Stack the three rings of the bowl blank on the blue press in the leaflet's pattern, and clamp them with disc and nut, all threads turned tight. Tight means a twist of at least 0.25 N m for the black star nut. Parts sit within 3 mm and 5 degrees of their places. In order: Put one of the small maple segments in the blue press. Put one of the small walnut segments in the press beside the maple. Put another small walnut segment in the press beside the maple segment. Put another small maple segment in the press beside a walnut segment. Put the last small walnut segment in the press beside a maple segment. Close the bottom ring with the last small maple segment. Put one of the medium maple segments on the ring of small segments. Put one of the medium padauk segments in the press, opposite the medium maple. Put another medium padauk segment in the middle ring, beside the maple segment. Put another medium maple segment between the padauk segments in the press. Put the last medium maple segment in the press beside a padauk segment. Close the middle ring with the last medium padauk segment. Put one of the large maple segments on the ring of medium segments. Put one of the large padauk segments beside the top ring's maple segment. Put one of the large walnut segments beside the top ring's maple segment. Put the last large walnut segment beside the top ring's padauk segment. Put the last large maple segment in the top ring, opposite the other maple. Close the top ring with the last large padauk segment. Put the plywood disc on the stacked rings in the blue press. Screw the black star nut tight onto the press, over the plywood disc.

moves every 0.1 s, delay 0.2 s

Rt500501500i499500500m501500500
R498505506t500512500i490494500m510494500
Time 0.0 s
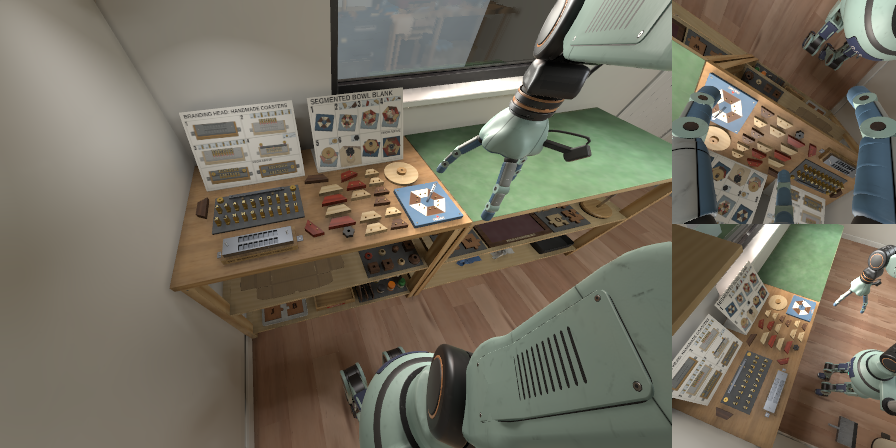C552 R570576339500600501406500467142t500418647i571541647m429541647e540504258

R496513516
R494522527500500498500t500511500i491495500m509495500
R491529535501500497500t500507499i491495499m509495499
R489535541502500495500t500506500i491495500m509495500
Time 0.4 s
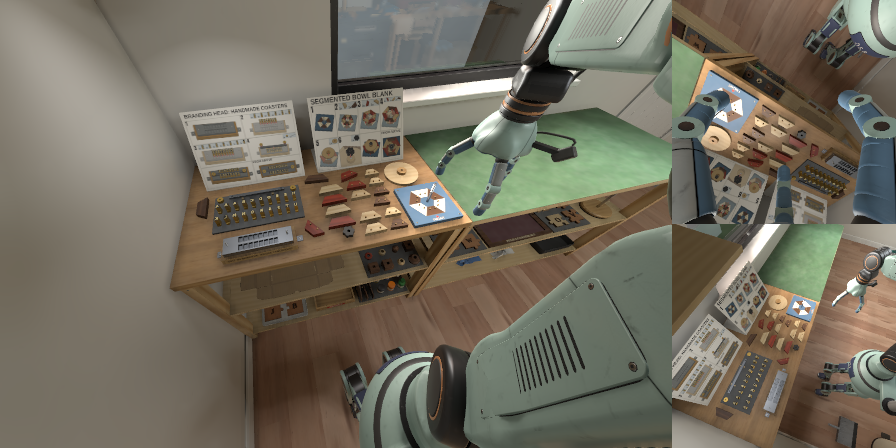C552 R568581345501600500406501467124t500430647i561535647m439535647e542504264

R487539544503500493500t500505500i491495500m509495500
R486541546504500491500t500506500i490494500m510494500
R486542545505501489500t500507500i490494500m510494500
R486542546505501487500t500508500i490494500m510494500
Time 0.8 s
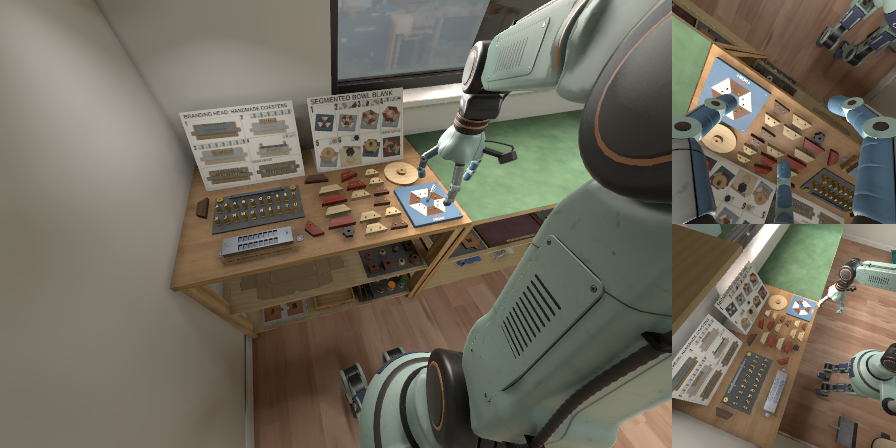C552 R563598364511599503406512467104t500437647i551529647m449529647e544508281

R486542546505500486500t500508500i490494500m510494500
R487541547506500486500t500508500i490494500m510494500
R487540547506500487500t500508500i490494500m510494500
R488540547505500488500t500508500i489494500m511494500
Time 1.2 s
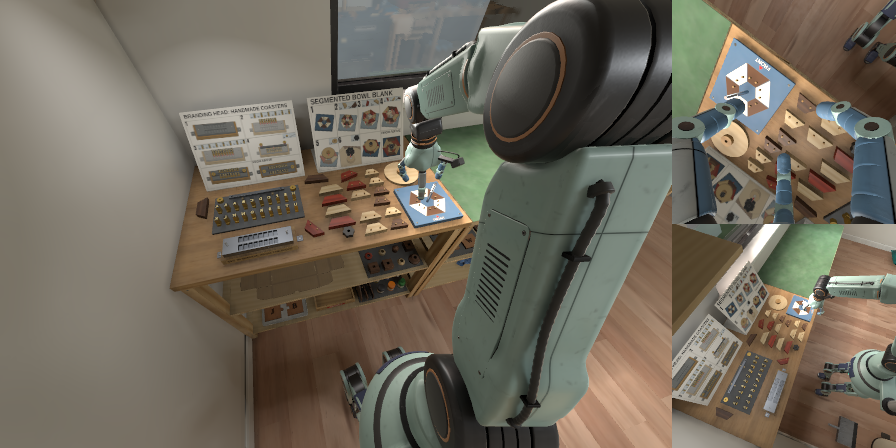C552 R557615384531595509410532469079t500447647i539522647m461522647e541518301

R488541548505500490500t500511500i495497500m505497500
R488540546504500492500t500512500i495497500m505497500
R489536542503500494500t500512500
R492531535503500496500t500504499i492496498m508496498
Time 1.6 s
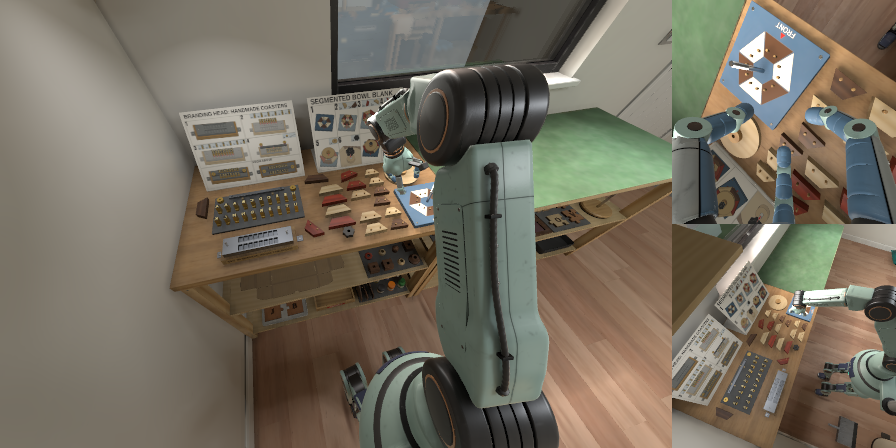C552 R552632404544589513416546472058t500459647i530517647m470517647e535536321

R493524527t500513496i481489492m519489492
R496515517t500505499i495497498m505497498
R499506507t500502501i505503502m495503502
hold
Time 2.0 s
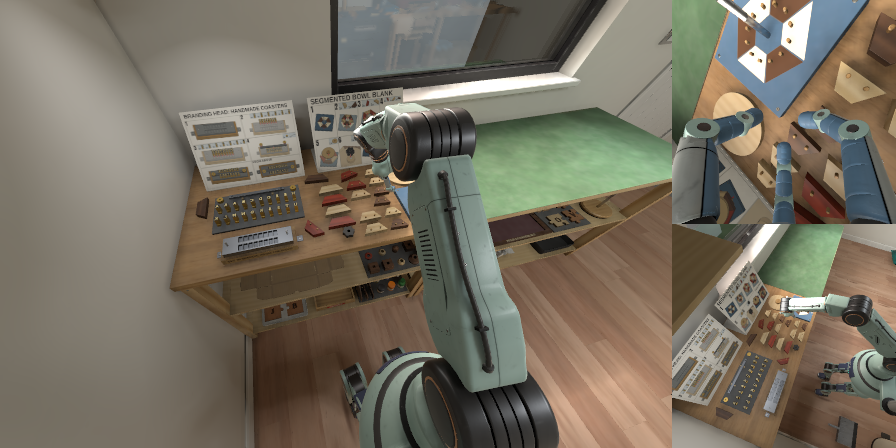C552 R549643417547587515417550473030t500471644i517510642m483510642e532550331

hold
hold
B505500500
B517500500
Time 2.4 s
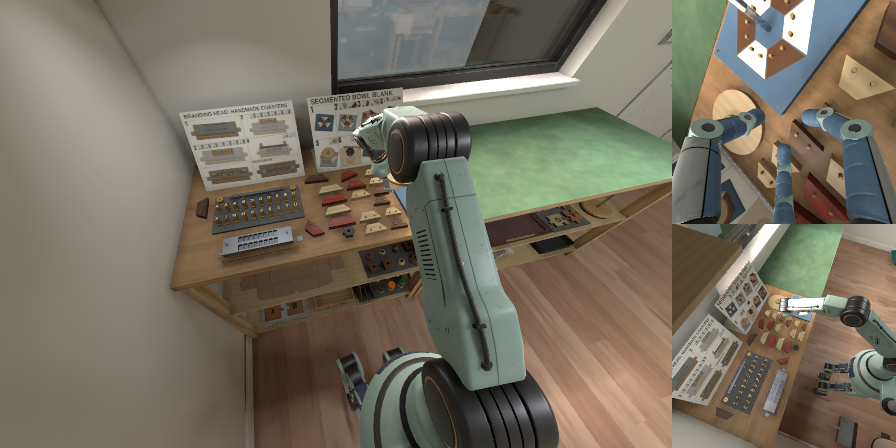C552 R549643417547587516417550473048t500467647i527516647m473516647e532551331

B532501500
B546502499
B554502499
B554501499
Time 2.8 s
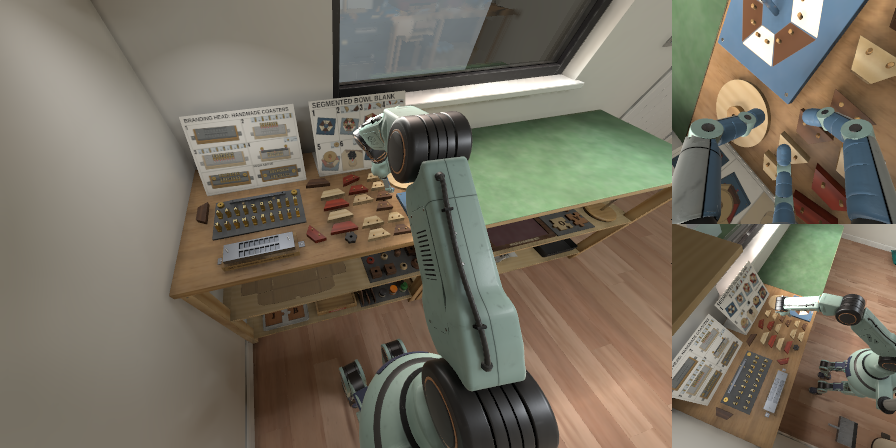C552 R549643417547587516417550473048t500467647i528516647m472516647e532550331

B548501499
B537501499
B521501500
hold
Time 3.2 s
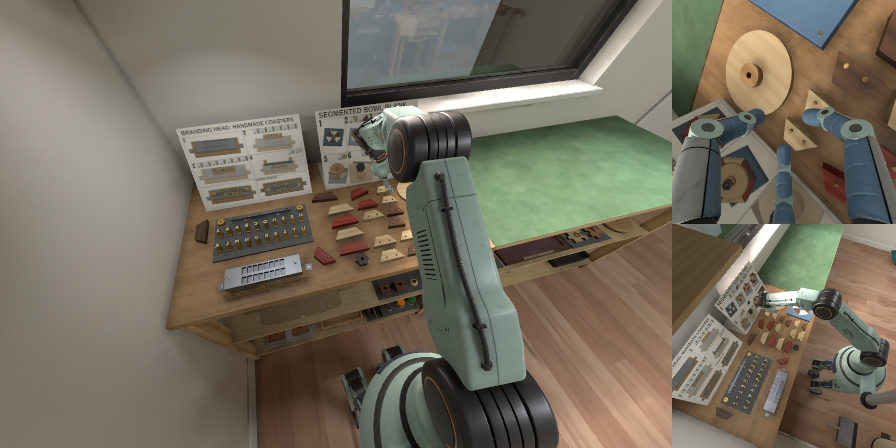C552 R549644417547587515417550473048t500467647i528516647m472516647e532551330

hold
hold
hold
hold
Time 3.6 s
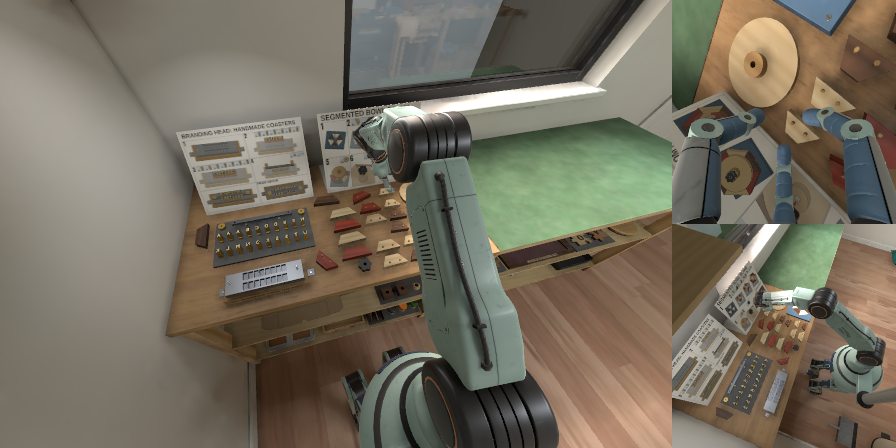C552 R549643417547587516417550473048t500467647i528516647m472516647e532551331

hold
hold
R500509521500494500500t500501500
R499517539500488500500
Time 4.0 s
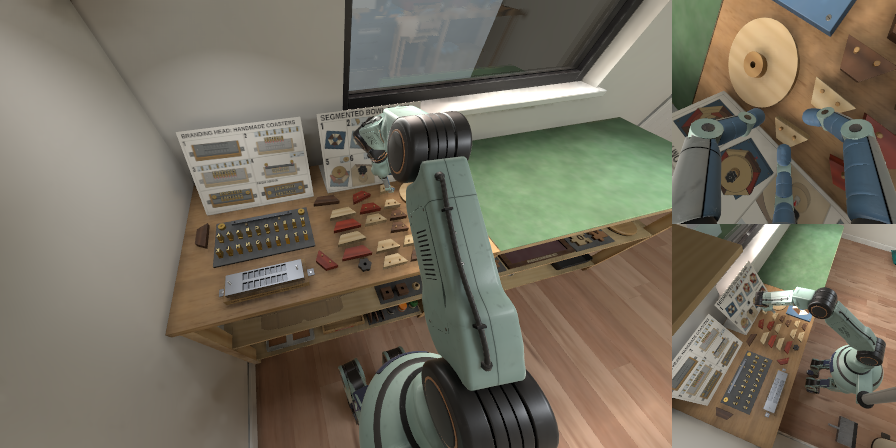C552 R549643417547587516417550473048t500467647i528516647m472516647e532551331

R500519529500491499500
R500516510
R499514501
R499514501
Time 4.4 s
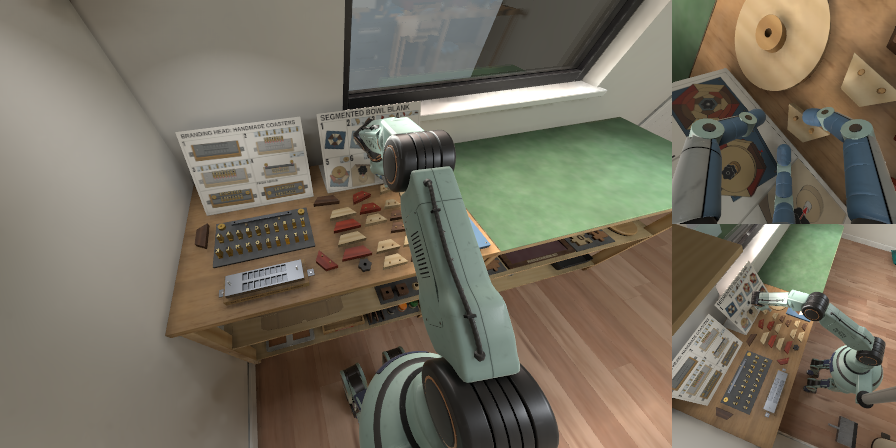C552 R549650428546586520421550464048t500468647i528516647m472516647e532562336

R499515502
R499513501
R500508500
R500505500
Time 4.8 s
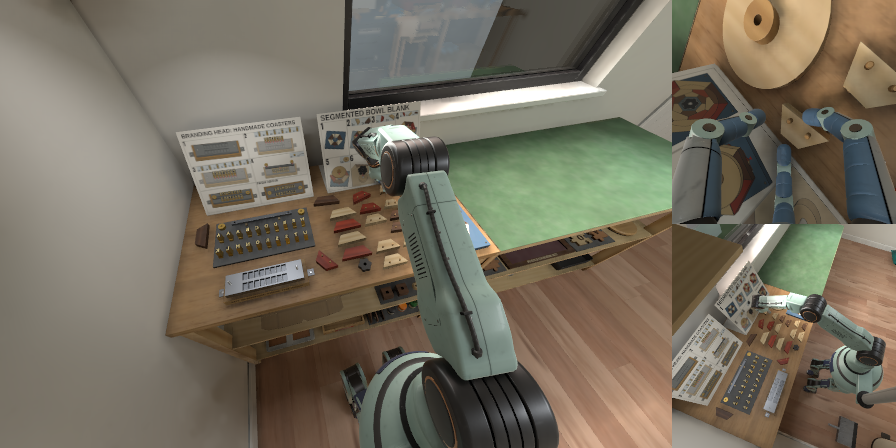C552 R548656428546586521421550464048t500468647i528516647m472516647e532566338

R500503500
hold
hold
Rt500505500i495497500m505497500
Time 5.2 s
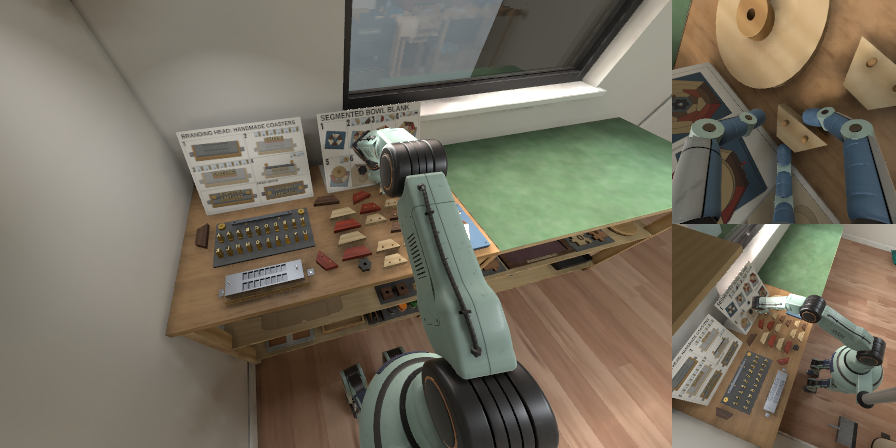C552 R548658428546586521421550464047t500468647i528516647m473516647e532566338

R500501500
R499501500t500505500
R499501499t500505500i495497500m505497500
R499500499t500502499i496498498m504498498
R499500499t500503498i494497497m506497497
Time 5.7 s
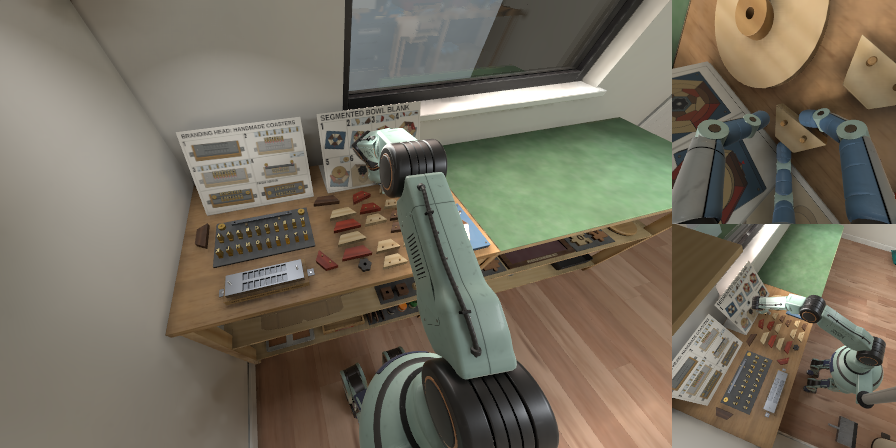C552 R548658428546586521421550464037t500474647i524513647m476513647e532567338

R499501500
R499499500i494498498m506498498
R499488500
R501477498500503500500
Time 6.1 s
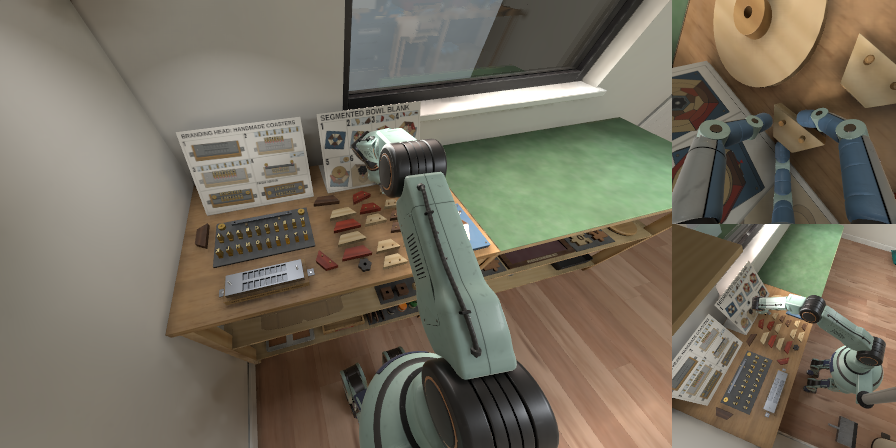C552 R548658428546586521421550464033t500477645i523511646m477511646e531566338

R510478486500518500500
R518485474500534500500
R520490469499543500500
R518493469499547500500
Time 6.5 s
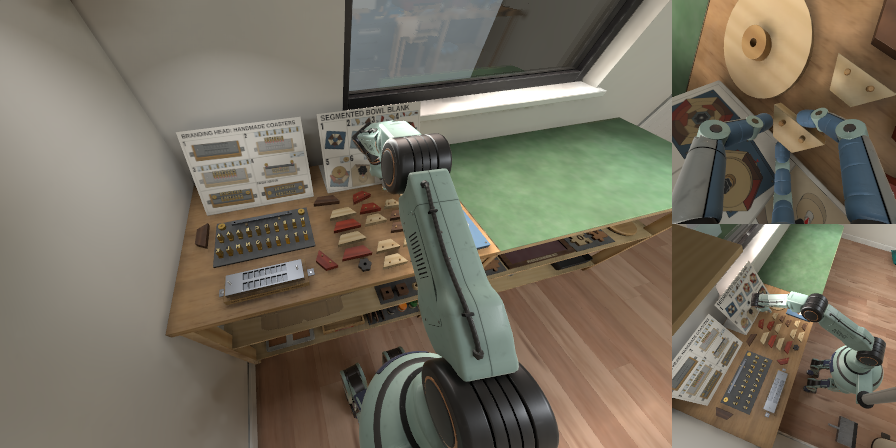C552 R552650422549586509415550485033t500477645i523511646m477511646e533563337

R517495471500548500500
R519496472499549500500
R520497474499548500500
R521499475499549500500
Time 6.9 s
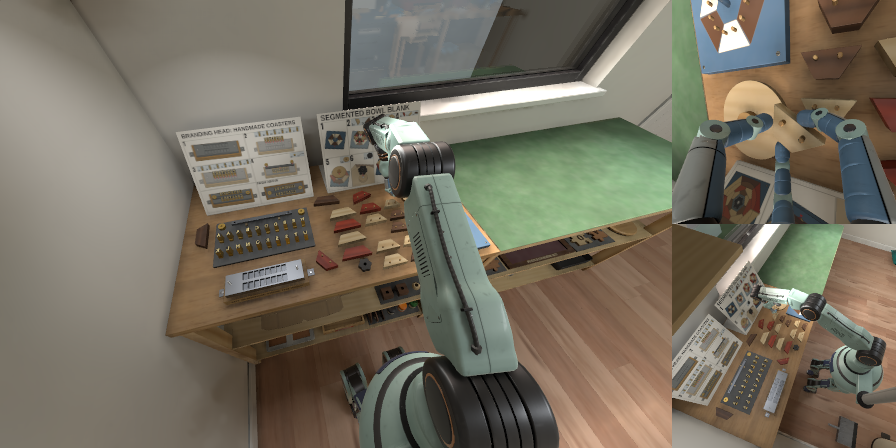C552 R558647410545587480422549538033t500477645i523511646m477511646e537568339

R522500478499549500500
R524501479499549500500
R526501480499549500500
R528501481499549500500
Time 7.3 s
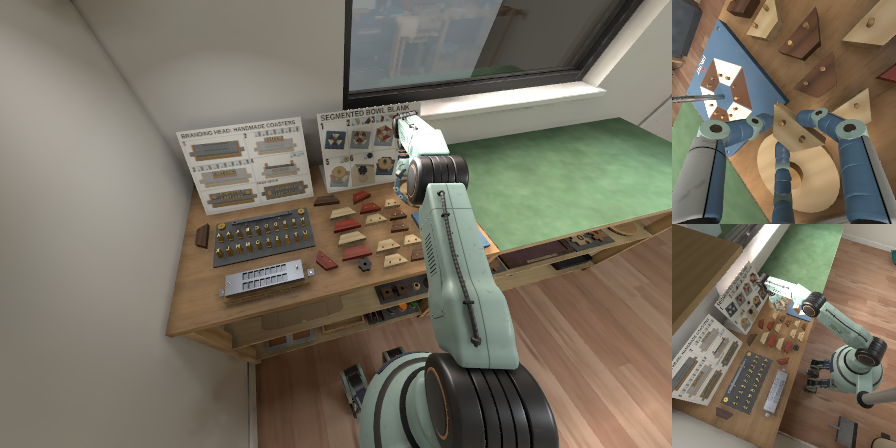C552 R568647398516587453474549583033t500477645i523511646m477511646e552579342

R529502483500549500500
R530503485500548500500
R530502487500548501500
R531503488500547501500
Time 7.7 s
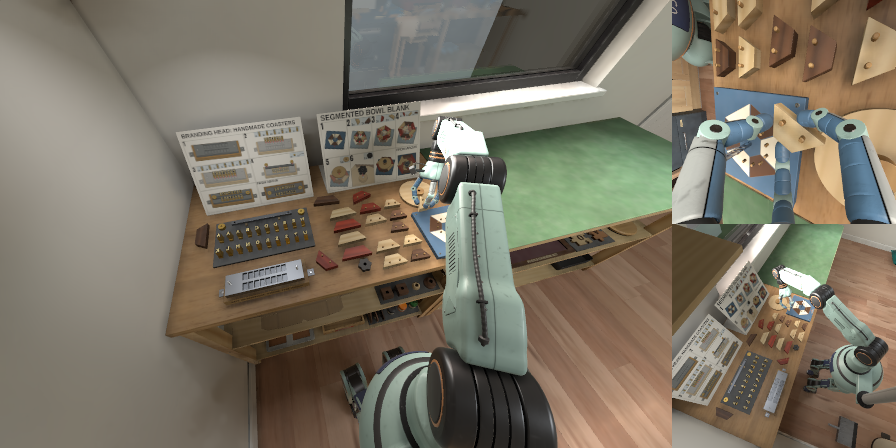C552 R579647391480587454536550579033t500477645i523511646m477511646e569574338

R529502489500544500500
R525502491500540500500
R519501493501533500500
R512500495501524499500
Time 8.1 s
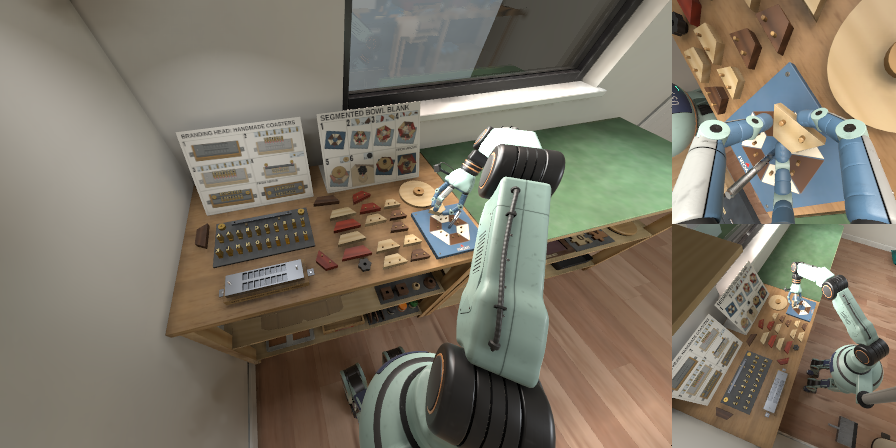C552 R591649387455586476577550540033t500477645i523511646m477511646e582563331

R505499497500512499500
hold
R500500501500500500500
hold
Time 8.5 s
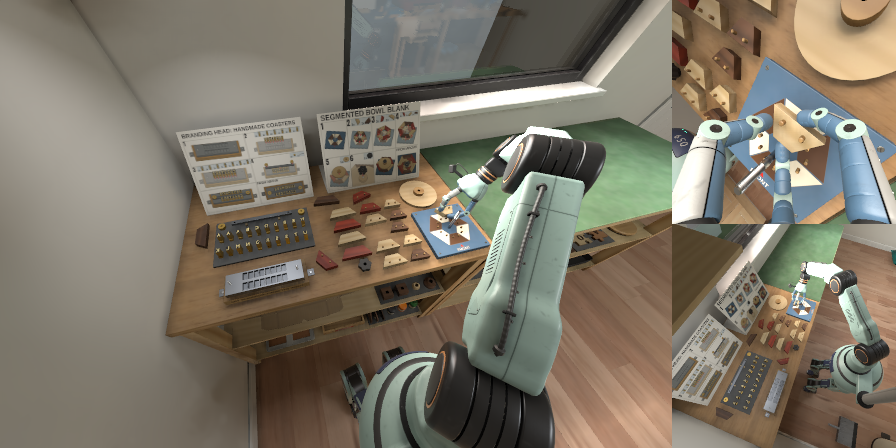C552 R594649386452587487584550522033t500477645i523511646m477511646e584558327

R500500500
hold
hold
R499503498502499499500
R498505497504499497500
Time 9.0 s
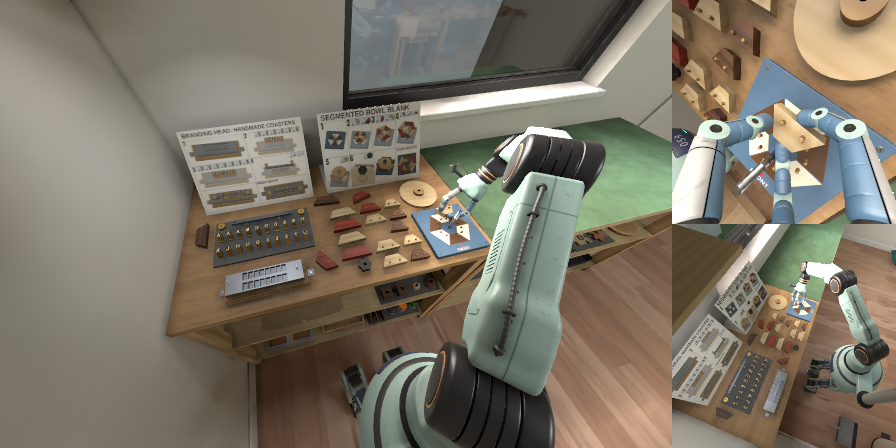C552 R594649386452587487584550522033t500477645i523511646m477511646e584558327

R499505495
R500505495
R501504497
R501504499
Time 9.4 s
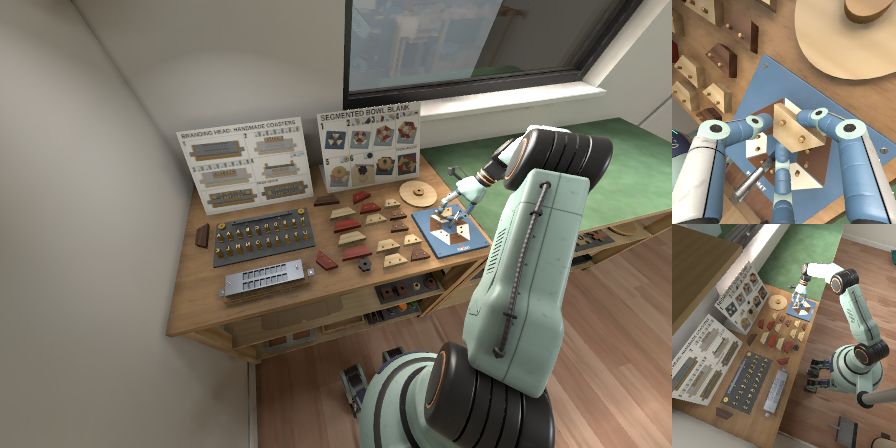C552 R594651385454588490585547524033t500477645i523511646m477511646e583555326

R500505499
R500505500
R500505500
R500505500
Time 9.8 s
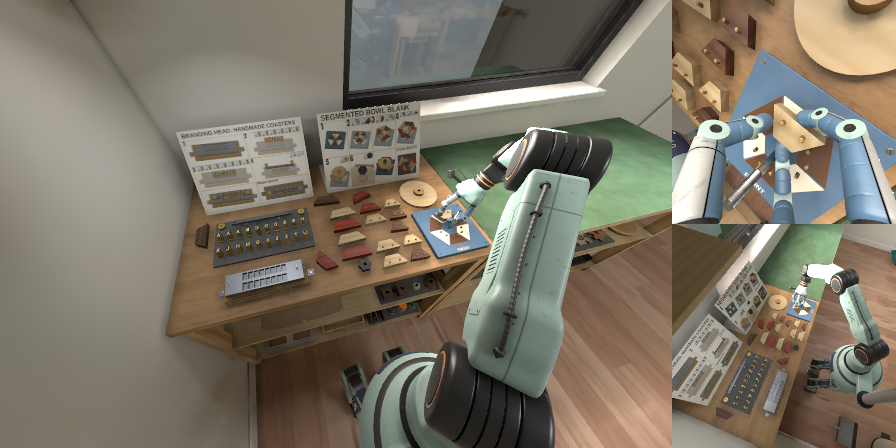C552 R594653384454588490585547524033t500477645i523511646m477511646e583556326

R500504500
hold
hold
hold
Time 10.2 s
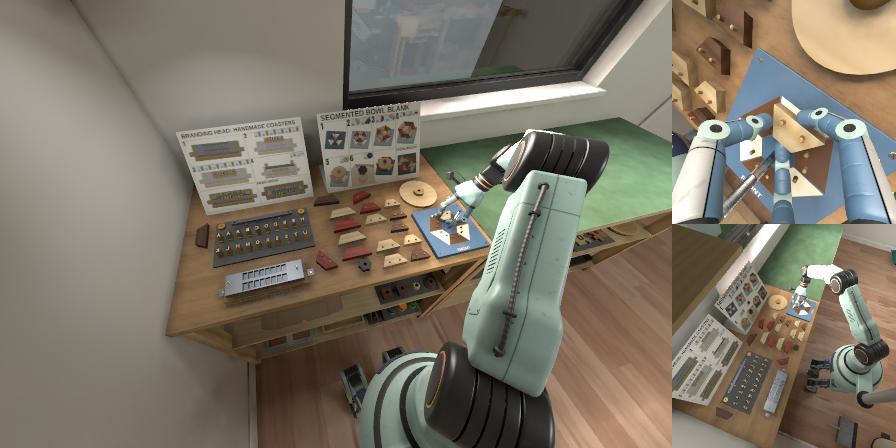C552 R594654384454588490585547524033t500477645i523511646m477510646e583557326

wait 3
R500500500t500499501i495500499m504500499
R500499500t500496501i499502499m500502499
Rt500492501i503504500m496505500
R500499500t500491501i505505500m495506500
R500498501i505505501m495505501
R500496501i503503501
R500487501i501501500m499501500
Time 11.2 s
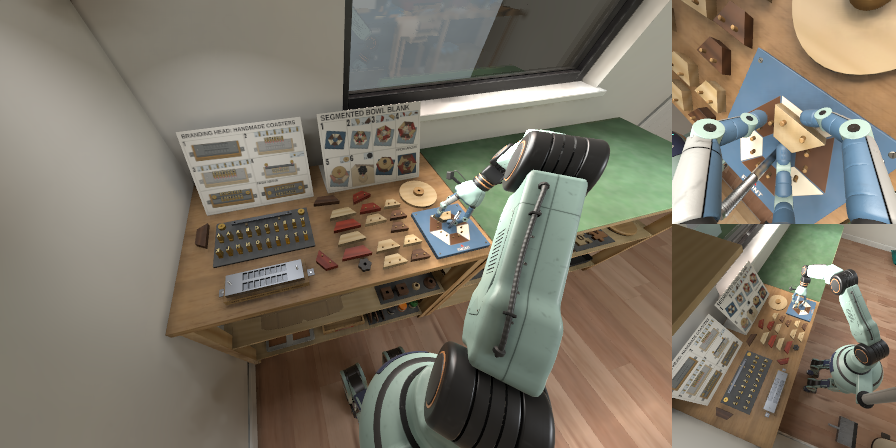C552 R594654384454588490585547524047t500468646i527516646m473516646e583556326

R497479502
R479484511
R459495520
R445501520499501501500
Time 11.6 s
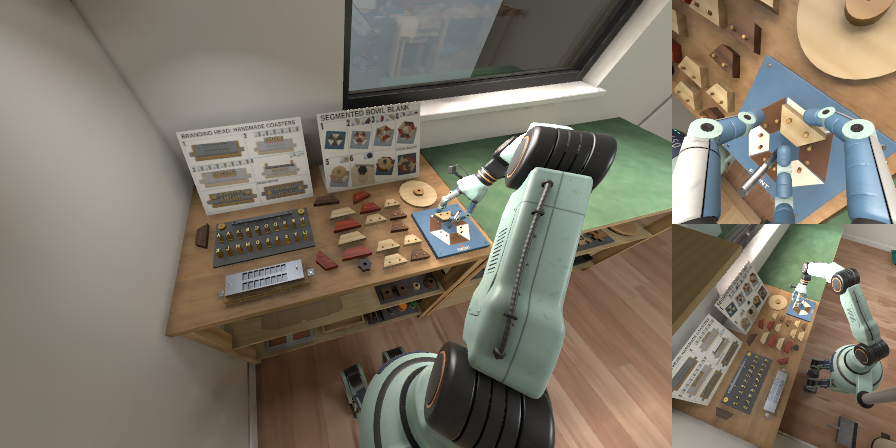C552 R590648387454588490585547524049t500467646i528517646m472516646e580553326

R440501515498503501500
R441500511498503502500
R446501510499503502500
R459501506499502501500
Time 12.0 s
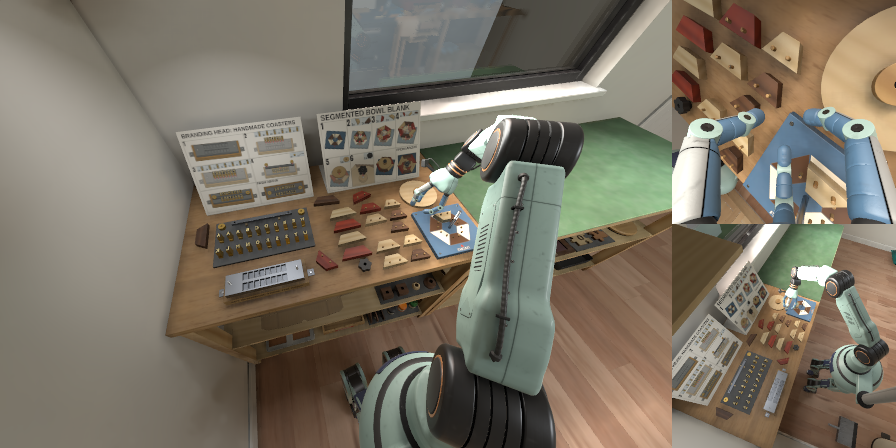C552 R565648393453587489585549521049t500467646i528517646m472517646e568551329

R471501501
R484501499
hold
hold
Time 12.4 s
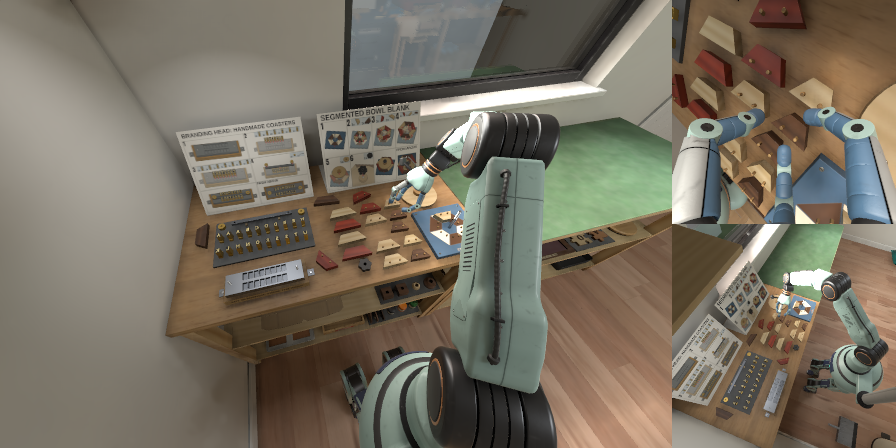C552 R551648394452587489585549519049t500467646i528517646m472517646e562550330

hold
R500505491500501501500
R500511483t500504499i495497499m504497499
R501513488t500499500i500499500m499500500
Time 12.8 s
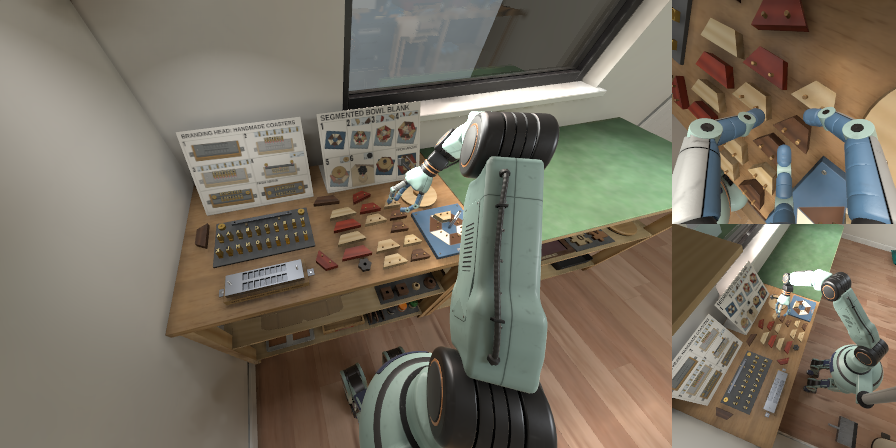C552 R551649393451587489585550518049t500467646i528517646m472517646e562549329

R501514497t500503499i496497499m504498499
R500514501t500499501i502501501m499501501
R499513501
R500509500
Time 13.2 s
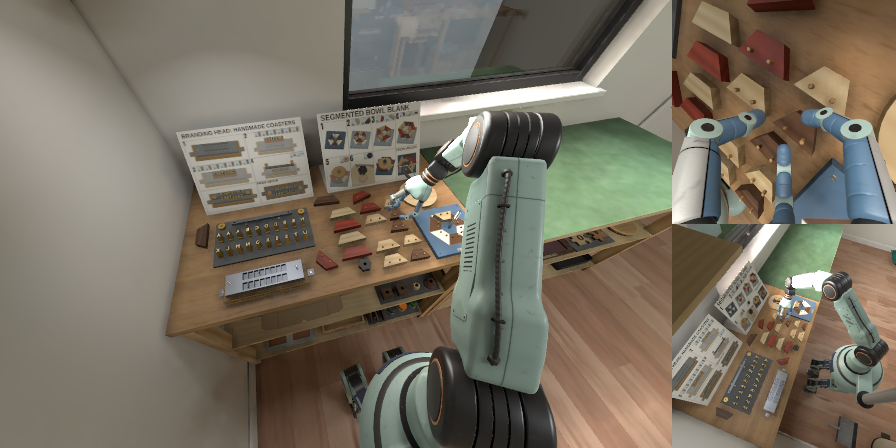C552 R551655390451586490584550518044t500469646i526515646m474515646e563550330

R500506500
hold
hold
R500502500t500506500i495499500m504497500
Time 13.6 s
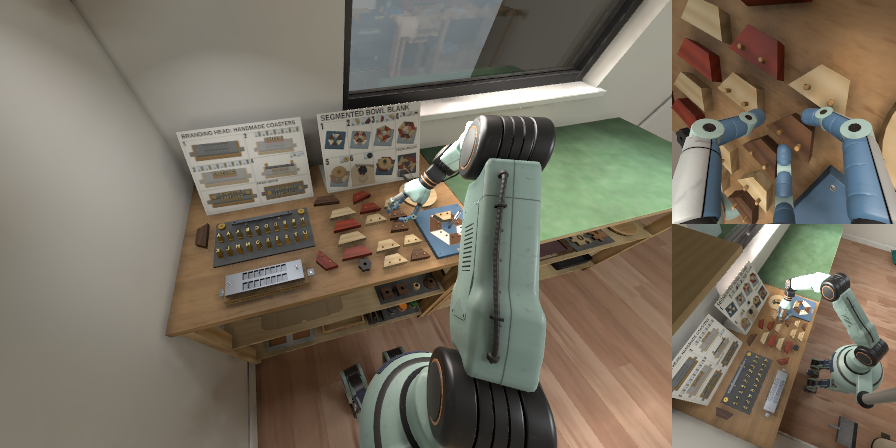C552 R551657391451587490585550518047t500468647i527514647m473516647e563551331

R501502500
R501503500t500506500m504497500
Rt500505500i496498500m505497500
R501500500t500502499i497499499m503499499
R501500500t500503499i494497498m506497498
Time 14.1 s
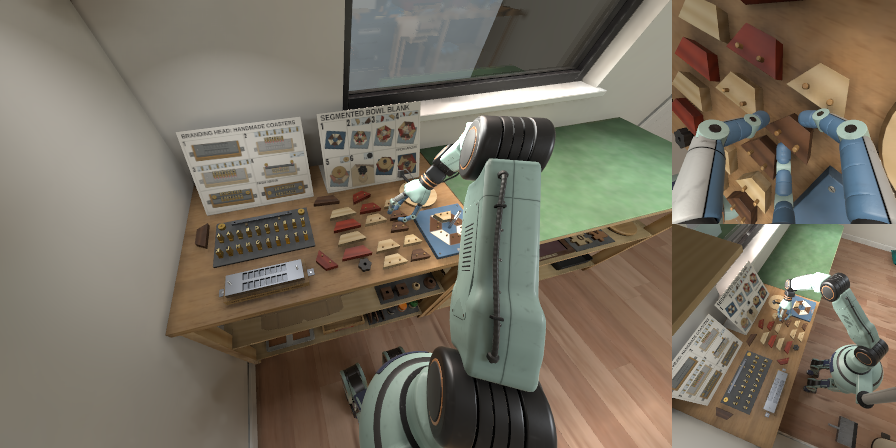C552 R552658390451586490585550518038t500474647i524513647m476513647e563552331

R501501500t500502498
R501499501t500502499
R501488501
R502476500500497500500
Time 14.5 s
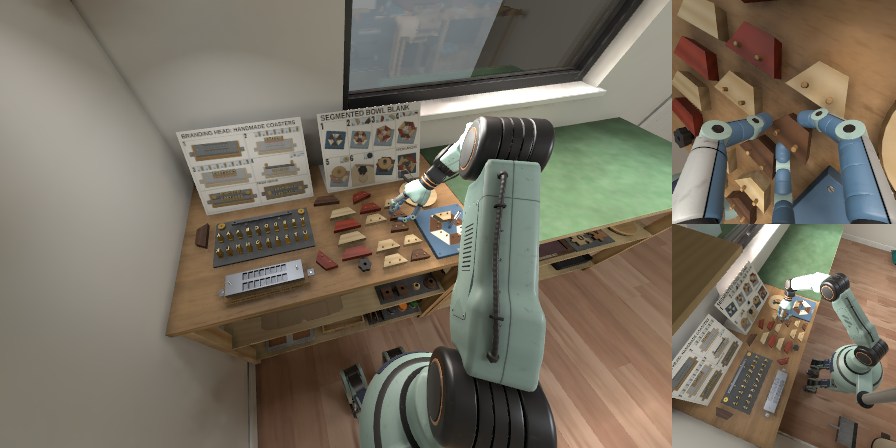C552 R552658390451586490585550518033t500478645i523511646m476512647e563552331

R510471498500483500500
R520473496500467500500
R526477497500458500500
R529480499499453500500
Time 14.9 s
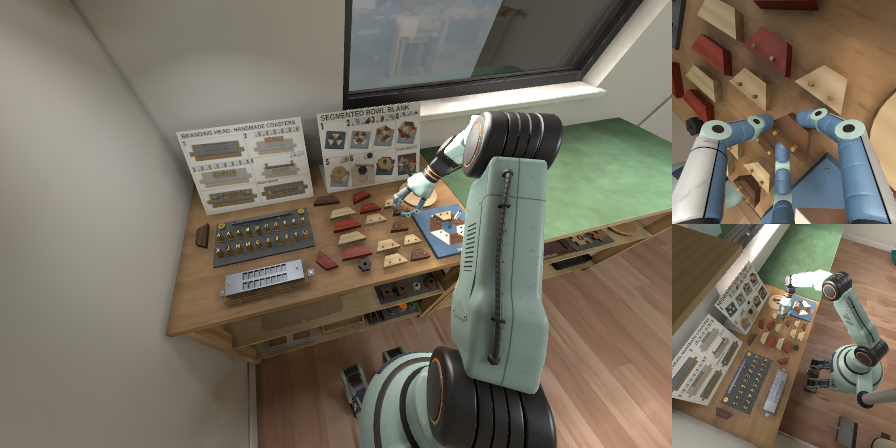C552 R556648390454587482580550533033t500478645i523511646m476511647e564551331

R531484499499452500500
R534488499499452500500
R539492498499452500500
R543496497499452500500
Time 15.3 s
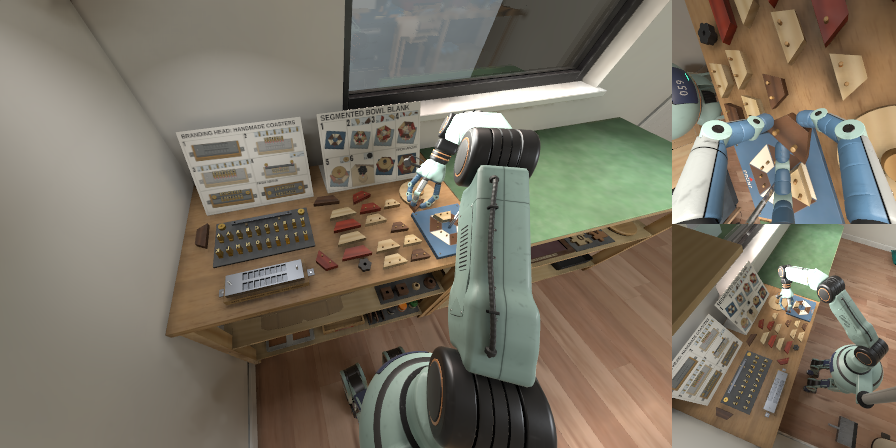C552 R569640388476587457541549576033t500478645i523511646m476511647e564562336

R546500496500452500500
R549505495500451500500
R549512492500454499500
R545518490500459499500
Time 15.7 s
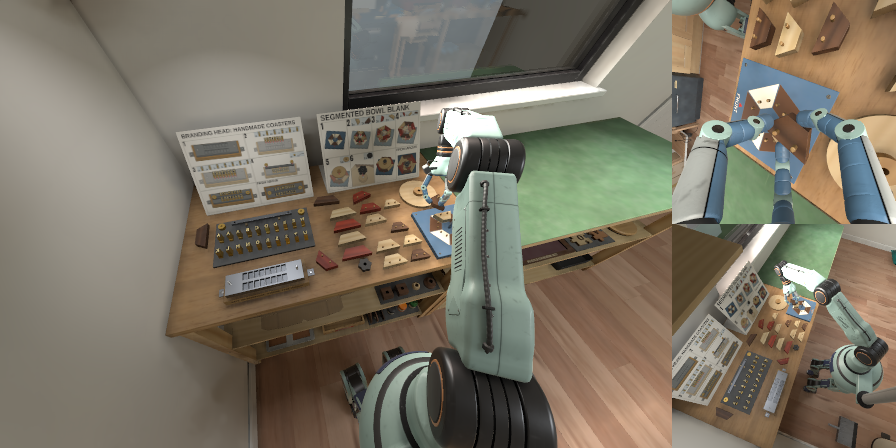C552 R589639387509587452482549585033t500478645i523511646m476511647e564562335

R532520489500470499500
R519519490500481499500
R508513494500490499500
hold
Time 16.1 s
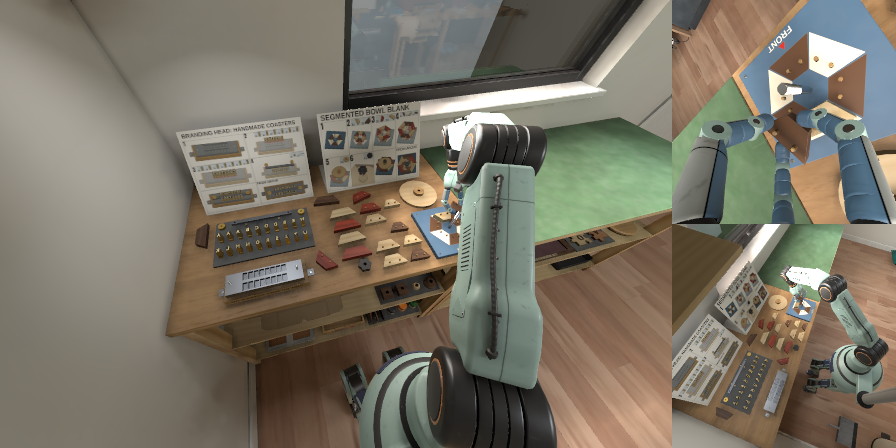C552 R606646383533587462442550565033t500478645i523511646m476511647e564554332

hold
hold
R499504499
R498507498501500499500
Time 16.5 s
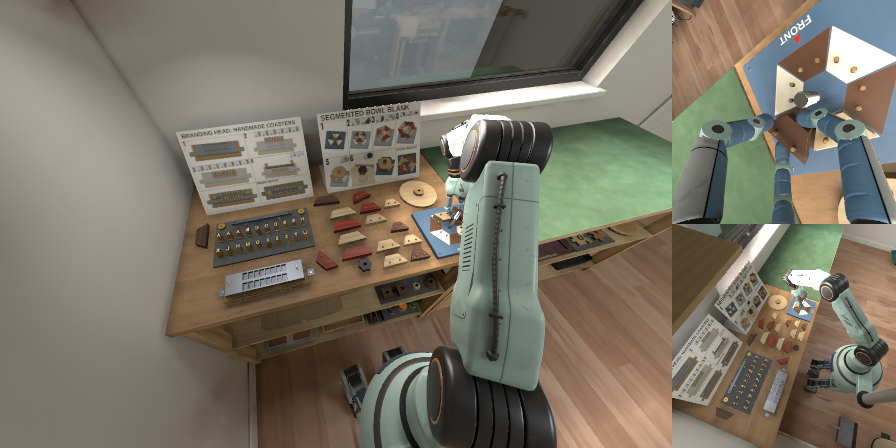C552 R608648383535587464439550561033t500478645i523511646m476511647e564554332

R497507497
R496505497
R497504498
R499504498
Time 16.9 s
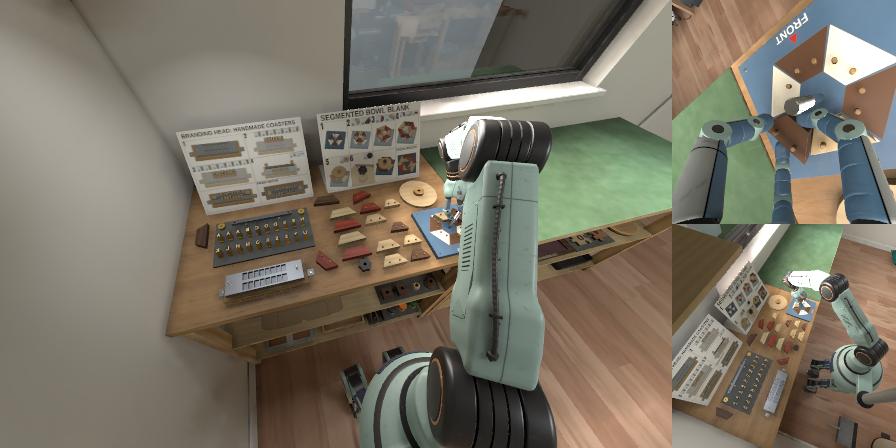C552 R607651382536587465439550562033t500478645i523511646m476511647e563553332

R500505499
R500505500
R500505500
R500505500
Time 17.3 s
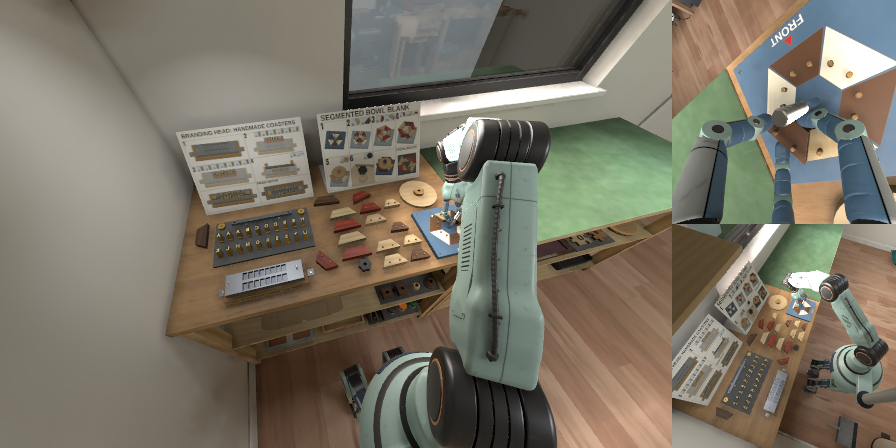C552 R606653381536587465439550562033t500478645i523511646m476511647e563554332

hold
R500501500
R500501500
hold
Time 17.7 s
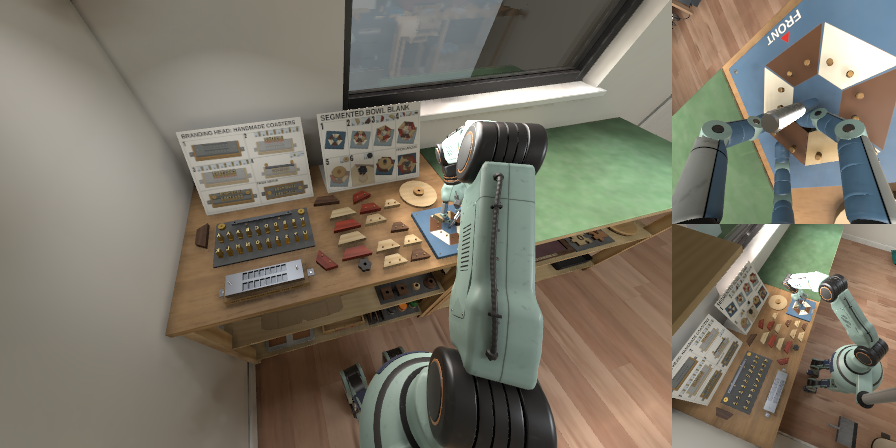C552 R606654381536587465439550562032t500478645i523510646m476510646e563555332

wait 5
Rt500499500i496500498m505500498
R501499500t500495501i499502500m501502500
Rt500491501i504505500m497505500
R500499501t500490502i505506501m495506501
R500499501t500493501i505505501
R500497500
R500487500i503503500m499501500
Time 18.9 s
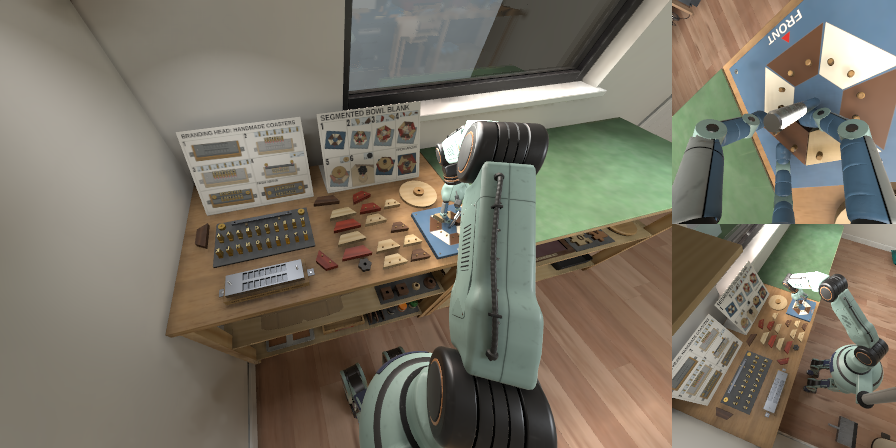C552 R606654381536587465439550562045t500469647i526514646m474515647e564555332

R497479502500498500500i501502500
R480482506501488502500i500500499
R460491509502476504500i499499500
R445495507502467504500
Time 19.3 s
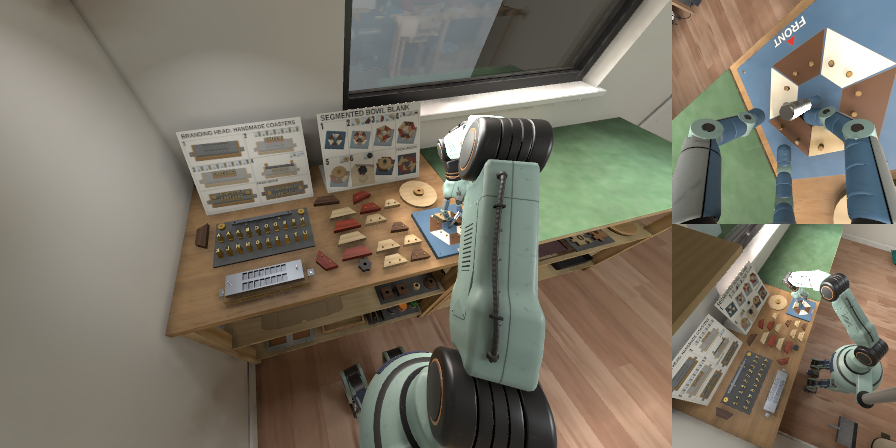C552 R605648382537587467437550560050t500467647i529517647m472516647e561549330

R439497500501463502500
R438499491500463500500
R440501483500466499500
R445503477500471498500
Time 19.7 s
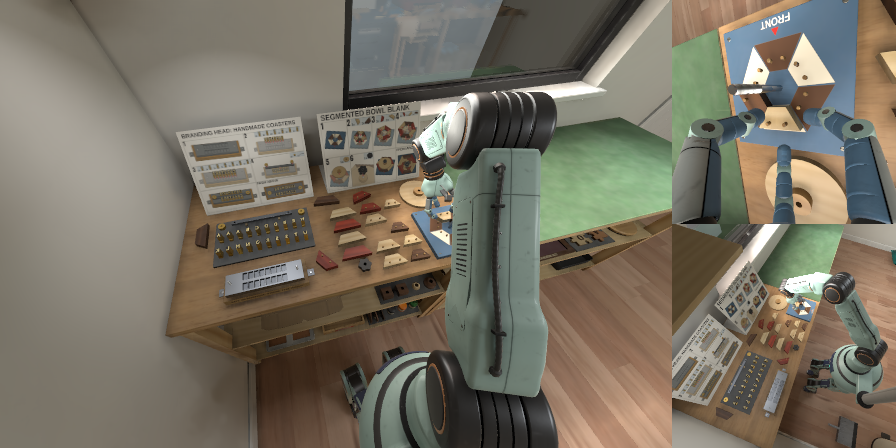C552 R582646384545589489414546523049t500467647i528516647m472516647e546536322

R454504476499478497500
R465504481499486498500
R474503488499493499500
R487502494
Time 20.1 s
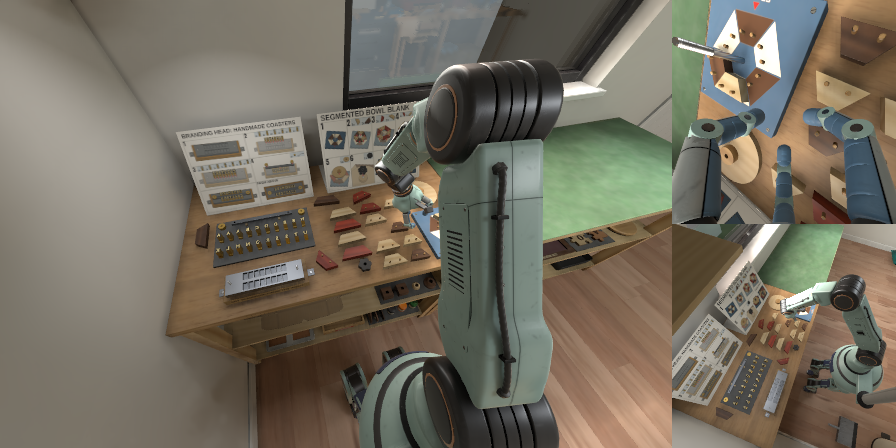C552 R559648375549587508414550488049t500467647i528516647m472516647e535528313

R496501498500500501500
hold
hold
R500505508t500501500i499500500m501499500
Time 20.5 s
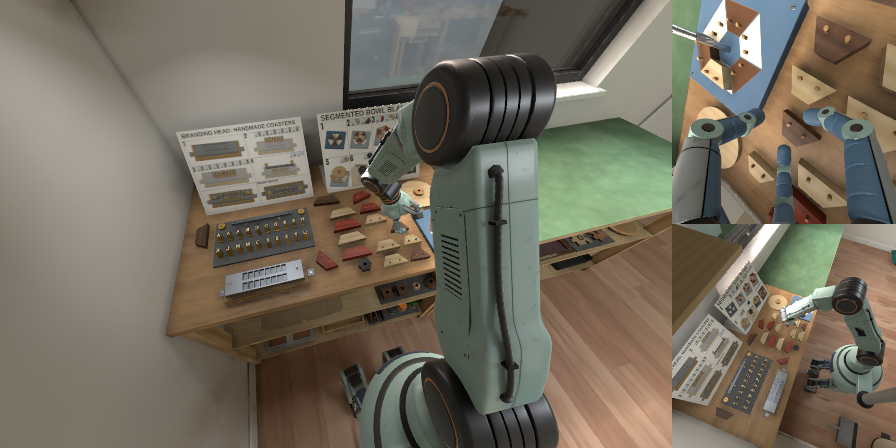C552 R554648372549587509415550484049t500467647i528516647m472516647e533528312

R500511515
R500514512
R500514505
R499514501
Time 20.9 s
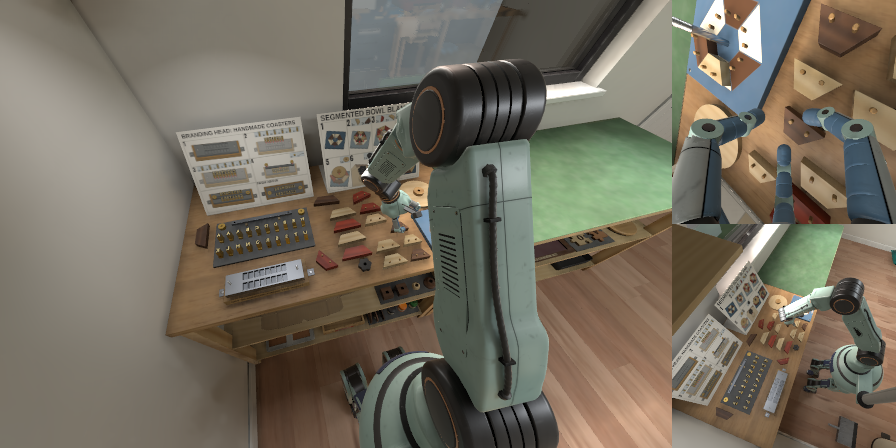C552 R554651376549587509415550484048t500468647i528516647m472516647e533532316

R499512500
R500510500
R500506500
hold
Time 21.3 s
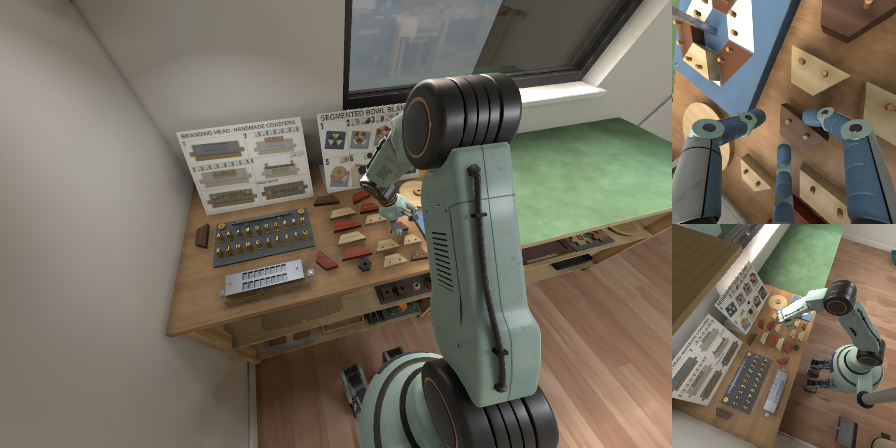C552 R554656377549587509415550485047t500468647i527516647m473516647e532534319

hold
hold
R500501500t500505500i496497500m505497500
hold
R499501500t500505500i496497500
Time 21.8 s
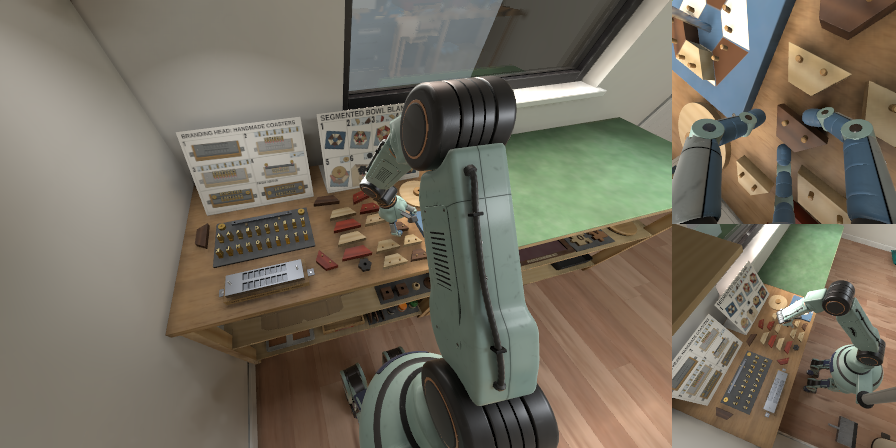C552 R554658377549587509415550485047t500468647i527516647m473516647e532535320

Rt500506500i495497500m505497500
R499500500t500502499i497499499m503499499
R499501500t500503498i494497497m506497497
R498501500i494498497
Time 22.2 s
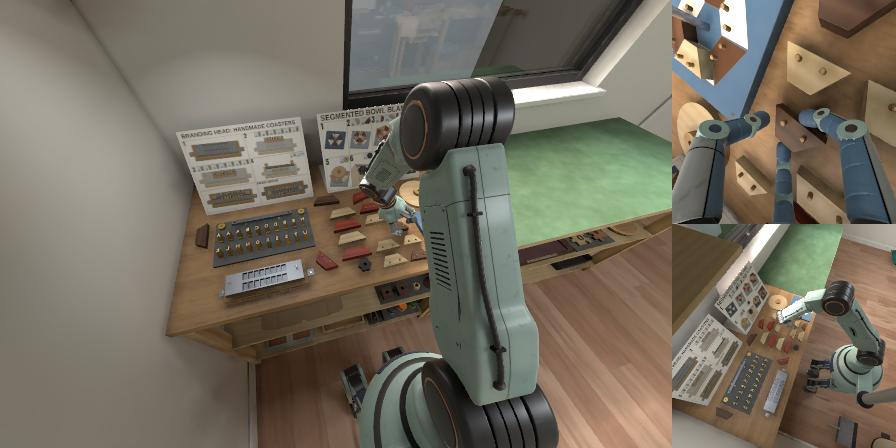C552 R554658377549587509415550485036t500475647i524513647m477512647e532535320

R499499500
R500489499t500501500
R502480500500503500500
R511482501500515499500
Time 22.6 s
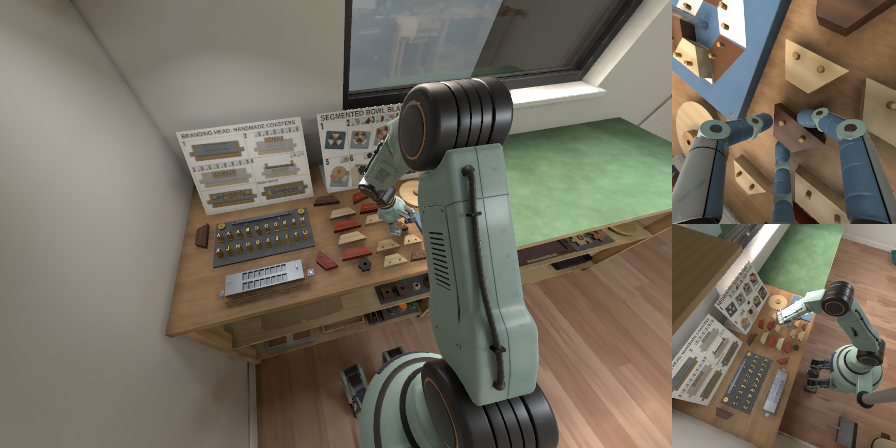C552 R553658377549587509415550484033t500477645i523512646m477511646e532534319

R521489502500528499500
R525495503499538500500
R525497504500543500500
R524498503500544500500
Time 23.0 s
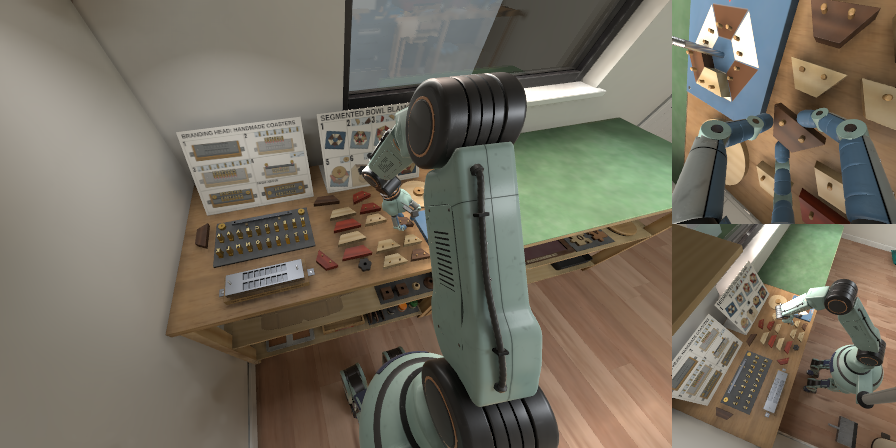C552 R560651377550587495414550510033t500478645i523512646m477511646e536536322

R523498502500544500500
R523498502500544500500
R523498502500544499500
R523498501499544500500
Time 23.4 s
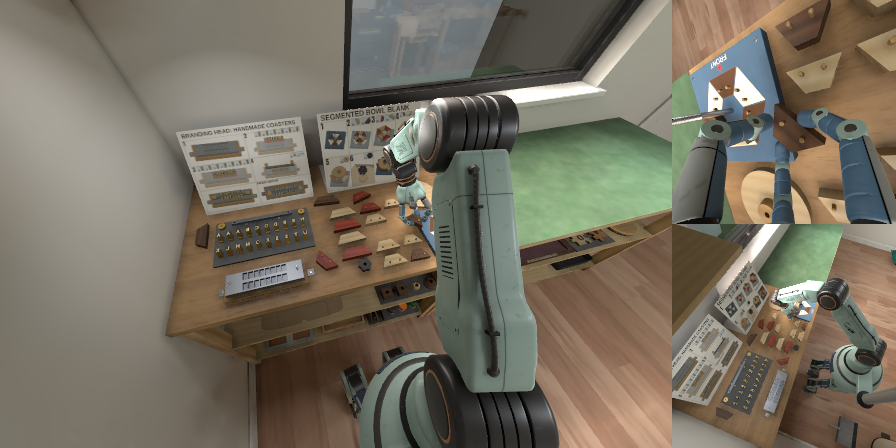C552 R569650377535587465438549561033t500478645i523512646m477511646e546547330

R522498499500543500500
R522498499500541500500
R521498499500536500500
R519498499500528500500
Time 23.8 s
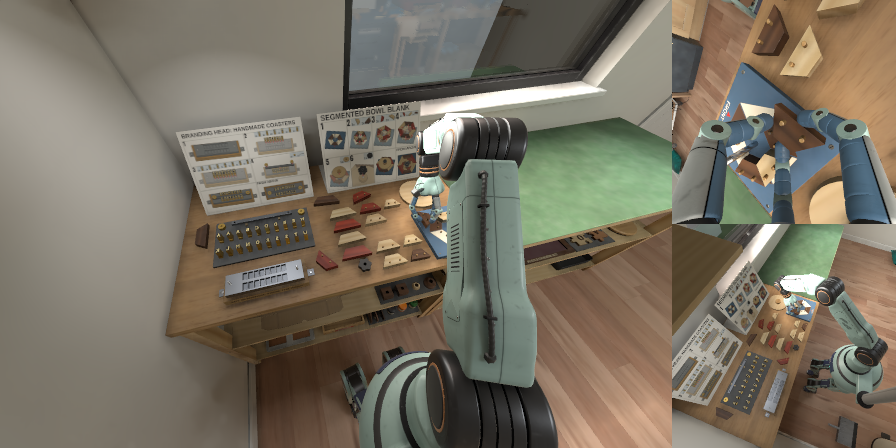C552 R578649377506587451489550586033t500478645i523512646m477511646e560555333

R515498499500520500500
R509499499500510500500
R503500500500503500500
hold
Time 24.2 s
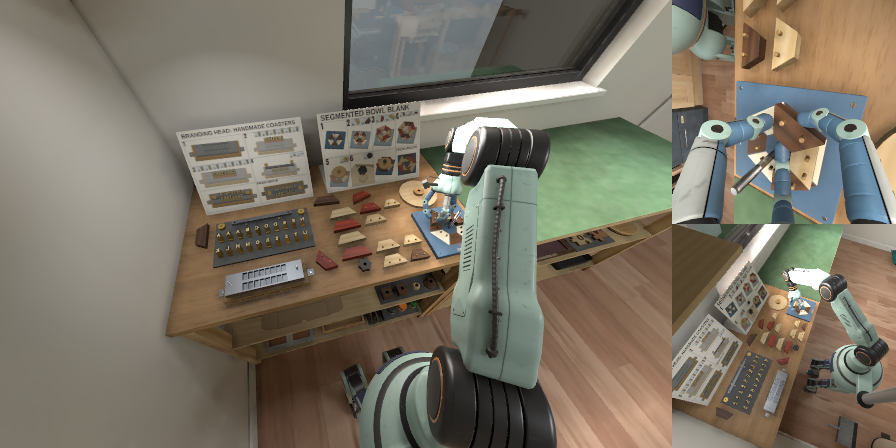C552 R585648377487587452522550584033t500478645i523512646m477511646e568558333

hold
hold
hold
hold
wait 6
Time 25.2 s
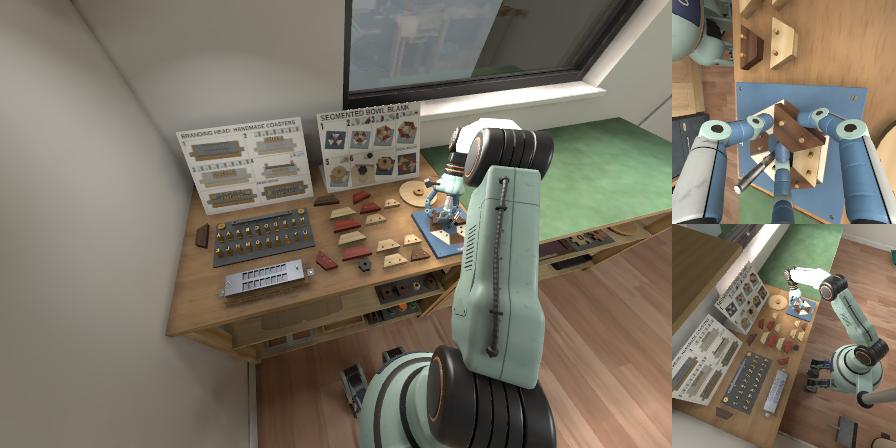C552 R585648377487587452523550584033t500478645i523512646m477511646e568558333

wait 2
R501502497505498502500
R503504495510497503500
R504504496508498502500
R503505499
R502505500
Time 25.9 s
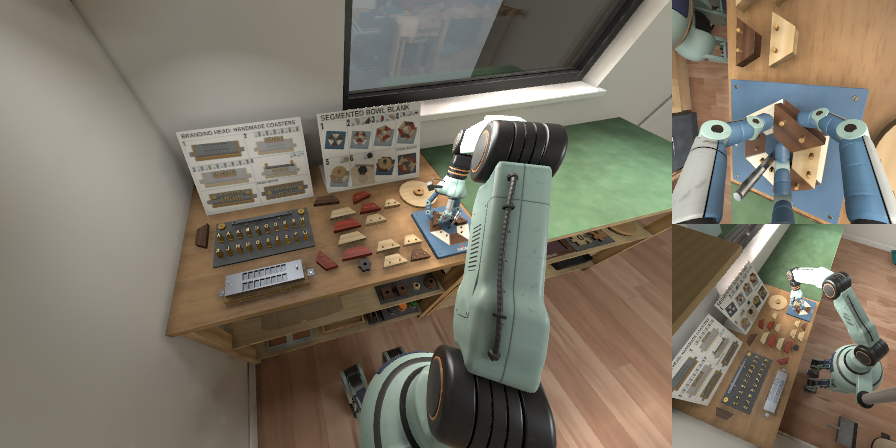C552 R586650376486590460519542589033t500478645i523512646m477511646e569552330

R502504500
hold
hold
hold
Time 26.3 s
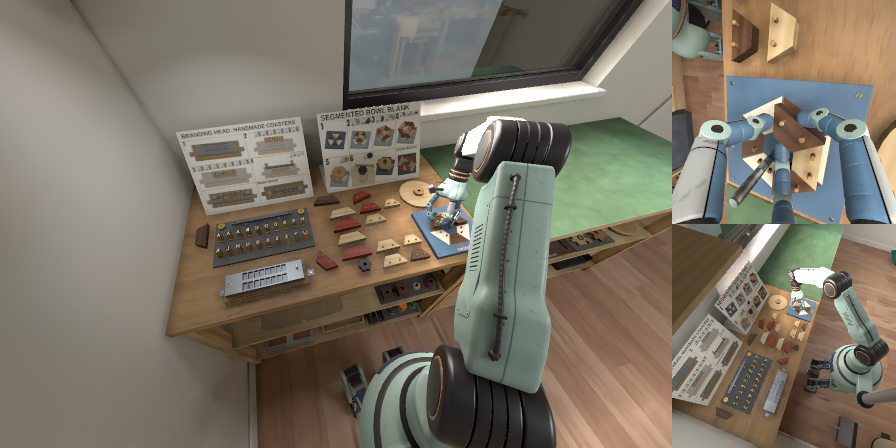C552 R587651376485590460519542589033t500478645i523512646m477511646e569553330

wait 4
R501501500499500499500
R501502500
R501503500
R501504500
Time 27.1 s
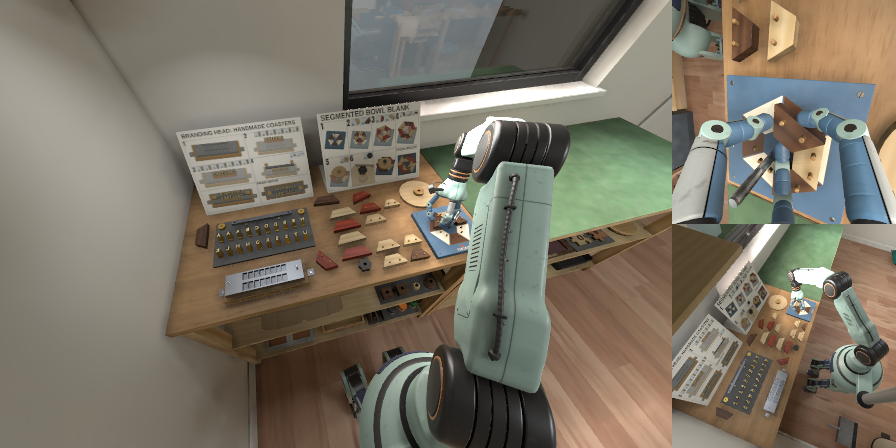C552 R587652376486590459519543588033t500478645i523512646m477510646e569554330

R500505500
R500506500
R500506500
R500504500
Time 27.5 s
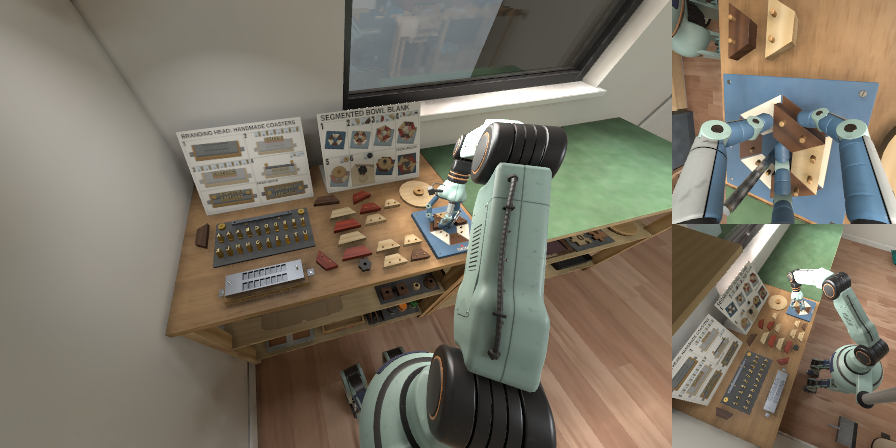C552 R587654376486590459519543588033t500478645i523512646m477510646e570555331

hold
Ri495499499
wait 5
R500500500
R500499500t500496501i498501500m502502500
Rt500492501i502504500m497505501
R499499500t500490501i504505500m495506501
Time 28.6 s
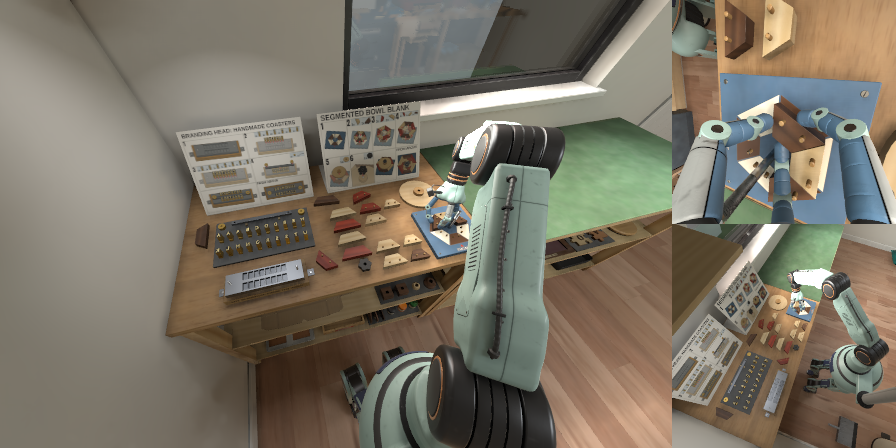C552 R587654376486590459519543588033t500477645i524511646m477510645e570555331

R499499500i505505500m494506501
R500496500m495505501
R500486501i502501500
R496477504501497502500
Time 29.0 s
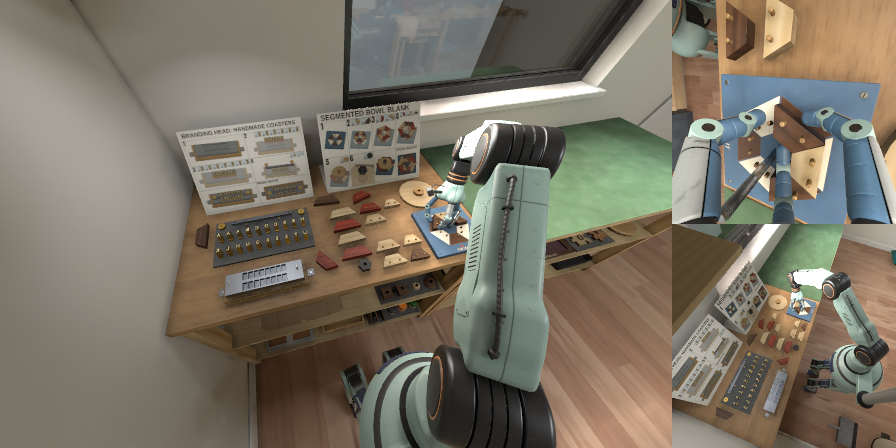C552 R587654376486590459519543588049t500468646i528516646m472516647e569555331

R481479515508487512500m500500499
R464488527515476522500
R453497535520470526500
R449502537523468526500m501499500
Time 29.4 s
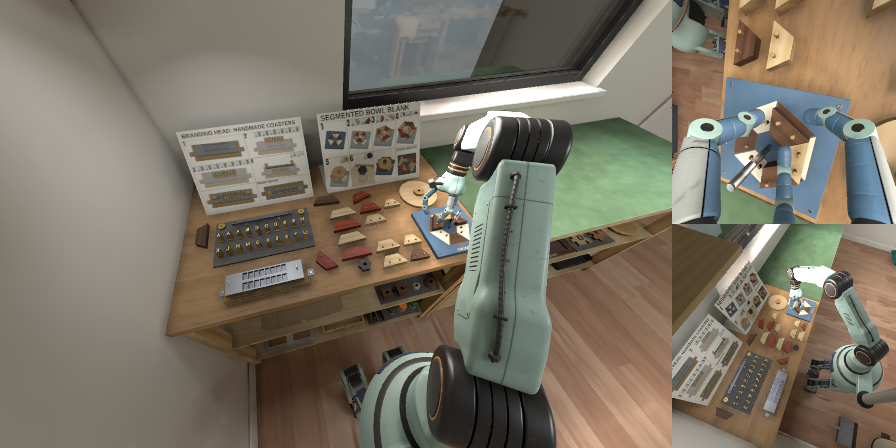C552 R579646382478591466495534594050t500467646i529517646m471517646e567551330

R448504536525469524500
R453505533524472520500
R462505525520478516500
R474504517515485511500
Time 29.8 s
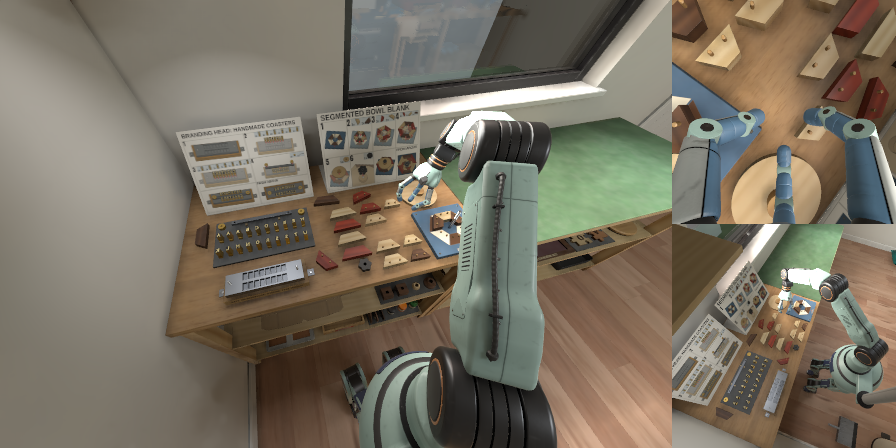C552 R556647398459589482447492584050t500467646i529517646m472516646e563555333

R486503508509493506500
hold
hold
hold
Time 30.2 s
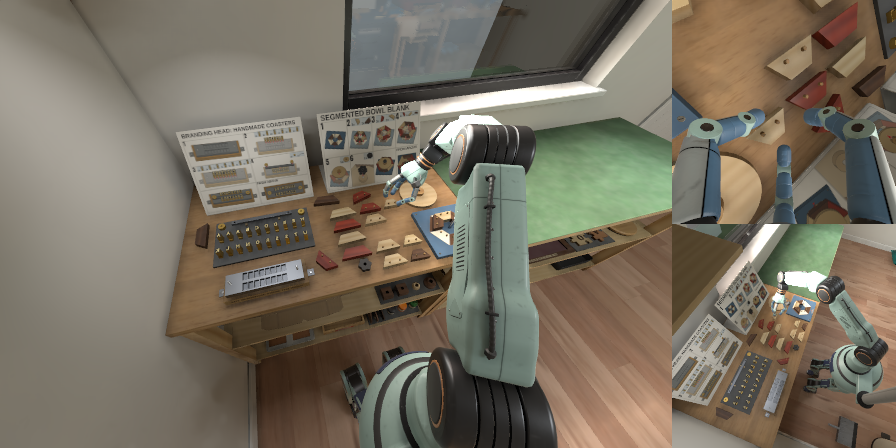C552 R549648402452587488437475574049t500467646i529517646m472516646e561556334

R498506505500499500500t500502500i498499500m502499500
R495512510t500504499i495497499m505497499
R495515508t500501500i498499500m502499500
R498515504i500500501m499500500
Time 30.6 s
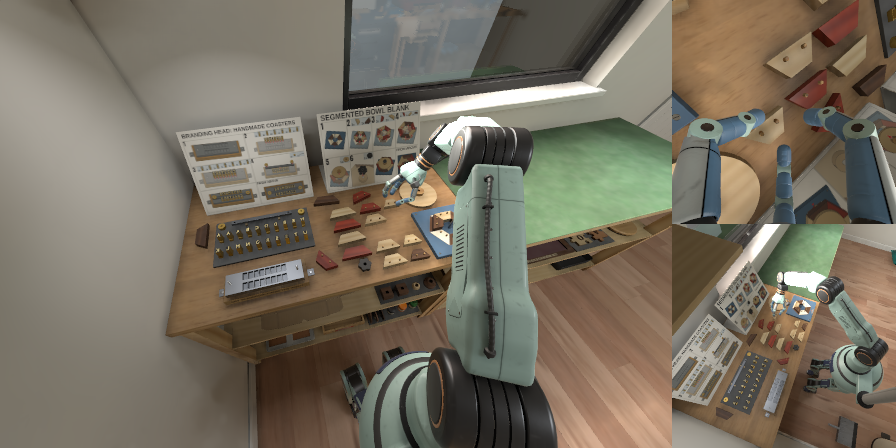C552 R548650404452587488437475573046t500469646i527516646m473515646e561560335

R500513501i502501501
R500512500
R499510500
R499506500
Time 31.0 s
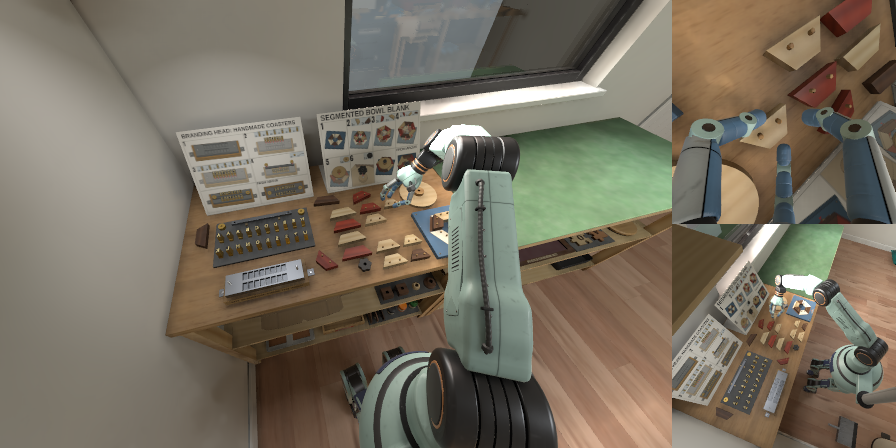C552 R547656405452587488437475573046t500469646i527516647m473515646e561564337

R500503500
hold
hold
hold
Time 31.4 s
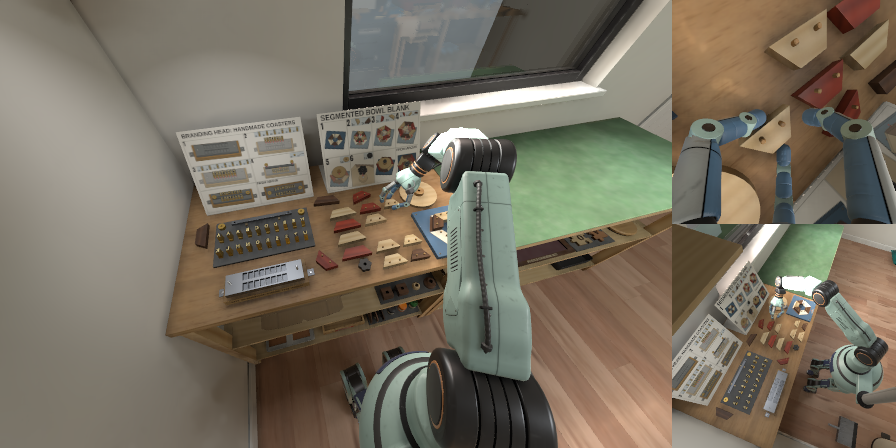C552 R547658405452587488437475573047t500469646i527516647m473515646e561565337

Rt500504501i495497500m504498501
R501500500
Rt500504500m504498500
R501501500t500506500i495497500m505497500
R501501500t500503499i497499499m503498499
Rt500505498i495497497m506496497
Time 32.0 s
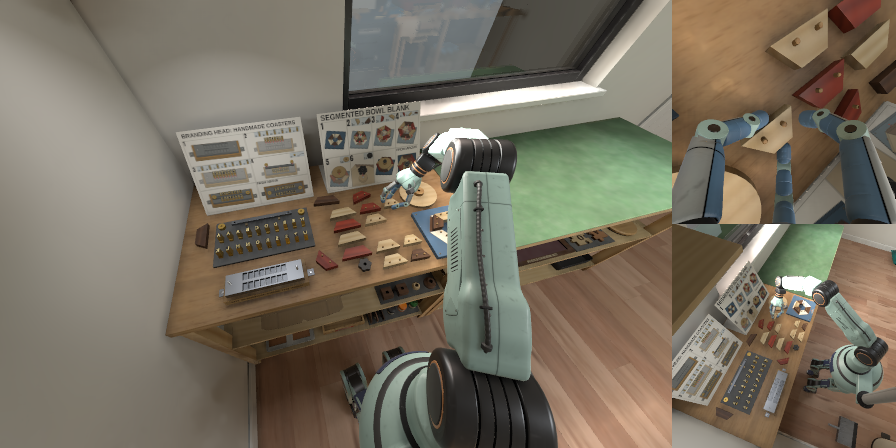C552 R547658405452587488437475573039t500472647i523513647m476514647e561565337

R501501501i496498498
R501499501t500506498i496497498m507494497
R501488500i497498500
R502477498m505493499
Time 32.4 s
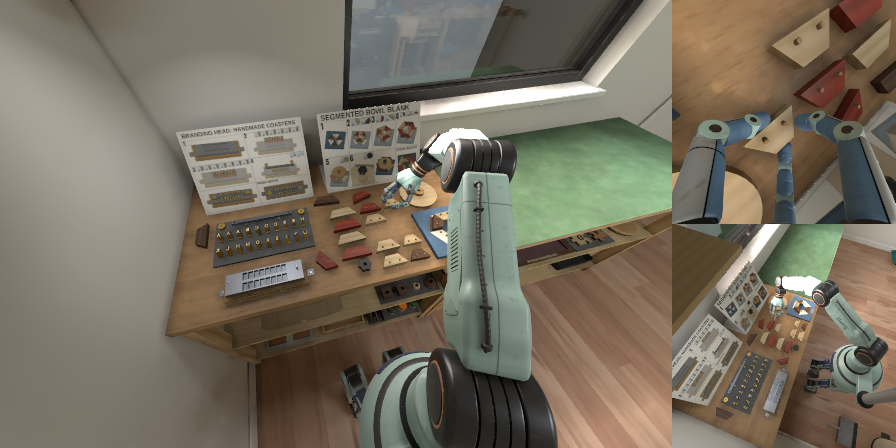C552 R548658405452587488437475573033t500474646i518511645m478515646e562566338

R511475485500503500500
R520478470499507500500
R525482461500513500500
R526486459500518500500
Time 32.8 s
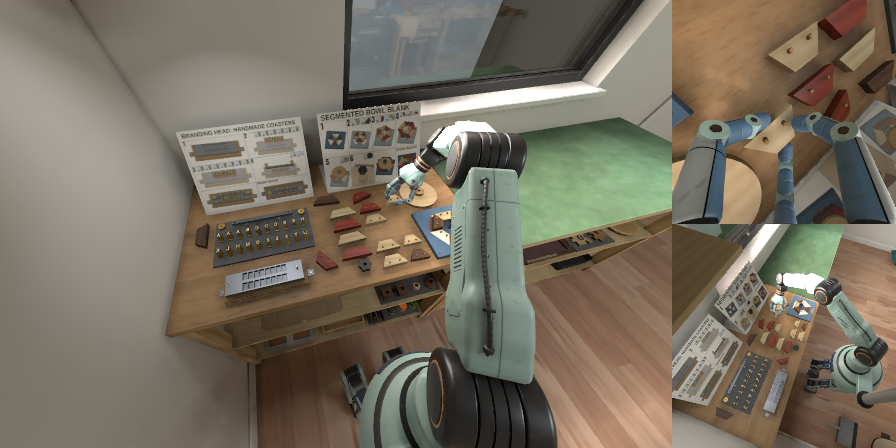C552 R551650401451587490439475576030t500474646i516509645m478515647e563553332

R526489456499523500500
R526491455499527500500
R528494453499533500500
R531498453499536500500
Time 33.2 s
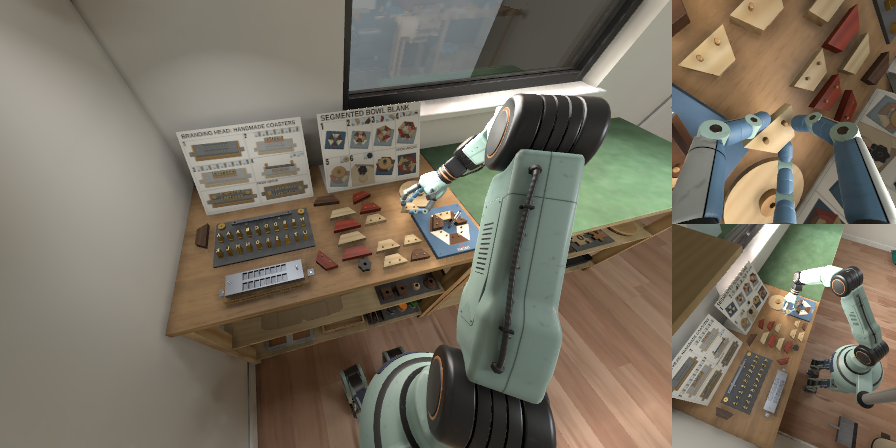C552 R563644383450586505465474590030t500474646i516509645m478515647e567534317

R537505463499536500500m505492497
R541510476499533499500
R537511491499522499500
R528509501499512500500
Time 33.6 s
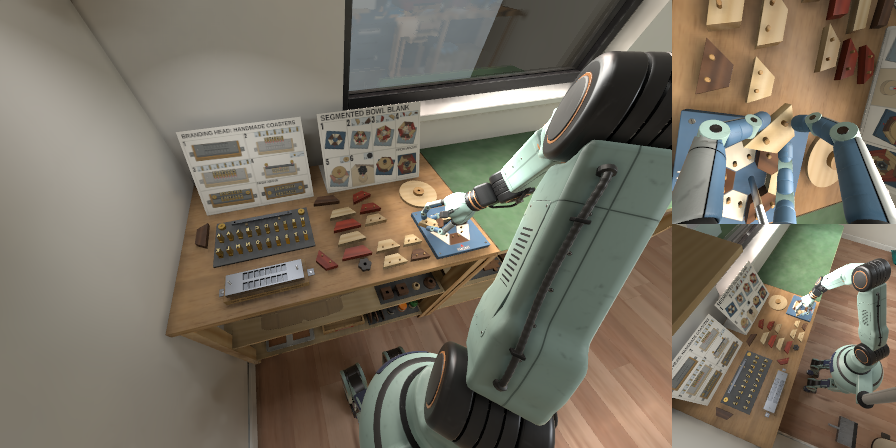C552 R578645367459586530516474595030t500474647i516509645m478514647e571524305

R515506503
R505502501500501499500
hold
hold
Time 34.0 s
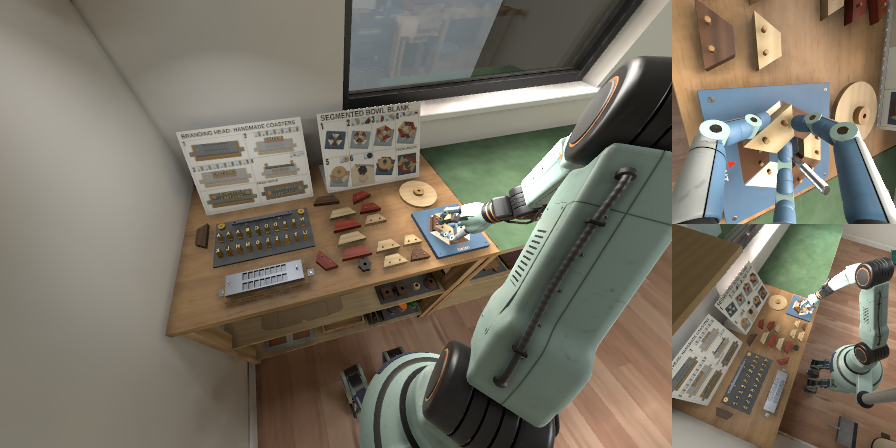C552 R588648366464586535531475592030t500474647i516509645m478514647e574526305

R500504502499502500500
R501508503499504501500
R502508503
R503506503
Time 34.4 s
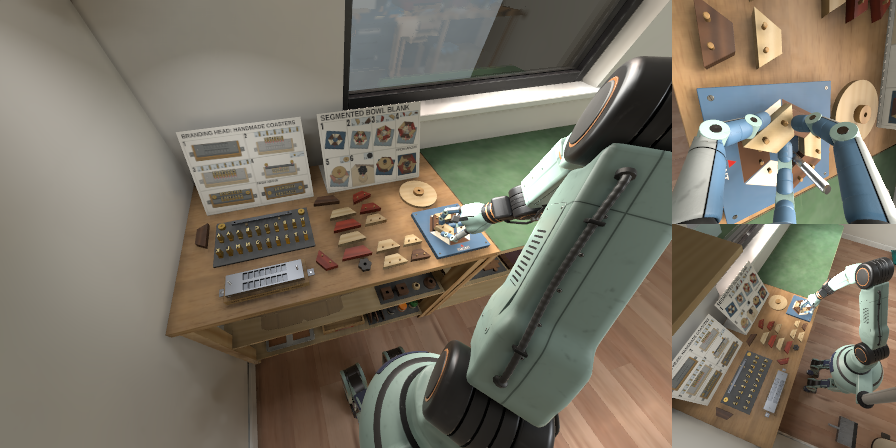C552 R588649367465587536533476591030t500474647i516509645m478514647e575527306

R502505502
R501504501
R500504501
R500505500
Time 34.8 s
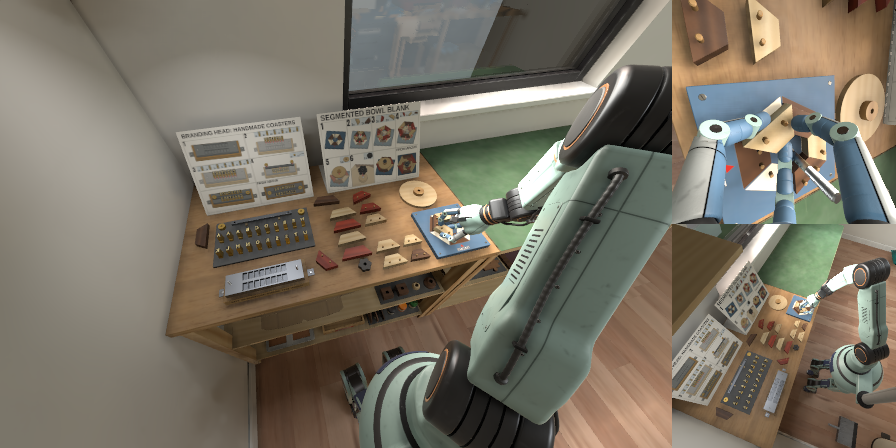C552 R589652368465587536534476591030t500474647i516509645m478514647e576529307

R500505500
R500506500
hold
hold
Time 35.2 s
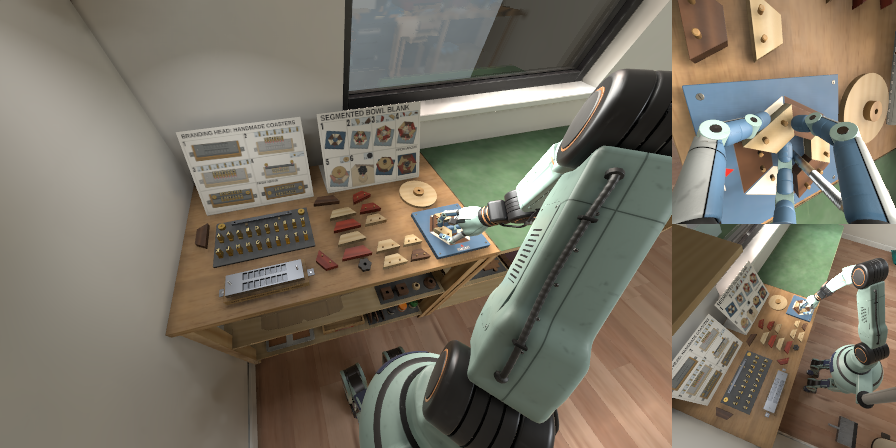C552 R589654368465587536534476591030t500474647i516509645m478514647e577530309

hold
Rt500504499m503495498
R500500500t500501500m501498500
R500499500t500499500i501501500m499500500
R500499500t500497500i503502500m497501500
R499499500t500495499i505503500m496502499
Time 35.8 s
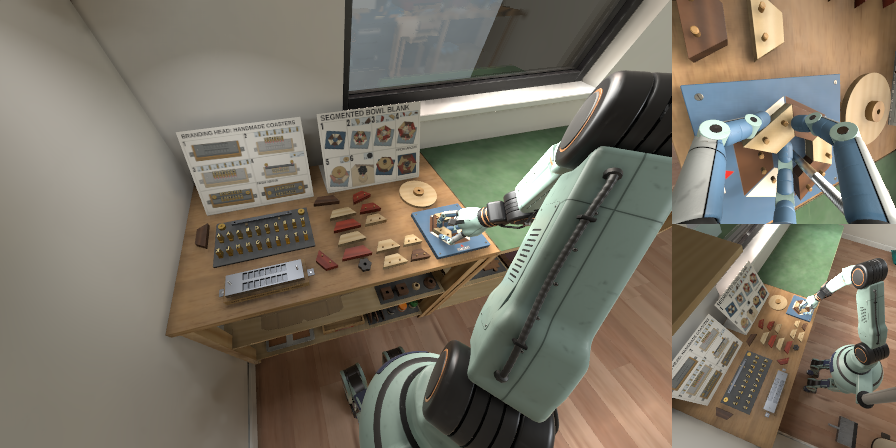C552 R589654368465587536534476591031t500473647i516509645m478515647e577530308

R499497500t500492499i510506501m493503499
R500487500t500496500i510505502m495502500
R498479497500498500500i508504501m497500500
R486483486499485497500
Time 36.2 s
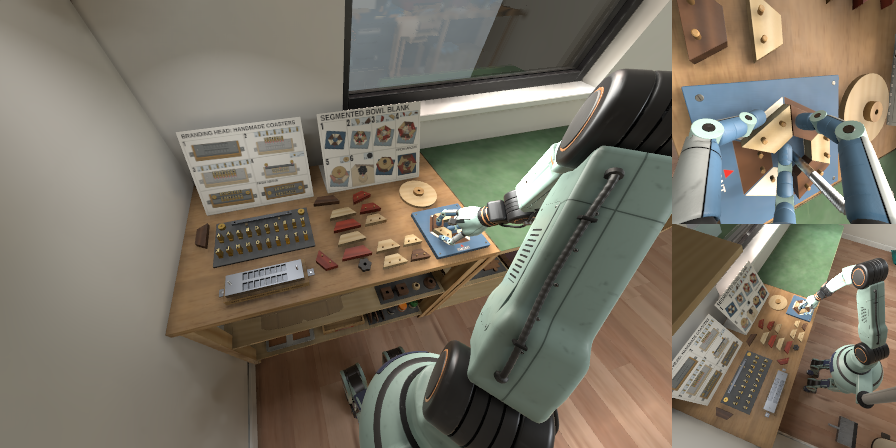C552 R589652368465587536535476591046t500466646i524514646m472517646e576528307

R473492475497470495500i502502500
R465498469497460497500
R463500466498456499500
R466502468499458502500
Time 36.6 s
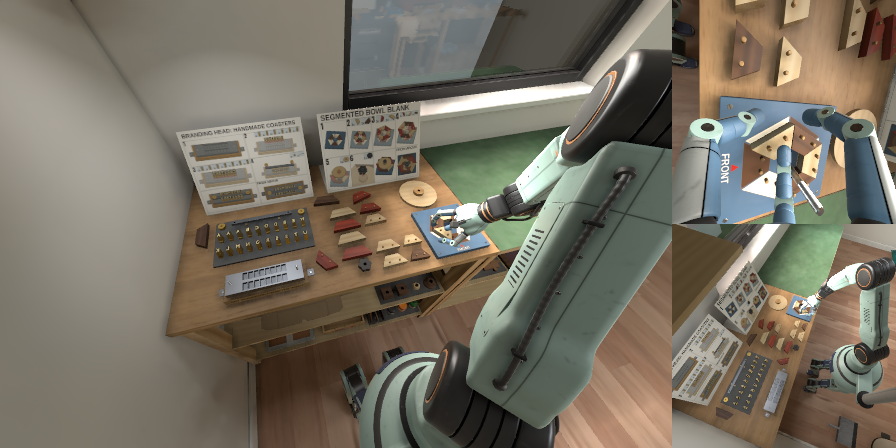C552 R579647358459589519497477597049t500467647i528516646m471517646e570524304

R470502473500462504500
R478502479500470505500
R485502485500479504500
R492501492500489503500
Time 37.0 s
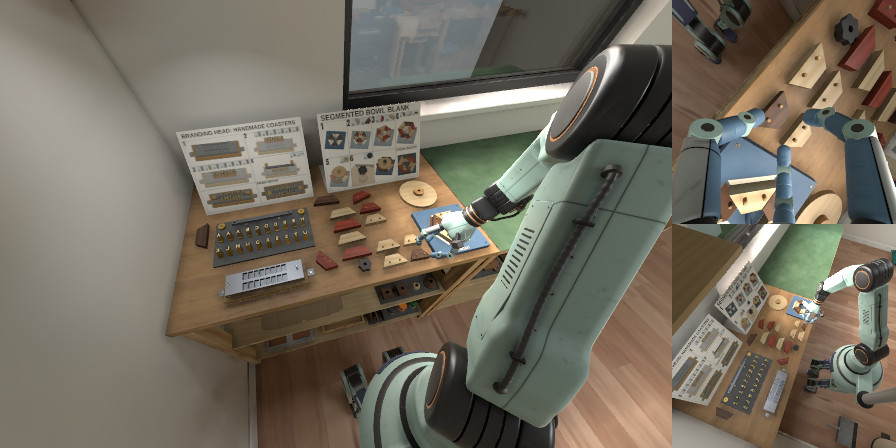C552 R566648345452588495447476581050t500467647i528517646m471517646e567524306

R497500498499496501500
R500500500
hold
R500501501t500501500
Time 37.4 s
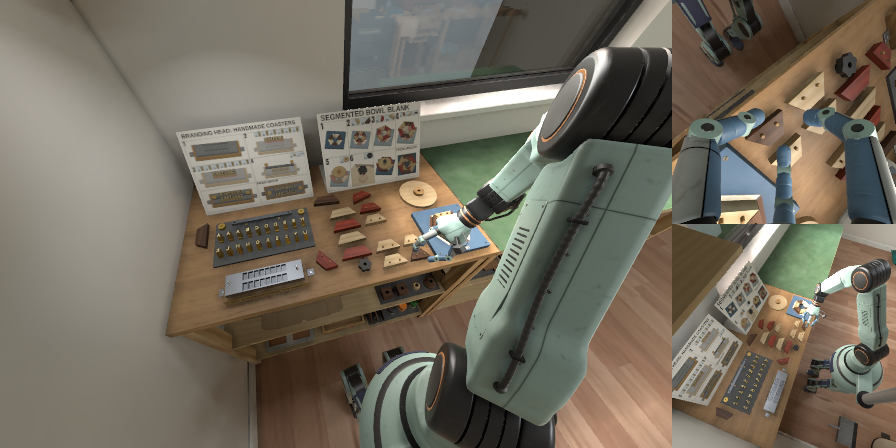C552 R564648343451587489439475576050t500467647i528517646m471517646e566525307

R498507507t500504499i496497499m505497499
R496513512t500501500i501500501m501500500
R497515510t500504499i496497499m504497499
R498515504t500499501i501501501m499501501
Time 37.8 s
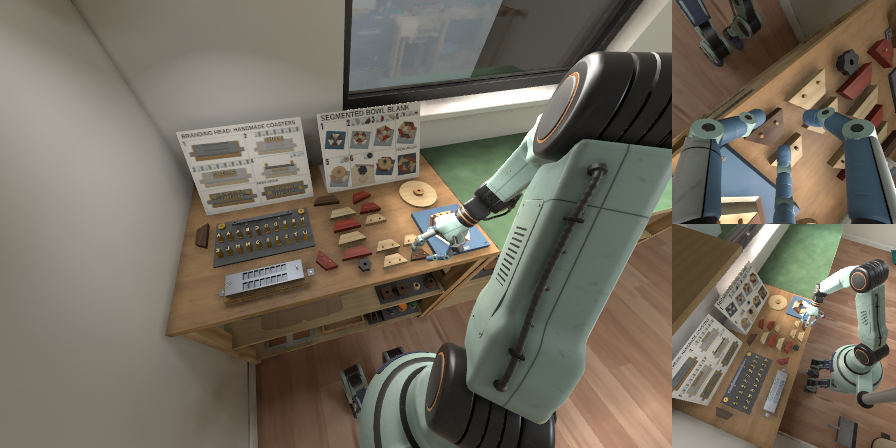C552 R563651346451587489440475576045t500470646i526515646m474515646e567527310

R500513501t500499500
R500512500
R500509500t500499500
R500506500i501500500
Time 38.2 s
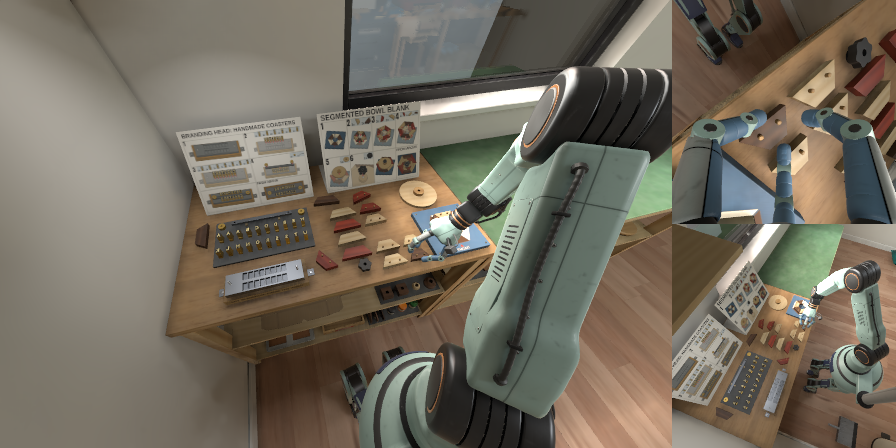C552 R563657347451587489440475576046t500469646i527516647m473516647e568531313

Rm499500500
hold
Rm497499500
hold
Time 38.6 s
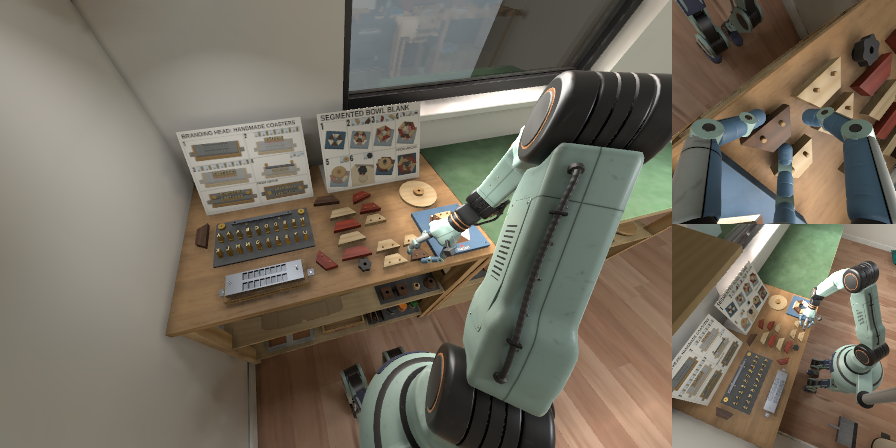C552 R563658347451587490440475576046t500468647i528516647m475516646e568531314

Rm496499500
hold
R500501500t500505500i496497500m503498500
R501501500m504499500
Rt500505500i496498500
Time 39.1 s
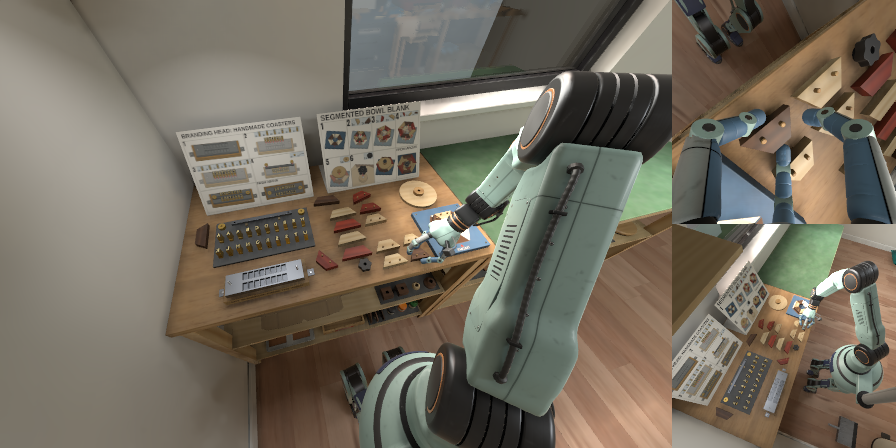C552 R563658347451587489440475576046t500469647i527516647m472515646e568532314

R501500500t500505500i495498500m504498500
R501500500t500499500i495498500m499500500
R501501500t500503499i496498499m504497499
R501501500t500504498i496498498m505496498
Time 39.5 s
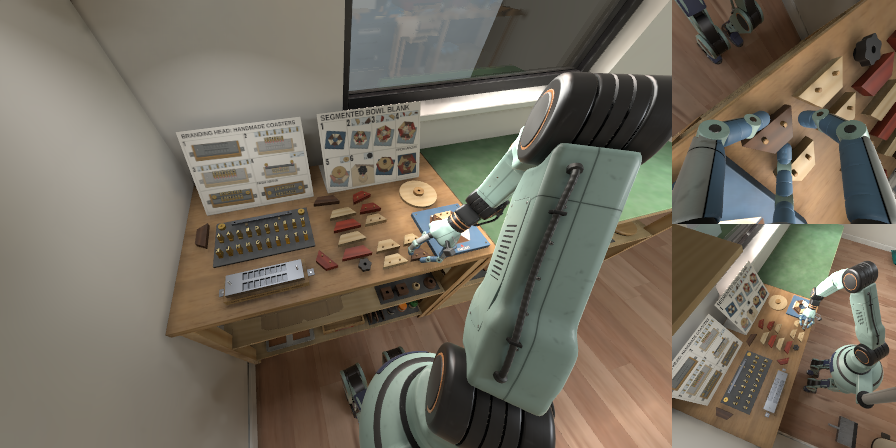C552 R563658347451587489440475576037t500474647i522513647m476515647e569532314

R501501501t500506498i496498498m506495498
R501495500
R501484500
R510477502
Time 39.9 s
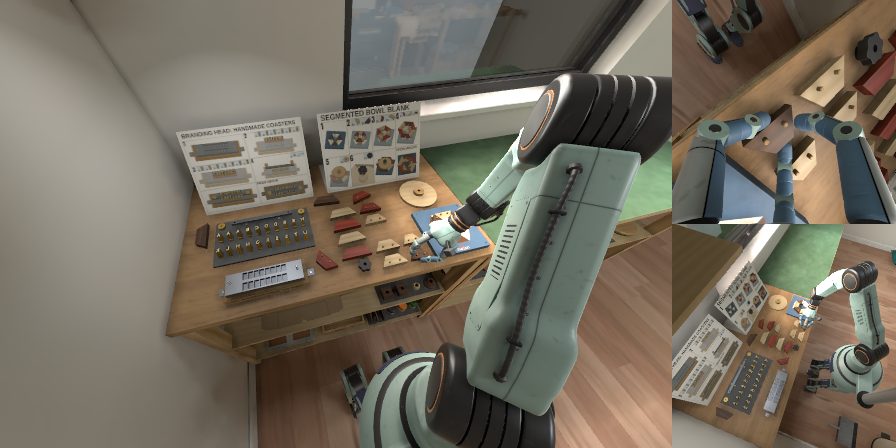C552 R564658347451587489440475576032t500474646i517510645m477515646e569532314

R529479505500499500500
R547482509500498501500
R556485512500498501500
R557489515500498500500
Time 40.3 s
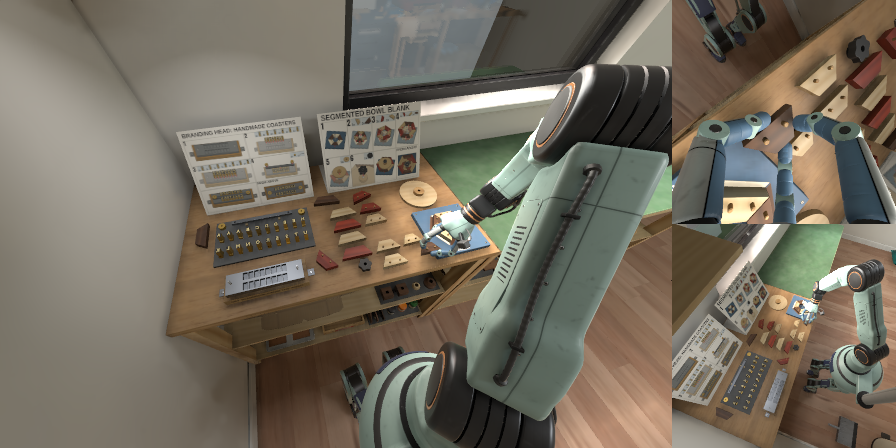C552 R575649349451586489439475575032t500475646i517510645m477515646e573530311

R552496518500498500500
R541503521500498500500
R524508522
R510508518
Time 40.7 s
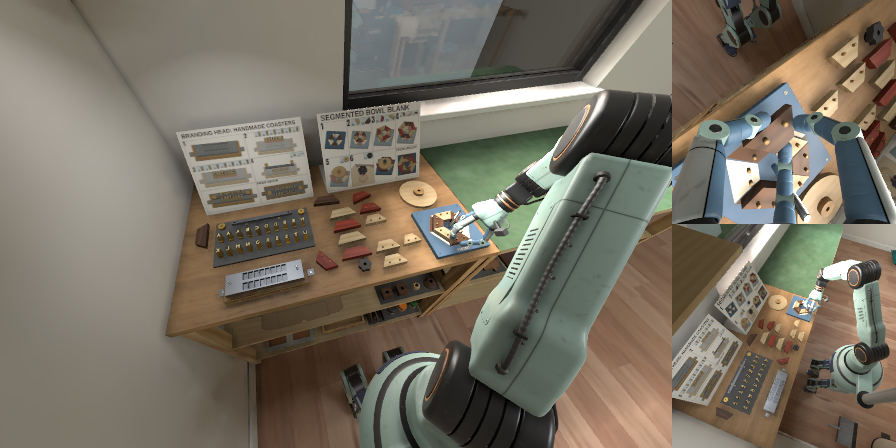C552 R596646356451586487437475573032t500475646i517510645m477515646e582536312

R502504509
hold
Rm504494498
hold
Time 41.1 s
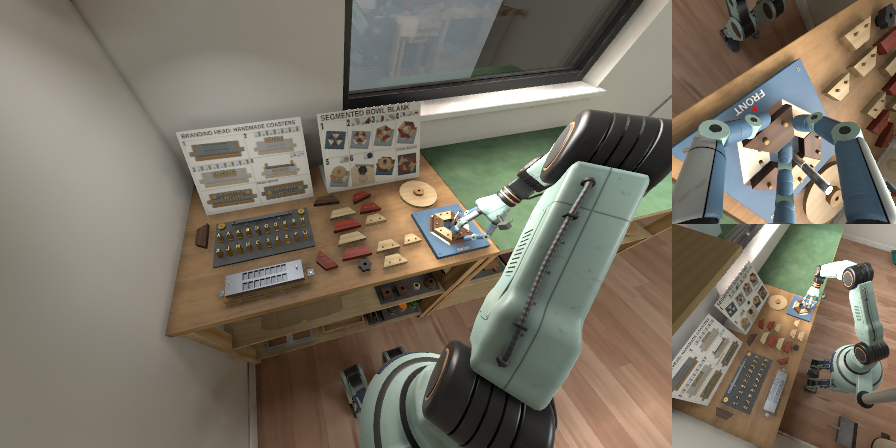C552 R600648362451586487436475573032t500475646i517510645m477515646e586544316

R500501500
R499504501500502500500
R499507502
R499506503
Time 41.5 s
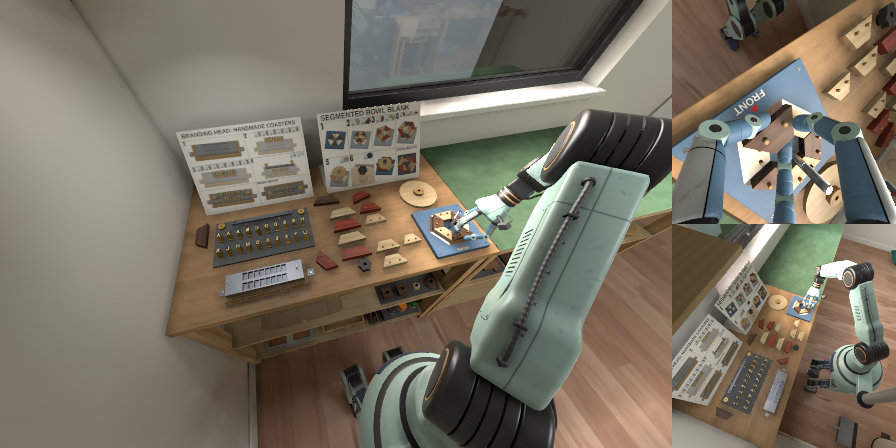C552 R600649362451586488437475574032t500475646i517510645m477514646e586544316

R499505503
R499504502
R499504501
R500505501
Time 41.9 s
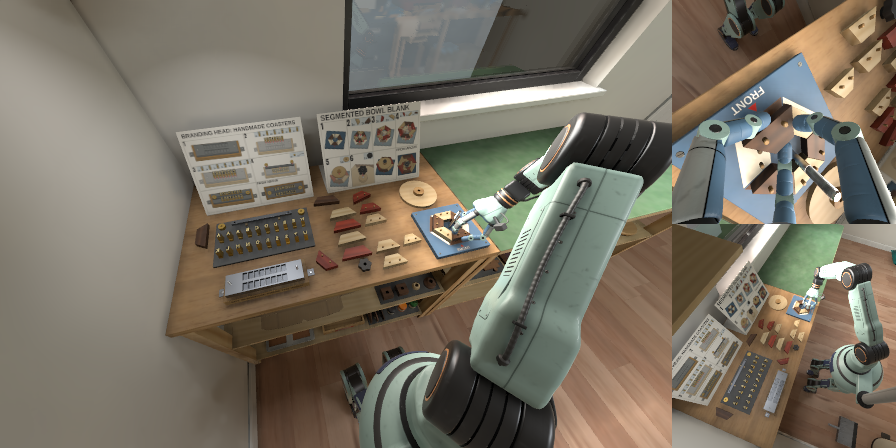C552 R599651363451586488438475574032t500475646i517510645m477514646e587545317

R500506500
R500506500
R500504500
R500502500
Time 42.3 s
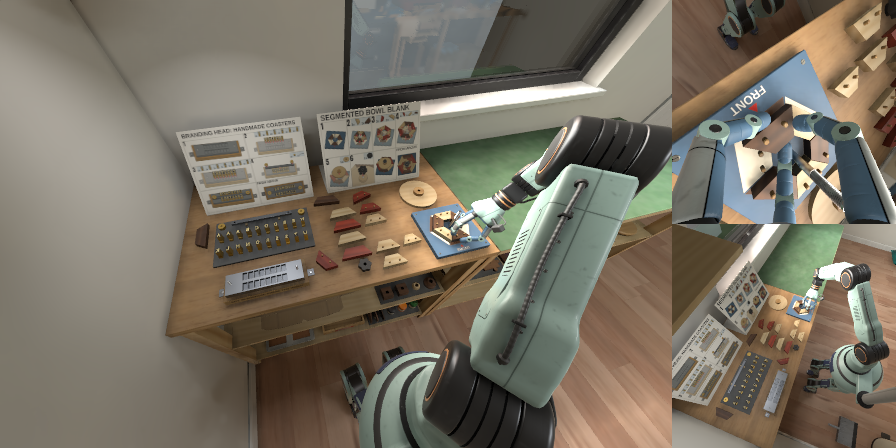C552 R599654363451586488438475574032t500475646i517510645m477514646e587547318

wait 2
R500500500t500502500m502496499
R500499500t500501500m500499500
Rt500498500i502501500m498501500
R500499500t500496500i504502500m496502500
R500498500t500494500i509505501m495503500
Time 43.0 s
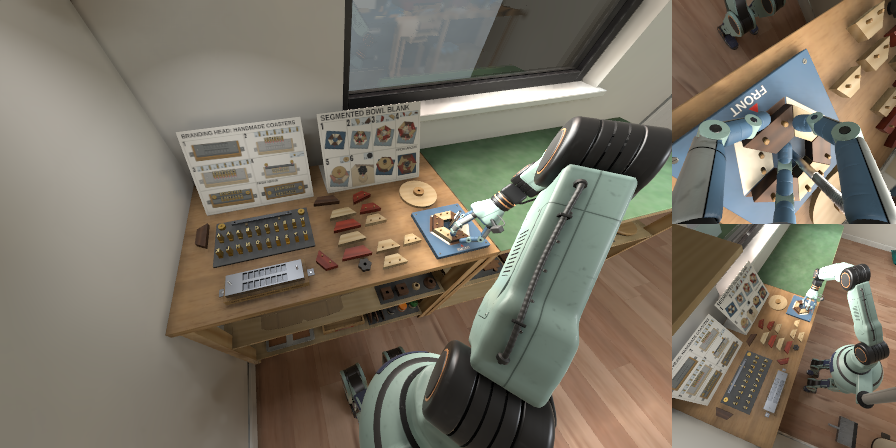C552 R599654363451586488438475574033t500474647i517510645m477515647e587547318

R500496500t500494500i509505501m495502500
R500487499t500497500i507504501m498500500
R498478496i505502501
R487481480
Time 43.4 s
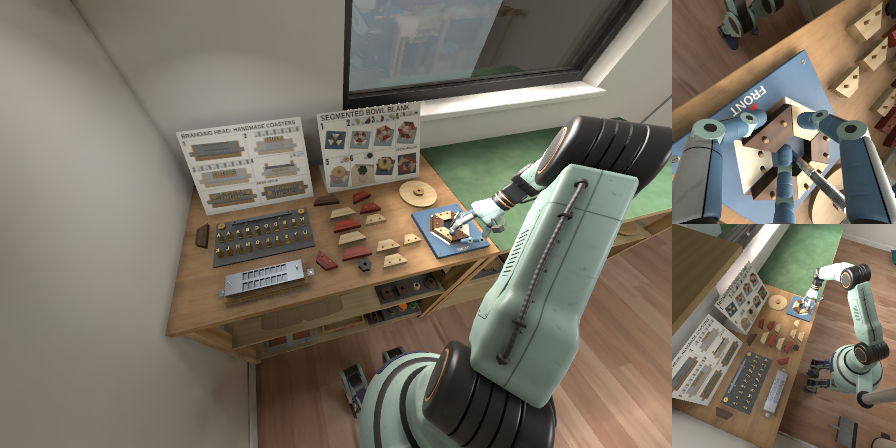C552 R599652363451586488438475574047t500468647i525515646m472517647e586545317

R472489466i502501501
R454497473
R442502489
R441506506
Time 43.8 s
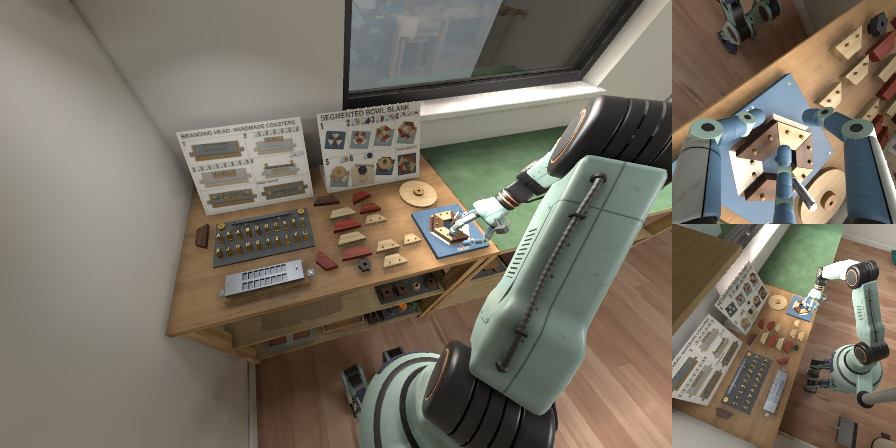C552 R591646354451586489438474574049t500467647i528516646m472517647e578533311

R447507515
R457505515500500500500
R470501510
R483499505
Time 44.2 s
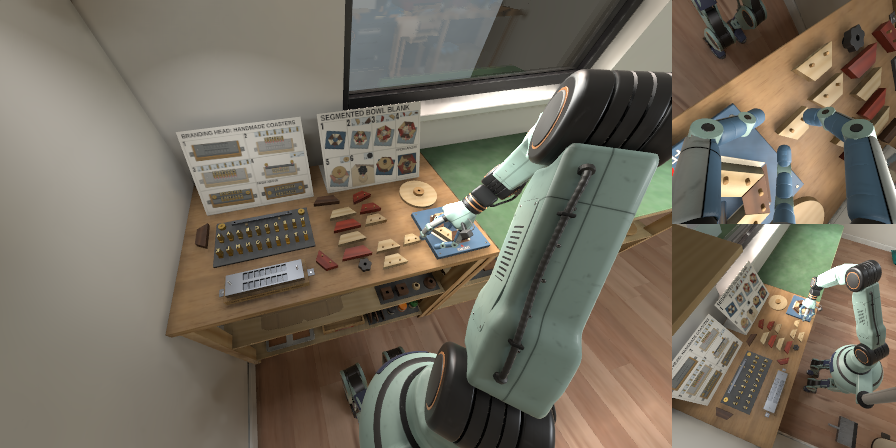C552 R567648356451587488437475574049t500467647i528516647m472517646e567531313

hold
hold
hold
R497506508500497500500t500501500i498499500m501499500
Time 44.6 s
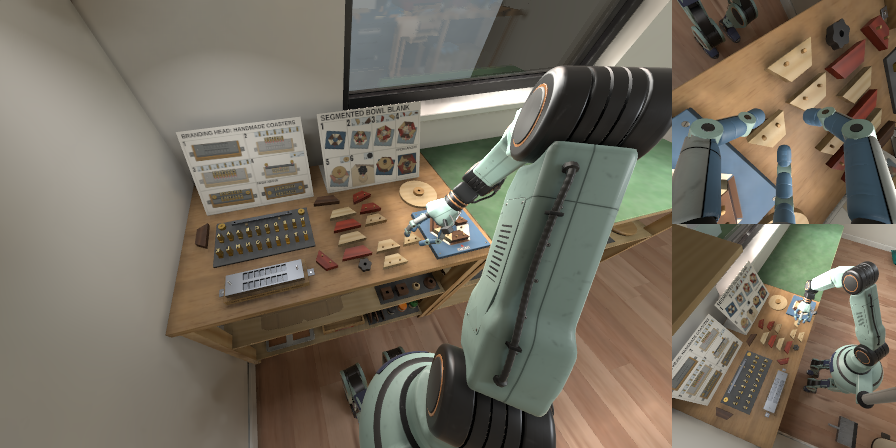C552 R561648358451587488438475574049t500467647i528516647m472517646e565530314

R495512515500495500500i499500500
R496515512500496500500
R498514505
R499513501
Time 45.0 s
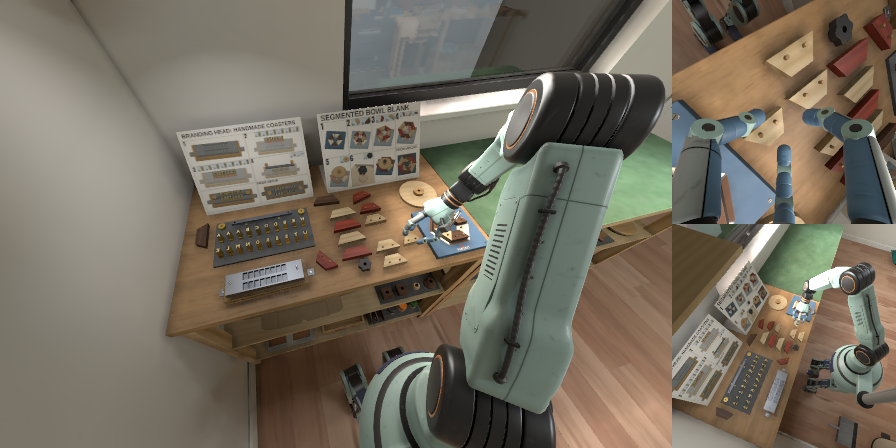C552 R559651362452587486434475571047t500468647i527516647m473516646e565535318

R500512500
R500509500
R500506500
R500503500
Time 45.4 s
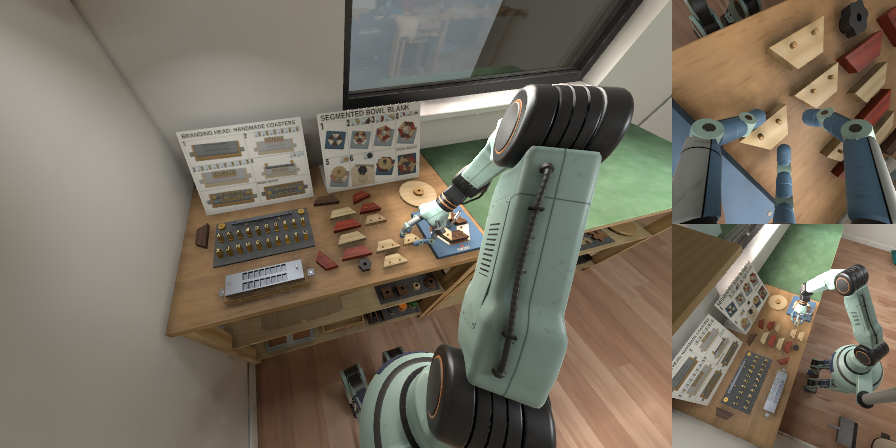C552 R559657362452587486434475571047t500468647i527516647m473516646e566538320

hold
hold
R501500500t500505500i496497500m504498500
R501501500
R501501500t500505500i496497500m504498500
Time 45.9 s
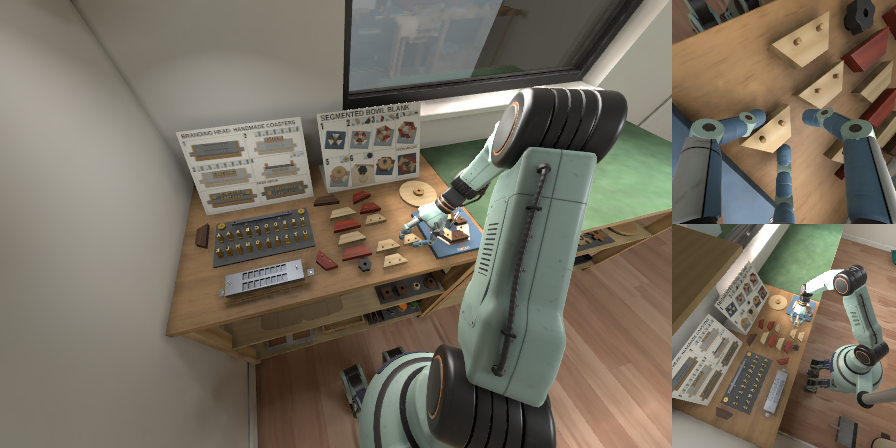C552 R559658362452587486434475571047t500468647i527516647m473516646e566538321

R501501500t500505500i495497500m504498500
Rt500501499i498499499m501499499
R501501501t500504498i495497498m505496498
R501501501
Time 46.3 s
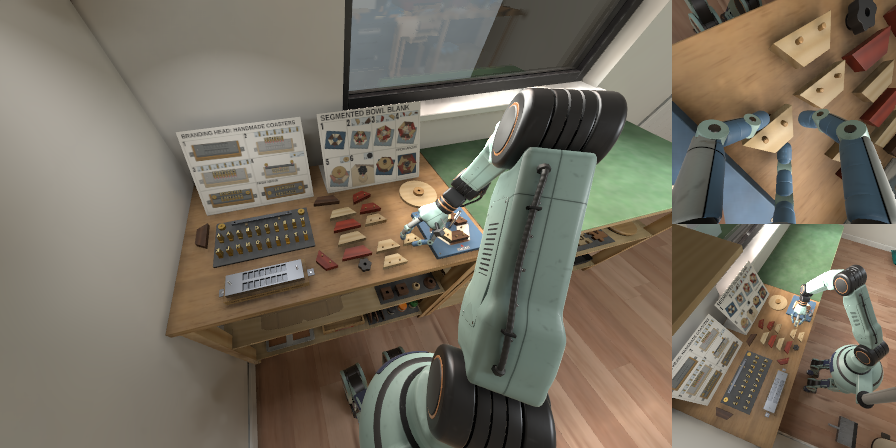C552 R559658362452587486434475571037t500474647i522513647m476515647e566538321

R501498500t500505499i496498499m505495498
R501488500
R504477500500499500500
R520472500500491500500
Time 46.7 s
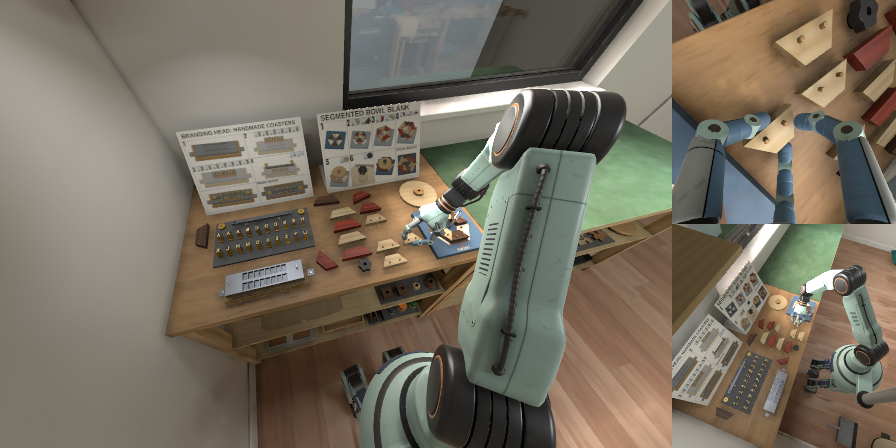C552 R560658363452587486434475571033t500474646i518510645m478515646e566537320

R539471500500482500500
R552470499499478500500
R555469497499477500500
R557469497500474500500
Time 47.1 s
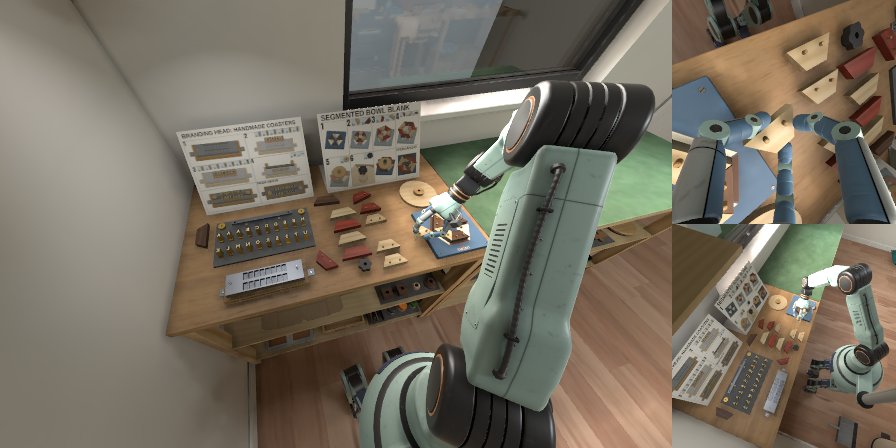C552 R569647363455587480425475561032t500474647i517510645m478515646e568535318

R559473497500471500500
R560483501499468500500
R557496506499465500500
R538519514499470500500
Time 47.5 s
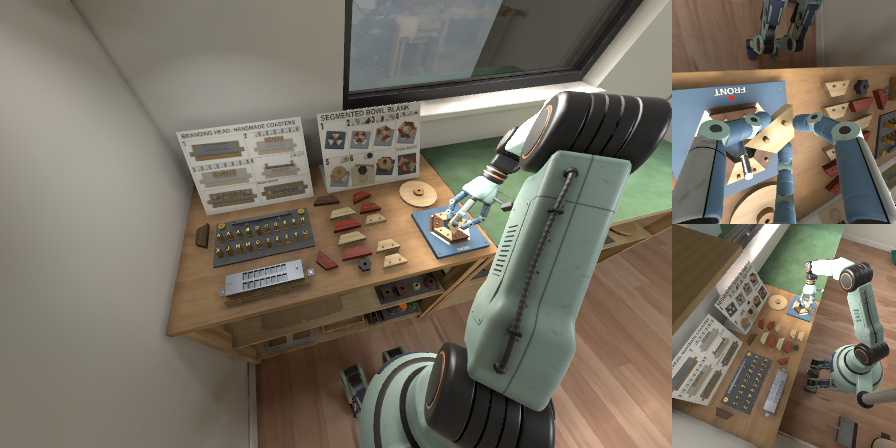C552 R597633361468587463406475523032t500474647i517510645m478515646e579542319

R518538520500476500500m504494499
R502540519500485499500
R496530514500493499500
R495517508
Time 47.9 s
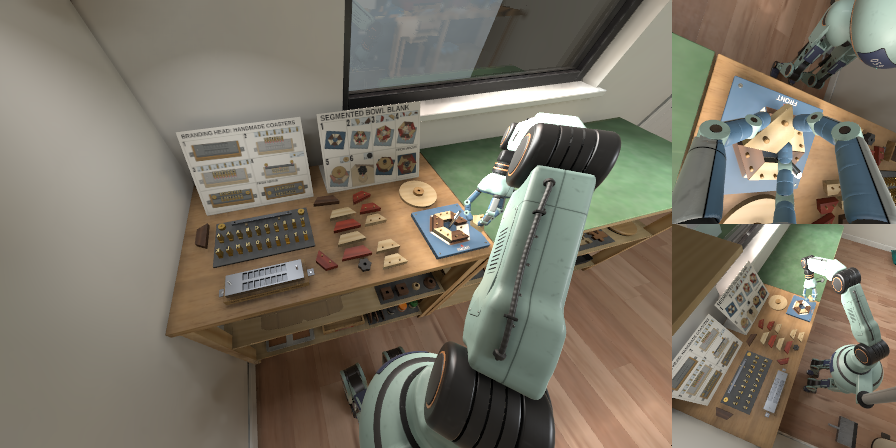C552 R611642367484586452405474485032t500474647i517510645m477515646e582558328

R498506503501499500500
hold
hold
R499503499500501500500
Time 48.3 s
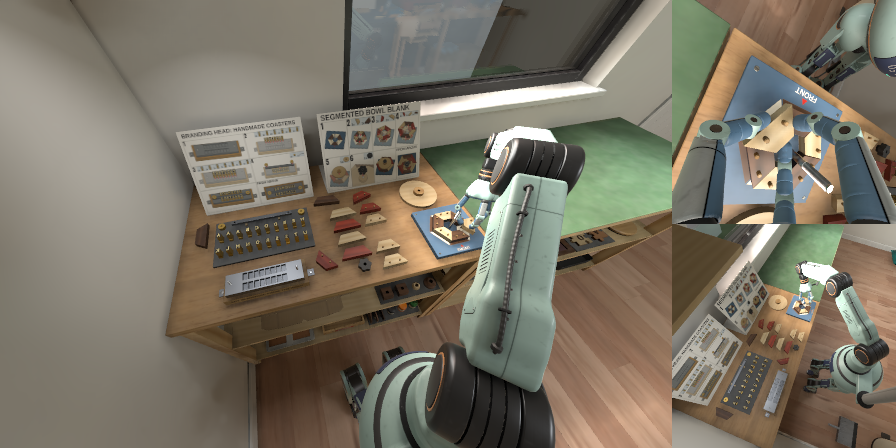C552 R610648370487587452405475481032t500474647i517510645m477514647e581561330

R498506499
R497507500500501500500
R496506501
R496505501
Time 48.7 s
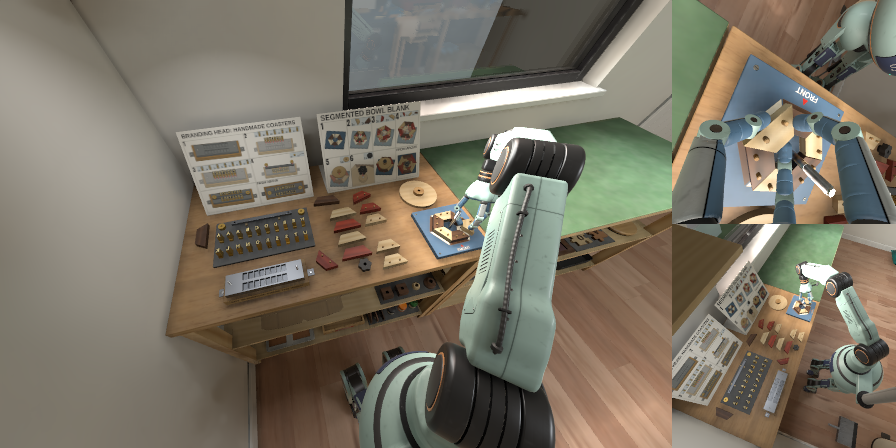C552 R609650370486587452405475482032t500474647i517510645m477514647e581562330

R498504500
R500504500
R500505500
R500506500
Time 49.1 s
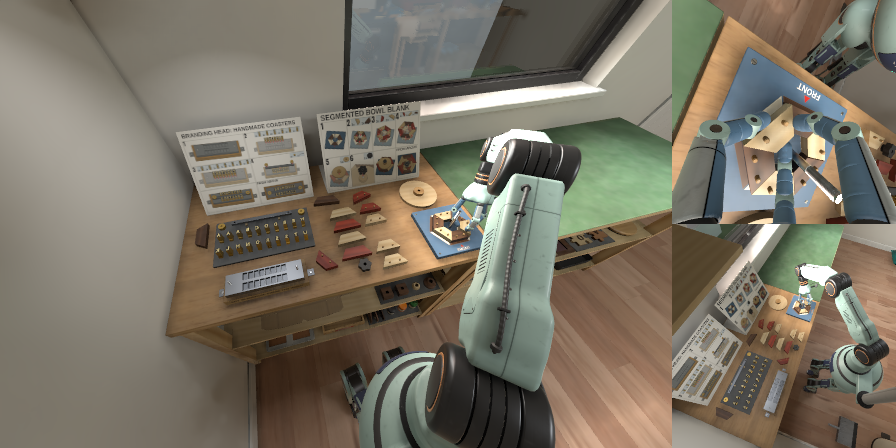C552 R608652370486587452405475482032t500474647i517510645m477514647e581562330

R500506500
hold
Rm503493498
hold
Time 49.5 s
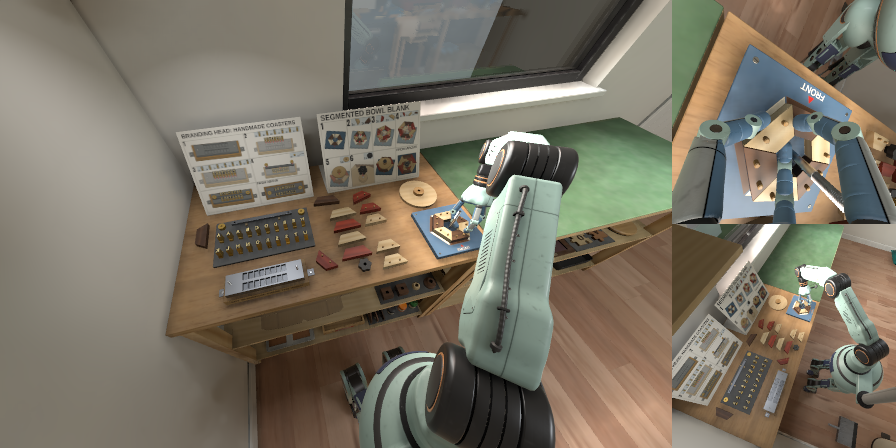C552 R608654370486587452405475482032t500475647i517510645m478515647e581563331

hold
Rt500502499m502497499
R500500500t500501500m500500501
R500499500t500498500i502501500m498501500
Rt500496500i504502500m496502500
R500499500t500491500i510506501m493503499
R500497500i510506501m493502499
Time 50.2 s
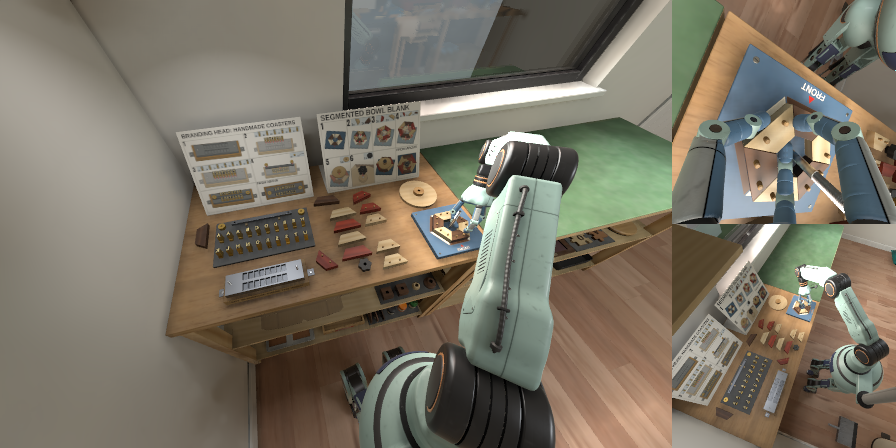C552 R608654370486587452405475482034t500473647i518510645m476516647e581563331

R501487500t500496500m496501500
R499479501501500499500i505502501
R487481509506499494500m500499500
R472488518512497488500i502501501
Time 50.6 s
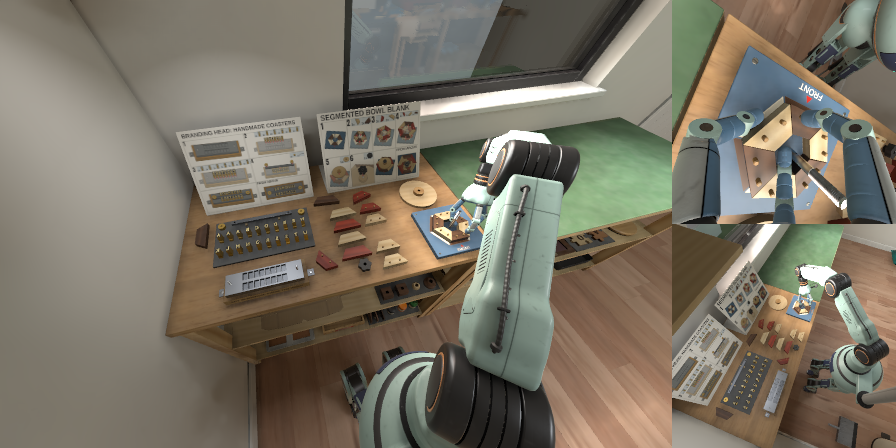C552 R608650370486587452405475482051t500466647i527516646m470518646e580560330

R457494521514497485500
R446497519514497485500
R440500515514496486500
R438501511514496487500
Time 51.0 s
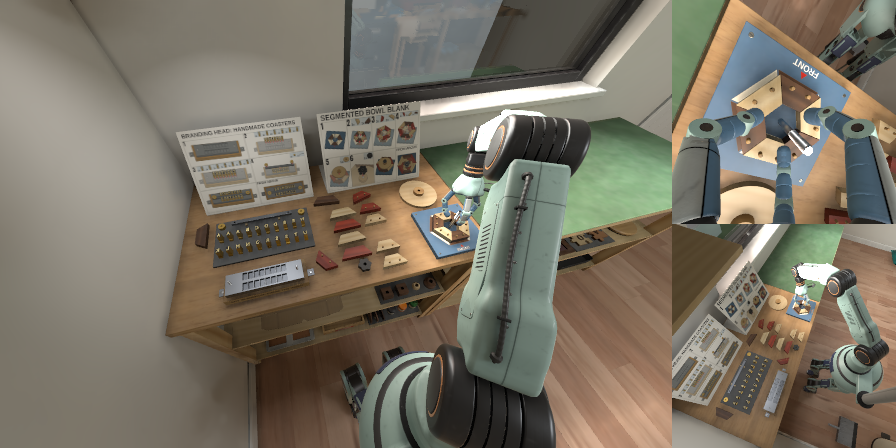C552 R595646378503594467403495476052t500466647i529517647m470517646e564544326

R437502507513497487500
R437504503513497487500
R438505500513497487500
R438505498512497488500
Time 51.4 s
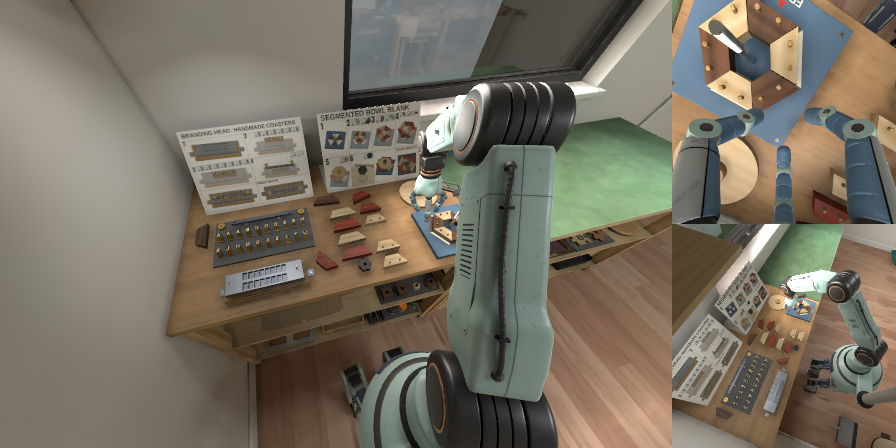C552 R568647382524596488406520473052t500466647i530517647m470517646e545534320

R443504497511498489500
R451504498510498490500
R463501501508498492500
R474498502506499493500
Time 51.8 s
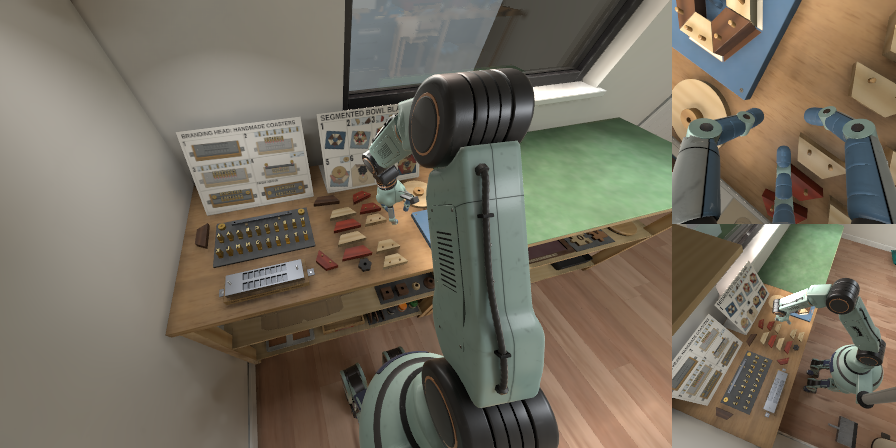C552 R543649382541591506413541475052t500466647i530517647m470517646e529533317

R487498502504500496500
hold
R500500500
hold
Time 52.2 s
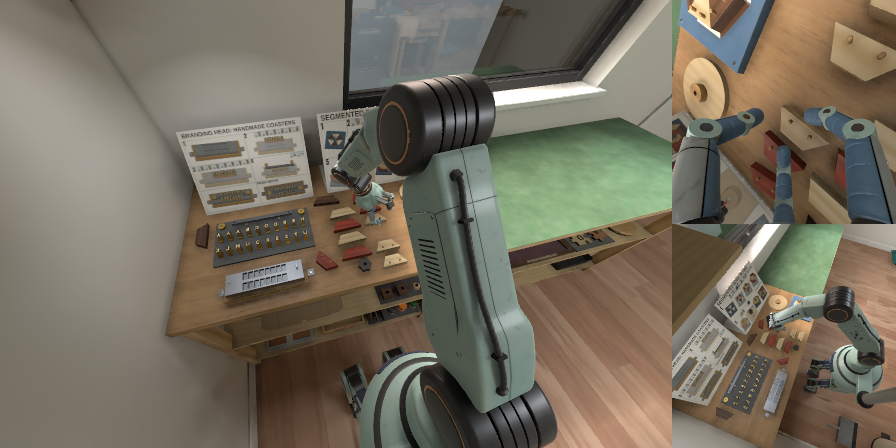C552 R534648382549586514417551477052t500466647i529517647m470517646e524533316

R500501501t500501500i499499500m501500500
R500506505t500504499i494497498m505497499
R500511508t500501500i499499500m501500500
R499514507
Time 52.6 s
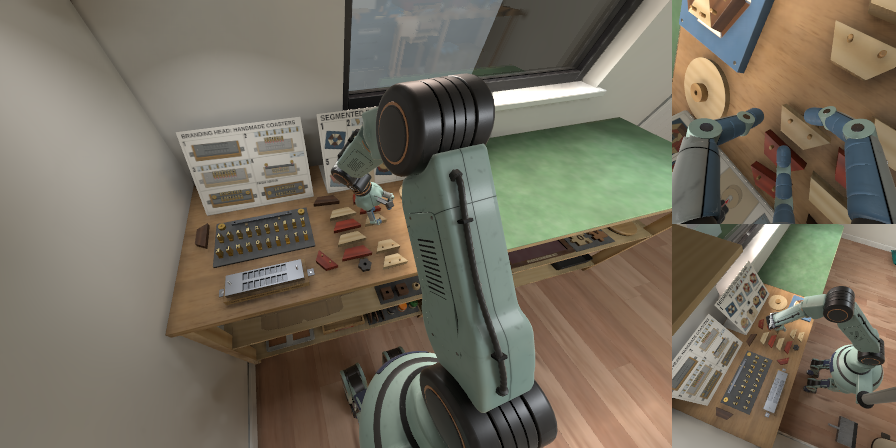C552 R534648383548586514417550477051t500467647i529517647m471517646e524535317

R499515504i502501501
R500513501500499500500
R501512500
R500509500
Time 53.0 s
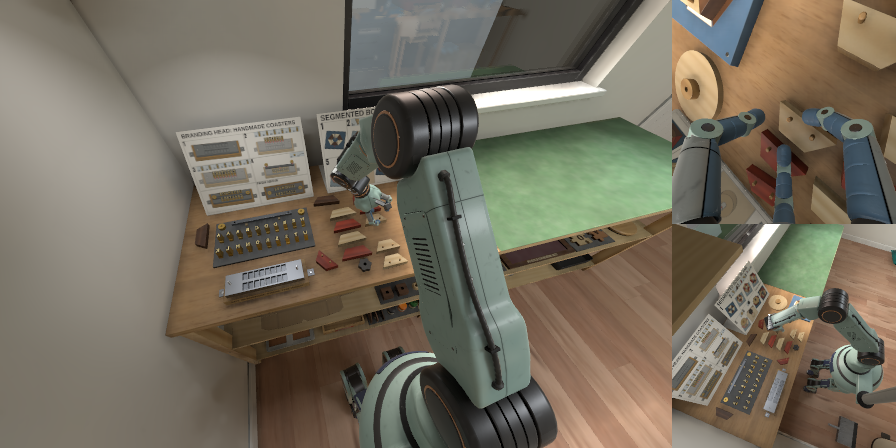C552 R533654385548586513417550477049t500468647i528516647m472516646e523539320

R500506500
hold
hold
R500503500t500505500i495497500m504500501
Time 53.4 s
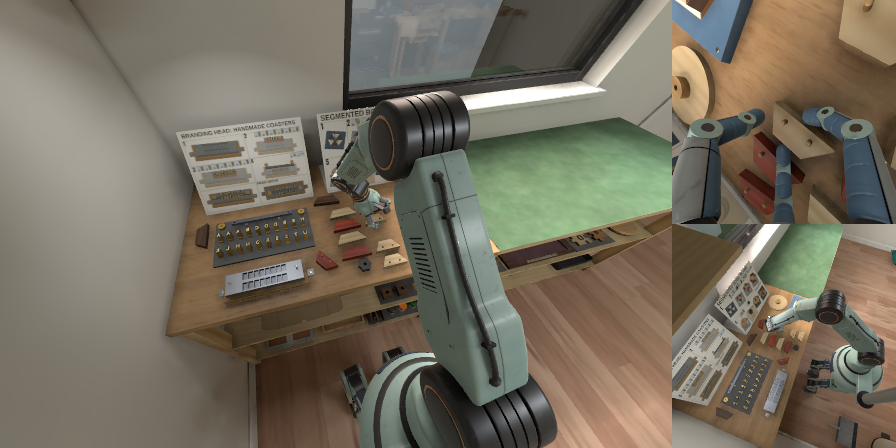C552 R533657386548587514417550477048t500467647i528516647m472515646e523540321

Rm504499501
Rt500505500
R500502499t500505500i495498500m505499500
R499502499t500502500i496498499m503500499
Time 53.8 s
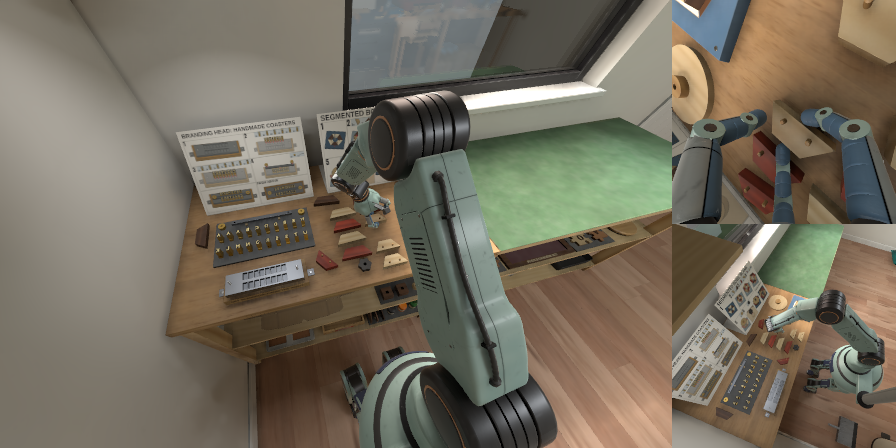C552 R533658385548587514417550477041t500472647i525514647m475513647e523540321

Rt500503499i494497498m506498498
R499502500i494498497
R499499500m506499498
R499488500i494499498
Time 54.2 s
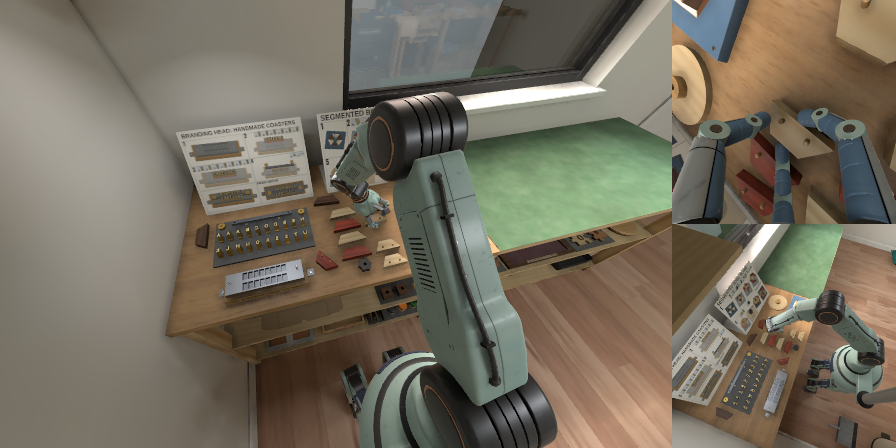C552 R533658385548587514417550477036t500475646i524512647m475512646e522541322

R503478500500503500500
R518480500500519500500
R534488502500535500500
R539494503500544500500
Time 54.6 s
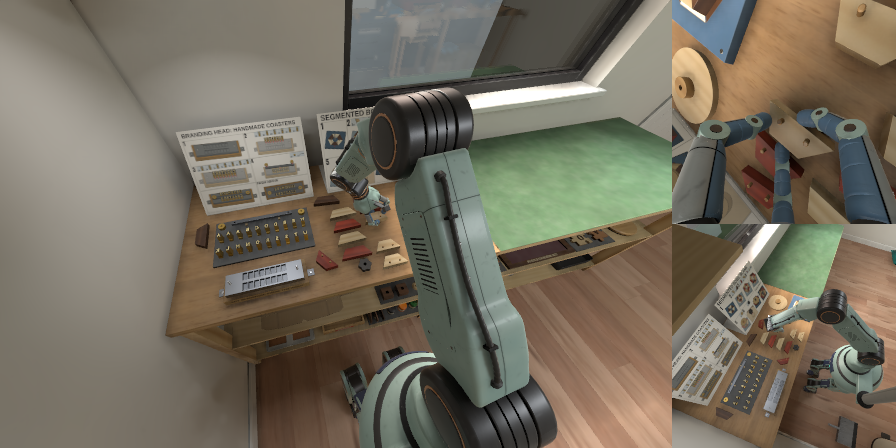C552 R534652385549587511416550481035t500476646i524511646m476511646e524538320

R537495502500548500500
R534495501500548500500
R533495501499548499500
R532496501499548499500
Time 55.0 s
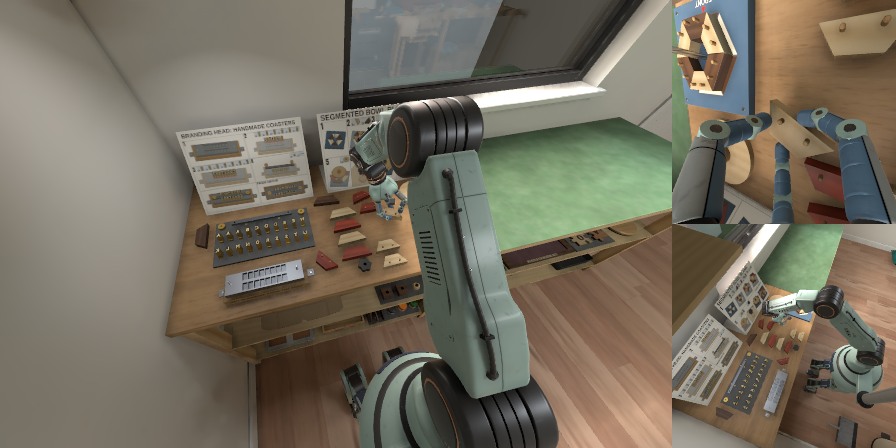C552 R550649385545587479422549538035t500476646i524511646m476511646e534547329

R531497502500547500500
R531496501500548500500
R531496500500548500500
R531496500500548500500
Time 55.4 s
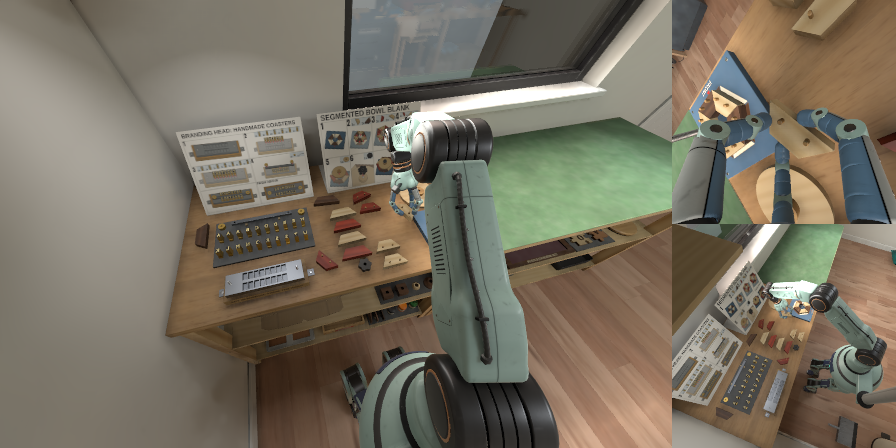C552 R563647385519587454467550580035t500476646i524511646m476511646e550558336

R531496500500547500500
R530496500500545500500
R529496499500541500500
R525496499500532500500
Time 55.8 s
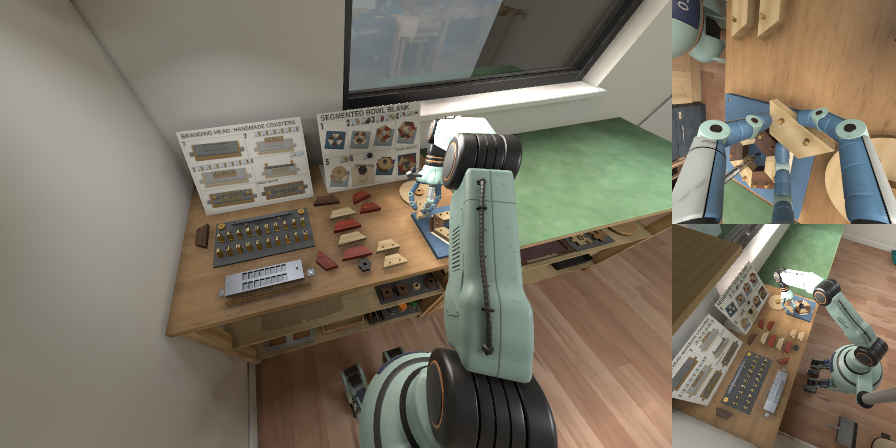C552 R575645385483587453529550582035t500476646i524511646m476511646e567563335

R519497499500523500500
R511499499500512500500
R504500500500504500500
R500500500
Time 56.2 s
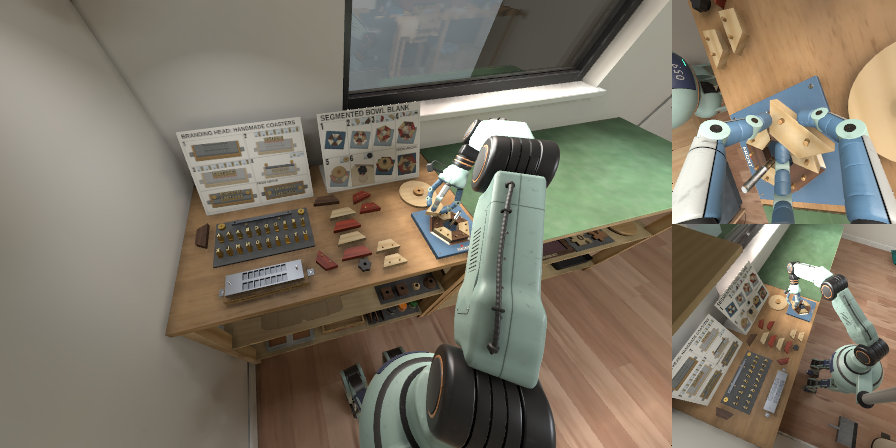C552 R585644385465586464561550562035t500476646i524511646m476511646e575561332

hold
hold
hold
hold
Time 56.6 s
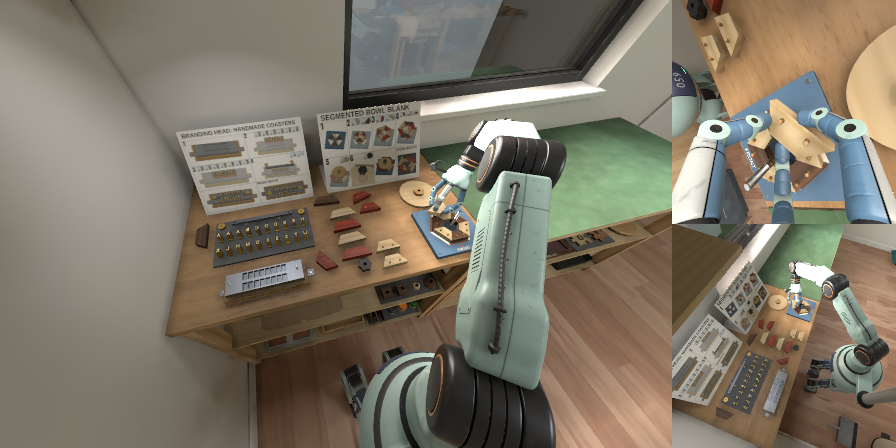C552 R585644385464586465561550561035t500476646i524511646m476511646e576561332

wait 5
R501503499500501499500
R502505498500502499500
R503506497
R503505497
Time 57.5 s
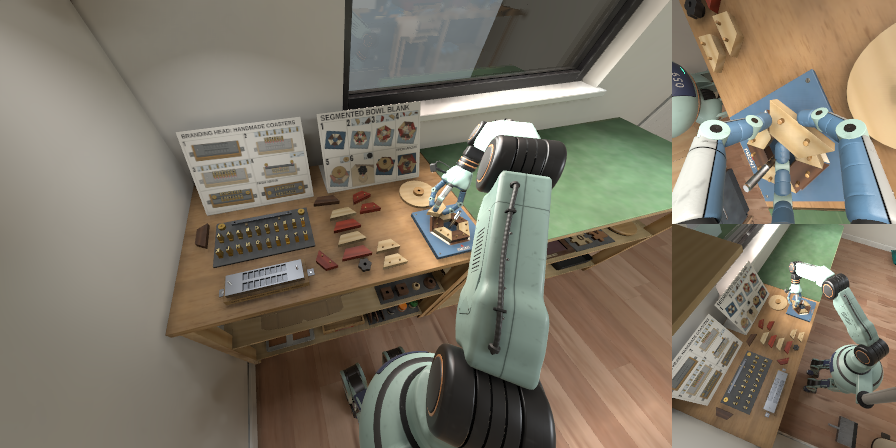C552 R585645385465587465563550560035t500476646i524511646m476511646e576561332

R502504498
R501504499
R501505499
R500505500
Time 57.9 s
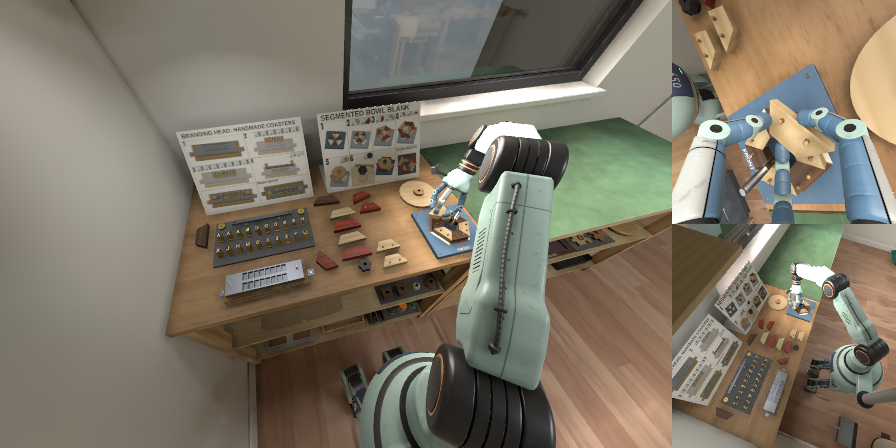C552 R586647384464587465563550560035t500476646i524511646m476511646e576561332

R500505500
R500505500
hold
R500501500
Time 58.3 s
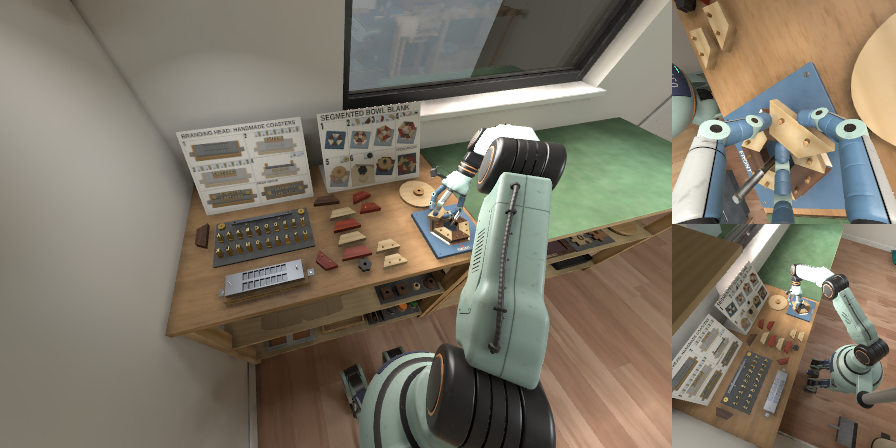C552 R586649384464587465563550560035t500476646i524511646m476511646e577562332

R500501500
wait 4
R500500500t500499500i495500499m505500499
Rt500496501i499502500m501503500
R500499500t500492501i504505500m496505500
Rt500491501i505506501m495506501
R499499500i505506500m495505500
R499497501i503503500m497502500
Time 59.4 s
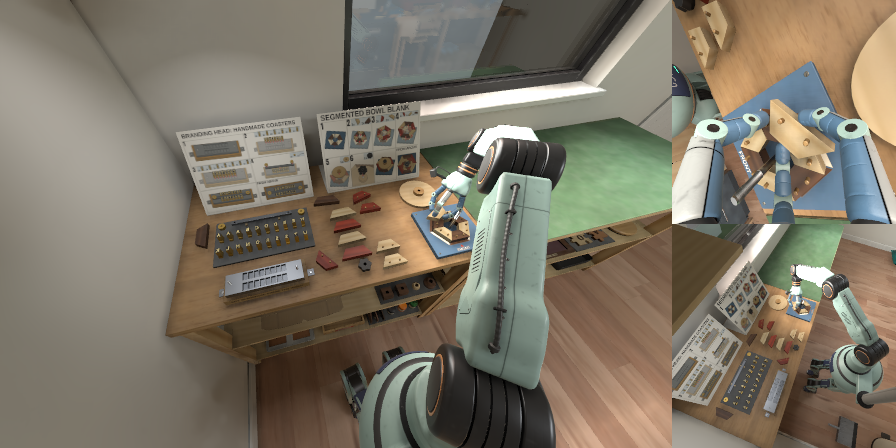C552 R586649384465587465563550560045t500469647i526514646m473515646e577562332

R500487501m499501500
R497479502501498501500
R484483509507489506500
R469492516514478511500
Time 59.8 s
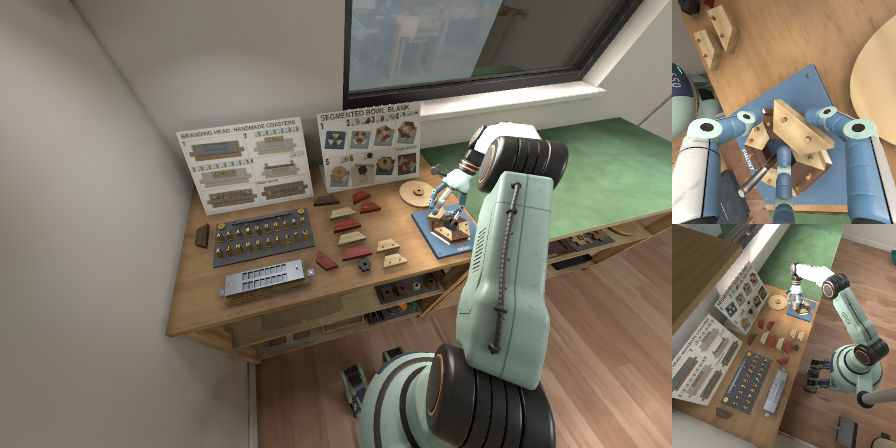C552 R586644384464587465562550561052t500466647i529517646m470517646e576560331

R458500519519471514500
R451504519522467515500
R447507515523465514500
R445506512523465514500
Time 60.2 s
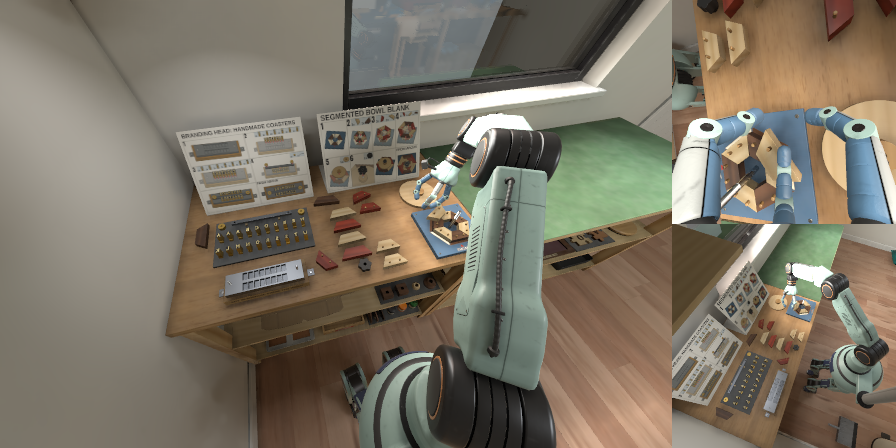C552 R569643392460588473521538590052t500466647i529517646m470517647e568557332

R443506508524465513500
R443507505524466512500
R447506502523469511500
R452505500521472509500
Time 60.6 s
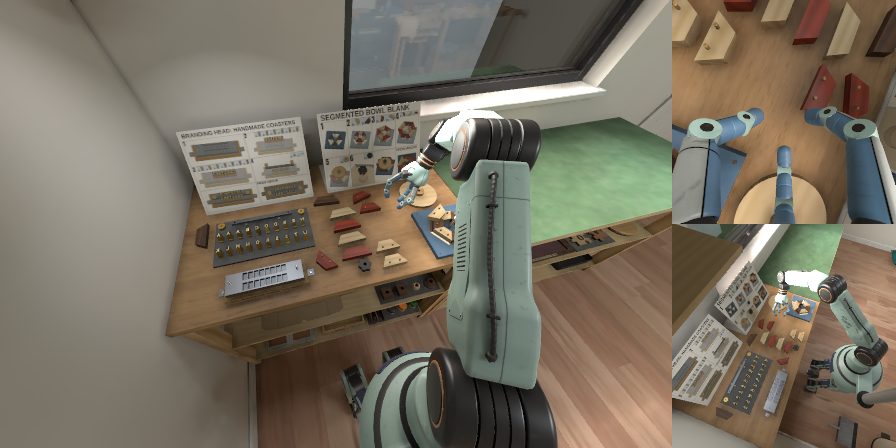C552 R544646395456588481467503594052t500466647i529517646m470517647e557552332

R463504499516478506500
R475502499511485504500
R487501500506492503500
R496500500
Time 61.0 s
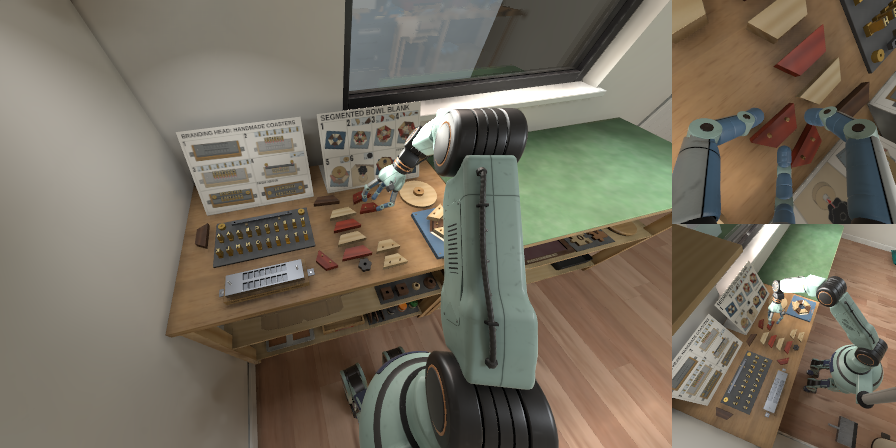C552 R527648395452587487438477575052t500466647i529517646m470517647e550548331

hold
hold
R498505507500501500500t500501500i500499500m501499500
R495511513t500505499i495497499m505497499
R496515510500501500500t500501500i499499500m501499500
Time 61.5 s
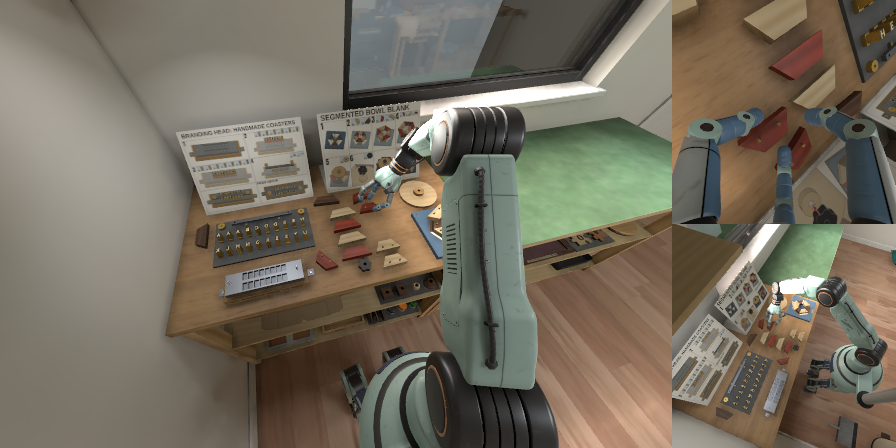C552 R526648396451587488437475574052t500466647i529517646m470517647e549549331

R499514505
R500513501
R500512500
R500510500
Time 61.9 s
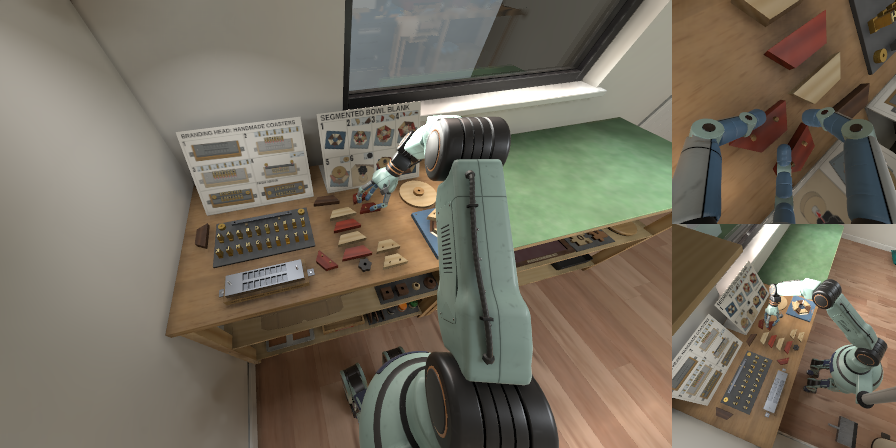C552 R524654399451587488438475574048t500468647i528516646m472516646e549555334

R500506500
hold
R500501500
hold
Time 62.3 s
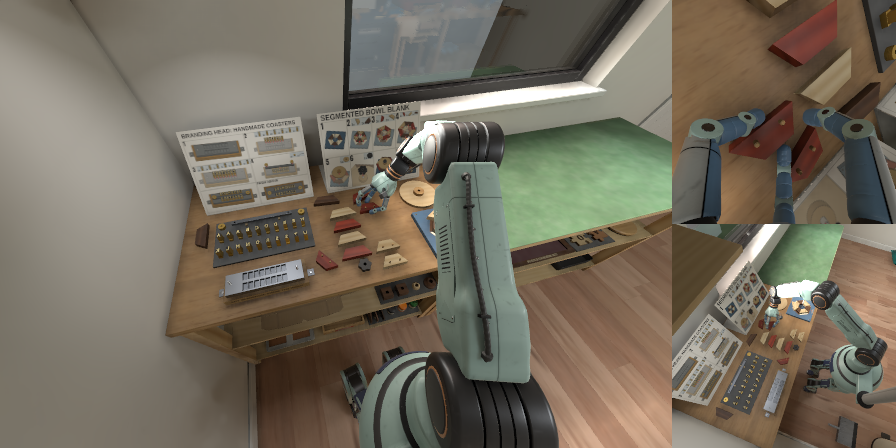C552 R524658399451587488438475574049t500467647i528516646m472516646e549556335

hold
R501500500t500505500i496498500m504498500
hold
R501500500t500505500i496498500m504498500
R501501500t500505500i496498500m504498500
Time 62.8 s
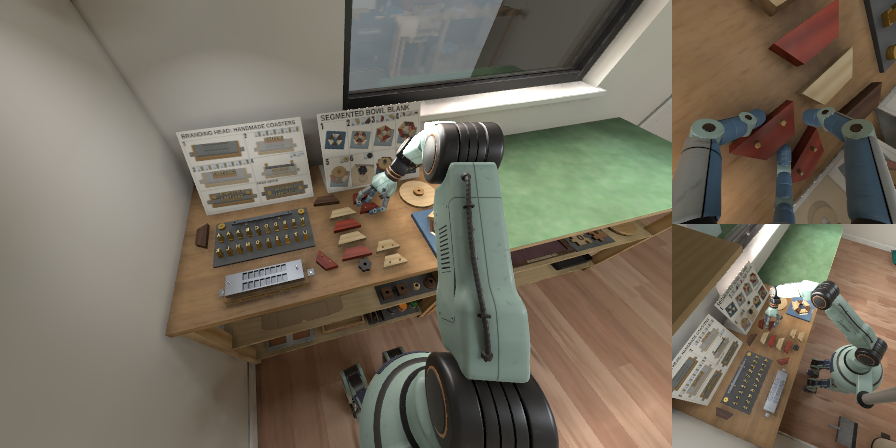C552 R525658399451587488438475574043t500471647i526515646m474515646e549556335

Rt500501500i496498500m499500500
R501501501t500502499i499499499m502498499
R501501501t500505498i496497498m506495498
R501499500
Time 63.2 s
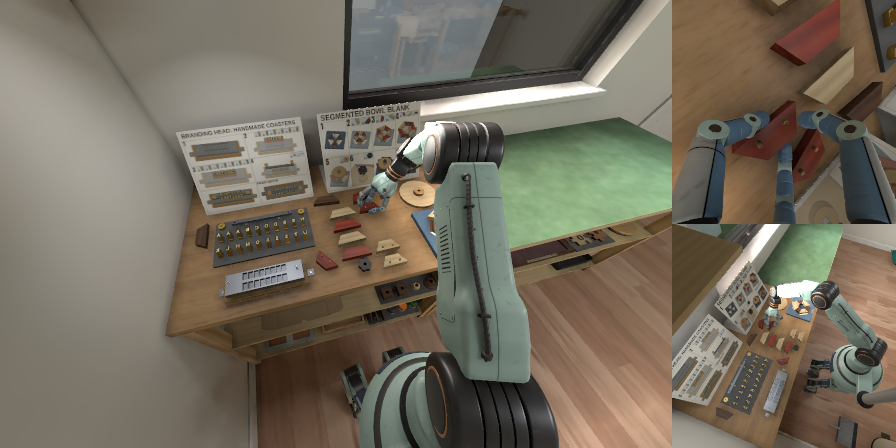C552 R525658400451587488438475574039t500472647i522513646m475516647e549556335

R501488500
R504477498
R519475488501498500500
R536478475500495500500m504494498
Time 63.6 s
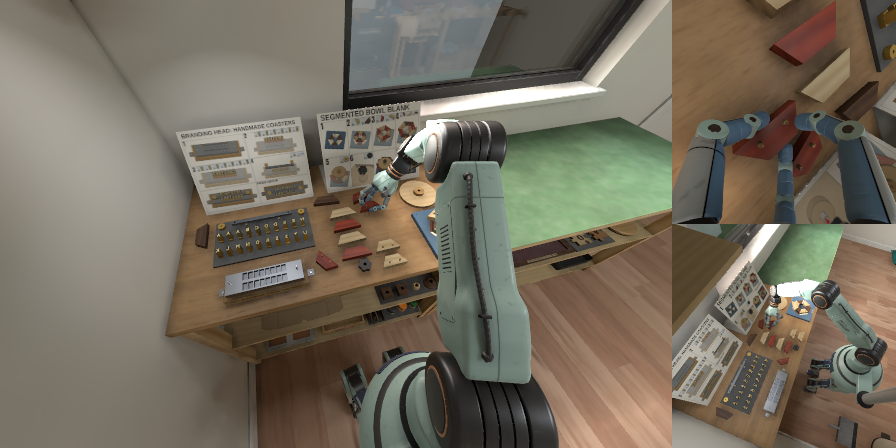C552 R526653399451587488438475574035t500473647i519511645m477515647e550553333

R546480467500493500500
R550481464500492500500
R551481463499491500500
R552482463499490500500
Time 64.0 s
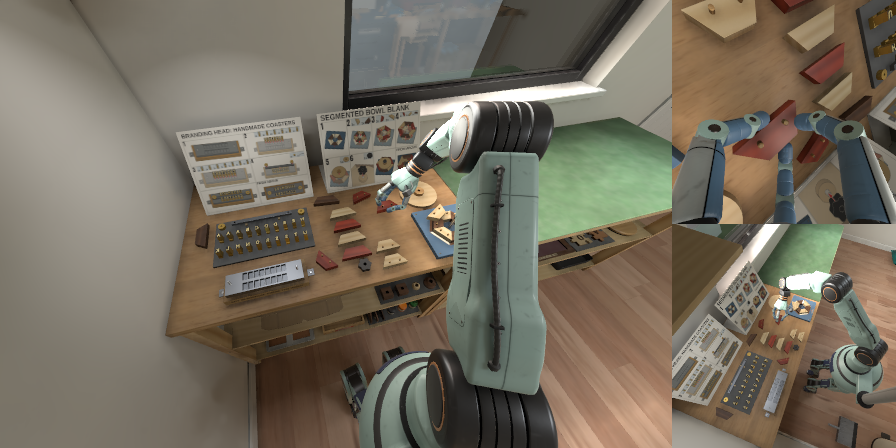C552 R544644386452587485432474568035t500473647i519511645m477515647e557542326

R553483463499489500500
R554483464499488500500
R555485467499488499500
R558487469499488499500
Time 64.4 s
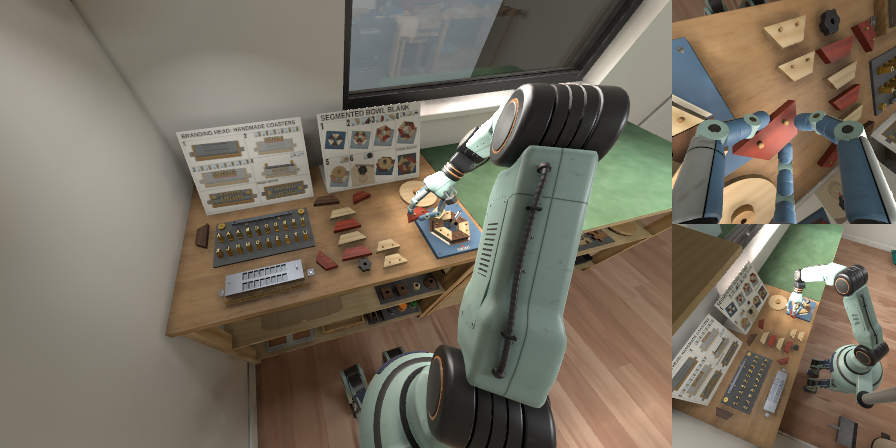C552 R567637371455587478422474557035t500473647i519511645m477515647e566535318

R559491473499487500500
R559497478499486500500
R556510489499487500500
R548521500499489499500m503493498
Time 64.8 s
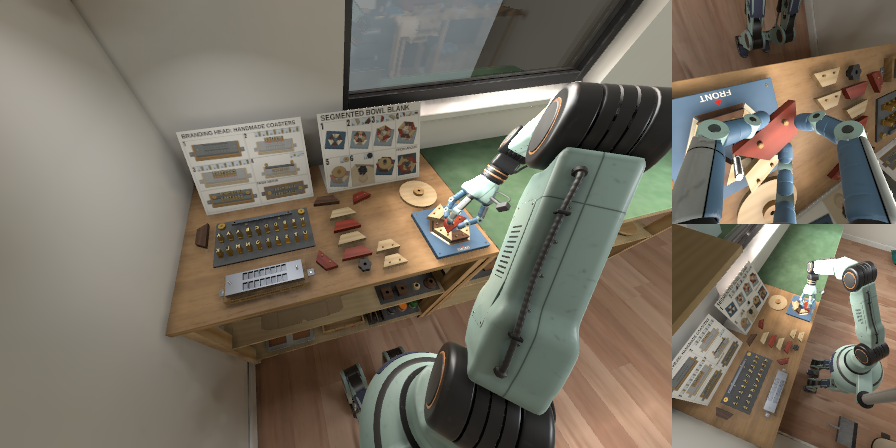C552 R593633359460587470413474542035t500473647i519511645m477515647e577536315

R533527508500492499500
R518525511
R507516507500498499500
hold
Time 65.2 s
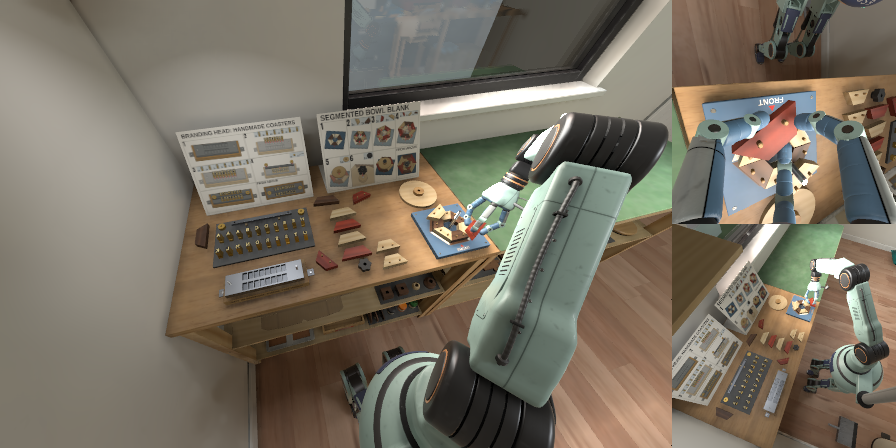C552 R608642361464587465409474532035t500473647i519511645m476514647e586548320

hold
hold
R499503500501500500500
R497506500
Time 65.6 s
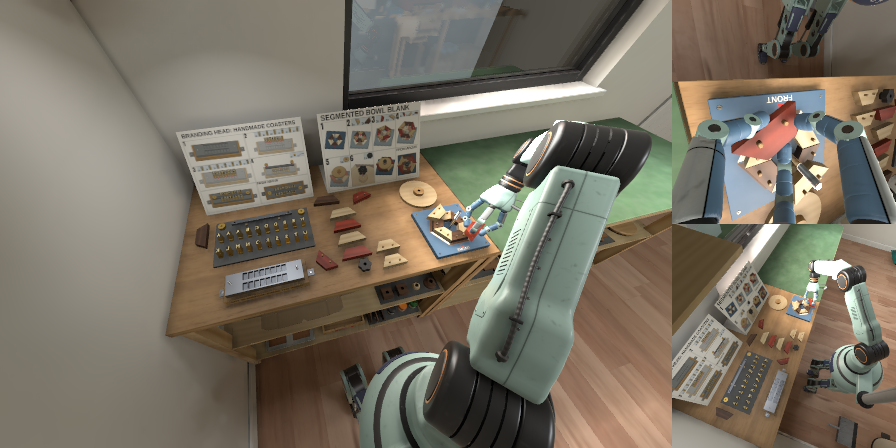C552 R608644361465587465408475531035t500473647i519511645m476514647e586550321

R496506502501500500500
R496505503
R498505502
R499504501
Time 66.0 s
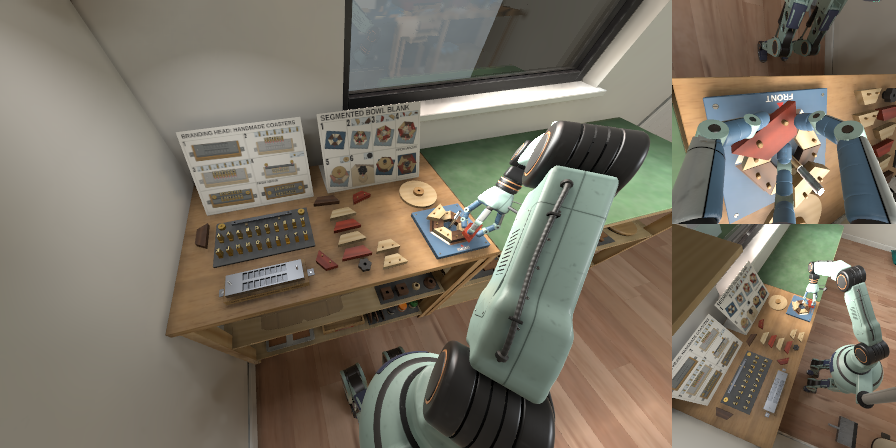C552 R607646362465587466408475530035t500473647i519511645m476514647e585550322

R500504501
R500505500
R500506500
R500506500
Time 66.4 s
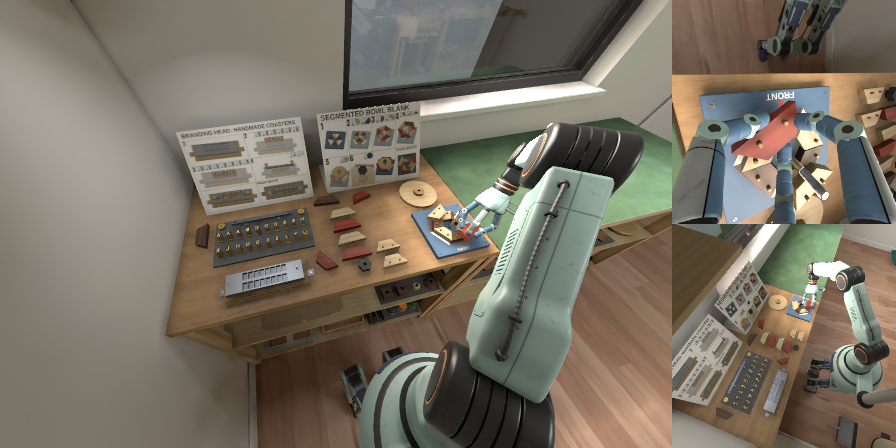C552 R607648362465587466408475530035t500473647i519511645m476514647e586551322

hold
hold
hold
Rt500503499m504496498
R500500500t500501500m501499500
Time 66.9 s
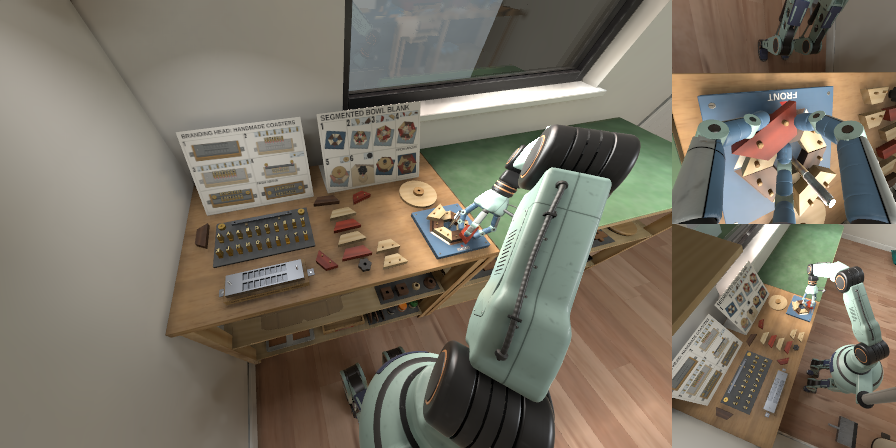C552 R607649362465587466408475530035t500473647i519511645m476515646e586552322

R500499500t500499500i501501500m499500500
Rt500497500i503502500m497501500
R500499500t500495500i505503500m495502500
R500496500t500493500i508504501m494503500
R501487499t500496500i507504502m497501500
R500475498501500500500i506503502
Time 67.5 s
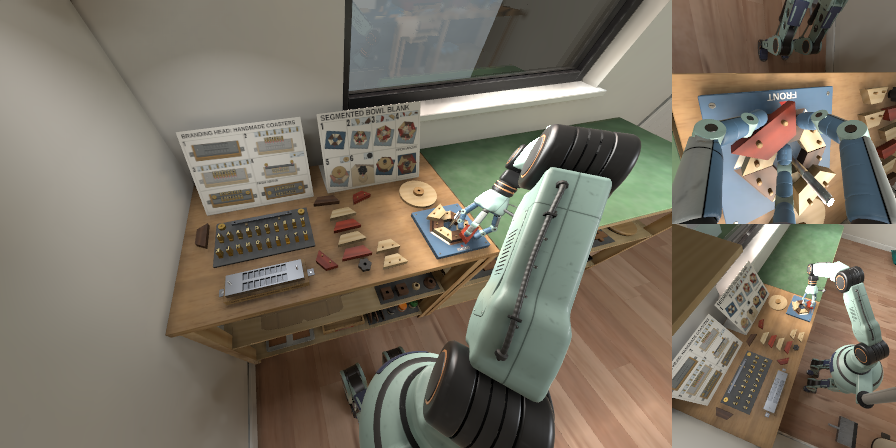C552 R607648362465587466408475530045t500468647i523513645m472517647e586551322

R497462495504497498500i503502501
R490454494508492495500
R473461505513487491500i501501500
R455474519516484488500
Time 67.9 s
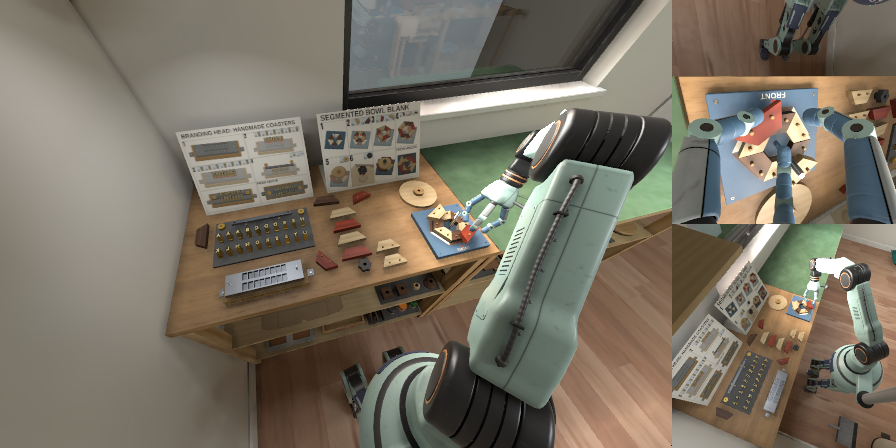C552 R605634361469590470406476524051t500466647i528516646m470517647e580539316

R446489528515483487500
R444500532514483486500
R444507534513484486500
R445511533512484487500
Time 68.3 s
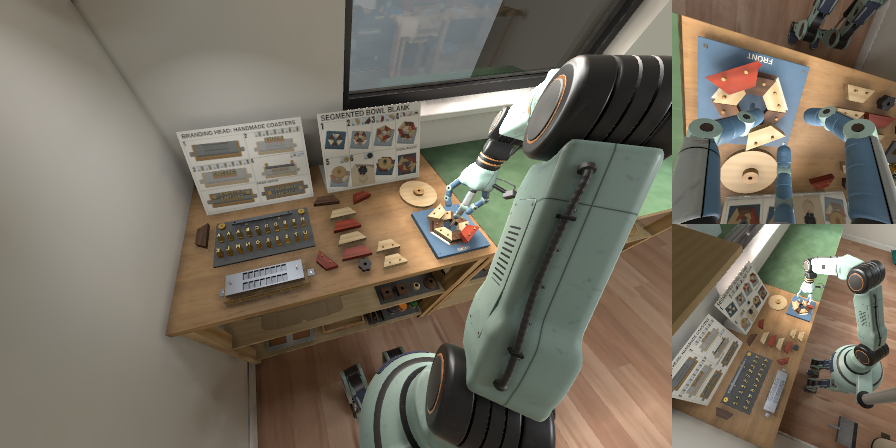C552 R584628372493599487400493496052t500466647i529517646m470517647e560525309

R446515534511484487500
R446517534510485486500
R446519534510486486500
R447520533509486486500
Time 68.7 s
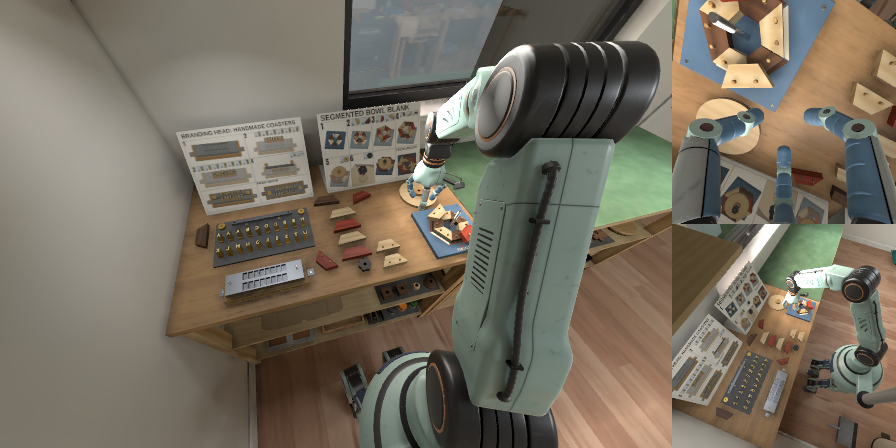C552 R561634387515599504405516473052t500466647i529517646m470517647e546526311

R448521533507486485500
R449522534506487485500
R453520533506489486500
R457518531505491488500
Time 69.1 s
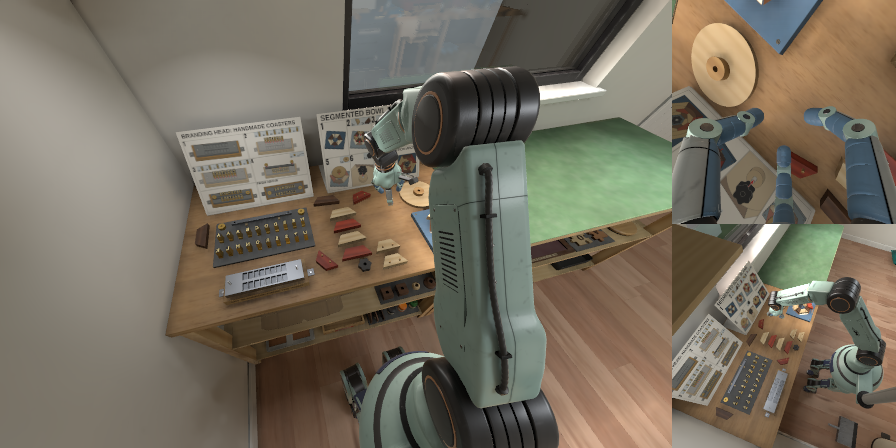C552 R538642401533592520418539457052t500466647i529517646m470517647e531535320

R467513525503495493500
R479508518502498497500
R490504510501499499500
hold
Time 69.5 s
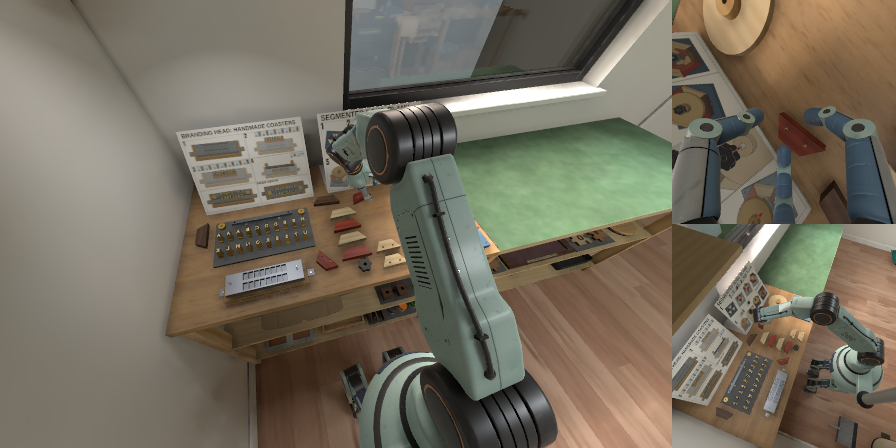C552 R523647412542587527427550453052t500466647i529517646m470517647e521547326

hold
hold
hold
hold
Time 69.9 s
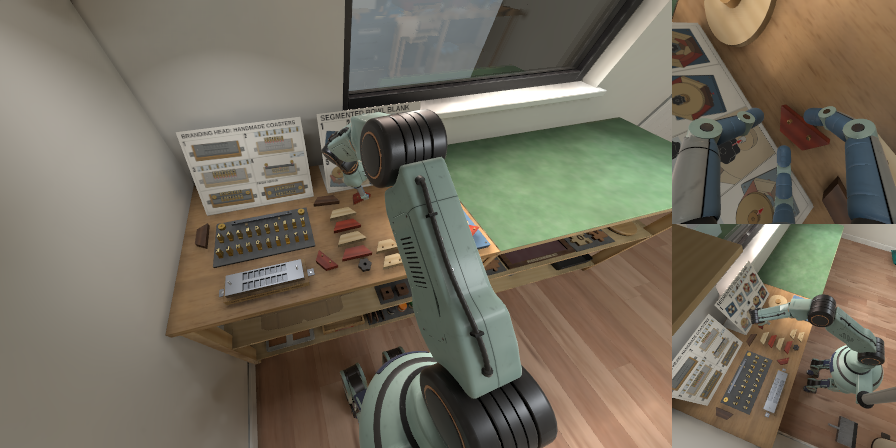C552 R523648413542587528428550452052t500466647i529517646m470517647e521548327

R501500501
hold
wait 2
R497505505t500501500i499500500m501499500
R495511510
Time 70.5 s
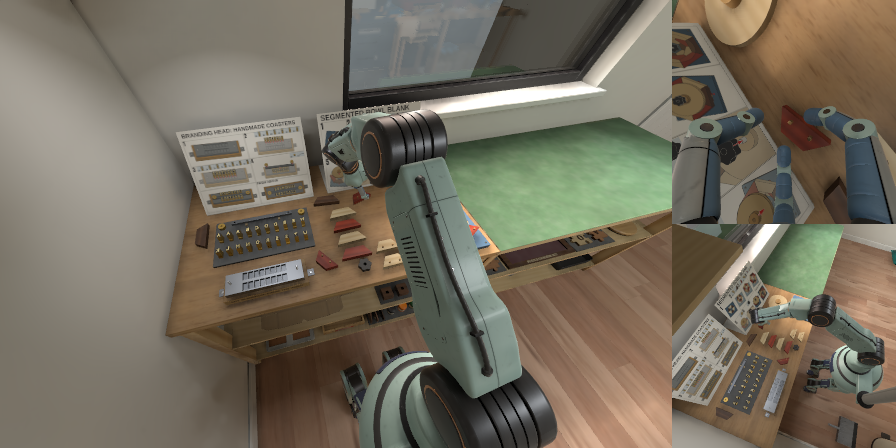C552 R523648413542587527428550452052t500466647i529517646m470517647e521548327

R495515509
R498514504
R499514501
R500512500
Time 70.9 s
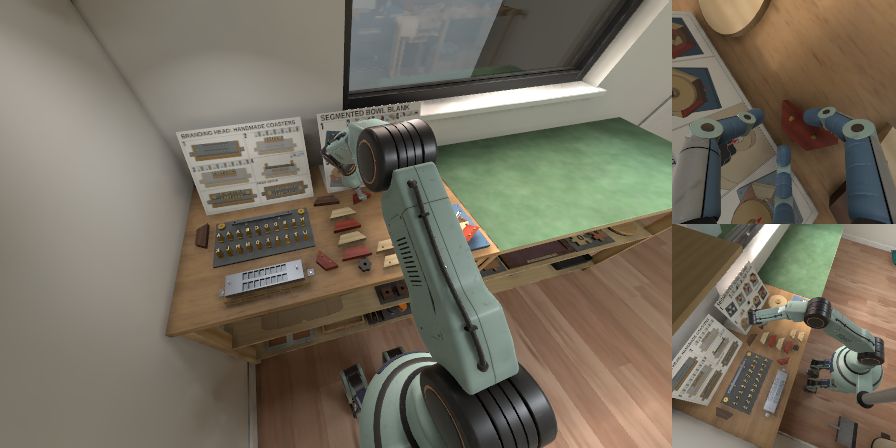C552 R521653416542587527428550452050t500467647i528517646m471516647e520554330

R500510500
R500506500
hold
hold
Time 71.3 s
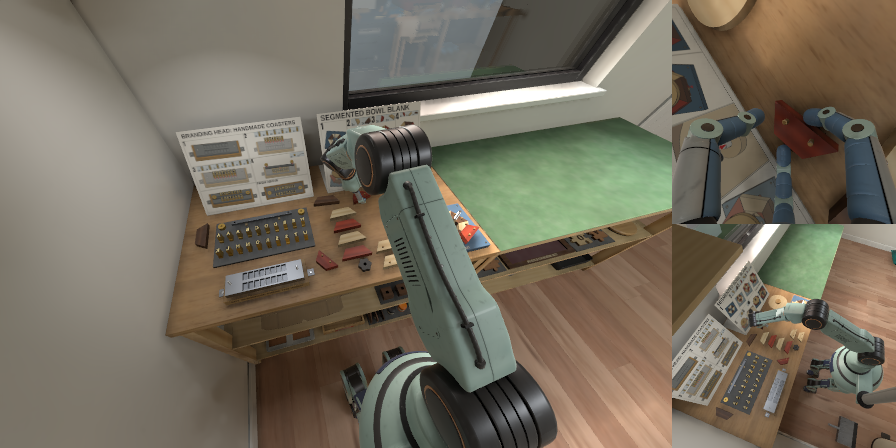C552 R521657417542587527428550452050t500467647i528517646m471516647e519557331

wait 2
Rt500505500i496497500m505498500
R499500499
R499501499t500505500m505498500
Rt500505500i496498500m505497500
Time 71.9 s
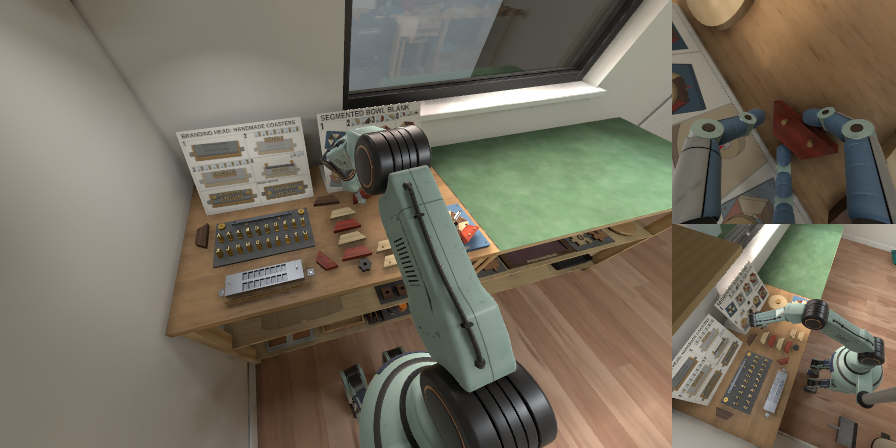C552 R521658416542587527428550452044t500470647i526515646m474515647e519557331

R499501500t500501499i498499499m502499499
Rt500504499i494497498m506497498
R499501499
R499499499
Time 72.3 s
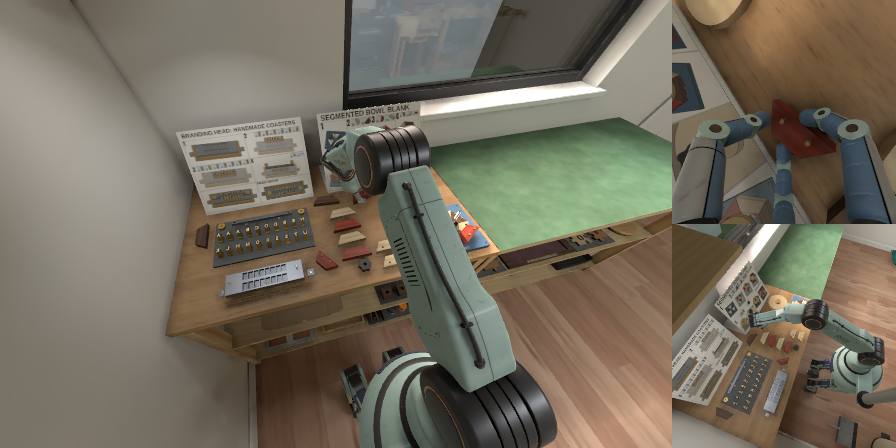C552 R521658416542587528428550452038t500474646i525513646m476513647e519557331

R499489500t500501499
R502480498500503500500
R515480489500514500500
R529486478500526500500
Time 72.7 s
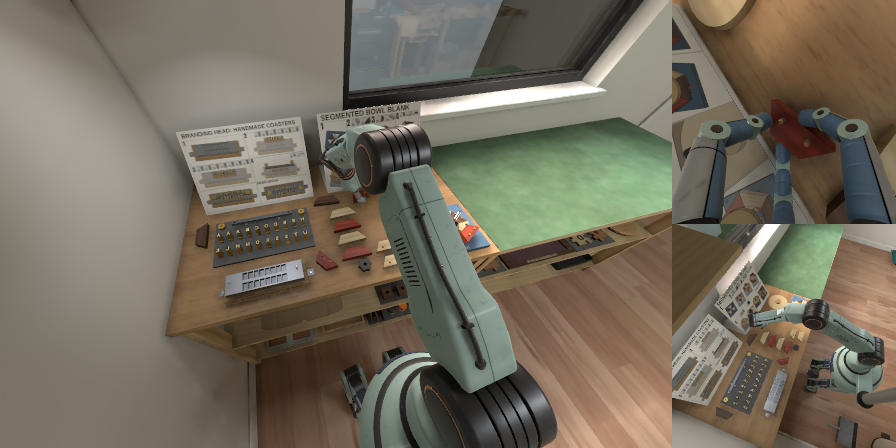C552 R521654416542587527427550454036t500477645i525512646m476512646e519554330

R539488470500536500500
R544489466500542499500
R547489464499544499500
R547489463499544500500
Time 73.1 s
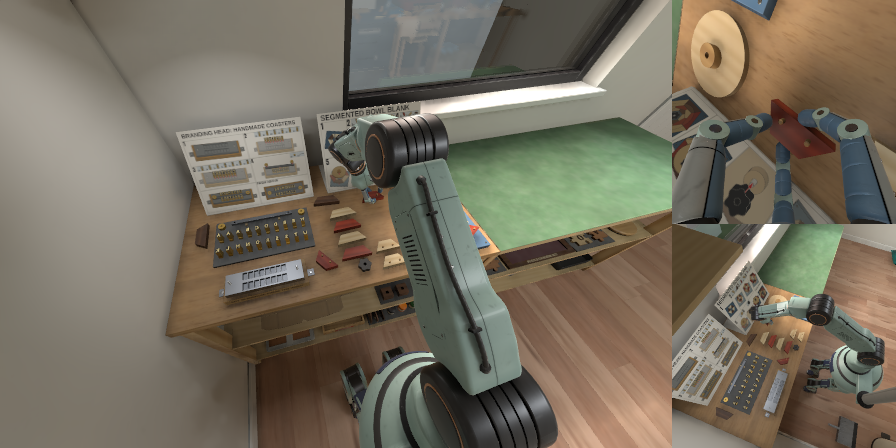C552 R536648403550587505414550494036t500477645i525512646m476512646e525550329

R547490462499545500500
R548490462499544499500
R550492463499544499500
R550493464499543500500
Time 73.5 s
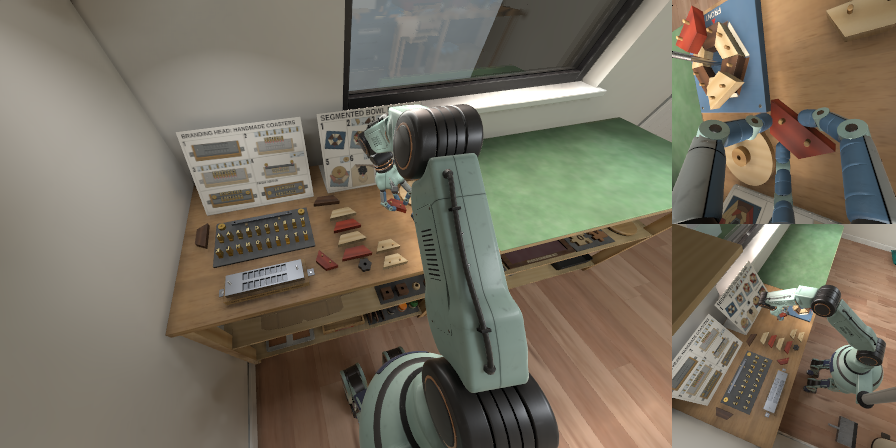C552 R556644386542587473428550548036t500477645i525512646m476512646e537546329

R548496467499539500500
R543500472500533500500
R533504480500525500500
R524505488499517500500
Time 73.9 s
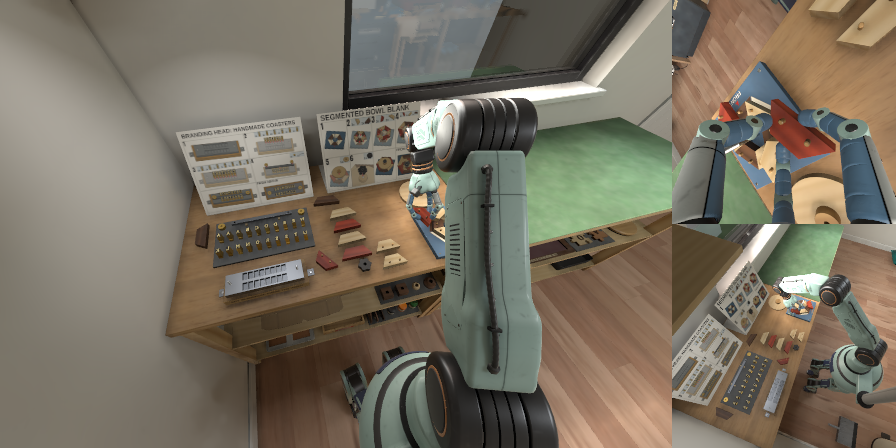C552 R576642372520587455465549580036t500477645i524512646m476512646e552543327

R513504494499508500500
R504501498
hold
hold
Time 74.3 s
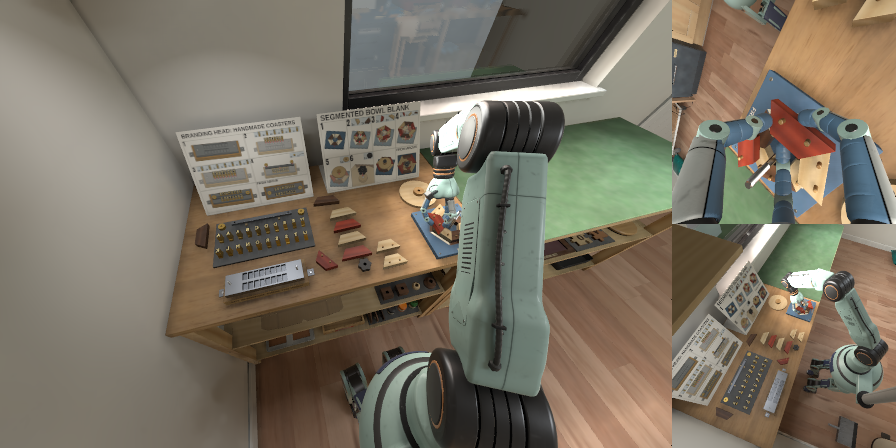C552 R583644369512587452478550584036t500477645i524512646m476512646e558544327

hold
hold
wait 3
R502503500502500501500
R503506499503500501500
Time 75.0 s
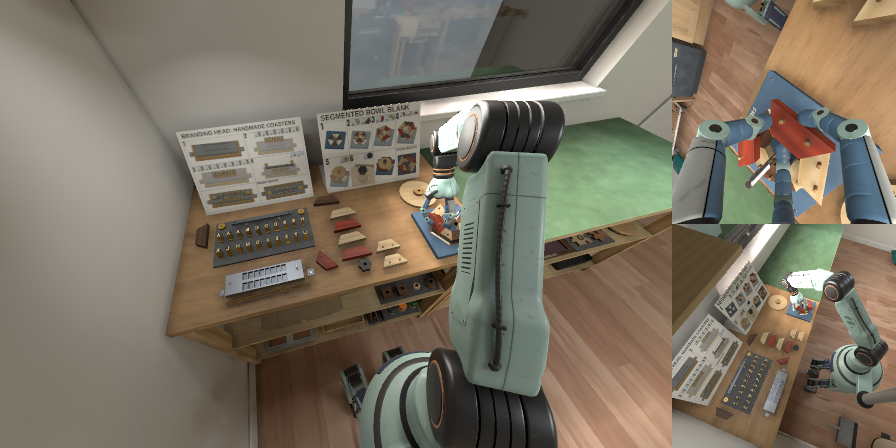C552 R582644369513587452478550584036t500477645i524512646m476512646e558544327

R504506499502500501500
R505506500
R504505501
R502504501
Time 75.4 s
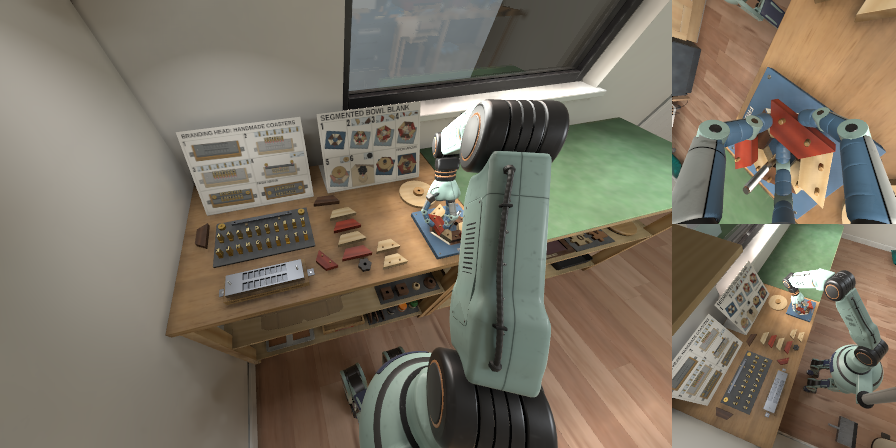C552 R584646369511588454477547585036t500477645i524512646m476512646e559544327

R500504500
R500505500
R500506500
R500506500
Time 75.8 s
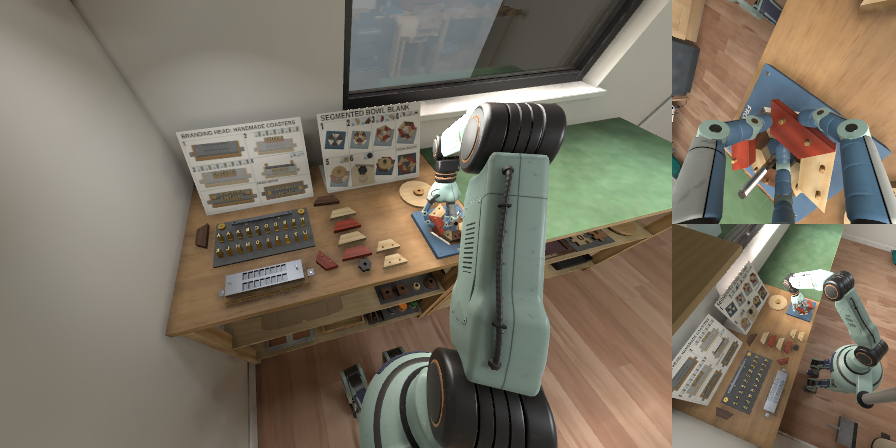C552 R585648369512588454477547585036t500477645i525512646m476512646e559546328

hold
hold
hold
hold
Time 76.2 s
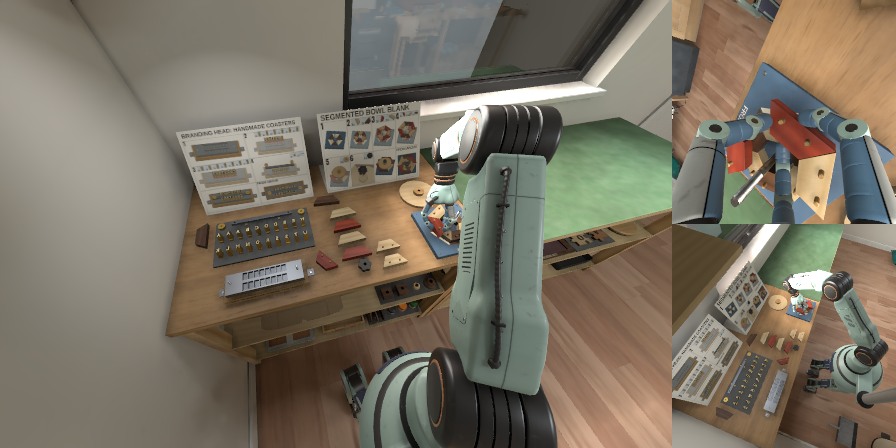C552 R585650369512588454477547585035t500477645i524512646m476512646e560546328

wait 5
R500499500t500497501i498501499m502501499
Rt500492501i502503500m498503500
R500498500t500490501i505505500m495505500
Rt500492501i505504501m495505500
R500497500
R499489500i501501500m498501500
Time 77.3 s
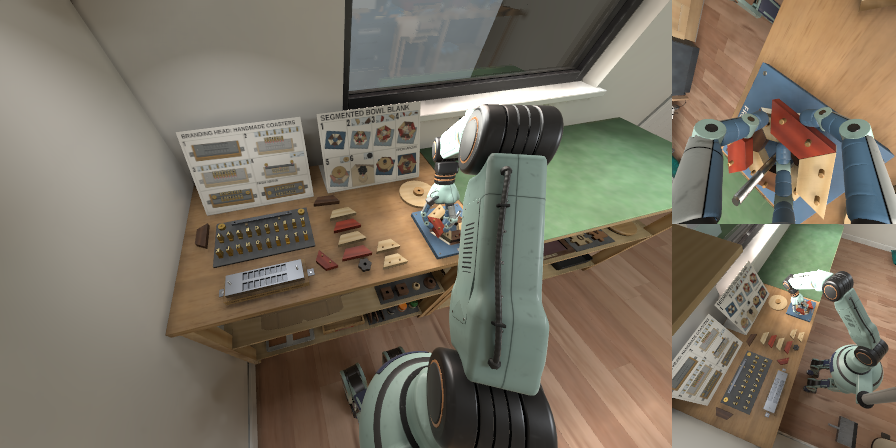C552 R584649369512588454477547585046t500469646i527515646m473515646e559546328

R496481499501499502500
R483482493504496510500
R469488486507492518500
R457496481511489525500
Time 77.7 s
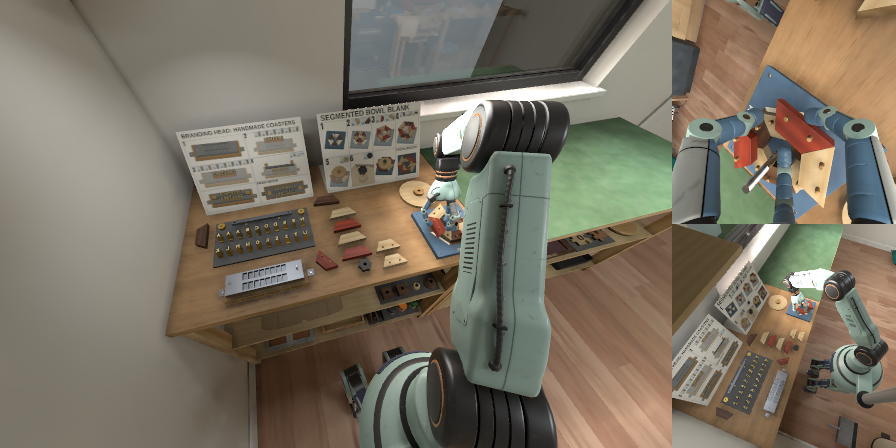C552 R583644368509589456474545585051t500466646i529517646m471517646e558540324

R450502478514487530500
R447506479516487530500
R447508482517488528500
R451509485515490523500
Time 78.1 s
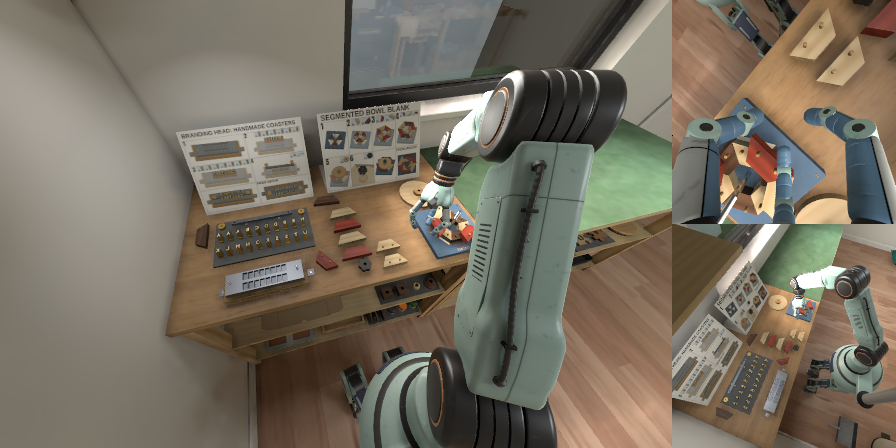C552 R563643360481594471447515583052t500466646i529517646m471517646e556528314

R457509487512492518500
R466508488509494513500
R477506490506497508500
R488503494
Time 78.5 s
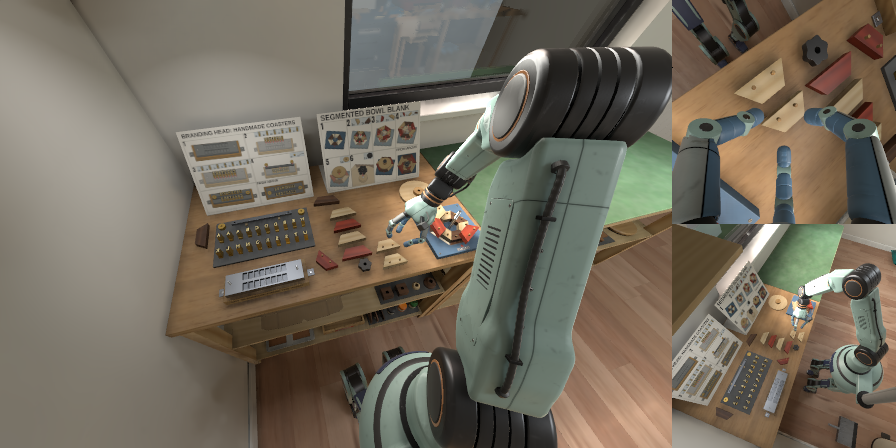C552 R542647354456588484436481574052t500466646i529517646m471517646e554525310

hold
hold
hold
R497507508500499500500t500502500i498499500m503499500
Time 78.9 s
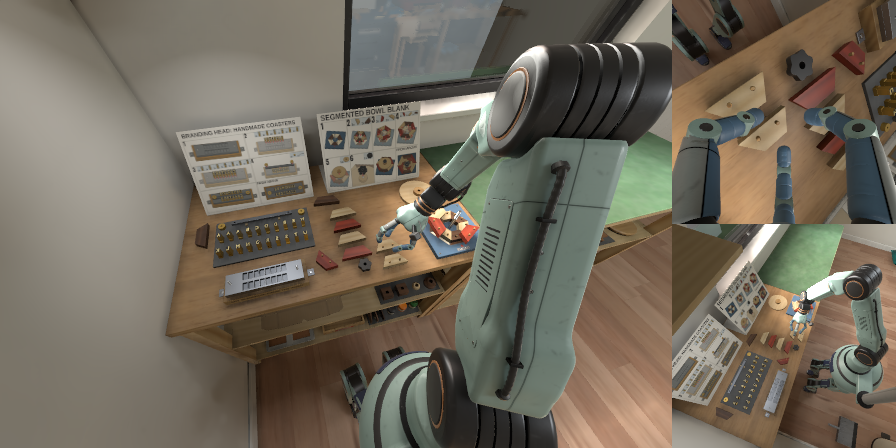C552 R537648352452587487436476573052t500466646i529517646m471517646e553525310

R495513514t500505499i495497499m506497499
R496516512t500502500i498499500m502499500
R499515506t500499500i501500500m499500500
R500514501i502501501
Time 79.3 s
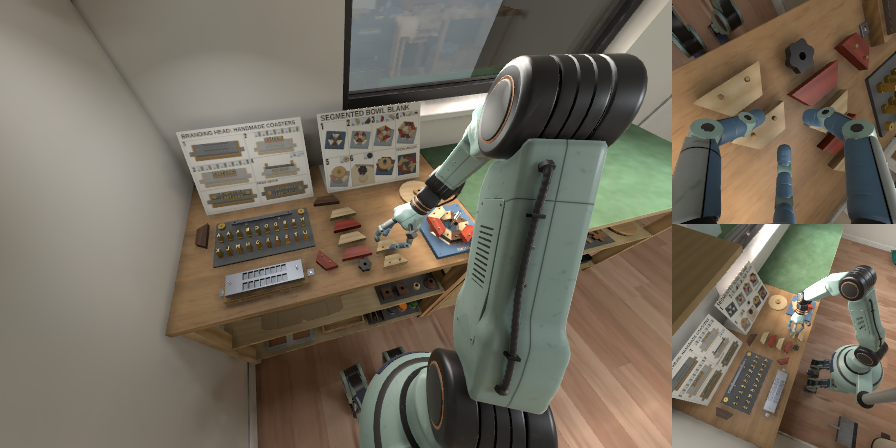C552 R536652356452587486435476572044t500469646i526515646m474515646e553529314

R500512499
R500509500
R500506500501500500500
hold
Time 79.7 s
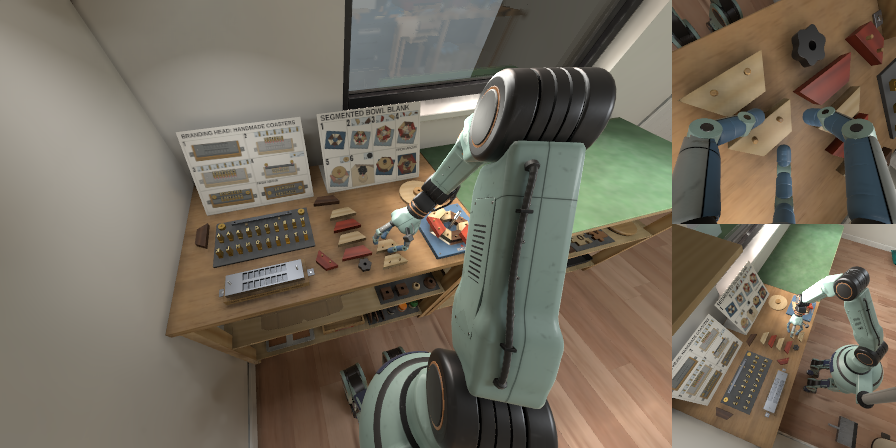C552 R536657356452587486435476572049t500467646i528516647m472516646e554532318

hold
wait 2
Rt500505500i495497500m504498500
R501501500t500509500
Rt500504500
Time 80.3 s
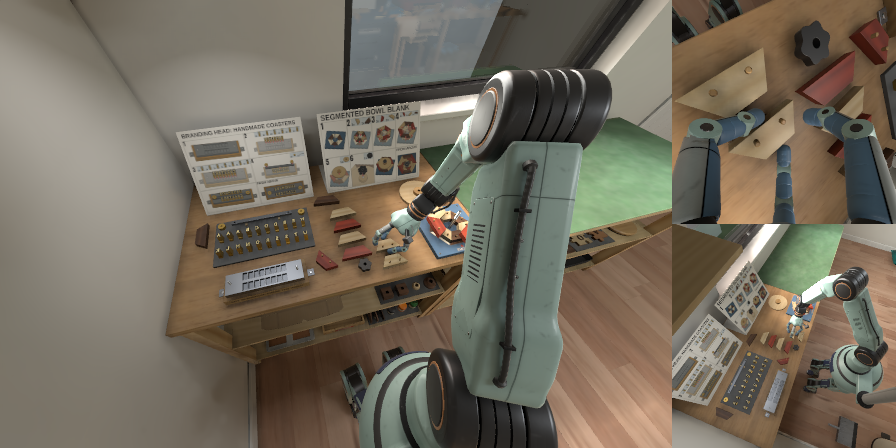C552 R536658356452587487435475572049t500467646i528516647m472516646e554532318

R501500501t500505500i495497500m504498500
R501500501t500501499i497498499m503497499
R501501500t500504499i495497498m505496498
R501501500
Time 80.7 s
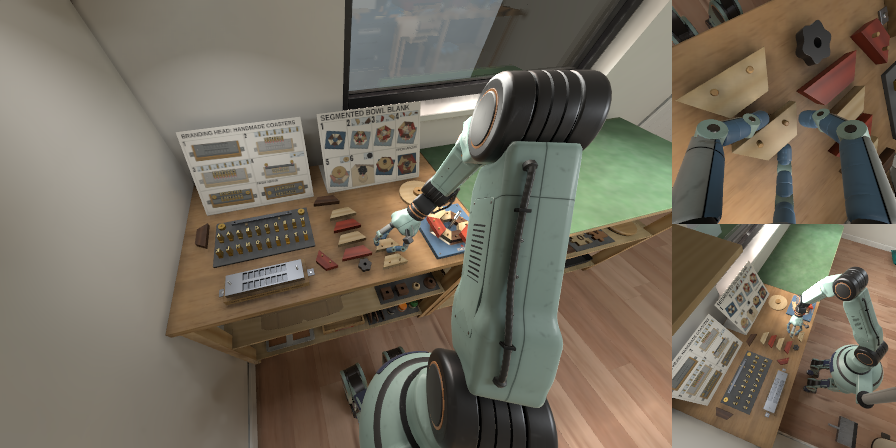C552 R536658356452587487435475572039t500473647i522513647m475515647e554533318

R501499500t500505498i496498498m506495498
R501489500m505495498
R504478500500501500500t500505499
R521475501500504500500
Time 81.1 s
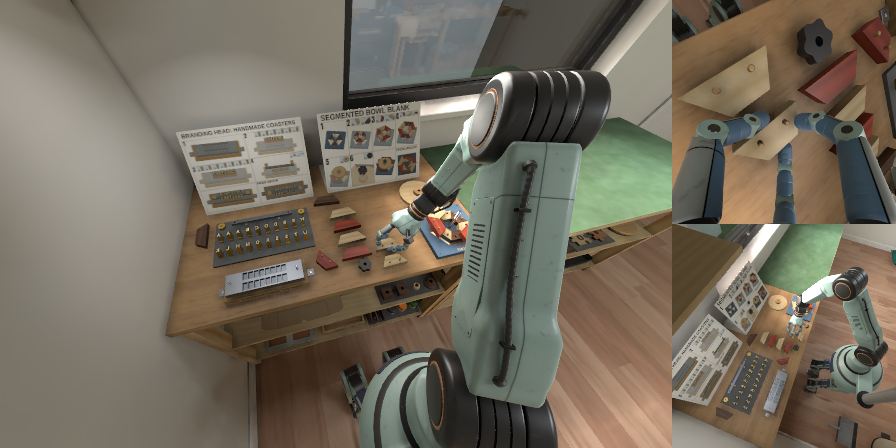C552 R537658356452587487435475572034t500473646i518510645m477515646e554531317

R541478501500508500500
R554481499500515501500
R559483495499520501500m504494498
R562484495499522500500
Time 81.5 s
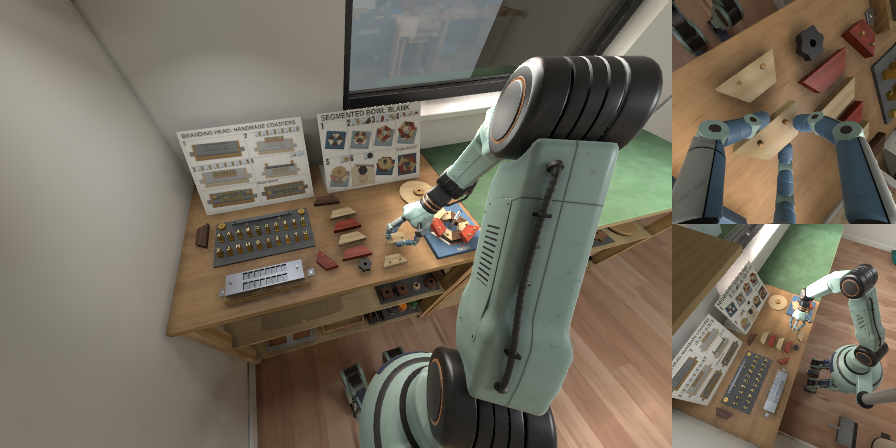C552 R549648357451587492442475577033t500474647i517510644m477515646e561526311

R562487497500522499500
R558494501500519499500
R552500506500514500500
R541505508500509500500
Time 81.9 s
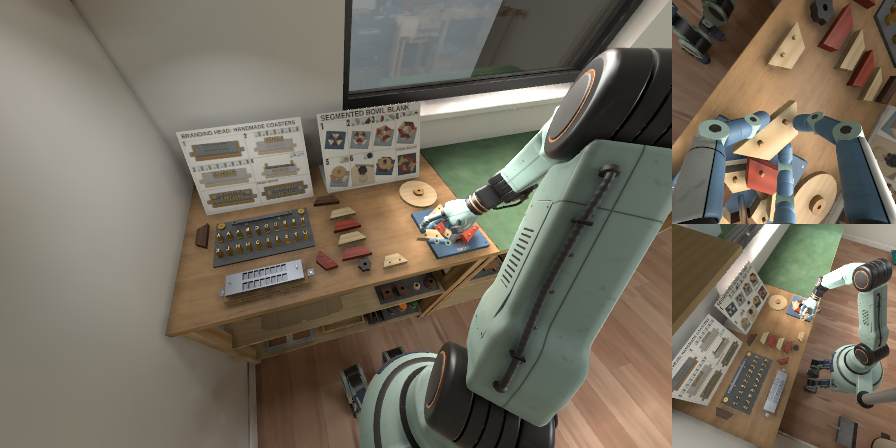C552 R575642356450586508470475592033t500473647i517510644m477515646e572525305

R527507507500505499500m503493498
R514505504
hold
hold
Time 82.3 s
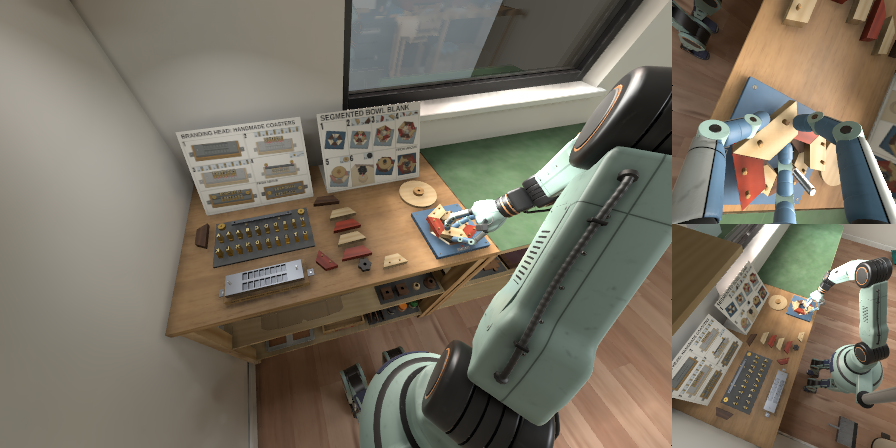C552 R591643359452586513481475595034t500473647i517510644m476515646e579529306

hold
hold
hold
R499500501
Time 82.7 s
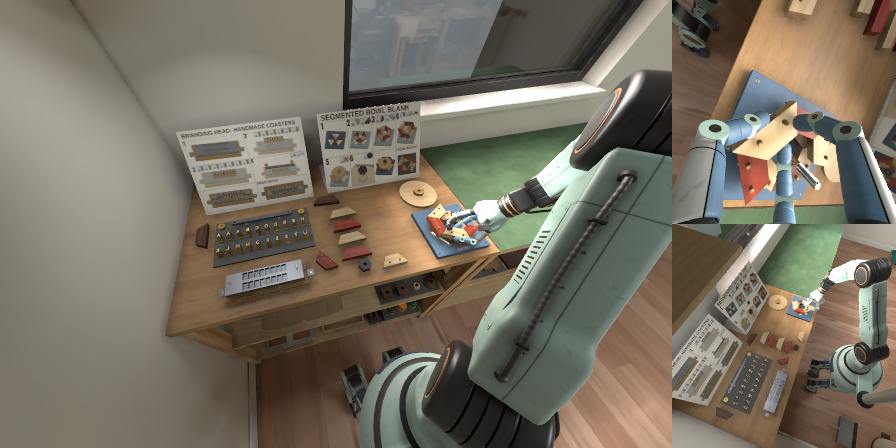C552 R592644359452587514481475595034t500473647i517510644m476514646e579529306

hold
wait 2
R500503500499498501500
R501507501499497502500
R502508503499497501500
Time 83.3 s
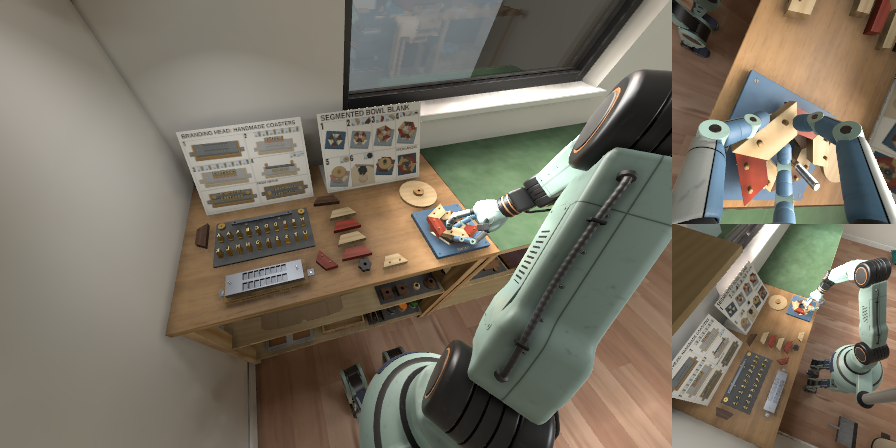C552 R591644359452587513481475595034t500473647i517510644m476514646e580530307

R502506504
R500504503500500500500
R500503501
R500504500
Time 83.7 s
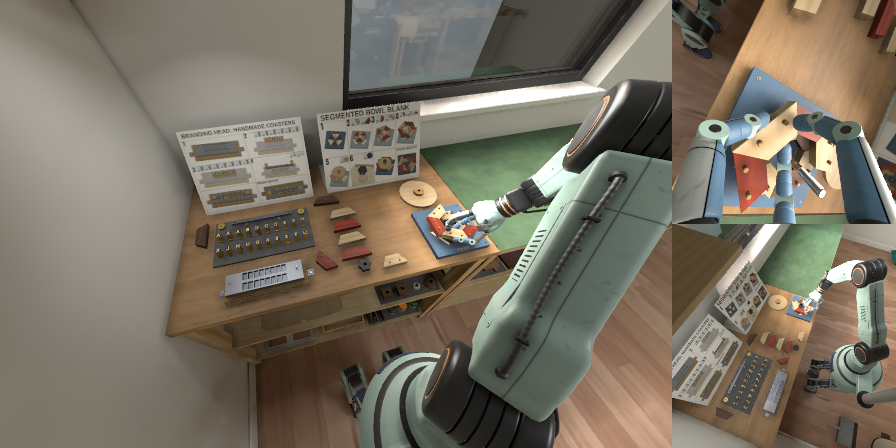C552 R592647361450586510478476594034t500473647i517510644m476514646e581533309

R500505500
R500506500
R500506500
hold
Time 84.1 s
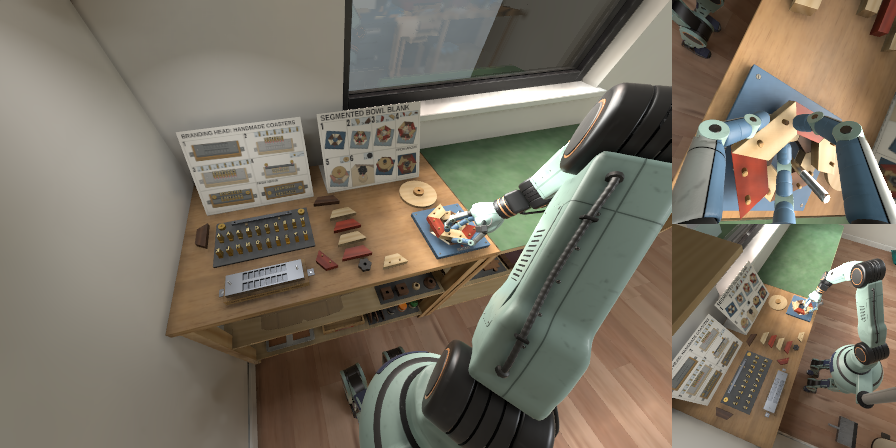C552 R592649361450586511478476594034t500473647i517510644m476514646e582534310

hold
Rt500504498m503496499
R500500500t500501500m501499500
R500499500t500499500i501501500m499500500
Rt500497500i503502500m497501500
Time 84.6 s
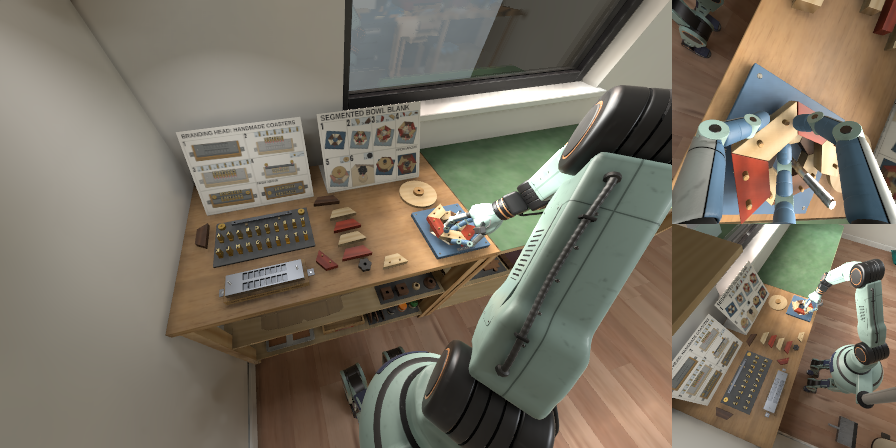C552 R592650361450586511478476595034t500473647i517510644m476515646e582534310

R500499500t500495500i505503501m495502500
R500497500t500493500i509505502m493503500
R500487499t500495500i509505502m496502500
R496479497m499500500
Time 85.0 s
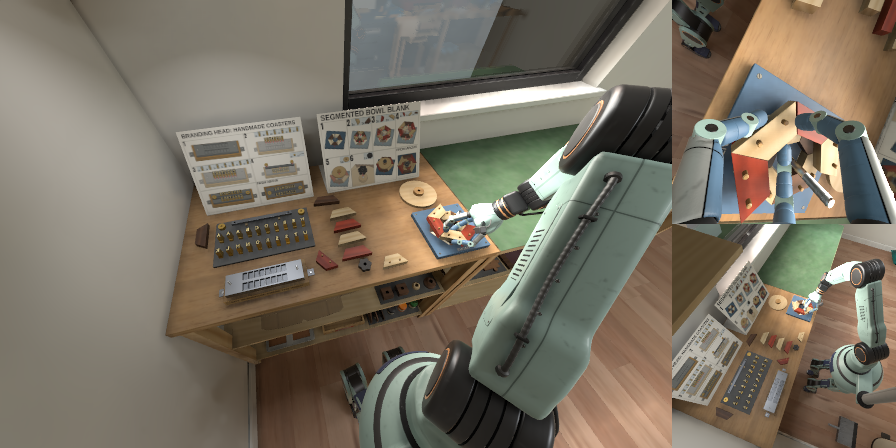C552 R592649361450586511478476595044t500468647i521513645m471517646e582534310

R480483490500497500500i504502501
R462491483500491499500t500501499
R449498479500483499500i502501500
R443503478500475499500
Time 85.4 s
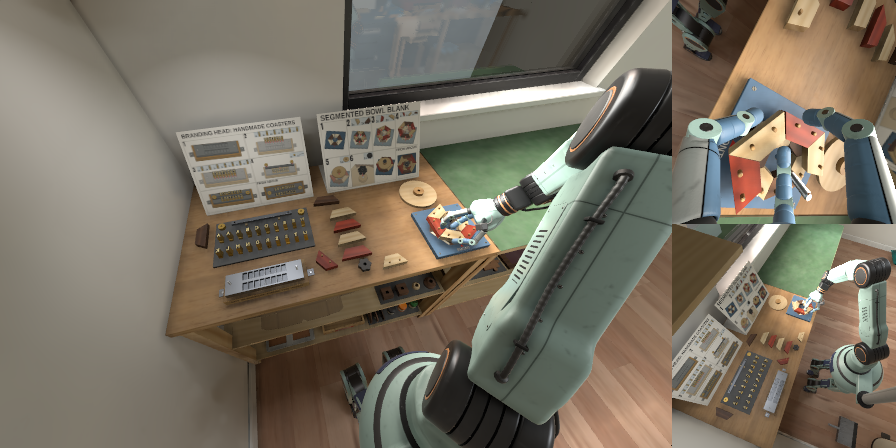C552 R586643358450586509475476594051t500465647i528516646m470517646e578529307

R442506478500472500500
R444508477500474501500
R448508476500483501500
R454508478500492501500
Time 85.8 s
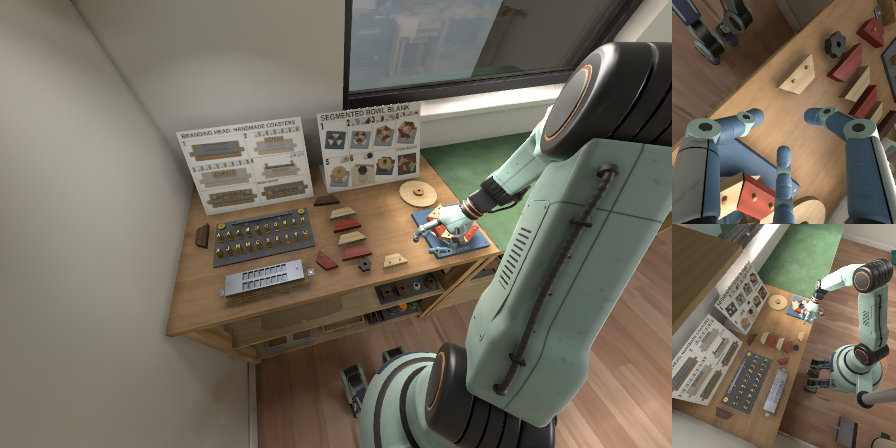C552 R559645346452587490440475576052t500466646i529517646m470517646e563523305

R463506482
R474505487
R487502493
R496501498
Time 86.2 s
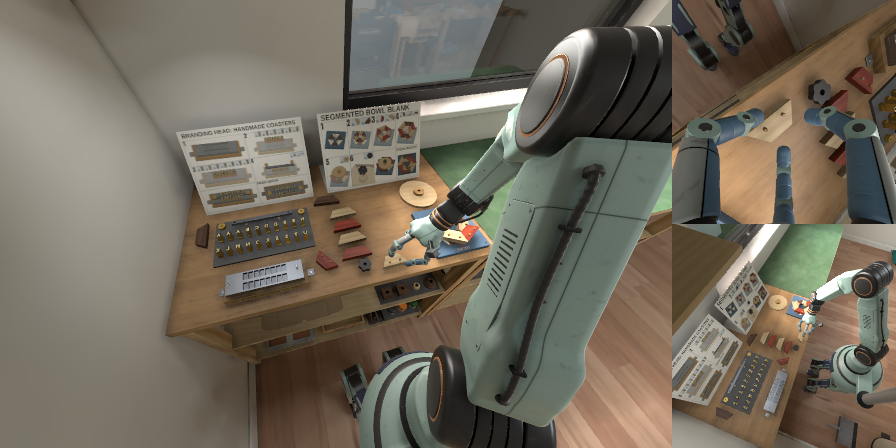C552 R543648338452587487435475572052t500466646i530517646m470517646e555520304

R500500500
hold
R500501501t500499500
R497507507t500503500i495497499m505498499
R495513512t500499500i500500501m500501500
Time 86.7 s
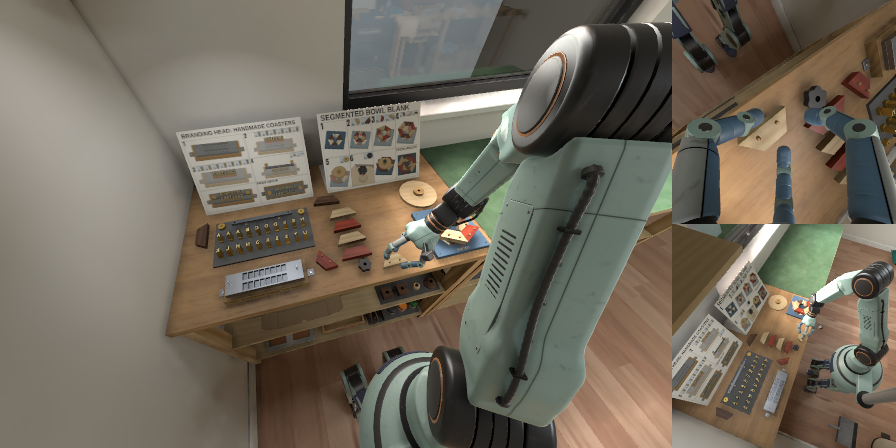C552 R541648337452587487435475572052t500466646i530517646m470517646e555520304

R496515511t500503500i496498499m504498499
R498515505t500500501i501501501m499500501
R500514501
R500512500
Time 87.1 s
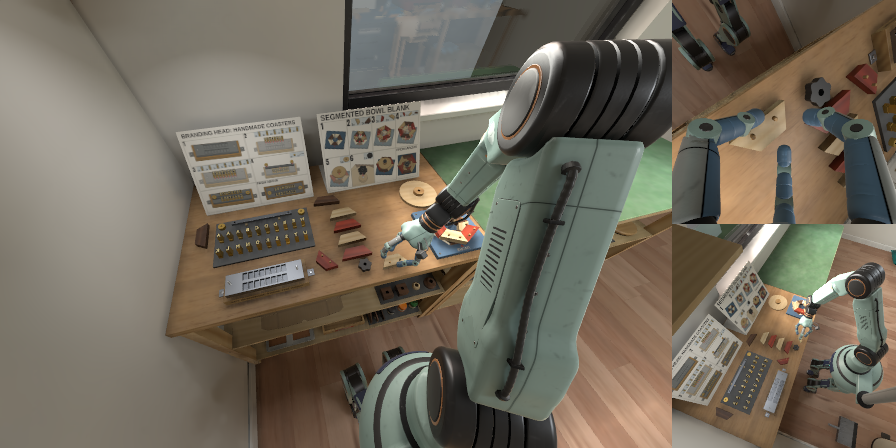C552 R540653341452586486435475572048t500468646i527516646m473516646e555524308

R500509500t500499500
R500506500
hold
hold
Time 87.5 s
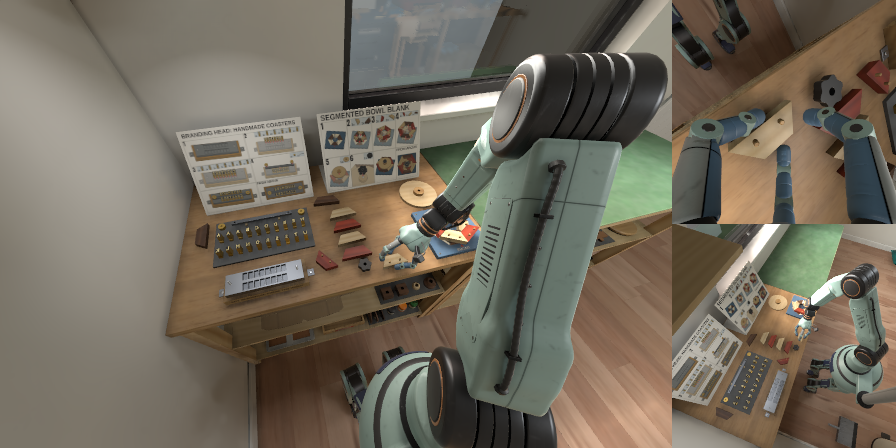C552 R540658341452586487435475572049t500467647i528516647m472516647e556527313

hold
R501500500t500505500i495497500m505497500
hold
R501501501t500505500
R501501501t500505500i495497500m505497500
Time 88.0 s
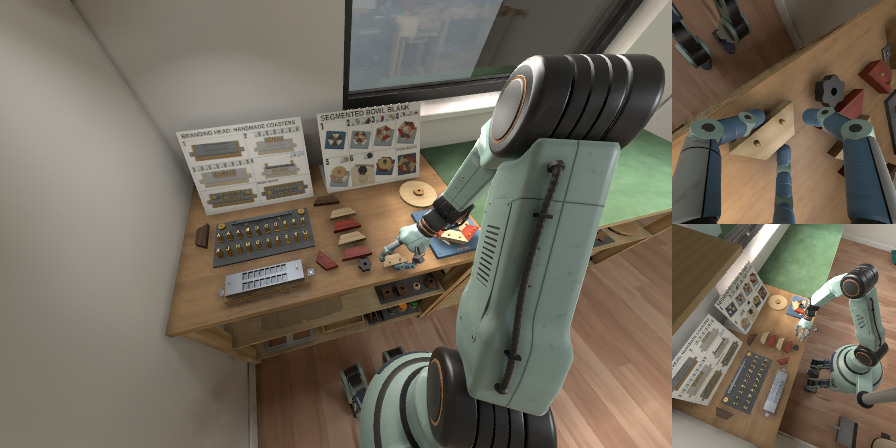C552 R540658341452586487435475572046t500469647i526515647m473515647e556527313

Rt500503499i497498499m504498499
R501501500t500504498i495497497m506496497
R501501500i496498498
R501499500t500506498i495497498m506494497
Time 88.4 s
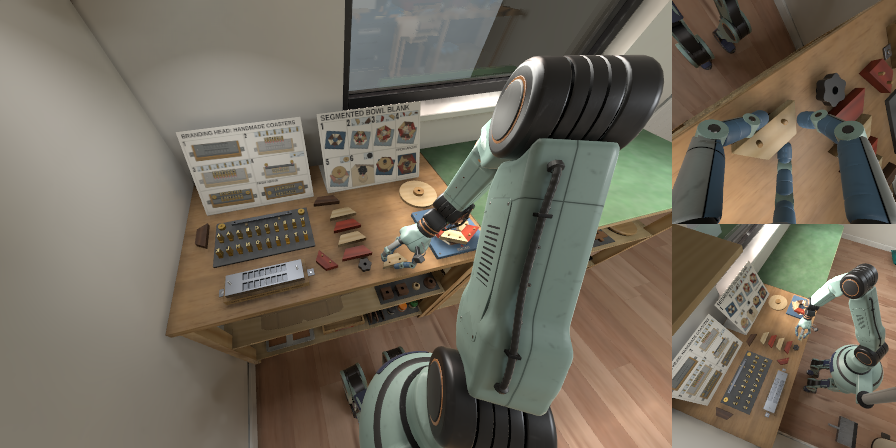C552 R540659341452586487435475572037t500472647i521512646m477515647e556528313

R501489500
R504479501500499500500m504493499
R520479506500494500500
R538483510500488500500
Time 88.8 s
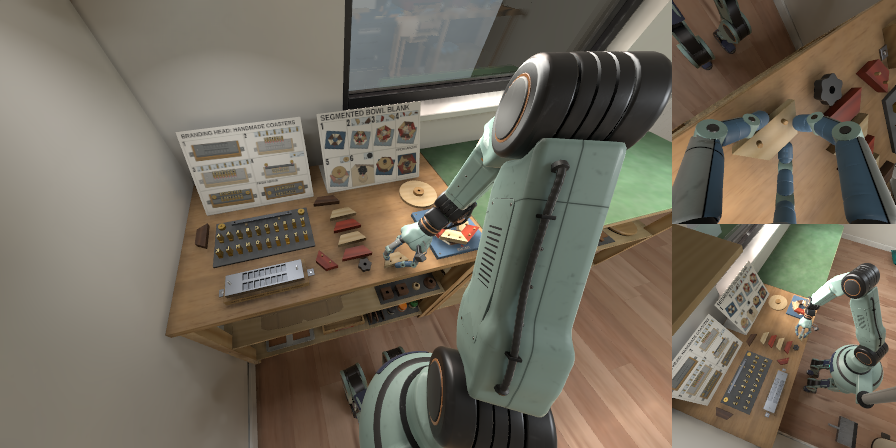C552 R541654341452587487435475571032t500473646i516509644m478515646e556525310

R551483512500482500500
R555481511500477500500
R556479510499474500500
R557478511499472500500
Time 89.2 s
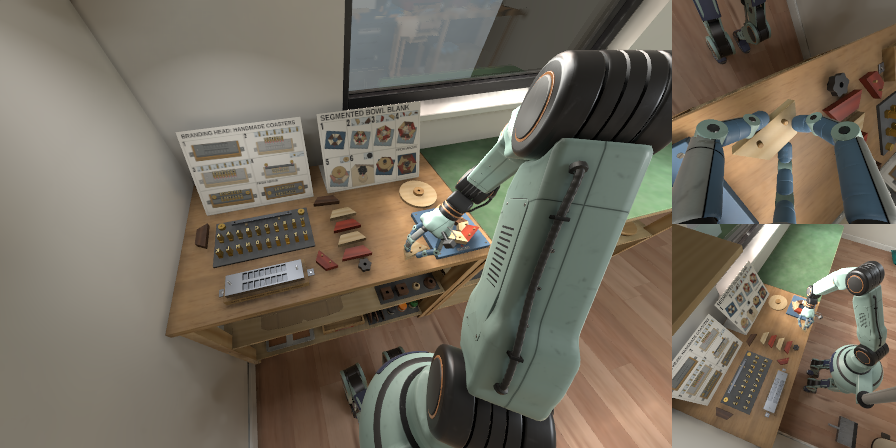C552 R561646346457587475419474553032t500473646i516509644m477515647e563527310

R557480513500470500500
R556482516500468500500
R555484520500466500500
R554487524500465500500m505492497
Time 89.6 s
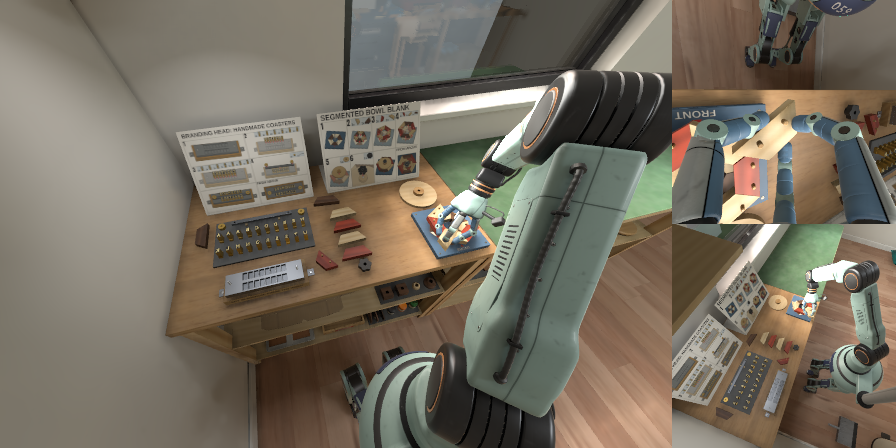C552 R587636351471587459404474513032t500473646i516509644m477515647e570533315

R552494530500463499500
R546502536500463499500
R533514539500465500500
R519524538500471500500
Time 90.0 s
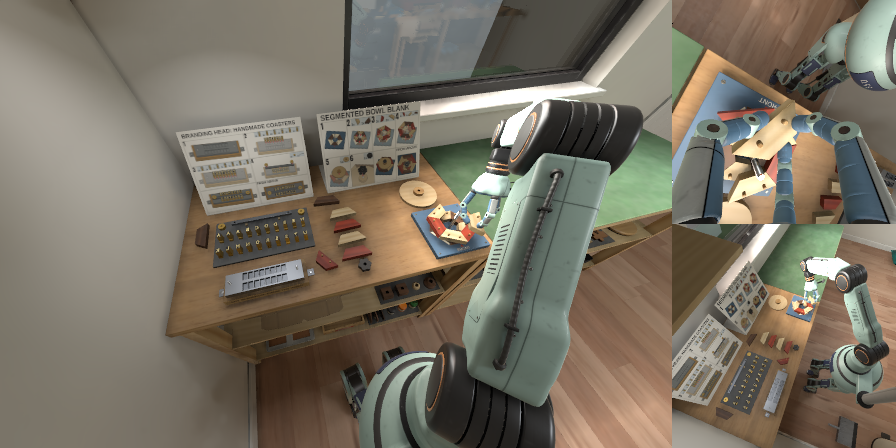C552 R610633363496587450411475463032t500473646i516509644m477514647e576546324

R506526530500480499500
R498523520501488499500
R496513510501494500500
R498505504
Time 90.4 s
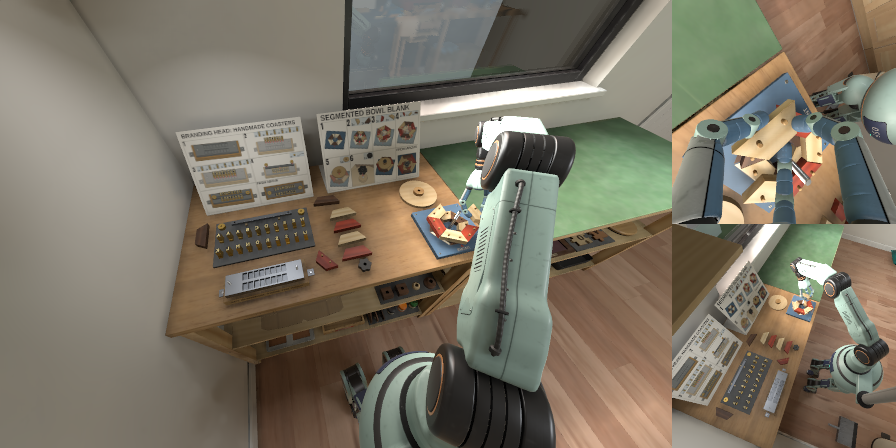C552 R615643376512586451426474438032t500473646i516509644m477514647e575560331

hold
hold
R499502498502502500500
R498505496503504500500
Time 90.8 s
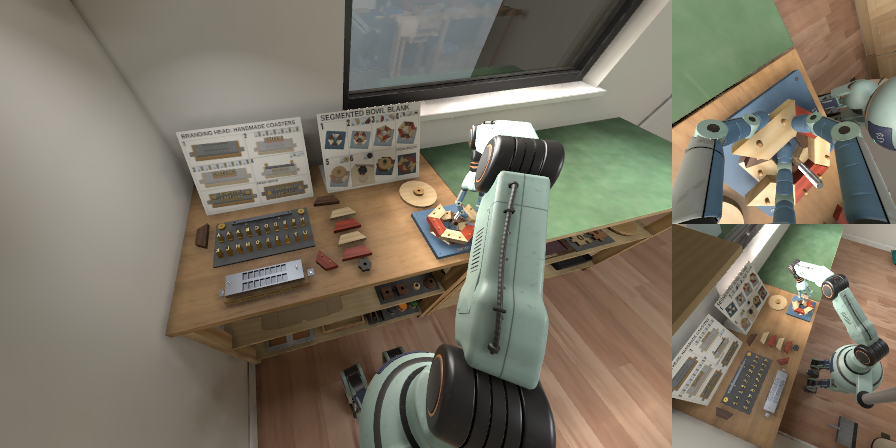C552 R614644377513586451428475436032t500473646i516509644m477514647e575561332

R497506496
R496505498
R496504500
R498504501
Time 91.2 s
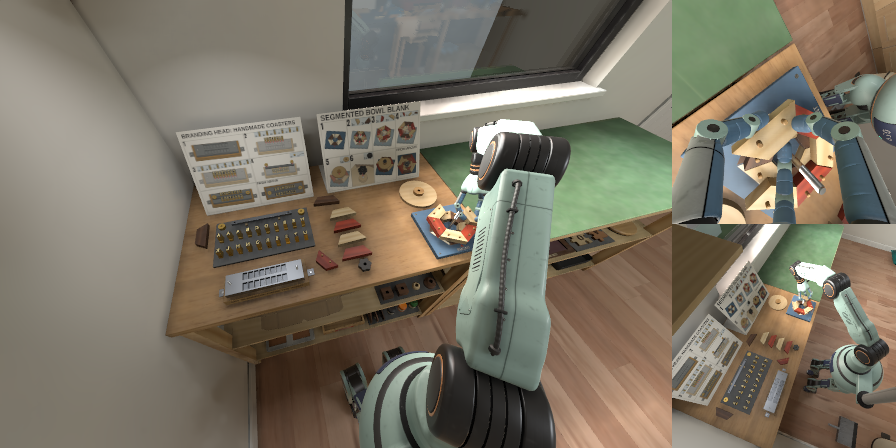C552 R613646376511588453425476438032t500473646i516509644m477514647e575559331

R499504500
R500505500
R500506500
R500506500
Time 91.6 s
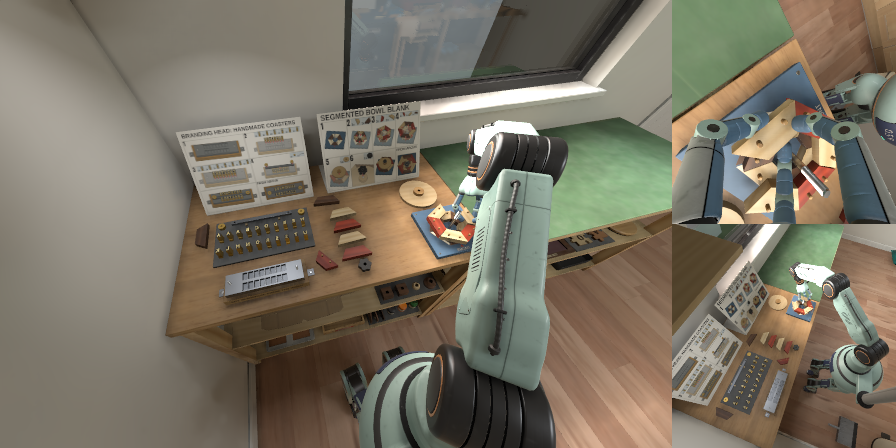C552 R612648376511588453425476438032t500473646i516509644m478514647e575560332

hold
hold
hold
hold
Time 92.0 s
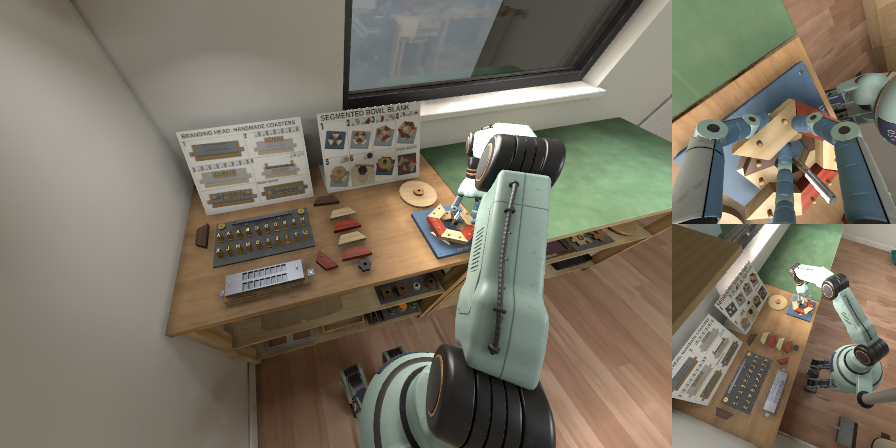C552 R612649376511588453425476438032t500473646i516509644m478514647e575561332

hold
Rt500503499m502496499
R500500500t500499500m501500500
R501499500t500498500i502501500m498501500
Rt500496500i504502500m496502500
R500499500t500493500i510506501m493503500
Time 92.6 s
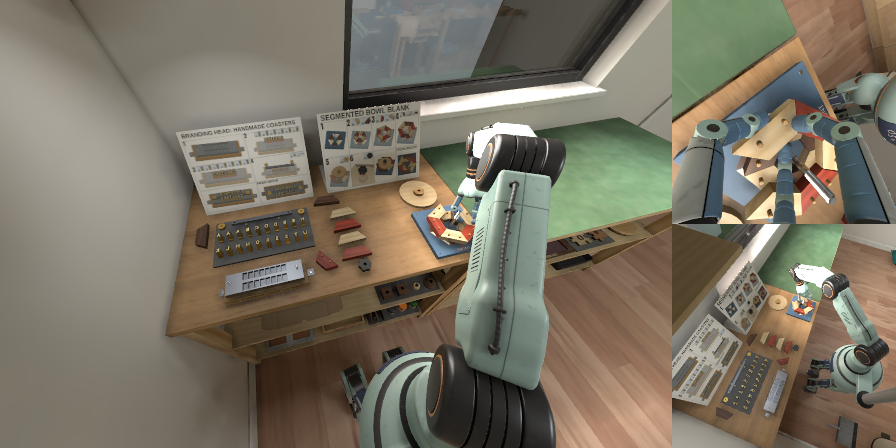C552 R612649376511588453425476438033t500472646i516509644m477515647e575560332

R500496500t500495500i510506502m494502500
R500487500t500498500i509505502m496501500
R499477501501502499500
R487472506506515498500i503502501
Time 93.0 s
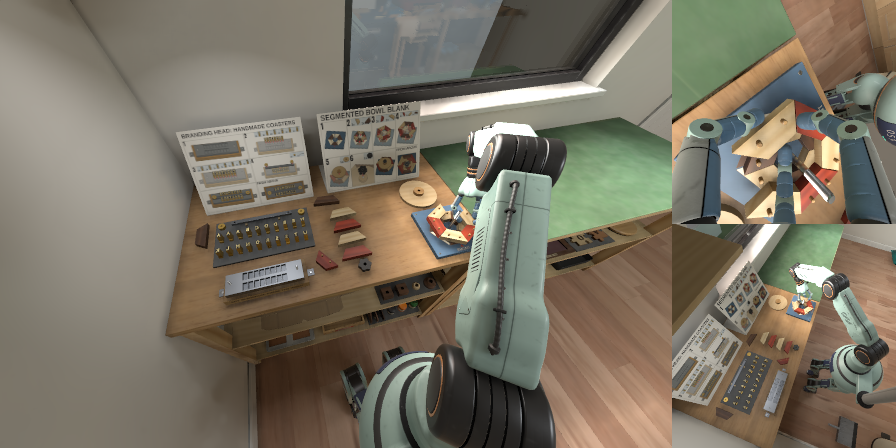C552 R613648376511588453425476438048t500465647i525514645m471518647e575559331

R473473510510529497500m500499500
R465477511511538496500
R463483510510543497500i501501500
R462488509508546499500
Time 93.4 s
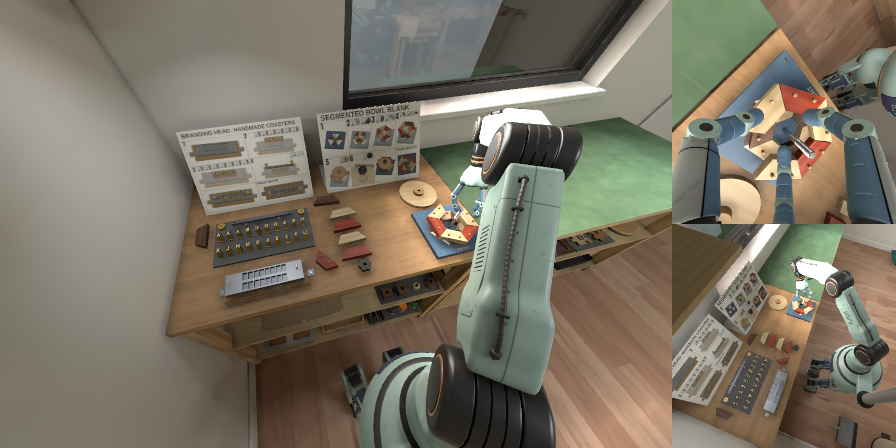C552 R605637379502592461410485460051t500466647i528517646m470517647e572550327

R463491506505546500500i501500500
R463494504502546501500
R464495503500546502500
R465497501498547503500
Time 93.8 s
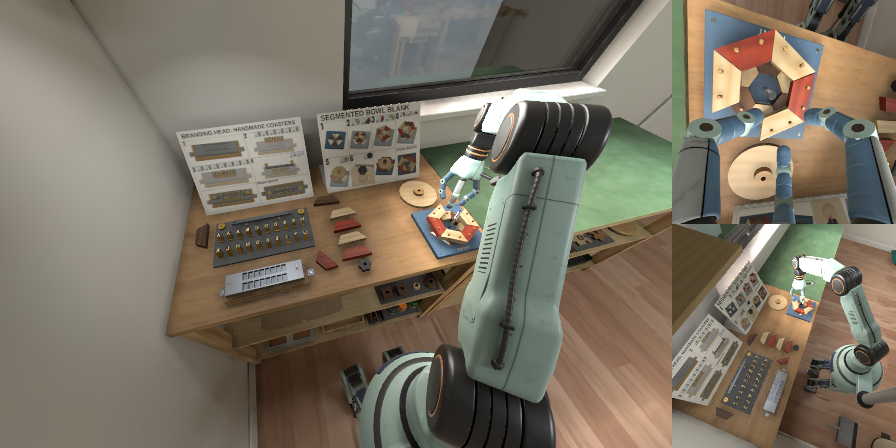C552 R588632382482596476404488524052t500466647i529517646m470517647e568540322

R466498499496546504500
R466499498494546505500
R467501497493545506500
R467502496491545506500
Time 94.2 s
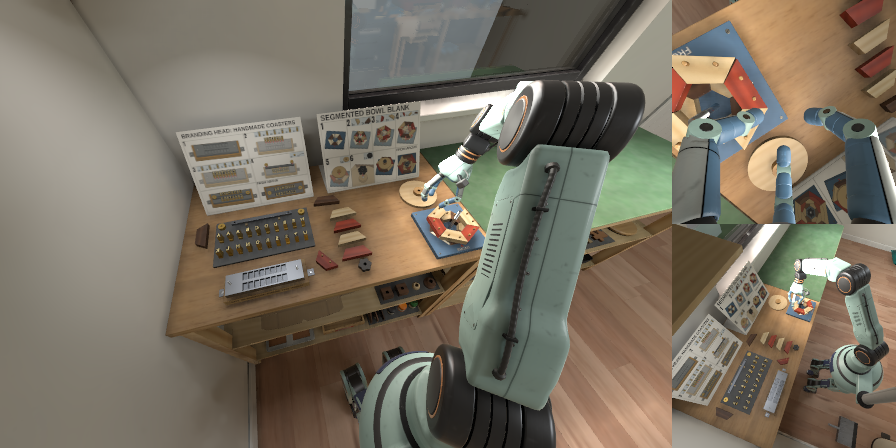C552 R572630383467594491442487581052t500466647i529517646m470517647e564532316

R467502495490545506500
R468502494489544507500
R468503492488543508500
R469504491487543508500
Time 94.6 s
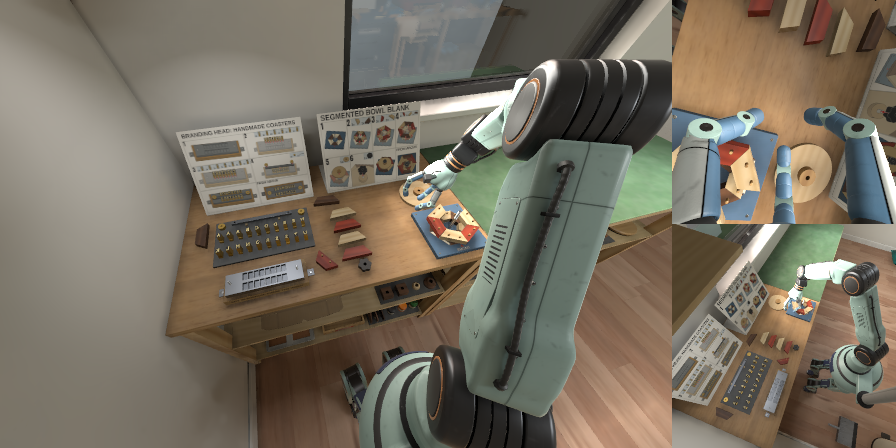C552 R557631381457590505507498600052t500466647i529517646m470517647e559526311

R469505491486543508500
R469506490485542509500
R468506489485542509500
R469507488485542509500
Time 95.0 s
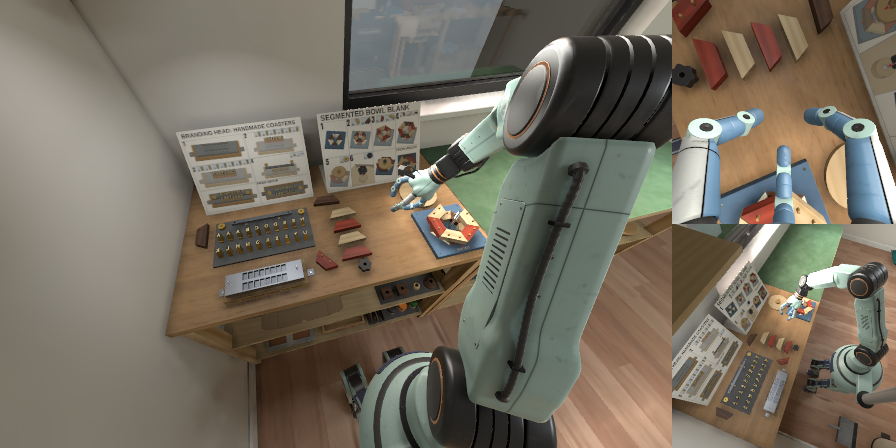C552 R543633378453587517565521573052t500466647i529517646m470517647e553521305

R469508487485542509500
R468509487484542509500
R467509487484541509500
R467511488485539509500
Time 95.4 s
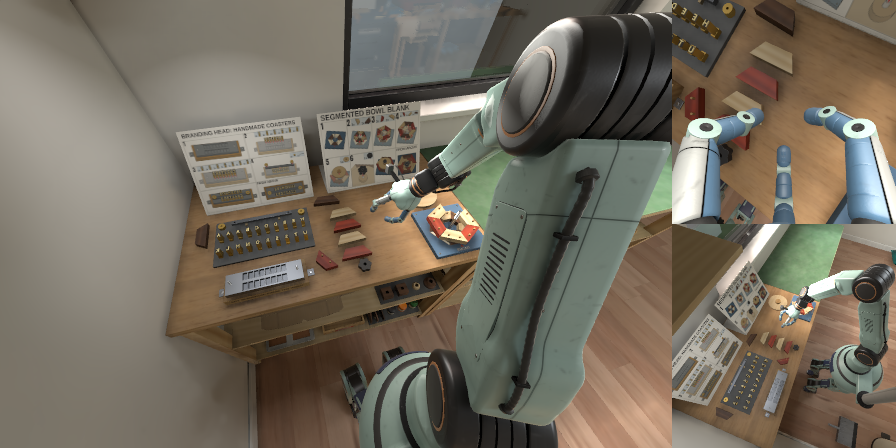C552 R529636373455585526589543514052t500466647i529517646m470517647e547517300

R469511489487535508500
R475510491490528506500
R480508494493521505500
R489505497496511503500
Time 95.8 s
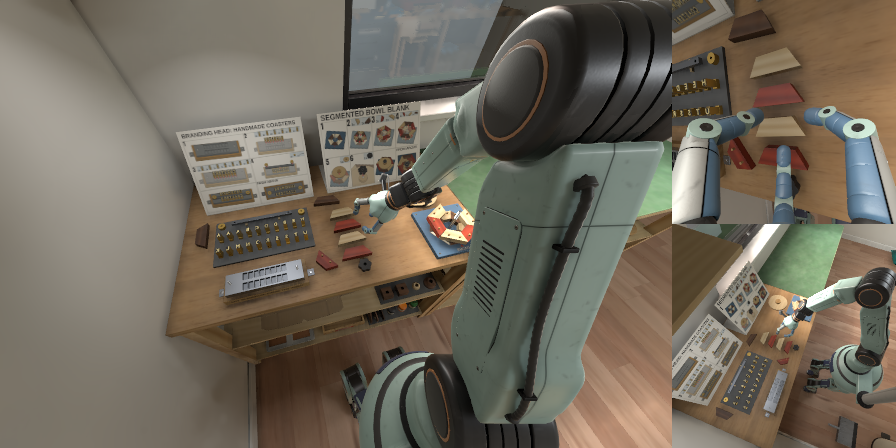C552 R516641368460586532574550456052t500466647i529517646m470517647e540516298

hold
hold
hold
hold
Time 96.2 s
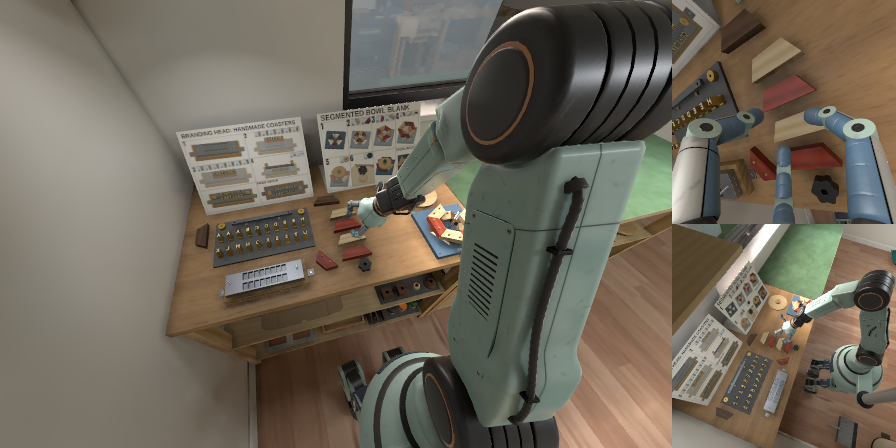C552 R512643367462587533565550443052t500466647i529517646m470517647e539517299

B498504500
B495510500
B493517500
B490524500
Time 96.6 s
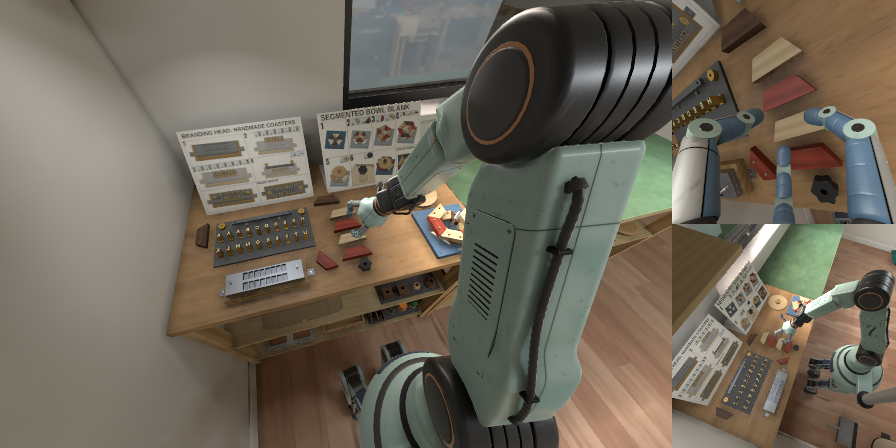C552 R512643366462586533565550443052t500466647i529517646m470517647e538517298

B488529500
B487532500
B487533500
B487533500
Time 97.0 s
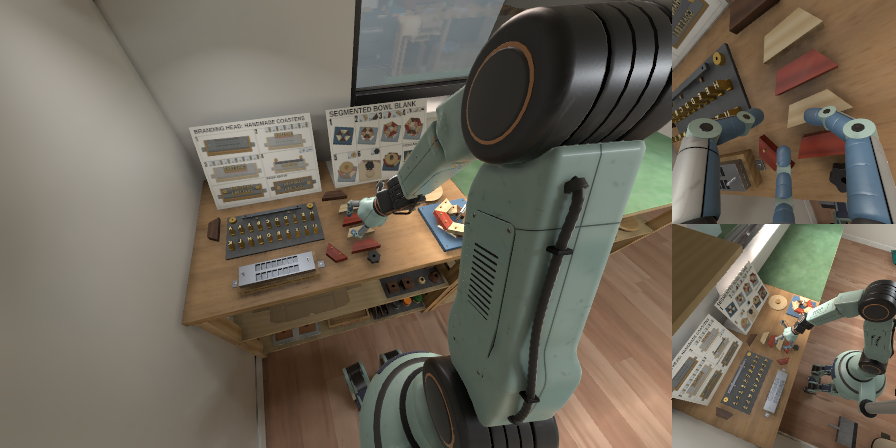C552 R512643367462586533565550444052t500466647i529517646m470517647e539517299

B488530500
B489526500
B491521501
R501500501 B494515501
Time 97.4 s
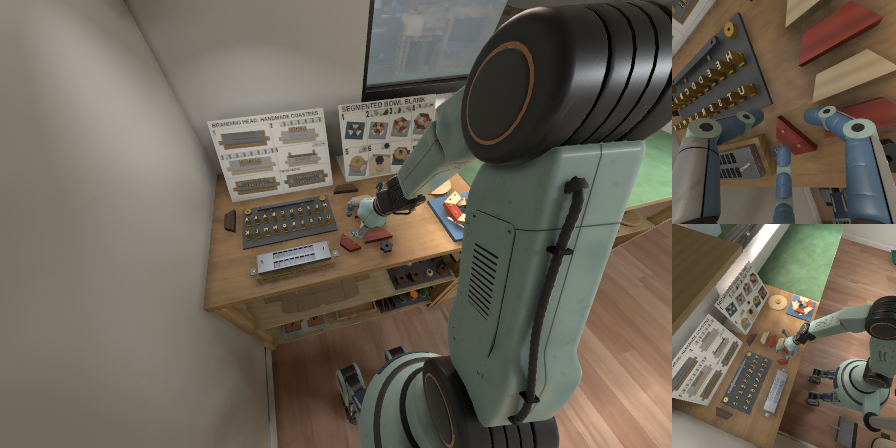C552 R512643367462586533566550444052t500466647i529517646m470517647e539517299

B497508500
hold
hold
hold
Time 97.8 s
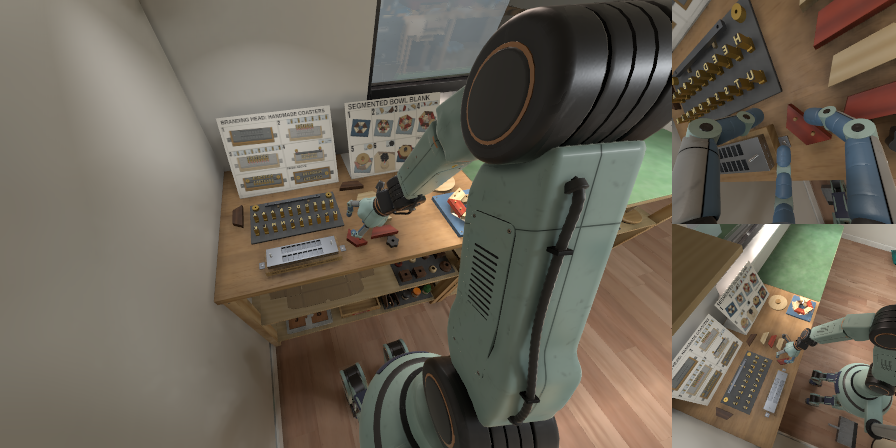C552 R512643367462586533566550444052t500466647i529517646m470517647e539517299

hold
hold
R494510495t500501500i499500500m501500500
R490519491
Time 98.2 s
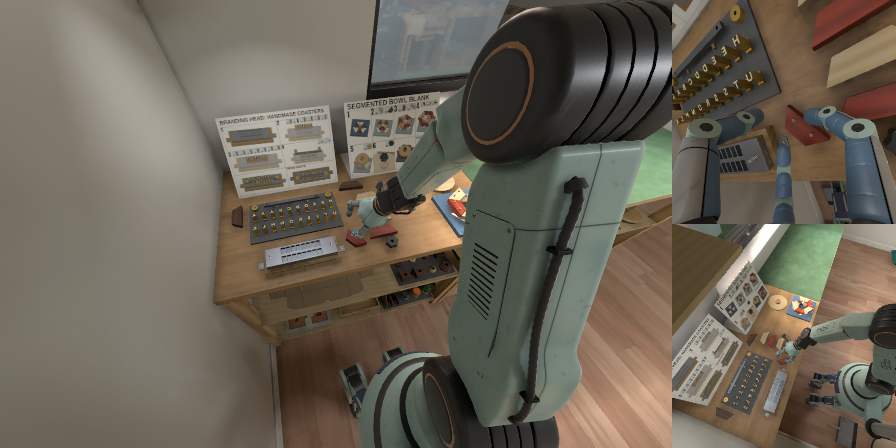C552 R512643367462586533565550444052t500466647i529517646m470517647e539517299

R492519493500501499500
R497515497
R499514498500500500500
R499515498
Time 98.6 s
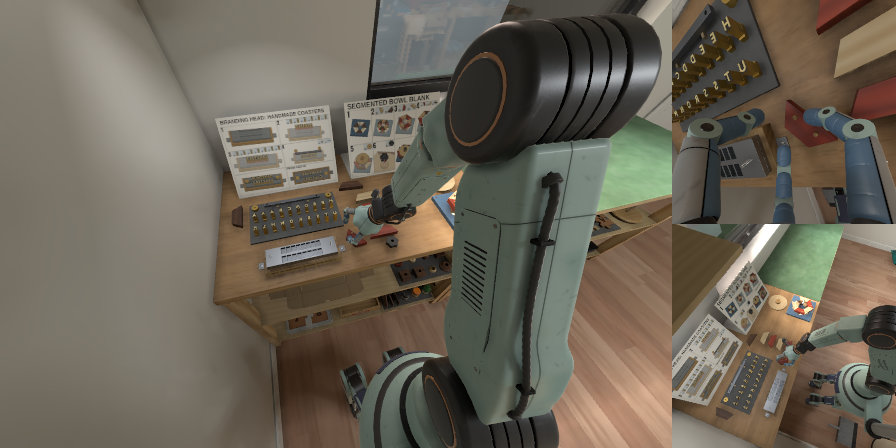C552 R509650364463587533565550443050t500467646i529517646m471517647e537520303

R499514499
R500513500
R500509500
R500505500
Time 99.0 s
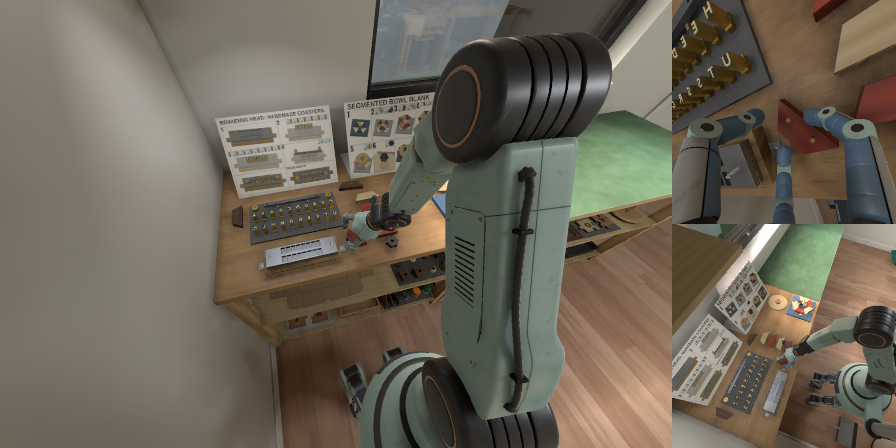C552 R509656364463587533565550443050t500467646i528517646m471517647e536523308

R500502500
hold
hold
Rt500505500i496498500m505497500
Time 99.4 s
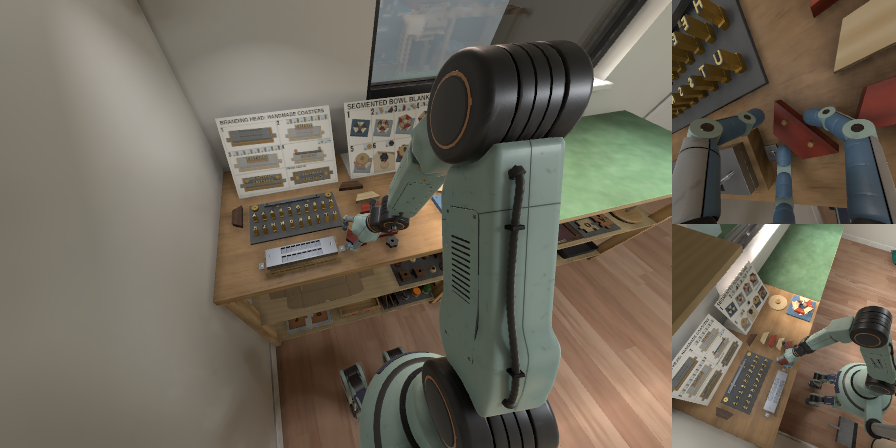C552 R509658364463587533565550443050t500467646i528517646m471517647e536524309

R501500499
R501501499t500505500i496497500m505497500
Rt500505500i496497500m505497500
R501501499t500502500i499500500m501499499
Rt500502499i495498498m505497498
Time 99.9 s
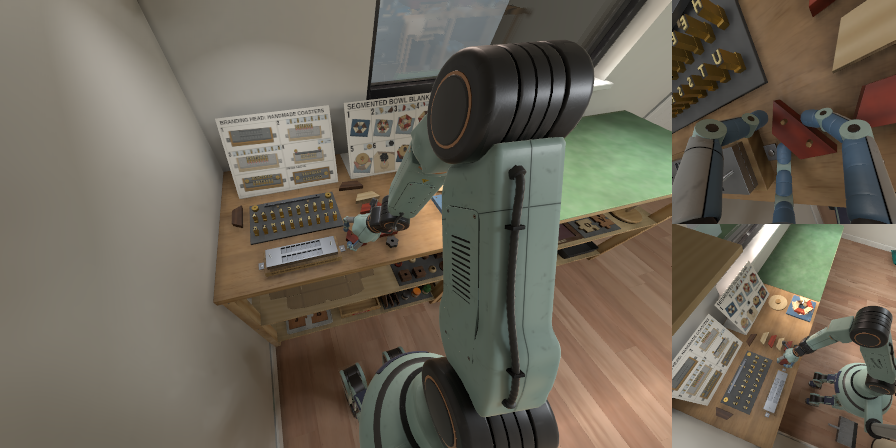C552 R509658364463587533565550443041t500472646i525514647m475514647e536524309

R501501499t500505498i491496497m510495496
R501499499t500509496i486493494m515493494
R500491500
R503482501
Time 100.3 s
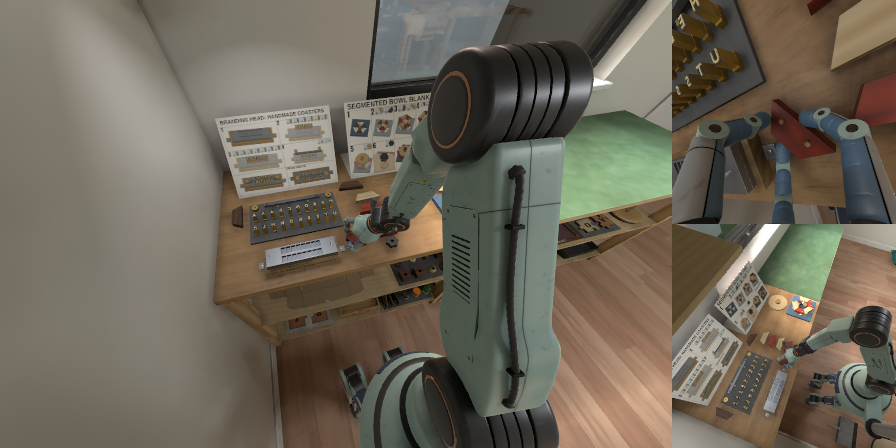C552 R509658363463587533565550443035t500477645i524512646m477511646e536524309

R519480506500499500500t500501500
R537483512500497500500
R550484518500495501500
R556485521500493501500
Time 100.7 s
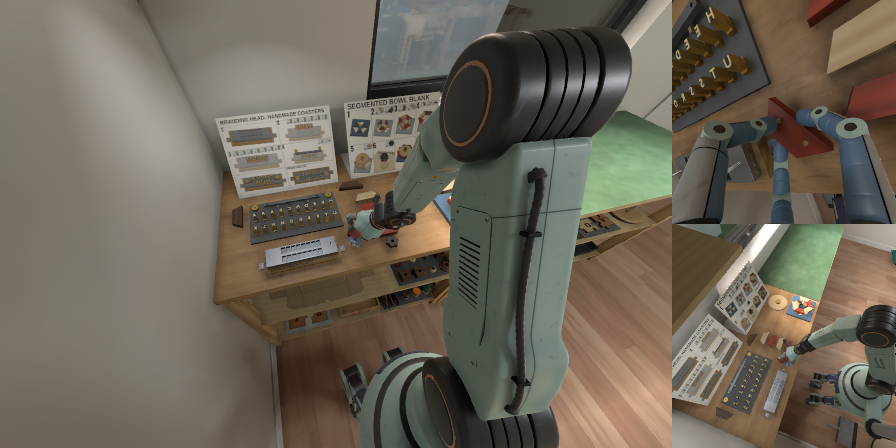C552 R515651365462587533566550444029t500483643i524510645m477508646e541520305

R559484522500491500500
R558484523500489499500
R558483524500488499500
R558484525500488500500
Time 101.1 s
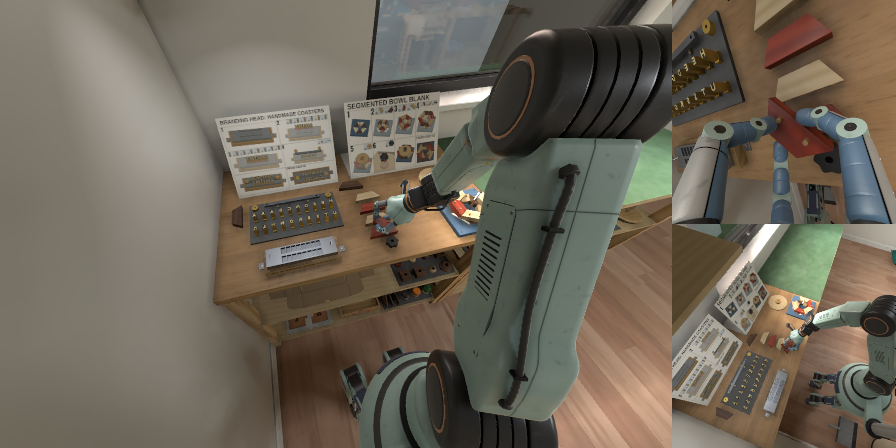C552 R539644374458586528572551452029t500483643i524509645m477508645e553522307

R558485526500488500500
R558485526500489500500
R558485525500490500500
R559486523500491500500
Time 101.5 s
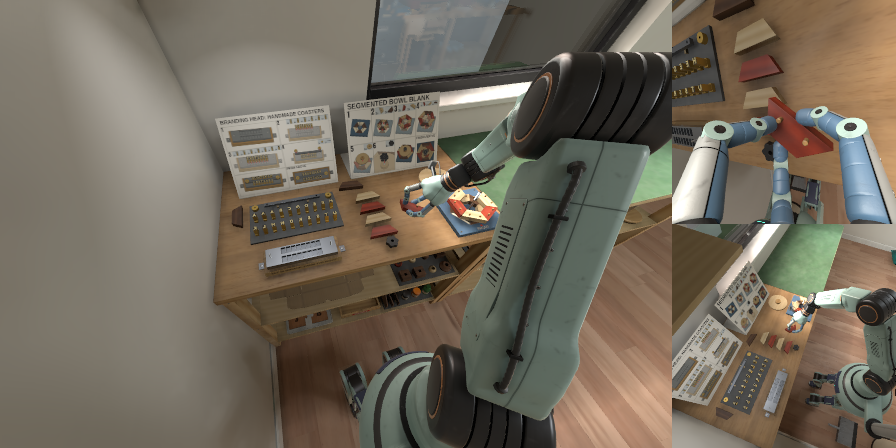C552 R565637385454587520580550466029t500483643i524509645m477508645e566530313

R560486519500493500500
R560485515501495500500
R558484510501497500500
R553484505
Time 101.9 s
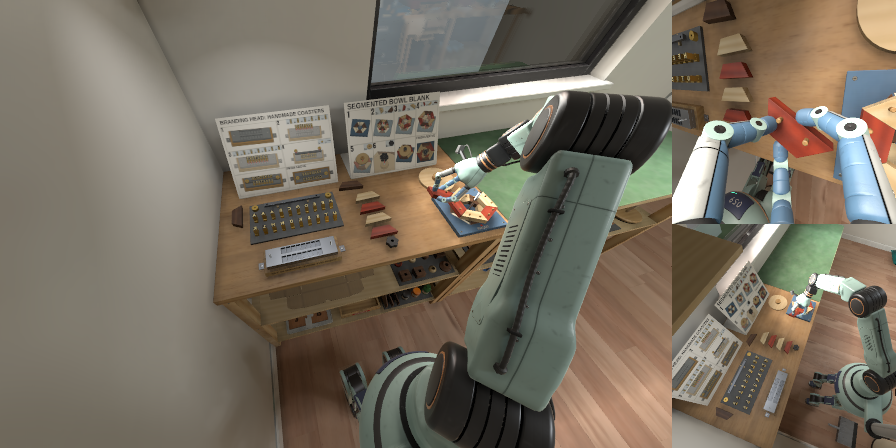C552 R591631394452587513583550476029t500483643i524509645m477508645e581543319

R542487502
R530490500
R515494500
hold
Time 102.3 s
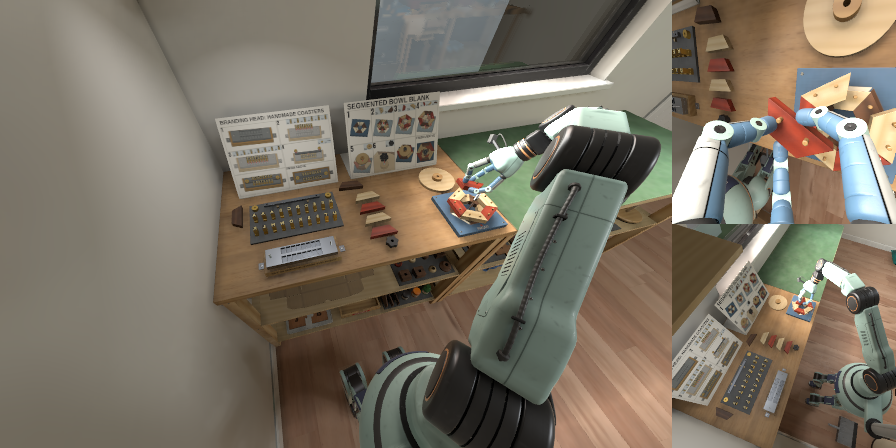C552 R611624396452587512584550478029t500483643i524509645m477508645e592554320

hold
hold
hold
R501500501
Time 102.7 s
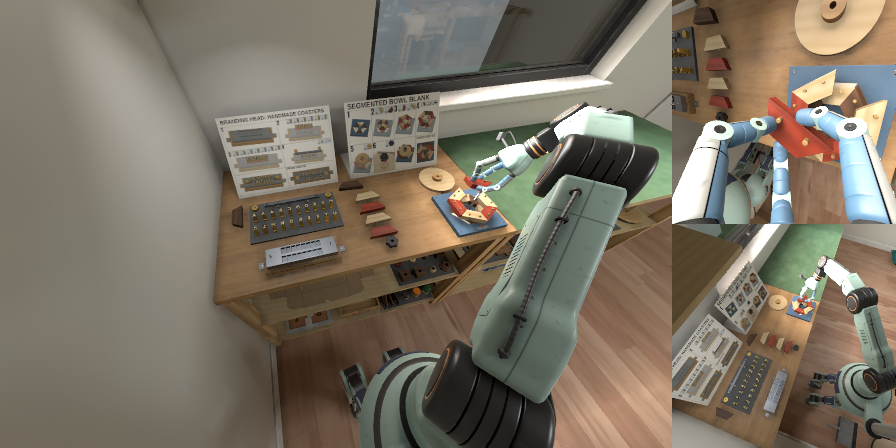C552 R614623396452587513584550478029t500483643i524509645m477508645e593554320

hold
R500500501
hold
hold
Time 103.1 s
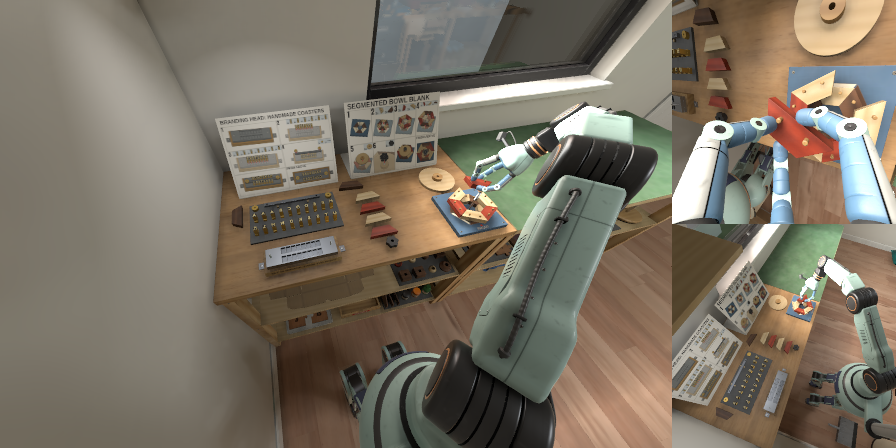C552 R614623396452587513584550478029t500483643i524509645m477508645e593555320

hold
B502497500
B507491500
B513483500
B519476500
B522473500
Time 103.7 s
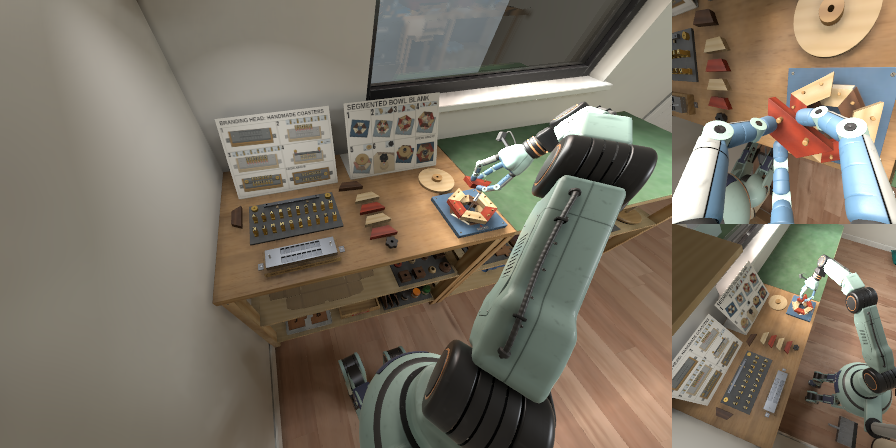C552 R614623396452587513584550478029t500483643i524509645m477508645e594555322

B521474500
B517477500
B512484500
B506493500
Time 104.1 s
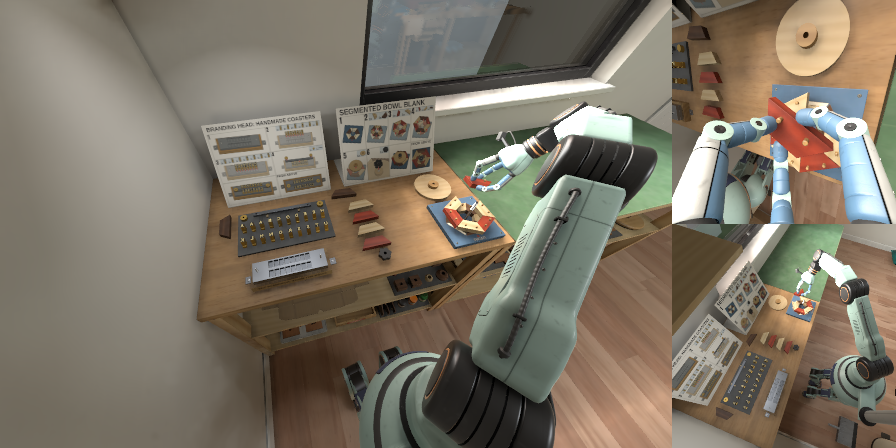C552 R614624396452587513584550478029t500483643i524509645m477508645e593555321

hold
hold
hold
hold
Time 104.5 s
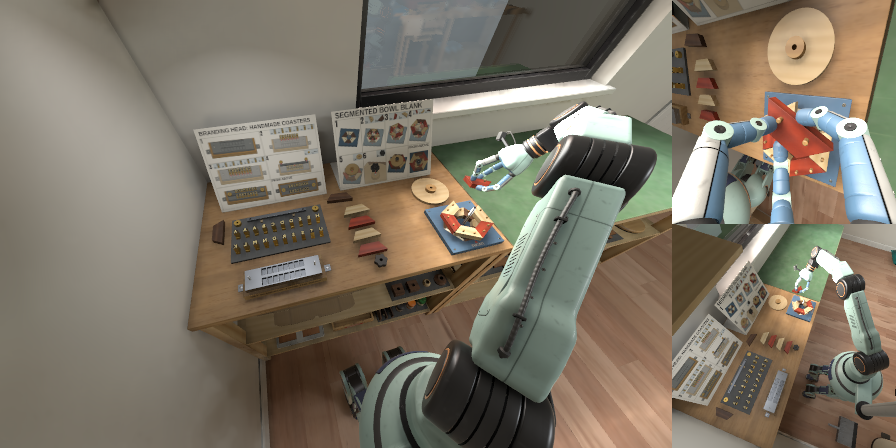C552 R614623396452587513584550478029t500483643i524509645m477508645e593555320

hold
hold
hold
hold
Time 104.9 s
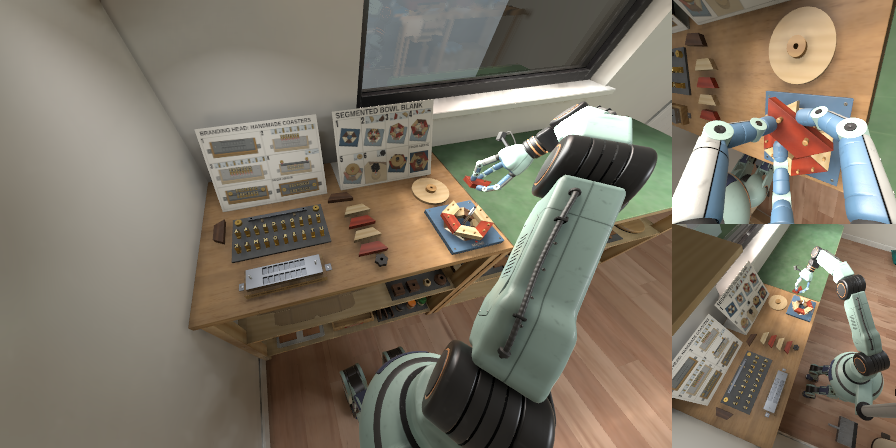C552 R614623396452587513584550478029t500483643i524509645m477508645e593555320

R500511499
R500523499t500498500i489498496m511499496
R501533499t500497501i491499497m509500497
R502538499t500496501i492500498m508500498
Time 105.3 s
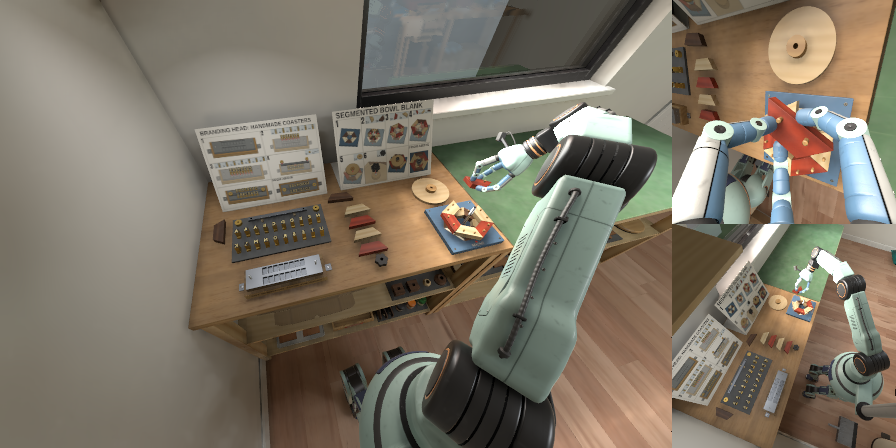C552 R614627396452587513584550478029t500483643i524509645m477508645e593556321

R501535499t500497501i493501498m507501498
R500526500t500497501i493501499m506501498
R500514500i494501499
hold
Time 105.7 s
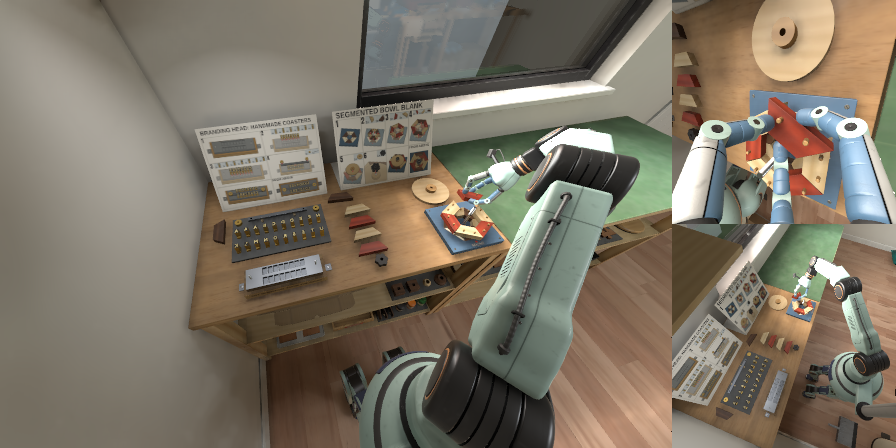C552 R614641396451586513584550478032t500479644i525510646m477509646e595562323

Rm506501499
hold
hold
Rt500499500i495499498m505500498
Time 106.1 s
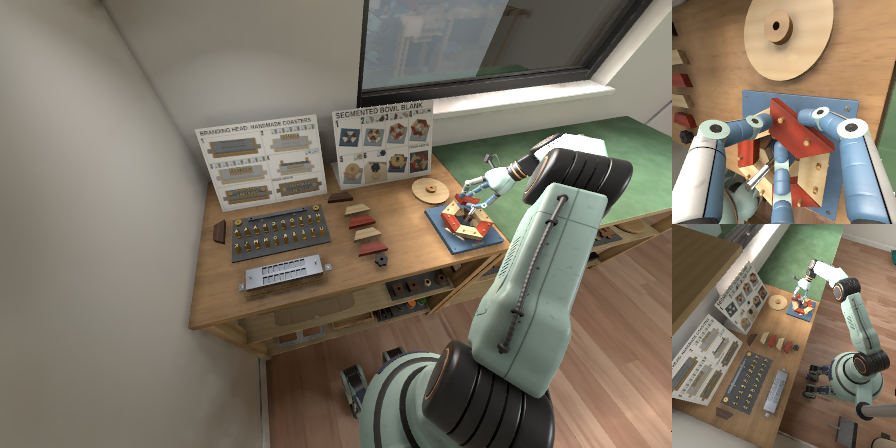C552 R614644396452587513584550478034t500477645i525512646m477510646e595562323

hold
R500499499
Ri495500499
R500500500
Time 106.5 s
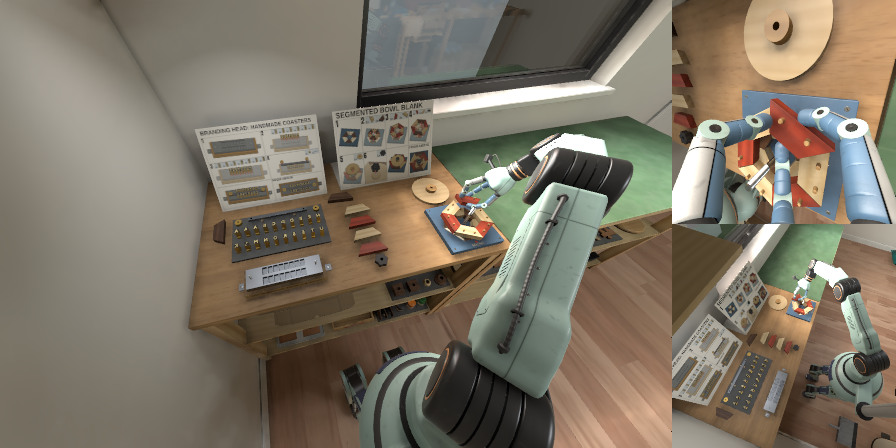C552 R614644396452587513584550478035t500476645i525512646m477511646e595562323

hold
hold
hold
hold
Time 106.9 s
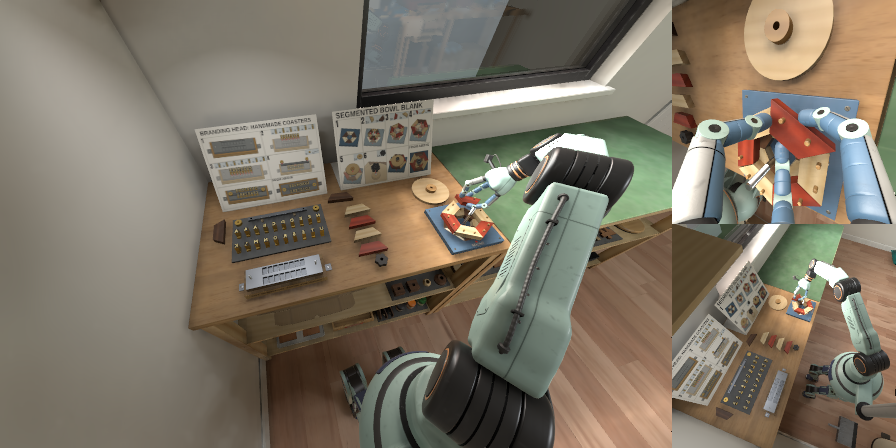C552 R614644395452587513584550478035t500476645i525512646m477511646e595562323

hold
R499504497502500500500
R499508494504500499500
R499507494
R499505495
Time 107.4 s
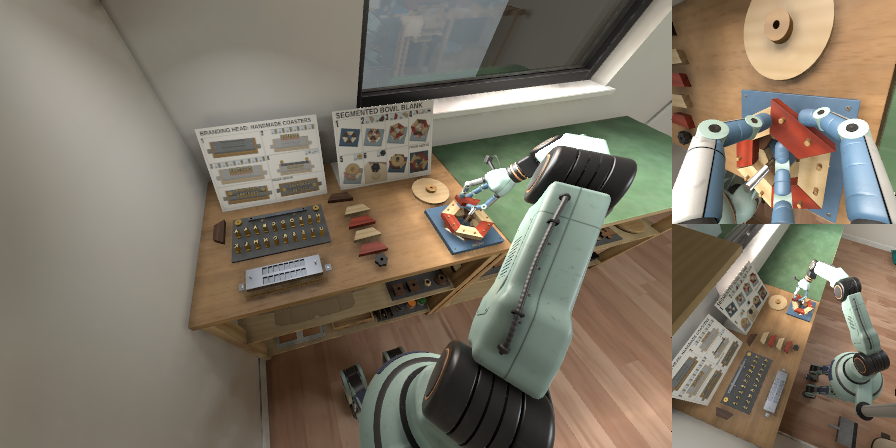C552 R614645394452586515584550479035t500476645i525512646m477511646e594560322

R499504497
R500504498
R500505499
R500506500
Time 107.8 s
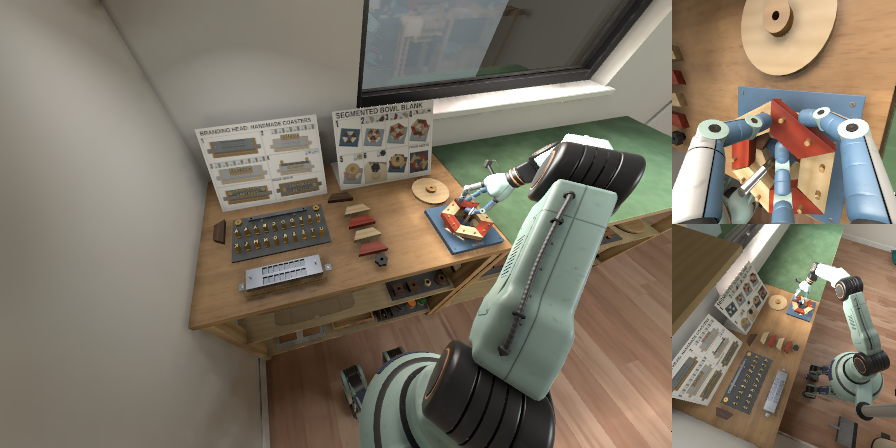C552 R614647393452586516584550480035t500476645i525512646m477511646e594559321

R500506500
R500505500m505500499
hold
R500501500
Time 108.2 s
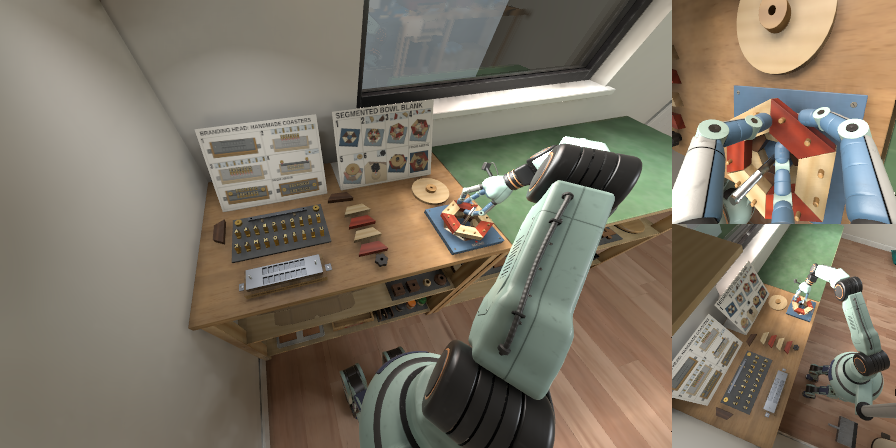C552 R614650393452586516584550480035t500476645i525512646m477511645e594560322

hold
hold
Rm505500499
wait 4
R500500500t500498501i496500499m503501500
R500499500t500494502i500503500m498504501
Rt500491502i504505501m495506501
R500499500t500492501m494506501
R500496501i504504500m495505500
R500487501i502502500m497502500
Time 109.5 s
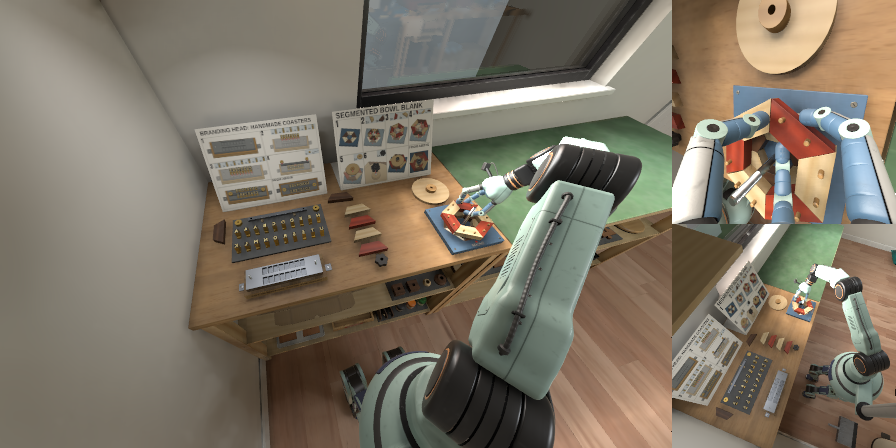C552 R614650393452586516584550479044t500470647i527515646m474514646e594560322

R498478502501498499500t500499500i501500500
R486478506507487494500
R471483510513475488500
R462489508515467483500
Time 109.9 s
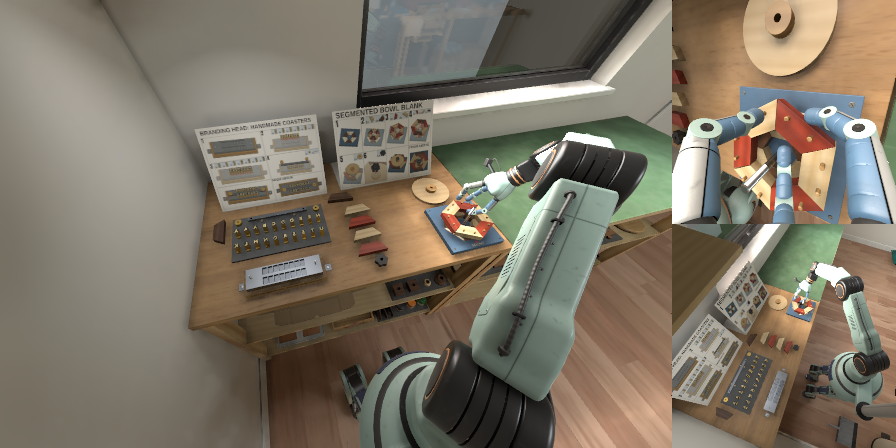C552 R613643394453587516586549484052t500466647i530517647m470517647e591554321

R459492504515462481500
R460495501514460481500
R461497499512459482500
R460498499510459482500
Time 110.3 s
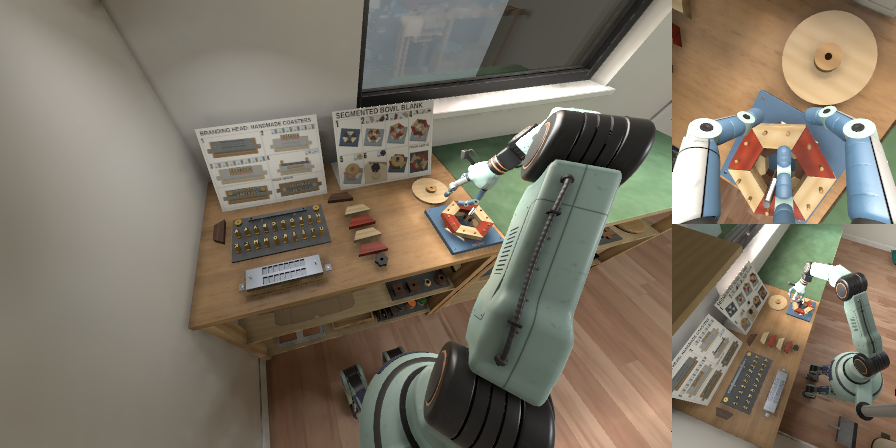C552 R597639396468593516589524539052t500466647i530517647m470517647e576540319

R459499499508459481500
R460500498506458481500
R460501497505458482500
R461502498503458482500
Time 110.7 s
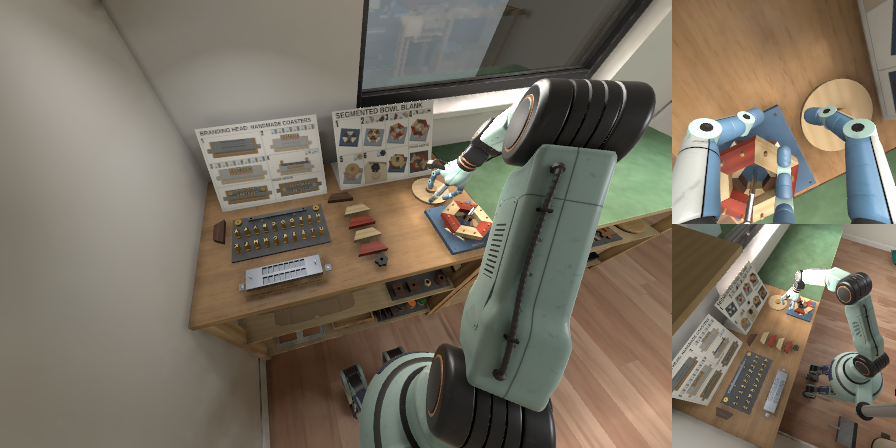C552 R580638396486598516551493586052t500466647i530517647m470517647e561532316

R460503498500458482500
R460504498498458482500
R460503498497457482500
R460504499495458482500
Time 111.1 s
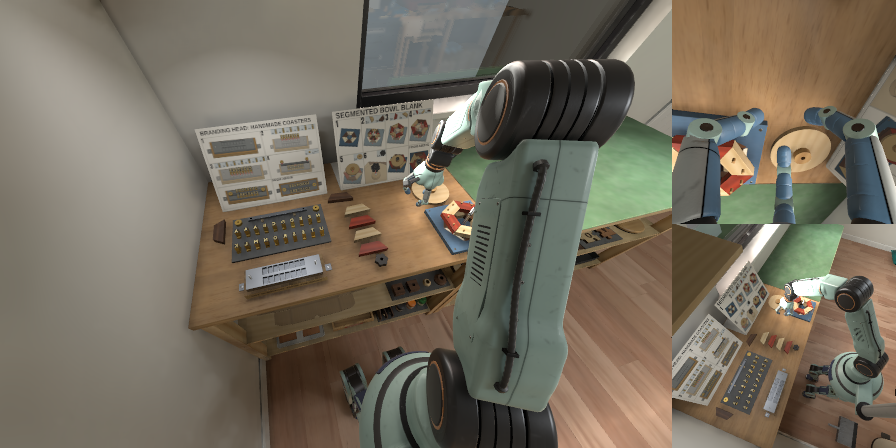C552 R563640394503599515486485598052t500466647i530517647m470517647e549528315

R460505499493459482500
R460507499491459482500
R460507500489459482500
R460507501488460482500
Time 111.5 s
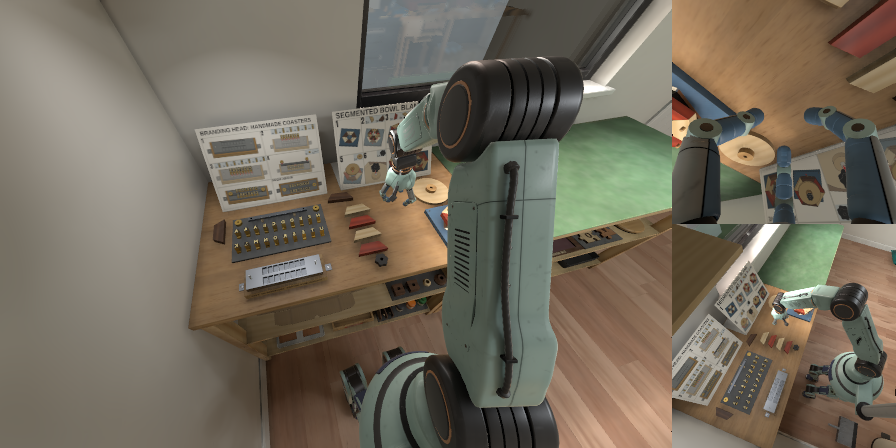C552 R546641393521597515428505570052t500466647i530517647m470517647e537530315

R460508501486461482500
R461509501485464484500
R463510501485468485500
R469509500487474488500
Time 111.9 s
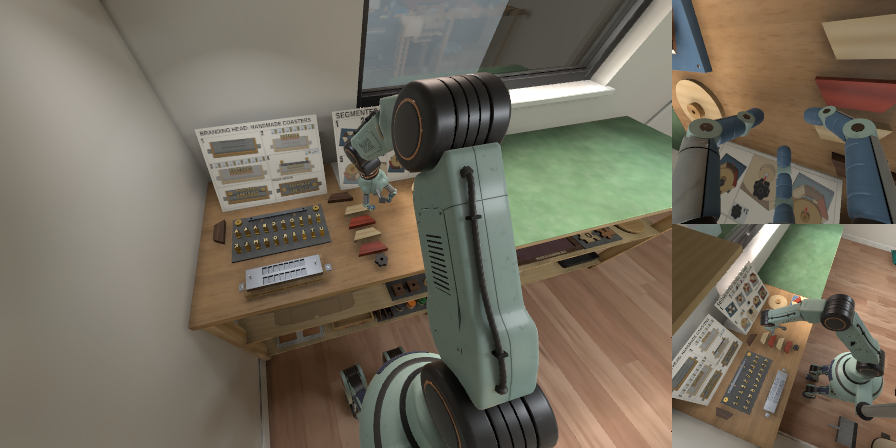C552 R529644394538591515408536514052t500466647i530517647m470517647e524537319

R476507500491482492500
R488504500496491496500
hold
R500500500500500500500
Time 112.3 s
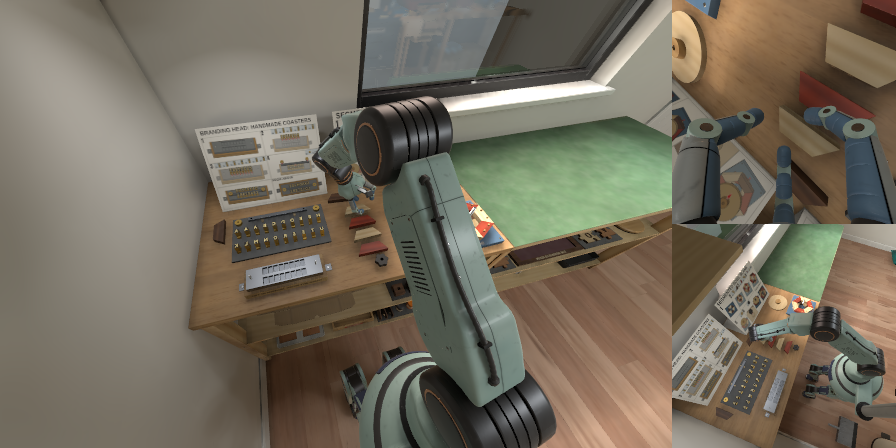C552 R517648394547587514417550476052t500466647i530517647m470517647e516543321

hold
R500501501t500501500i499500500m501499500
R500505508t500504499i494497499m505497499
R499510515t500501500i499500500m501500500
R498514512
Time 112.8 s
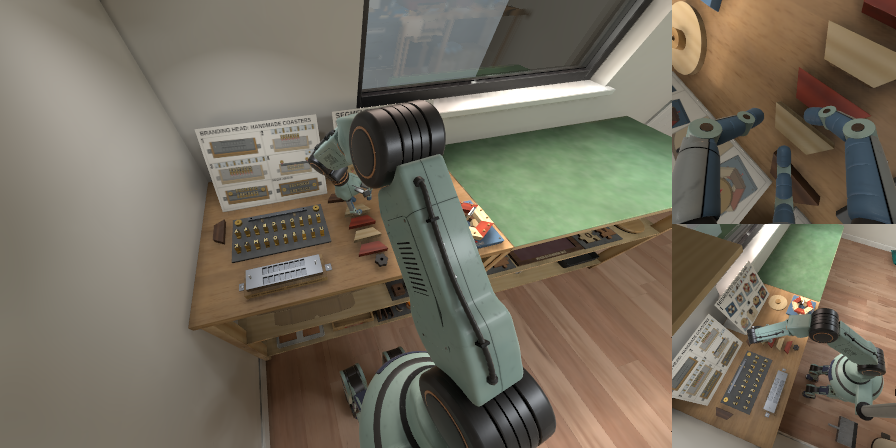C552 R517648394548587515417550475051t500467647i529517647m471517647e516544322

R499515506m499501500
R499514501500500500500m499500500
R500512500
R500509500
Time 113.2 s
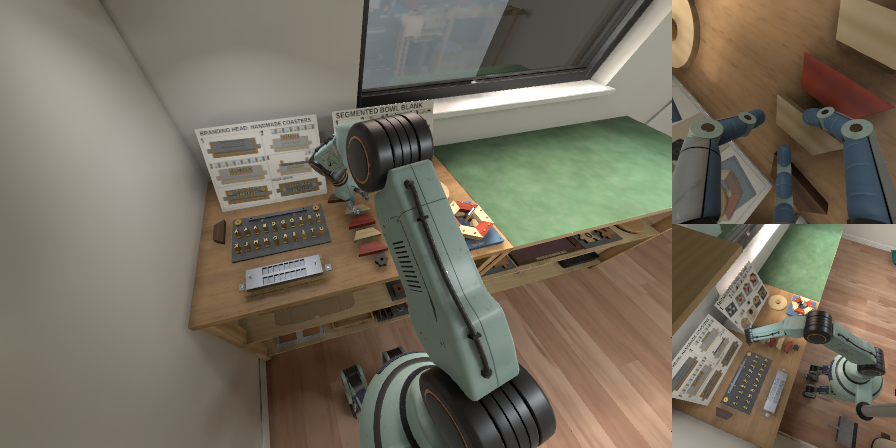C552 R517654398548587514417550475049t500468646i528516647m472517646e515550326

R500506500
hold
hold
hold
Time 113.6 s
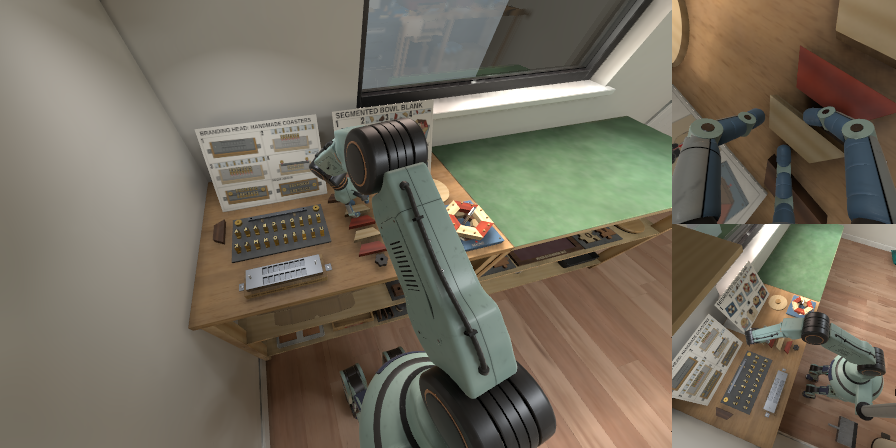C552 R516657399548587514417550475049t500468647i528516647m472516646e515552327

R500501500t500505500i496498500m504498500
R499501500
Rt500505500i496498500
R499501500t500505500i495498500m504498500
Rt500504500i499500500m504498500
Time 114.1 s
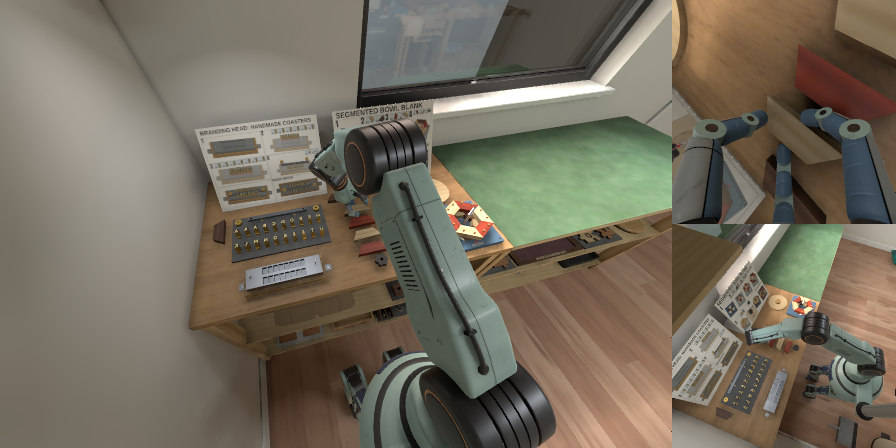C552 R516658398548587514417550475041t500472646i525514647m475515646e515552327

R499501500t500501499i497499499m503499499
R499501500t500502499i494497498m505498498
R499499499m505498498
R499488499i494498498
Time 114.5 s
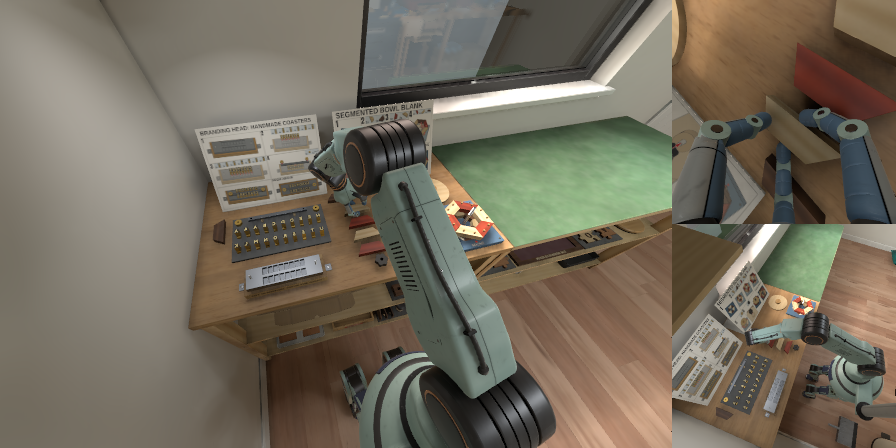C552 R516658398548587514417550475037t500475646i525513647m476513646e514552327

R503478500500503500500
R523478499500517500500
R545484498500532500500
R558488497500542500500
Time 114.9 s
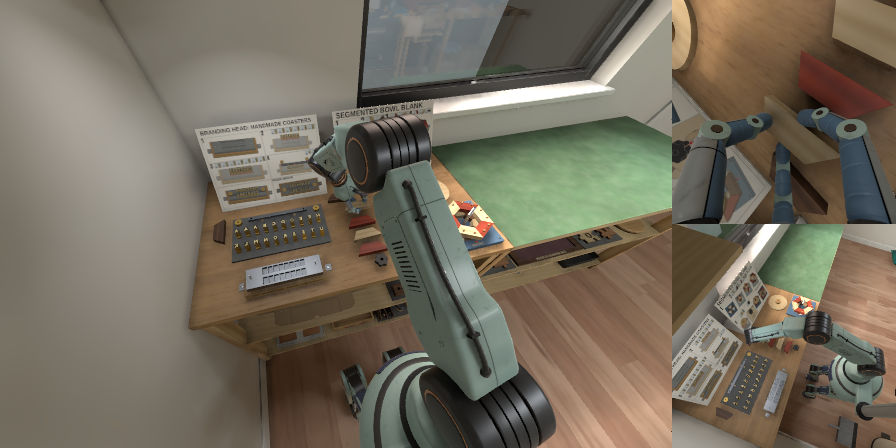C552 R520651398549587509415550484035t500477646i524512646m476512646e517549326

R562489496500546500500
R562489494499547499500
R562490492499547499500
R561490490500546499500
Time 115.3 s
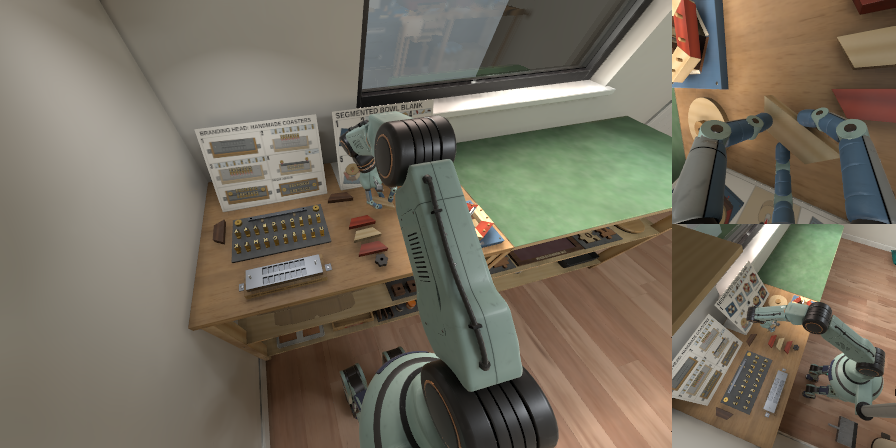C552 R546646395544587477423550540035t500477646i524512646m476512646e531554333

R560490487500546500500
R558491485500546500500
R554492484499544499500
R548493484499541500500
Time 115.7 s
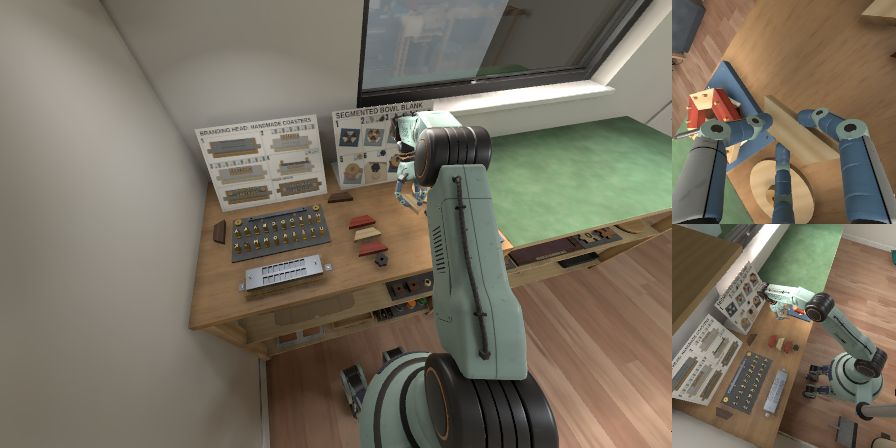C552 R571642389518587454468549581035t500477646i524512646m476512646e552560336

R543494485500538500500
R535496489500530500500
R524498493500521500500
R511500498500510500500
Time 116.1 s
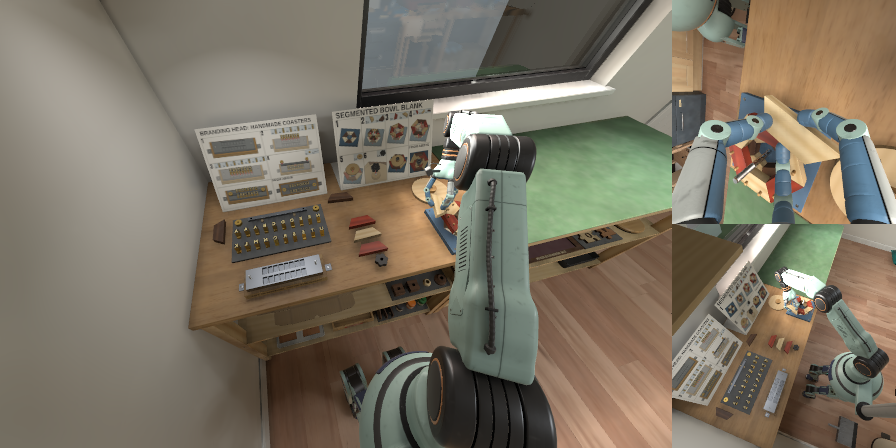C552 R589639383491587451515550585035t500477646i524512646m476512646e569562335

R503500499500503500500
hold
hold
hold
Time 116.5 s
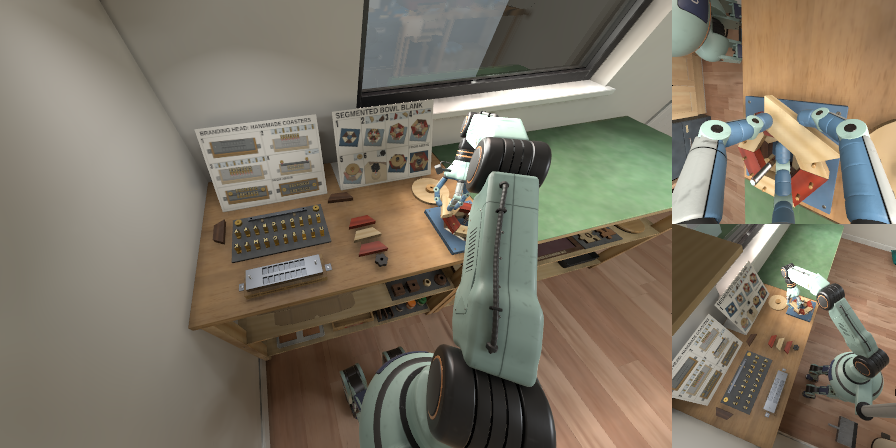C552 R592639383486587452523550584035t500477646i524512646m476512646e572563334

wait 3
R501503499
R503506499501501500500
R504507499
R504505499
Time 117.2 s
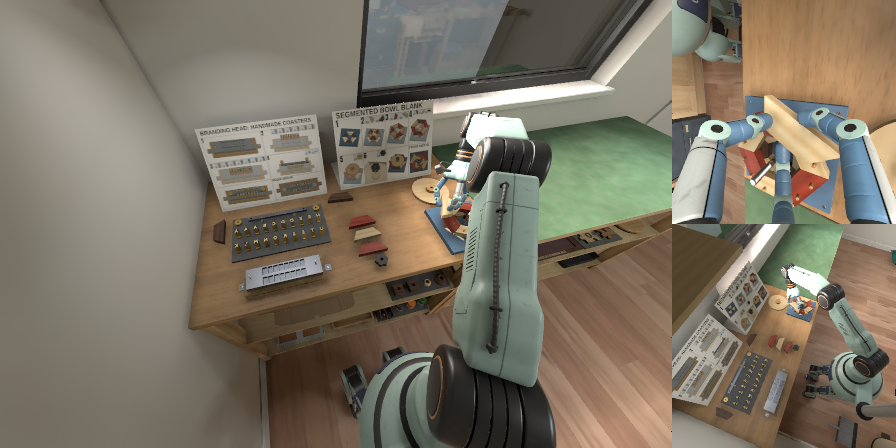C552 R592639382486587452523550584035t500477646i524512646m476512646e572563334

R503504499
R502504499
R501505500
R500505500
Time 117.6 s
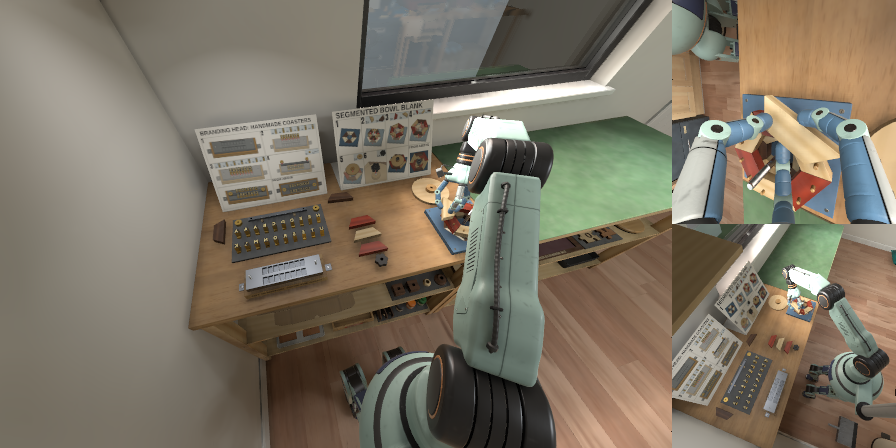C552 R593642382486587453524549584035t500477646i524512646m476512646e573564334

R500505500
R500505500
hold
hold
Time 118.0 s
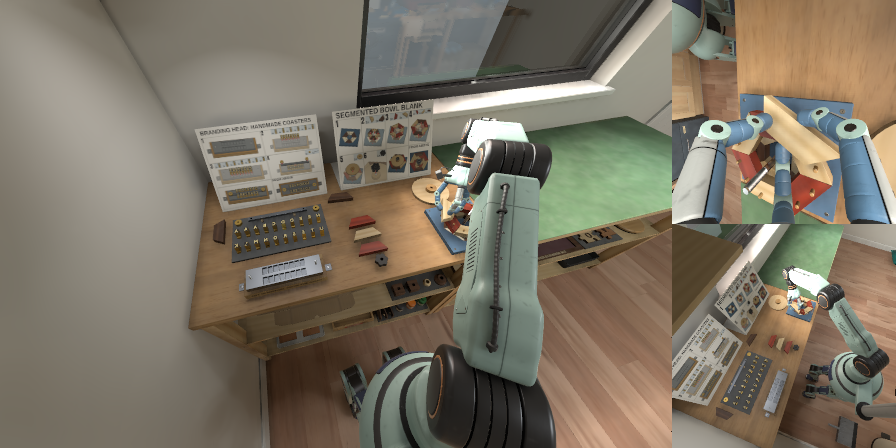C552 R594644382486587453524549584035t500477646i524511646m476512646e574565334

hold
hold
hold
hold
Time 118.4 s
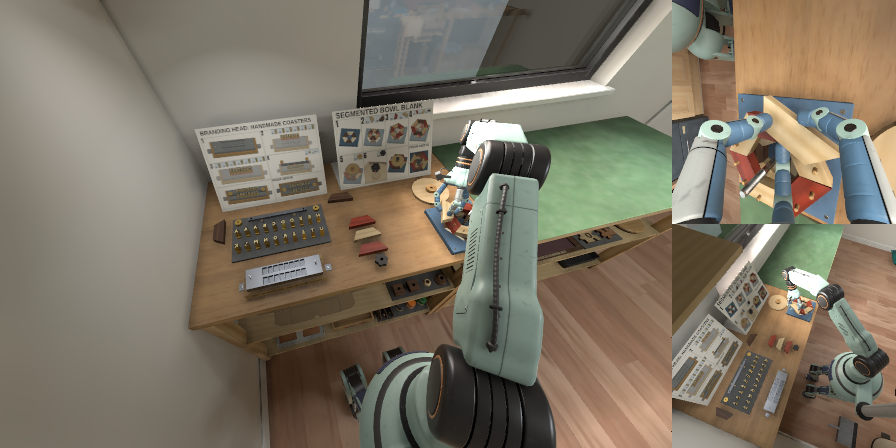C552 R594645382486587453524549584035t500477646i524511646m476512646e573565334

Ri495500499m504500499
R500499500t500496500i499502499m501501499
R499498500t500492501i503505500m497504500
Rt500490501i505505500m496505500
R500499500i505505501m496504501
R500497500i504502501
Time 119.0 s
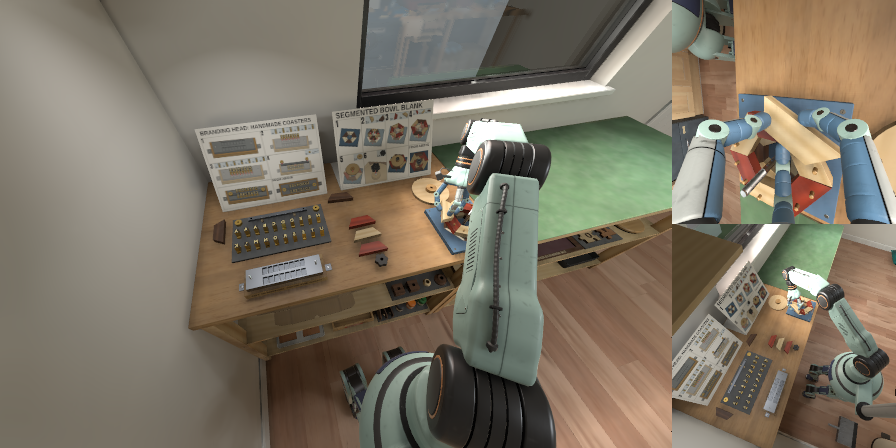C552 R593644382486587453524549584042t500472646i525514646m474514646e573564334

R500486500i502501500
R495478500
R474485499502498502500
R451497497504494506500
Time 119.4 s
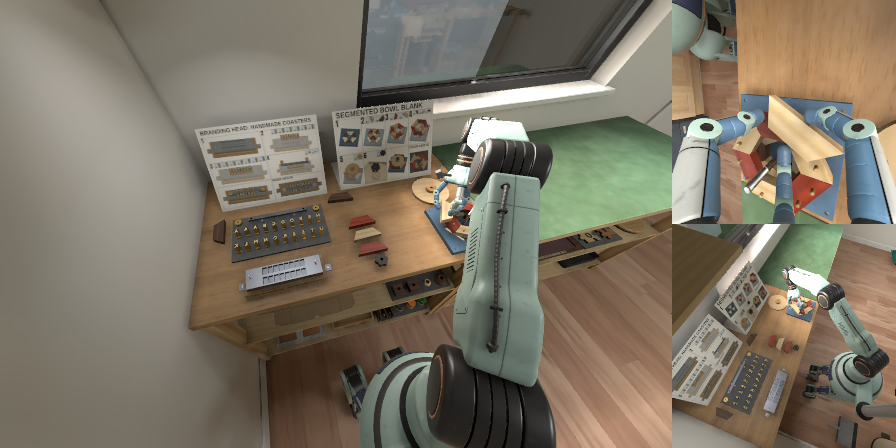C552 R593640382486587453524549584051t500467647i530517647m471517647e573561333

R438504495508487512500
R434506494513480518500
R434507494518475523500
R435509495521472525500
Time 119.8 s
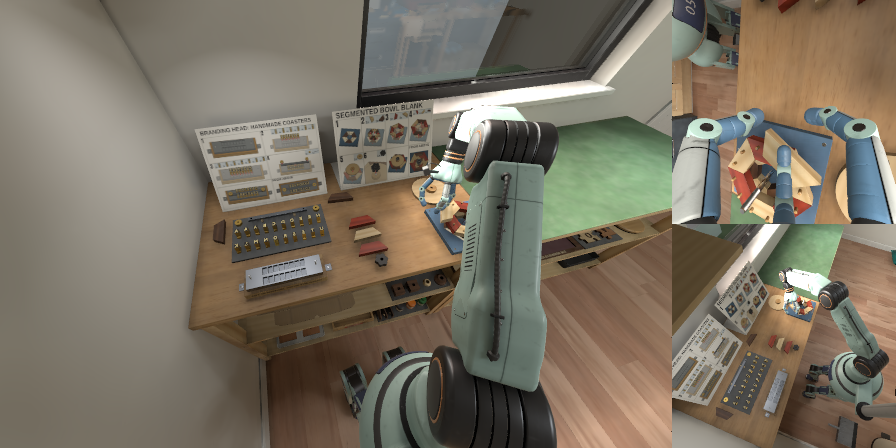C552 R572639380481589459505543590052t500466647i530517646m471517647e561548329

R435510496523471524500
R435511498524471522500
R437511499523475518500
R443510499519480514500
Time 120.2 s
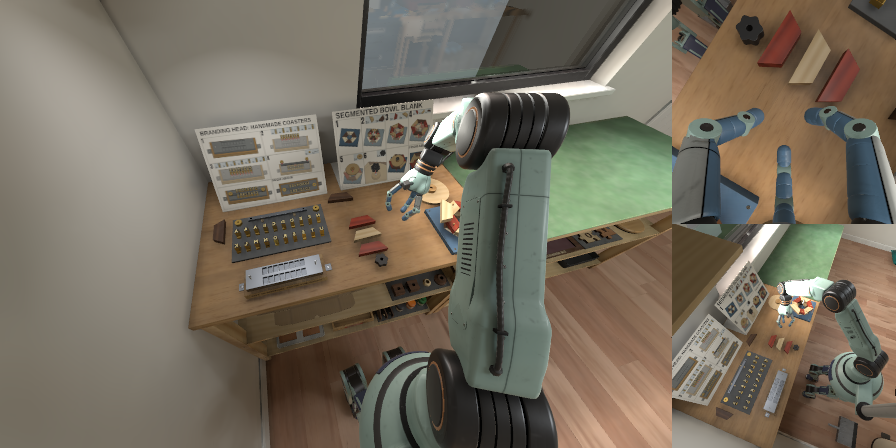C552 R542644378464590475456507590052t500466647i530517646m471517647e552538324

R455507499513486510500
R468506499508492506500
R483503500
hold
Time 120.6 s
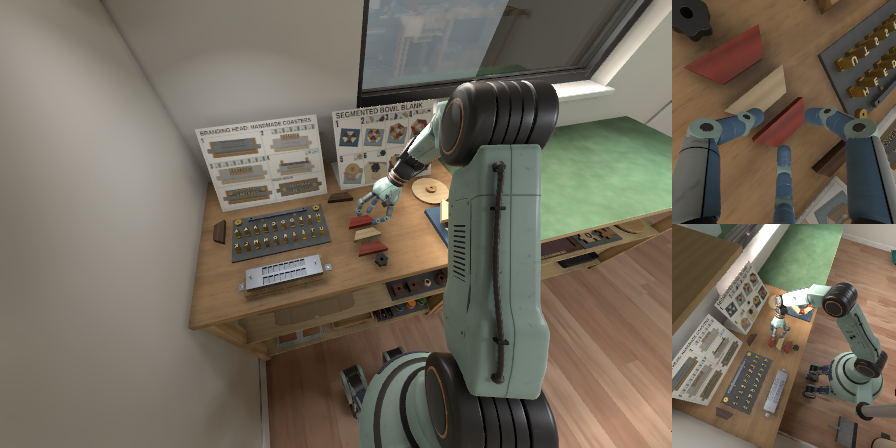C552 R520647378453587485435478573052t500466647i530517646m471517647e545536322

hold
hold
R497506508501500500500t500502500i498499500m504498499
R494512515501499500500t500505499i495497499m506496498
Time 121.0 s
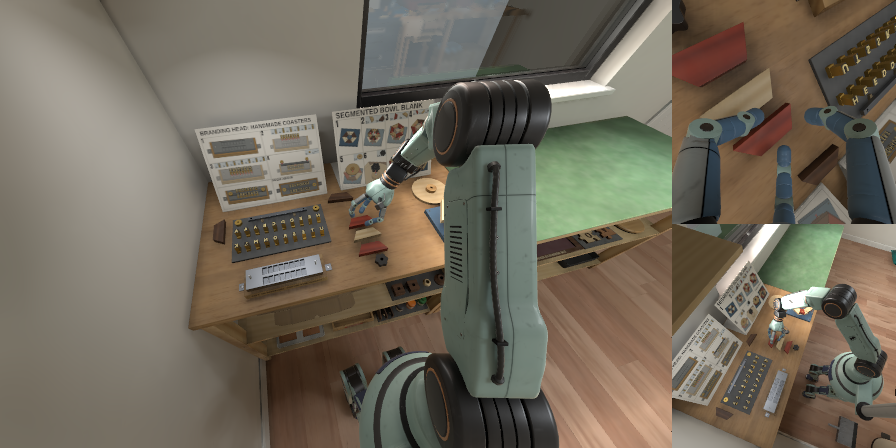C552 R517648378452587486435476572052t500466647i530517646m471517647e544536322

R495515513t500502500i498499500m503498499
R498515506t500499500i500500501m498501500
R500514501i502501501
R500512500m497502501
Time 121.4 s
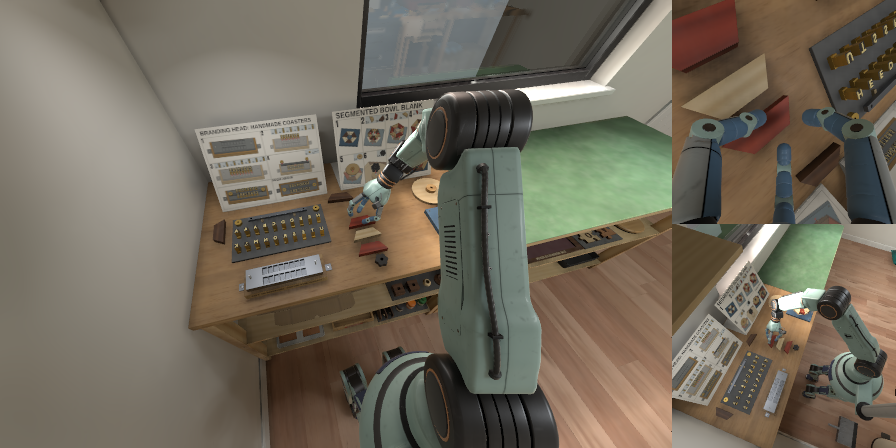C552 R515653382452587486434475571044t500470646i527515646m475514646e544542326

R500509500
R500506500
hold
hold
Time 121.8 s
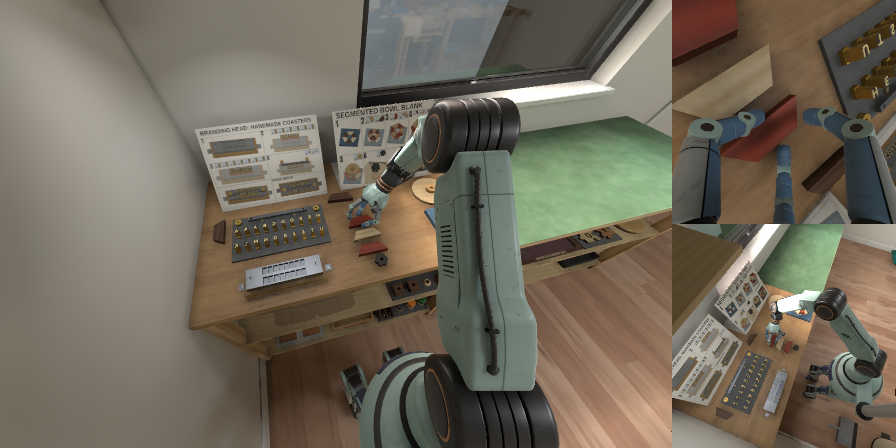C552 R515657382452587486434475571050t500467646i528516647m472517647e544545328

hold
R501501500t500505500i495497500m504497500
hold
Rm504497500
R501500501t500505500i495497500m504498500
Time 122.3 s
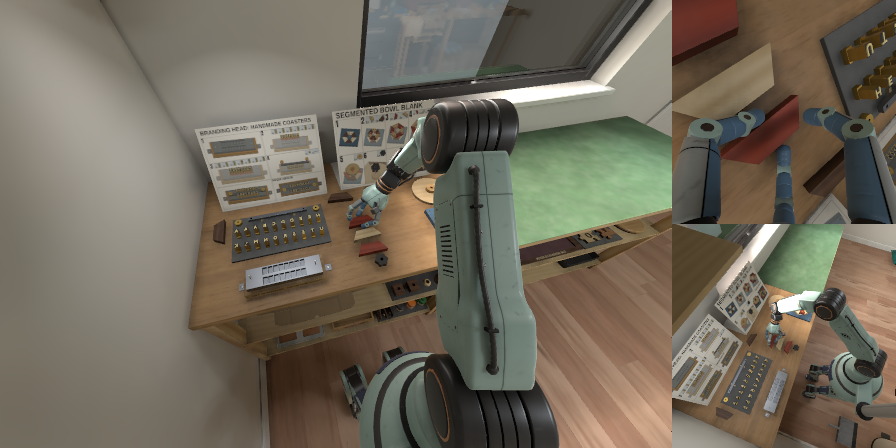C552 R515658382452587486434475571046t500469646i527515647m473516647e544545328

Rt500501499i498499499m502499499
R501501500t500504499i495497498m506497498
R501501500m505496498
R501499500t500505499i496498499m506495498
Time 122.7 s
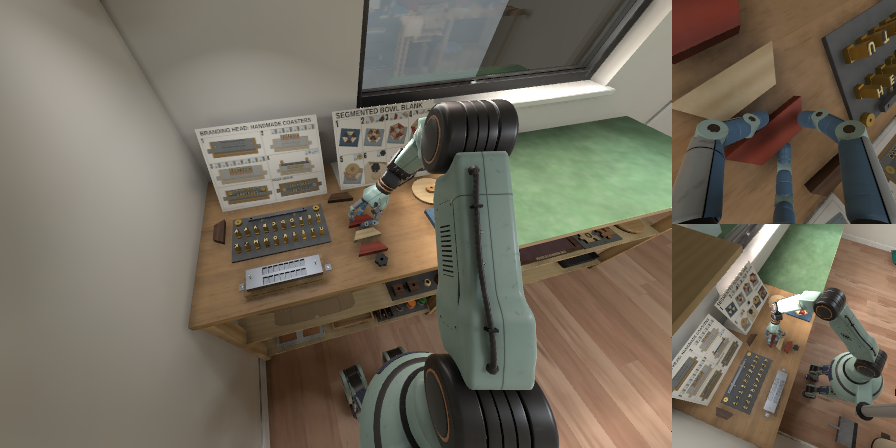C552 R516658383452587486434475571039t500472647i522512646m475515647e544545329

R501489500m505495498
R504479499500501500500
R520477494500505500500m504495498
R538480488500511501500
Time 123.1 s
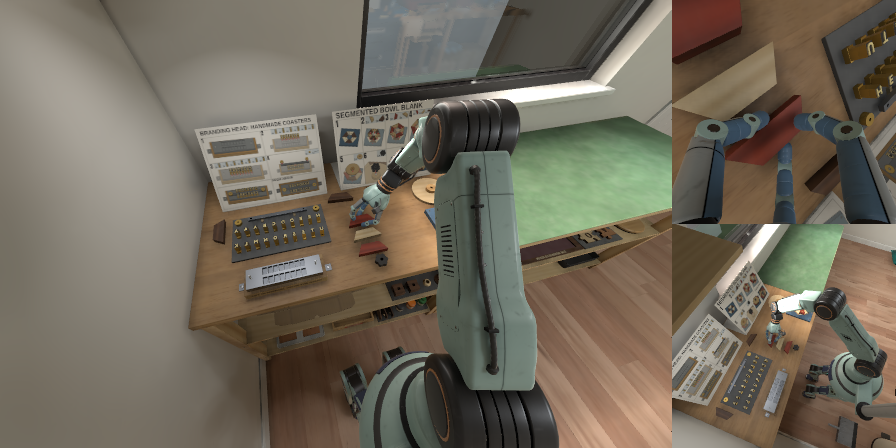C552 R516655383452587486434475571034t500473646i518510645m477515646e544542326

R552483485500518501500
R558484485500524500500
R559485485499527499500m503494499
R560486485499528499500
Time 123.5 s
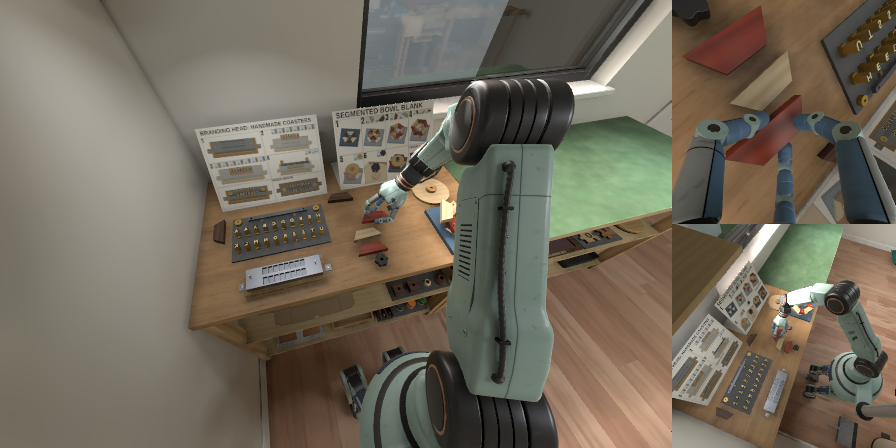C552 R534647378450586497451474583034t500473647i518510645m477515646e554532318

R560487485500528500500
R559488486500527500500
R559489486499526499500
R560490485499525499500
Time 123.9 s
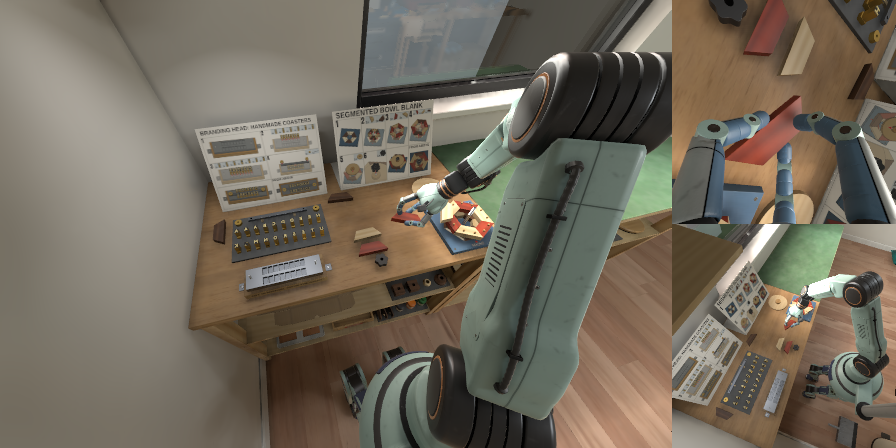C552 R560641372452586518490474596034t500473647i518510645m476514647e564524307

R556494487500522499500
R550499489500518499500
R539504493500511500500
R528506497500506500500
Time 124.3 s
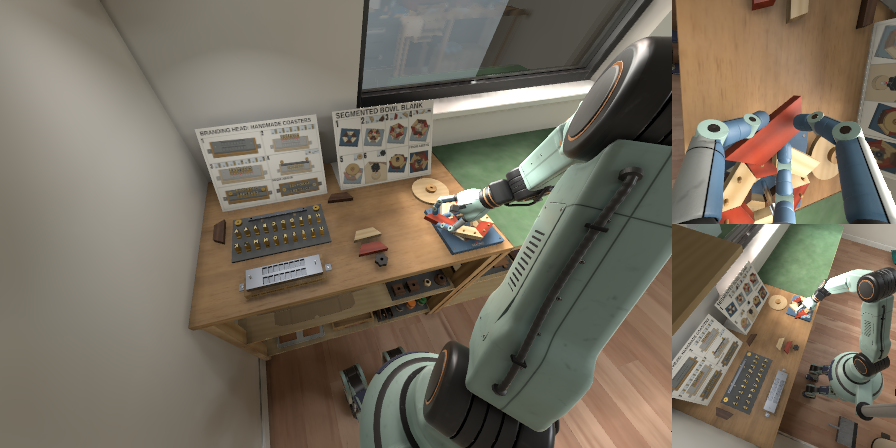C552 R586637367462586533524475594034t500473647i518510645m476514647e571522301

R514505499
hold
hold
hold
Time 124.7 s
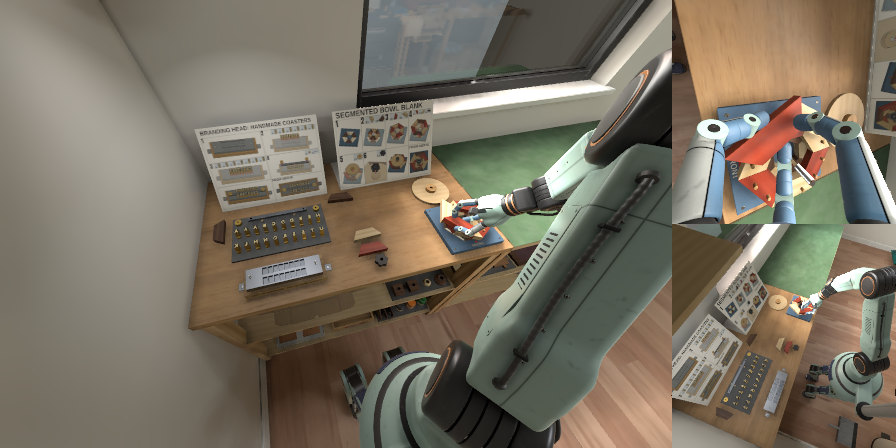C552 R596639366464586536531475592034t500473647i518510645m476514647e575523301

R500502501499501499500
R501505503498501499500
R502506503
R503506503
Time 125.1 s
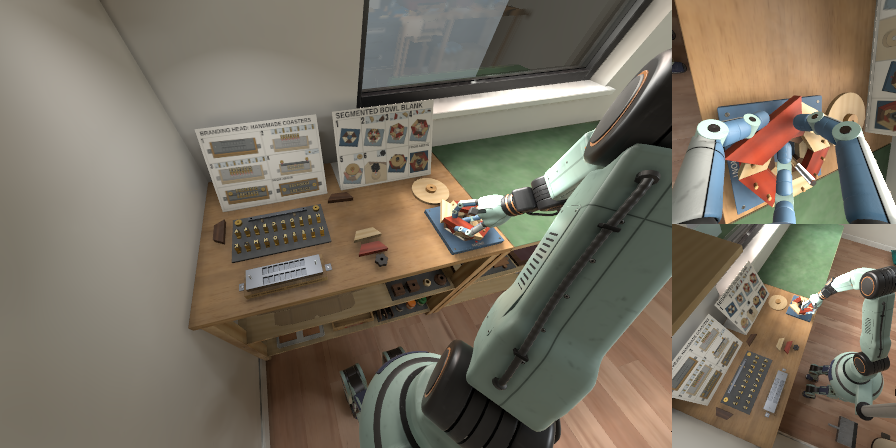C552 R596640366465587535532475592034t500473647i518510645m476514647e575524302

R503504502
R501503501
R500504500
R500505500
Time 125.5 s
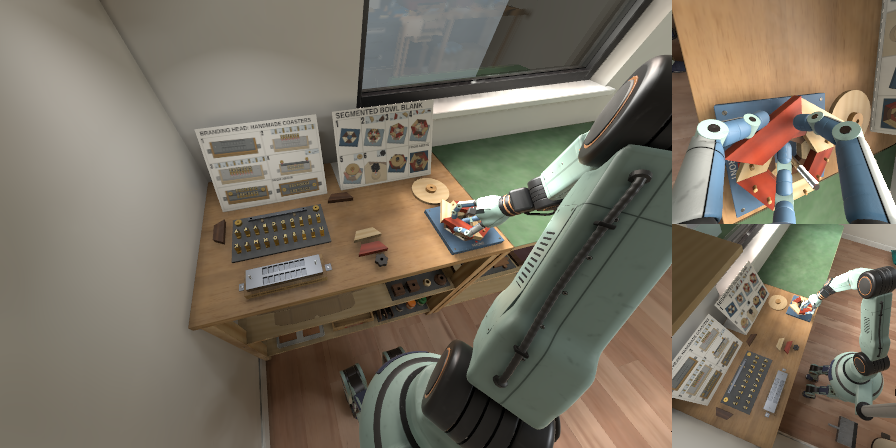C552 R597642367466587535532476592034t500473647i518510645m476514647e577525303

R500505500
R500505500
hold
hold
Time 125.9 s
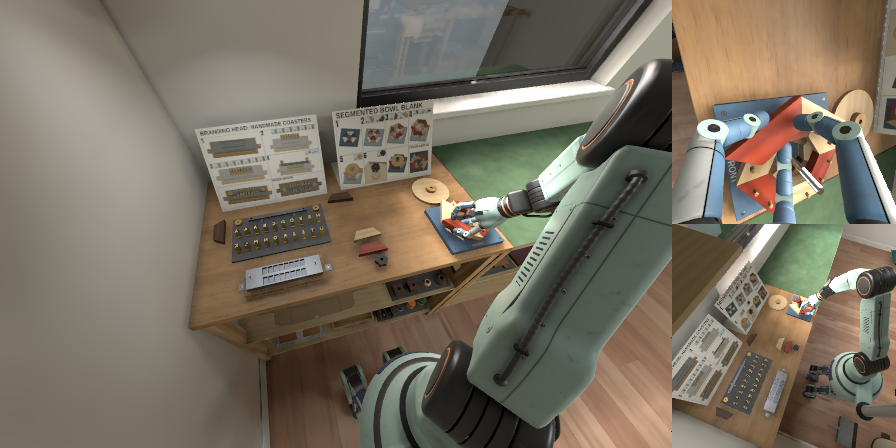C552 R597644367466587535532476592034t500473647i518510645m476514647e577527304

Rm504494498
hold
Rt500503499m503495498
Rt500501500m501498500
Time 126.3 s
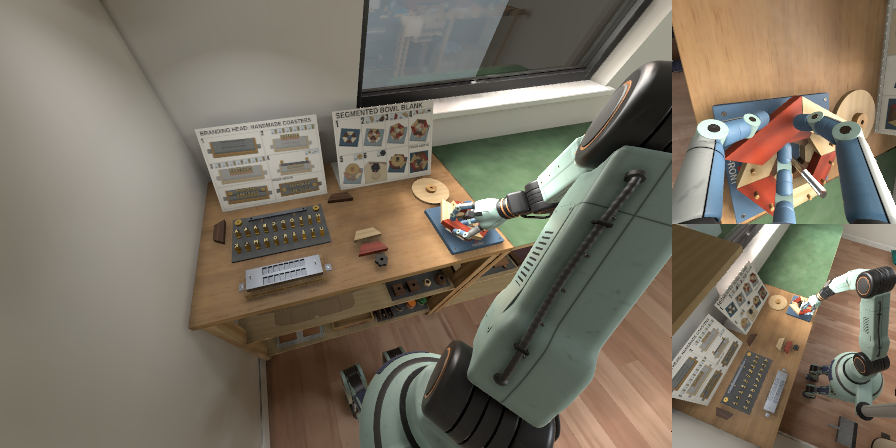C552 R597645367466587535532476592034t500473647i518510645m476514647e578527304

R500499500t500499500i501501500m499501500
R500498500t500497500i503502500m497502500
Rt500495500i505503500m496503500
R500499500t500493500i509505501m495503500
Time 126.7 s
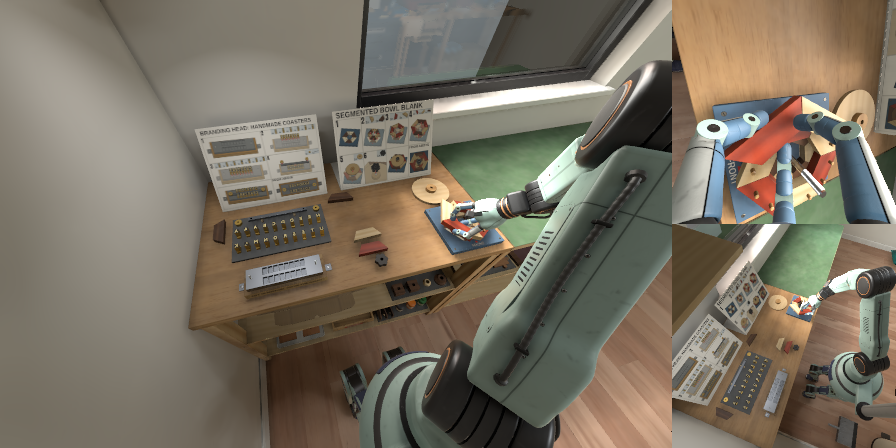C552 R597644367466587535532476592037t500471647i518511645m474515647e577526304

R499497500t500496500i509505502m497501500
R499486500
R495478500i504502501
R476483500500496499500
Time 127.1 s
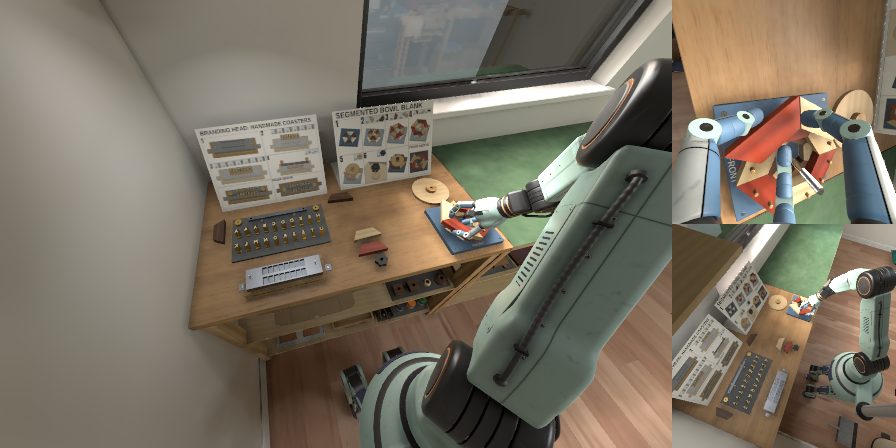C552 R597641367466587535532476592051t500465647i527516646m470517647e576525302

R453493502500490497500
R440499503500481495500
R434500503500474493500
R434501503501470492500
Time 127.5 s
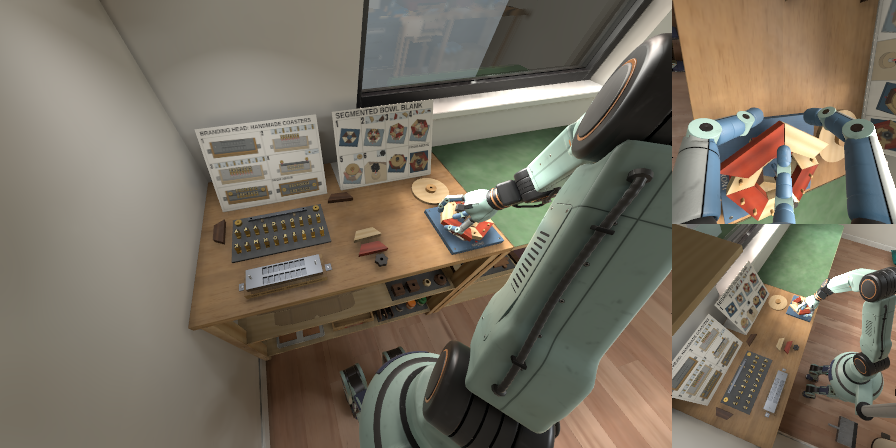C552 R580637368465589530516475595052t500465647i529517647m470517647e566520300

R434501503501468491500
R434502503501466491500
R433502503502464491500
R434502503503464492500
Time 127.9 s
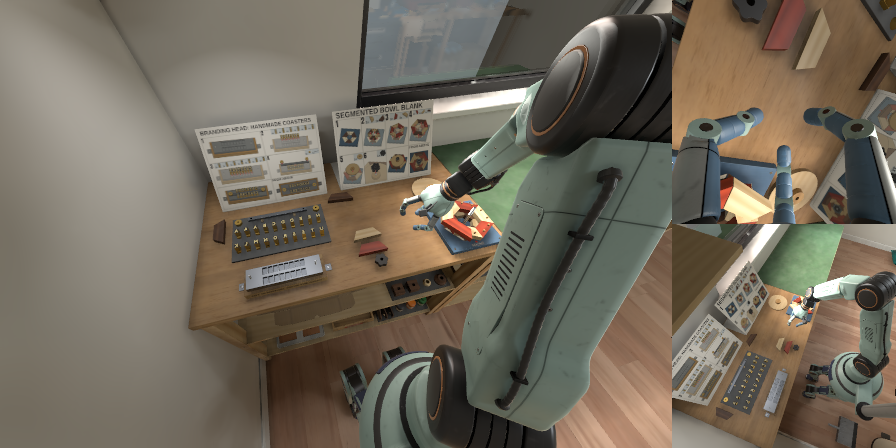C552 R550638368467593514467474591052t500465647i529517647m470517647e552518301

R434502503503463492500
R433502503504462491500
R432502504505461491500
R433502504505461491500
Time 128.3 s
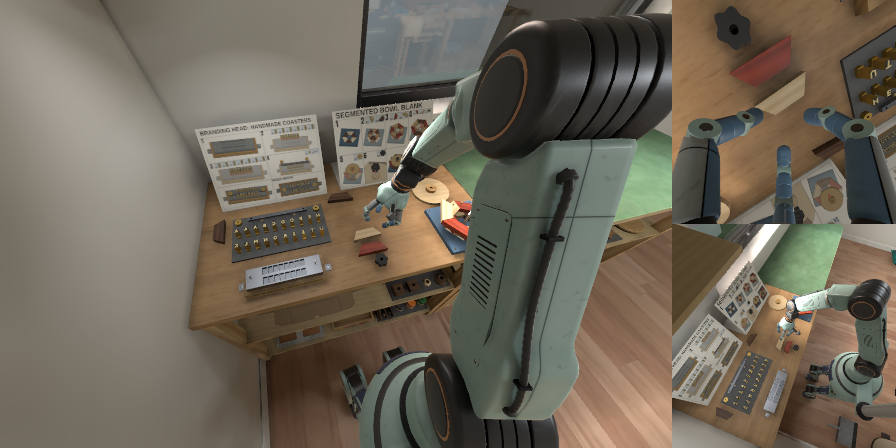C552 R521639369476597503421479557052t500465647i529517647m470517647e539520303

R434502504506461492500
R434502504507462492500
R433502504507461492500
R433503504508461492500
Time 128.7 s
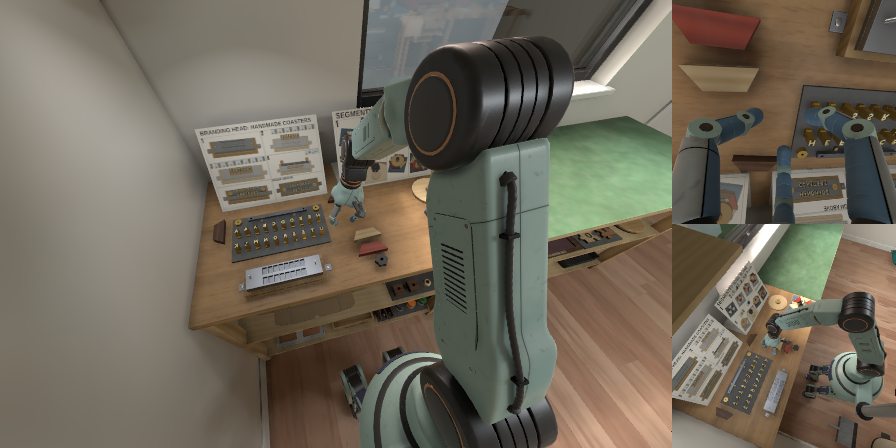C552 R493640370489599502401489501052t500465647i529517647m470517647e525524306

R433503504509462492500
R434503503509462492500
R434503503509462492500
R433503503510463493500
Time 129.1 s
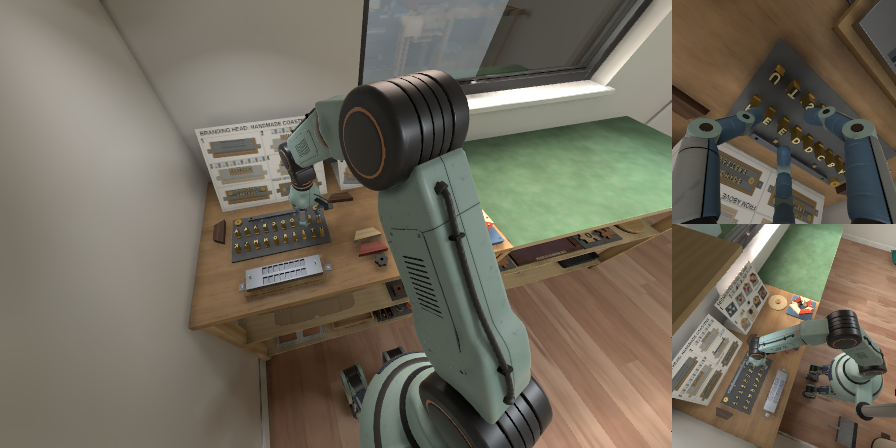C552 R467640372498600509413503452052t500465647i529517647m470517647e513530307

R434504503511464493500
R434504503512464493500
R434505503513465494500
R436506502513467495500
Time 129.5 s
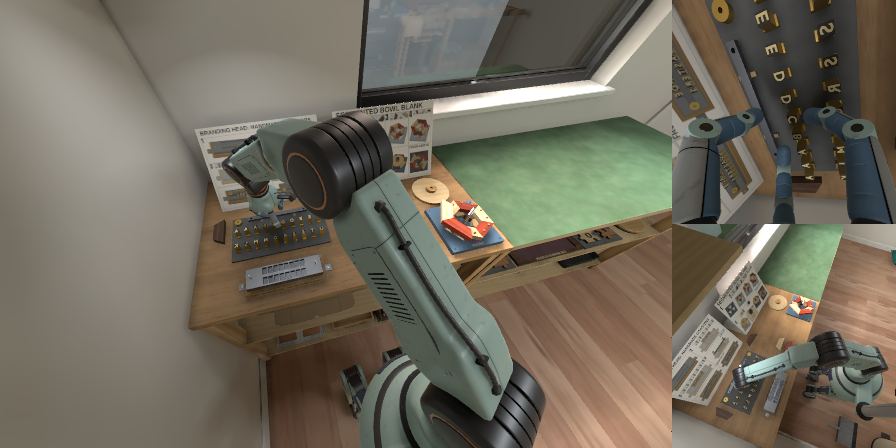C552 R435642373501596526460525412052t500465647i529517647m470517647e492544306

R436508501512469495500
R440509500511473496500
R445511499511477497500
R456510498509483498500
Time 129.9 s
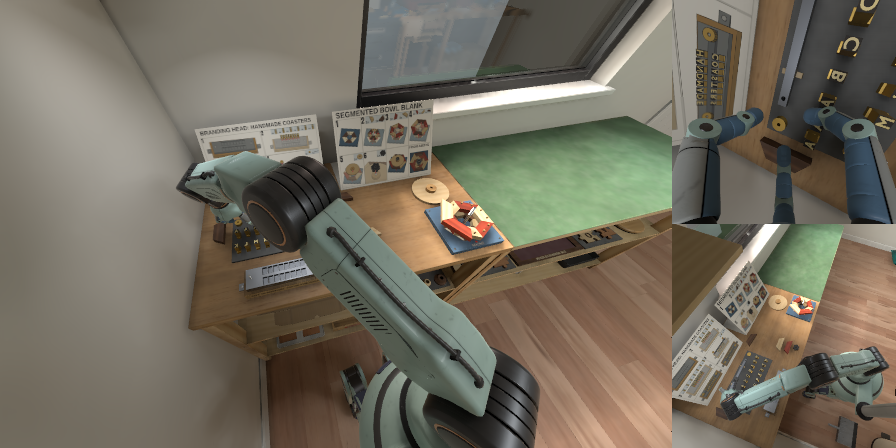C552 R407645374493591542505542409052t500466647i529517647m470517647e479558303

R468509497506489499500
R483505499
R495502501501499501500
hold
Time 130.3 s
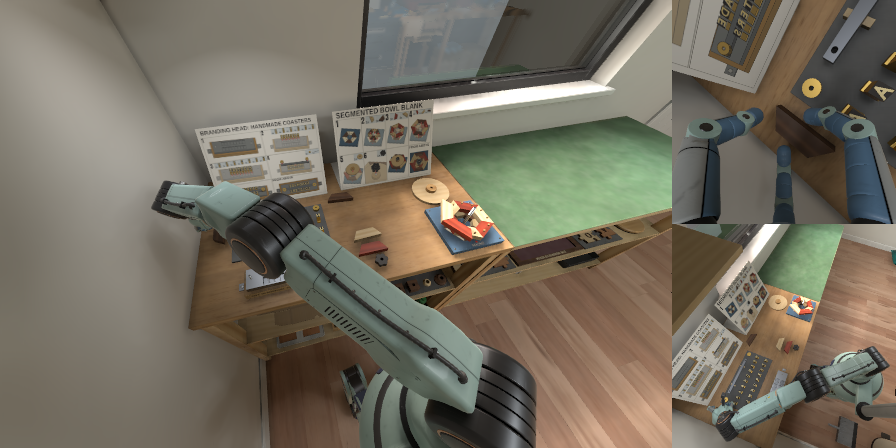C552 R392648372488587548522549416052t500466647i529517647m470517647e472568301

hold
R495505498t500502499i498499499m502499499
R491509496t500502500i499500500m501499500
R492513497
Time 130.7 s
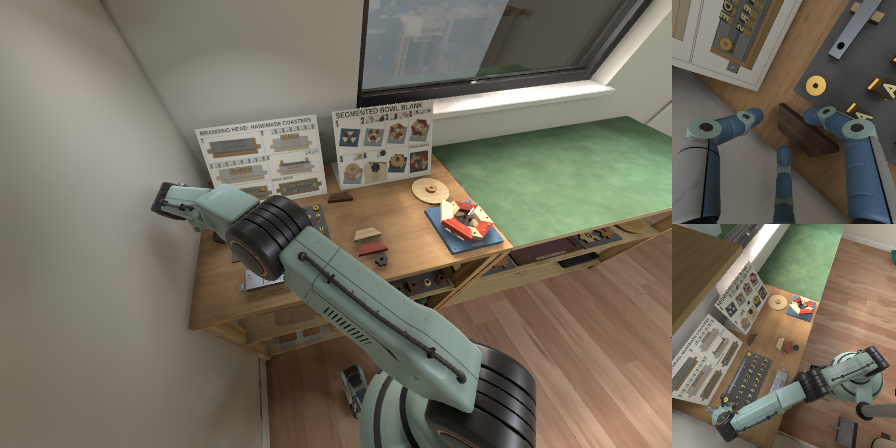C552 R391649372487587548522550416051t500466647i529517647m471517647e471571301

R496514499
R499514500
R500512500
R500509500
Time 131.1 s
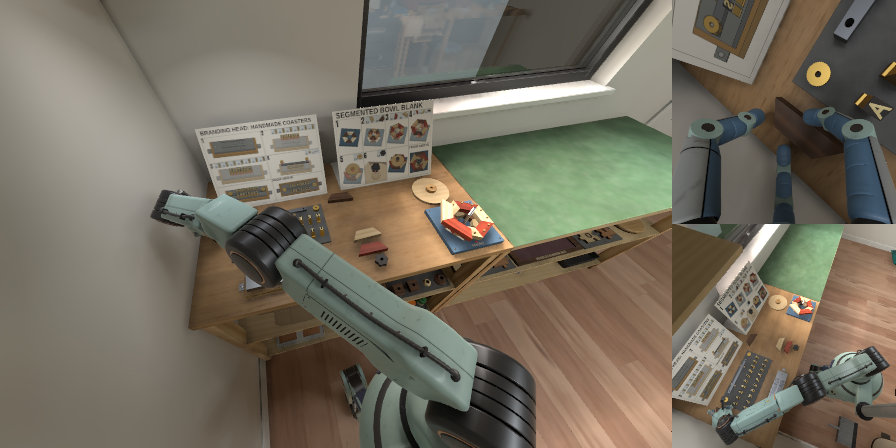C552 R389654371487587548522550416049t500467647i528517647m471516647e469576300

R500506500
R500503500
hold
hold
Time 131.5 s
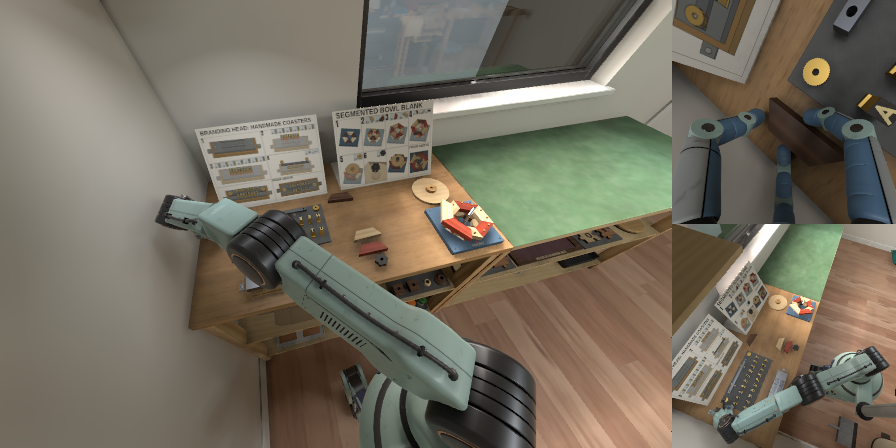C552 R389657371487587548522550416049t500467647i528517647m471516647e469578301

R500501499t500505500i496497500m505497500
hold
R500500499t500505500i496497500m505497500
R500500499t500505500i495497500m505497500
R500501498t500502499i497499499m504498498
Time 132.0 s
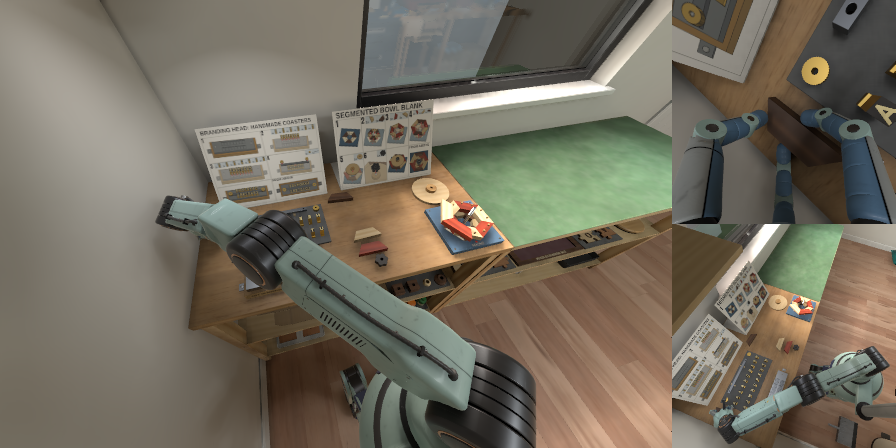C552 R389657371487587548522550416041t500472647i525514647m475514647e469578300

Rt500504498i493496497m508496497
Rt500507496i488494494m513494494
R501498499t500509497i485493494m515493494
R501488499
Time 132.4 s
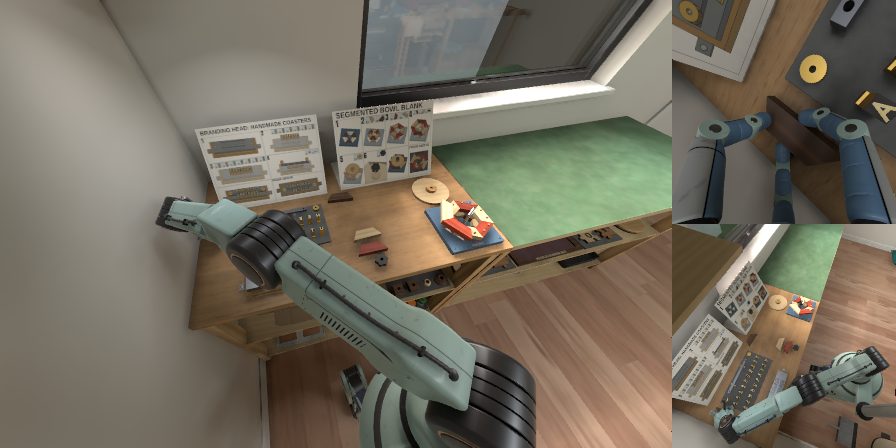C552 R389658371487587548522550416036t500476645i524512646m476512647e469577300

R503476500500502500500t500503499i486496495m514496495
R520470502500516500500
R540471504500532500500
R554475505500541499500
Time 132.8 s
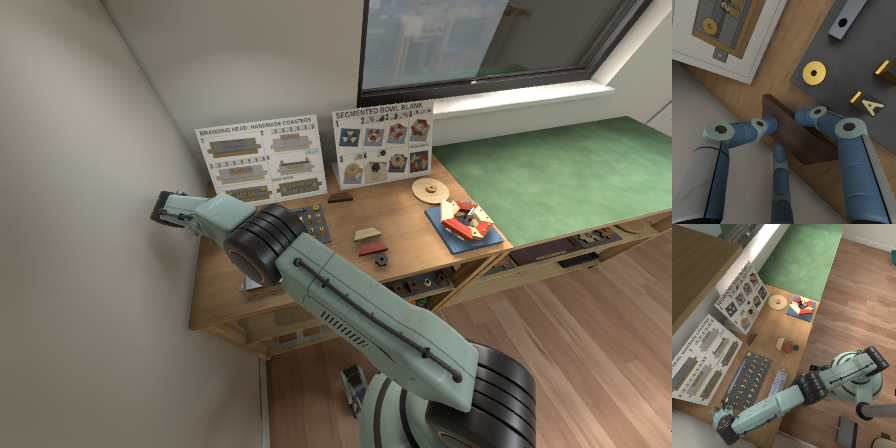C552 R392649371492587549514550414028t500483643i524509645m477508646e470571300

R561481505500545499500
R564486504500547499500
R565488504500548499500
R565491505500548499500
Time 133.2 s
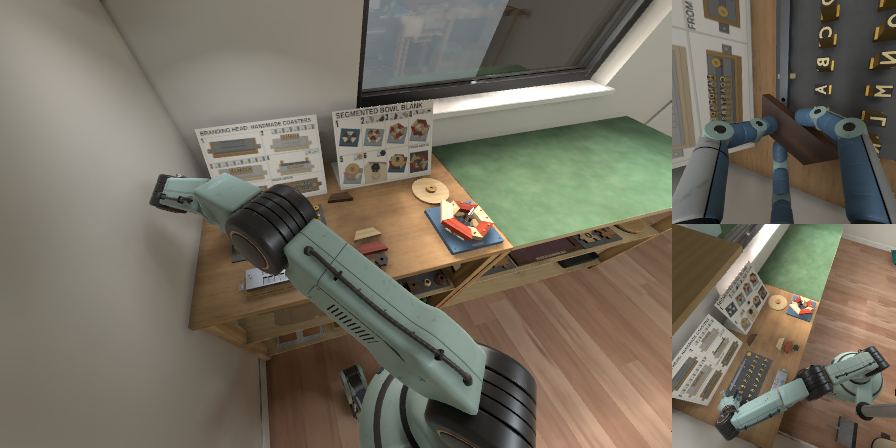C552 R418641373522587544459550423028t500483643i524508645m477507646e475562302

R567491506499548498500
R568493506499547498500
R568494507500548499500
R568494507500547499500
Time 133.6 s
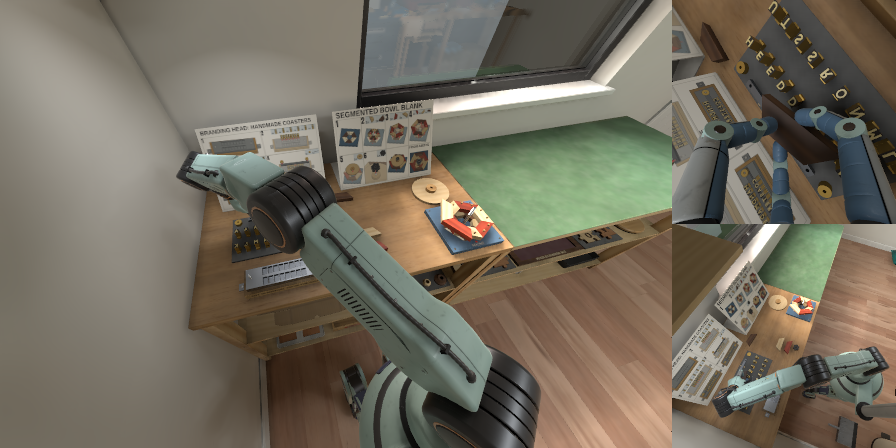C552 R447637374546587519420550467028t500483643i524508645m477507646e483560309

R568495508499547499500
R568495508499547499500
R568495509499547500500
R566496509499545500500
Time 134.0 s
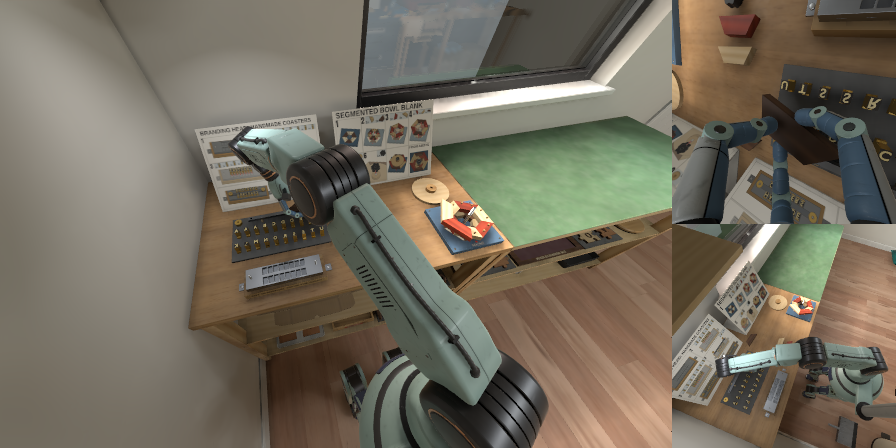C552 R477635377547587485418550527028t500483643i524508645m477507646e498557320

R564497509499544499500
R563496509500543499500
R560496509500541500500
R560496508500540500500
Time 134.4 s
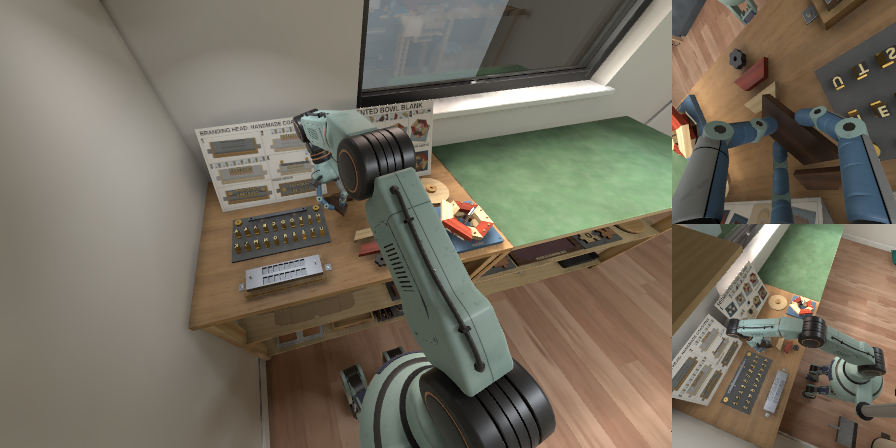C552 R500634380531587461446550568028t500483643i524508645m477507646e512556327

R560497508500540499500
R558497509500539499500
R559497509500540500500
R560497509500541500500
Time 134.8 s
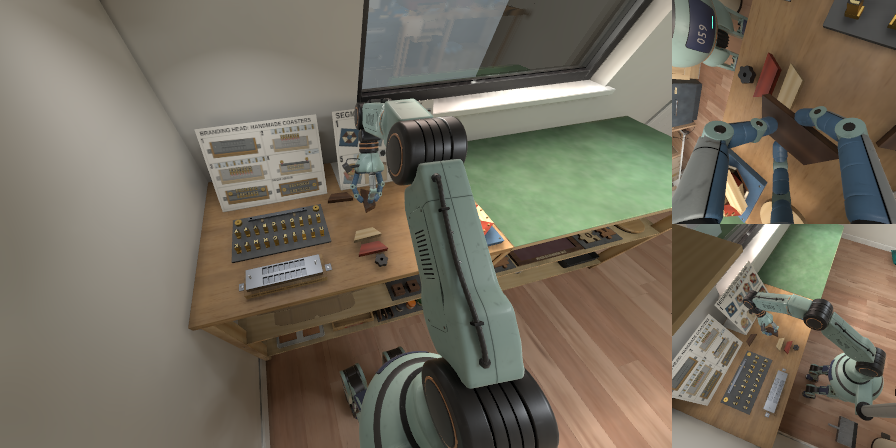C552 R526632383503587450496550587028t500483643i524508645m477507646e532553332

R561496509500541500500
R562497509500542500500
R562497509500542500500
R562497508500541499500
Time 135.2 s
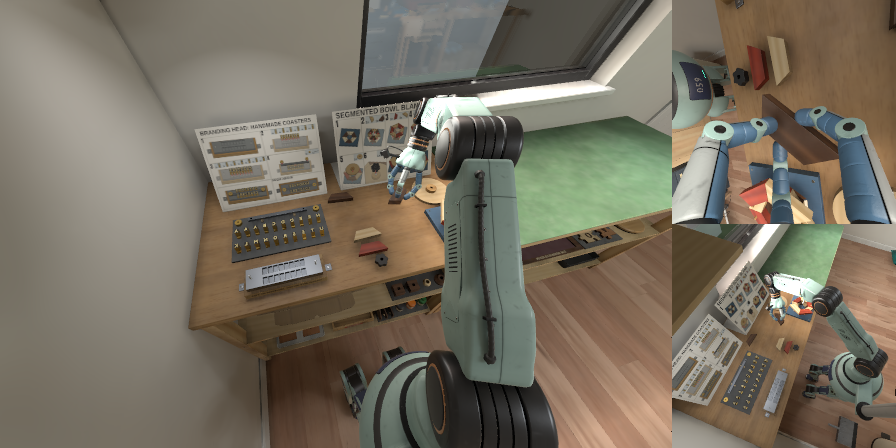C552 R554630389469586460553550568028t500483643i524508645m477507646e558552332

R559497507501538499500
R547498504501530500500
R533499501500521500500
R517500501500511499500
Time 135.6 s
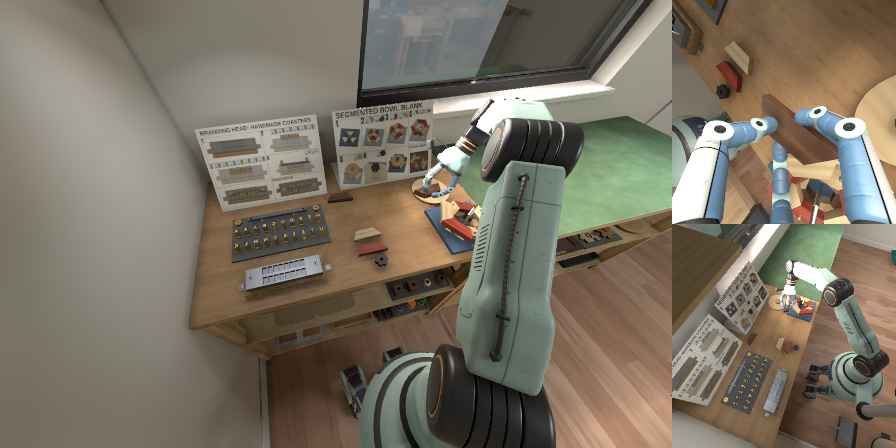C552 R578629392453586482581550530028t500483643i524508645m477507646e574551328

hold
R500500500
R500500500500500500500
hold
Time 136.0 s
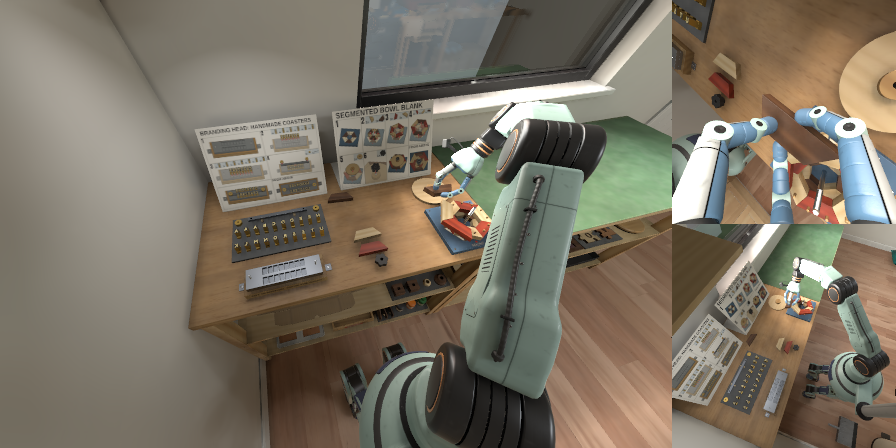C552 R583629393452587487584550522028t500483643i524508645m477507646e577551326

B499496500
B499488500
B499480500
B498474500
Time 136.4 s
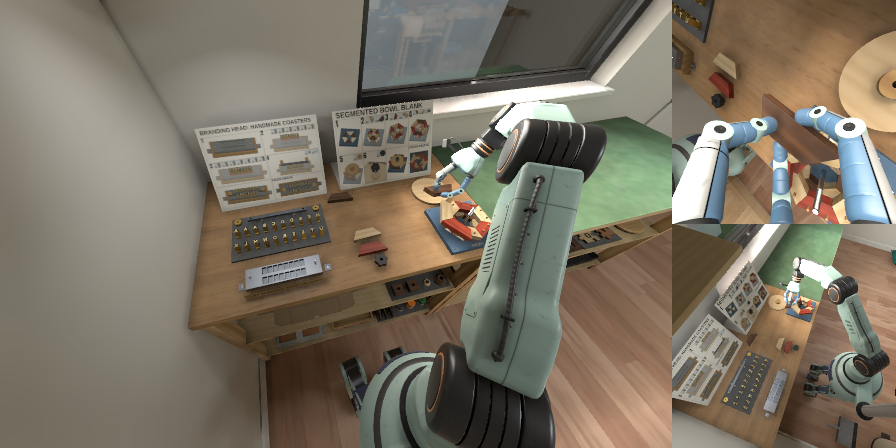C552 R583629393452587487584550522028t500483643i524508645m477507646e578551327

B497470500
B497469500
B498471499
B498476499
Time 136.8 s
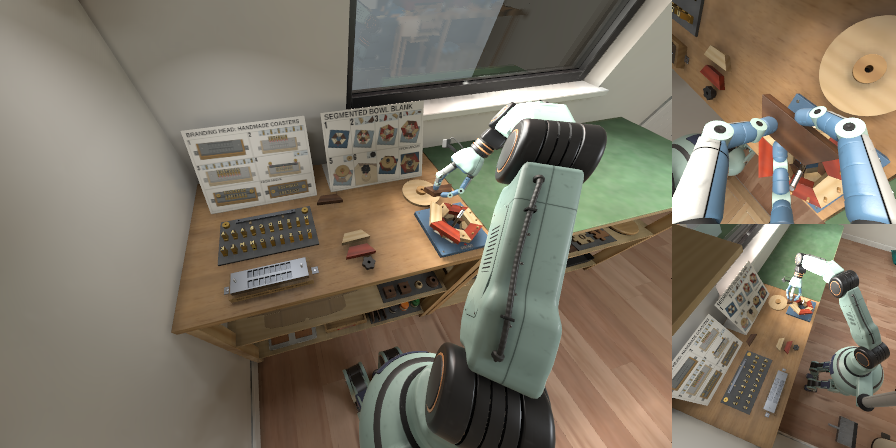C552 R583629393452587487584550522028t500483643i524508645m477507646e577551326

B498483500
B499491500
hold
hold
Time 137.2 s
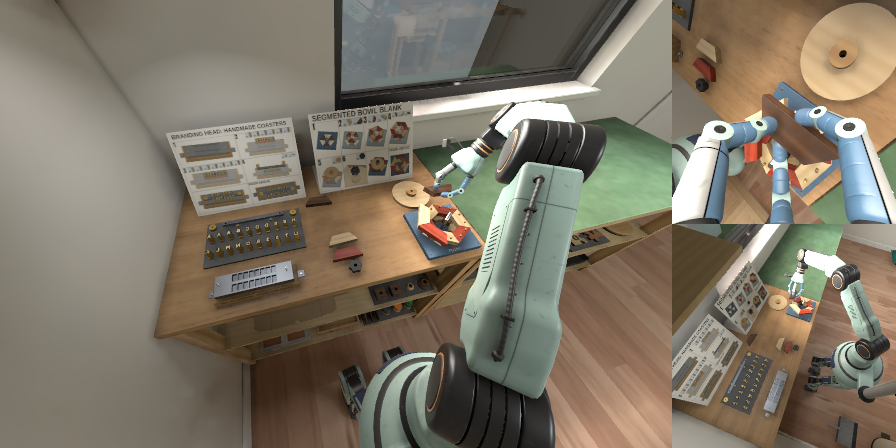C552 R583629393451586487584550522028t500483643i524508645m477507646e576551326

hold
hold
hold
hold
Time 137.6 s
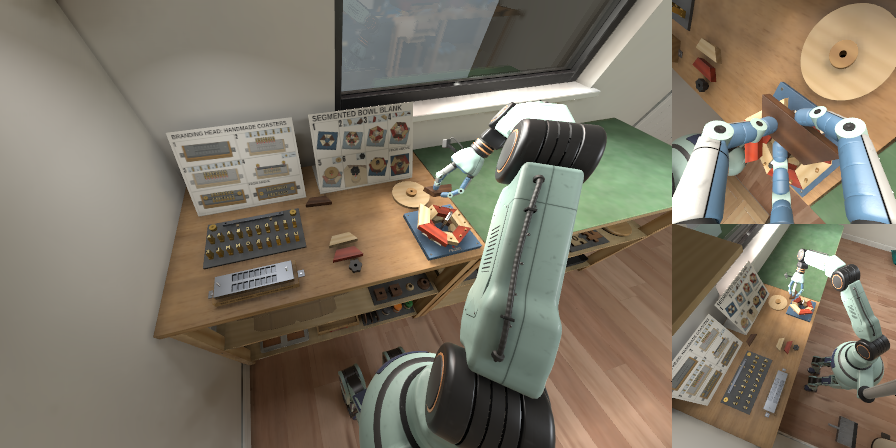C552 R583629393452587487584550522028t500483643i524508645m477507646e577551326

hold
R500510500t500498501i489499496m511499496
R501520500t500497501i491500497m510500497
R500523500t500496502i492501498m508501498
R500520501t500496501i492501498
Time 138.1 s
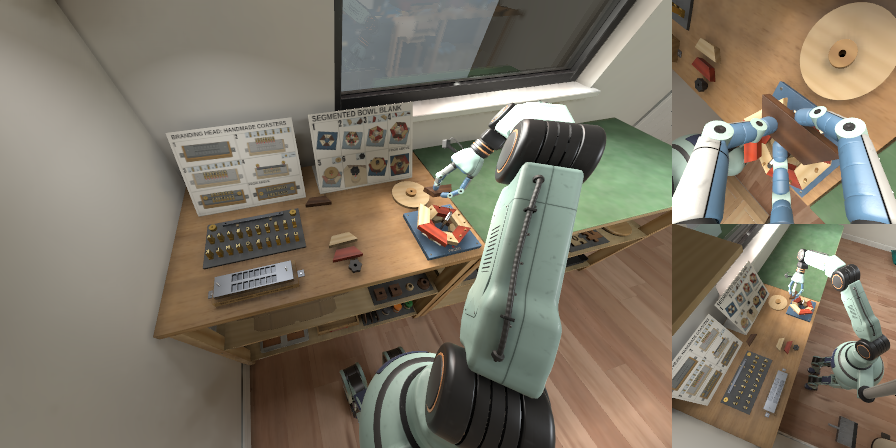C552 R583632393452587487584550522029t500483643i524509645m477508646e577553327

R500512500t500497501i493501498m507501498
Rm507501498
Rt500499501i494500499m506501499
hold
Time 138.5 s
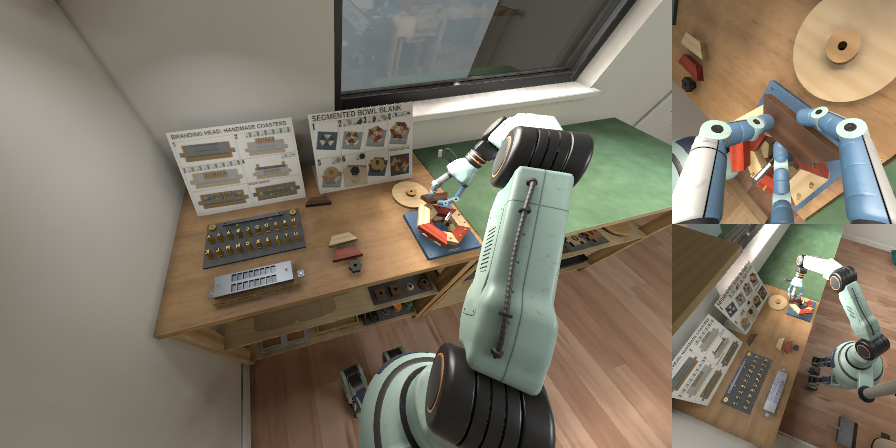C552 R583639393451586487584550522032t500479644i524510646m477509646e578555328

hold
Rt500499500m506500498
hold
R500502499502499499500
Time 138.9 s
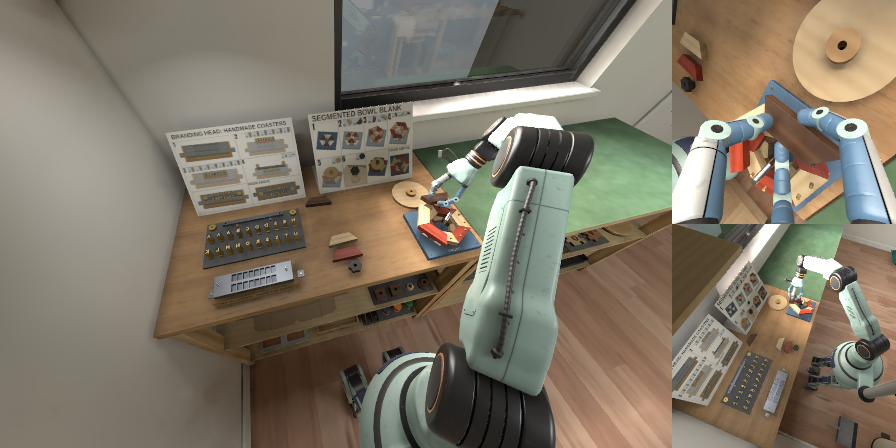C552 R583639393452587487584550522034t500478645i525511646m477510646e578555328

R500506496504498498500
R500508494504499497500i494500498
R500507494
R501505496
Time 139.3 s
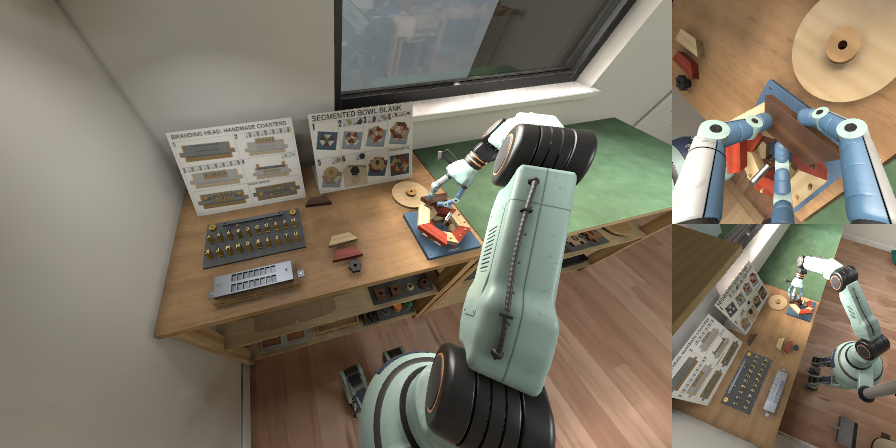C552 R583641392453588490584548525035t500477645i525511646m477510646e577552327

R501503498
R500504499
R500505499
R500505500
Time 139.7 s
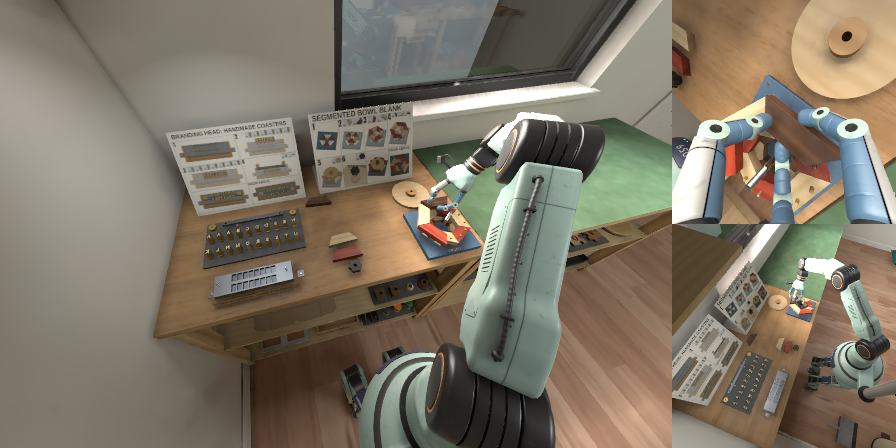C552 R583643390454589491585546525035t500477645i525512646m477510646e577551326

R500505500
R500504500
R500502500
hold
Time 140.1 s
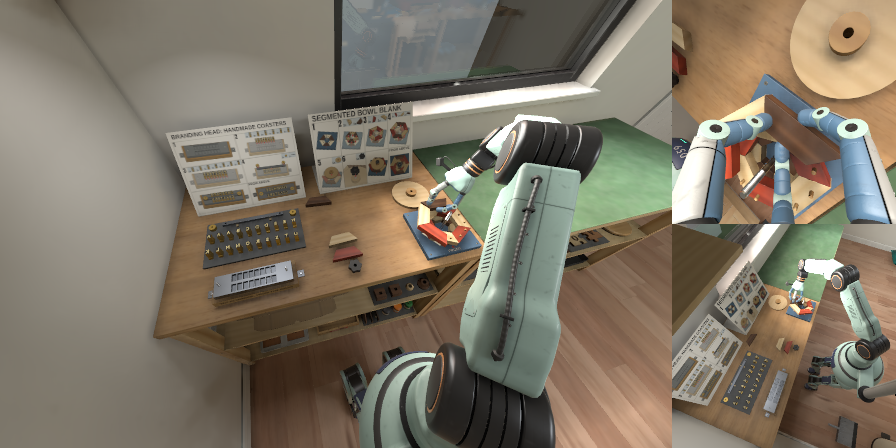C552 R583645390454589491585546525035t500477645i525512646m477510646e577552327

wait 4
R500500500m505500499
R500499500t500498500i496500499m503502499
Rt500493501i501503500m498504500
R500499501t500490502i504505501m495506501
R500498501i505505501m494506501
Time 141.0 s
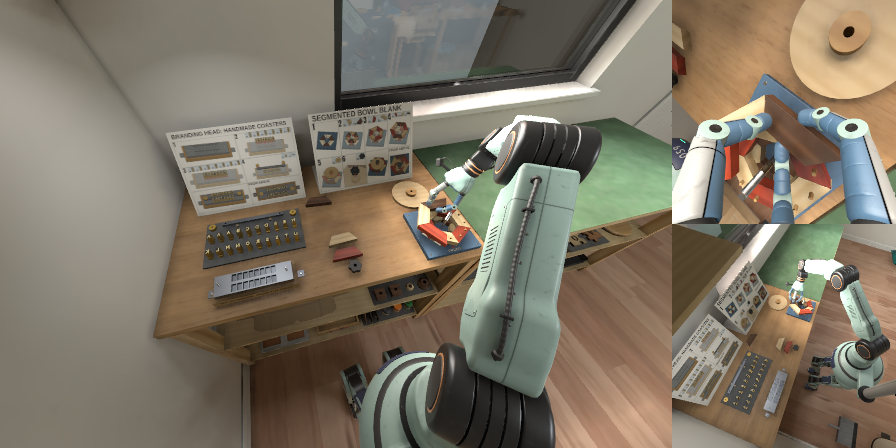C552 R583645390454589491585546525037t500475645i525512646m476511646e577552327

R500497500m495505501
R500488500t500498500m497502500
R497480501501499500500i501501500m499501500
R480481503504492501500
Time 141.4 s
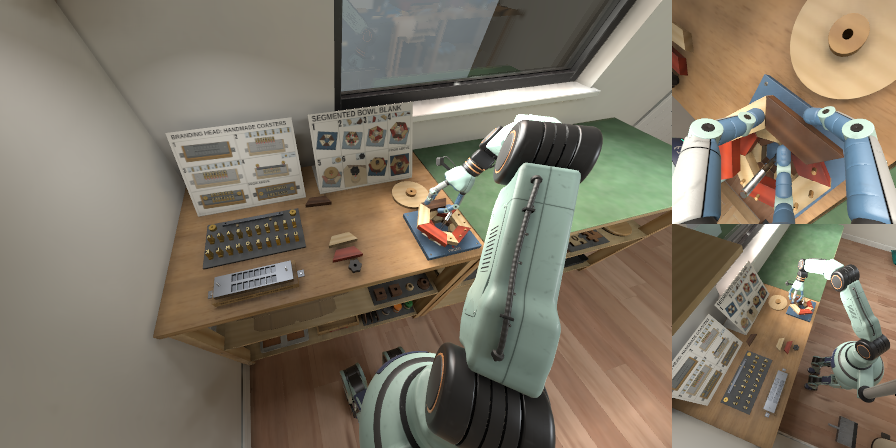C552 R583643390454589491585546525052t500467647i529517647m470517647e577551326

R460488505508485502500
R446495507512478503500
R440500507514473504500
R439504507516470504500
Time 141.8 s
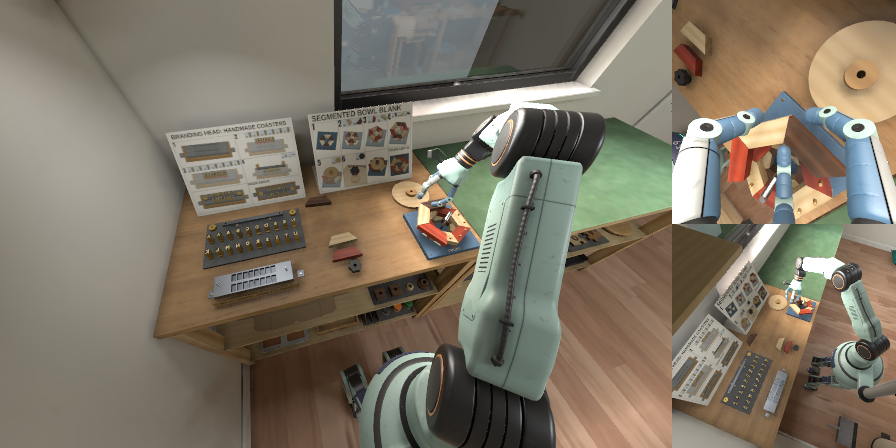C552 R568637392454588491576544547052t500466647i530517647m470517647e568545325

R439505507517468504500
R439506507518467504500
R439507508519465505500
R439507509520465505500
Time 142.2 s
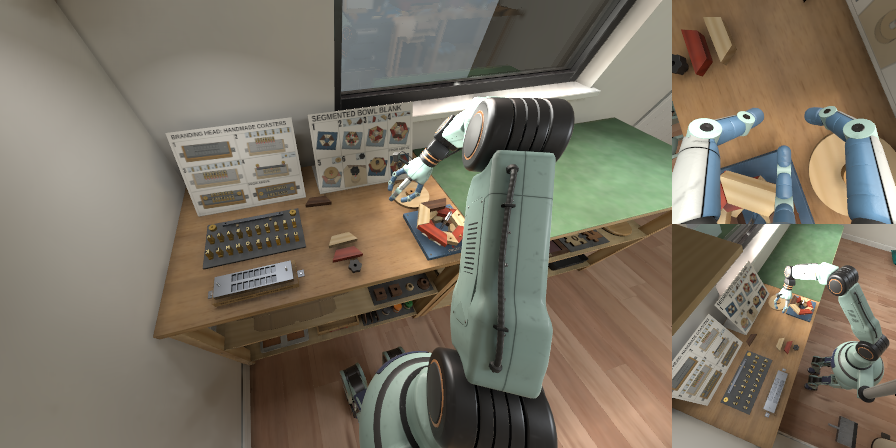C552 R542639395453588491541531586052t500466647i530517647m470517647e556543327

R440507510519466505500
R439507510519466505500
R440507510518468504500
R439507510517470504500
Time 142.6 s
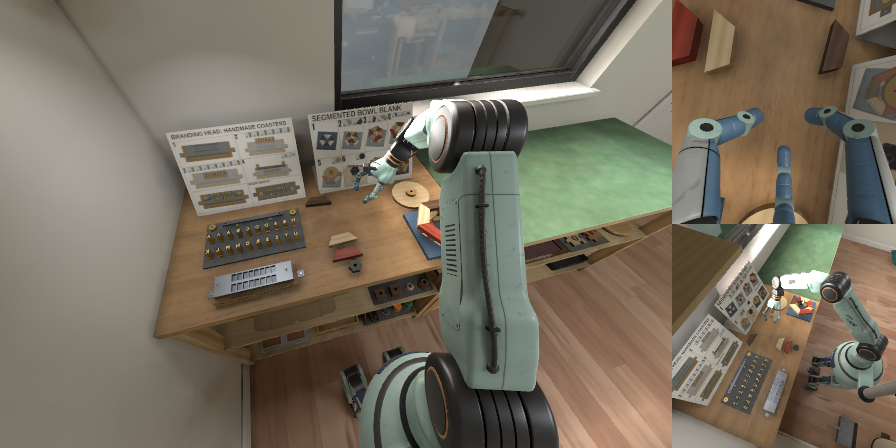C552 R518642399452587491496508600052t500466647i530517647m470517647e547545328

R441508509515474504500
R444507509513479503500
R448507507510484502500
R458507505507490502500
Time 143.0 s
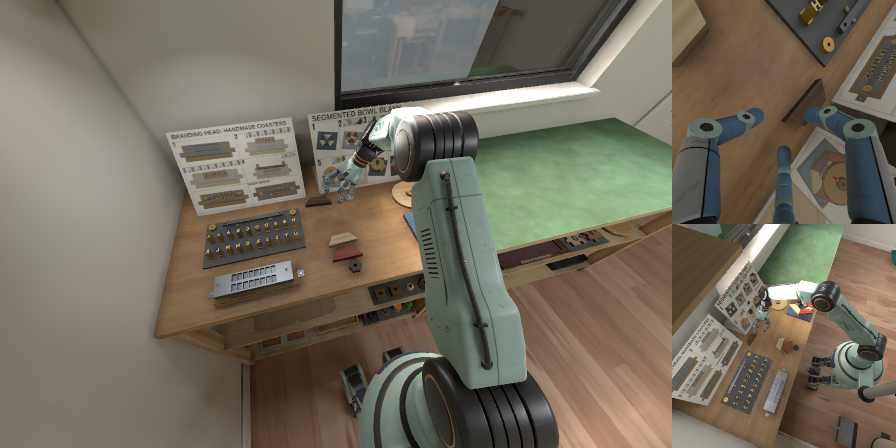C552 R489645403451587491452482586052t500466647i530517647m470517647e532553332

R470505504504494502500
R485502502502497501500
hold
R500500500
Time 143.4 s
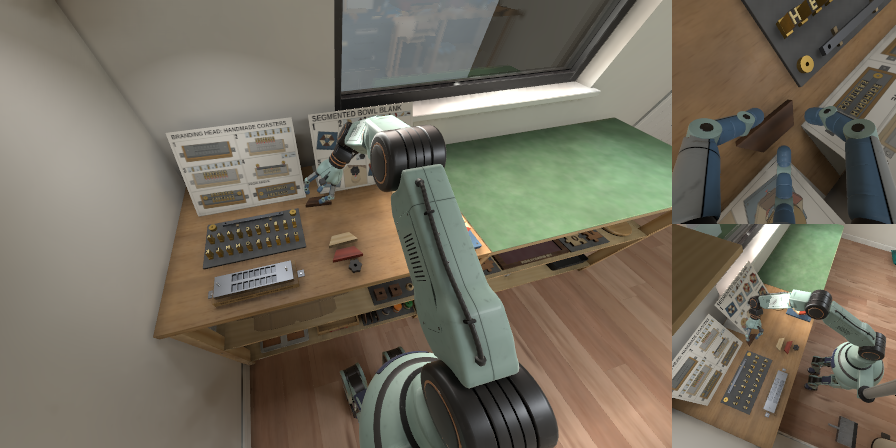C552 R475647404451587491443475578052t500466647i530517647m470517647e526558333

R500500500
R500501501t500501499i498499499m502499499
R498506505t500501500i499499500m501499500
R496511509
R496514508
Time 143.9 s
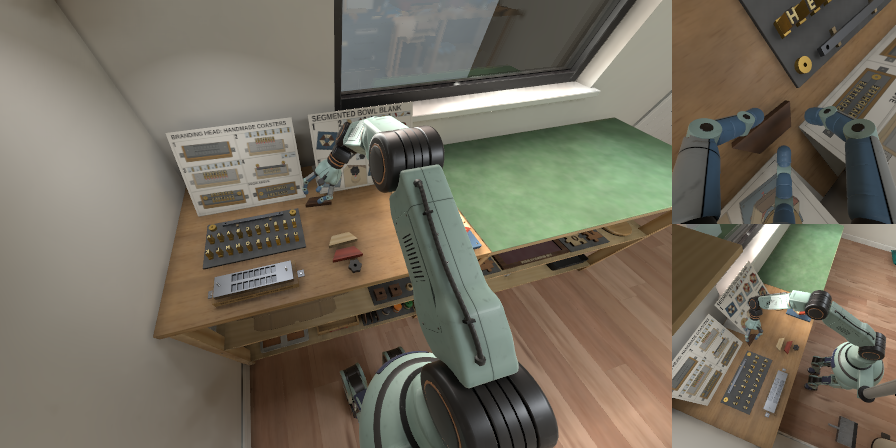C552 R475648405451587492443475578051t500467646i529517647m471517647e525559334

R498515504
R500514502
R500512501
R500509500
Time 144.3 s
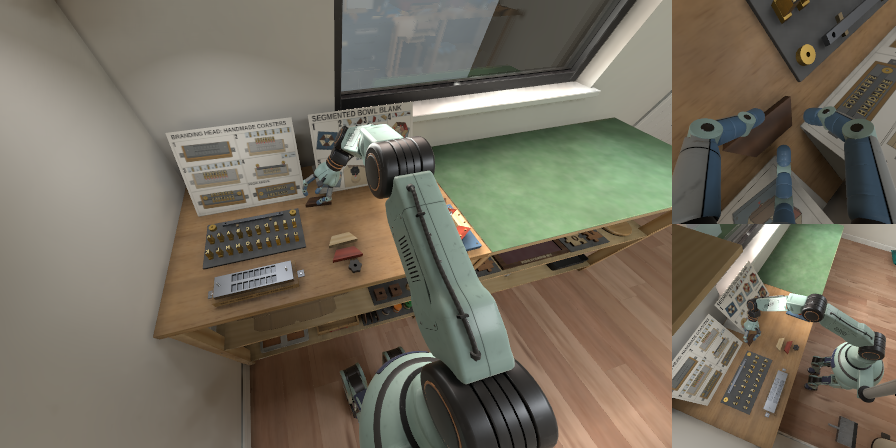C552 R474654408451587491443475578050t500467647i529516647m471516647e525566336

R500506500
hold
hold
hold
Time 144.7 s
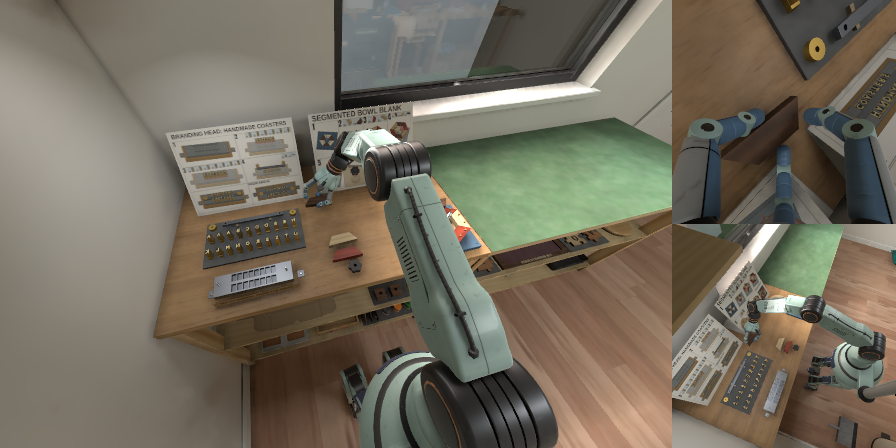C552 R474657408451587492443475578050t500467647i529516647m471516647e524567337

R501500500t500505500i495497500m505497500
hold
R501501500t500505500i495497500m505497500
Rt500505500i495497500m505497500
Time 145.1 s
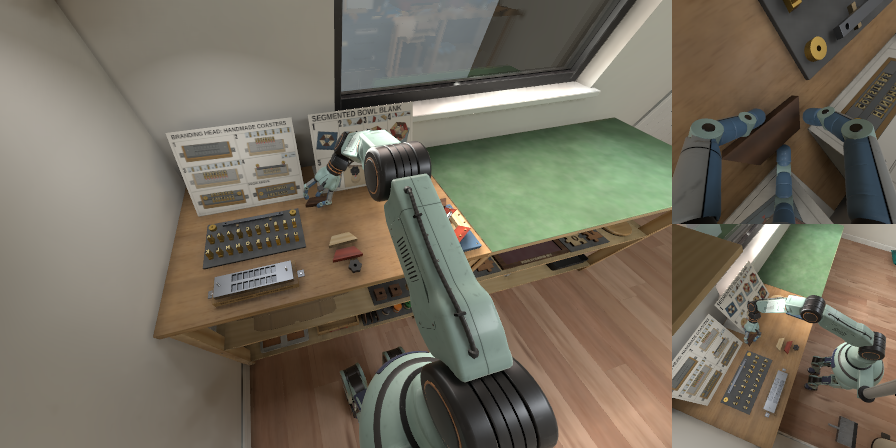C552 R474657408451587492443475578043t500470647i526515647m474515647e525567337

R501501500t500502499i497498499m504498499
R501501500t500504498i495497497m506496497
R501501500i496498498
R501499500t500506498i495498498m506494497
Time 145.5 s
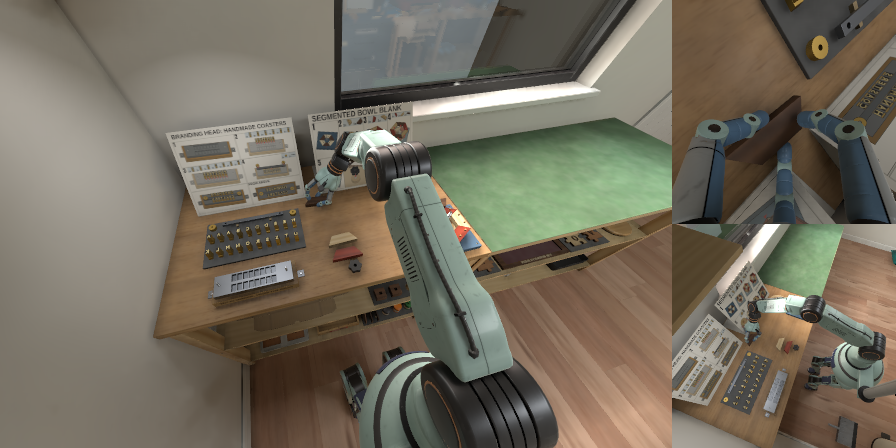C552 R474658408451587492443475578037t500472647i521512646m477515647e525567337

R501488500t500506499m505494498
R504477499i498499500
R521476490
R540481481500499500500
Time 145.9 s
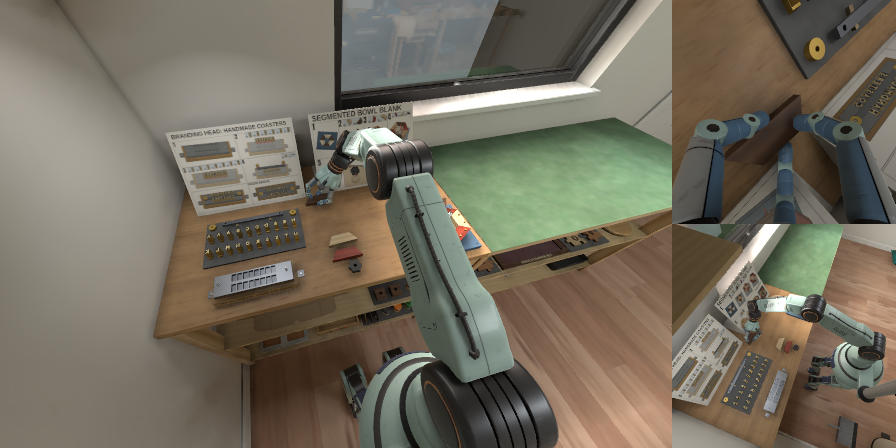C552 R475653408451587492443475578033t500473647i517510644m477515646e525564336

R553484475500498500500
R557486472499497500500m505492498
R559487470499497500500
R559488469
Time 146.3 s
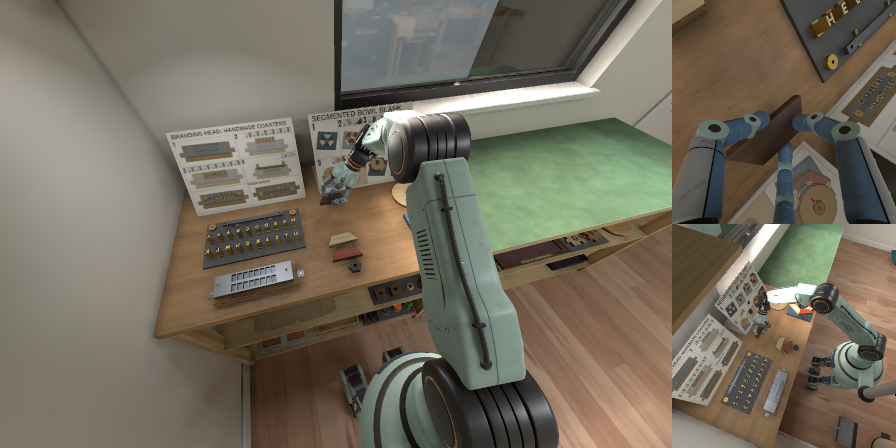C552 R496646398450586491441474577033t500473647i517510645m477515646e535548330

R558488470499497499500
R559488470
R559489469499498500500
R559490469500498500500
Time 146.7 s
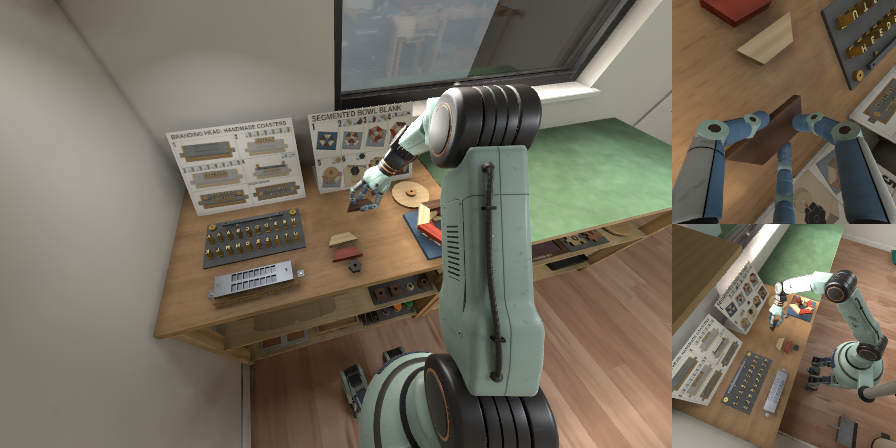C552 R521641385451587490439474575033t500473647i517510645m477514647e547536322

R560490470
R559490471499498499500
R560492471
R560494471
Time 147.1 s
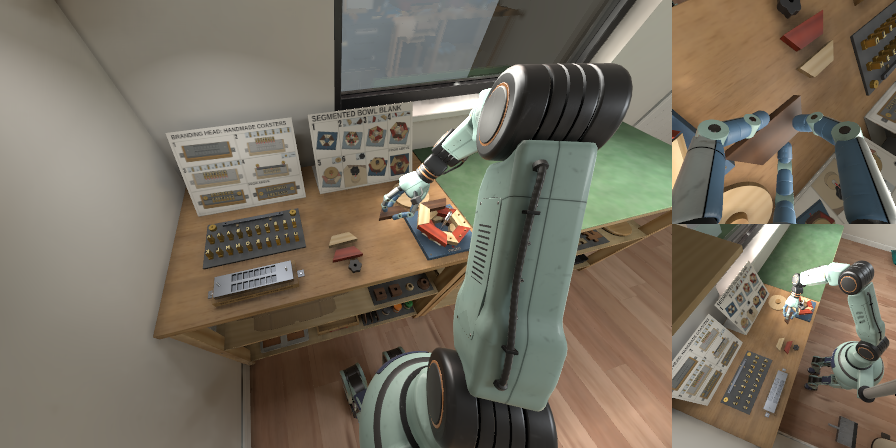C552 R547636372451587489438474574033t500473647i517510645m477514647e557529314

R561496472499499500500
R561500473
R558505476
R554508479m504492498
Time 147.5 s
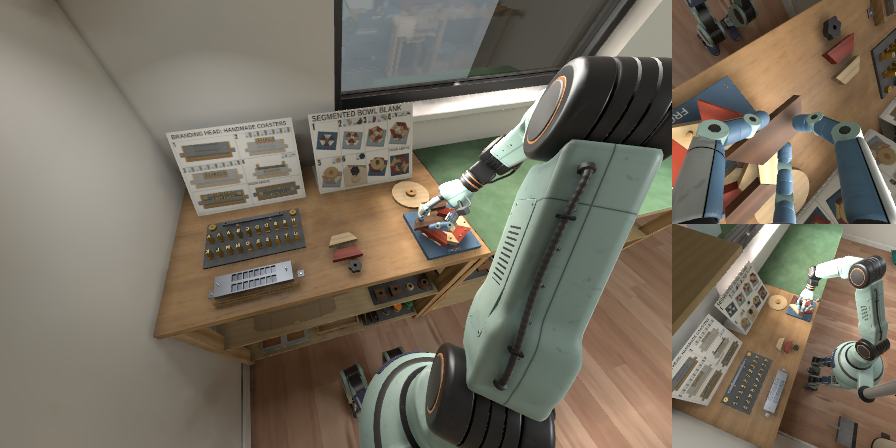C552 R573635360451586488437474573033t500473647i517510645m477514647e569527309

R544510485
R531510490
R516507495
R506503498
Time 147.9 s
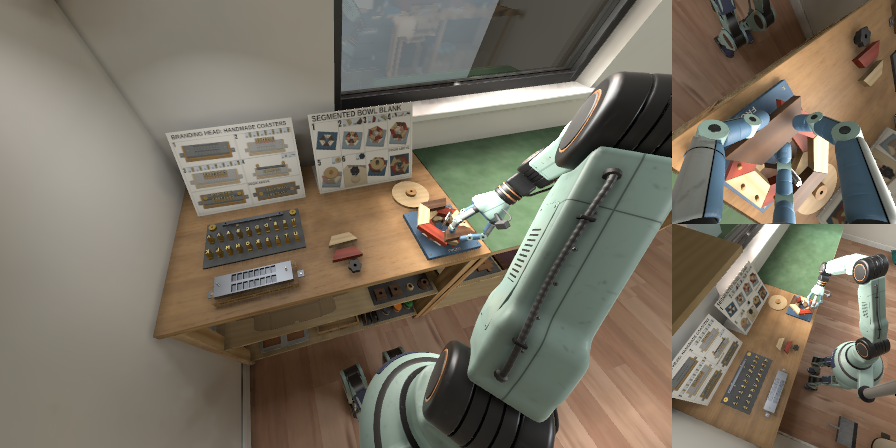C552 R592638353451586488437475573033t500473647i517510645m476514647e579531309

hold
hold
R499503501501499500500
R499505502502498501500
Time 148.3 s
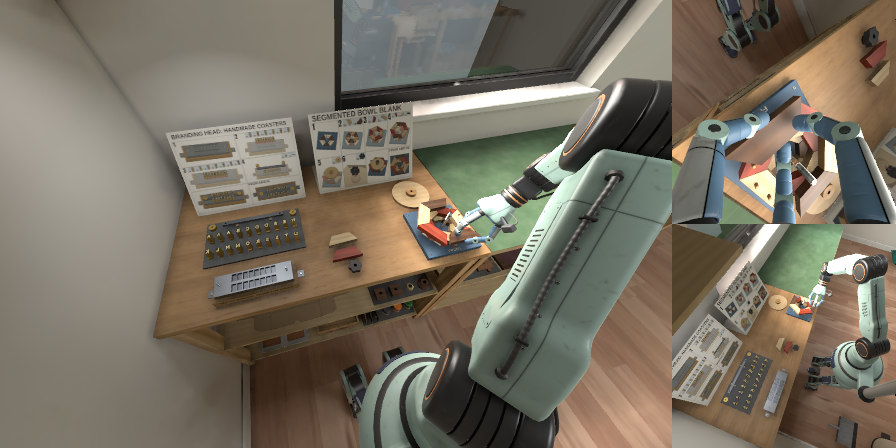C552 R593639353451587488437475573033t500473647i517510645m476514647e580532309

R499506504501498501500
R499505505
R499504503
R500504501
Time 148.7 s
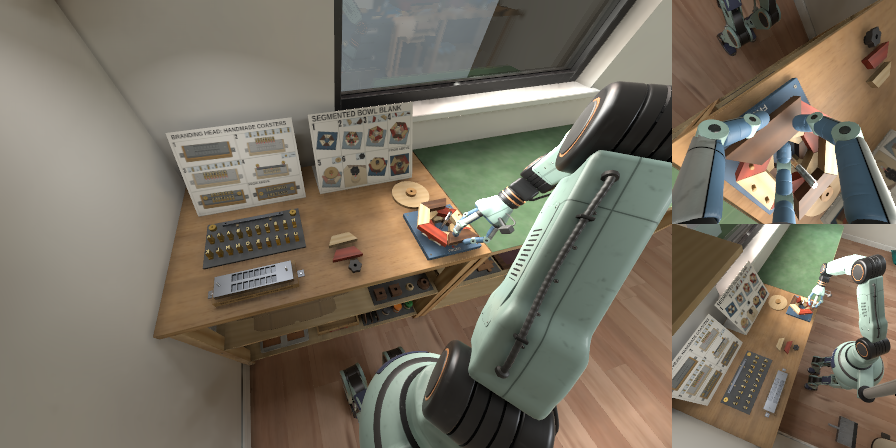C552 R593641354451586488435473571033t500473647i517510645m476514647e580534311

R500505500
R500505500
R500505500
R500505500
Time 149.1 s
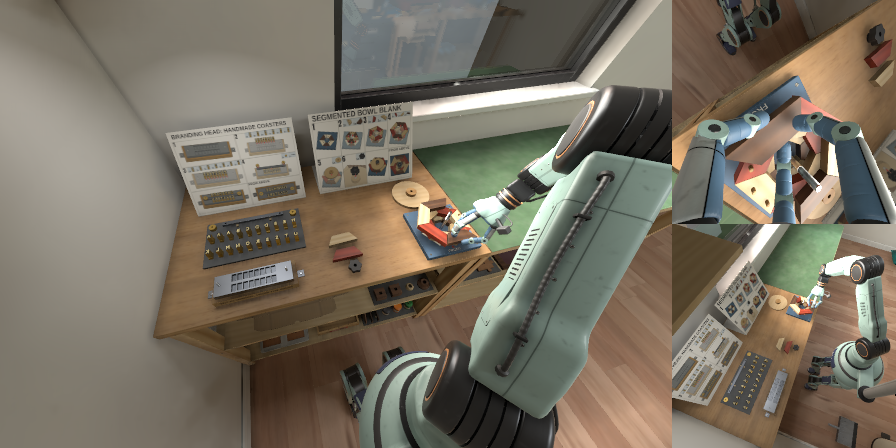C552 R593643355451586488435473571033t500473647i517510645m476514647e581535311

hold
hold
hold
Rt500504499m504495498
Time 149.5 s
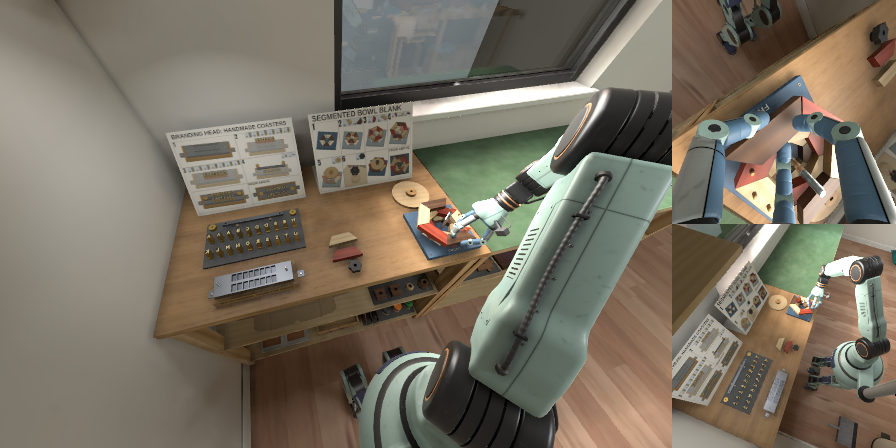C552 R593645355451586488435473571033t500473647i517510645m476514647e581535312

R500499500t500501500m502498500
Rt500499500i501501500m499501500
R500499500t500497500i503502500m497502500
R500498500t500495499i505503500m495502499
R500496500t500493499i510505501m494503499
R500488499t500496500i509505502m496502500
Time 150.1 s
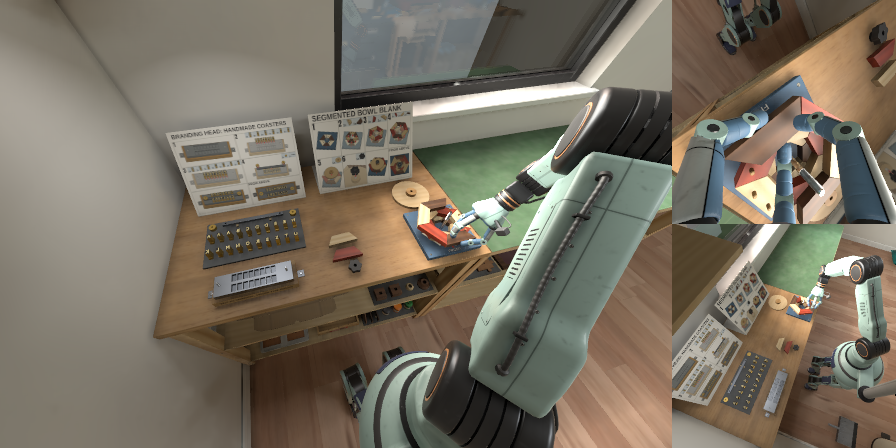C552 R593644355451586488435473571039t500470647i519511645m473516647e581535312

R497481499i508504502m499501500
R480484500
R461491501
R447498501i501501500
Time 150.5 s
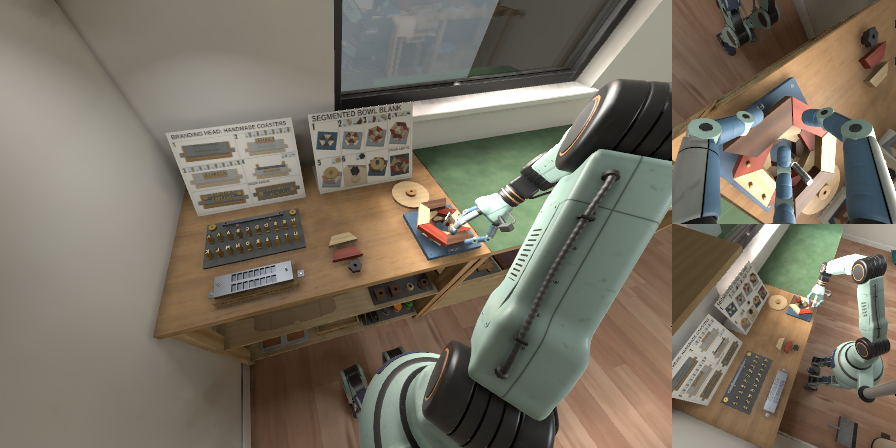C552 R589638354451586488435473572052t500466647i528516647m470517647e577531309

R441502501500499500500
R440504502
R438505502499499500500
R439506502
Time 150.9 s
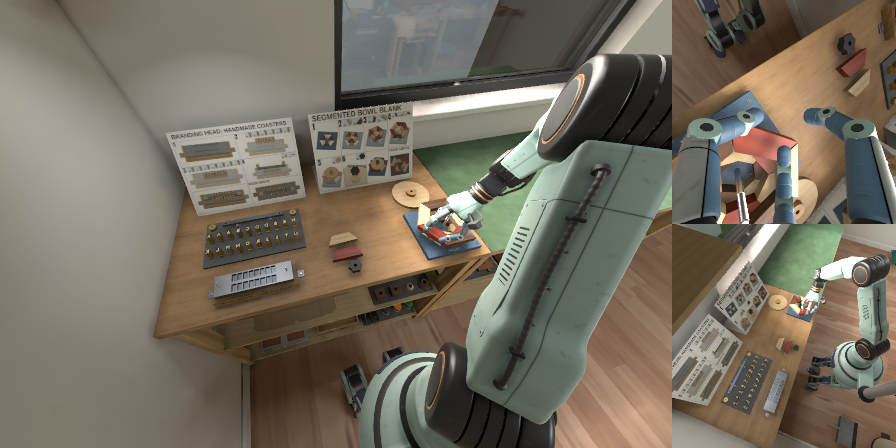C552 R565638355451586488435473571052t500466647i529517647m470517647e565525308

R439508502500499500500
R440509503500499500500
R440510503
R440510504500500500500
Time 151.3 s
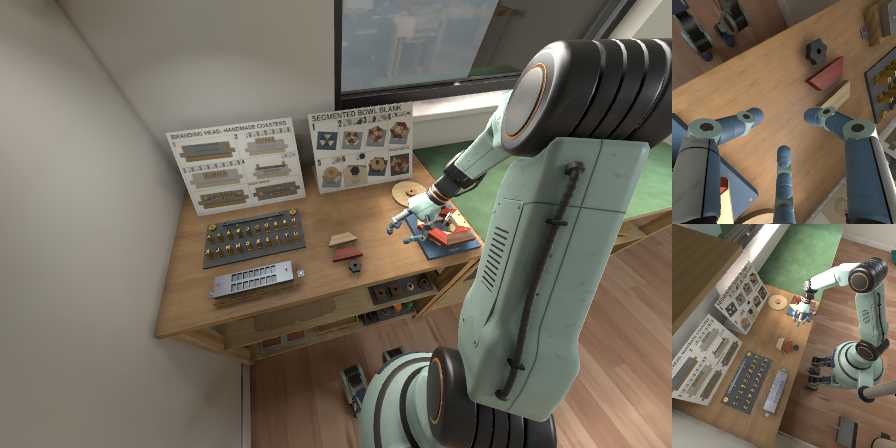C552 R538642355452587486433475570052t500466647i529517647m470517647e553523309

R440510504
R444509504
R450507505
R461505505500500501500
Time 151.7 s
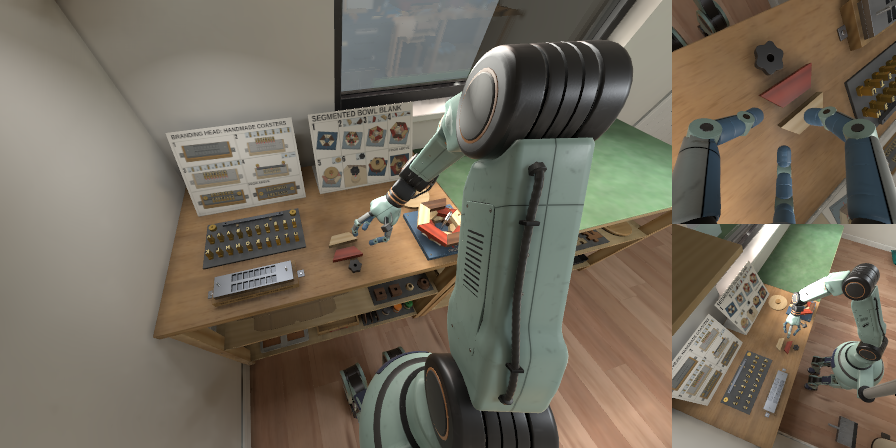C552 R512646356453587485433475570052t500466647i529517647m470517647e542525311

R472504504
R484502502
hold
hold
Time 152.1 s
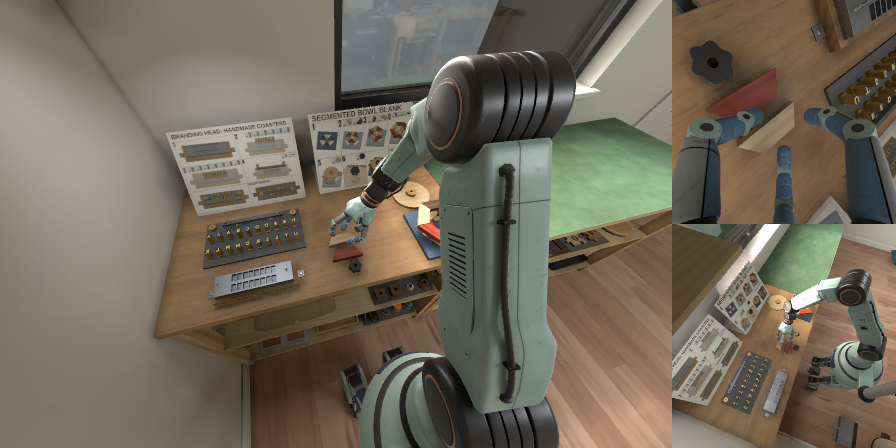C552 R499648358452587485433475570052t500466647i529517647m470517647e536527312

hold
R497507508t500501500m501499500
R493513514
R495516512
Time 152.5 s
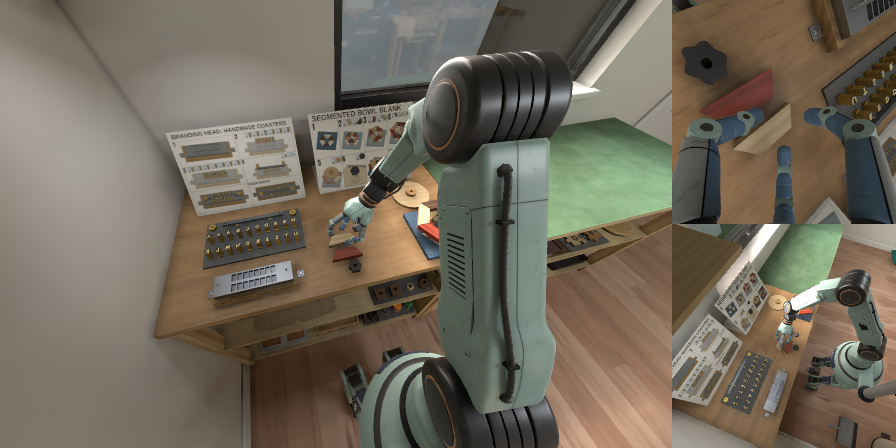C552 R499649359452587485433475570052t500466647i529517647m470517647e535528314

R498515505t500501500
R500514501
R500512500
R500509500
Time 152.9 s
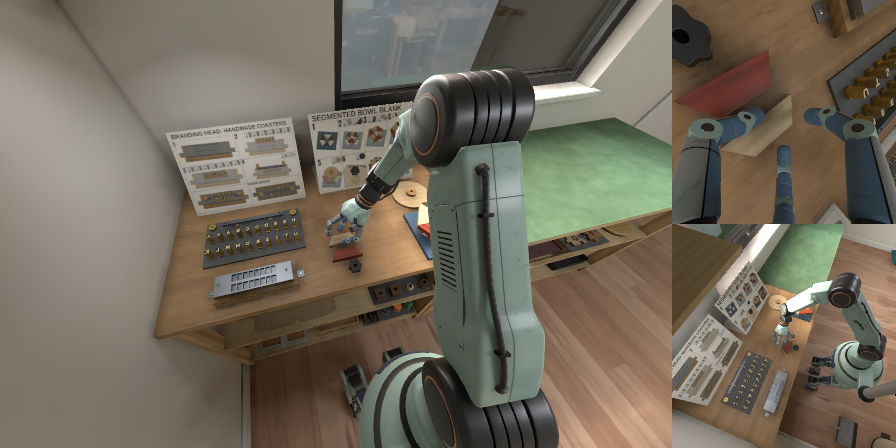C552 R497655362452586485433475570050t500467647i529517647m471517647e534533319

R500506500
hold
hold
hold
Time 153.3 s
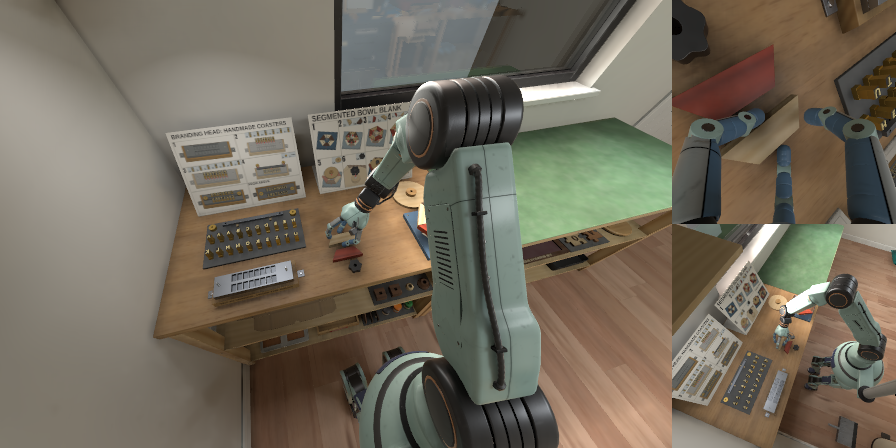C552 R497658362452586485433475570050t500467647i529517647m471516647e534535320

Rt500506500i496497500m505497500
R501501501
Rt500506500i496497500m505497500
Ri496498500m505497500
R501500500t500500499i496498500m500499499
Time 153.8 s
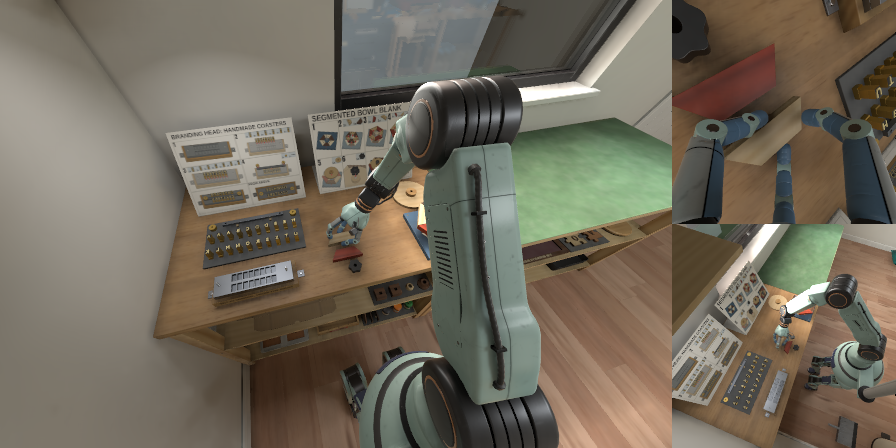C552 R498658363452586485433475570042t500472647i526514647m475515647e534535320

R501501500t500502499i499500500m502498499
R501501500t500506498i496498498m506496497
R501499500t500507498i496498498m507495497
R501488500
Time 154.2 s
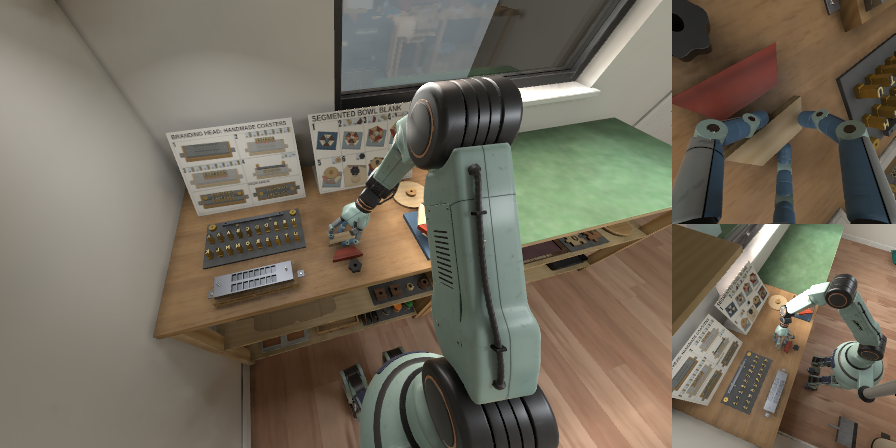C552 R498658363452586485433475570039t500473647i523513646m476515647e534535320

R504476500
R522472498500498500500m505494498
R543475495500497500500m505493498
R555478493500493500500
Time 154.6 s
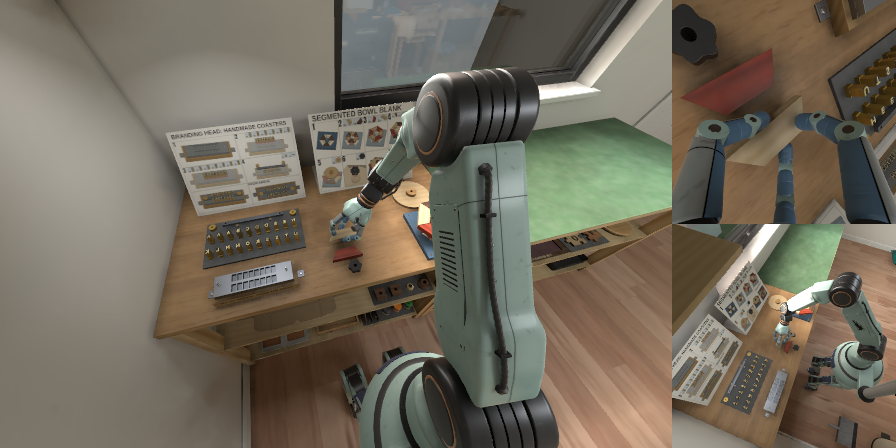C552 R500652362452587485433475570035t500474646i519511645m477516646e535532317

R560479491500489500500
R563481490499486500500
R564484491499484500500
R564486493500483500500
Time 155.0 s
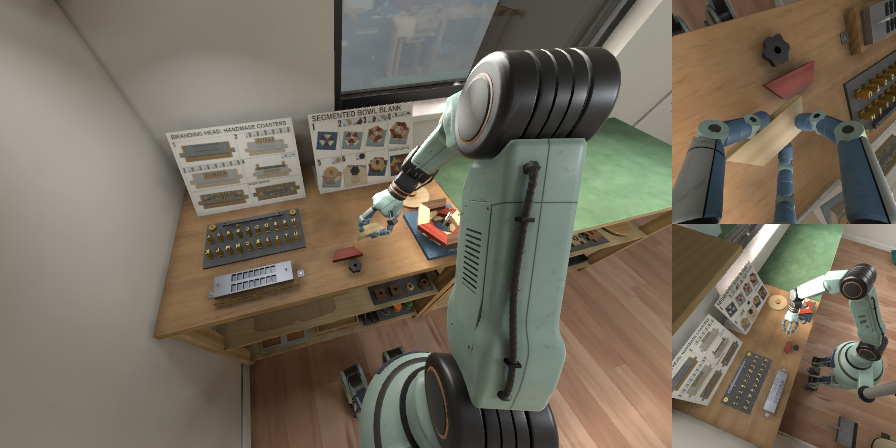C552 R528641358455586479423474559035t500474646i519511645m477515646e548526312

R565488494500482499500
R566490496499481499500
R566492498499480499500
R566494501500479500500m504492498
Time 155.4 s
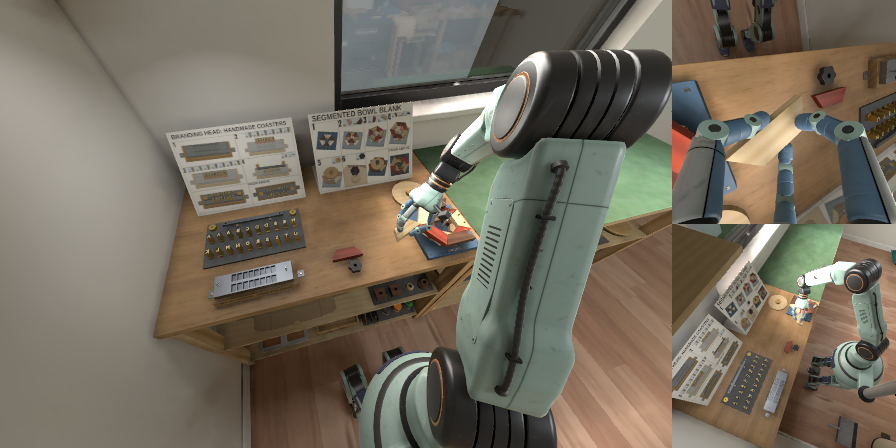C552 R556635356462587468411474537035t500474646i519511645m477515646e558527312

R567495503500479500500
R566498507499479499500
R565502511500478499500
R559507516500479499500
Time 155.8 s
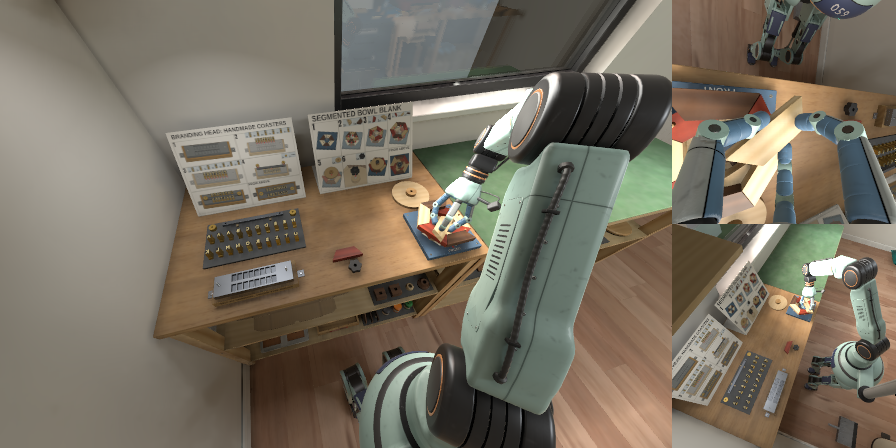C552 R585633357473587458404474509035t500474646i519511645m476515647e569535317

R552511518500481499500
R536514518500487499500
R522515515500492499500
R510510508
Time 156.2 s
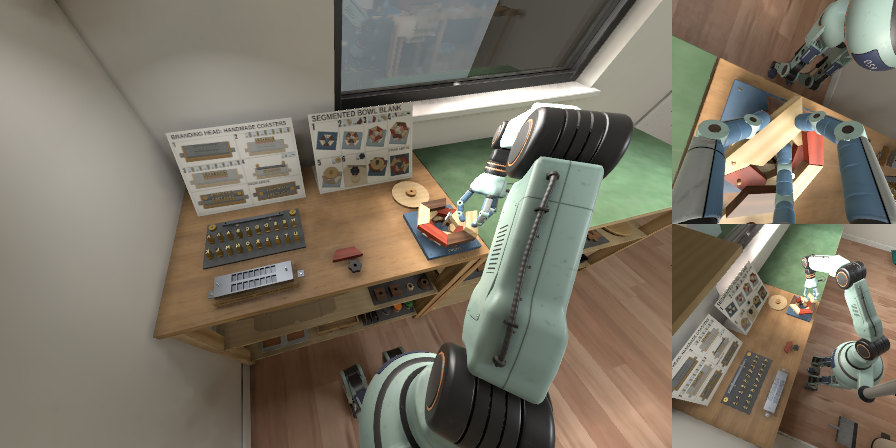C552 R607637364485587452405475484035t500474646i519511645m476515647e578549324

R503504503
hold
hold
R499504500501500500500
R498507499502500500500
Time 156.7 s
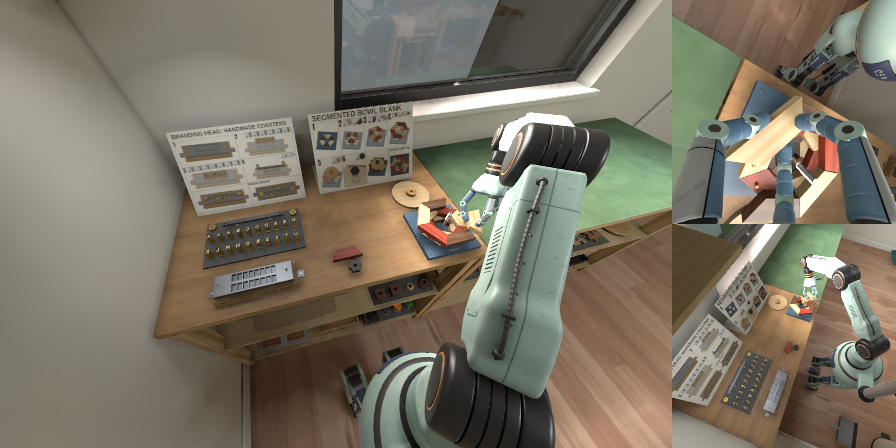C552 R609639366487587452405475481035t500474646i519511645m476515647e580553326

R496507499
R496505501
R497504501
R498504501
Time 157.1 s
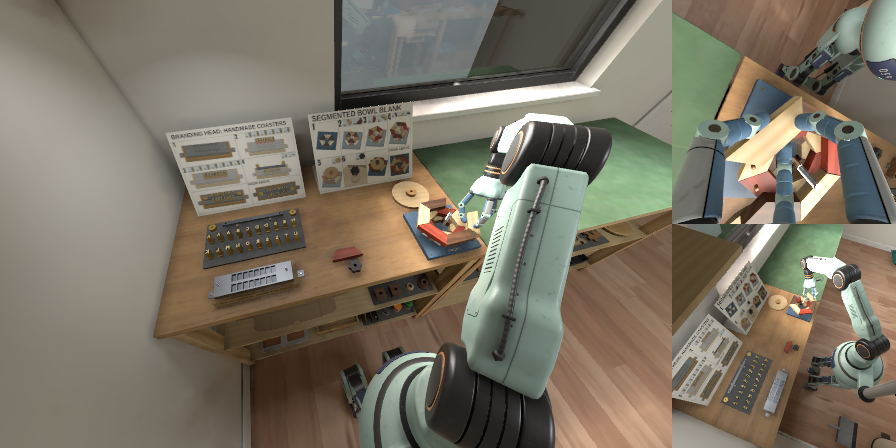C552 R608642366487588453405476481035t500474646i519511645m476515647e579552326

R499505500
R500505500
R500505500
R500505500
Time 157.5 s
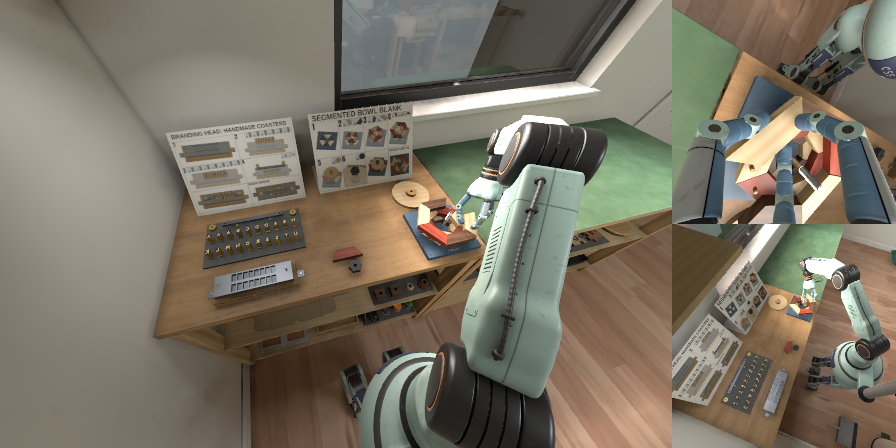C552 R608644366487587453405476481035t500474646i519511645m476515647e579553327

hold
hold
hold
R500500500t500502499m503496499
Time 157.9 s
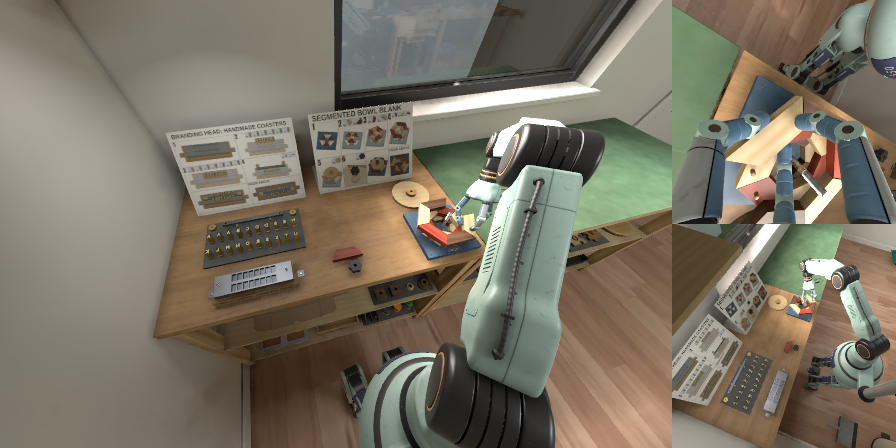C552 R608645366487588453405476481035t500474646i519511645m476515647e579553327

Rt500501500m501500500
R500499500t500498500i502501500m498501500
Rt500496500i504502500m496502500
R500499500t500493500i507504501m494502500
R501497500i508504501m495502500
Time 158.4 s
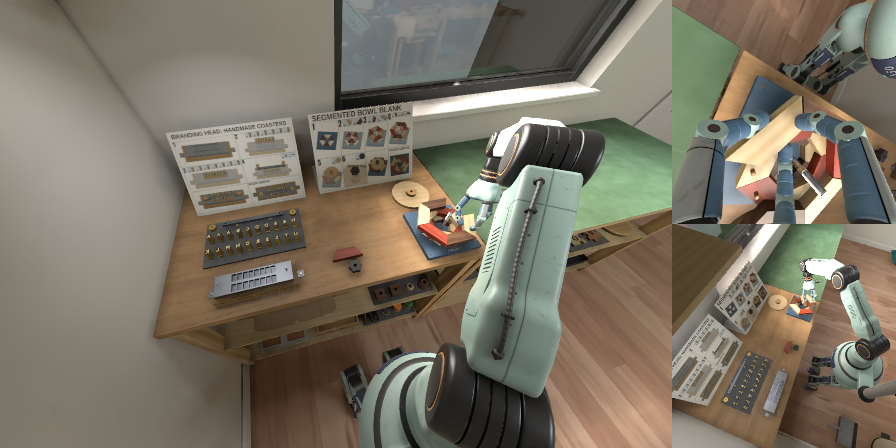C552 R608645366487588453405476481037t500472647i520512645m475516647e579553327

R501487500t500497500m497501500
R498477499i504502501m499500500
R486471494502500498500
R471470488504499495500i502501501
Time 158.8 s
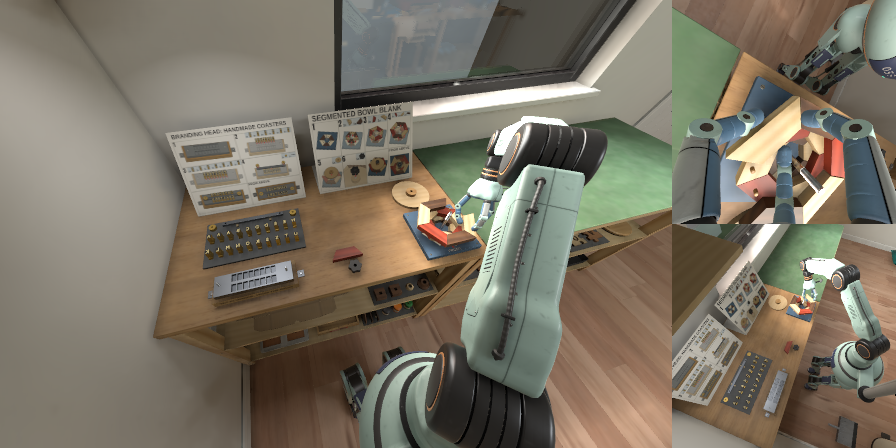C552 R608641366487588454405476481050t500466647i527515646m470518647e578550325

R456476487507499492500
R444483488509498491500
R440492489510498490500
R438500490511498489500
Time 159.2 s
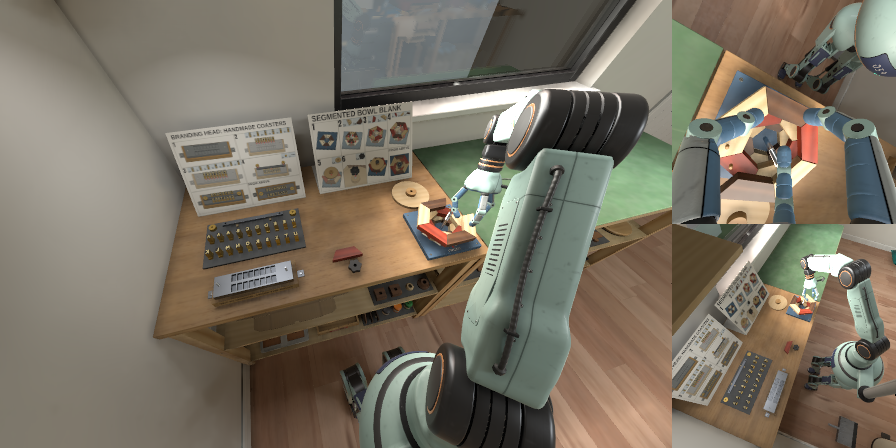C552 R594630362496592461403486478052t500466647i529516647m470518647e563531315

R437506491511498488500
R438510491511498488500
R439514490512498488500
R440517489512498488500
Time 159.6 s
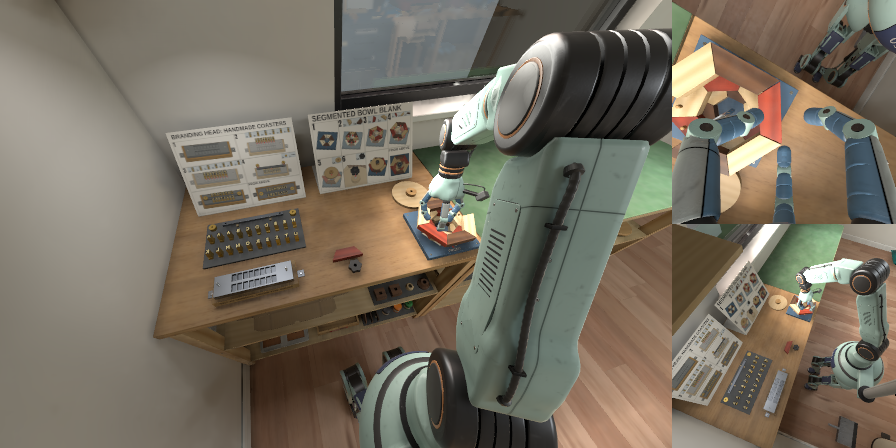C552 R567631358513596477404507474052t500466647i529517647m470517647e546519303

R441519488511498489500
R442520488511498489500
R441520486511498489500
R442518485510498490500
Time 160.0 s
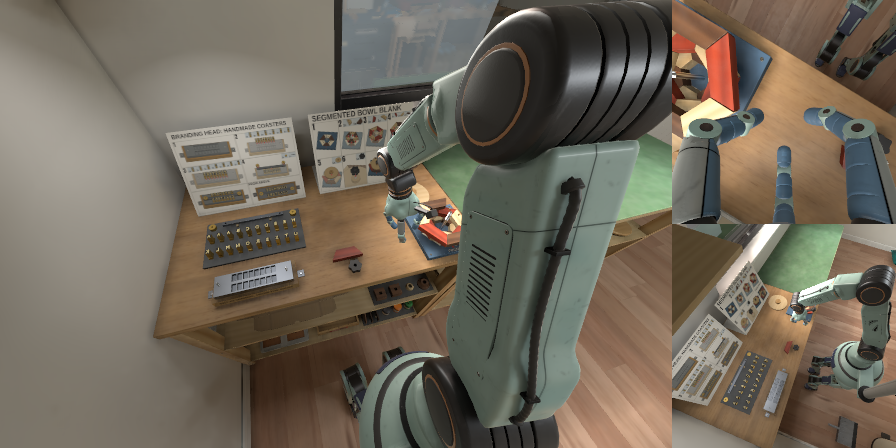C552 R542639353531595494408529474052t500466647i529517647m470517647e532517298

R446516485509499492500
R451512487507499493500
R460507490505499495500
R471504493503500497500
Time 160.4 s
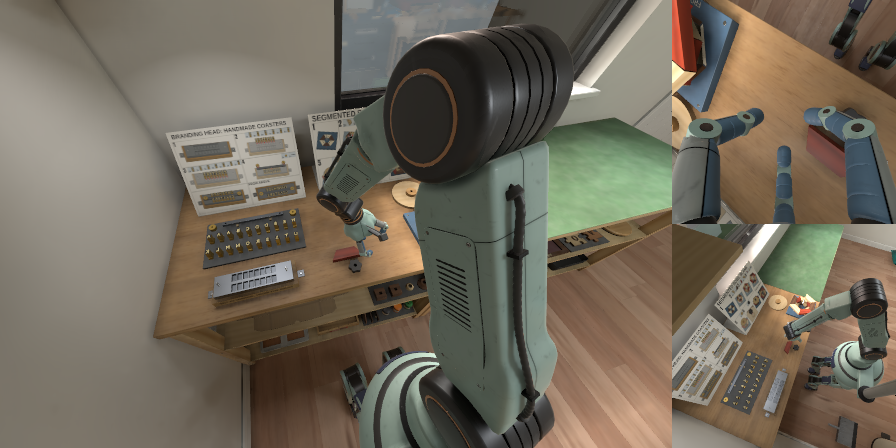C552 R520645348544589508414545476052t500466647i529517647m470517647e521521299

R485502497
R496501499
hold
R500500500
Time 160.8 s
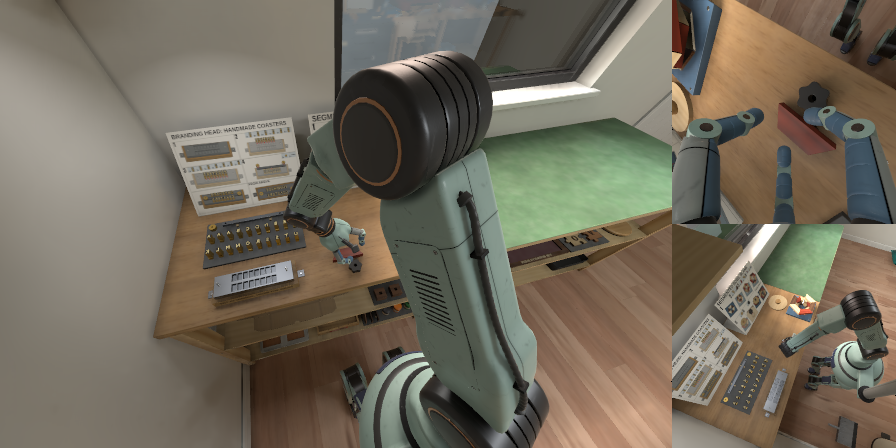C552 R507647345549586513416551478052t500466647i529517647m470517647e512524299

R500501502t500501500i499499500m502499500
R499507508i499500500m501499500
R498513514
R498515512
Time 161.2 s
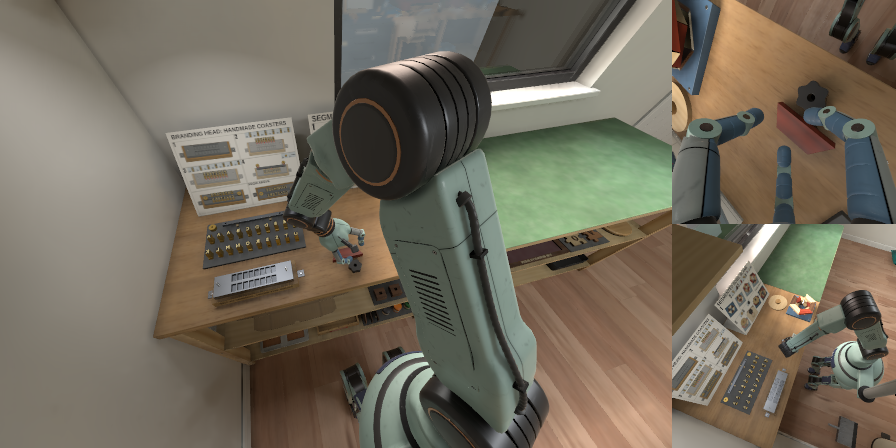C552 R507648345549587513416550478051t500466647i529516647m471517647e511525300

R499514506
R500514502
R500512500
R500509500
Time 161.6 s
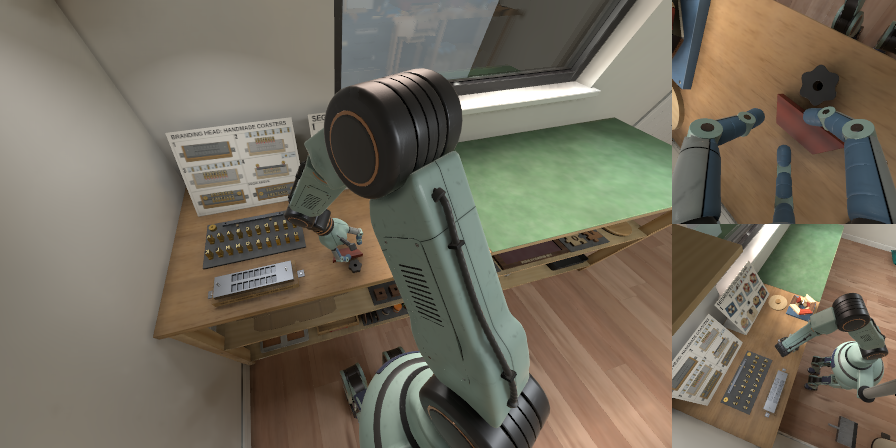C552 R506654349549587512416550478050t500467647i528517647m471517647e509530305

R500506500
R500503500
hold
hold
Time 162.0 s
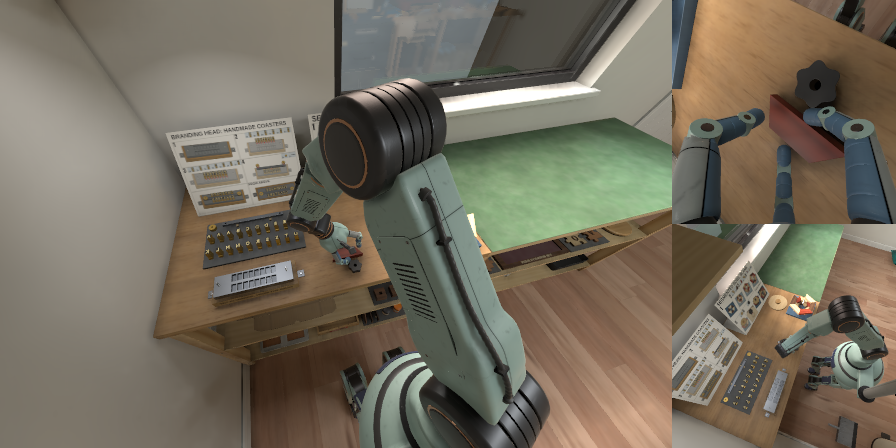C552 R506658349549586512416550478050t500467647i529517647m471517647e508532306

R499500500t500505500i496497500m505497500
hold
R499500500t500505500i496497500
R499501500t500505500i495498500m505497500
R499501499t500501500i498500500m502499500
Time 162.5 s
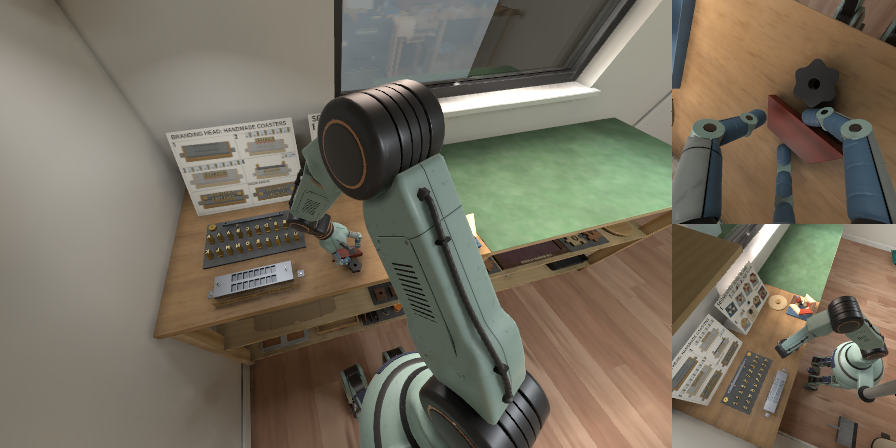C552 R506658349548587513416550478042t500471647i526514647m475515647e507532306

R499501499t500503499i494498498m506497498
R499501500
R499499500i495498498
R499489500
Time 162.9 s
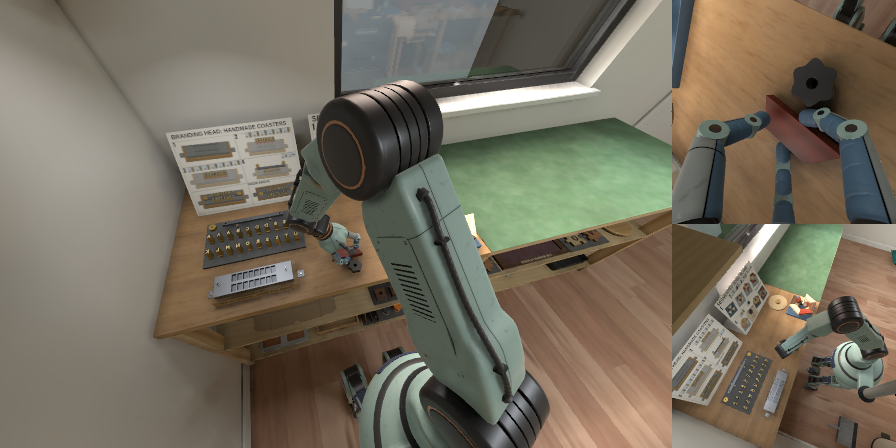C552 R505658349548587513416550478038t500474646i524513647m476512647e507532306

R503479501500503500500
R517478507500516500500i495499498
R533483515500530500500
R540487522500540500500
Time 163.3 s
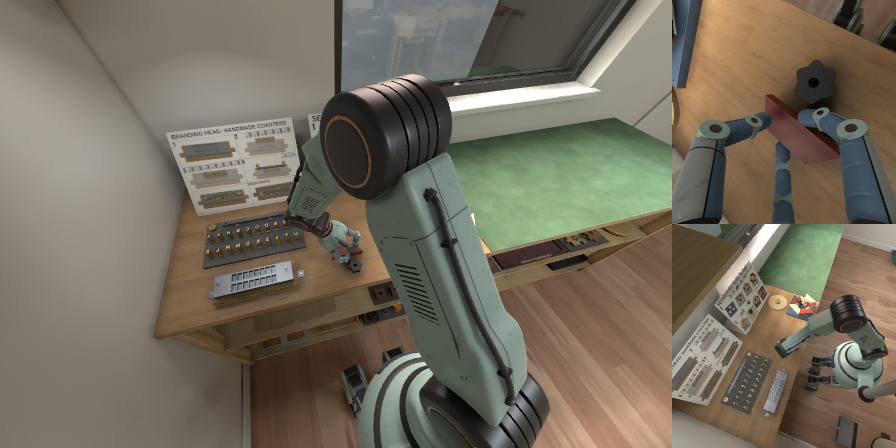C552 R507652349549587510415550483036t500476646i524512646m476512647e511529305

R540488525500545500500
R539488526500546500500
R538489526500546499500
R538489526500545499500m506499498
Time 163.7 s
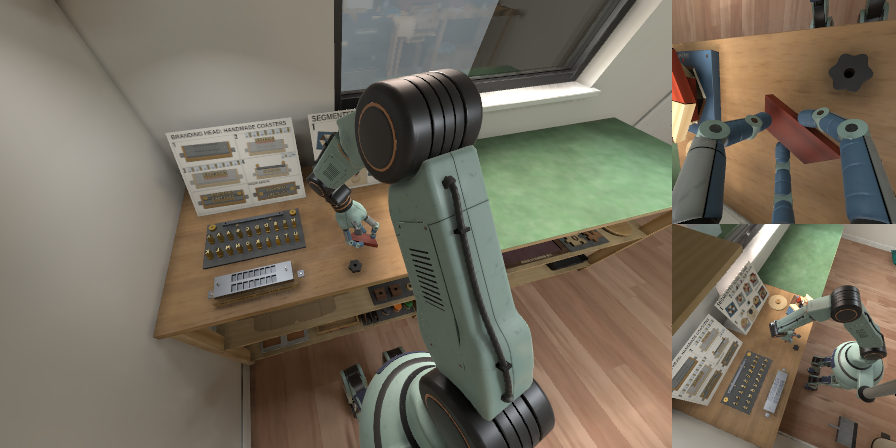C552 R523646358545587481420549534036t500476646i524512646m476512647e522533315

R537490525500545500500
R537490523500545500500
R537491521500546500500
R537492520500546500500
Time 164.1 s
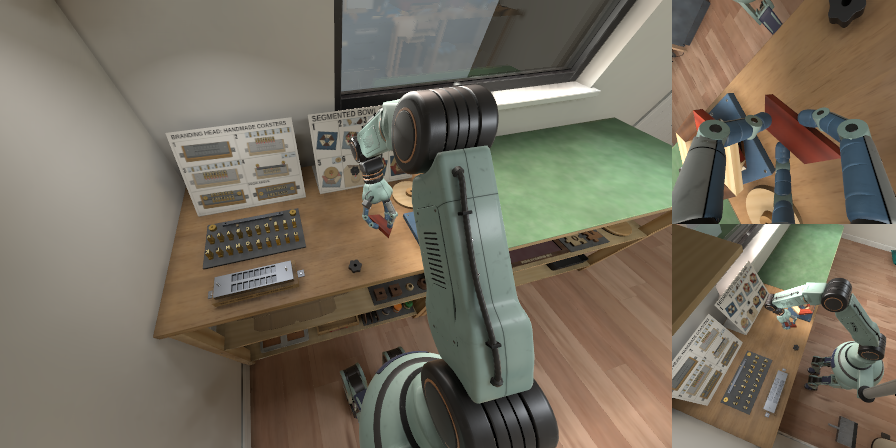C552 R538642368522587456460550577036t500476646i525512646m476512646e536541325

R537492519500544499500
R537493517500544499500
R537494516500546500500
R536494514500546500500
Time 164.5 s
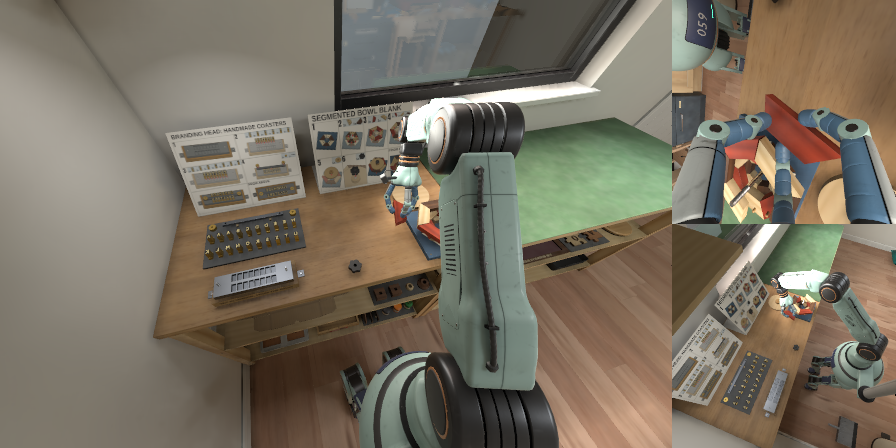C552 R554638377490587451519550585036t500476646i525512646m476512646e553548330

R537495513500546500500
R537496512501545500500
R537497510501545500500
R536497508500545500500
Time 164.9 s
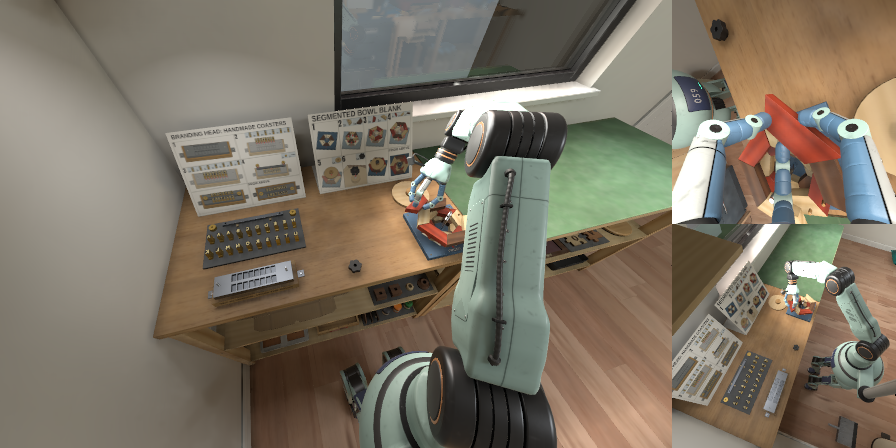C552 R569635384460586469568550553036t500476646i525512646m476512646e569548327

R537499506500546500500
R537501505500545499500
R536503503500545499500
R535505501501543499500
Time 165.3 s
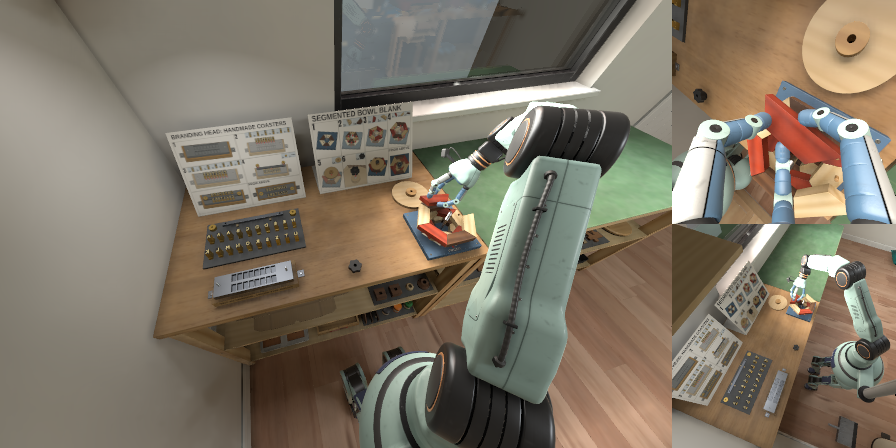C552 R584635389449586501586551497036t500476646i525512646m476512646e578542320

R532507498501538499500
R526508497500530499500
R519508497500521499500
R511506498500512499500
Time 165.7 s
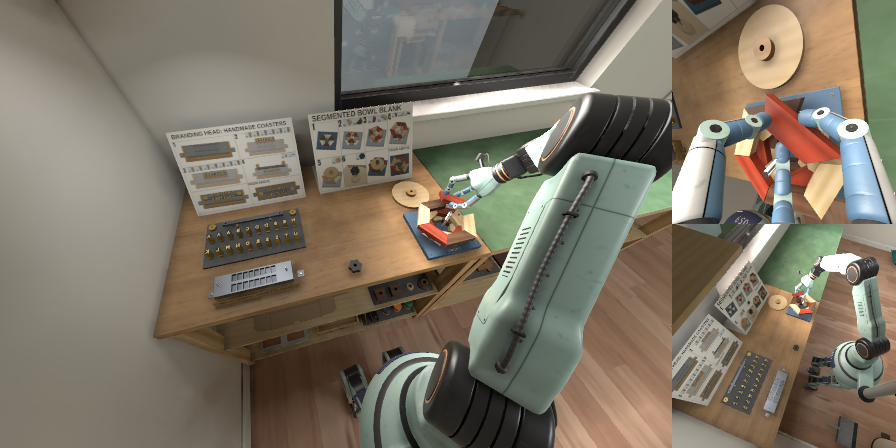C552 R598637390458586528572551452036t500476646i525512646m476512646e580537314

hold
hold
hold
hold
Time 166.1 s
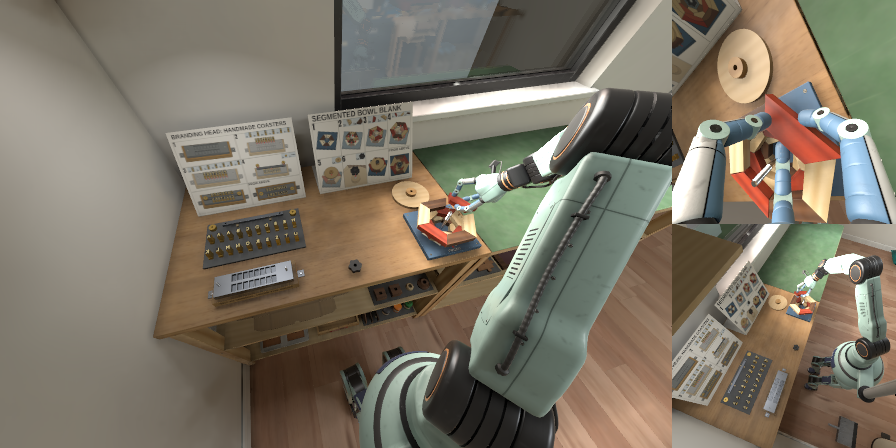C552 R604639389465586536560550438036t500476646i525512646m476512646e581535312

hold
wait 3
R498503499499498499500
R496506498499497498500
R496507497
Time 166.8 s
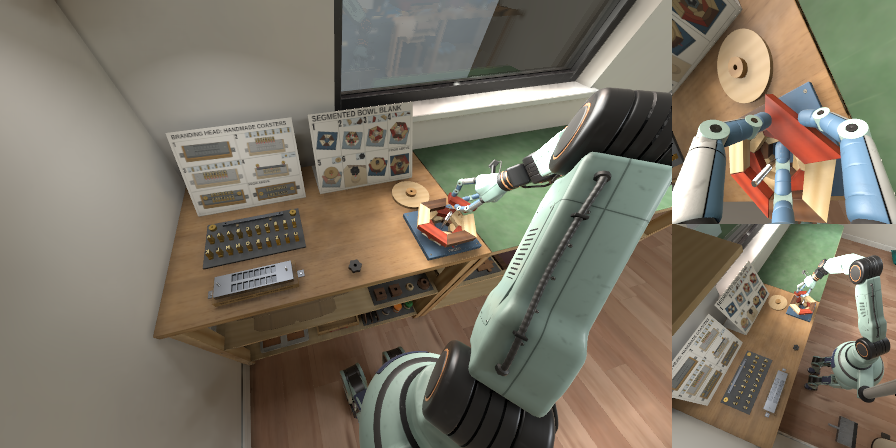C552 R603640389465587535562549439036t500476646i525512646m476512646e581535312

R496506496
R497505497
R499504499
R500504500
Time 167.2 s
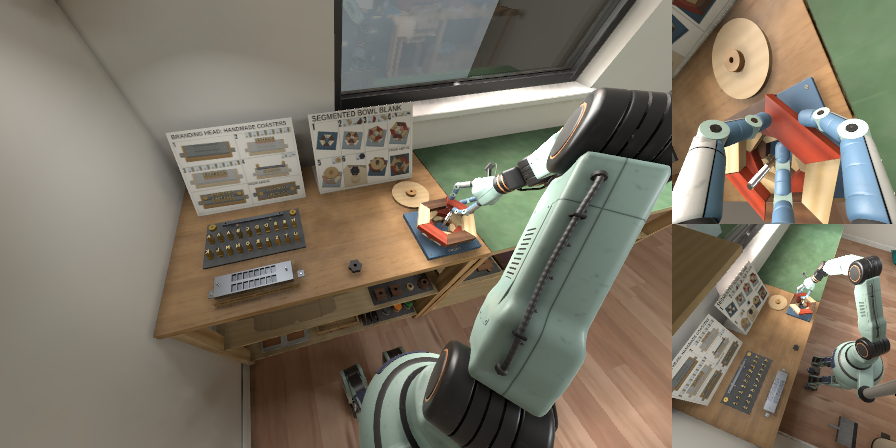C552 R602642388466587534563549440036t500476646i525512646m476512646e580536313

R500505500
R500505500
R500505500
R500503500
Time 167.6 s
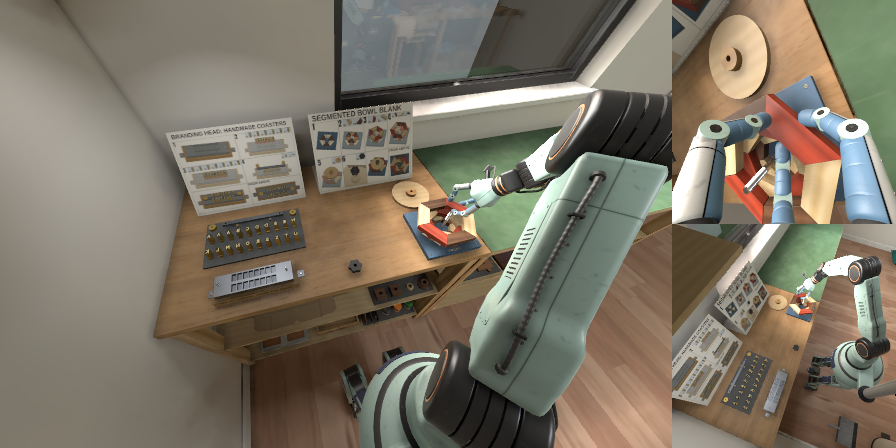C552 R602644388466587534563548440036t500476646i525512646m477512646e581536313

hold
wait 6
R500499500t500498500i497501499m502501499
Rt500494500i501503500m498503500
R500499501t500492501i504504501m495505501
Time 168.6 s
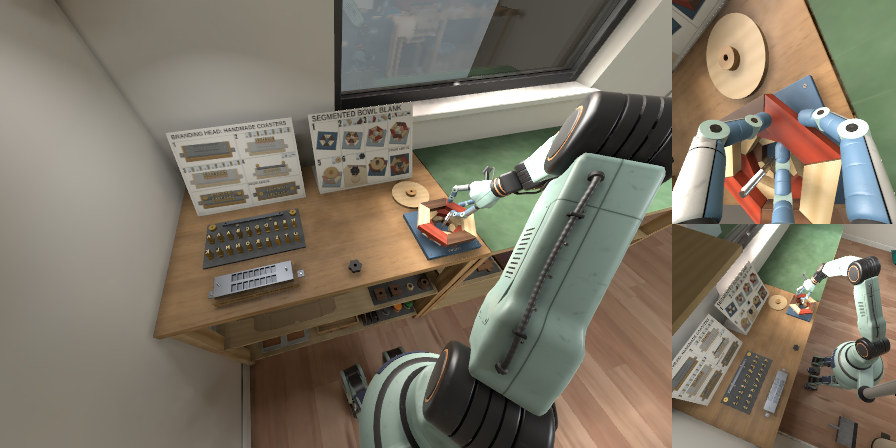C552 R602645388466587534563548440036t500476646i525512646m477512646e581537313

R500498501t500493501i504504501m495504501
R500497500m496504501
R501488500m498501500
R499481503500499499500
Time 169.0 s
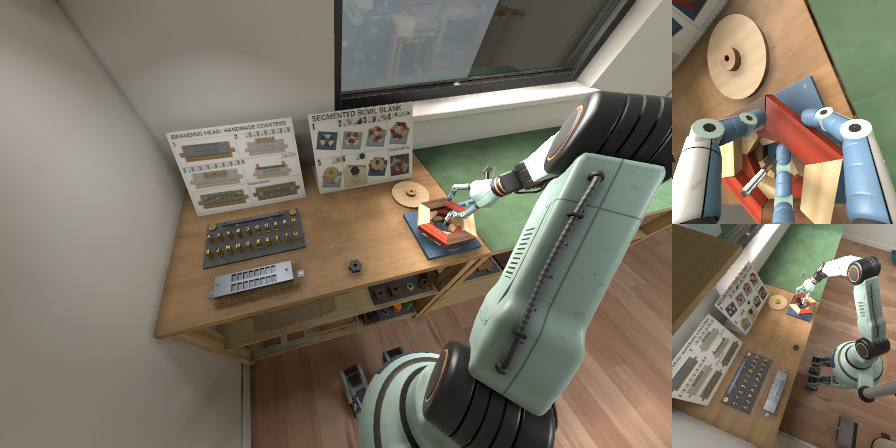C552 R602644388466587534563549440048t500468646i528516647m472516647e581536313

R491481515499492494500
R481488529498483488500
R474497540497476483500
R470504543496471481500
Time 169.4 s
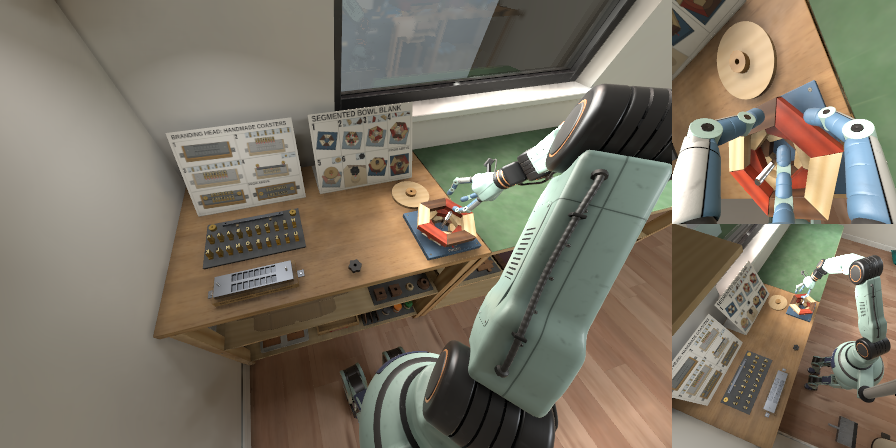C552 R599637392468590531571544445051t500467647i529517647m471516647e576535315

R467509542494467480500
R465513537493467482500
R464516531493470485500
R466517524493475488500
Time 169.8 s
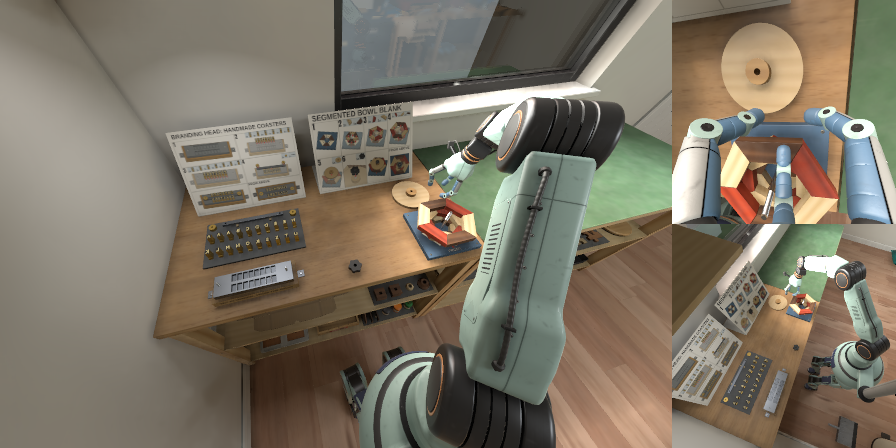C552 R586639409485598513597517482051t500467647i529517647m471516647e566548328

R472515517495482492500
R479512512497489495500
R490506506499495498500
hold
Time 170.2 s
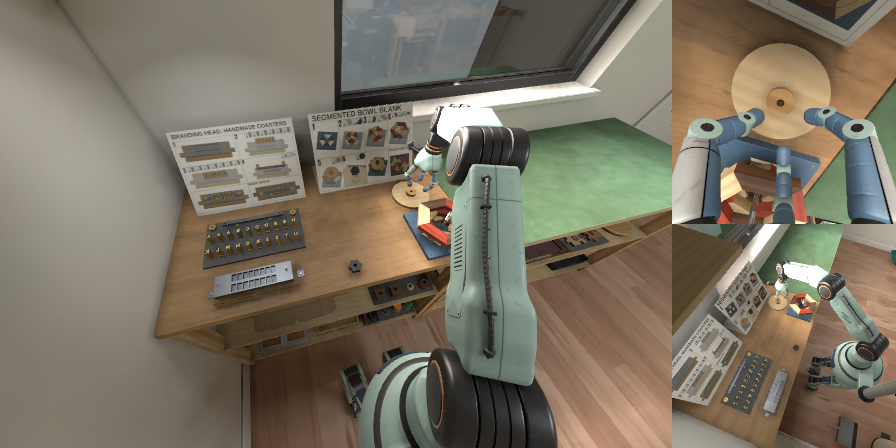C552 R573646418499600501599501514051t500467647i529517647m471516647e558561336

R500500499
hold
hold
R501508501t500501500i498499500m502499500
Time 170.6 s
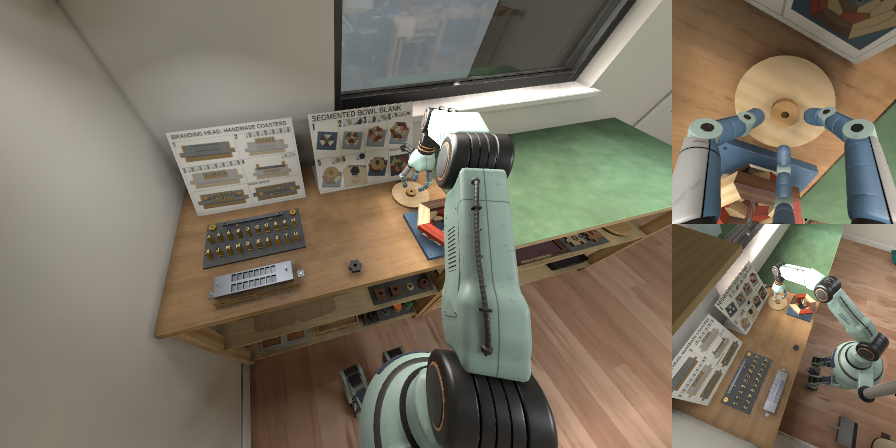C552 R571647419500600500599500517051t500467647i529517647m471516647e558562337

R501515502i499499500m501500500
R501518502499500500500
R500516501
R500513500
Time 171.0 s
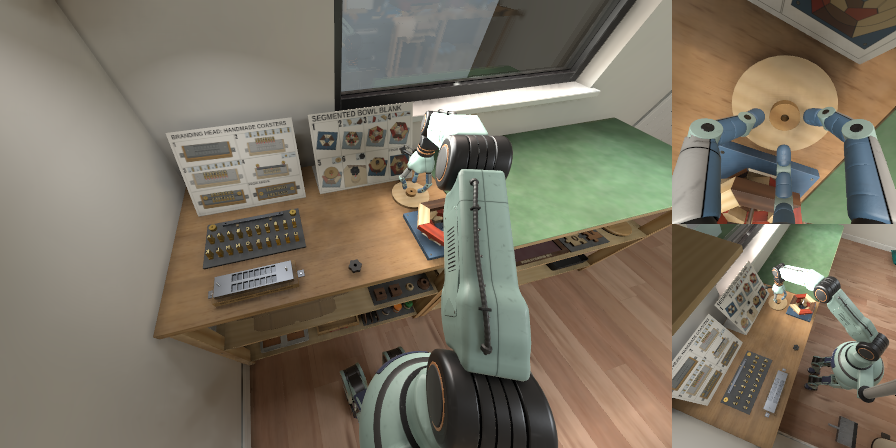C552 R572651420500600500599500517049t500468647i528516647m472516647e558565338

R500508500
R500505500
hold
R500500500
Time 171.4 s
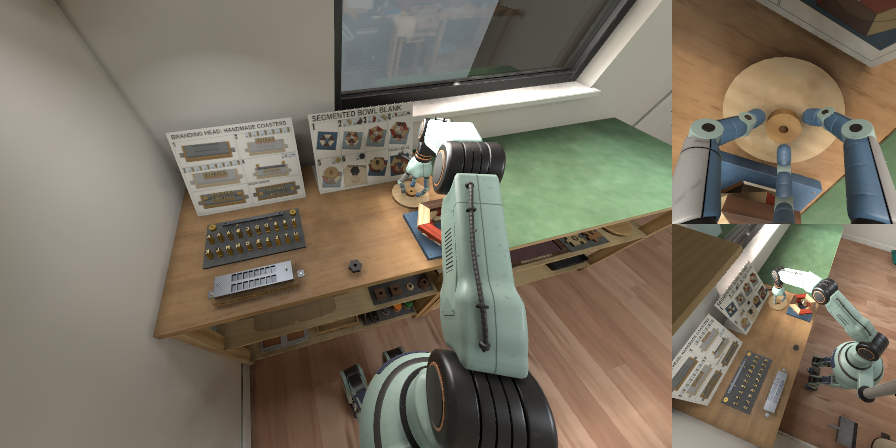C552 R572656420500600500599500517048t500468647i528516647m472516647e558568339

hold
Rt500505500i495497500m505497500
hold
R500501500t500505500
R500502500t500505500i495497500m501500500
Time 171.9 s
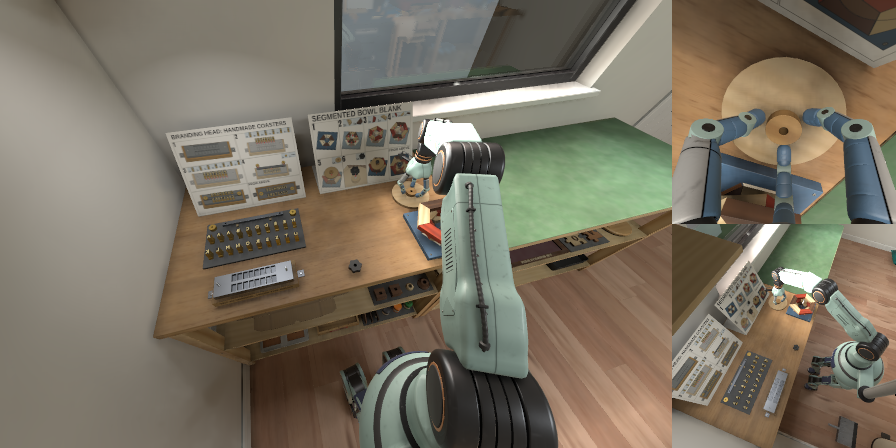C552 R572656420500600500599500517044t500470647i526515647m474515647e558568339

Rt500501500i499499500m502499500
R500502500t500504499i494497498m507496498
Rt500507497i491494495m511493495
R500502500i490494495m512493495
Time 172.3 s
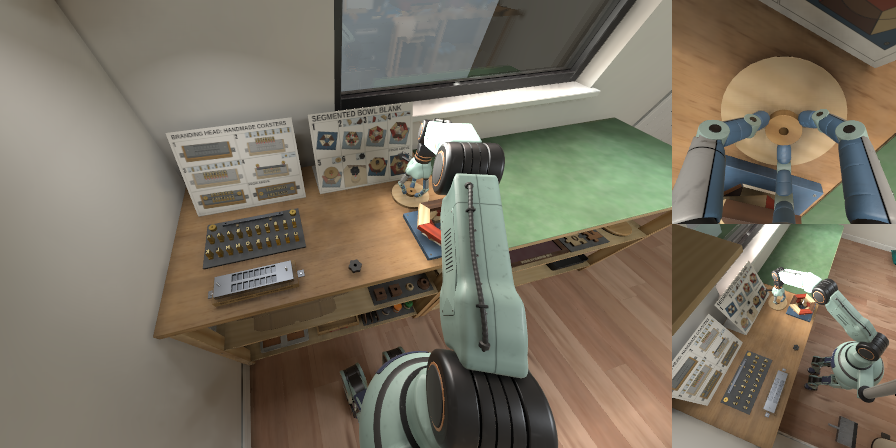C552 R572657420500600500599500517039t500473647i523513647m475514647e558568339

R500500500m511494496
R500491500t500507497
R501479499m510495496
R505466496m511494496
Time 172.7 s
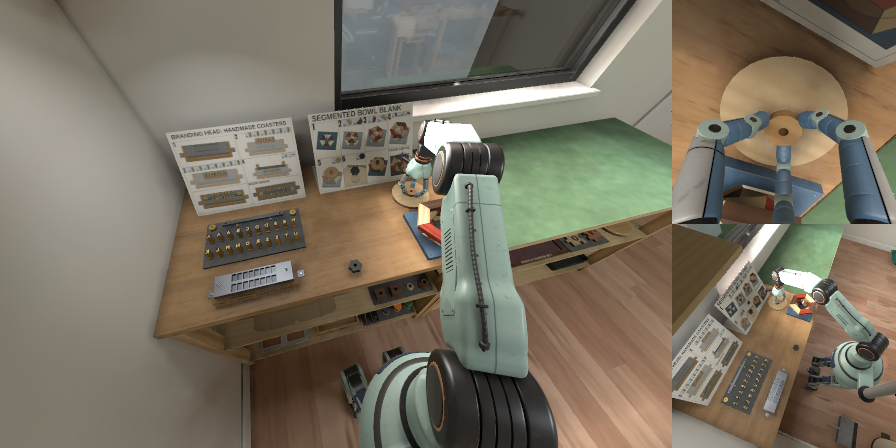C552 R572657420500600499599500517036t500474646i522512646m476513646e558567339

R510456491
R515452483t500509497i489495496m512493495
R518454473t500510496i487494495m513492494
R521461462m514492494
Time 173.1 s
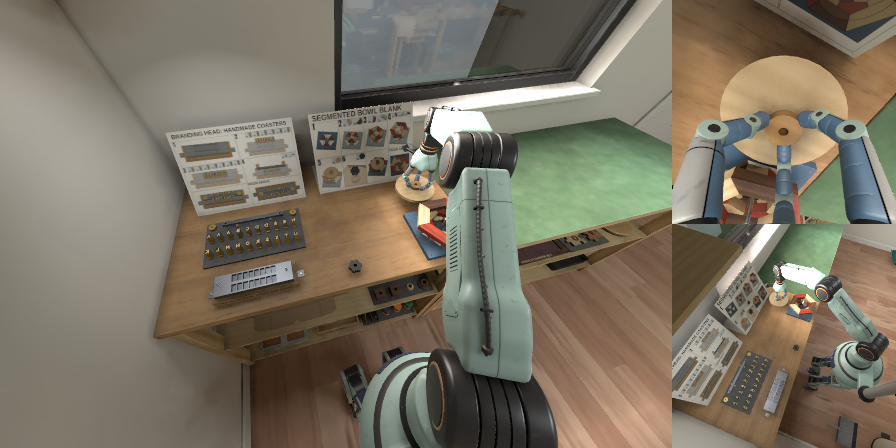C552 R575641417500600500599500517036t500474646i522512646m477514647e559555333

R521471454
R520483448i486493494
R518492446
R514499448
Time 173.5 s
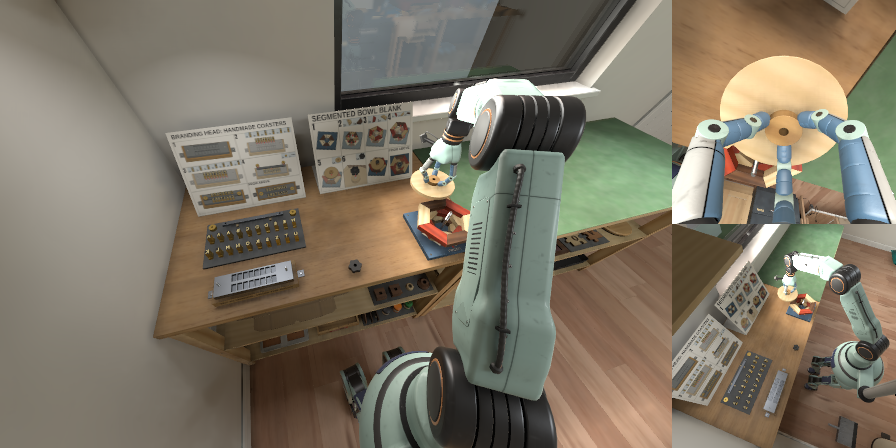C552 R584627400500600501599500517036t500474646i522512646m477514646e561535319

R510502454
R505503464
R502503474
R501502486
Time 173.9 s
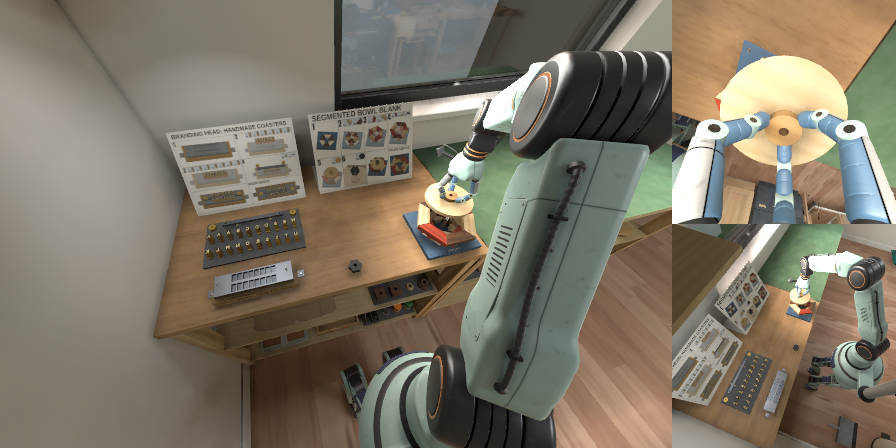C552 R589627379500600500599500517036t500474646i522512646m477514646e560523307

hold
R500500500
hold
hold
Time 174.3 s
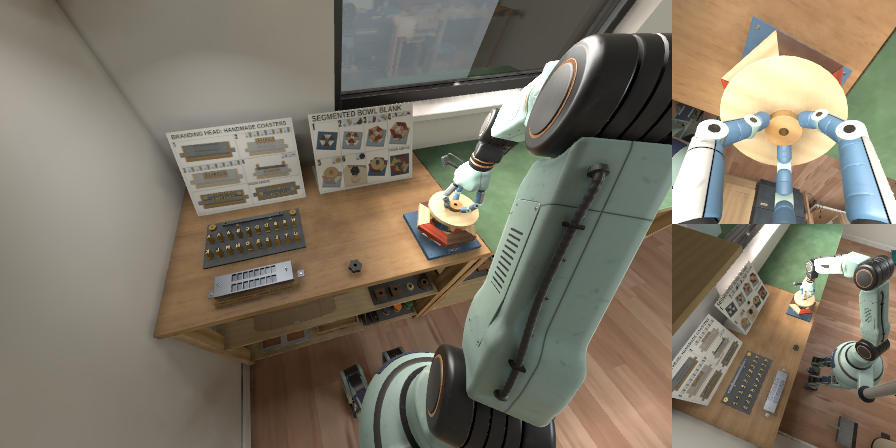C552 R590627373500600500599500517036t500474646i522512646m477514646e560522305

Ri486494495m513491494
R500501500
R501502501499500500500
R501503501
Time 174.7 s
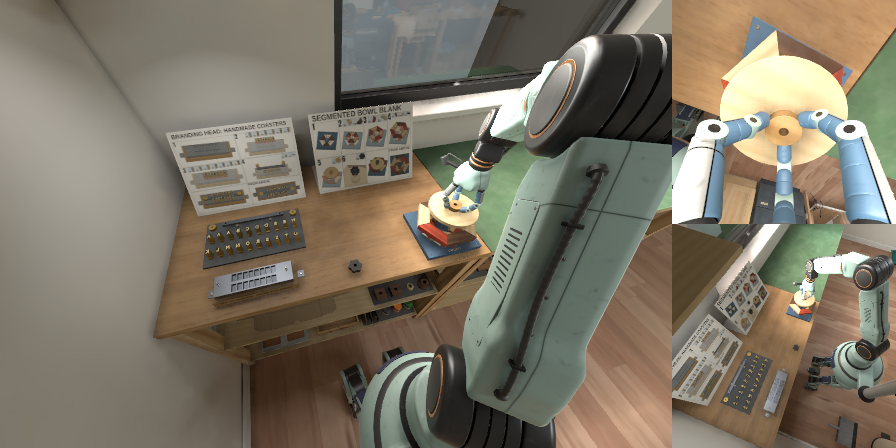C552 R590628374500600500599500517036t500474646i522513646m477513646e560522305

R500503501
R500504500
R500504499
R500504500
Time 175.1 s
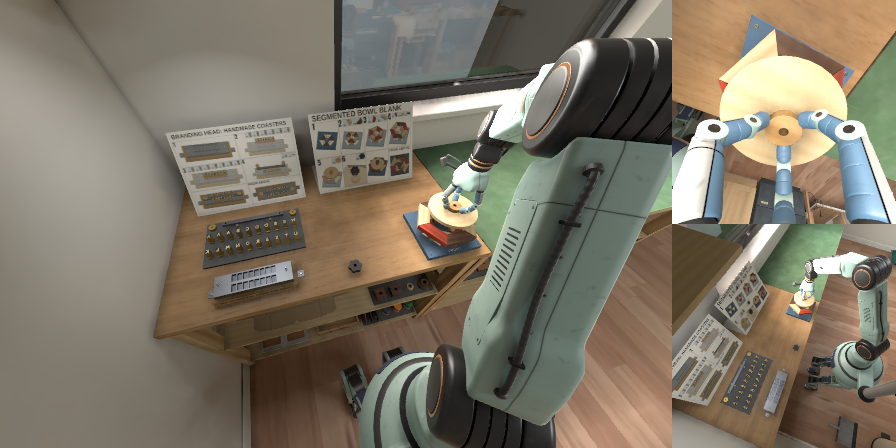C552 R590629374500600499599500517036t500474646i522513646m477513646e560523306

R500505500
R500504500
hold
R500500500
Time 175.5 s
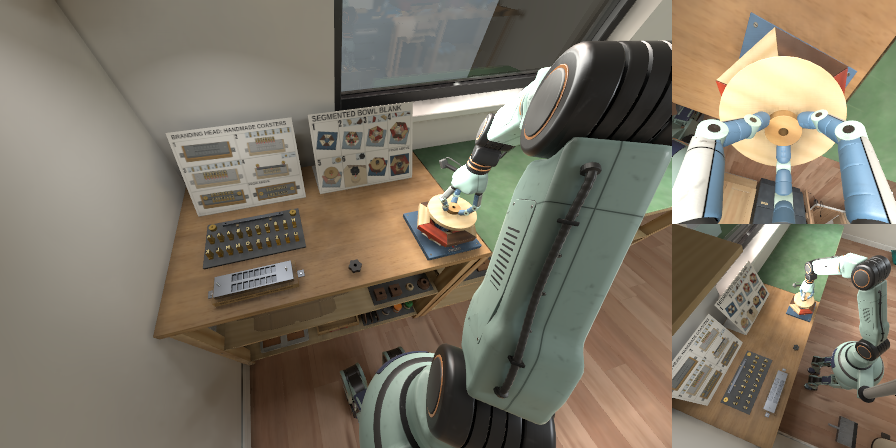C552 R590631374500600499599500517036t500474646i522513646m476513646e561524307

R500500500
hold
R500503500
R500508500
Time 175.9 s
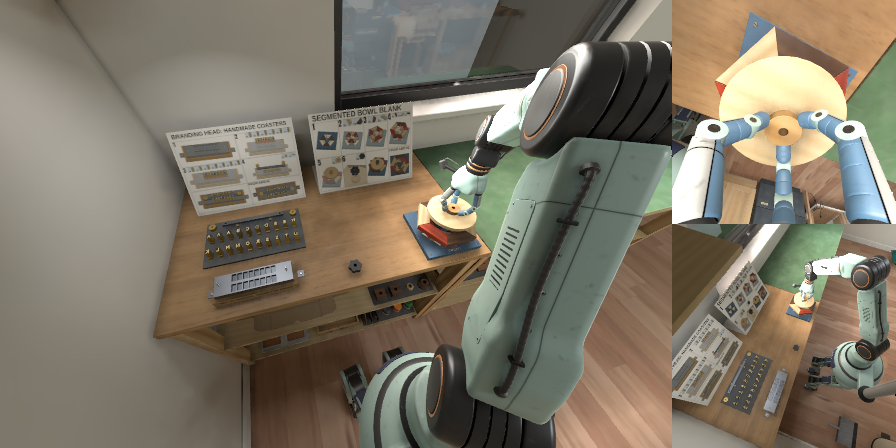C552 R590631374500600499599500517036t500474646i522513646m476513646e561524307

R500512500
R500514500
R500513500
R500509500
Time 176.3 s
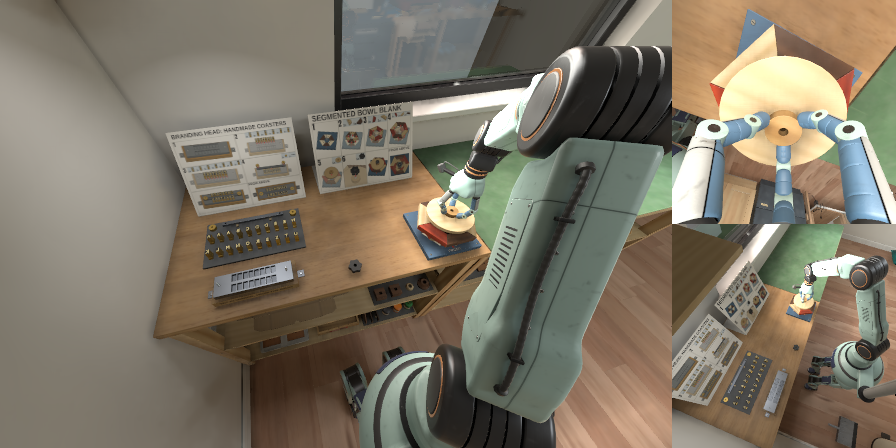C552 R590636374500600499599500517036t500474646i522513646m476513646e561525309

R499506500
R499503500
R500501500
hold
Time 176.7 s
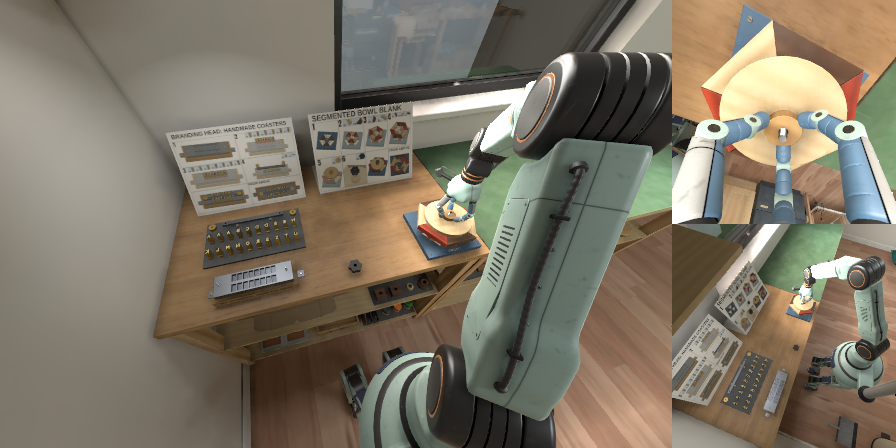C552 R590639374500600499599500517036t500474646i522513646m476513646e562526310

hold
Rt500505498i493496497m508496497
Rt500501500i499500500m501500500
R500499500t500498500i502501500m498501500
R500497500t500496500i504502500m496502500
R500488500t500494500i506504500m496503500
R497480499500498500500
R484485492500486500500i504502500
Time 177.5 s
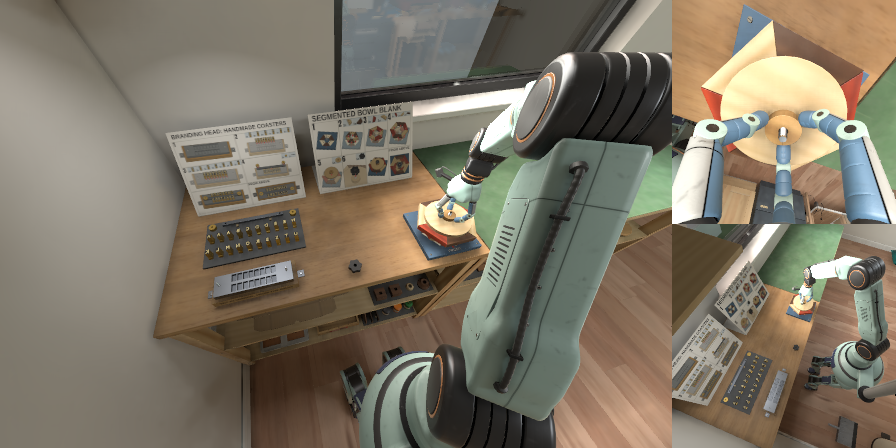C552 R590638374500600499599500517042t500471646i524514646m474514647e561526309

R469495484500473500500
R459503478500463501500
R455507476500458501500
R455509475499456501500
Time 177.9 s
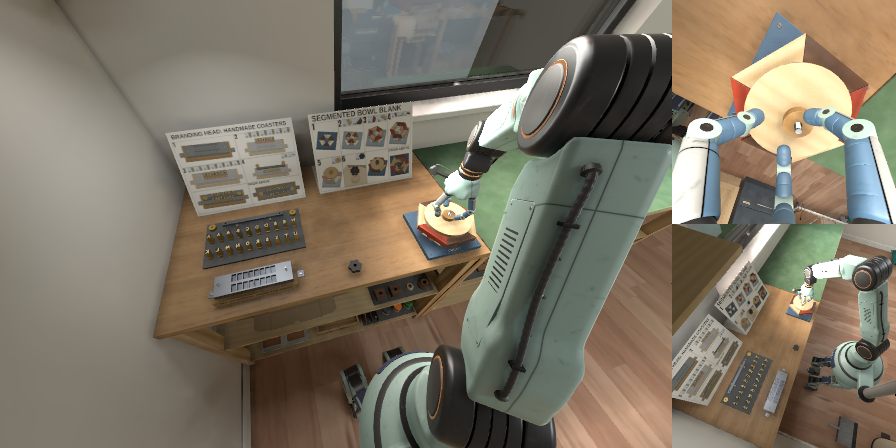C552 R581634369501600499590500543050t500467646i529517647m471516647e555520303

R455509476499456501500
R456509478500457501500
R455510478500456501500
R456510479500456501500
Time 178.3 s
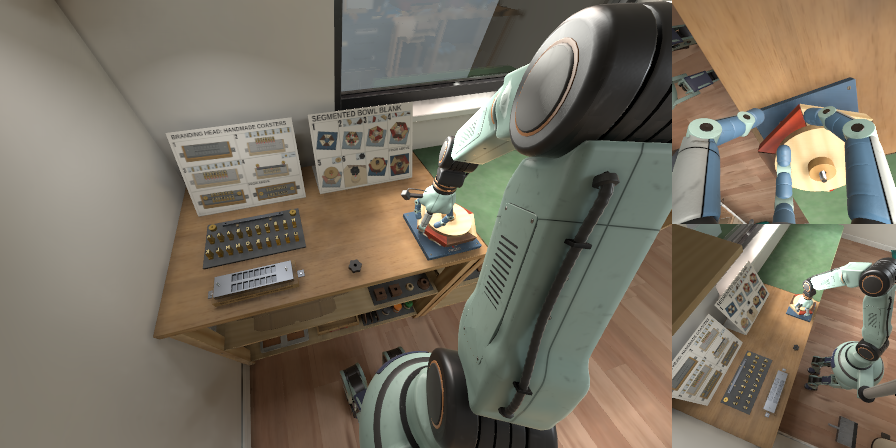C552 R561637358501600499544500590050t500467646i529517647m471516647e547515297

R456510480500456502500
R456510481499456502500
R456510481499456501500
R455510482500456501500
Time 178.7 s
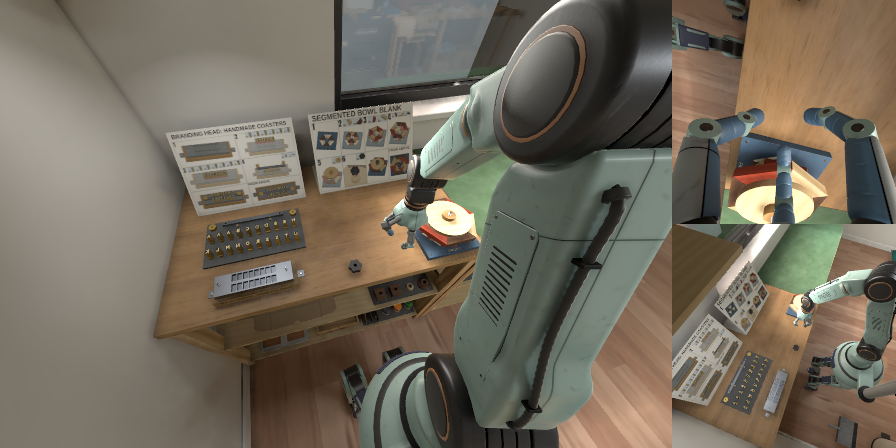C552 R542642349500600500480500598050t500467646i529517647m471516647e540513293

R455510483500457501500
R457509483500460501500
R461507484500464501500
R469505486500472501500
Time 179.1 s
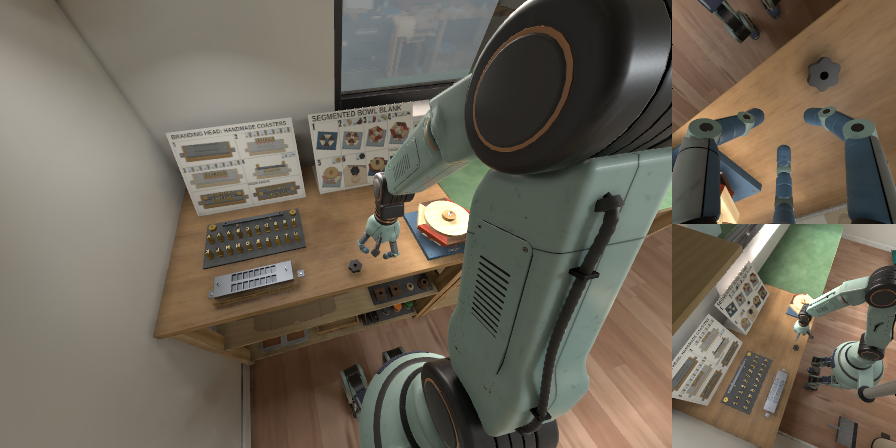C552 R523646341501600500424501565050t500467646i529517647m471516647e534514292

R478503488500480501500
R488501493500489501500
hold
hold
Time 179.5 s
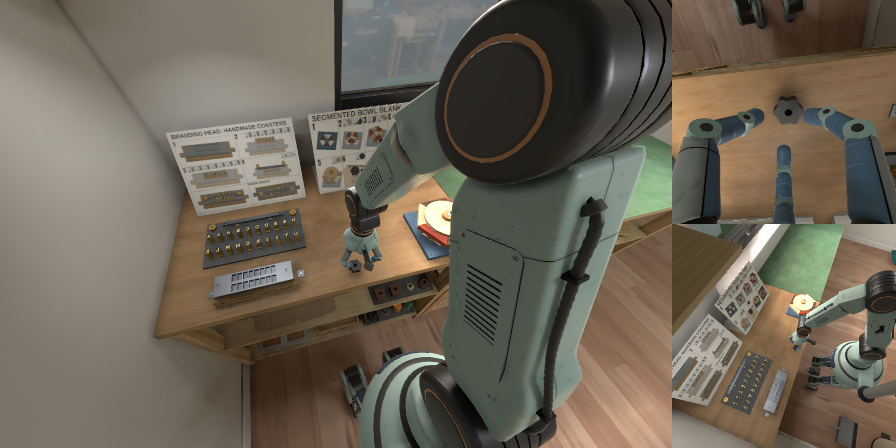C552 R510648335500600501405500531050t500467646i529517647m471516647e530514291

hold
R500509501i499500500m501499500
R501518501499501500500t500504499i495497498m506497498
R501519501t500499500i499500500m501500500
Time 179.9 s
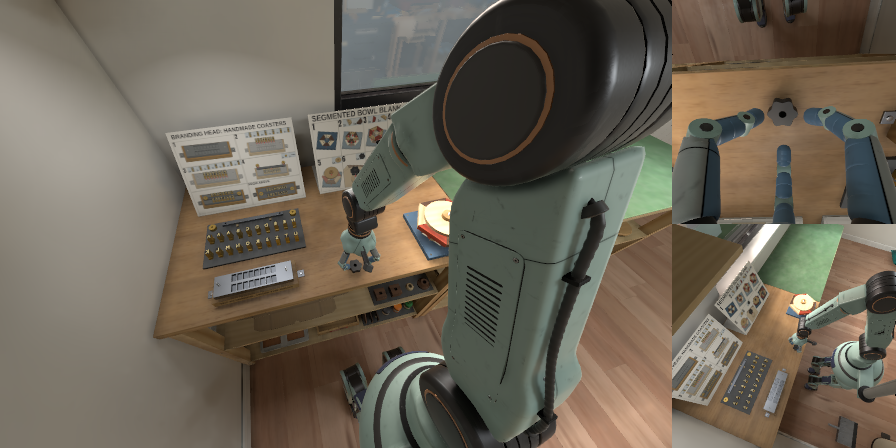C552 R510649335500600501405500531050t500467646i529517647m471516647e529515292

R500517501t500504499i495497498m505497498
R500513500t500499501i502501501m498501501
R500509499
hold
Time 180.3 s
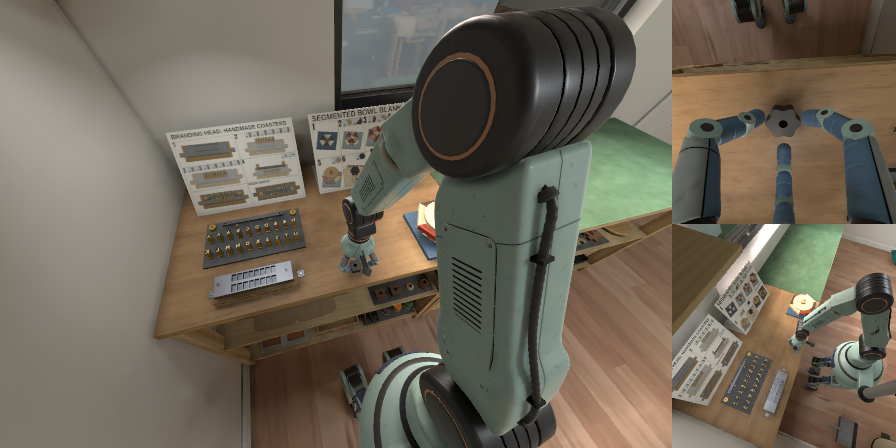C552 R510656335500600499405500532046t500468646i527515646m474515646e527518297

R500501500
hold
hold
Rt500505500i496498500m505497500
R500501500
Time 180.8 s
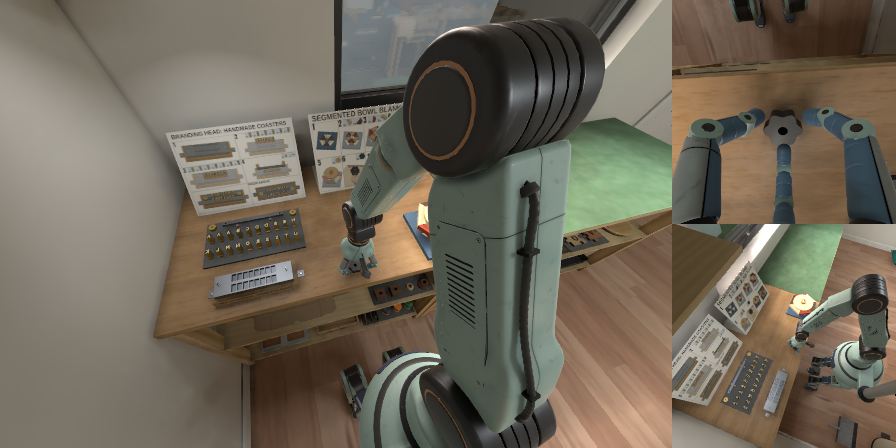C552 R510658335500600500405500532048t500468647i528516646m473516647e527519299

Rt500505500i496498500
R500501500t500506500i496498500
R500502500t500503499i497498499m504498499
Rt500508497i491495497m510494496
R500502500t500512494i485491493m517490492
R500501500t500513494i483490492m518490491
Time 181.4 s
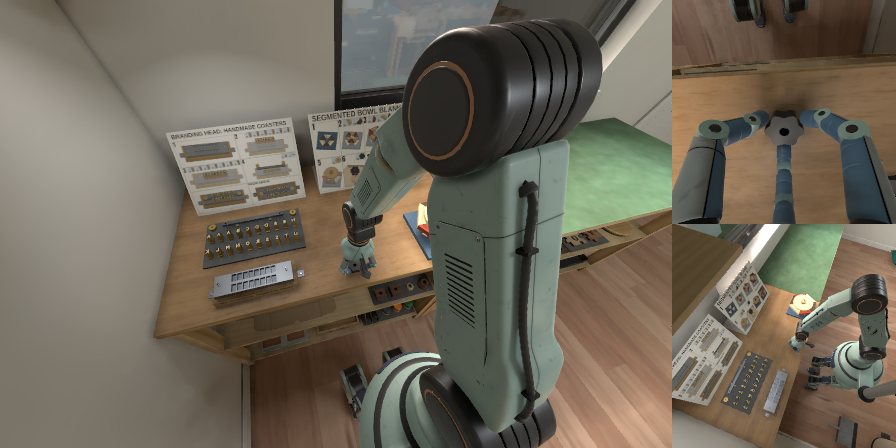C552 R510659335500600500405500532039t500473647i524514647m477514647e527519300

R502492501500499500500t500513495m517490492
R507481504500498500500t500510496i487492494m514492494
R523477512500493500500t500509497i488493495m512493495
R539480520500486500500i489493496m511493496
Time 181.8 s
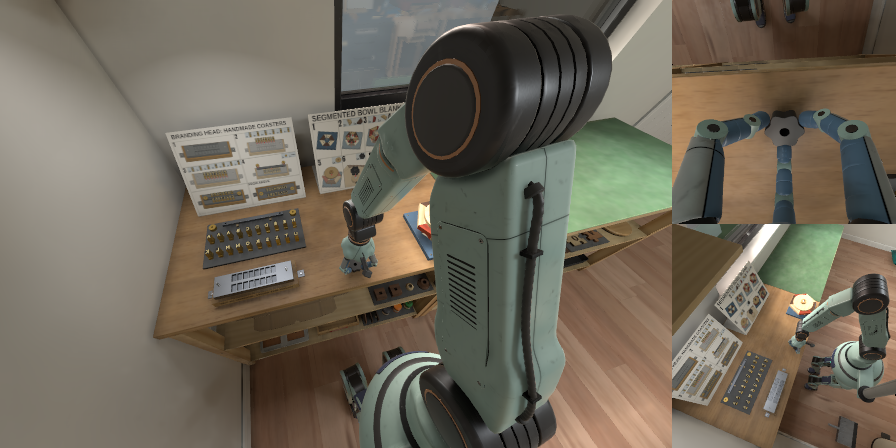C552 R512655336500600500405500530037t500473646i524514646m478513646e529517297

R549481526500481500500t500510497i487493495m513492495
R553480528500477500500t500512496i485492494m514491494
R554479529500474500500t500513496i484491493m516490493
R553479529500473500500t500513495
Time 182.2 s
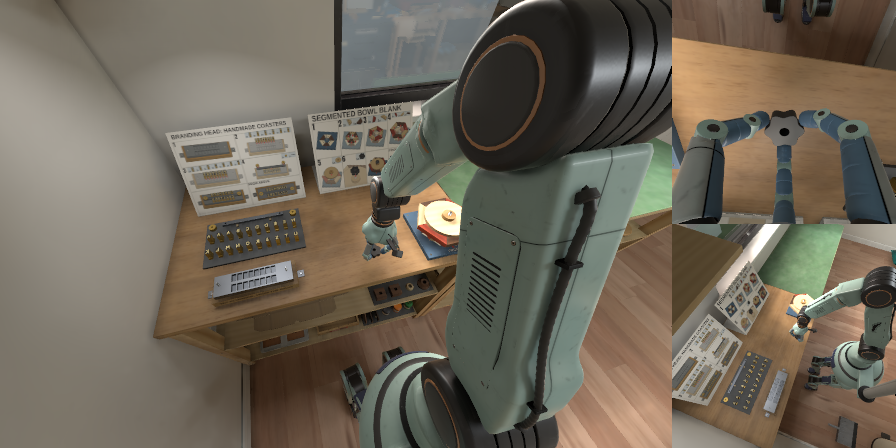C552 R531646347499600500400499503037t500473646i524514646m478513646e538515295

R555480530500471499500
R555481530500470499500
R555482529501469499500
R556482529501470499500
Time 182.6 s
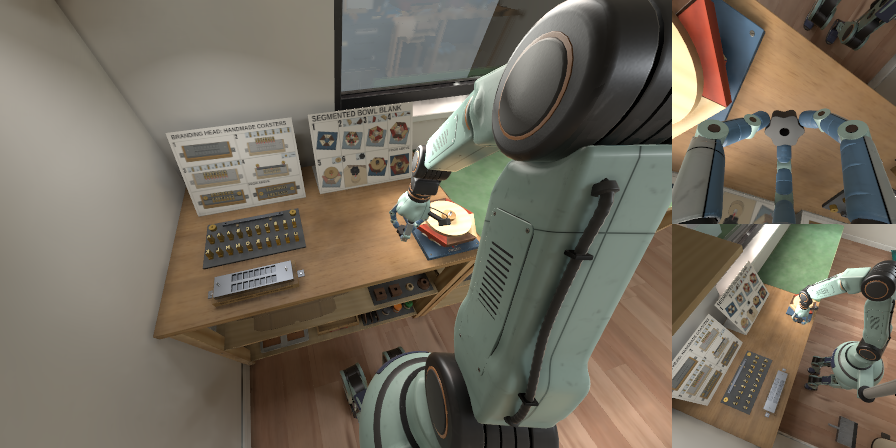C552 R555637359499600499408499462037t500473646i524514646m478513646e546516297

R553484526500474499500
R549487523500478500500
R539491518500485500500
R528494513501491499500
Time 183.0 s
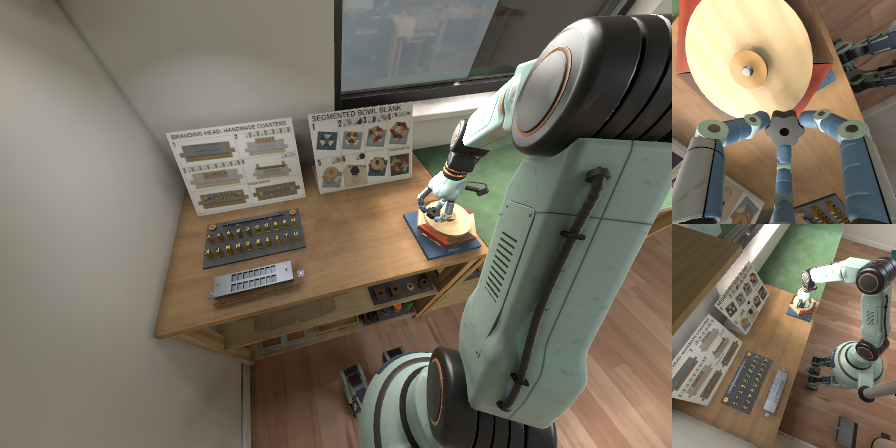C552 R577630371499600499430499429037t500473646i524514646m478513646e555520303

R514497506501496499500
hold
hold
hold
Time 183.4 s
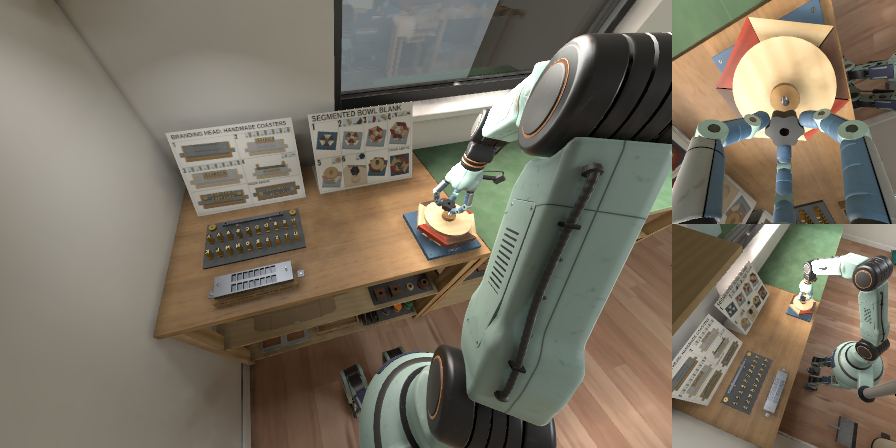C552 R585628374499600500436500423037t500473646i524514646m478513646e558522305

hold
hold
R509501498
R517503496
R513505497
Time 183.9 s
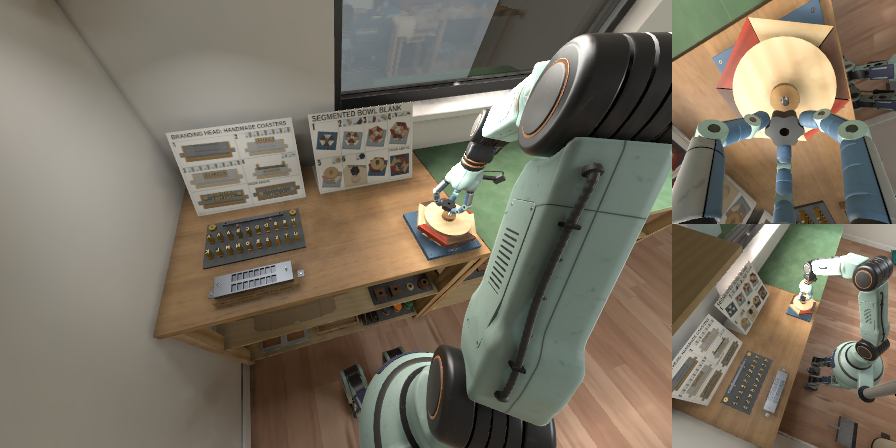C552 R587628374500600500436500423037t500473646i524514646m478513646e559522305

R504505499
R500504500
R500503500
R500504500
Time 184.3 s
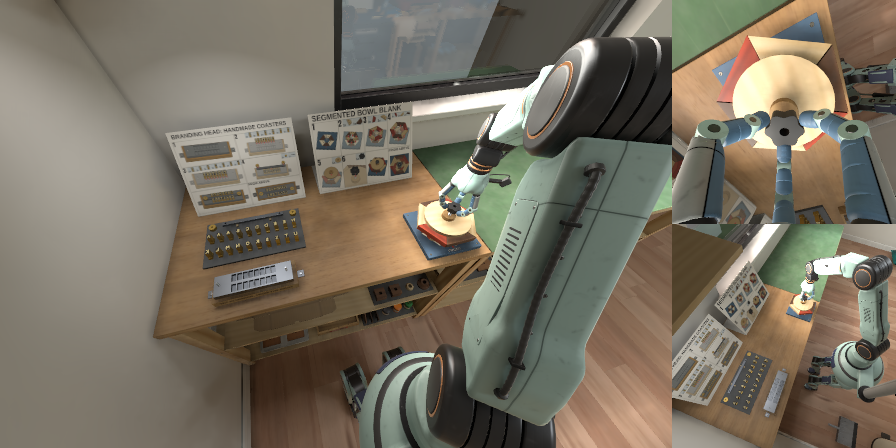C552 R590630373500600500436500423037t500473646i524514646m478513646e560523306

R500505499
R500505500500504500500
R500504500500512500500
R500502500500530500500
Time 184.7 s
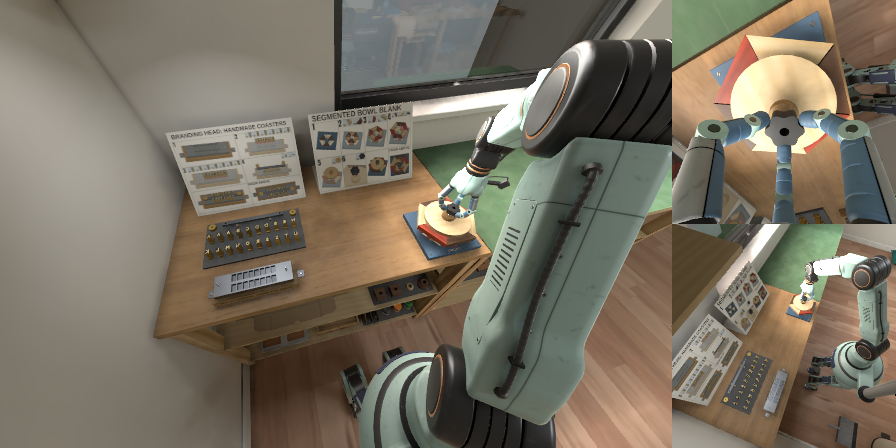C552 R590632373500600500434500424037t500473646i524514646m478513646e561523307

R500501500500548499500t500510497i486491494m513491494
R500501500500557499500t500511496i484491493m515490493
R500501500500559500500t500512495i483491492
R500501500500559500500
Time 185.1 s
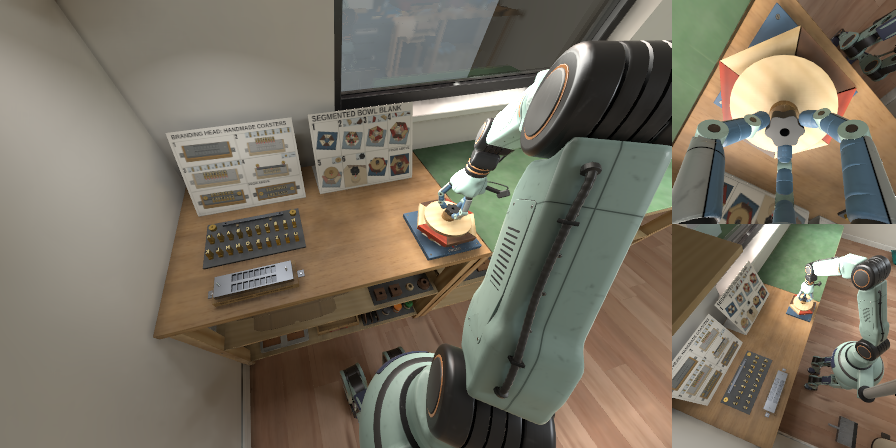C552 R590633373500600500403500477037t500473646i524513646m478514646e561523307

R500501500499558500500i483492493
R500501500499559500500
R500501500500559500500
R499501500500558500500
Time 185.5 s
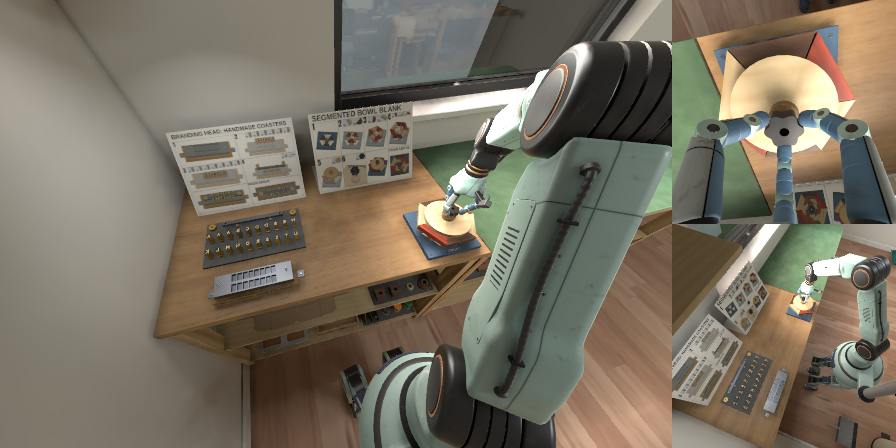C552 R590633373500600500421500562037t500473646i524513646m478513646e561524307

R499501500500558500500
R499501500500559500500
R499501500500558500500
R499501500500559500500
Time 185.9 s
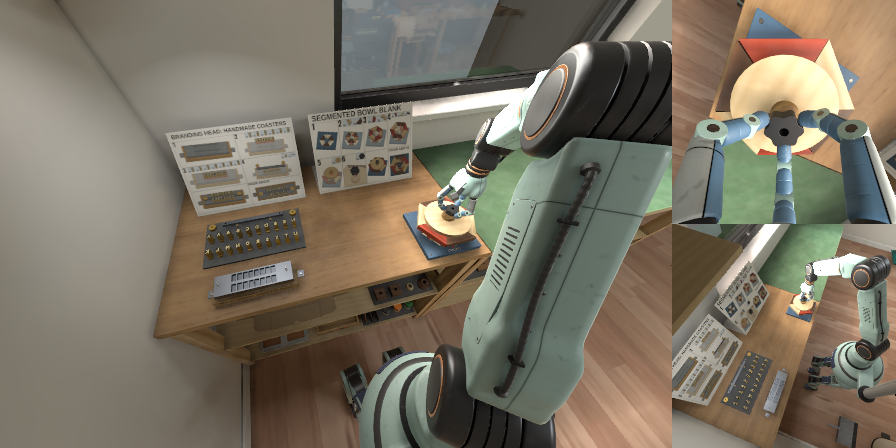C552 R590633373500600500496500600037t500473646i524513646m478513646e561524307

R499501501500559500500
R499501501500559500500
R499501501500560499500
R499501501499558499500m516489492
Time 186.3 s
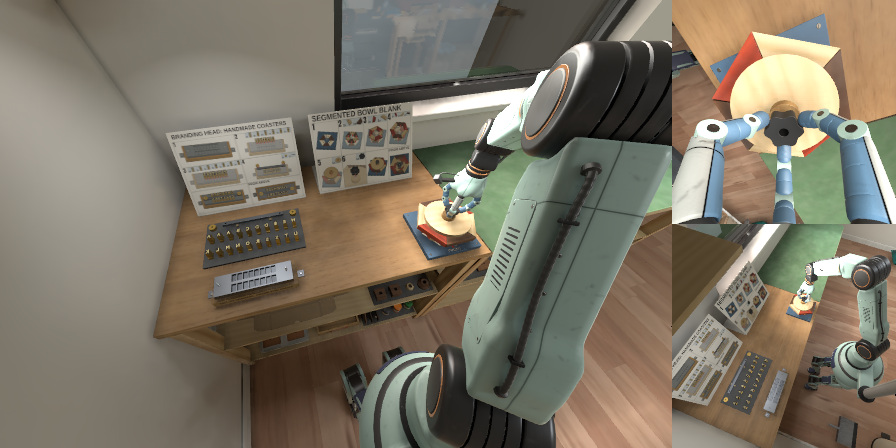C552 R590633373500600500576500566037t500473646i523513646m478513646e561524307

R499501501500558500500
R499501501500559500500
R500501501500559500500
R500501501500558499500
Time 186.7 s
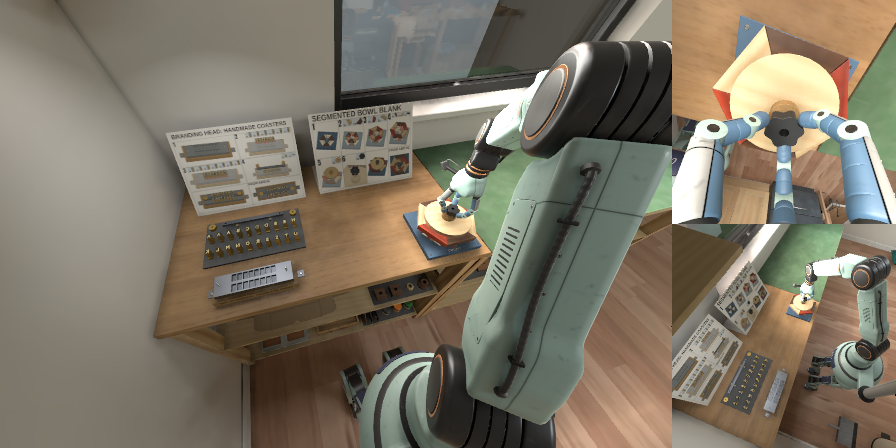C552 R590633373500600500599500483037t500473646i523514646m477513646e561524307

R500501501500558499500
R500501501500559500500
R500501501500559500500
R500501501500559499500
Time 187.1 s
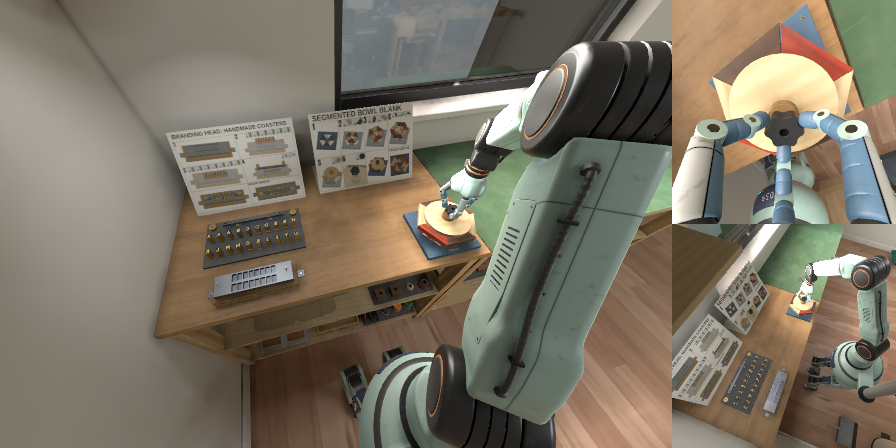C552 R590633373500600500550500413037t500473646i523514646m477513646e561524307

R500501501500555499500
R500501501500534500500
R500501501500513500500
hold
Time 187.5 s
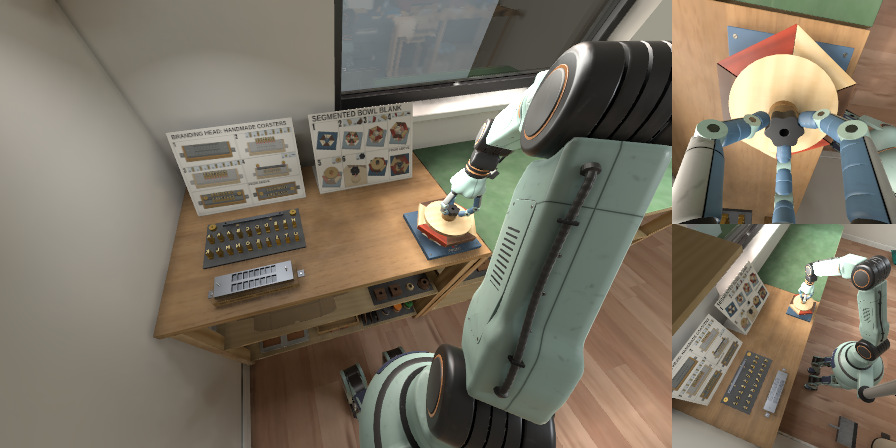C552 R590633373500600500479500402037t500473646i523514646m478513646e561524307

hold
R500501500500497500500t500509497i488493495m512492495
R500501500500496500500t500503499i496498498m504497498
R500501500500495500500t500499500i501500500m499501500
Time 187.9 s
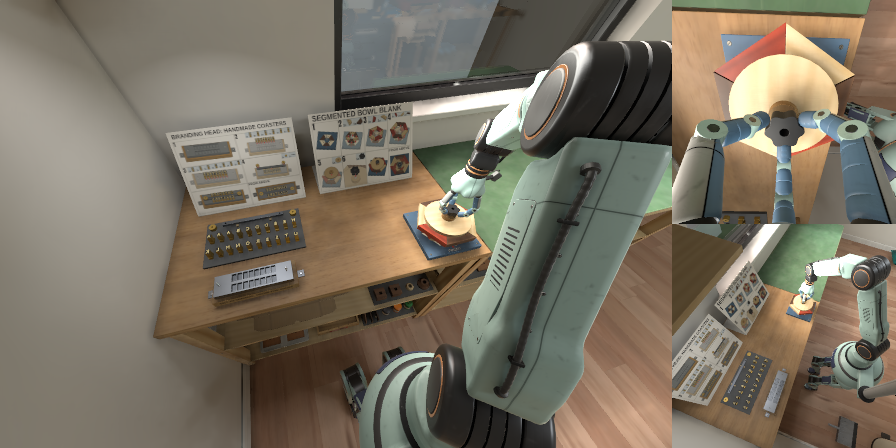C552 R590633373500600500478500402037t500473646i523514646m477513646e561523307

R500501500500491500500t500497500i503501500m497502500
R500501500500472500500t500497500
R500501500500452501500
R500500500500442501500m498502500
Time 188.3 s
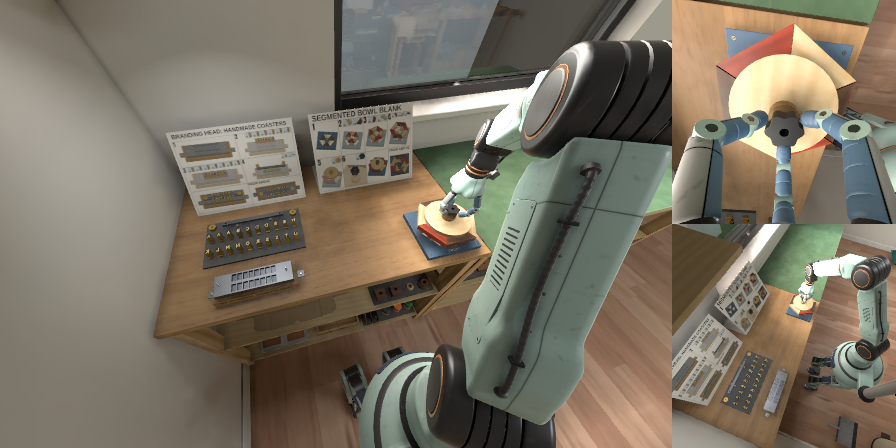C552 R590633373500600500499500400043t500471646i526515646m475514646e561523307

R501500500500441500500t500499500
R500500500500440500500i501501500m498501500
R500500500500441501500
R500500500500441501500t500499500
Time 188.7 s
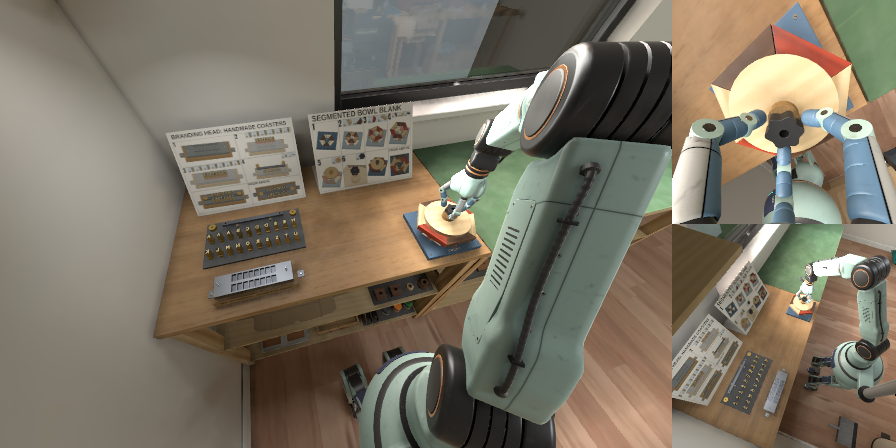C552 R590633373500600500577500436046t500469646i527515646m473516647e561524307

R500500500501441500500
R500500500501442500500
R500500500500441501500
R500500500500441501500
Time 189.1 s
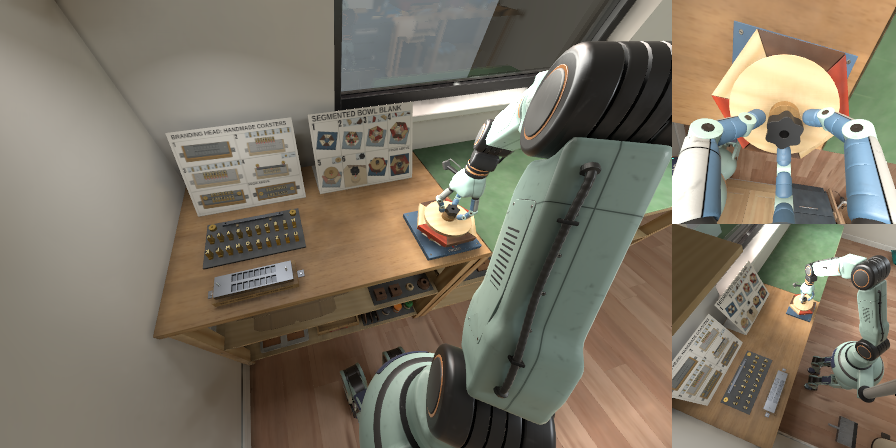C552 R590633373500600500598500519047t500468646i527516646m472516647e561523307

R500500500500440500500
R500500500500440500500
R500500500500442500500
R500500500500442501500
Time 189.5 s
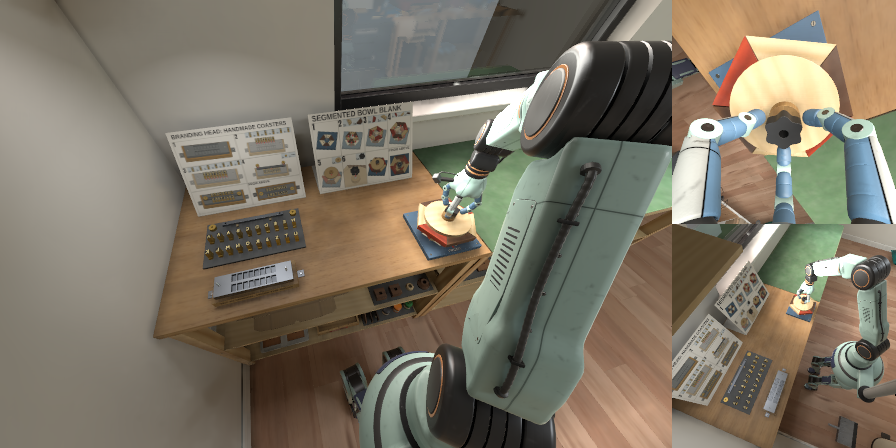C552 R590633373500600500546500589048t500468646i527516646m472516647e561524307

R500500500500440501500
R500500500500441500500
R500500500500441500500
R500500500500441500500
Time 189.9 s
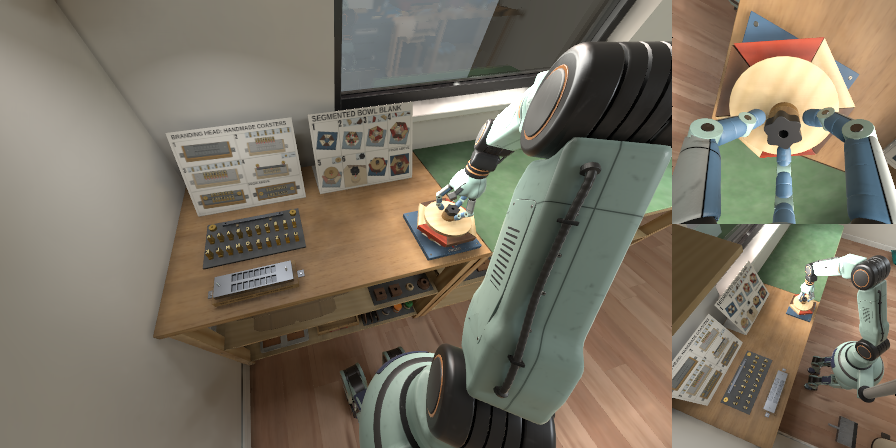C552 R590633373500600500471500596048t500468646i527516646m472516647e561524307

R500500500500442500500
R500500500500441501500
R500500500500441501500
R500500500501441500500
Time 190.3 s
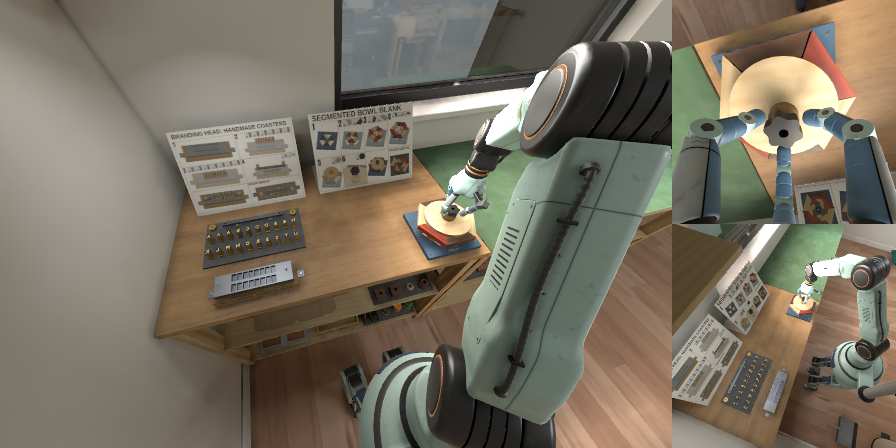C552 R590633373500600500404500527048t500468646i527516646m472516647e561524307

R500500500501440500500
R500500500500441500500
R500500500500445500500
R500500500500466500500
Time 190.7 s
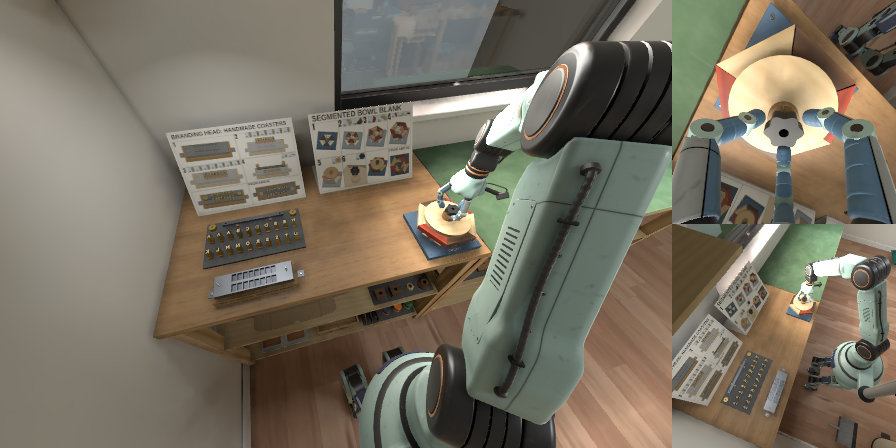C552 R590633373500600500419500442048t500468646i527516646m472516647e561524307

R500500500500487500500
hold
hold
R500500500500502500500t500505500i496497500m504498500
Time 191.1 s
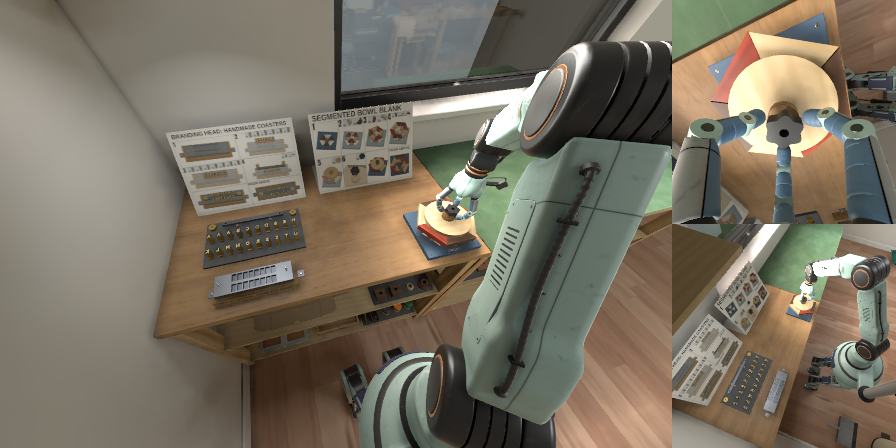C552 R590633373500600500441500419048t500468646i527516646m472516647e561524307

R500500500500504500500t500509500i492495500
R500500500500505500500t500504500i497498500m504498500
R500500500500509500500t500499500i501501500m504498500
R500500500500528500500t500501500i499499500m501499500
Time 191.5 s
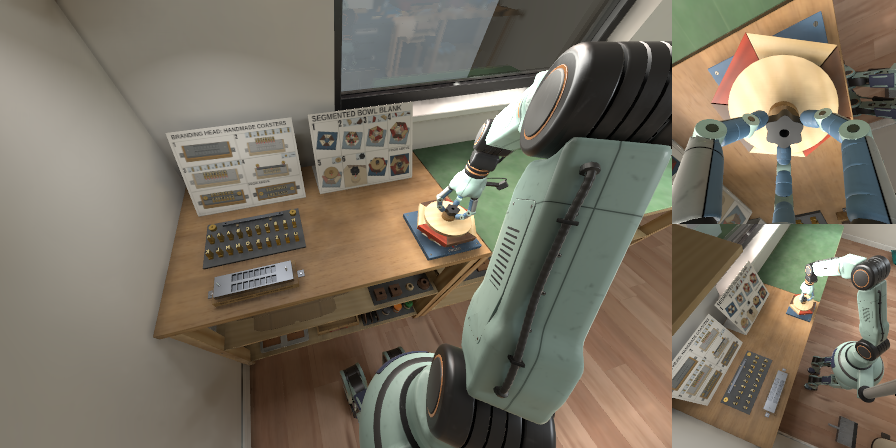C552 R590633373500600500437500422040t500473647i525514647m475514647e561524307

R500500500500548500500t500507498i491495497m506496497
R500500500500557500500t500512496i485491494m512492494
R500500500500560500500t500514494i482490492m516490492
R500500500499559500500t500514495i483491493m515491493
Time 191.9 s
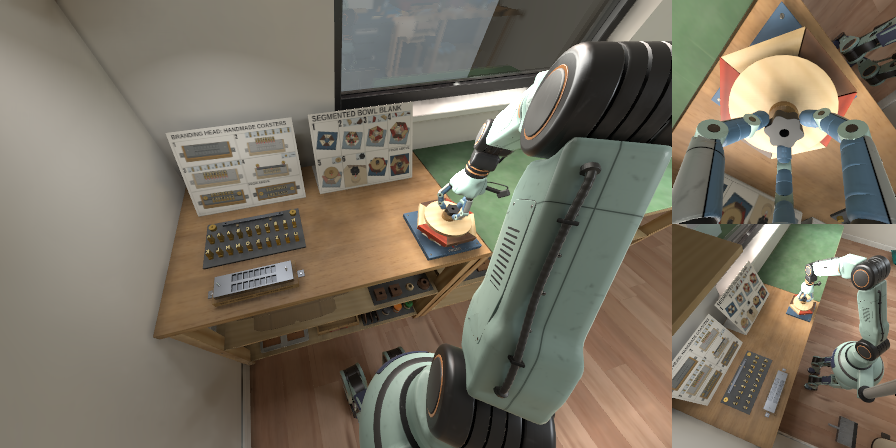C552 R590633373500600500404500473037t500473646i524513646m478513646e561524307

R500500500499559500500t500513495
R500500500500559499500
R499500500500560499500
R499500500500560500500
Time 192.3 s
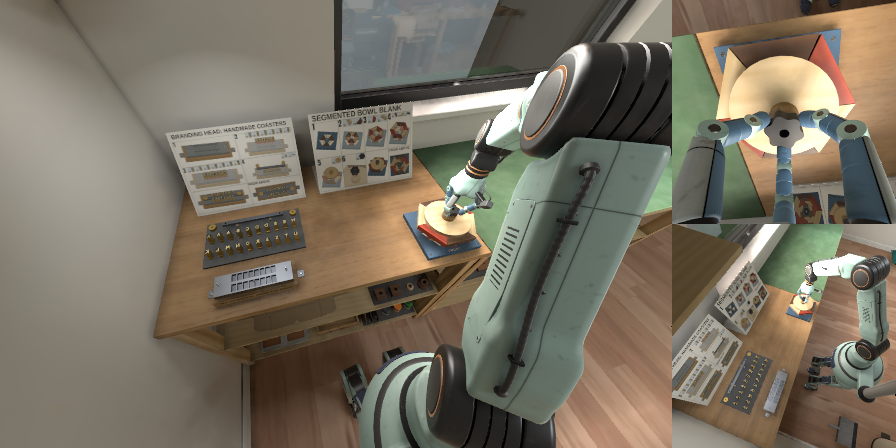C552 R590634373500600500412500548036t500474646i523513646m478513646e561524307

R500500500500559500500
R500500500500559500500
R499500500500559500500
R499500500499559500500
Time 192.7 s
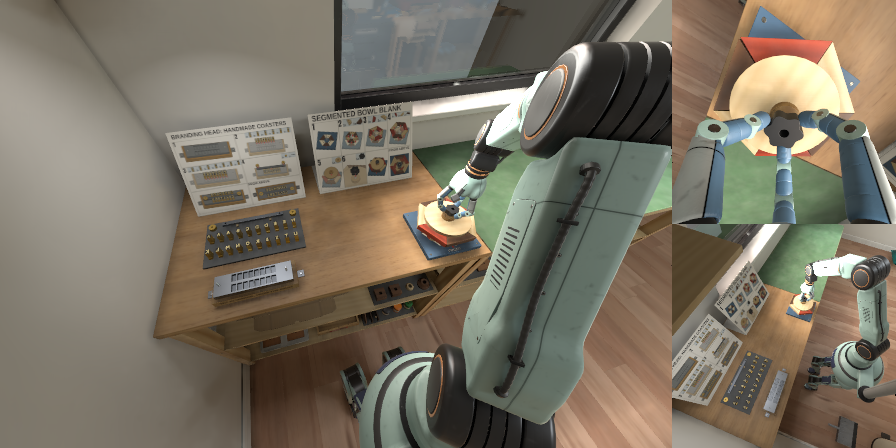C552 R590634373500600500494500600036t500474646i523513646m478513646e561524307

R499500501499560500500
R499500501500560499500
R499500500500560499500
R500500500500559499500
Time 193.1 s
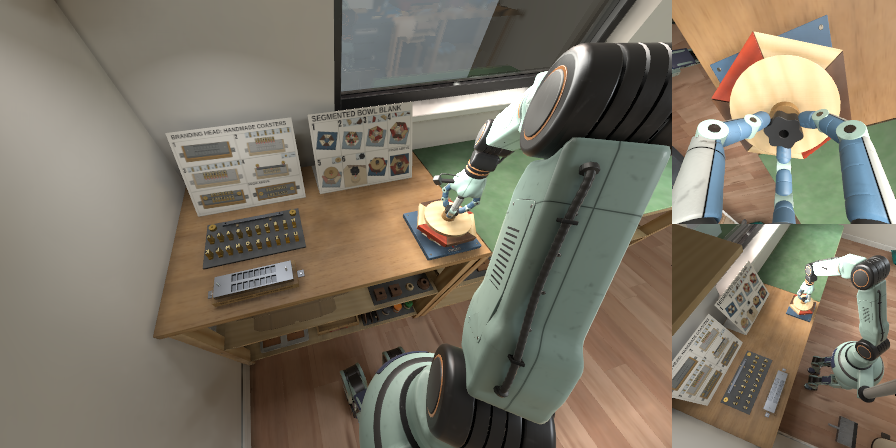C552 R590634373500600500574500567036t500474646i523513646m477513646e561524307

R500500501500559500500
R500500501500559500500
R500500500500559500500
R500500501500559499500
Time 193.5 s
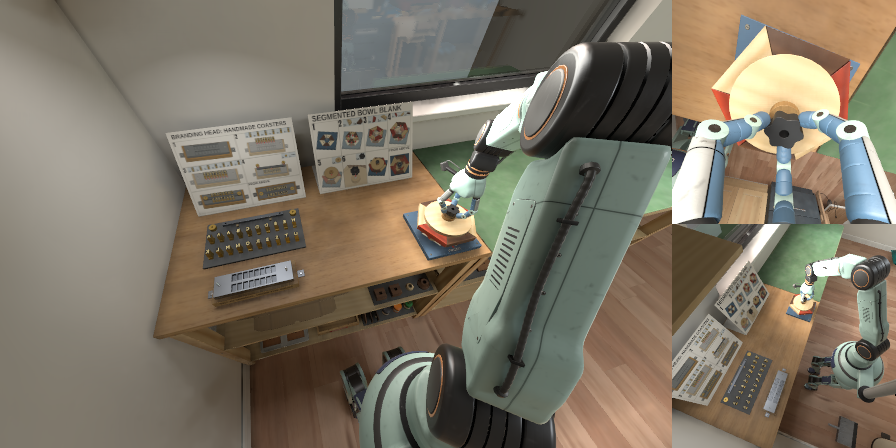C552 R590634373500600500599500485036t500474646i522513646m477513646e561524307

R500500501499560499500
R500500500500560500500
R500500500500559500500
R500500500500559500500
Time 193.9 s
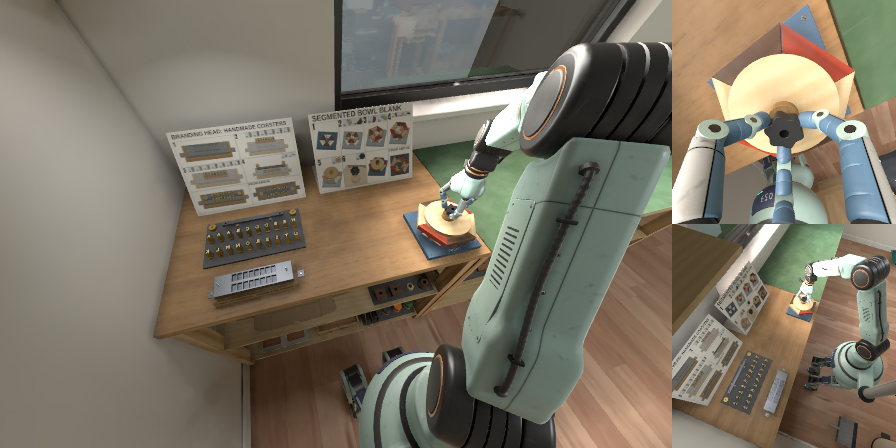C552 R590634373500600500550500413036t500474646i523513646m477513646e561524307

R500500500499556499500
R500500500499535500500
R500500500500512500500
Rt500511496i486493494m512493495
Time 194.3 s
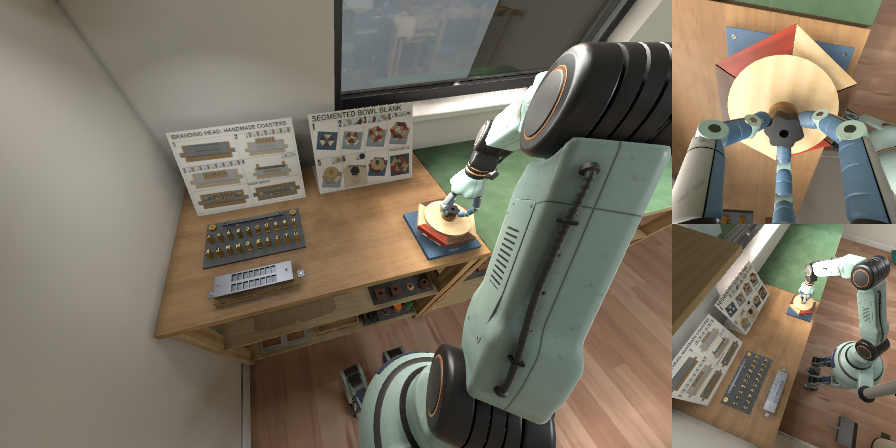C552 R590634373500600500479500402036t500474646i523513646m478513646e561524307

Rt500509497i489494495m510494496
Rt500507498i491496497m508496498
R500500500500498500500t500502499i497498499m503498499
R500500500500497500500t500499500i501500500m499500500
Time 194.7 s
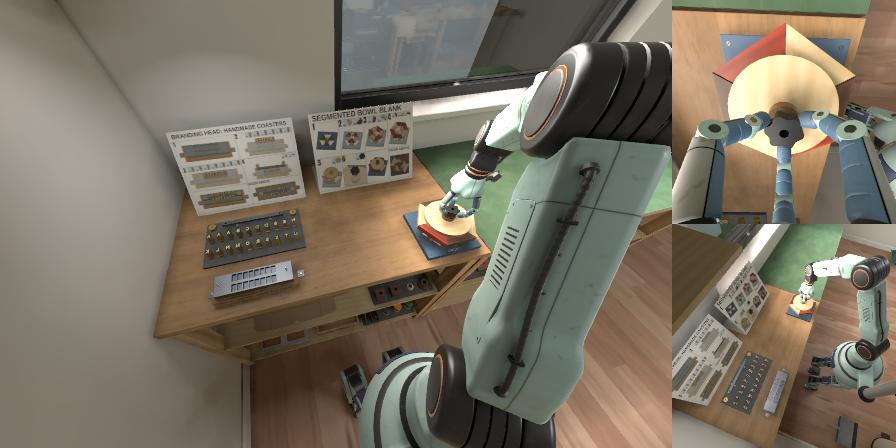C552 R590634373500600500477500403037t500474646i523514646m477513646e561524307

R500500500500496500500t500497500i503501500m498501500
R500500500500491500500t500497500i503501500m497502500
R500500500500472500500
R500500500500452501500t500498500i502501500
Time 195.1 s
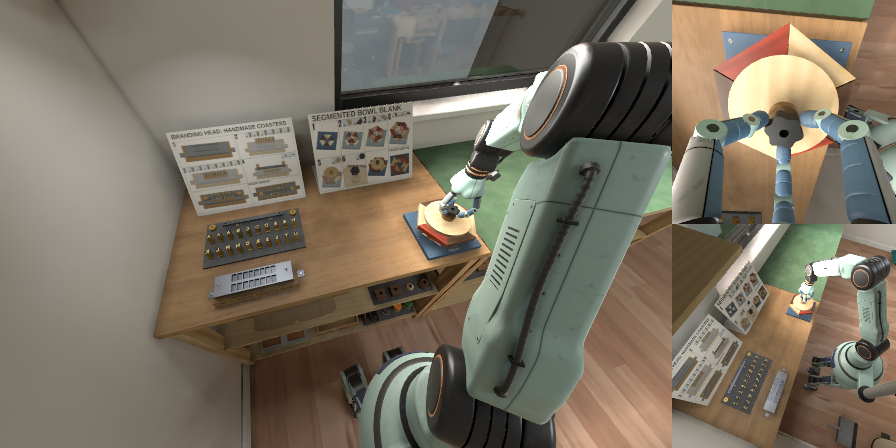C552 R590634373500600500485500401042t500471646i525515646m475514646e561524307

R500500500500442501500
R500500500500442500500t500498500m499501500
R500500500500441500500
R500500500500441501500
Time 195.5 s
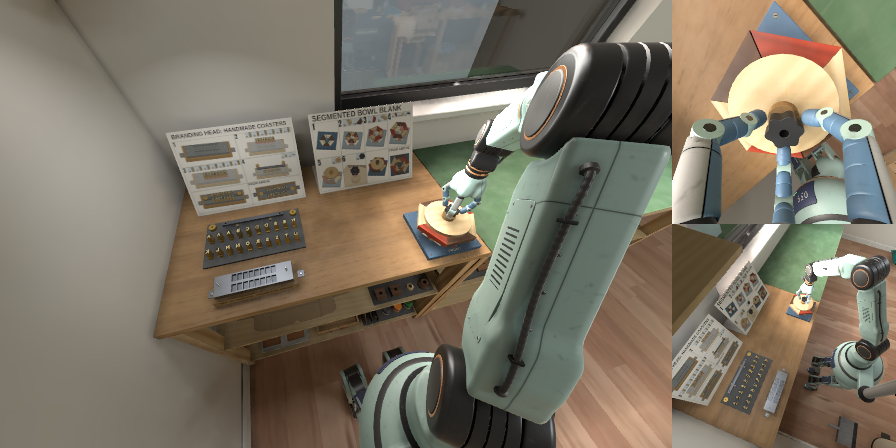C552 R590634373500600500560500420046t500469646i527516647m473515646e561524307

R500500500500441501500
R500500500501440501500
R500500500501440501500
R500500500500441500500
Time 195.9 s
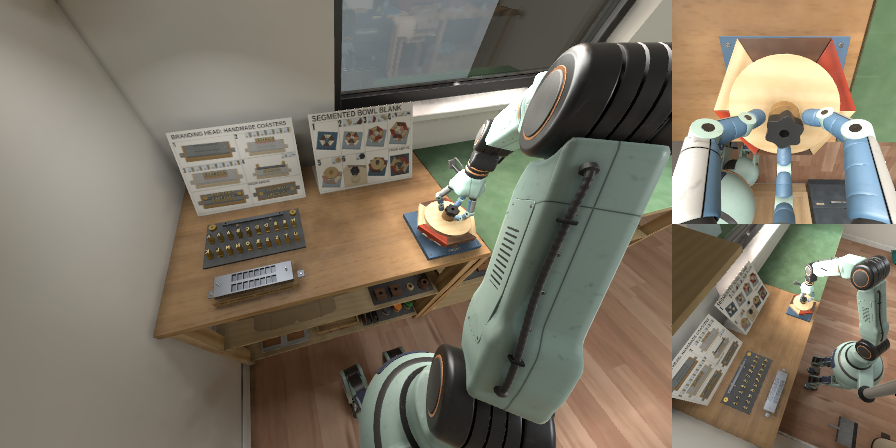C552 R590634373500600500600500497047t500468646i527516647m473516646e561524307

R500500500500442500500
R500500500500441501500
R500500500500441501500
R500500500500442500500
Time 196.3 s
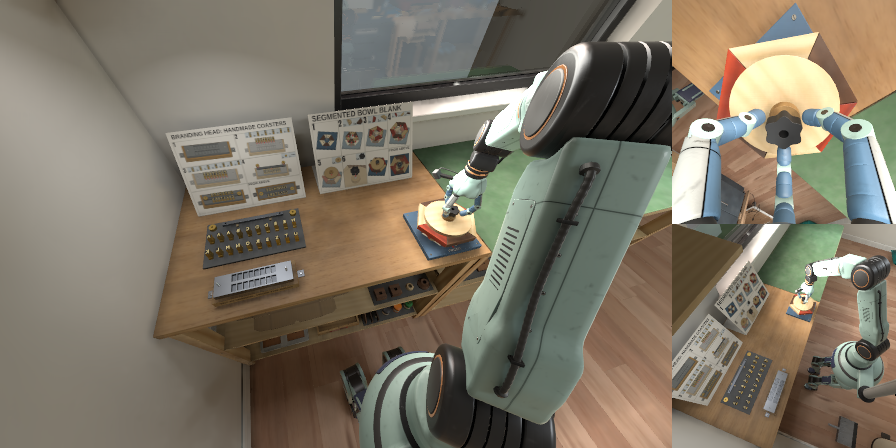C552 R590634373500600500565500576047t500468646i527516647m473516646e561524307

R500500500500441500500
R500500500500440500500
R500500500500441501500
R500500500500440501500
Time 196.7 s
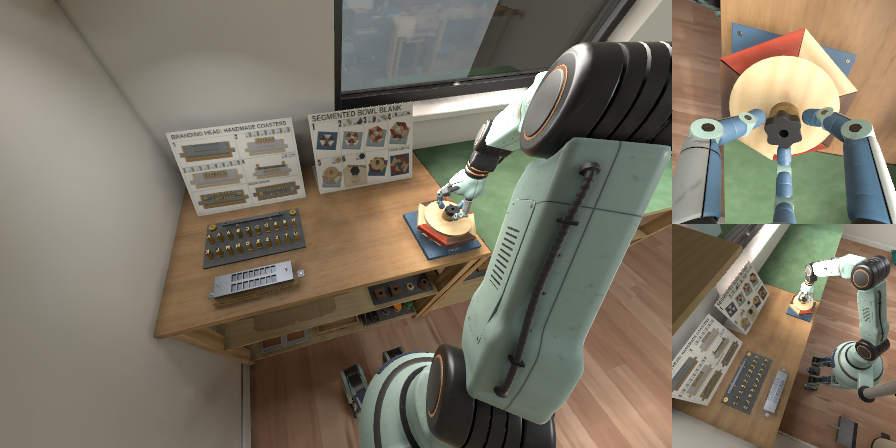C552 R590634373500600500483500598047t500468646i527516647m473516646e561524307

R500500500500440500500
R500500500500441500500
R500500500500441500500
R500500500500441501500
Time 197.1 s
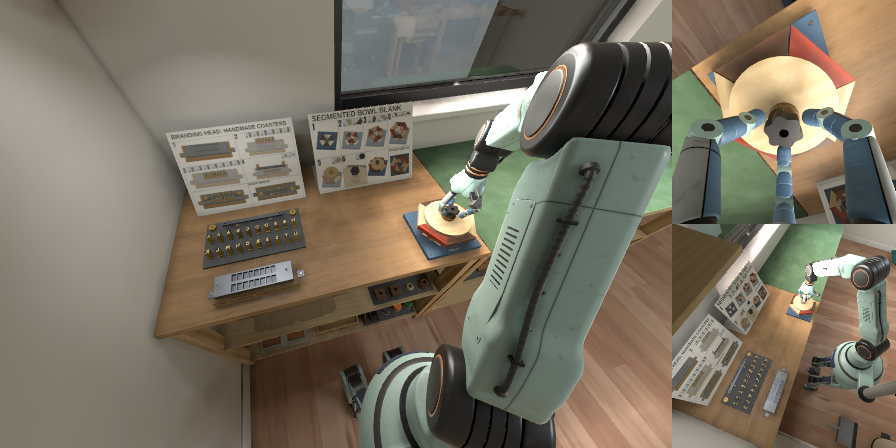C552 R590634373500600500412500548047t500468646i527516647m473516646e561524307

R500500500500441501500
R500500500501440500500
R500500500501441500500
R500500500500445500500
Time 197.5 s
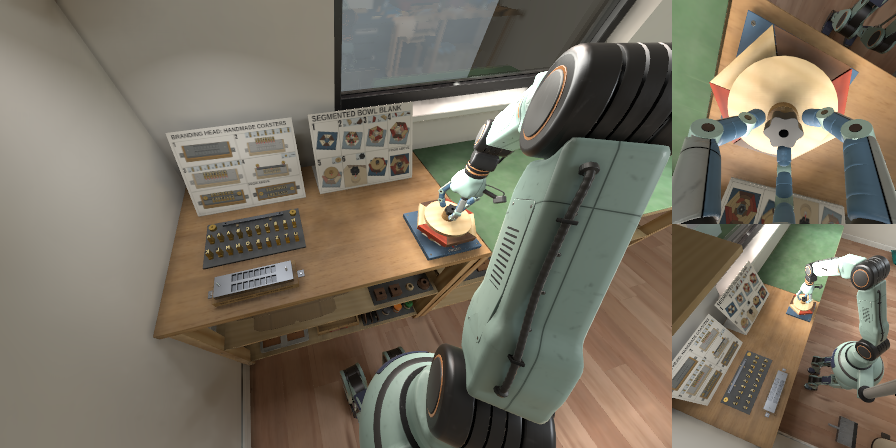C552 R590634373500600500408500461047t500468646i527516647m473516646e561524307

R500500500500465500500
R500500500
hold
hold
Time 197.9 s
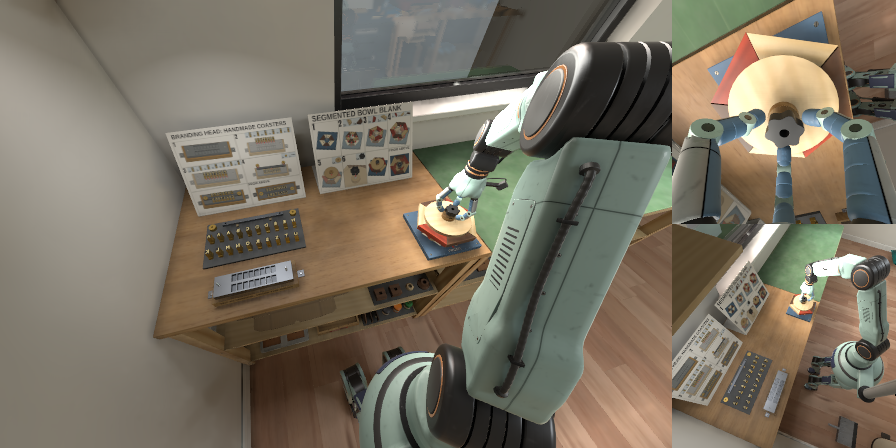C552 R590634373500600500440500420047t500468646i527516647m473516646e561524307

R500500500500502500500t500504500i496498500m504498500
R500500500500503500500
R500500500500504500500t500504500i496498500m504498500
R500500500500509500500t500504500i496498500m504497500
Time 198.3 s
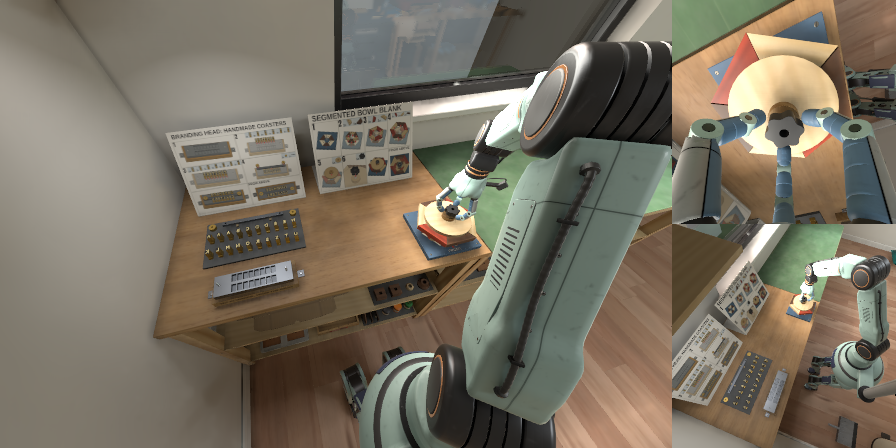C552 R590634373500600500438500422042t500471646i525514647m475515646e561524307

R500500500500528500500t500504500i500500499m504497500
R500500500500548500500t500501500i497499499m502498499
R500500500500557500500t500506497i490495496m508495496
R500501500499559500500t500511495i483491493m514491493
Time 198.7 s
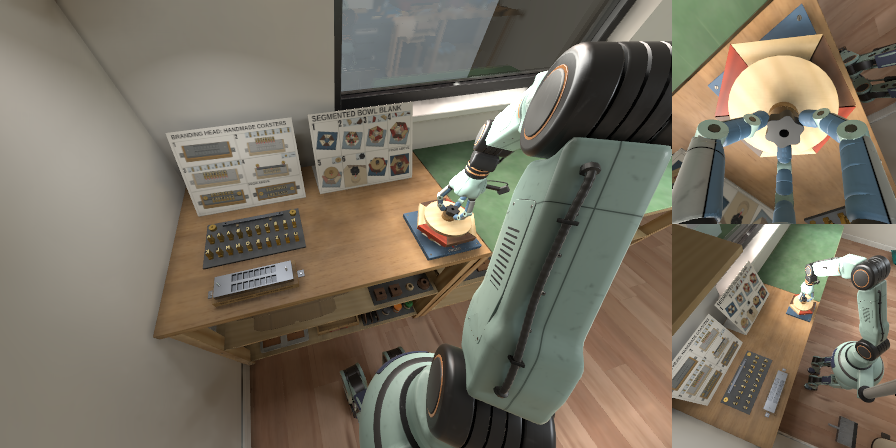C552 R590634373500600500412500453039t500473647i525514647m477514647e561524307

R500500500499560500500t500513494i482491492m516490492
R500500500500560500500t500512496m515490493
R500500500500559499500
R500499500500559499500t500512496i484492493
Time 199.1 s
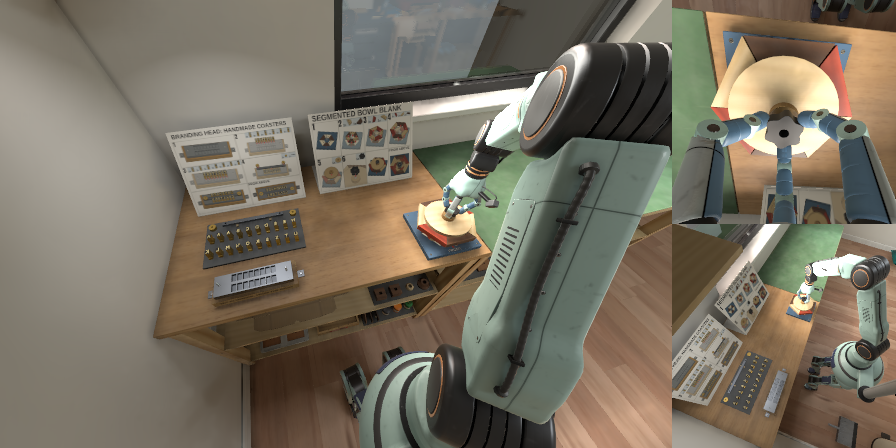C552 R590634373500600500408500539036t500474646i523513646m478513646e561524307

R500500500500559500500
R500500500500560500500
R500500500500559500500
R500500500500559500500
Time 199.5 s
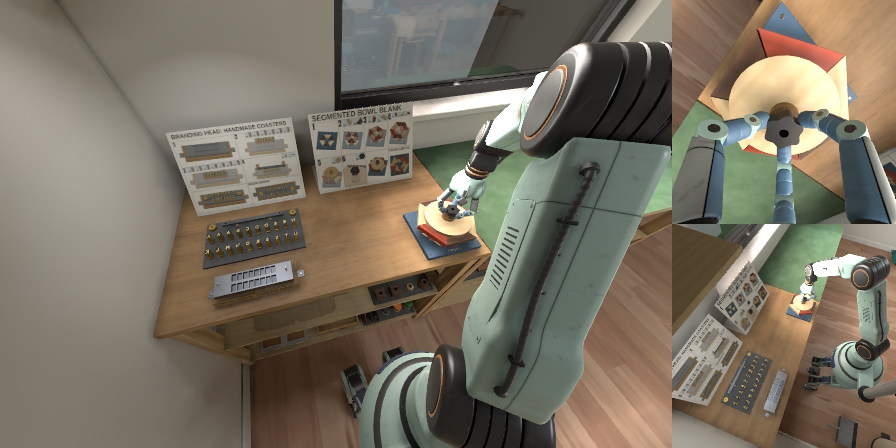C552 R590634373500600500472500596036t500474646i523513646m478513646e561524307

R500500500500560500500
R500500500499559500500
R499500500499559500500
R499500500500559499500
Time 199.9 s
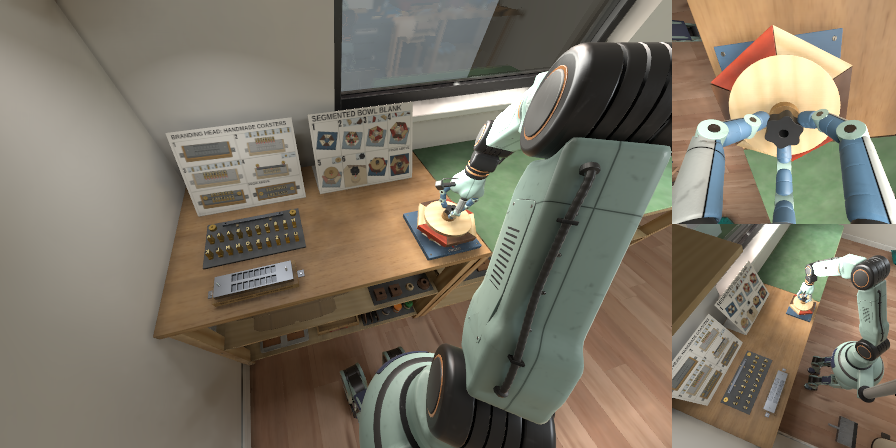C552 R590634373500600500557500582036t500474646i523513646m478513646e561524308

R500500500500559499500
R500500500500559499500
R500500500500560500500
R500500500500560500500
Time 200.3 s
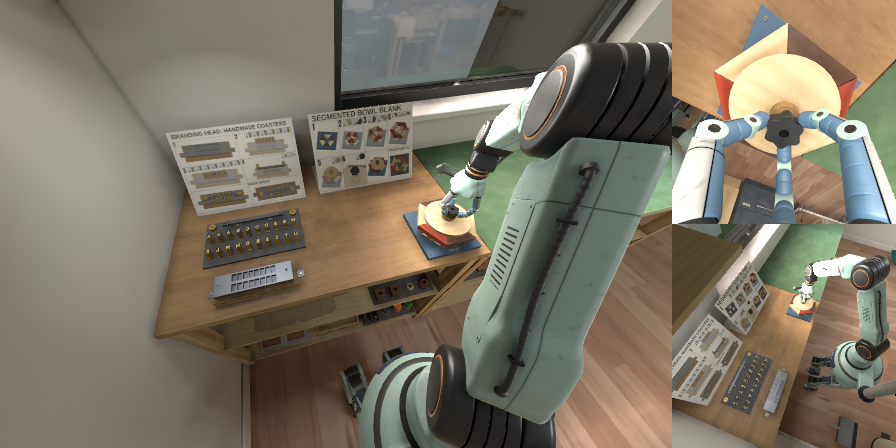C552 R590634373500600500600500508036t500474646i523513646m478513646e561524308

R500500500500559499500
R499500501499559499500
R500500501500559500500
R500500500500560500500
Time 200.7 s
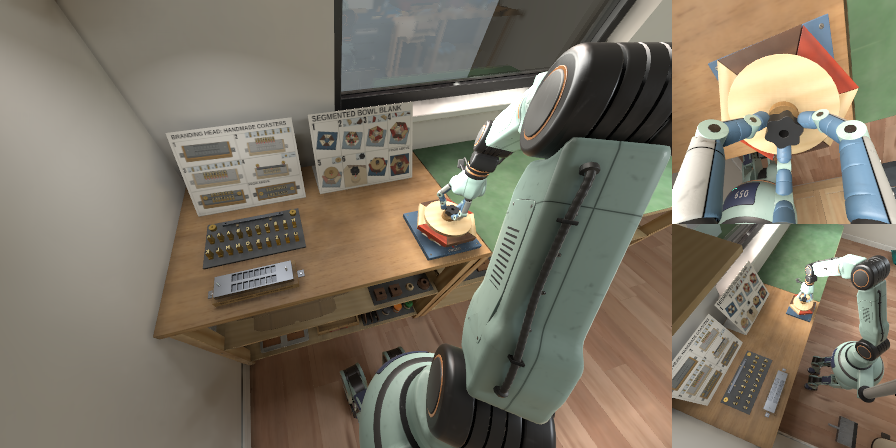C552 R590634373500600500576500435036t500474646i523513646m478513646e561524307

R500500500500559499500
R500500500499555499500
R500500500500535500500
hold
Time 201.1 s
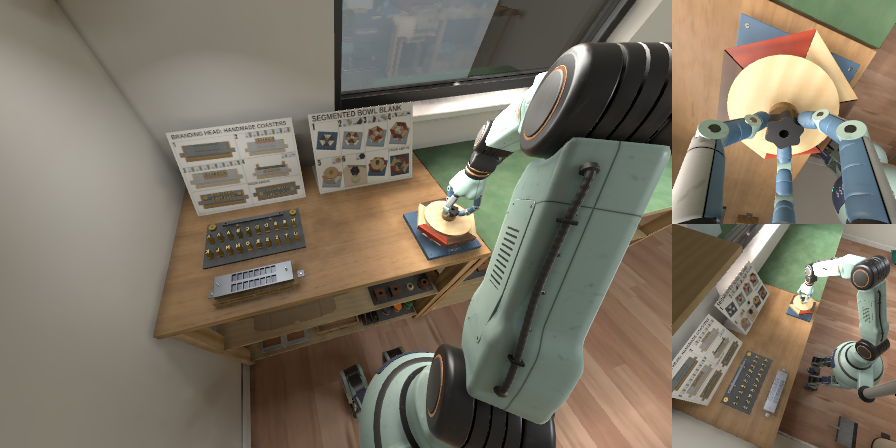C552 R590634373500600500489500401036t500474646i523513646m478513646e561524307

R500500500500502500500
hold
hold
R500500500500498500500t500509497i488493496m512493495
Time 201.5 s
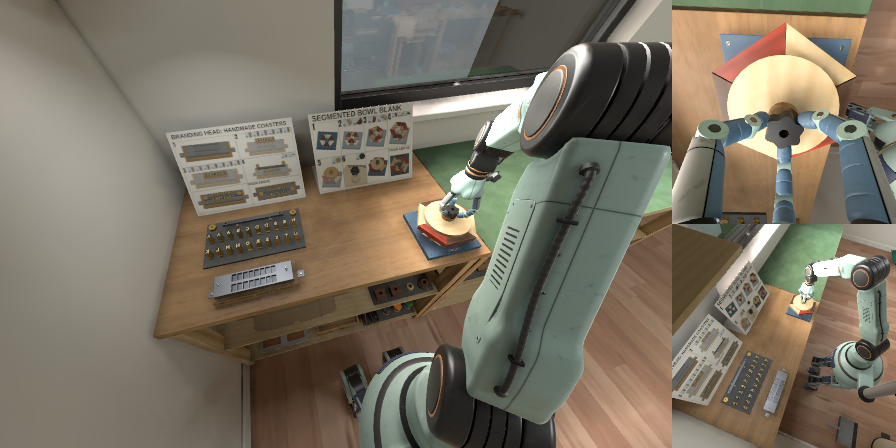C552 R590634373500600500477500403036t500474646i523513646m478513646e561524307

R500500500500496500500t500503499i496498499m504497499
R500500500500495500500t500499500i501500500m499501500
R500500500500491500500t500497500i503501500m498502500
R500500500500473500500t500496500i503501500m497502500
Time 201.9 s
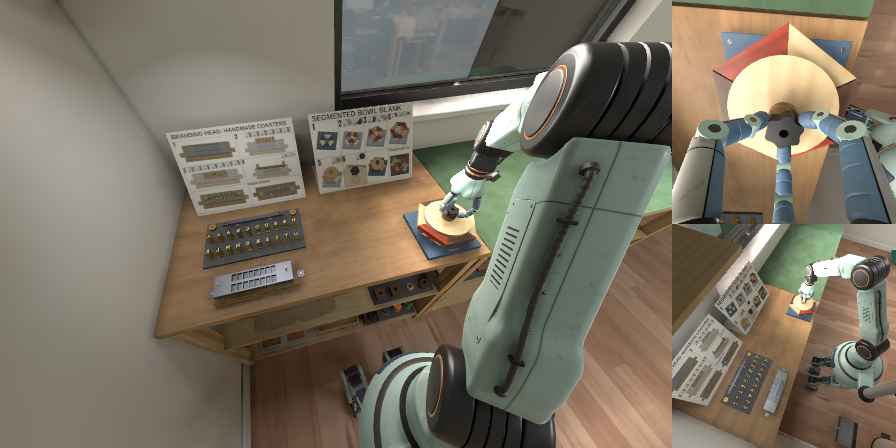C552 R590634373500600500482500402038t500473646i523514646m476513647e561524307

R500500500500453500500
R500500500500443501500
R500500500500441501500i501501500m499501500
R500500500500440500500i501501500
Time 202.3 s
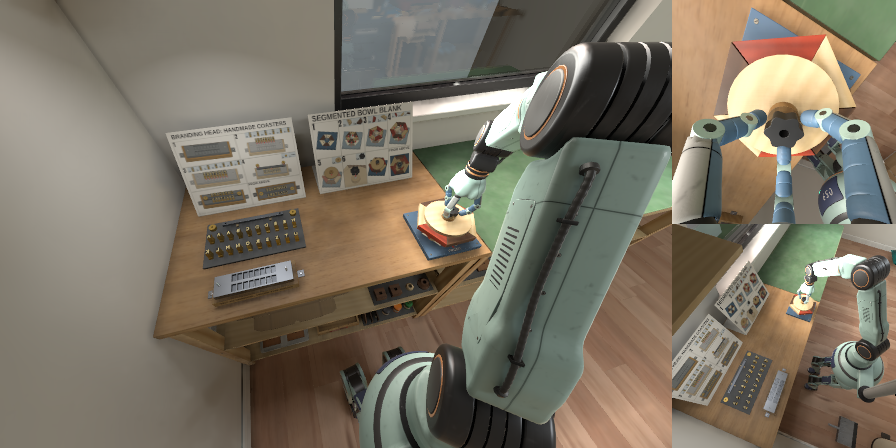C552 R590634373500600500541500409045t500469646i526515646m474515647e561524307

R500500500500441500500t500499500i502501500m499501500
R500500500500442501500
R501500500500441501500i501500500m499500500
R501500500501440501500
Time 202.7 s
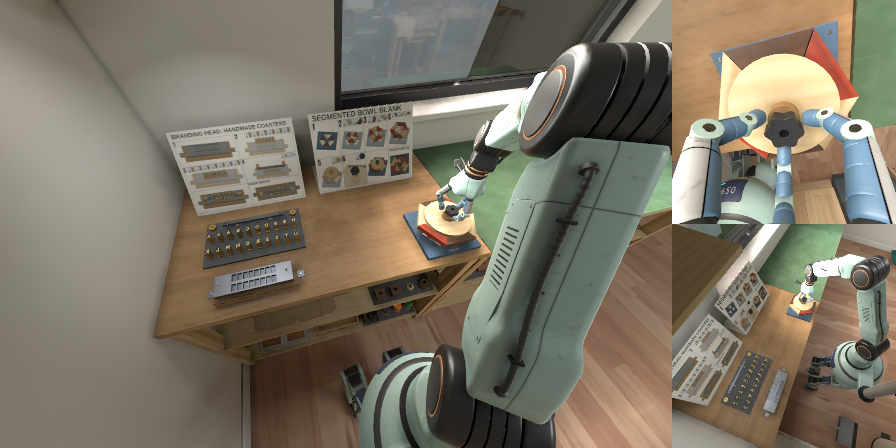C552 R590634373500600500597500474047t500469646i527516647m473516647e561524308

R500500500501441500500
R500500500500441500500
R500500500500442500500
R500500500500441501500
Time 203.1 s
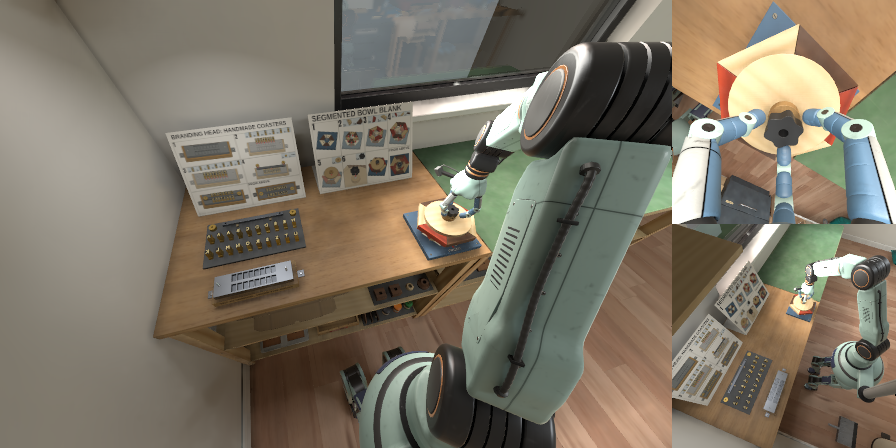C552 R590634373500600500580500560048t500468646i528516647m472516647e561524307

R500500500500441501500
R500500500500441500500
R500500500500441500500
R499500500500441500500
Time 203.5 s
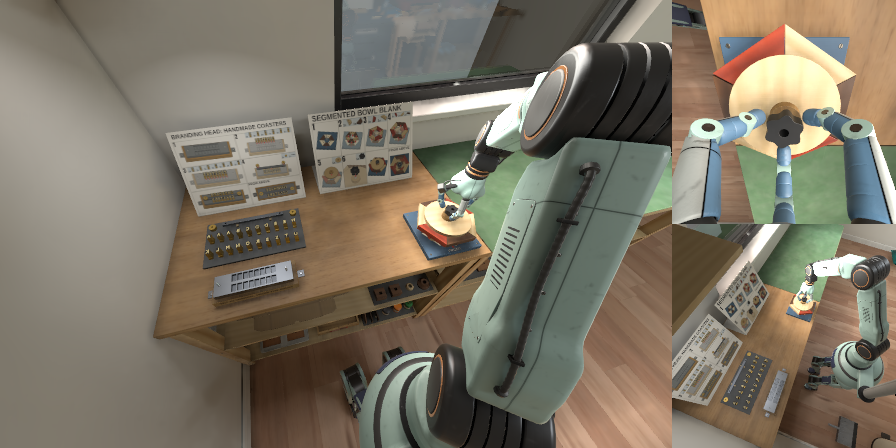C552 R590634373500600500504500600048t500468646i528516647m472516647e561524307

R500500500500441500500
R500500500500441501500
R500500500500441501500
R500500500500441500500
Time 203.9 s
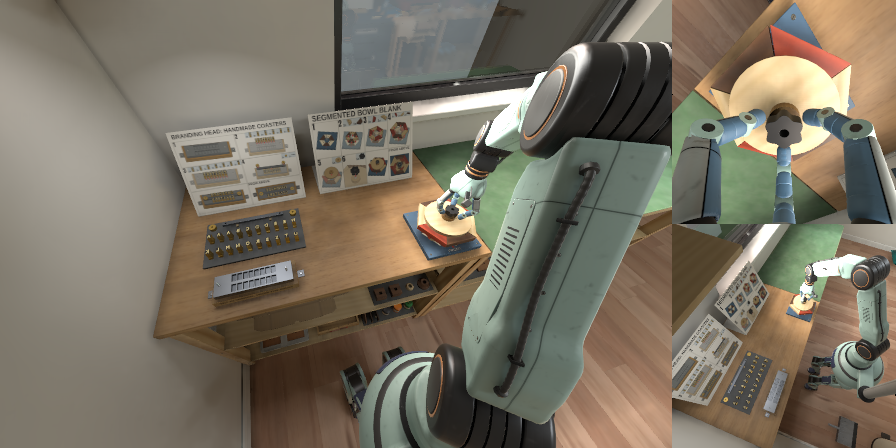C552 R590634373500600500425500566048t500468646i528516647m472516647e561524307

R500500500500441500500
R500500500500441500500
R500500500501441501500
R500500500501441501500
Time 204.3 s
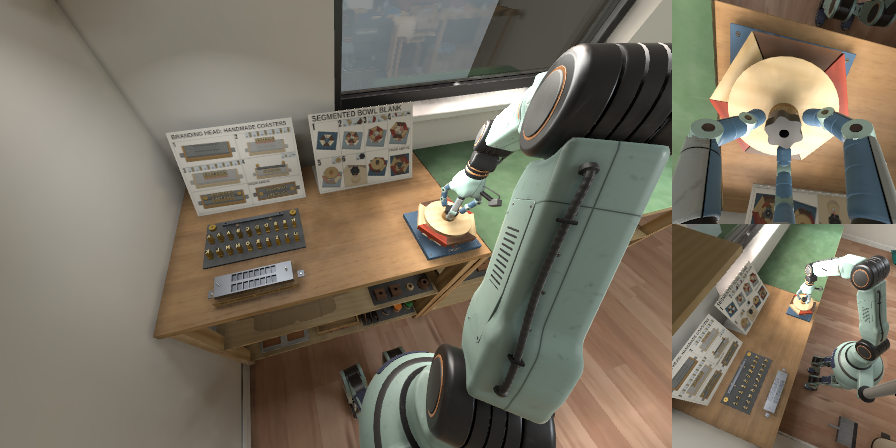C552 R590634373500600500401500483048t500468646i528516647m472516647e561524308

R500500500500445500500
R500500500500465500500
hold
hold
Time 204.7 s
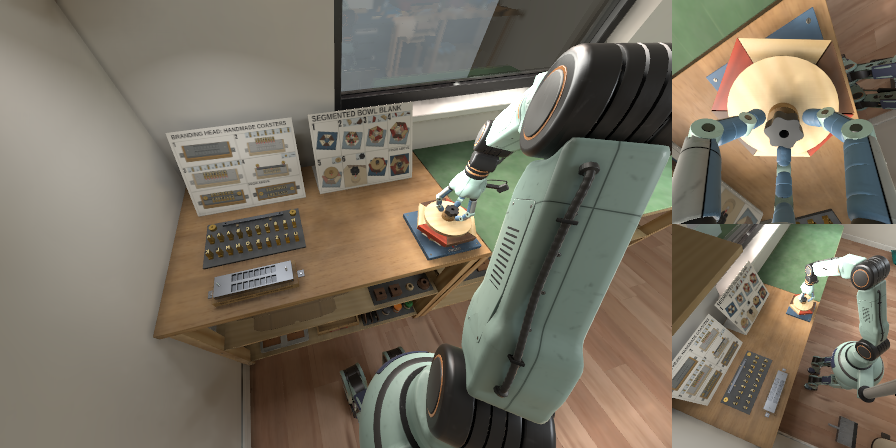C552 R590634373500600500438500421048t500468646i528516647m472516647e561524308

hold
R500500500500502500500t500504500i496498500m505497500
R500500500500503500500
R500500500500505500500t500504500i496498500
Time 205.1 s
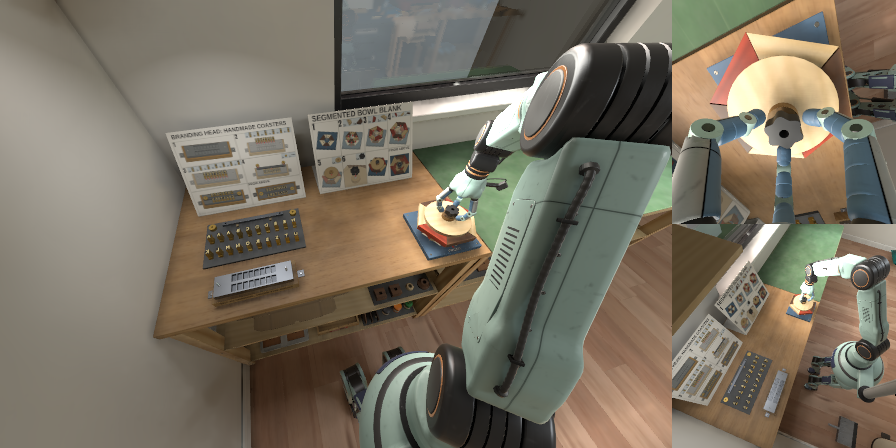C552 R590634373500600500439500421047t500469646i527516647m473516647e561524307

R500500500500509500500t500504500i496497500m505497500
R500500500500528499500t500504500i496497500m501500500
R500500500500548499500t500502500i497499499m504497499
R500500500500557500500t500506497i490496496m510493495
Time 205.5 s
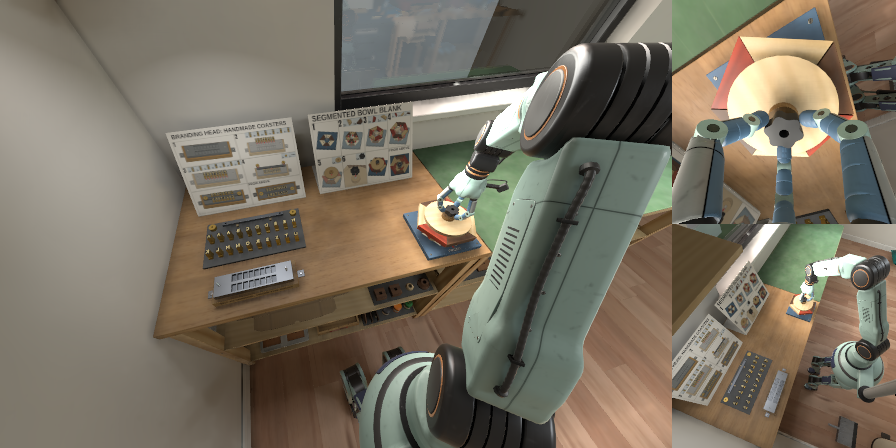C552 R590634373500600500423500436039t500473647i524513647m477515647e561524307

R500501500500558500500t500511495i484493493m516489492
R500501500499559500500t500513495i483492492m517488492
R500500500499560500500m516489492
R500500500500559499500
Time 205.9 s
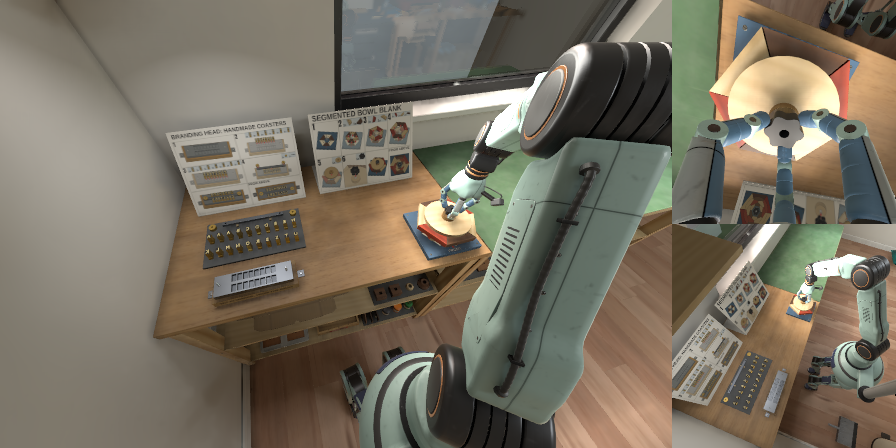C552 R590634373500600500402500518036t500474646i523513646m478513646e561524308

R500500500500560499500
R500500500500560500500
R500500500500559500500
R500500500500559500500
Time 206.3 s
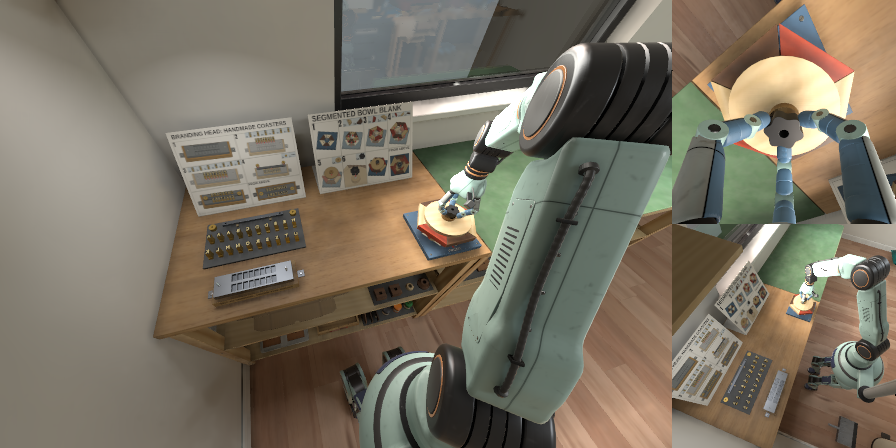C552 R590634373500600500452500588036t500474646i523513646m478513646e561524308

R500500500500559500500
R500500500500559500500
R500500500499559500500
R500500500499560500500
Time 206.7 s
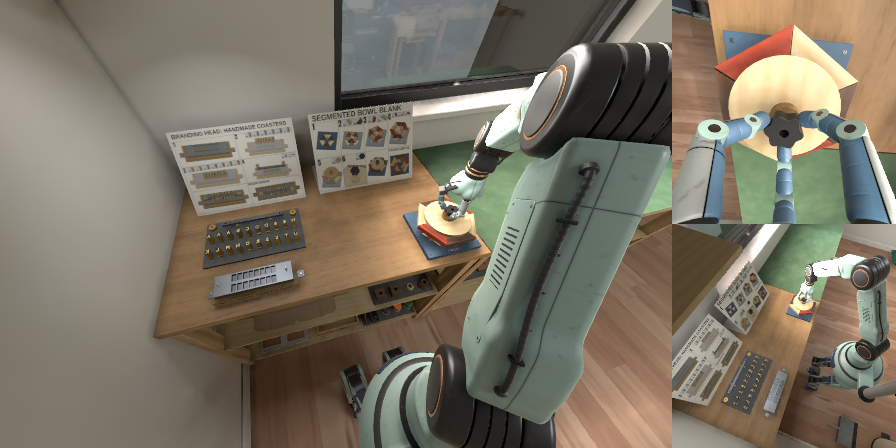C552 R590634373500600500538500593036t500474646i523513646m478513646e561524307

R500500500500560499500
R500500500500559499500
R500500500500559500500
R500500500500559500500
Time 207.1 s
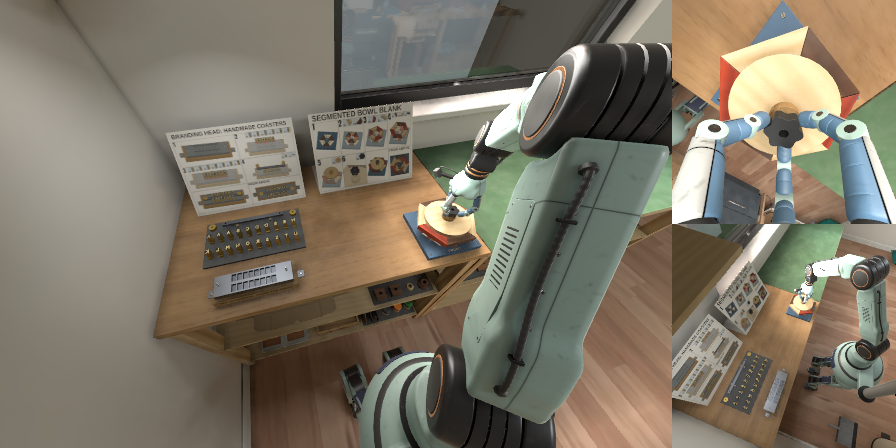C552 R590634373500600500596500528036t500474646i523513646m478513646e561524308

R500500500500559499500
R500500500500559499500
R500500500500559499500
R500500500500560500500
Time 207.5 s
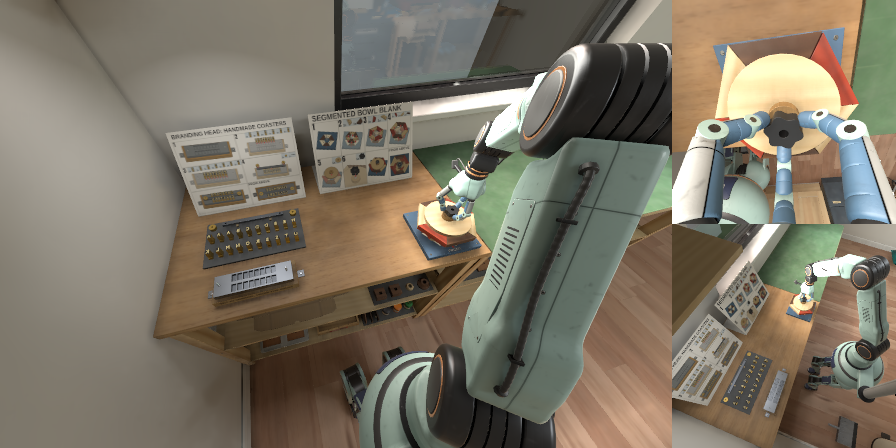C552 R590634373500600500583500444036t500474646i523513646m478513646e561524308

R500500501500559500500t500512495i484493493m515489492
R500500501499559500500
R500500500499555499500
R500499500500535499500
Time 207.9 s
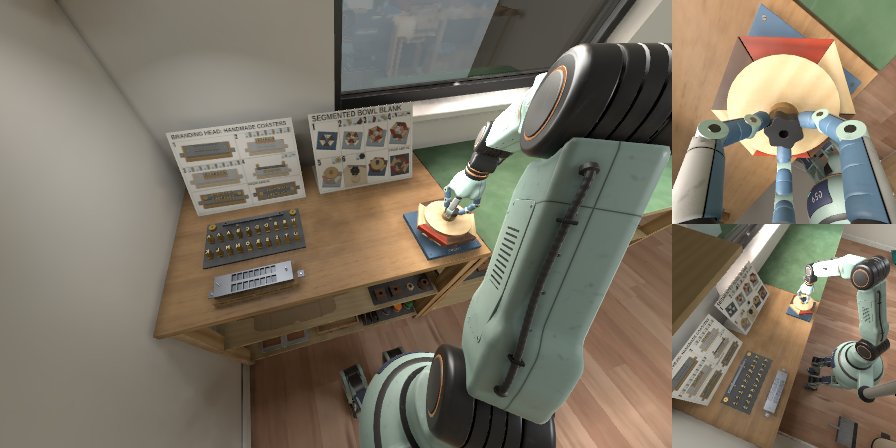C552 R590634373499600500508500400036t500474646i522513646m477513646e561524308

R500499500500513500500
Rt500510497i487494495m513490494
Rt500508497i489495496m511492495
Rt500506498i492496497m508494497
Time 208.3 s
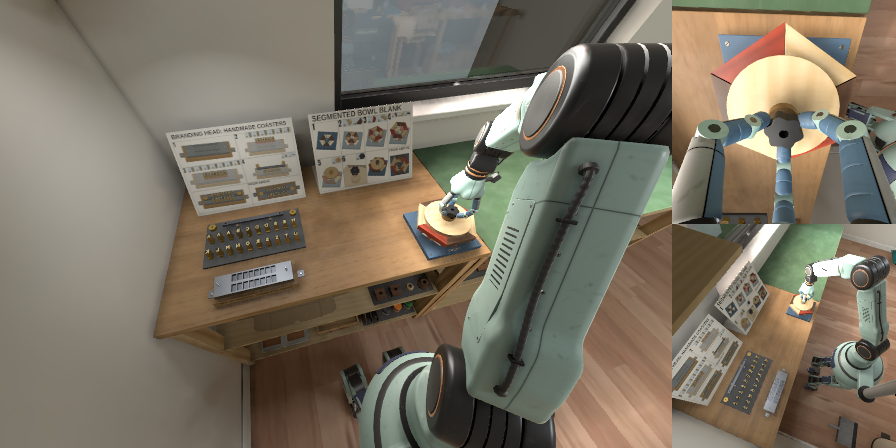C552 R590634373500600500476500403036t500474646i522513646m477513646e561524308

R500500500500498500500t500502499i497499499m503498499
R500500500500496500500t500499500i501500500m499500500
R500500500500495500500t500497500i503501500m498502500
R499500500500492500500t500497500i503501500m497502500
R499500500500474500500
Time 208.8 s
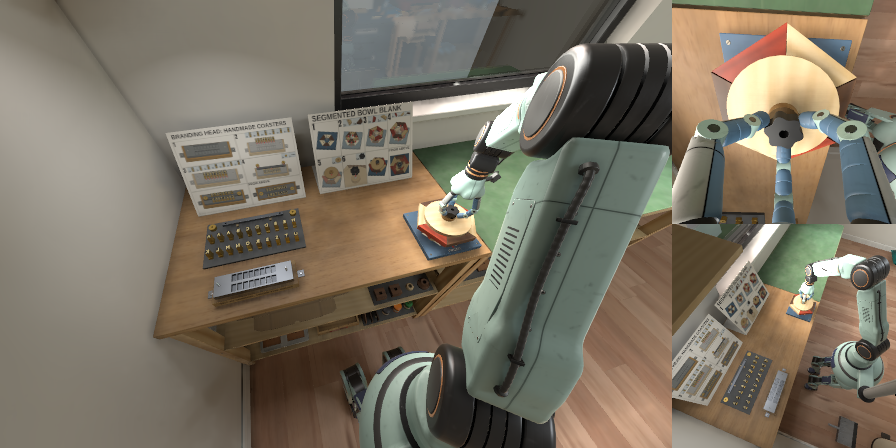C552 R590634373500600500480500402039t500473646i523514646m475513647e561524308

R500500500500455500500
R500500500500447500500t500499500i501501500
R500500500500445501500t500499500
R500500500500445501500t500499500i501501500m499501500
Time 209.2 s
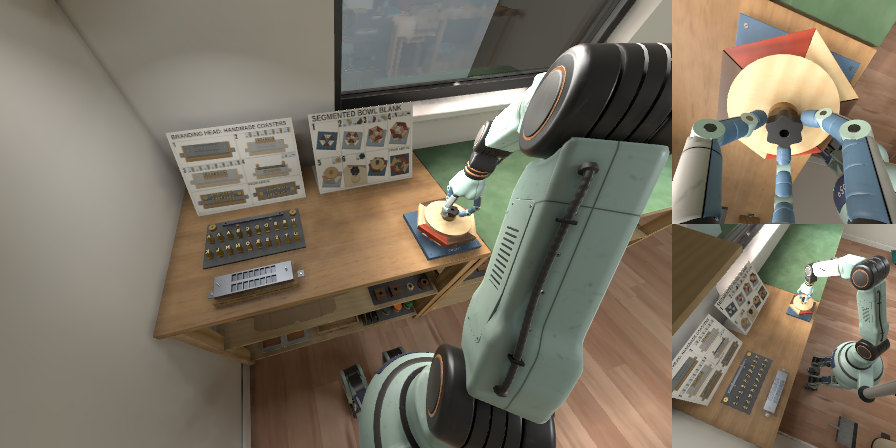C552 R590634373500600500527500404044t500470646i526515646m473515647e561524308

R501500500500445501500t500499500i501500500
R500500500501446500500i501500500
R500500500501445500500
R500500500500445501500
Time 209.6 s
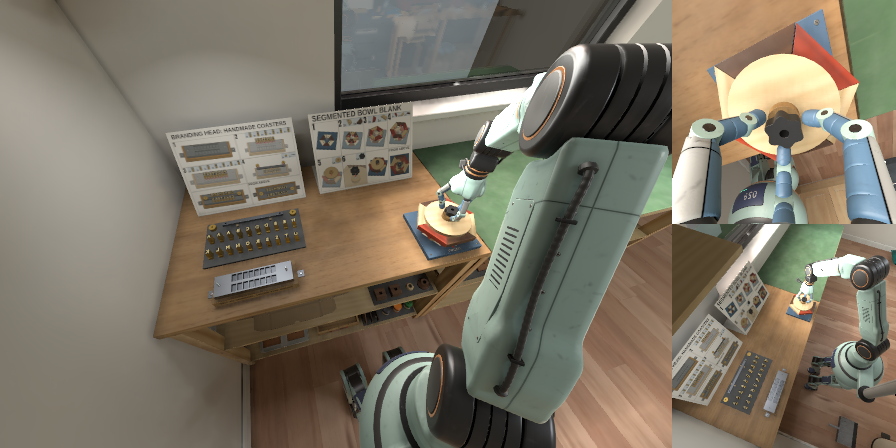C552 R590634373500600500589500455047t500469646i527516646m472516647e561524308

R500500500500444501500
R500500500500445500500
R500500500500445500500
R500500500500446501500
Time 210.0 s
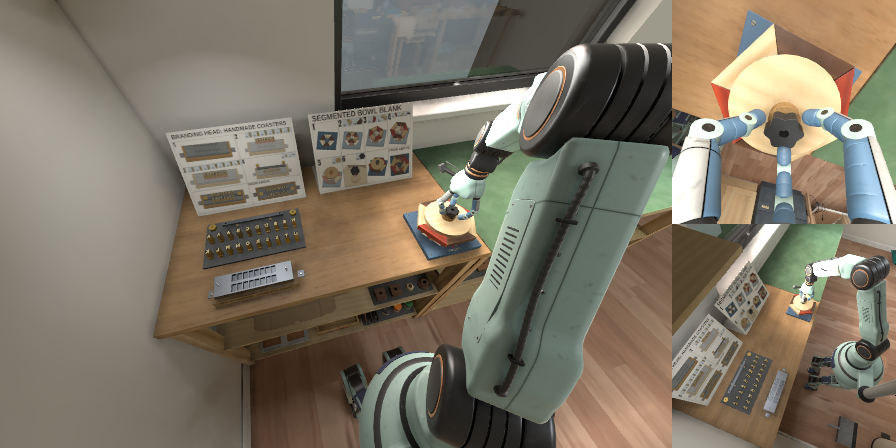C552 R590634373500600500593500536047t500469646i527516646m472516647e561524307

R500500500500446501500
R500500500500445500500
R500500500500445500500
R500500500500446500500
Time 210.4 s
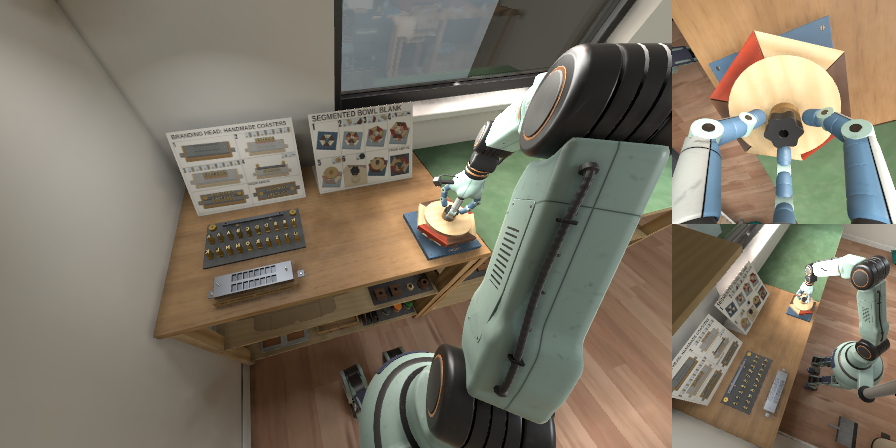C552 R590634373500600500537500593047t500469646i527516646m472516647e561524308

R500500500500445501500
R500500500500445501500
R500500500500446500500
R500500500500445500500
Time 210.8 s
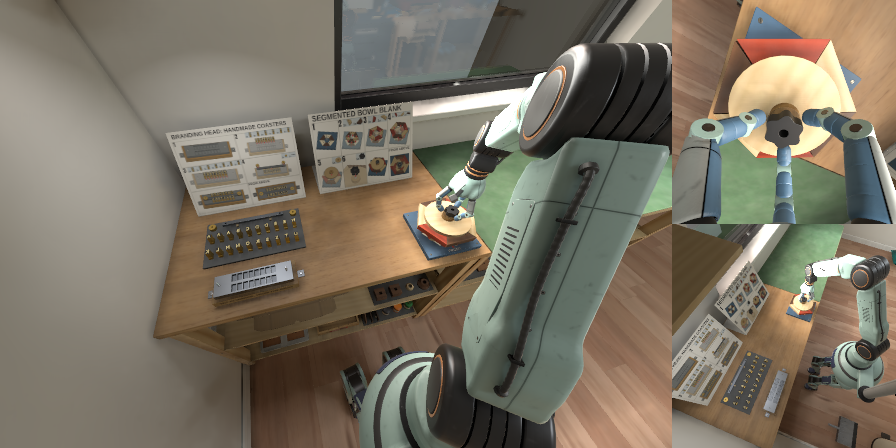C552 R590634373500600500456500590047t500469646i527516646m472516647e561524308

R500500500500444500500
R500500500500444501500
R500500500500446501500
R500500500501446500500
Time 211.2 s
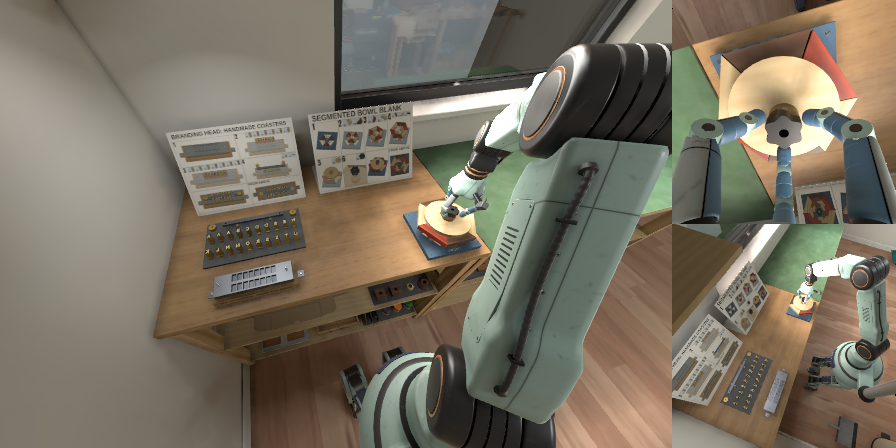C552 R590634373500600500404500528047t500469646i527516646m472516647e561524308

R500500500501449500500
R500500500500468500500
R500500500500488500500
hold
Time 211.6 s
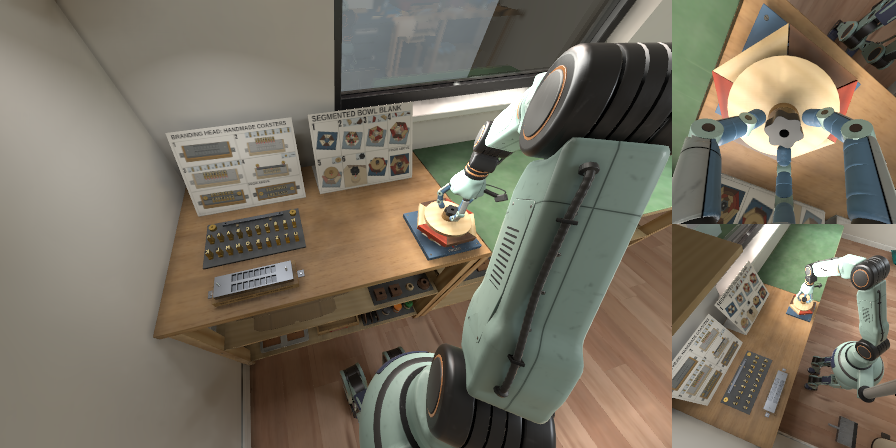C552 R590634373500600500411500454047t500469646i527516646m472516647e561524308

hold
R500500500500502500500t500504500i496498500m505497499
R500500500500504500500
R500500500500505500500t500504500i496498500m505497500
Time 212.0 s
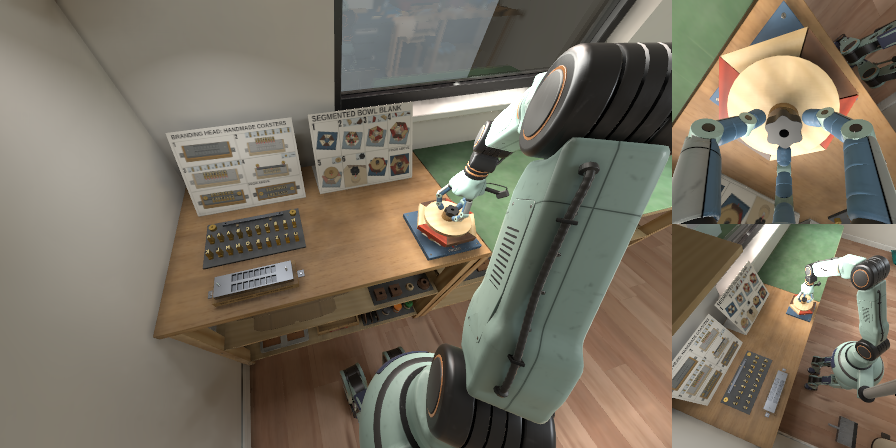C552 R590634373500600500413500450047t500469646i527516646m472516647e561524308

R500500500500509500500t500504500i496497500m504498500
R500500500500526500500t500501499i498498499m502499499
R500500500500545500500t500506498i491495497m508495497
R500500500499553500500t500511496i485493493m513491493
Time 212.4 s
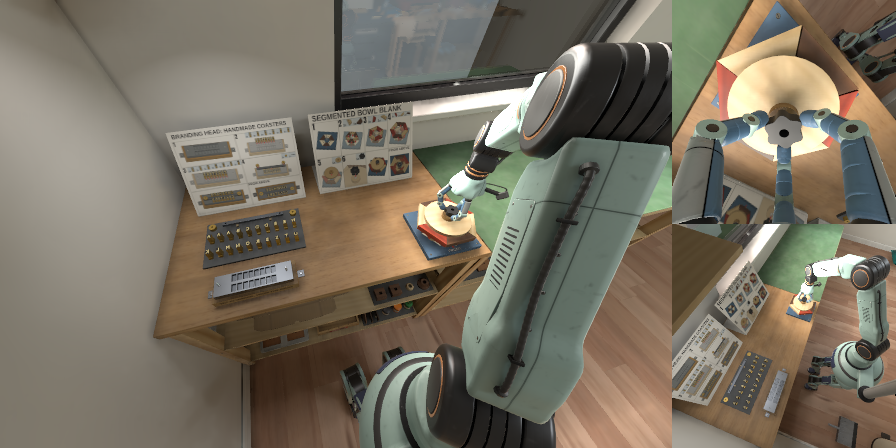C552 R590634373500600500407500463039t500472647i524513647m477514647e561524307

R500500500499556500500t500513496i483493493m515490493
R500500500500556499500
R500500500500555499500m514490493
R500500500500555500500
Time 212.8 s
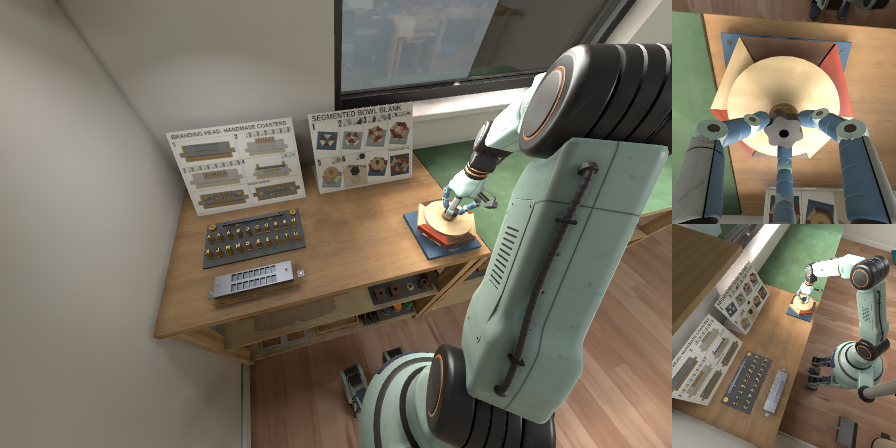C552 R590635373500600500408500540036t500474646i523512646m478514646e561524308

R500500500500555500500
R500500500500555500500
R500500500500555500500
R500500500500555500500
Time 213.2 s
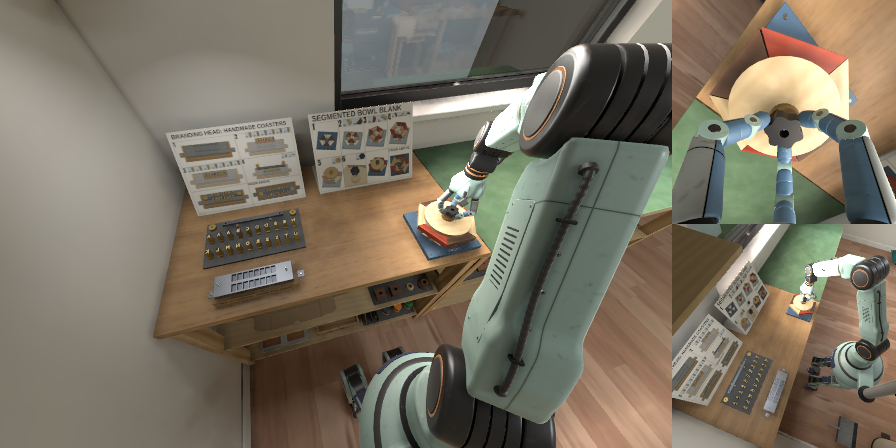C552 R590635373500600500468500595036t500474646i523512646m478513646e561524308

R500500500500556499500
R500500500500556499500i484494493m514489493
R500500500500556500500
R500500500500555500500
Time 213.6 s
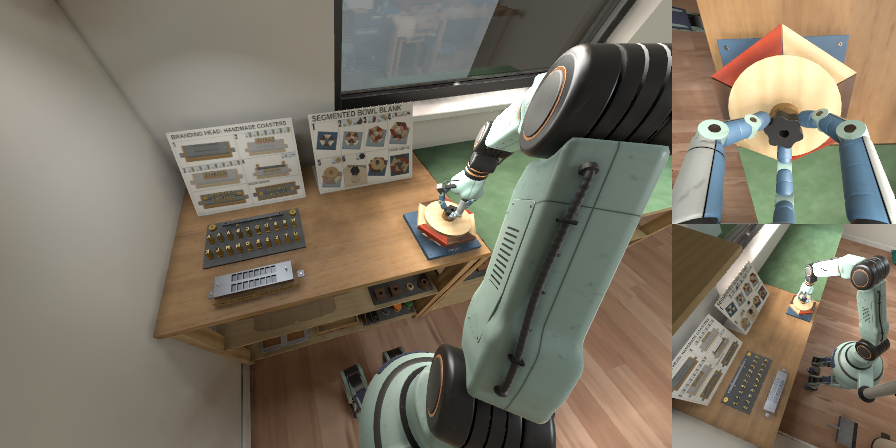C552 R590635373500600500548500587036t500474646i523512646m478514646e561524308

R500500500500556500500
R500500500500557499500t500511495i482497493m512487493
R500500501500556499500i480500493m510484493
R500500500500557500500i479504493m507480493
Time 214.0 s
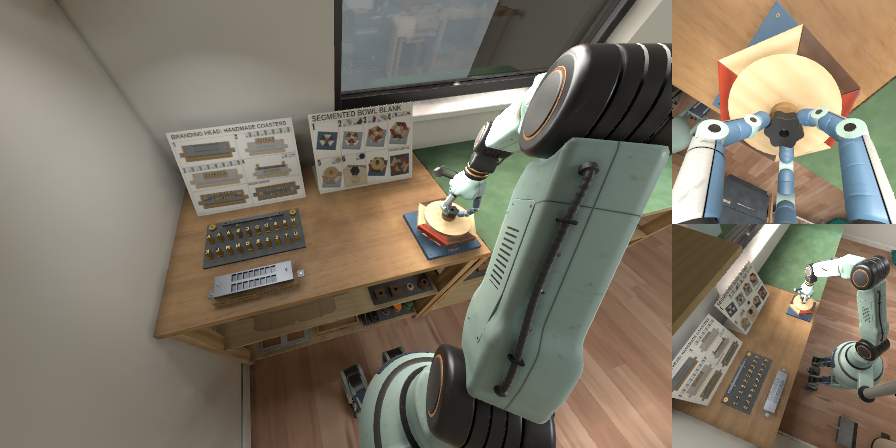C552 R590635373500600500597500524036t500474646i525508646m481517646e561524308

R500499498500557500500i480509495m505475493
R500499498499557500500
R498500497499553500500t500513495i485507496
R497500499500534499500t500513496i487501496
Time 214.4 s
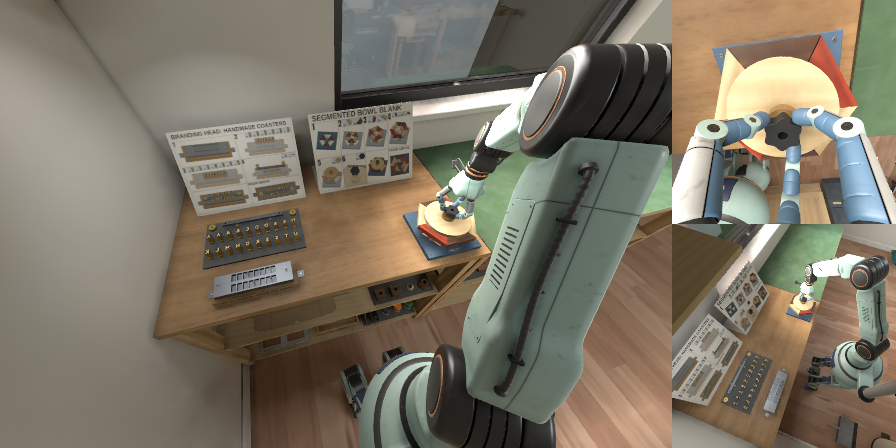C552 R590635373500600500583500444035t500473646i521509645m485522645e561524308

R497500500500513500500
Rt501514495i493494497m500475495
Rt501515494m499475495
Rt500512496i495495498m501483497
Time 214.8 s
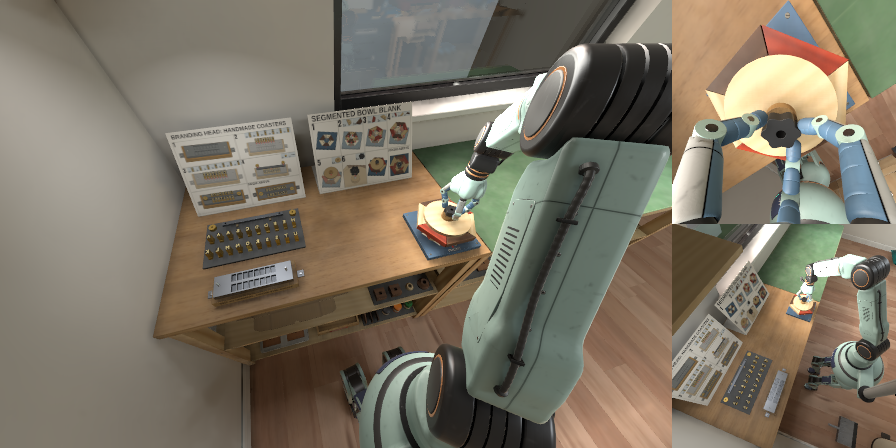C552 R590635373500600500555500416035t500471647i516517645m487521644e561524308

R497499501t500504499i498499499m501496499
Rt500499500i500501500m499501500
R497497501t500496500i502502500m496501500
R498495501t500494500i503502500m494501500
R499488501t500489500i514504500m482503501
R500479500t500492500i516504500m481503501
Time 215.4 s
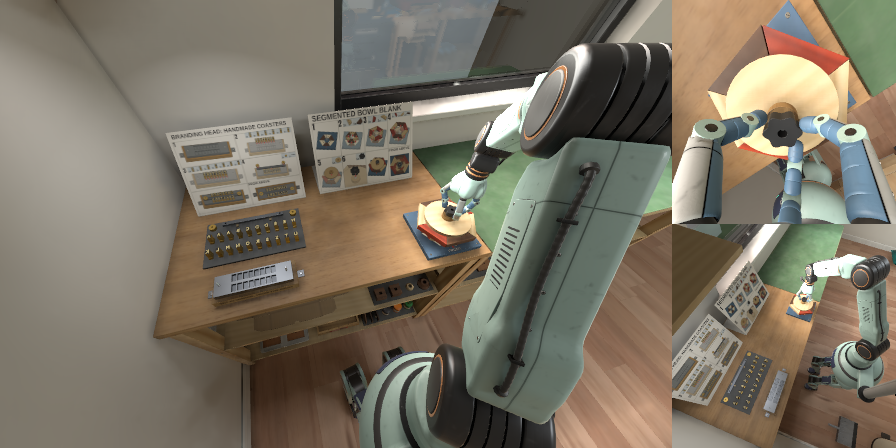C552 R590634373500600500554500416042t500469647i520519646m486524644e561524307

R500469500i515502501m484498502
R500463500t500499500i506500501m492495501
R500465500i501498501m497495501
R500471501
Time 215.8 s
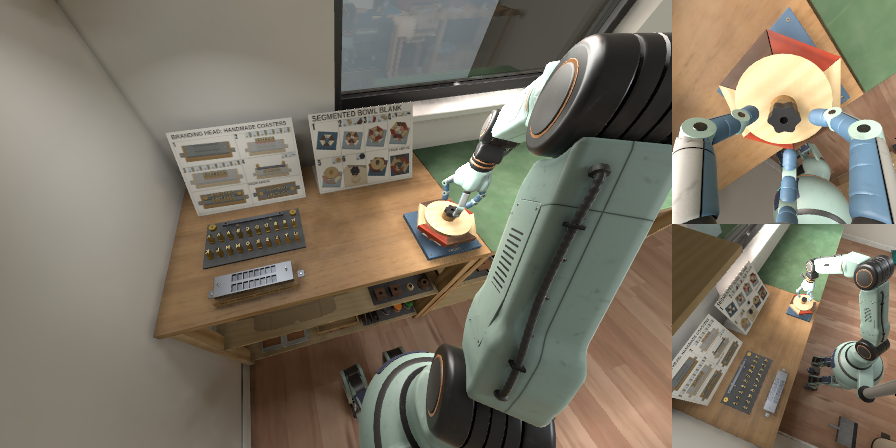C552 R590623373500600500554500416065t500460647i535522646m467524646e559520302

R500481501
R500491500m500499500
R500497500
hold
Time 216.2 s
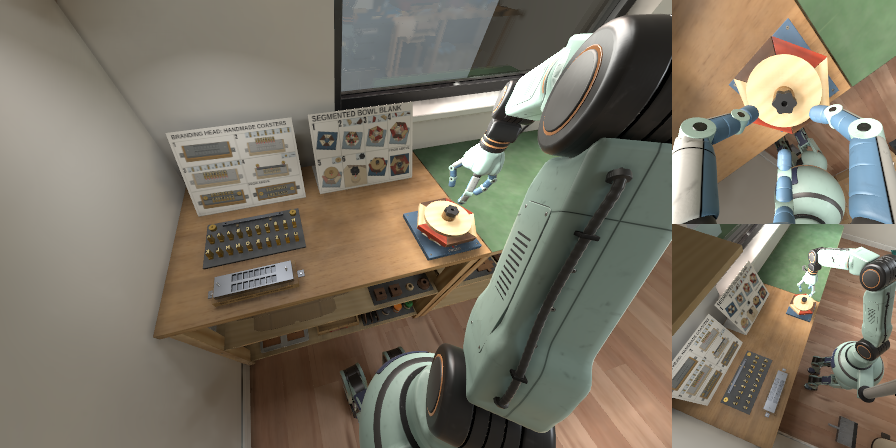C552 R590613373500600500554500416064t500460647i534520647m466521646e558518300

hold
hold
hold
hold
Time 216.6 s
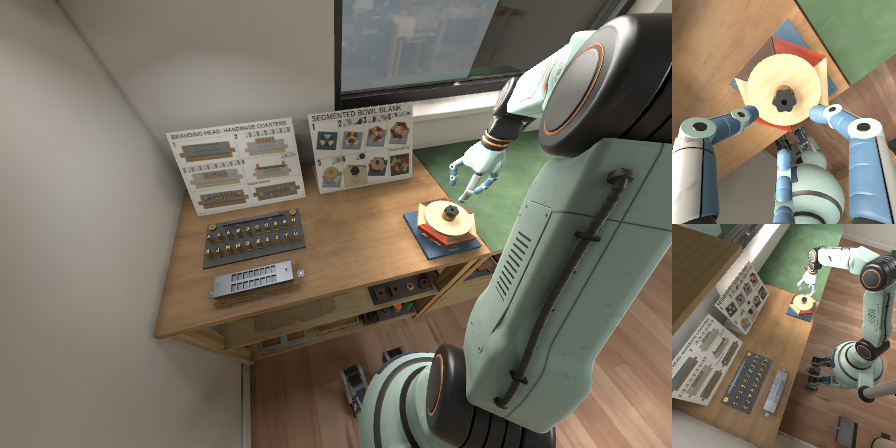C552 R590612373500600500554500416064t500460647i534520647m465520646e558518300

hold
hold
hold
hold
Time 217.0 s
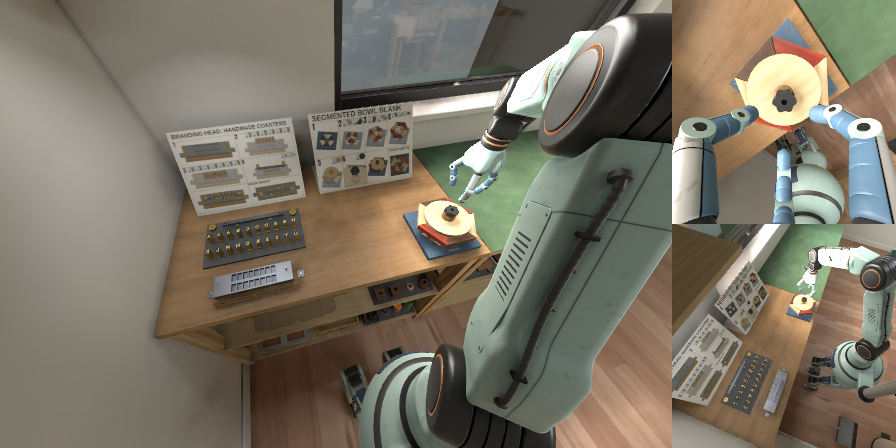C552 R590612373500600500554500416064t500460647i534520647m465520646e558518300

hold
hold
hold
hold
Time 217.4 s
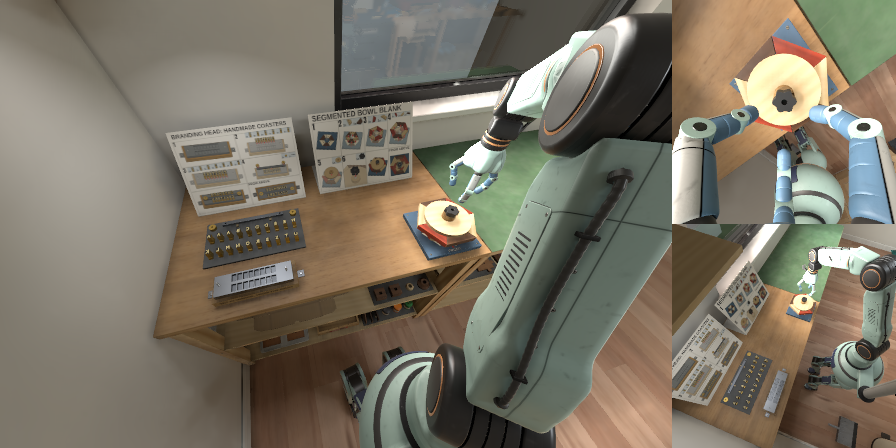C552 R590612373500600500554500416064t500460647i534520647m465520646e558518300

done
